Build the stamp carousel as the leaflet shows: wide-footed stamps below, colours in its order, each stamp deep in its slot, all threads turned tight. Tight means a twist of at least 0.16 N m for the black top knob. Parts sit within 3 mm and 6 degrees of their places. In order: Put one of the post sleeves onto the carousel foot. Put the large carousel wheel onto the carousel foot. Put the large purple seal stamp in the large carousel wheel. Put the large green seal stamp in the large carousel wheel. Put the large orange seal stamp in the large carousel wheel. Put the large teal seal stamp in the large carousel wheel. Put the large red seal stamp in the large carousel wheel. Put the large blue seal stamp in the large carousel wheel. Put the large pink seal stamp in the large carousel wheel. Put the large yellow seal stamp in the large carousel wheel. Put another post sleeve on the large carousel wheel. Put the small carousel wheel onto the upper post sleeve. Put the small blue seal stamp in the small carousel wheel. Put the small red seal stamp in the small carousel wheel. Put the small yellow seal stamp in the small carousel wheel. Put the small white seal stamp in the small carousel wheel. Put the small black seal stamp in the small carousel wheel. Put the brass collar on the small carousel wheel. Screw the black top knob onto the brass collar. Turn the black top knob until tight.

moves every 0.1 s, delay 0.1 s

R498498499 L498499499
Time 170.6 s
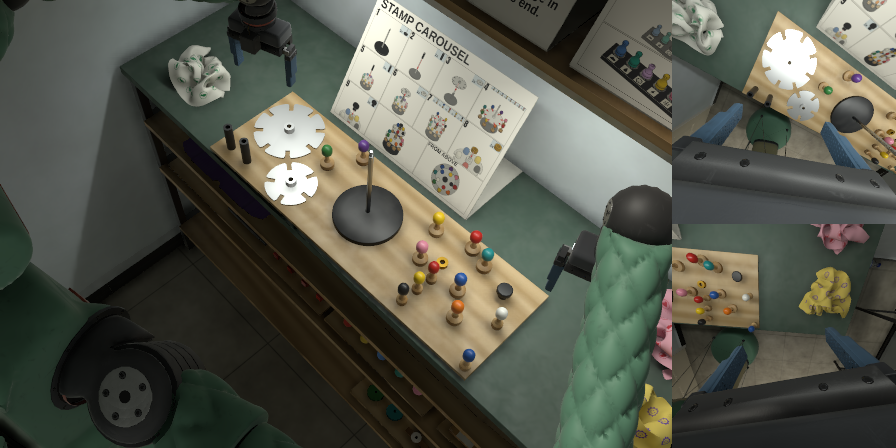C556 R593735375500600500588500452110e550733268 L464749509500600500587500452110e340710530

B500497500
B500488500
L500498499 B500476500
B500467501
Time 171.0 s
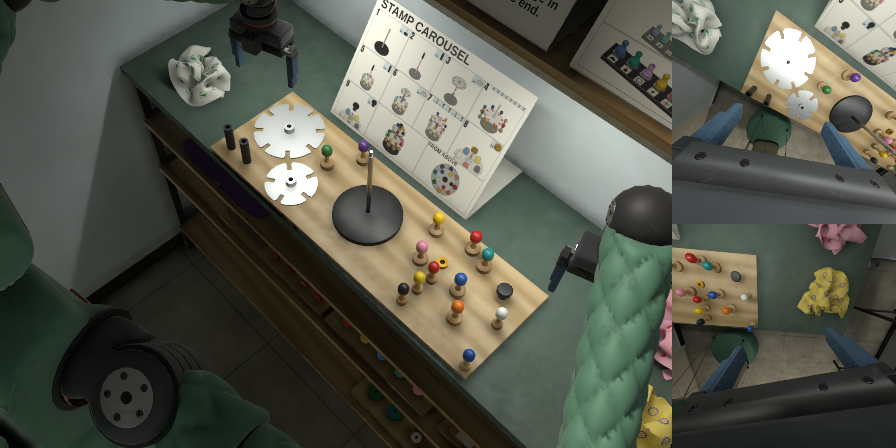C556 R595734373500600500588500452110e552734267 L465749508500600500588500452110e341710529

B500463501
B500464500
B500468500
B500478500
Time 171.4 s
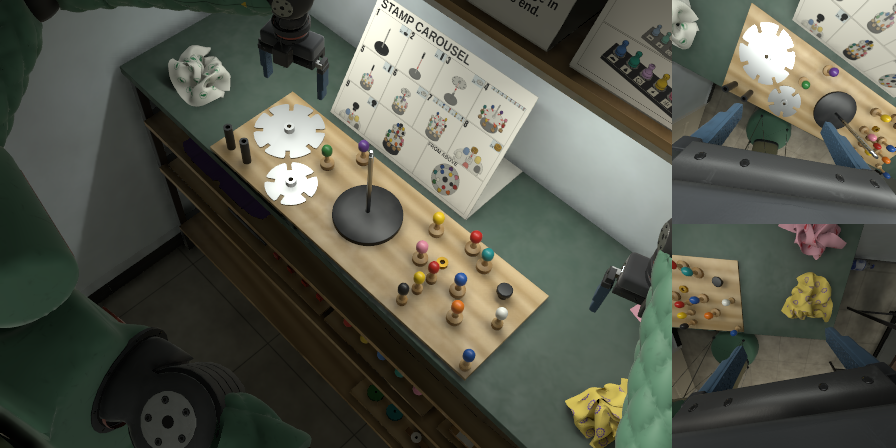C556 R610736365499600500588501452110e564734260 L480749499499600500588501452110e354710522

B500488500
hold
hold
hold
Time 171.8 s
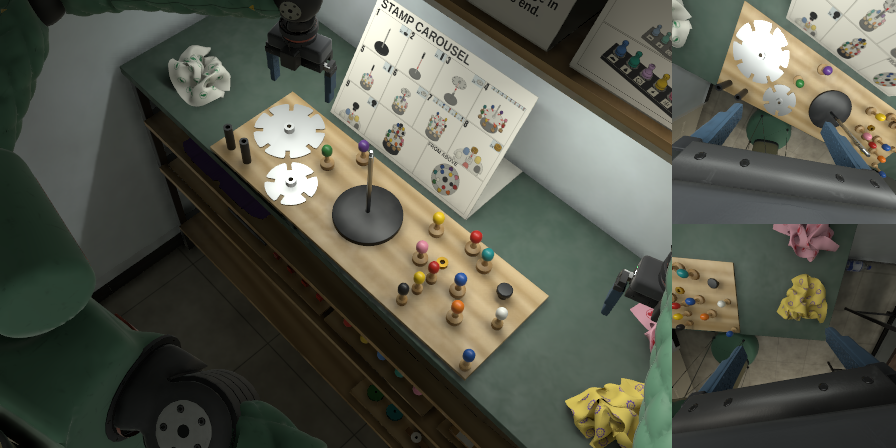C556 R611734365500600500588500452110e570733258 L482749499500600500588500452110e358711519

hold
hold
hold
hold
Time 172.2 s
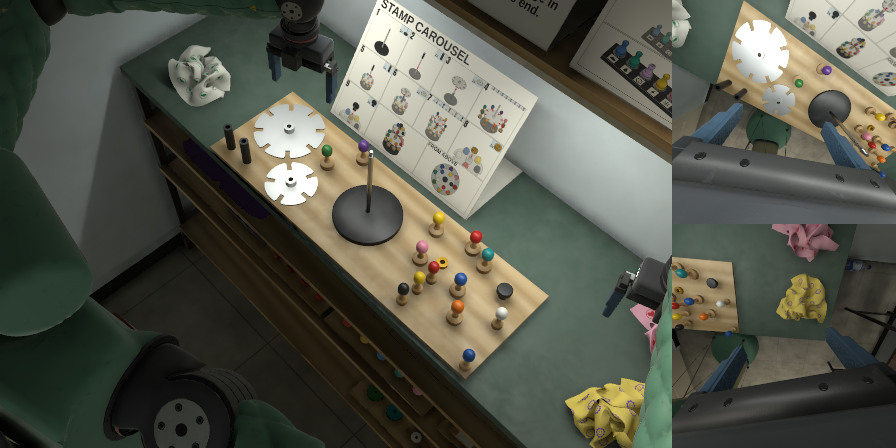C556 R613735364500600500588500452110e570734258 L483749498500600500588500452110e359710519

R497497501
hold
hold
L497509499497501501460
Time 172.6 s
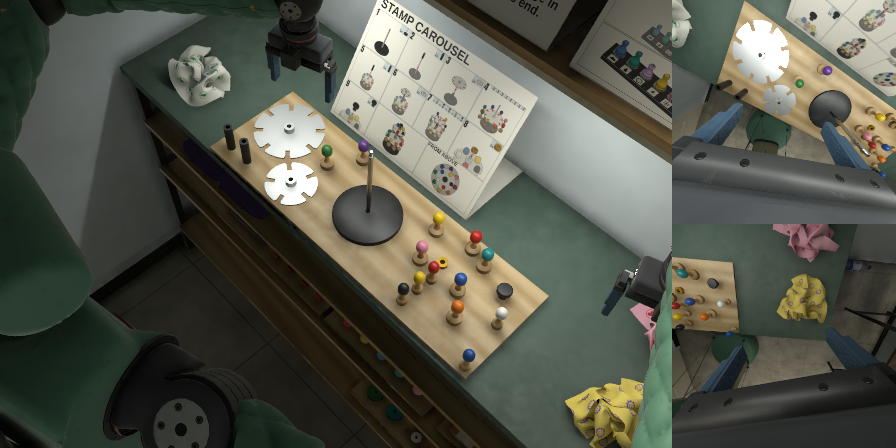C556 R612735364500600500588500452110e570733258 L483749498500600500588500452110e359710519

L494520498494502503460
L487531499490504506460
L480535500487505508460
L474534500486506509468
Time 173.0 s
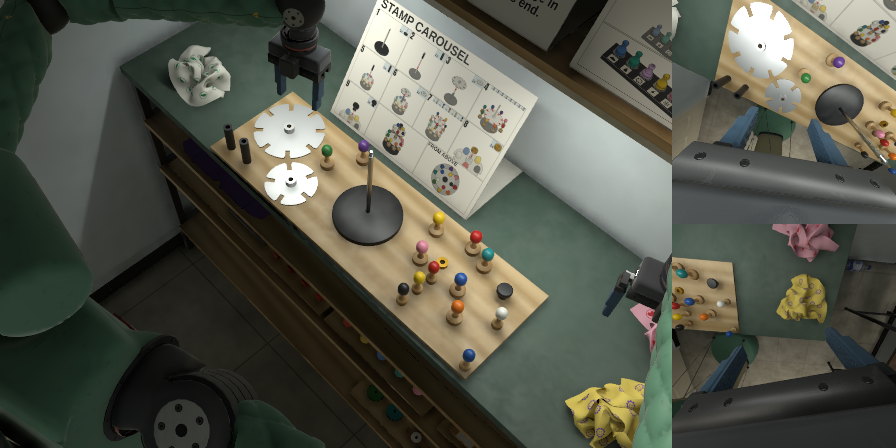C556 R612735364500600500588500452110e570733258 L479758498493599490586500448060e358716520

L471530500485506509500
L471525500486505509500e496515501
L473520501488505509500e497498500
L477514501490504507500e498495500
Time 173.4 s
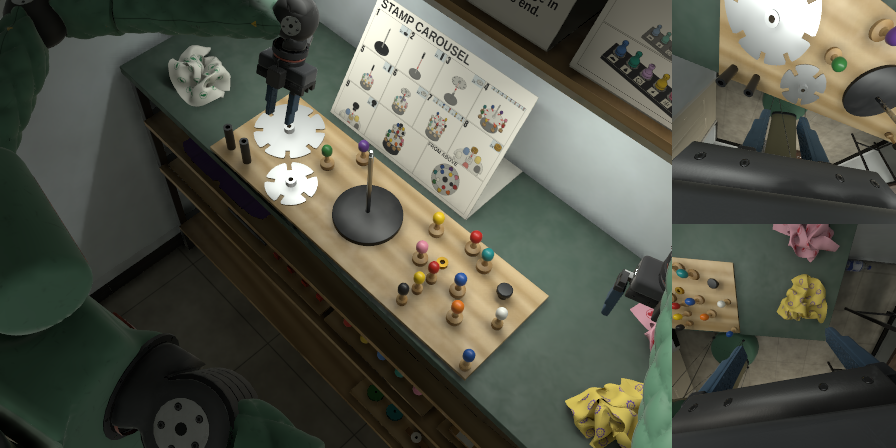C556 R612735364500600500588500452110e570734258 L467772498478593470581500441038e353724521

L479512500491504506500e499495500
L476514501490504508500e501495499
Re502500505 L470518502488505510500e502492499
L468521503487506511500e504490499
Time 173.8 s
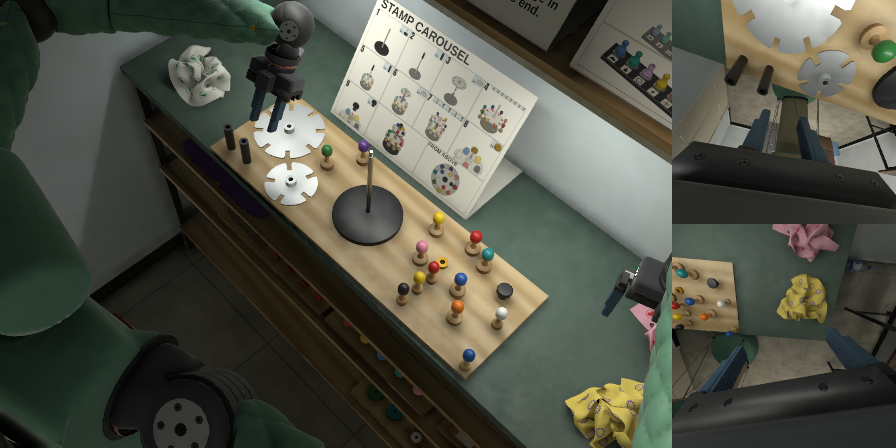C556 R612735364500600500588500452110e570733258 L459778499467586460578500437038e350722521

L469519503488506511500e508485499
L475520502490505509500e512489499
L484514501493503507500e515488498
L492507500e513494499
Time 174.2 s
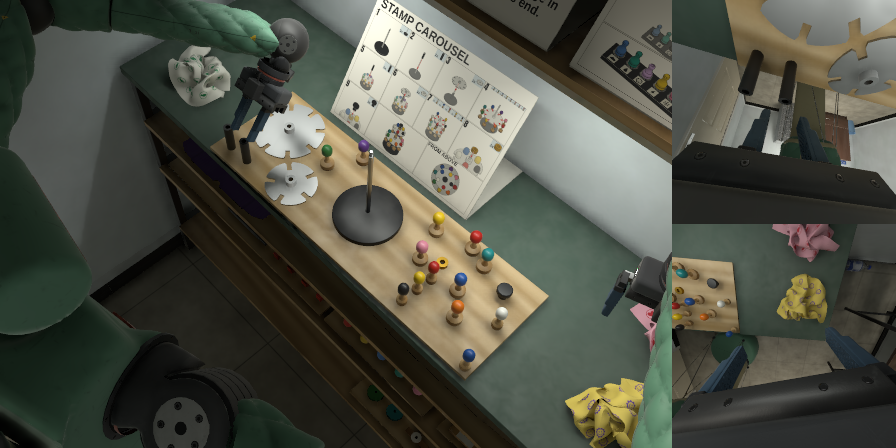C556 R612735364500600500588500452110e570733258 L448786500453573450573499431038e350717520

Le509499499
hold
hold
hold
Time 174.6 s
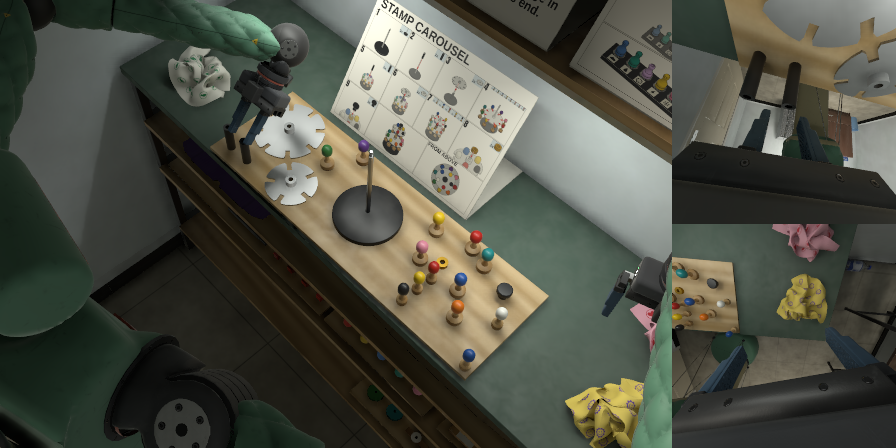C556 R612735364500600500588500452110e570734258 L447787500451571449572500431038e352714520

hold
hold
L498498499
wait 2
L499499499
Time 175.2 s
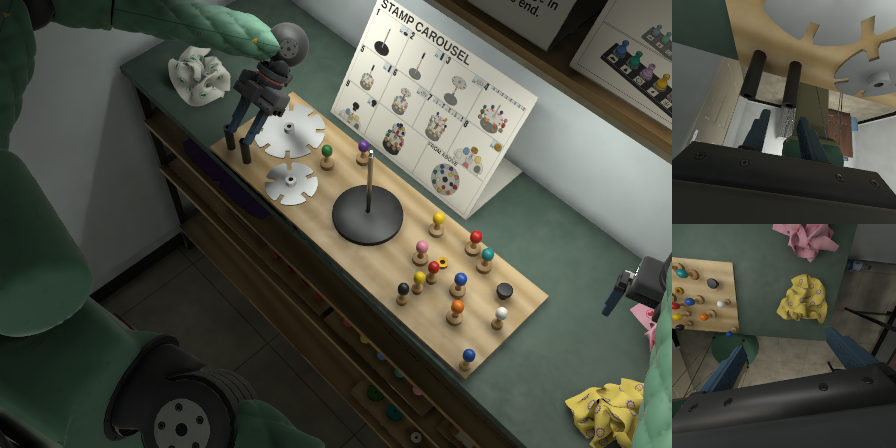C556 R612735364500600500588500452110e570734258 L447787500451571449572500431038e351714520

hold
L499503499
L499509499
L499515499
L500517500
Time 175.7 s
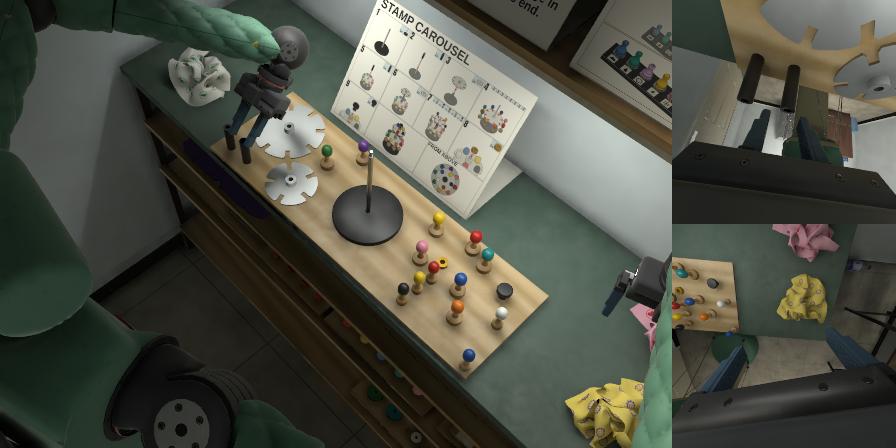C556 R612735364500600500588500452110e570734258 L447791500451571449572500431038e352716520

L500516500
L500514499
L499510498
L499504499
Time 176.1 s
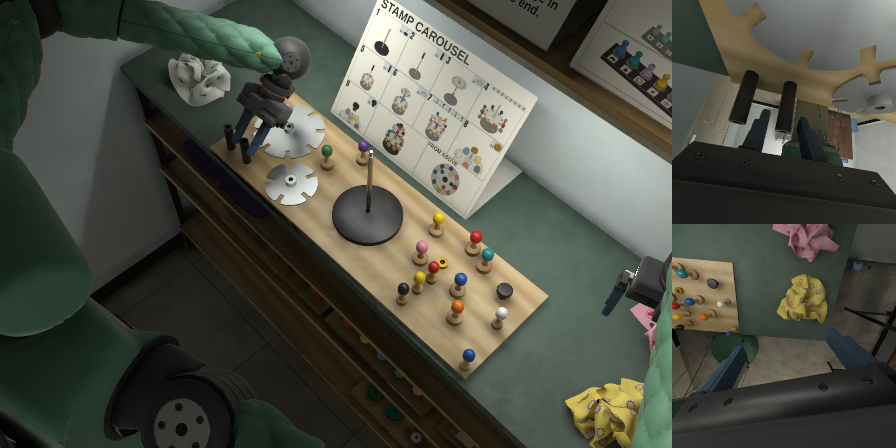C556 R612735364500600500588500452110e570734258 L448797500451571449572500431038e353719520

hold
L499498500500500500476
hold
hold
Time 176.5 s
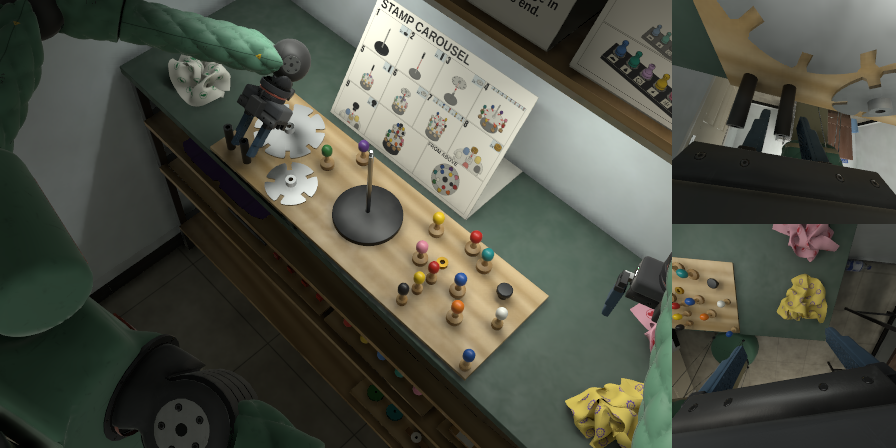C556 R612735364500600500588500452110e570734258 L448797500451571449572500431026e353720520

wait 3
L498499499500500500494
hold
hold
L499499500
hold
L499497500e508499500
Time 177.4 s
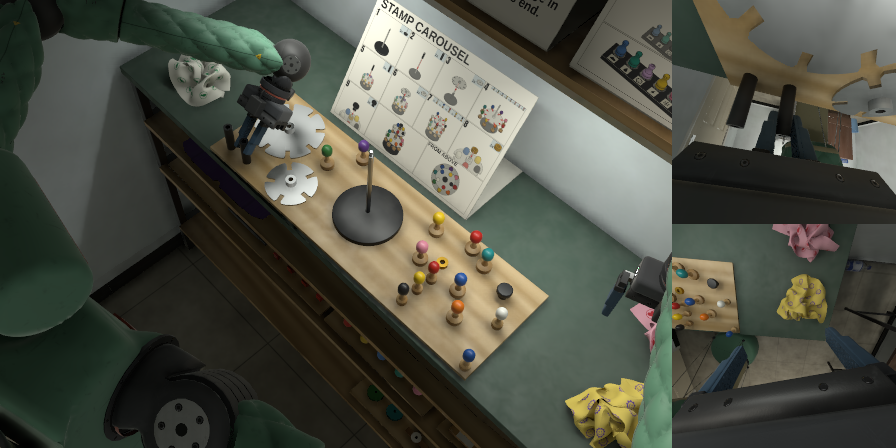C556 R612735364500600500588500452110e570734258 L448797500451571449572500431019e353720520

L499485499e506491499
L500470499
L501456497500499499500
L504446496500498500500e503477497
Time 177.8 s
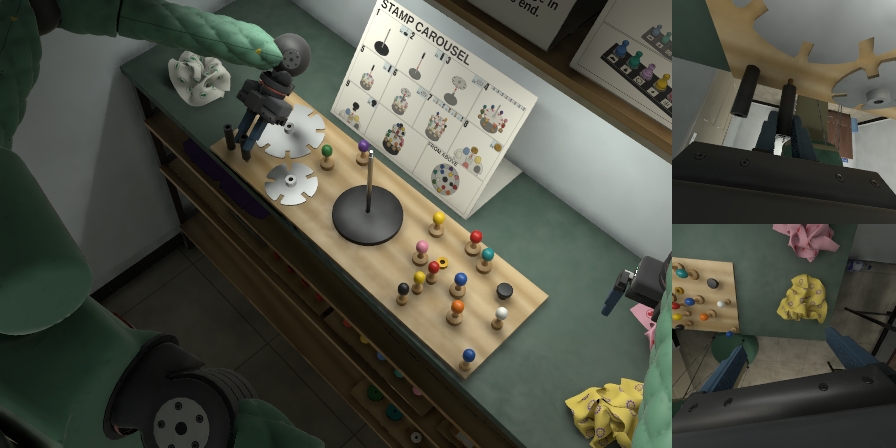C556 R612735364500600500588500452110e570734258 L448792499451571449572500431019e353716520

L508442494500495500500e506473496
L513443491500493500500e510476496
L519447488499491500500e513478495
L525452485499489500500
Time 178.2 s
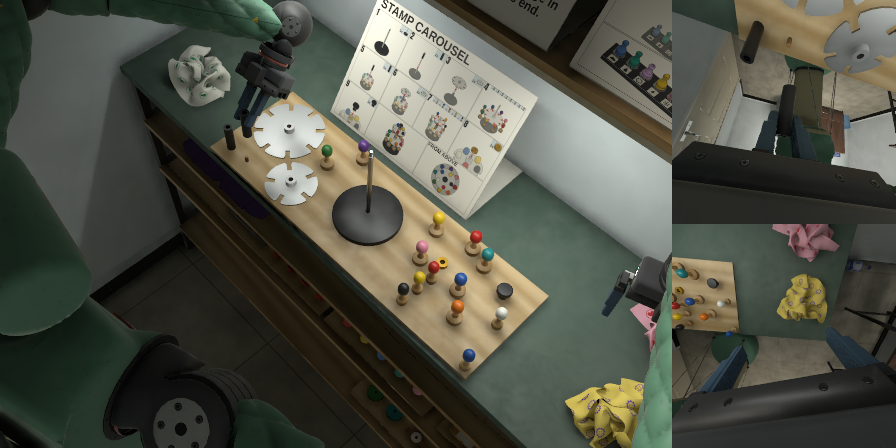C556 R612735364500600500588500452110e570733258 L453767496455571446577500436019e353703518

L527462483500487500500
L527472483500487500500
L521483486500490500500e517493497
L517489489499491500500
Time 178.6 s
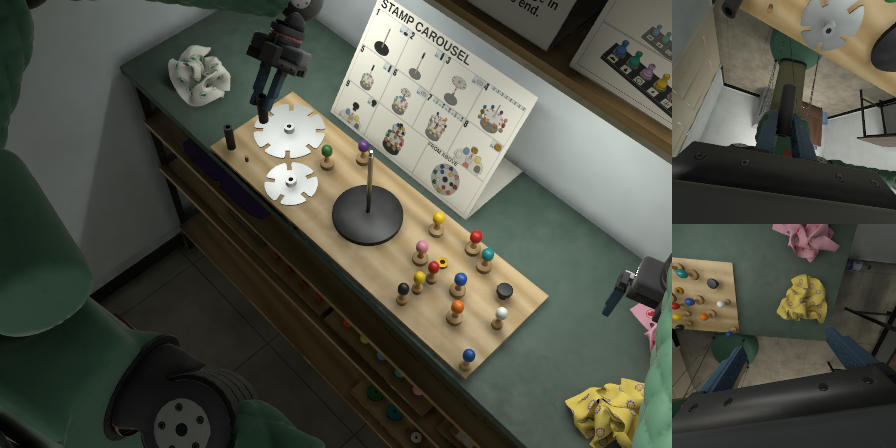C556 R612735364500600500588500452110e570734258 L463754491464571440586500449019e356698517

L523489486500489500500
R498498499 L532487481500485499500e521497497
L539486476500483499500e524495496
L542486475500481499500e524493495
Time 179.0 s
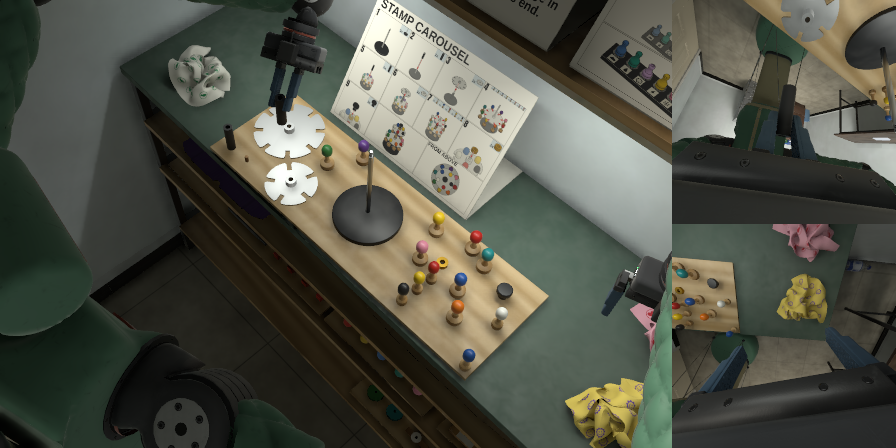C556 R612735364500600500588500452110e570734258 L473750485474571434593501463019e361695516

L543487474500480500500e525495495
L543489476500479499500e524495495
L543492476500479499500e524497495
L543493477500480499500e525494493
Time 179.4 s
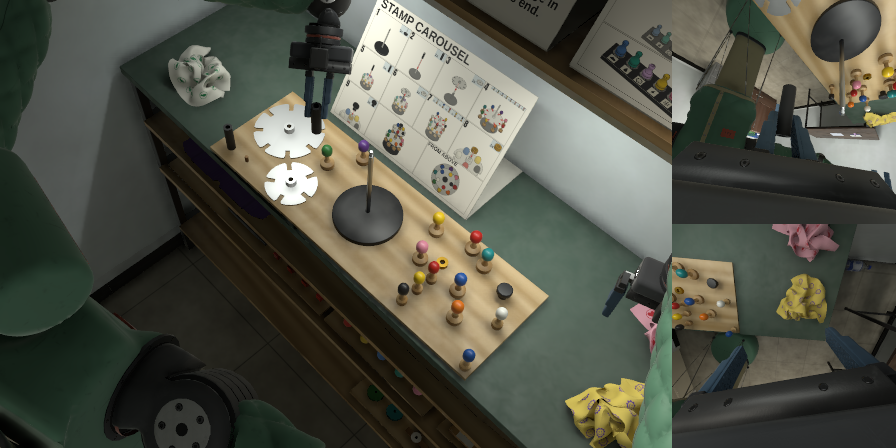C556 R612735364500600500588500452110e570733258 L492745474493571430599501490019e369691513

L542495477500480499500e527493492
L540495478500481499500e525493492
L532497482500485499500
L522498488500489499500
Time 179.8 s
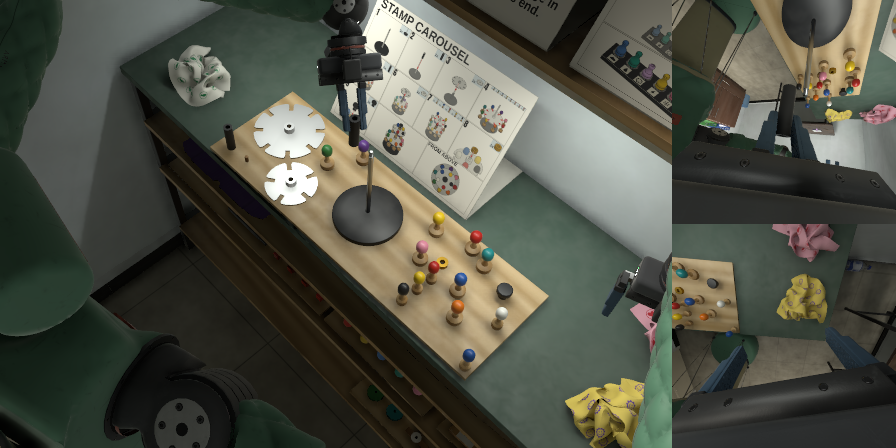C556 R612735364500600500588500452110e570733258 L510743465512571430598500518019e376687510

L511499494
L502499498500497500500
hold
L498498500
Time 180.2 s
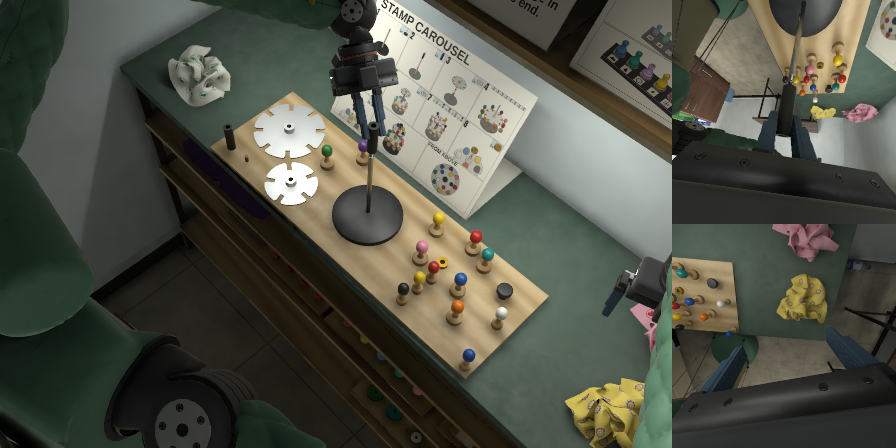C556 R612735364500600500588500452110e570733258 L516743462519571432596500527019e379686509

hold
hold
L499502499
L499505500
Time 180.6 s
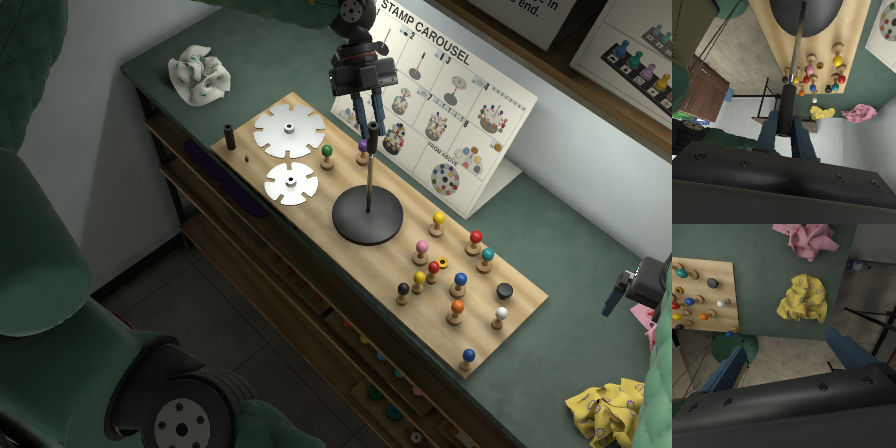C556 R612735364500600500588500452110e570733258 L516743462520571432596500528019e379686509

L498508500
L498508500
L498508499
L498507499e509507500
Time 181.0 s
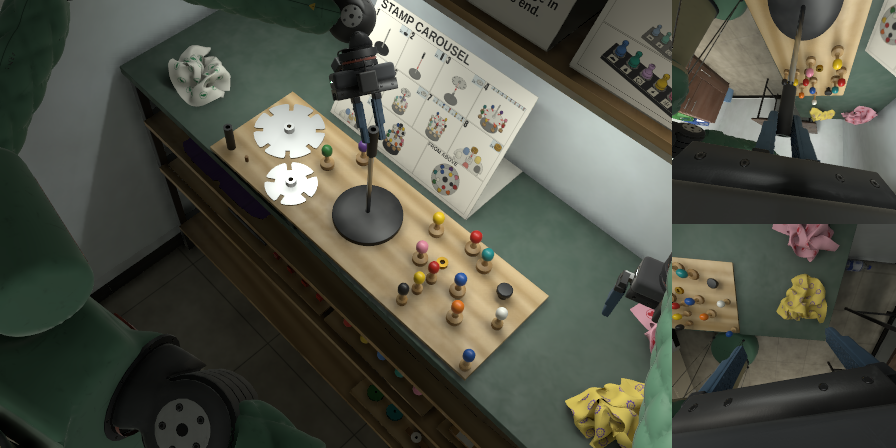C556 R612735364500600500588500452110e570733258 L516746462520571432596500528019e380688510

L498504499e509504499
hold
hold
hold
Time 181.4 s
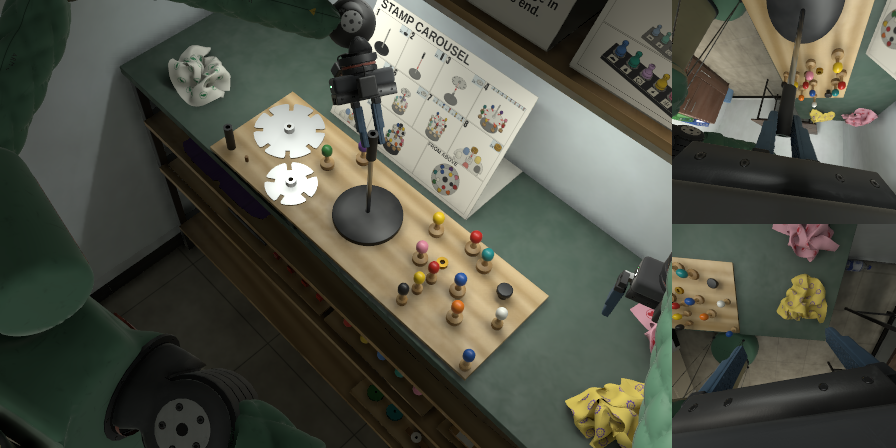C556 R612735364500600500588500452110e570733258 L516749462519571432596500528019e380688510

hold
L499510500
L499523500
L498533499e512520503
L499534499
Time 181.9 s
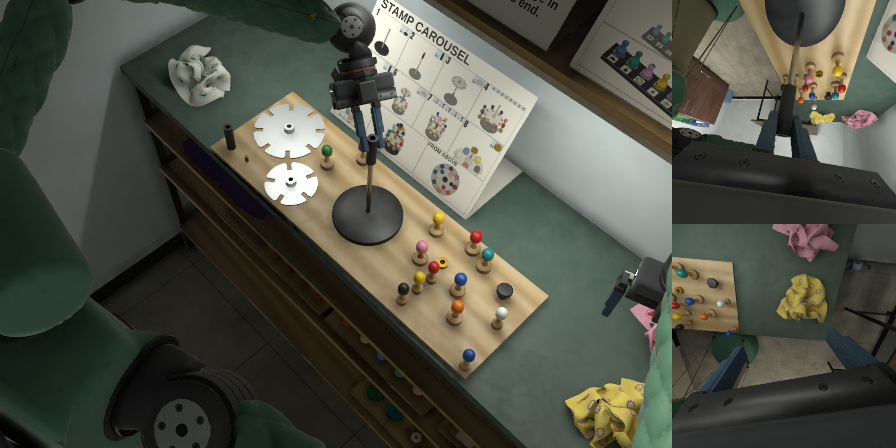C556 R612735364500600500588500452110e570733258 L516755462519571432596500528019e381692511

L499536499
L499536499
L499538499e513523502
L499536500
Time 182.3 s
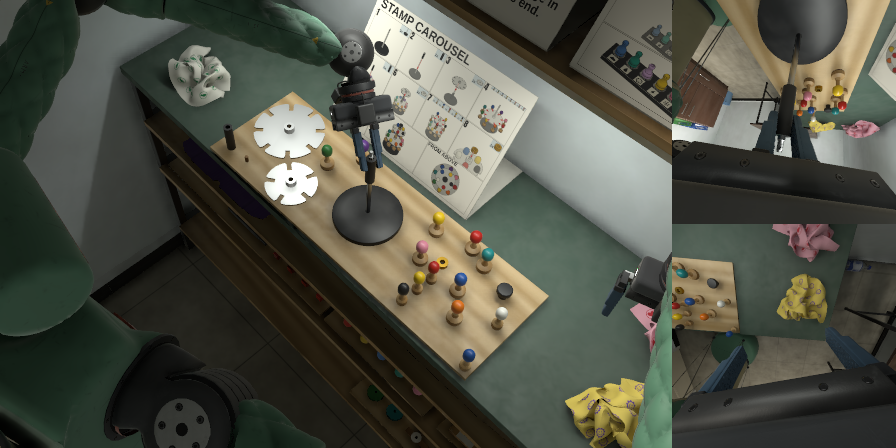C556 R612735364500600500588500452110e570733258 L516768462519571432596500528019e382699512

L499535499
L499537499
L499531500e513521500
L499525499
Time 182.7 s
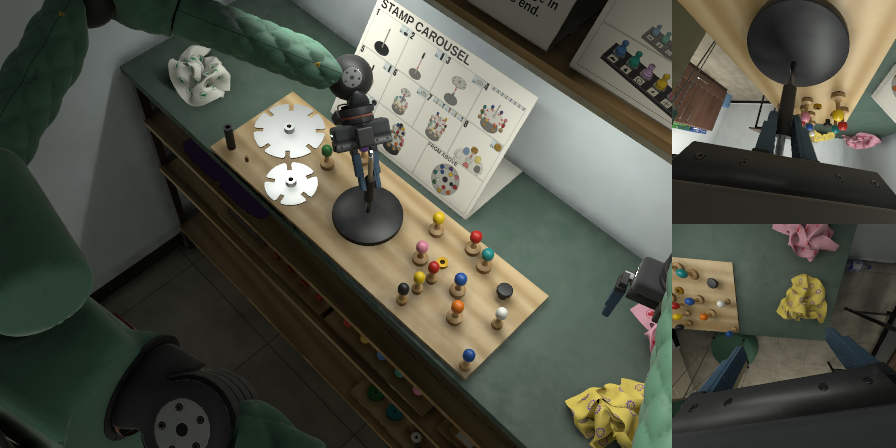C556 R612735364500600500588500452110e570733258 L516785462519571432596500528019e385709514

L499517499
L499512499
L499505500
hold
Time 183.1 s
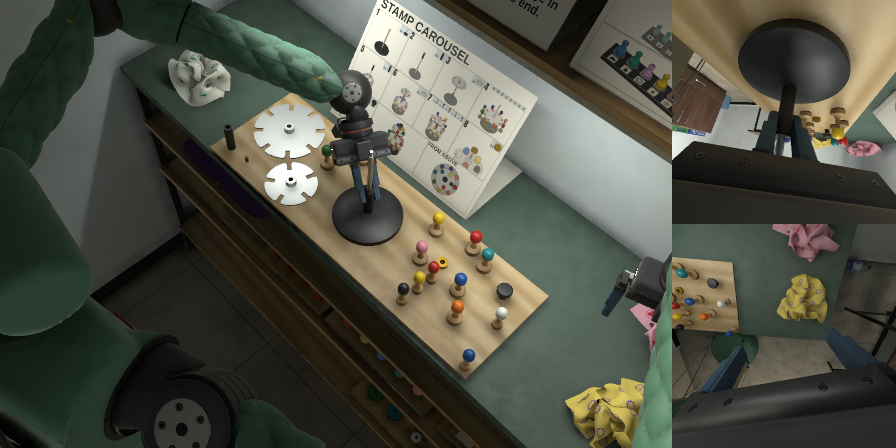C556 R612735364500600500588500452110e570733258 L516792462519571432596500528019e386711514

hold
hold
L499499499500500500515
hold
hold
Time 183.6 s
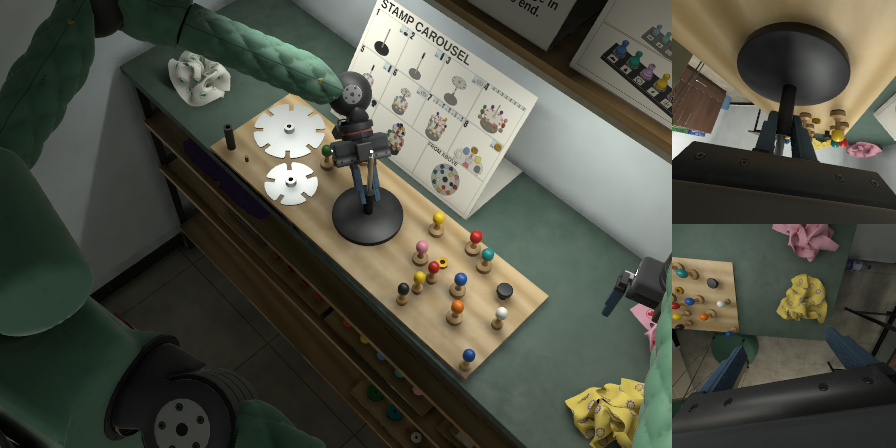C556 R612735364500600500588500452110e570733258 L516793462519571432596500528025e386712514

hold
L496495505
L494489515
L489485525501500500500
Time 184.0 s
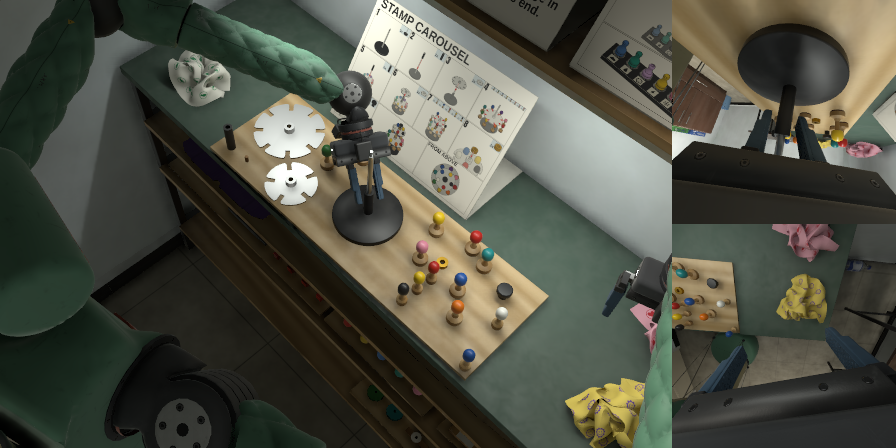C556 R612735364500600500588500452110e570733258 L515792464519571432596500528034e384712514

L484487531502500500500e490495502
L477491535504500500506e485494503
L469496541506500501500e479493504
L463499544507500502500e476493504
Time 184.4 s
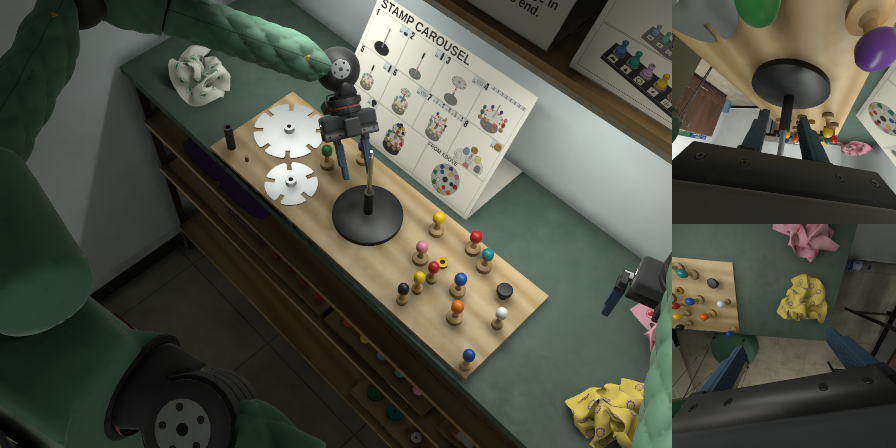C556 R612735364500600500588500452110e570733258 L509788477519573435596499528040e378709515

L461499545507500503500e476492503
L462500546507500503500e479492502
L462501547508500502500e479491501
L462503546508500502500e480494501
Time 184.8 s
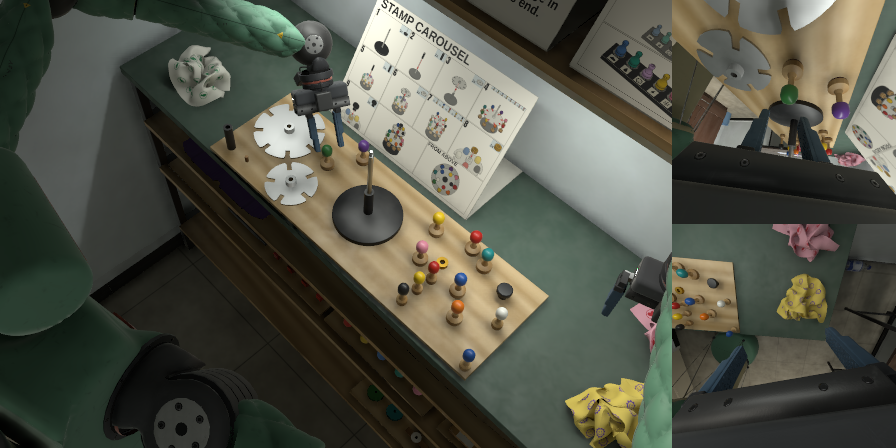C556 R612735364500600500588500452110e570733258 L494789496517580442596500528040e365704517

L461504546508500503500e480496501
L462508544508501503500e484499501
L466511540508501502500e488501501
L472515533506500502500e492504501
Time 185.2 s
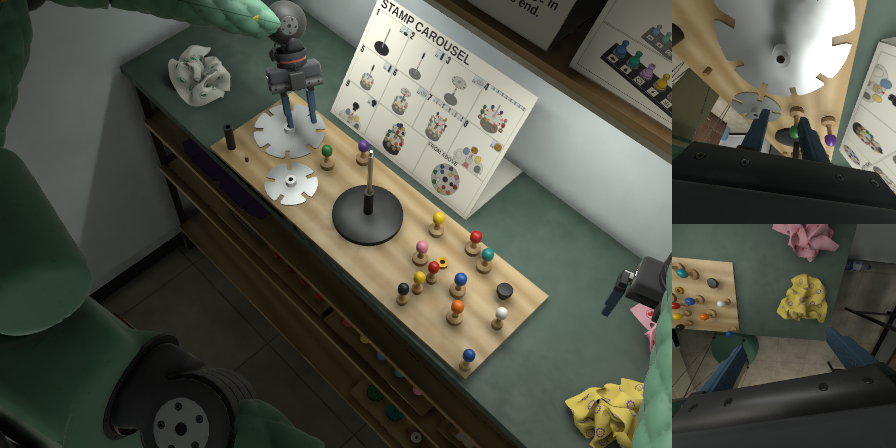C556 R612735364500600500588500452110e570733258 L478792514514586452596500528040e354700517

L484515519504500501500
L491514509503500501500
L496506503
hold
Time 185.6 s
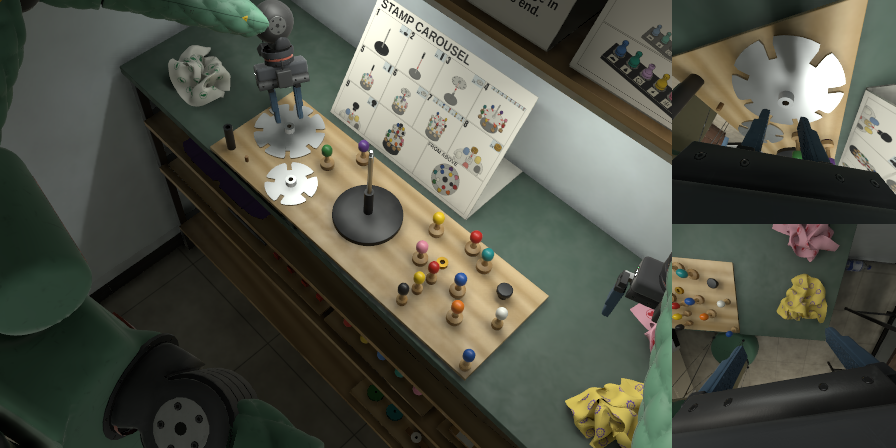C556 R612735364500600500588500452110e570734258 L472798522513589456596500528040e350702518

hold
hold
hold
L499508499
L499516499
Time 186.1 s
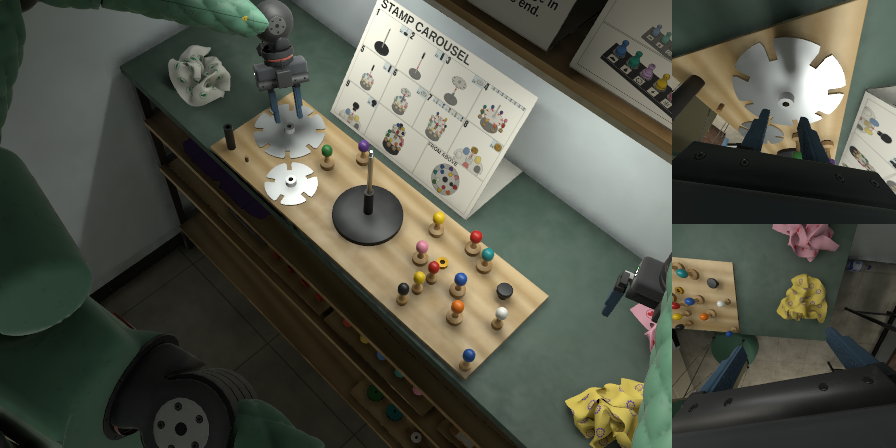C556 R612735364500600500588500452110e570734258 L472798522513589457596500528040e350701518

L499520499
L499516500
L498510499
hold
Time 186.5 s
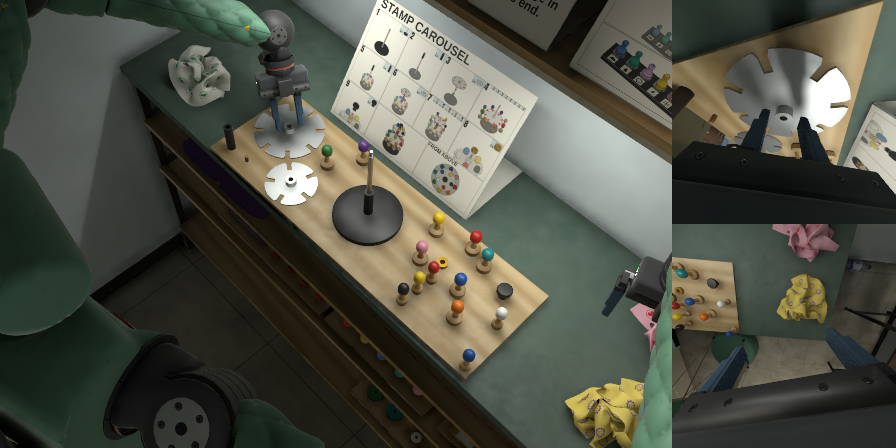C556 R612735364500600500588500452110e570734258 L472806522513589456596500528040e351706519

hold
L499498499500500500460
L499499500
hold
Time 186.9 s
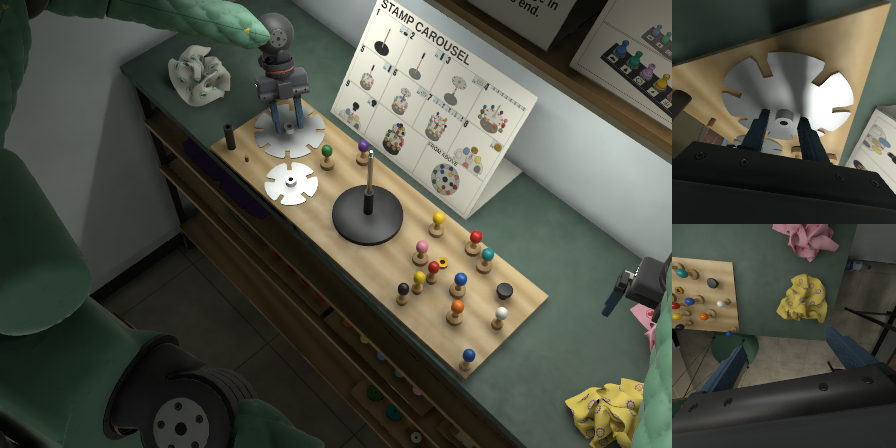C556 R612735364500600500588500452110e570734258 L472806522513589456596500528040e351706519

hold
hold
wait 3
L499485499e506495499
L499471498e503486497
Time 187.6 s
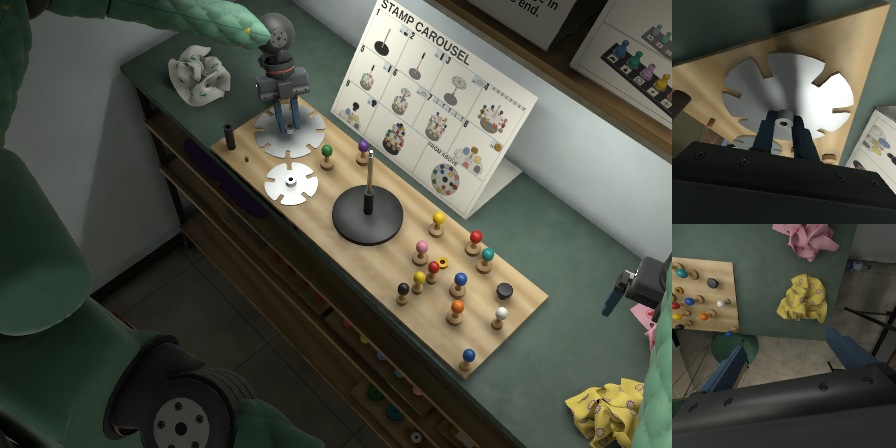C556 R612735364500600500588500452110e570734258 L472806522513589456596500528024e351707519

L501455497e502481496
L501448495e501479495
L504443493e504476494
L507443489e507477494
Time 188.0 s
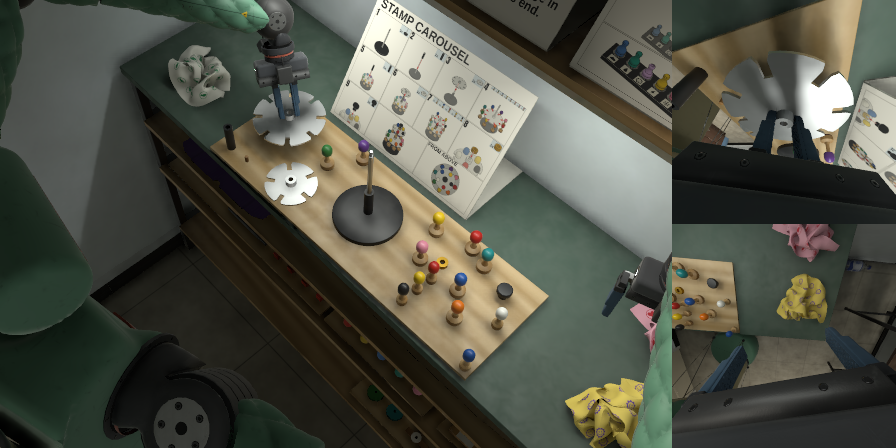C556 R612735364500600500588500452110e570734258 L473791521513589457596500528024e349698517

L511448484500501500500e511480494
L514451480e513480493
L516457476e518482493
L516468475e520488495
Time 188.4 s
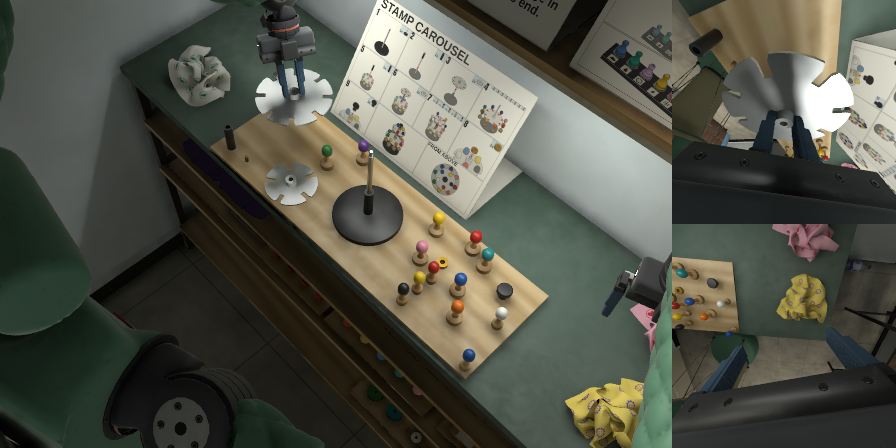C556 R612735364500600500588500452110e570734258 L478768514512589457596500527024e351684513

L514479479e519493497
L511486484e517496498
L511488482e519498498
L516486476499501500500e523496496
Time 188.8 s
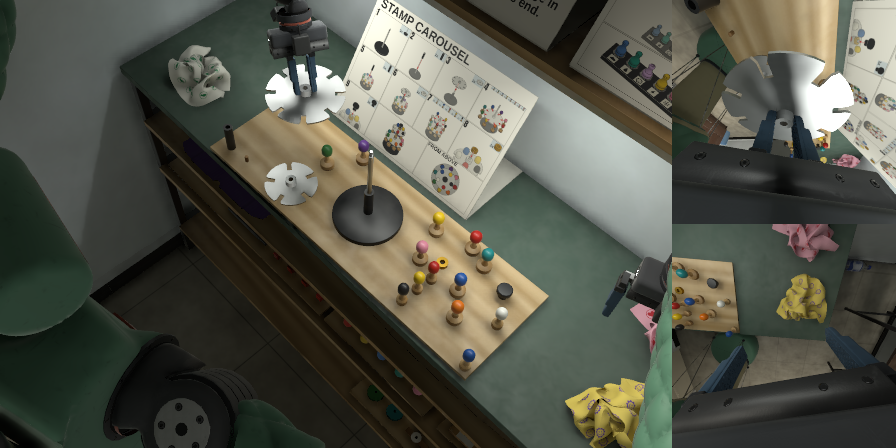C556 R612735364500600500588500452110e570733258 L484760506512589457596500527024e355681511

L523482467e529492494
L528481461e533490492
L530481456e536490491
L530484456e537492490
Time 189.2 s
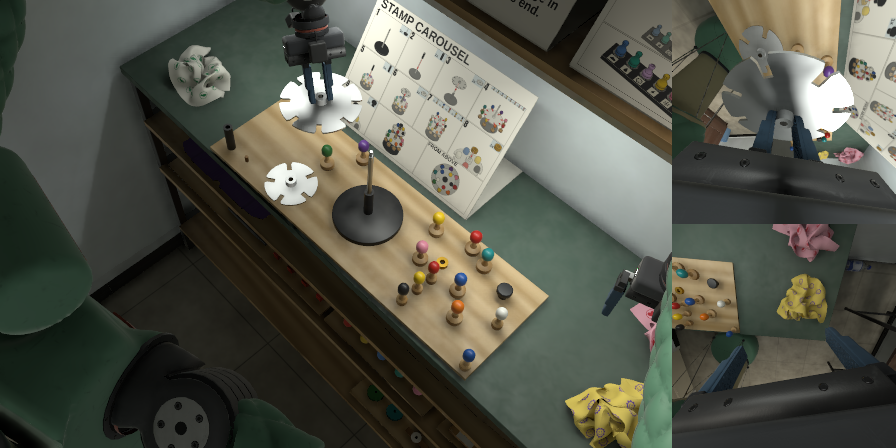C556 R612735364500600500588500452110e570734258 L495754492512589456597500526024e366675508

L530487456500501499500e539494490
L530492457e540496489
L528495459
L525499463
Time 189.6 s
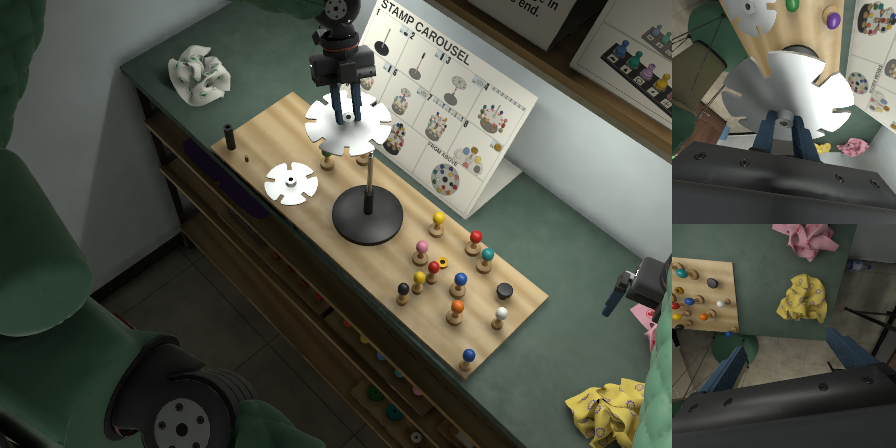C556 R612735364500600500588500452110e570733258 L506750476511589456597500525024e376672504

L519502471
L512504482
L505502491
hold
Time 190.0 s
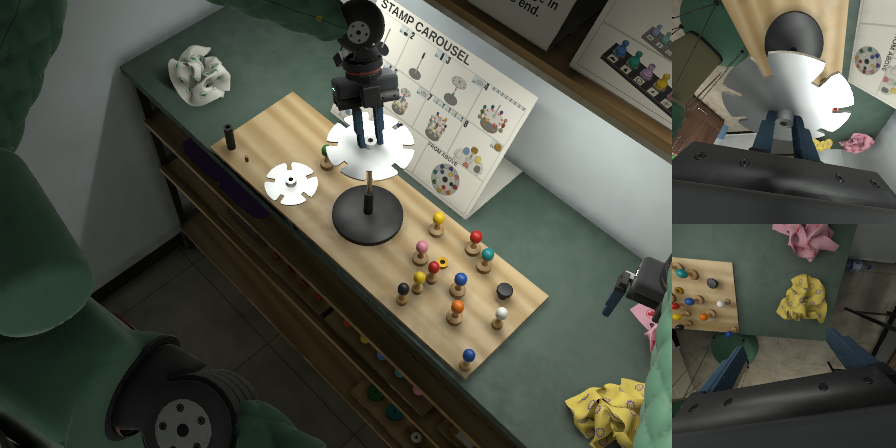C556 R612735364500600500588500452110e570733258 L516752463512589456597500525024e386672501

hold
hold
L498502499e510503498
L498506499e510505499
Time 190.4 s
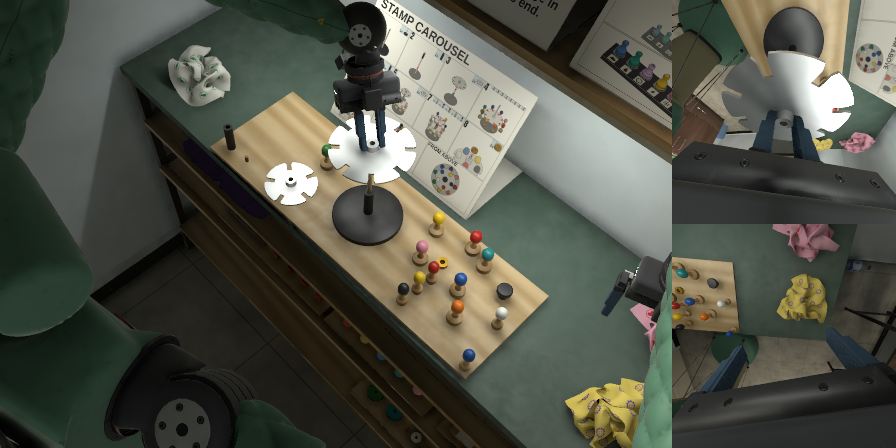C556 R612735364500600500588500452110e570733258 L516752463512589456597500525024e386672501

L498508499
L498508500
L498508500
L498507500
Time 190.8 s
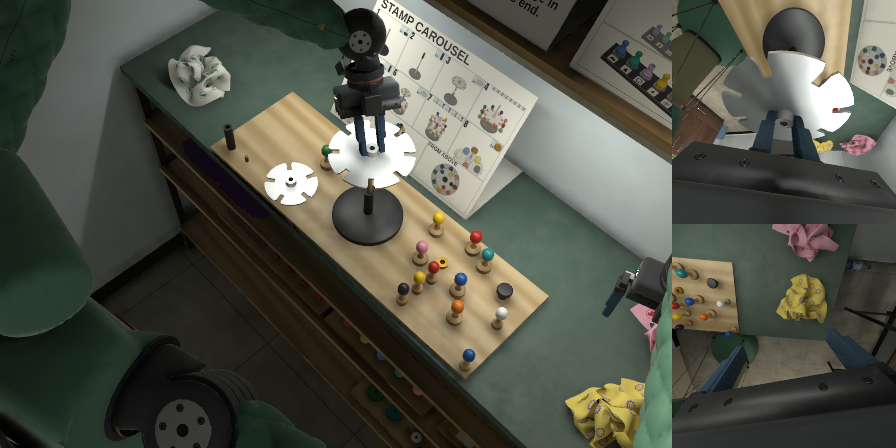C556 R612735364500600500588500452110e570733258 L516755463512589456597500525024e387673501

L498503500
hold
hold
hold
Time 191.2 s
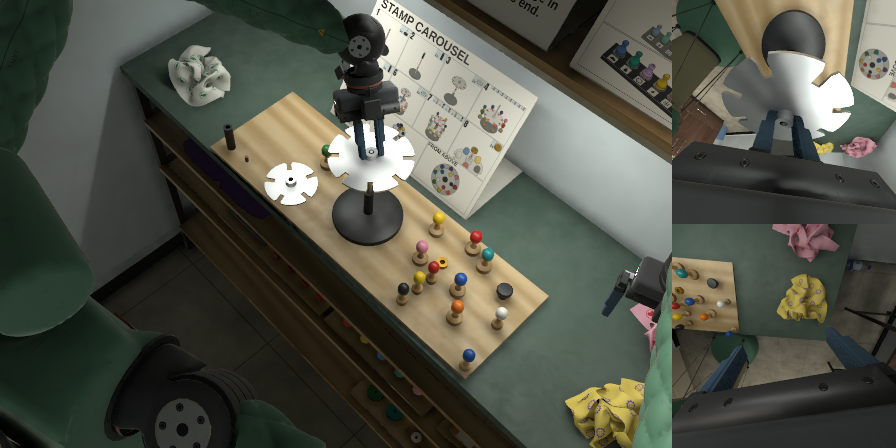C556 R612735364500600500588500452110e570733258 L516758463512589456597500525024e387674502

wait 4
L498509499
L498520499
L498530499e515518503
L498533500
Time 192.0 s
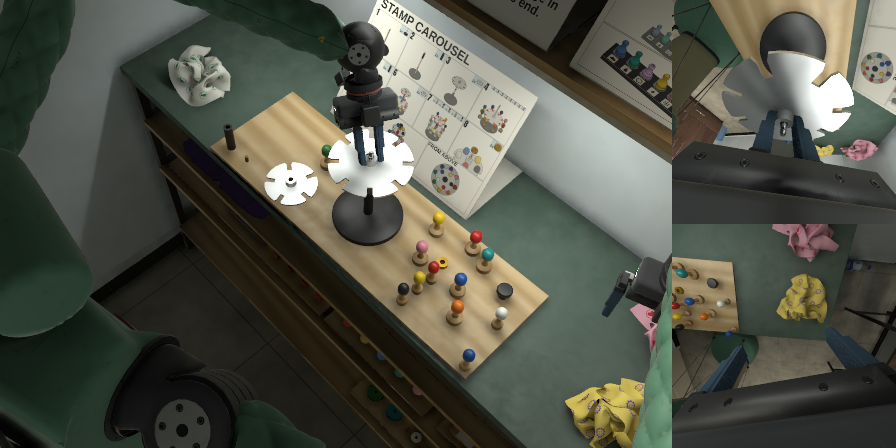C556 R612735364500600500588500452110e570733258 L516765463512589456597500525024e388677503

L498535500
L498533500
L498528499
L498522500e514516501
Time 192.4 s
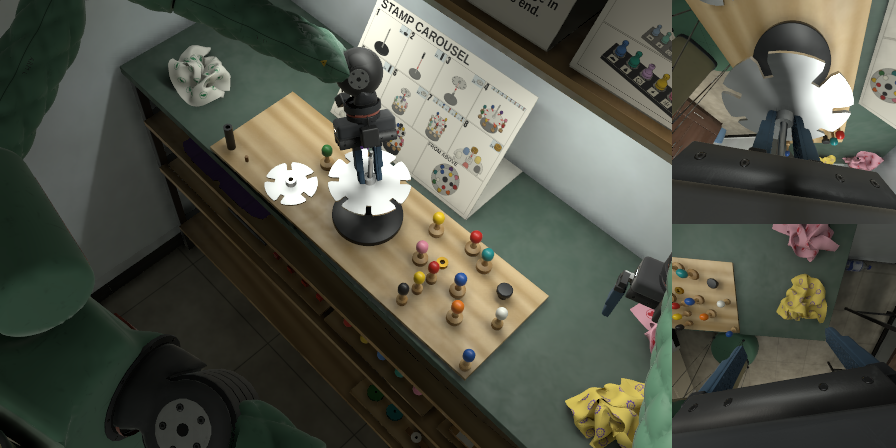C556 R612735364500600500588500452110e570733258 L516778463512589456597500525024e390683505

L498516499
L498510499
hold
hold
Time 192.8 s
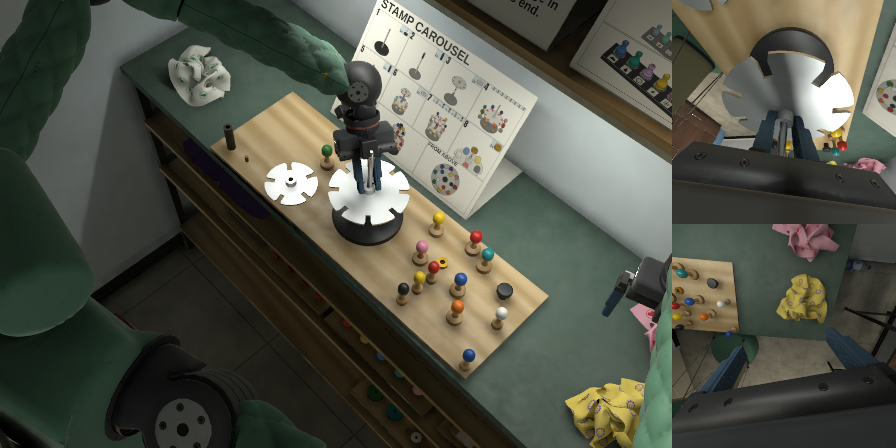C556 R612735364500600500588500452110e570733258 L516785463512589456597500525024e392686505

hold
L498499499500500500515
hold
hold
hold
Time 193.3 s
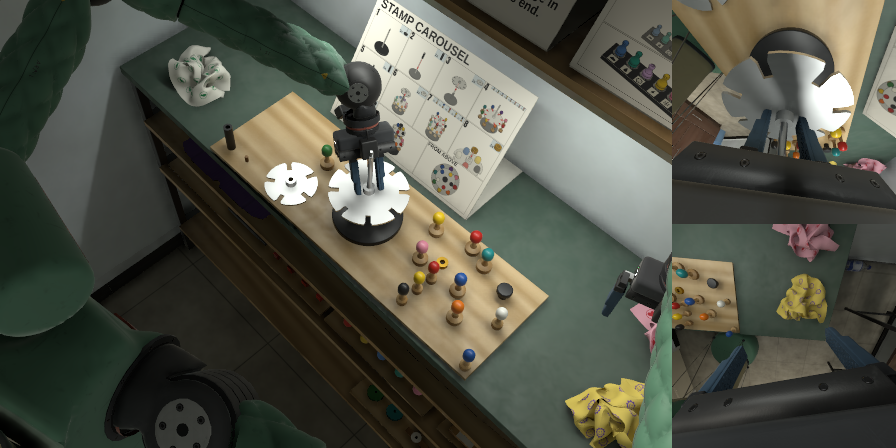C556 R612735364500600500588500452110e570733258 L515785463512589456597500525038e392687505

L498494503
L497487509
L495481515501501500500
L495481519502501501500
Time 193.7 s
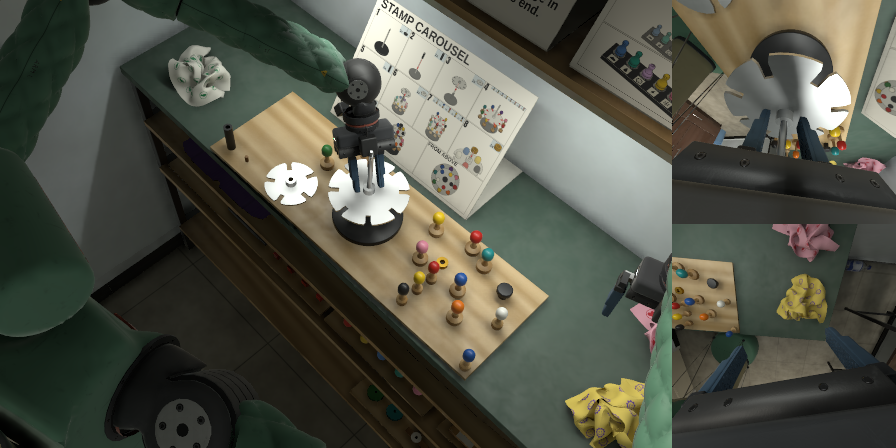C556 R612735364500600500588500452110e570733258 L515783465512589456597500525039e391686506

L495486520504501501500
L497495518505501501500e509495495
L498503521508503502500
L499507529512504503500
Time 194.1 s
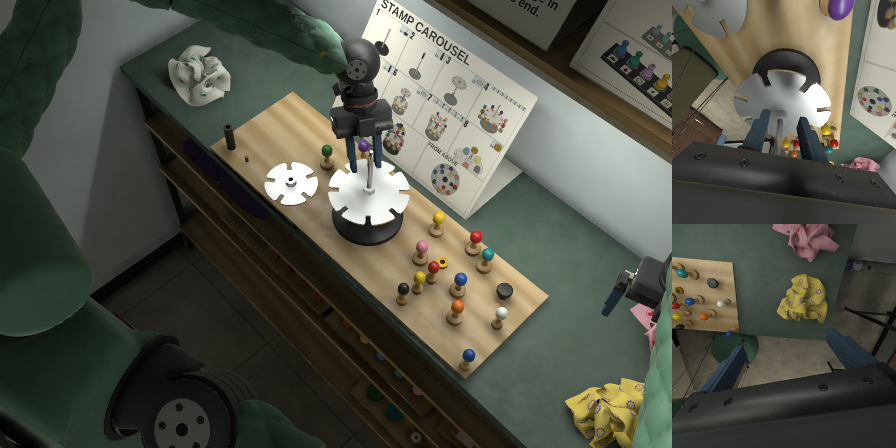C556 R612735364500600500588500452110e570733258 L514778473510591460597500524039e389683505

L498509536515505503500
L498511539516505503500
L498511539517505503500e522493487
L498512538517505502500e523493487
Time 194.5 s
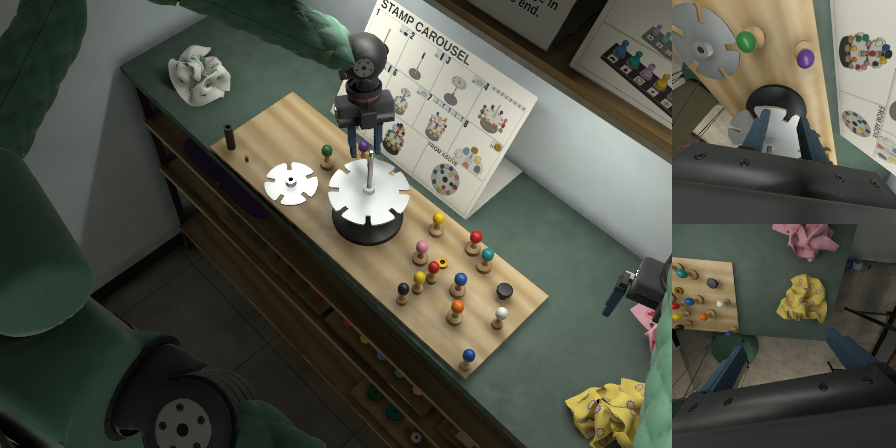C556 R612735364500600500588500452110e570733258 L514783488503598480599500517039e395678500

L498511532515504501500
L498511524512503501500
L498508514508502501500
hold
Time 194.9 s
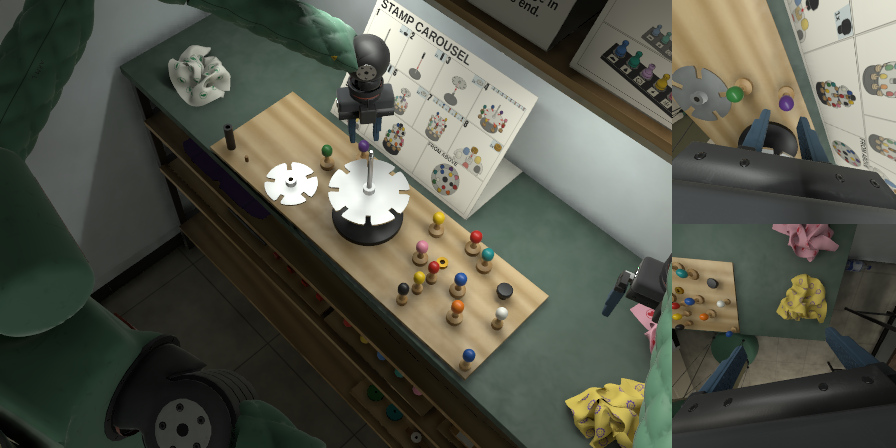C556 R612735364500600500588500452110e570733258 L513788500500600497599500512039e399675498

L499499502
hold
hold
L498507499
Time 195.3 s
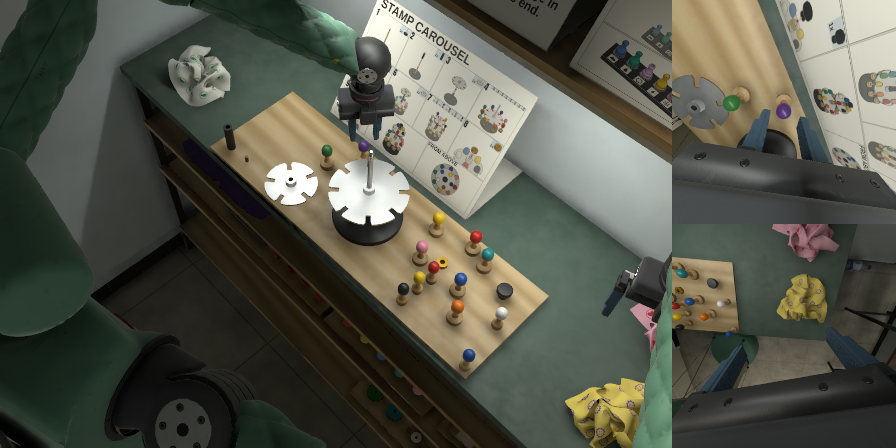C556 R612735364500600500588500452110e570733258 L514789501500600500599500511039e400675497

L499516499
L499520500
L499517500
L498510499e511512500
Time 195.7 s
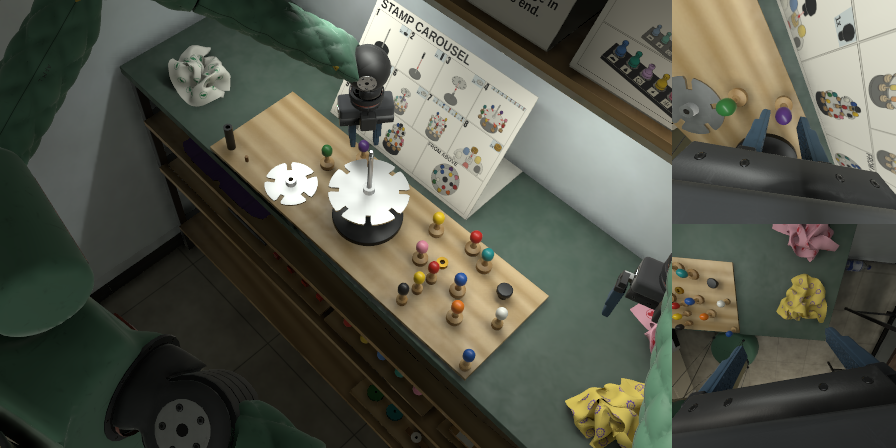C556 R612735364500600500588500452110e570733258 L514794501500600500599500511039e401678498

Le509506498
hold
L499498499500500500480
L499499500
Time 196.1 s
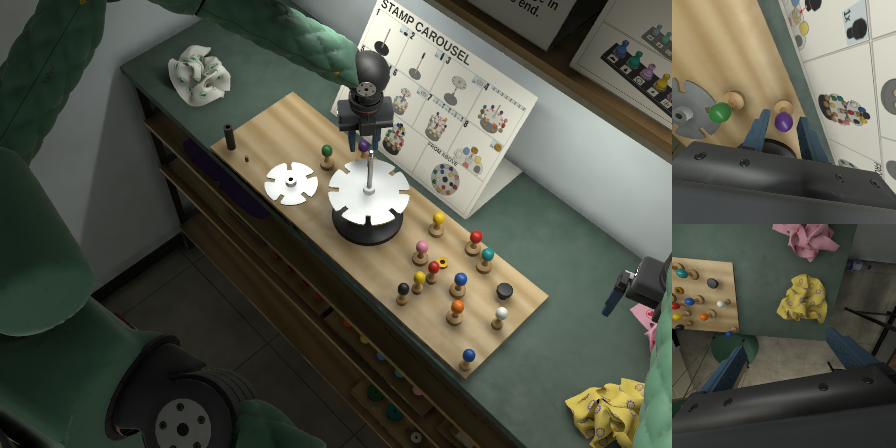C556 R612735364500600500588500452110e570733258 L514797501500600500599500511039e402679498

hold
hold
hold
hold
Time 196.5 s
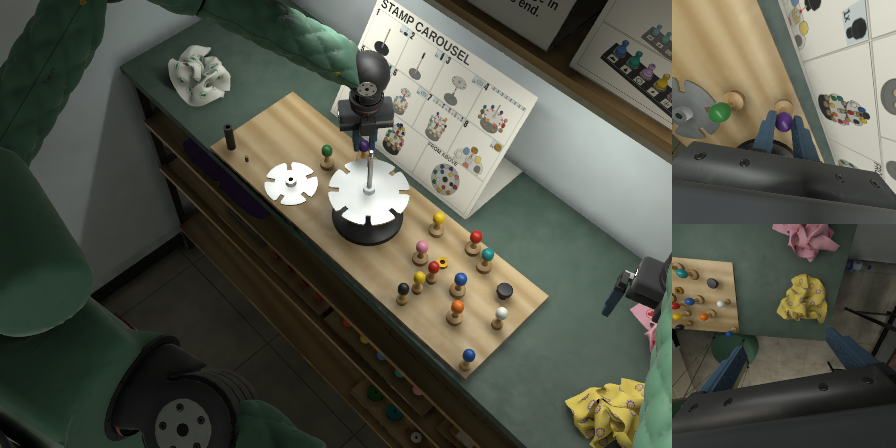C556 R612735364500600500588500452110e570733258 L514797501500600500599500511023e402679498

L498498500500500500495
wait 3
L502487497500501499500
L506476493
L516469484500503500500
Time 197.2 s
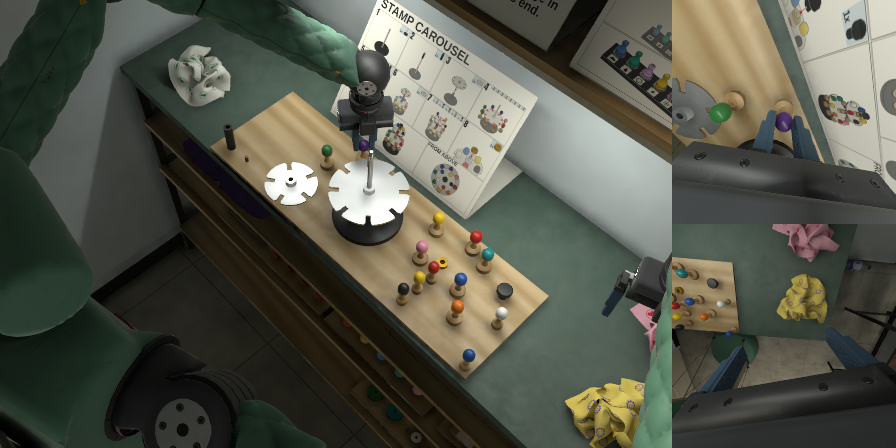C556 R612735364500600500588500452110e570733258 L515794501500600500600500510023e402677497

L525473475500504501500e527499485
L533479468500504500500e536502481
L535486468500503500500e537506481
L530492472500503500500
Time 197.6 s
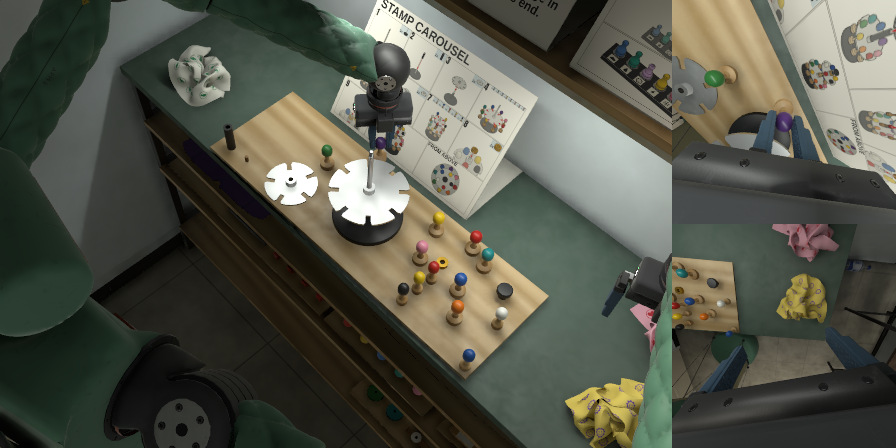C556 R612735364500600500588500452110e570734258 L524785492500600500600500506023e409675492

L522495477500503499500
L508497482
L498497485
L494498491
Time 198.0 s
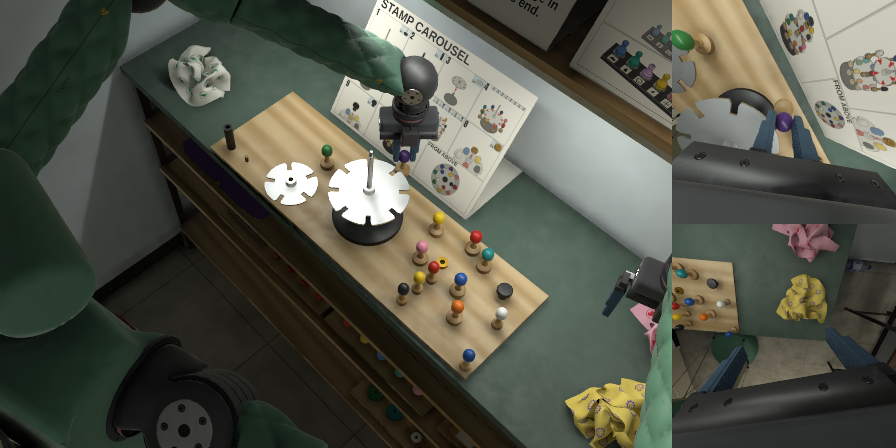C556 R612735364500600500588500452110e570733258 L534784482500600500600500502023e417675488

hold
L499499499
hold
hold
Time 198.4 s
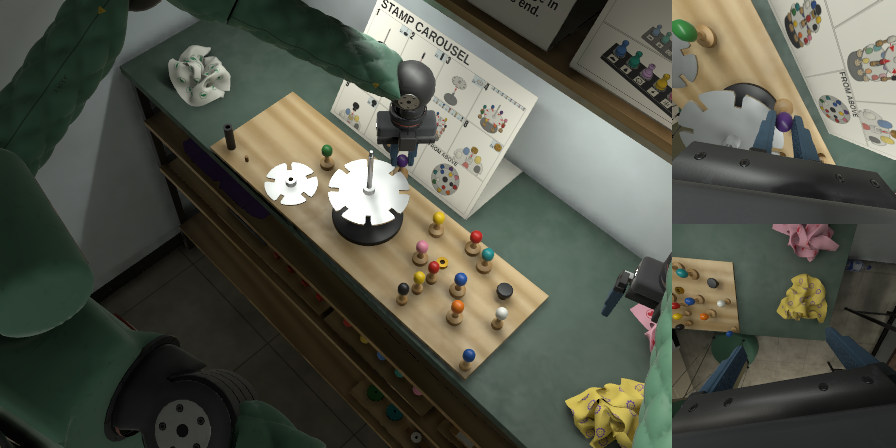C556 R612735364500600500588500452110e570733258 L533784480500600500600500502023e417675487

hold
L494498496
L489499492
L487499489
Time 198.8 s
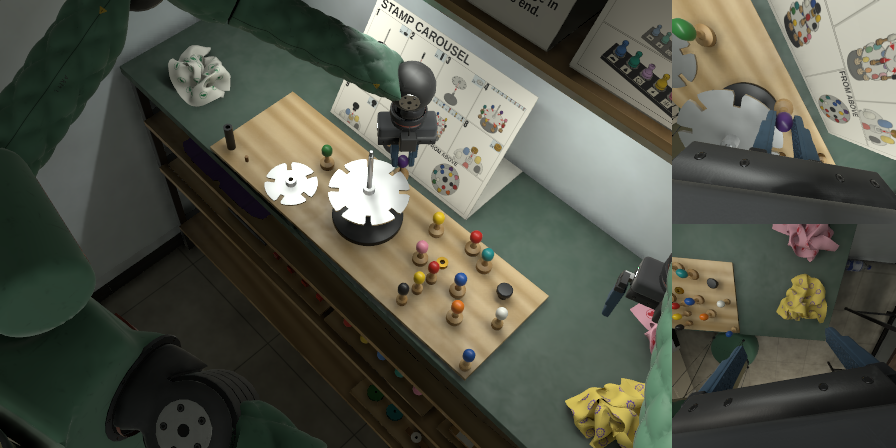C556 R612735364500600500588500452110e570733258 L532784479500600500600500502023e416674487

L488500489e504500497
L491502492
L494504495
hold
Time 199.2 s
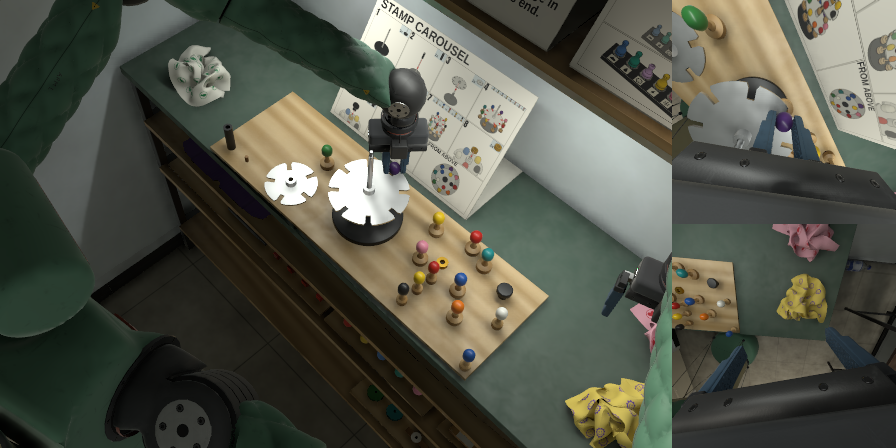C556 R612735364500600500588500452110e570733258 L528785475500600500600500502023e414671487

hold
L498499500
hold
hold
hold
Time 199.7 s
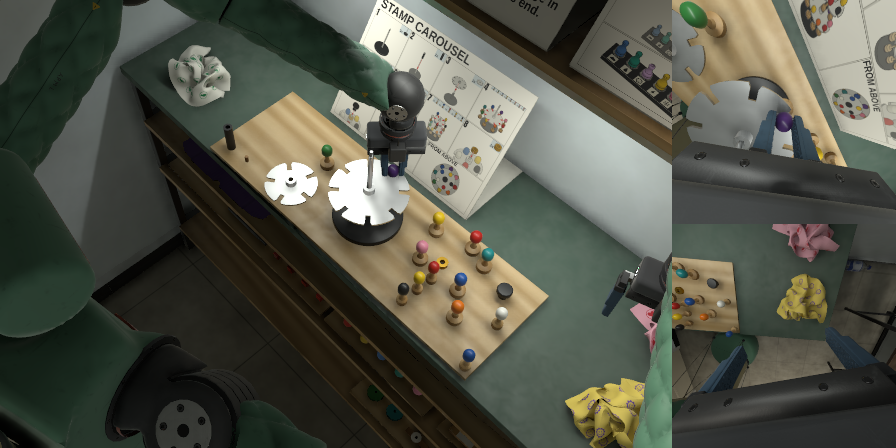C556 R612735364500600500588500452110e570733258 L528786475500600500600500502023e414672487

L498498500500500500515
hold
hold
hold
hold
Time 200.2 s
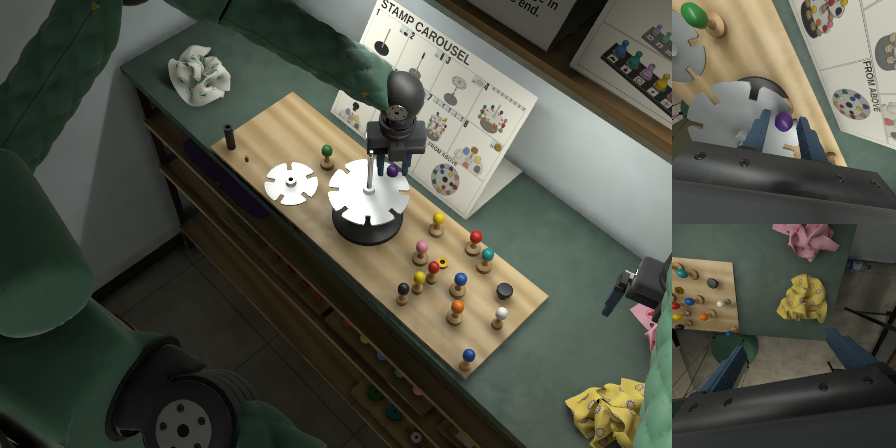C556 R612735364500600500588500452110e570733258 L527785475500600500600500502038e414672487

hold
L499493500
L500484501
L498480503
L493484505500498500500
L486492508500496500500
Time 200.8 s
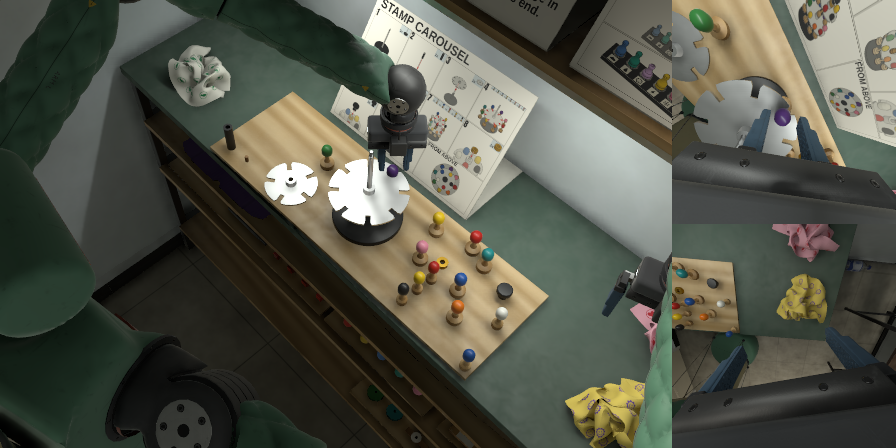C556 R612735364500600500588500452110e570733258 L528781476500600500600500502038e413670487

L480499512500495500500
L473504517500493500500e488499507
L464506523500490500500
L458507525500488500500
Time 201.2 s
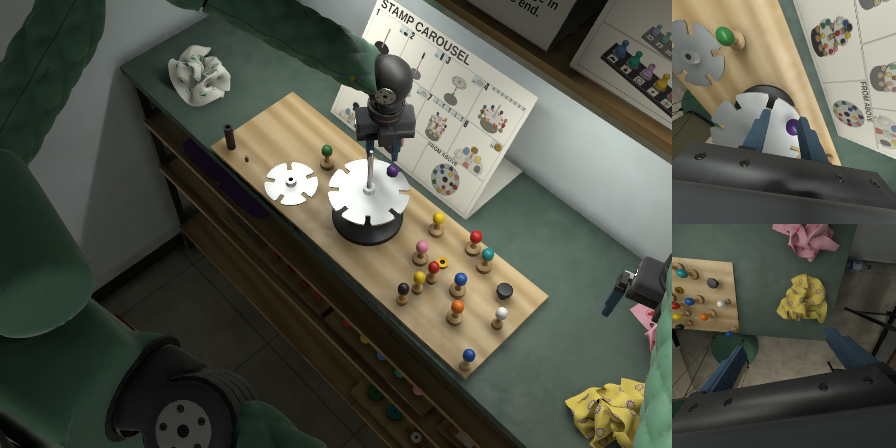C556 R612735364500600500588500452110e570733258 L519781482500600500599500511038e403666491

L456509527500488500500e475500512
L457510526500488500500e474506515
L461510523500489500500e472517521
L468510519500491500500e477518519
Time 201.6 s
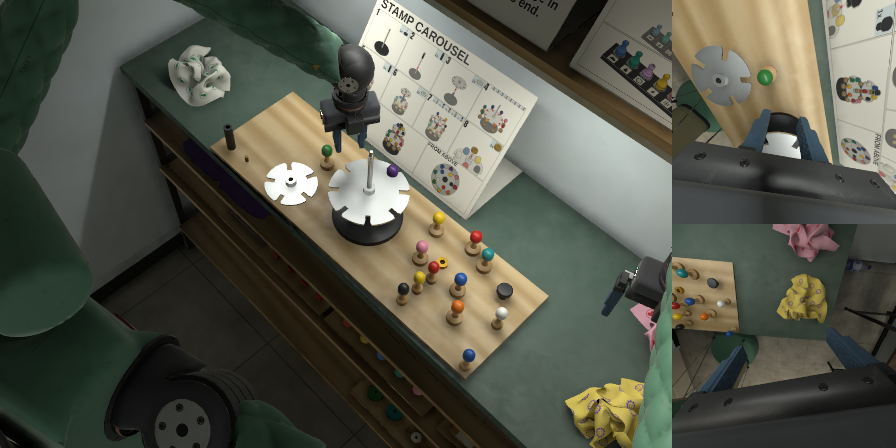C556 R612735364500600500588500452110e570733258 L502785493500600500596500528038e389666497

L477510514500493500500e486518515
L488506507e496516510
Le502513506
L498499499
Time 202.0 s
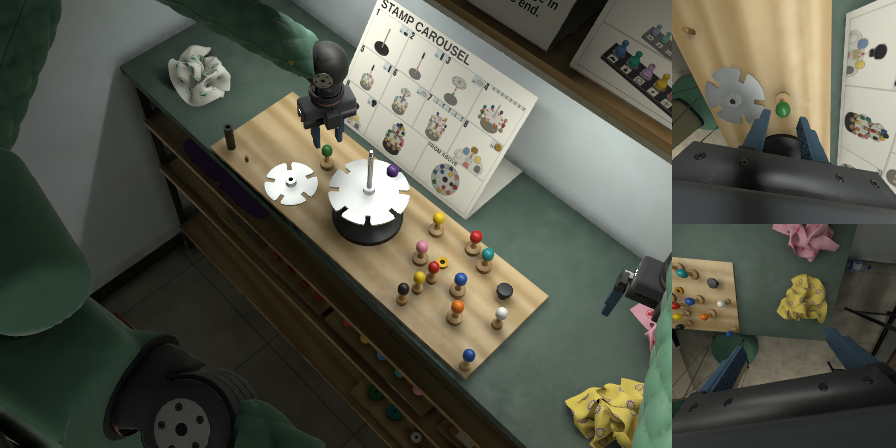C556 R612735364500600500588500452110e570734258 L494789498501600500593500536038e383670501

hold
hold
L498507500
L498516500
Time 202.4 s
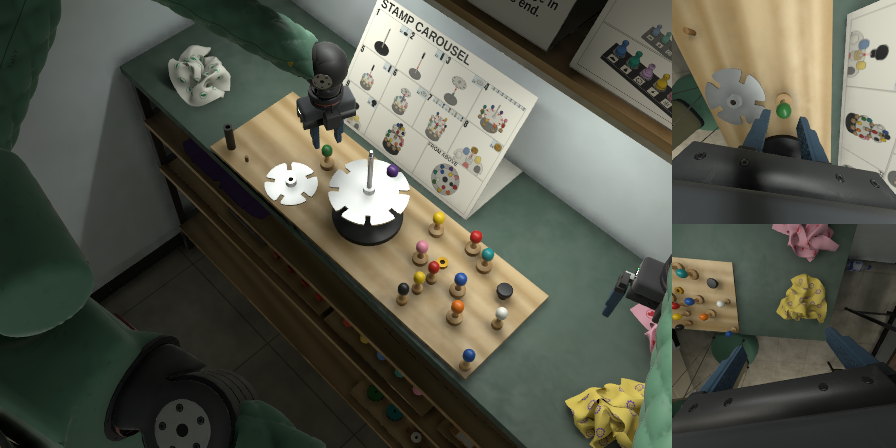C556 R612735364500600500588500452110e570734258 L494789498500600500594500535038e383670501

L498520500
L499516500e509521507
L499509499e507518506
L499503499500499500500e506512504
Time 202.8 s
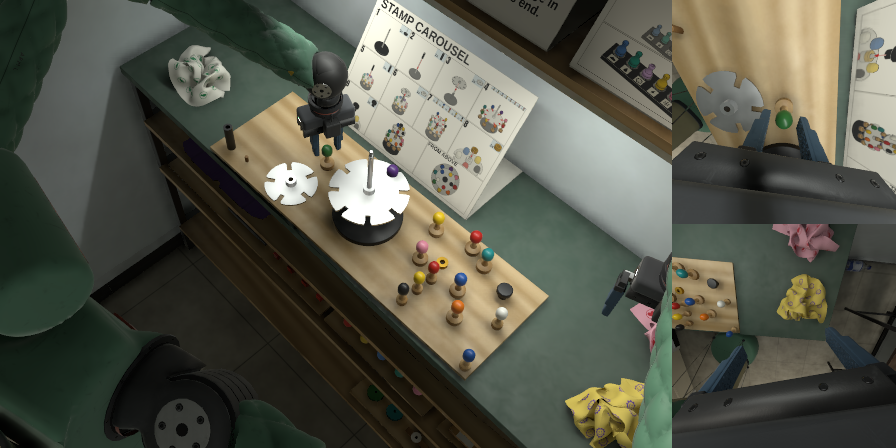C556 R612735364500600500588500452110e570733258 L494796498500600500594500535038e384675503

hold
L498498500500500500481
hold
hold
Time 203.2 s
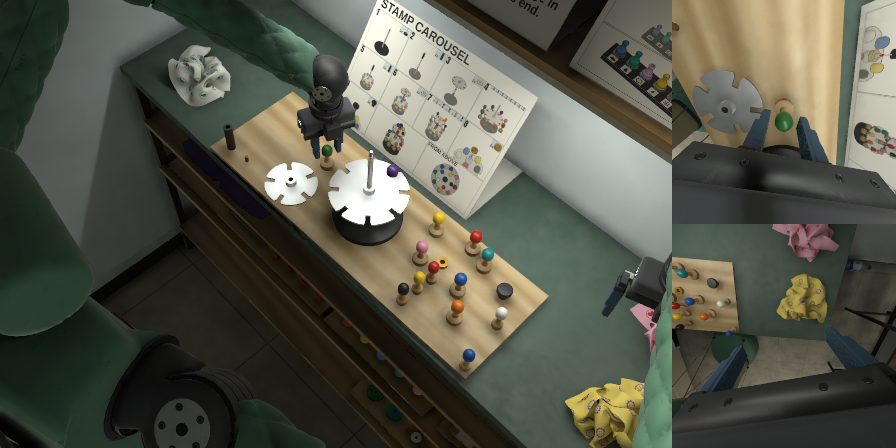C556 R612735364500600500588500452110e570733258 L494797498500600500593500536038e384677504

hold
hold
L499499499501500500495
hold
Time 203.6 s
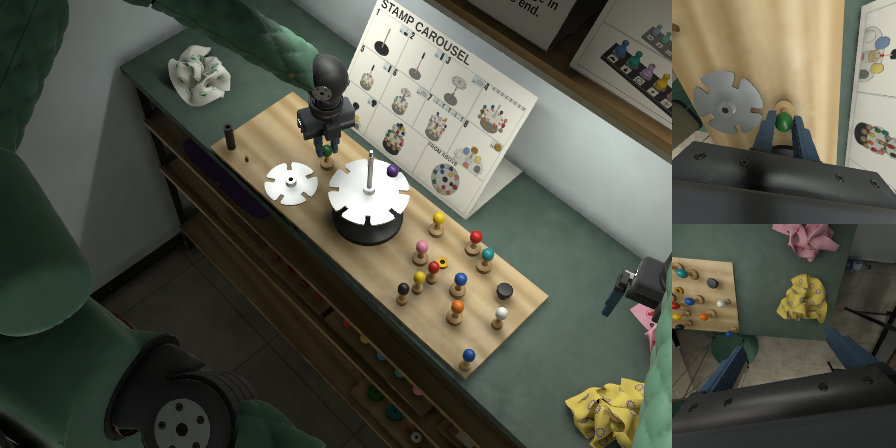C556 R612735364500600500588500452110e570733258 L494797498500600500593500536023e384677504

hold
hold
L498486496500498499500
L497474490500495499500
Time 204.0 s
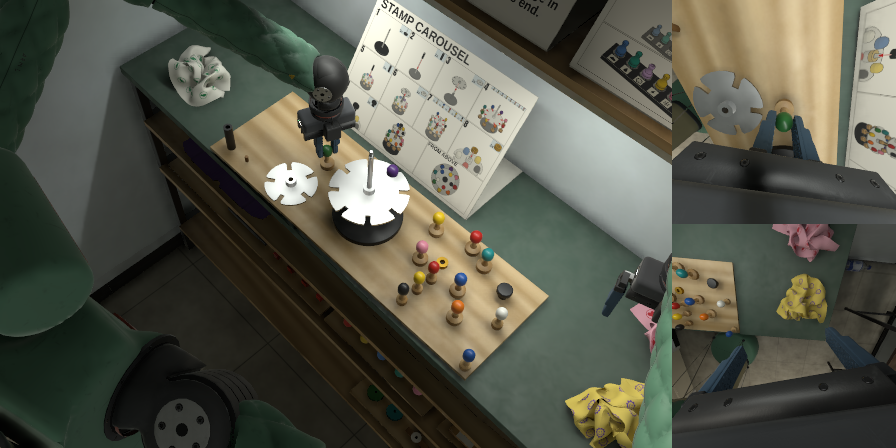C556 R612735364500600500588500452110e570733258 L494797498500600500593500536023e385676504

L495468476500490500500
L492473462499487500500e506477486
L491479451500486500500
L491487449500486500500
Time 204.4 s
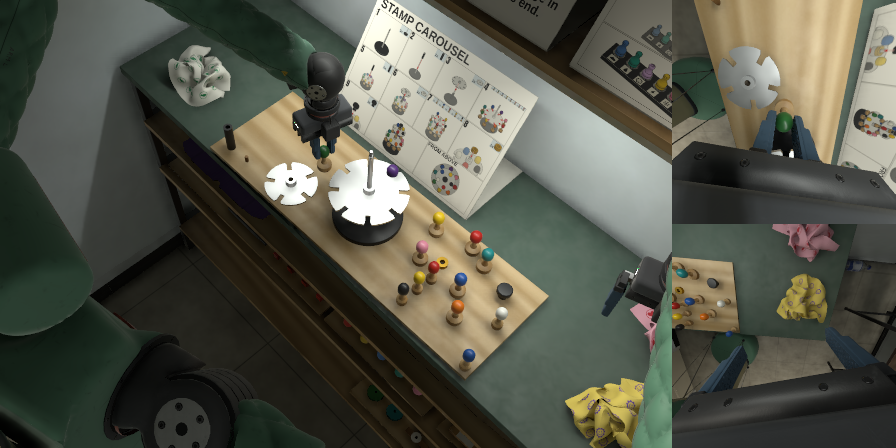C556 R612735364500600500588500452110e570733258 L492786487501600500587499549023e382667500

L492494452499487500500
L494497460499489500500e517488486
L501498472499492500500
L507499484500496500500
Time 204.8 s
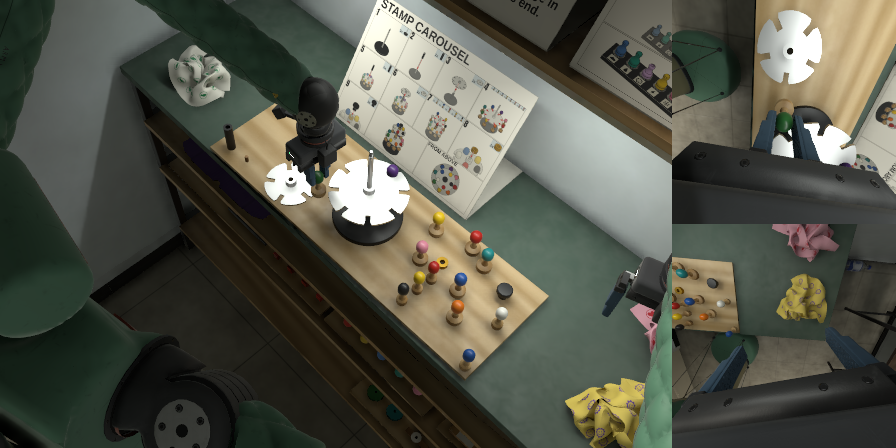C556 R612735364500600500588500452110e570733258 L490784467500600500577500564023e387656491

L507499493500498500500
hold
hold
hold
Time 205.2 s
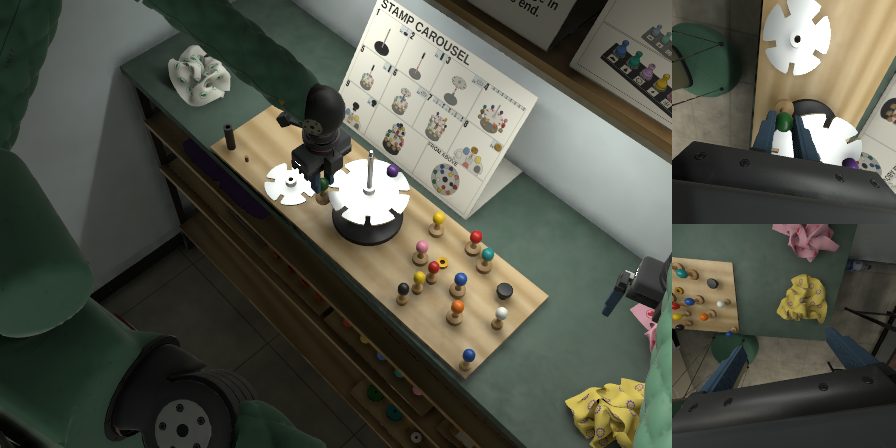C556 R612735364500600500588500452110e570733258 L492784466500600500575500566023e390656491

L504498499
L510499499
L514499499
L513500499
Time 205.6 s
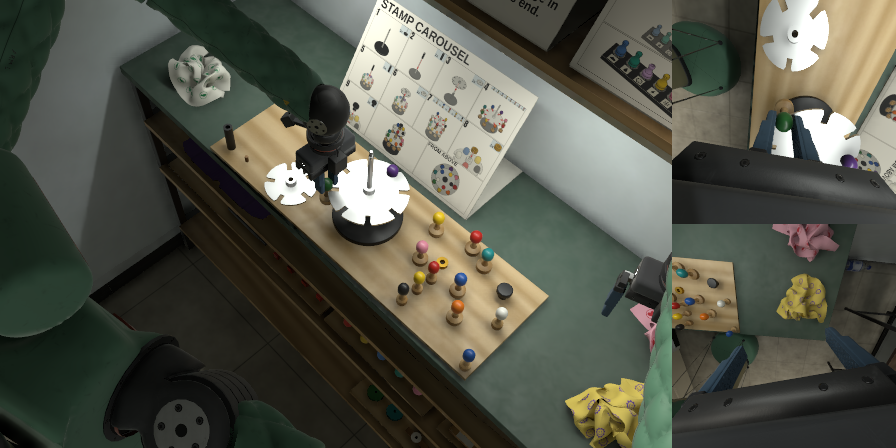C556 R612735364500600500588500452110e570733258 L496784465500600500575500566023e393658490

L509502499
L504504499
L501503500
L499500500
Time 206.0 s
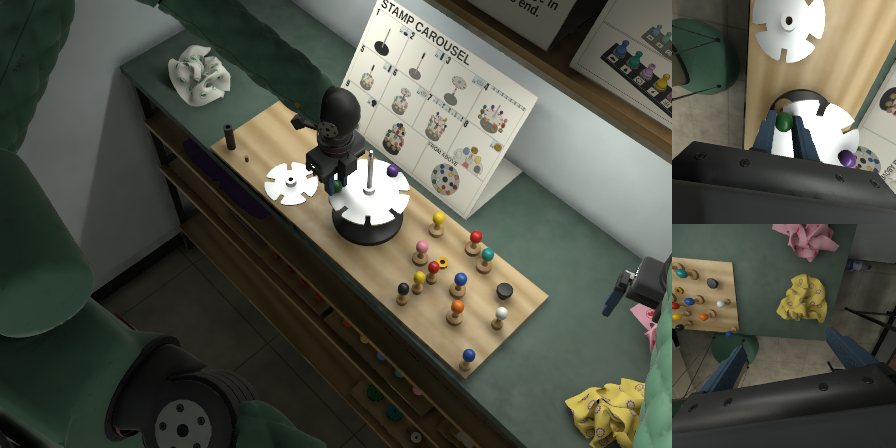C556 R612735364500600500588500452110e570733258 L499785465500600500575500566023e395659490

hold
hold
L499499499500500500515
R497499501500500500460 L499497499
R490506506500499500460 L497488500
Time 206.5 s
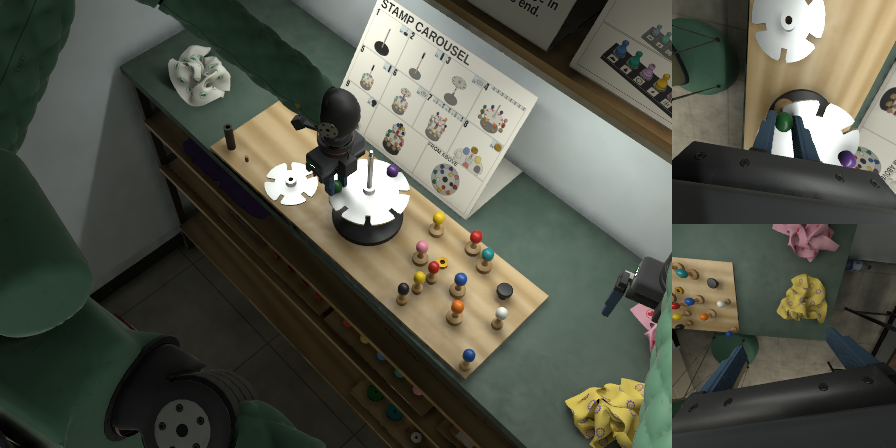C556 R612735364500600500588500452110e570733258 L499785465500600500575500566035e396659490

R481514512500498500460e502505504 L493479502e495494498
R471522518500498499460e503508505 L486479508e487493501
R465526523500498499468e503506506 L478485515e481497506
R462531526500497500500e504503507 L468491524e472501512
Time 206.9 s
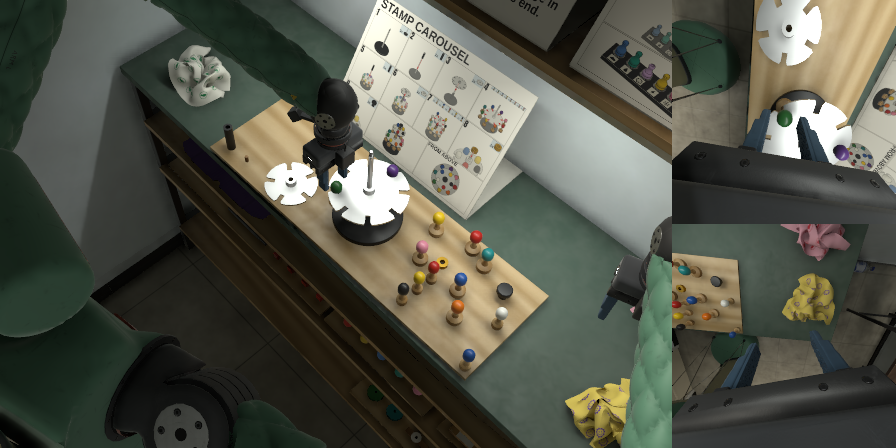C556 R604742370501600500589499454057e570736259 L495779467500600500575500566038e388655490

R462531526500496501500e504500508 L462494531e466503514
R462531526 L459495534e462504514
R462532525501497500500 L458495534e461505513
R462532525501497500500 L457495534e455515519
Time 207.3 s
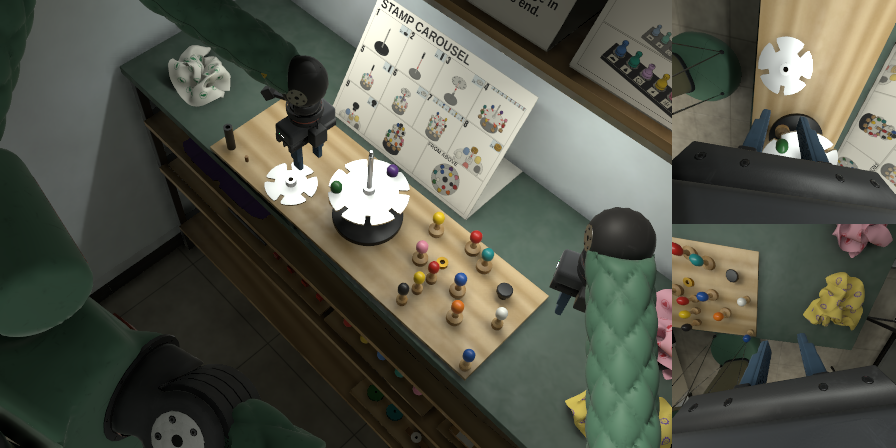C556 R591754379500600499590499457038e571736261 L483777478500600500576500566038e375655494

R463531524501497500500 L458495533e452523522
R463531525500497500500 L457495534e452524520
R463532525500496501500 L457495535e450529519
R463531525500496501500 L458495534e452527515
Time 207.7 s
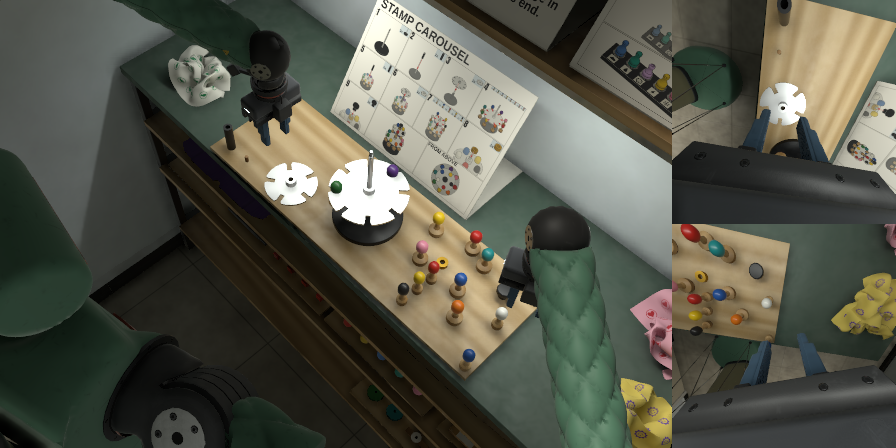C556 R576768390501600500592499461038e574733265 L466775492500600500575500566038e353661502

R465532524501497500500e512479527 L459496533e457521509
R467530522501497500500 L462494530e459524509
R470529519 L465495527e462527509
R477524514500498500500 L473497522e474519505
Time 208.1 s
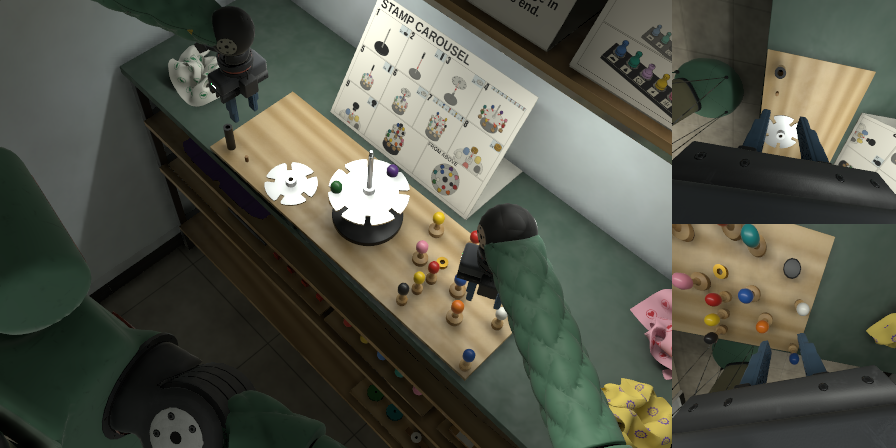C556 R561783401500600500594499466038e579723277 L448773507500600500575500566038e327673507

R486516509e506482521 L481498515
R493508504 L491498506
L496498501
hold
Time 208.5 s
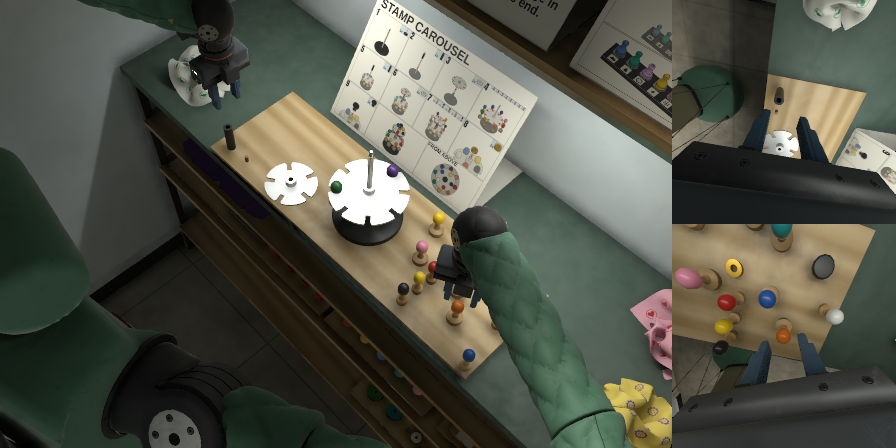C556 R556789405501600499595499467038e580719281 L441773513500600500575500566038e322675506

R499498499
hold
hold
R498497500 L498499500
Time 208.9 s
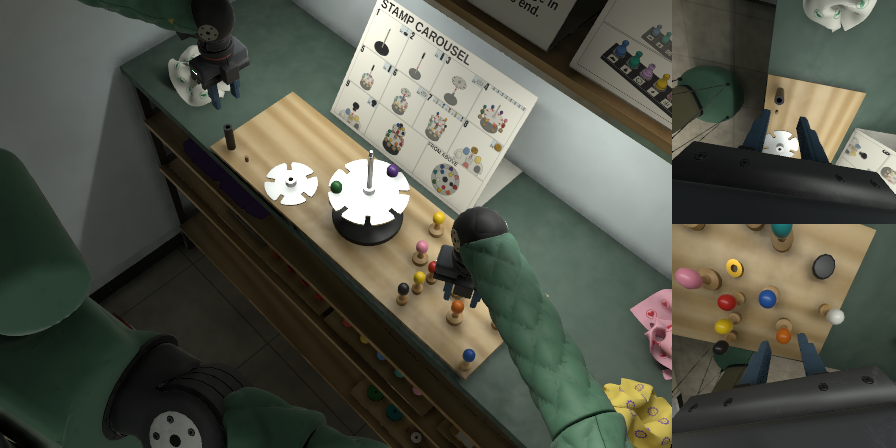C556 R556789404500600500595500467038e580719282 L441773513500600500575500566038e322675506

R498496499 L498499500
hold
L499499500
hold
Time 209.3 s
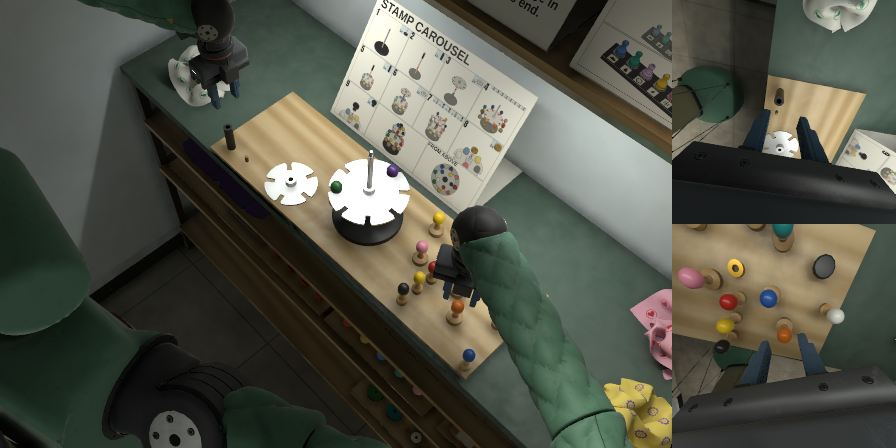C556 R556788404500600500595500467038e580719281 L441773513500600500575500566038e322675506

hold
R499508499
R499517499
R499520499
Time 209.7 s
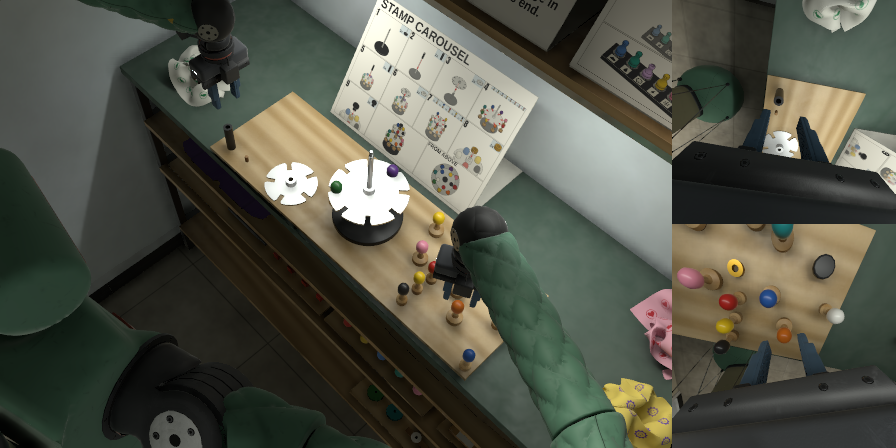C556 R556791404500600500595499467038e580720282 L441773513500600500575500566038e322675506

R499517499
R499510499
hold
hold
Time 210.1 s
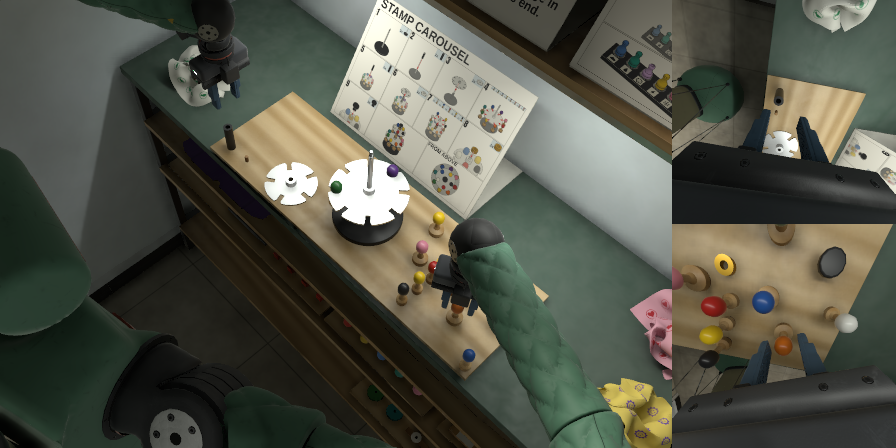C556 R556797404500600500595500467038e581720282 L441773513500600500575500566038e322675506

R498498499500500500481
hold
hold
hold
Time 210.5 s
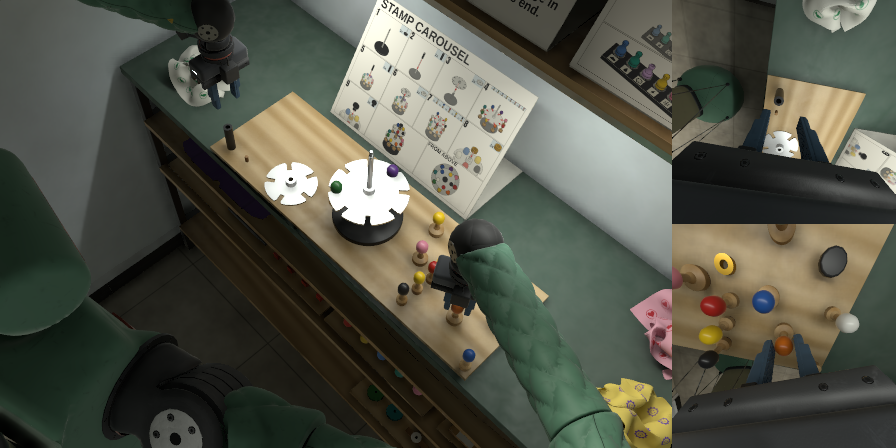C556 R556797404500600500595500467023e581720282 L441773513500600500575500566038e322675506

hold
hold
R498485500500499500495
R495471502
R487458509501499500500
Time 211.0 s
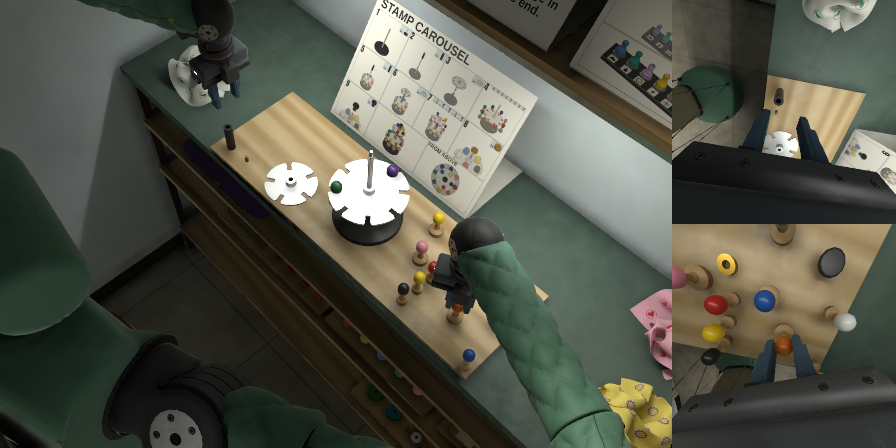C556 R555792405500600500595500468023e580719282 L441773513500600500575500566038e322675506

R478456515500499500500
R469463524500498500500
R462475530500497500505
R457487533500497500504e504455559
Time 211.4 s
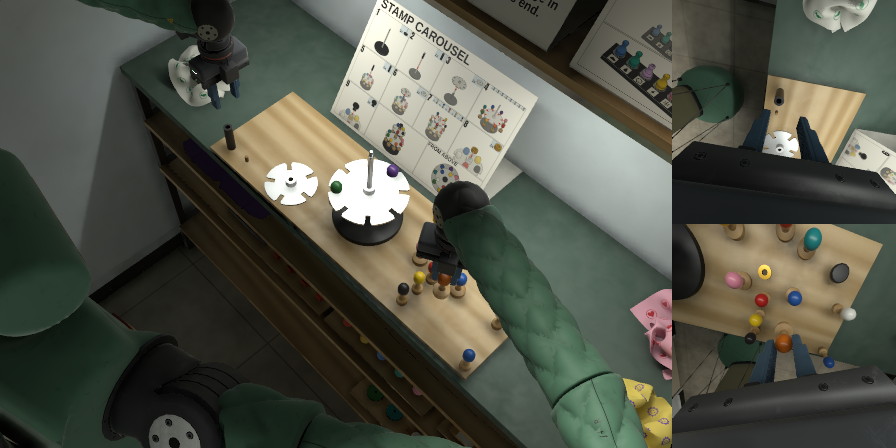C556 R546779412500600500595500470023e582709290 L441773513500600500575500566038e322675506

R455495533e502461563
R455501533500498501500e500466566
R455504534501498501500e497469568
R457507532501498501500e493472568
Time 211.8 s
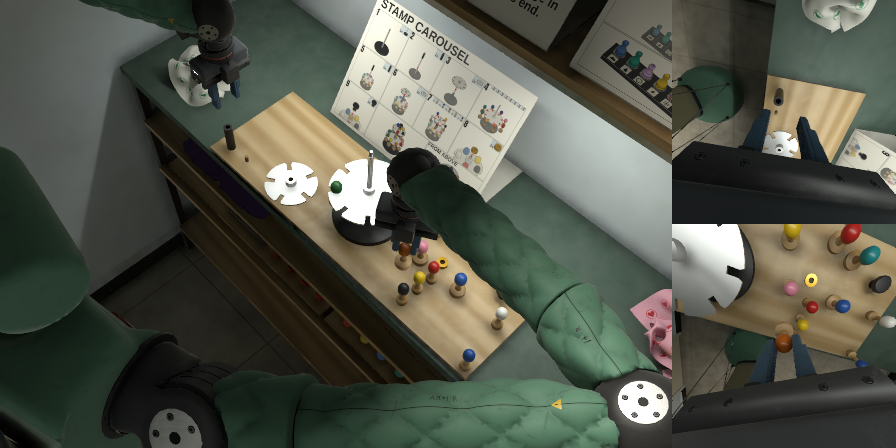C556 R526778428500600499596499473023e582689320 L441773513500600500575500566038e322674506

R462509528501498500500e486466565
R472511521e487474552
R483511514500499500500
R492508511
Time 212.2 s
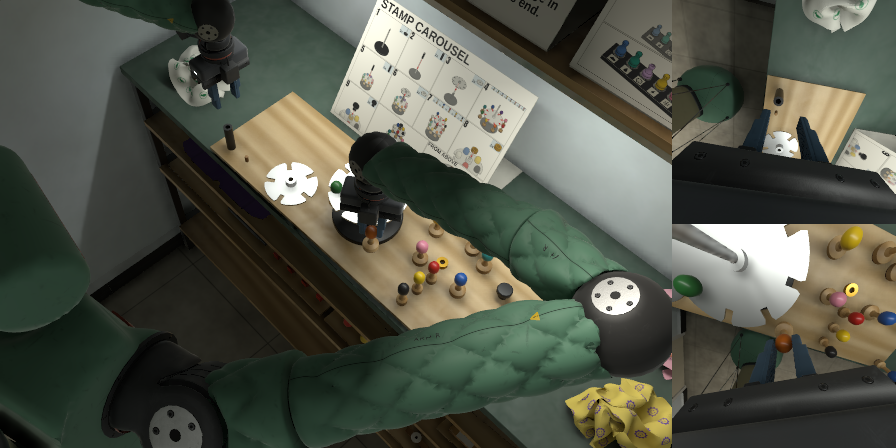C556 R514783437501600499597499475023e577678339 L441774513500600500575500566038e322675506

R498503512
R500500508
R500499503501500500500
hold
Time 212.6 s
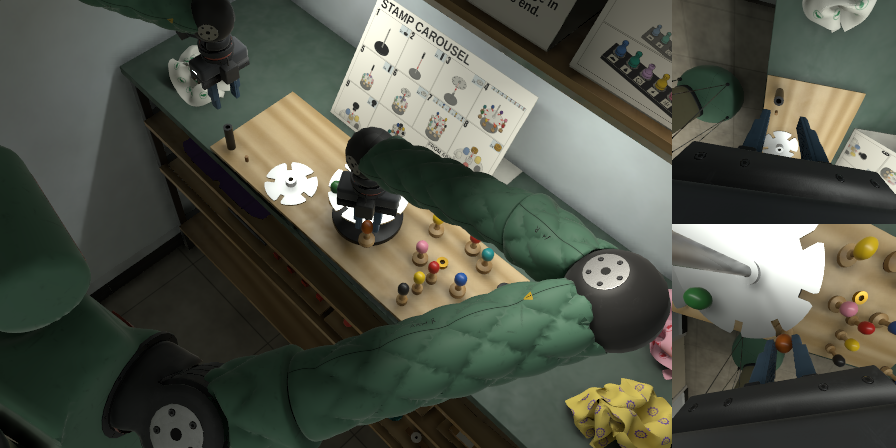C556 R514784441500600499597500476023e577678344 L441773513500600500575500566038e322674506

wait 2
R499499499
hold
R500499499
hold
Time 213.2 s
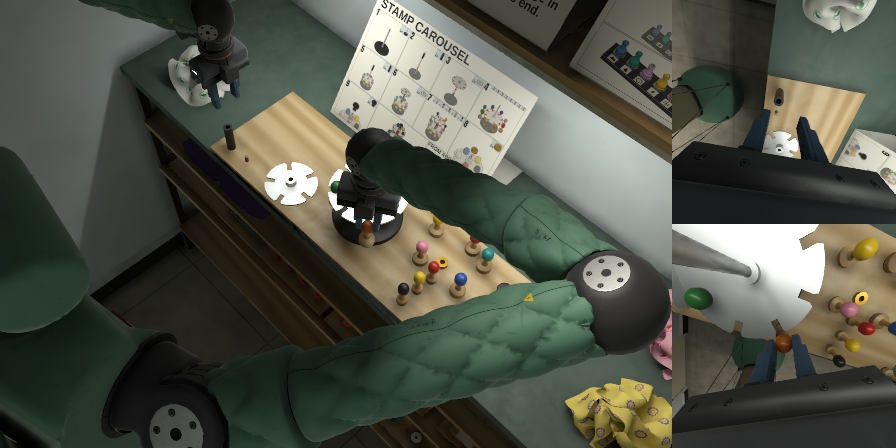C556 R514784441500600500597500476023e577678343 L441773513500600500575500566038e322674506

hold
hold
R499499505
R499499511
R499500515
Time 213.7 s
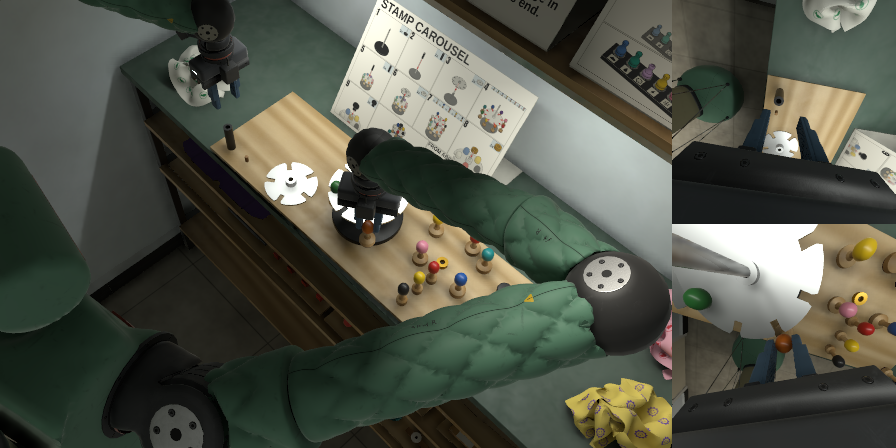C556 R514784442500600500597500476023e576677345 L441773513500600500575500566038e322674506

R500500515
R500502512
R499504507
hold
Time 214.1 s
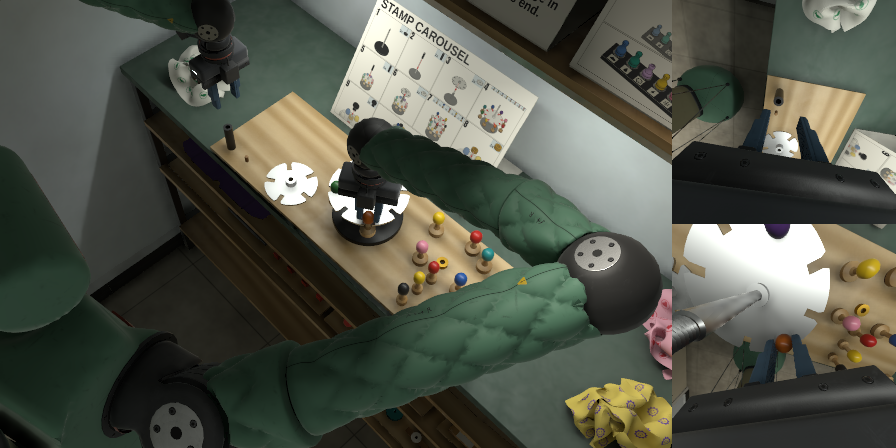C556 R515785447500600500597500476023e575677349 L441773513500600500575500566038e322674506

hold
R500502500
hold
hold
R499500500
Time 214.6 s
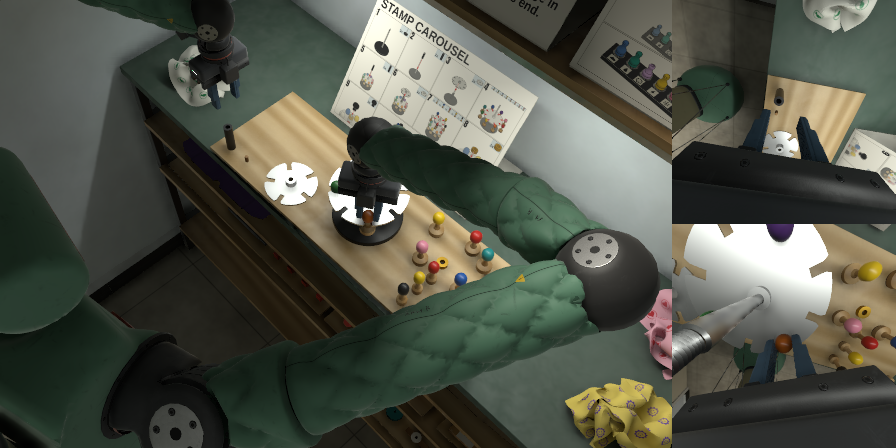C556 R515785448500600500597500476023e575677350 L441773513500600500575500566038e322675506

R499497499
hold
hold
hold
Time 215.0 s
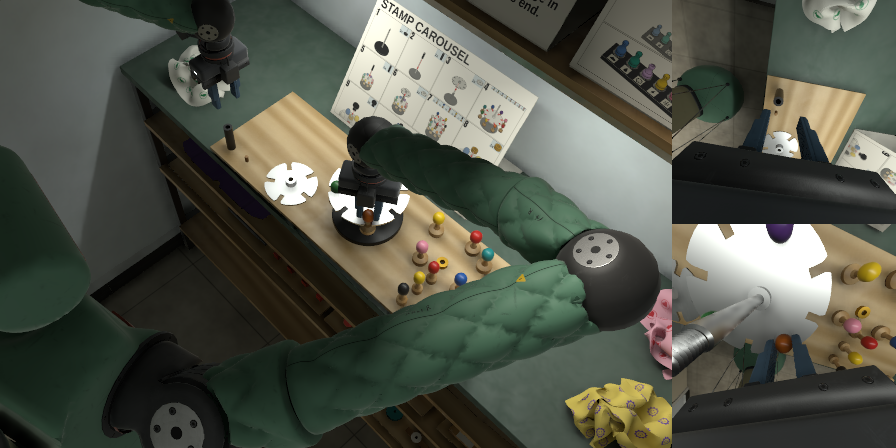C556 R515785448500600500597500476023e575677350 L441774513500600500575500566038e322675506

hold
hold
R499499499500500500515
hold
hold
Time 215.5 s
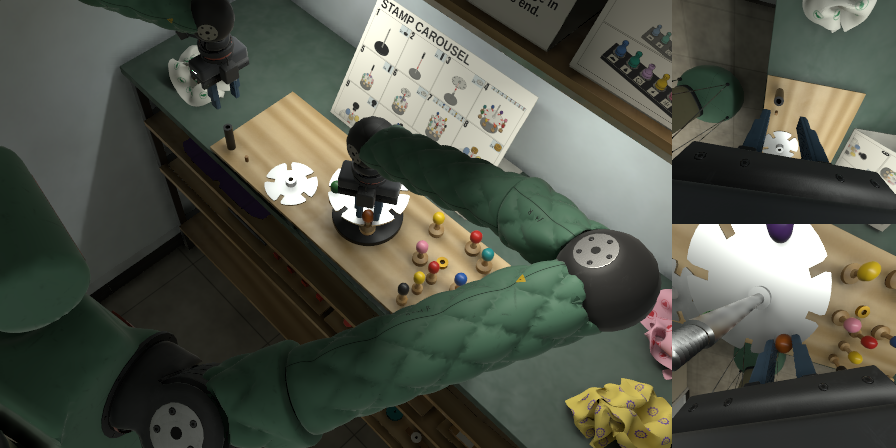C556 R514785448500600500597500476026e575677350 L441773513500600500575500566038e322674506

hold
R499496499
R499487498
R500479496e500498496
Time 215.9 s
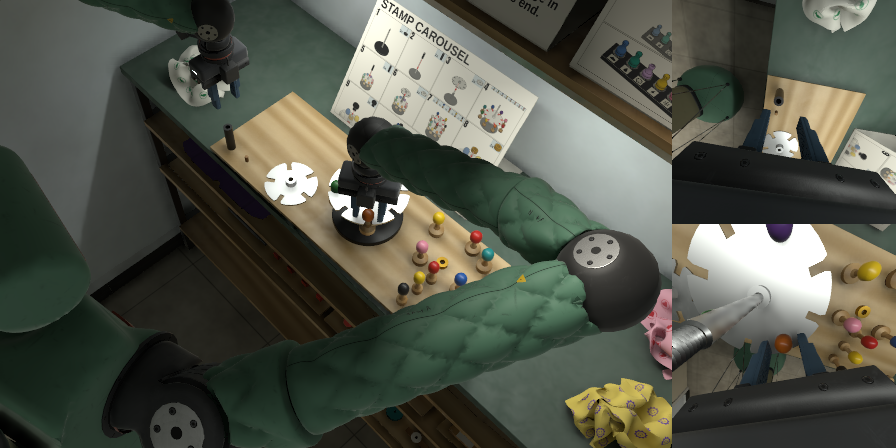C556 R515784448500600500597500476038e575676349 L441773513500600500575500566038e322674506

R502478496e501500494
R508484495
R523493493500499500500
R538501490500498500500
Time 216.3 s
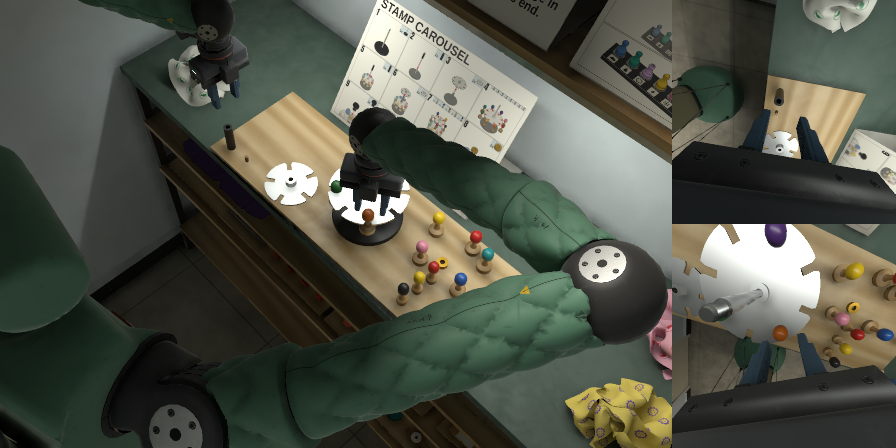C556 R516777446500600500597500476038e576675345 L441773513500600500575500566038e322674506

R549506487500497500500e511521472
R552509486e511524471
R554511486500498500500e510524472
R552511486500498499500e508522476
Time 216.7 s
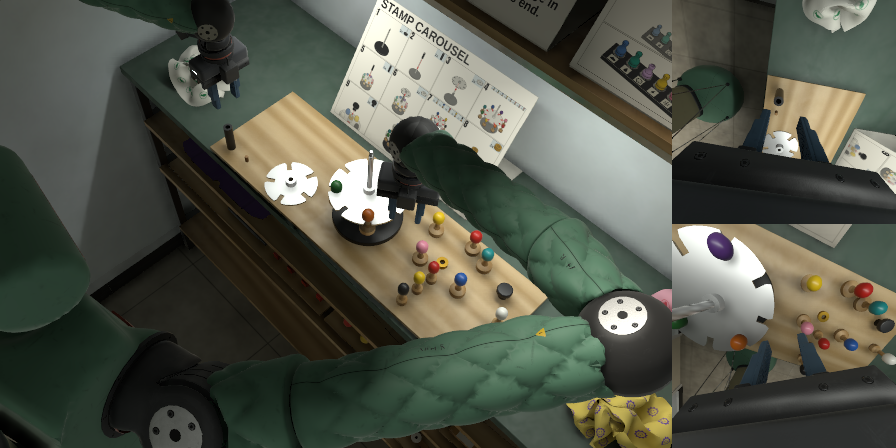C556 R537780441500600500598500479038e581685327 L441773513500600500575500566038e322675506

R552511487500498499500e506520479
R551512487499498499500e505518482
R550511487499498499500e504517485
R545510488500498499500e504516487
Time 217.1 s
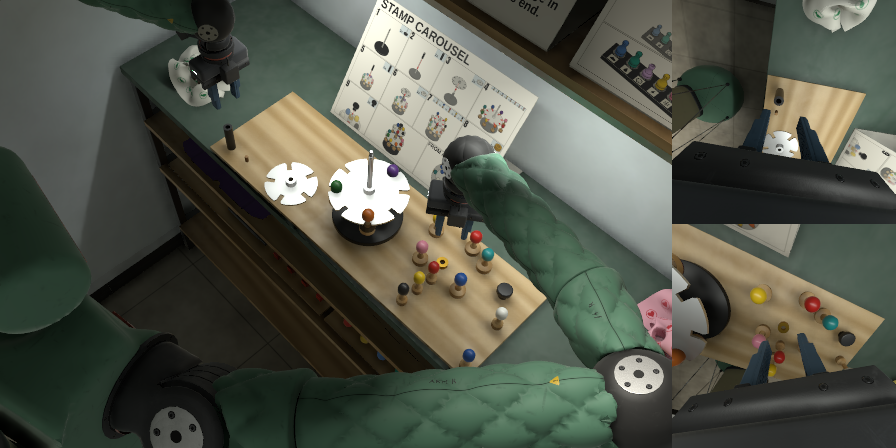C556 R557785437500600500598500482038e583692318 L441773513500600500575500566038e322675506

R535508491
R524505493500499500500
R511500497
hold
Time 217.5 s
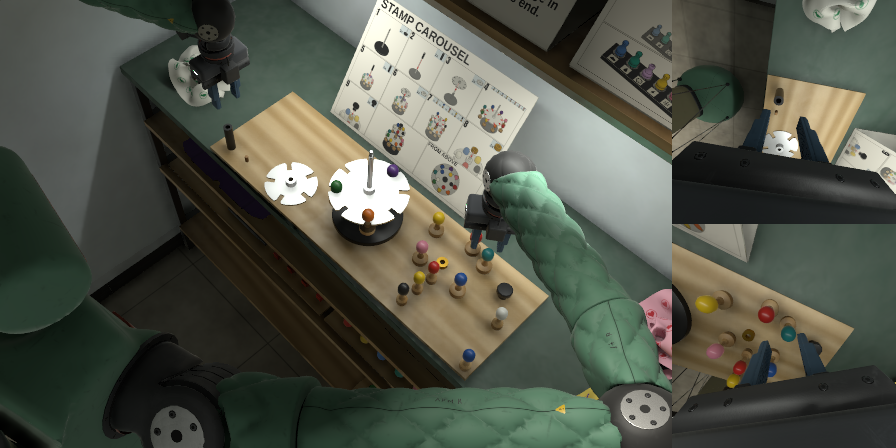C556 R573789432499600500599501484038e584698311 L441773513500600500575500566038e322674506

R499498500500500499500
hold
R498500499
R498507499
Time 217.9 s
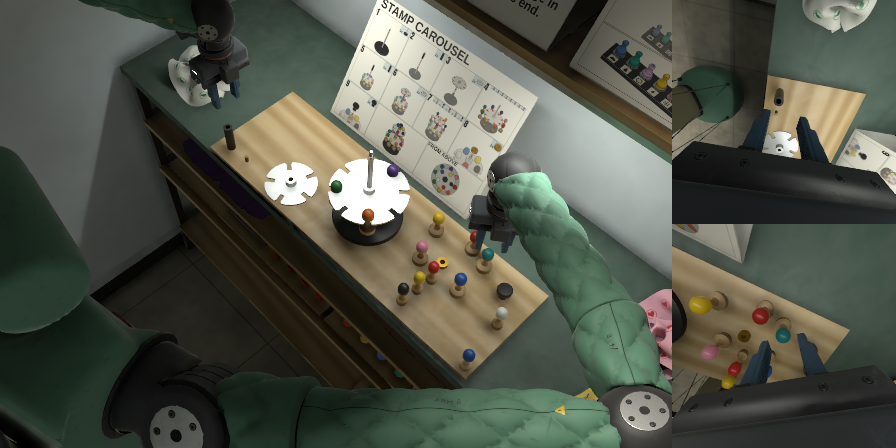C556 R573789433500600500599500484038e584697311 L441773513500600500575500566038e322674506

R498515500
R498518500e500494518
R498516500e499489518
R498508500e499491514
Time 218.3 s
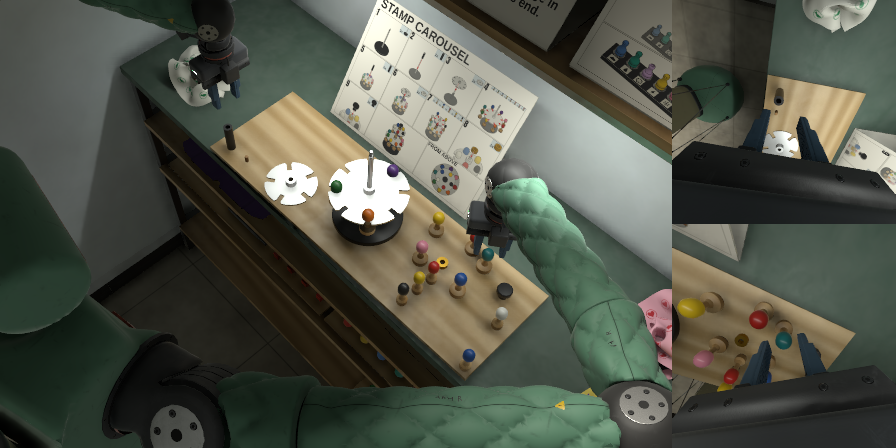C556 R573796433500600500599500484038e583696314 L441773513500600500575500566038e322675506

Re500496511
hold
R499498499500500500481
hold
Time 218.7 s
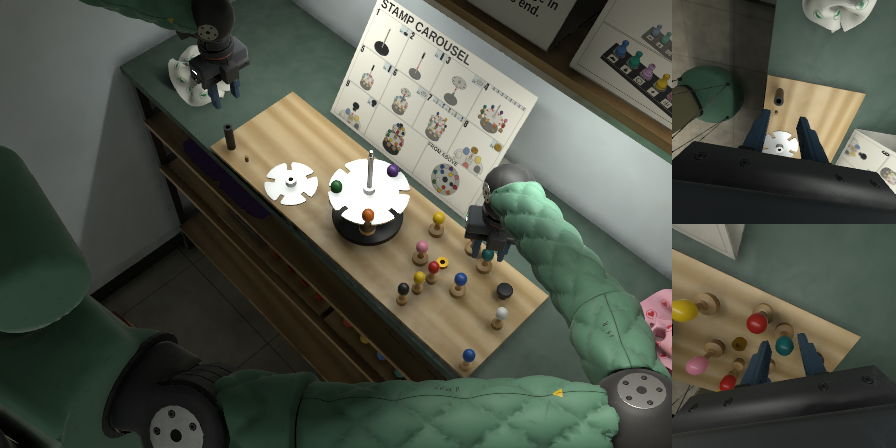C556 R573797433500600500599500484038e583695315 L441773513500600500575500566038e322674506

hold
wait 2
R499498499500500500495
hold
hold
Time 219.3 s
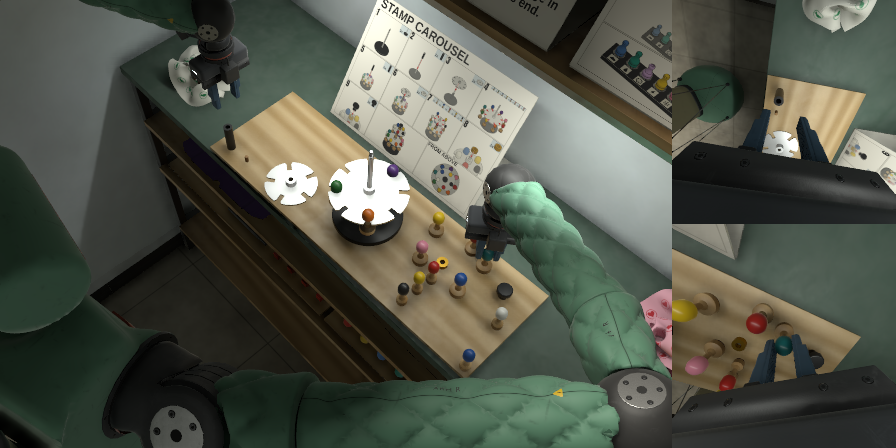C556 R573797433500600500599500484023e583695315 L441773513500600500575500566038e322674506

hold
hold
hold
R498497500
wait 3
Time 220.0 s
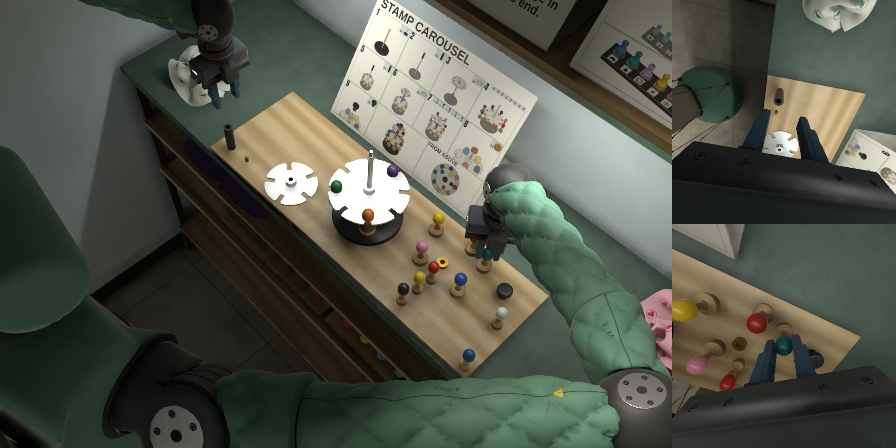C556 R573797433500600500599500484023e583695315 L441773513500600500575500566038e322674506

R499484499
R498468499
R497453501
R494447505500499499500
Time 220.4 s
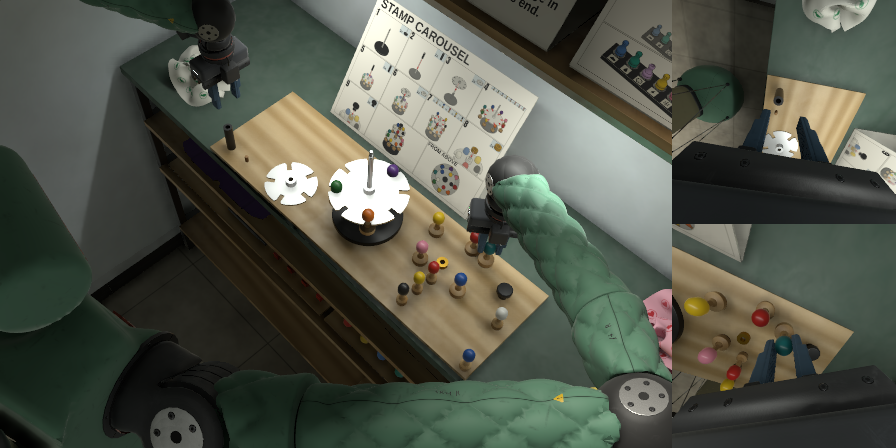C556 R573789433500600500599500484023e583694313 L441773513500600500575500566038e322674506

R487452517
R478464529500499500500e495477536
R471480539e494478552
R467492544500499500500e493480559
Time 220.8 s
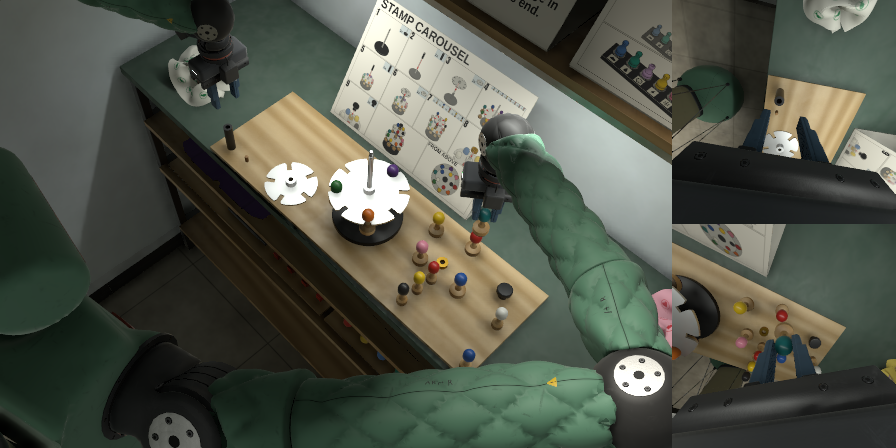C556 R566772441500600500599500486023e580685317 L441773513500600500575500566038e322674506

R465496547500498500500
R464496546
R463496546
R462496545501499500500
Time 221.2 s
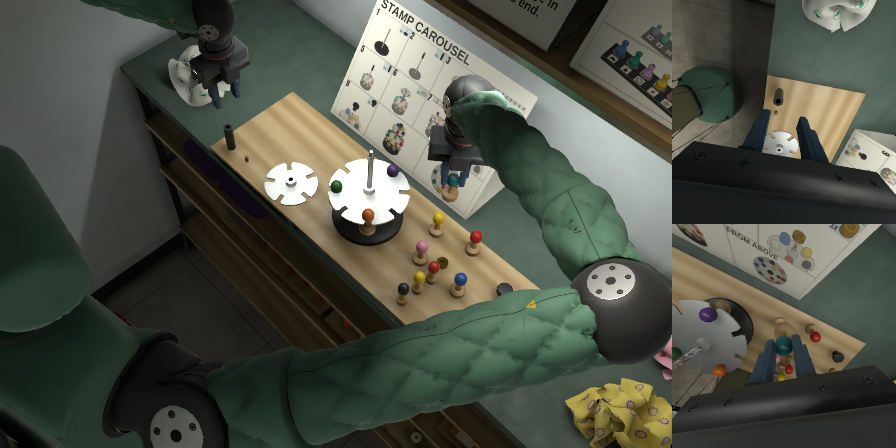C556 R551771463500600499599500487023e575674345 L441773513500600500575500566038e322674506

R461496545501498500500e484494561
R460496543e483497558
R459497542501499500500e481498558
R457497539501499500500e478498556
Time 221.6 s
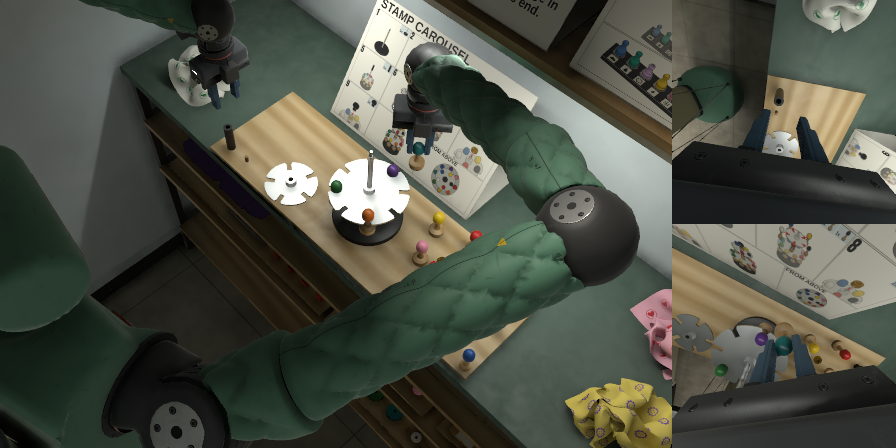C556 R537770479500600500599500489023e570671361 L441773513500600500575500566038e322674506

R453496534e478498551
R450496525500499500500e485509544
R446495512500498500500e495521534
R446497499e502529525
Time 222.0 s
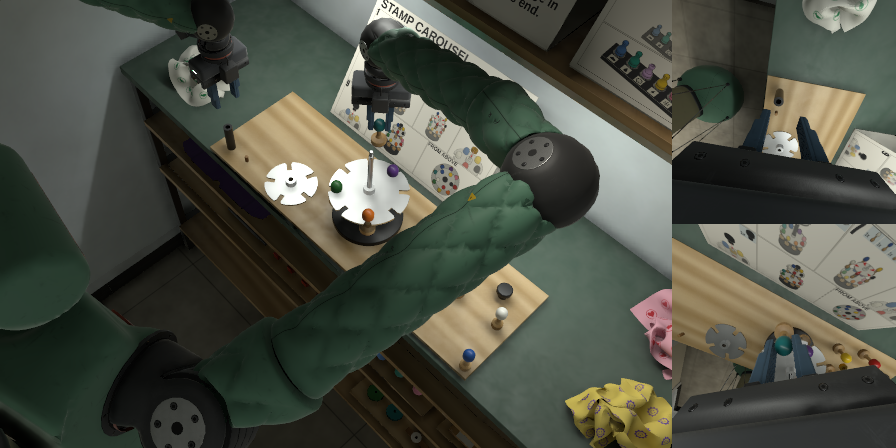C556 R518769492501600499600499491023e562669379 L441773513500600500575500566038e322674506

R453497487e502520515
R463499480500499501500e500509508
R476505481e500506506
R486514485e501509507
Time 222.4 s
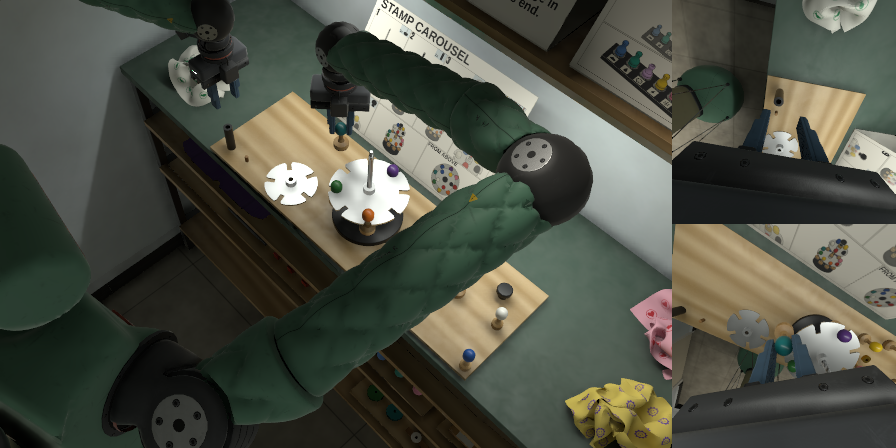C556 R500769487500600500600500492023e563675384 L441773513500600500575500566038e322674506

R493527491500499500500e503517511
R498535494e505524512
R504529492
R508516490
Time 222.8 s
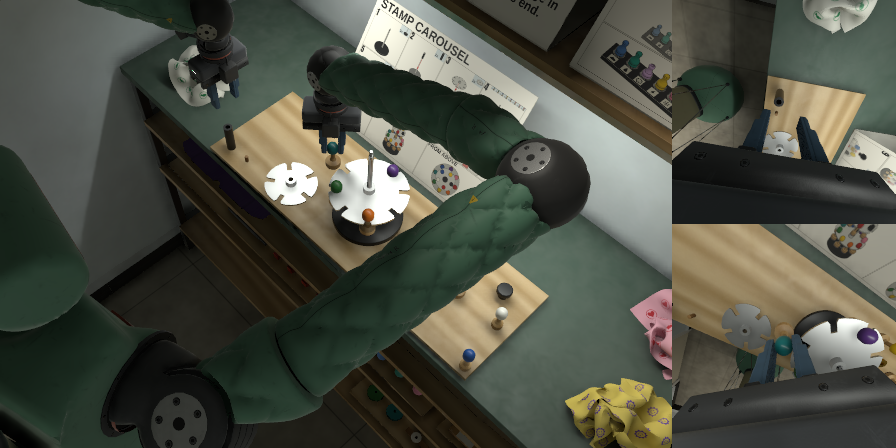C556 R497781484500600499600499493023e564679386 L441773514500600500575500566038e322674506

R506504491
hold
hold
hold
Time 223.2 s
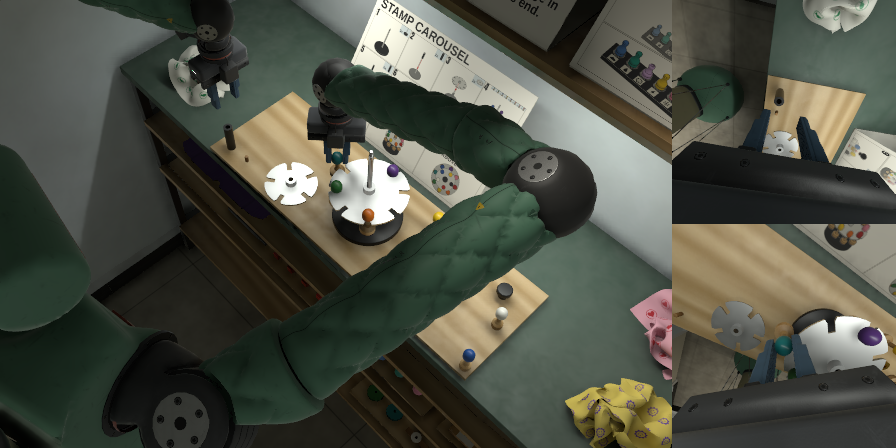C556 R499783481500600500600500493023e566681384 L441773513500600500575500566038e322674506

hold
hold
R501499499
R502499499
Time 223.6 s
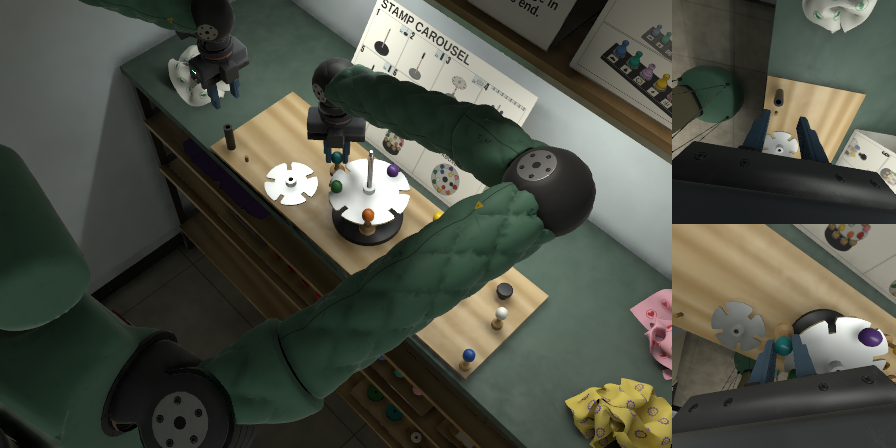C556 R499784482500600500600500493023e566681384 L441773513500600500575500566038e322674506

hold
hold
hold
R503499494
R507500490
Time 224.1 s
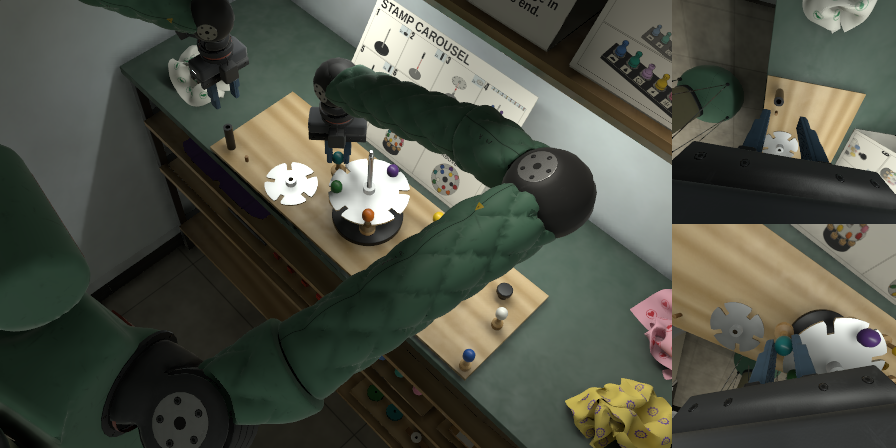C556 R500784481500600500600499493023e566682384 L441773513500600500575500566038e322674506

R510500487
R509500487
R507501490
R504503494
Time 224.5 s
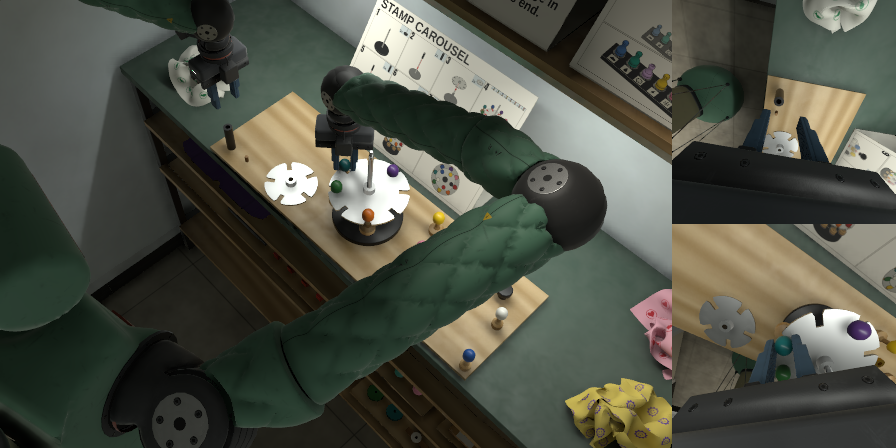C556 R504784477500600500600500493023e568682379 L441773513500600500575500566038e322674506

R502503497
hold
hold
hold
hold
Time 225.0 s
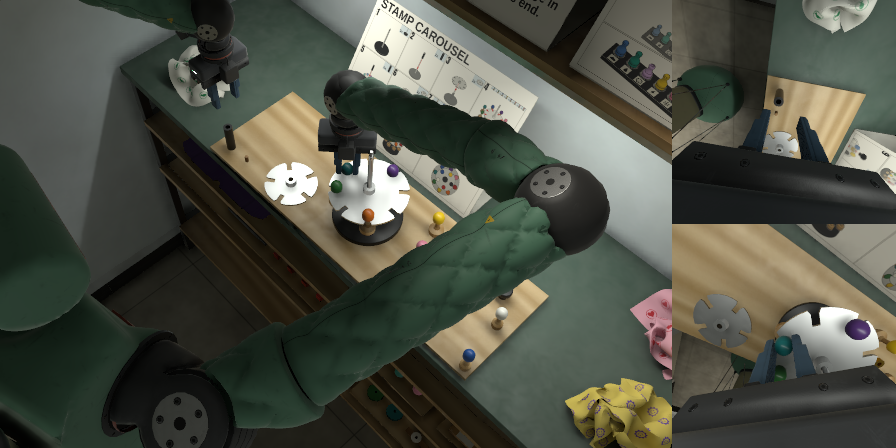C556 R504786476500600500600500493023e569682378 L441773513500600500575500566038e322674506

hold
R499498499
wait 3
R500499499500500500515
hold
hold
R499498499
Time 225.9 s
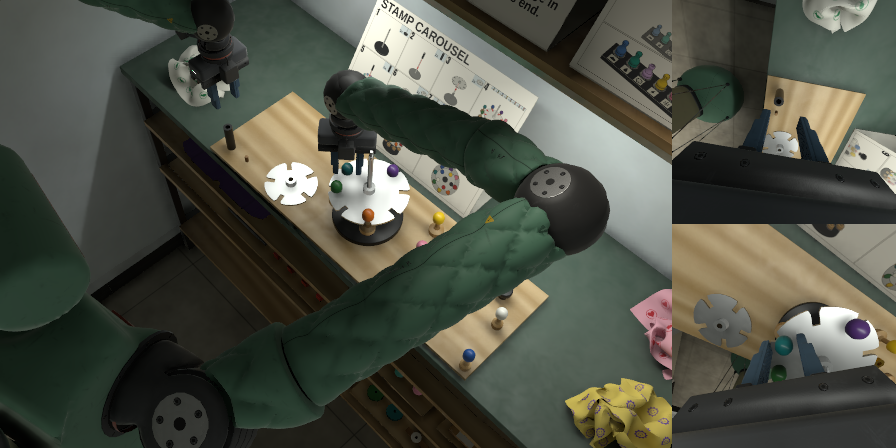C556 R504786476500600500600500493038e569682378 L441773513500600500575500566038e322674506

R499492499
R498480501e500500501
R499472504
R501472509500499500500
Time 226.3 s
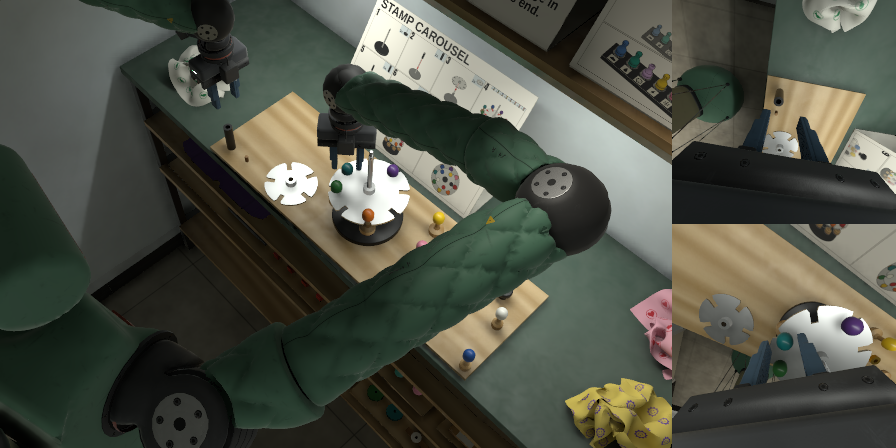C556 R504781477500600500600500493038e569681378 L441773513500600500575500566038e322674506

R510480515
R523492520500498500500
R536501516500497500500
R545504503500497500500e512518490
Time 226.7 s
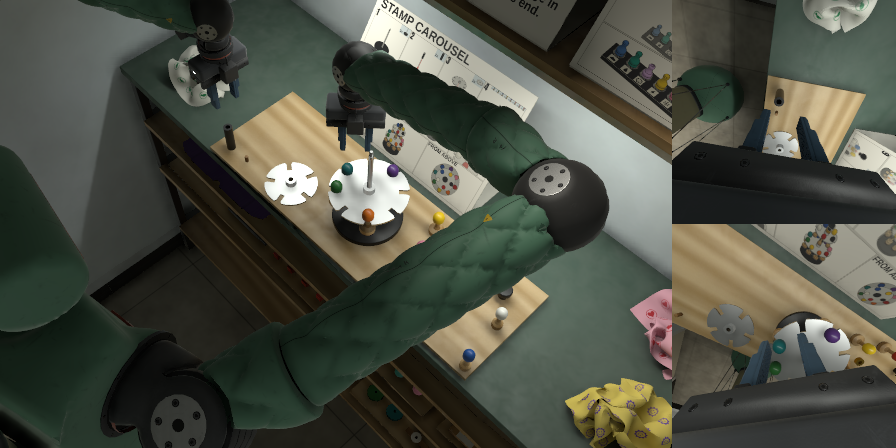C556 R512775484500600499600500496038e568680377 L441773513500600500575500566038e322674506

R549503487501497500500e516515476
R550504473501497500500e513502468
R548503465500496500500e511498464
R545503462500497499500e509496463
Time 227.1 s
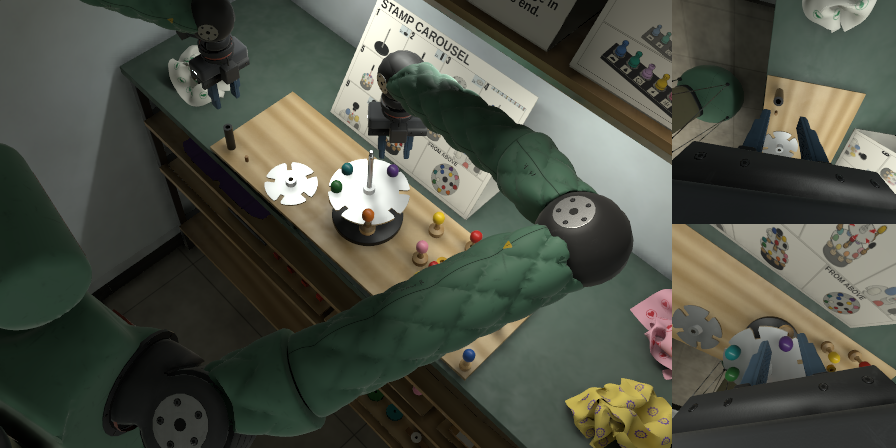C556 R530777478500600500600500500038e573682367 L441773513500600500575500566038e322674506

R545504460500497499500e508497462
R543503461500497500500
R543504459499497500500e508503462
R543506458499497500500e506503464
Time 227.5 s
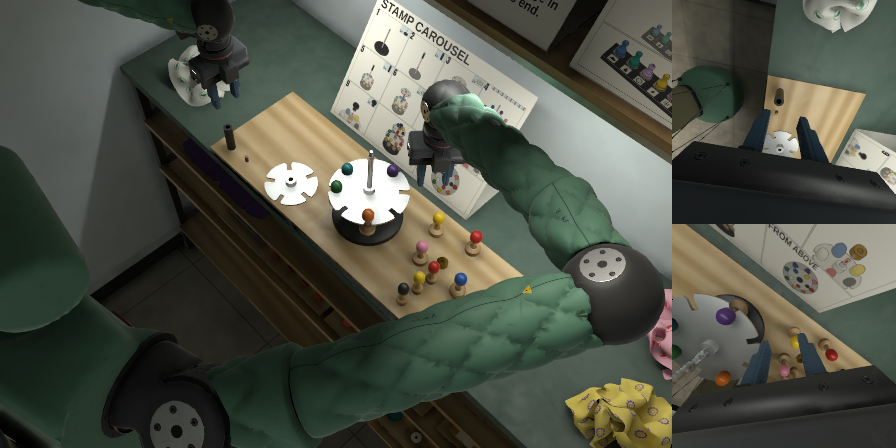C556 R551780459500600500600500505038e578681342 L441773513500600500575500566038e322674506

R540508461500497499500e506507465
R537513463500497499500
R527516471500497499500
R517517482
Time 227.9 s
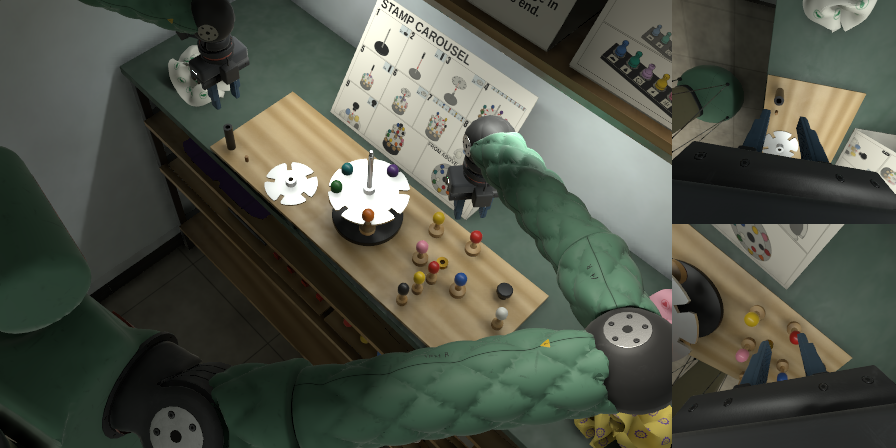C556 R565784446500600500600500509038e580684329 L441773513500600500575500566038e322674506

R507513492499499500500
R502506497
hold
hold
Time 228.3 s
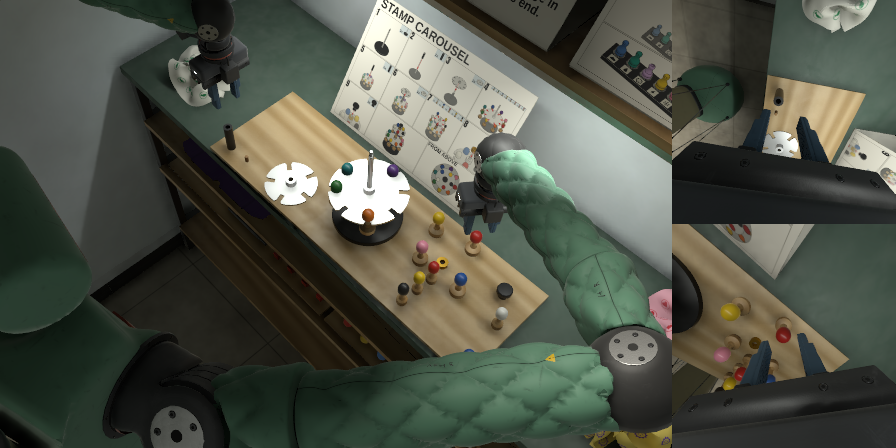C556 R569789443500600500599500511038e582688325 L441773513500600500575500566038e322675506

hold
hold
R498498500
hold
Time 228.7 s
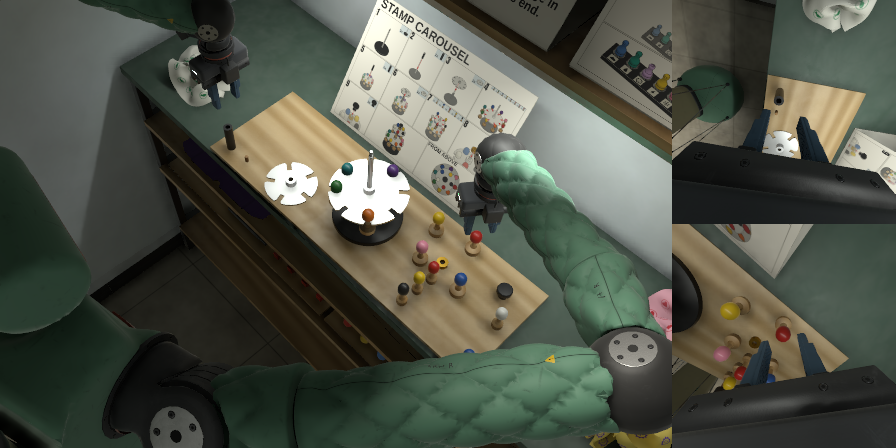C556 R569789442500600500599500510038e582688324 L441773513500600500575500566038e322674506

hold
R498498500
hold
hold
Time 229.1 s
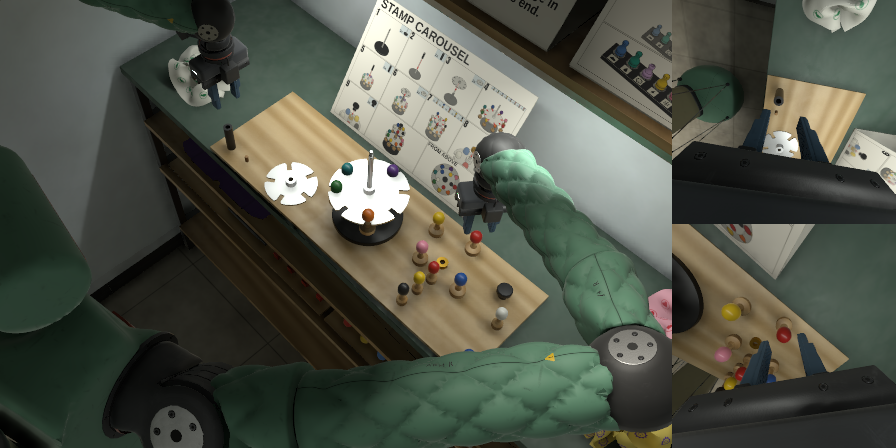C556 R568789443500600500599500511038e582688325 L441773513500600500575500566038e322675506

R499507499
R499515499
R498519499
R498516500
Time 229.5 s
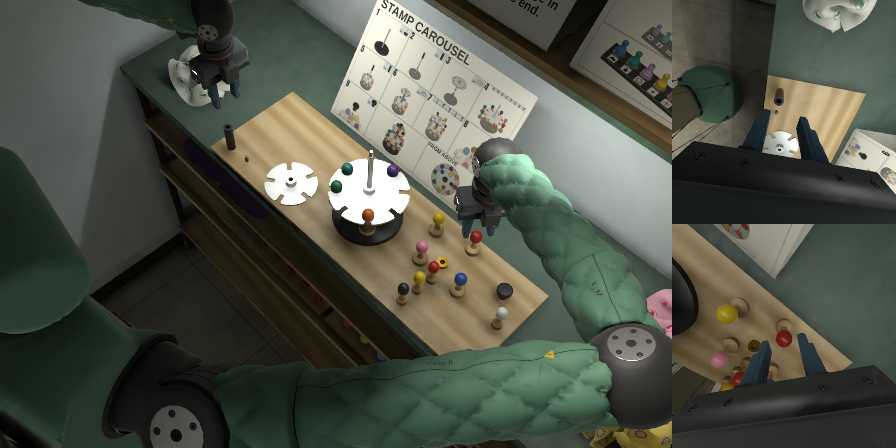C556 R568793443500600500599500511038e582689326 L441773513500600500575500566038e322674506

R499510500
hold
hold
R498498499500500499481
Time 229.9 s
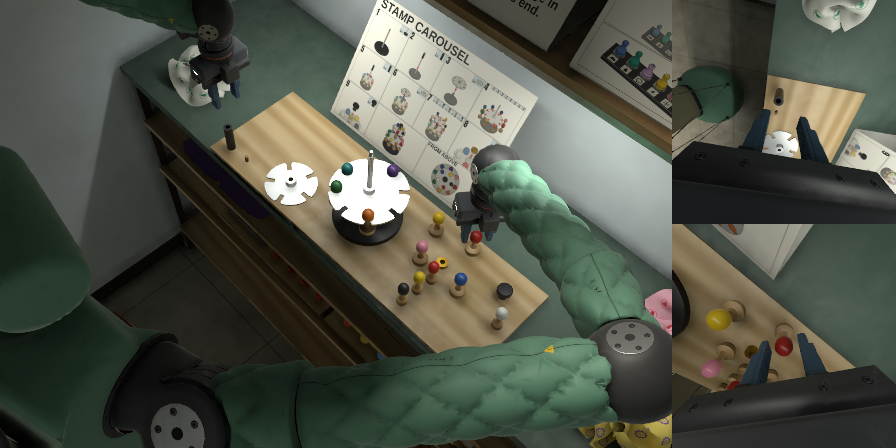C556 R568797443500600500599500511038e582690328 L441773513500600500575500566038e322674506

hold
hold
hold
hold
R499498499501500500495
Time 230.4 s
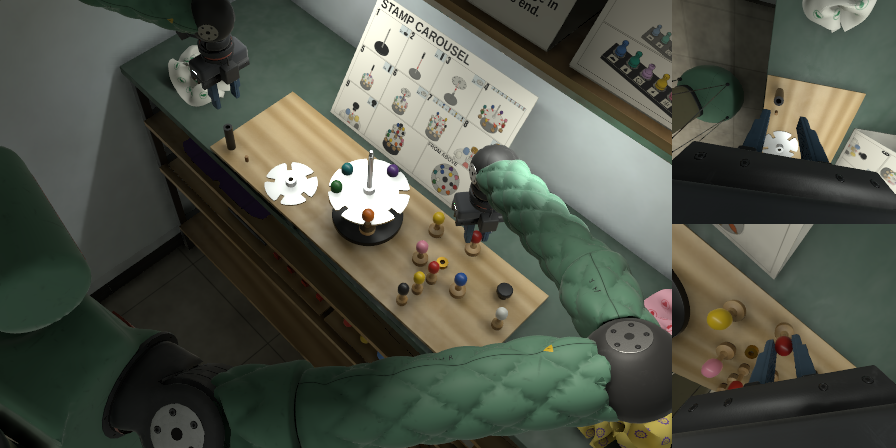C556 R568797443500600499599500511023e582689328 L441773513500600500575500566038e322674506

hold
R499498499500500500500
hold
R498496500
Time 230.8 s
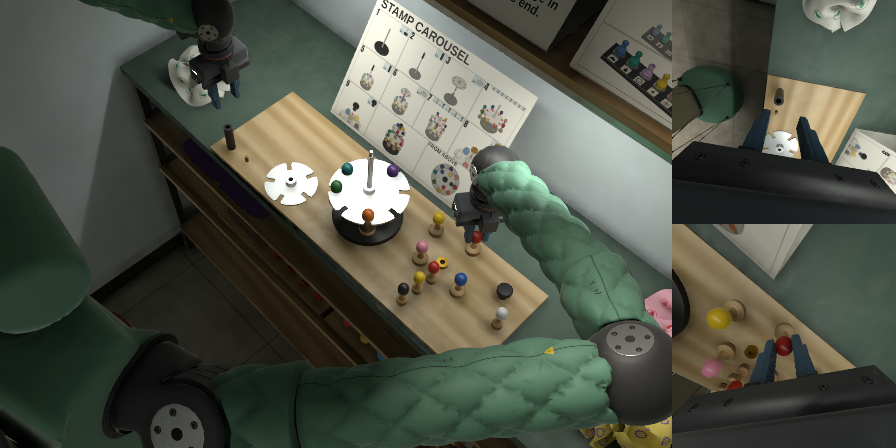C556 R568797443500600500599500511023e582690327 L441773513500600500575500566038e322674506

R495484500500499500500
R490471500500497500500
R477463500500494500500e497490502
R463463500500492500500
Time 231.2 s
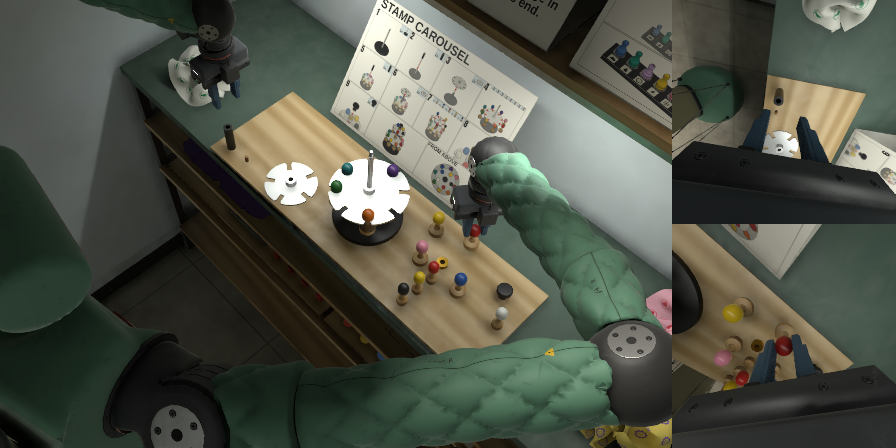C556 R564788443500600500599500515023e581687326 L441773513500600500575500566038e322674506

R451468501500490500500
R446477502500490500500
R445486502500490500500
R449496502499491500500e496491527
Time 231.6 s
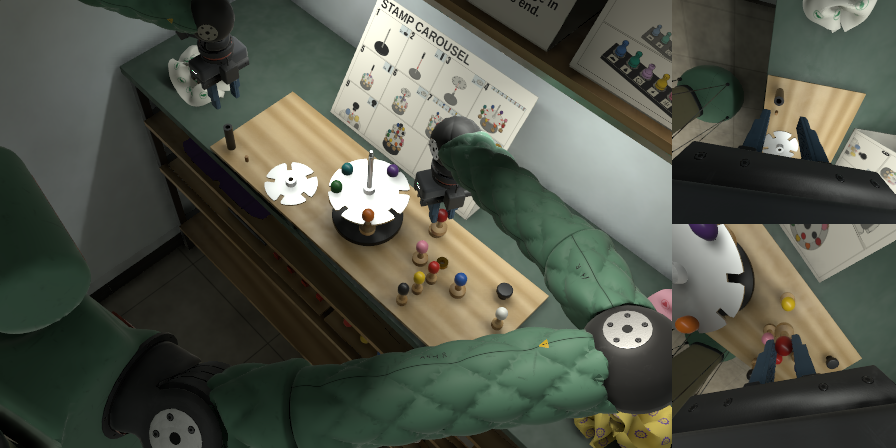C556 R546779444501600500596499527023e579681328 L441773513500600500575500566038e322674506

R462507501500493501500e497498527
R478514501500495501500e499502523
R487512504e499502522
R489506508e498500524
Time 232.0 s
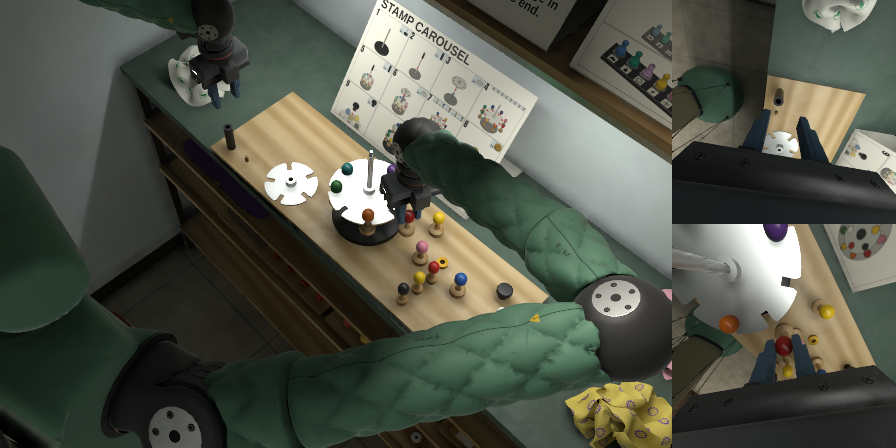C556 R533782445500600500593500536023e578678335 L441773513500600500575500566038e322675506

R492501506e498500518
hold
hold
hold
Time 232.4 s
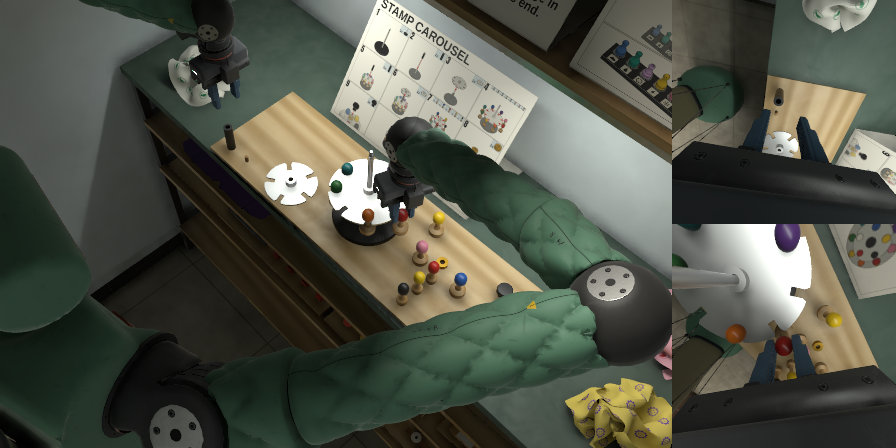C556 R531784447500600500593500536023e577678340 L441773513500600500575500566038e322675506

R496499504
R492500509
R489500511
R488500510
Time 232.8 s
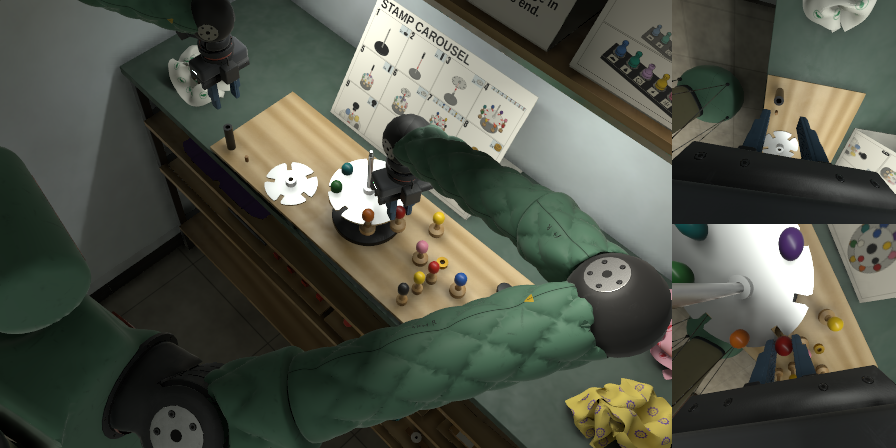C556 R529784449500600500593500536023e577677343 L441773513500600500575500566038e322674506

R491502507
R494504504
R498503501
hold
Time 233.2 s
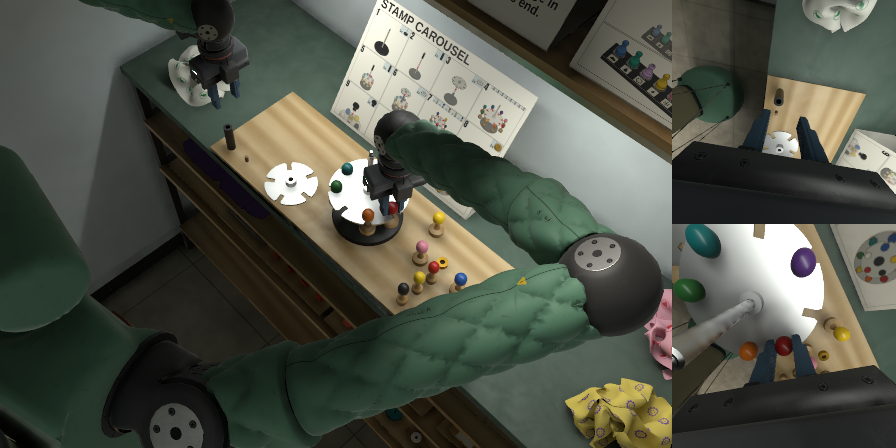C556 R526786452500600500593500536023e575676348 L441773513500600500575500566038e322674506

hold
hold
R499498500500500500515
hold
hold
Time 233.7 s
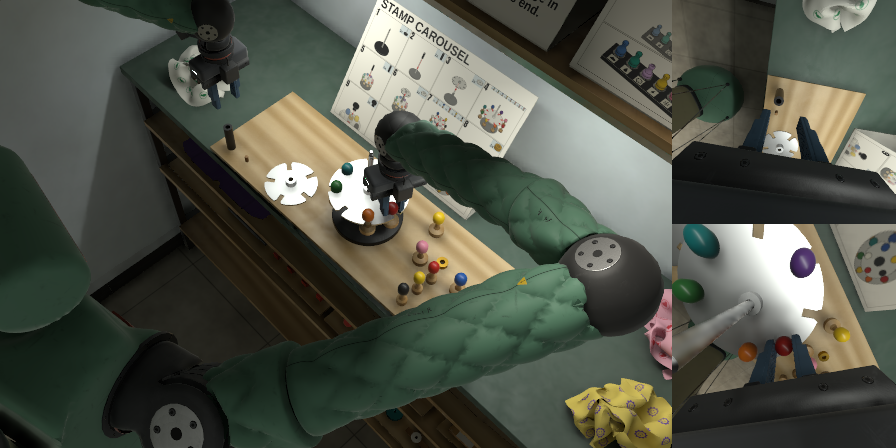C556 R526786452500600500593500536023e575676348 L441773513500600500575500566038e322674506

hold
R499497499
R500488497
R503479494500499499500
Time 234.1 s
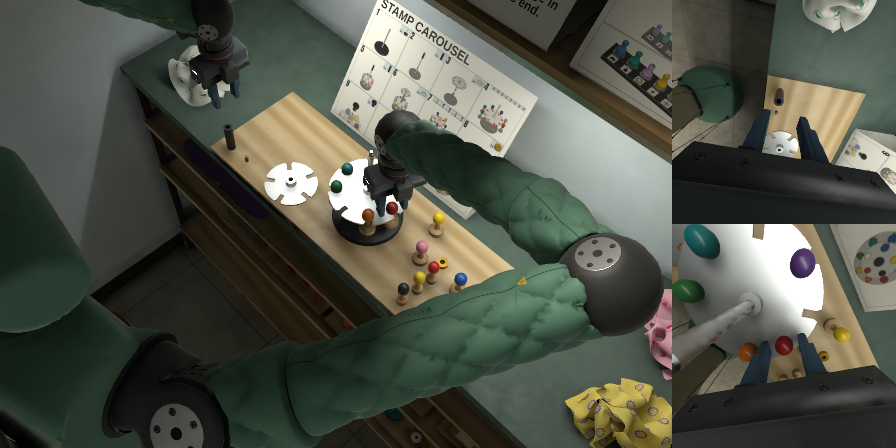C556 R526785452500600500593500536038e575676348 L441773513500600500575500566038e322674506

R510483487500497499500
R519493478500495500500e509512475
R529504469500493500500e513522464
R536509463500492500500e513526456
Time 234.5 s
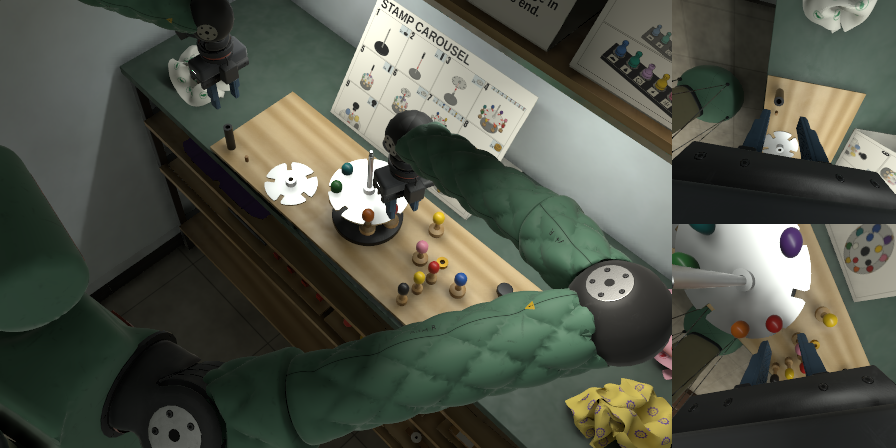C556 R532780446500600500592500540038e577677339 L441773513500600500575500566038e322674506

R539512459500491500500e511529452
R539511458500491500500e509531450
R536511460499491500500e506529455
R533509465499492499500e504528460
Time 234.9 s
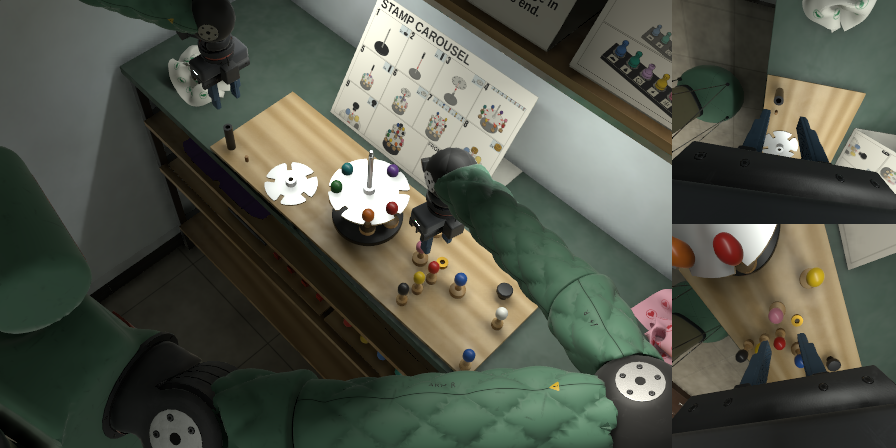C556 R548786429500600501586500552038e582689316 L441773513500600500575500566038e322674506

R525507473500494499500
R517504481500495499500
R508502490
R502499497
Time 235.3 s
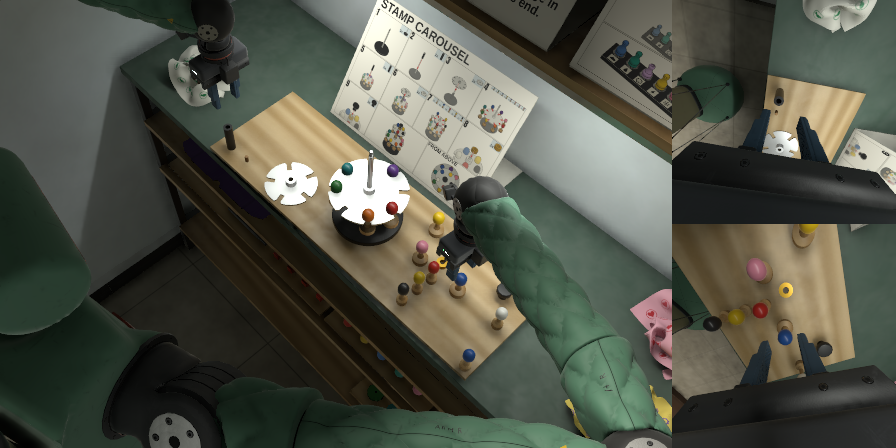C556 R558789419500600500581500559038e582700300 L441773513500600500575500566038e322675506

hold
hold
R499507499
R499515499
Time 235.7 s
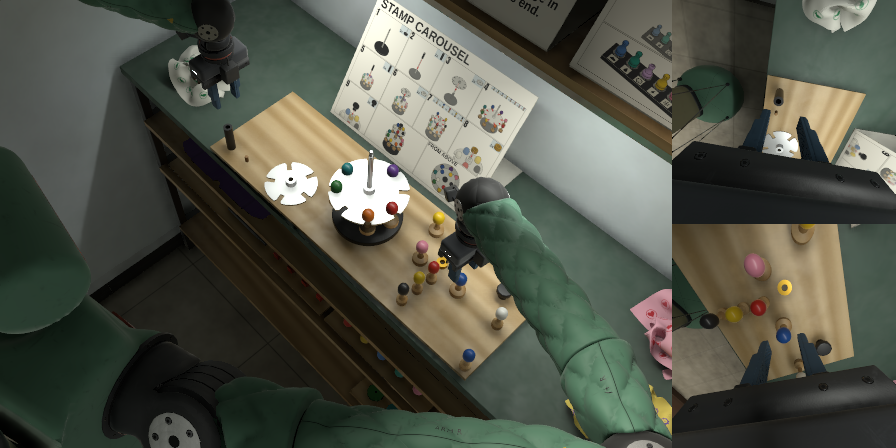C556 R558790419500600500581500559038e582700299 L441773513500600500575500566038e322675506

R499519499
R499517499
R498509500
hold
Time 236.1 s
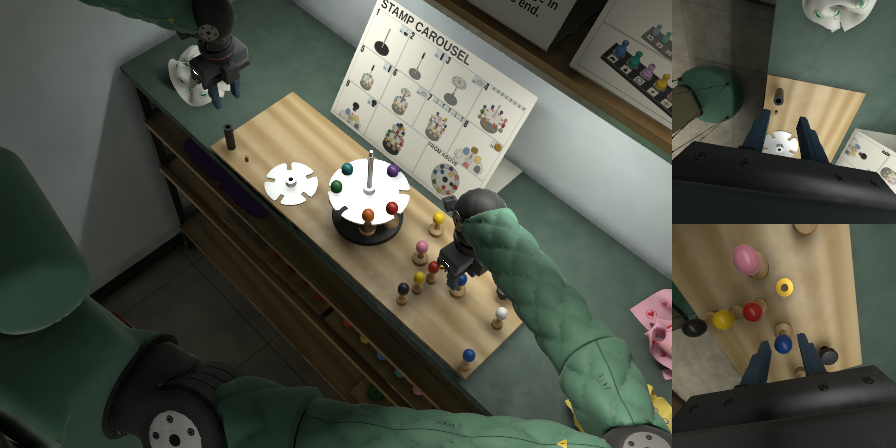C556 R559797419500600500581500559038e583701301 L441773513500600500575500566038e322675506

R498498499
R499498499500500500481
hold
hold
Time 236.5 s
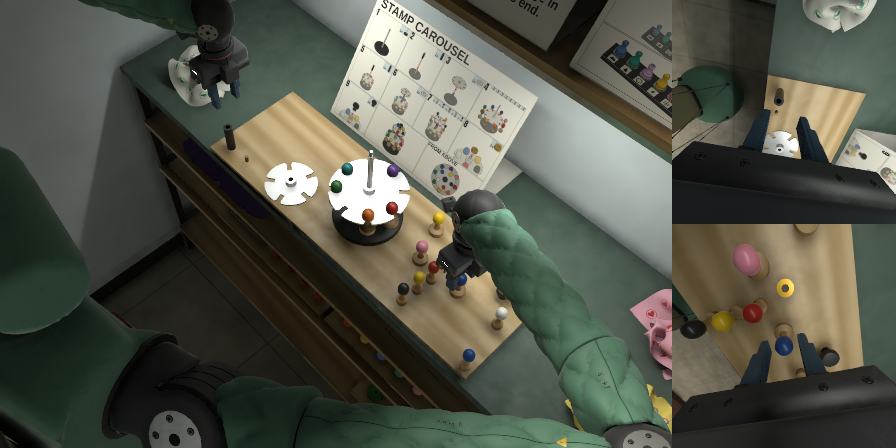C556 R558797419500600500581500559032e583701301 L441773513500600500575500566038e322675506

hold
hold
hold
R499498499500500500495
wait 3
R497485502
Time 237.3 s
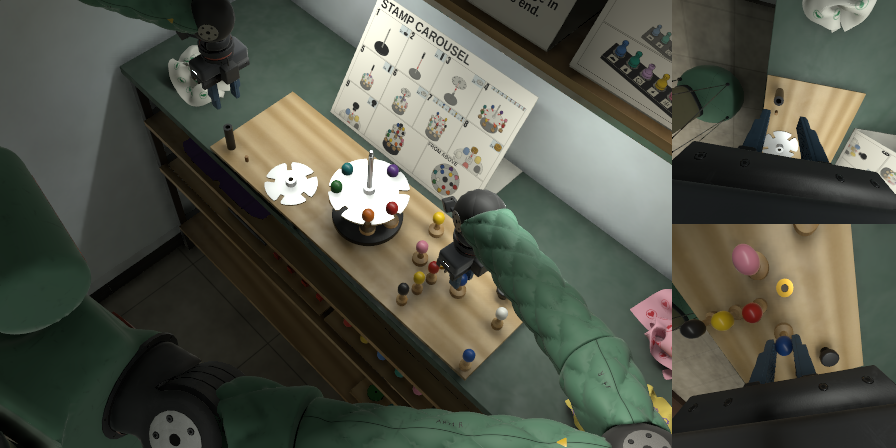C556 R559797419500600500581500559023e583701301 L441773513500600500575500566038e322675506

R496470506500499500500
R493459518500497500500e498478521
R490458531500496500500e498471536
R486465543500496500500e497465552
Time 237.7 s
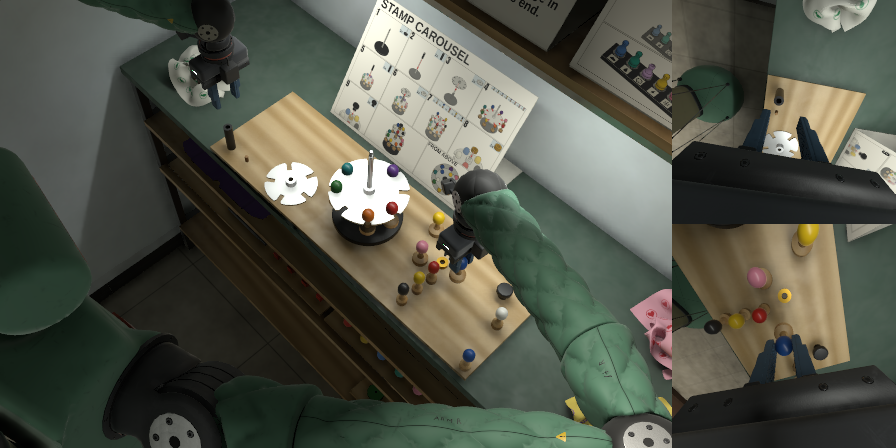C556 R556784426500600500579500562023e582694307 L441773513500600500575500566038e322675506

R484473550500496500500e495465561
R483482554500496500500e493470566
R482487555500496500500e492478567
R482490553501496500500
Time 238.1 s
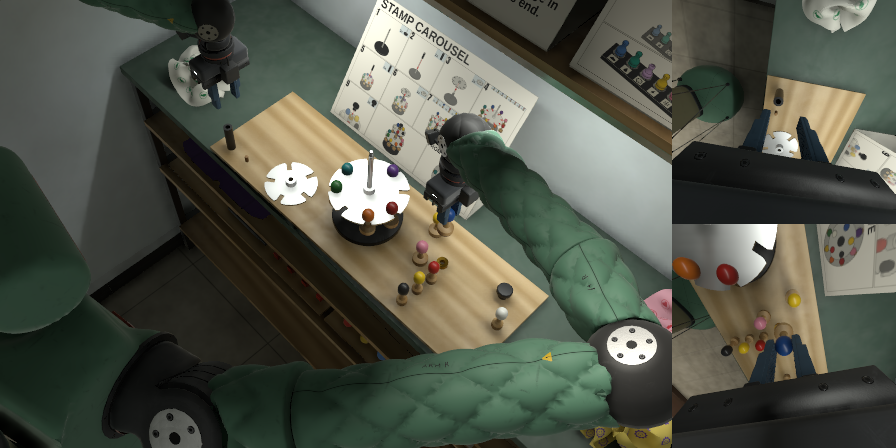C556 R550776448500600499575501566023e579681331 L441774513500600500575500566038e322675506

R481491553501496500500
R480492553501496500500
R478492554501496500500
R476492553501496499500
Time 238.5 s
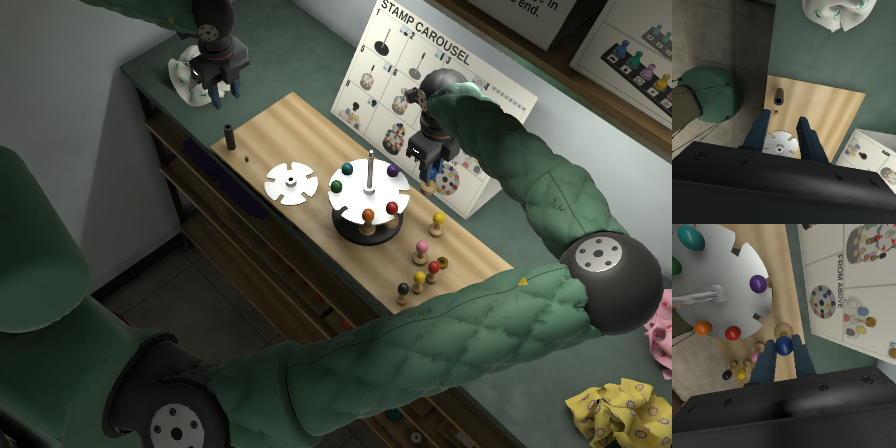C556 R542773470500600499571501570023e574675354 L441773513500600500575500566038e322674506

R472492551501495499500
R466491543501495500500
R461492534501496500500e482501548
R461493520501497500500
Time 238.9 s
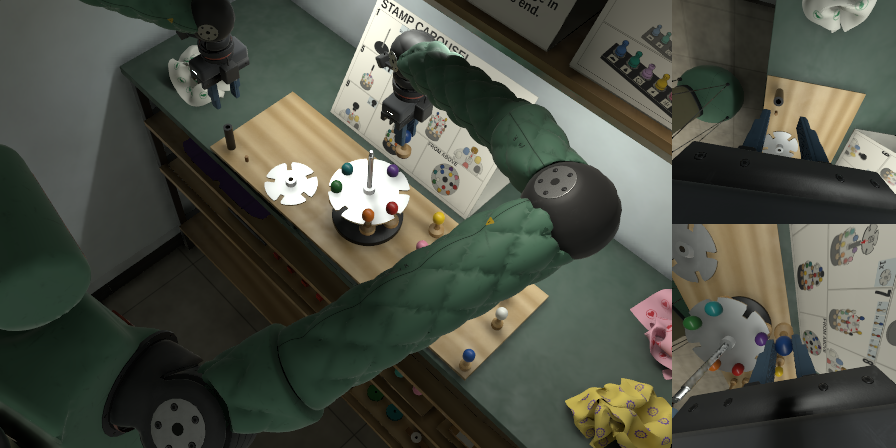C556 R529770489500600500566500575023e566672374 L441773513500600500575500566038e322674506

R465497509500497500500
R474510501
R482524498500498500500
R491531497e503523517
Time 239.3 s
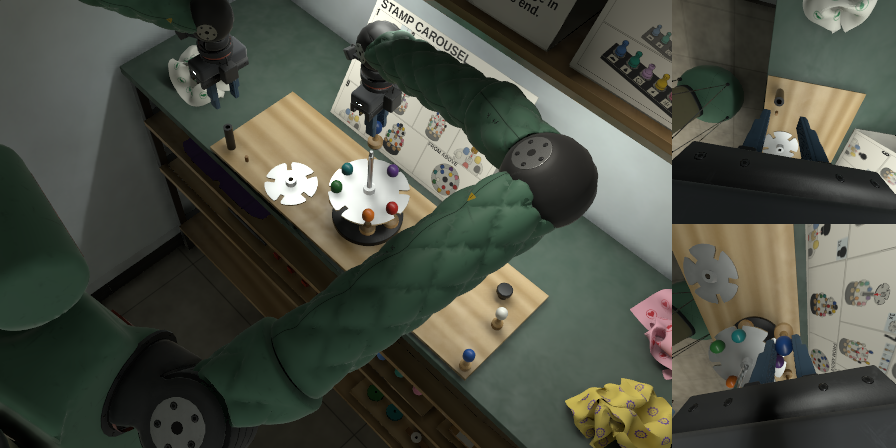C556 R518773491501600500564500577023e562670381 L441773513500600500575500566038e322674506

R496529497
R499521492500499501500
R499509487
R499501489
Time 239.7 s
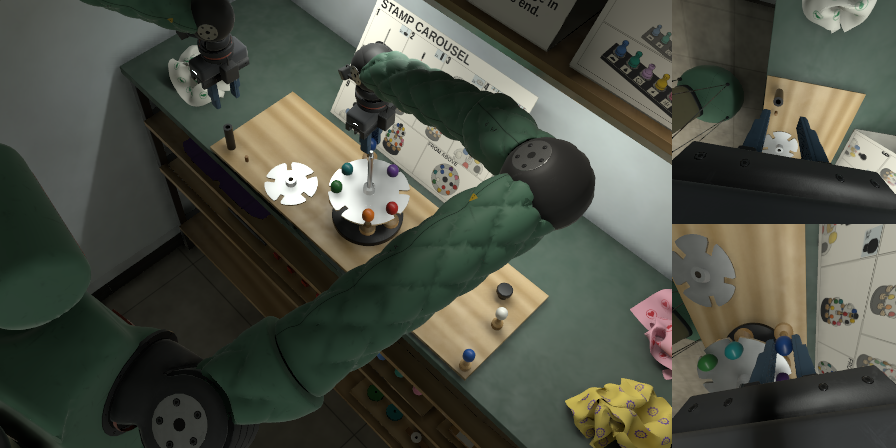C556 R516783490500600499563501578023e564676384 L441774514500600500575500566038e322674506

hold
hold
hold
hold
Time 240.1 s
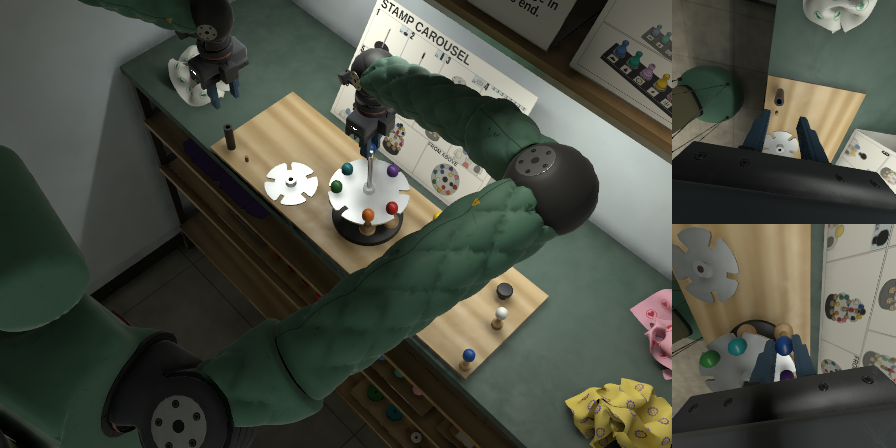C556 R516784488500600500563500578023e565676382 L441773513500600500575500566038e322674506

hold
R500498498
R501498497
hold
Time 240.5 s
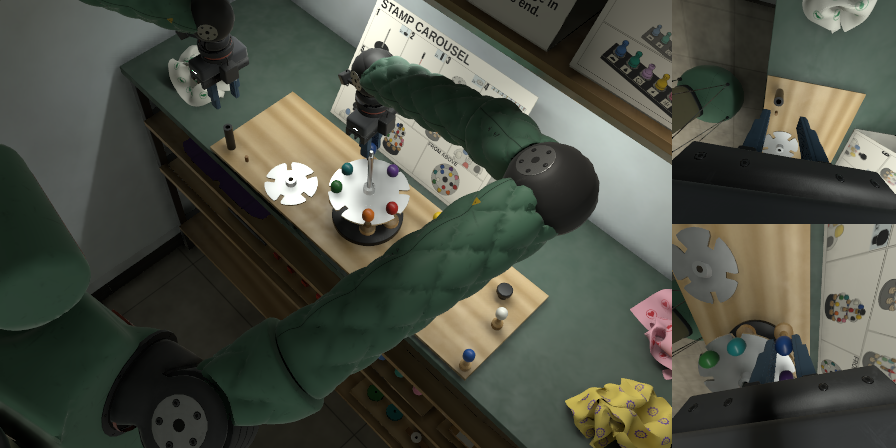C556 R516784488500600500563500578023e565676382 L441773513500600500575500566038e322674506

R500499499
hold
hold
R499499493
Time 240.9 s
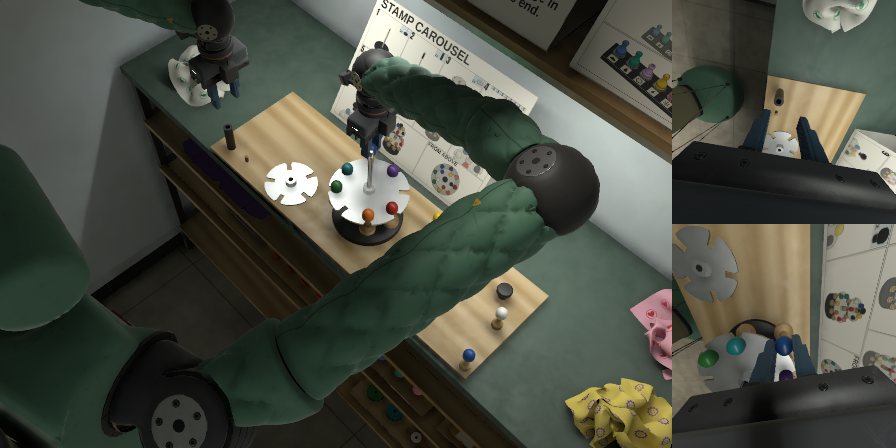C556 R517784488500600500563500578023e565677382 L441773513500600500575500566038e322674506

R498499487
R499500484
R499500485
R499502488
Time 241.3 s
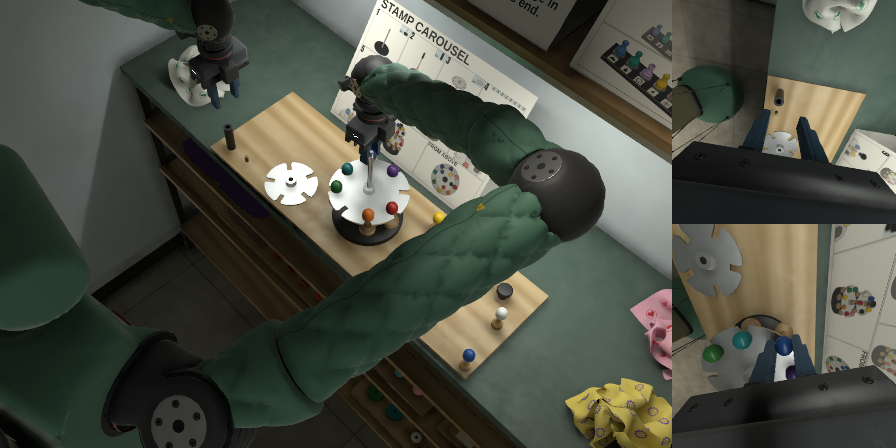C556 R516784483500600500563500578023e566676379 L441773513500600500575500566038e322674506

R499504493
hold
hold
hold
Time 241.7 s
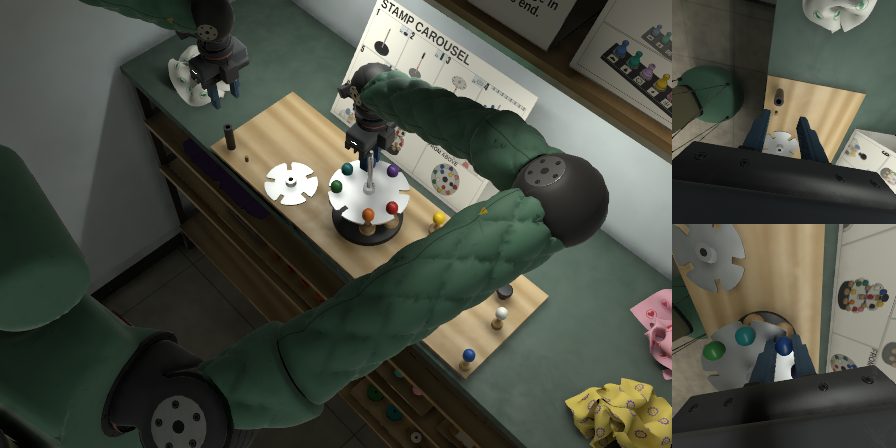C556 R516786481500600500563500578023e567676378 L441773513500600500575500566038e322674506

hold
R500499498500500500515
hold
hold
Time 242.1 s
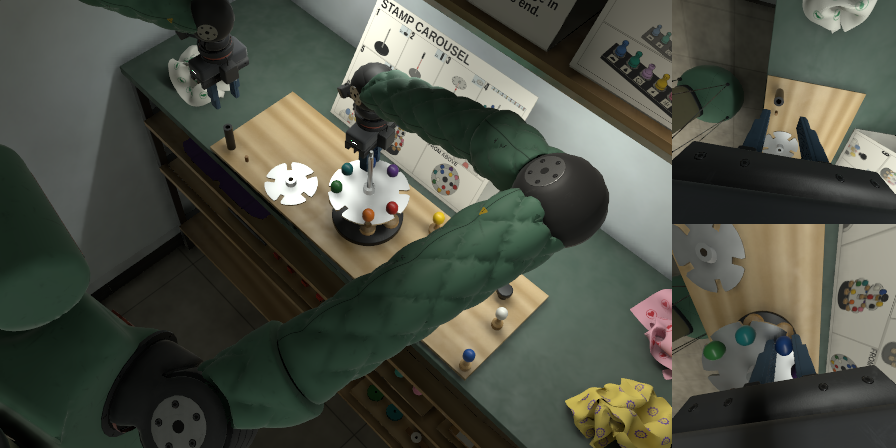C556 R516786481500600500563500578023e567676377 L441773513500600500575500566038e322674506

hold
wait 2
R499492500
R499481502
R502472503
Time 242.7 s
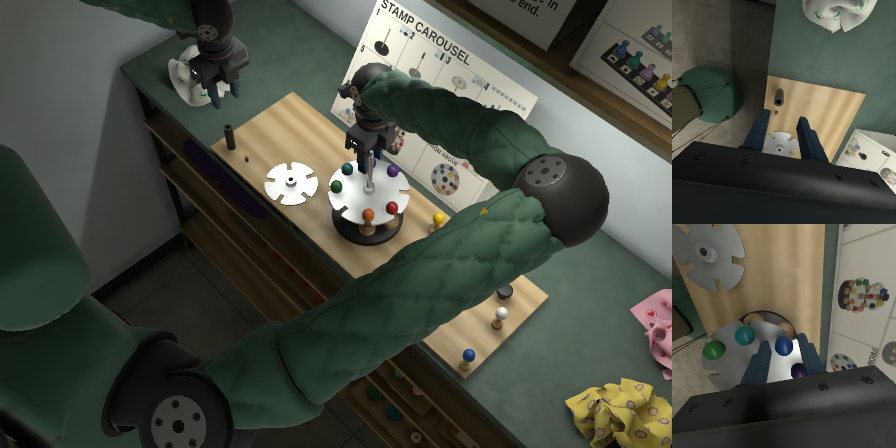C556 R516784481500600499563501578038e566675377 L441773513500600500575500566038e322674506

R506470503e499498499
R515476502500499500500
R527487500
R535495490500499500500
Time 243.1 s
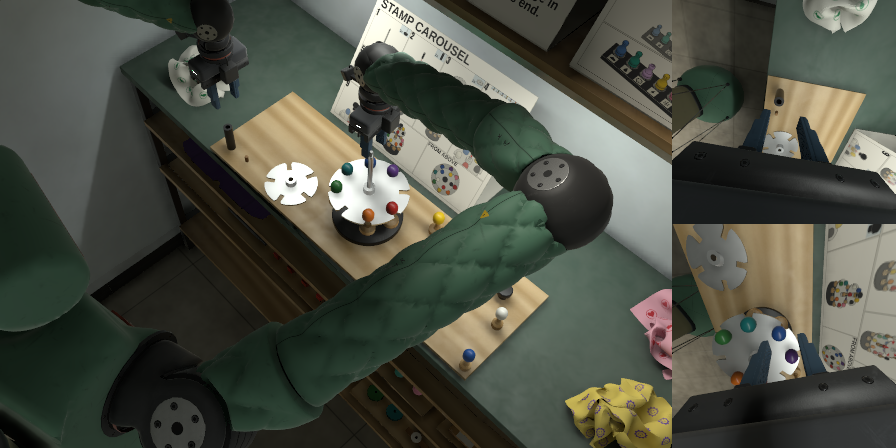C556 R519775482500600500562500578038e566673374 L441773513500600500575500566038e322674506

R536499474500498500500
R532499460
R523499450501498499500e518512456
R516498449500498499500
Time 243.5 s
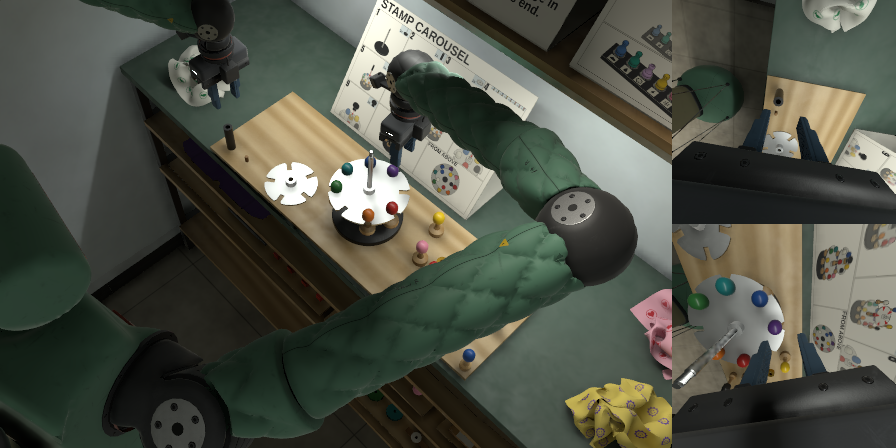C556 R533774474500600500560501580038e572675360 L441773513500600500575500566038e322674506

R510499456500498500500
R506499466
R503499476499499500500
R503502475
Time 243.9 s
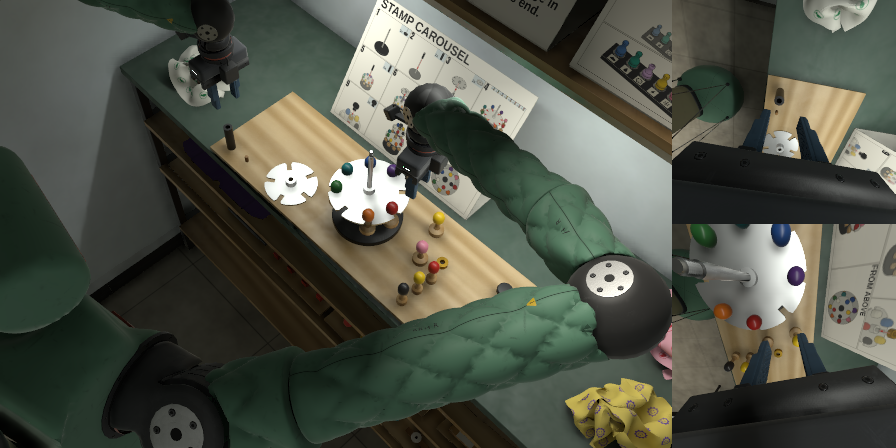C556 R538774456500600501558499581038e578679341 L441773513500600500575500566038e322674506

R504507466499499500500
R505516461500498500500e509520470
R505526465e509523478
R503531476e507519491
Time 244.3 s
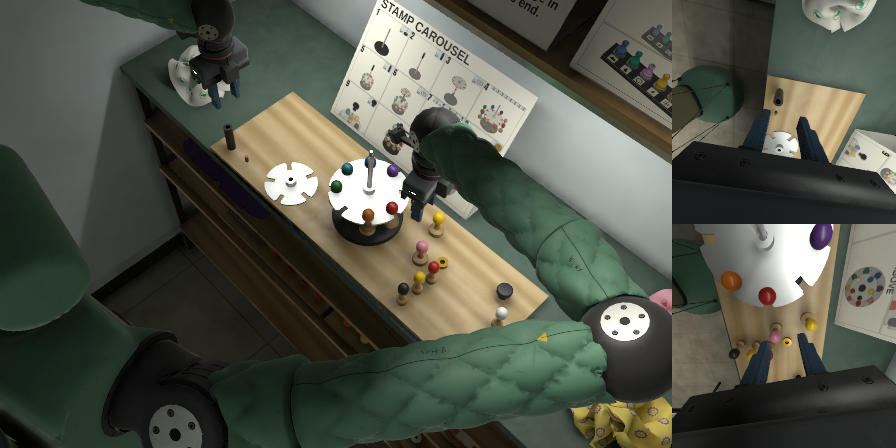C556 R540777443500600500557500582038e580683329 L441773513500600500575500566038e322674506

R501526489500499499500e503511506
R499517497e502506509
R498506500
hold
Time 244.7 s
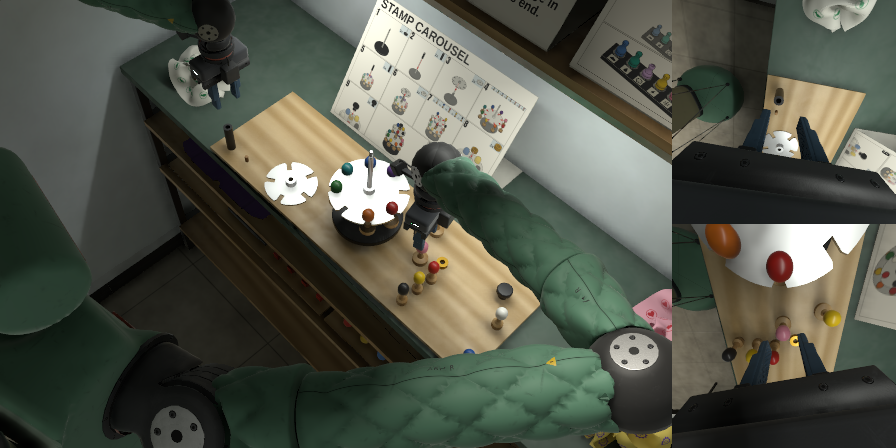C556 R542789437500600500556500583038e582689325 L441773513500600500575500566038e322675506

R498498499500500500500
hold
R499503499e499497511
R499511500e497491516
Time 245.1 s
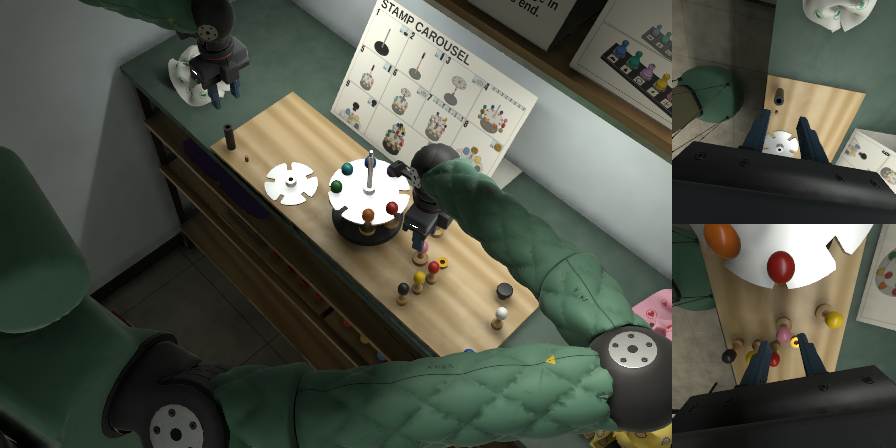C556 R541789437500600500556500583038e582689325 L441773513500600500575500566038e322674506

R499517500e496490520
R498517500
R498512499
R499506498
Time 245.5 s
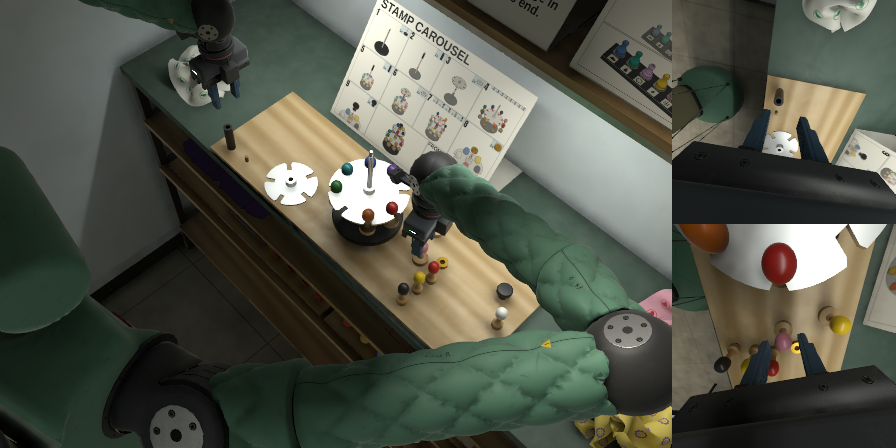C556 R541795437500600500556500583038e581686329 L441773513500600500575500566038e322675506

hold
hold
R498498500500500500481
hold
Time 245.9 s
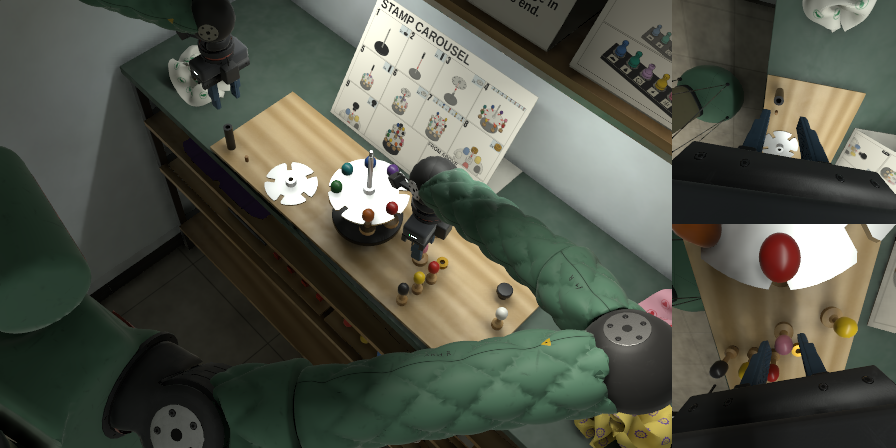C556 R541797437500600500556500583038e581687330 L441773513500600500575500566038e322674506

hold
hold
hold
R499498499500500500495
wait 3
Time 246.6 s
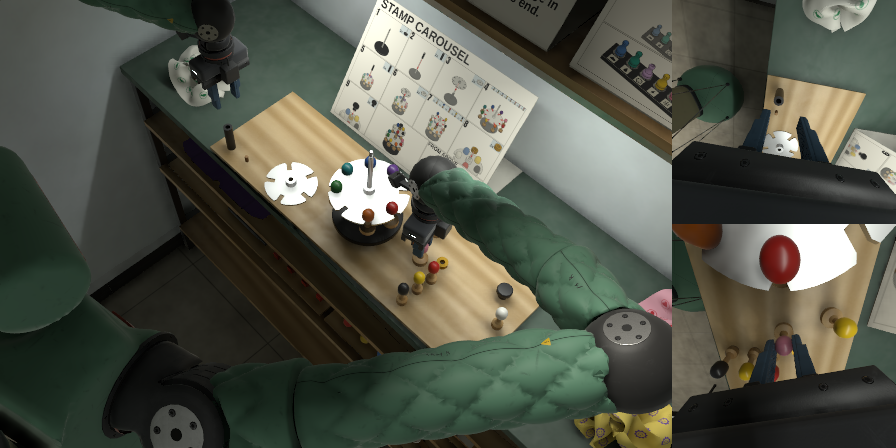C556 R541797437500600500556500583023e581687330 L441773513500600500575500566038e322674506

hold
hold
R498498500
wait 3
R499488503500499500500
R499477508500497500500
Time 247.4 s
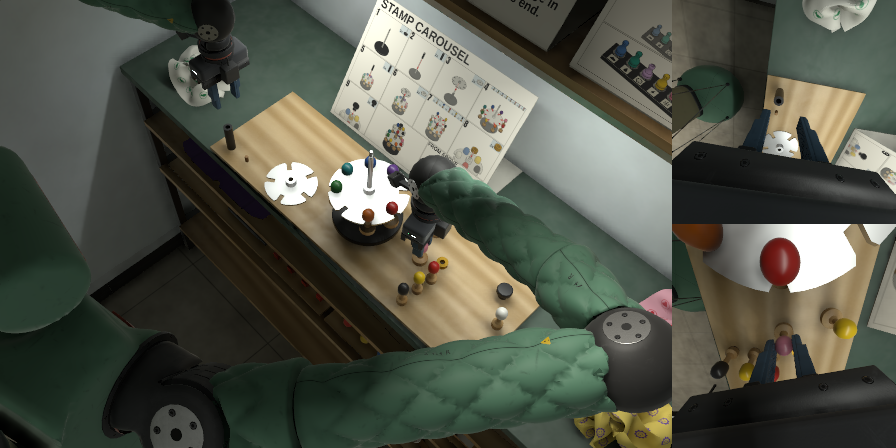C556 R541797437500600500556500583023e581687330 L441773513500600500575500566038e322674506

R499470520500495500500
R499472532500493500500
R499477542500492499500
R500485545500492499500e492493547
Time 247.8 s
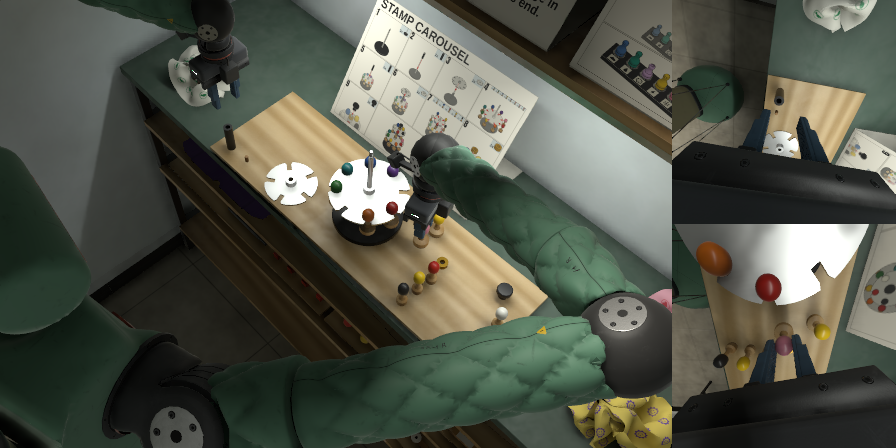C556 R541787445500600500550500586023e579682335 L441773513500600500575500566038e322674506

R500492539500493500500
R498496529501495500500
R493497517501497500500
R488496508
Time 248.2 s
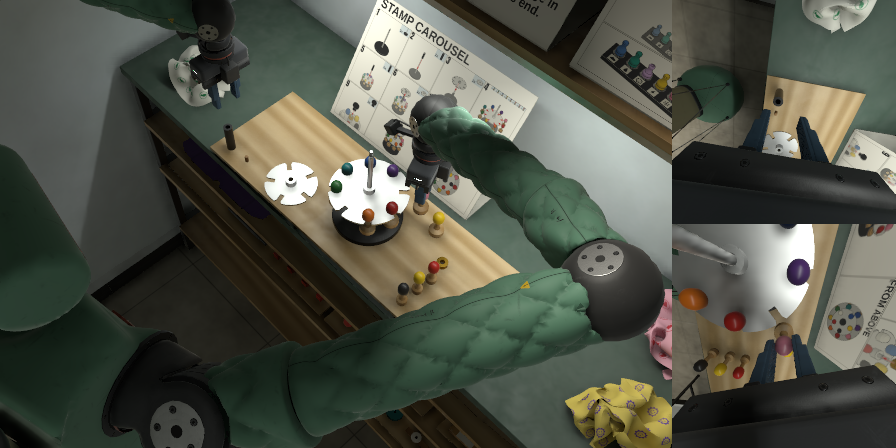C556 R542784461500600499542501591023e577679349 L441774514500600500575500566038e322674506

R490497502
hold
hold
hold
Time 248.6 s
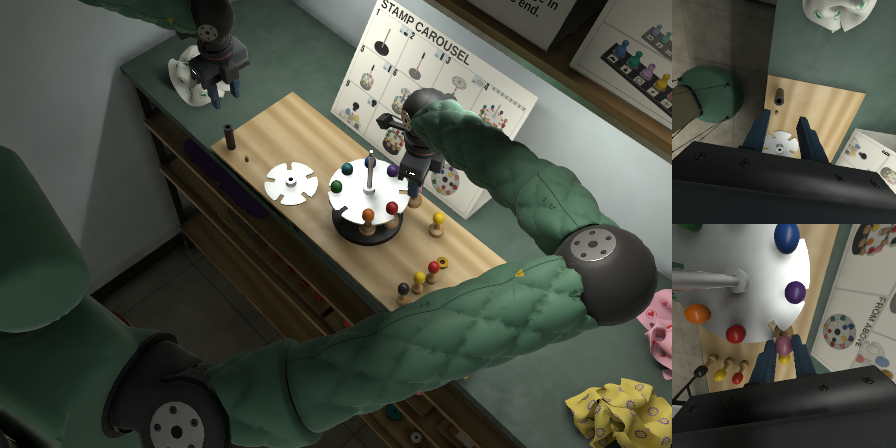C556 R538783463500600500541500591023e575678352 L441773513500600500575500566038e322674506

hold
hold
R493499499
R488500499
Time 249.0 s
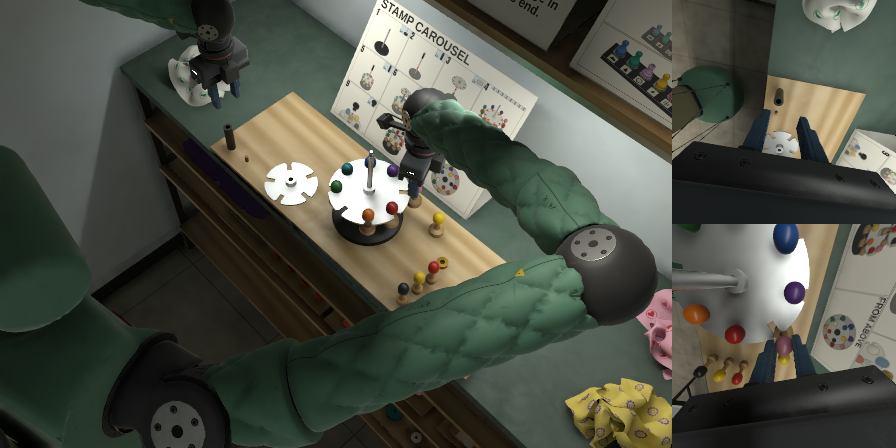C556 R538784463500600500541500591023e575678352 L441773513500600500575500566038e322674506

R485500500
R486500500
R489502500
R492504500
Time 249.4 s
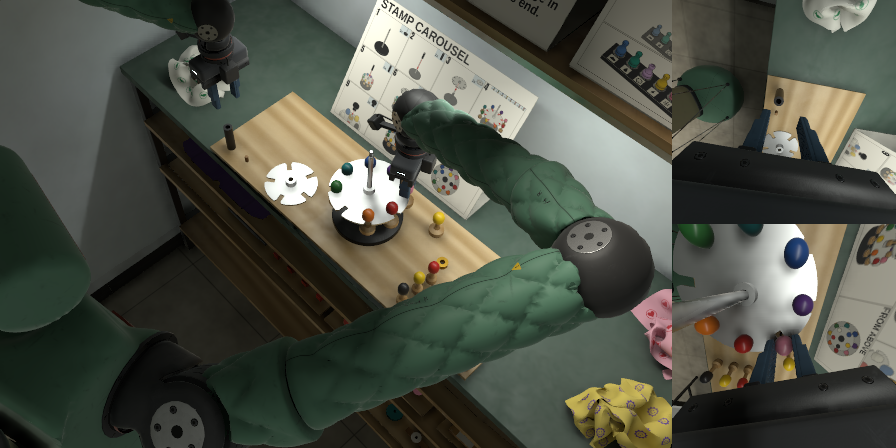C556 R533784463500600500541500591023e574677355 L441773513500600500575500566038e322674506

hold
R498500499
hold
hold
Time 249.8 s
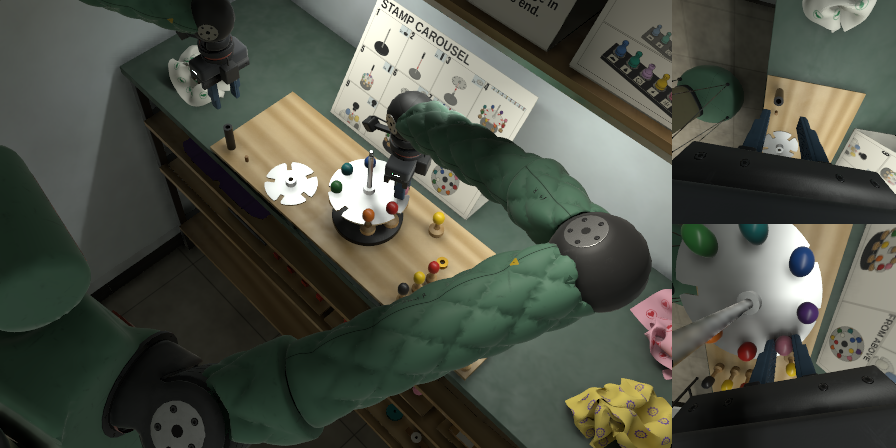C556 R532786463500600500541500591023e574677356 L441773513500600500575500566038e322674506

R499499499500500500515
hold
hold
hold
R500493499
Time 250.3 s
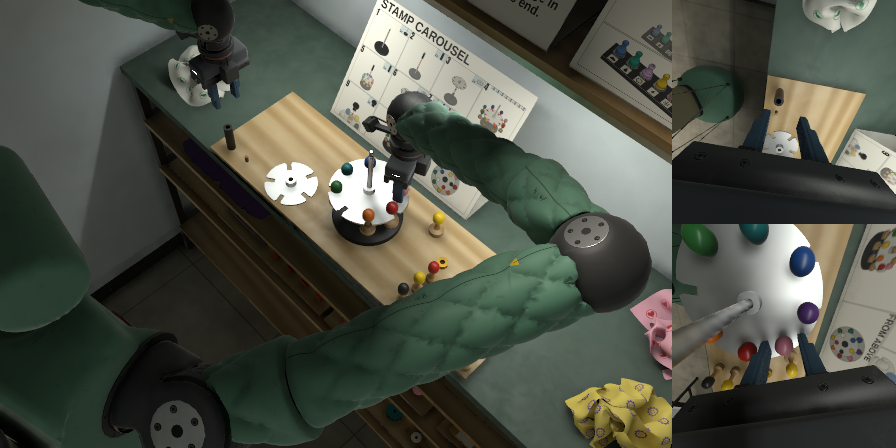C556 R532786463500600500541500591038e574677356 L441773513500600500575500566038e322674506

R501485499
R504482498
R508486496500499500500
R516497491500497500500
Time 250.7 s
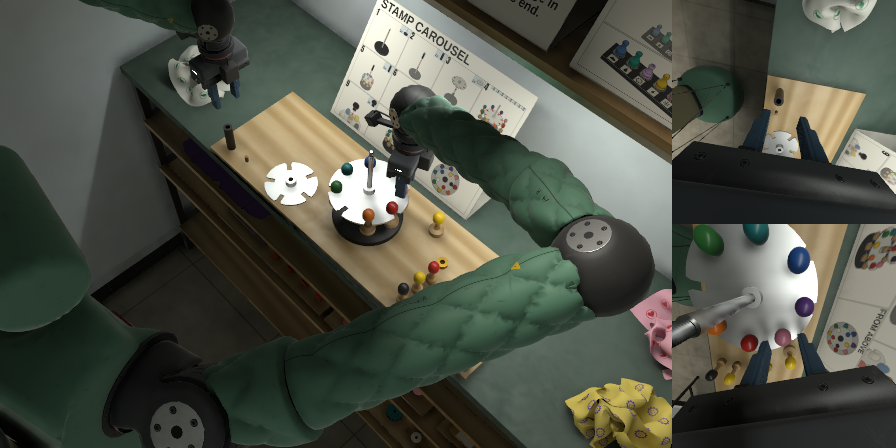C556 R534780463500600500540500592038e574676353 L441773513500600500575500566038e322674506

R525508486500496500500
R530515484500496500500e511520486
R530516484500496499500e510520488
R525514486500497499500
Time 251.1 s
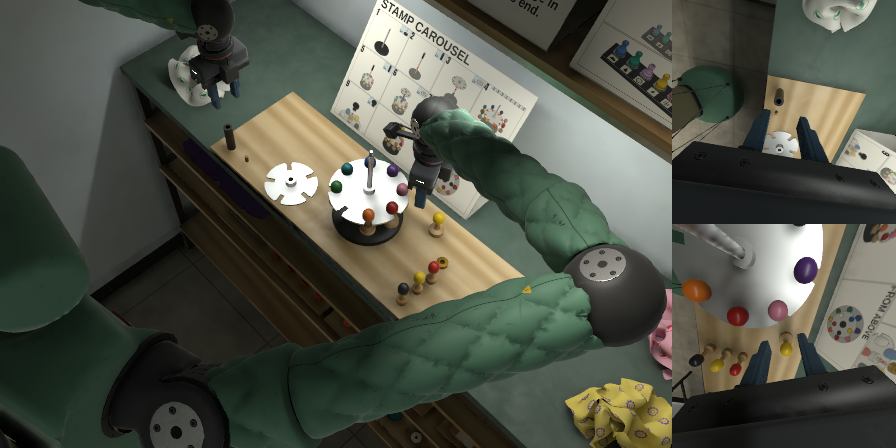C556 R545786457500600500535500594038e578681344 L441773513500600500575500566038e322674506

R518509489500497500500e503506496
R509504494e499499504
R503500497
hold
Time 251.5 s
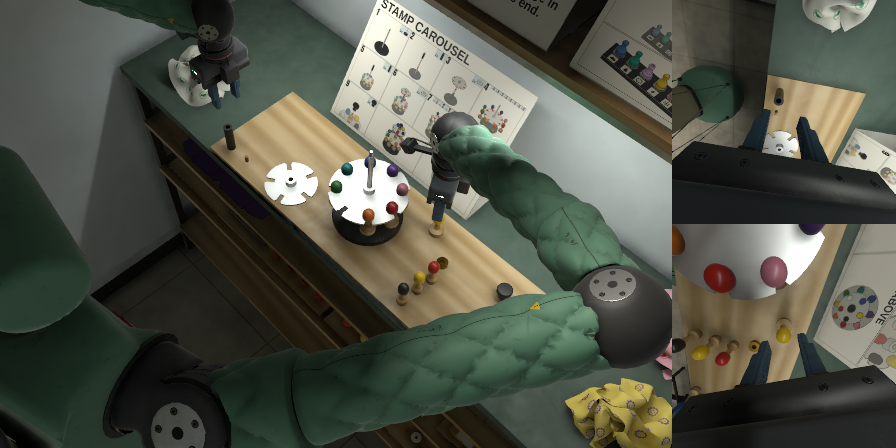C556 R551789454500600500532500595038e579682341 L441773513500600500575500566038e322674506

hold
hold
R499507500
R499516500
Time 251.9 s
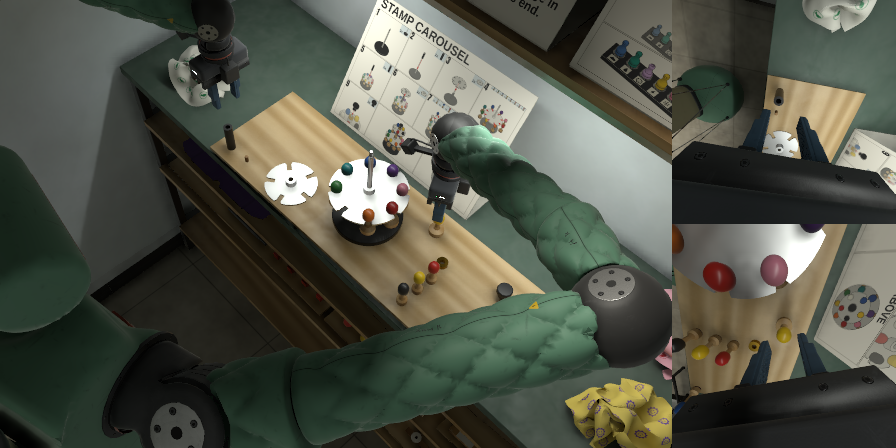C556 R551789454500600500532500595038e579682341 L441773513500600500575500566038e322674506

R499519499
R499516499
R498509499
hold
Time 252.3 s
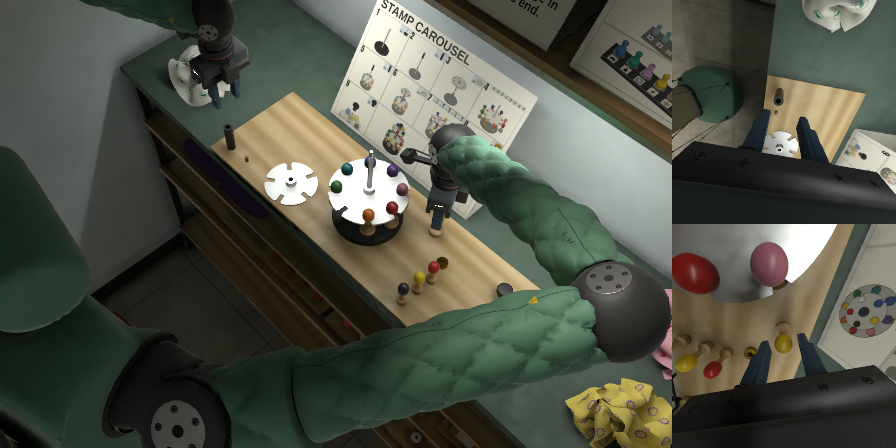C556 R551797454500600500532500595038e579684344 L441773513500600500575500566038e322674506

hold
R499498500500500499481
R499498500
hold
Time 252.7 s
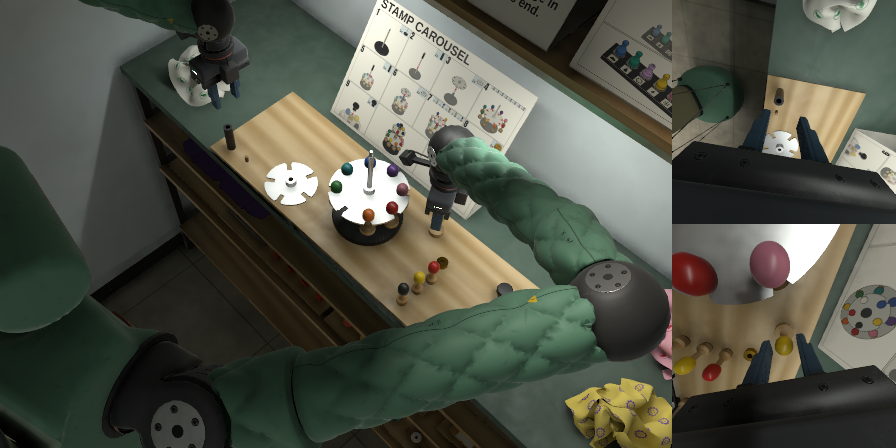C556 R551797454500600500532500595024e579685344 L441773513500600500575500566038e322674506

hold
hold
R499498499500500500495
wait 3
R497486498
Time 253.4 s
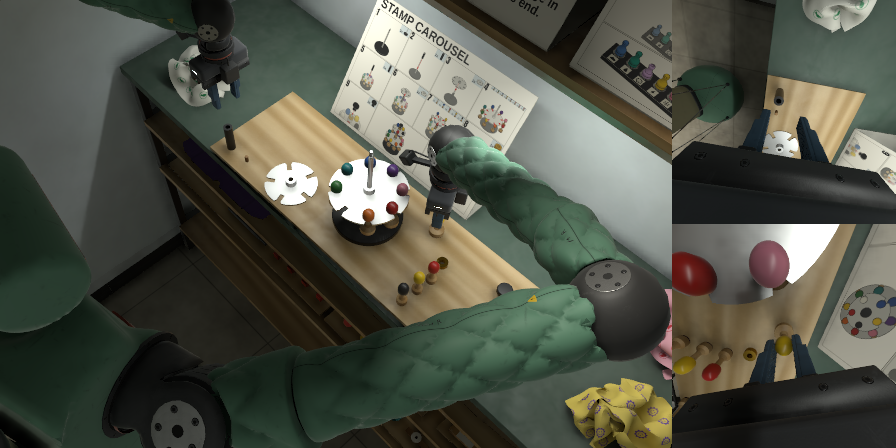C556 R551797454500600500532500595023e579684344 L441773513500600500575500566038e322674506

R493473496500499500500
R483464489500498500500
R473465481500497500500
R463474473500496500500
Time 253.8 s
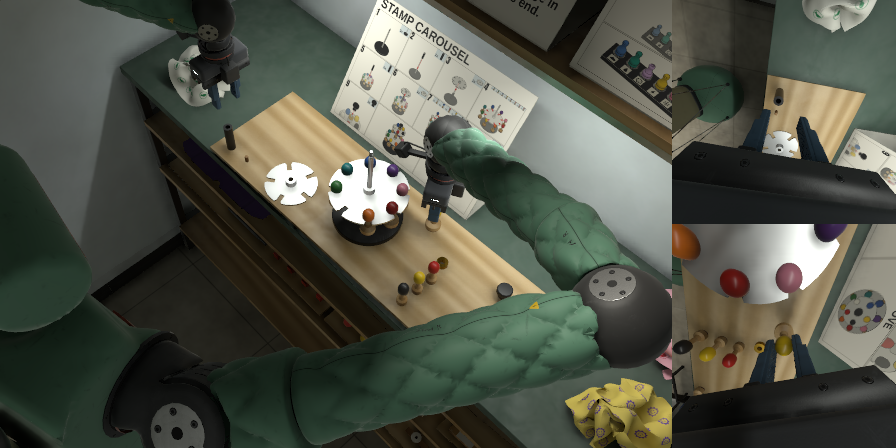C556 R545785450500600500530500595023e578679338 L441773513500600500575500566038e322674506

R457485470500496500500e499496491
R452492471500496500500e499497498
R451495475499496500500e497494507
R448495481499496501500
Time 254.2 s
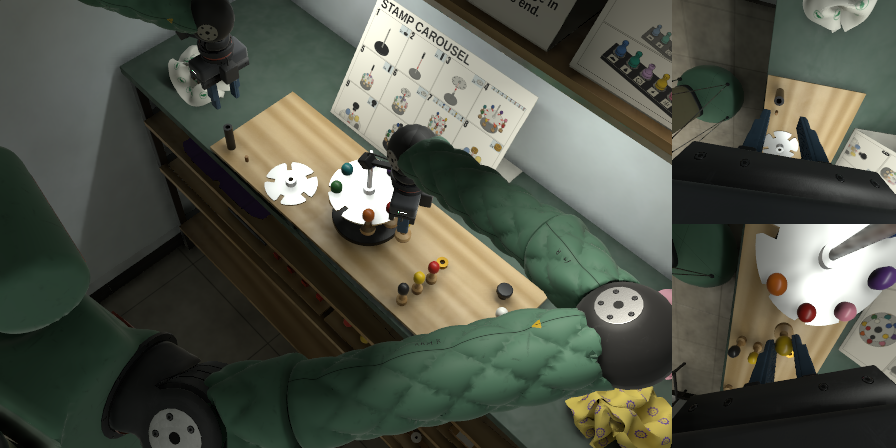C556 R529781440501600501525499597023e578678333 L441773513500600500575500566038e322674506

R445494489500496501500
R445494500500496500500
R446495509500496500500e485483550
R457496520500497501500e485489551
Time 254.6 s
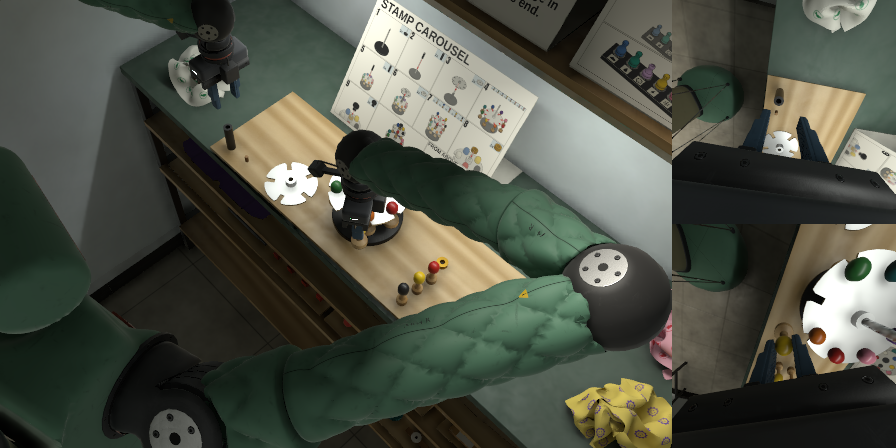C556 R505779438501600500519500598023e572669347 L441773513500600500575500566038e322674506

R467499526500497501500e486494550
R481507521
R491513513500499500500
R502510508
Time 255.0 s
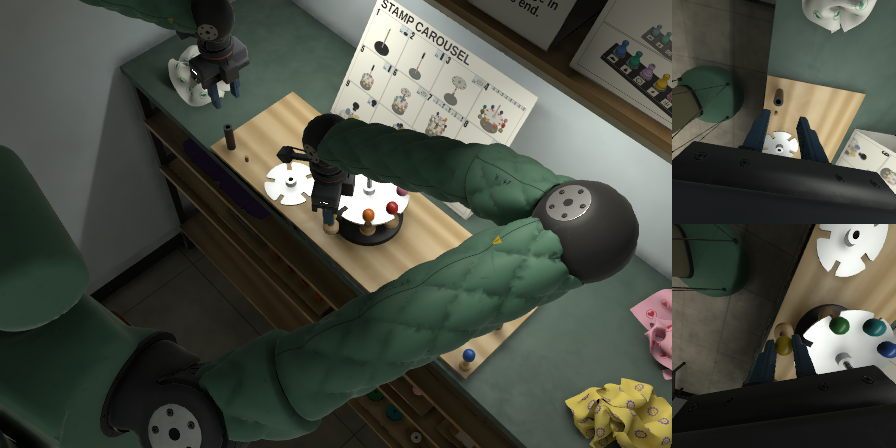C556 R496781446500600499516501599023e568666359 L441774514500600500576500566038e322674506

R508503508
R507500505
hold
hold
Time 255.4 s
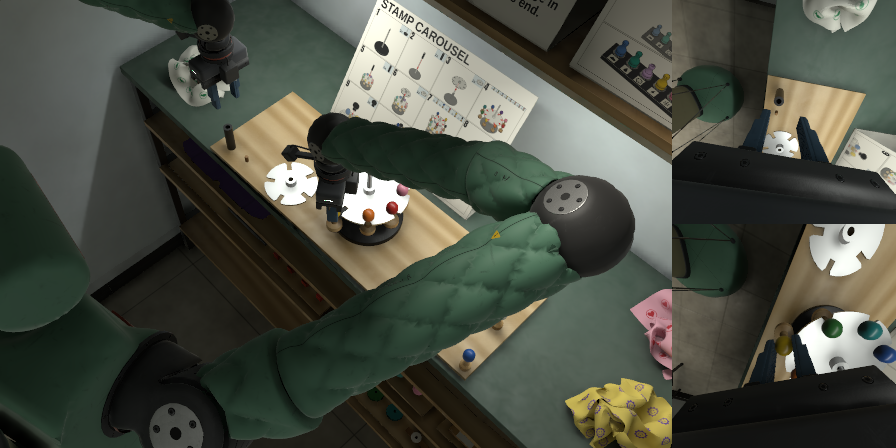C556 R498784449500600500516500599023e568668363 L441773513500600500575500566038e322674506

hold
R504499503
R508499507
R511500509
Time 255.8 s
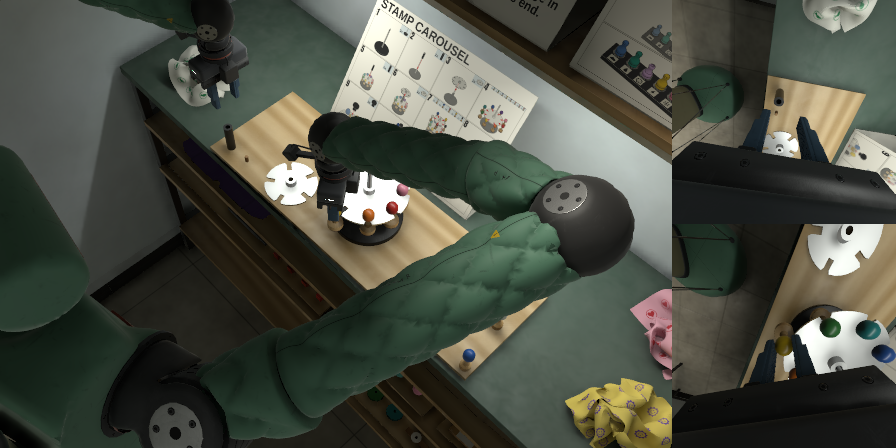C556 R499784450500600500516500599023e568668363 L441773513500600500575500566038e322674506

R510500508
R507502506
R504504503
R502503501
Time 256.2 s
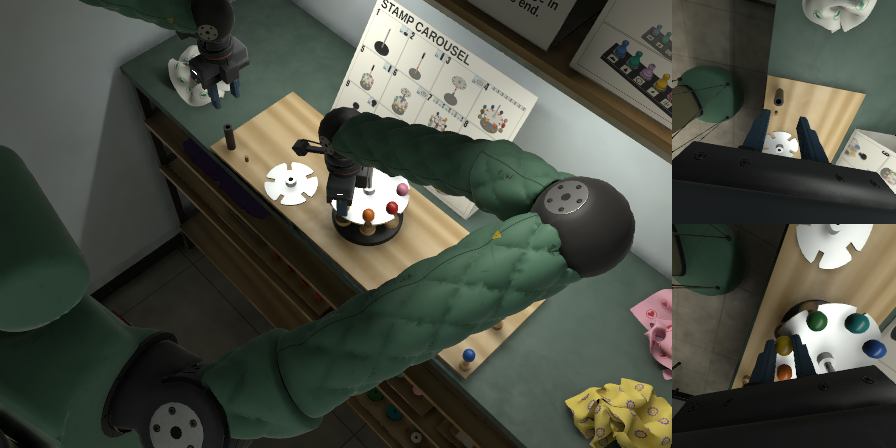C556 R503785453500600500516500599023e568669363 L441773513500600500575500566038e322674506

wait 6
R500499499
hold
hold
hold
R499499499500499500515
hold
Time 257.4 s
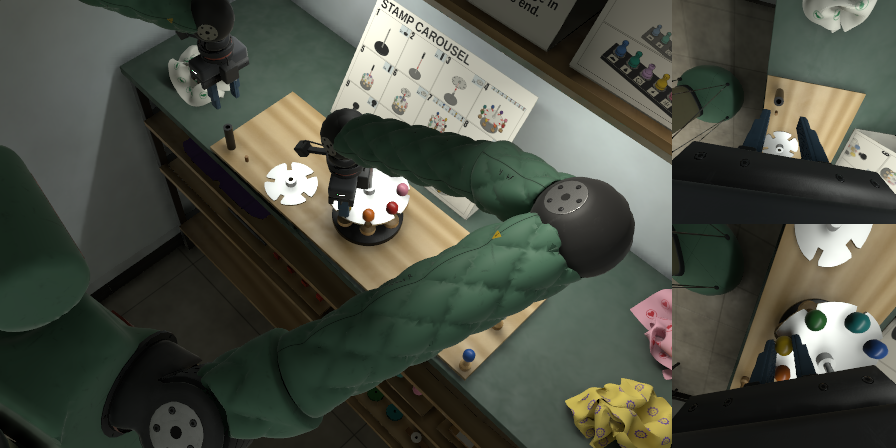C556 R503786453500600500516500599023e569670363 L441773513500600500575500566038e322674506

R499498499500500500500
hold
hold
hold
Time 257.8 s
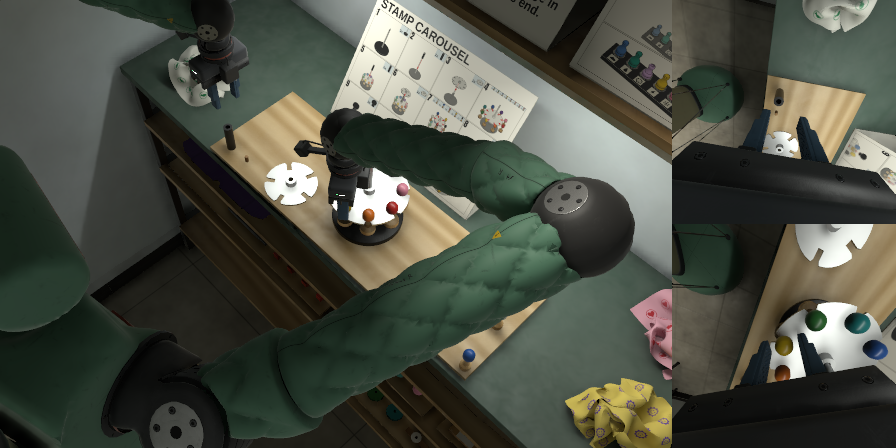C556 R503786453500600500516500599038e569670363 L441773513500600500575500566038e322674506

R499493498 L498504498500498500500
R499482497 L497512495500495500500
R503477491500501500500e504499486 L496521494500492500500e505518509
R512482482500502500500 L496526494500490500500e503530513
R524490470500503500500 L497527496500491500500
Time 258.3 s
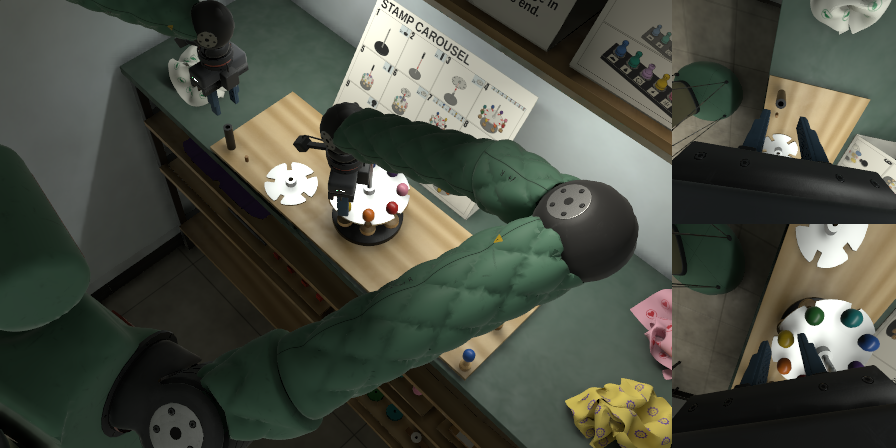C556 R504780452500600500516500599038e569668359 L440778512500600500571500570038e322677507

R533494462500505500500 L499520497500493500500
R538494456500506500500 L500512498500495500500
R539495454500506500500e516524437 L500504498
R539495455500505500500e514529436
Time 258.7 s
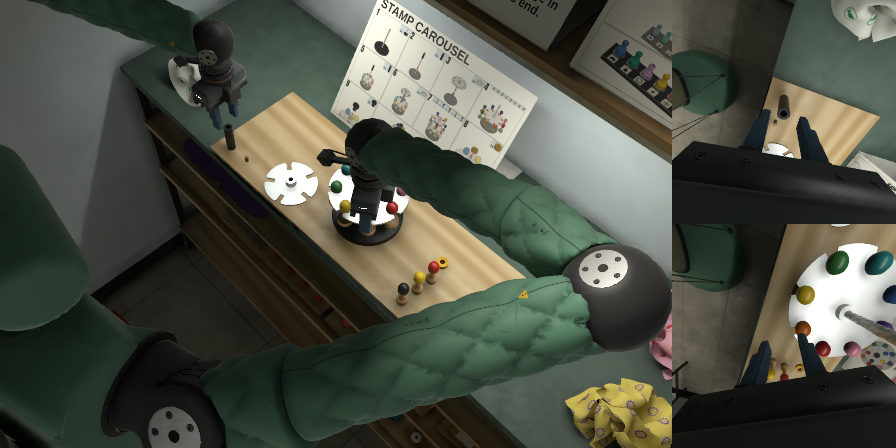C556 R516777438500600500522500598038e575672337 L440787511500600500563500578038e322684510

R538496455500505500500e510531436
R538495457499506499500e507534439
R538495456499506499500e505543436
R537495457499506499500
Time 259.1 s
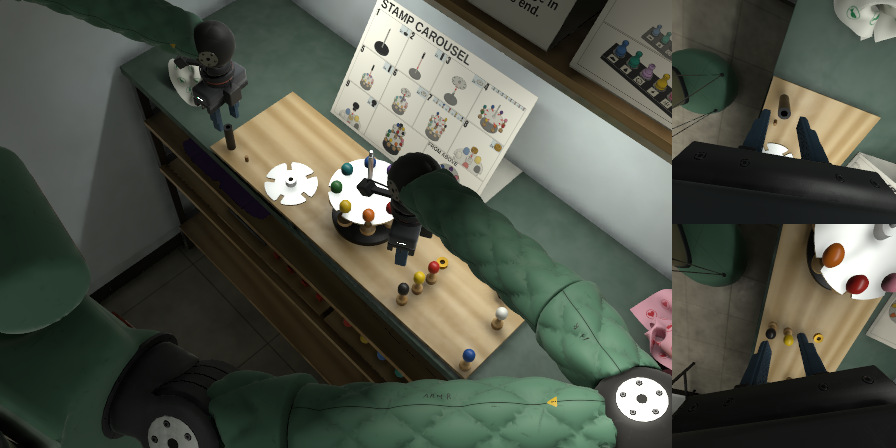C556 R532776420500600501530500596038e580686307 L440787511500600500563500578038e322684510

R537495457499505499500
R536495459499505499500
R535495460500505500500
R530495464500505500500
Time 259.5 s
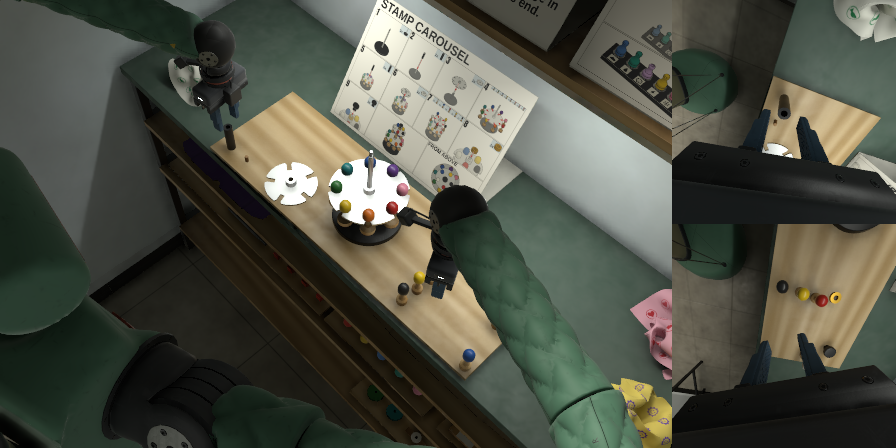C556 R549774400500600500537500593038e577719274 L440787511500600500563500578038e322684510

R523496473499504499500
R514497483 L498499500
hold
hold
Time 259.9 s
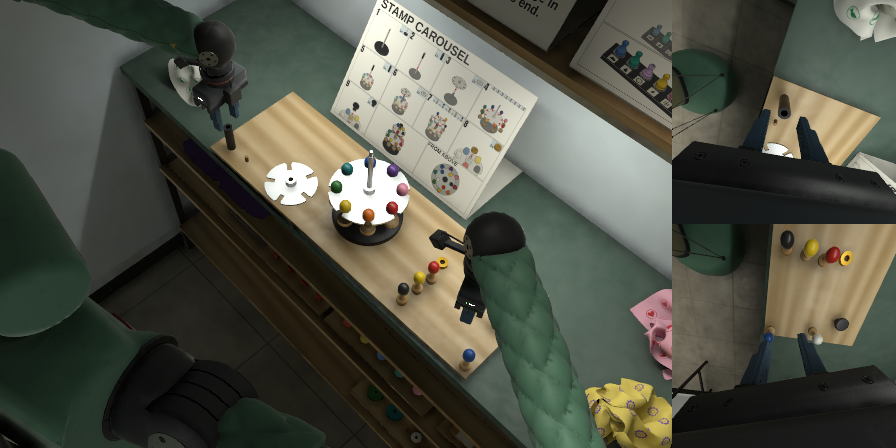C556 R557773391500600501541500591038e575736267 L440787511500600500563500578038e322684510

R499498499
hold
hold
hold
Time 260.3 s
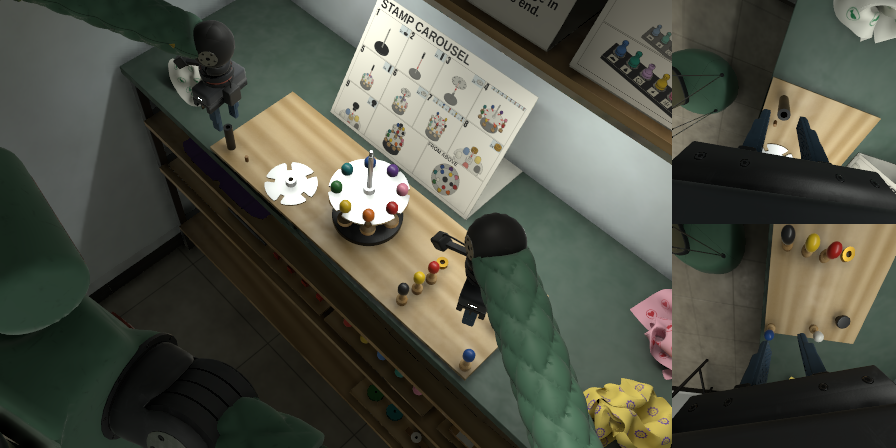C556 R558773391500600500541500591038e574737267 L439788511500600500563500578038e322684510

L499498499
L499498499
hold
L499499499
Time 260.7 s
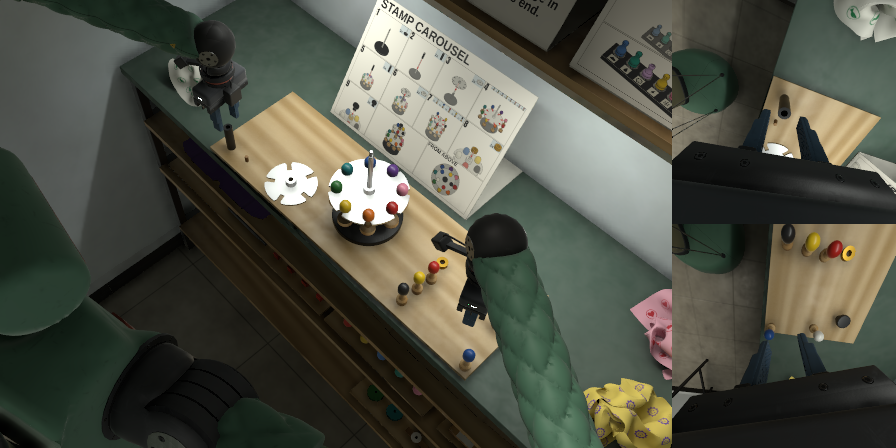C556 R558773391500600500542500591038e574737267 L440787511500600500563500578038e322684510

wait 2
L499499500500495499500
L499499500500490499500
L498499500500486500500
L498498500500484500500
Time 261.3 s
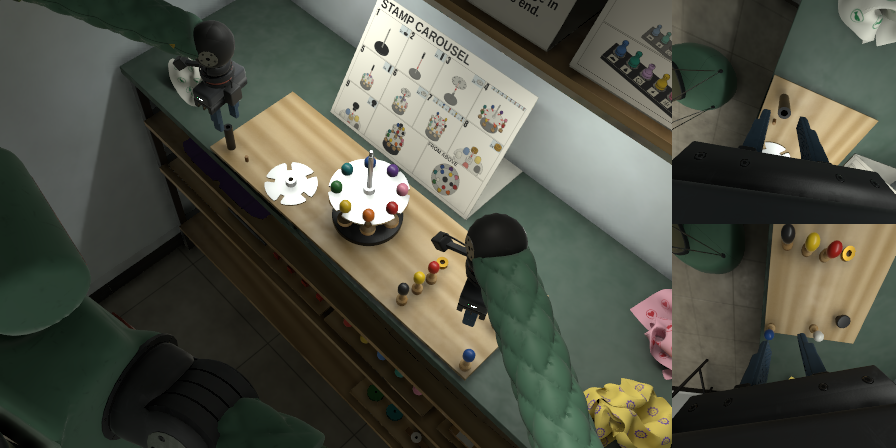C556 R558773391500600500542500591038e574737267 L440788511500600500557500582038e322684510

L499498500501483500500
L499499499501483500500
L499499499500484500500e505505503
L498499500500484500500e500514505
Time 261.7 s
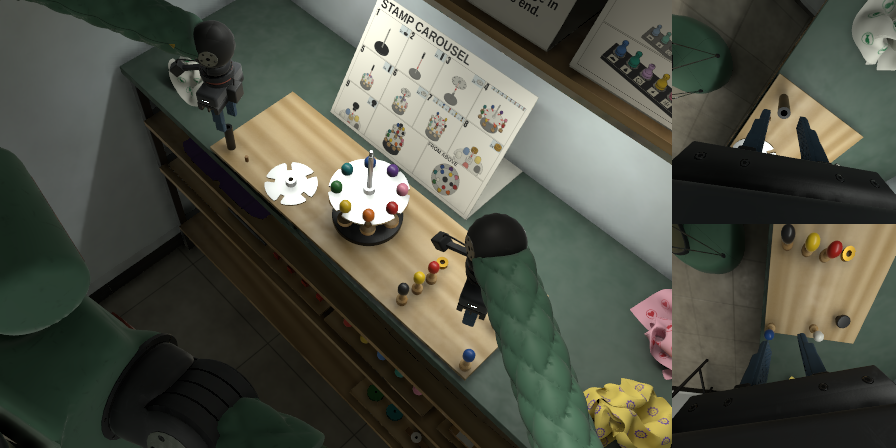C556 R558773391500600500542500591038e574737267 L440787511500600501537499593038e323683510

L498500500500486500500
L498500500500489500500
L499499500500494500500
hold
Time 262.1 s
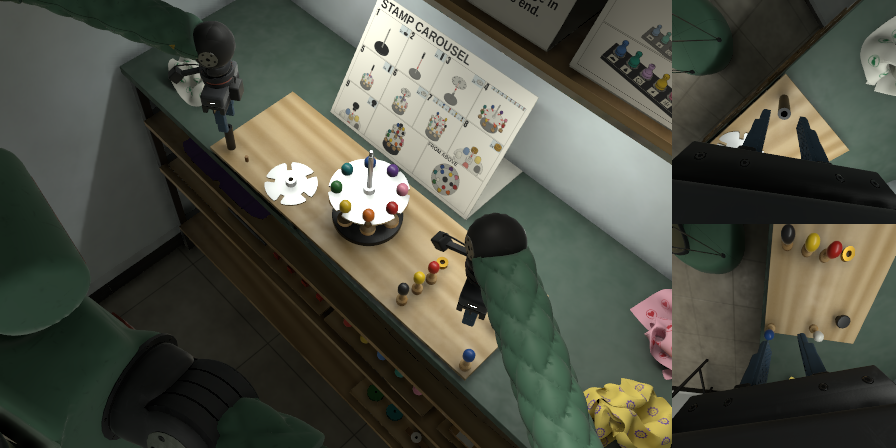C556 R558773391500600500542500591038e574737267 L440788511500600500517500598038e322686511

hold
hold
hold
hold
hold
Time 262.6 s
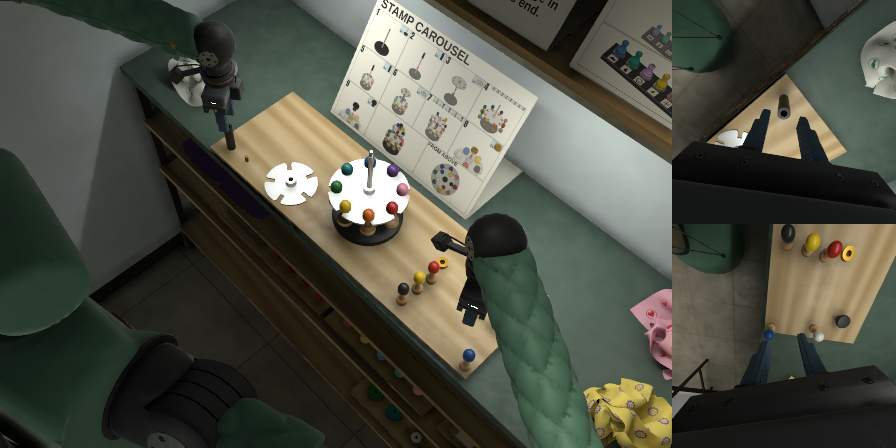C556 R558773391500600500542500591038e574737267 L440788511500600500516500599038e322686511

L498499500
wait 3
L498499499500493500500
L498499499500486500500
L499499500500482499500
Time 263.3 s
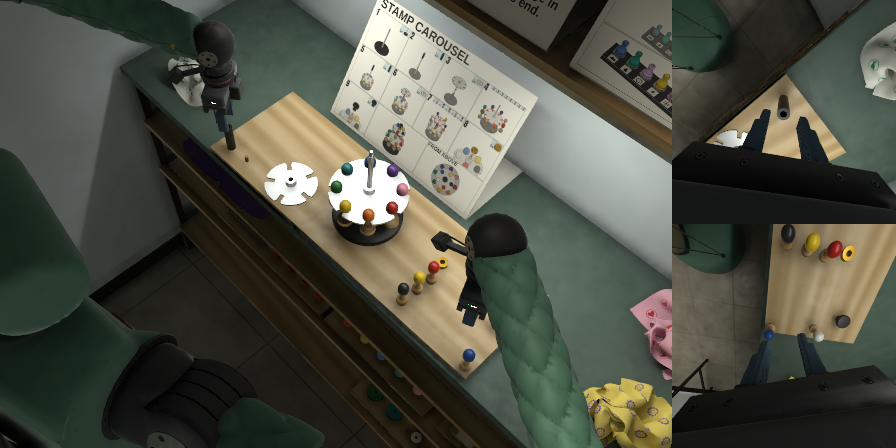C556 R558773391500600500542500591038e574737267 L439788511500600500510500600038e322685511

L499498500500481499500
L498498500500480500500
L498499499500480500500
L499499499500480500500e508496500
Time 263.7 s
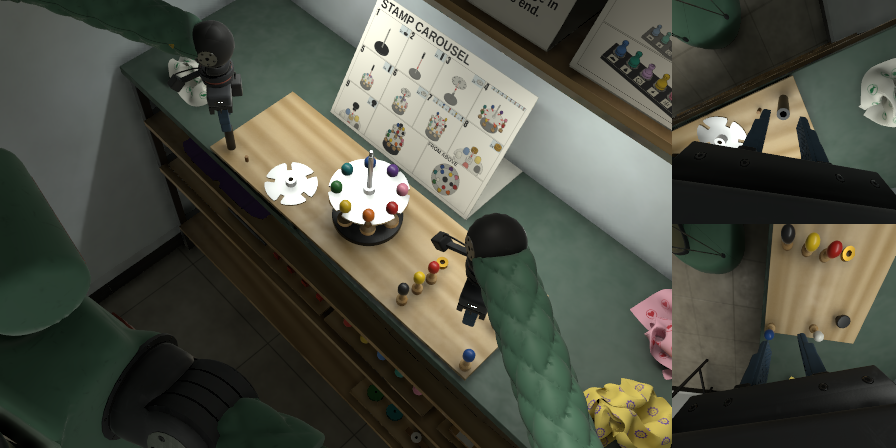C556 R558773391500600500542500591038e574737267 L439788511500600500485500599038e322685511

L499498499500480500500
L499498500500480500500
L499499500500481500500
L499499500500483500500e503507504
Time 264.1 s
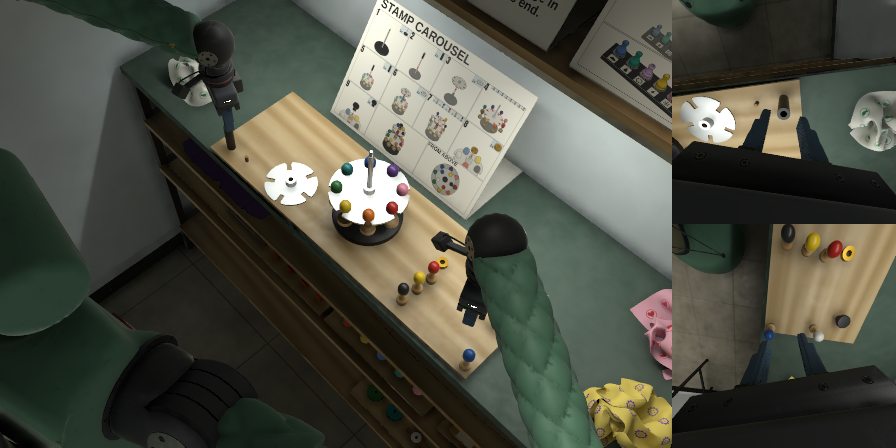C556 R558773391500600500542500591038e574737267 L440787511500600500458500591038e322683510

L499499499500487500500e500515506
L498499499500492500500
L498499500
hold
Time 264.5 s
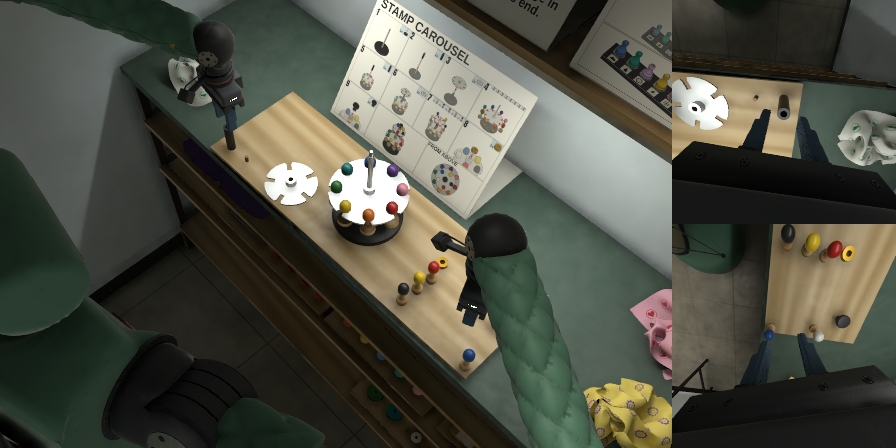C556 R558773391500600500542500591038e574737267 L439788511500600500441500581038e321686511

hold
L499499499500493500500
L498499499500486500500
L498499500500482500500
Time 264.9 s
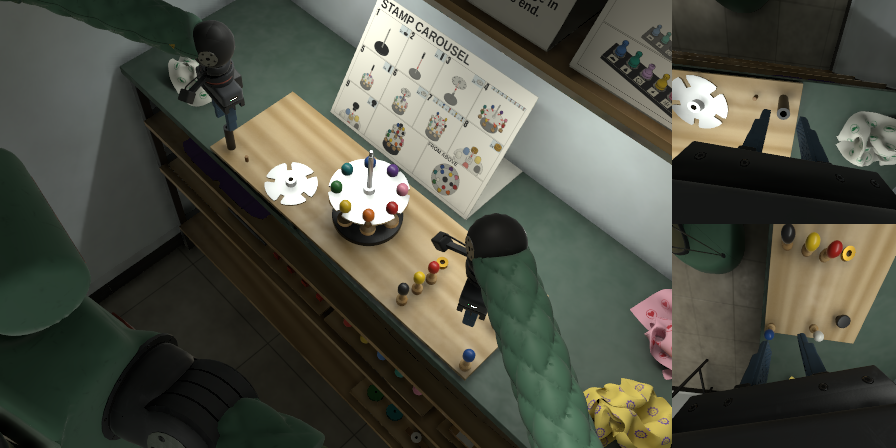C556 R558773391500600500542500591038e574737267 L440788511500600500438500579038e322686511

L499499500500481499500
L499498499500481499500
L499498499500480500500
L499498499500480500500
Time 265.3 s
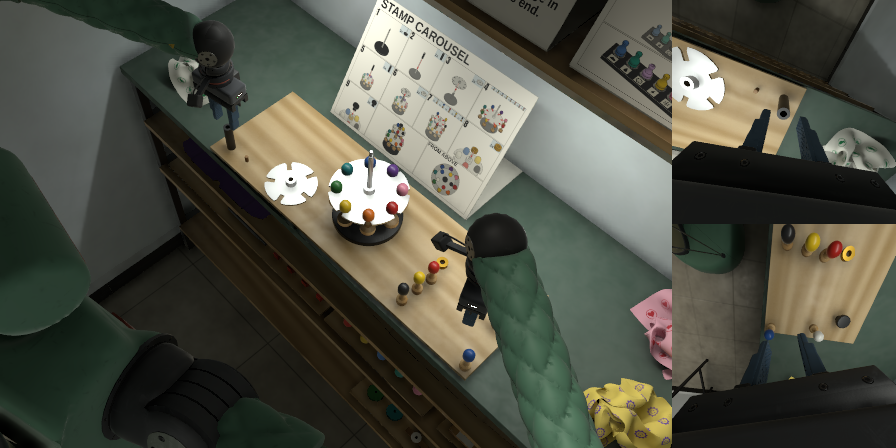C556 R558773391500600500542500591038e574737267 L439788511500600500420500560038e321685511

L499499500500480500500
L498499500500480500500e508496500
L498499500500481500500
L499498499500484500500
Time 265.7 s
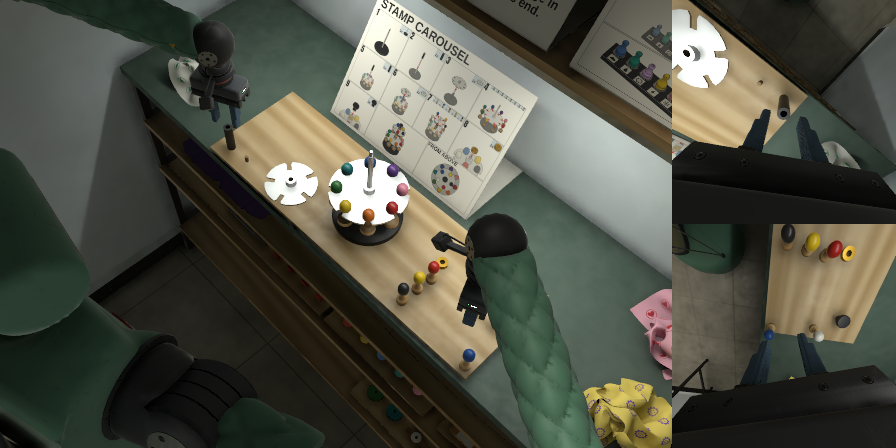C556 R558773391500600500542500591038e574737267 L440788511500600500406500534038e322684510

L499499499500487500500
L499499500500492500500
hold
hold
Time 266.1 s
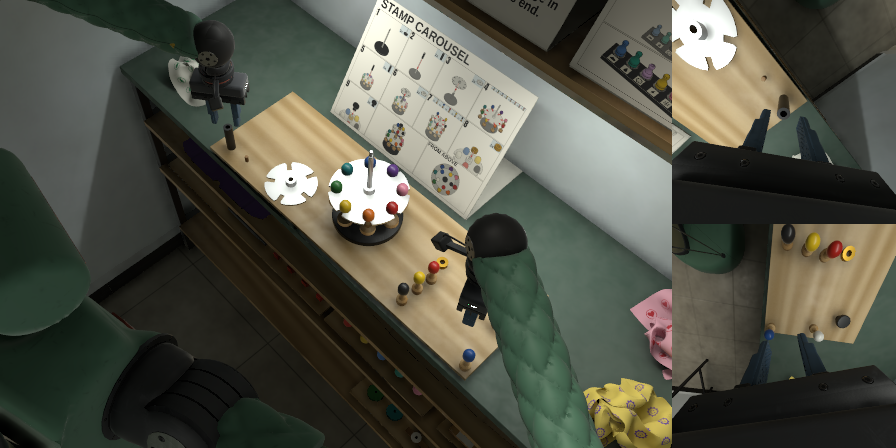C556 R558773391500600500542500591038e574737267 L439788511500600500401500516038e323682510

hold
L499505499e503514506
L499512499e501525509
L498517499e503524509
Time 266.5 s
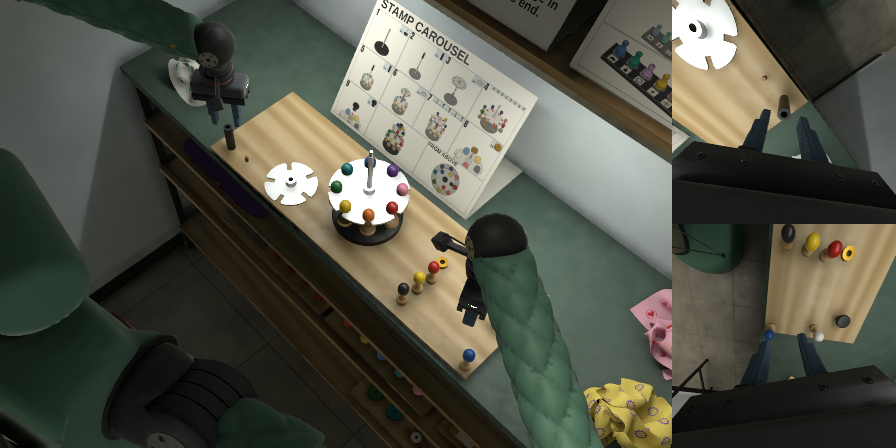C556 R558773390500600500542500591038e574737267 L440789511500600500401500516038e323684510

L498517500
L498514499
L498513499
L499506499
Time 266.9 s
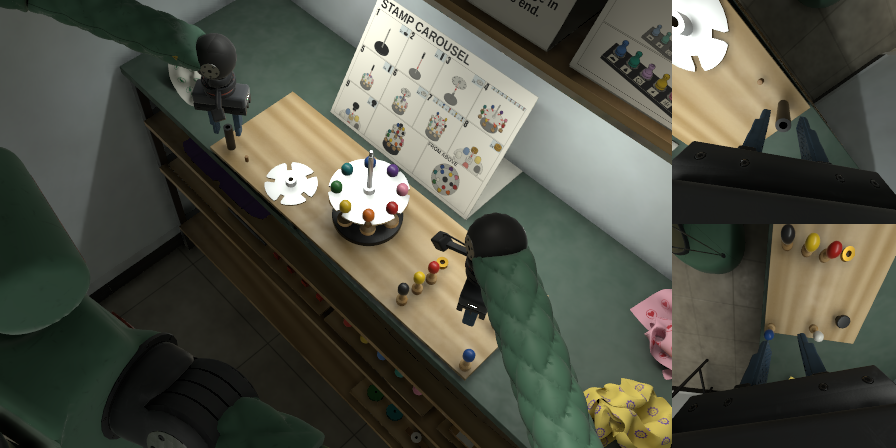C556 R558774391500600500542500591038e574737267 L439796511500600500401500516038e323691513

hold
hold
L498499500500500500477
hold
hold
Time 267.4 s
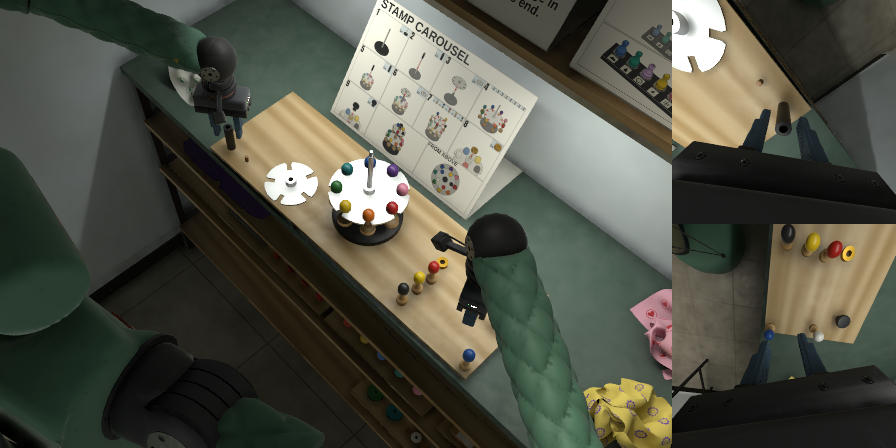C556 R558773391500600500542500591038e574737267 L439797511500600500401500516034e323691513

hold
hold
L499499499500500500494
hold
hold
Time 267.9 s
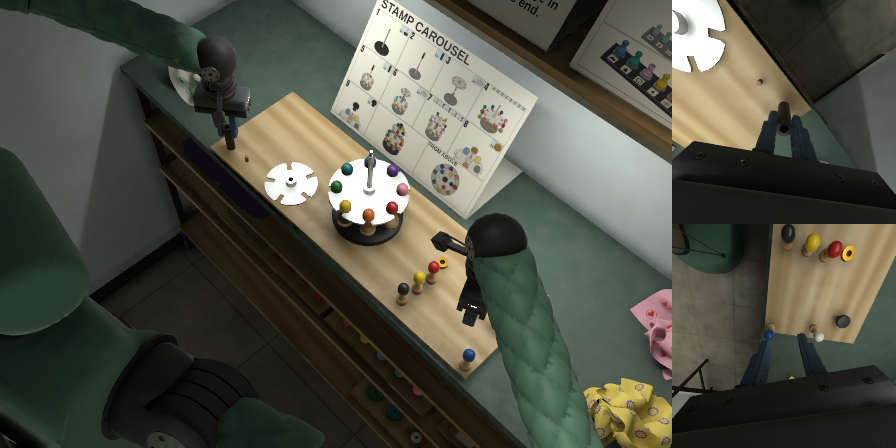C556 R558773391500600500542500591038e574737267 L439798511500600500401500516019e323691513

hold
Le508495500
Le514483497
Le519472494
Le522469492
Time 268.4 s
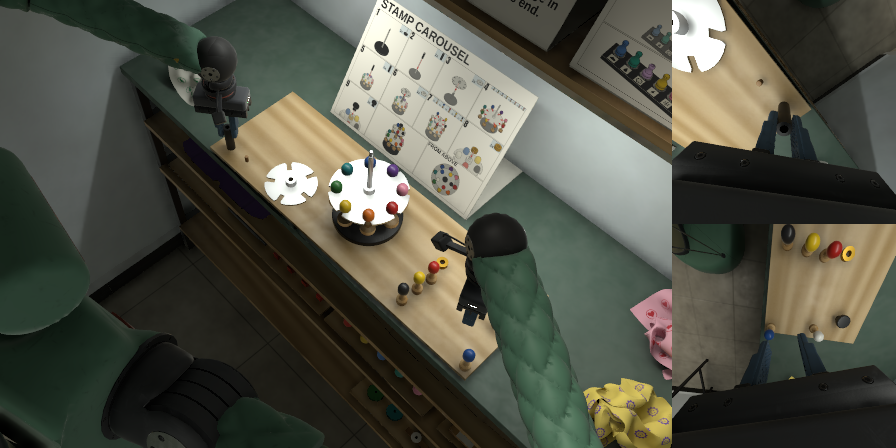C556 R558773391500600500542500591038e574737267 L439798511500600499401500516019e325688512

R499498499 Le523470491
L499499500e525470490
Le525472490
Le519481493
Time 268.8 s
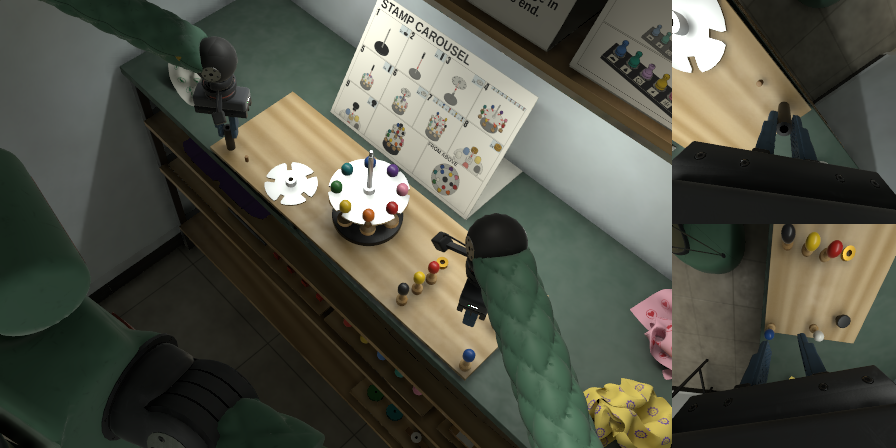C556 R558773390500600500542500591038e574737267 L440798511500600499401500516019e332674508

L498499500501500500500
hold
hold
L499485499e491511505
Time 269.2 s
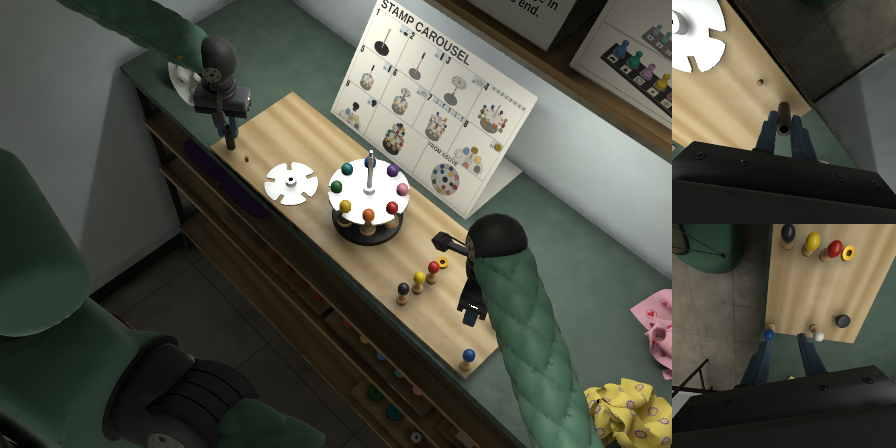C556 R558773391500600500542500591038e574737267 L439798511500600500401500516019e336669506

L500471499e478521508
L502456498500502499500e470526508
L504448496500504499500e478518505
L508445493500507500500
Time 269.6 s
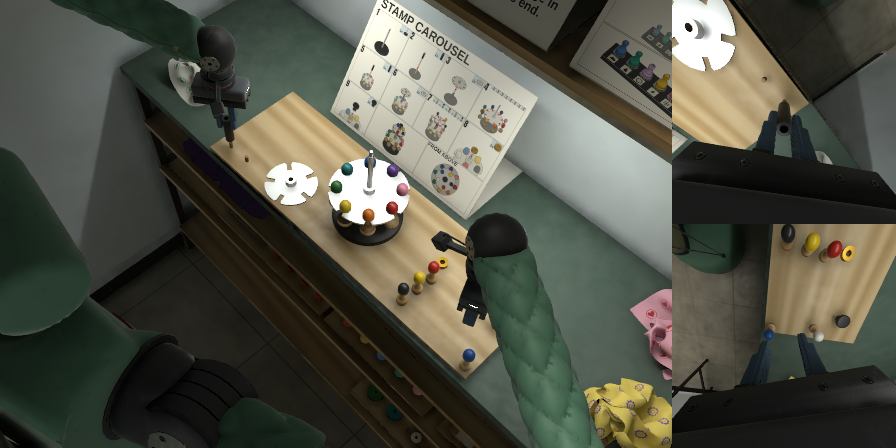C556 R558773391500600500542500591038e574737267 L440788511500600500401500517019e327674507

L514445490500509500500
L520450487500513500500
L524454485500516500500
L525464483500518500500e526489498
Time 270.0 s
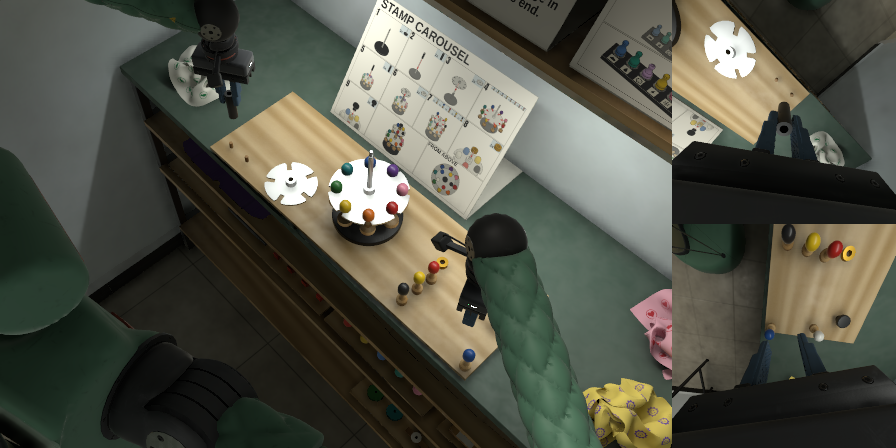C556 R558773390500600500542500591038e574737267 L446766507501600501404500529019e325671505

L526471483500519500500e529490499
L523480484500517500500e528494500
L520486486499514500500
L518491488500513500500
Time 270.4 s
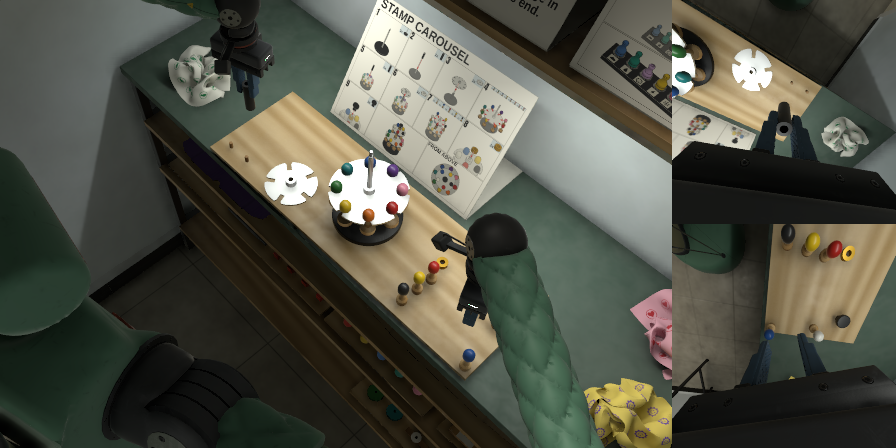C556 R558773391500600500541500591038e574736267 L457754500500600501415500552019e334666504

L519491487500513500500
L522491485500515499500
L526491483500517499500
L528491481500519500500e535501501
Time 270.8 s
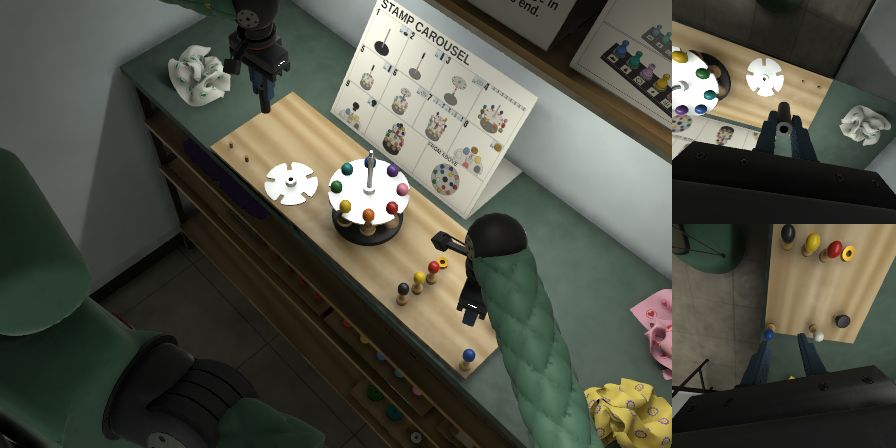C556 R558773391500600500542500591038e574736267 L467750494500600500429500570019e345666505

L528491481500520500500e536501500
L527491482500519500500
L528492482500519499500
L527493482500519499500
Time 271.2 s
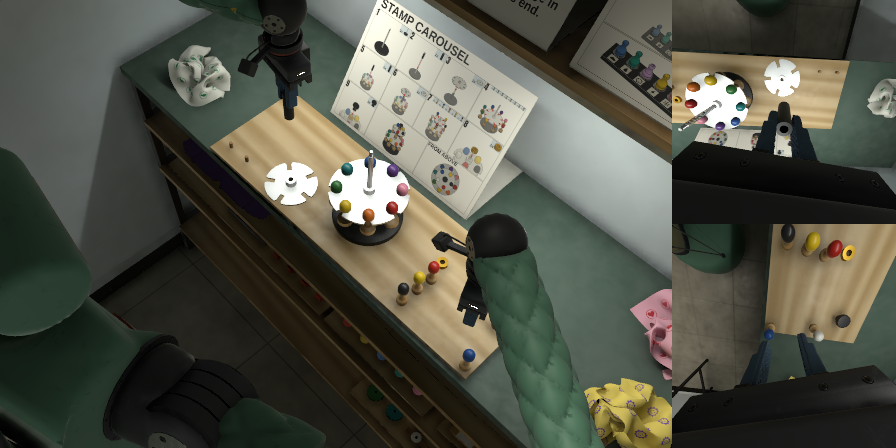C556 R558773390500600500542500591038e574736267 L477747488500600500448500586019e354665504

L527493482500519499500
L528494481500519500500
L528494482500519500500e537506497
L528495481500520500500e537506496
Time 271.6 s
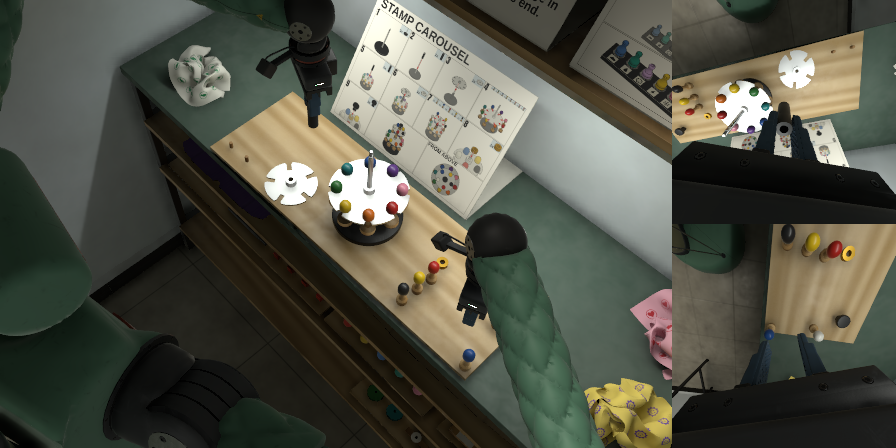C556 R558773391500600500542500591038e574736267 L491745479500600500476500597019e370668503

L528495481500520499500e536507495
L527497482500519499500
L527496482500518499500
L527497482500519500500
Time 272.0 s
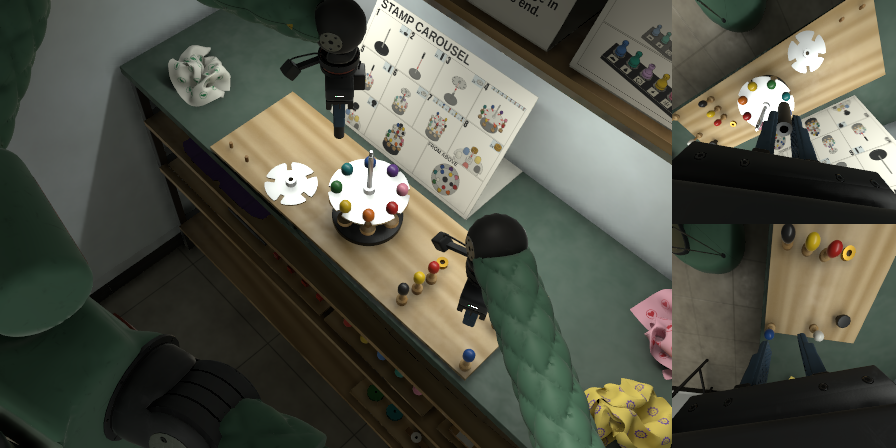C556 R558773390500600500542500591038e575736267 L502744473500600500501500600019e379669502

L527497482500519500500
L523498484500516500500
L517498488500512499500
L508498493500507499500
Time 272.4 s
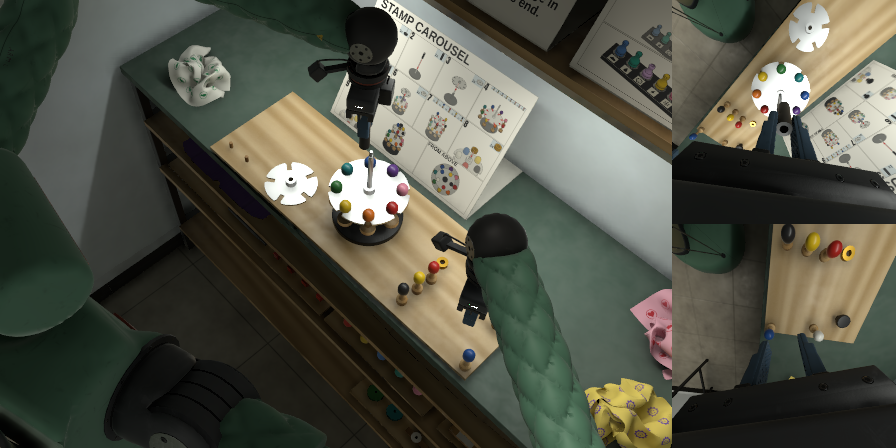C556 R558773391500600500541500591038e575736267 L513743466500600500526500596019e391672499

L501498498
hold
hold
L498502499
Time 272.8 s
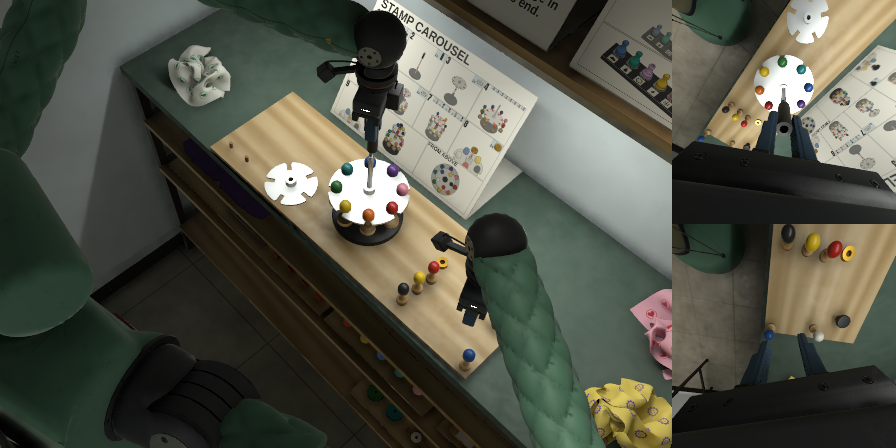C556 R558773391500600500542500591038e575736267 L516743464500600500532500595019e393673499

L498506499
L498508499
L498508500
L498509500
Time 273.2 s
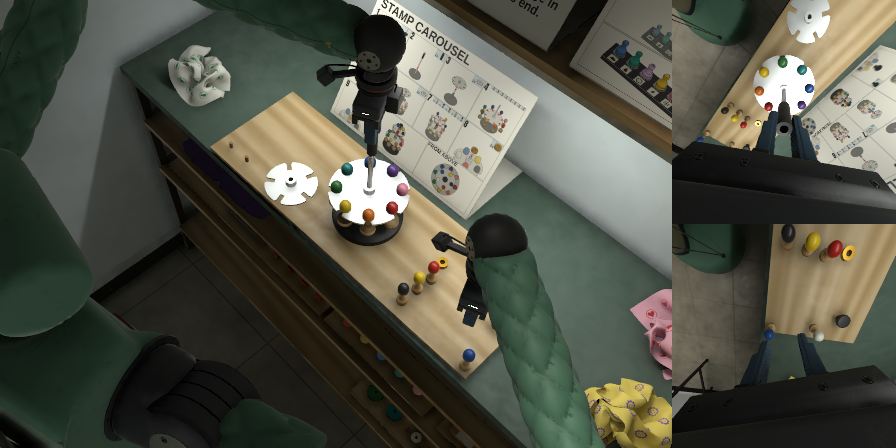C556 R558773390500600500542500591038e575736267 L515746464500600500532500595019e394674499

L498508500
L498504499
hold
L499498500501500500500
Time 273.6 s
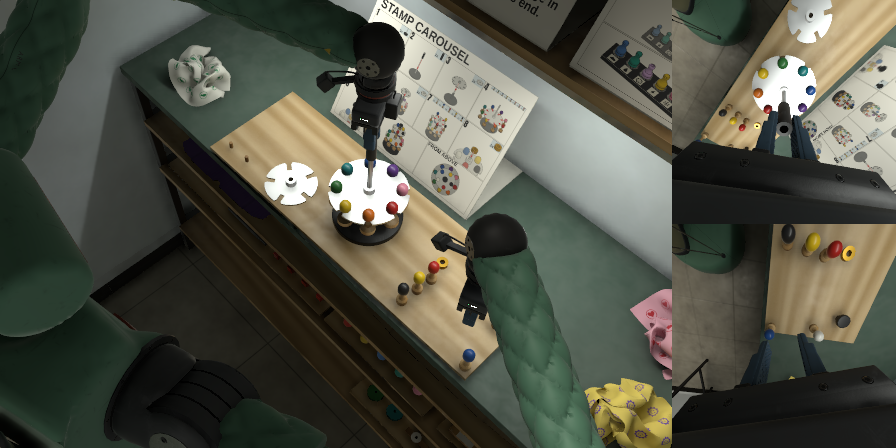C556 R558773391500600500542500591038e575736267 L515749464500600500532500595019e394676500

hold
L499500500
L498511500e508507500
L498523500e510512502
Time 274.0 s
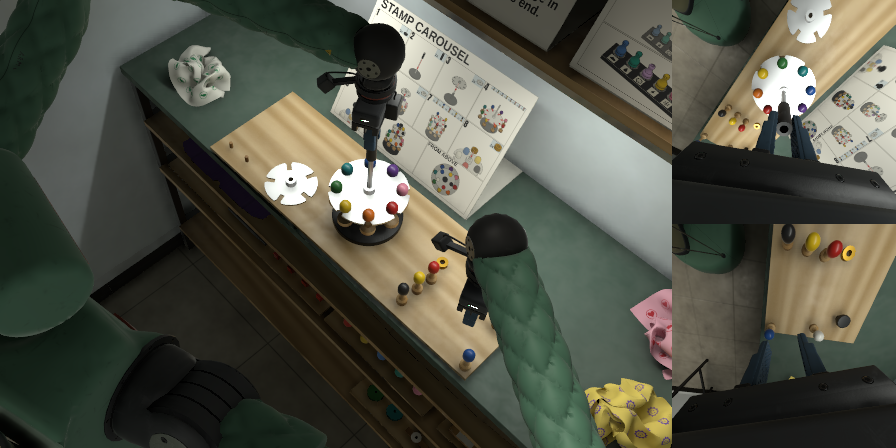C556 R558773390500600500542500591038e575736267 L515749464500600500532500595019e395676500

L499533500e513518503
L499537500e511522505
L499534500e511521504
L498529500e510518503
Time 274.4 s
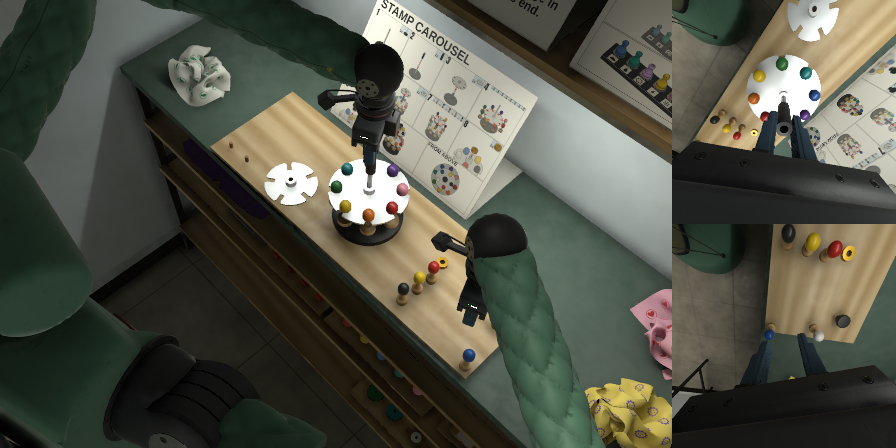C556 R558773390500600500542500591038e575736267 L515761464500600500532500595019e396680501

L498521500e510516502
L498514500e508512501
hold
hold
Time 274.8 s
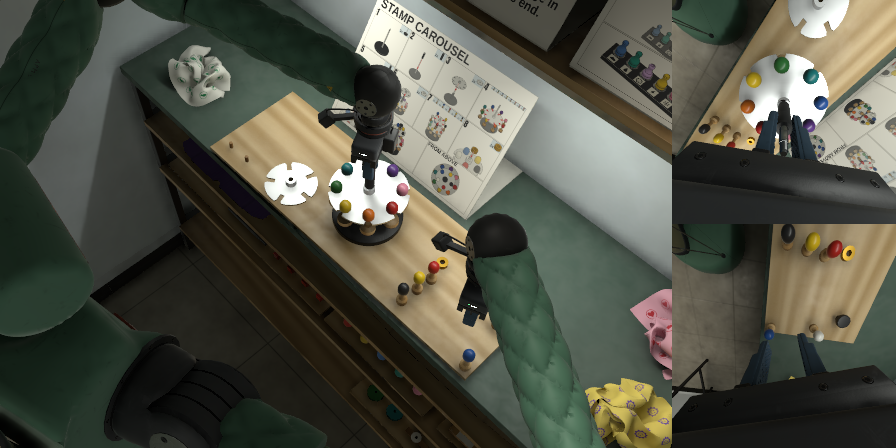C556 R558773391500600500542500591038e575736267 L515771464500600500532500595019e398685502

L499499500
hold
L498499500500500500515
hold
hold
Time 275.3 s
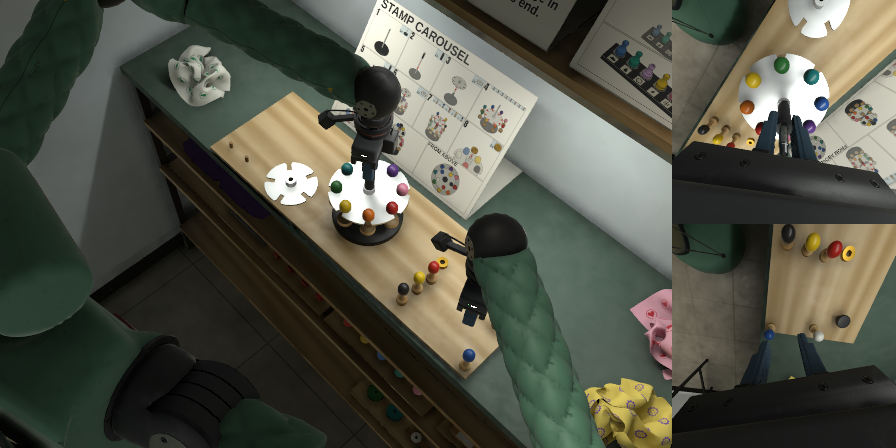C556 R558773391500600500541500591038e575736267 L515772464500600500532500595019e398685502

hold
L497498500
L490494502
L481490505
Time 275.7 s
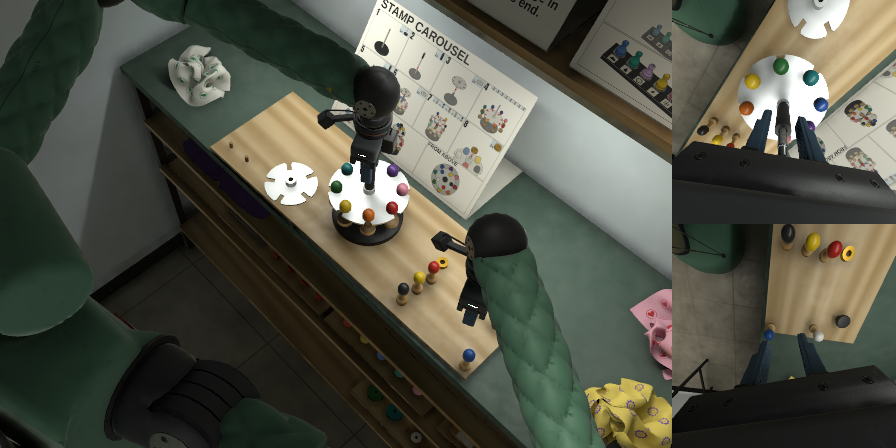C556 R558773391500600500541500591038e575736267 L515772465500600500532500595034e398685503

L474493509500502499500
L470501512500504500506
L467514515500507500500
L465524518500509500500e474516514
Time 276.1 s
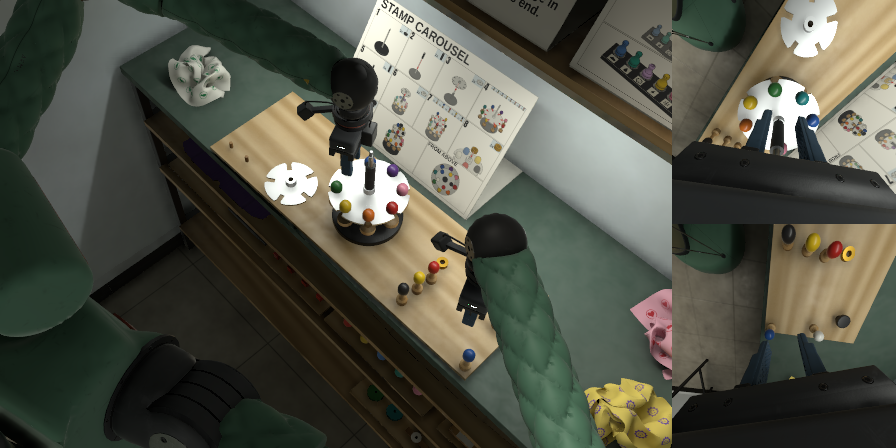C556 R558773391500600500541500591038e575736267 L503772470500600501537499593038e385685507

L462530520500510500500e473519514
L461531520500511500500e472521514
L462531519500511500500e472523513
L463531519500510500500e472523512
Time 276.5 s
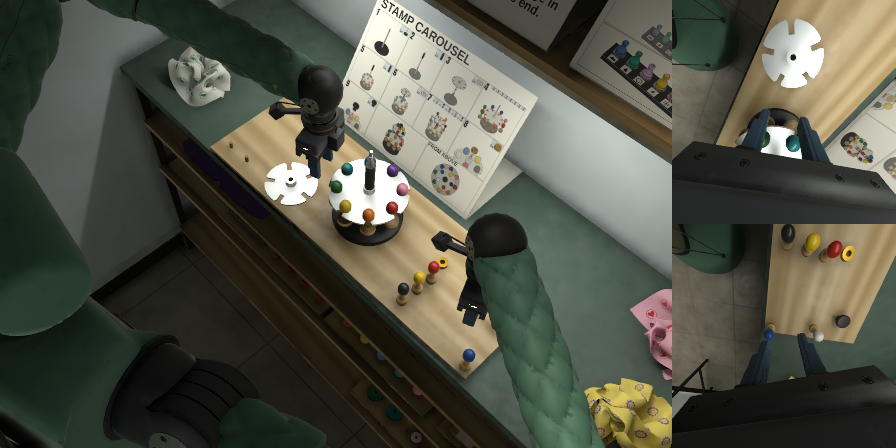C556 R558773391500600500542500591038e575736267 L490784477501600500550499587040e375690512

L466530517500509501500e476522510
L471526515500509500500e482518507
L479521511500507500500
L486515507500505500500
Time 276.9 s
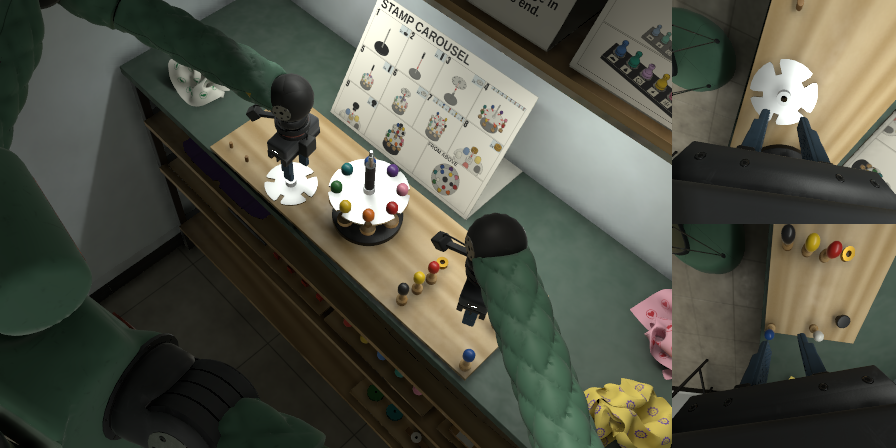C556 R558773391500600500542500591038e574737267 L477796484501600500561499580040e363698516

L493508502
hold
hold
hold
hold
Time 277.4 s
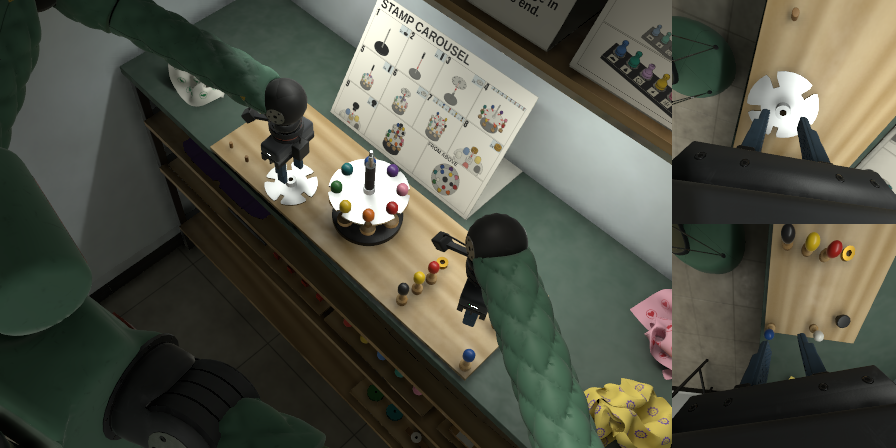C556 R558773391500600500542500591038e574737267 L475799485500600500563500578040e360700517

L498507500
L498516500
L498520499
L498516499
L498509499
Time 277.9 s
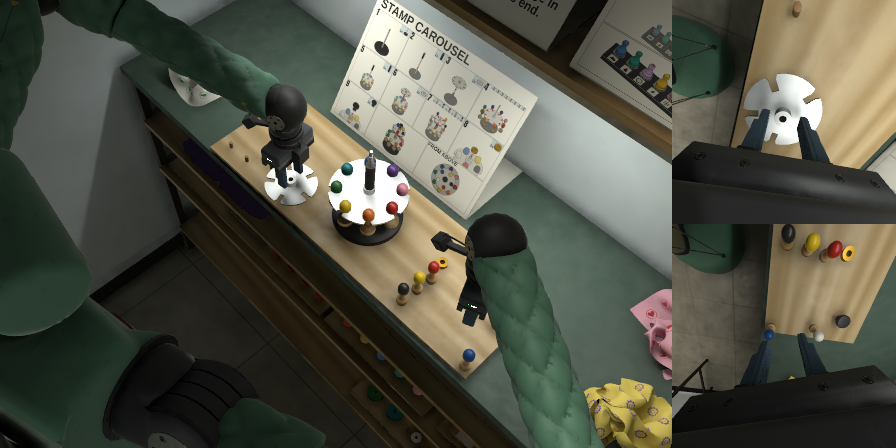C556 R558773391500600500541500591038e574736267 L474805485500600500563500578040e361703517

hold
L499499499
L499498499500500500460
L499499500
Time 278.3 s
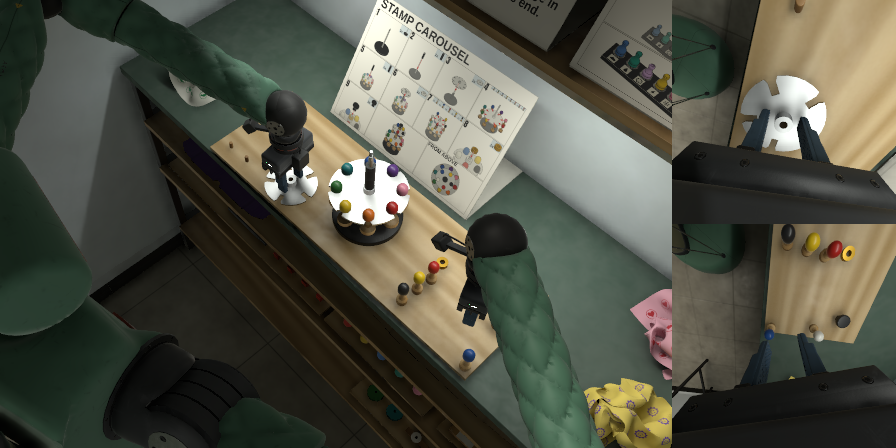C556 R558773390500600500542500591038e574737267 L474807485500600500563500578040e361705518

hold
L499499500
hold
hold
L499486500
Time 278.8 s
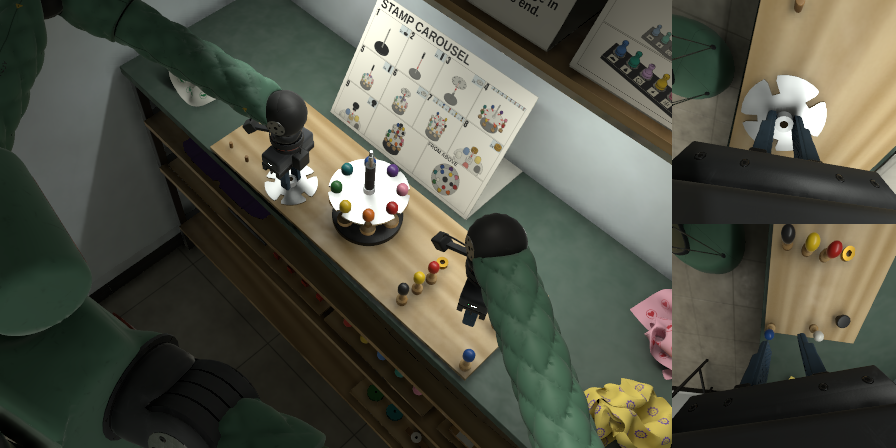C556 R558773391500600500542500591038e574736267 L474807485500600500563500578023e361705518

L499472499e501487497
L500455498e499478495
L501447497e499475494
L504442497
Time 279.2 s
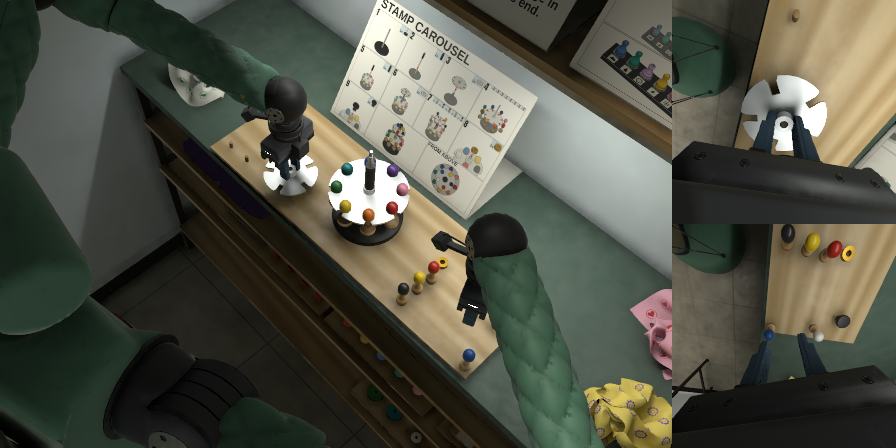C556 R558773391500600500542500591038e574737267 L475795485500600500563500578023e360699517

L506444496
L510446494
L515446492e514477491
L522451488500501500500e524479490
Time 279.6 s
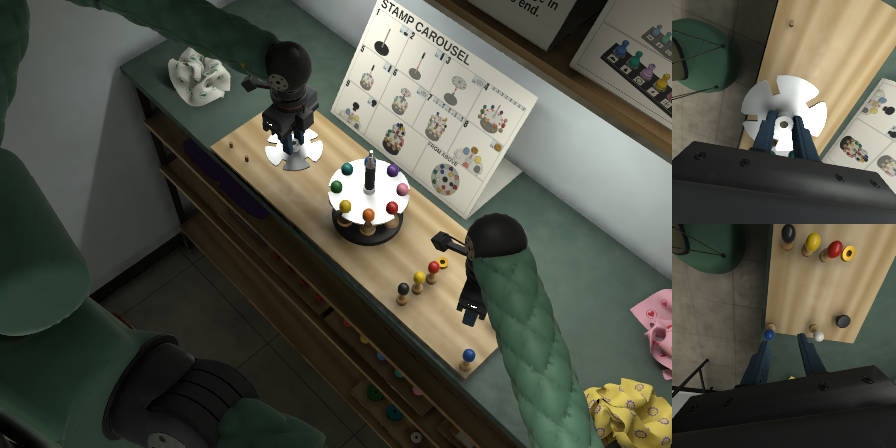C556 R558773391500600500542500591038e574736267 L479770482500600500563500578023e359686513

L529456485e532481489
L536461480e540485488
L538468479e543488487
L541474478e547492486
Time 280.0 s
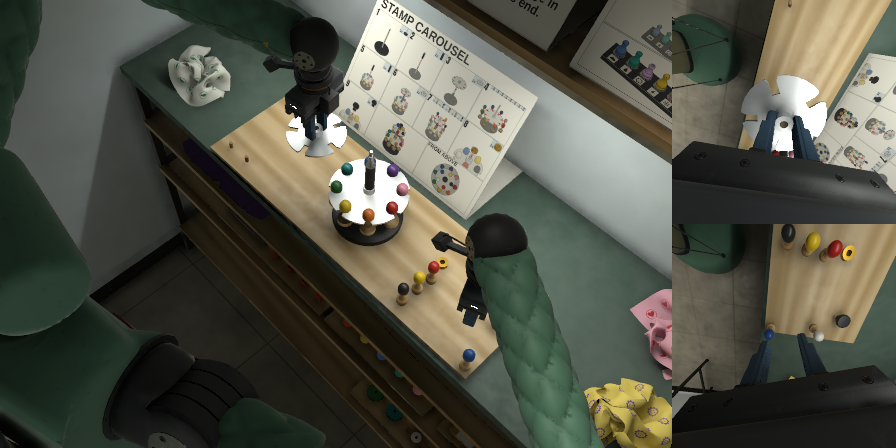C556 R558773390500600500542500591038e574736267 L491756476500600500563500577023e369679509

L543478478e550494484
L542487477500501499500e551499484
L538497479
L526507485
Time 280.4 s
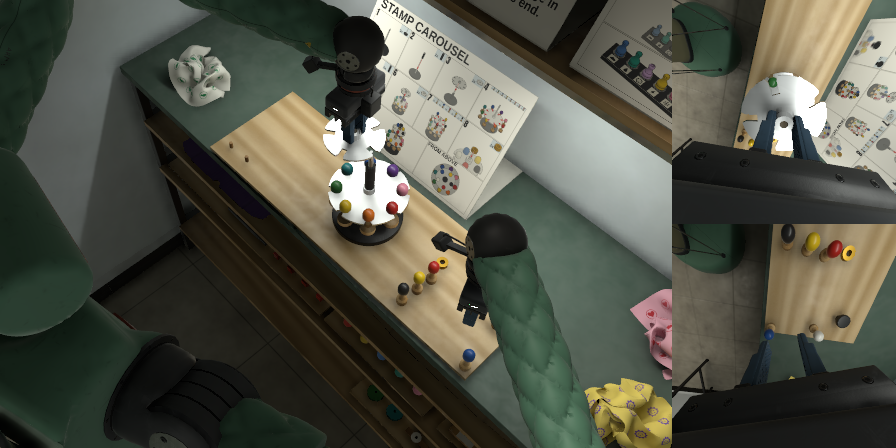C556 R558773391500600500541500591038e575736267 L509749467500600500564500577023e386675503

L514511492
L504507497
hold
hold
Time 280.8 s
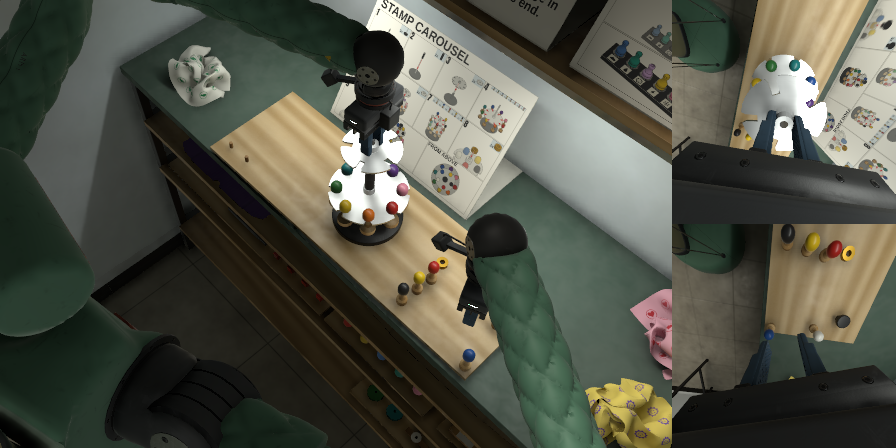C556 R558773391500600500542500591038e575736267 L515753464501600500564500577023e394677501

hold
L499499499
hold
hold
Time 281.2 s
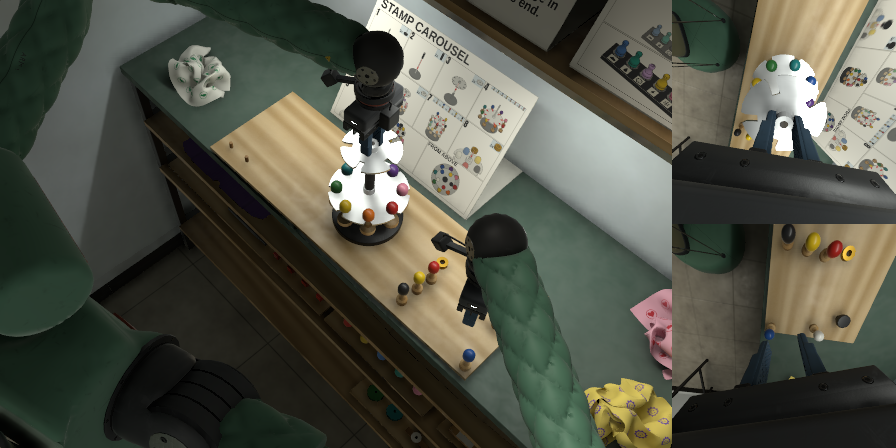C556 R558773390500600500542500591038e575736267 L515753464501600500564500577023e395677501

hold
hold
L499498499
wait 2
L498502500
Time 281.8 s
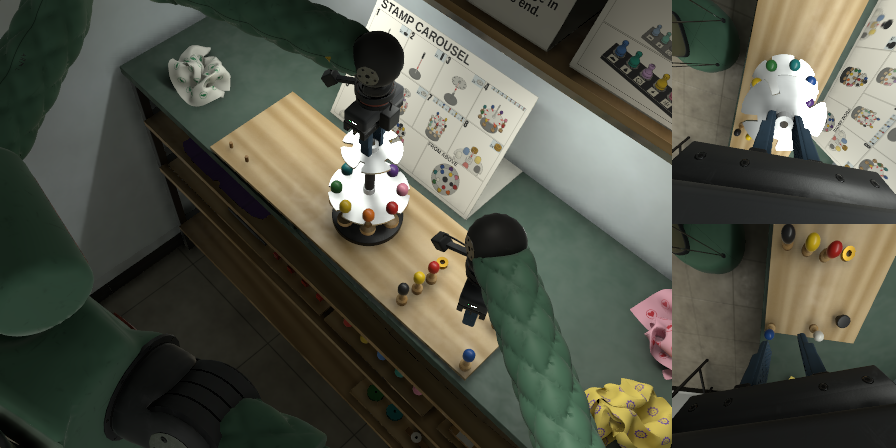C556 R558773391500600500541500591038e575736267 L516753464501600500564500577023e395677501

L498506500
L498508500
L498508500
L498508499
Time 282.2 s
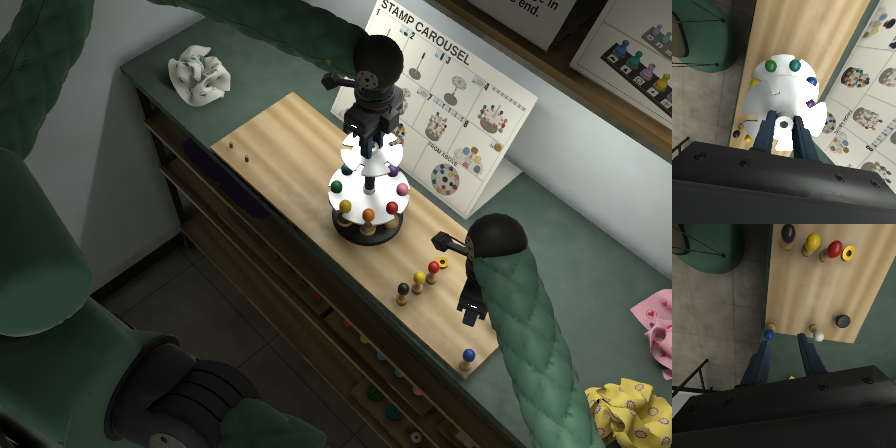C556 R558773391500600500542500591038e575736267 L515756464501600500564500577023e395679501

L498507499
L499503499
hold
hold
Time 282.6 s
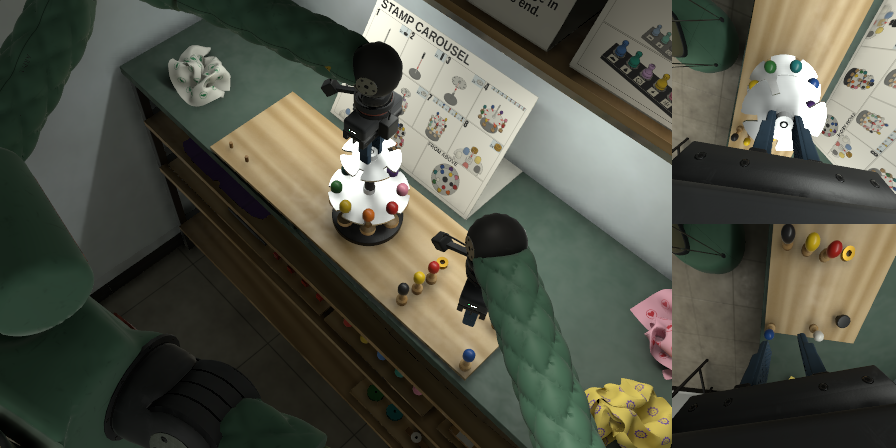C556 R558773391500600500542500591038e575736267 L515759464501600500564500577023e396680502

L498498500
hold
hold
hold
L498497500
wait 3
L498505500
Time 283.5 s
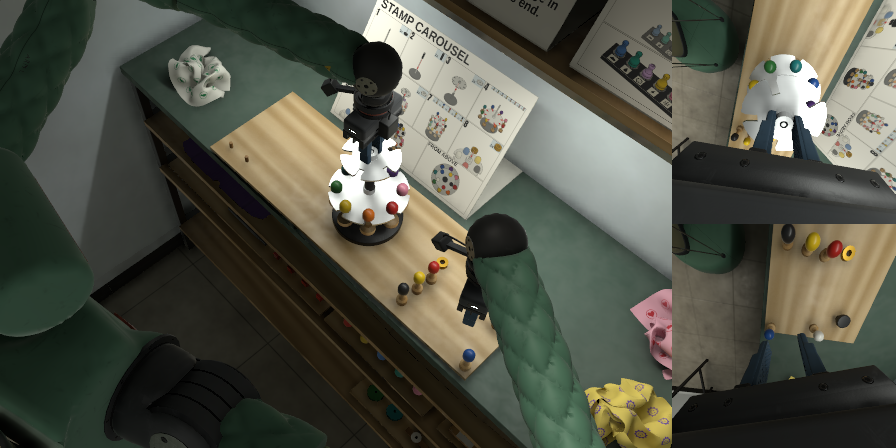C556 R558773390500600500542500591038e575736267 L515758464501600500564500577023e395680502

L498512500
L498514500
L498510500
L498506500
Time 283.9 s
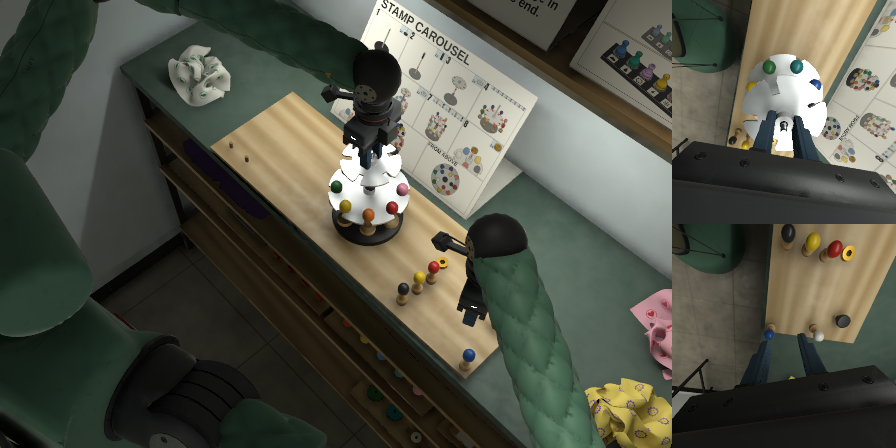C556 R558773391500600500542500591038e575736267 L515764464501600500564500577023e396683502

hold
hold
L498499500500500500515
hold
hold
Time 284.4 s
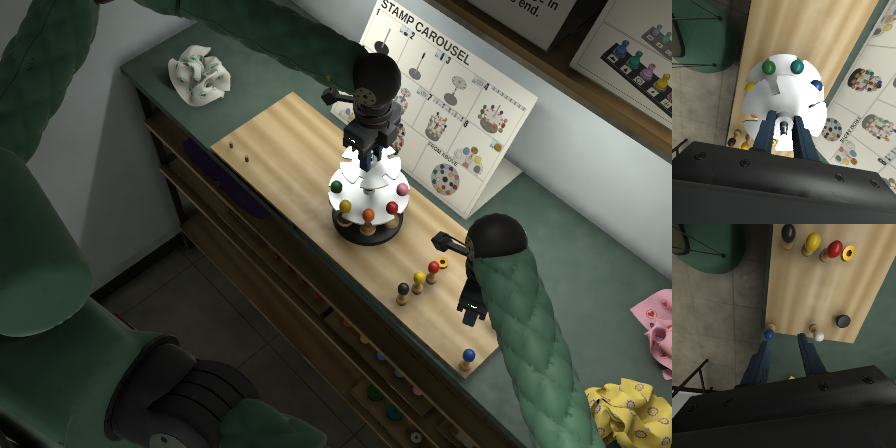C556 R558773390500600500542500591038e575736267 L515764464501600500564500577023e396683503

hold
R499499498500501500500 L498498500
R499504492500505500500 L491494506e498498500
R500510486500510500500 L483490513e489497503
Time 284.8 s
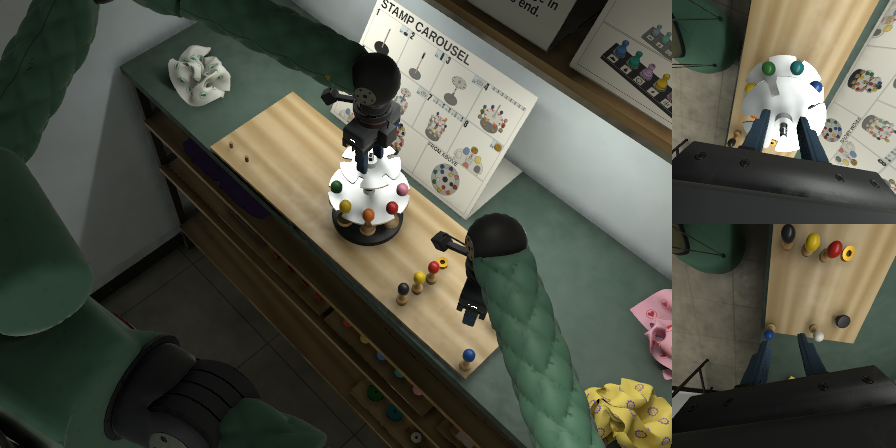C556 R558773390500600500542500591038e574736267 L515764465501600500564500577038e396683503

R500515482500514500500e490533485 L476490521
R500518481500515500500e488531486 L472495526
R500521483500515500500 L469501534
R500523486500513500500 L467505539
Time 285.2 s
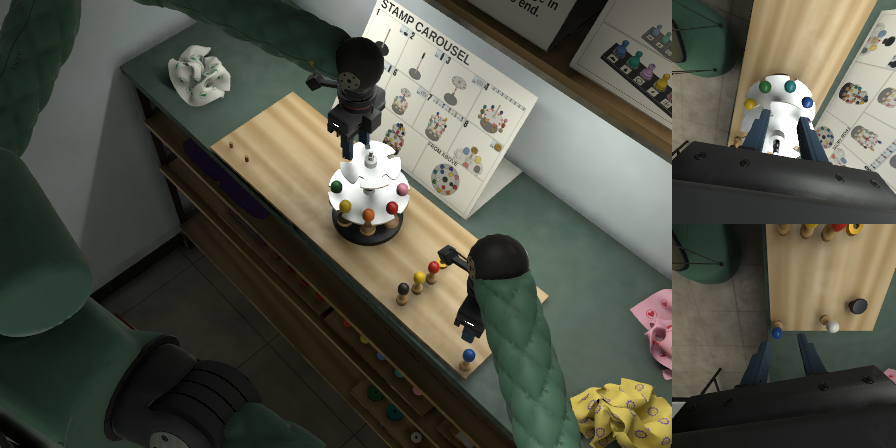C556 R558781383500600500559500581038e568754260 L505762474501600500564499577038e382682507

R499519491500510500500 L465507541
R499515495499507500500 L464508542e467510511
R499507498 L463509542
R499502499500501499500 L464508542
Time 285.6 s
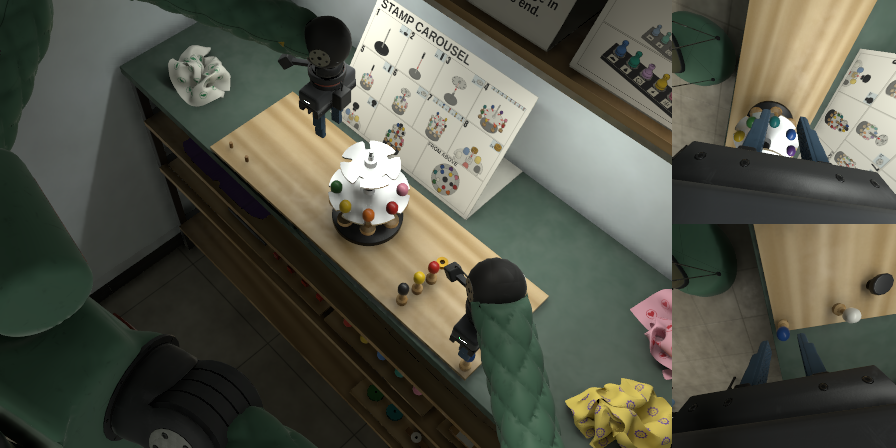C556 R559789380500600500569501572038e565760257 L492765491501600500564500577038e366686512

L464508541
L465507541
L465507542e472510505
R499498499 L465508542
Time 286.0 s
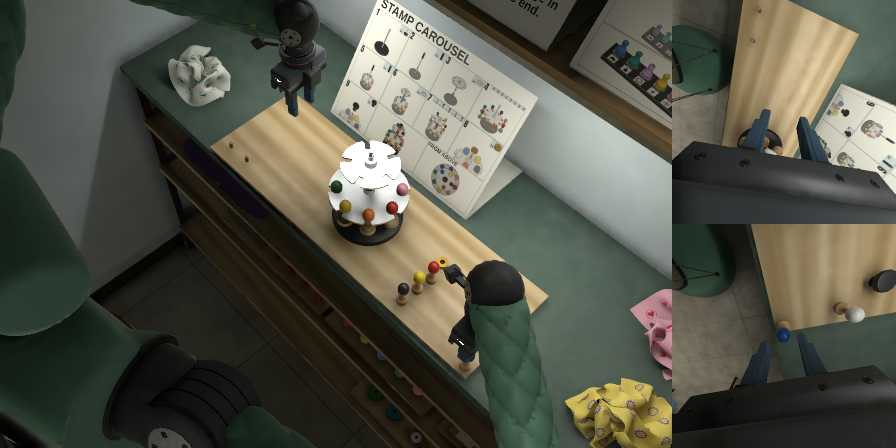C556 R559789380500600500569500572038e565760257 L478769508501600500564500577038e351690515

L467507539
L470507534
L477504526
L484503518
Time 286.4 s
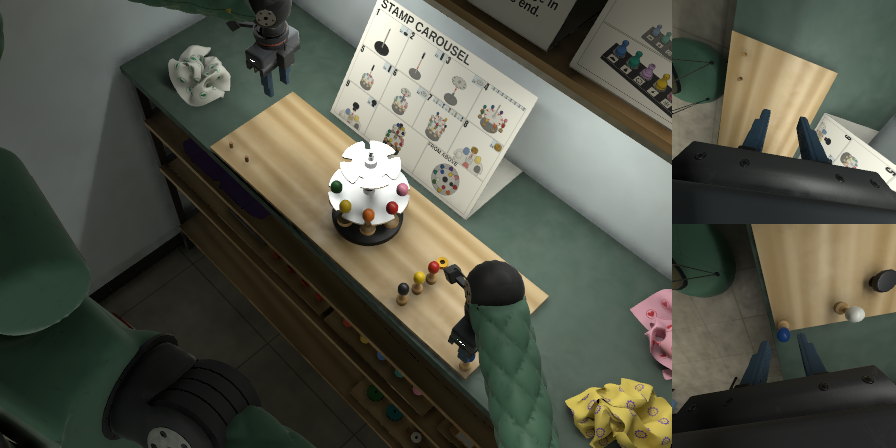C556 R559789380500600500569500572038e565761257 L466772523501600500564500577038e341693516

L492500508
L496499503
hold
hold
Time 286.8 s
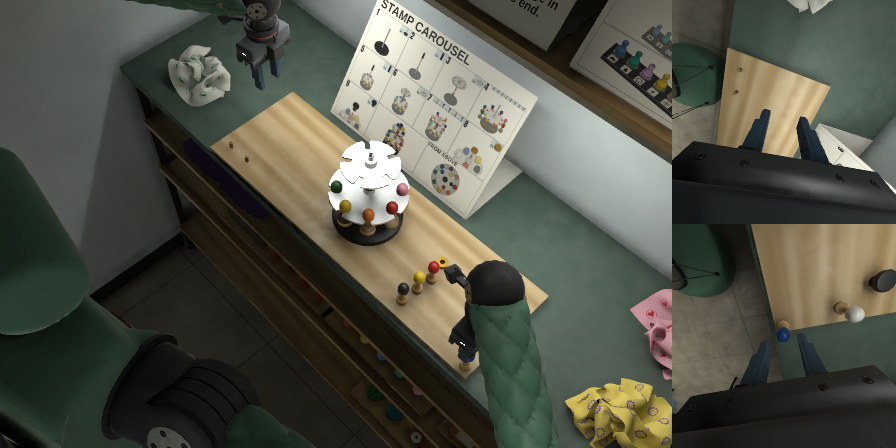C556 R559789380500600500569500572038e565761257 L462773528501600500564500577038e337695516

hold
hold
R498498500
hold
hold
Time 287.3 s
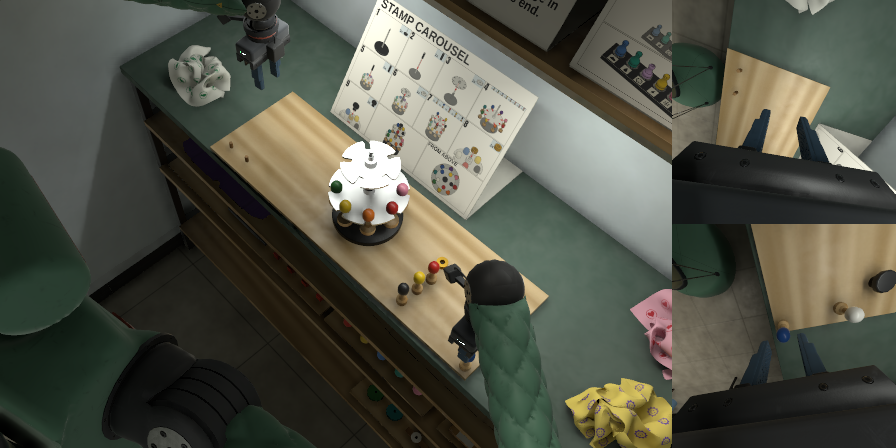C556 R559789380500600500569500572038e565760257 L462773528500600500564500577038e337695516

hold
R498506499
R498515499
R499519499
R499516499
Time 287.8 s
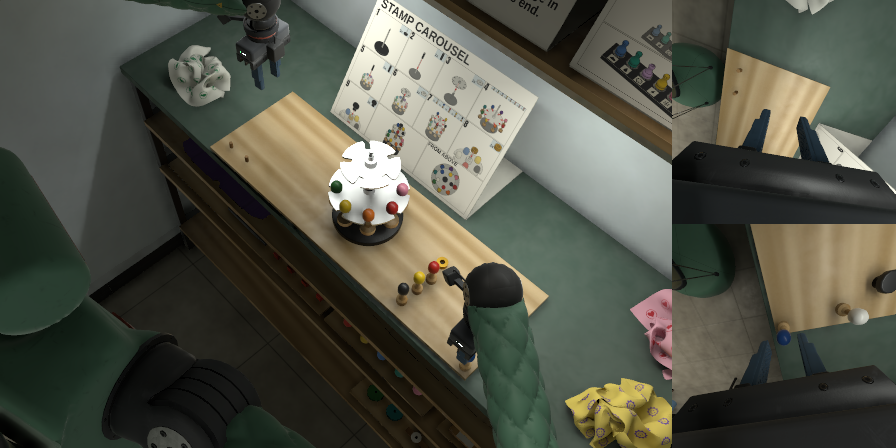C556 R558792380500600500569500572038e564761256 L462773528501600500564500577038e337695516

R499509499
hold
hold
R498498500500500500481
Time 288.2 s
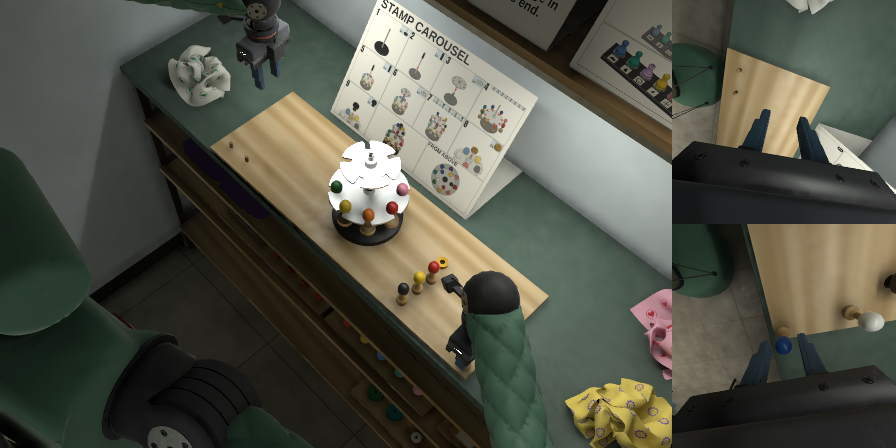C556 R559797380500600500569500572038e564763256 L462773528501600500564500577038e337695516

hold
hold
hold
hold
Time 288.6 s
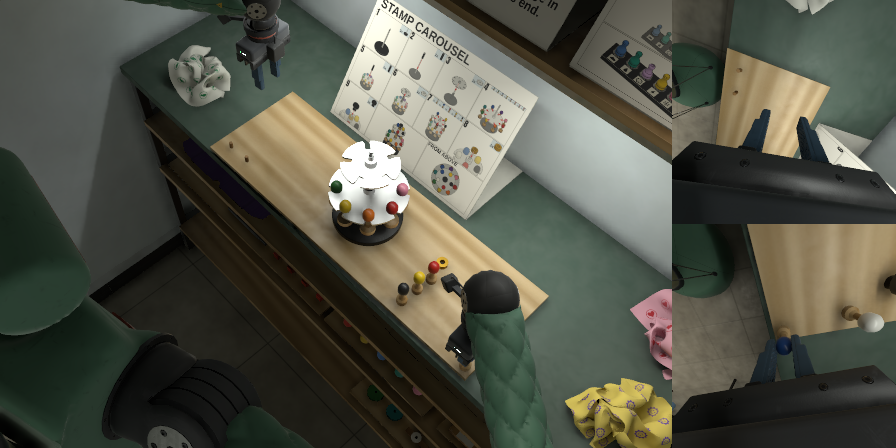C556 R558797380500600500569500572021e564762256 L462773528500600500564500577038e337695516

hold
R498484501500500500497
R498469504500501500500
R495457514500502500500
R492454523500502500500
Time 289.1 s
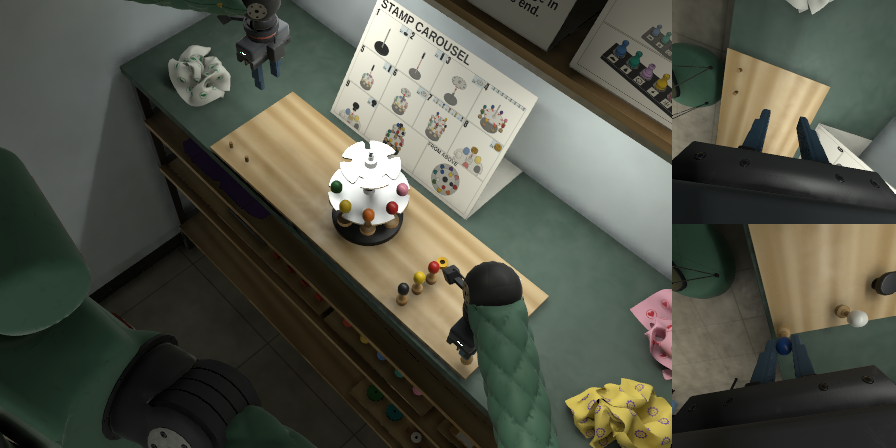C556 R558789381500600500570500571021e565760257 L462773528500600500564500577038e337695516

R491460530500502500500
R490468533500502500500
R490475534500503500500e517410538
R489479537501503500500e513416544 Le508500500
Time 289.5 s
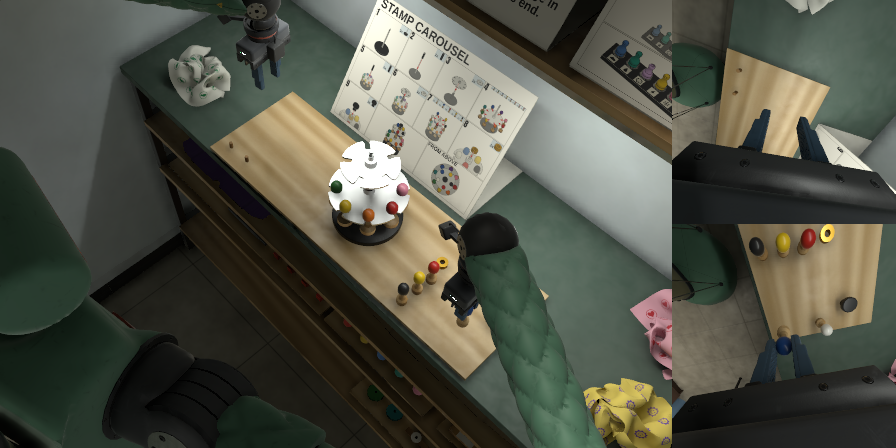C556 R555775394500600499572500569021e575732269 L462773528500600500564500577038e337695516

R488483541501503500500e509422550
R487484548501502500500e506421560
R485488552501503501500e502429567
R484490556501503501500e499438572
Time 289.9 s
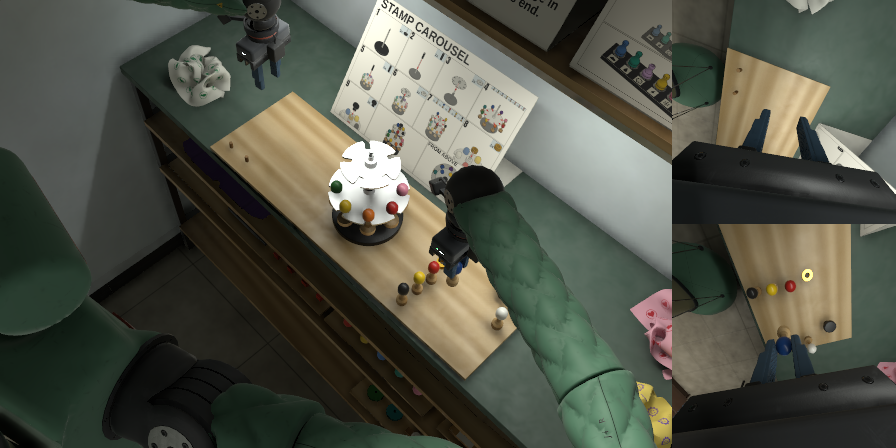C556 R550768415500600499576500566021e579693293 L462773528500600500564500577038e337694516

R484491556501503500500e496450574
R484492556501503500500e494460573
R484492555501503500500e492467571
R484492554501503500500e490474569
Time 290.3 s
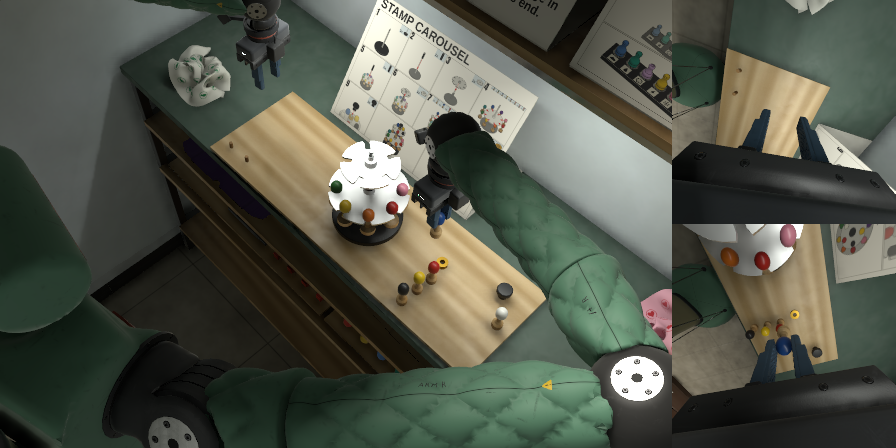C556 R544765435500600499578500562021e577678314 L462773528500600500564500577038e337694516

R483491555501503500500e488478569
R482492556501503500500e487485568
R481492555501503500500e490495565
R479492555501503500500e488499564
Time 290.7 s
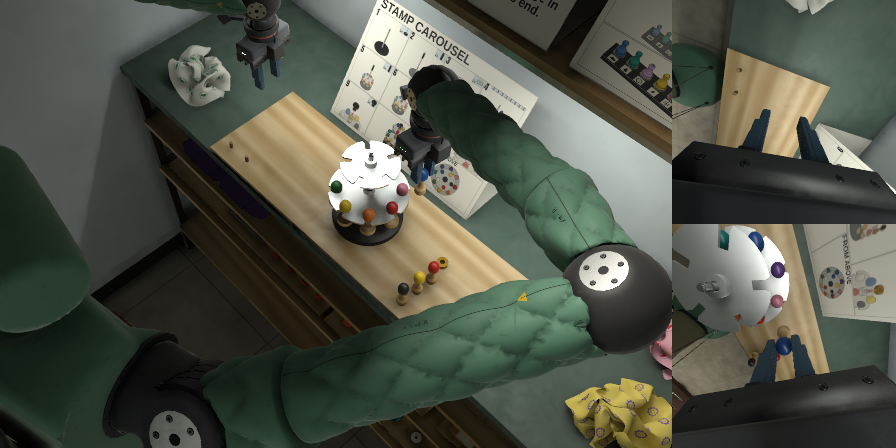C556 R538762458500600499581500559021e573668339 L462773528500600500564500577038e337694516

R478492553501503500500
R476492546501503500500
R473492538501503500500
R466492526501503500500
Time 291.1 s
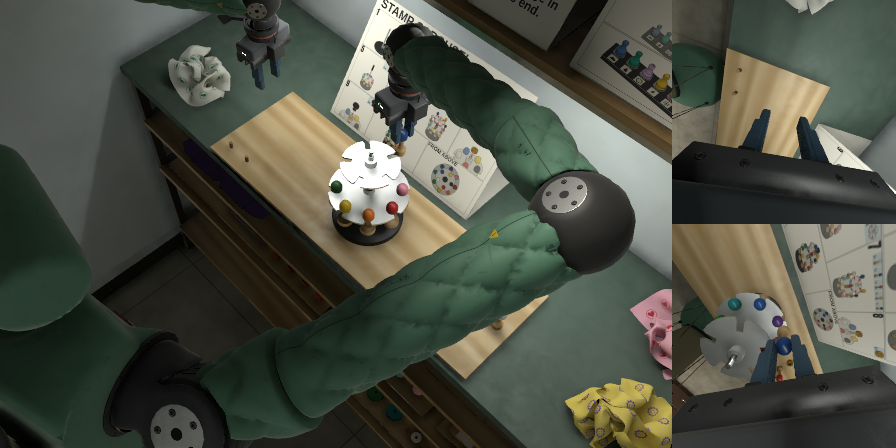C556 R528759480500600500584500555021e565664365 L462773528500600500564500577038e337694516

R460493516500503500500
R465499504500502500500
R475508497
R488510493501501500500
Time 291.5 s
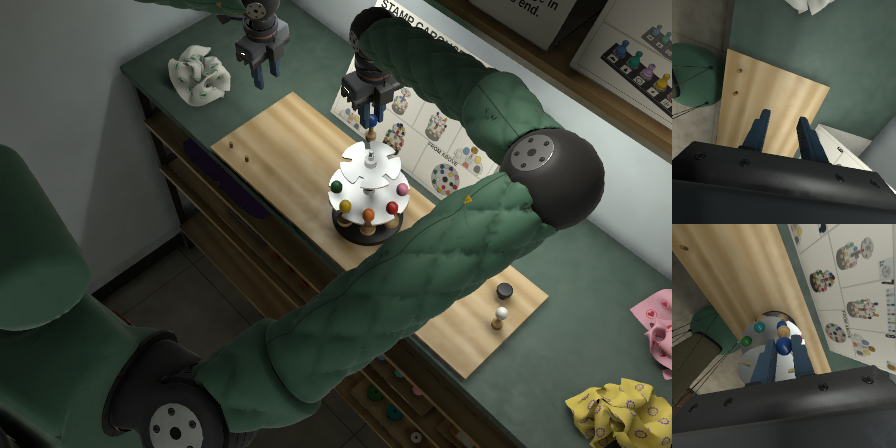C556 R514760484501600499585500552021e559660373 L462773528501600500564500577038e337694516

R496508491
R501503492
R501500495500500501500
hold
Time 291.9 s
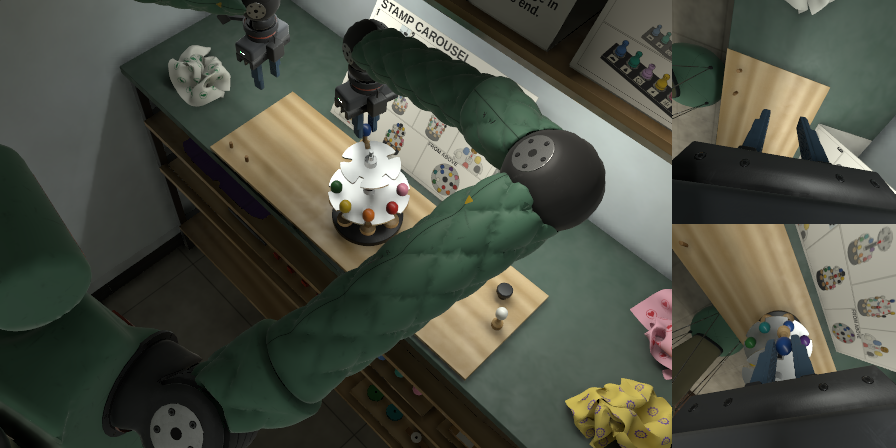C556 R513762482500600500586500552021e560660372 L462773528501600500564500577038e337694516

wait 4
R500499499
hold
hold
hold
R500499493
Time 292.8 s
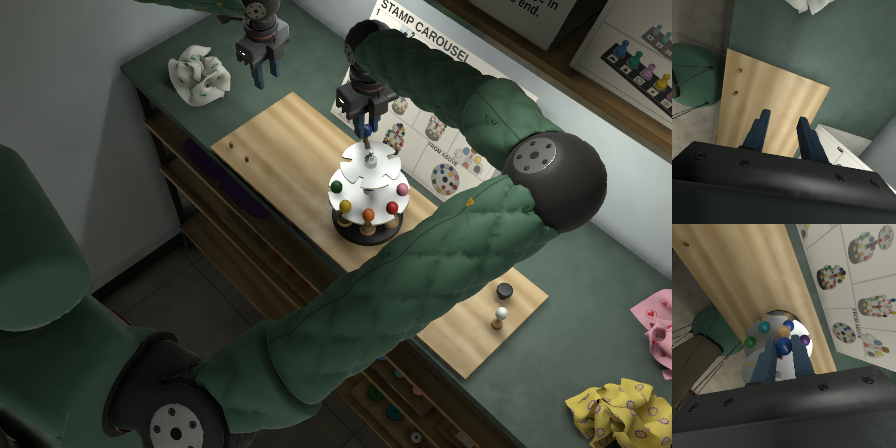C556 R513762482500600500586500552021e560661372 L462773528501600500564500577038e337694516

R500499487
R500499484e506507496
R501500484
R501503488
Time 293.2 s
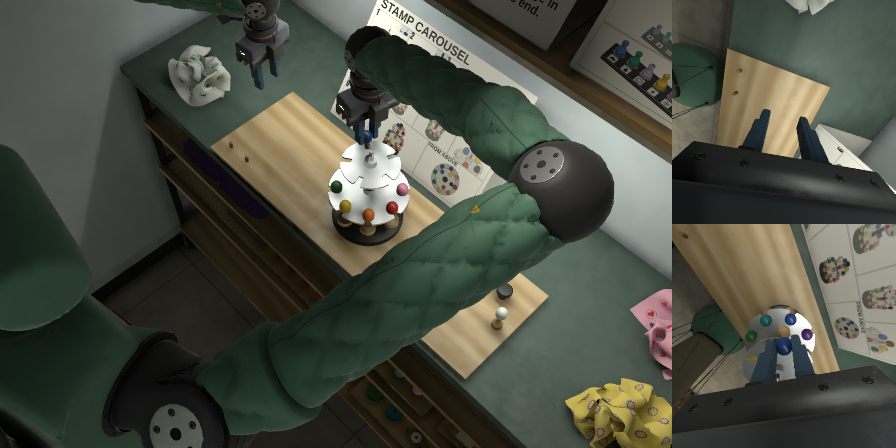C556 R514763476500600500586500552021e562661368 L462773528501600500564500577038e337694516

R500504493
R500503497
hold
hold
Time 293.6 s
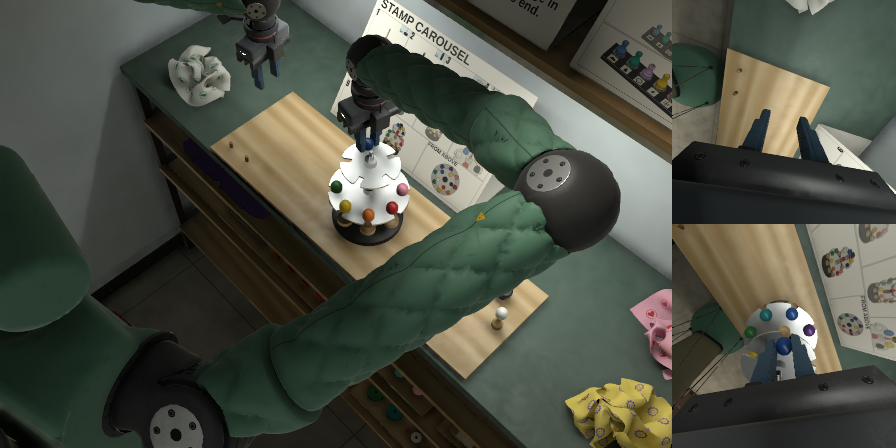C556 R514764475500600500586500552021e563662367 L462773528501600500564500577038e337694516

hold
R499498498500500500517
hold
hold
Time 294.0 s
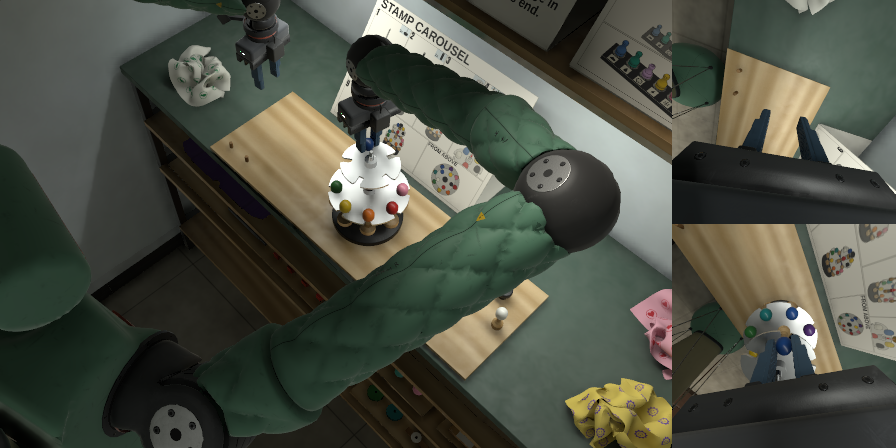C556 R514764475500600500586500552021e563662367 L462773528501600500564500577038e337694516

hold
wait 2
R499493500
R499483501
R499479498500502500500
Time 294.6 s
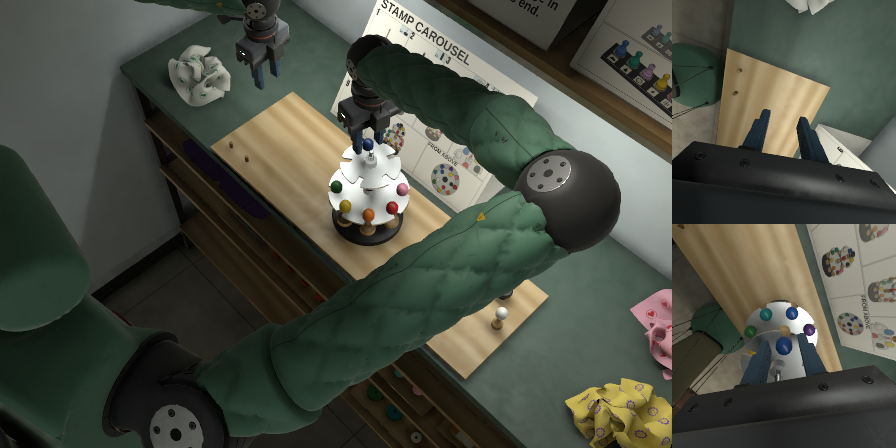C556 R514763475500600500586500552038e562661366 L462773528501600500564500577038e337694516

R500483491500504499500
R503490480500508499500
R508495468500514500500
R512498460500517501500
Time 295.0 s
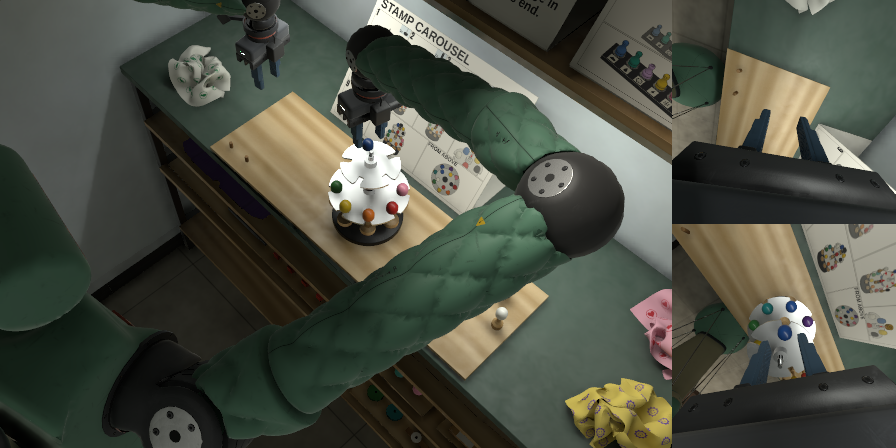C556 R515757470501600500590500544038e563658358 L462773528501600500564500577038e337694516

R515498457500518500500
R519498458500519500500e512506464
R522499460500519500500e512509463
R523499463500518500500e510510465
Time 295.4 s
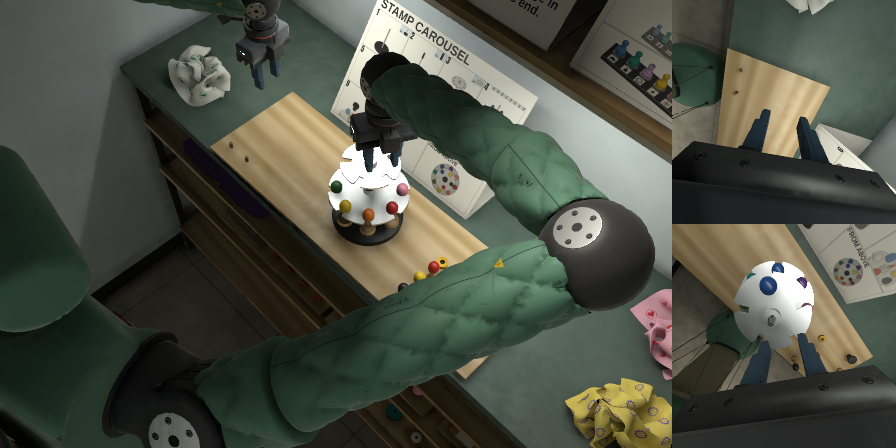C556 R521757455500600500597500522038e566658344 L462773528501600500564500577038e337694516

R524499465499518500500e508510466
R521498472499515500500e507510473
R517498479499511499500
R514499483500509499500
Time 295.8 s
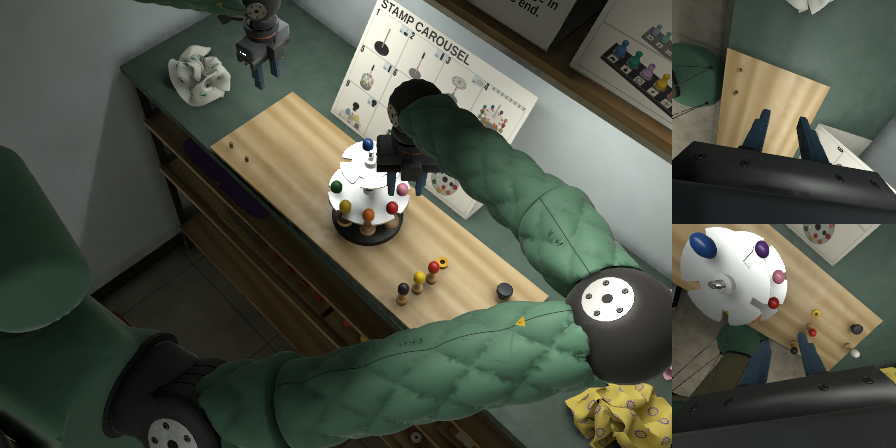C556 R531757441499600500600501498038e570662326 L462773528501600500564500577038e337694516

R516502482500511500500
R520510479500514500500
R522520477499516500500
R520532478499517499500
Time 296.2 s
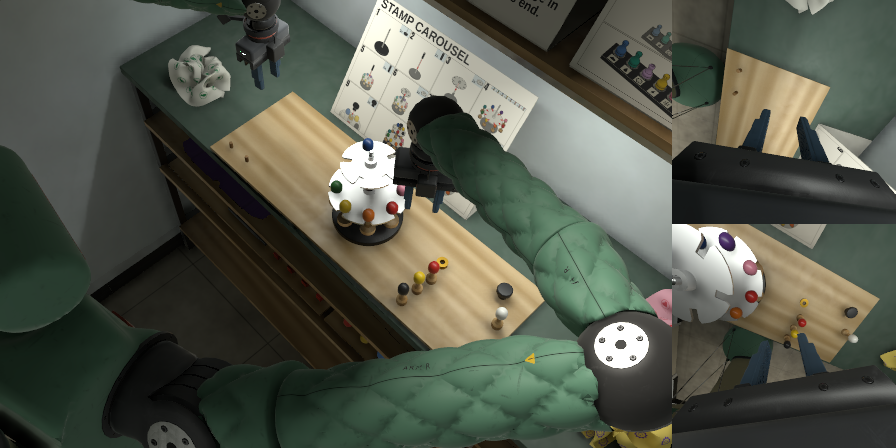C556 R538759433500600500598500482038e572666316 L462773528501600500564500577038e337694516

R515541483500516499500e509519499
R509546488500514500500e510519508
R505546492500512500500e509516514
R502538496500508499500
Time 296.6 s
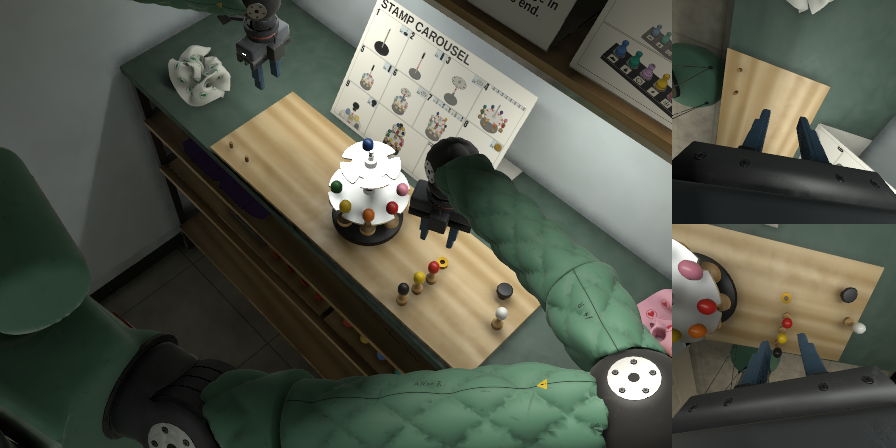C556 R545776426500600500592500460038e575674312 L462773528500600500564500577038e337694516

R500528498500505499500 L498499499
R499515499500503500500
hold
hold
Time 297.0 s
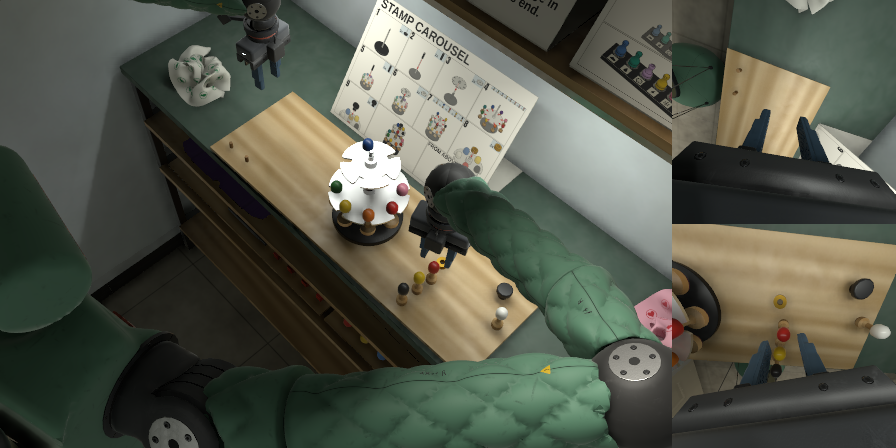C556 R546789425500600499588500452038e577677316 L462773528501600500564500577038e337694516

hold
hold
R498499500
R498498501
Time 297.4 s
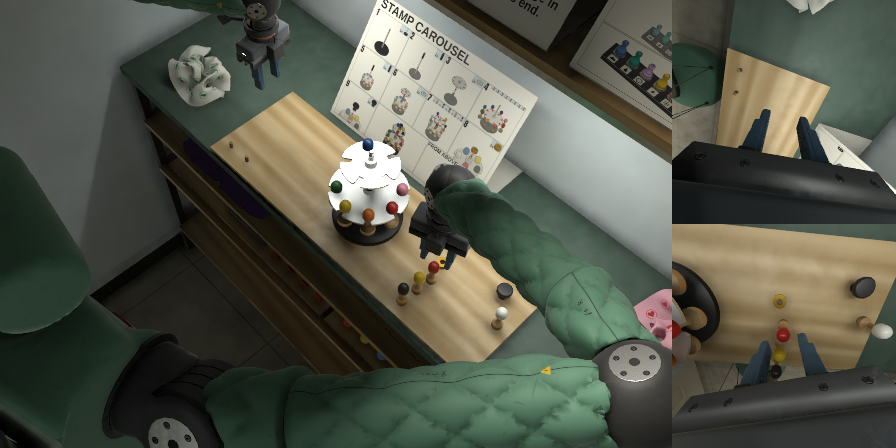C556 R546789425500600500588500452038e577677316 L462773527501600500564500577038e337694516

hold
hold
hold
R499507499
R499516499
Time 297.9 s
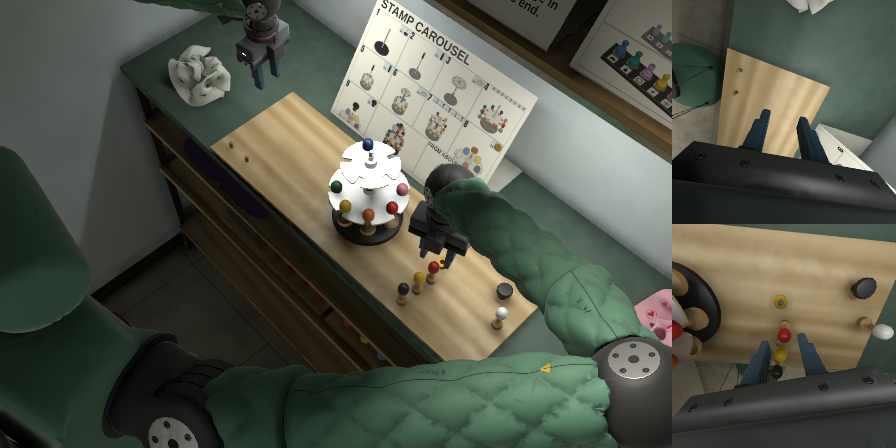C556 R546789426500600500588500452038e577677316 L462773528500600500564500577038e337694516

R499520499
R499517499
R498509499
hold
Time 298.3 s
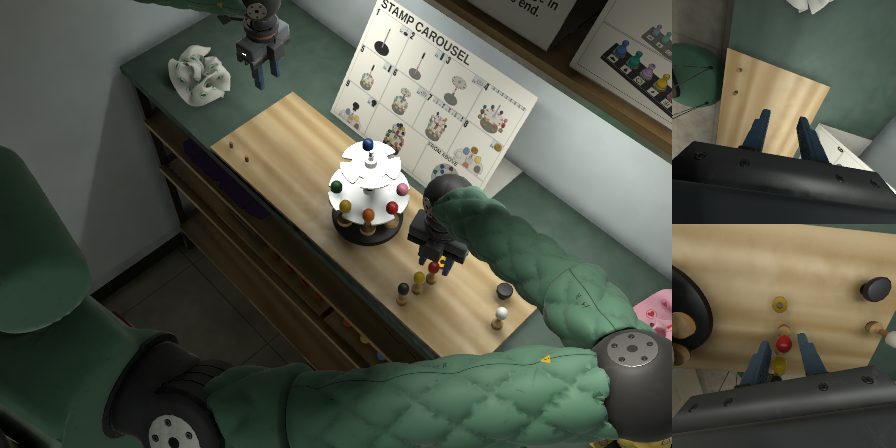C556 R546796425500600499588500452038e578679320 L462773528500600500564500577038e337694516

hold
R499498499501500500481
hold
hold
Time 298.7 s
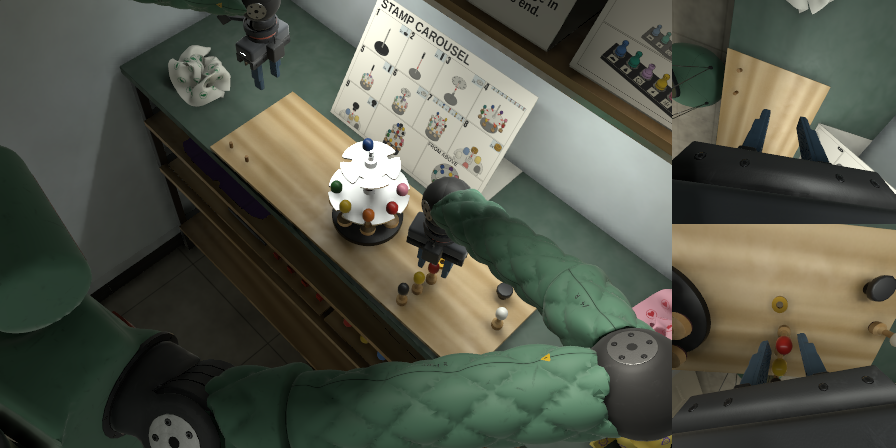C556 R546797425500600500588500452036e578679319 L462773527501600500564500577038e337694516

R499498500
hold
R499498500500500499497
hold
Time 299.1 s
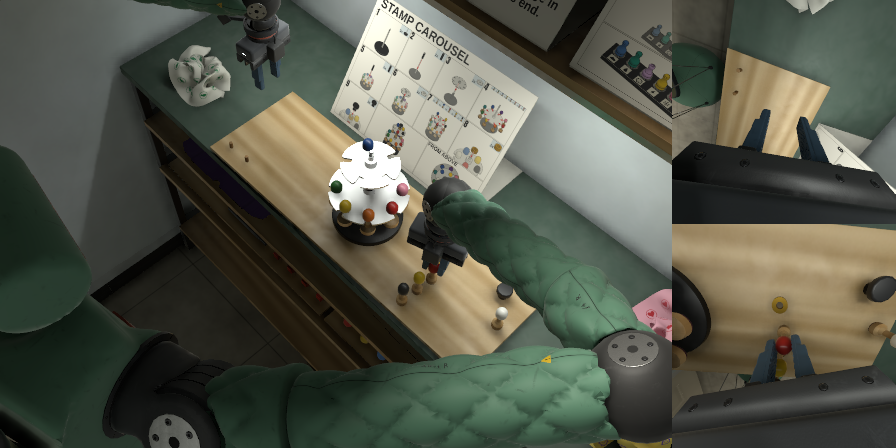C556 R546797425500600500588500452021e578679319 L462773528500600500564500577038e337694516

hold
R495487501
R491476503
R482465508
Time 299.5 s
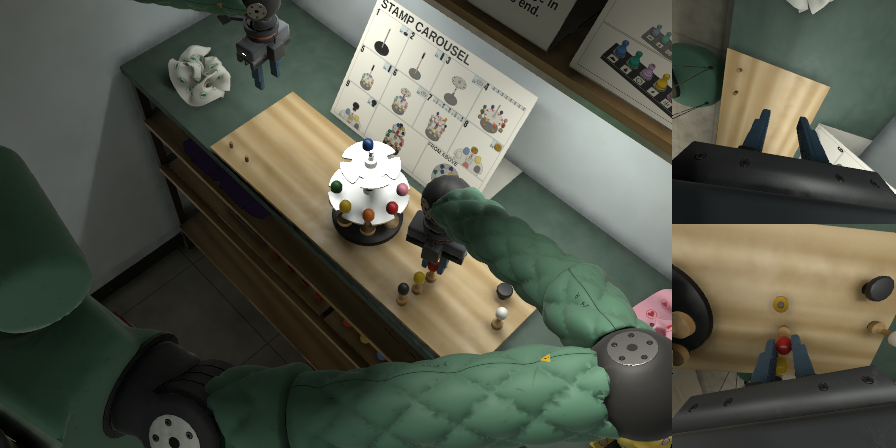C556 R545794426500600500588500452021e578679319 L462773528500600500564500577038e337694516

R474463513
R467464517
R463467519e489478532
R460469520
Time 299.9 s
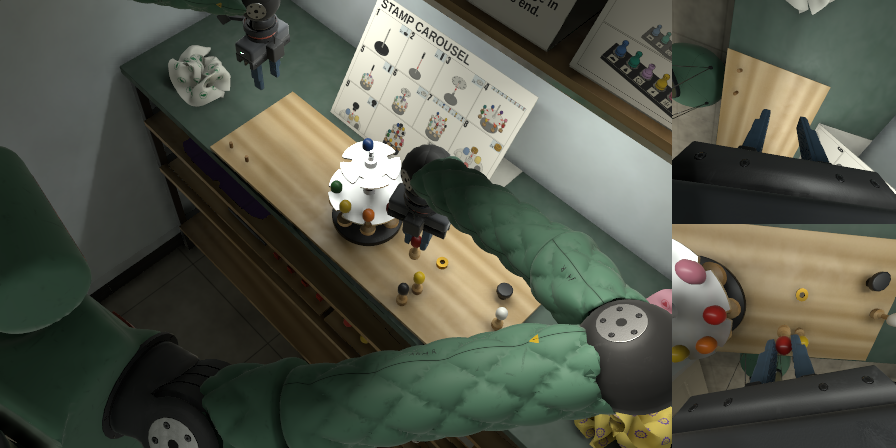C556 R533779433501600500588499452021e573667326 L462773528501600500564500577038e337694516

R460472520
R459473521
R459474521
R461476520e489489536
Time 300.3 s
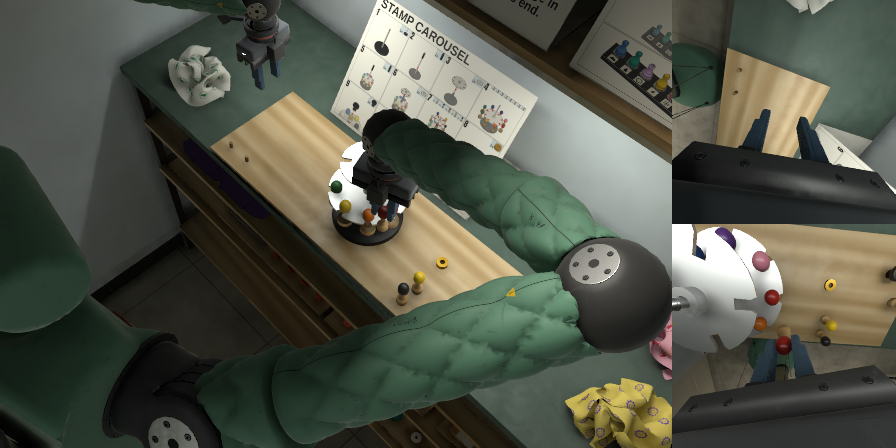C556 R519769440501600500588499452021e568659336 L462773528500600500564500577038e337694516

R466480518e498504531
R478486515e501509526
R489492513
R496496507
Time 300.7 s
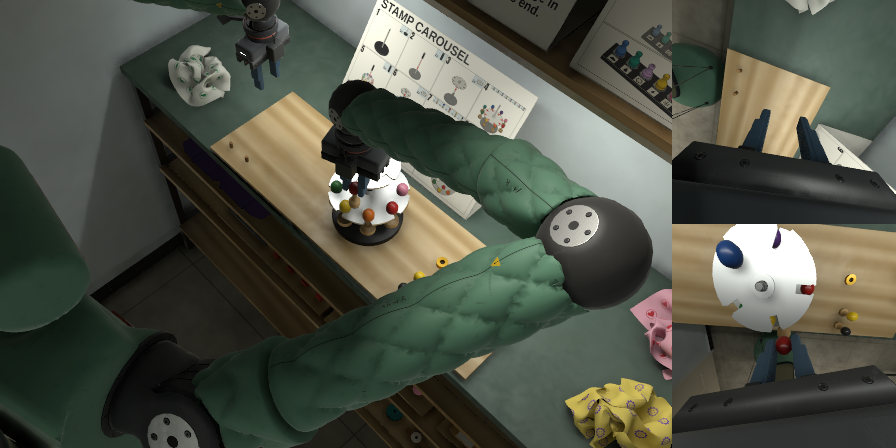C556 R507763448501600500588499452021e565656346 L462773528501600500564500577038e337694516

hold
hold
R499498499
hold
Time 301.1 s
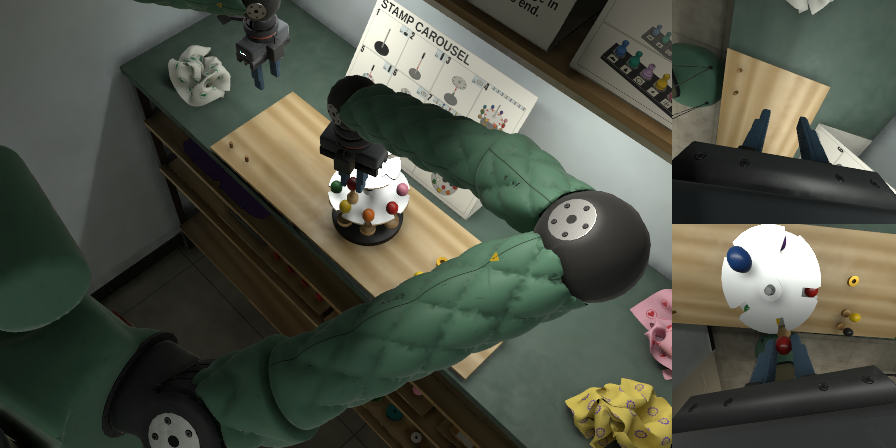C556 R507762449500600500588500452021e564656348 L462773528501600500564500577038e337694516

hold
R500499500
hold
hold
hold
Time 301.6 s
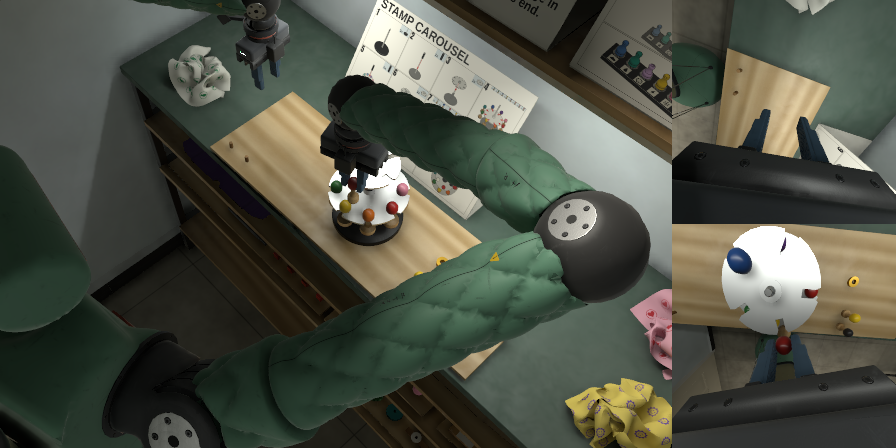C556 R507762449500600500588500452021e564656348 L462773528501600500564500577038e337694516

R502499503
R505499508
R506500511
R505501511
R504502508
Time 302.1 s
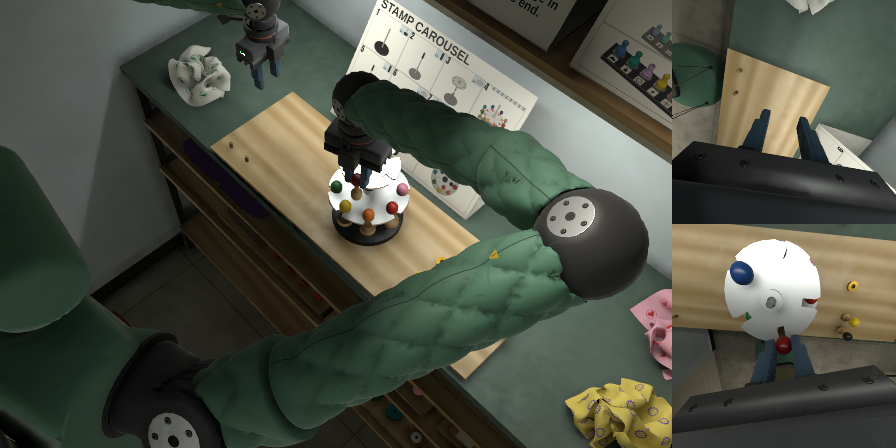C556 R509762452500600500588500452021e564657350 L462773528501600500564500577038e337694516

R502503505
R500502502
hold
R499499499
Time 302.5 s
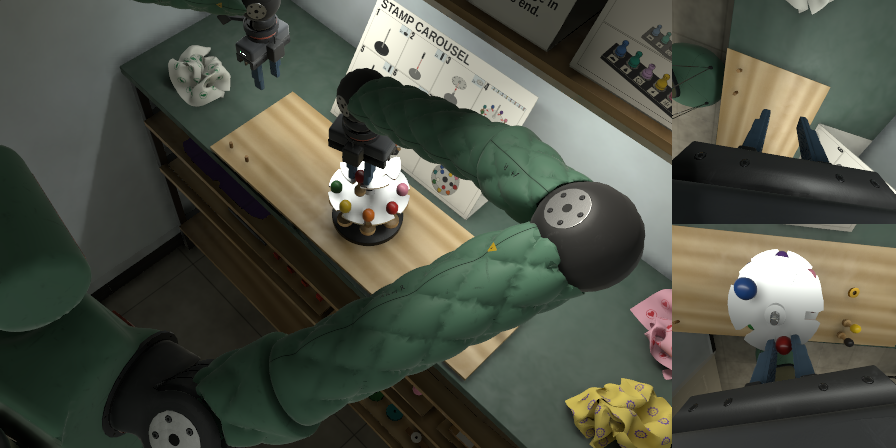C556 R510764455500600500588500452021e564657352 L462773528501600500564500577038e337694516

hold
R499499499500500500517
hold
hold
hold
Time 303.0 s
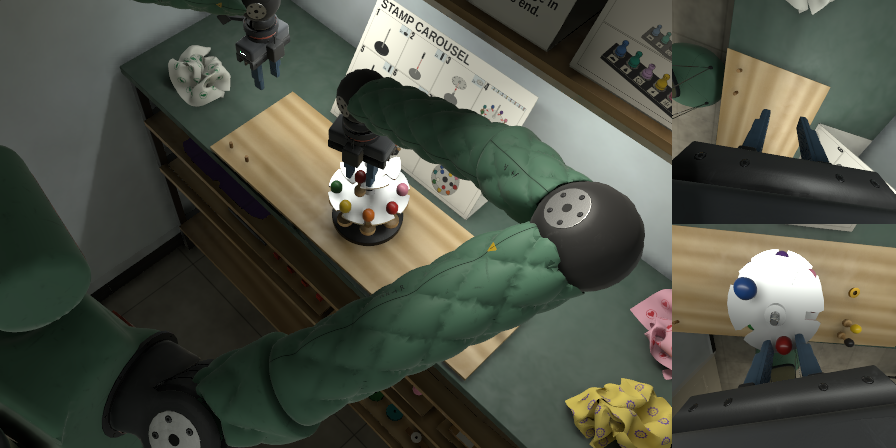C556 R510764455500600500588500452038e564657352 L462773528501600500564500577038e337694516

R499496499
R499488498
R498480497
R497479497
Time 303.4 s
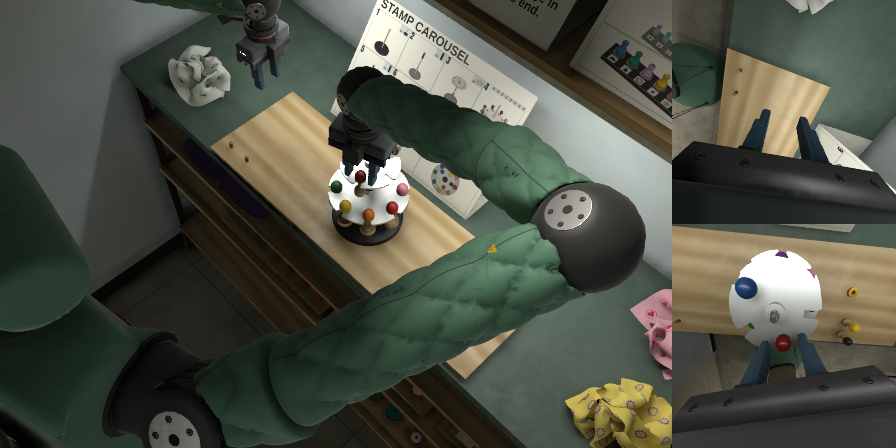C556 R510762455500600500588500452038e564657351 L462773528501600500564500577038e337694516

R499483496500501500500
R506489491500504500500e504504494
R513496483500506500500e508508486
R521506473500509500500e512513476
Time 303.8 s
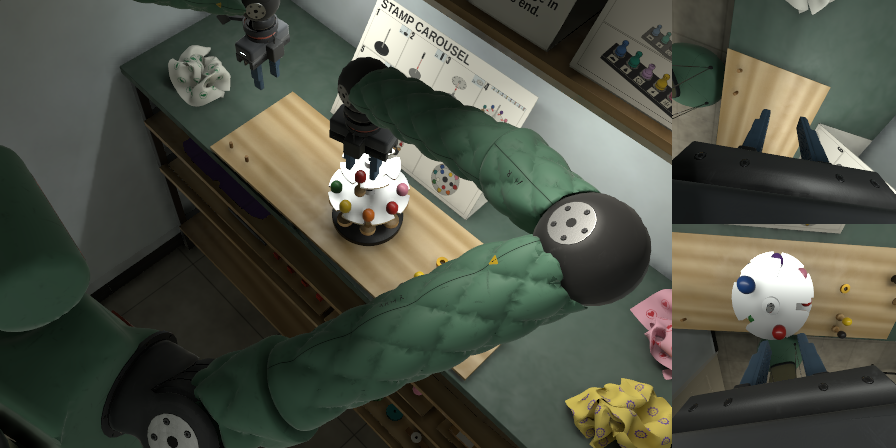C556 R512756452500600500586500449038e564655347 L462773528501600500564500577038e337694516

R526512466500510500500e514517470
R525514468500510500500
R520513474500508500500
R515510481499506500500
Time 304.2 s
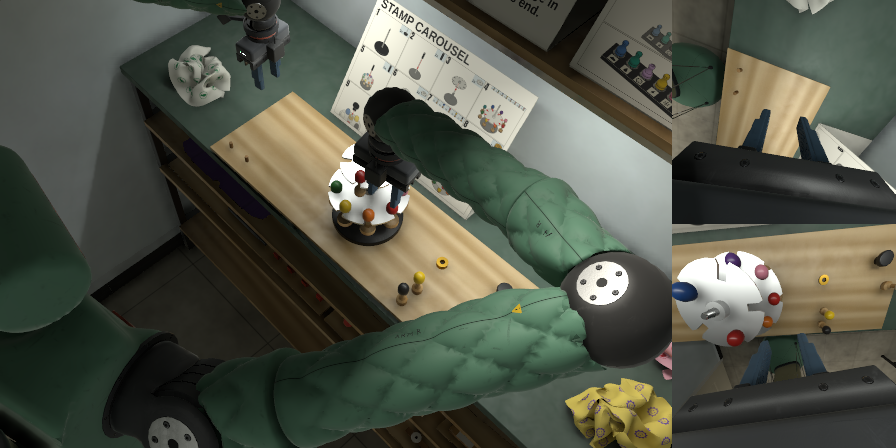C556 R522761440500600501578501438038e569661332 L462773527501600500564500577038e337694516

R512509484499505500500
R515513480500506499500
R521520474500509499500
R524527469500510500500e512527475
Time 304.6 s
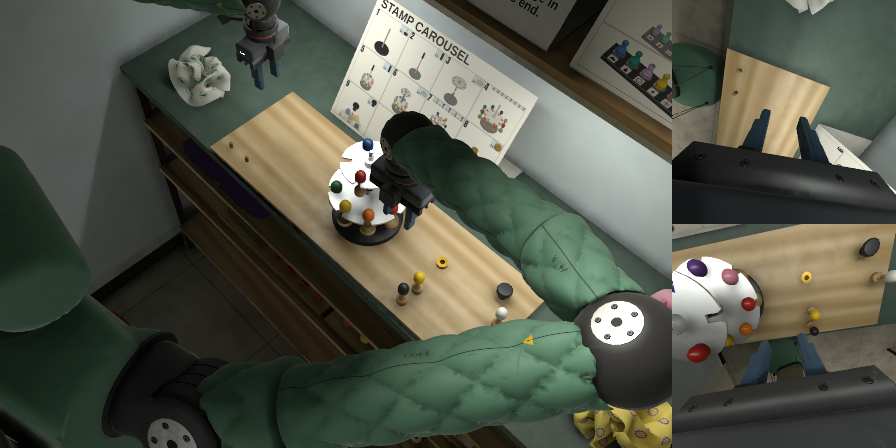C556 R529767432500600500572500431038e572666323 L462774528501600500564500577038e337694516

R523532470500510500500e512529479
R519537476500509500500e510525488
R513536484500508499500e508519499
R505530491499506499500e506513508
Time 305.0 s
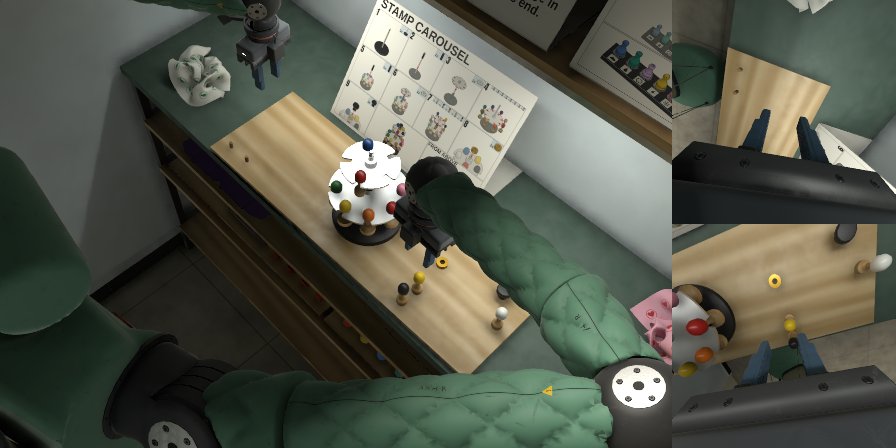C556 R538783421500600500561501421038e577679310 L462773527500600500564500577038e337694516

R501520496e504506512
R499509498500501500500
R499502499
hold
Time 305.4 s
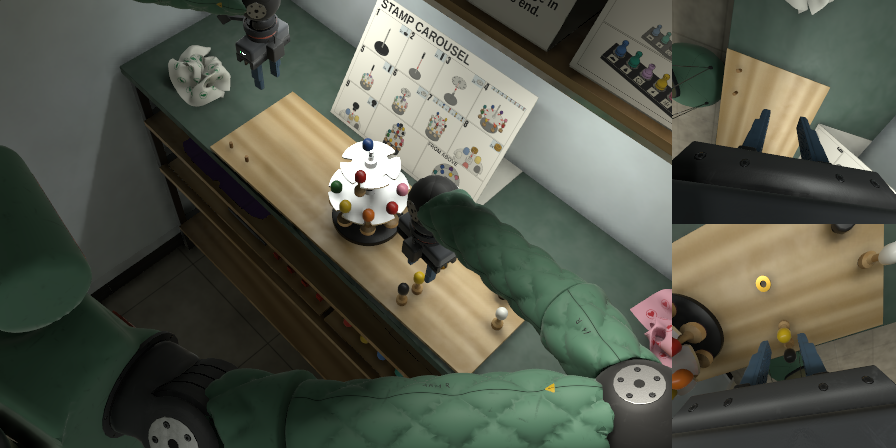C556 R539789420500600500559500419038e578681311 L462773528501600500564500577038e337694516

hold
R499507500
R498515500
R498519499
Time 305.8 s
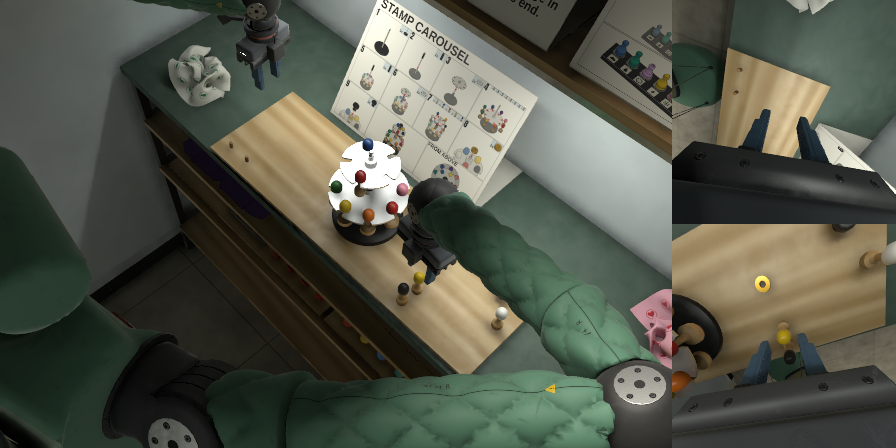C556 R539792420500600500559500419038e579681313 L462773527501600500564500577038e337694516

R499516499
R499509499
hold
hold
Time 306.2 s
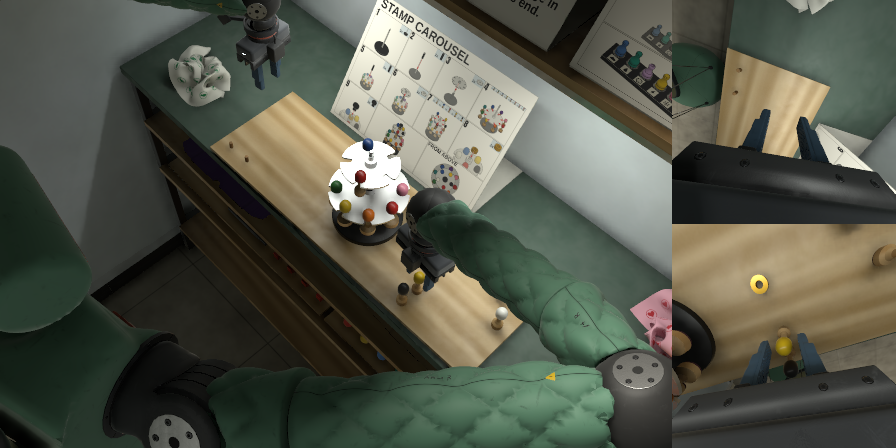C556 R539797420500600500559500419038e579682315 L462773528500600500564500577038e337694516

R499498499500500499481
hold
R499499500500500500500
hold
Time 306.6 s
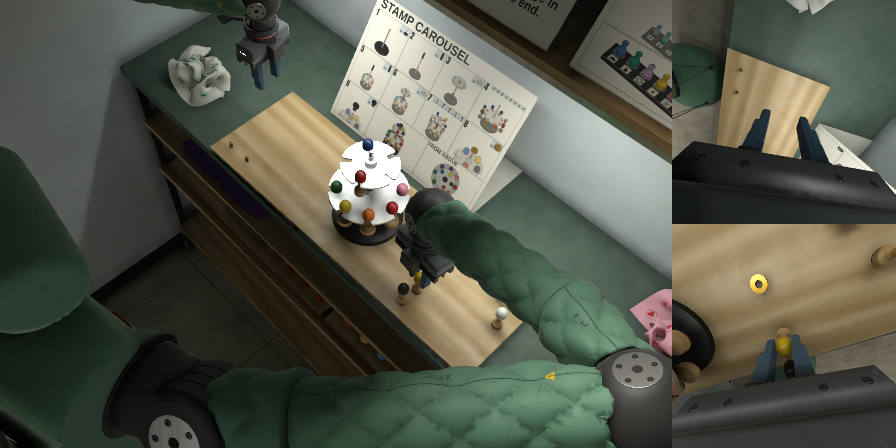C556 R539797420500600500559500419021e579682315 L462773528501600500564500577038e337694516

hold
R499499499500500500497
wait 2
R499487502500501500500
R499474507500503500500
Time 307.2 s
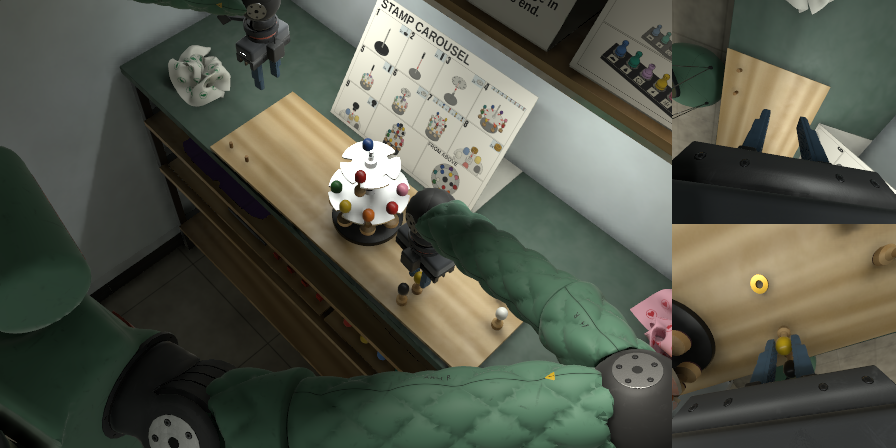C556 R539797420500600500559500419021e579682315 L462773528500600500564500577038e337694516

R501465518500505499500
R502463528500506499500e493479526
R503465539500507500500e492479538
R504471544500507500500e492481543
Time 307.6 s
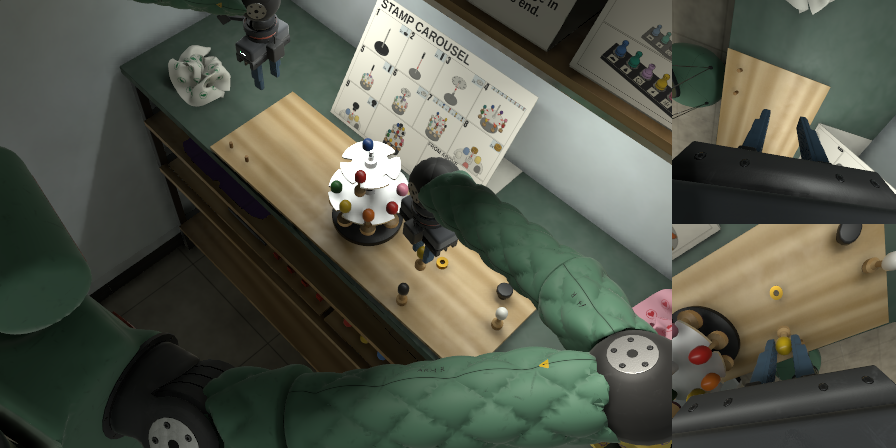C556 R540783428500600500553500415021e577676318 L462773528501600500564500577038e337694516

R504476548500507500500e491482548
R504478548500507500500e490484550
R502479548501508500500e489486550
R499478548501508500500e488487550
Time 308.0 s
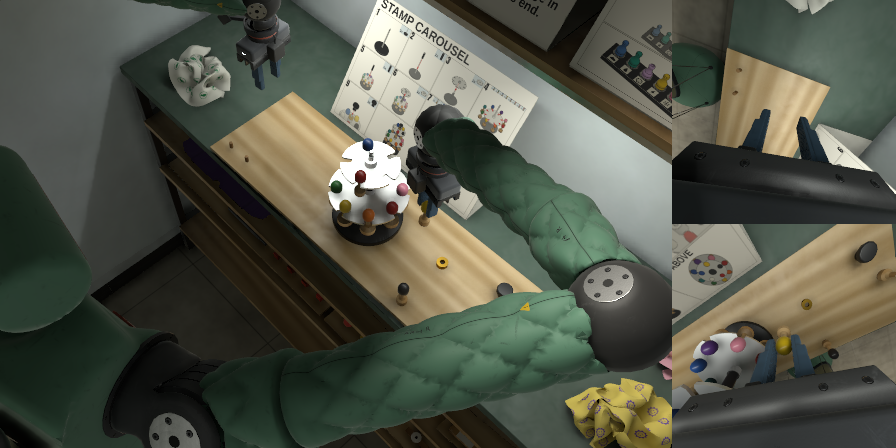C556 R542774448500600499544499410021e573668334 L462773528500600500564500577038e337694516

R493477547501508500500e486489551
R487477545500509499500e484489550
R481480535500508499500e488496541
R477482526501506500500e495506532
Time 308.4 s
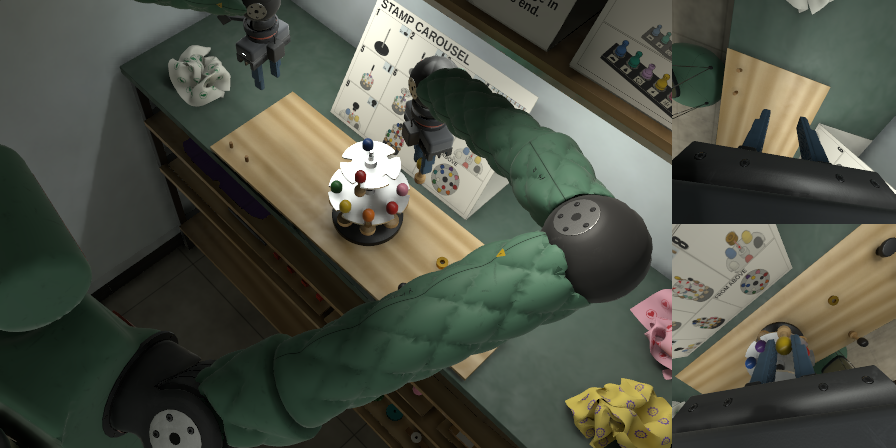C556 R538765469500600499531499405021e566661354 L462773528501600500564500577038e337694516

R479488511501504500500e500509520
R482494502
R489497498
R495498498
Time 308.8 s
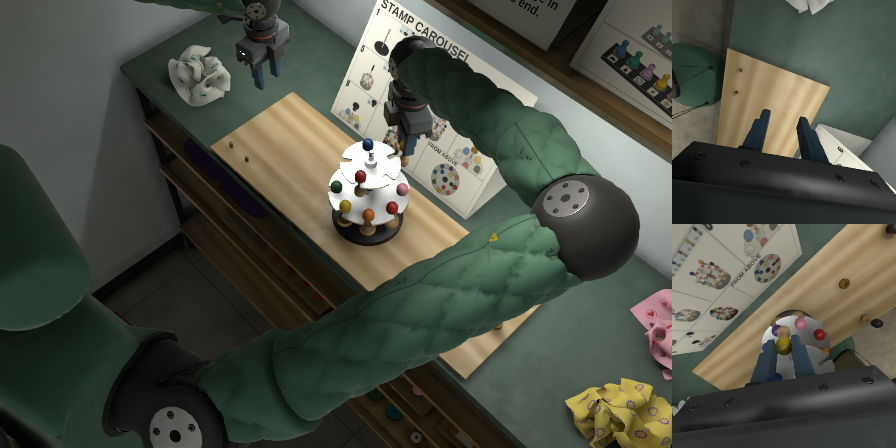C556 R531762472500600500528500404021e565661358 L462773527501600500564500577038e337694516

hold
hold
R494499497
R489499494
R486499493
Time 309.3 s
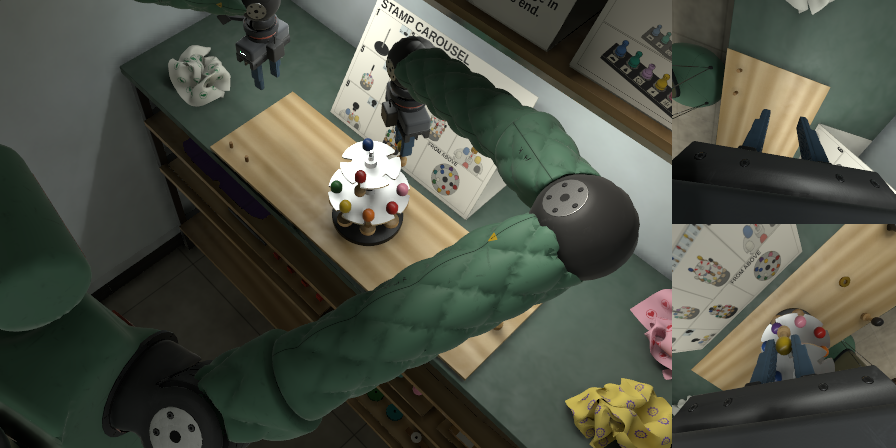C556 R530762471500600500528500404021e565661358 L462773528501600500564500577038e337694516

R486499493
R489502494
R493504496
hold
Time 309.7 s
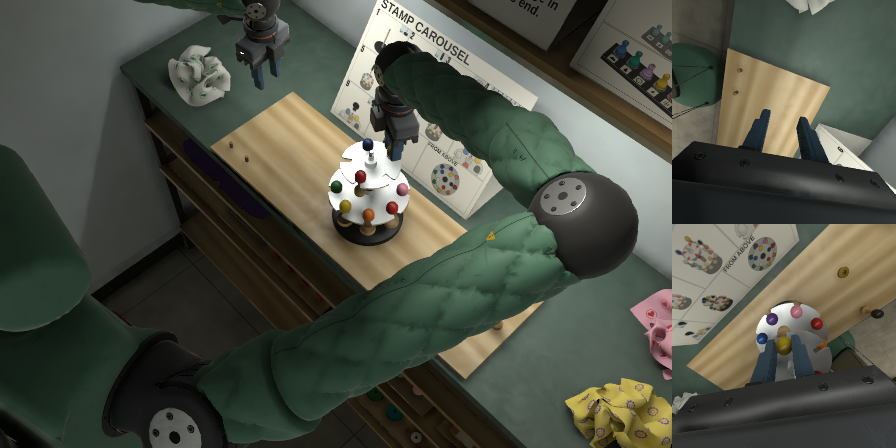C556 R525763469500600500528500404021e565660358 L462773528501600500564500577038e337694516

R498501499
hold
hold
hold
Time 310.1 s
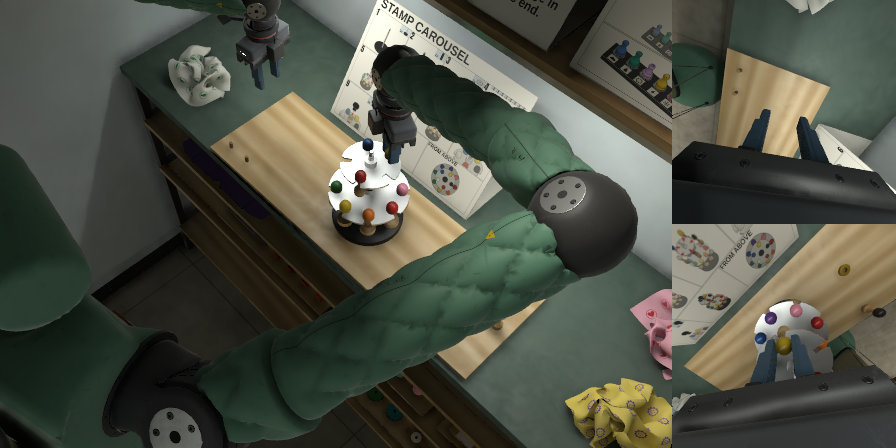C556 R525764469500600500528500404021e565660358 L462773528501600500564500577038e337694516

R499498499
R499498499500500500517
hold
hold
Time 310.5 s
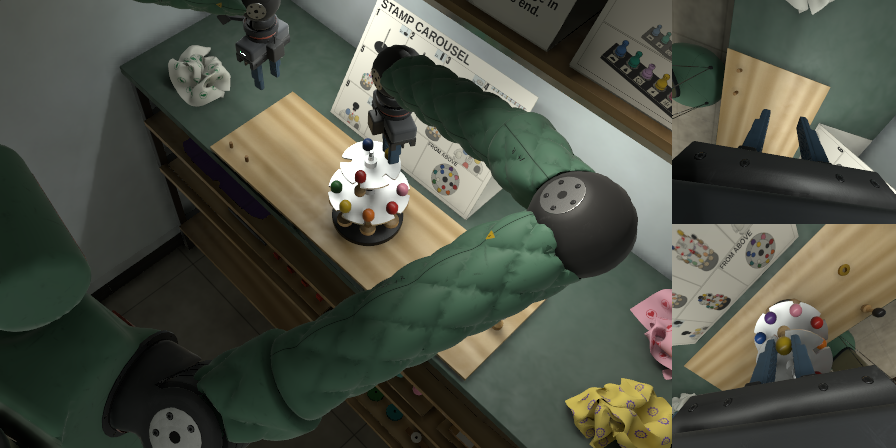C556 R525764469500600500528500404027e565660358 L462773528501600500564500577038e337694516

hold
R499497500
R500488500
R502479500
R503477498
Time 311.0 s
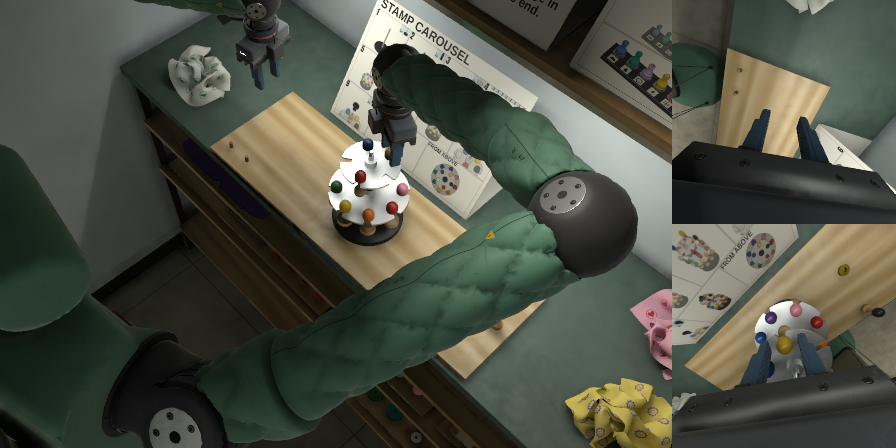C556 R525761469500600500528500404038e564659356 L462773528501600500564500577038e337694516

R505482493
R512493482e509509486
R521503471500499500500
R527512462
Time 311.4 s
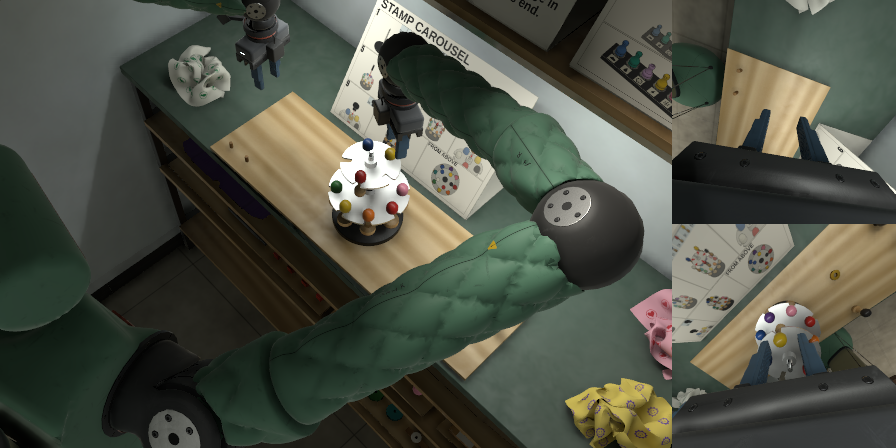C556 R528756466500600500528500404038e565659351 L462773528501600500564500577038e337694516

R529515460500499500500
R529518458500498500500
R528519459e516527465
R528519460499499499500e515528465
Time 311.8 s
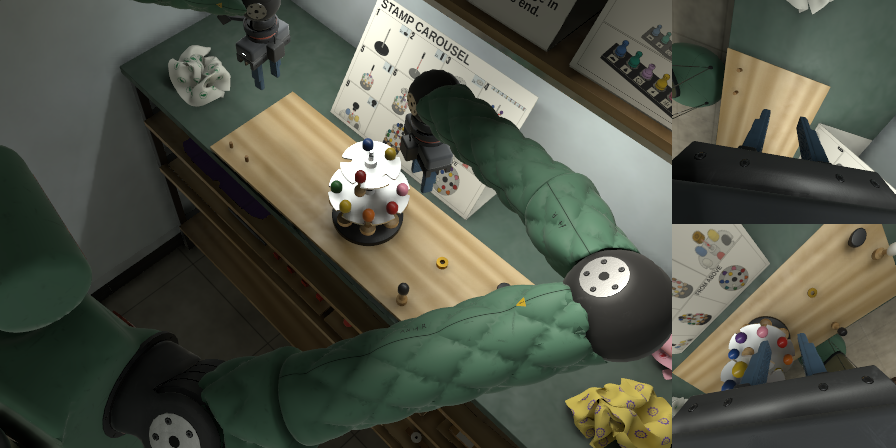C556 R540763450500600500530501405038e572666333 L462773527501600500564500577038e337694516

R528520460499499499500
R528519460500498500500
R528520459
R528520459499499500500
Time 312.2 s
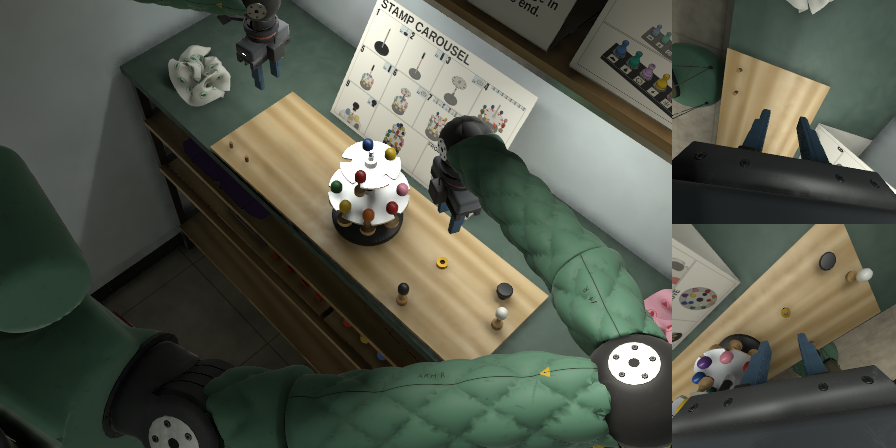C556 R554772431500600500533501405038e578682309 L462773528501600500564500577038e337694516

R529520459499499499500e506537461
R528519460500498499500
R528520460
R526518463
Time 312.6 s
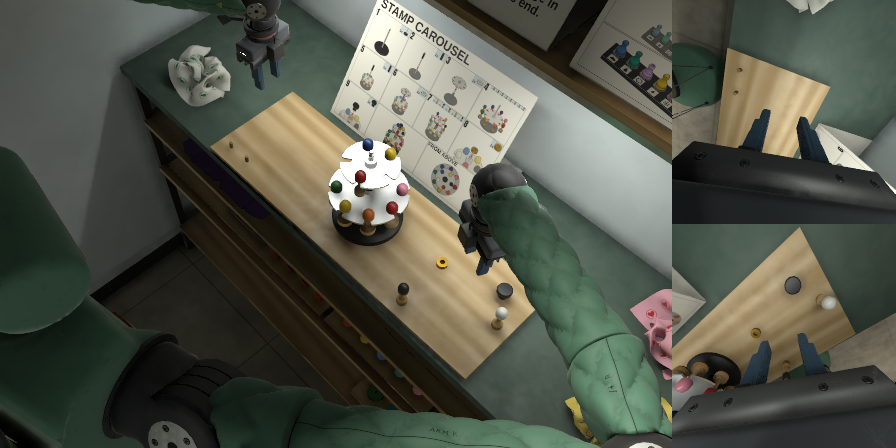C556 R566781415500600501535501406038e580701289 L462773527501600500564500577038e337694516

R524516466499499499500
R518512473
R511507482
R505503490
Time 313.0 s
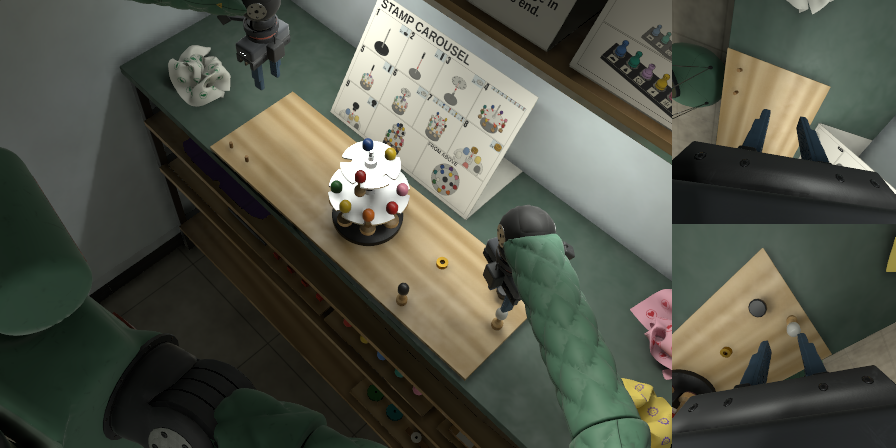C556 R574788403500600501536500407038e578716277 L462773527501600500564500577038e337694516

hold
hold
hold
hold
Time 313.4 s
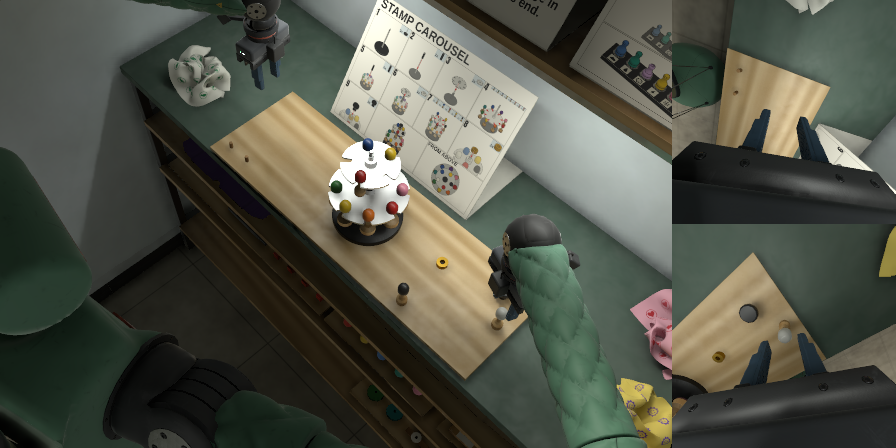C556 R576789401500600500536500407038e578720275 L462773528501600500564500577038e337694516

hold
R499498498
R499497498
hold
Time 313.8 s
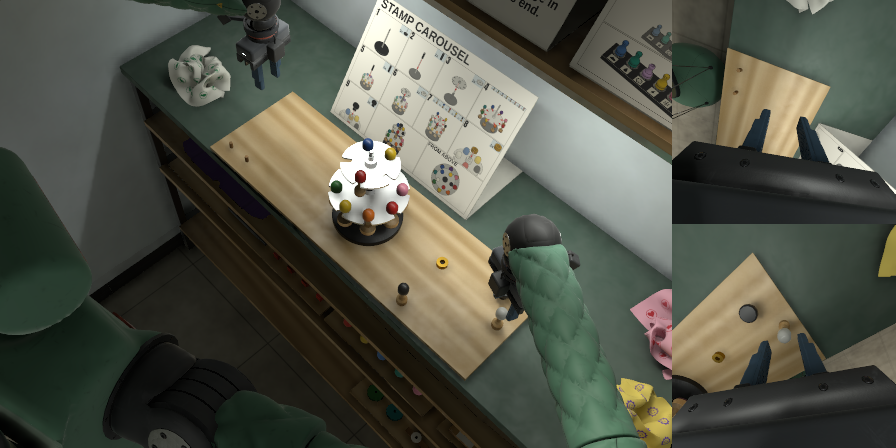C556 R576789401500600500536500407038e578720275 L462773527500600500564500577038e337694516

hold
hold
R499507499
R499516498
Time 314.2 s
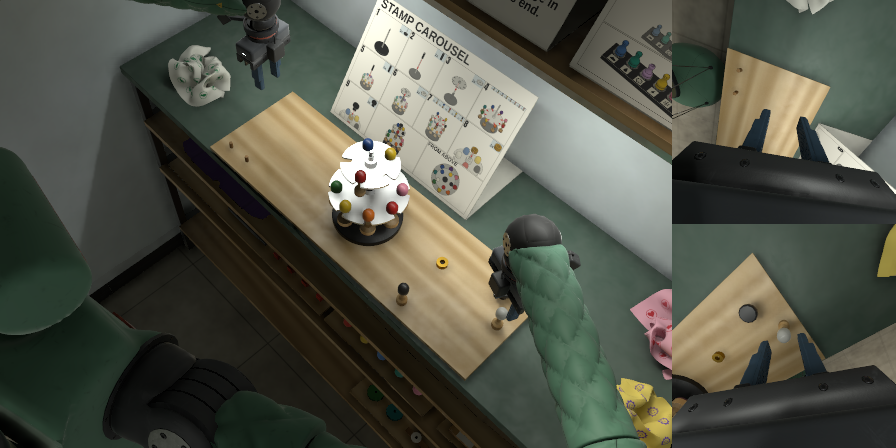C556 R576789401500600500536500407038e578721275 L462773528501600500564500577038e337694516

R499519498
R499516499
R498509499
R498502499
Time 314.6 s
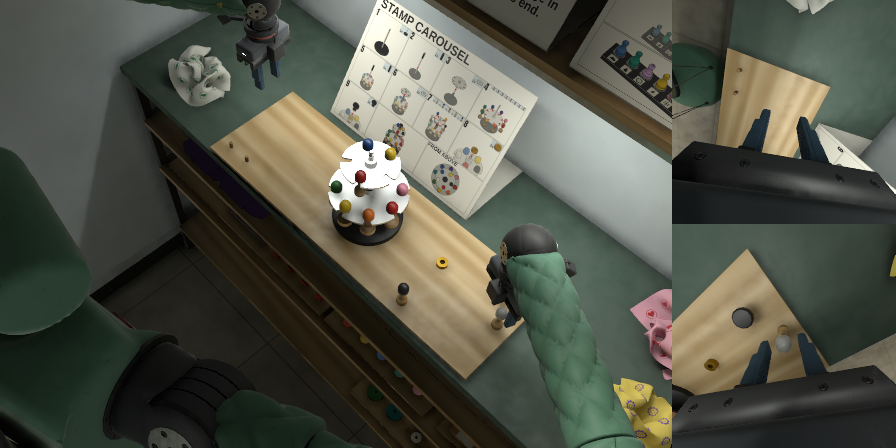C556 R576796401500600500536500407038e578720276 L462773528500600500564500577038e337694516

hold
R499498498500499500481
hold
R499498499500500500500
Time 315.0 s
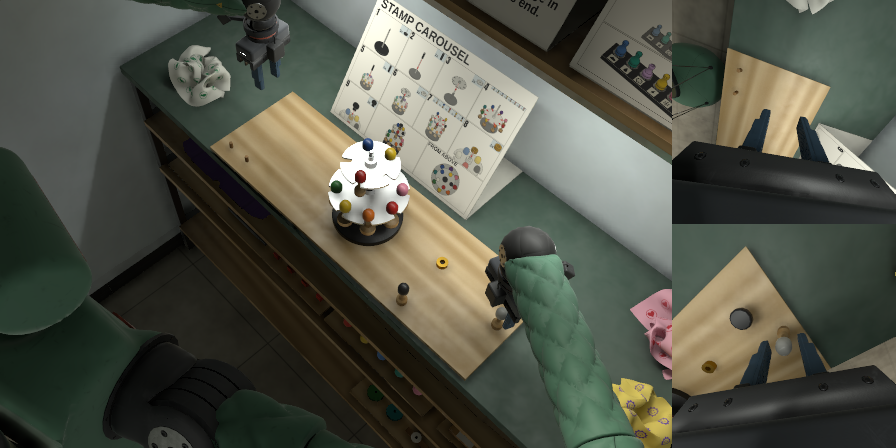C556 R576797401500600500536500407038e578720276 L462773528501600500564500577038e337694516

hold
hold
hold
R494486501500500500497
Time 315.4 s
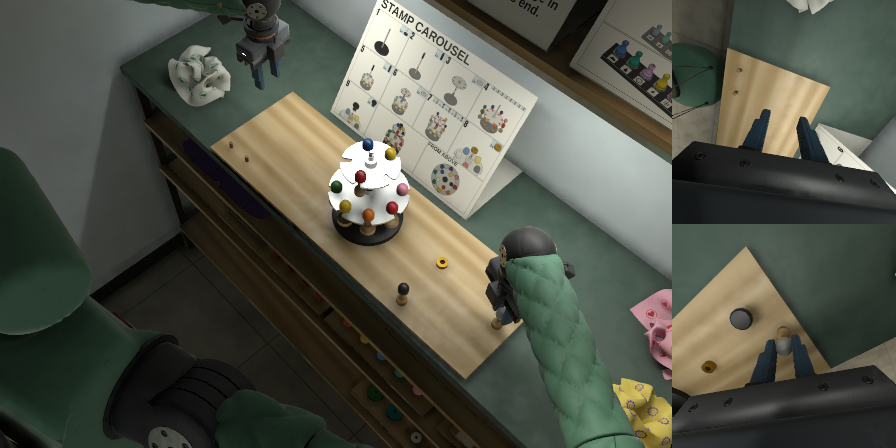C556 R576797401500600500536500407021e578720276 L462773528500600500564500577038e337694516

R488474504e502482509
R476467511500499500500e504470519
R464469517
R456473521500499500500
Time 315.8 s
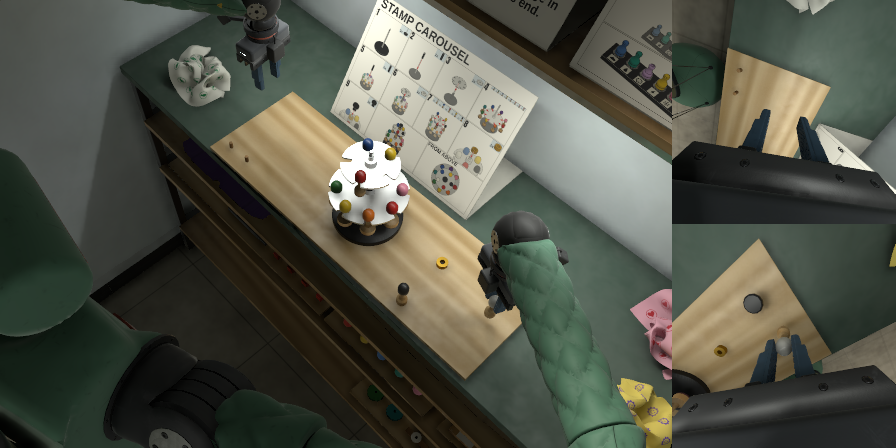C556 R570788404500600500537500407021e578716278 L462773527500600500564500577038e337695516

R453479522500499500500
R452483523
R451485524500499501500e500453550
R451487523500499501500e499460550
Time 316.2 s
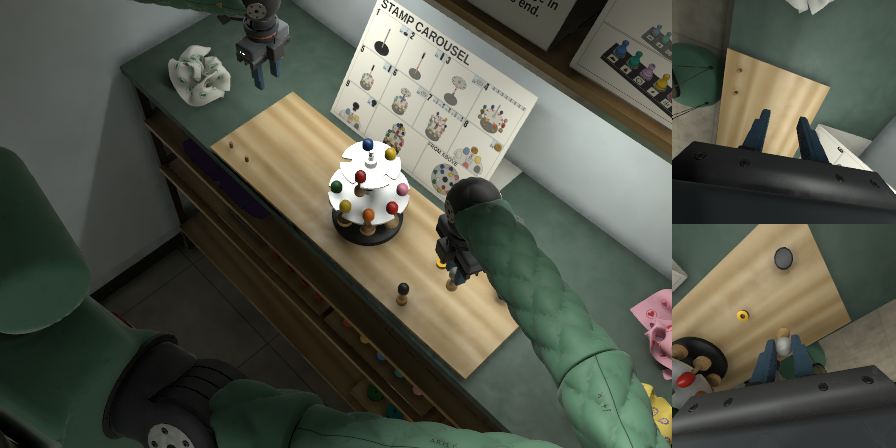C556 R551780414501600499538499407021e579695292 L462773528500600500564500577038e337694516

R451488523
R450488524501499500500
R449488526501498500500
R450489526e490469558
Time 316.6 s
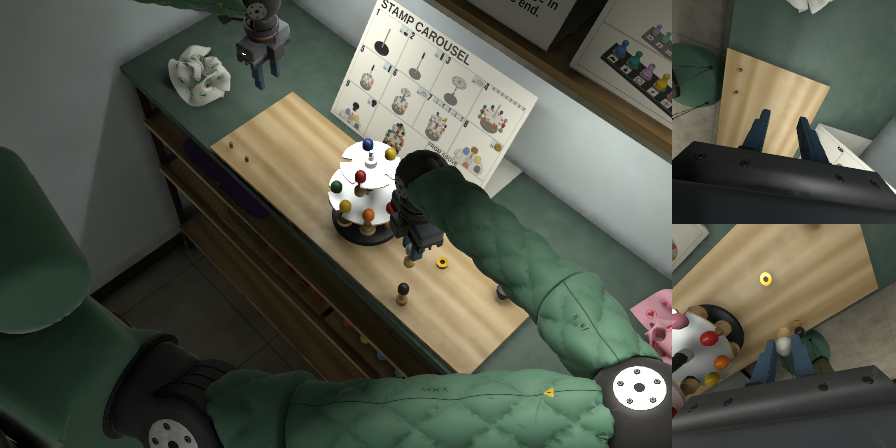C556 R531775423501600500539499408021e577679311 L462773528500600500564500577038e337694516

R450489526e488473559
R452489526500499501500e486476557
R452488527e482475559
R453489528e481478558
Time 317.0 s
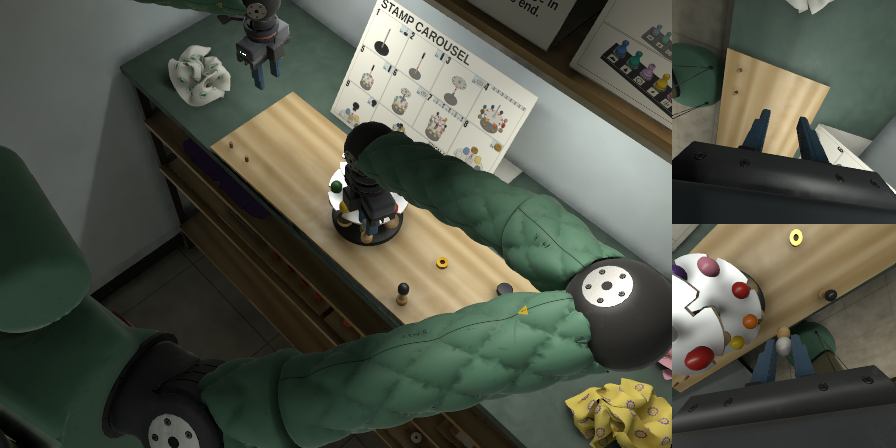C556 R511771435501600499541499409021e572666333 L462773528500600500564500577038e337694516

R454488530501499501500e479481557
R456489532e485495556
R462488535501499500500e490507553
R477489539500499500500e492510546
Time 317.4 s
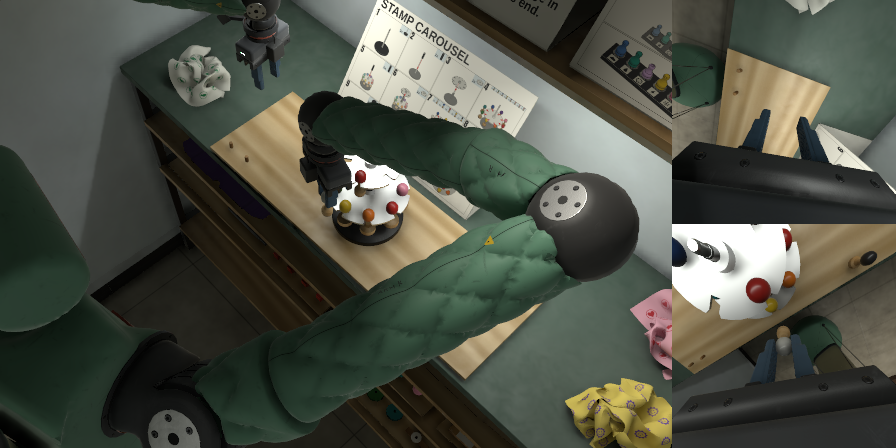C556 R493767447500600499542499409021e564657355 L462773528501600500564500577038e338694516

R491489543
R508489539501499501500
R520490530
R524492518501499500500
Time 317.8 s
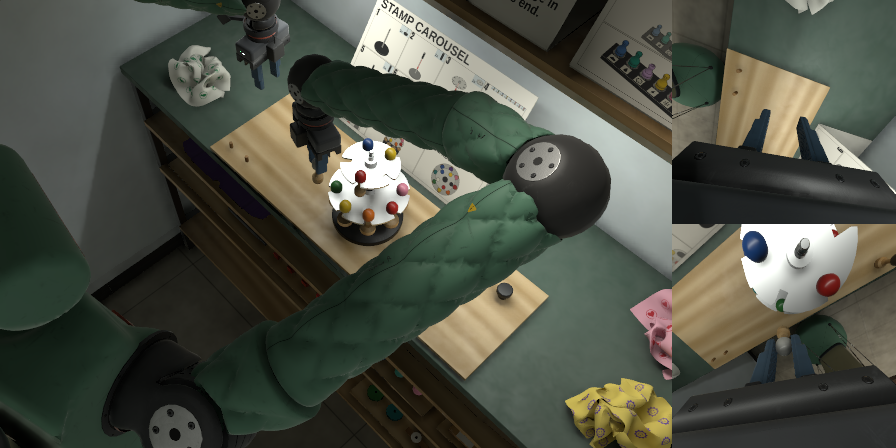C556 R493763465500600500543500410021e560659369 L462773528501600500564500577038e337694516

R519495507
R511498501
hold
hold
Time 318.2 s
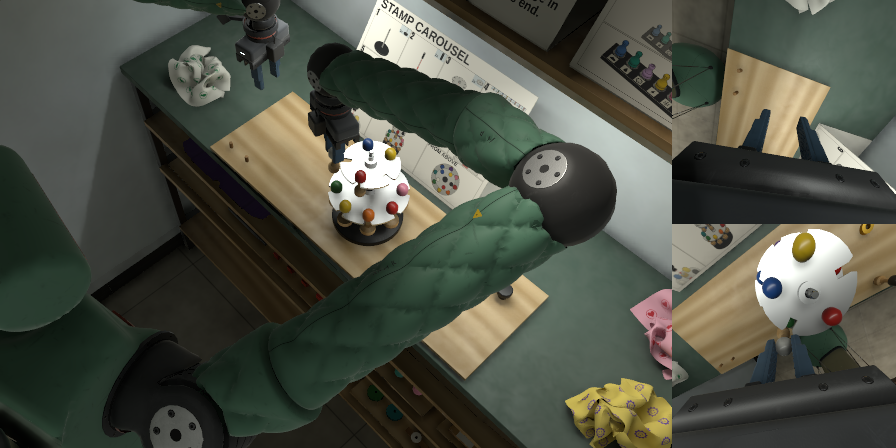C556 R498762467500600500544500410021e561660368 L462773528501600500564500577038e337694516

hold
hold
hold
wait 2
R505499499e505510504
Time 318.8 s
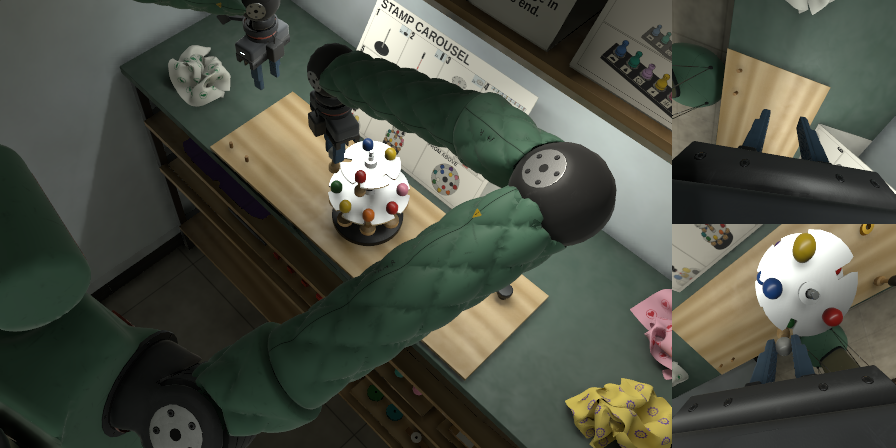C556 R498762467500600500544500410021e561660368 L462773528501600500564500577038e337694516

R511500497
R515500496
R514500496
R510502497
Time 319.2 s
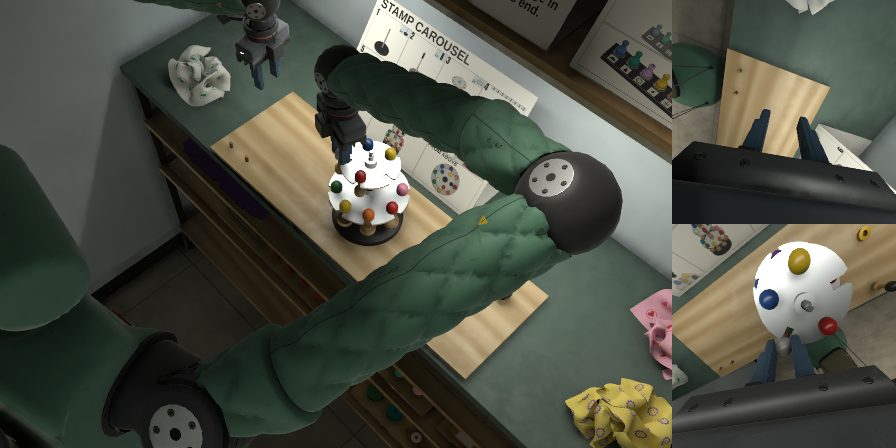C556 R503763467500600500544500410021e564662364 L462773528501600500564500577038e337694516

R505504497
hold
R500500499
hold
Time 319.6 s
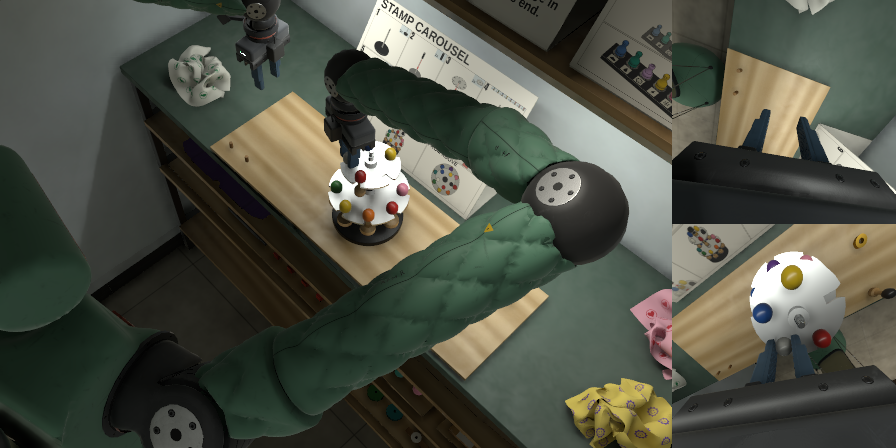C556 R505764466500600500544500410021e565663364 L462773528501600500564500577038e337694516

hold
R499498499500500500517
hold
hold
hold
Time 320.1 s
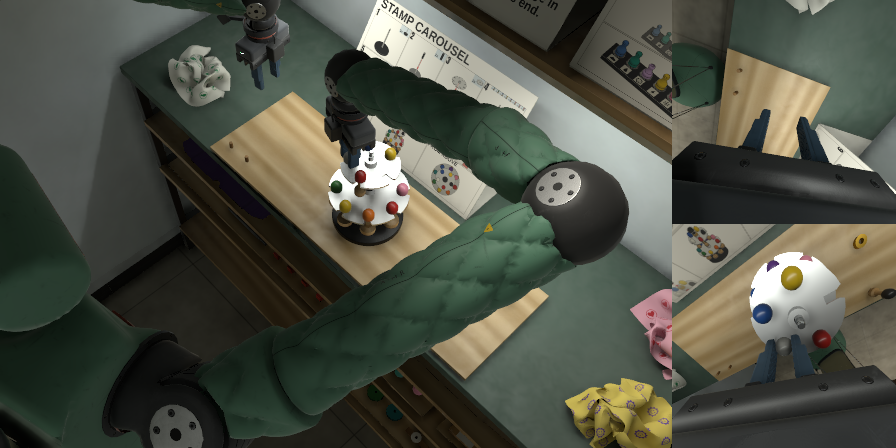C556 R505764466500600500544500410037e565663364 L462773528501600500564500577038e337694516

R499497500
R498488499
R497478497
R498479492500498500500
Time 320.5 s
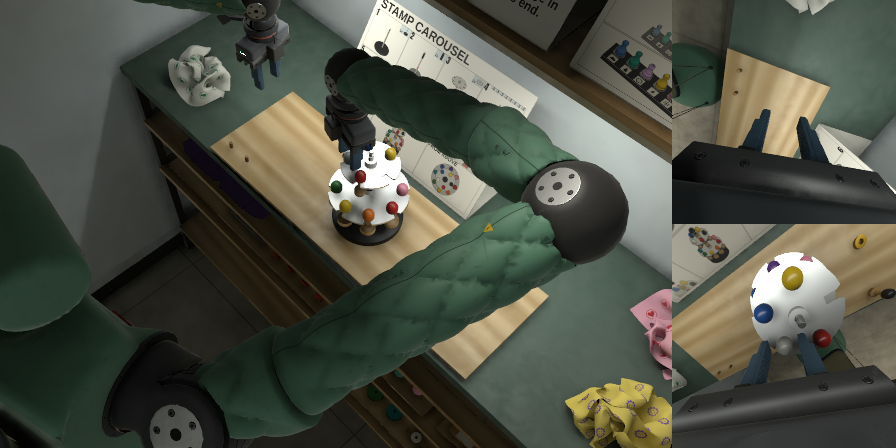C556 R505763466500600500544500410038e564662363 L462773528501600500564500577038e337694516

R501487485500497500500
R506496472500494500500e512510481
R511498460500492500500e517515468
R515499450500490500500e519518457
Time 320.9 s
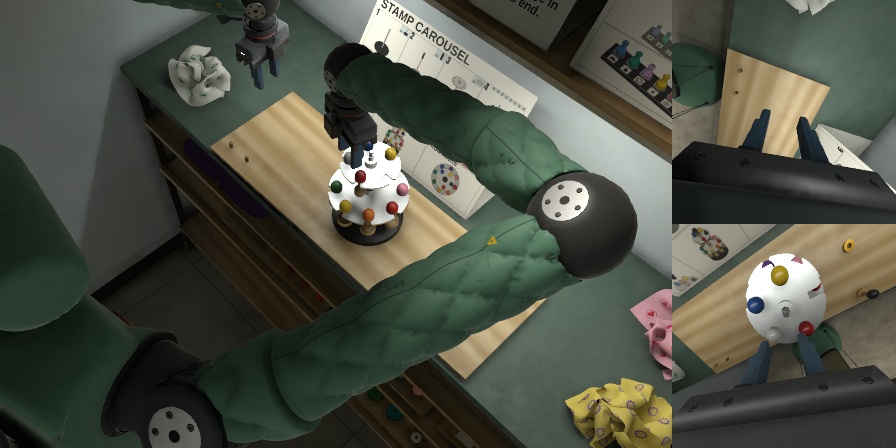C556 R506757460500600500548500412038e566661356 L462773528501600500564500577038e337694516

R517499445500489500500e519521450
R519499443499487500500e519525445
R521498445499487500500e517529443
R526499447499488500500e515534441
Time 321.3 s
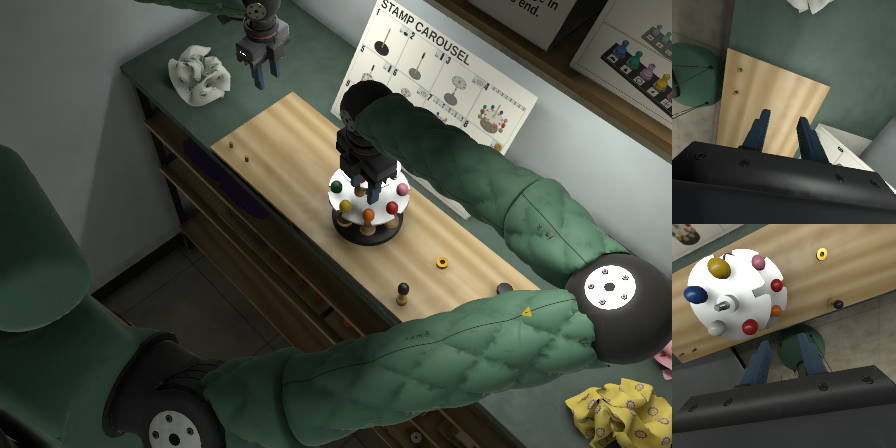C556 R514757436500600500563500422038e576673326 L462773527501600500564500577038e337694516

R529500452499488500500e513537442
R528508463499489500500e509535457
R526518472499490499500e508535468
R519534482499492499500
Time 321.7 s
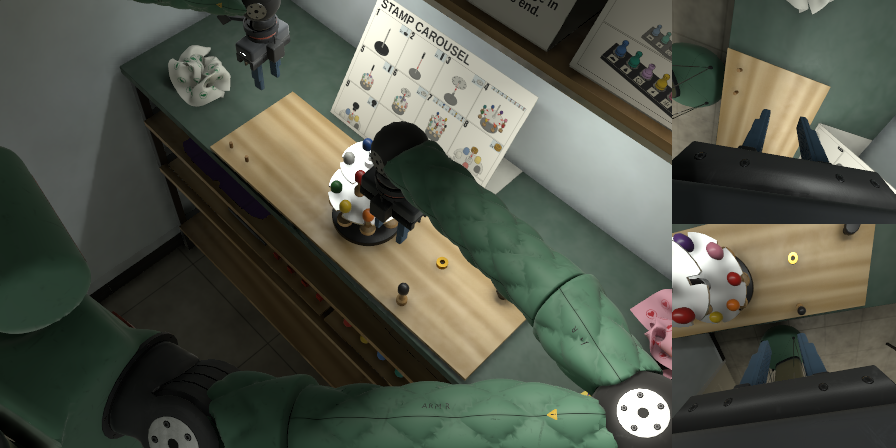C556 R524759420499600500574501433038e579685307 L462773527501600500564500577038e337694516

R513548487500493499500
R507552492500494500500
R503550495500494500500e506516510
R501538498e505510514
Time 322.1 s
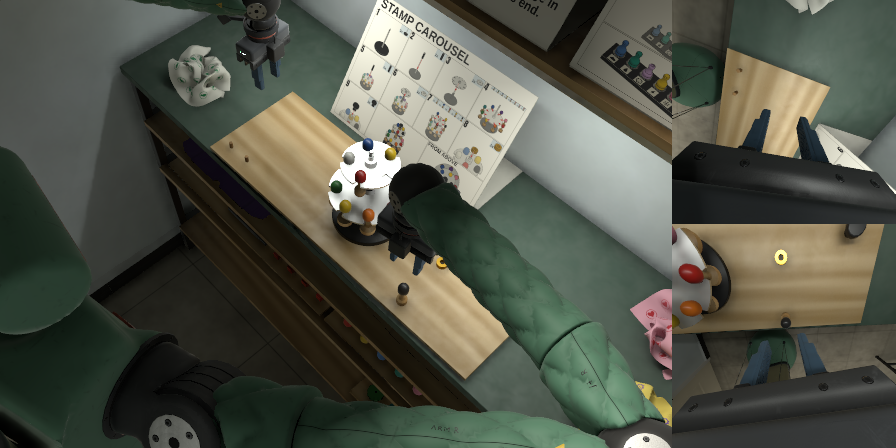C556 R531779414500600500581500442038e582698302 L462773528500600500564500577038e337694516

R499526498500498499500e504506513
R499512499
hold
hold
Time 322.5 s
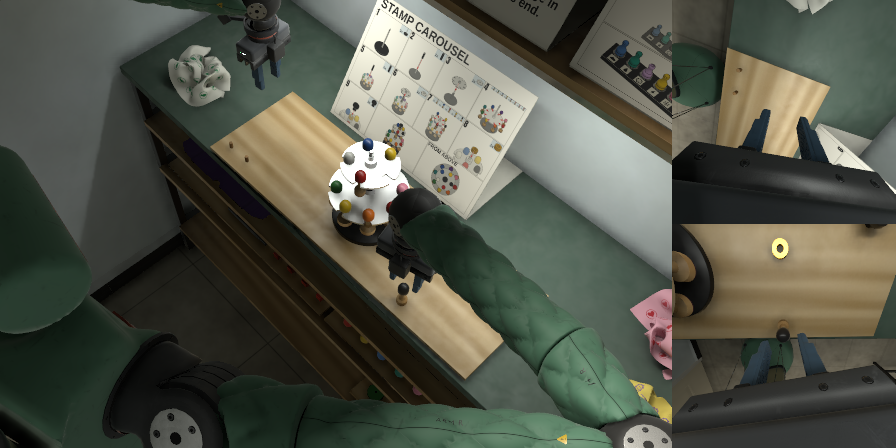C556 R531789413500600500583500444038e583700303 L462773528500600500564500577038e337694516

hold
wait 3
R498498501
hold
hold
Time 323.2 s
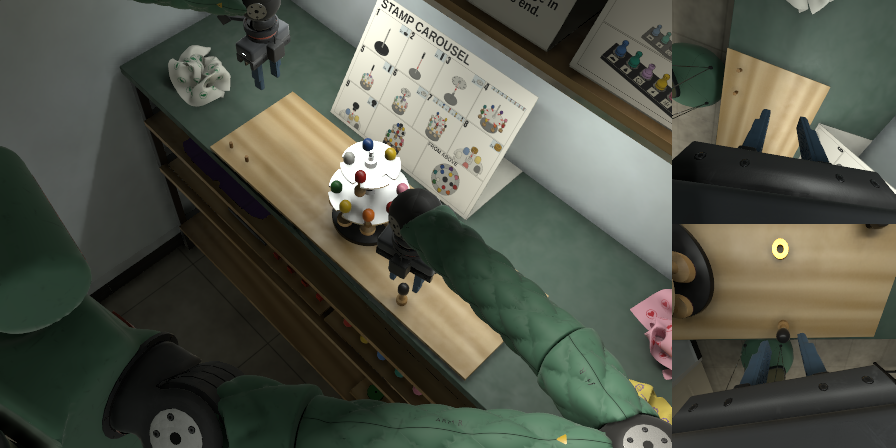C556 R531789414500600500583500444038e583700304 L462773528500600500564500577038e337694516

hold
R499507499
R499516499
R499519499
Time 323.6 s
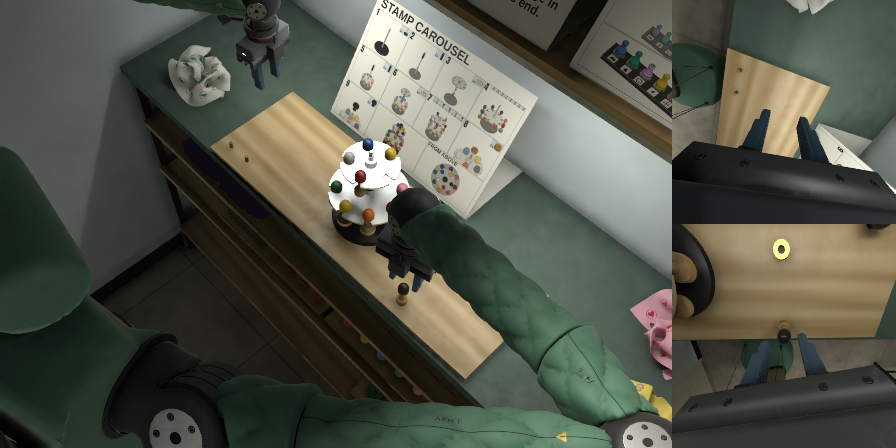C556 R531791414500600500583500444038e583700305 L462773528501600500564500577038e337694516

R499516499
R498509499
R498503499
hold
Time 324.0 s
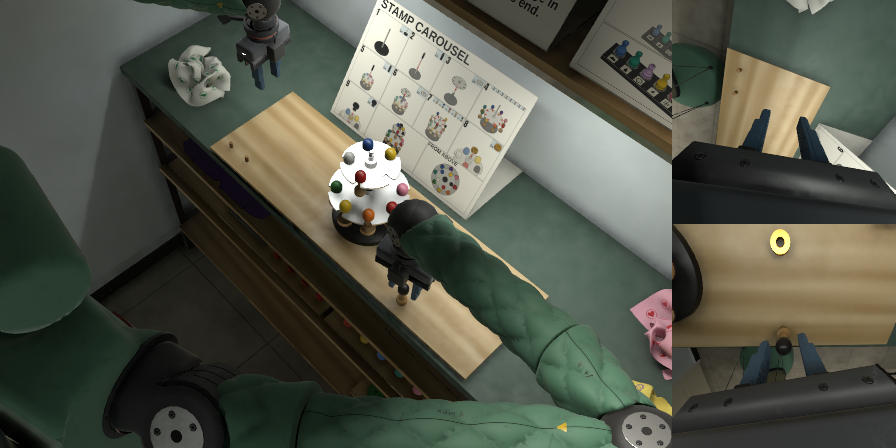C556 R531797414500600500583500444038e584701306 L462773528500600500564500577038e337694516

R499498499500500500481
hold
hold
hold
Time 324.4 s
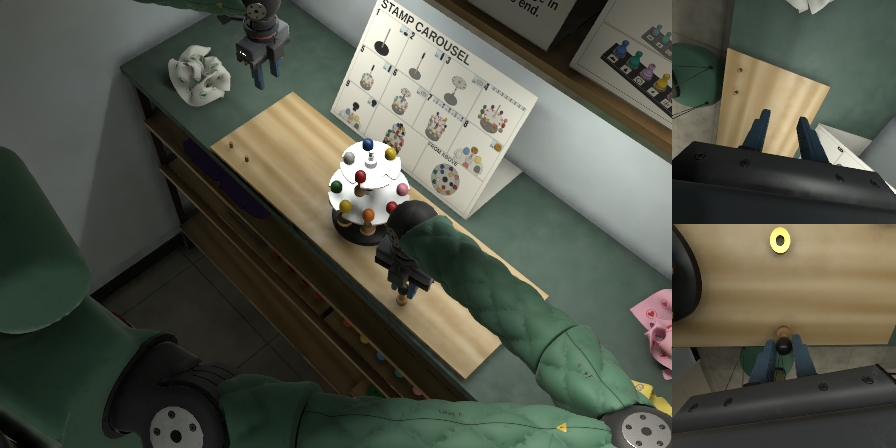C556 R531797413500600500583500444021e584701306 L462773528501600500564500577038e337694516

hold
R499499500500500500497
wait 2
R498487503500497500500
R498474508500493500500
R498463518501488500500e497482517
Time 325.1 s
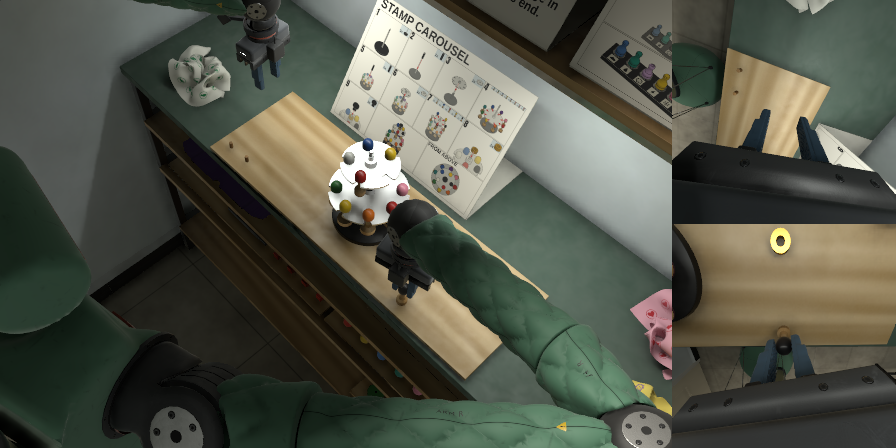C556 R531796414500600499583500445021e584700307 L462773528500600500564500577038e337694516

R497460527501485500500e497477526
R496460534500482500500e496473536
R496463538499482500500e495472542
R496467539500482500500
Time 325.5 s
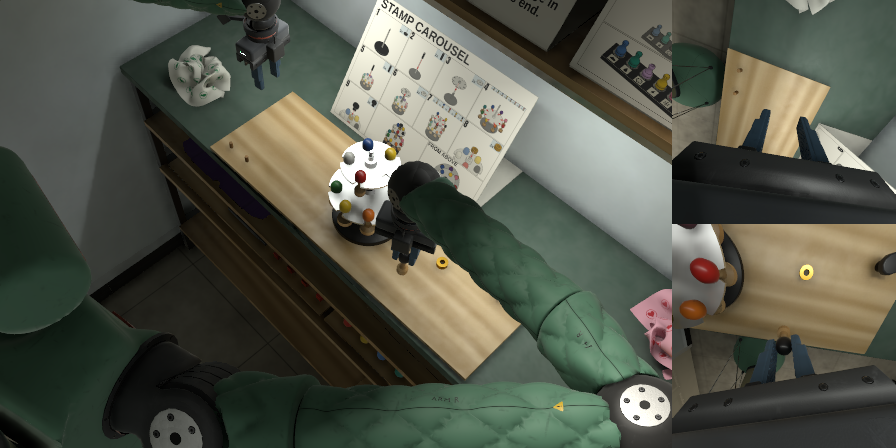C556 R530779426500600500594500466021e582688318 L462773528501600500564500577038e337694516

R496468541500482500500
R496472537501483500500
R496476532501486500500
R497482524500489499500
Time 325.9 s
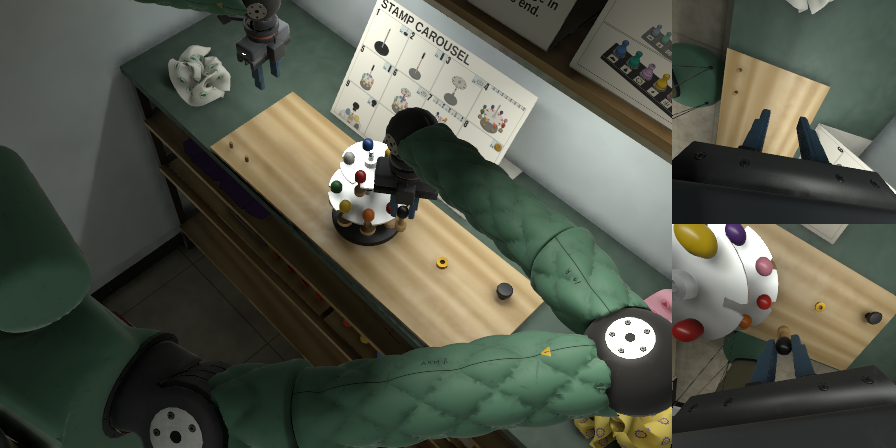C556 R529768441500600500599500487021e579681328 L462773528500600500564500577038e337694516

R497487518500492499500e496494525
R495490516500495500500e497498523
R493493513500497500500
R494495508501498500500
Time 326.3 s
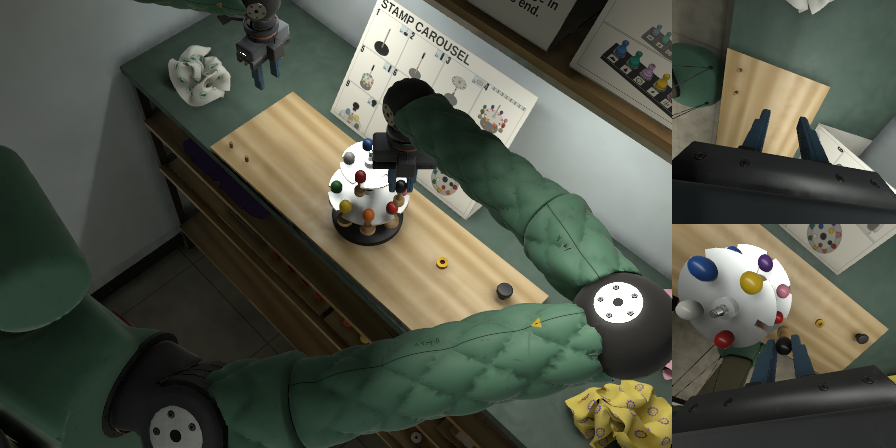C556 R528763450500600499600500500021e577677338 L462773528500600500564500577038e337694516

hold
R499499499
hold
hold
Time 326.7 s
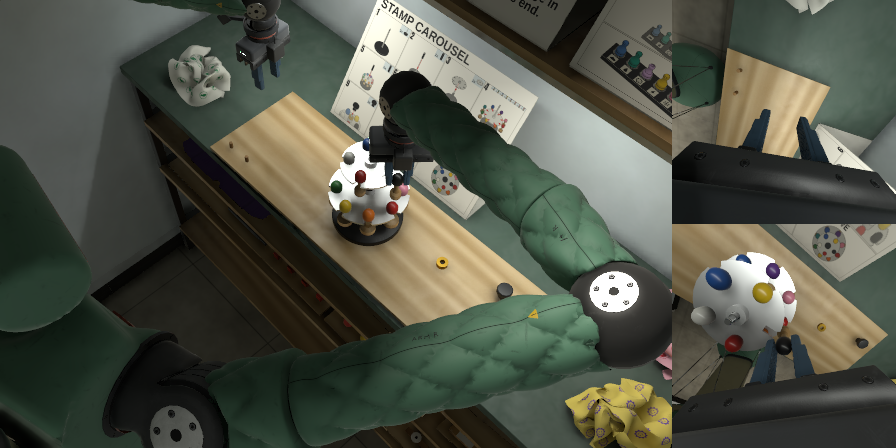C556 R527762452500600500600500502021e577676338 L462773528501600500564500577038e337694516

hold
R494499504
R490499508
R488500510
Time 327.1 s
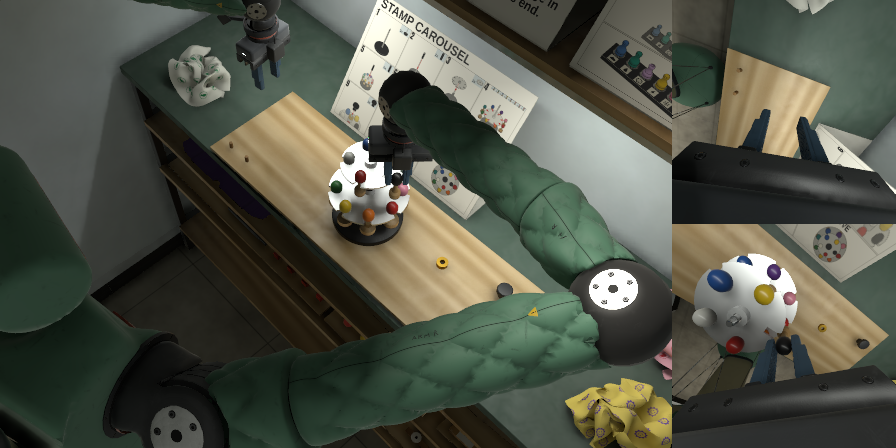C556 R526762453500600500600500502021e577676339 L462773528500600500564500577038e337694516

R489500510
R492502507
R495503504
R497503501
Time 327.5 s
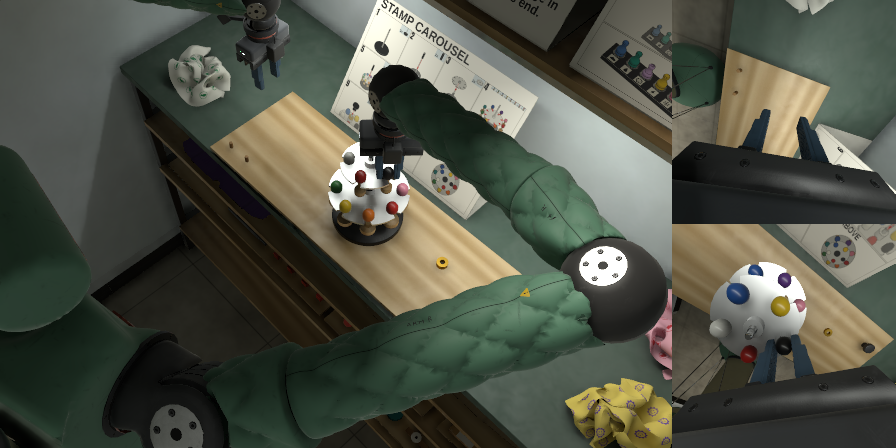C556 R523764456500600500600500502021e575674345 L462773528501600500564500577038e337694516

R498500500
hold
hold
hold
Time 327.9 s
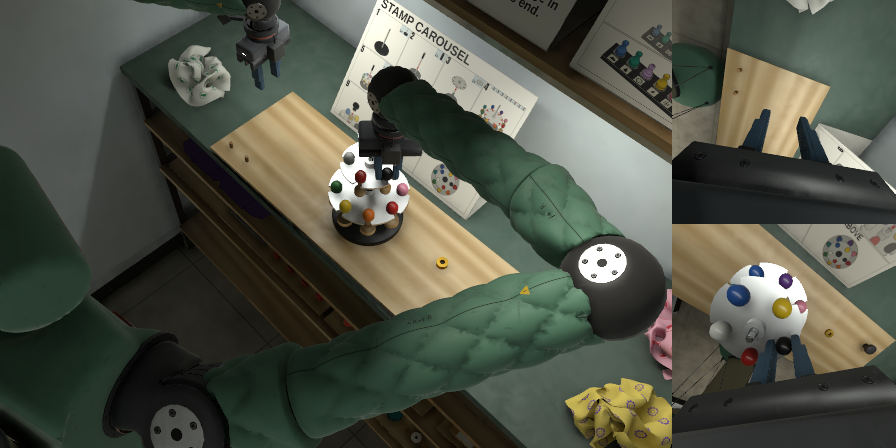C556 R523764457500600500600500502021e575674346 L462773528501600500564500577038e337694516

R499499500500500500517
hold
hold
R498498499
hold
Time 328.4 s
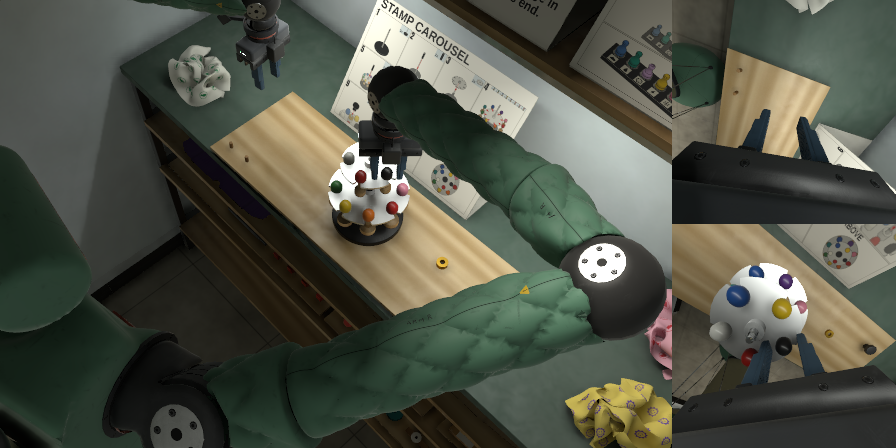C556 R523764457500600500600500502038e575674346 L462773528500600500564500577038e337694516

hold
R499492499
R501480498e499499502
R503472496500500500497e499497497
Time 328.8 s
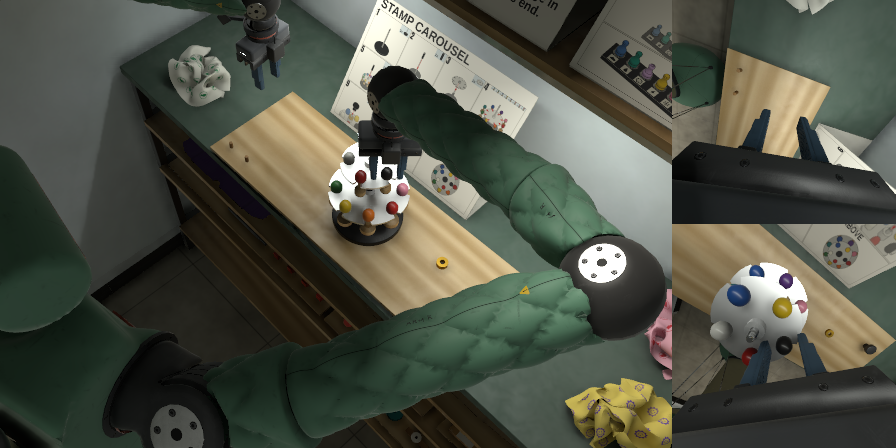C556 R523764457500600500600500502038e575674346 L462773528500600500564500577038e337694516

R504471494e499496495
R511483490500501499500e502502492
R520503484500502499500
R529522478499503500500
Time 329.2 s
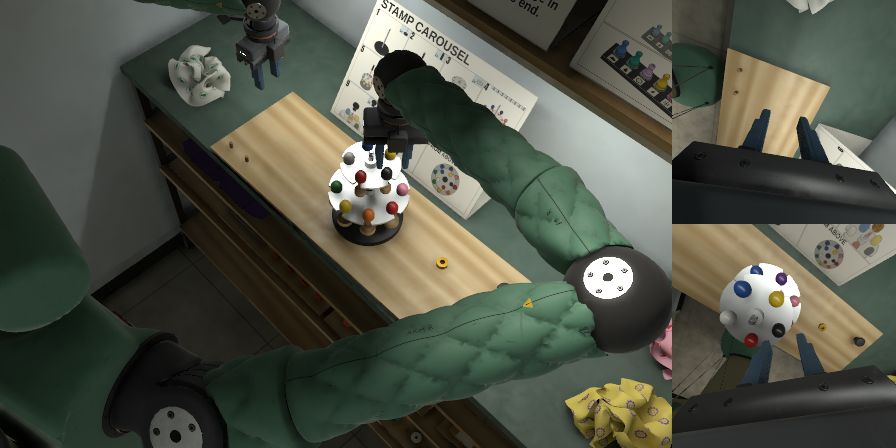C556 R526754454500600501600500501035e576674338 L462773527501600500564500577038e337694516

R532534475
R532541475500502500500e513530479
R530544476500502500500e512531481
R527545478500503500500e509526486
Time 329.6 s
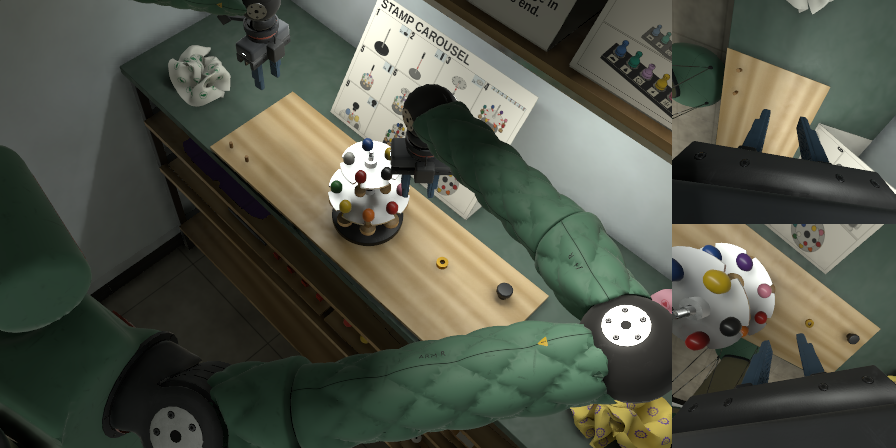C556 R538767445500600500600500498035e580682329 L462773528500600500564500577038e337694516

R525547480e504512494
R522548483500502499500e503509499
R517547487500502499500e503509506
R510543490e501503514
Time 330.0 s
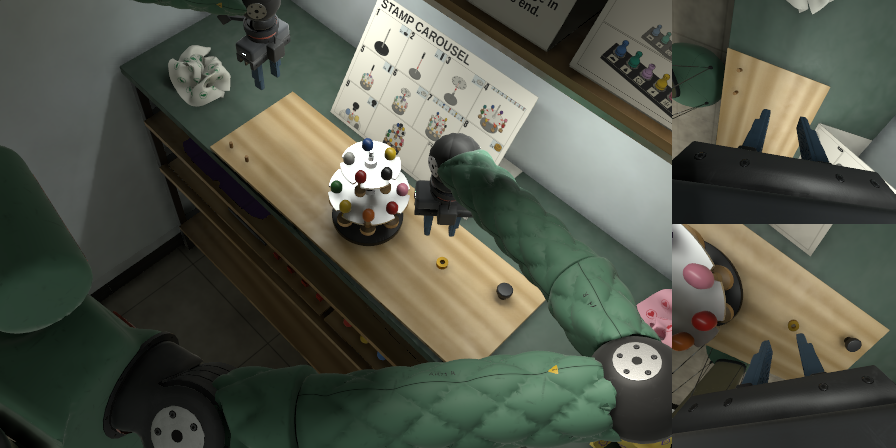C556 R549786437500600500600500495035e582689322 L462773528501600500564500577038e337694516

R505531495e499496518
R501518498
hold
hold
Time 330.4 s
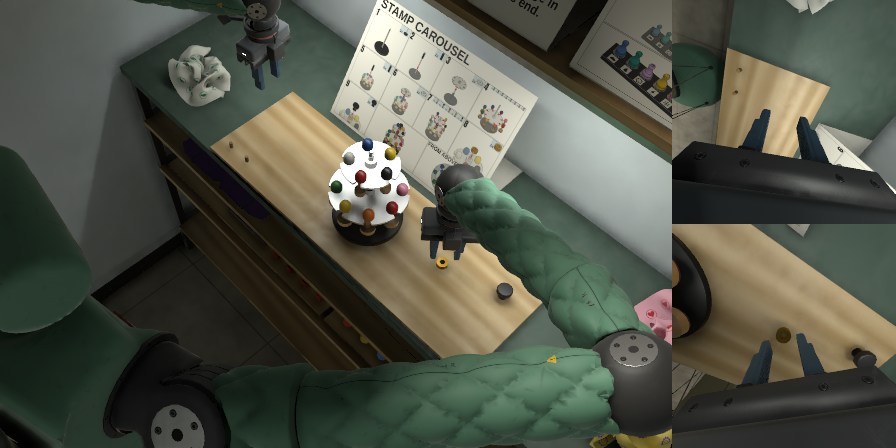C556 R552801435500600500600500494035e582690324 L462773528500600500564500577038e337694516

R499498499
hold
R499503499
R498509500
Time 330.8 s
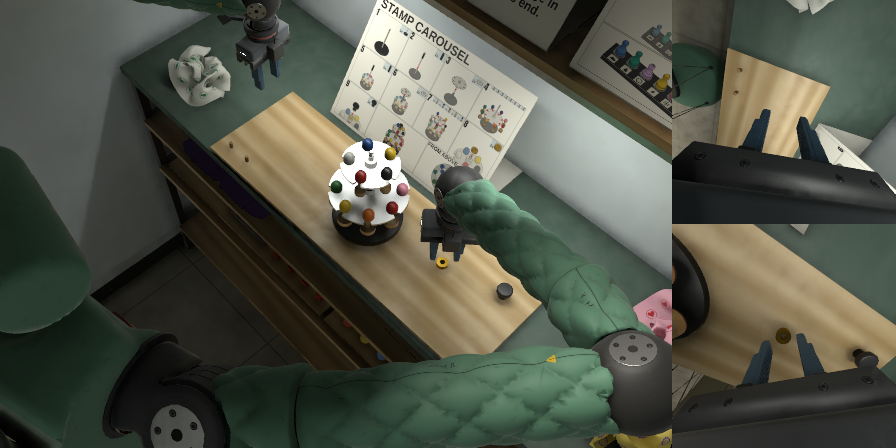C556 R553801435500600500600500494035e582690324 L462773527501600500564500577038e337694516

R498514499
R499515499e500501518
R499511499e499496517
hold
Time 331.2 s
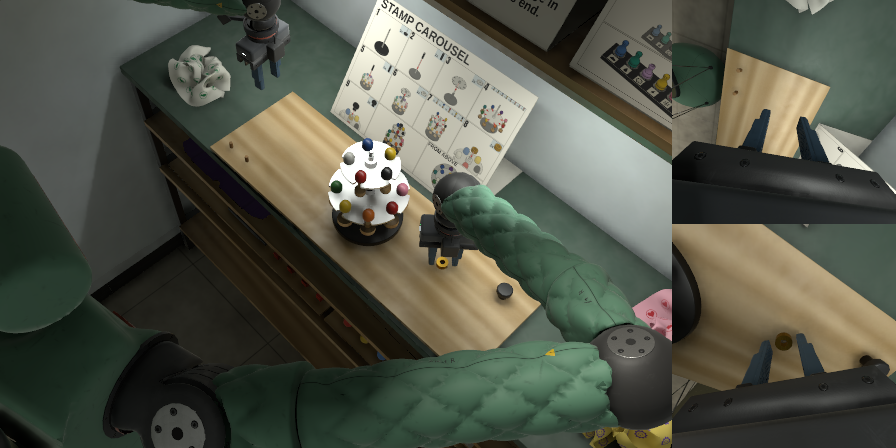C556 R552808435500600500600500494035e582690328 L462773528500600500564500577038e337694516

hold
hold
R499498499500501500484
hold
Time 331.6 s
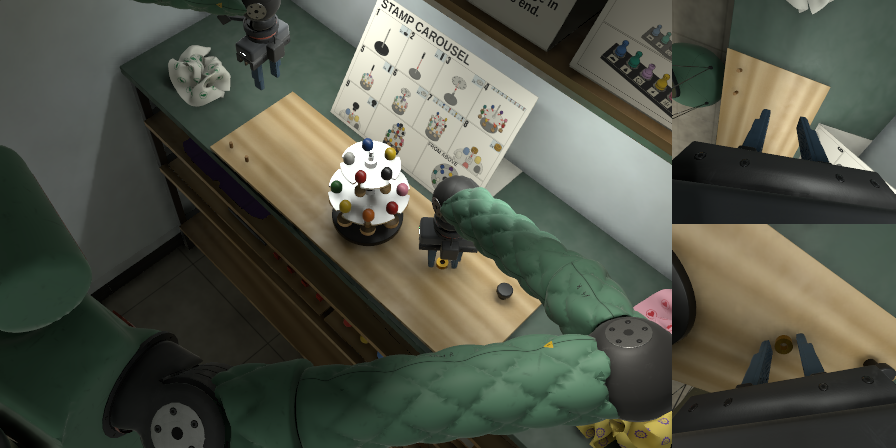C556 R552808435500600500600500494035e582690328 L462773528501600500564500577038e337694516

hold
hold
R499499500
hold
R499499500500500500495
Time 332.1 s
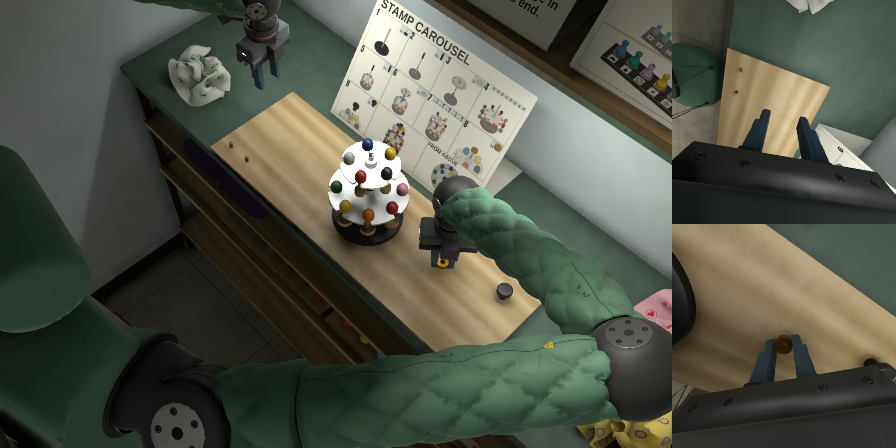C556 R552808435500600500600500493023e582690328 L462773528501600500564500577038e337694516

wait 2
R499486499
R498472500
R497457501
R495448501
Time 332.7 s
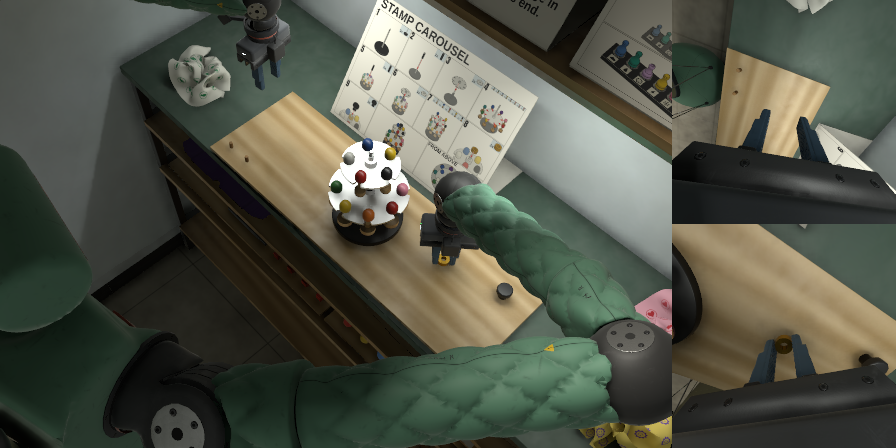C556 R552802435500600500600500493023e581687325 L462773528500600500564500577038e337694516

R494444502e494484495
R492444505e494484498
R489446508
R485449511
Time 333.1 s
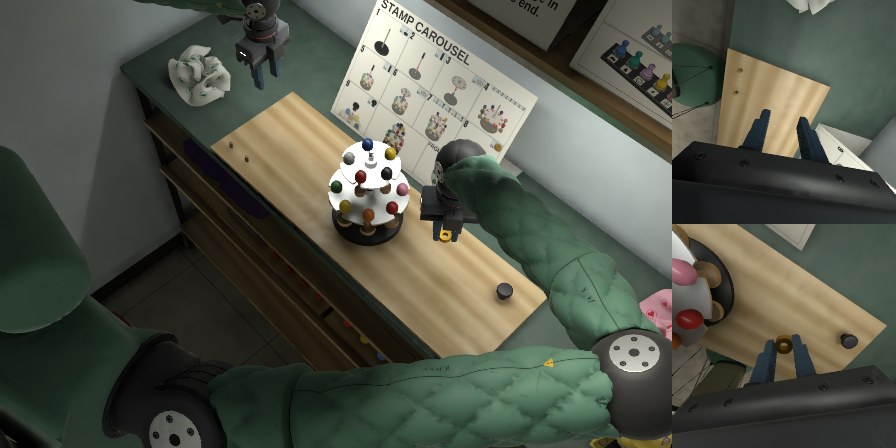C556 R550782436500600500600500493023e579682321 L462773527501600500564500577038e337694516

R478452516
R471457521
R466465525e488475537
R463470528e487477541
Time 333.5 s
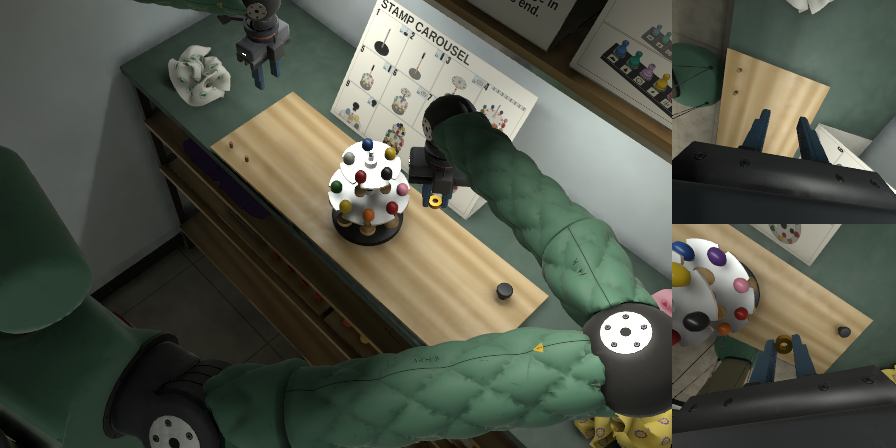C556 R543763442500600500600500493023e575671325 L462773528500600500564500577038e337694516

R461476530e485478545
R460481530e483479547
R460488529e484484548
R463494527e485489546
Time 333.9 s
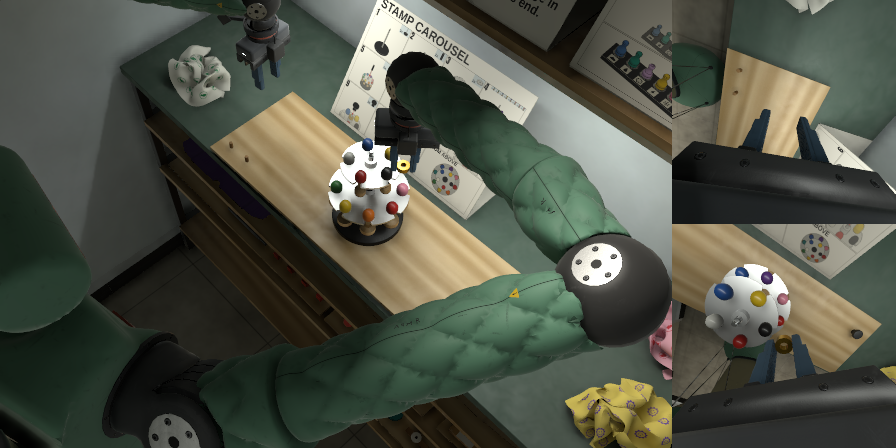C556 R527753455500600499600500493023e568661340 L462773528500600500564500577038e337694516

R473501520
R482504513
R491503505
hold
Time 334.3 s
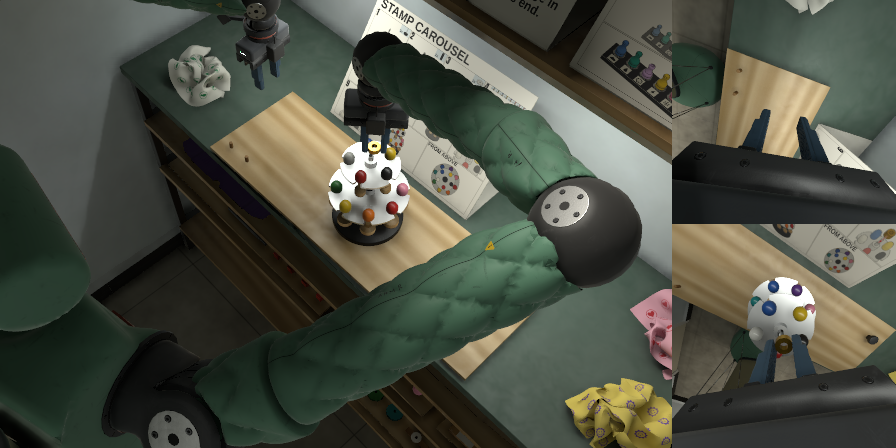C556 R515753464500600499600500493023e563656354 L462773528501600500564500577038e337694516

hold
R500499499
hold
hold
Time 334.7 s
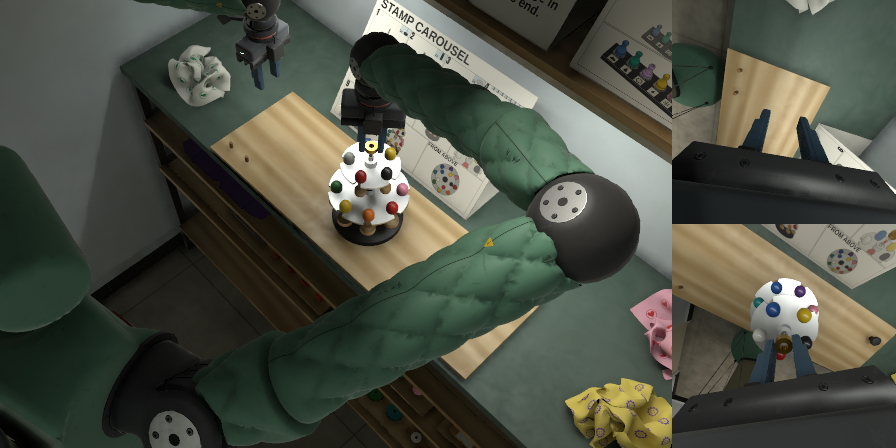C556 R515754464500600500600500493023e563656354 L462773528501600500564500577038e337694516

R499499499
hold
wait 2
R499502499
R500506499
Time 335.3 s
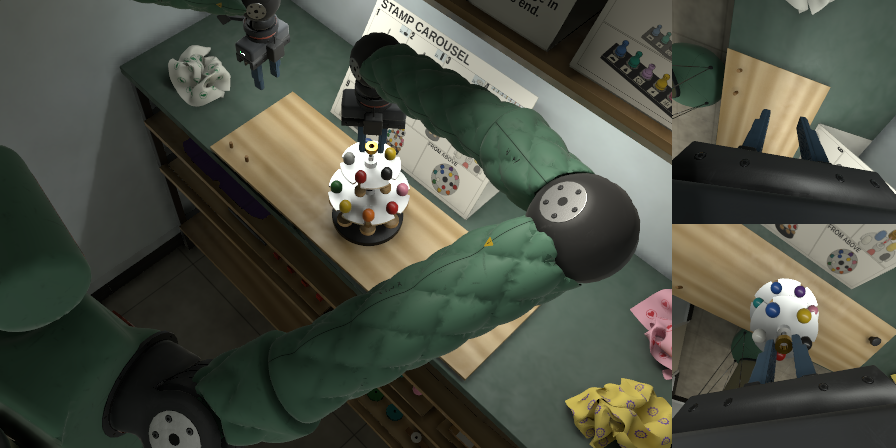C556 R515754464500600500600500493023e563656354 L462773528501600500564500577038e337694516

R500508499
R499508499
R498508499
R498507499
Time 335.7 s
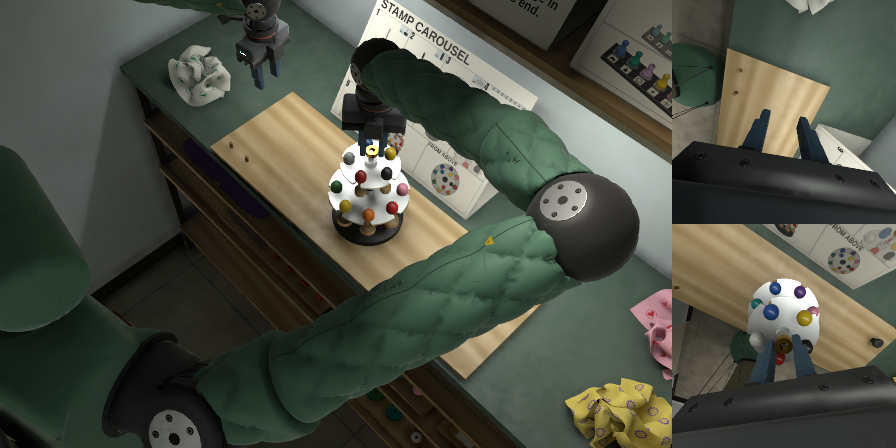C556 R515758464500600500600500493023e564658355 L462773528501600500564500577038e337694516

R499504499
hold
hold
hold
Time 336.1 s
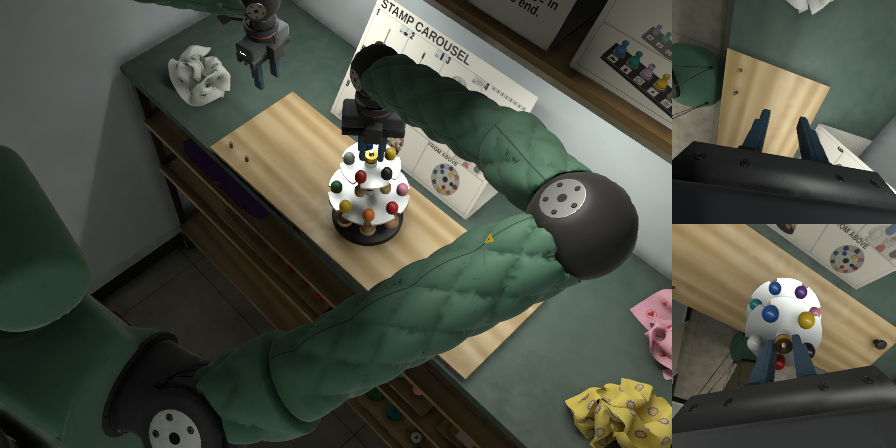C556 R515760464500600499600500493023e564658356 L462773528501600500564500577038e337694516

R499498500
hold
R499497500
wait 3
R499501500
R499503500
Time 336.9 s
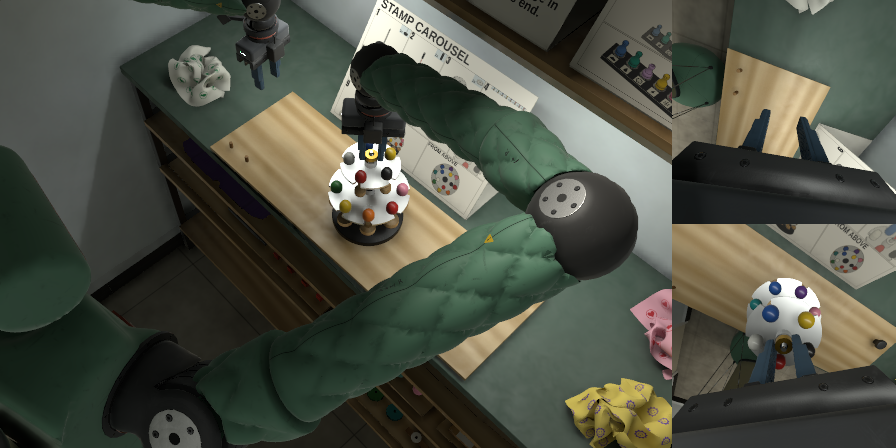C556 R515759464500600499600500493023e564658356 L462773528501600500564500577038e337694516

R499503500
hold
hold
hold
R499499499501500499510
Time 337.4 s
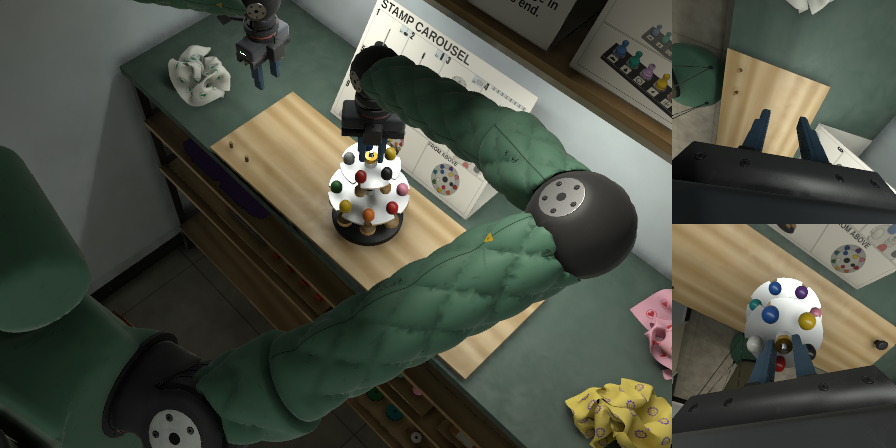C556 R515761464500600499600500493023e564658357 L462773528501600500564500577038e337694516

R499499499501500499509
hold
hold
hold
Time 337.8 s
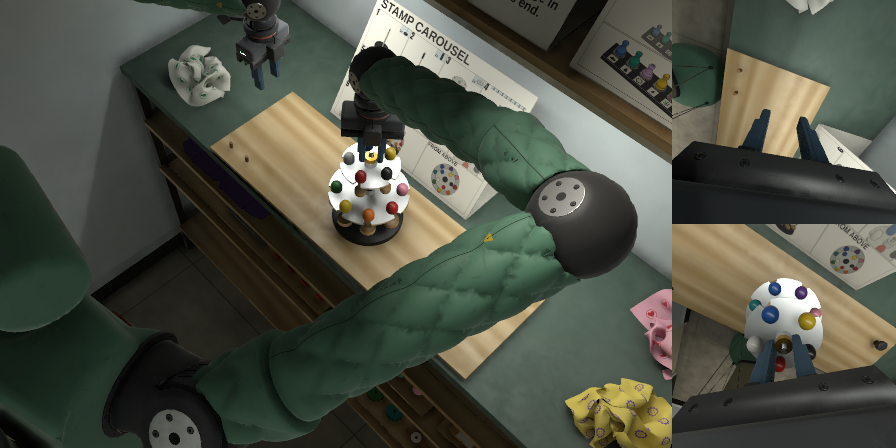C556 R515761464500600500600500493026e564658356 L462773528501600500564500577038e337694516

hold
R499493499
R499482499
R499474499500499500514
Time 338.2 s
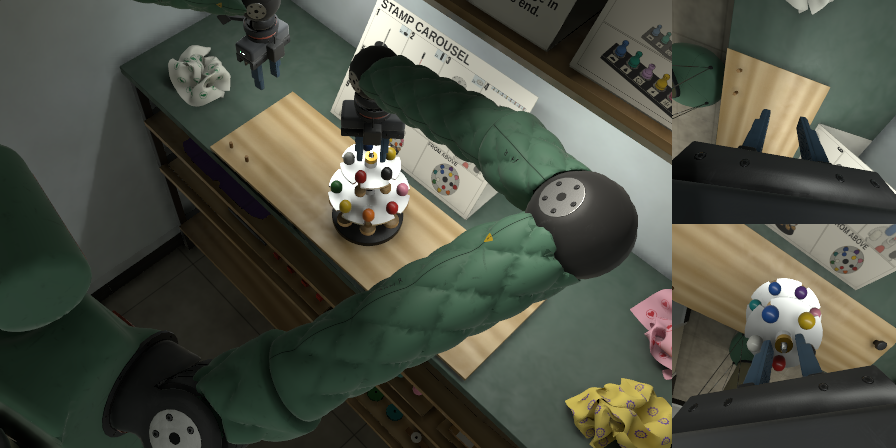C556 R515759464500600500600500493032e564658356 L462773528501600500564500577038e337694516

R499474499500498500500
R505483495500495500500e505506498
R515496489500490500500
R524508482499485500500
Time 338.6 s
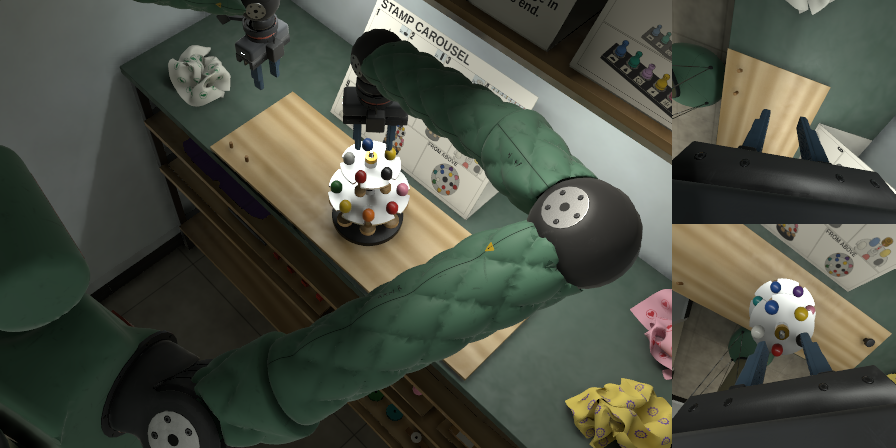C556 R518751462500600500600500500046e565658350 L462773528501600500564500577038e337694516

R528514478500482500500
R530517476500481500500
R530519476500481500500
R530520477500481500500
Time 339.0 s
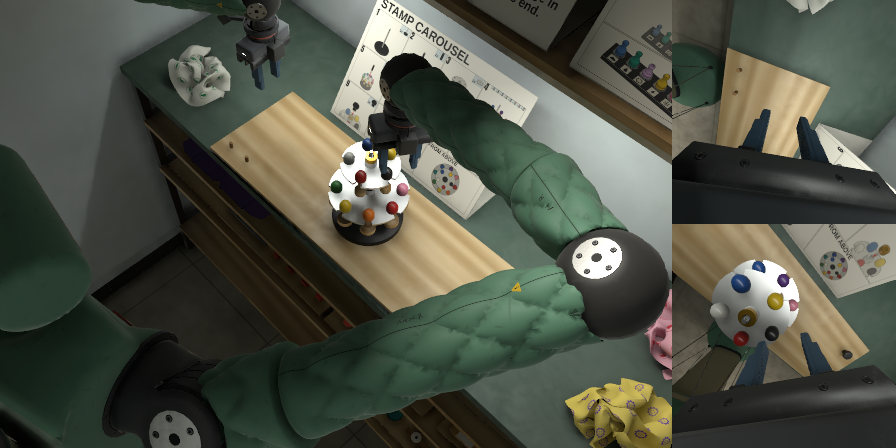C556 R529758455500600500597500523046e571664342 L462773528501600500564500577038e337694516

R530522477500481500500e516530479
R530522477500482499500e515530480
R531523476500481499500e513529479
R531521476500481499500e510526480
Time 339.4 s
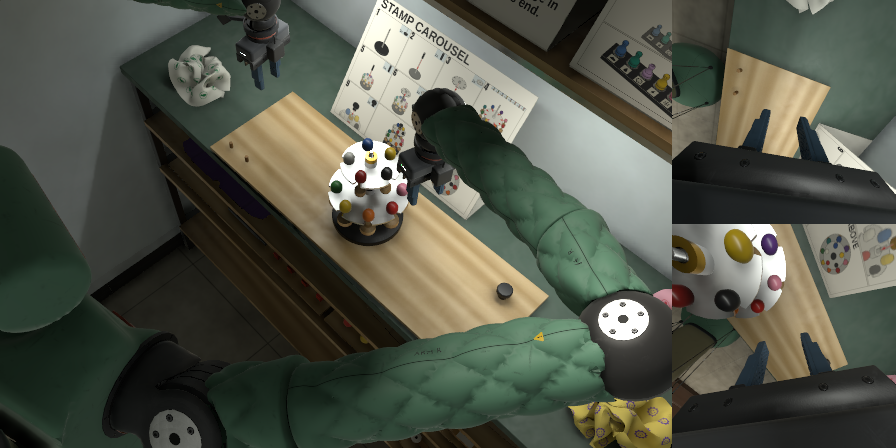C556 R542767445500600500587500548046e577676329 L462773528501600500564500577038e337694516

R530522476499481500500e509526480
R531523476499481500500e509527480
R530523477500482499500
R531523477500482499500
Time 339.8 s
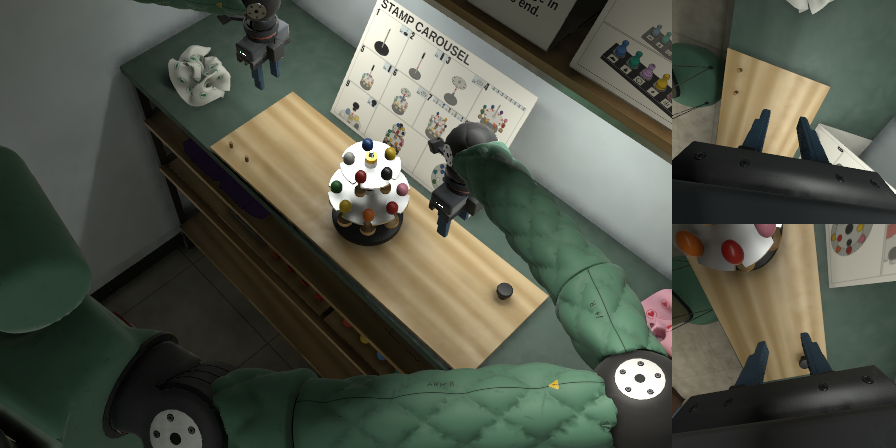C556 R555777435499600500571501570046e581687317 L462773528501600500564500577038e337694516

R531523476500481499500
R530522477500481500500
R530524476500481500500
R529524477500482499500e502522484
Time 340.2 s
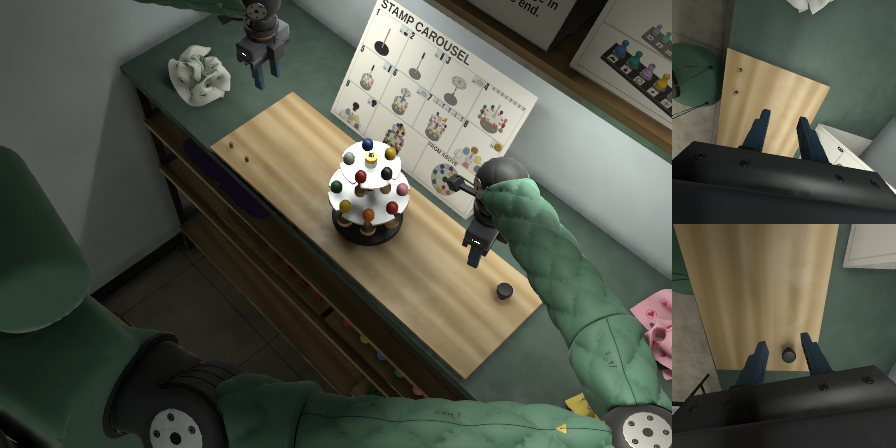C556 R570789425499600500547500588046e583700303 L462773528501600500564500577038e337694516

R528524478500482499500e502523486
R523521482500485499500
R516517487500489500500
R509511493500493500500
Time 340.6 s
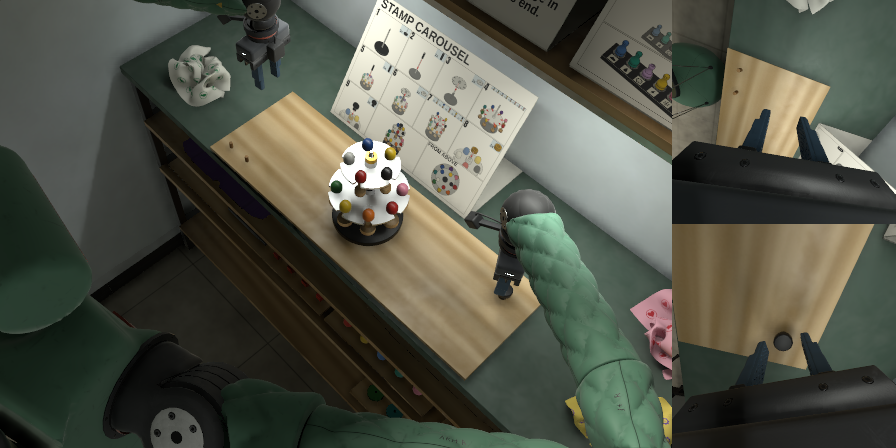C556 R579798418500600500528500596046e583708296 L462773527501600500564500577038e337694516

hold
hold
hold
hold
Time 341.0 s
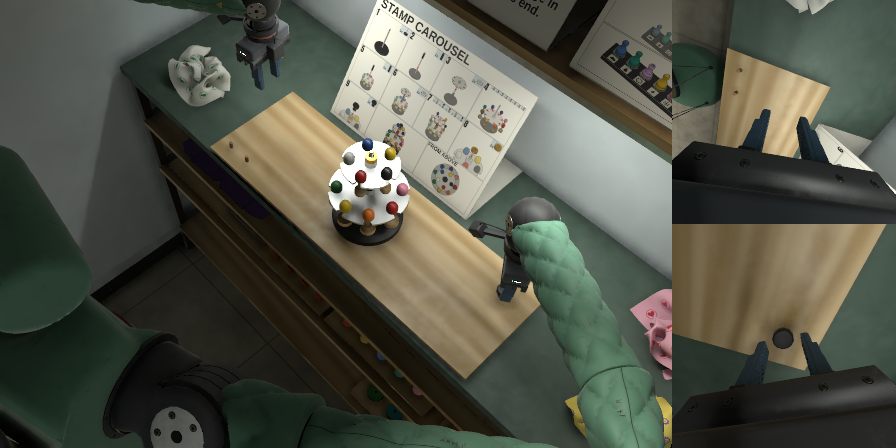C556 R581800417500600500524500597046e583709295 L462773528501600500564500577038e337694516

hold
R499507499
R498515499
R498518499e502491517
R499515500e502488518
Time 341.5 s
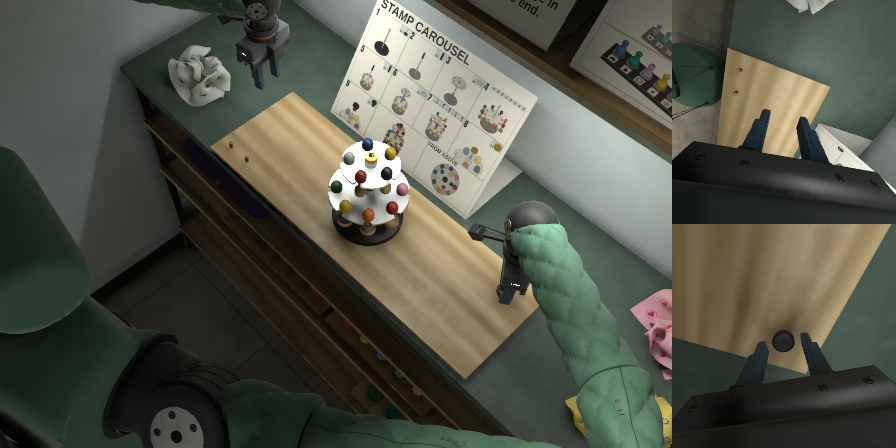C556 R581804417500600500524500597046e583709297 L462773528500600500564500577038e337694516

R499508500e501487516
Re501492512
hold
R499497499500500500480
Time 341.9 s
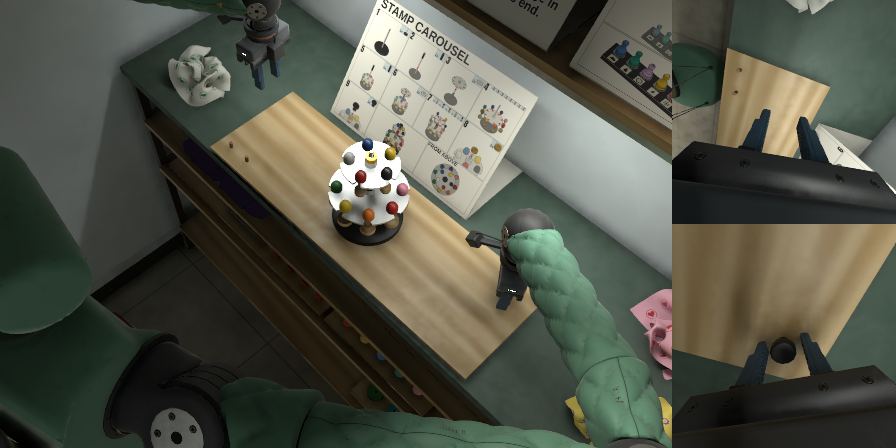C556 R581808417500600500524500597046e583706298 L462774528500600500564500577038e337694516

R499498499
hold
hold
hold
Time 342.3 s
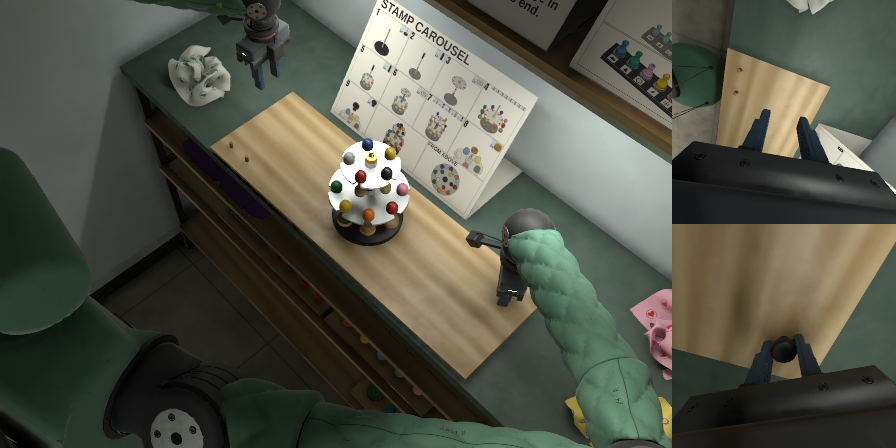C556 R581808417500600500524500597030e583706298 L462773528500600500564500577038e337694516

R499498499500500499495
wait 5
R498498499
hold
hold
R499498499
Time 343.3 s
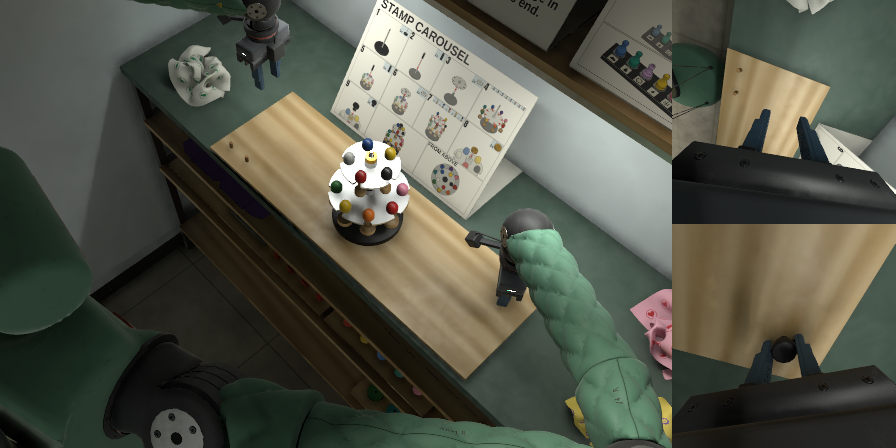C556 R581808417500600500524500597030e583706298 L462773528501600500564500577038e337694516

hold
R499491499500498500500
R498477499500495500500
R497461501500492500500
R494448502500489500500
R491442505500485500500e498486502
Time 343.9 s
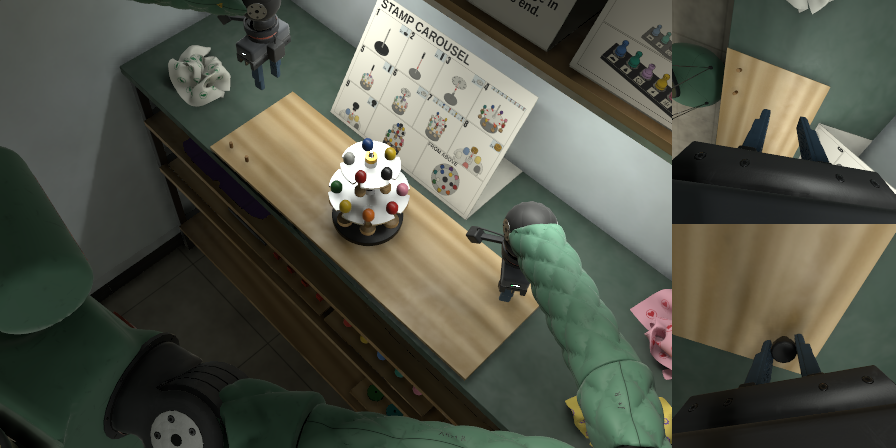C556 R580797417500600500516500599030e582704295 L462773528500600500564500577038e337694516

R487443507500483500500e498483508
R483446511499481500500e499478515
R479452514499481500500
R476461517500481500500
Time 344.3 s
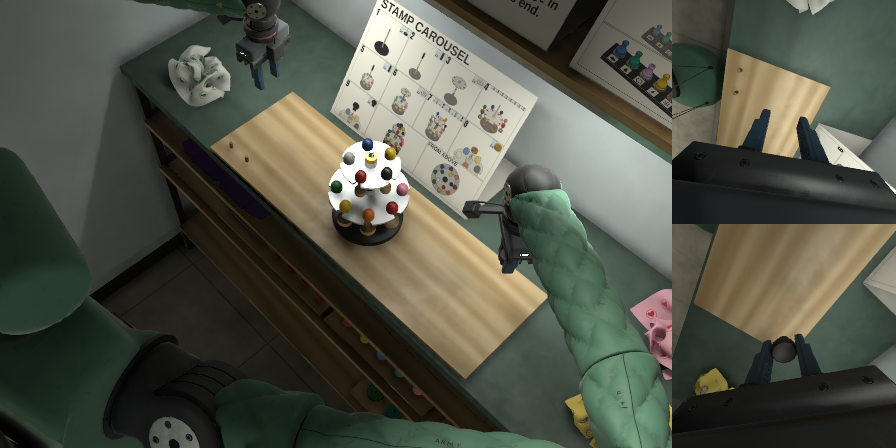C556 R575775421500600500491500600030e581698297 L462773528500600500564500577038e337694516

R473468518500480500500
R470474520500480500500
R467479521500480501500
R466483522500480501500
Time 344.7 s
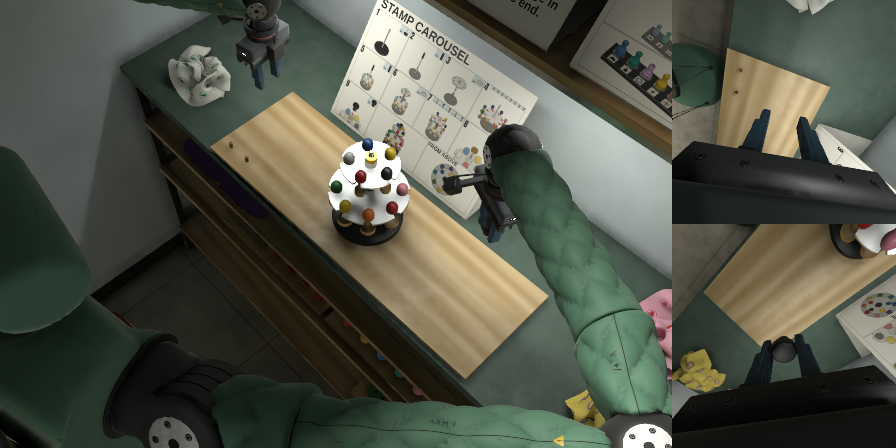C556 R566764428501600500467501594030e580690303 L462773528500600500564500577038e337694516

R467486522500480500500e498482537
R467487523500480500500
R466489523500480500500
R466489523501480500500
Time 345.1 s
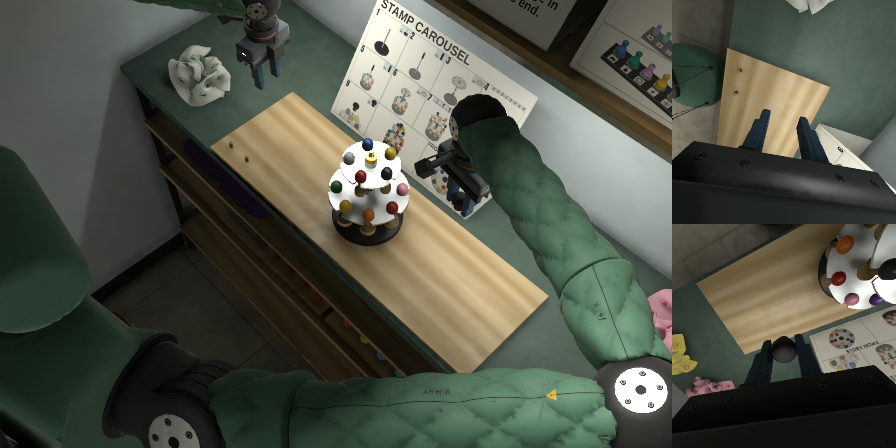C556 R552759437500600499441501581030e579681315 L462773528500600500564500577038e337694516

R466490522501481500500
R466492522500481501500
R466492523500480501500
R466494523500480500500
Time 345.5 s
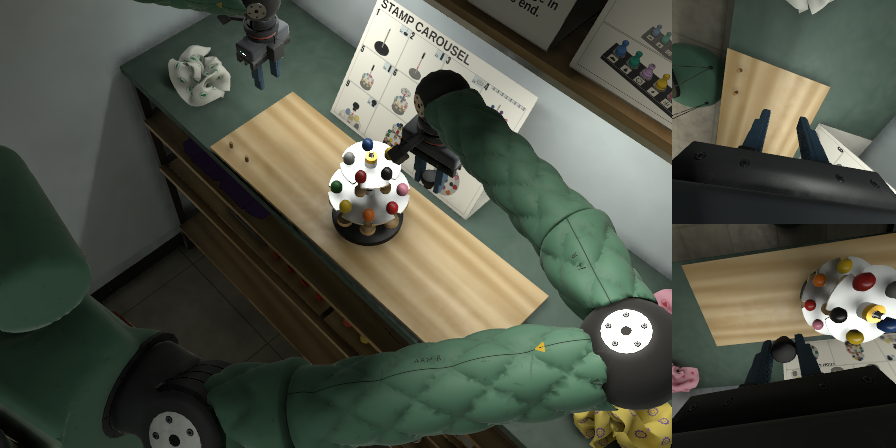C556 R539755447500600500421500562030e576674328 L462773528500600500564500577038e337694516

R466495523500480500500e494494541
R465495523501480500500
R467496522501480500500
R469496521500482500500
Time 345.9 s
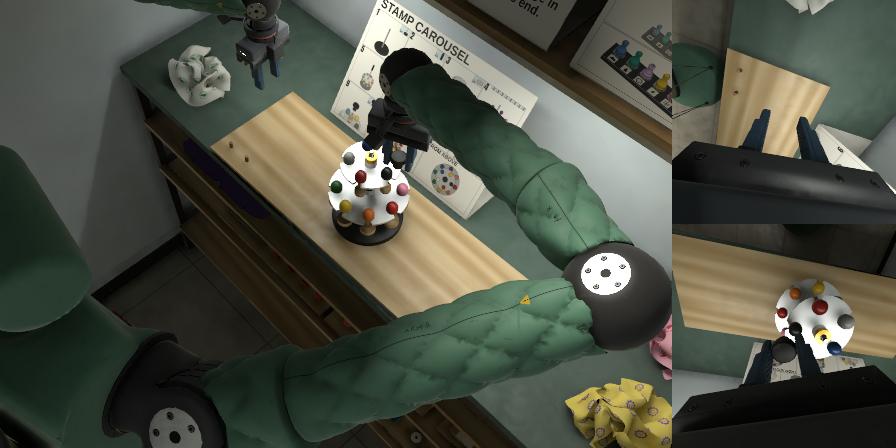C556 R526754456500600500407500537030e573670342 L462773528500600500564500577038e337694516

R475498517500486500500
R483498511500491500500
hold
R497498499500499501500
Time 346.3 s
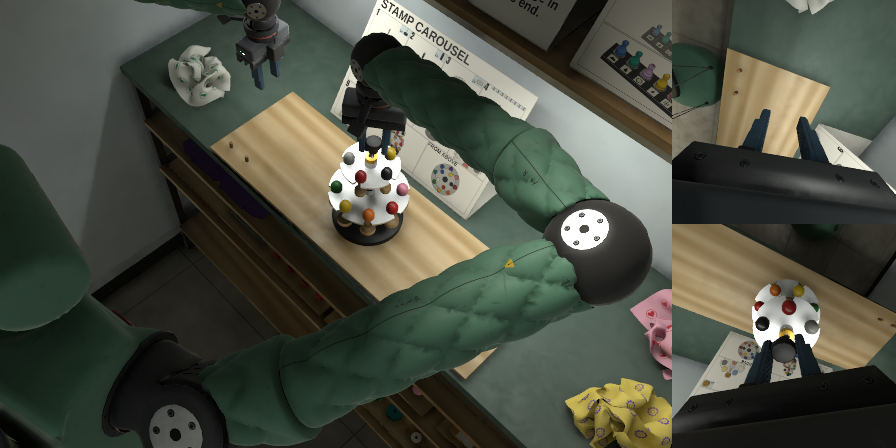C556 R516753464501600500401501517030e570667353 L462773528501600500564500577038e337694516

hold
hold
R500501500
R500504500
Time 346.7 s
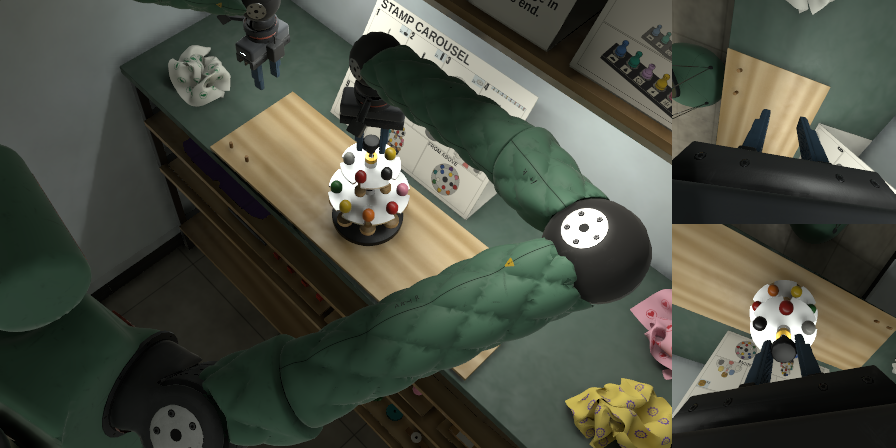C556 R515753464500600500401500516030e570667354 L462773528501600500564500577038e337694516

R499505499
R498504499
R498504499
R499503499
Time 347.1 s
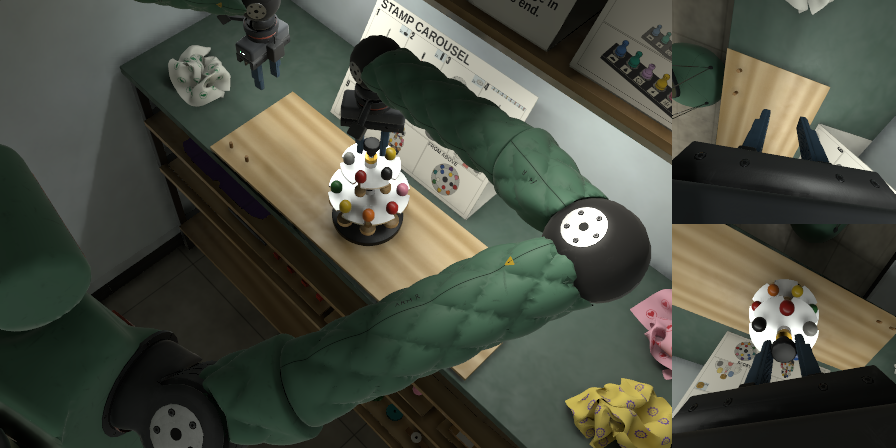C556 R515755464500600500401500516030e570668354 L462773528501600500564500577038e337694516

R499501499
hold
hold
R498500498500523500490
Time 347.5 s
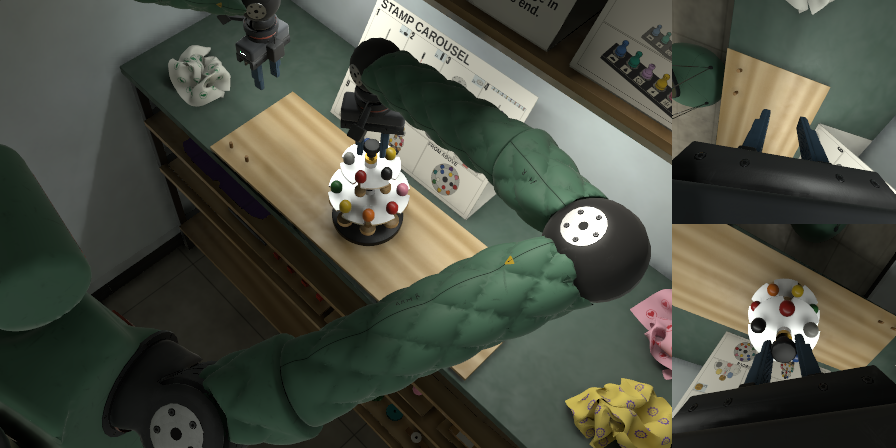C556 R515757464500600500401500516030e570668354 L462773528501600500564500577038e337694516

R498500498500546500500e493491508
R498500499500557500500
R498500499500558500500
R498500499500559500500
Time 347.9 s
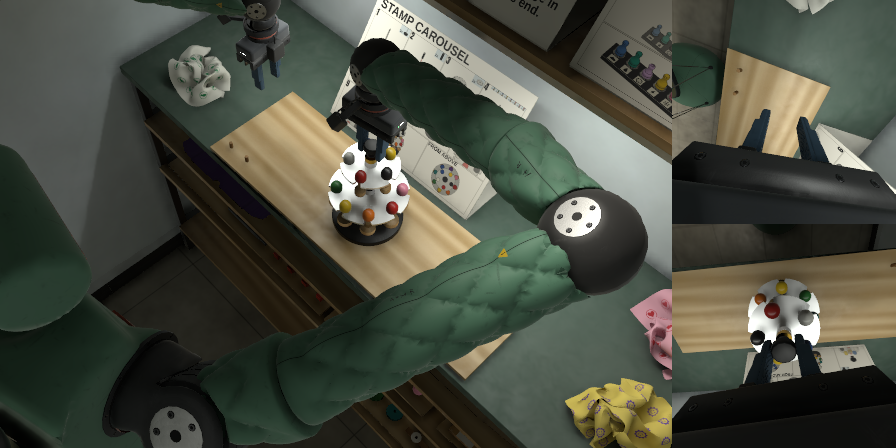C556 R515757464500600500436500577030e567662355 L462773527501600500564500577038e337694516

R498500499500560500500
R498500499500560500500
R498500499500559500500
R498500499500559500500
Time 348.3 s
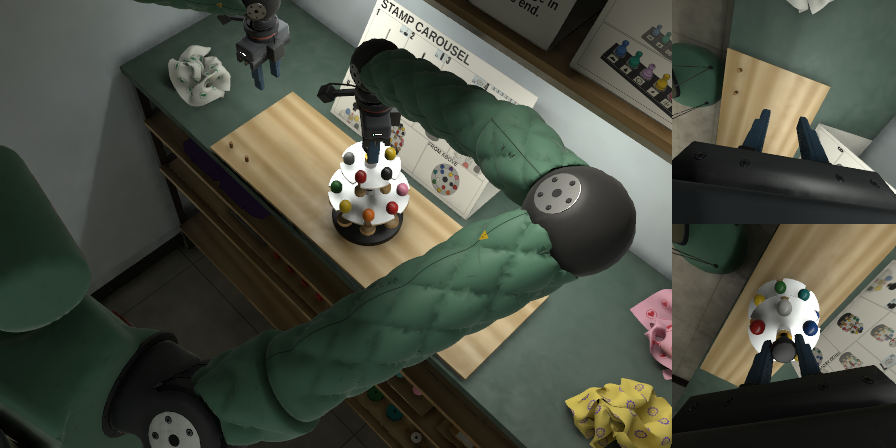C556 R515757464500600500514500599030e560652355 L462773528501600500564500577038e337694516

R498500499500559500500
R498500499500559500500
R498500499500558500500e482484513
R498500499500558500500e491495512
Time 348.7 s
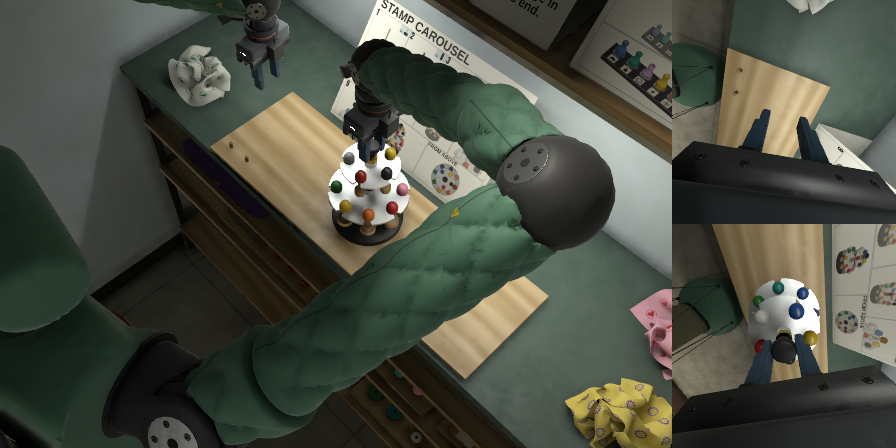C556 R515757464500600500583500556030e551642357 L462773528501600500564500577038e337694516

R498500499500559500500e499502510
R498500499500560500500e501505510
R499500499500558500500e501505510
R499500499500560500500e501505510
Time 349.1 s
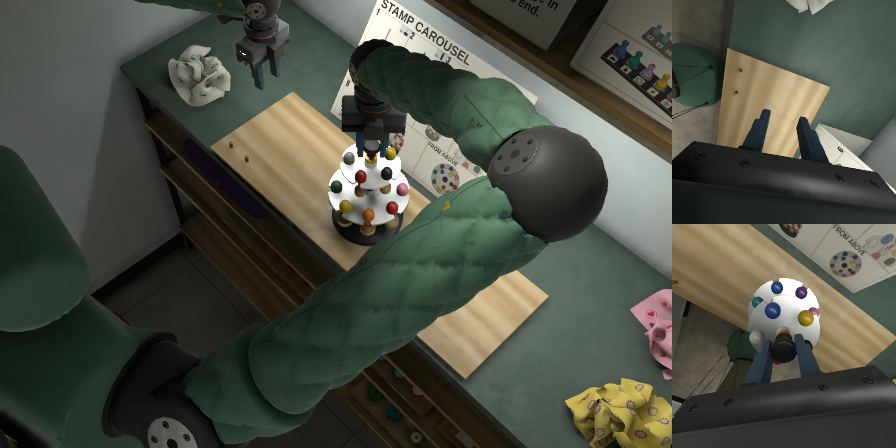C556 R515757464500600500597500477030e550641357 L462773528501600500564500577038e337694516

R499500500500559500500e502505510
R499500500500559500500e502506510
R499500499500559500500e501505510
R499500499500558500500e502505509
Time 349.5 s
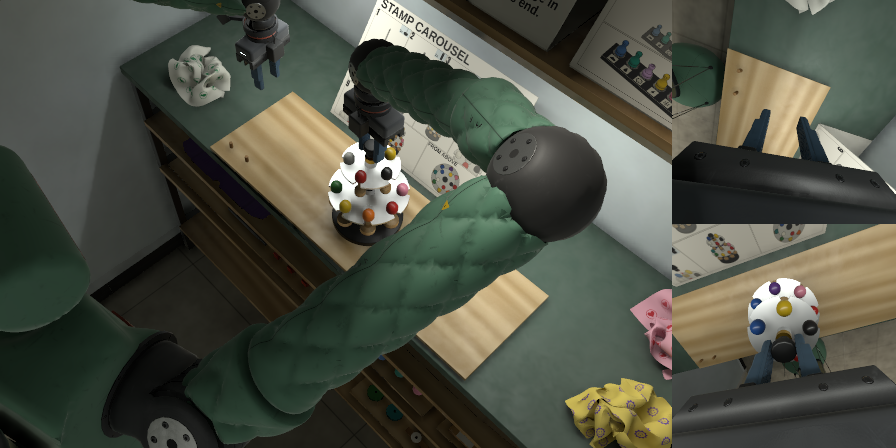C556 R515757464500600500547500412030e550641357 L462773528501600500564500577038e337694516

R499500499500559500500e502505509
R499500499500560500500e502505509
R499500499500555500500e502505509
R499500499500537500500
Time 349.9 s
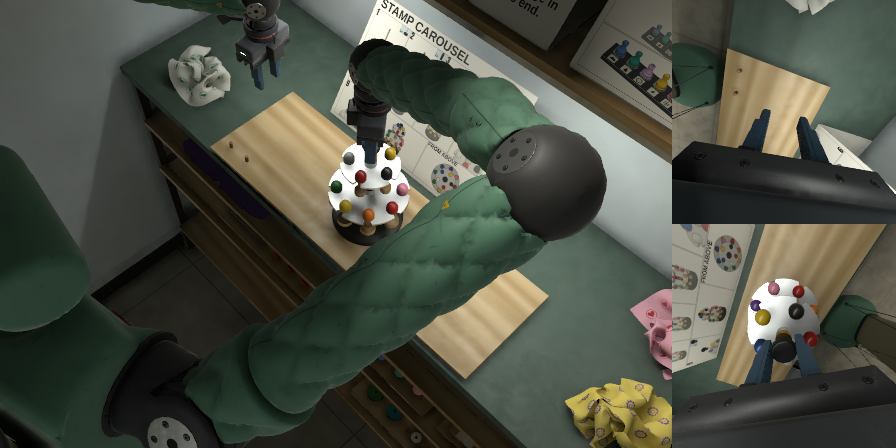C556 R515757464500600500478500403030e550641357 L462773528501600500564500577038e337694516

hold
R499499499500503500500e503506508
hold
hold
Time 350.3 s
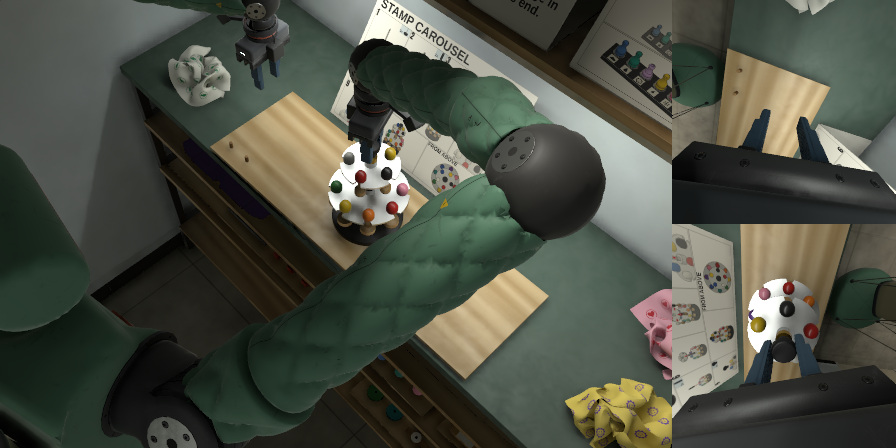C556 R515757464500600500457500410030e550641357 L462773528501600500564500577038e337694516

R499500499500500500510
R499500499500500500509
hold
R499499499
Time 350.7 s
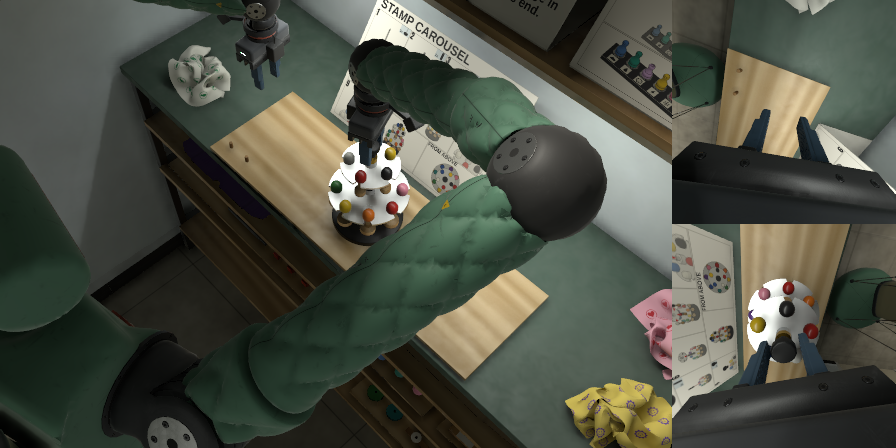C556 R515757464500600500457500410039e550641358 L462773528501600500564500577038e337694516

R499498499500496500500
R499498499500478500500e519524504
R499499499500458500500e533541502
R501499499500446500500
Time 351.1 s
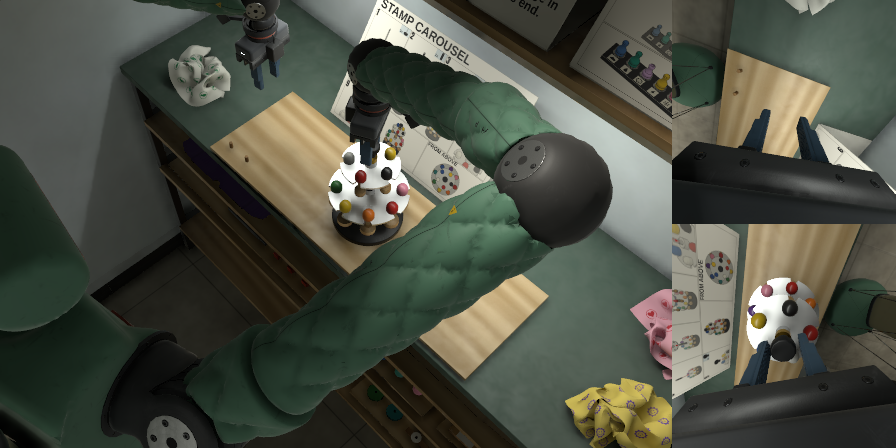C556 R515757464500600500475500403039e553644357 L462773528501600500564500577038e337694516

R501499499500442500500e524534504
R499498499500442500500
R499499499500443500500
R498498499500442500500e515526507
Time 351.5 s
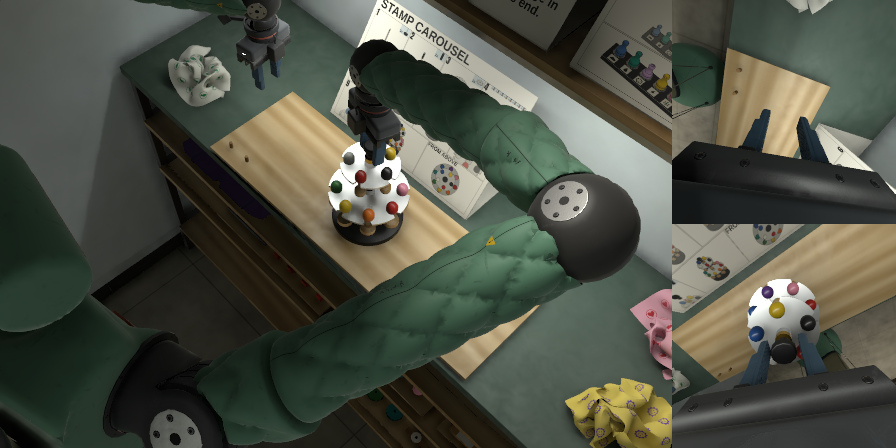C556 R515757464500600500554500416039e564657355 L462773528500600500564500577038e337694516

R498499499500442500500
R499499499500443500500
R500499500500446500500
R499498500500446500500
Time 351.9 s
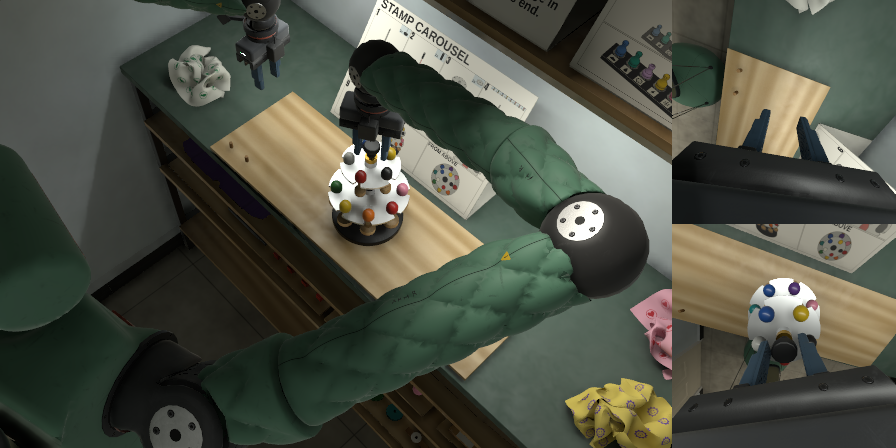C556 R515757464500600500600500491039e570667354 L462773528501600500564500577038e337694516

R498499499500444500500
R498499499500443500500
R499499499500442500500e507518507
R499498499500442499500
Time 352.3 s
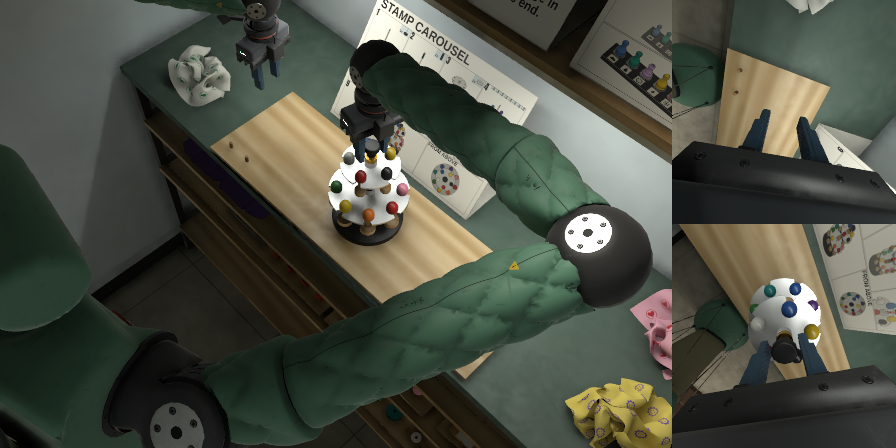C556 R515757464500600500581500558039e572671354 L462773528501600500564500577038e337694516

R499499499500442499500e506519509
R498498500500442500500
R499499499500441500500e506520508
R499498499500441500500
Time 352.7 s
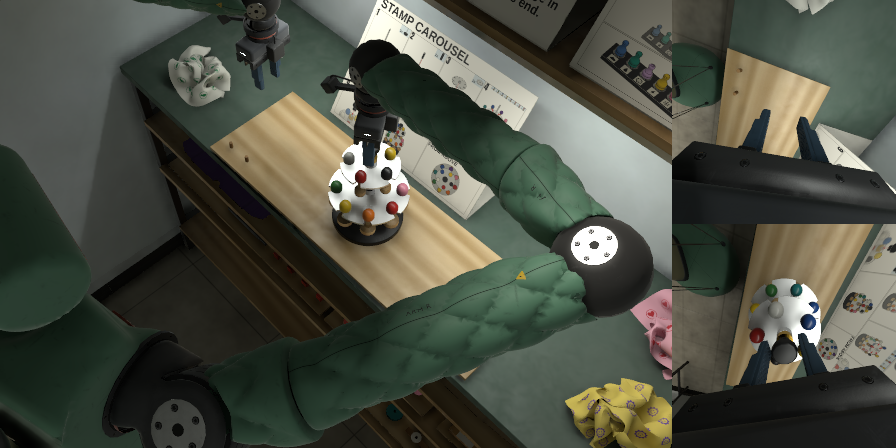C556 R515757464500600500502500600039e575679355 L462773528501600500564500577038e337694516

R499499499500442500500e505517508
R499498500500442500500
R499499499500443500500e504516508
R498498499500442500500
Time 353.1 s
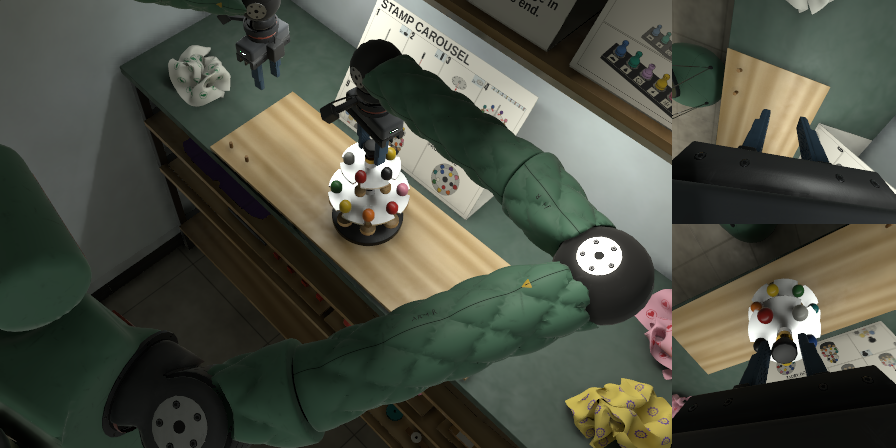C556 R515757464500600500435500576039e577683355 L462773528501600500564500577038e337694516

R498499499500442500500e504516507
R499498500500459500500
R499499499500481500500
hold
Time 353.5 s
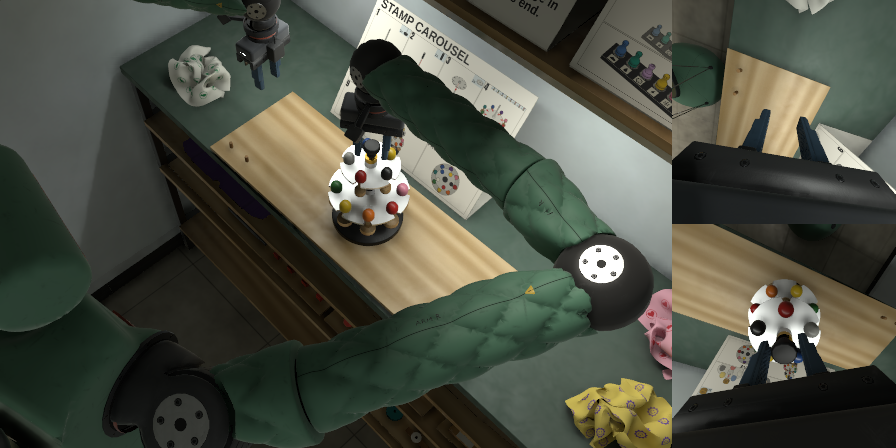C556 R515757464500600500402500518039e579688355 L462773528500600500564500577038e337694516

hold
R499499500500500500461
R499499500
hold
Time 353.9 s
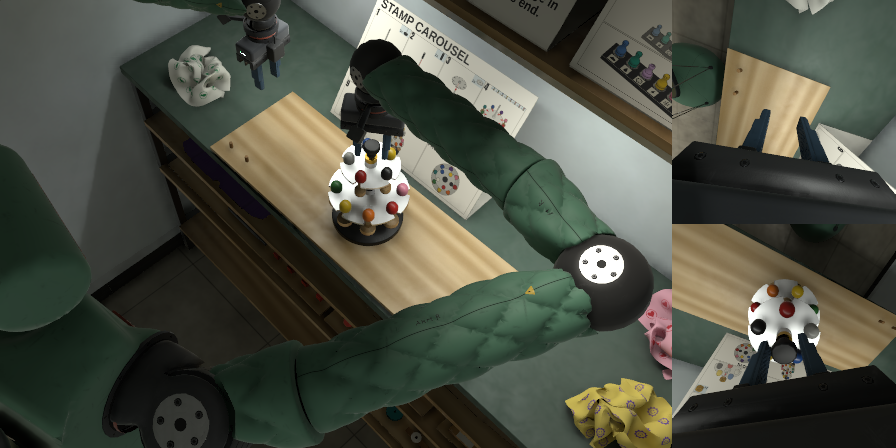C556 R515757464500600500401500517031e579688355 L462773528501600500564500577038e337694516

hold
R499498499500501500500
R499498499500517500500
R499498499500539499500e497496507
R499498499500555499500
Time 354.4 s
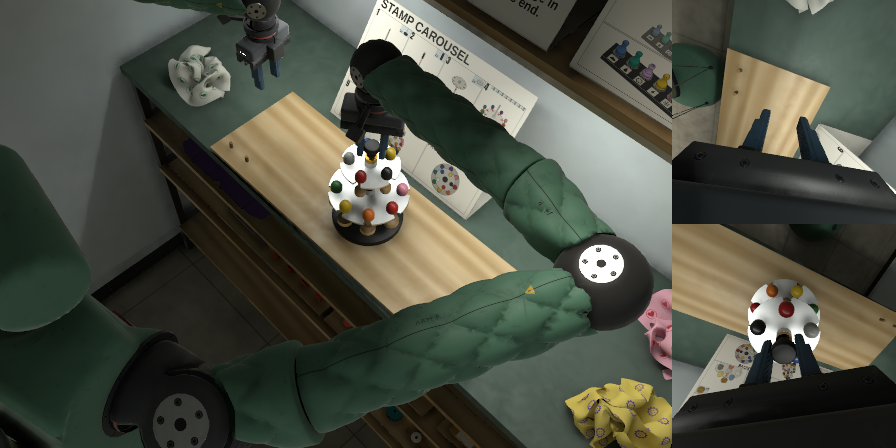C556 R515757464500600500403500524030e578687355 L462773528501600500564500577038e337694516

R499498499500559500500e496493506
R499498499500558499500
R499498499500559499500e494489507
R499498499500559500500
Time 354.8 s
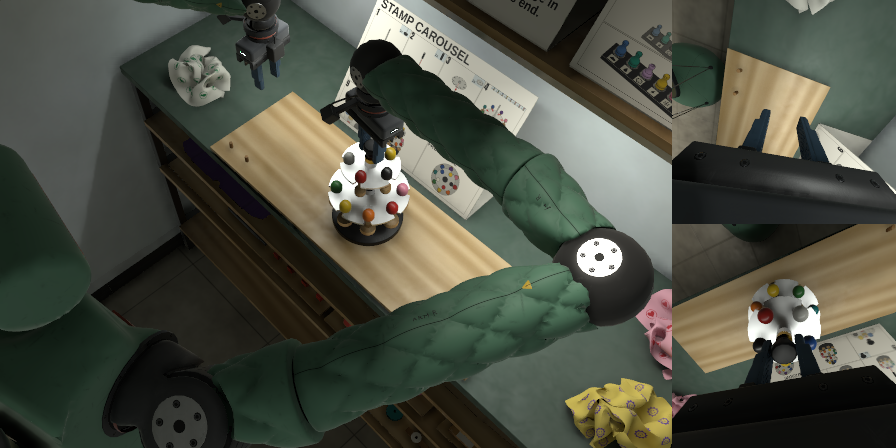C556 R515757464500600500450500586030e577683355 L462773528501600500564500577038e337694516

R499498499500560500500e494489507
R499498499500559499500
R499498499500559500500e493489507
R499498499500558500500
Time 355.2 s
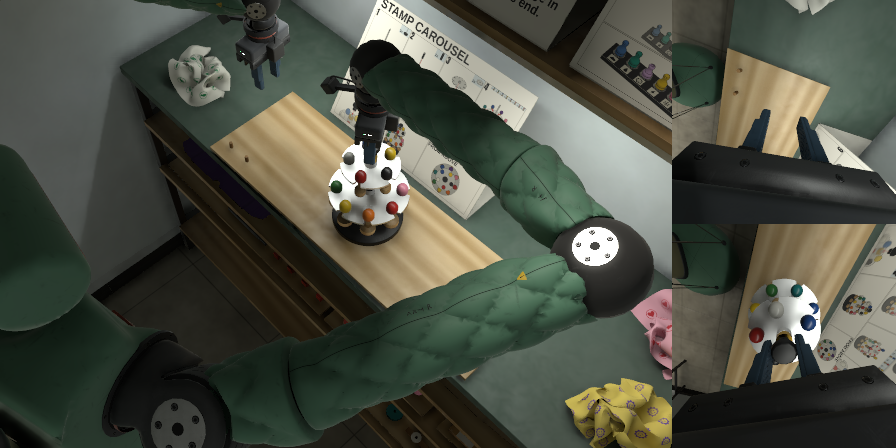C556 R515757464500600500540500592030e574675354 L462773528501600500564500577038e337694516

R499498499500559500500e492488508
R499498499500559500500
R499498499500559500500e491486509
R499498499500558500500
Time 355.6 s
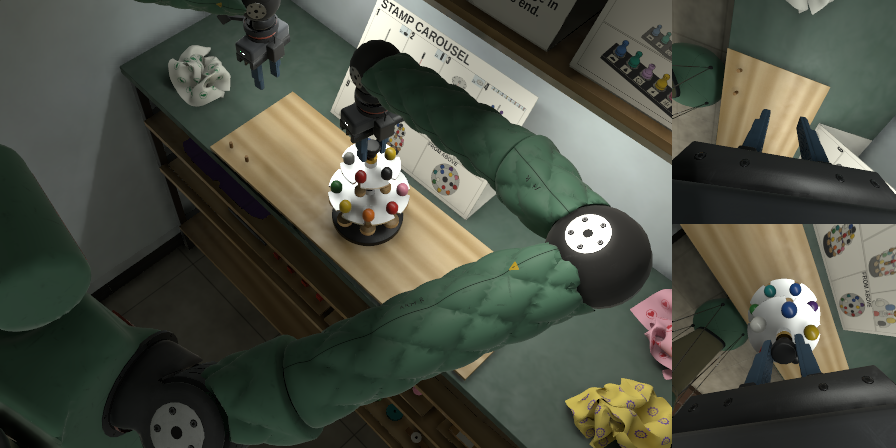C556 R515757464500600500591500541030e571670354 L462773528501600500564500577038e337694516

R499498499500559500500e489485509
R498498499500558500500
R498498499500559500500e488484509
R498498499500558500500
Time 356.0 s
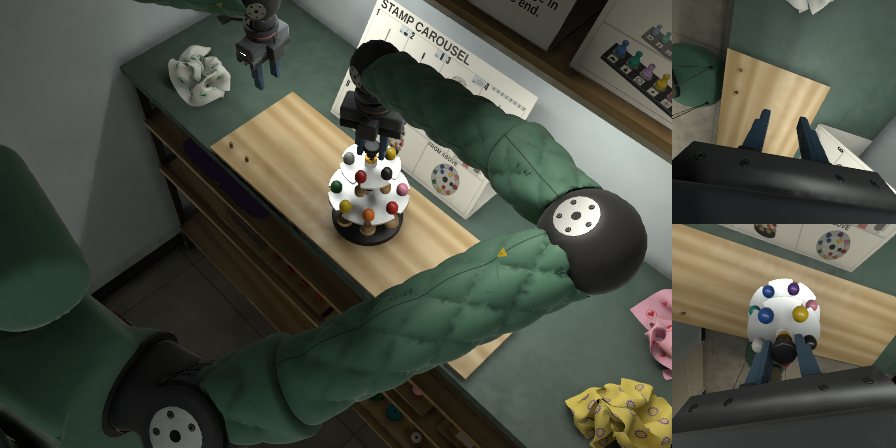C556 R515757464500600500592500460030e567663355 L462773528500600500564500577038e337694516

R498498499500558500500
R498498499500558500500e483480511
R498498499500559500500
R498498499500558500500
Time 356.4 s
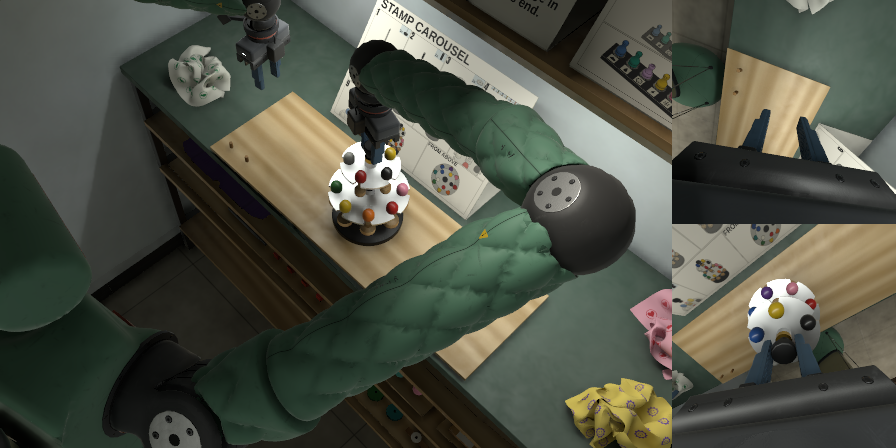C556 R515757464500600500522500402030e559651356 L462773528501600500564500577038e337694516

R498498499500557500500e479478513
R498498499500543500500
R498498499500519500500
R498498499500505500500
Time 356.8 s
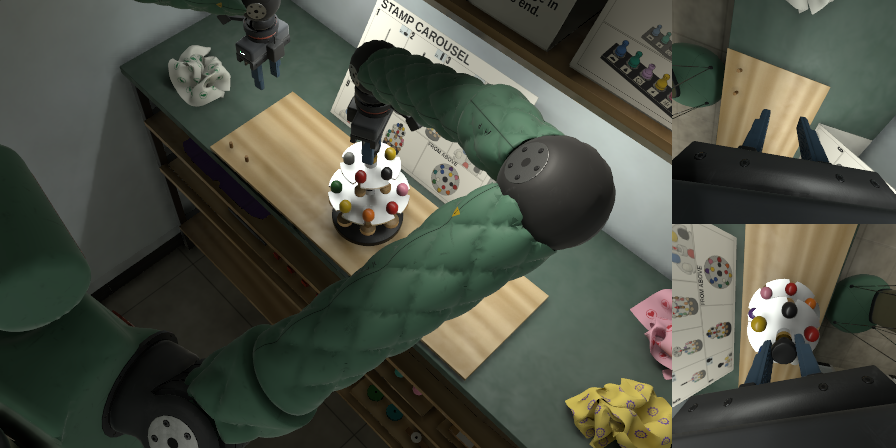C556 R515757464500600500459500409030e553644357 L462773528501600500564500577038e337694516

hold
hold
R498498499500499500510
R498498499500499500509
hold
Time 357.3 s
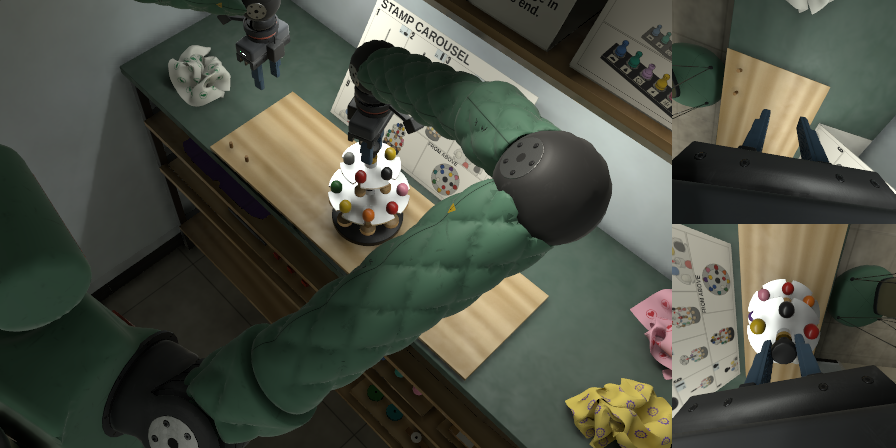C556 R515757464500600500454500411030e552643357 L462773528501600500564500577038e337694516

hold
R499498499500499500500
R499499500500484500500e521527505
R500499500500463500500e531540503
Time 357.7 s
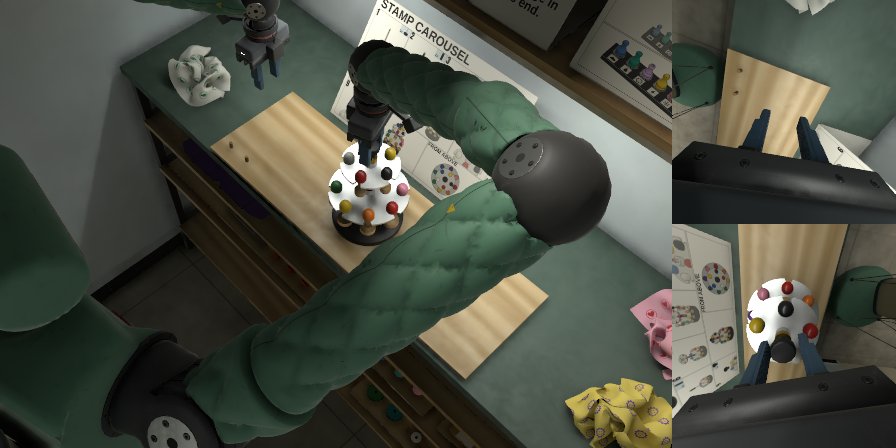C556 R515757464500600500455500411039e552643357 L462773528501600500564500577038e337694516

R502500499500448500500
R500499499500442500500
R498499498500441500500e518529506
R498498499500441500500
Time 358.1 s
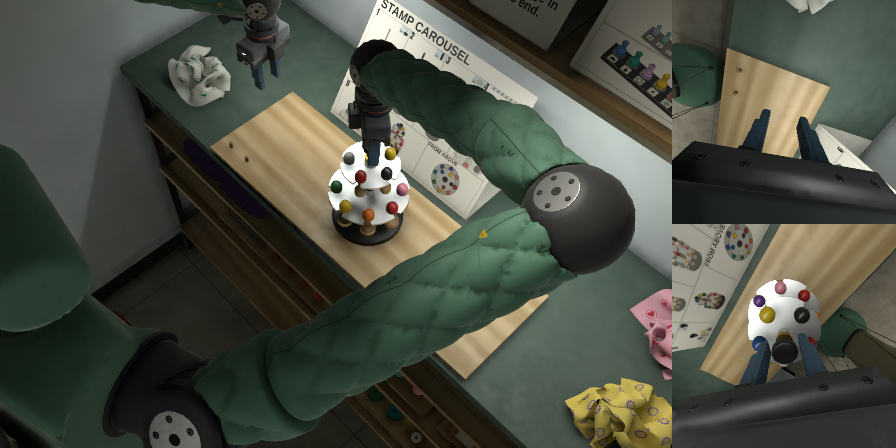C556 R515757464500600500517500401039e562655355 L462773528500600500564500577038e337694516

R499499499500441500500
R499499499500442500500e513525507
R499499499500442500500e509519507
R499499499500444500500
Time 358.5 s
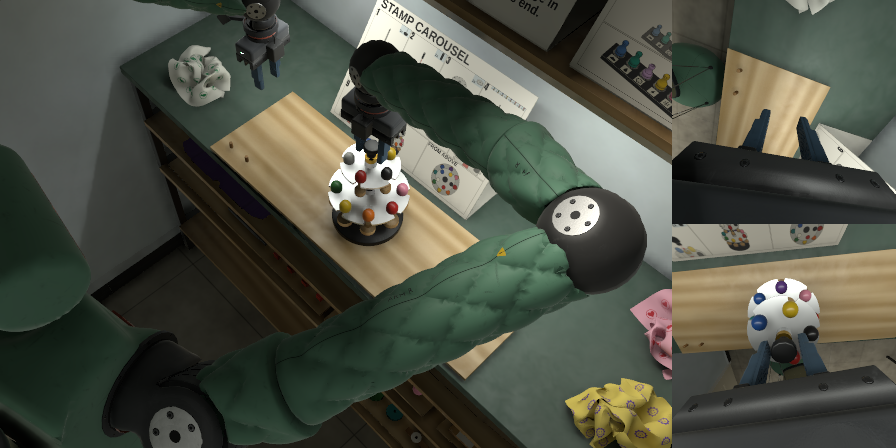C556 R515757464500600500584500447039e568665355 L462773528501600500564500577038e337694516

R498498500500446500500
R498498500500444500500
R499498499500443499500e508519507
R499499499500441499500
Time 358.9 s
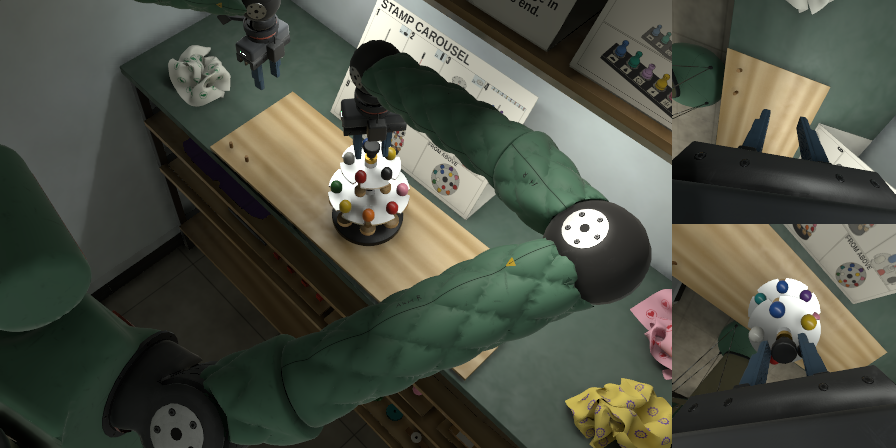C556 R515757464500600500597500522039e571670354 L462773528501600500564500577038e337694516

R499499499500441500500e507520508
R499499500500441500500
R499499499500442500500e506519508
R498498499500441500500
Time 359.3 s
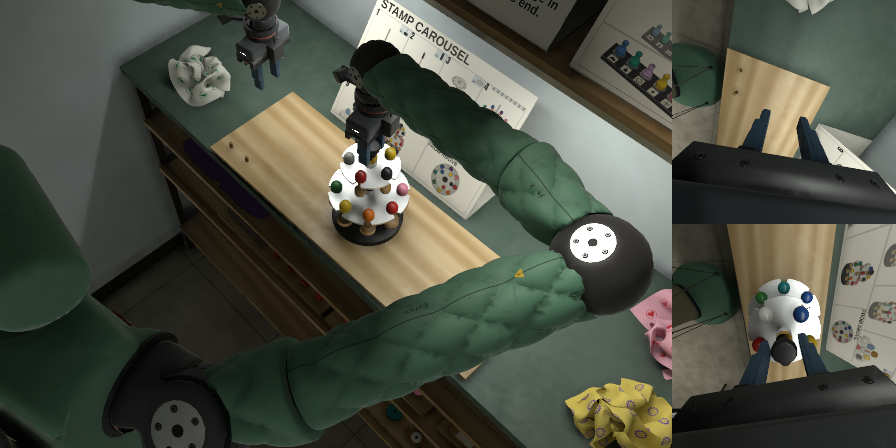C556 R515757464500600500548500587039e574676354 L462773528500600500564500577038e337694516

R499498499500442500500e505517508
R499498499500442499500
R499499500500442500500e505517508
R498499500500441500500
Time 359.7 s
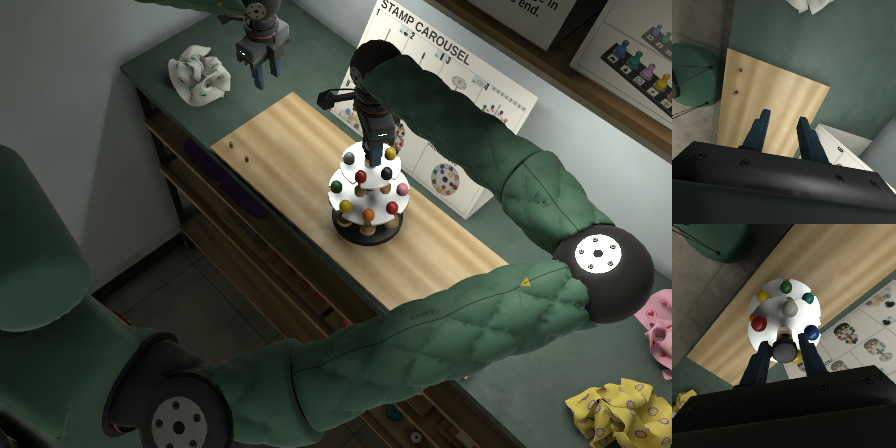C556 R515757464500600500457500590039e577684355 L462773528501600500564500577038e337694516

R499499499500442500500e504516507
R498498499500442500500
R499499499500453500500e503513507
R498498500500475500500
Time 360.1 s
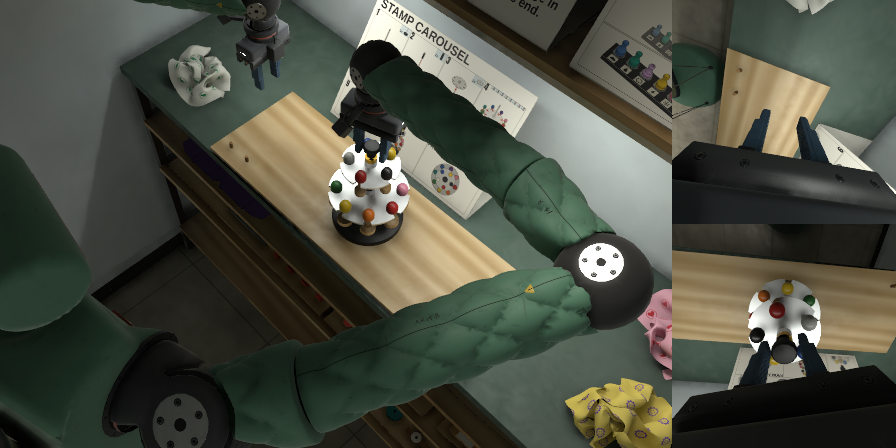C556 R515757464500600500408500539039e578687355 L462773528500600500564500577038e337694516

R499499499500492500500
hold
hold
R498498500500500500461
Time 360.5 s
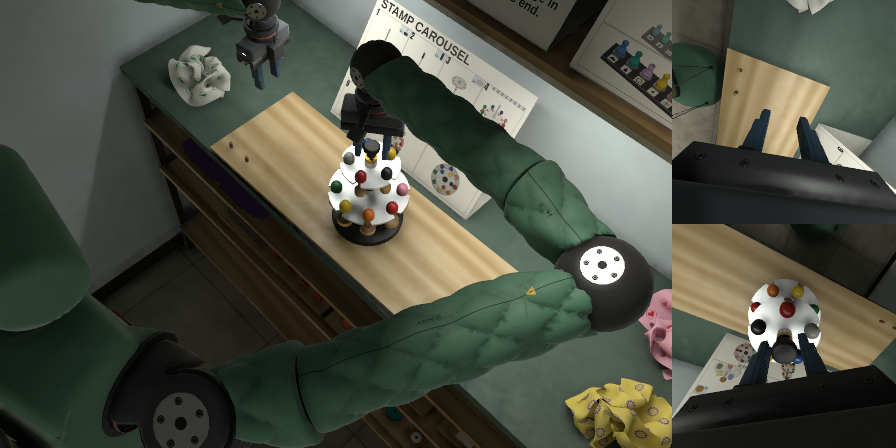C556 R515757464500600500401500517039e579689355 L462773528501600500564500577038e337694516

hold
hold
hold
hold
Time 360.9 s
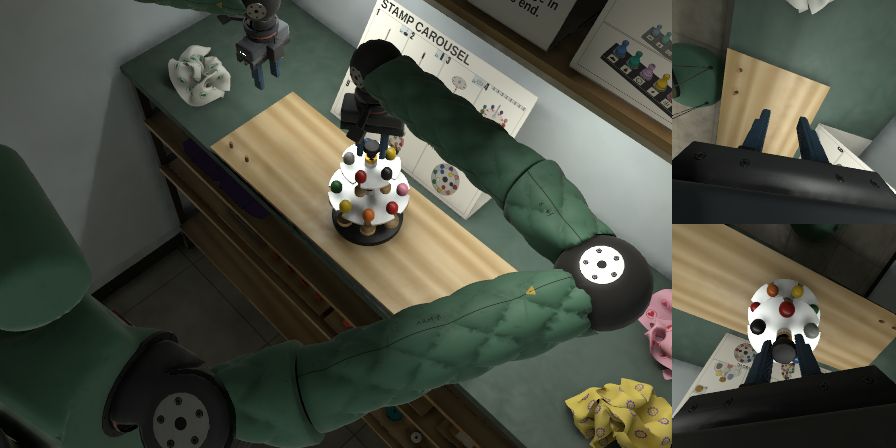C556 R515757464500600500401500517030e579689355 L462773528501600500564500577038e337694516

hold
R499499499500511500500
R499499499500533500500e497497506
R499499499500550499500
R499499499500558499500e496493506
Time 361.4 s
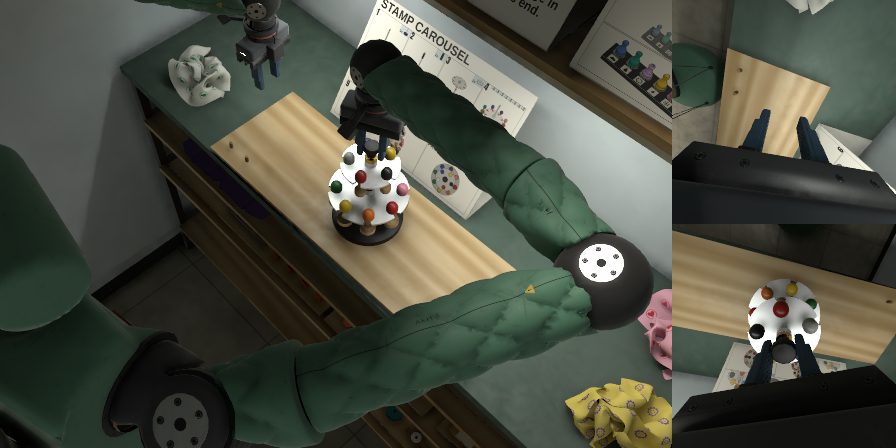C556 R515757464500600500410500544030e578687355 L462773528501600500564500577038e337694516

R499499499500559500500
R499499499500558500500e495491506
R499499499500559499500e494489507
R499499499500559499500
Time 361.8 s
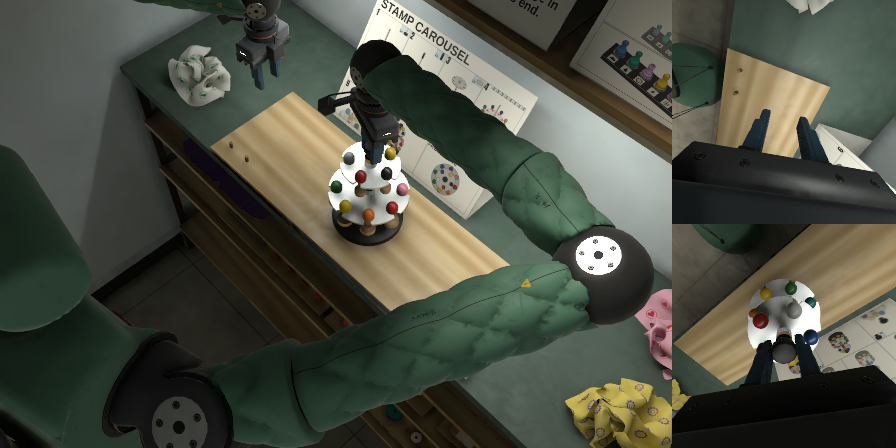C556 R515757464500600500473500596030e577683355 L462773528501600500564500577038e337694516

R499499499500558500500e494489507
R499499499500559500500
R499499499500559500500e494489507
R499499499500558500500
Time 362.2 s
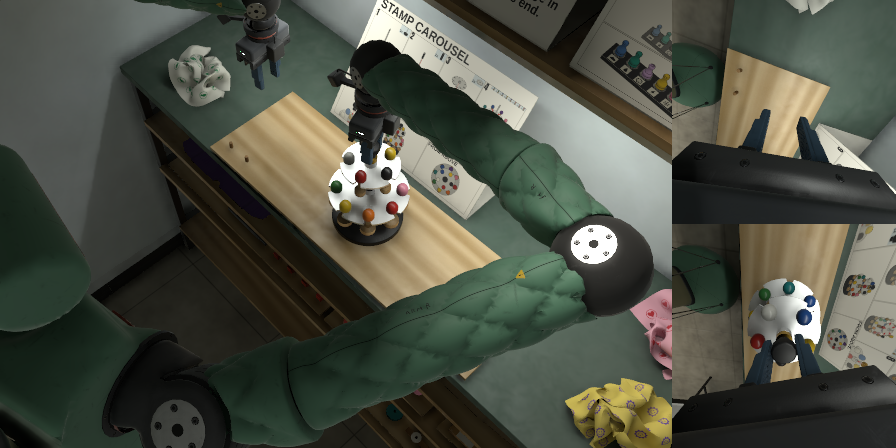C556 R515757464500600500562500579030e574675354 L462773528501600500564500577038e337694516

R499499499500558500500e492489508
R499499499500559500500
R499499499500558500500e491487508
R499499499500559500500
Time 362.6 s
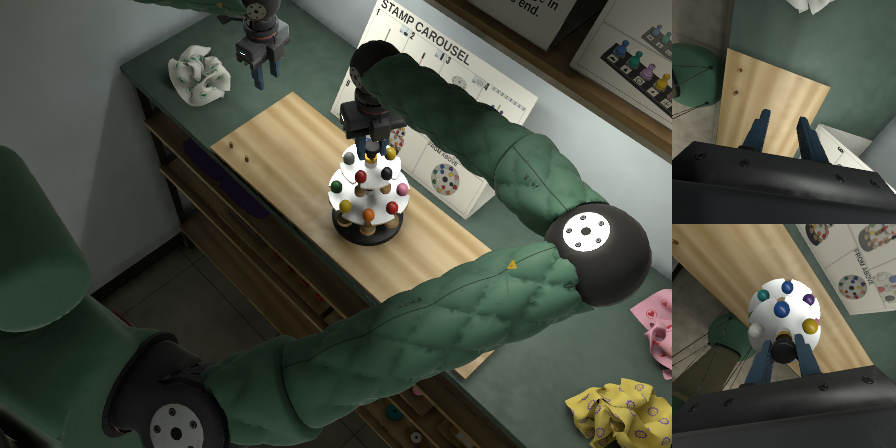C556 R515757464500600500598500517030e571671354 L462773528501600500564500577038e337694516

R499499499500558500500e490486509
R498499499500558500500
R499499499500559500500e488484509
R499499499500559500500
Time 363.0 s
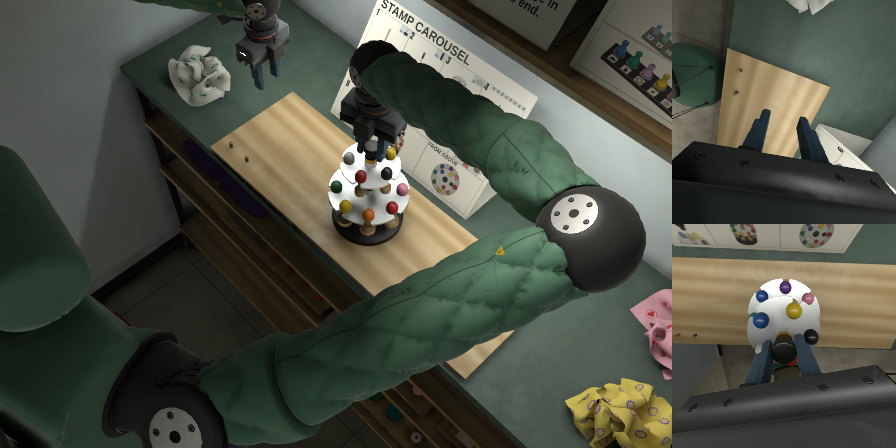C556 R515757464500600500572500431030e566661355 L462773528501600500564500577038e337694516

R499499499500558500500
R499499499500558500500e484481511
R498499499500559500500
R499499499500559500500
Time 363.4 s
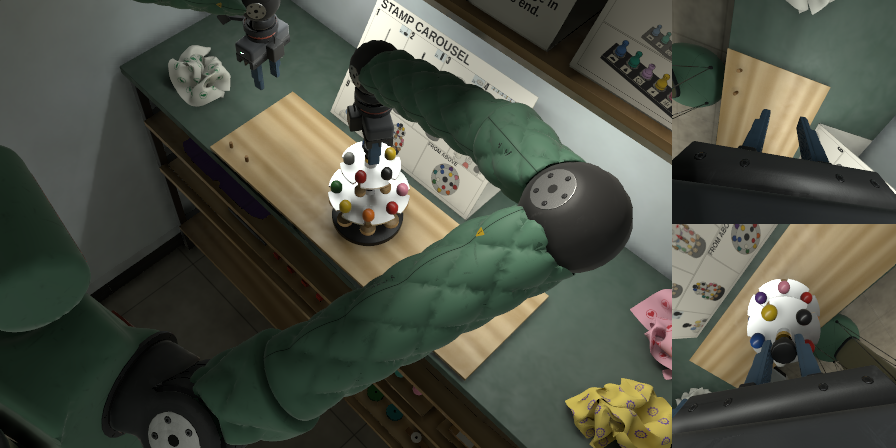C556 R515757464500600500508500400030e561653356 L462773528501600500564500577038e337694516

R499499499500548500500e483483512
R499499499500527500500
hold
hold
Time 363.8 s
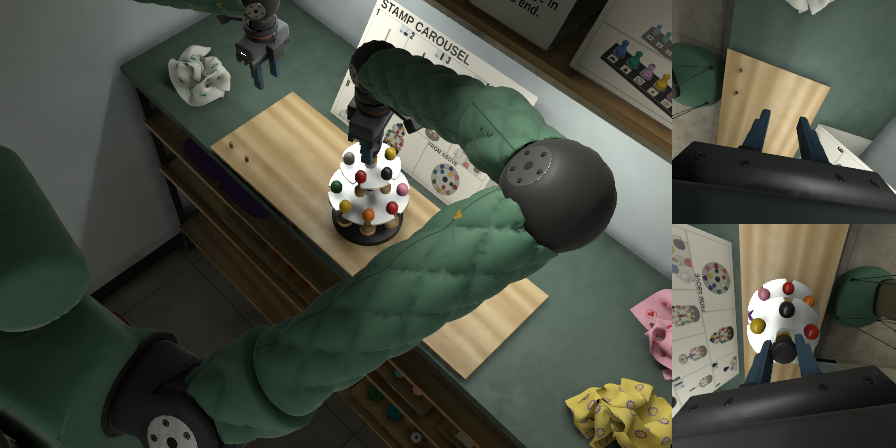C556 R515758464500600500455500411030e554645357 L462773528501600500564500577038e337694516

R499499499500500500510
R499499499500500499509
hold
hold
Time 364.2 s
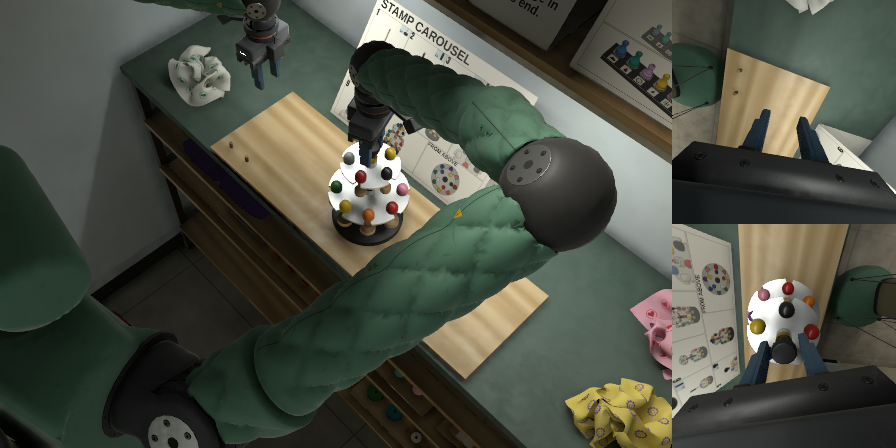C556 R515758464500600500455500411039e554645357 L462773528501600500564500577038e337694516

R499498499500497500500e506510507
R499498499500480500500e523530504
R499499499500459500500
R501499499500447501500e525536504
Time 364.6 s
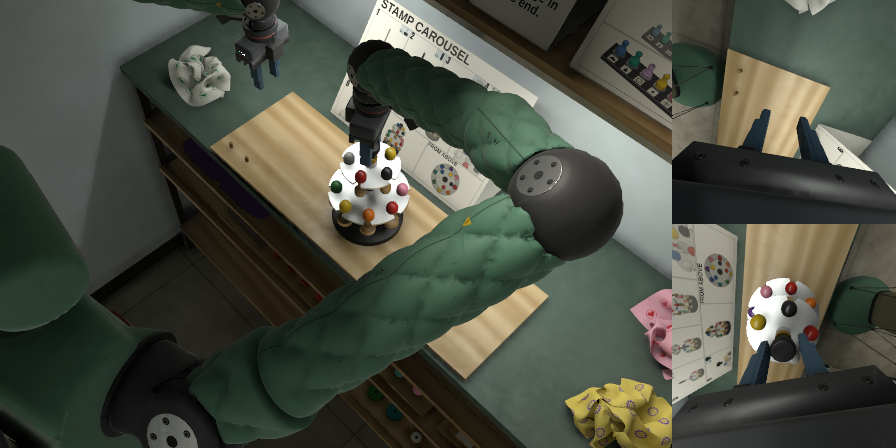C556 R515758464501600500481500402039e560653356 L462773528501600500564500577038e337694516

R500499499500442500500
R499499499500442500500e516528506
R497498499500441500500
R498498499500442500500e513525507
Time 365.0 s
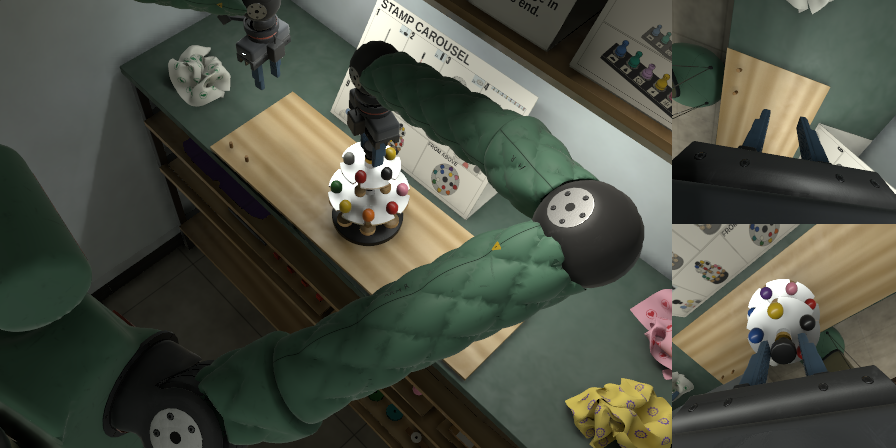C556 R515758464500600500550500414039e566660355 L462773528501600500564500577038e337694516

R499498500500445500500e507516508
R499499499500446500500
R499499500500444500500
R499499499500441500500
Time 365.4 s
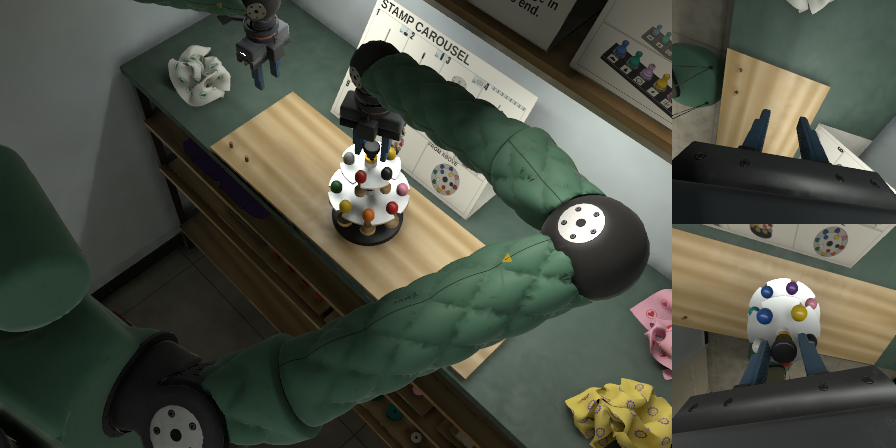C556 R515757464500600500597500476039e569667354 L462773528501600500564500577038e337694516

R499499499500442499500e508520508
R498498499500442499500
R499499499500442500500e508520507
R499498500500441500500
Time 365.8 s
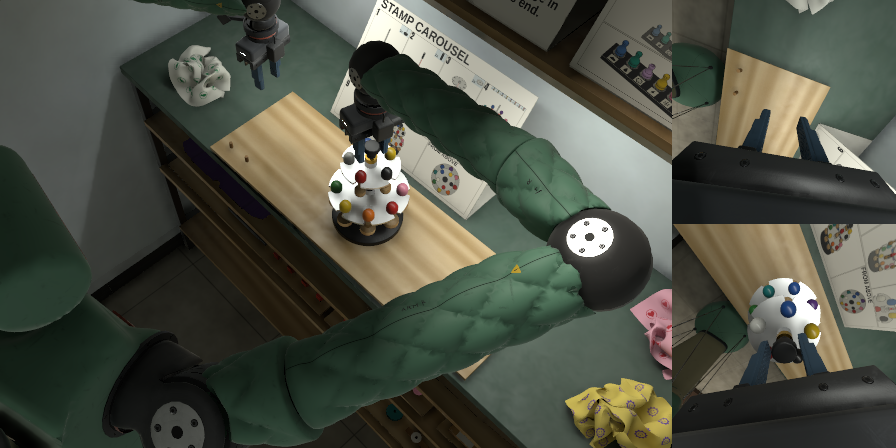C556 R515757464500600500583500555039e573673354 L462773528501600500564500577038e337694516

R499499500500441500500e507519508
R498499499500441500500
R499499499500442500500e505518508
R499498499500441499500
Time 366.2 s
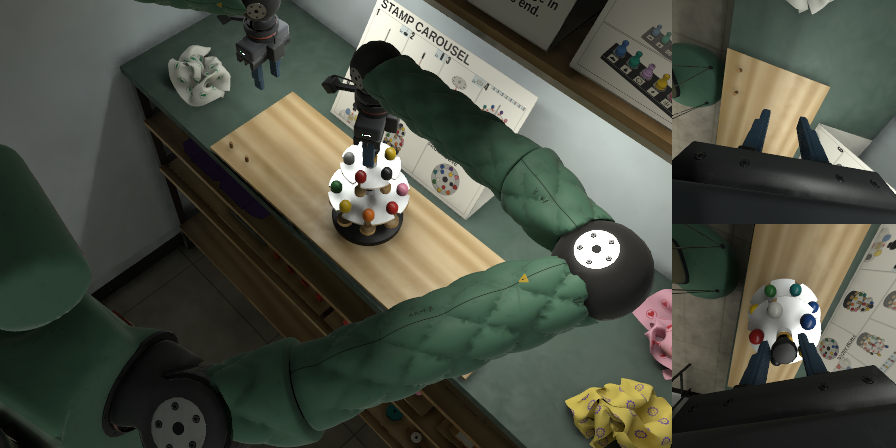C556 R515758464500600500515500599039e576680355 L462773528501600500564500577038e337694516

R499498499500441499500e504517508
R498498499500442500500
R498499500500442500500e504516508
R499499500500442500500
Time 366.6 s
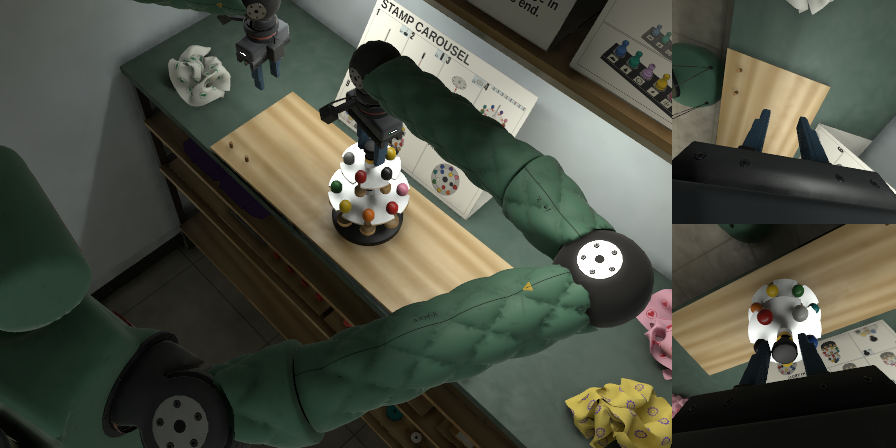C556 R515757464500600500429500571039e578686355 L462773528501600500564500577038e337694516

R499499499500441500500e503515508
R499498499500456500500
R498499499500478500500
hold
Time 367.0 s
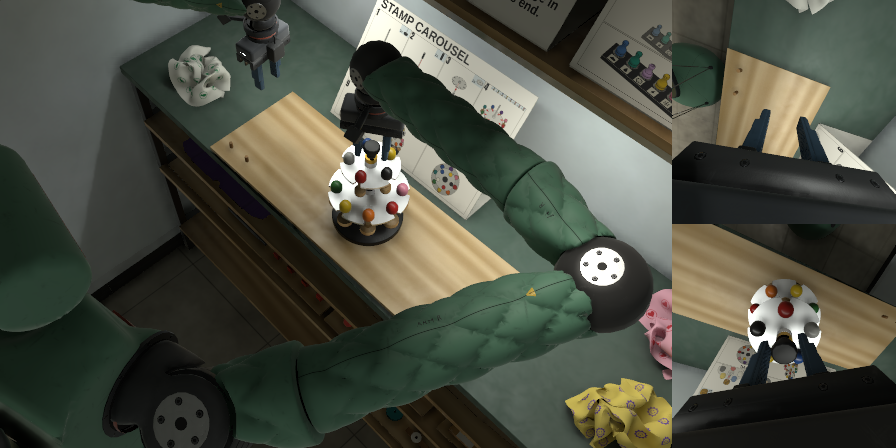C556 R515758464500600500402500519039e579689355 L462773528500600500564500577038e337694516

hold
R499498500500500500461
hold
hold
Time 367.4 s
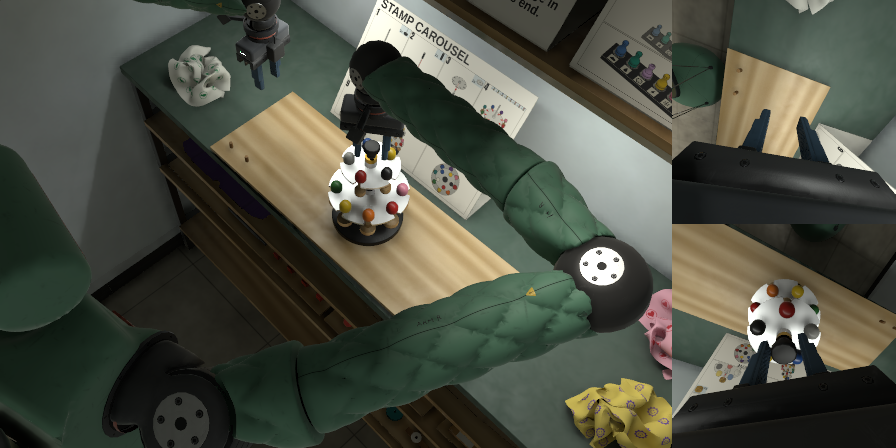C556 R515758464500600500401500517033e579689355 L462773528501600500564500577038e337694516

hold
hold
R499498499500515500500e499502506
R499499499500537500500
R499499499500553500500e496493506
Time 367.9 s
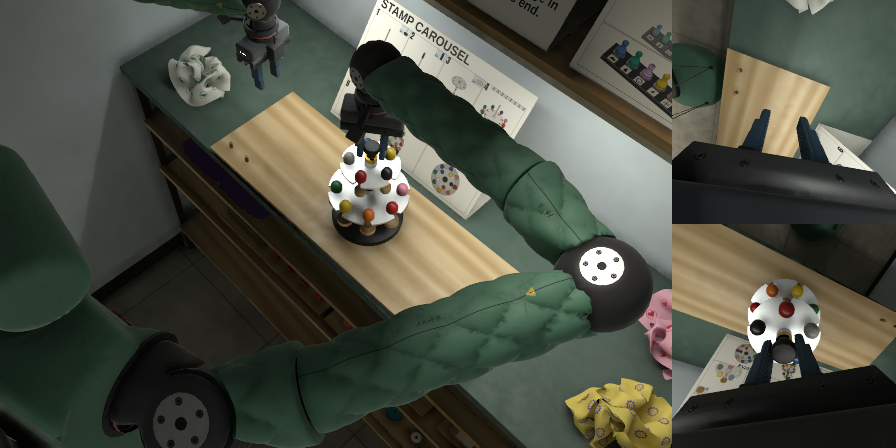C556 R515758464500600500403500524030e579689355 L462773528501600500564500577038e337694516

R499499499500558500500
R499499499500558500500e496492506
R499499499500559500500
R499498499500559500500e495492507
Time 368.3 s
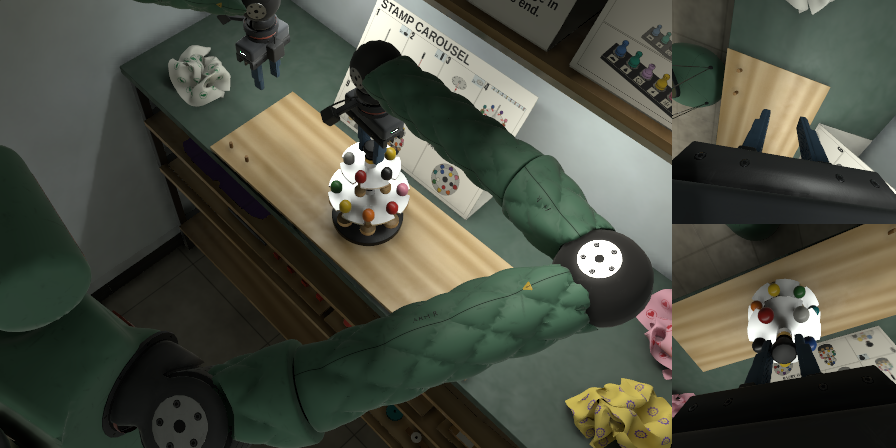C556 R515758464500600500457500590030e577683355 L462773528501600500564500577038e337694516

R499498499500558499500
R499498499500560500500e494491507
R499499499500560500500
R499499499500559500500e494489507
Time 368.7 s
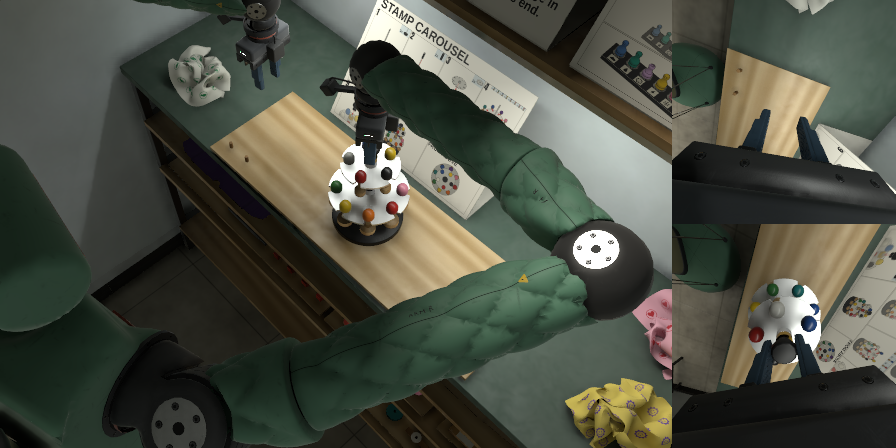C556 R515758464500600500538500592030e575678355 L462773528501600500564500577038e337694516

R499499499500559500500
R499499499500558500500e493488507
R499499499500558500500
R499499499500559500500e492488508
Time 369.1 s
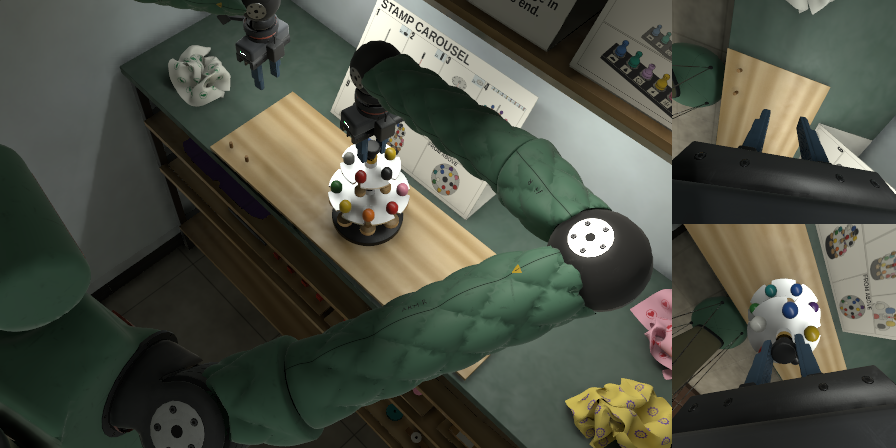C556 R515758464500600500590500544030e573673355 L462773528501600500564500577038e337694516

R499499499500558500500
R499499499500558500500e490486509
R499498499500558500500
R498498499500559500500e488484509
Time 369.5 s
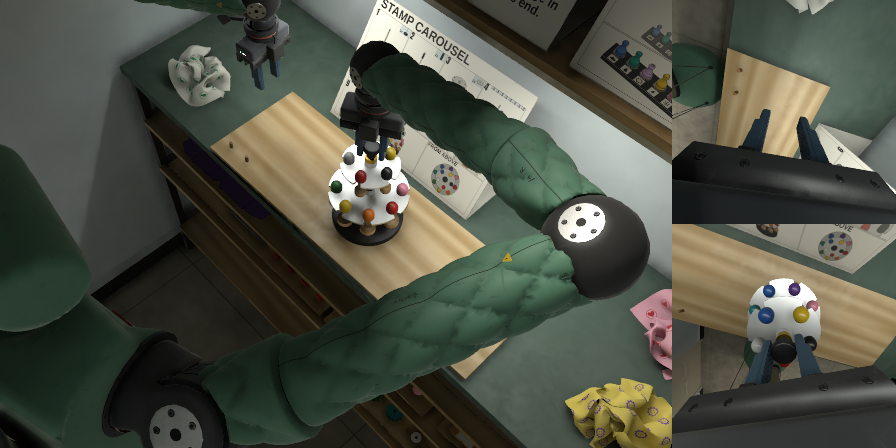C556 R515758464500600500593500463030e569666355 L462773528501600500564500577038e337694516

R498498499500560500500
R498498499500558500500e486483510
R498499499500559500500
R498499499500559500500
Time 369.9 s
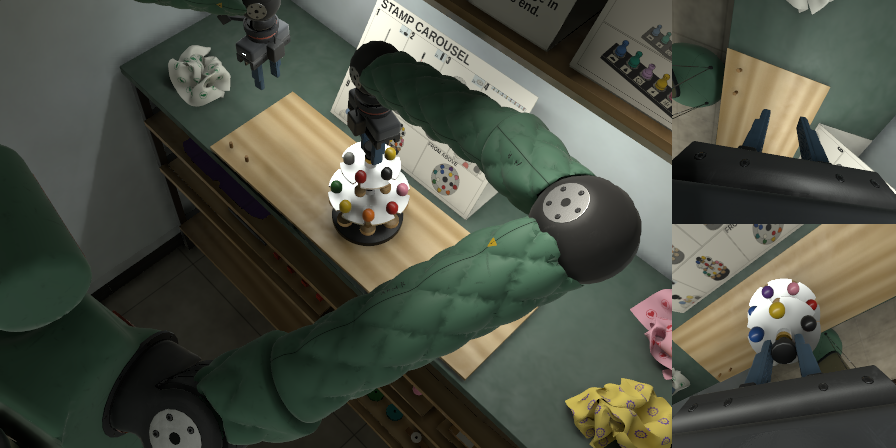C556 R515758464500600500535500406030e564657355 L462773528500600500564500577038e337694516

R498499499500559500500e481479512
R498498499500544500500
R499498499500521500500
hold
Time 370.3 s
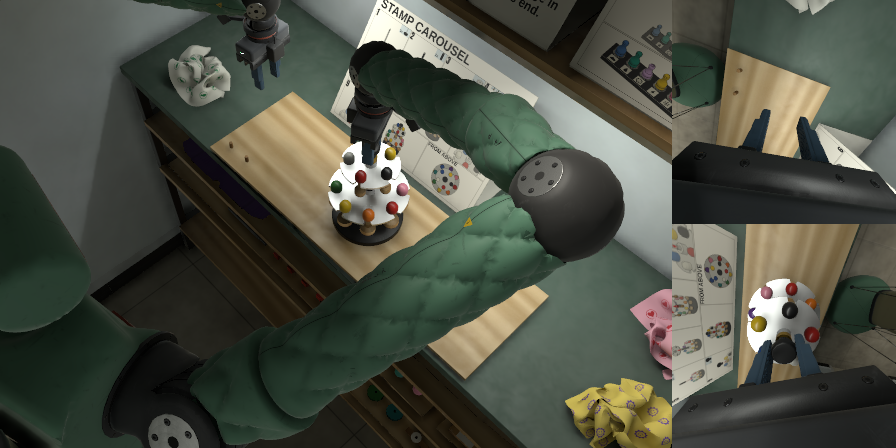C556 R515758464500600500456500410030e556648356 L462773528501600500564500577038e337694516

hold
R498498499500500500510
R498498499500500500509
hold
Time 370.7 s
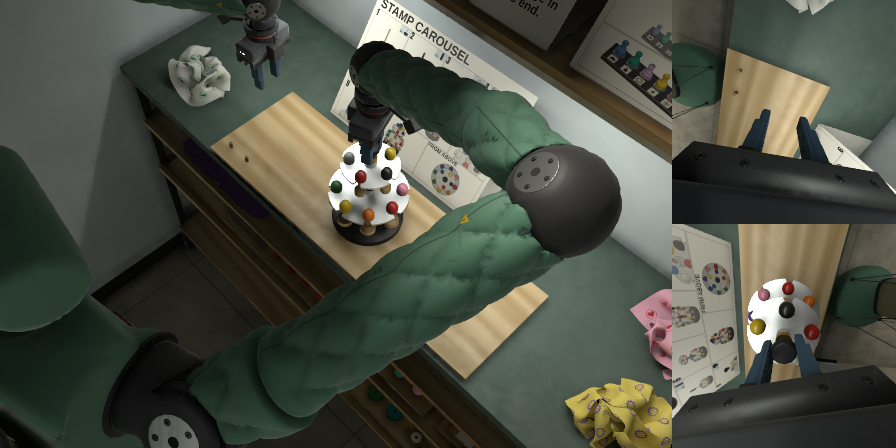C556 R515758464500600500455500411034e556647356 L462773528501600500564500577038e337694516

hold
R499499499500494500500
R500499499500474500500
R500499499500454500500
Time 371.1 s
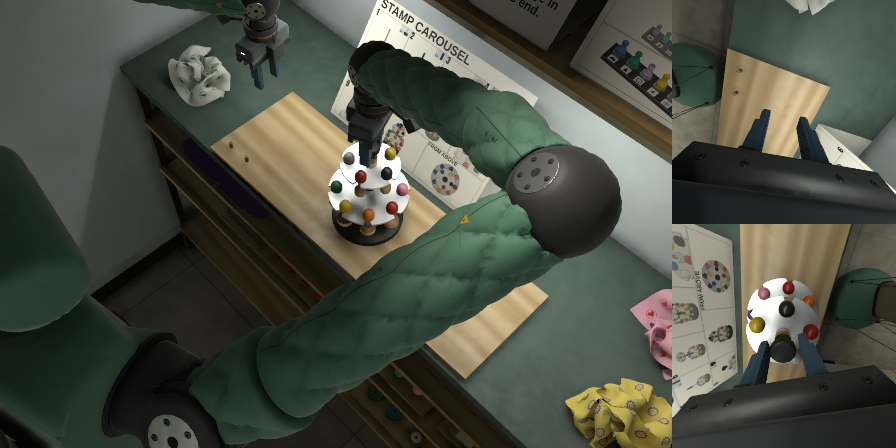C556 R515758464500600500461500408039e556648356 L462773528501600500564500577038e337694516

R500499499500444500500e521530506
R500499499500442500500
R499499499500441500500
R498499499500442500500e514526507
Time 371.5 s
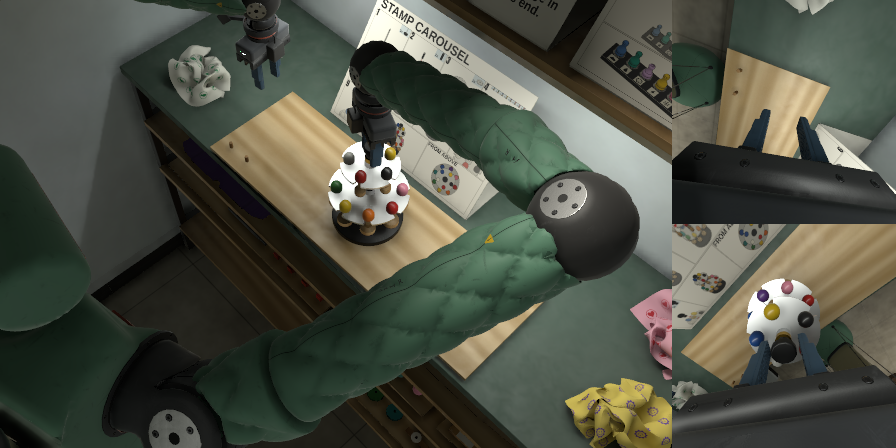C556 R515758464500600500538500407039e563657355 L462773528501600500564500577038e337694516

R498498499500442500500
R499499499500442500500e512525507
R499499500500442500500
R499499499500441500500e510523508
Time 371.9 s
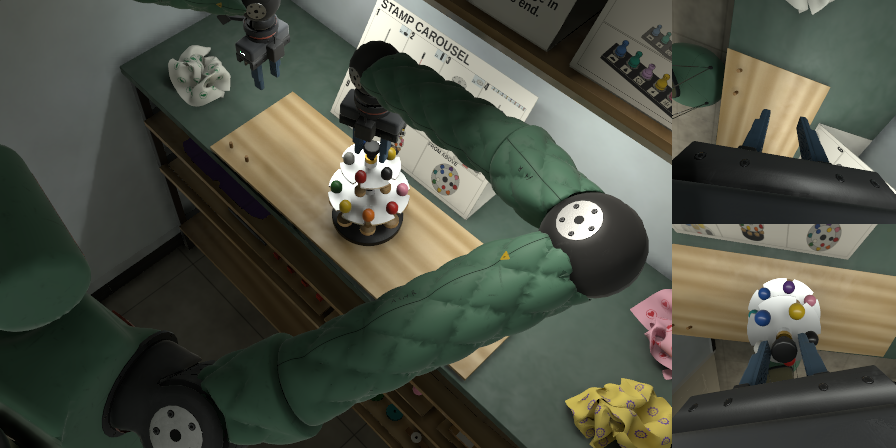C556 R515758464500600500597500475039e570668355 L462773528501600500564500577038e337694516

R499499500500441500500
R499499499500441499500e509521507
R499498499500442499500
R499499499500442500500e507519507
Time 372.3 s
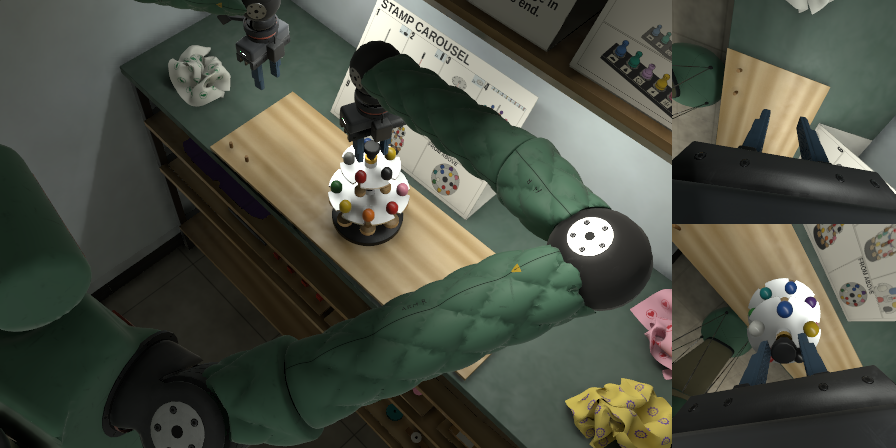C556 R515758464500600500589500546039e573673355 L462773528501600500564500577038e337694516

R498498500500441500500
R498499499500440500500e506519508
R499498499500442500500
R499499499500441500500e505518508
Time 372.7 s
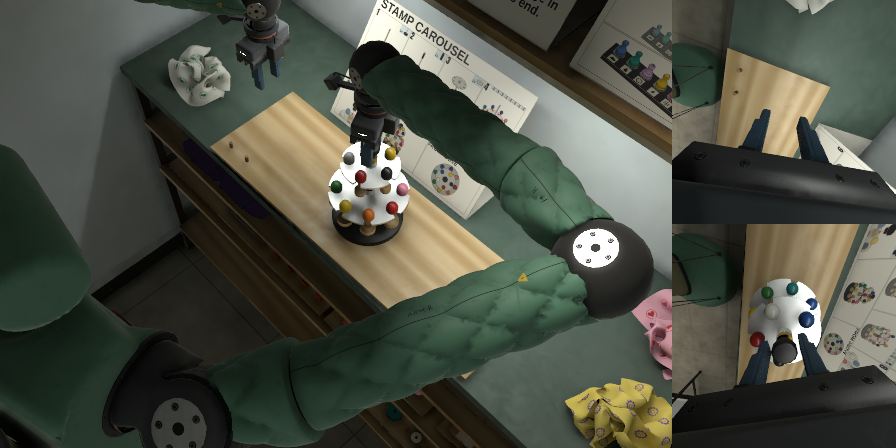C556 R515758464500600500515500599039e576681355 L462773528501600500564500577038e337694516

R499498500500441500500
R498499500500441500500e504517509
R499498500500442500500
R499499499500441500500e504516507
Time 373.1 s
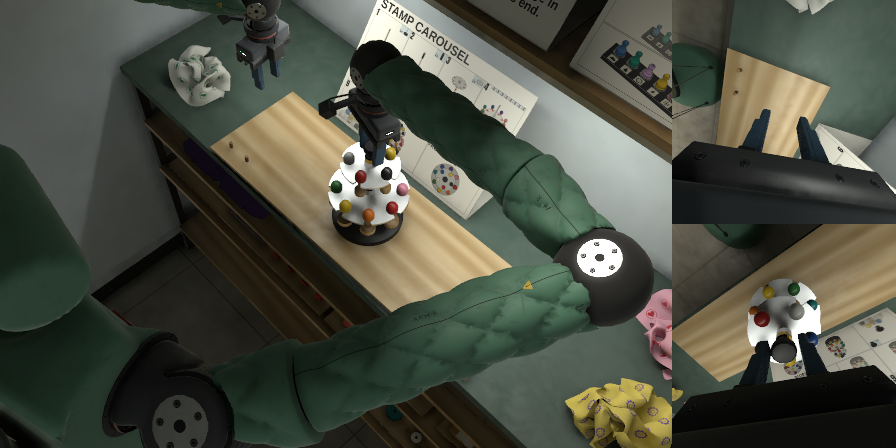C556 R515758464500600500445500584039e577685355 L462773528501600500564500577038e337694516

R499498499500441500500
R498499499500446500500e503514507
R498498499501467500500
R499499499
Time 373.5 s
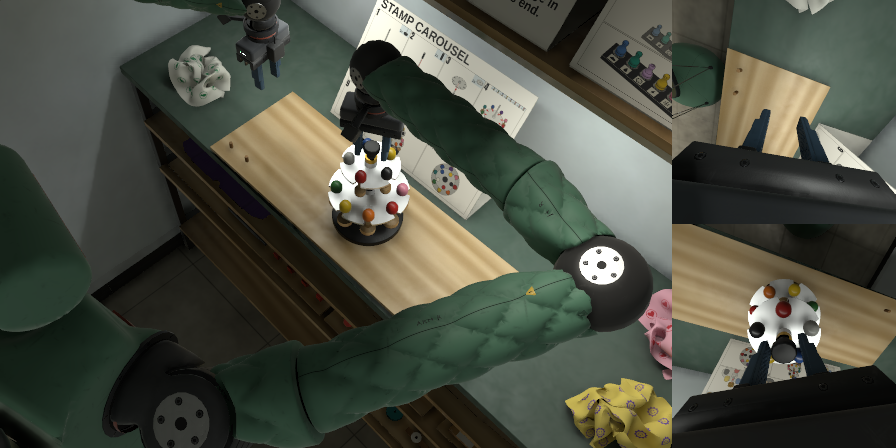C556 R515758464500600500402500521039e579689355 L462773528501600500564500577038e337694516

R499499499500498500500
hold
hold
R498498500
hold
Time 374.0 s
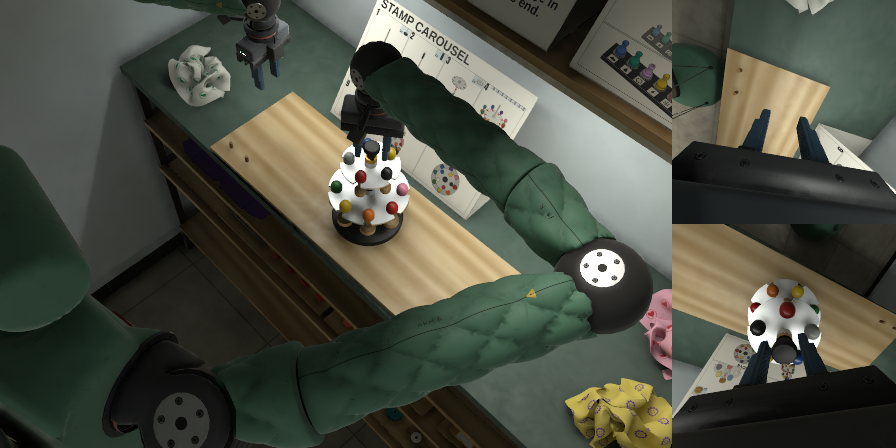C556 R515758464500600500401500517039e579690355 L462773528501600500564500577038e337694516

R498498500
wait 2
R498498500500500499461
hold
R498499499500500500500
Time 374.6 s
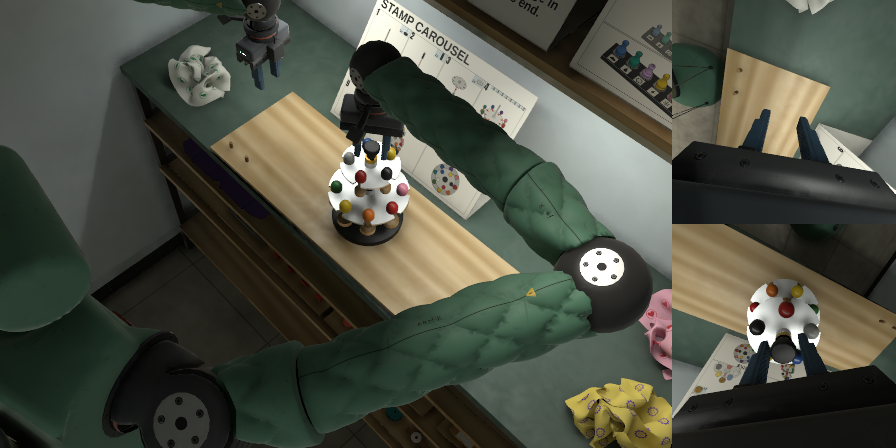C556 R515758464500600500401501517031e579690356 L462773528500600500564500577038e337694516

R498499499
hold
R498499499500513500500
R498499499500534500500e498498506
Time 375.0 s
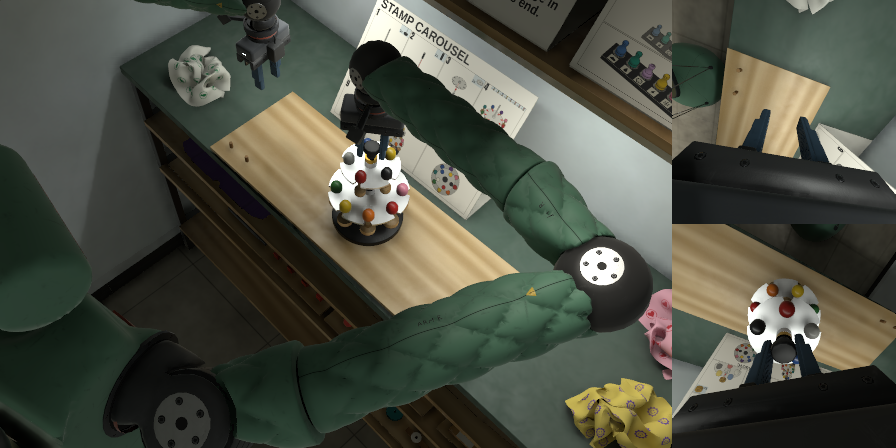C556 R515758464500600500401500517030e579690356 L462773528500600500564500577038e337694516

R498499499500549500500
R498499499500554500500e496493506
R498499499500554500500
R498499499500555500500e496493507
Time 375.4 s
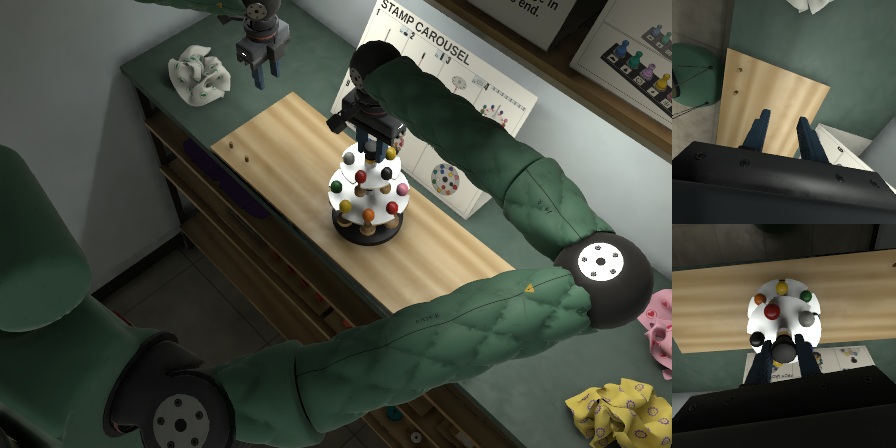C556 R515758464500600500428500569030e578686355 L462773528500600500564500577038e337694516

R497499500500555500500
R497499500500555500500e496492507
R497499500500554500500
R498499500500555500500e495492506
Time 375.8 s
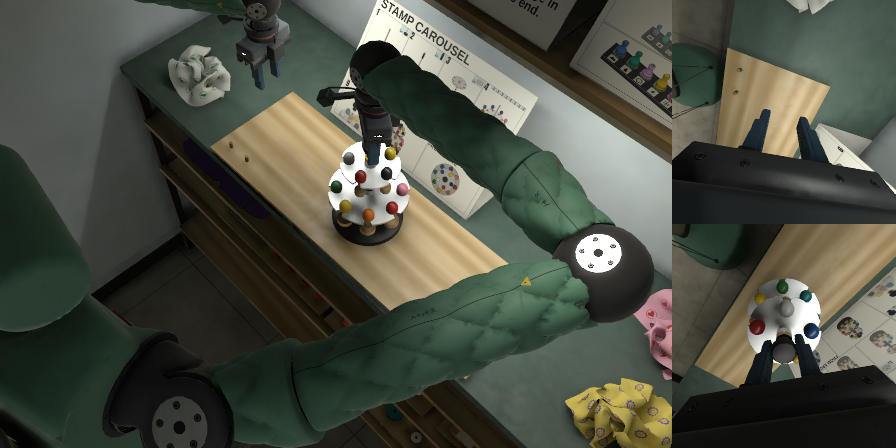C556 R515758464500600500497500600030e576682355 L462773527500600500564500577038e337694516

R498499500500554500500
R498499500500554500500e494491507
R498499500500555500500
R498499500500554500500e494489507
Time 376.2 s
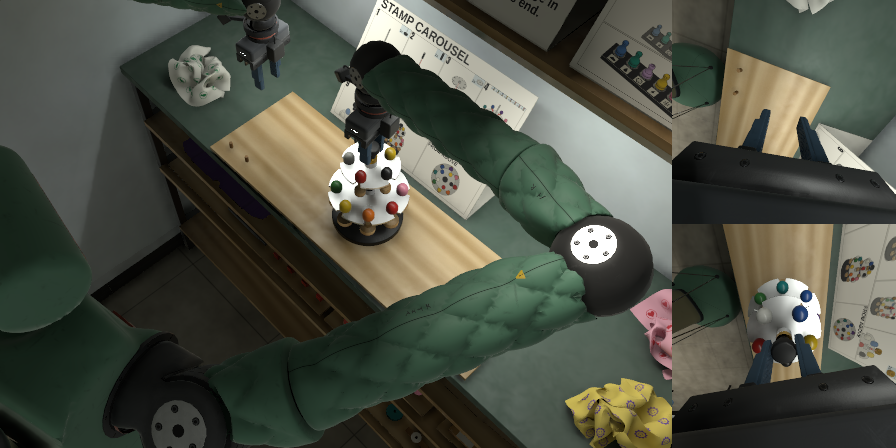C556 R515758464500600500568500573030e574677355 L462773528501600500564500577038e337694516

R498499500500554500500
R498499500500554500500e492488508
R498499500500554500500
R498499500500555500500e491488508
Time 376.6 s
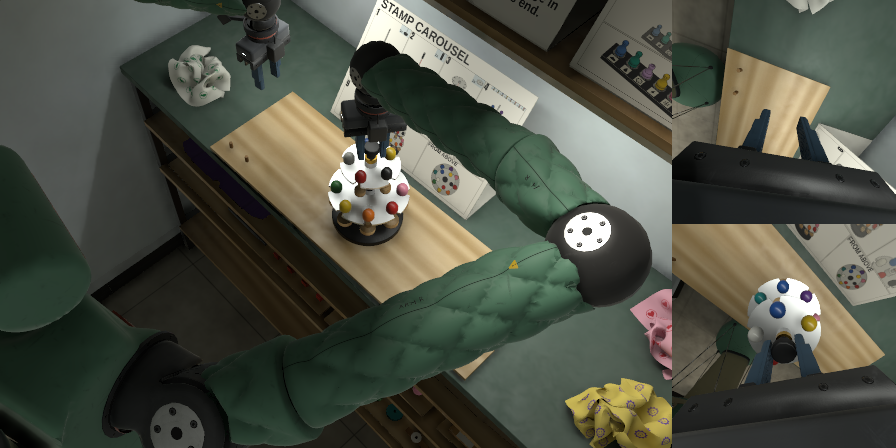C556 R515758464500600500600500505030e571670355 L462773528500600500564500577038e337694516

R498499500500554499500
R498499500500555500500e490486509
R498499500500554500500
R498499500500553500500e488484510
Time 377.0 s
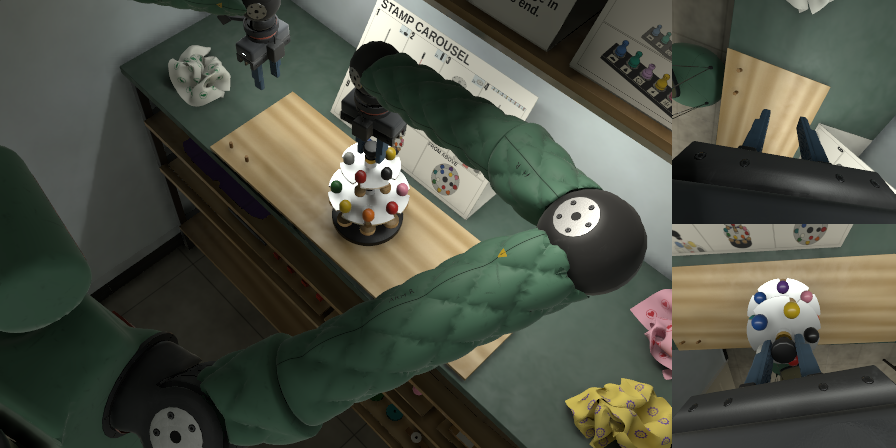C556 R515758464500600500568500427030e566662355 L462773528501600500564500577038e337694516

R498499500500550500500e490489510
R498499500500542500500e500504508
R498499500500537500500e502507508
R498499500500536500500
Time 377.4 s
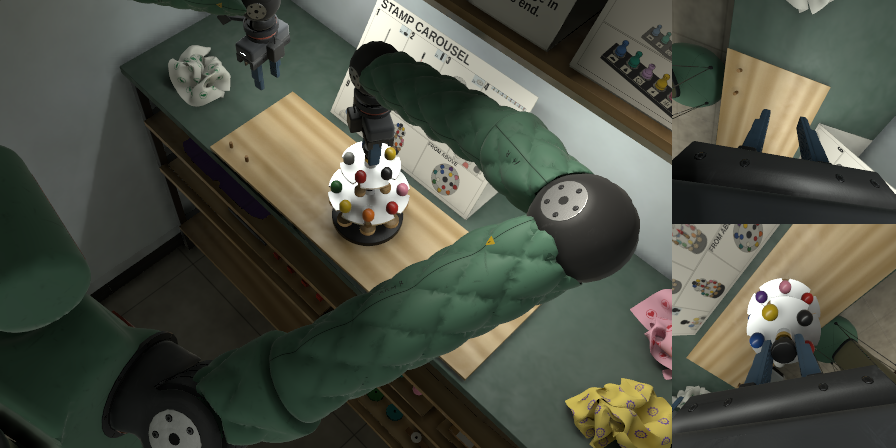C556 R515758464500600500515500401030e564659355 L462773528501600500564500577038e337694516

R498499500500530500500
R498499500500524500500e498501509
R498499500500519500500e506513508
R498499499500518500500e507513508
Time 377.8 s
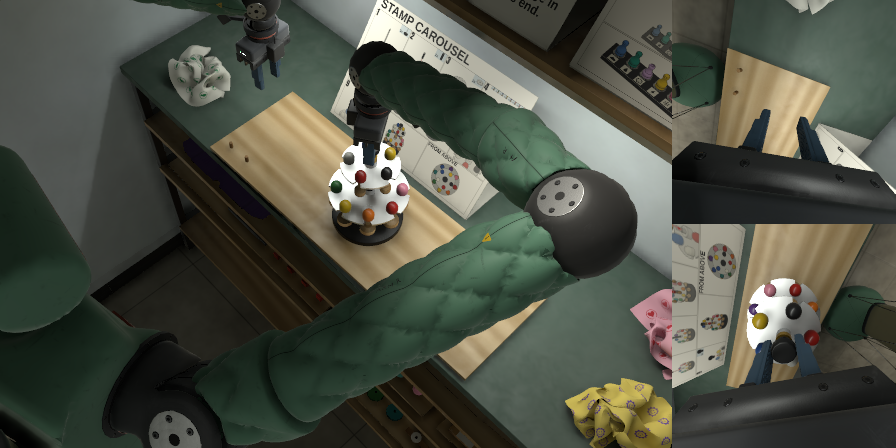C556 R515758464500600500473500404030e563657356 L462773528501600500564500577038e337694516

R498499499500514500500
hold
hold
hold
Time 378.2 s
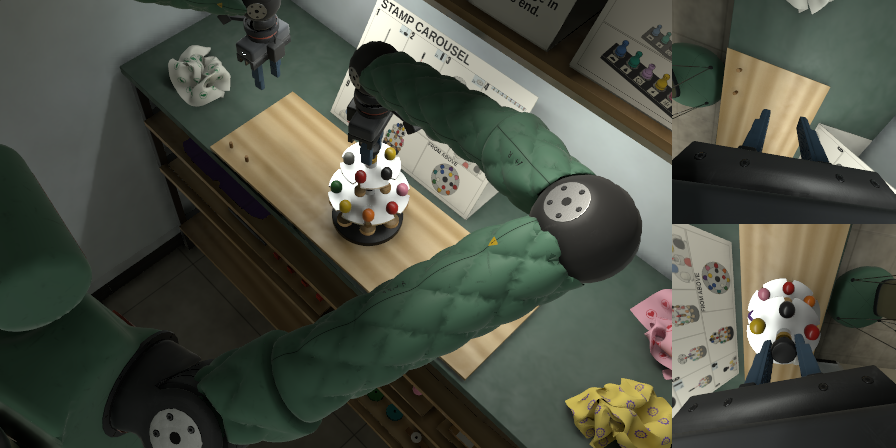C556 R515758464500600500455500410030e564659355 L462773528500600500564500577038e337694516

R499499499500500500500
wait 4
R499499499500500500516
hold
hold
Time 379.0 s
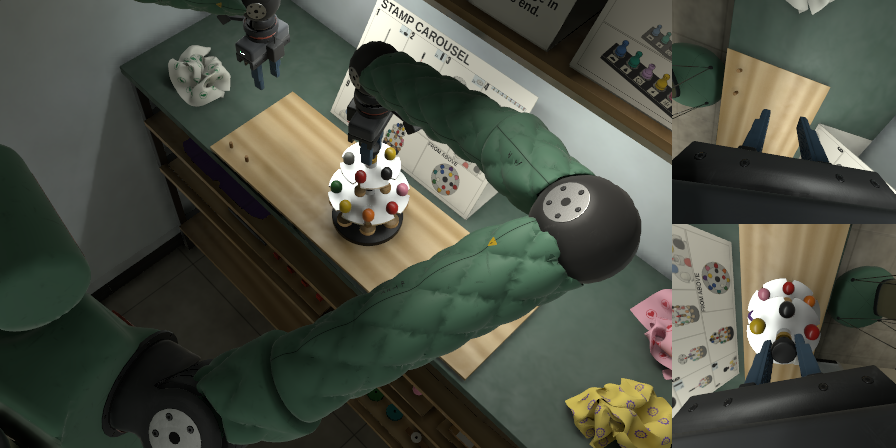C556 R515758464500600500456500410030e565659355 L462773528501600500564500577038e337694516

hold
R498493499
R498483499
R499475499
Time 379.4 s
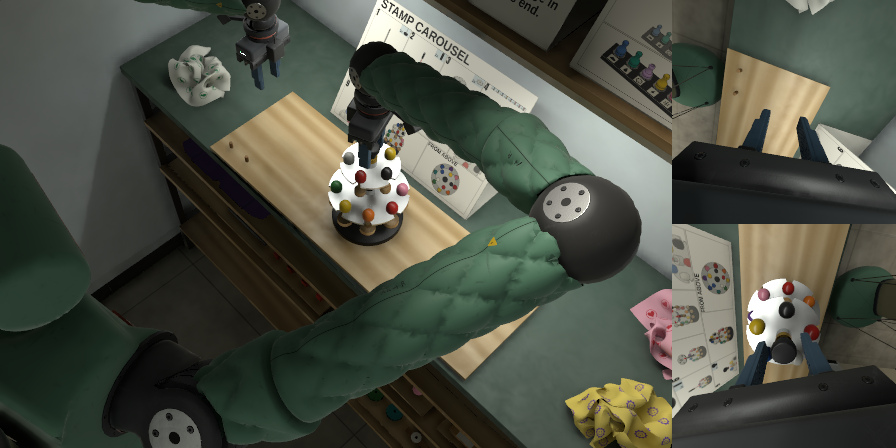C556 R515757464500600500455500410046e564658354 L462773528501600500564500577038e337694516

R499473498
R500478493
R502488486
R505499474e509509484
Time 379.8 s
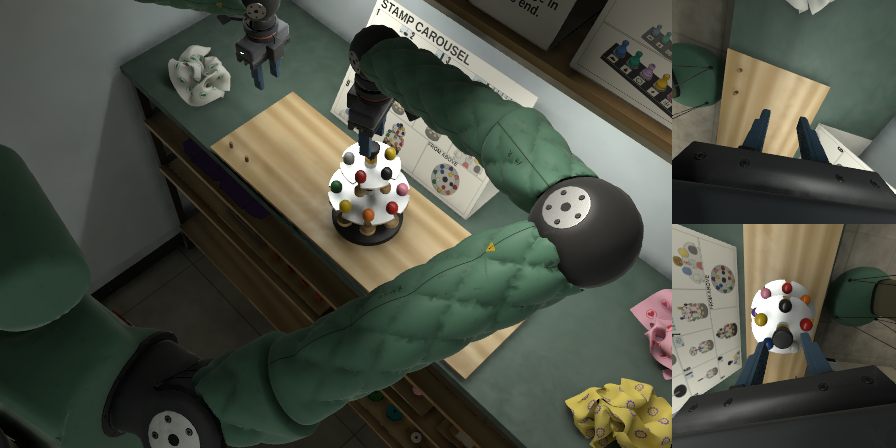C556 R515748462500600500455500410046e564655349 L462773528501600500564500577038e337694516

R508504462e514514473
R511504453e515516463
R512503449e514517458
R512503448e513520455
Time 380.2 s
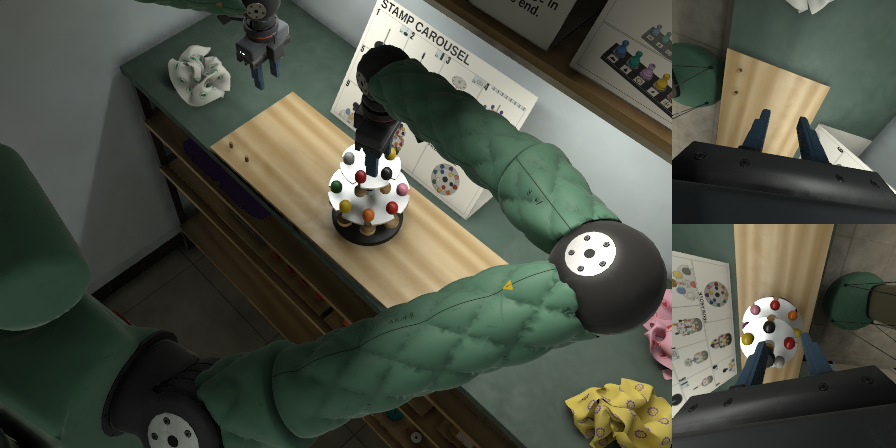C556 R519749447500600500455500410046e569661332 L462773528501600500564500577038e337694516

R511502448e513523453
R510501451e511526456
R509500455e509526458
R508499462e506524466
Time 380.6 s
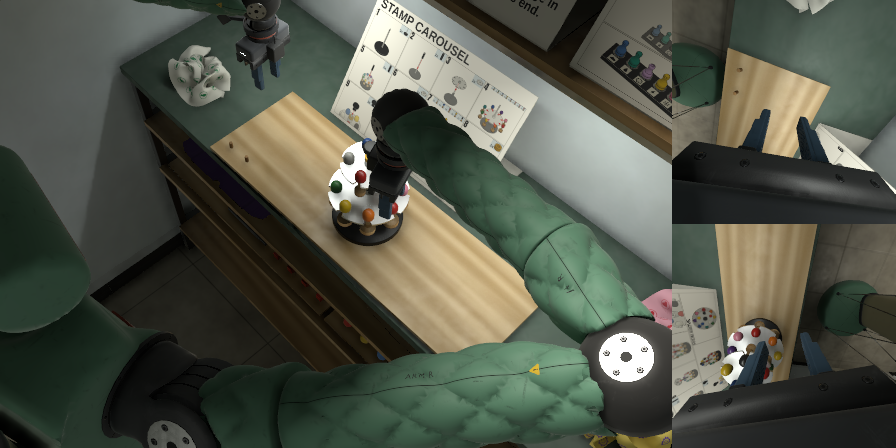C556 R524751426500600501456501410046e574672309 L462773527501600500564500577038e337694516

R506498472e504518477
R503498482e503512488
hold
hold
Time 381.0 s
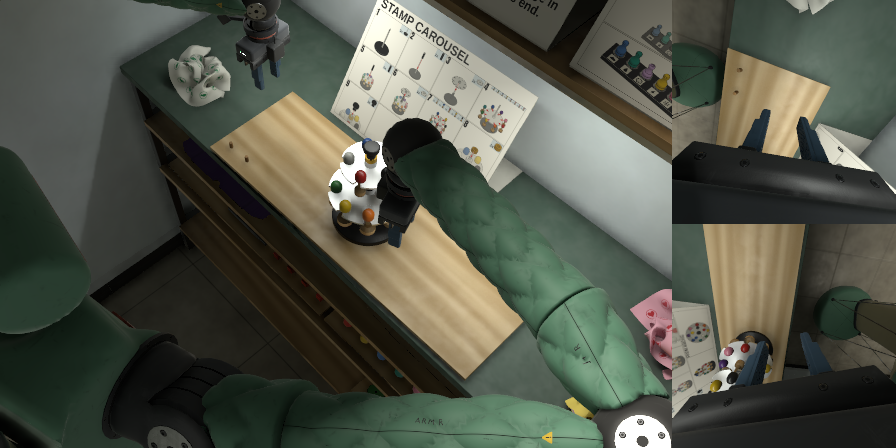C556 R527751416500600501456501410046e575678300 L462773527501600500564500577038e337694516

R499498500
hold
hold
hold
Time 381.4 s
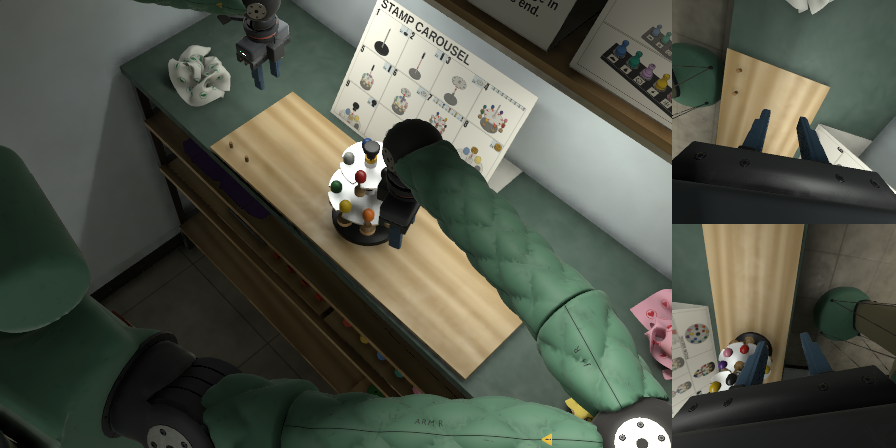C556 R527751416500600500455500410046e575678300 L462773528501600500564500577038e337694516

R499499498
hold
hold
hold
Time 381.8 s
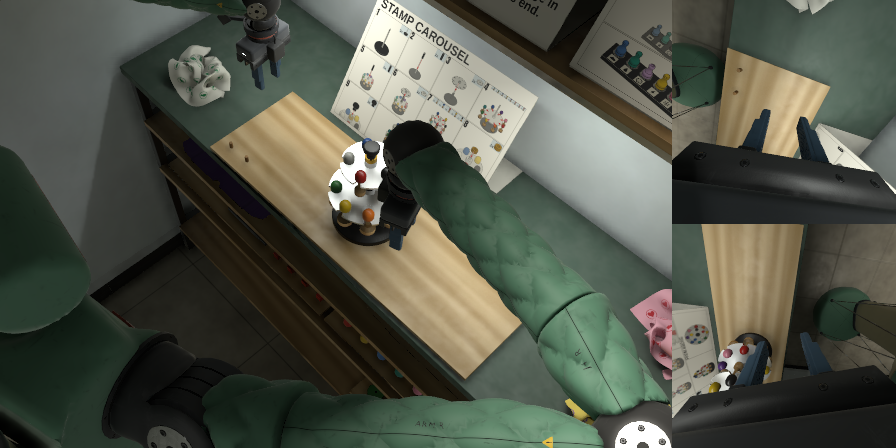C556 R527751415500600500455500410046e575678300 L462773527500600500564500577038e337694516

hold
hold
hold
hold
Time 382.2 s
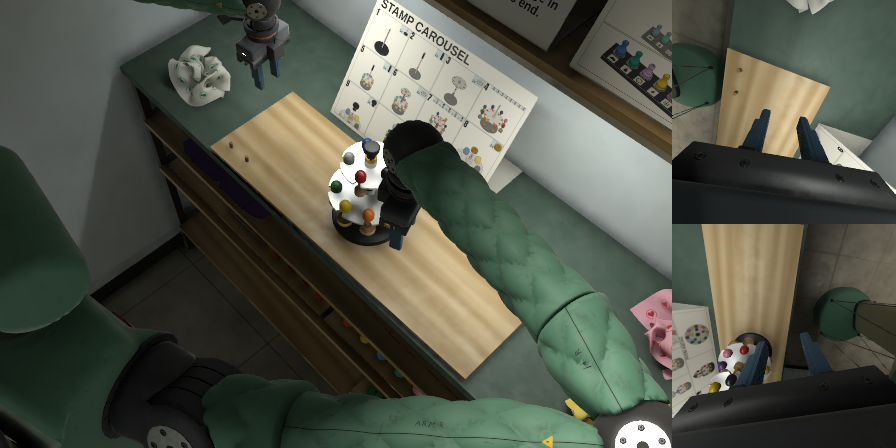C556 R527751415500600500455500410046e575678300 L462773528501600500564500577038e337694516

hold
hold
hold
hold
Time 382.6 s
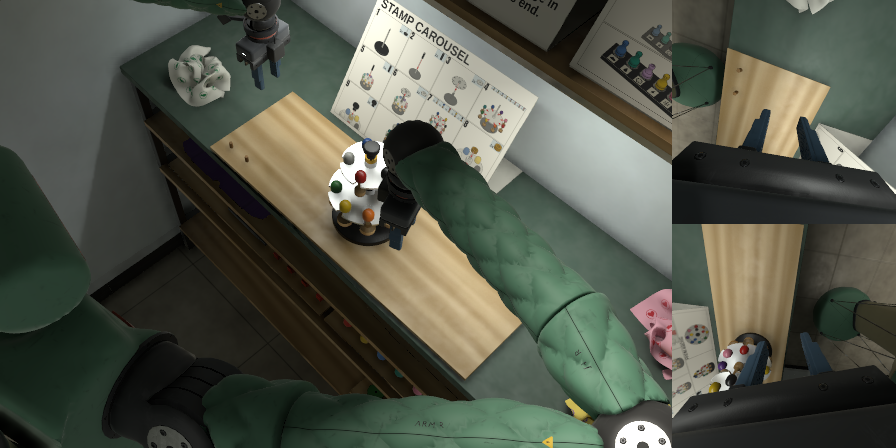C556 R527751415500600500455500410046e575678300 L462773528500600500564500577038e337694516

done
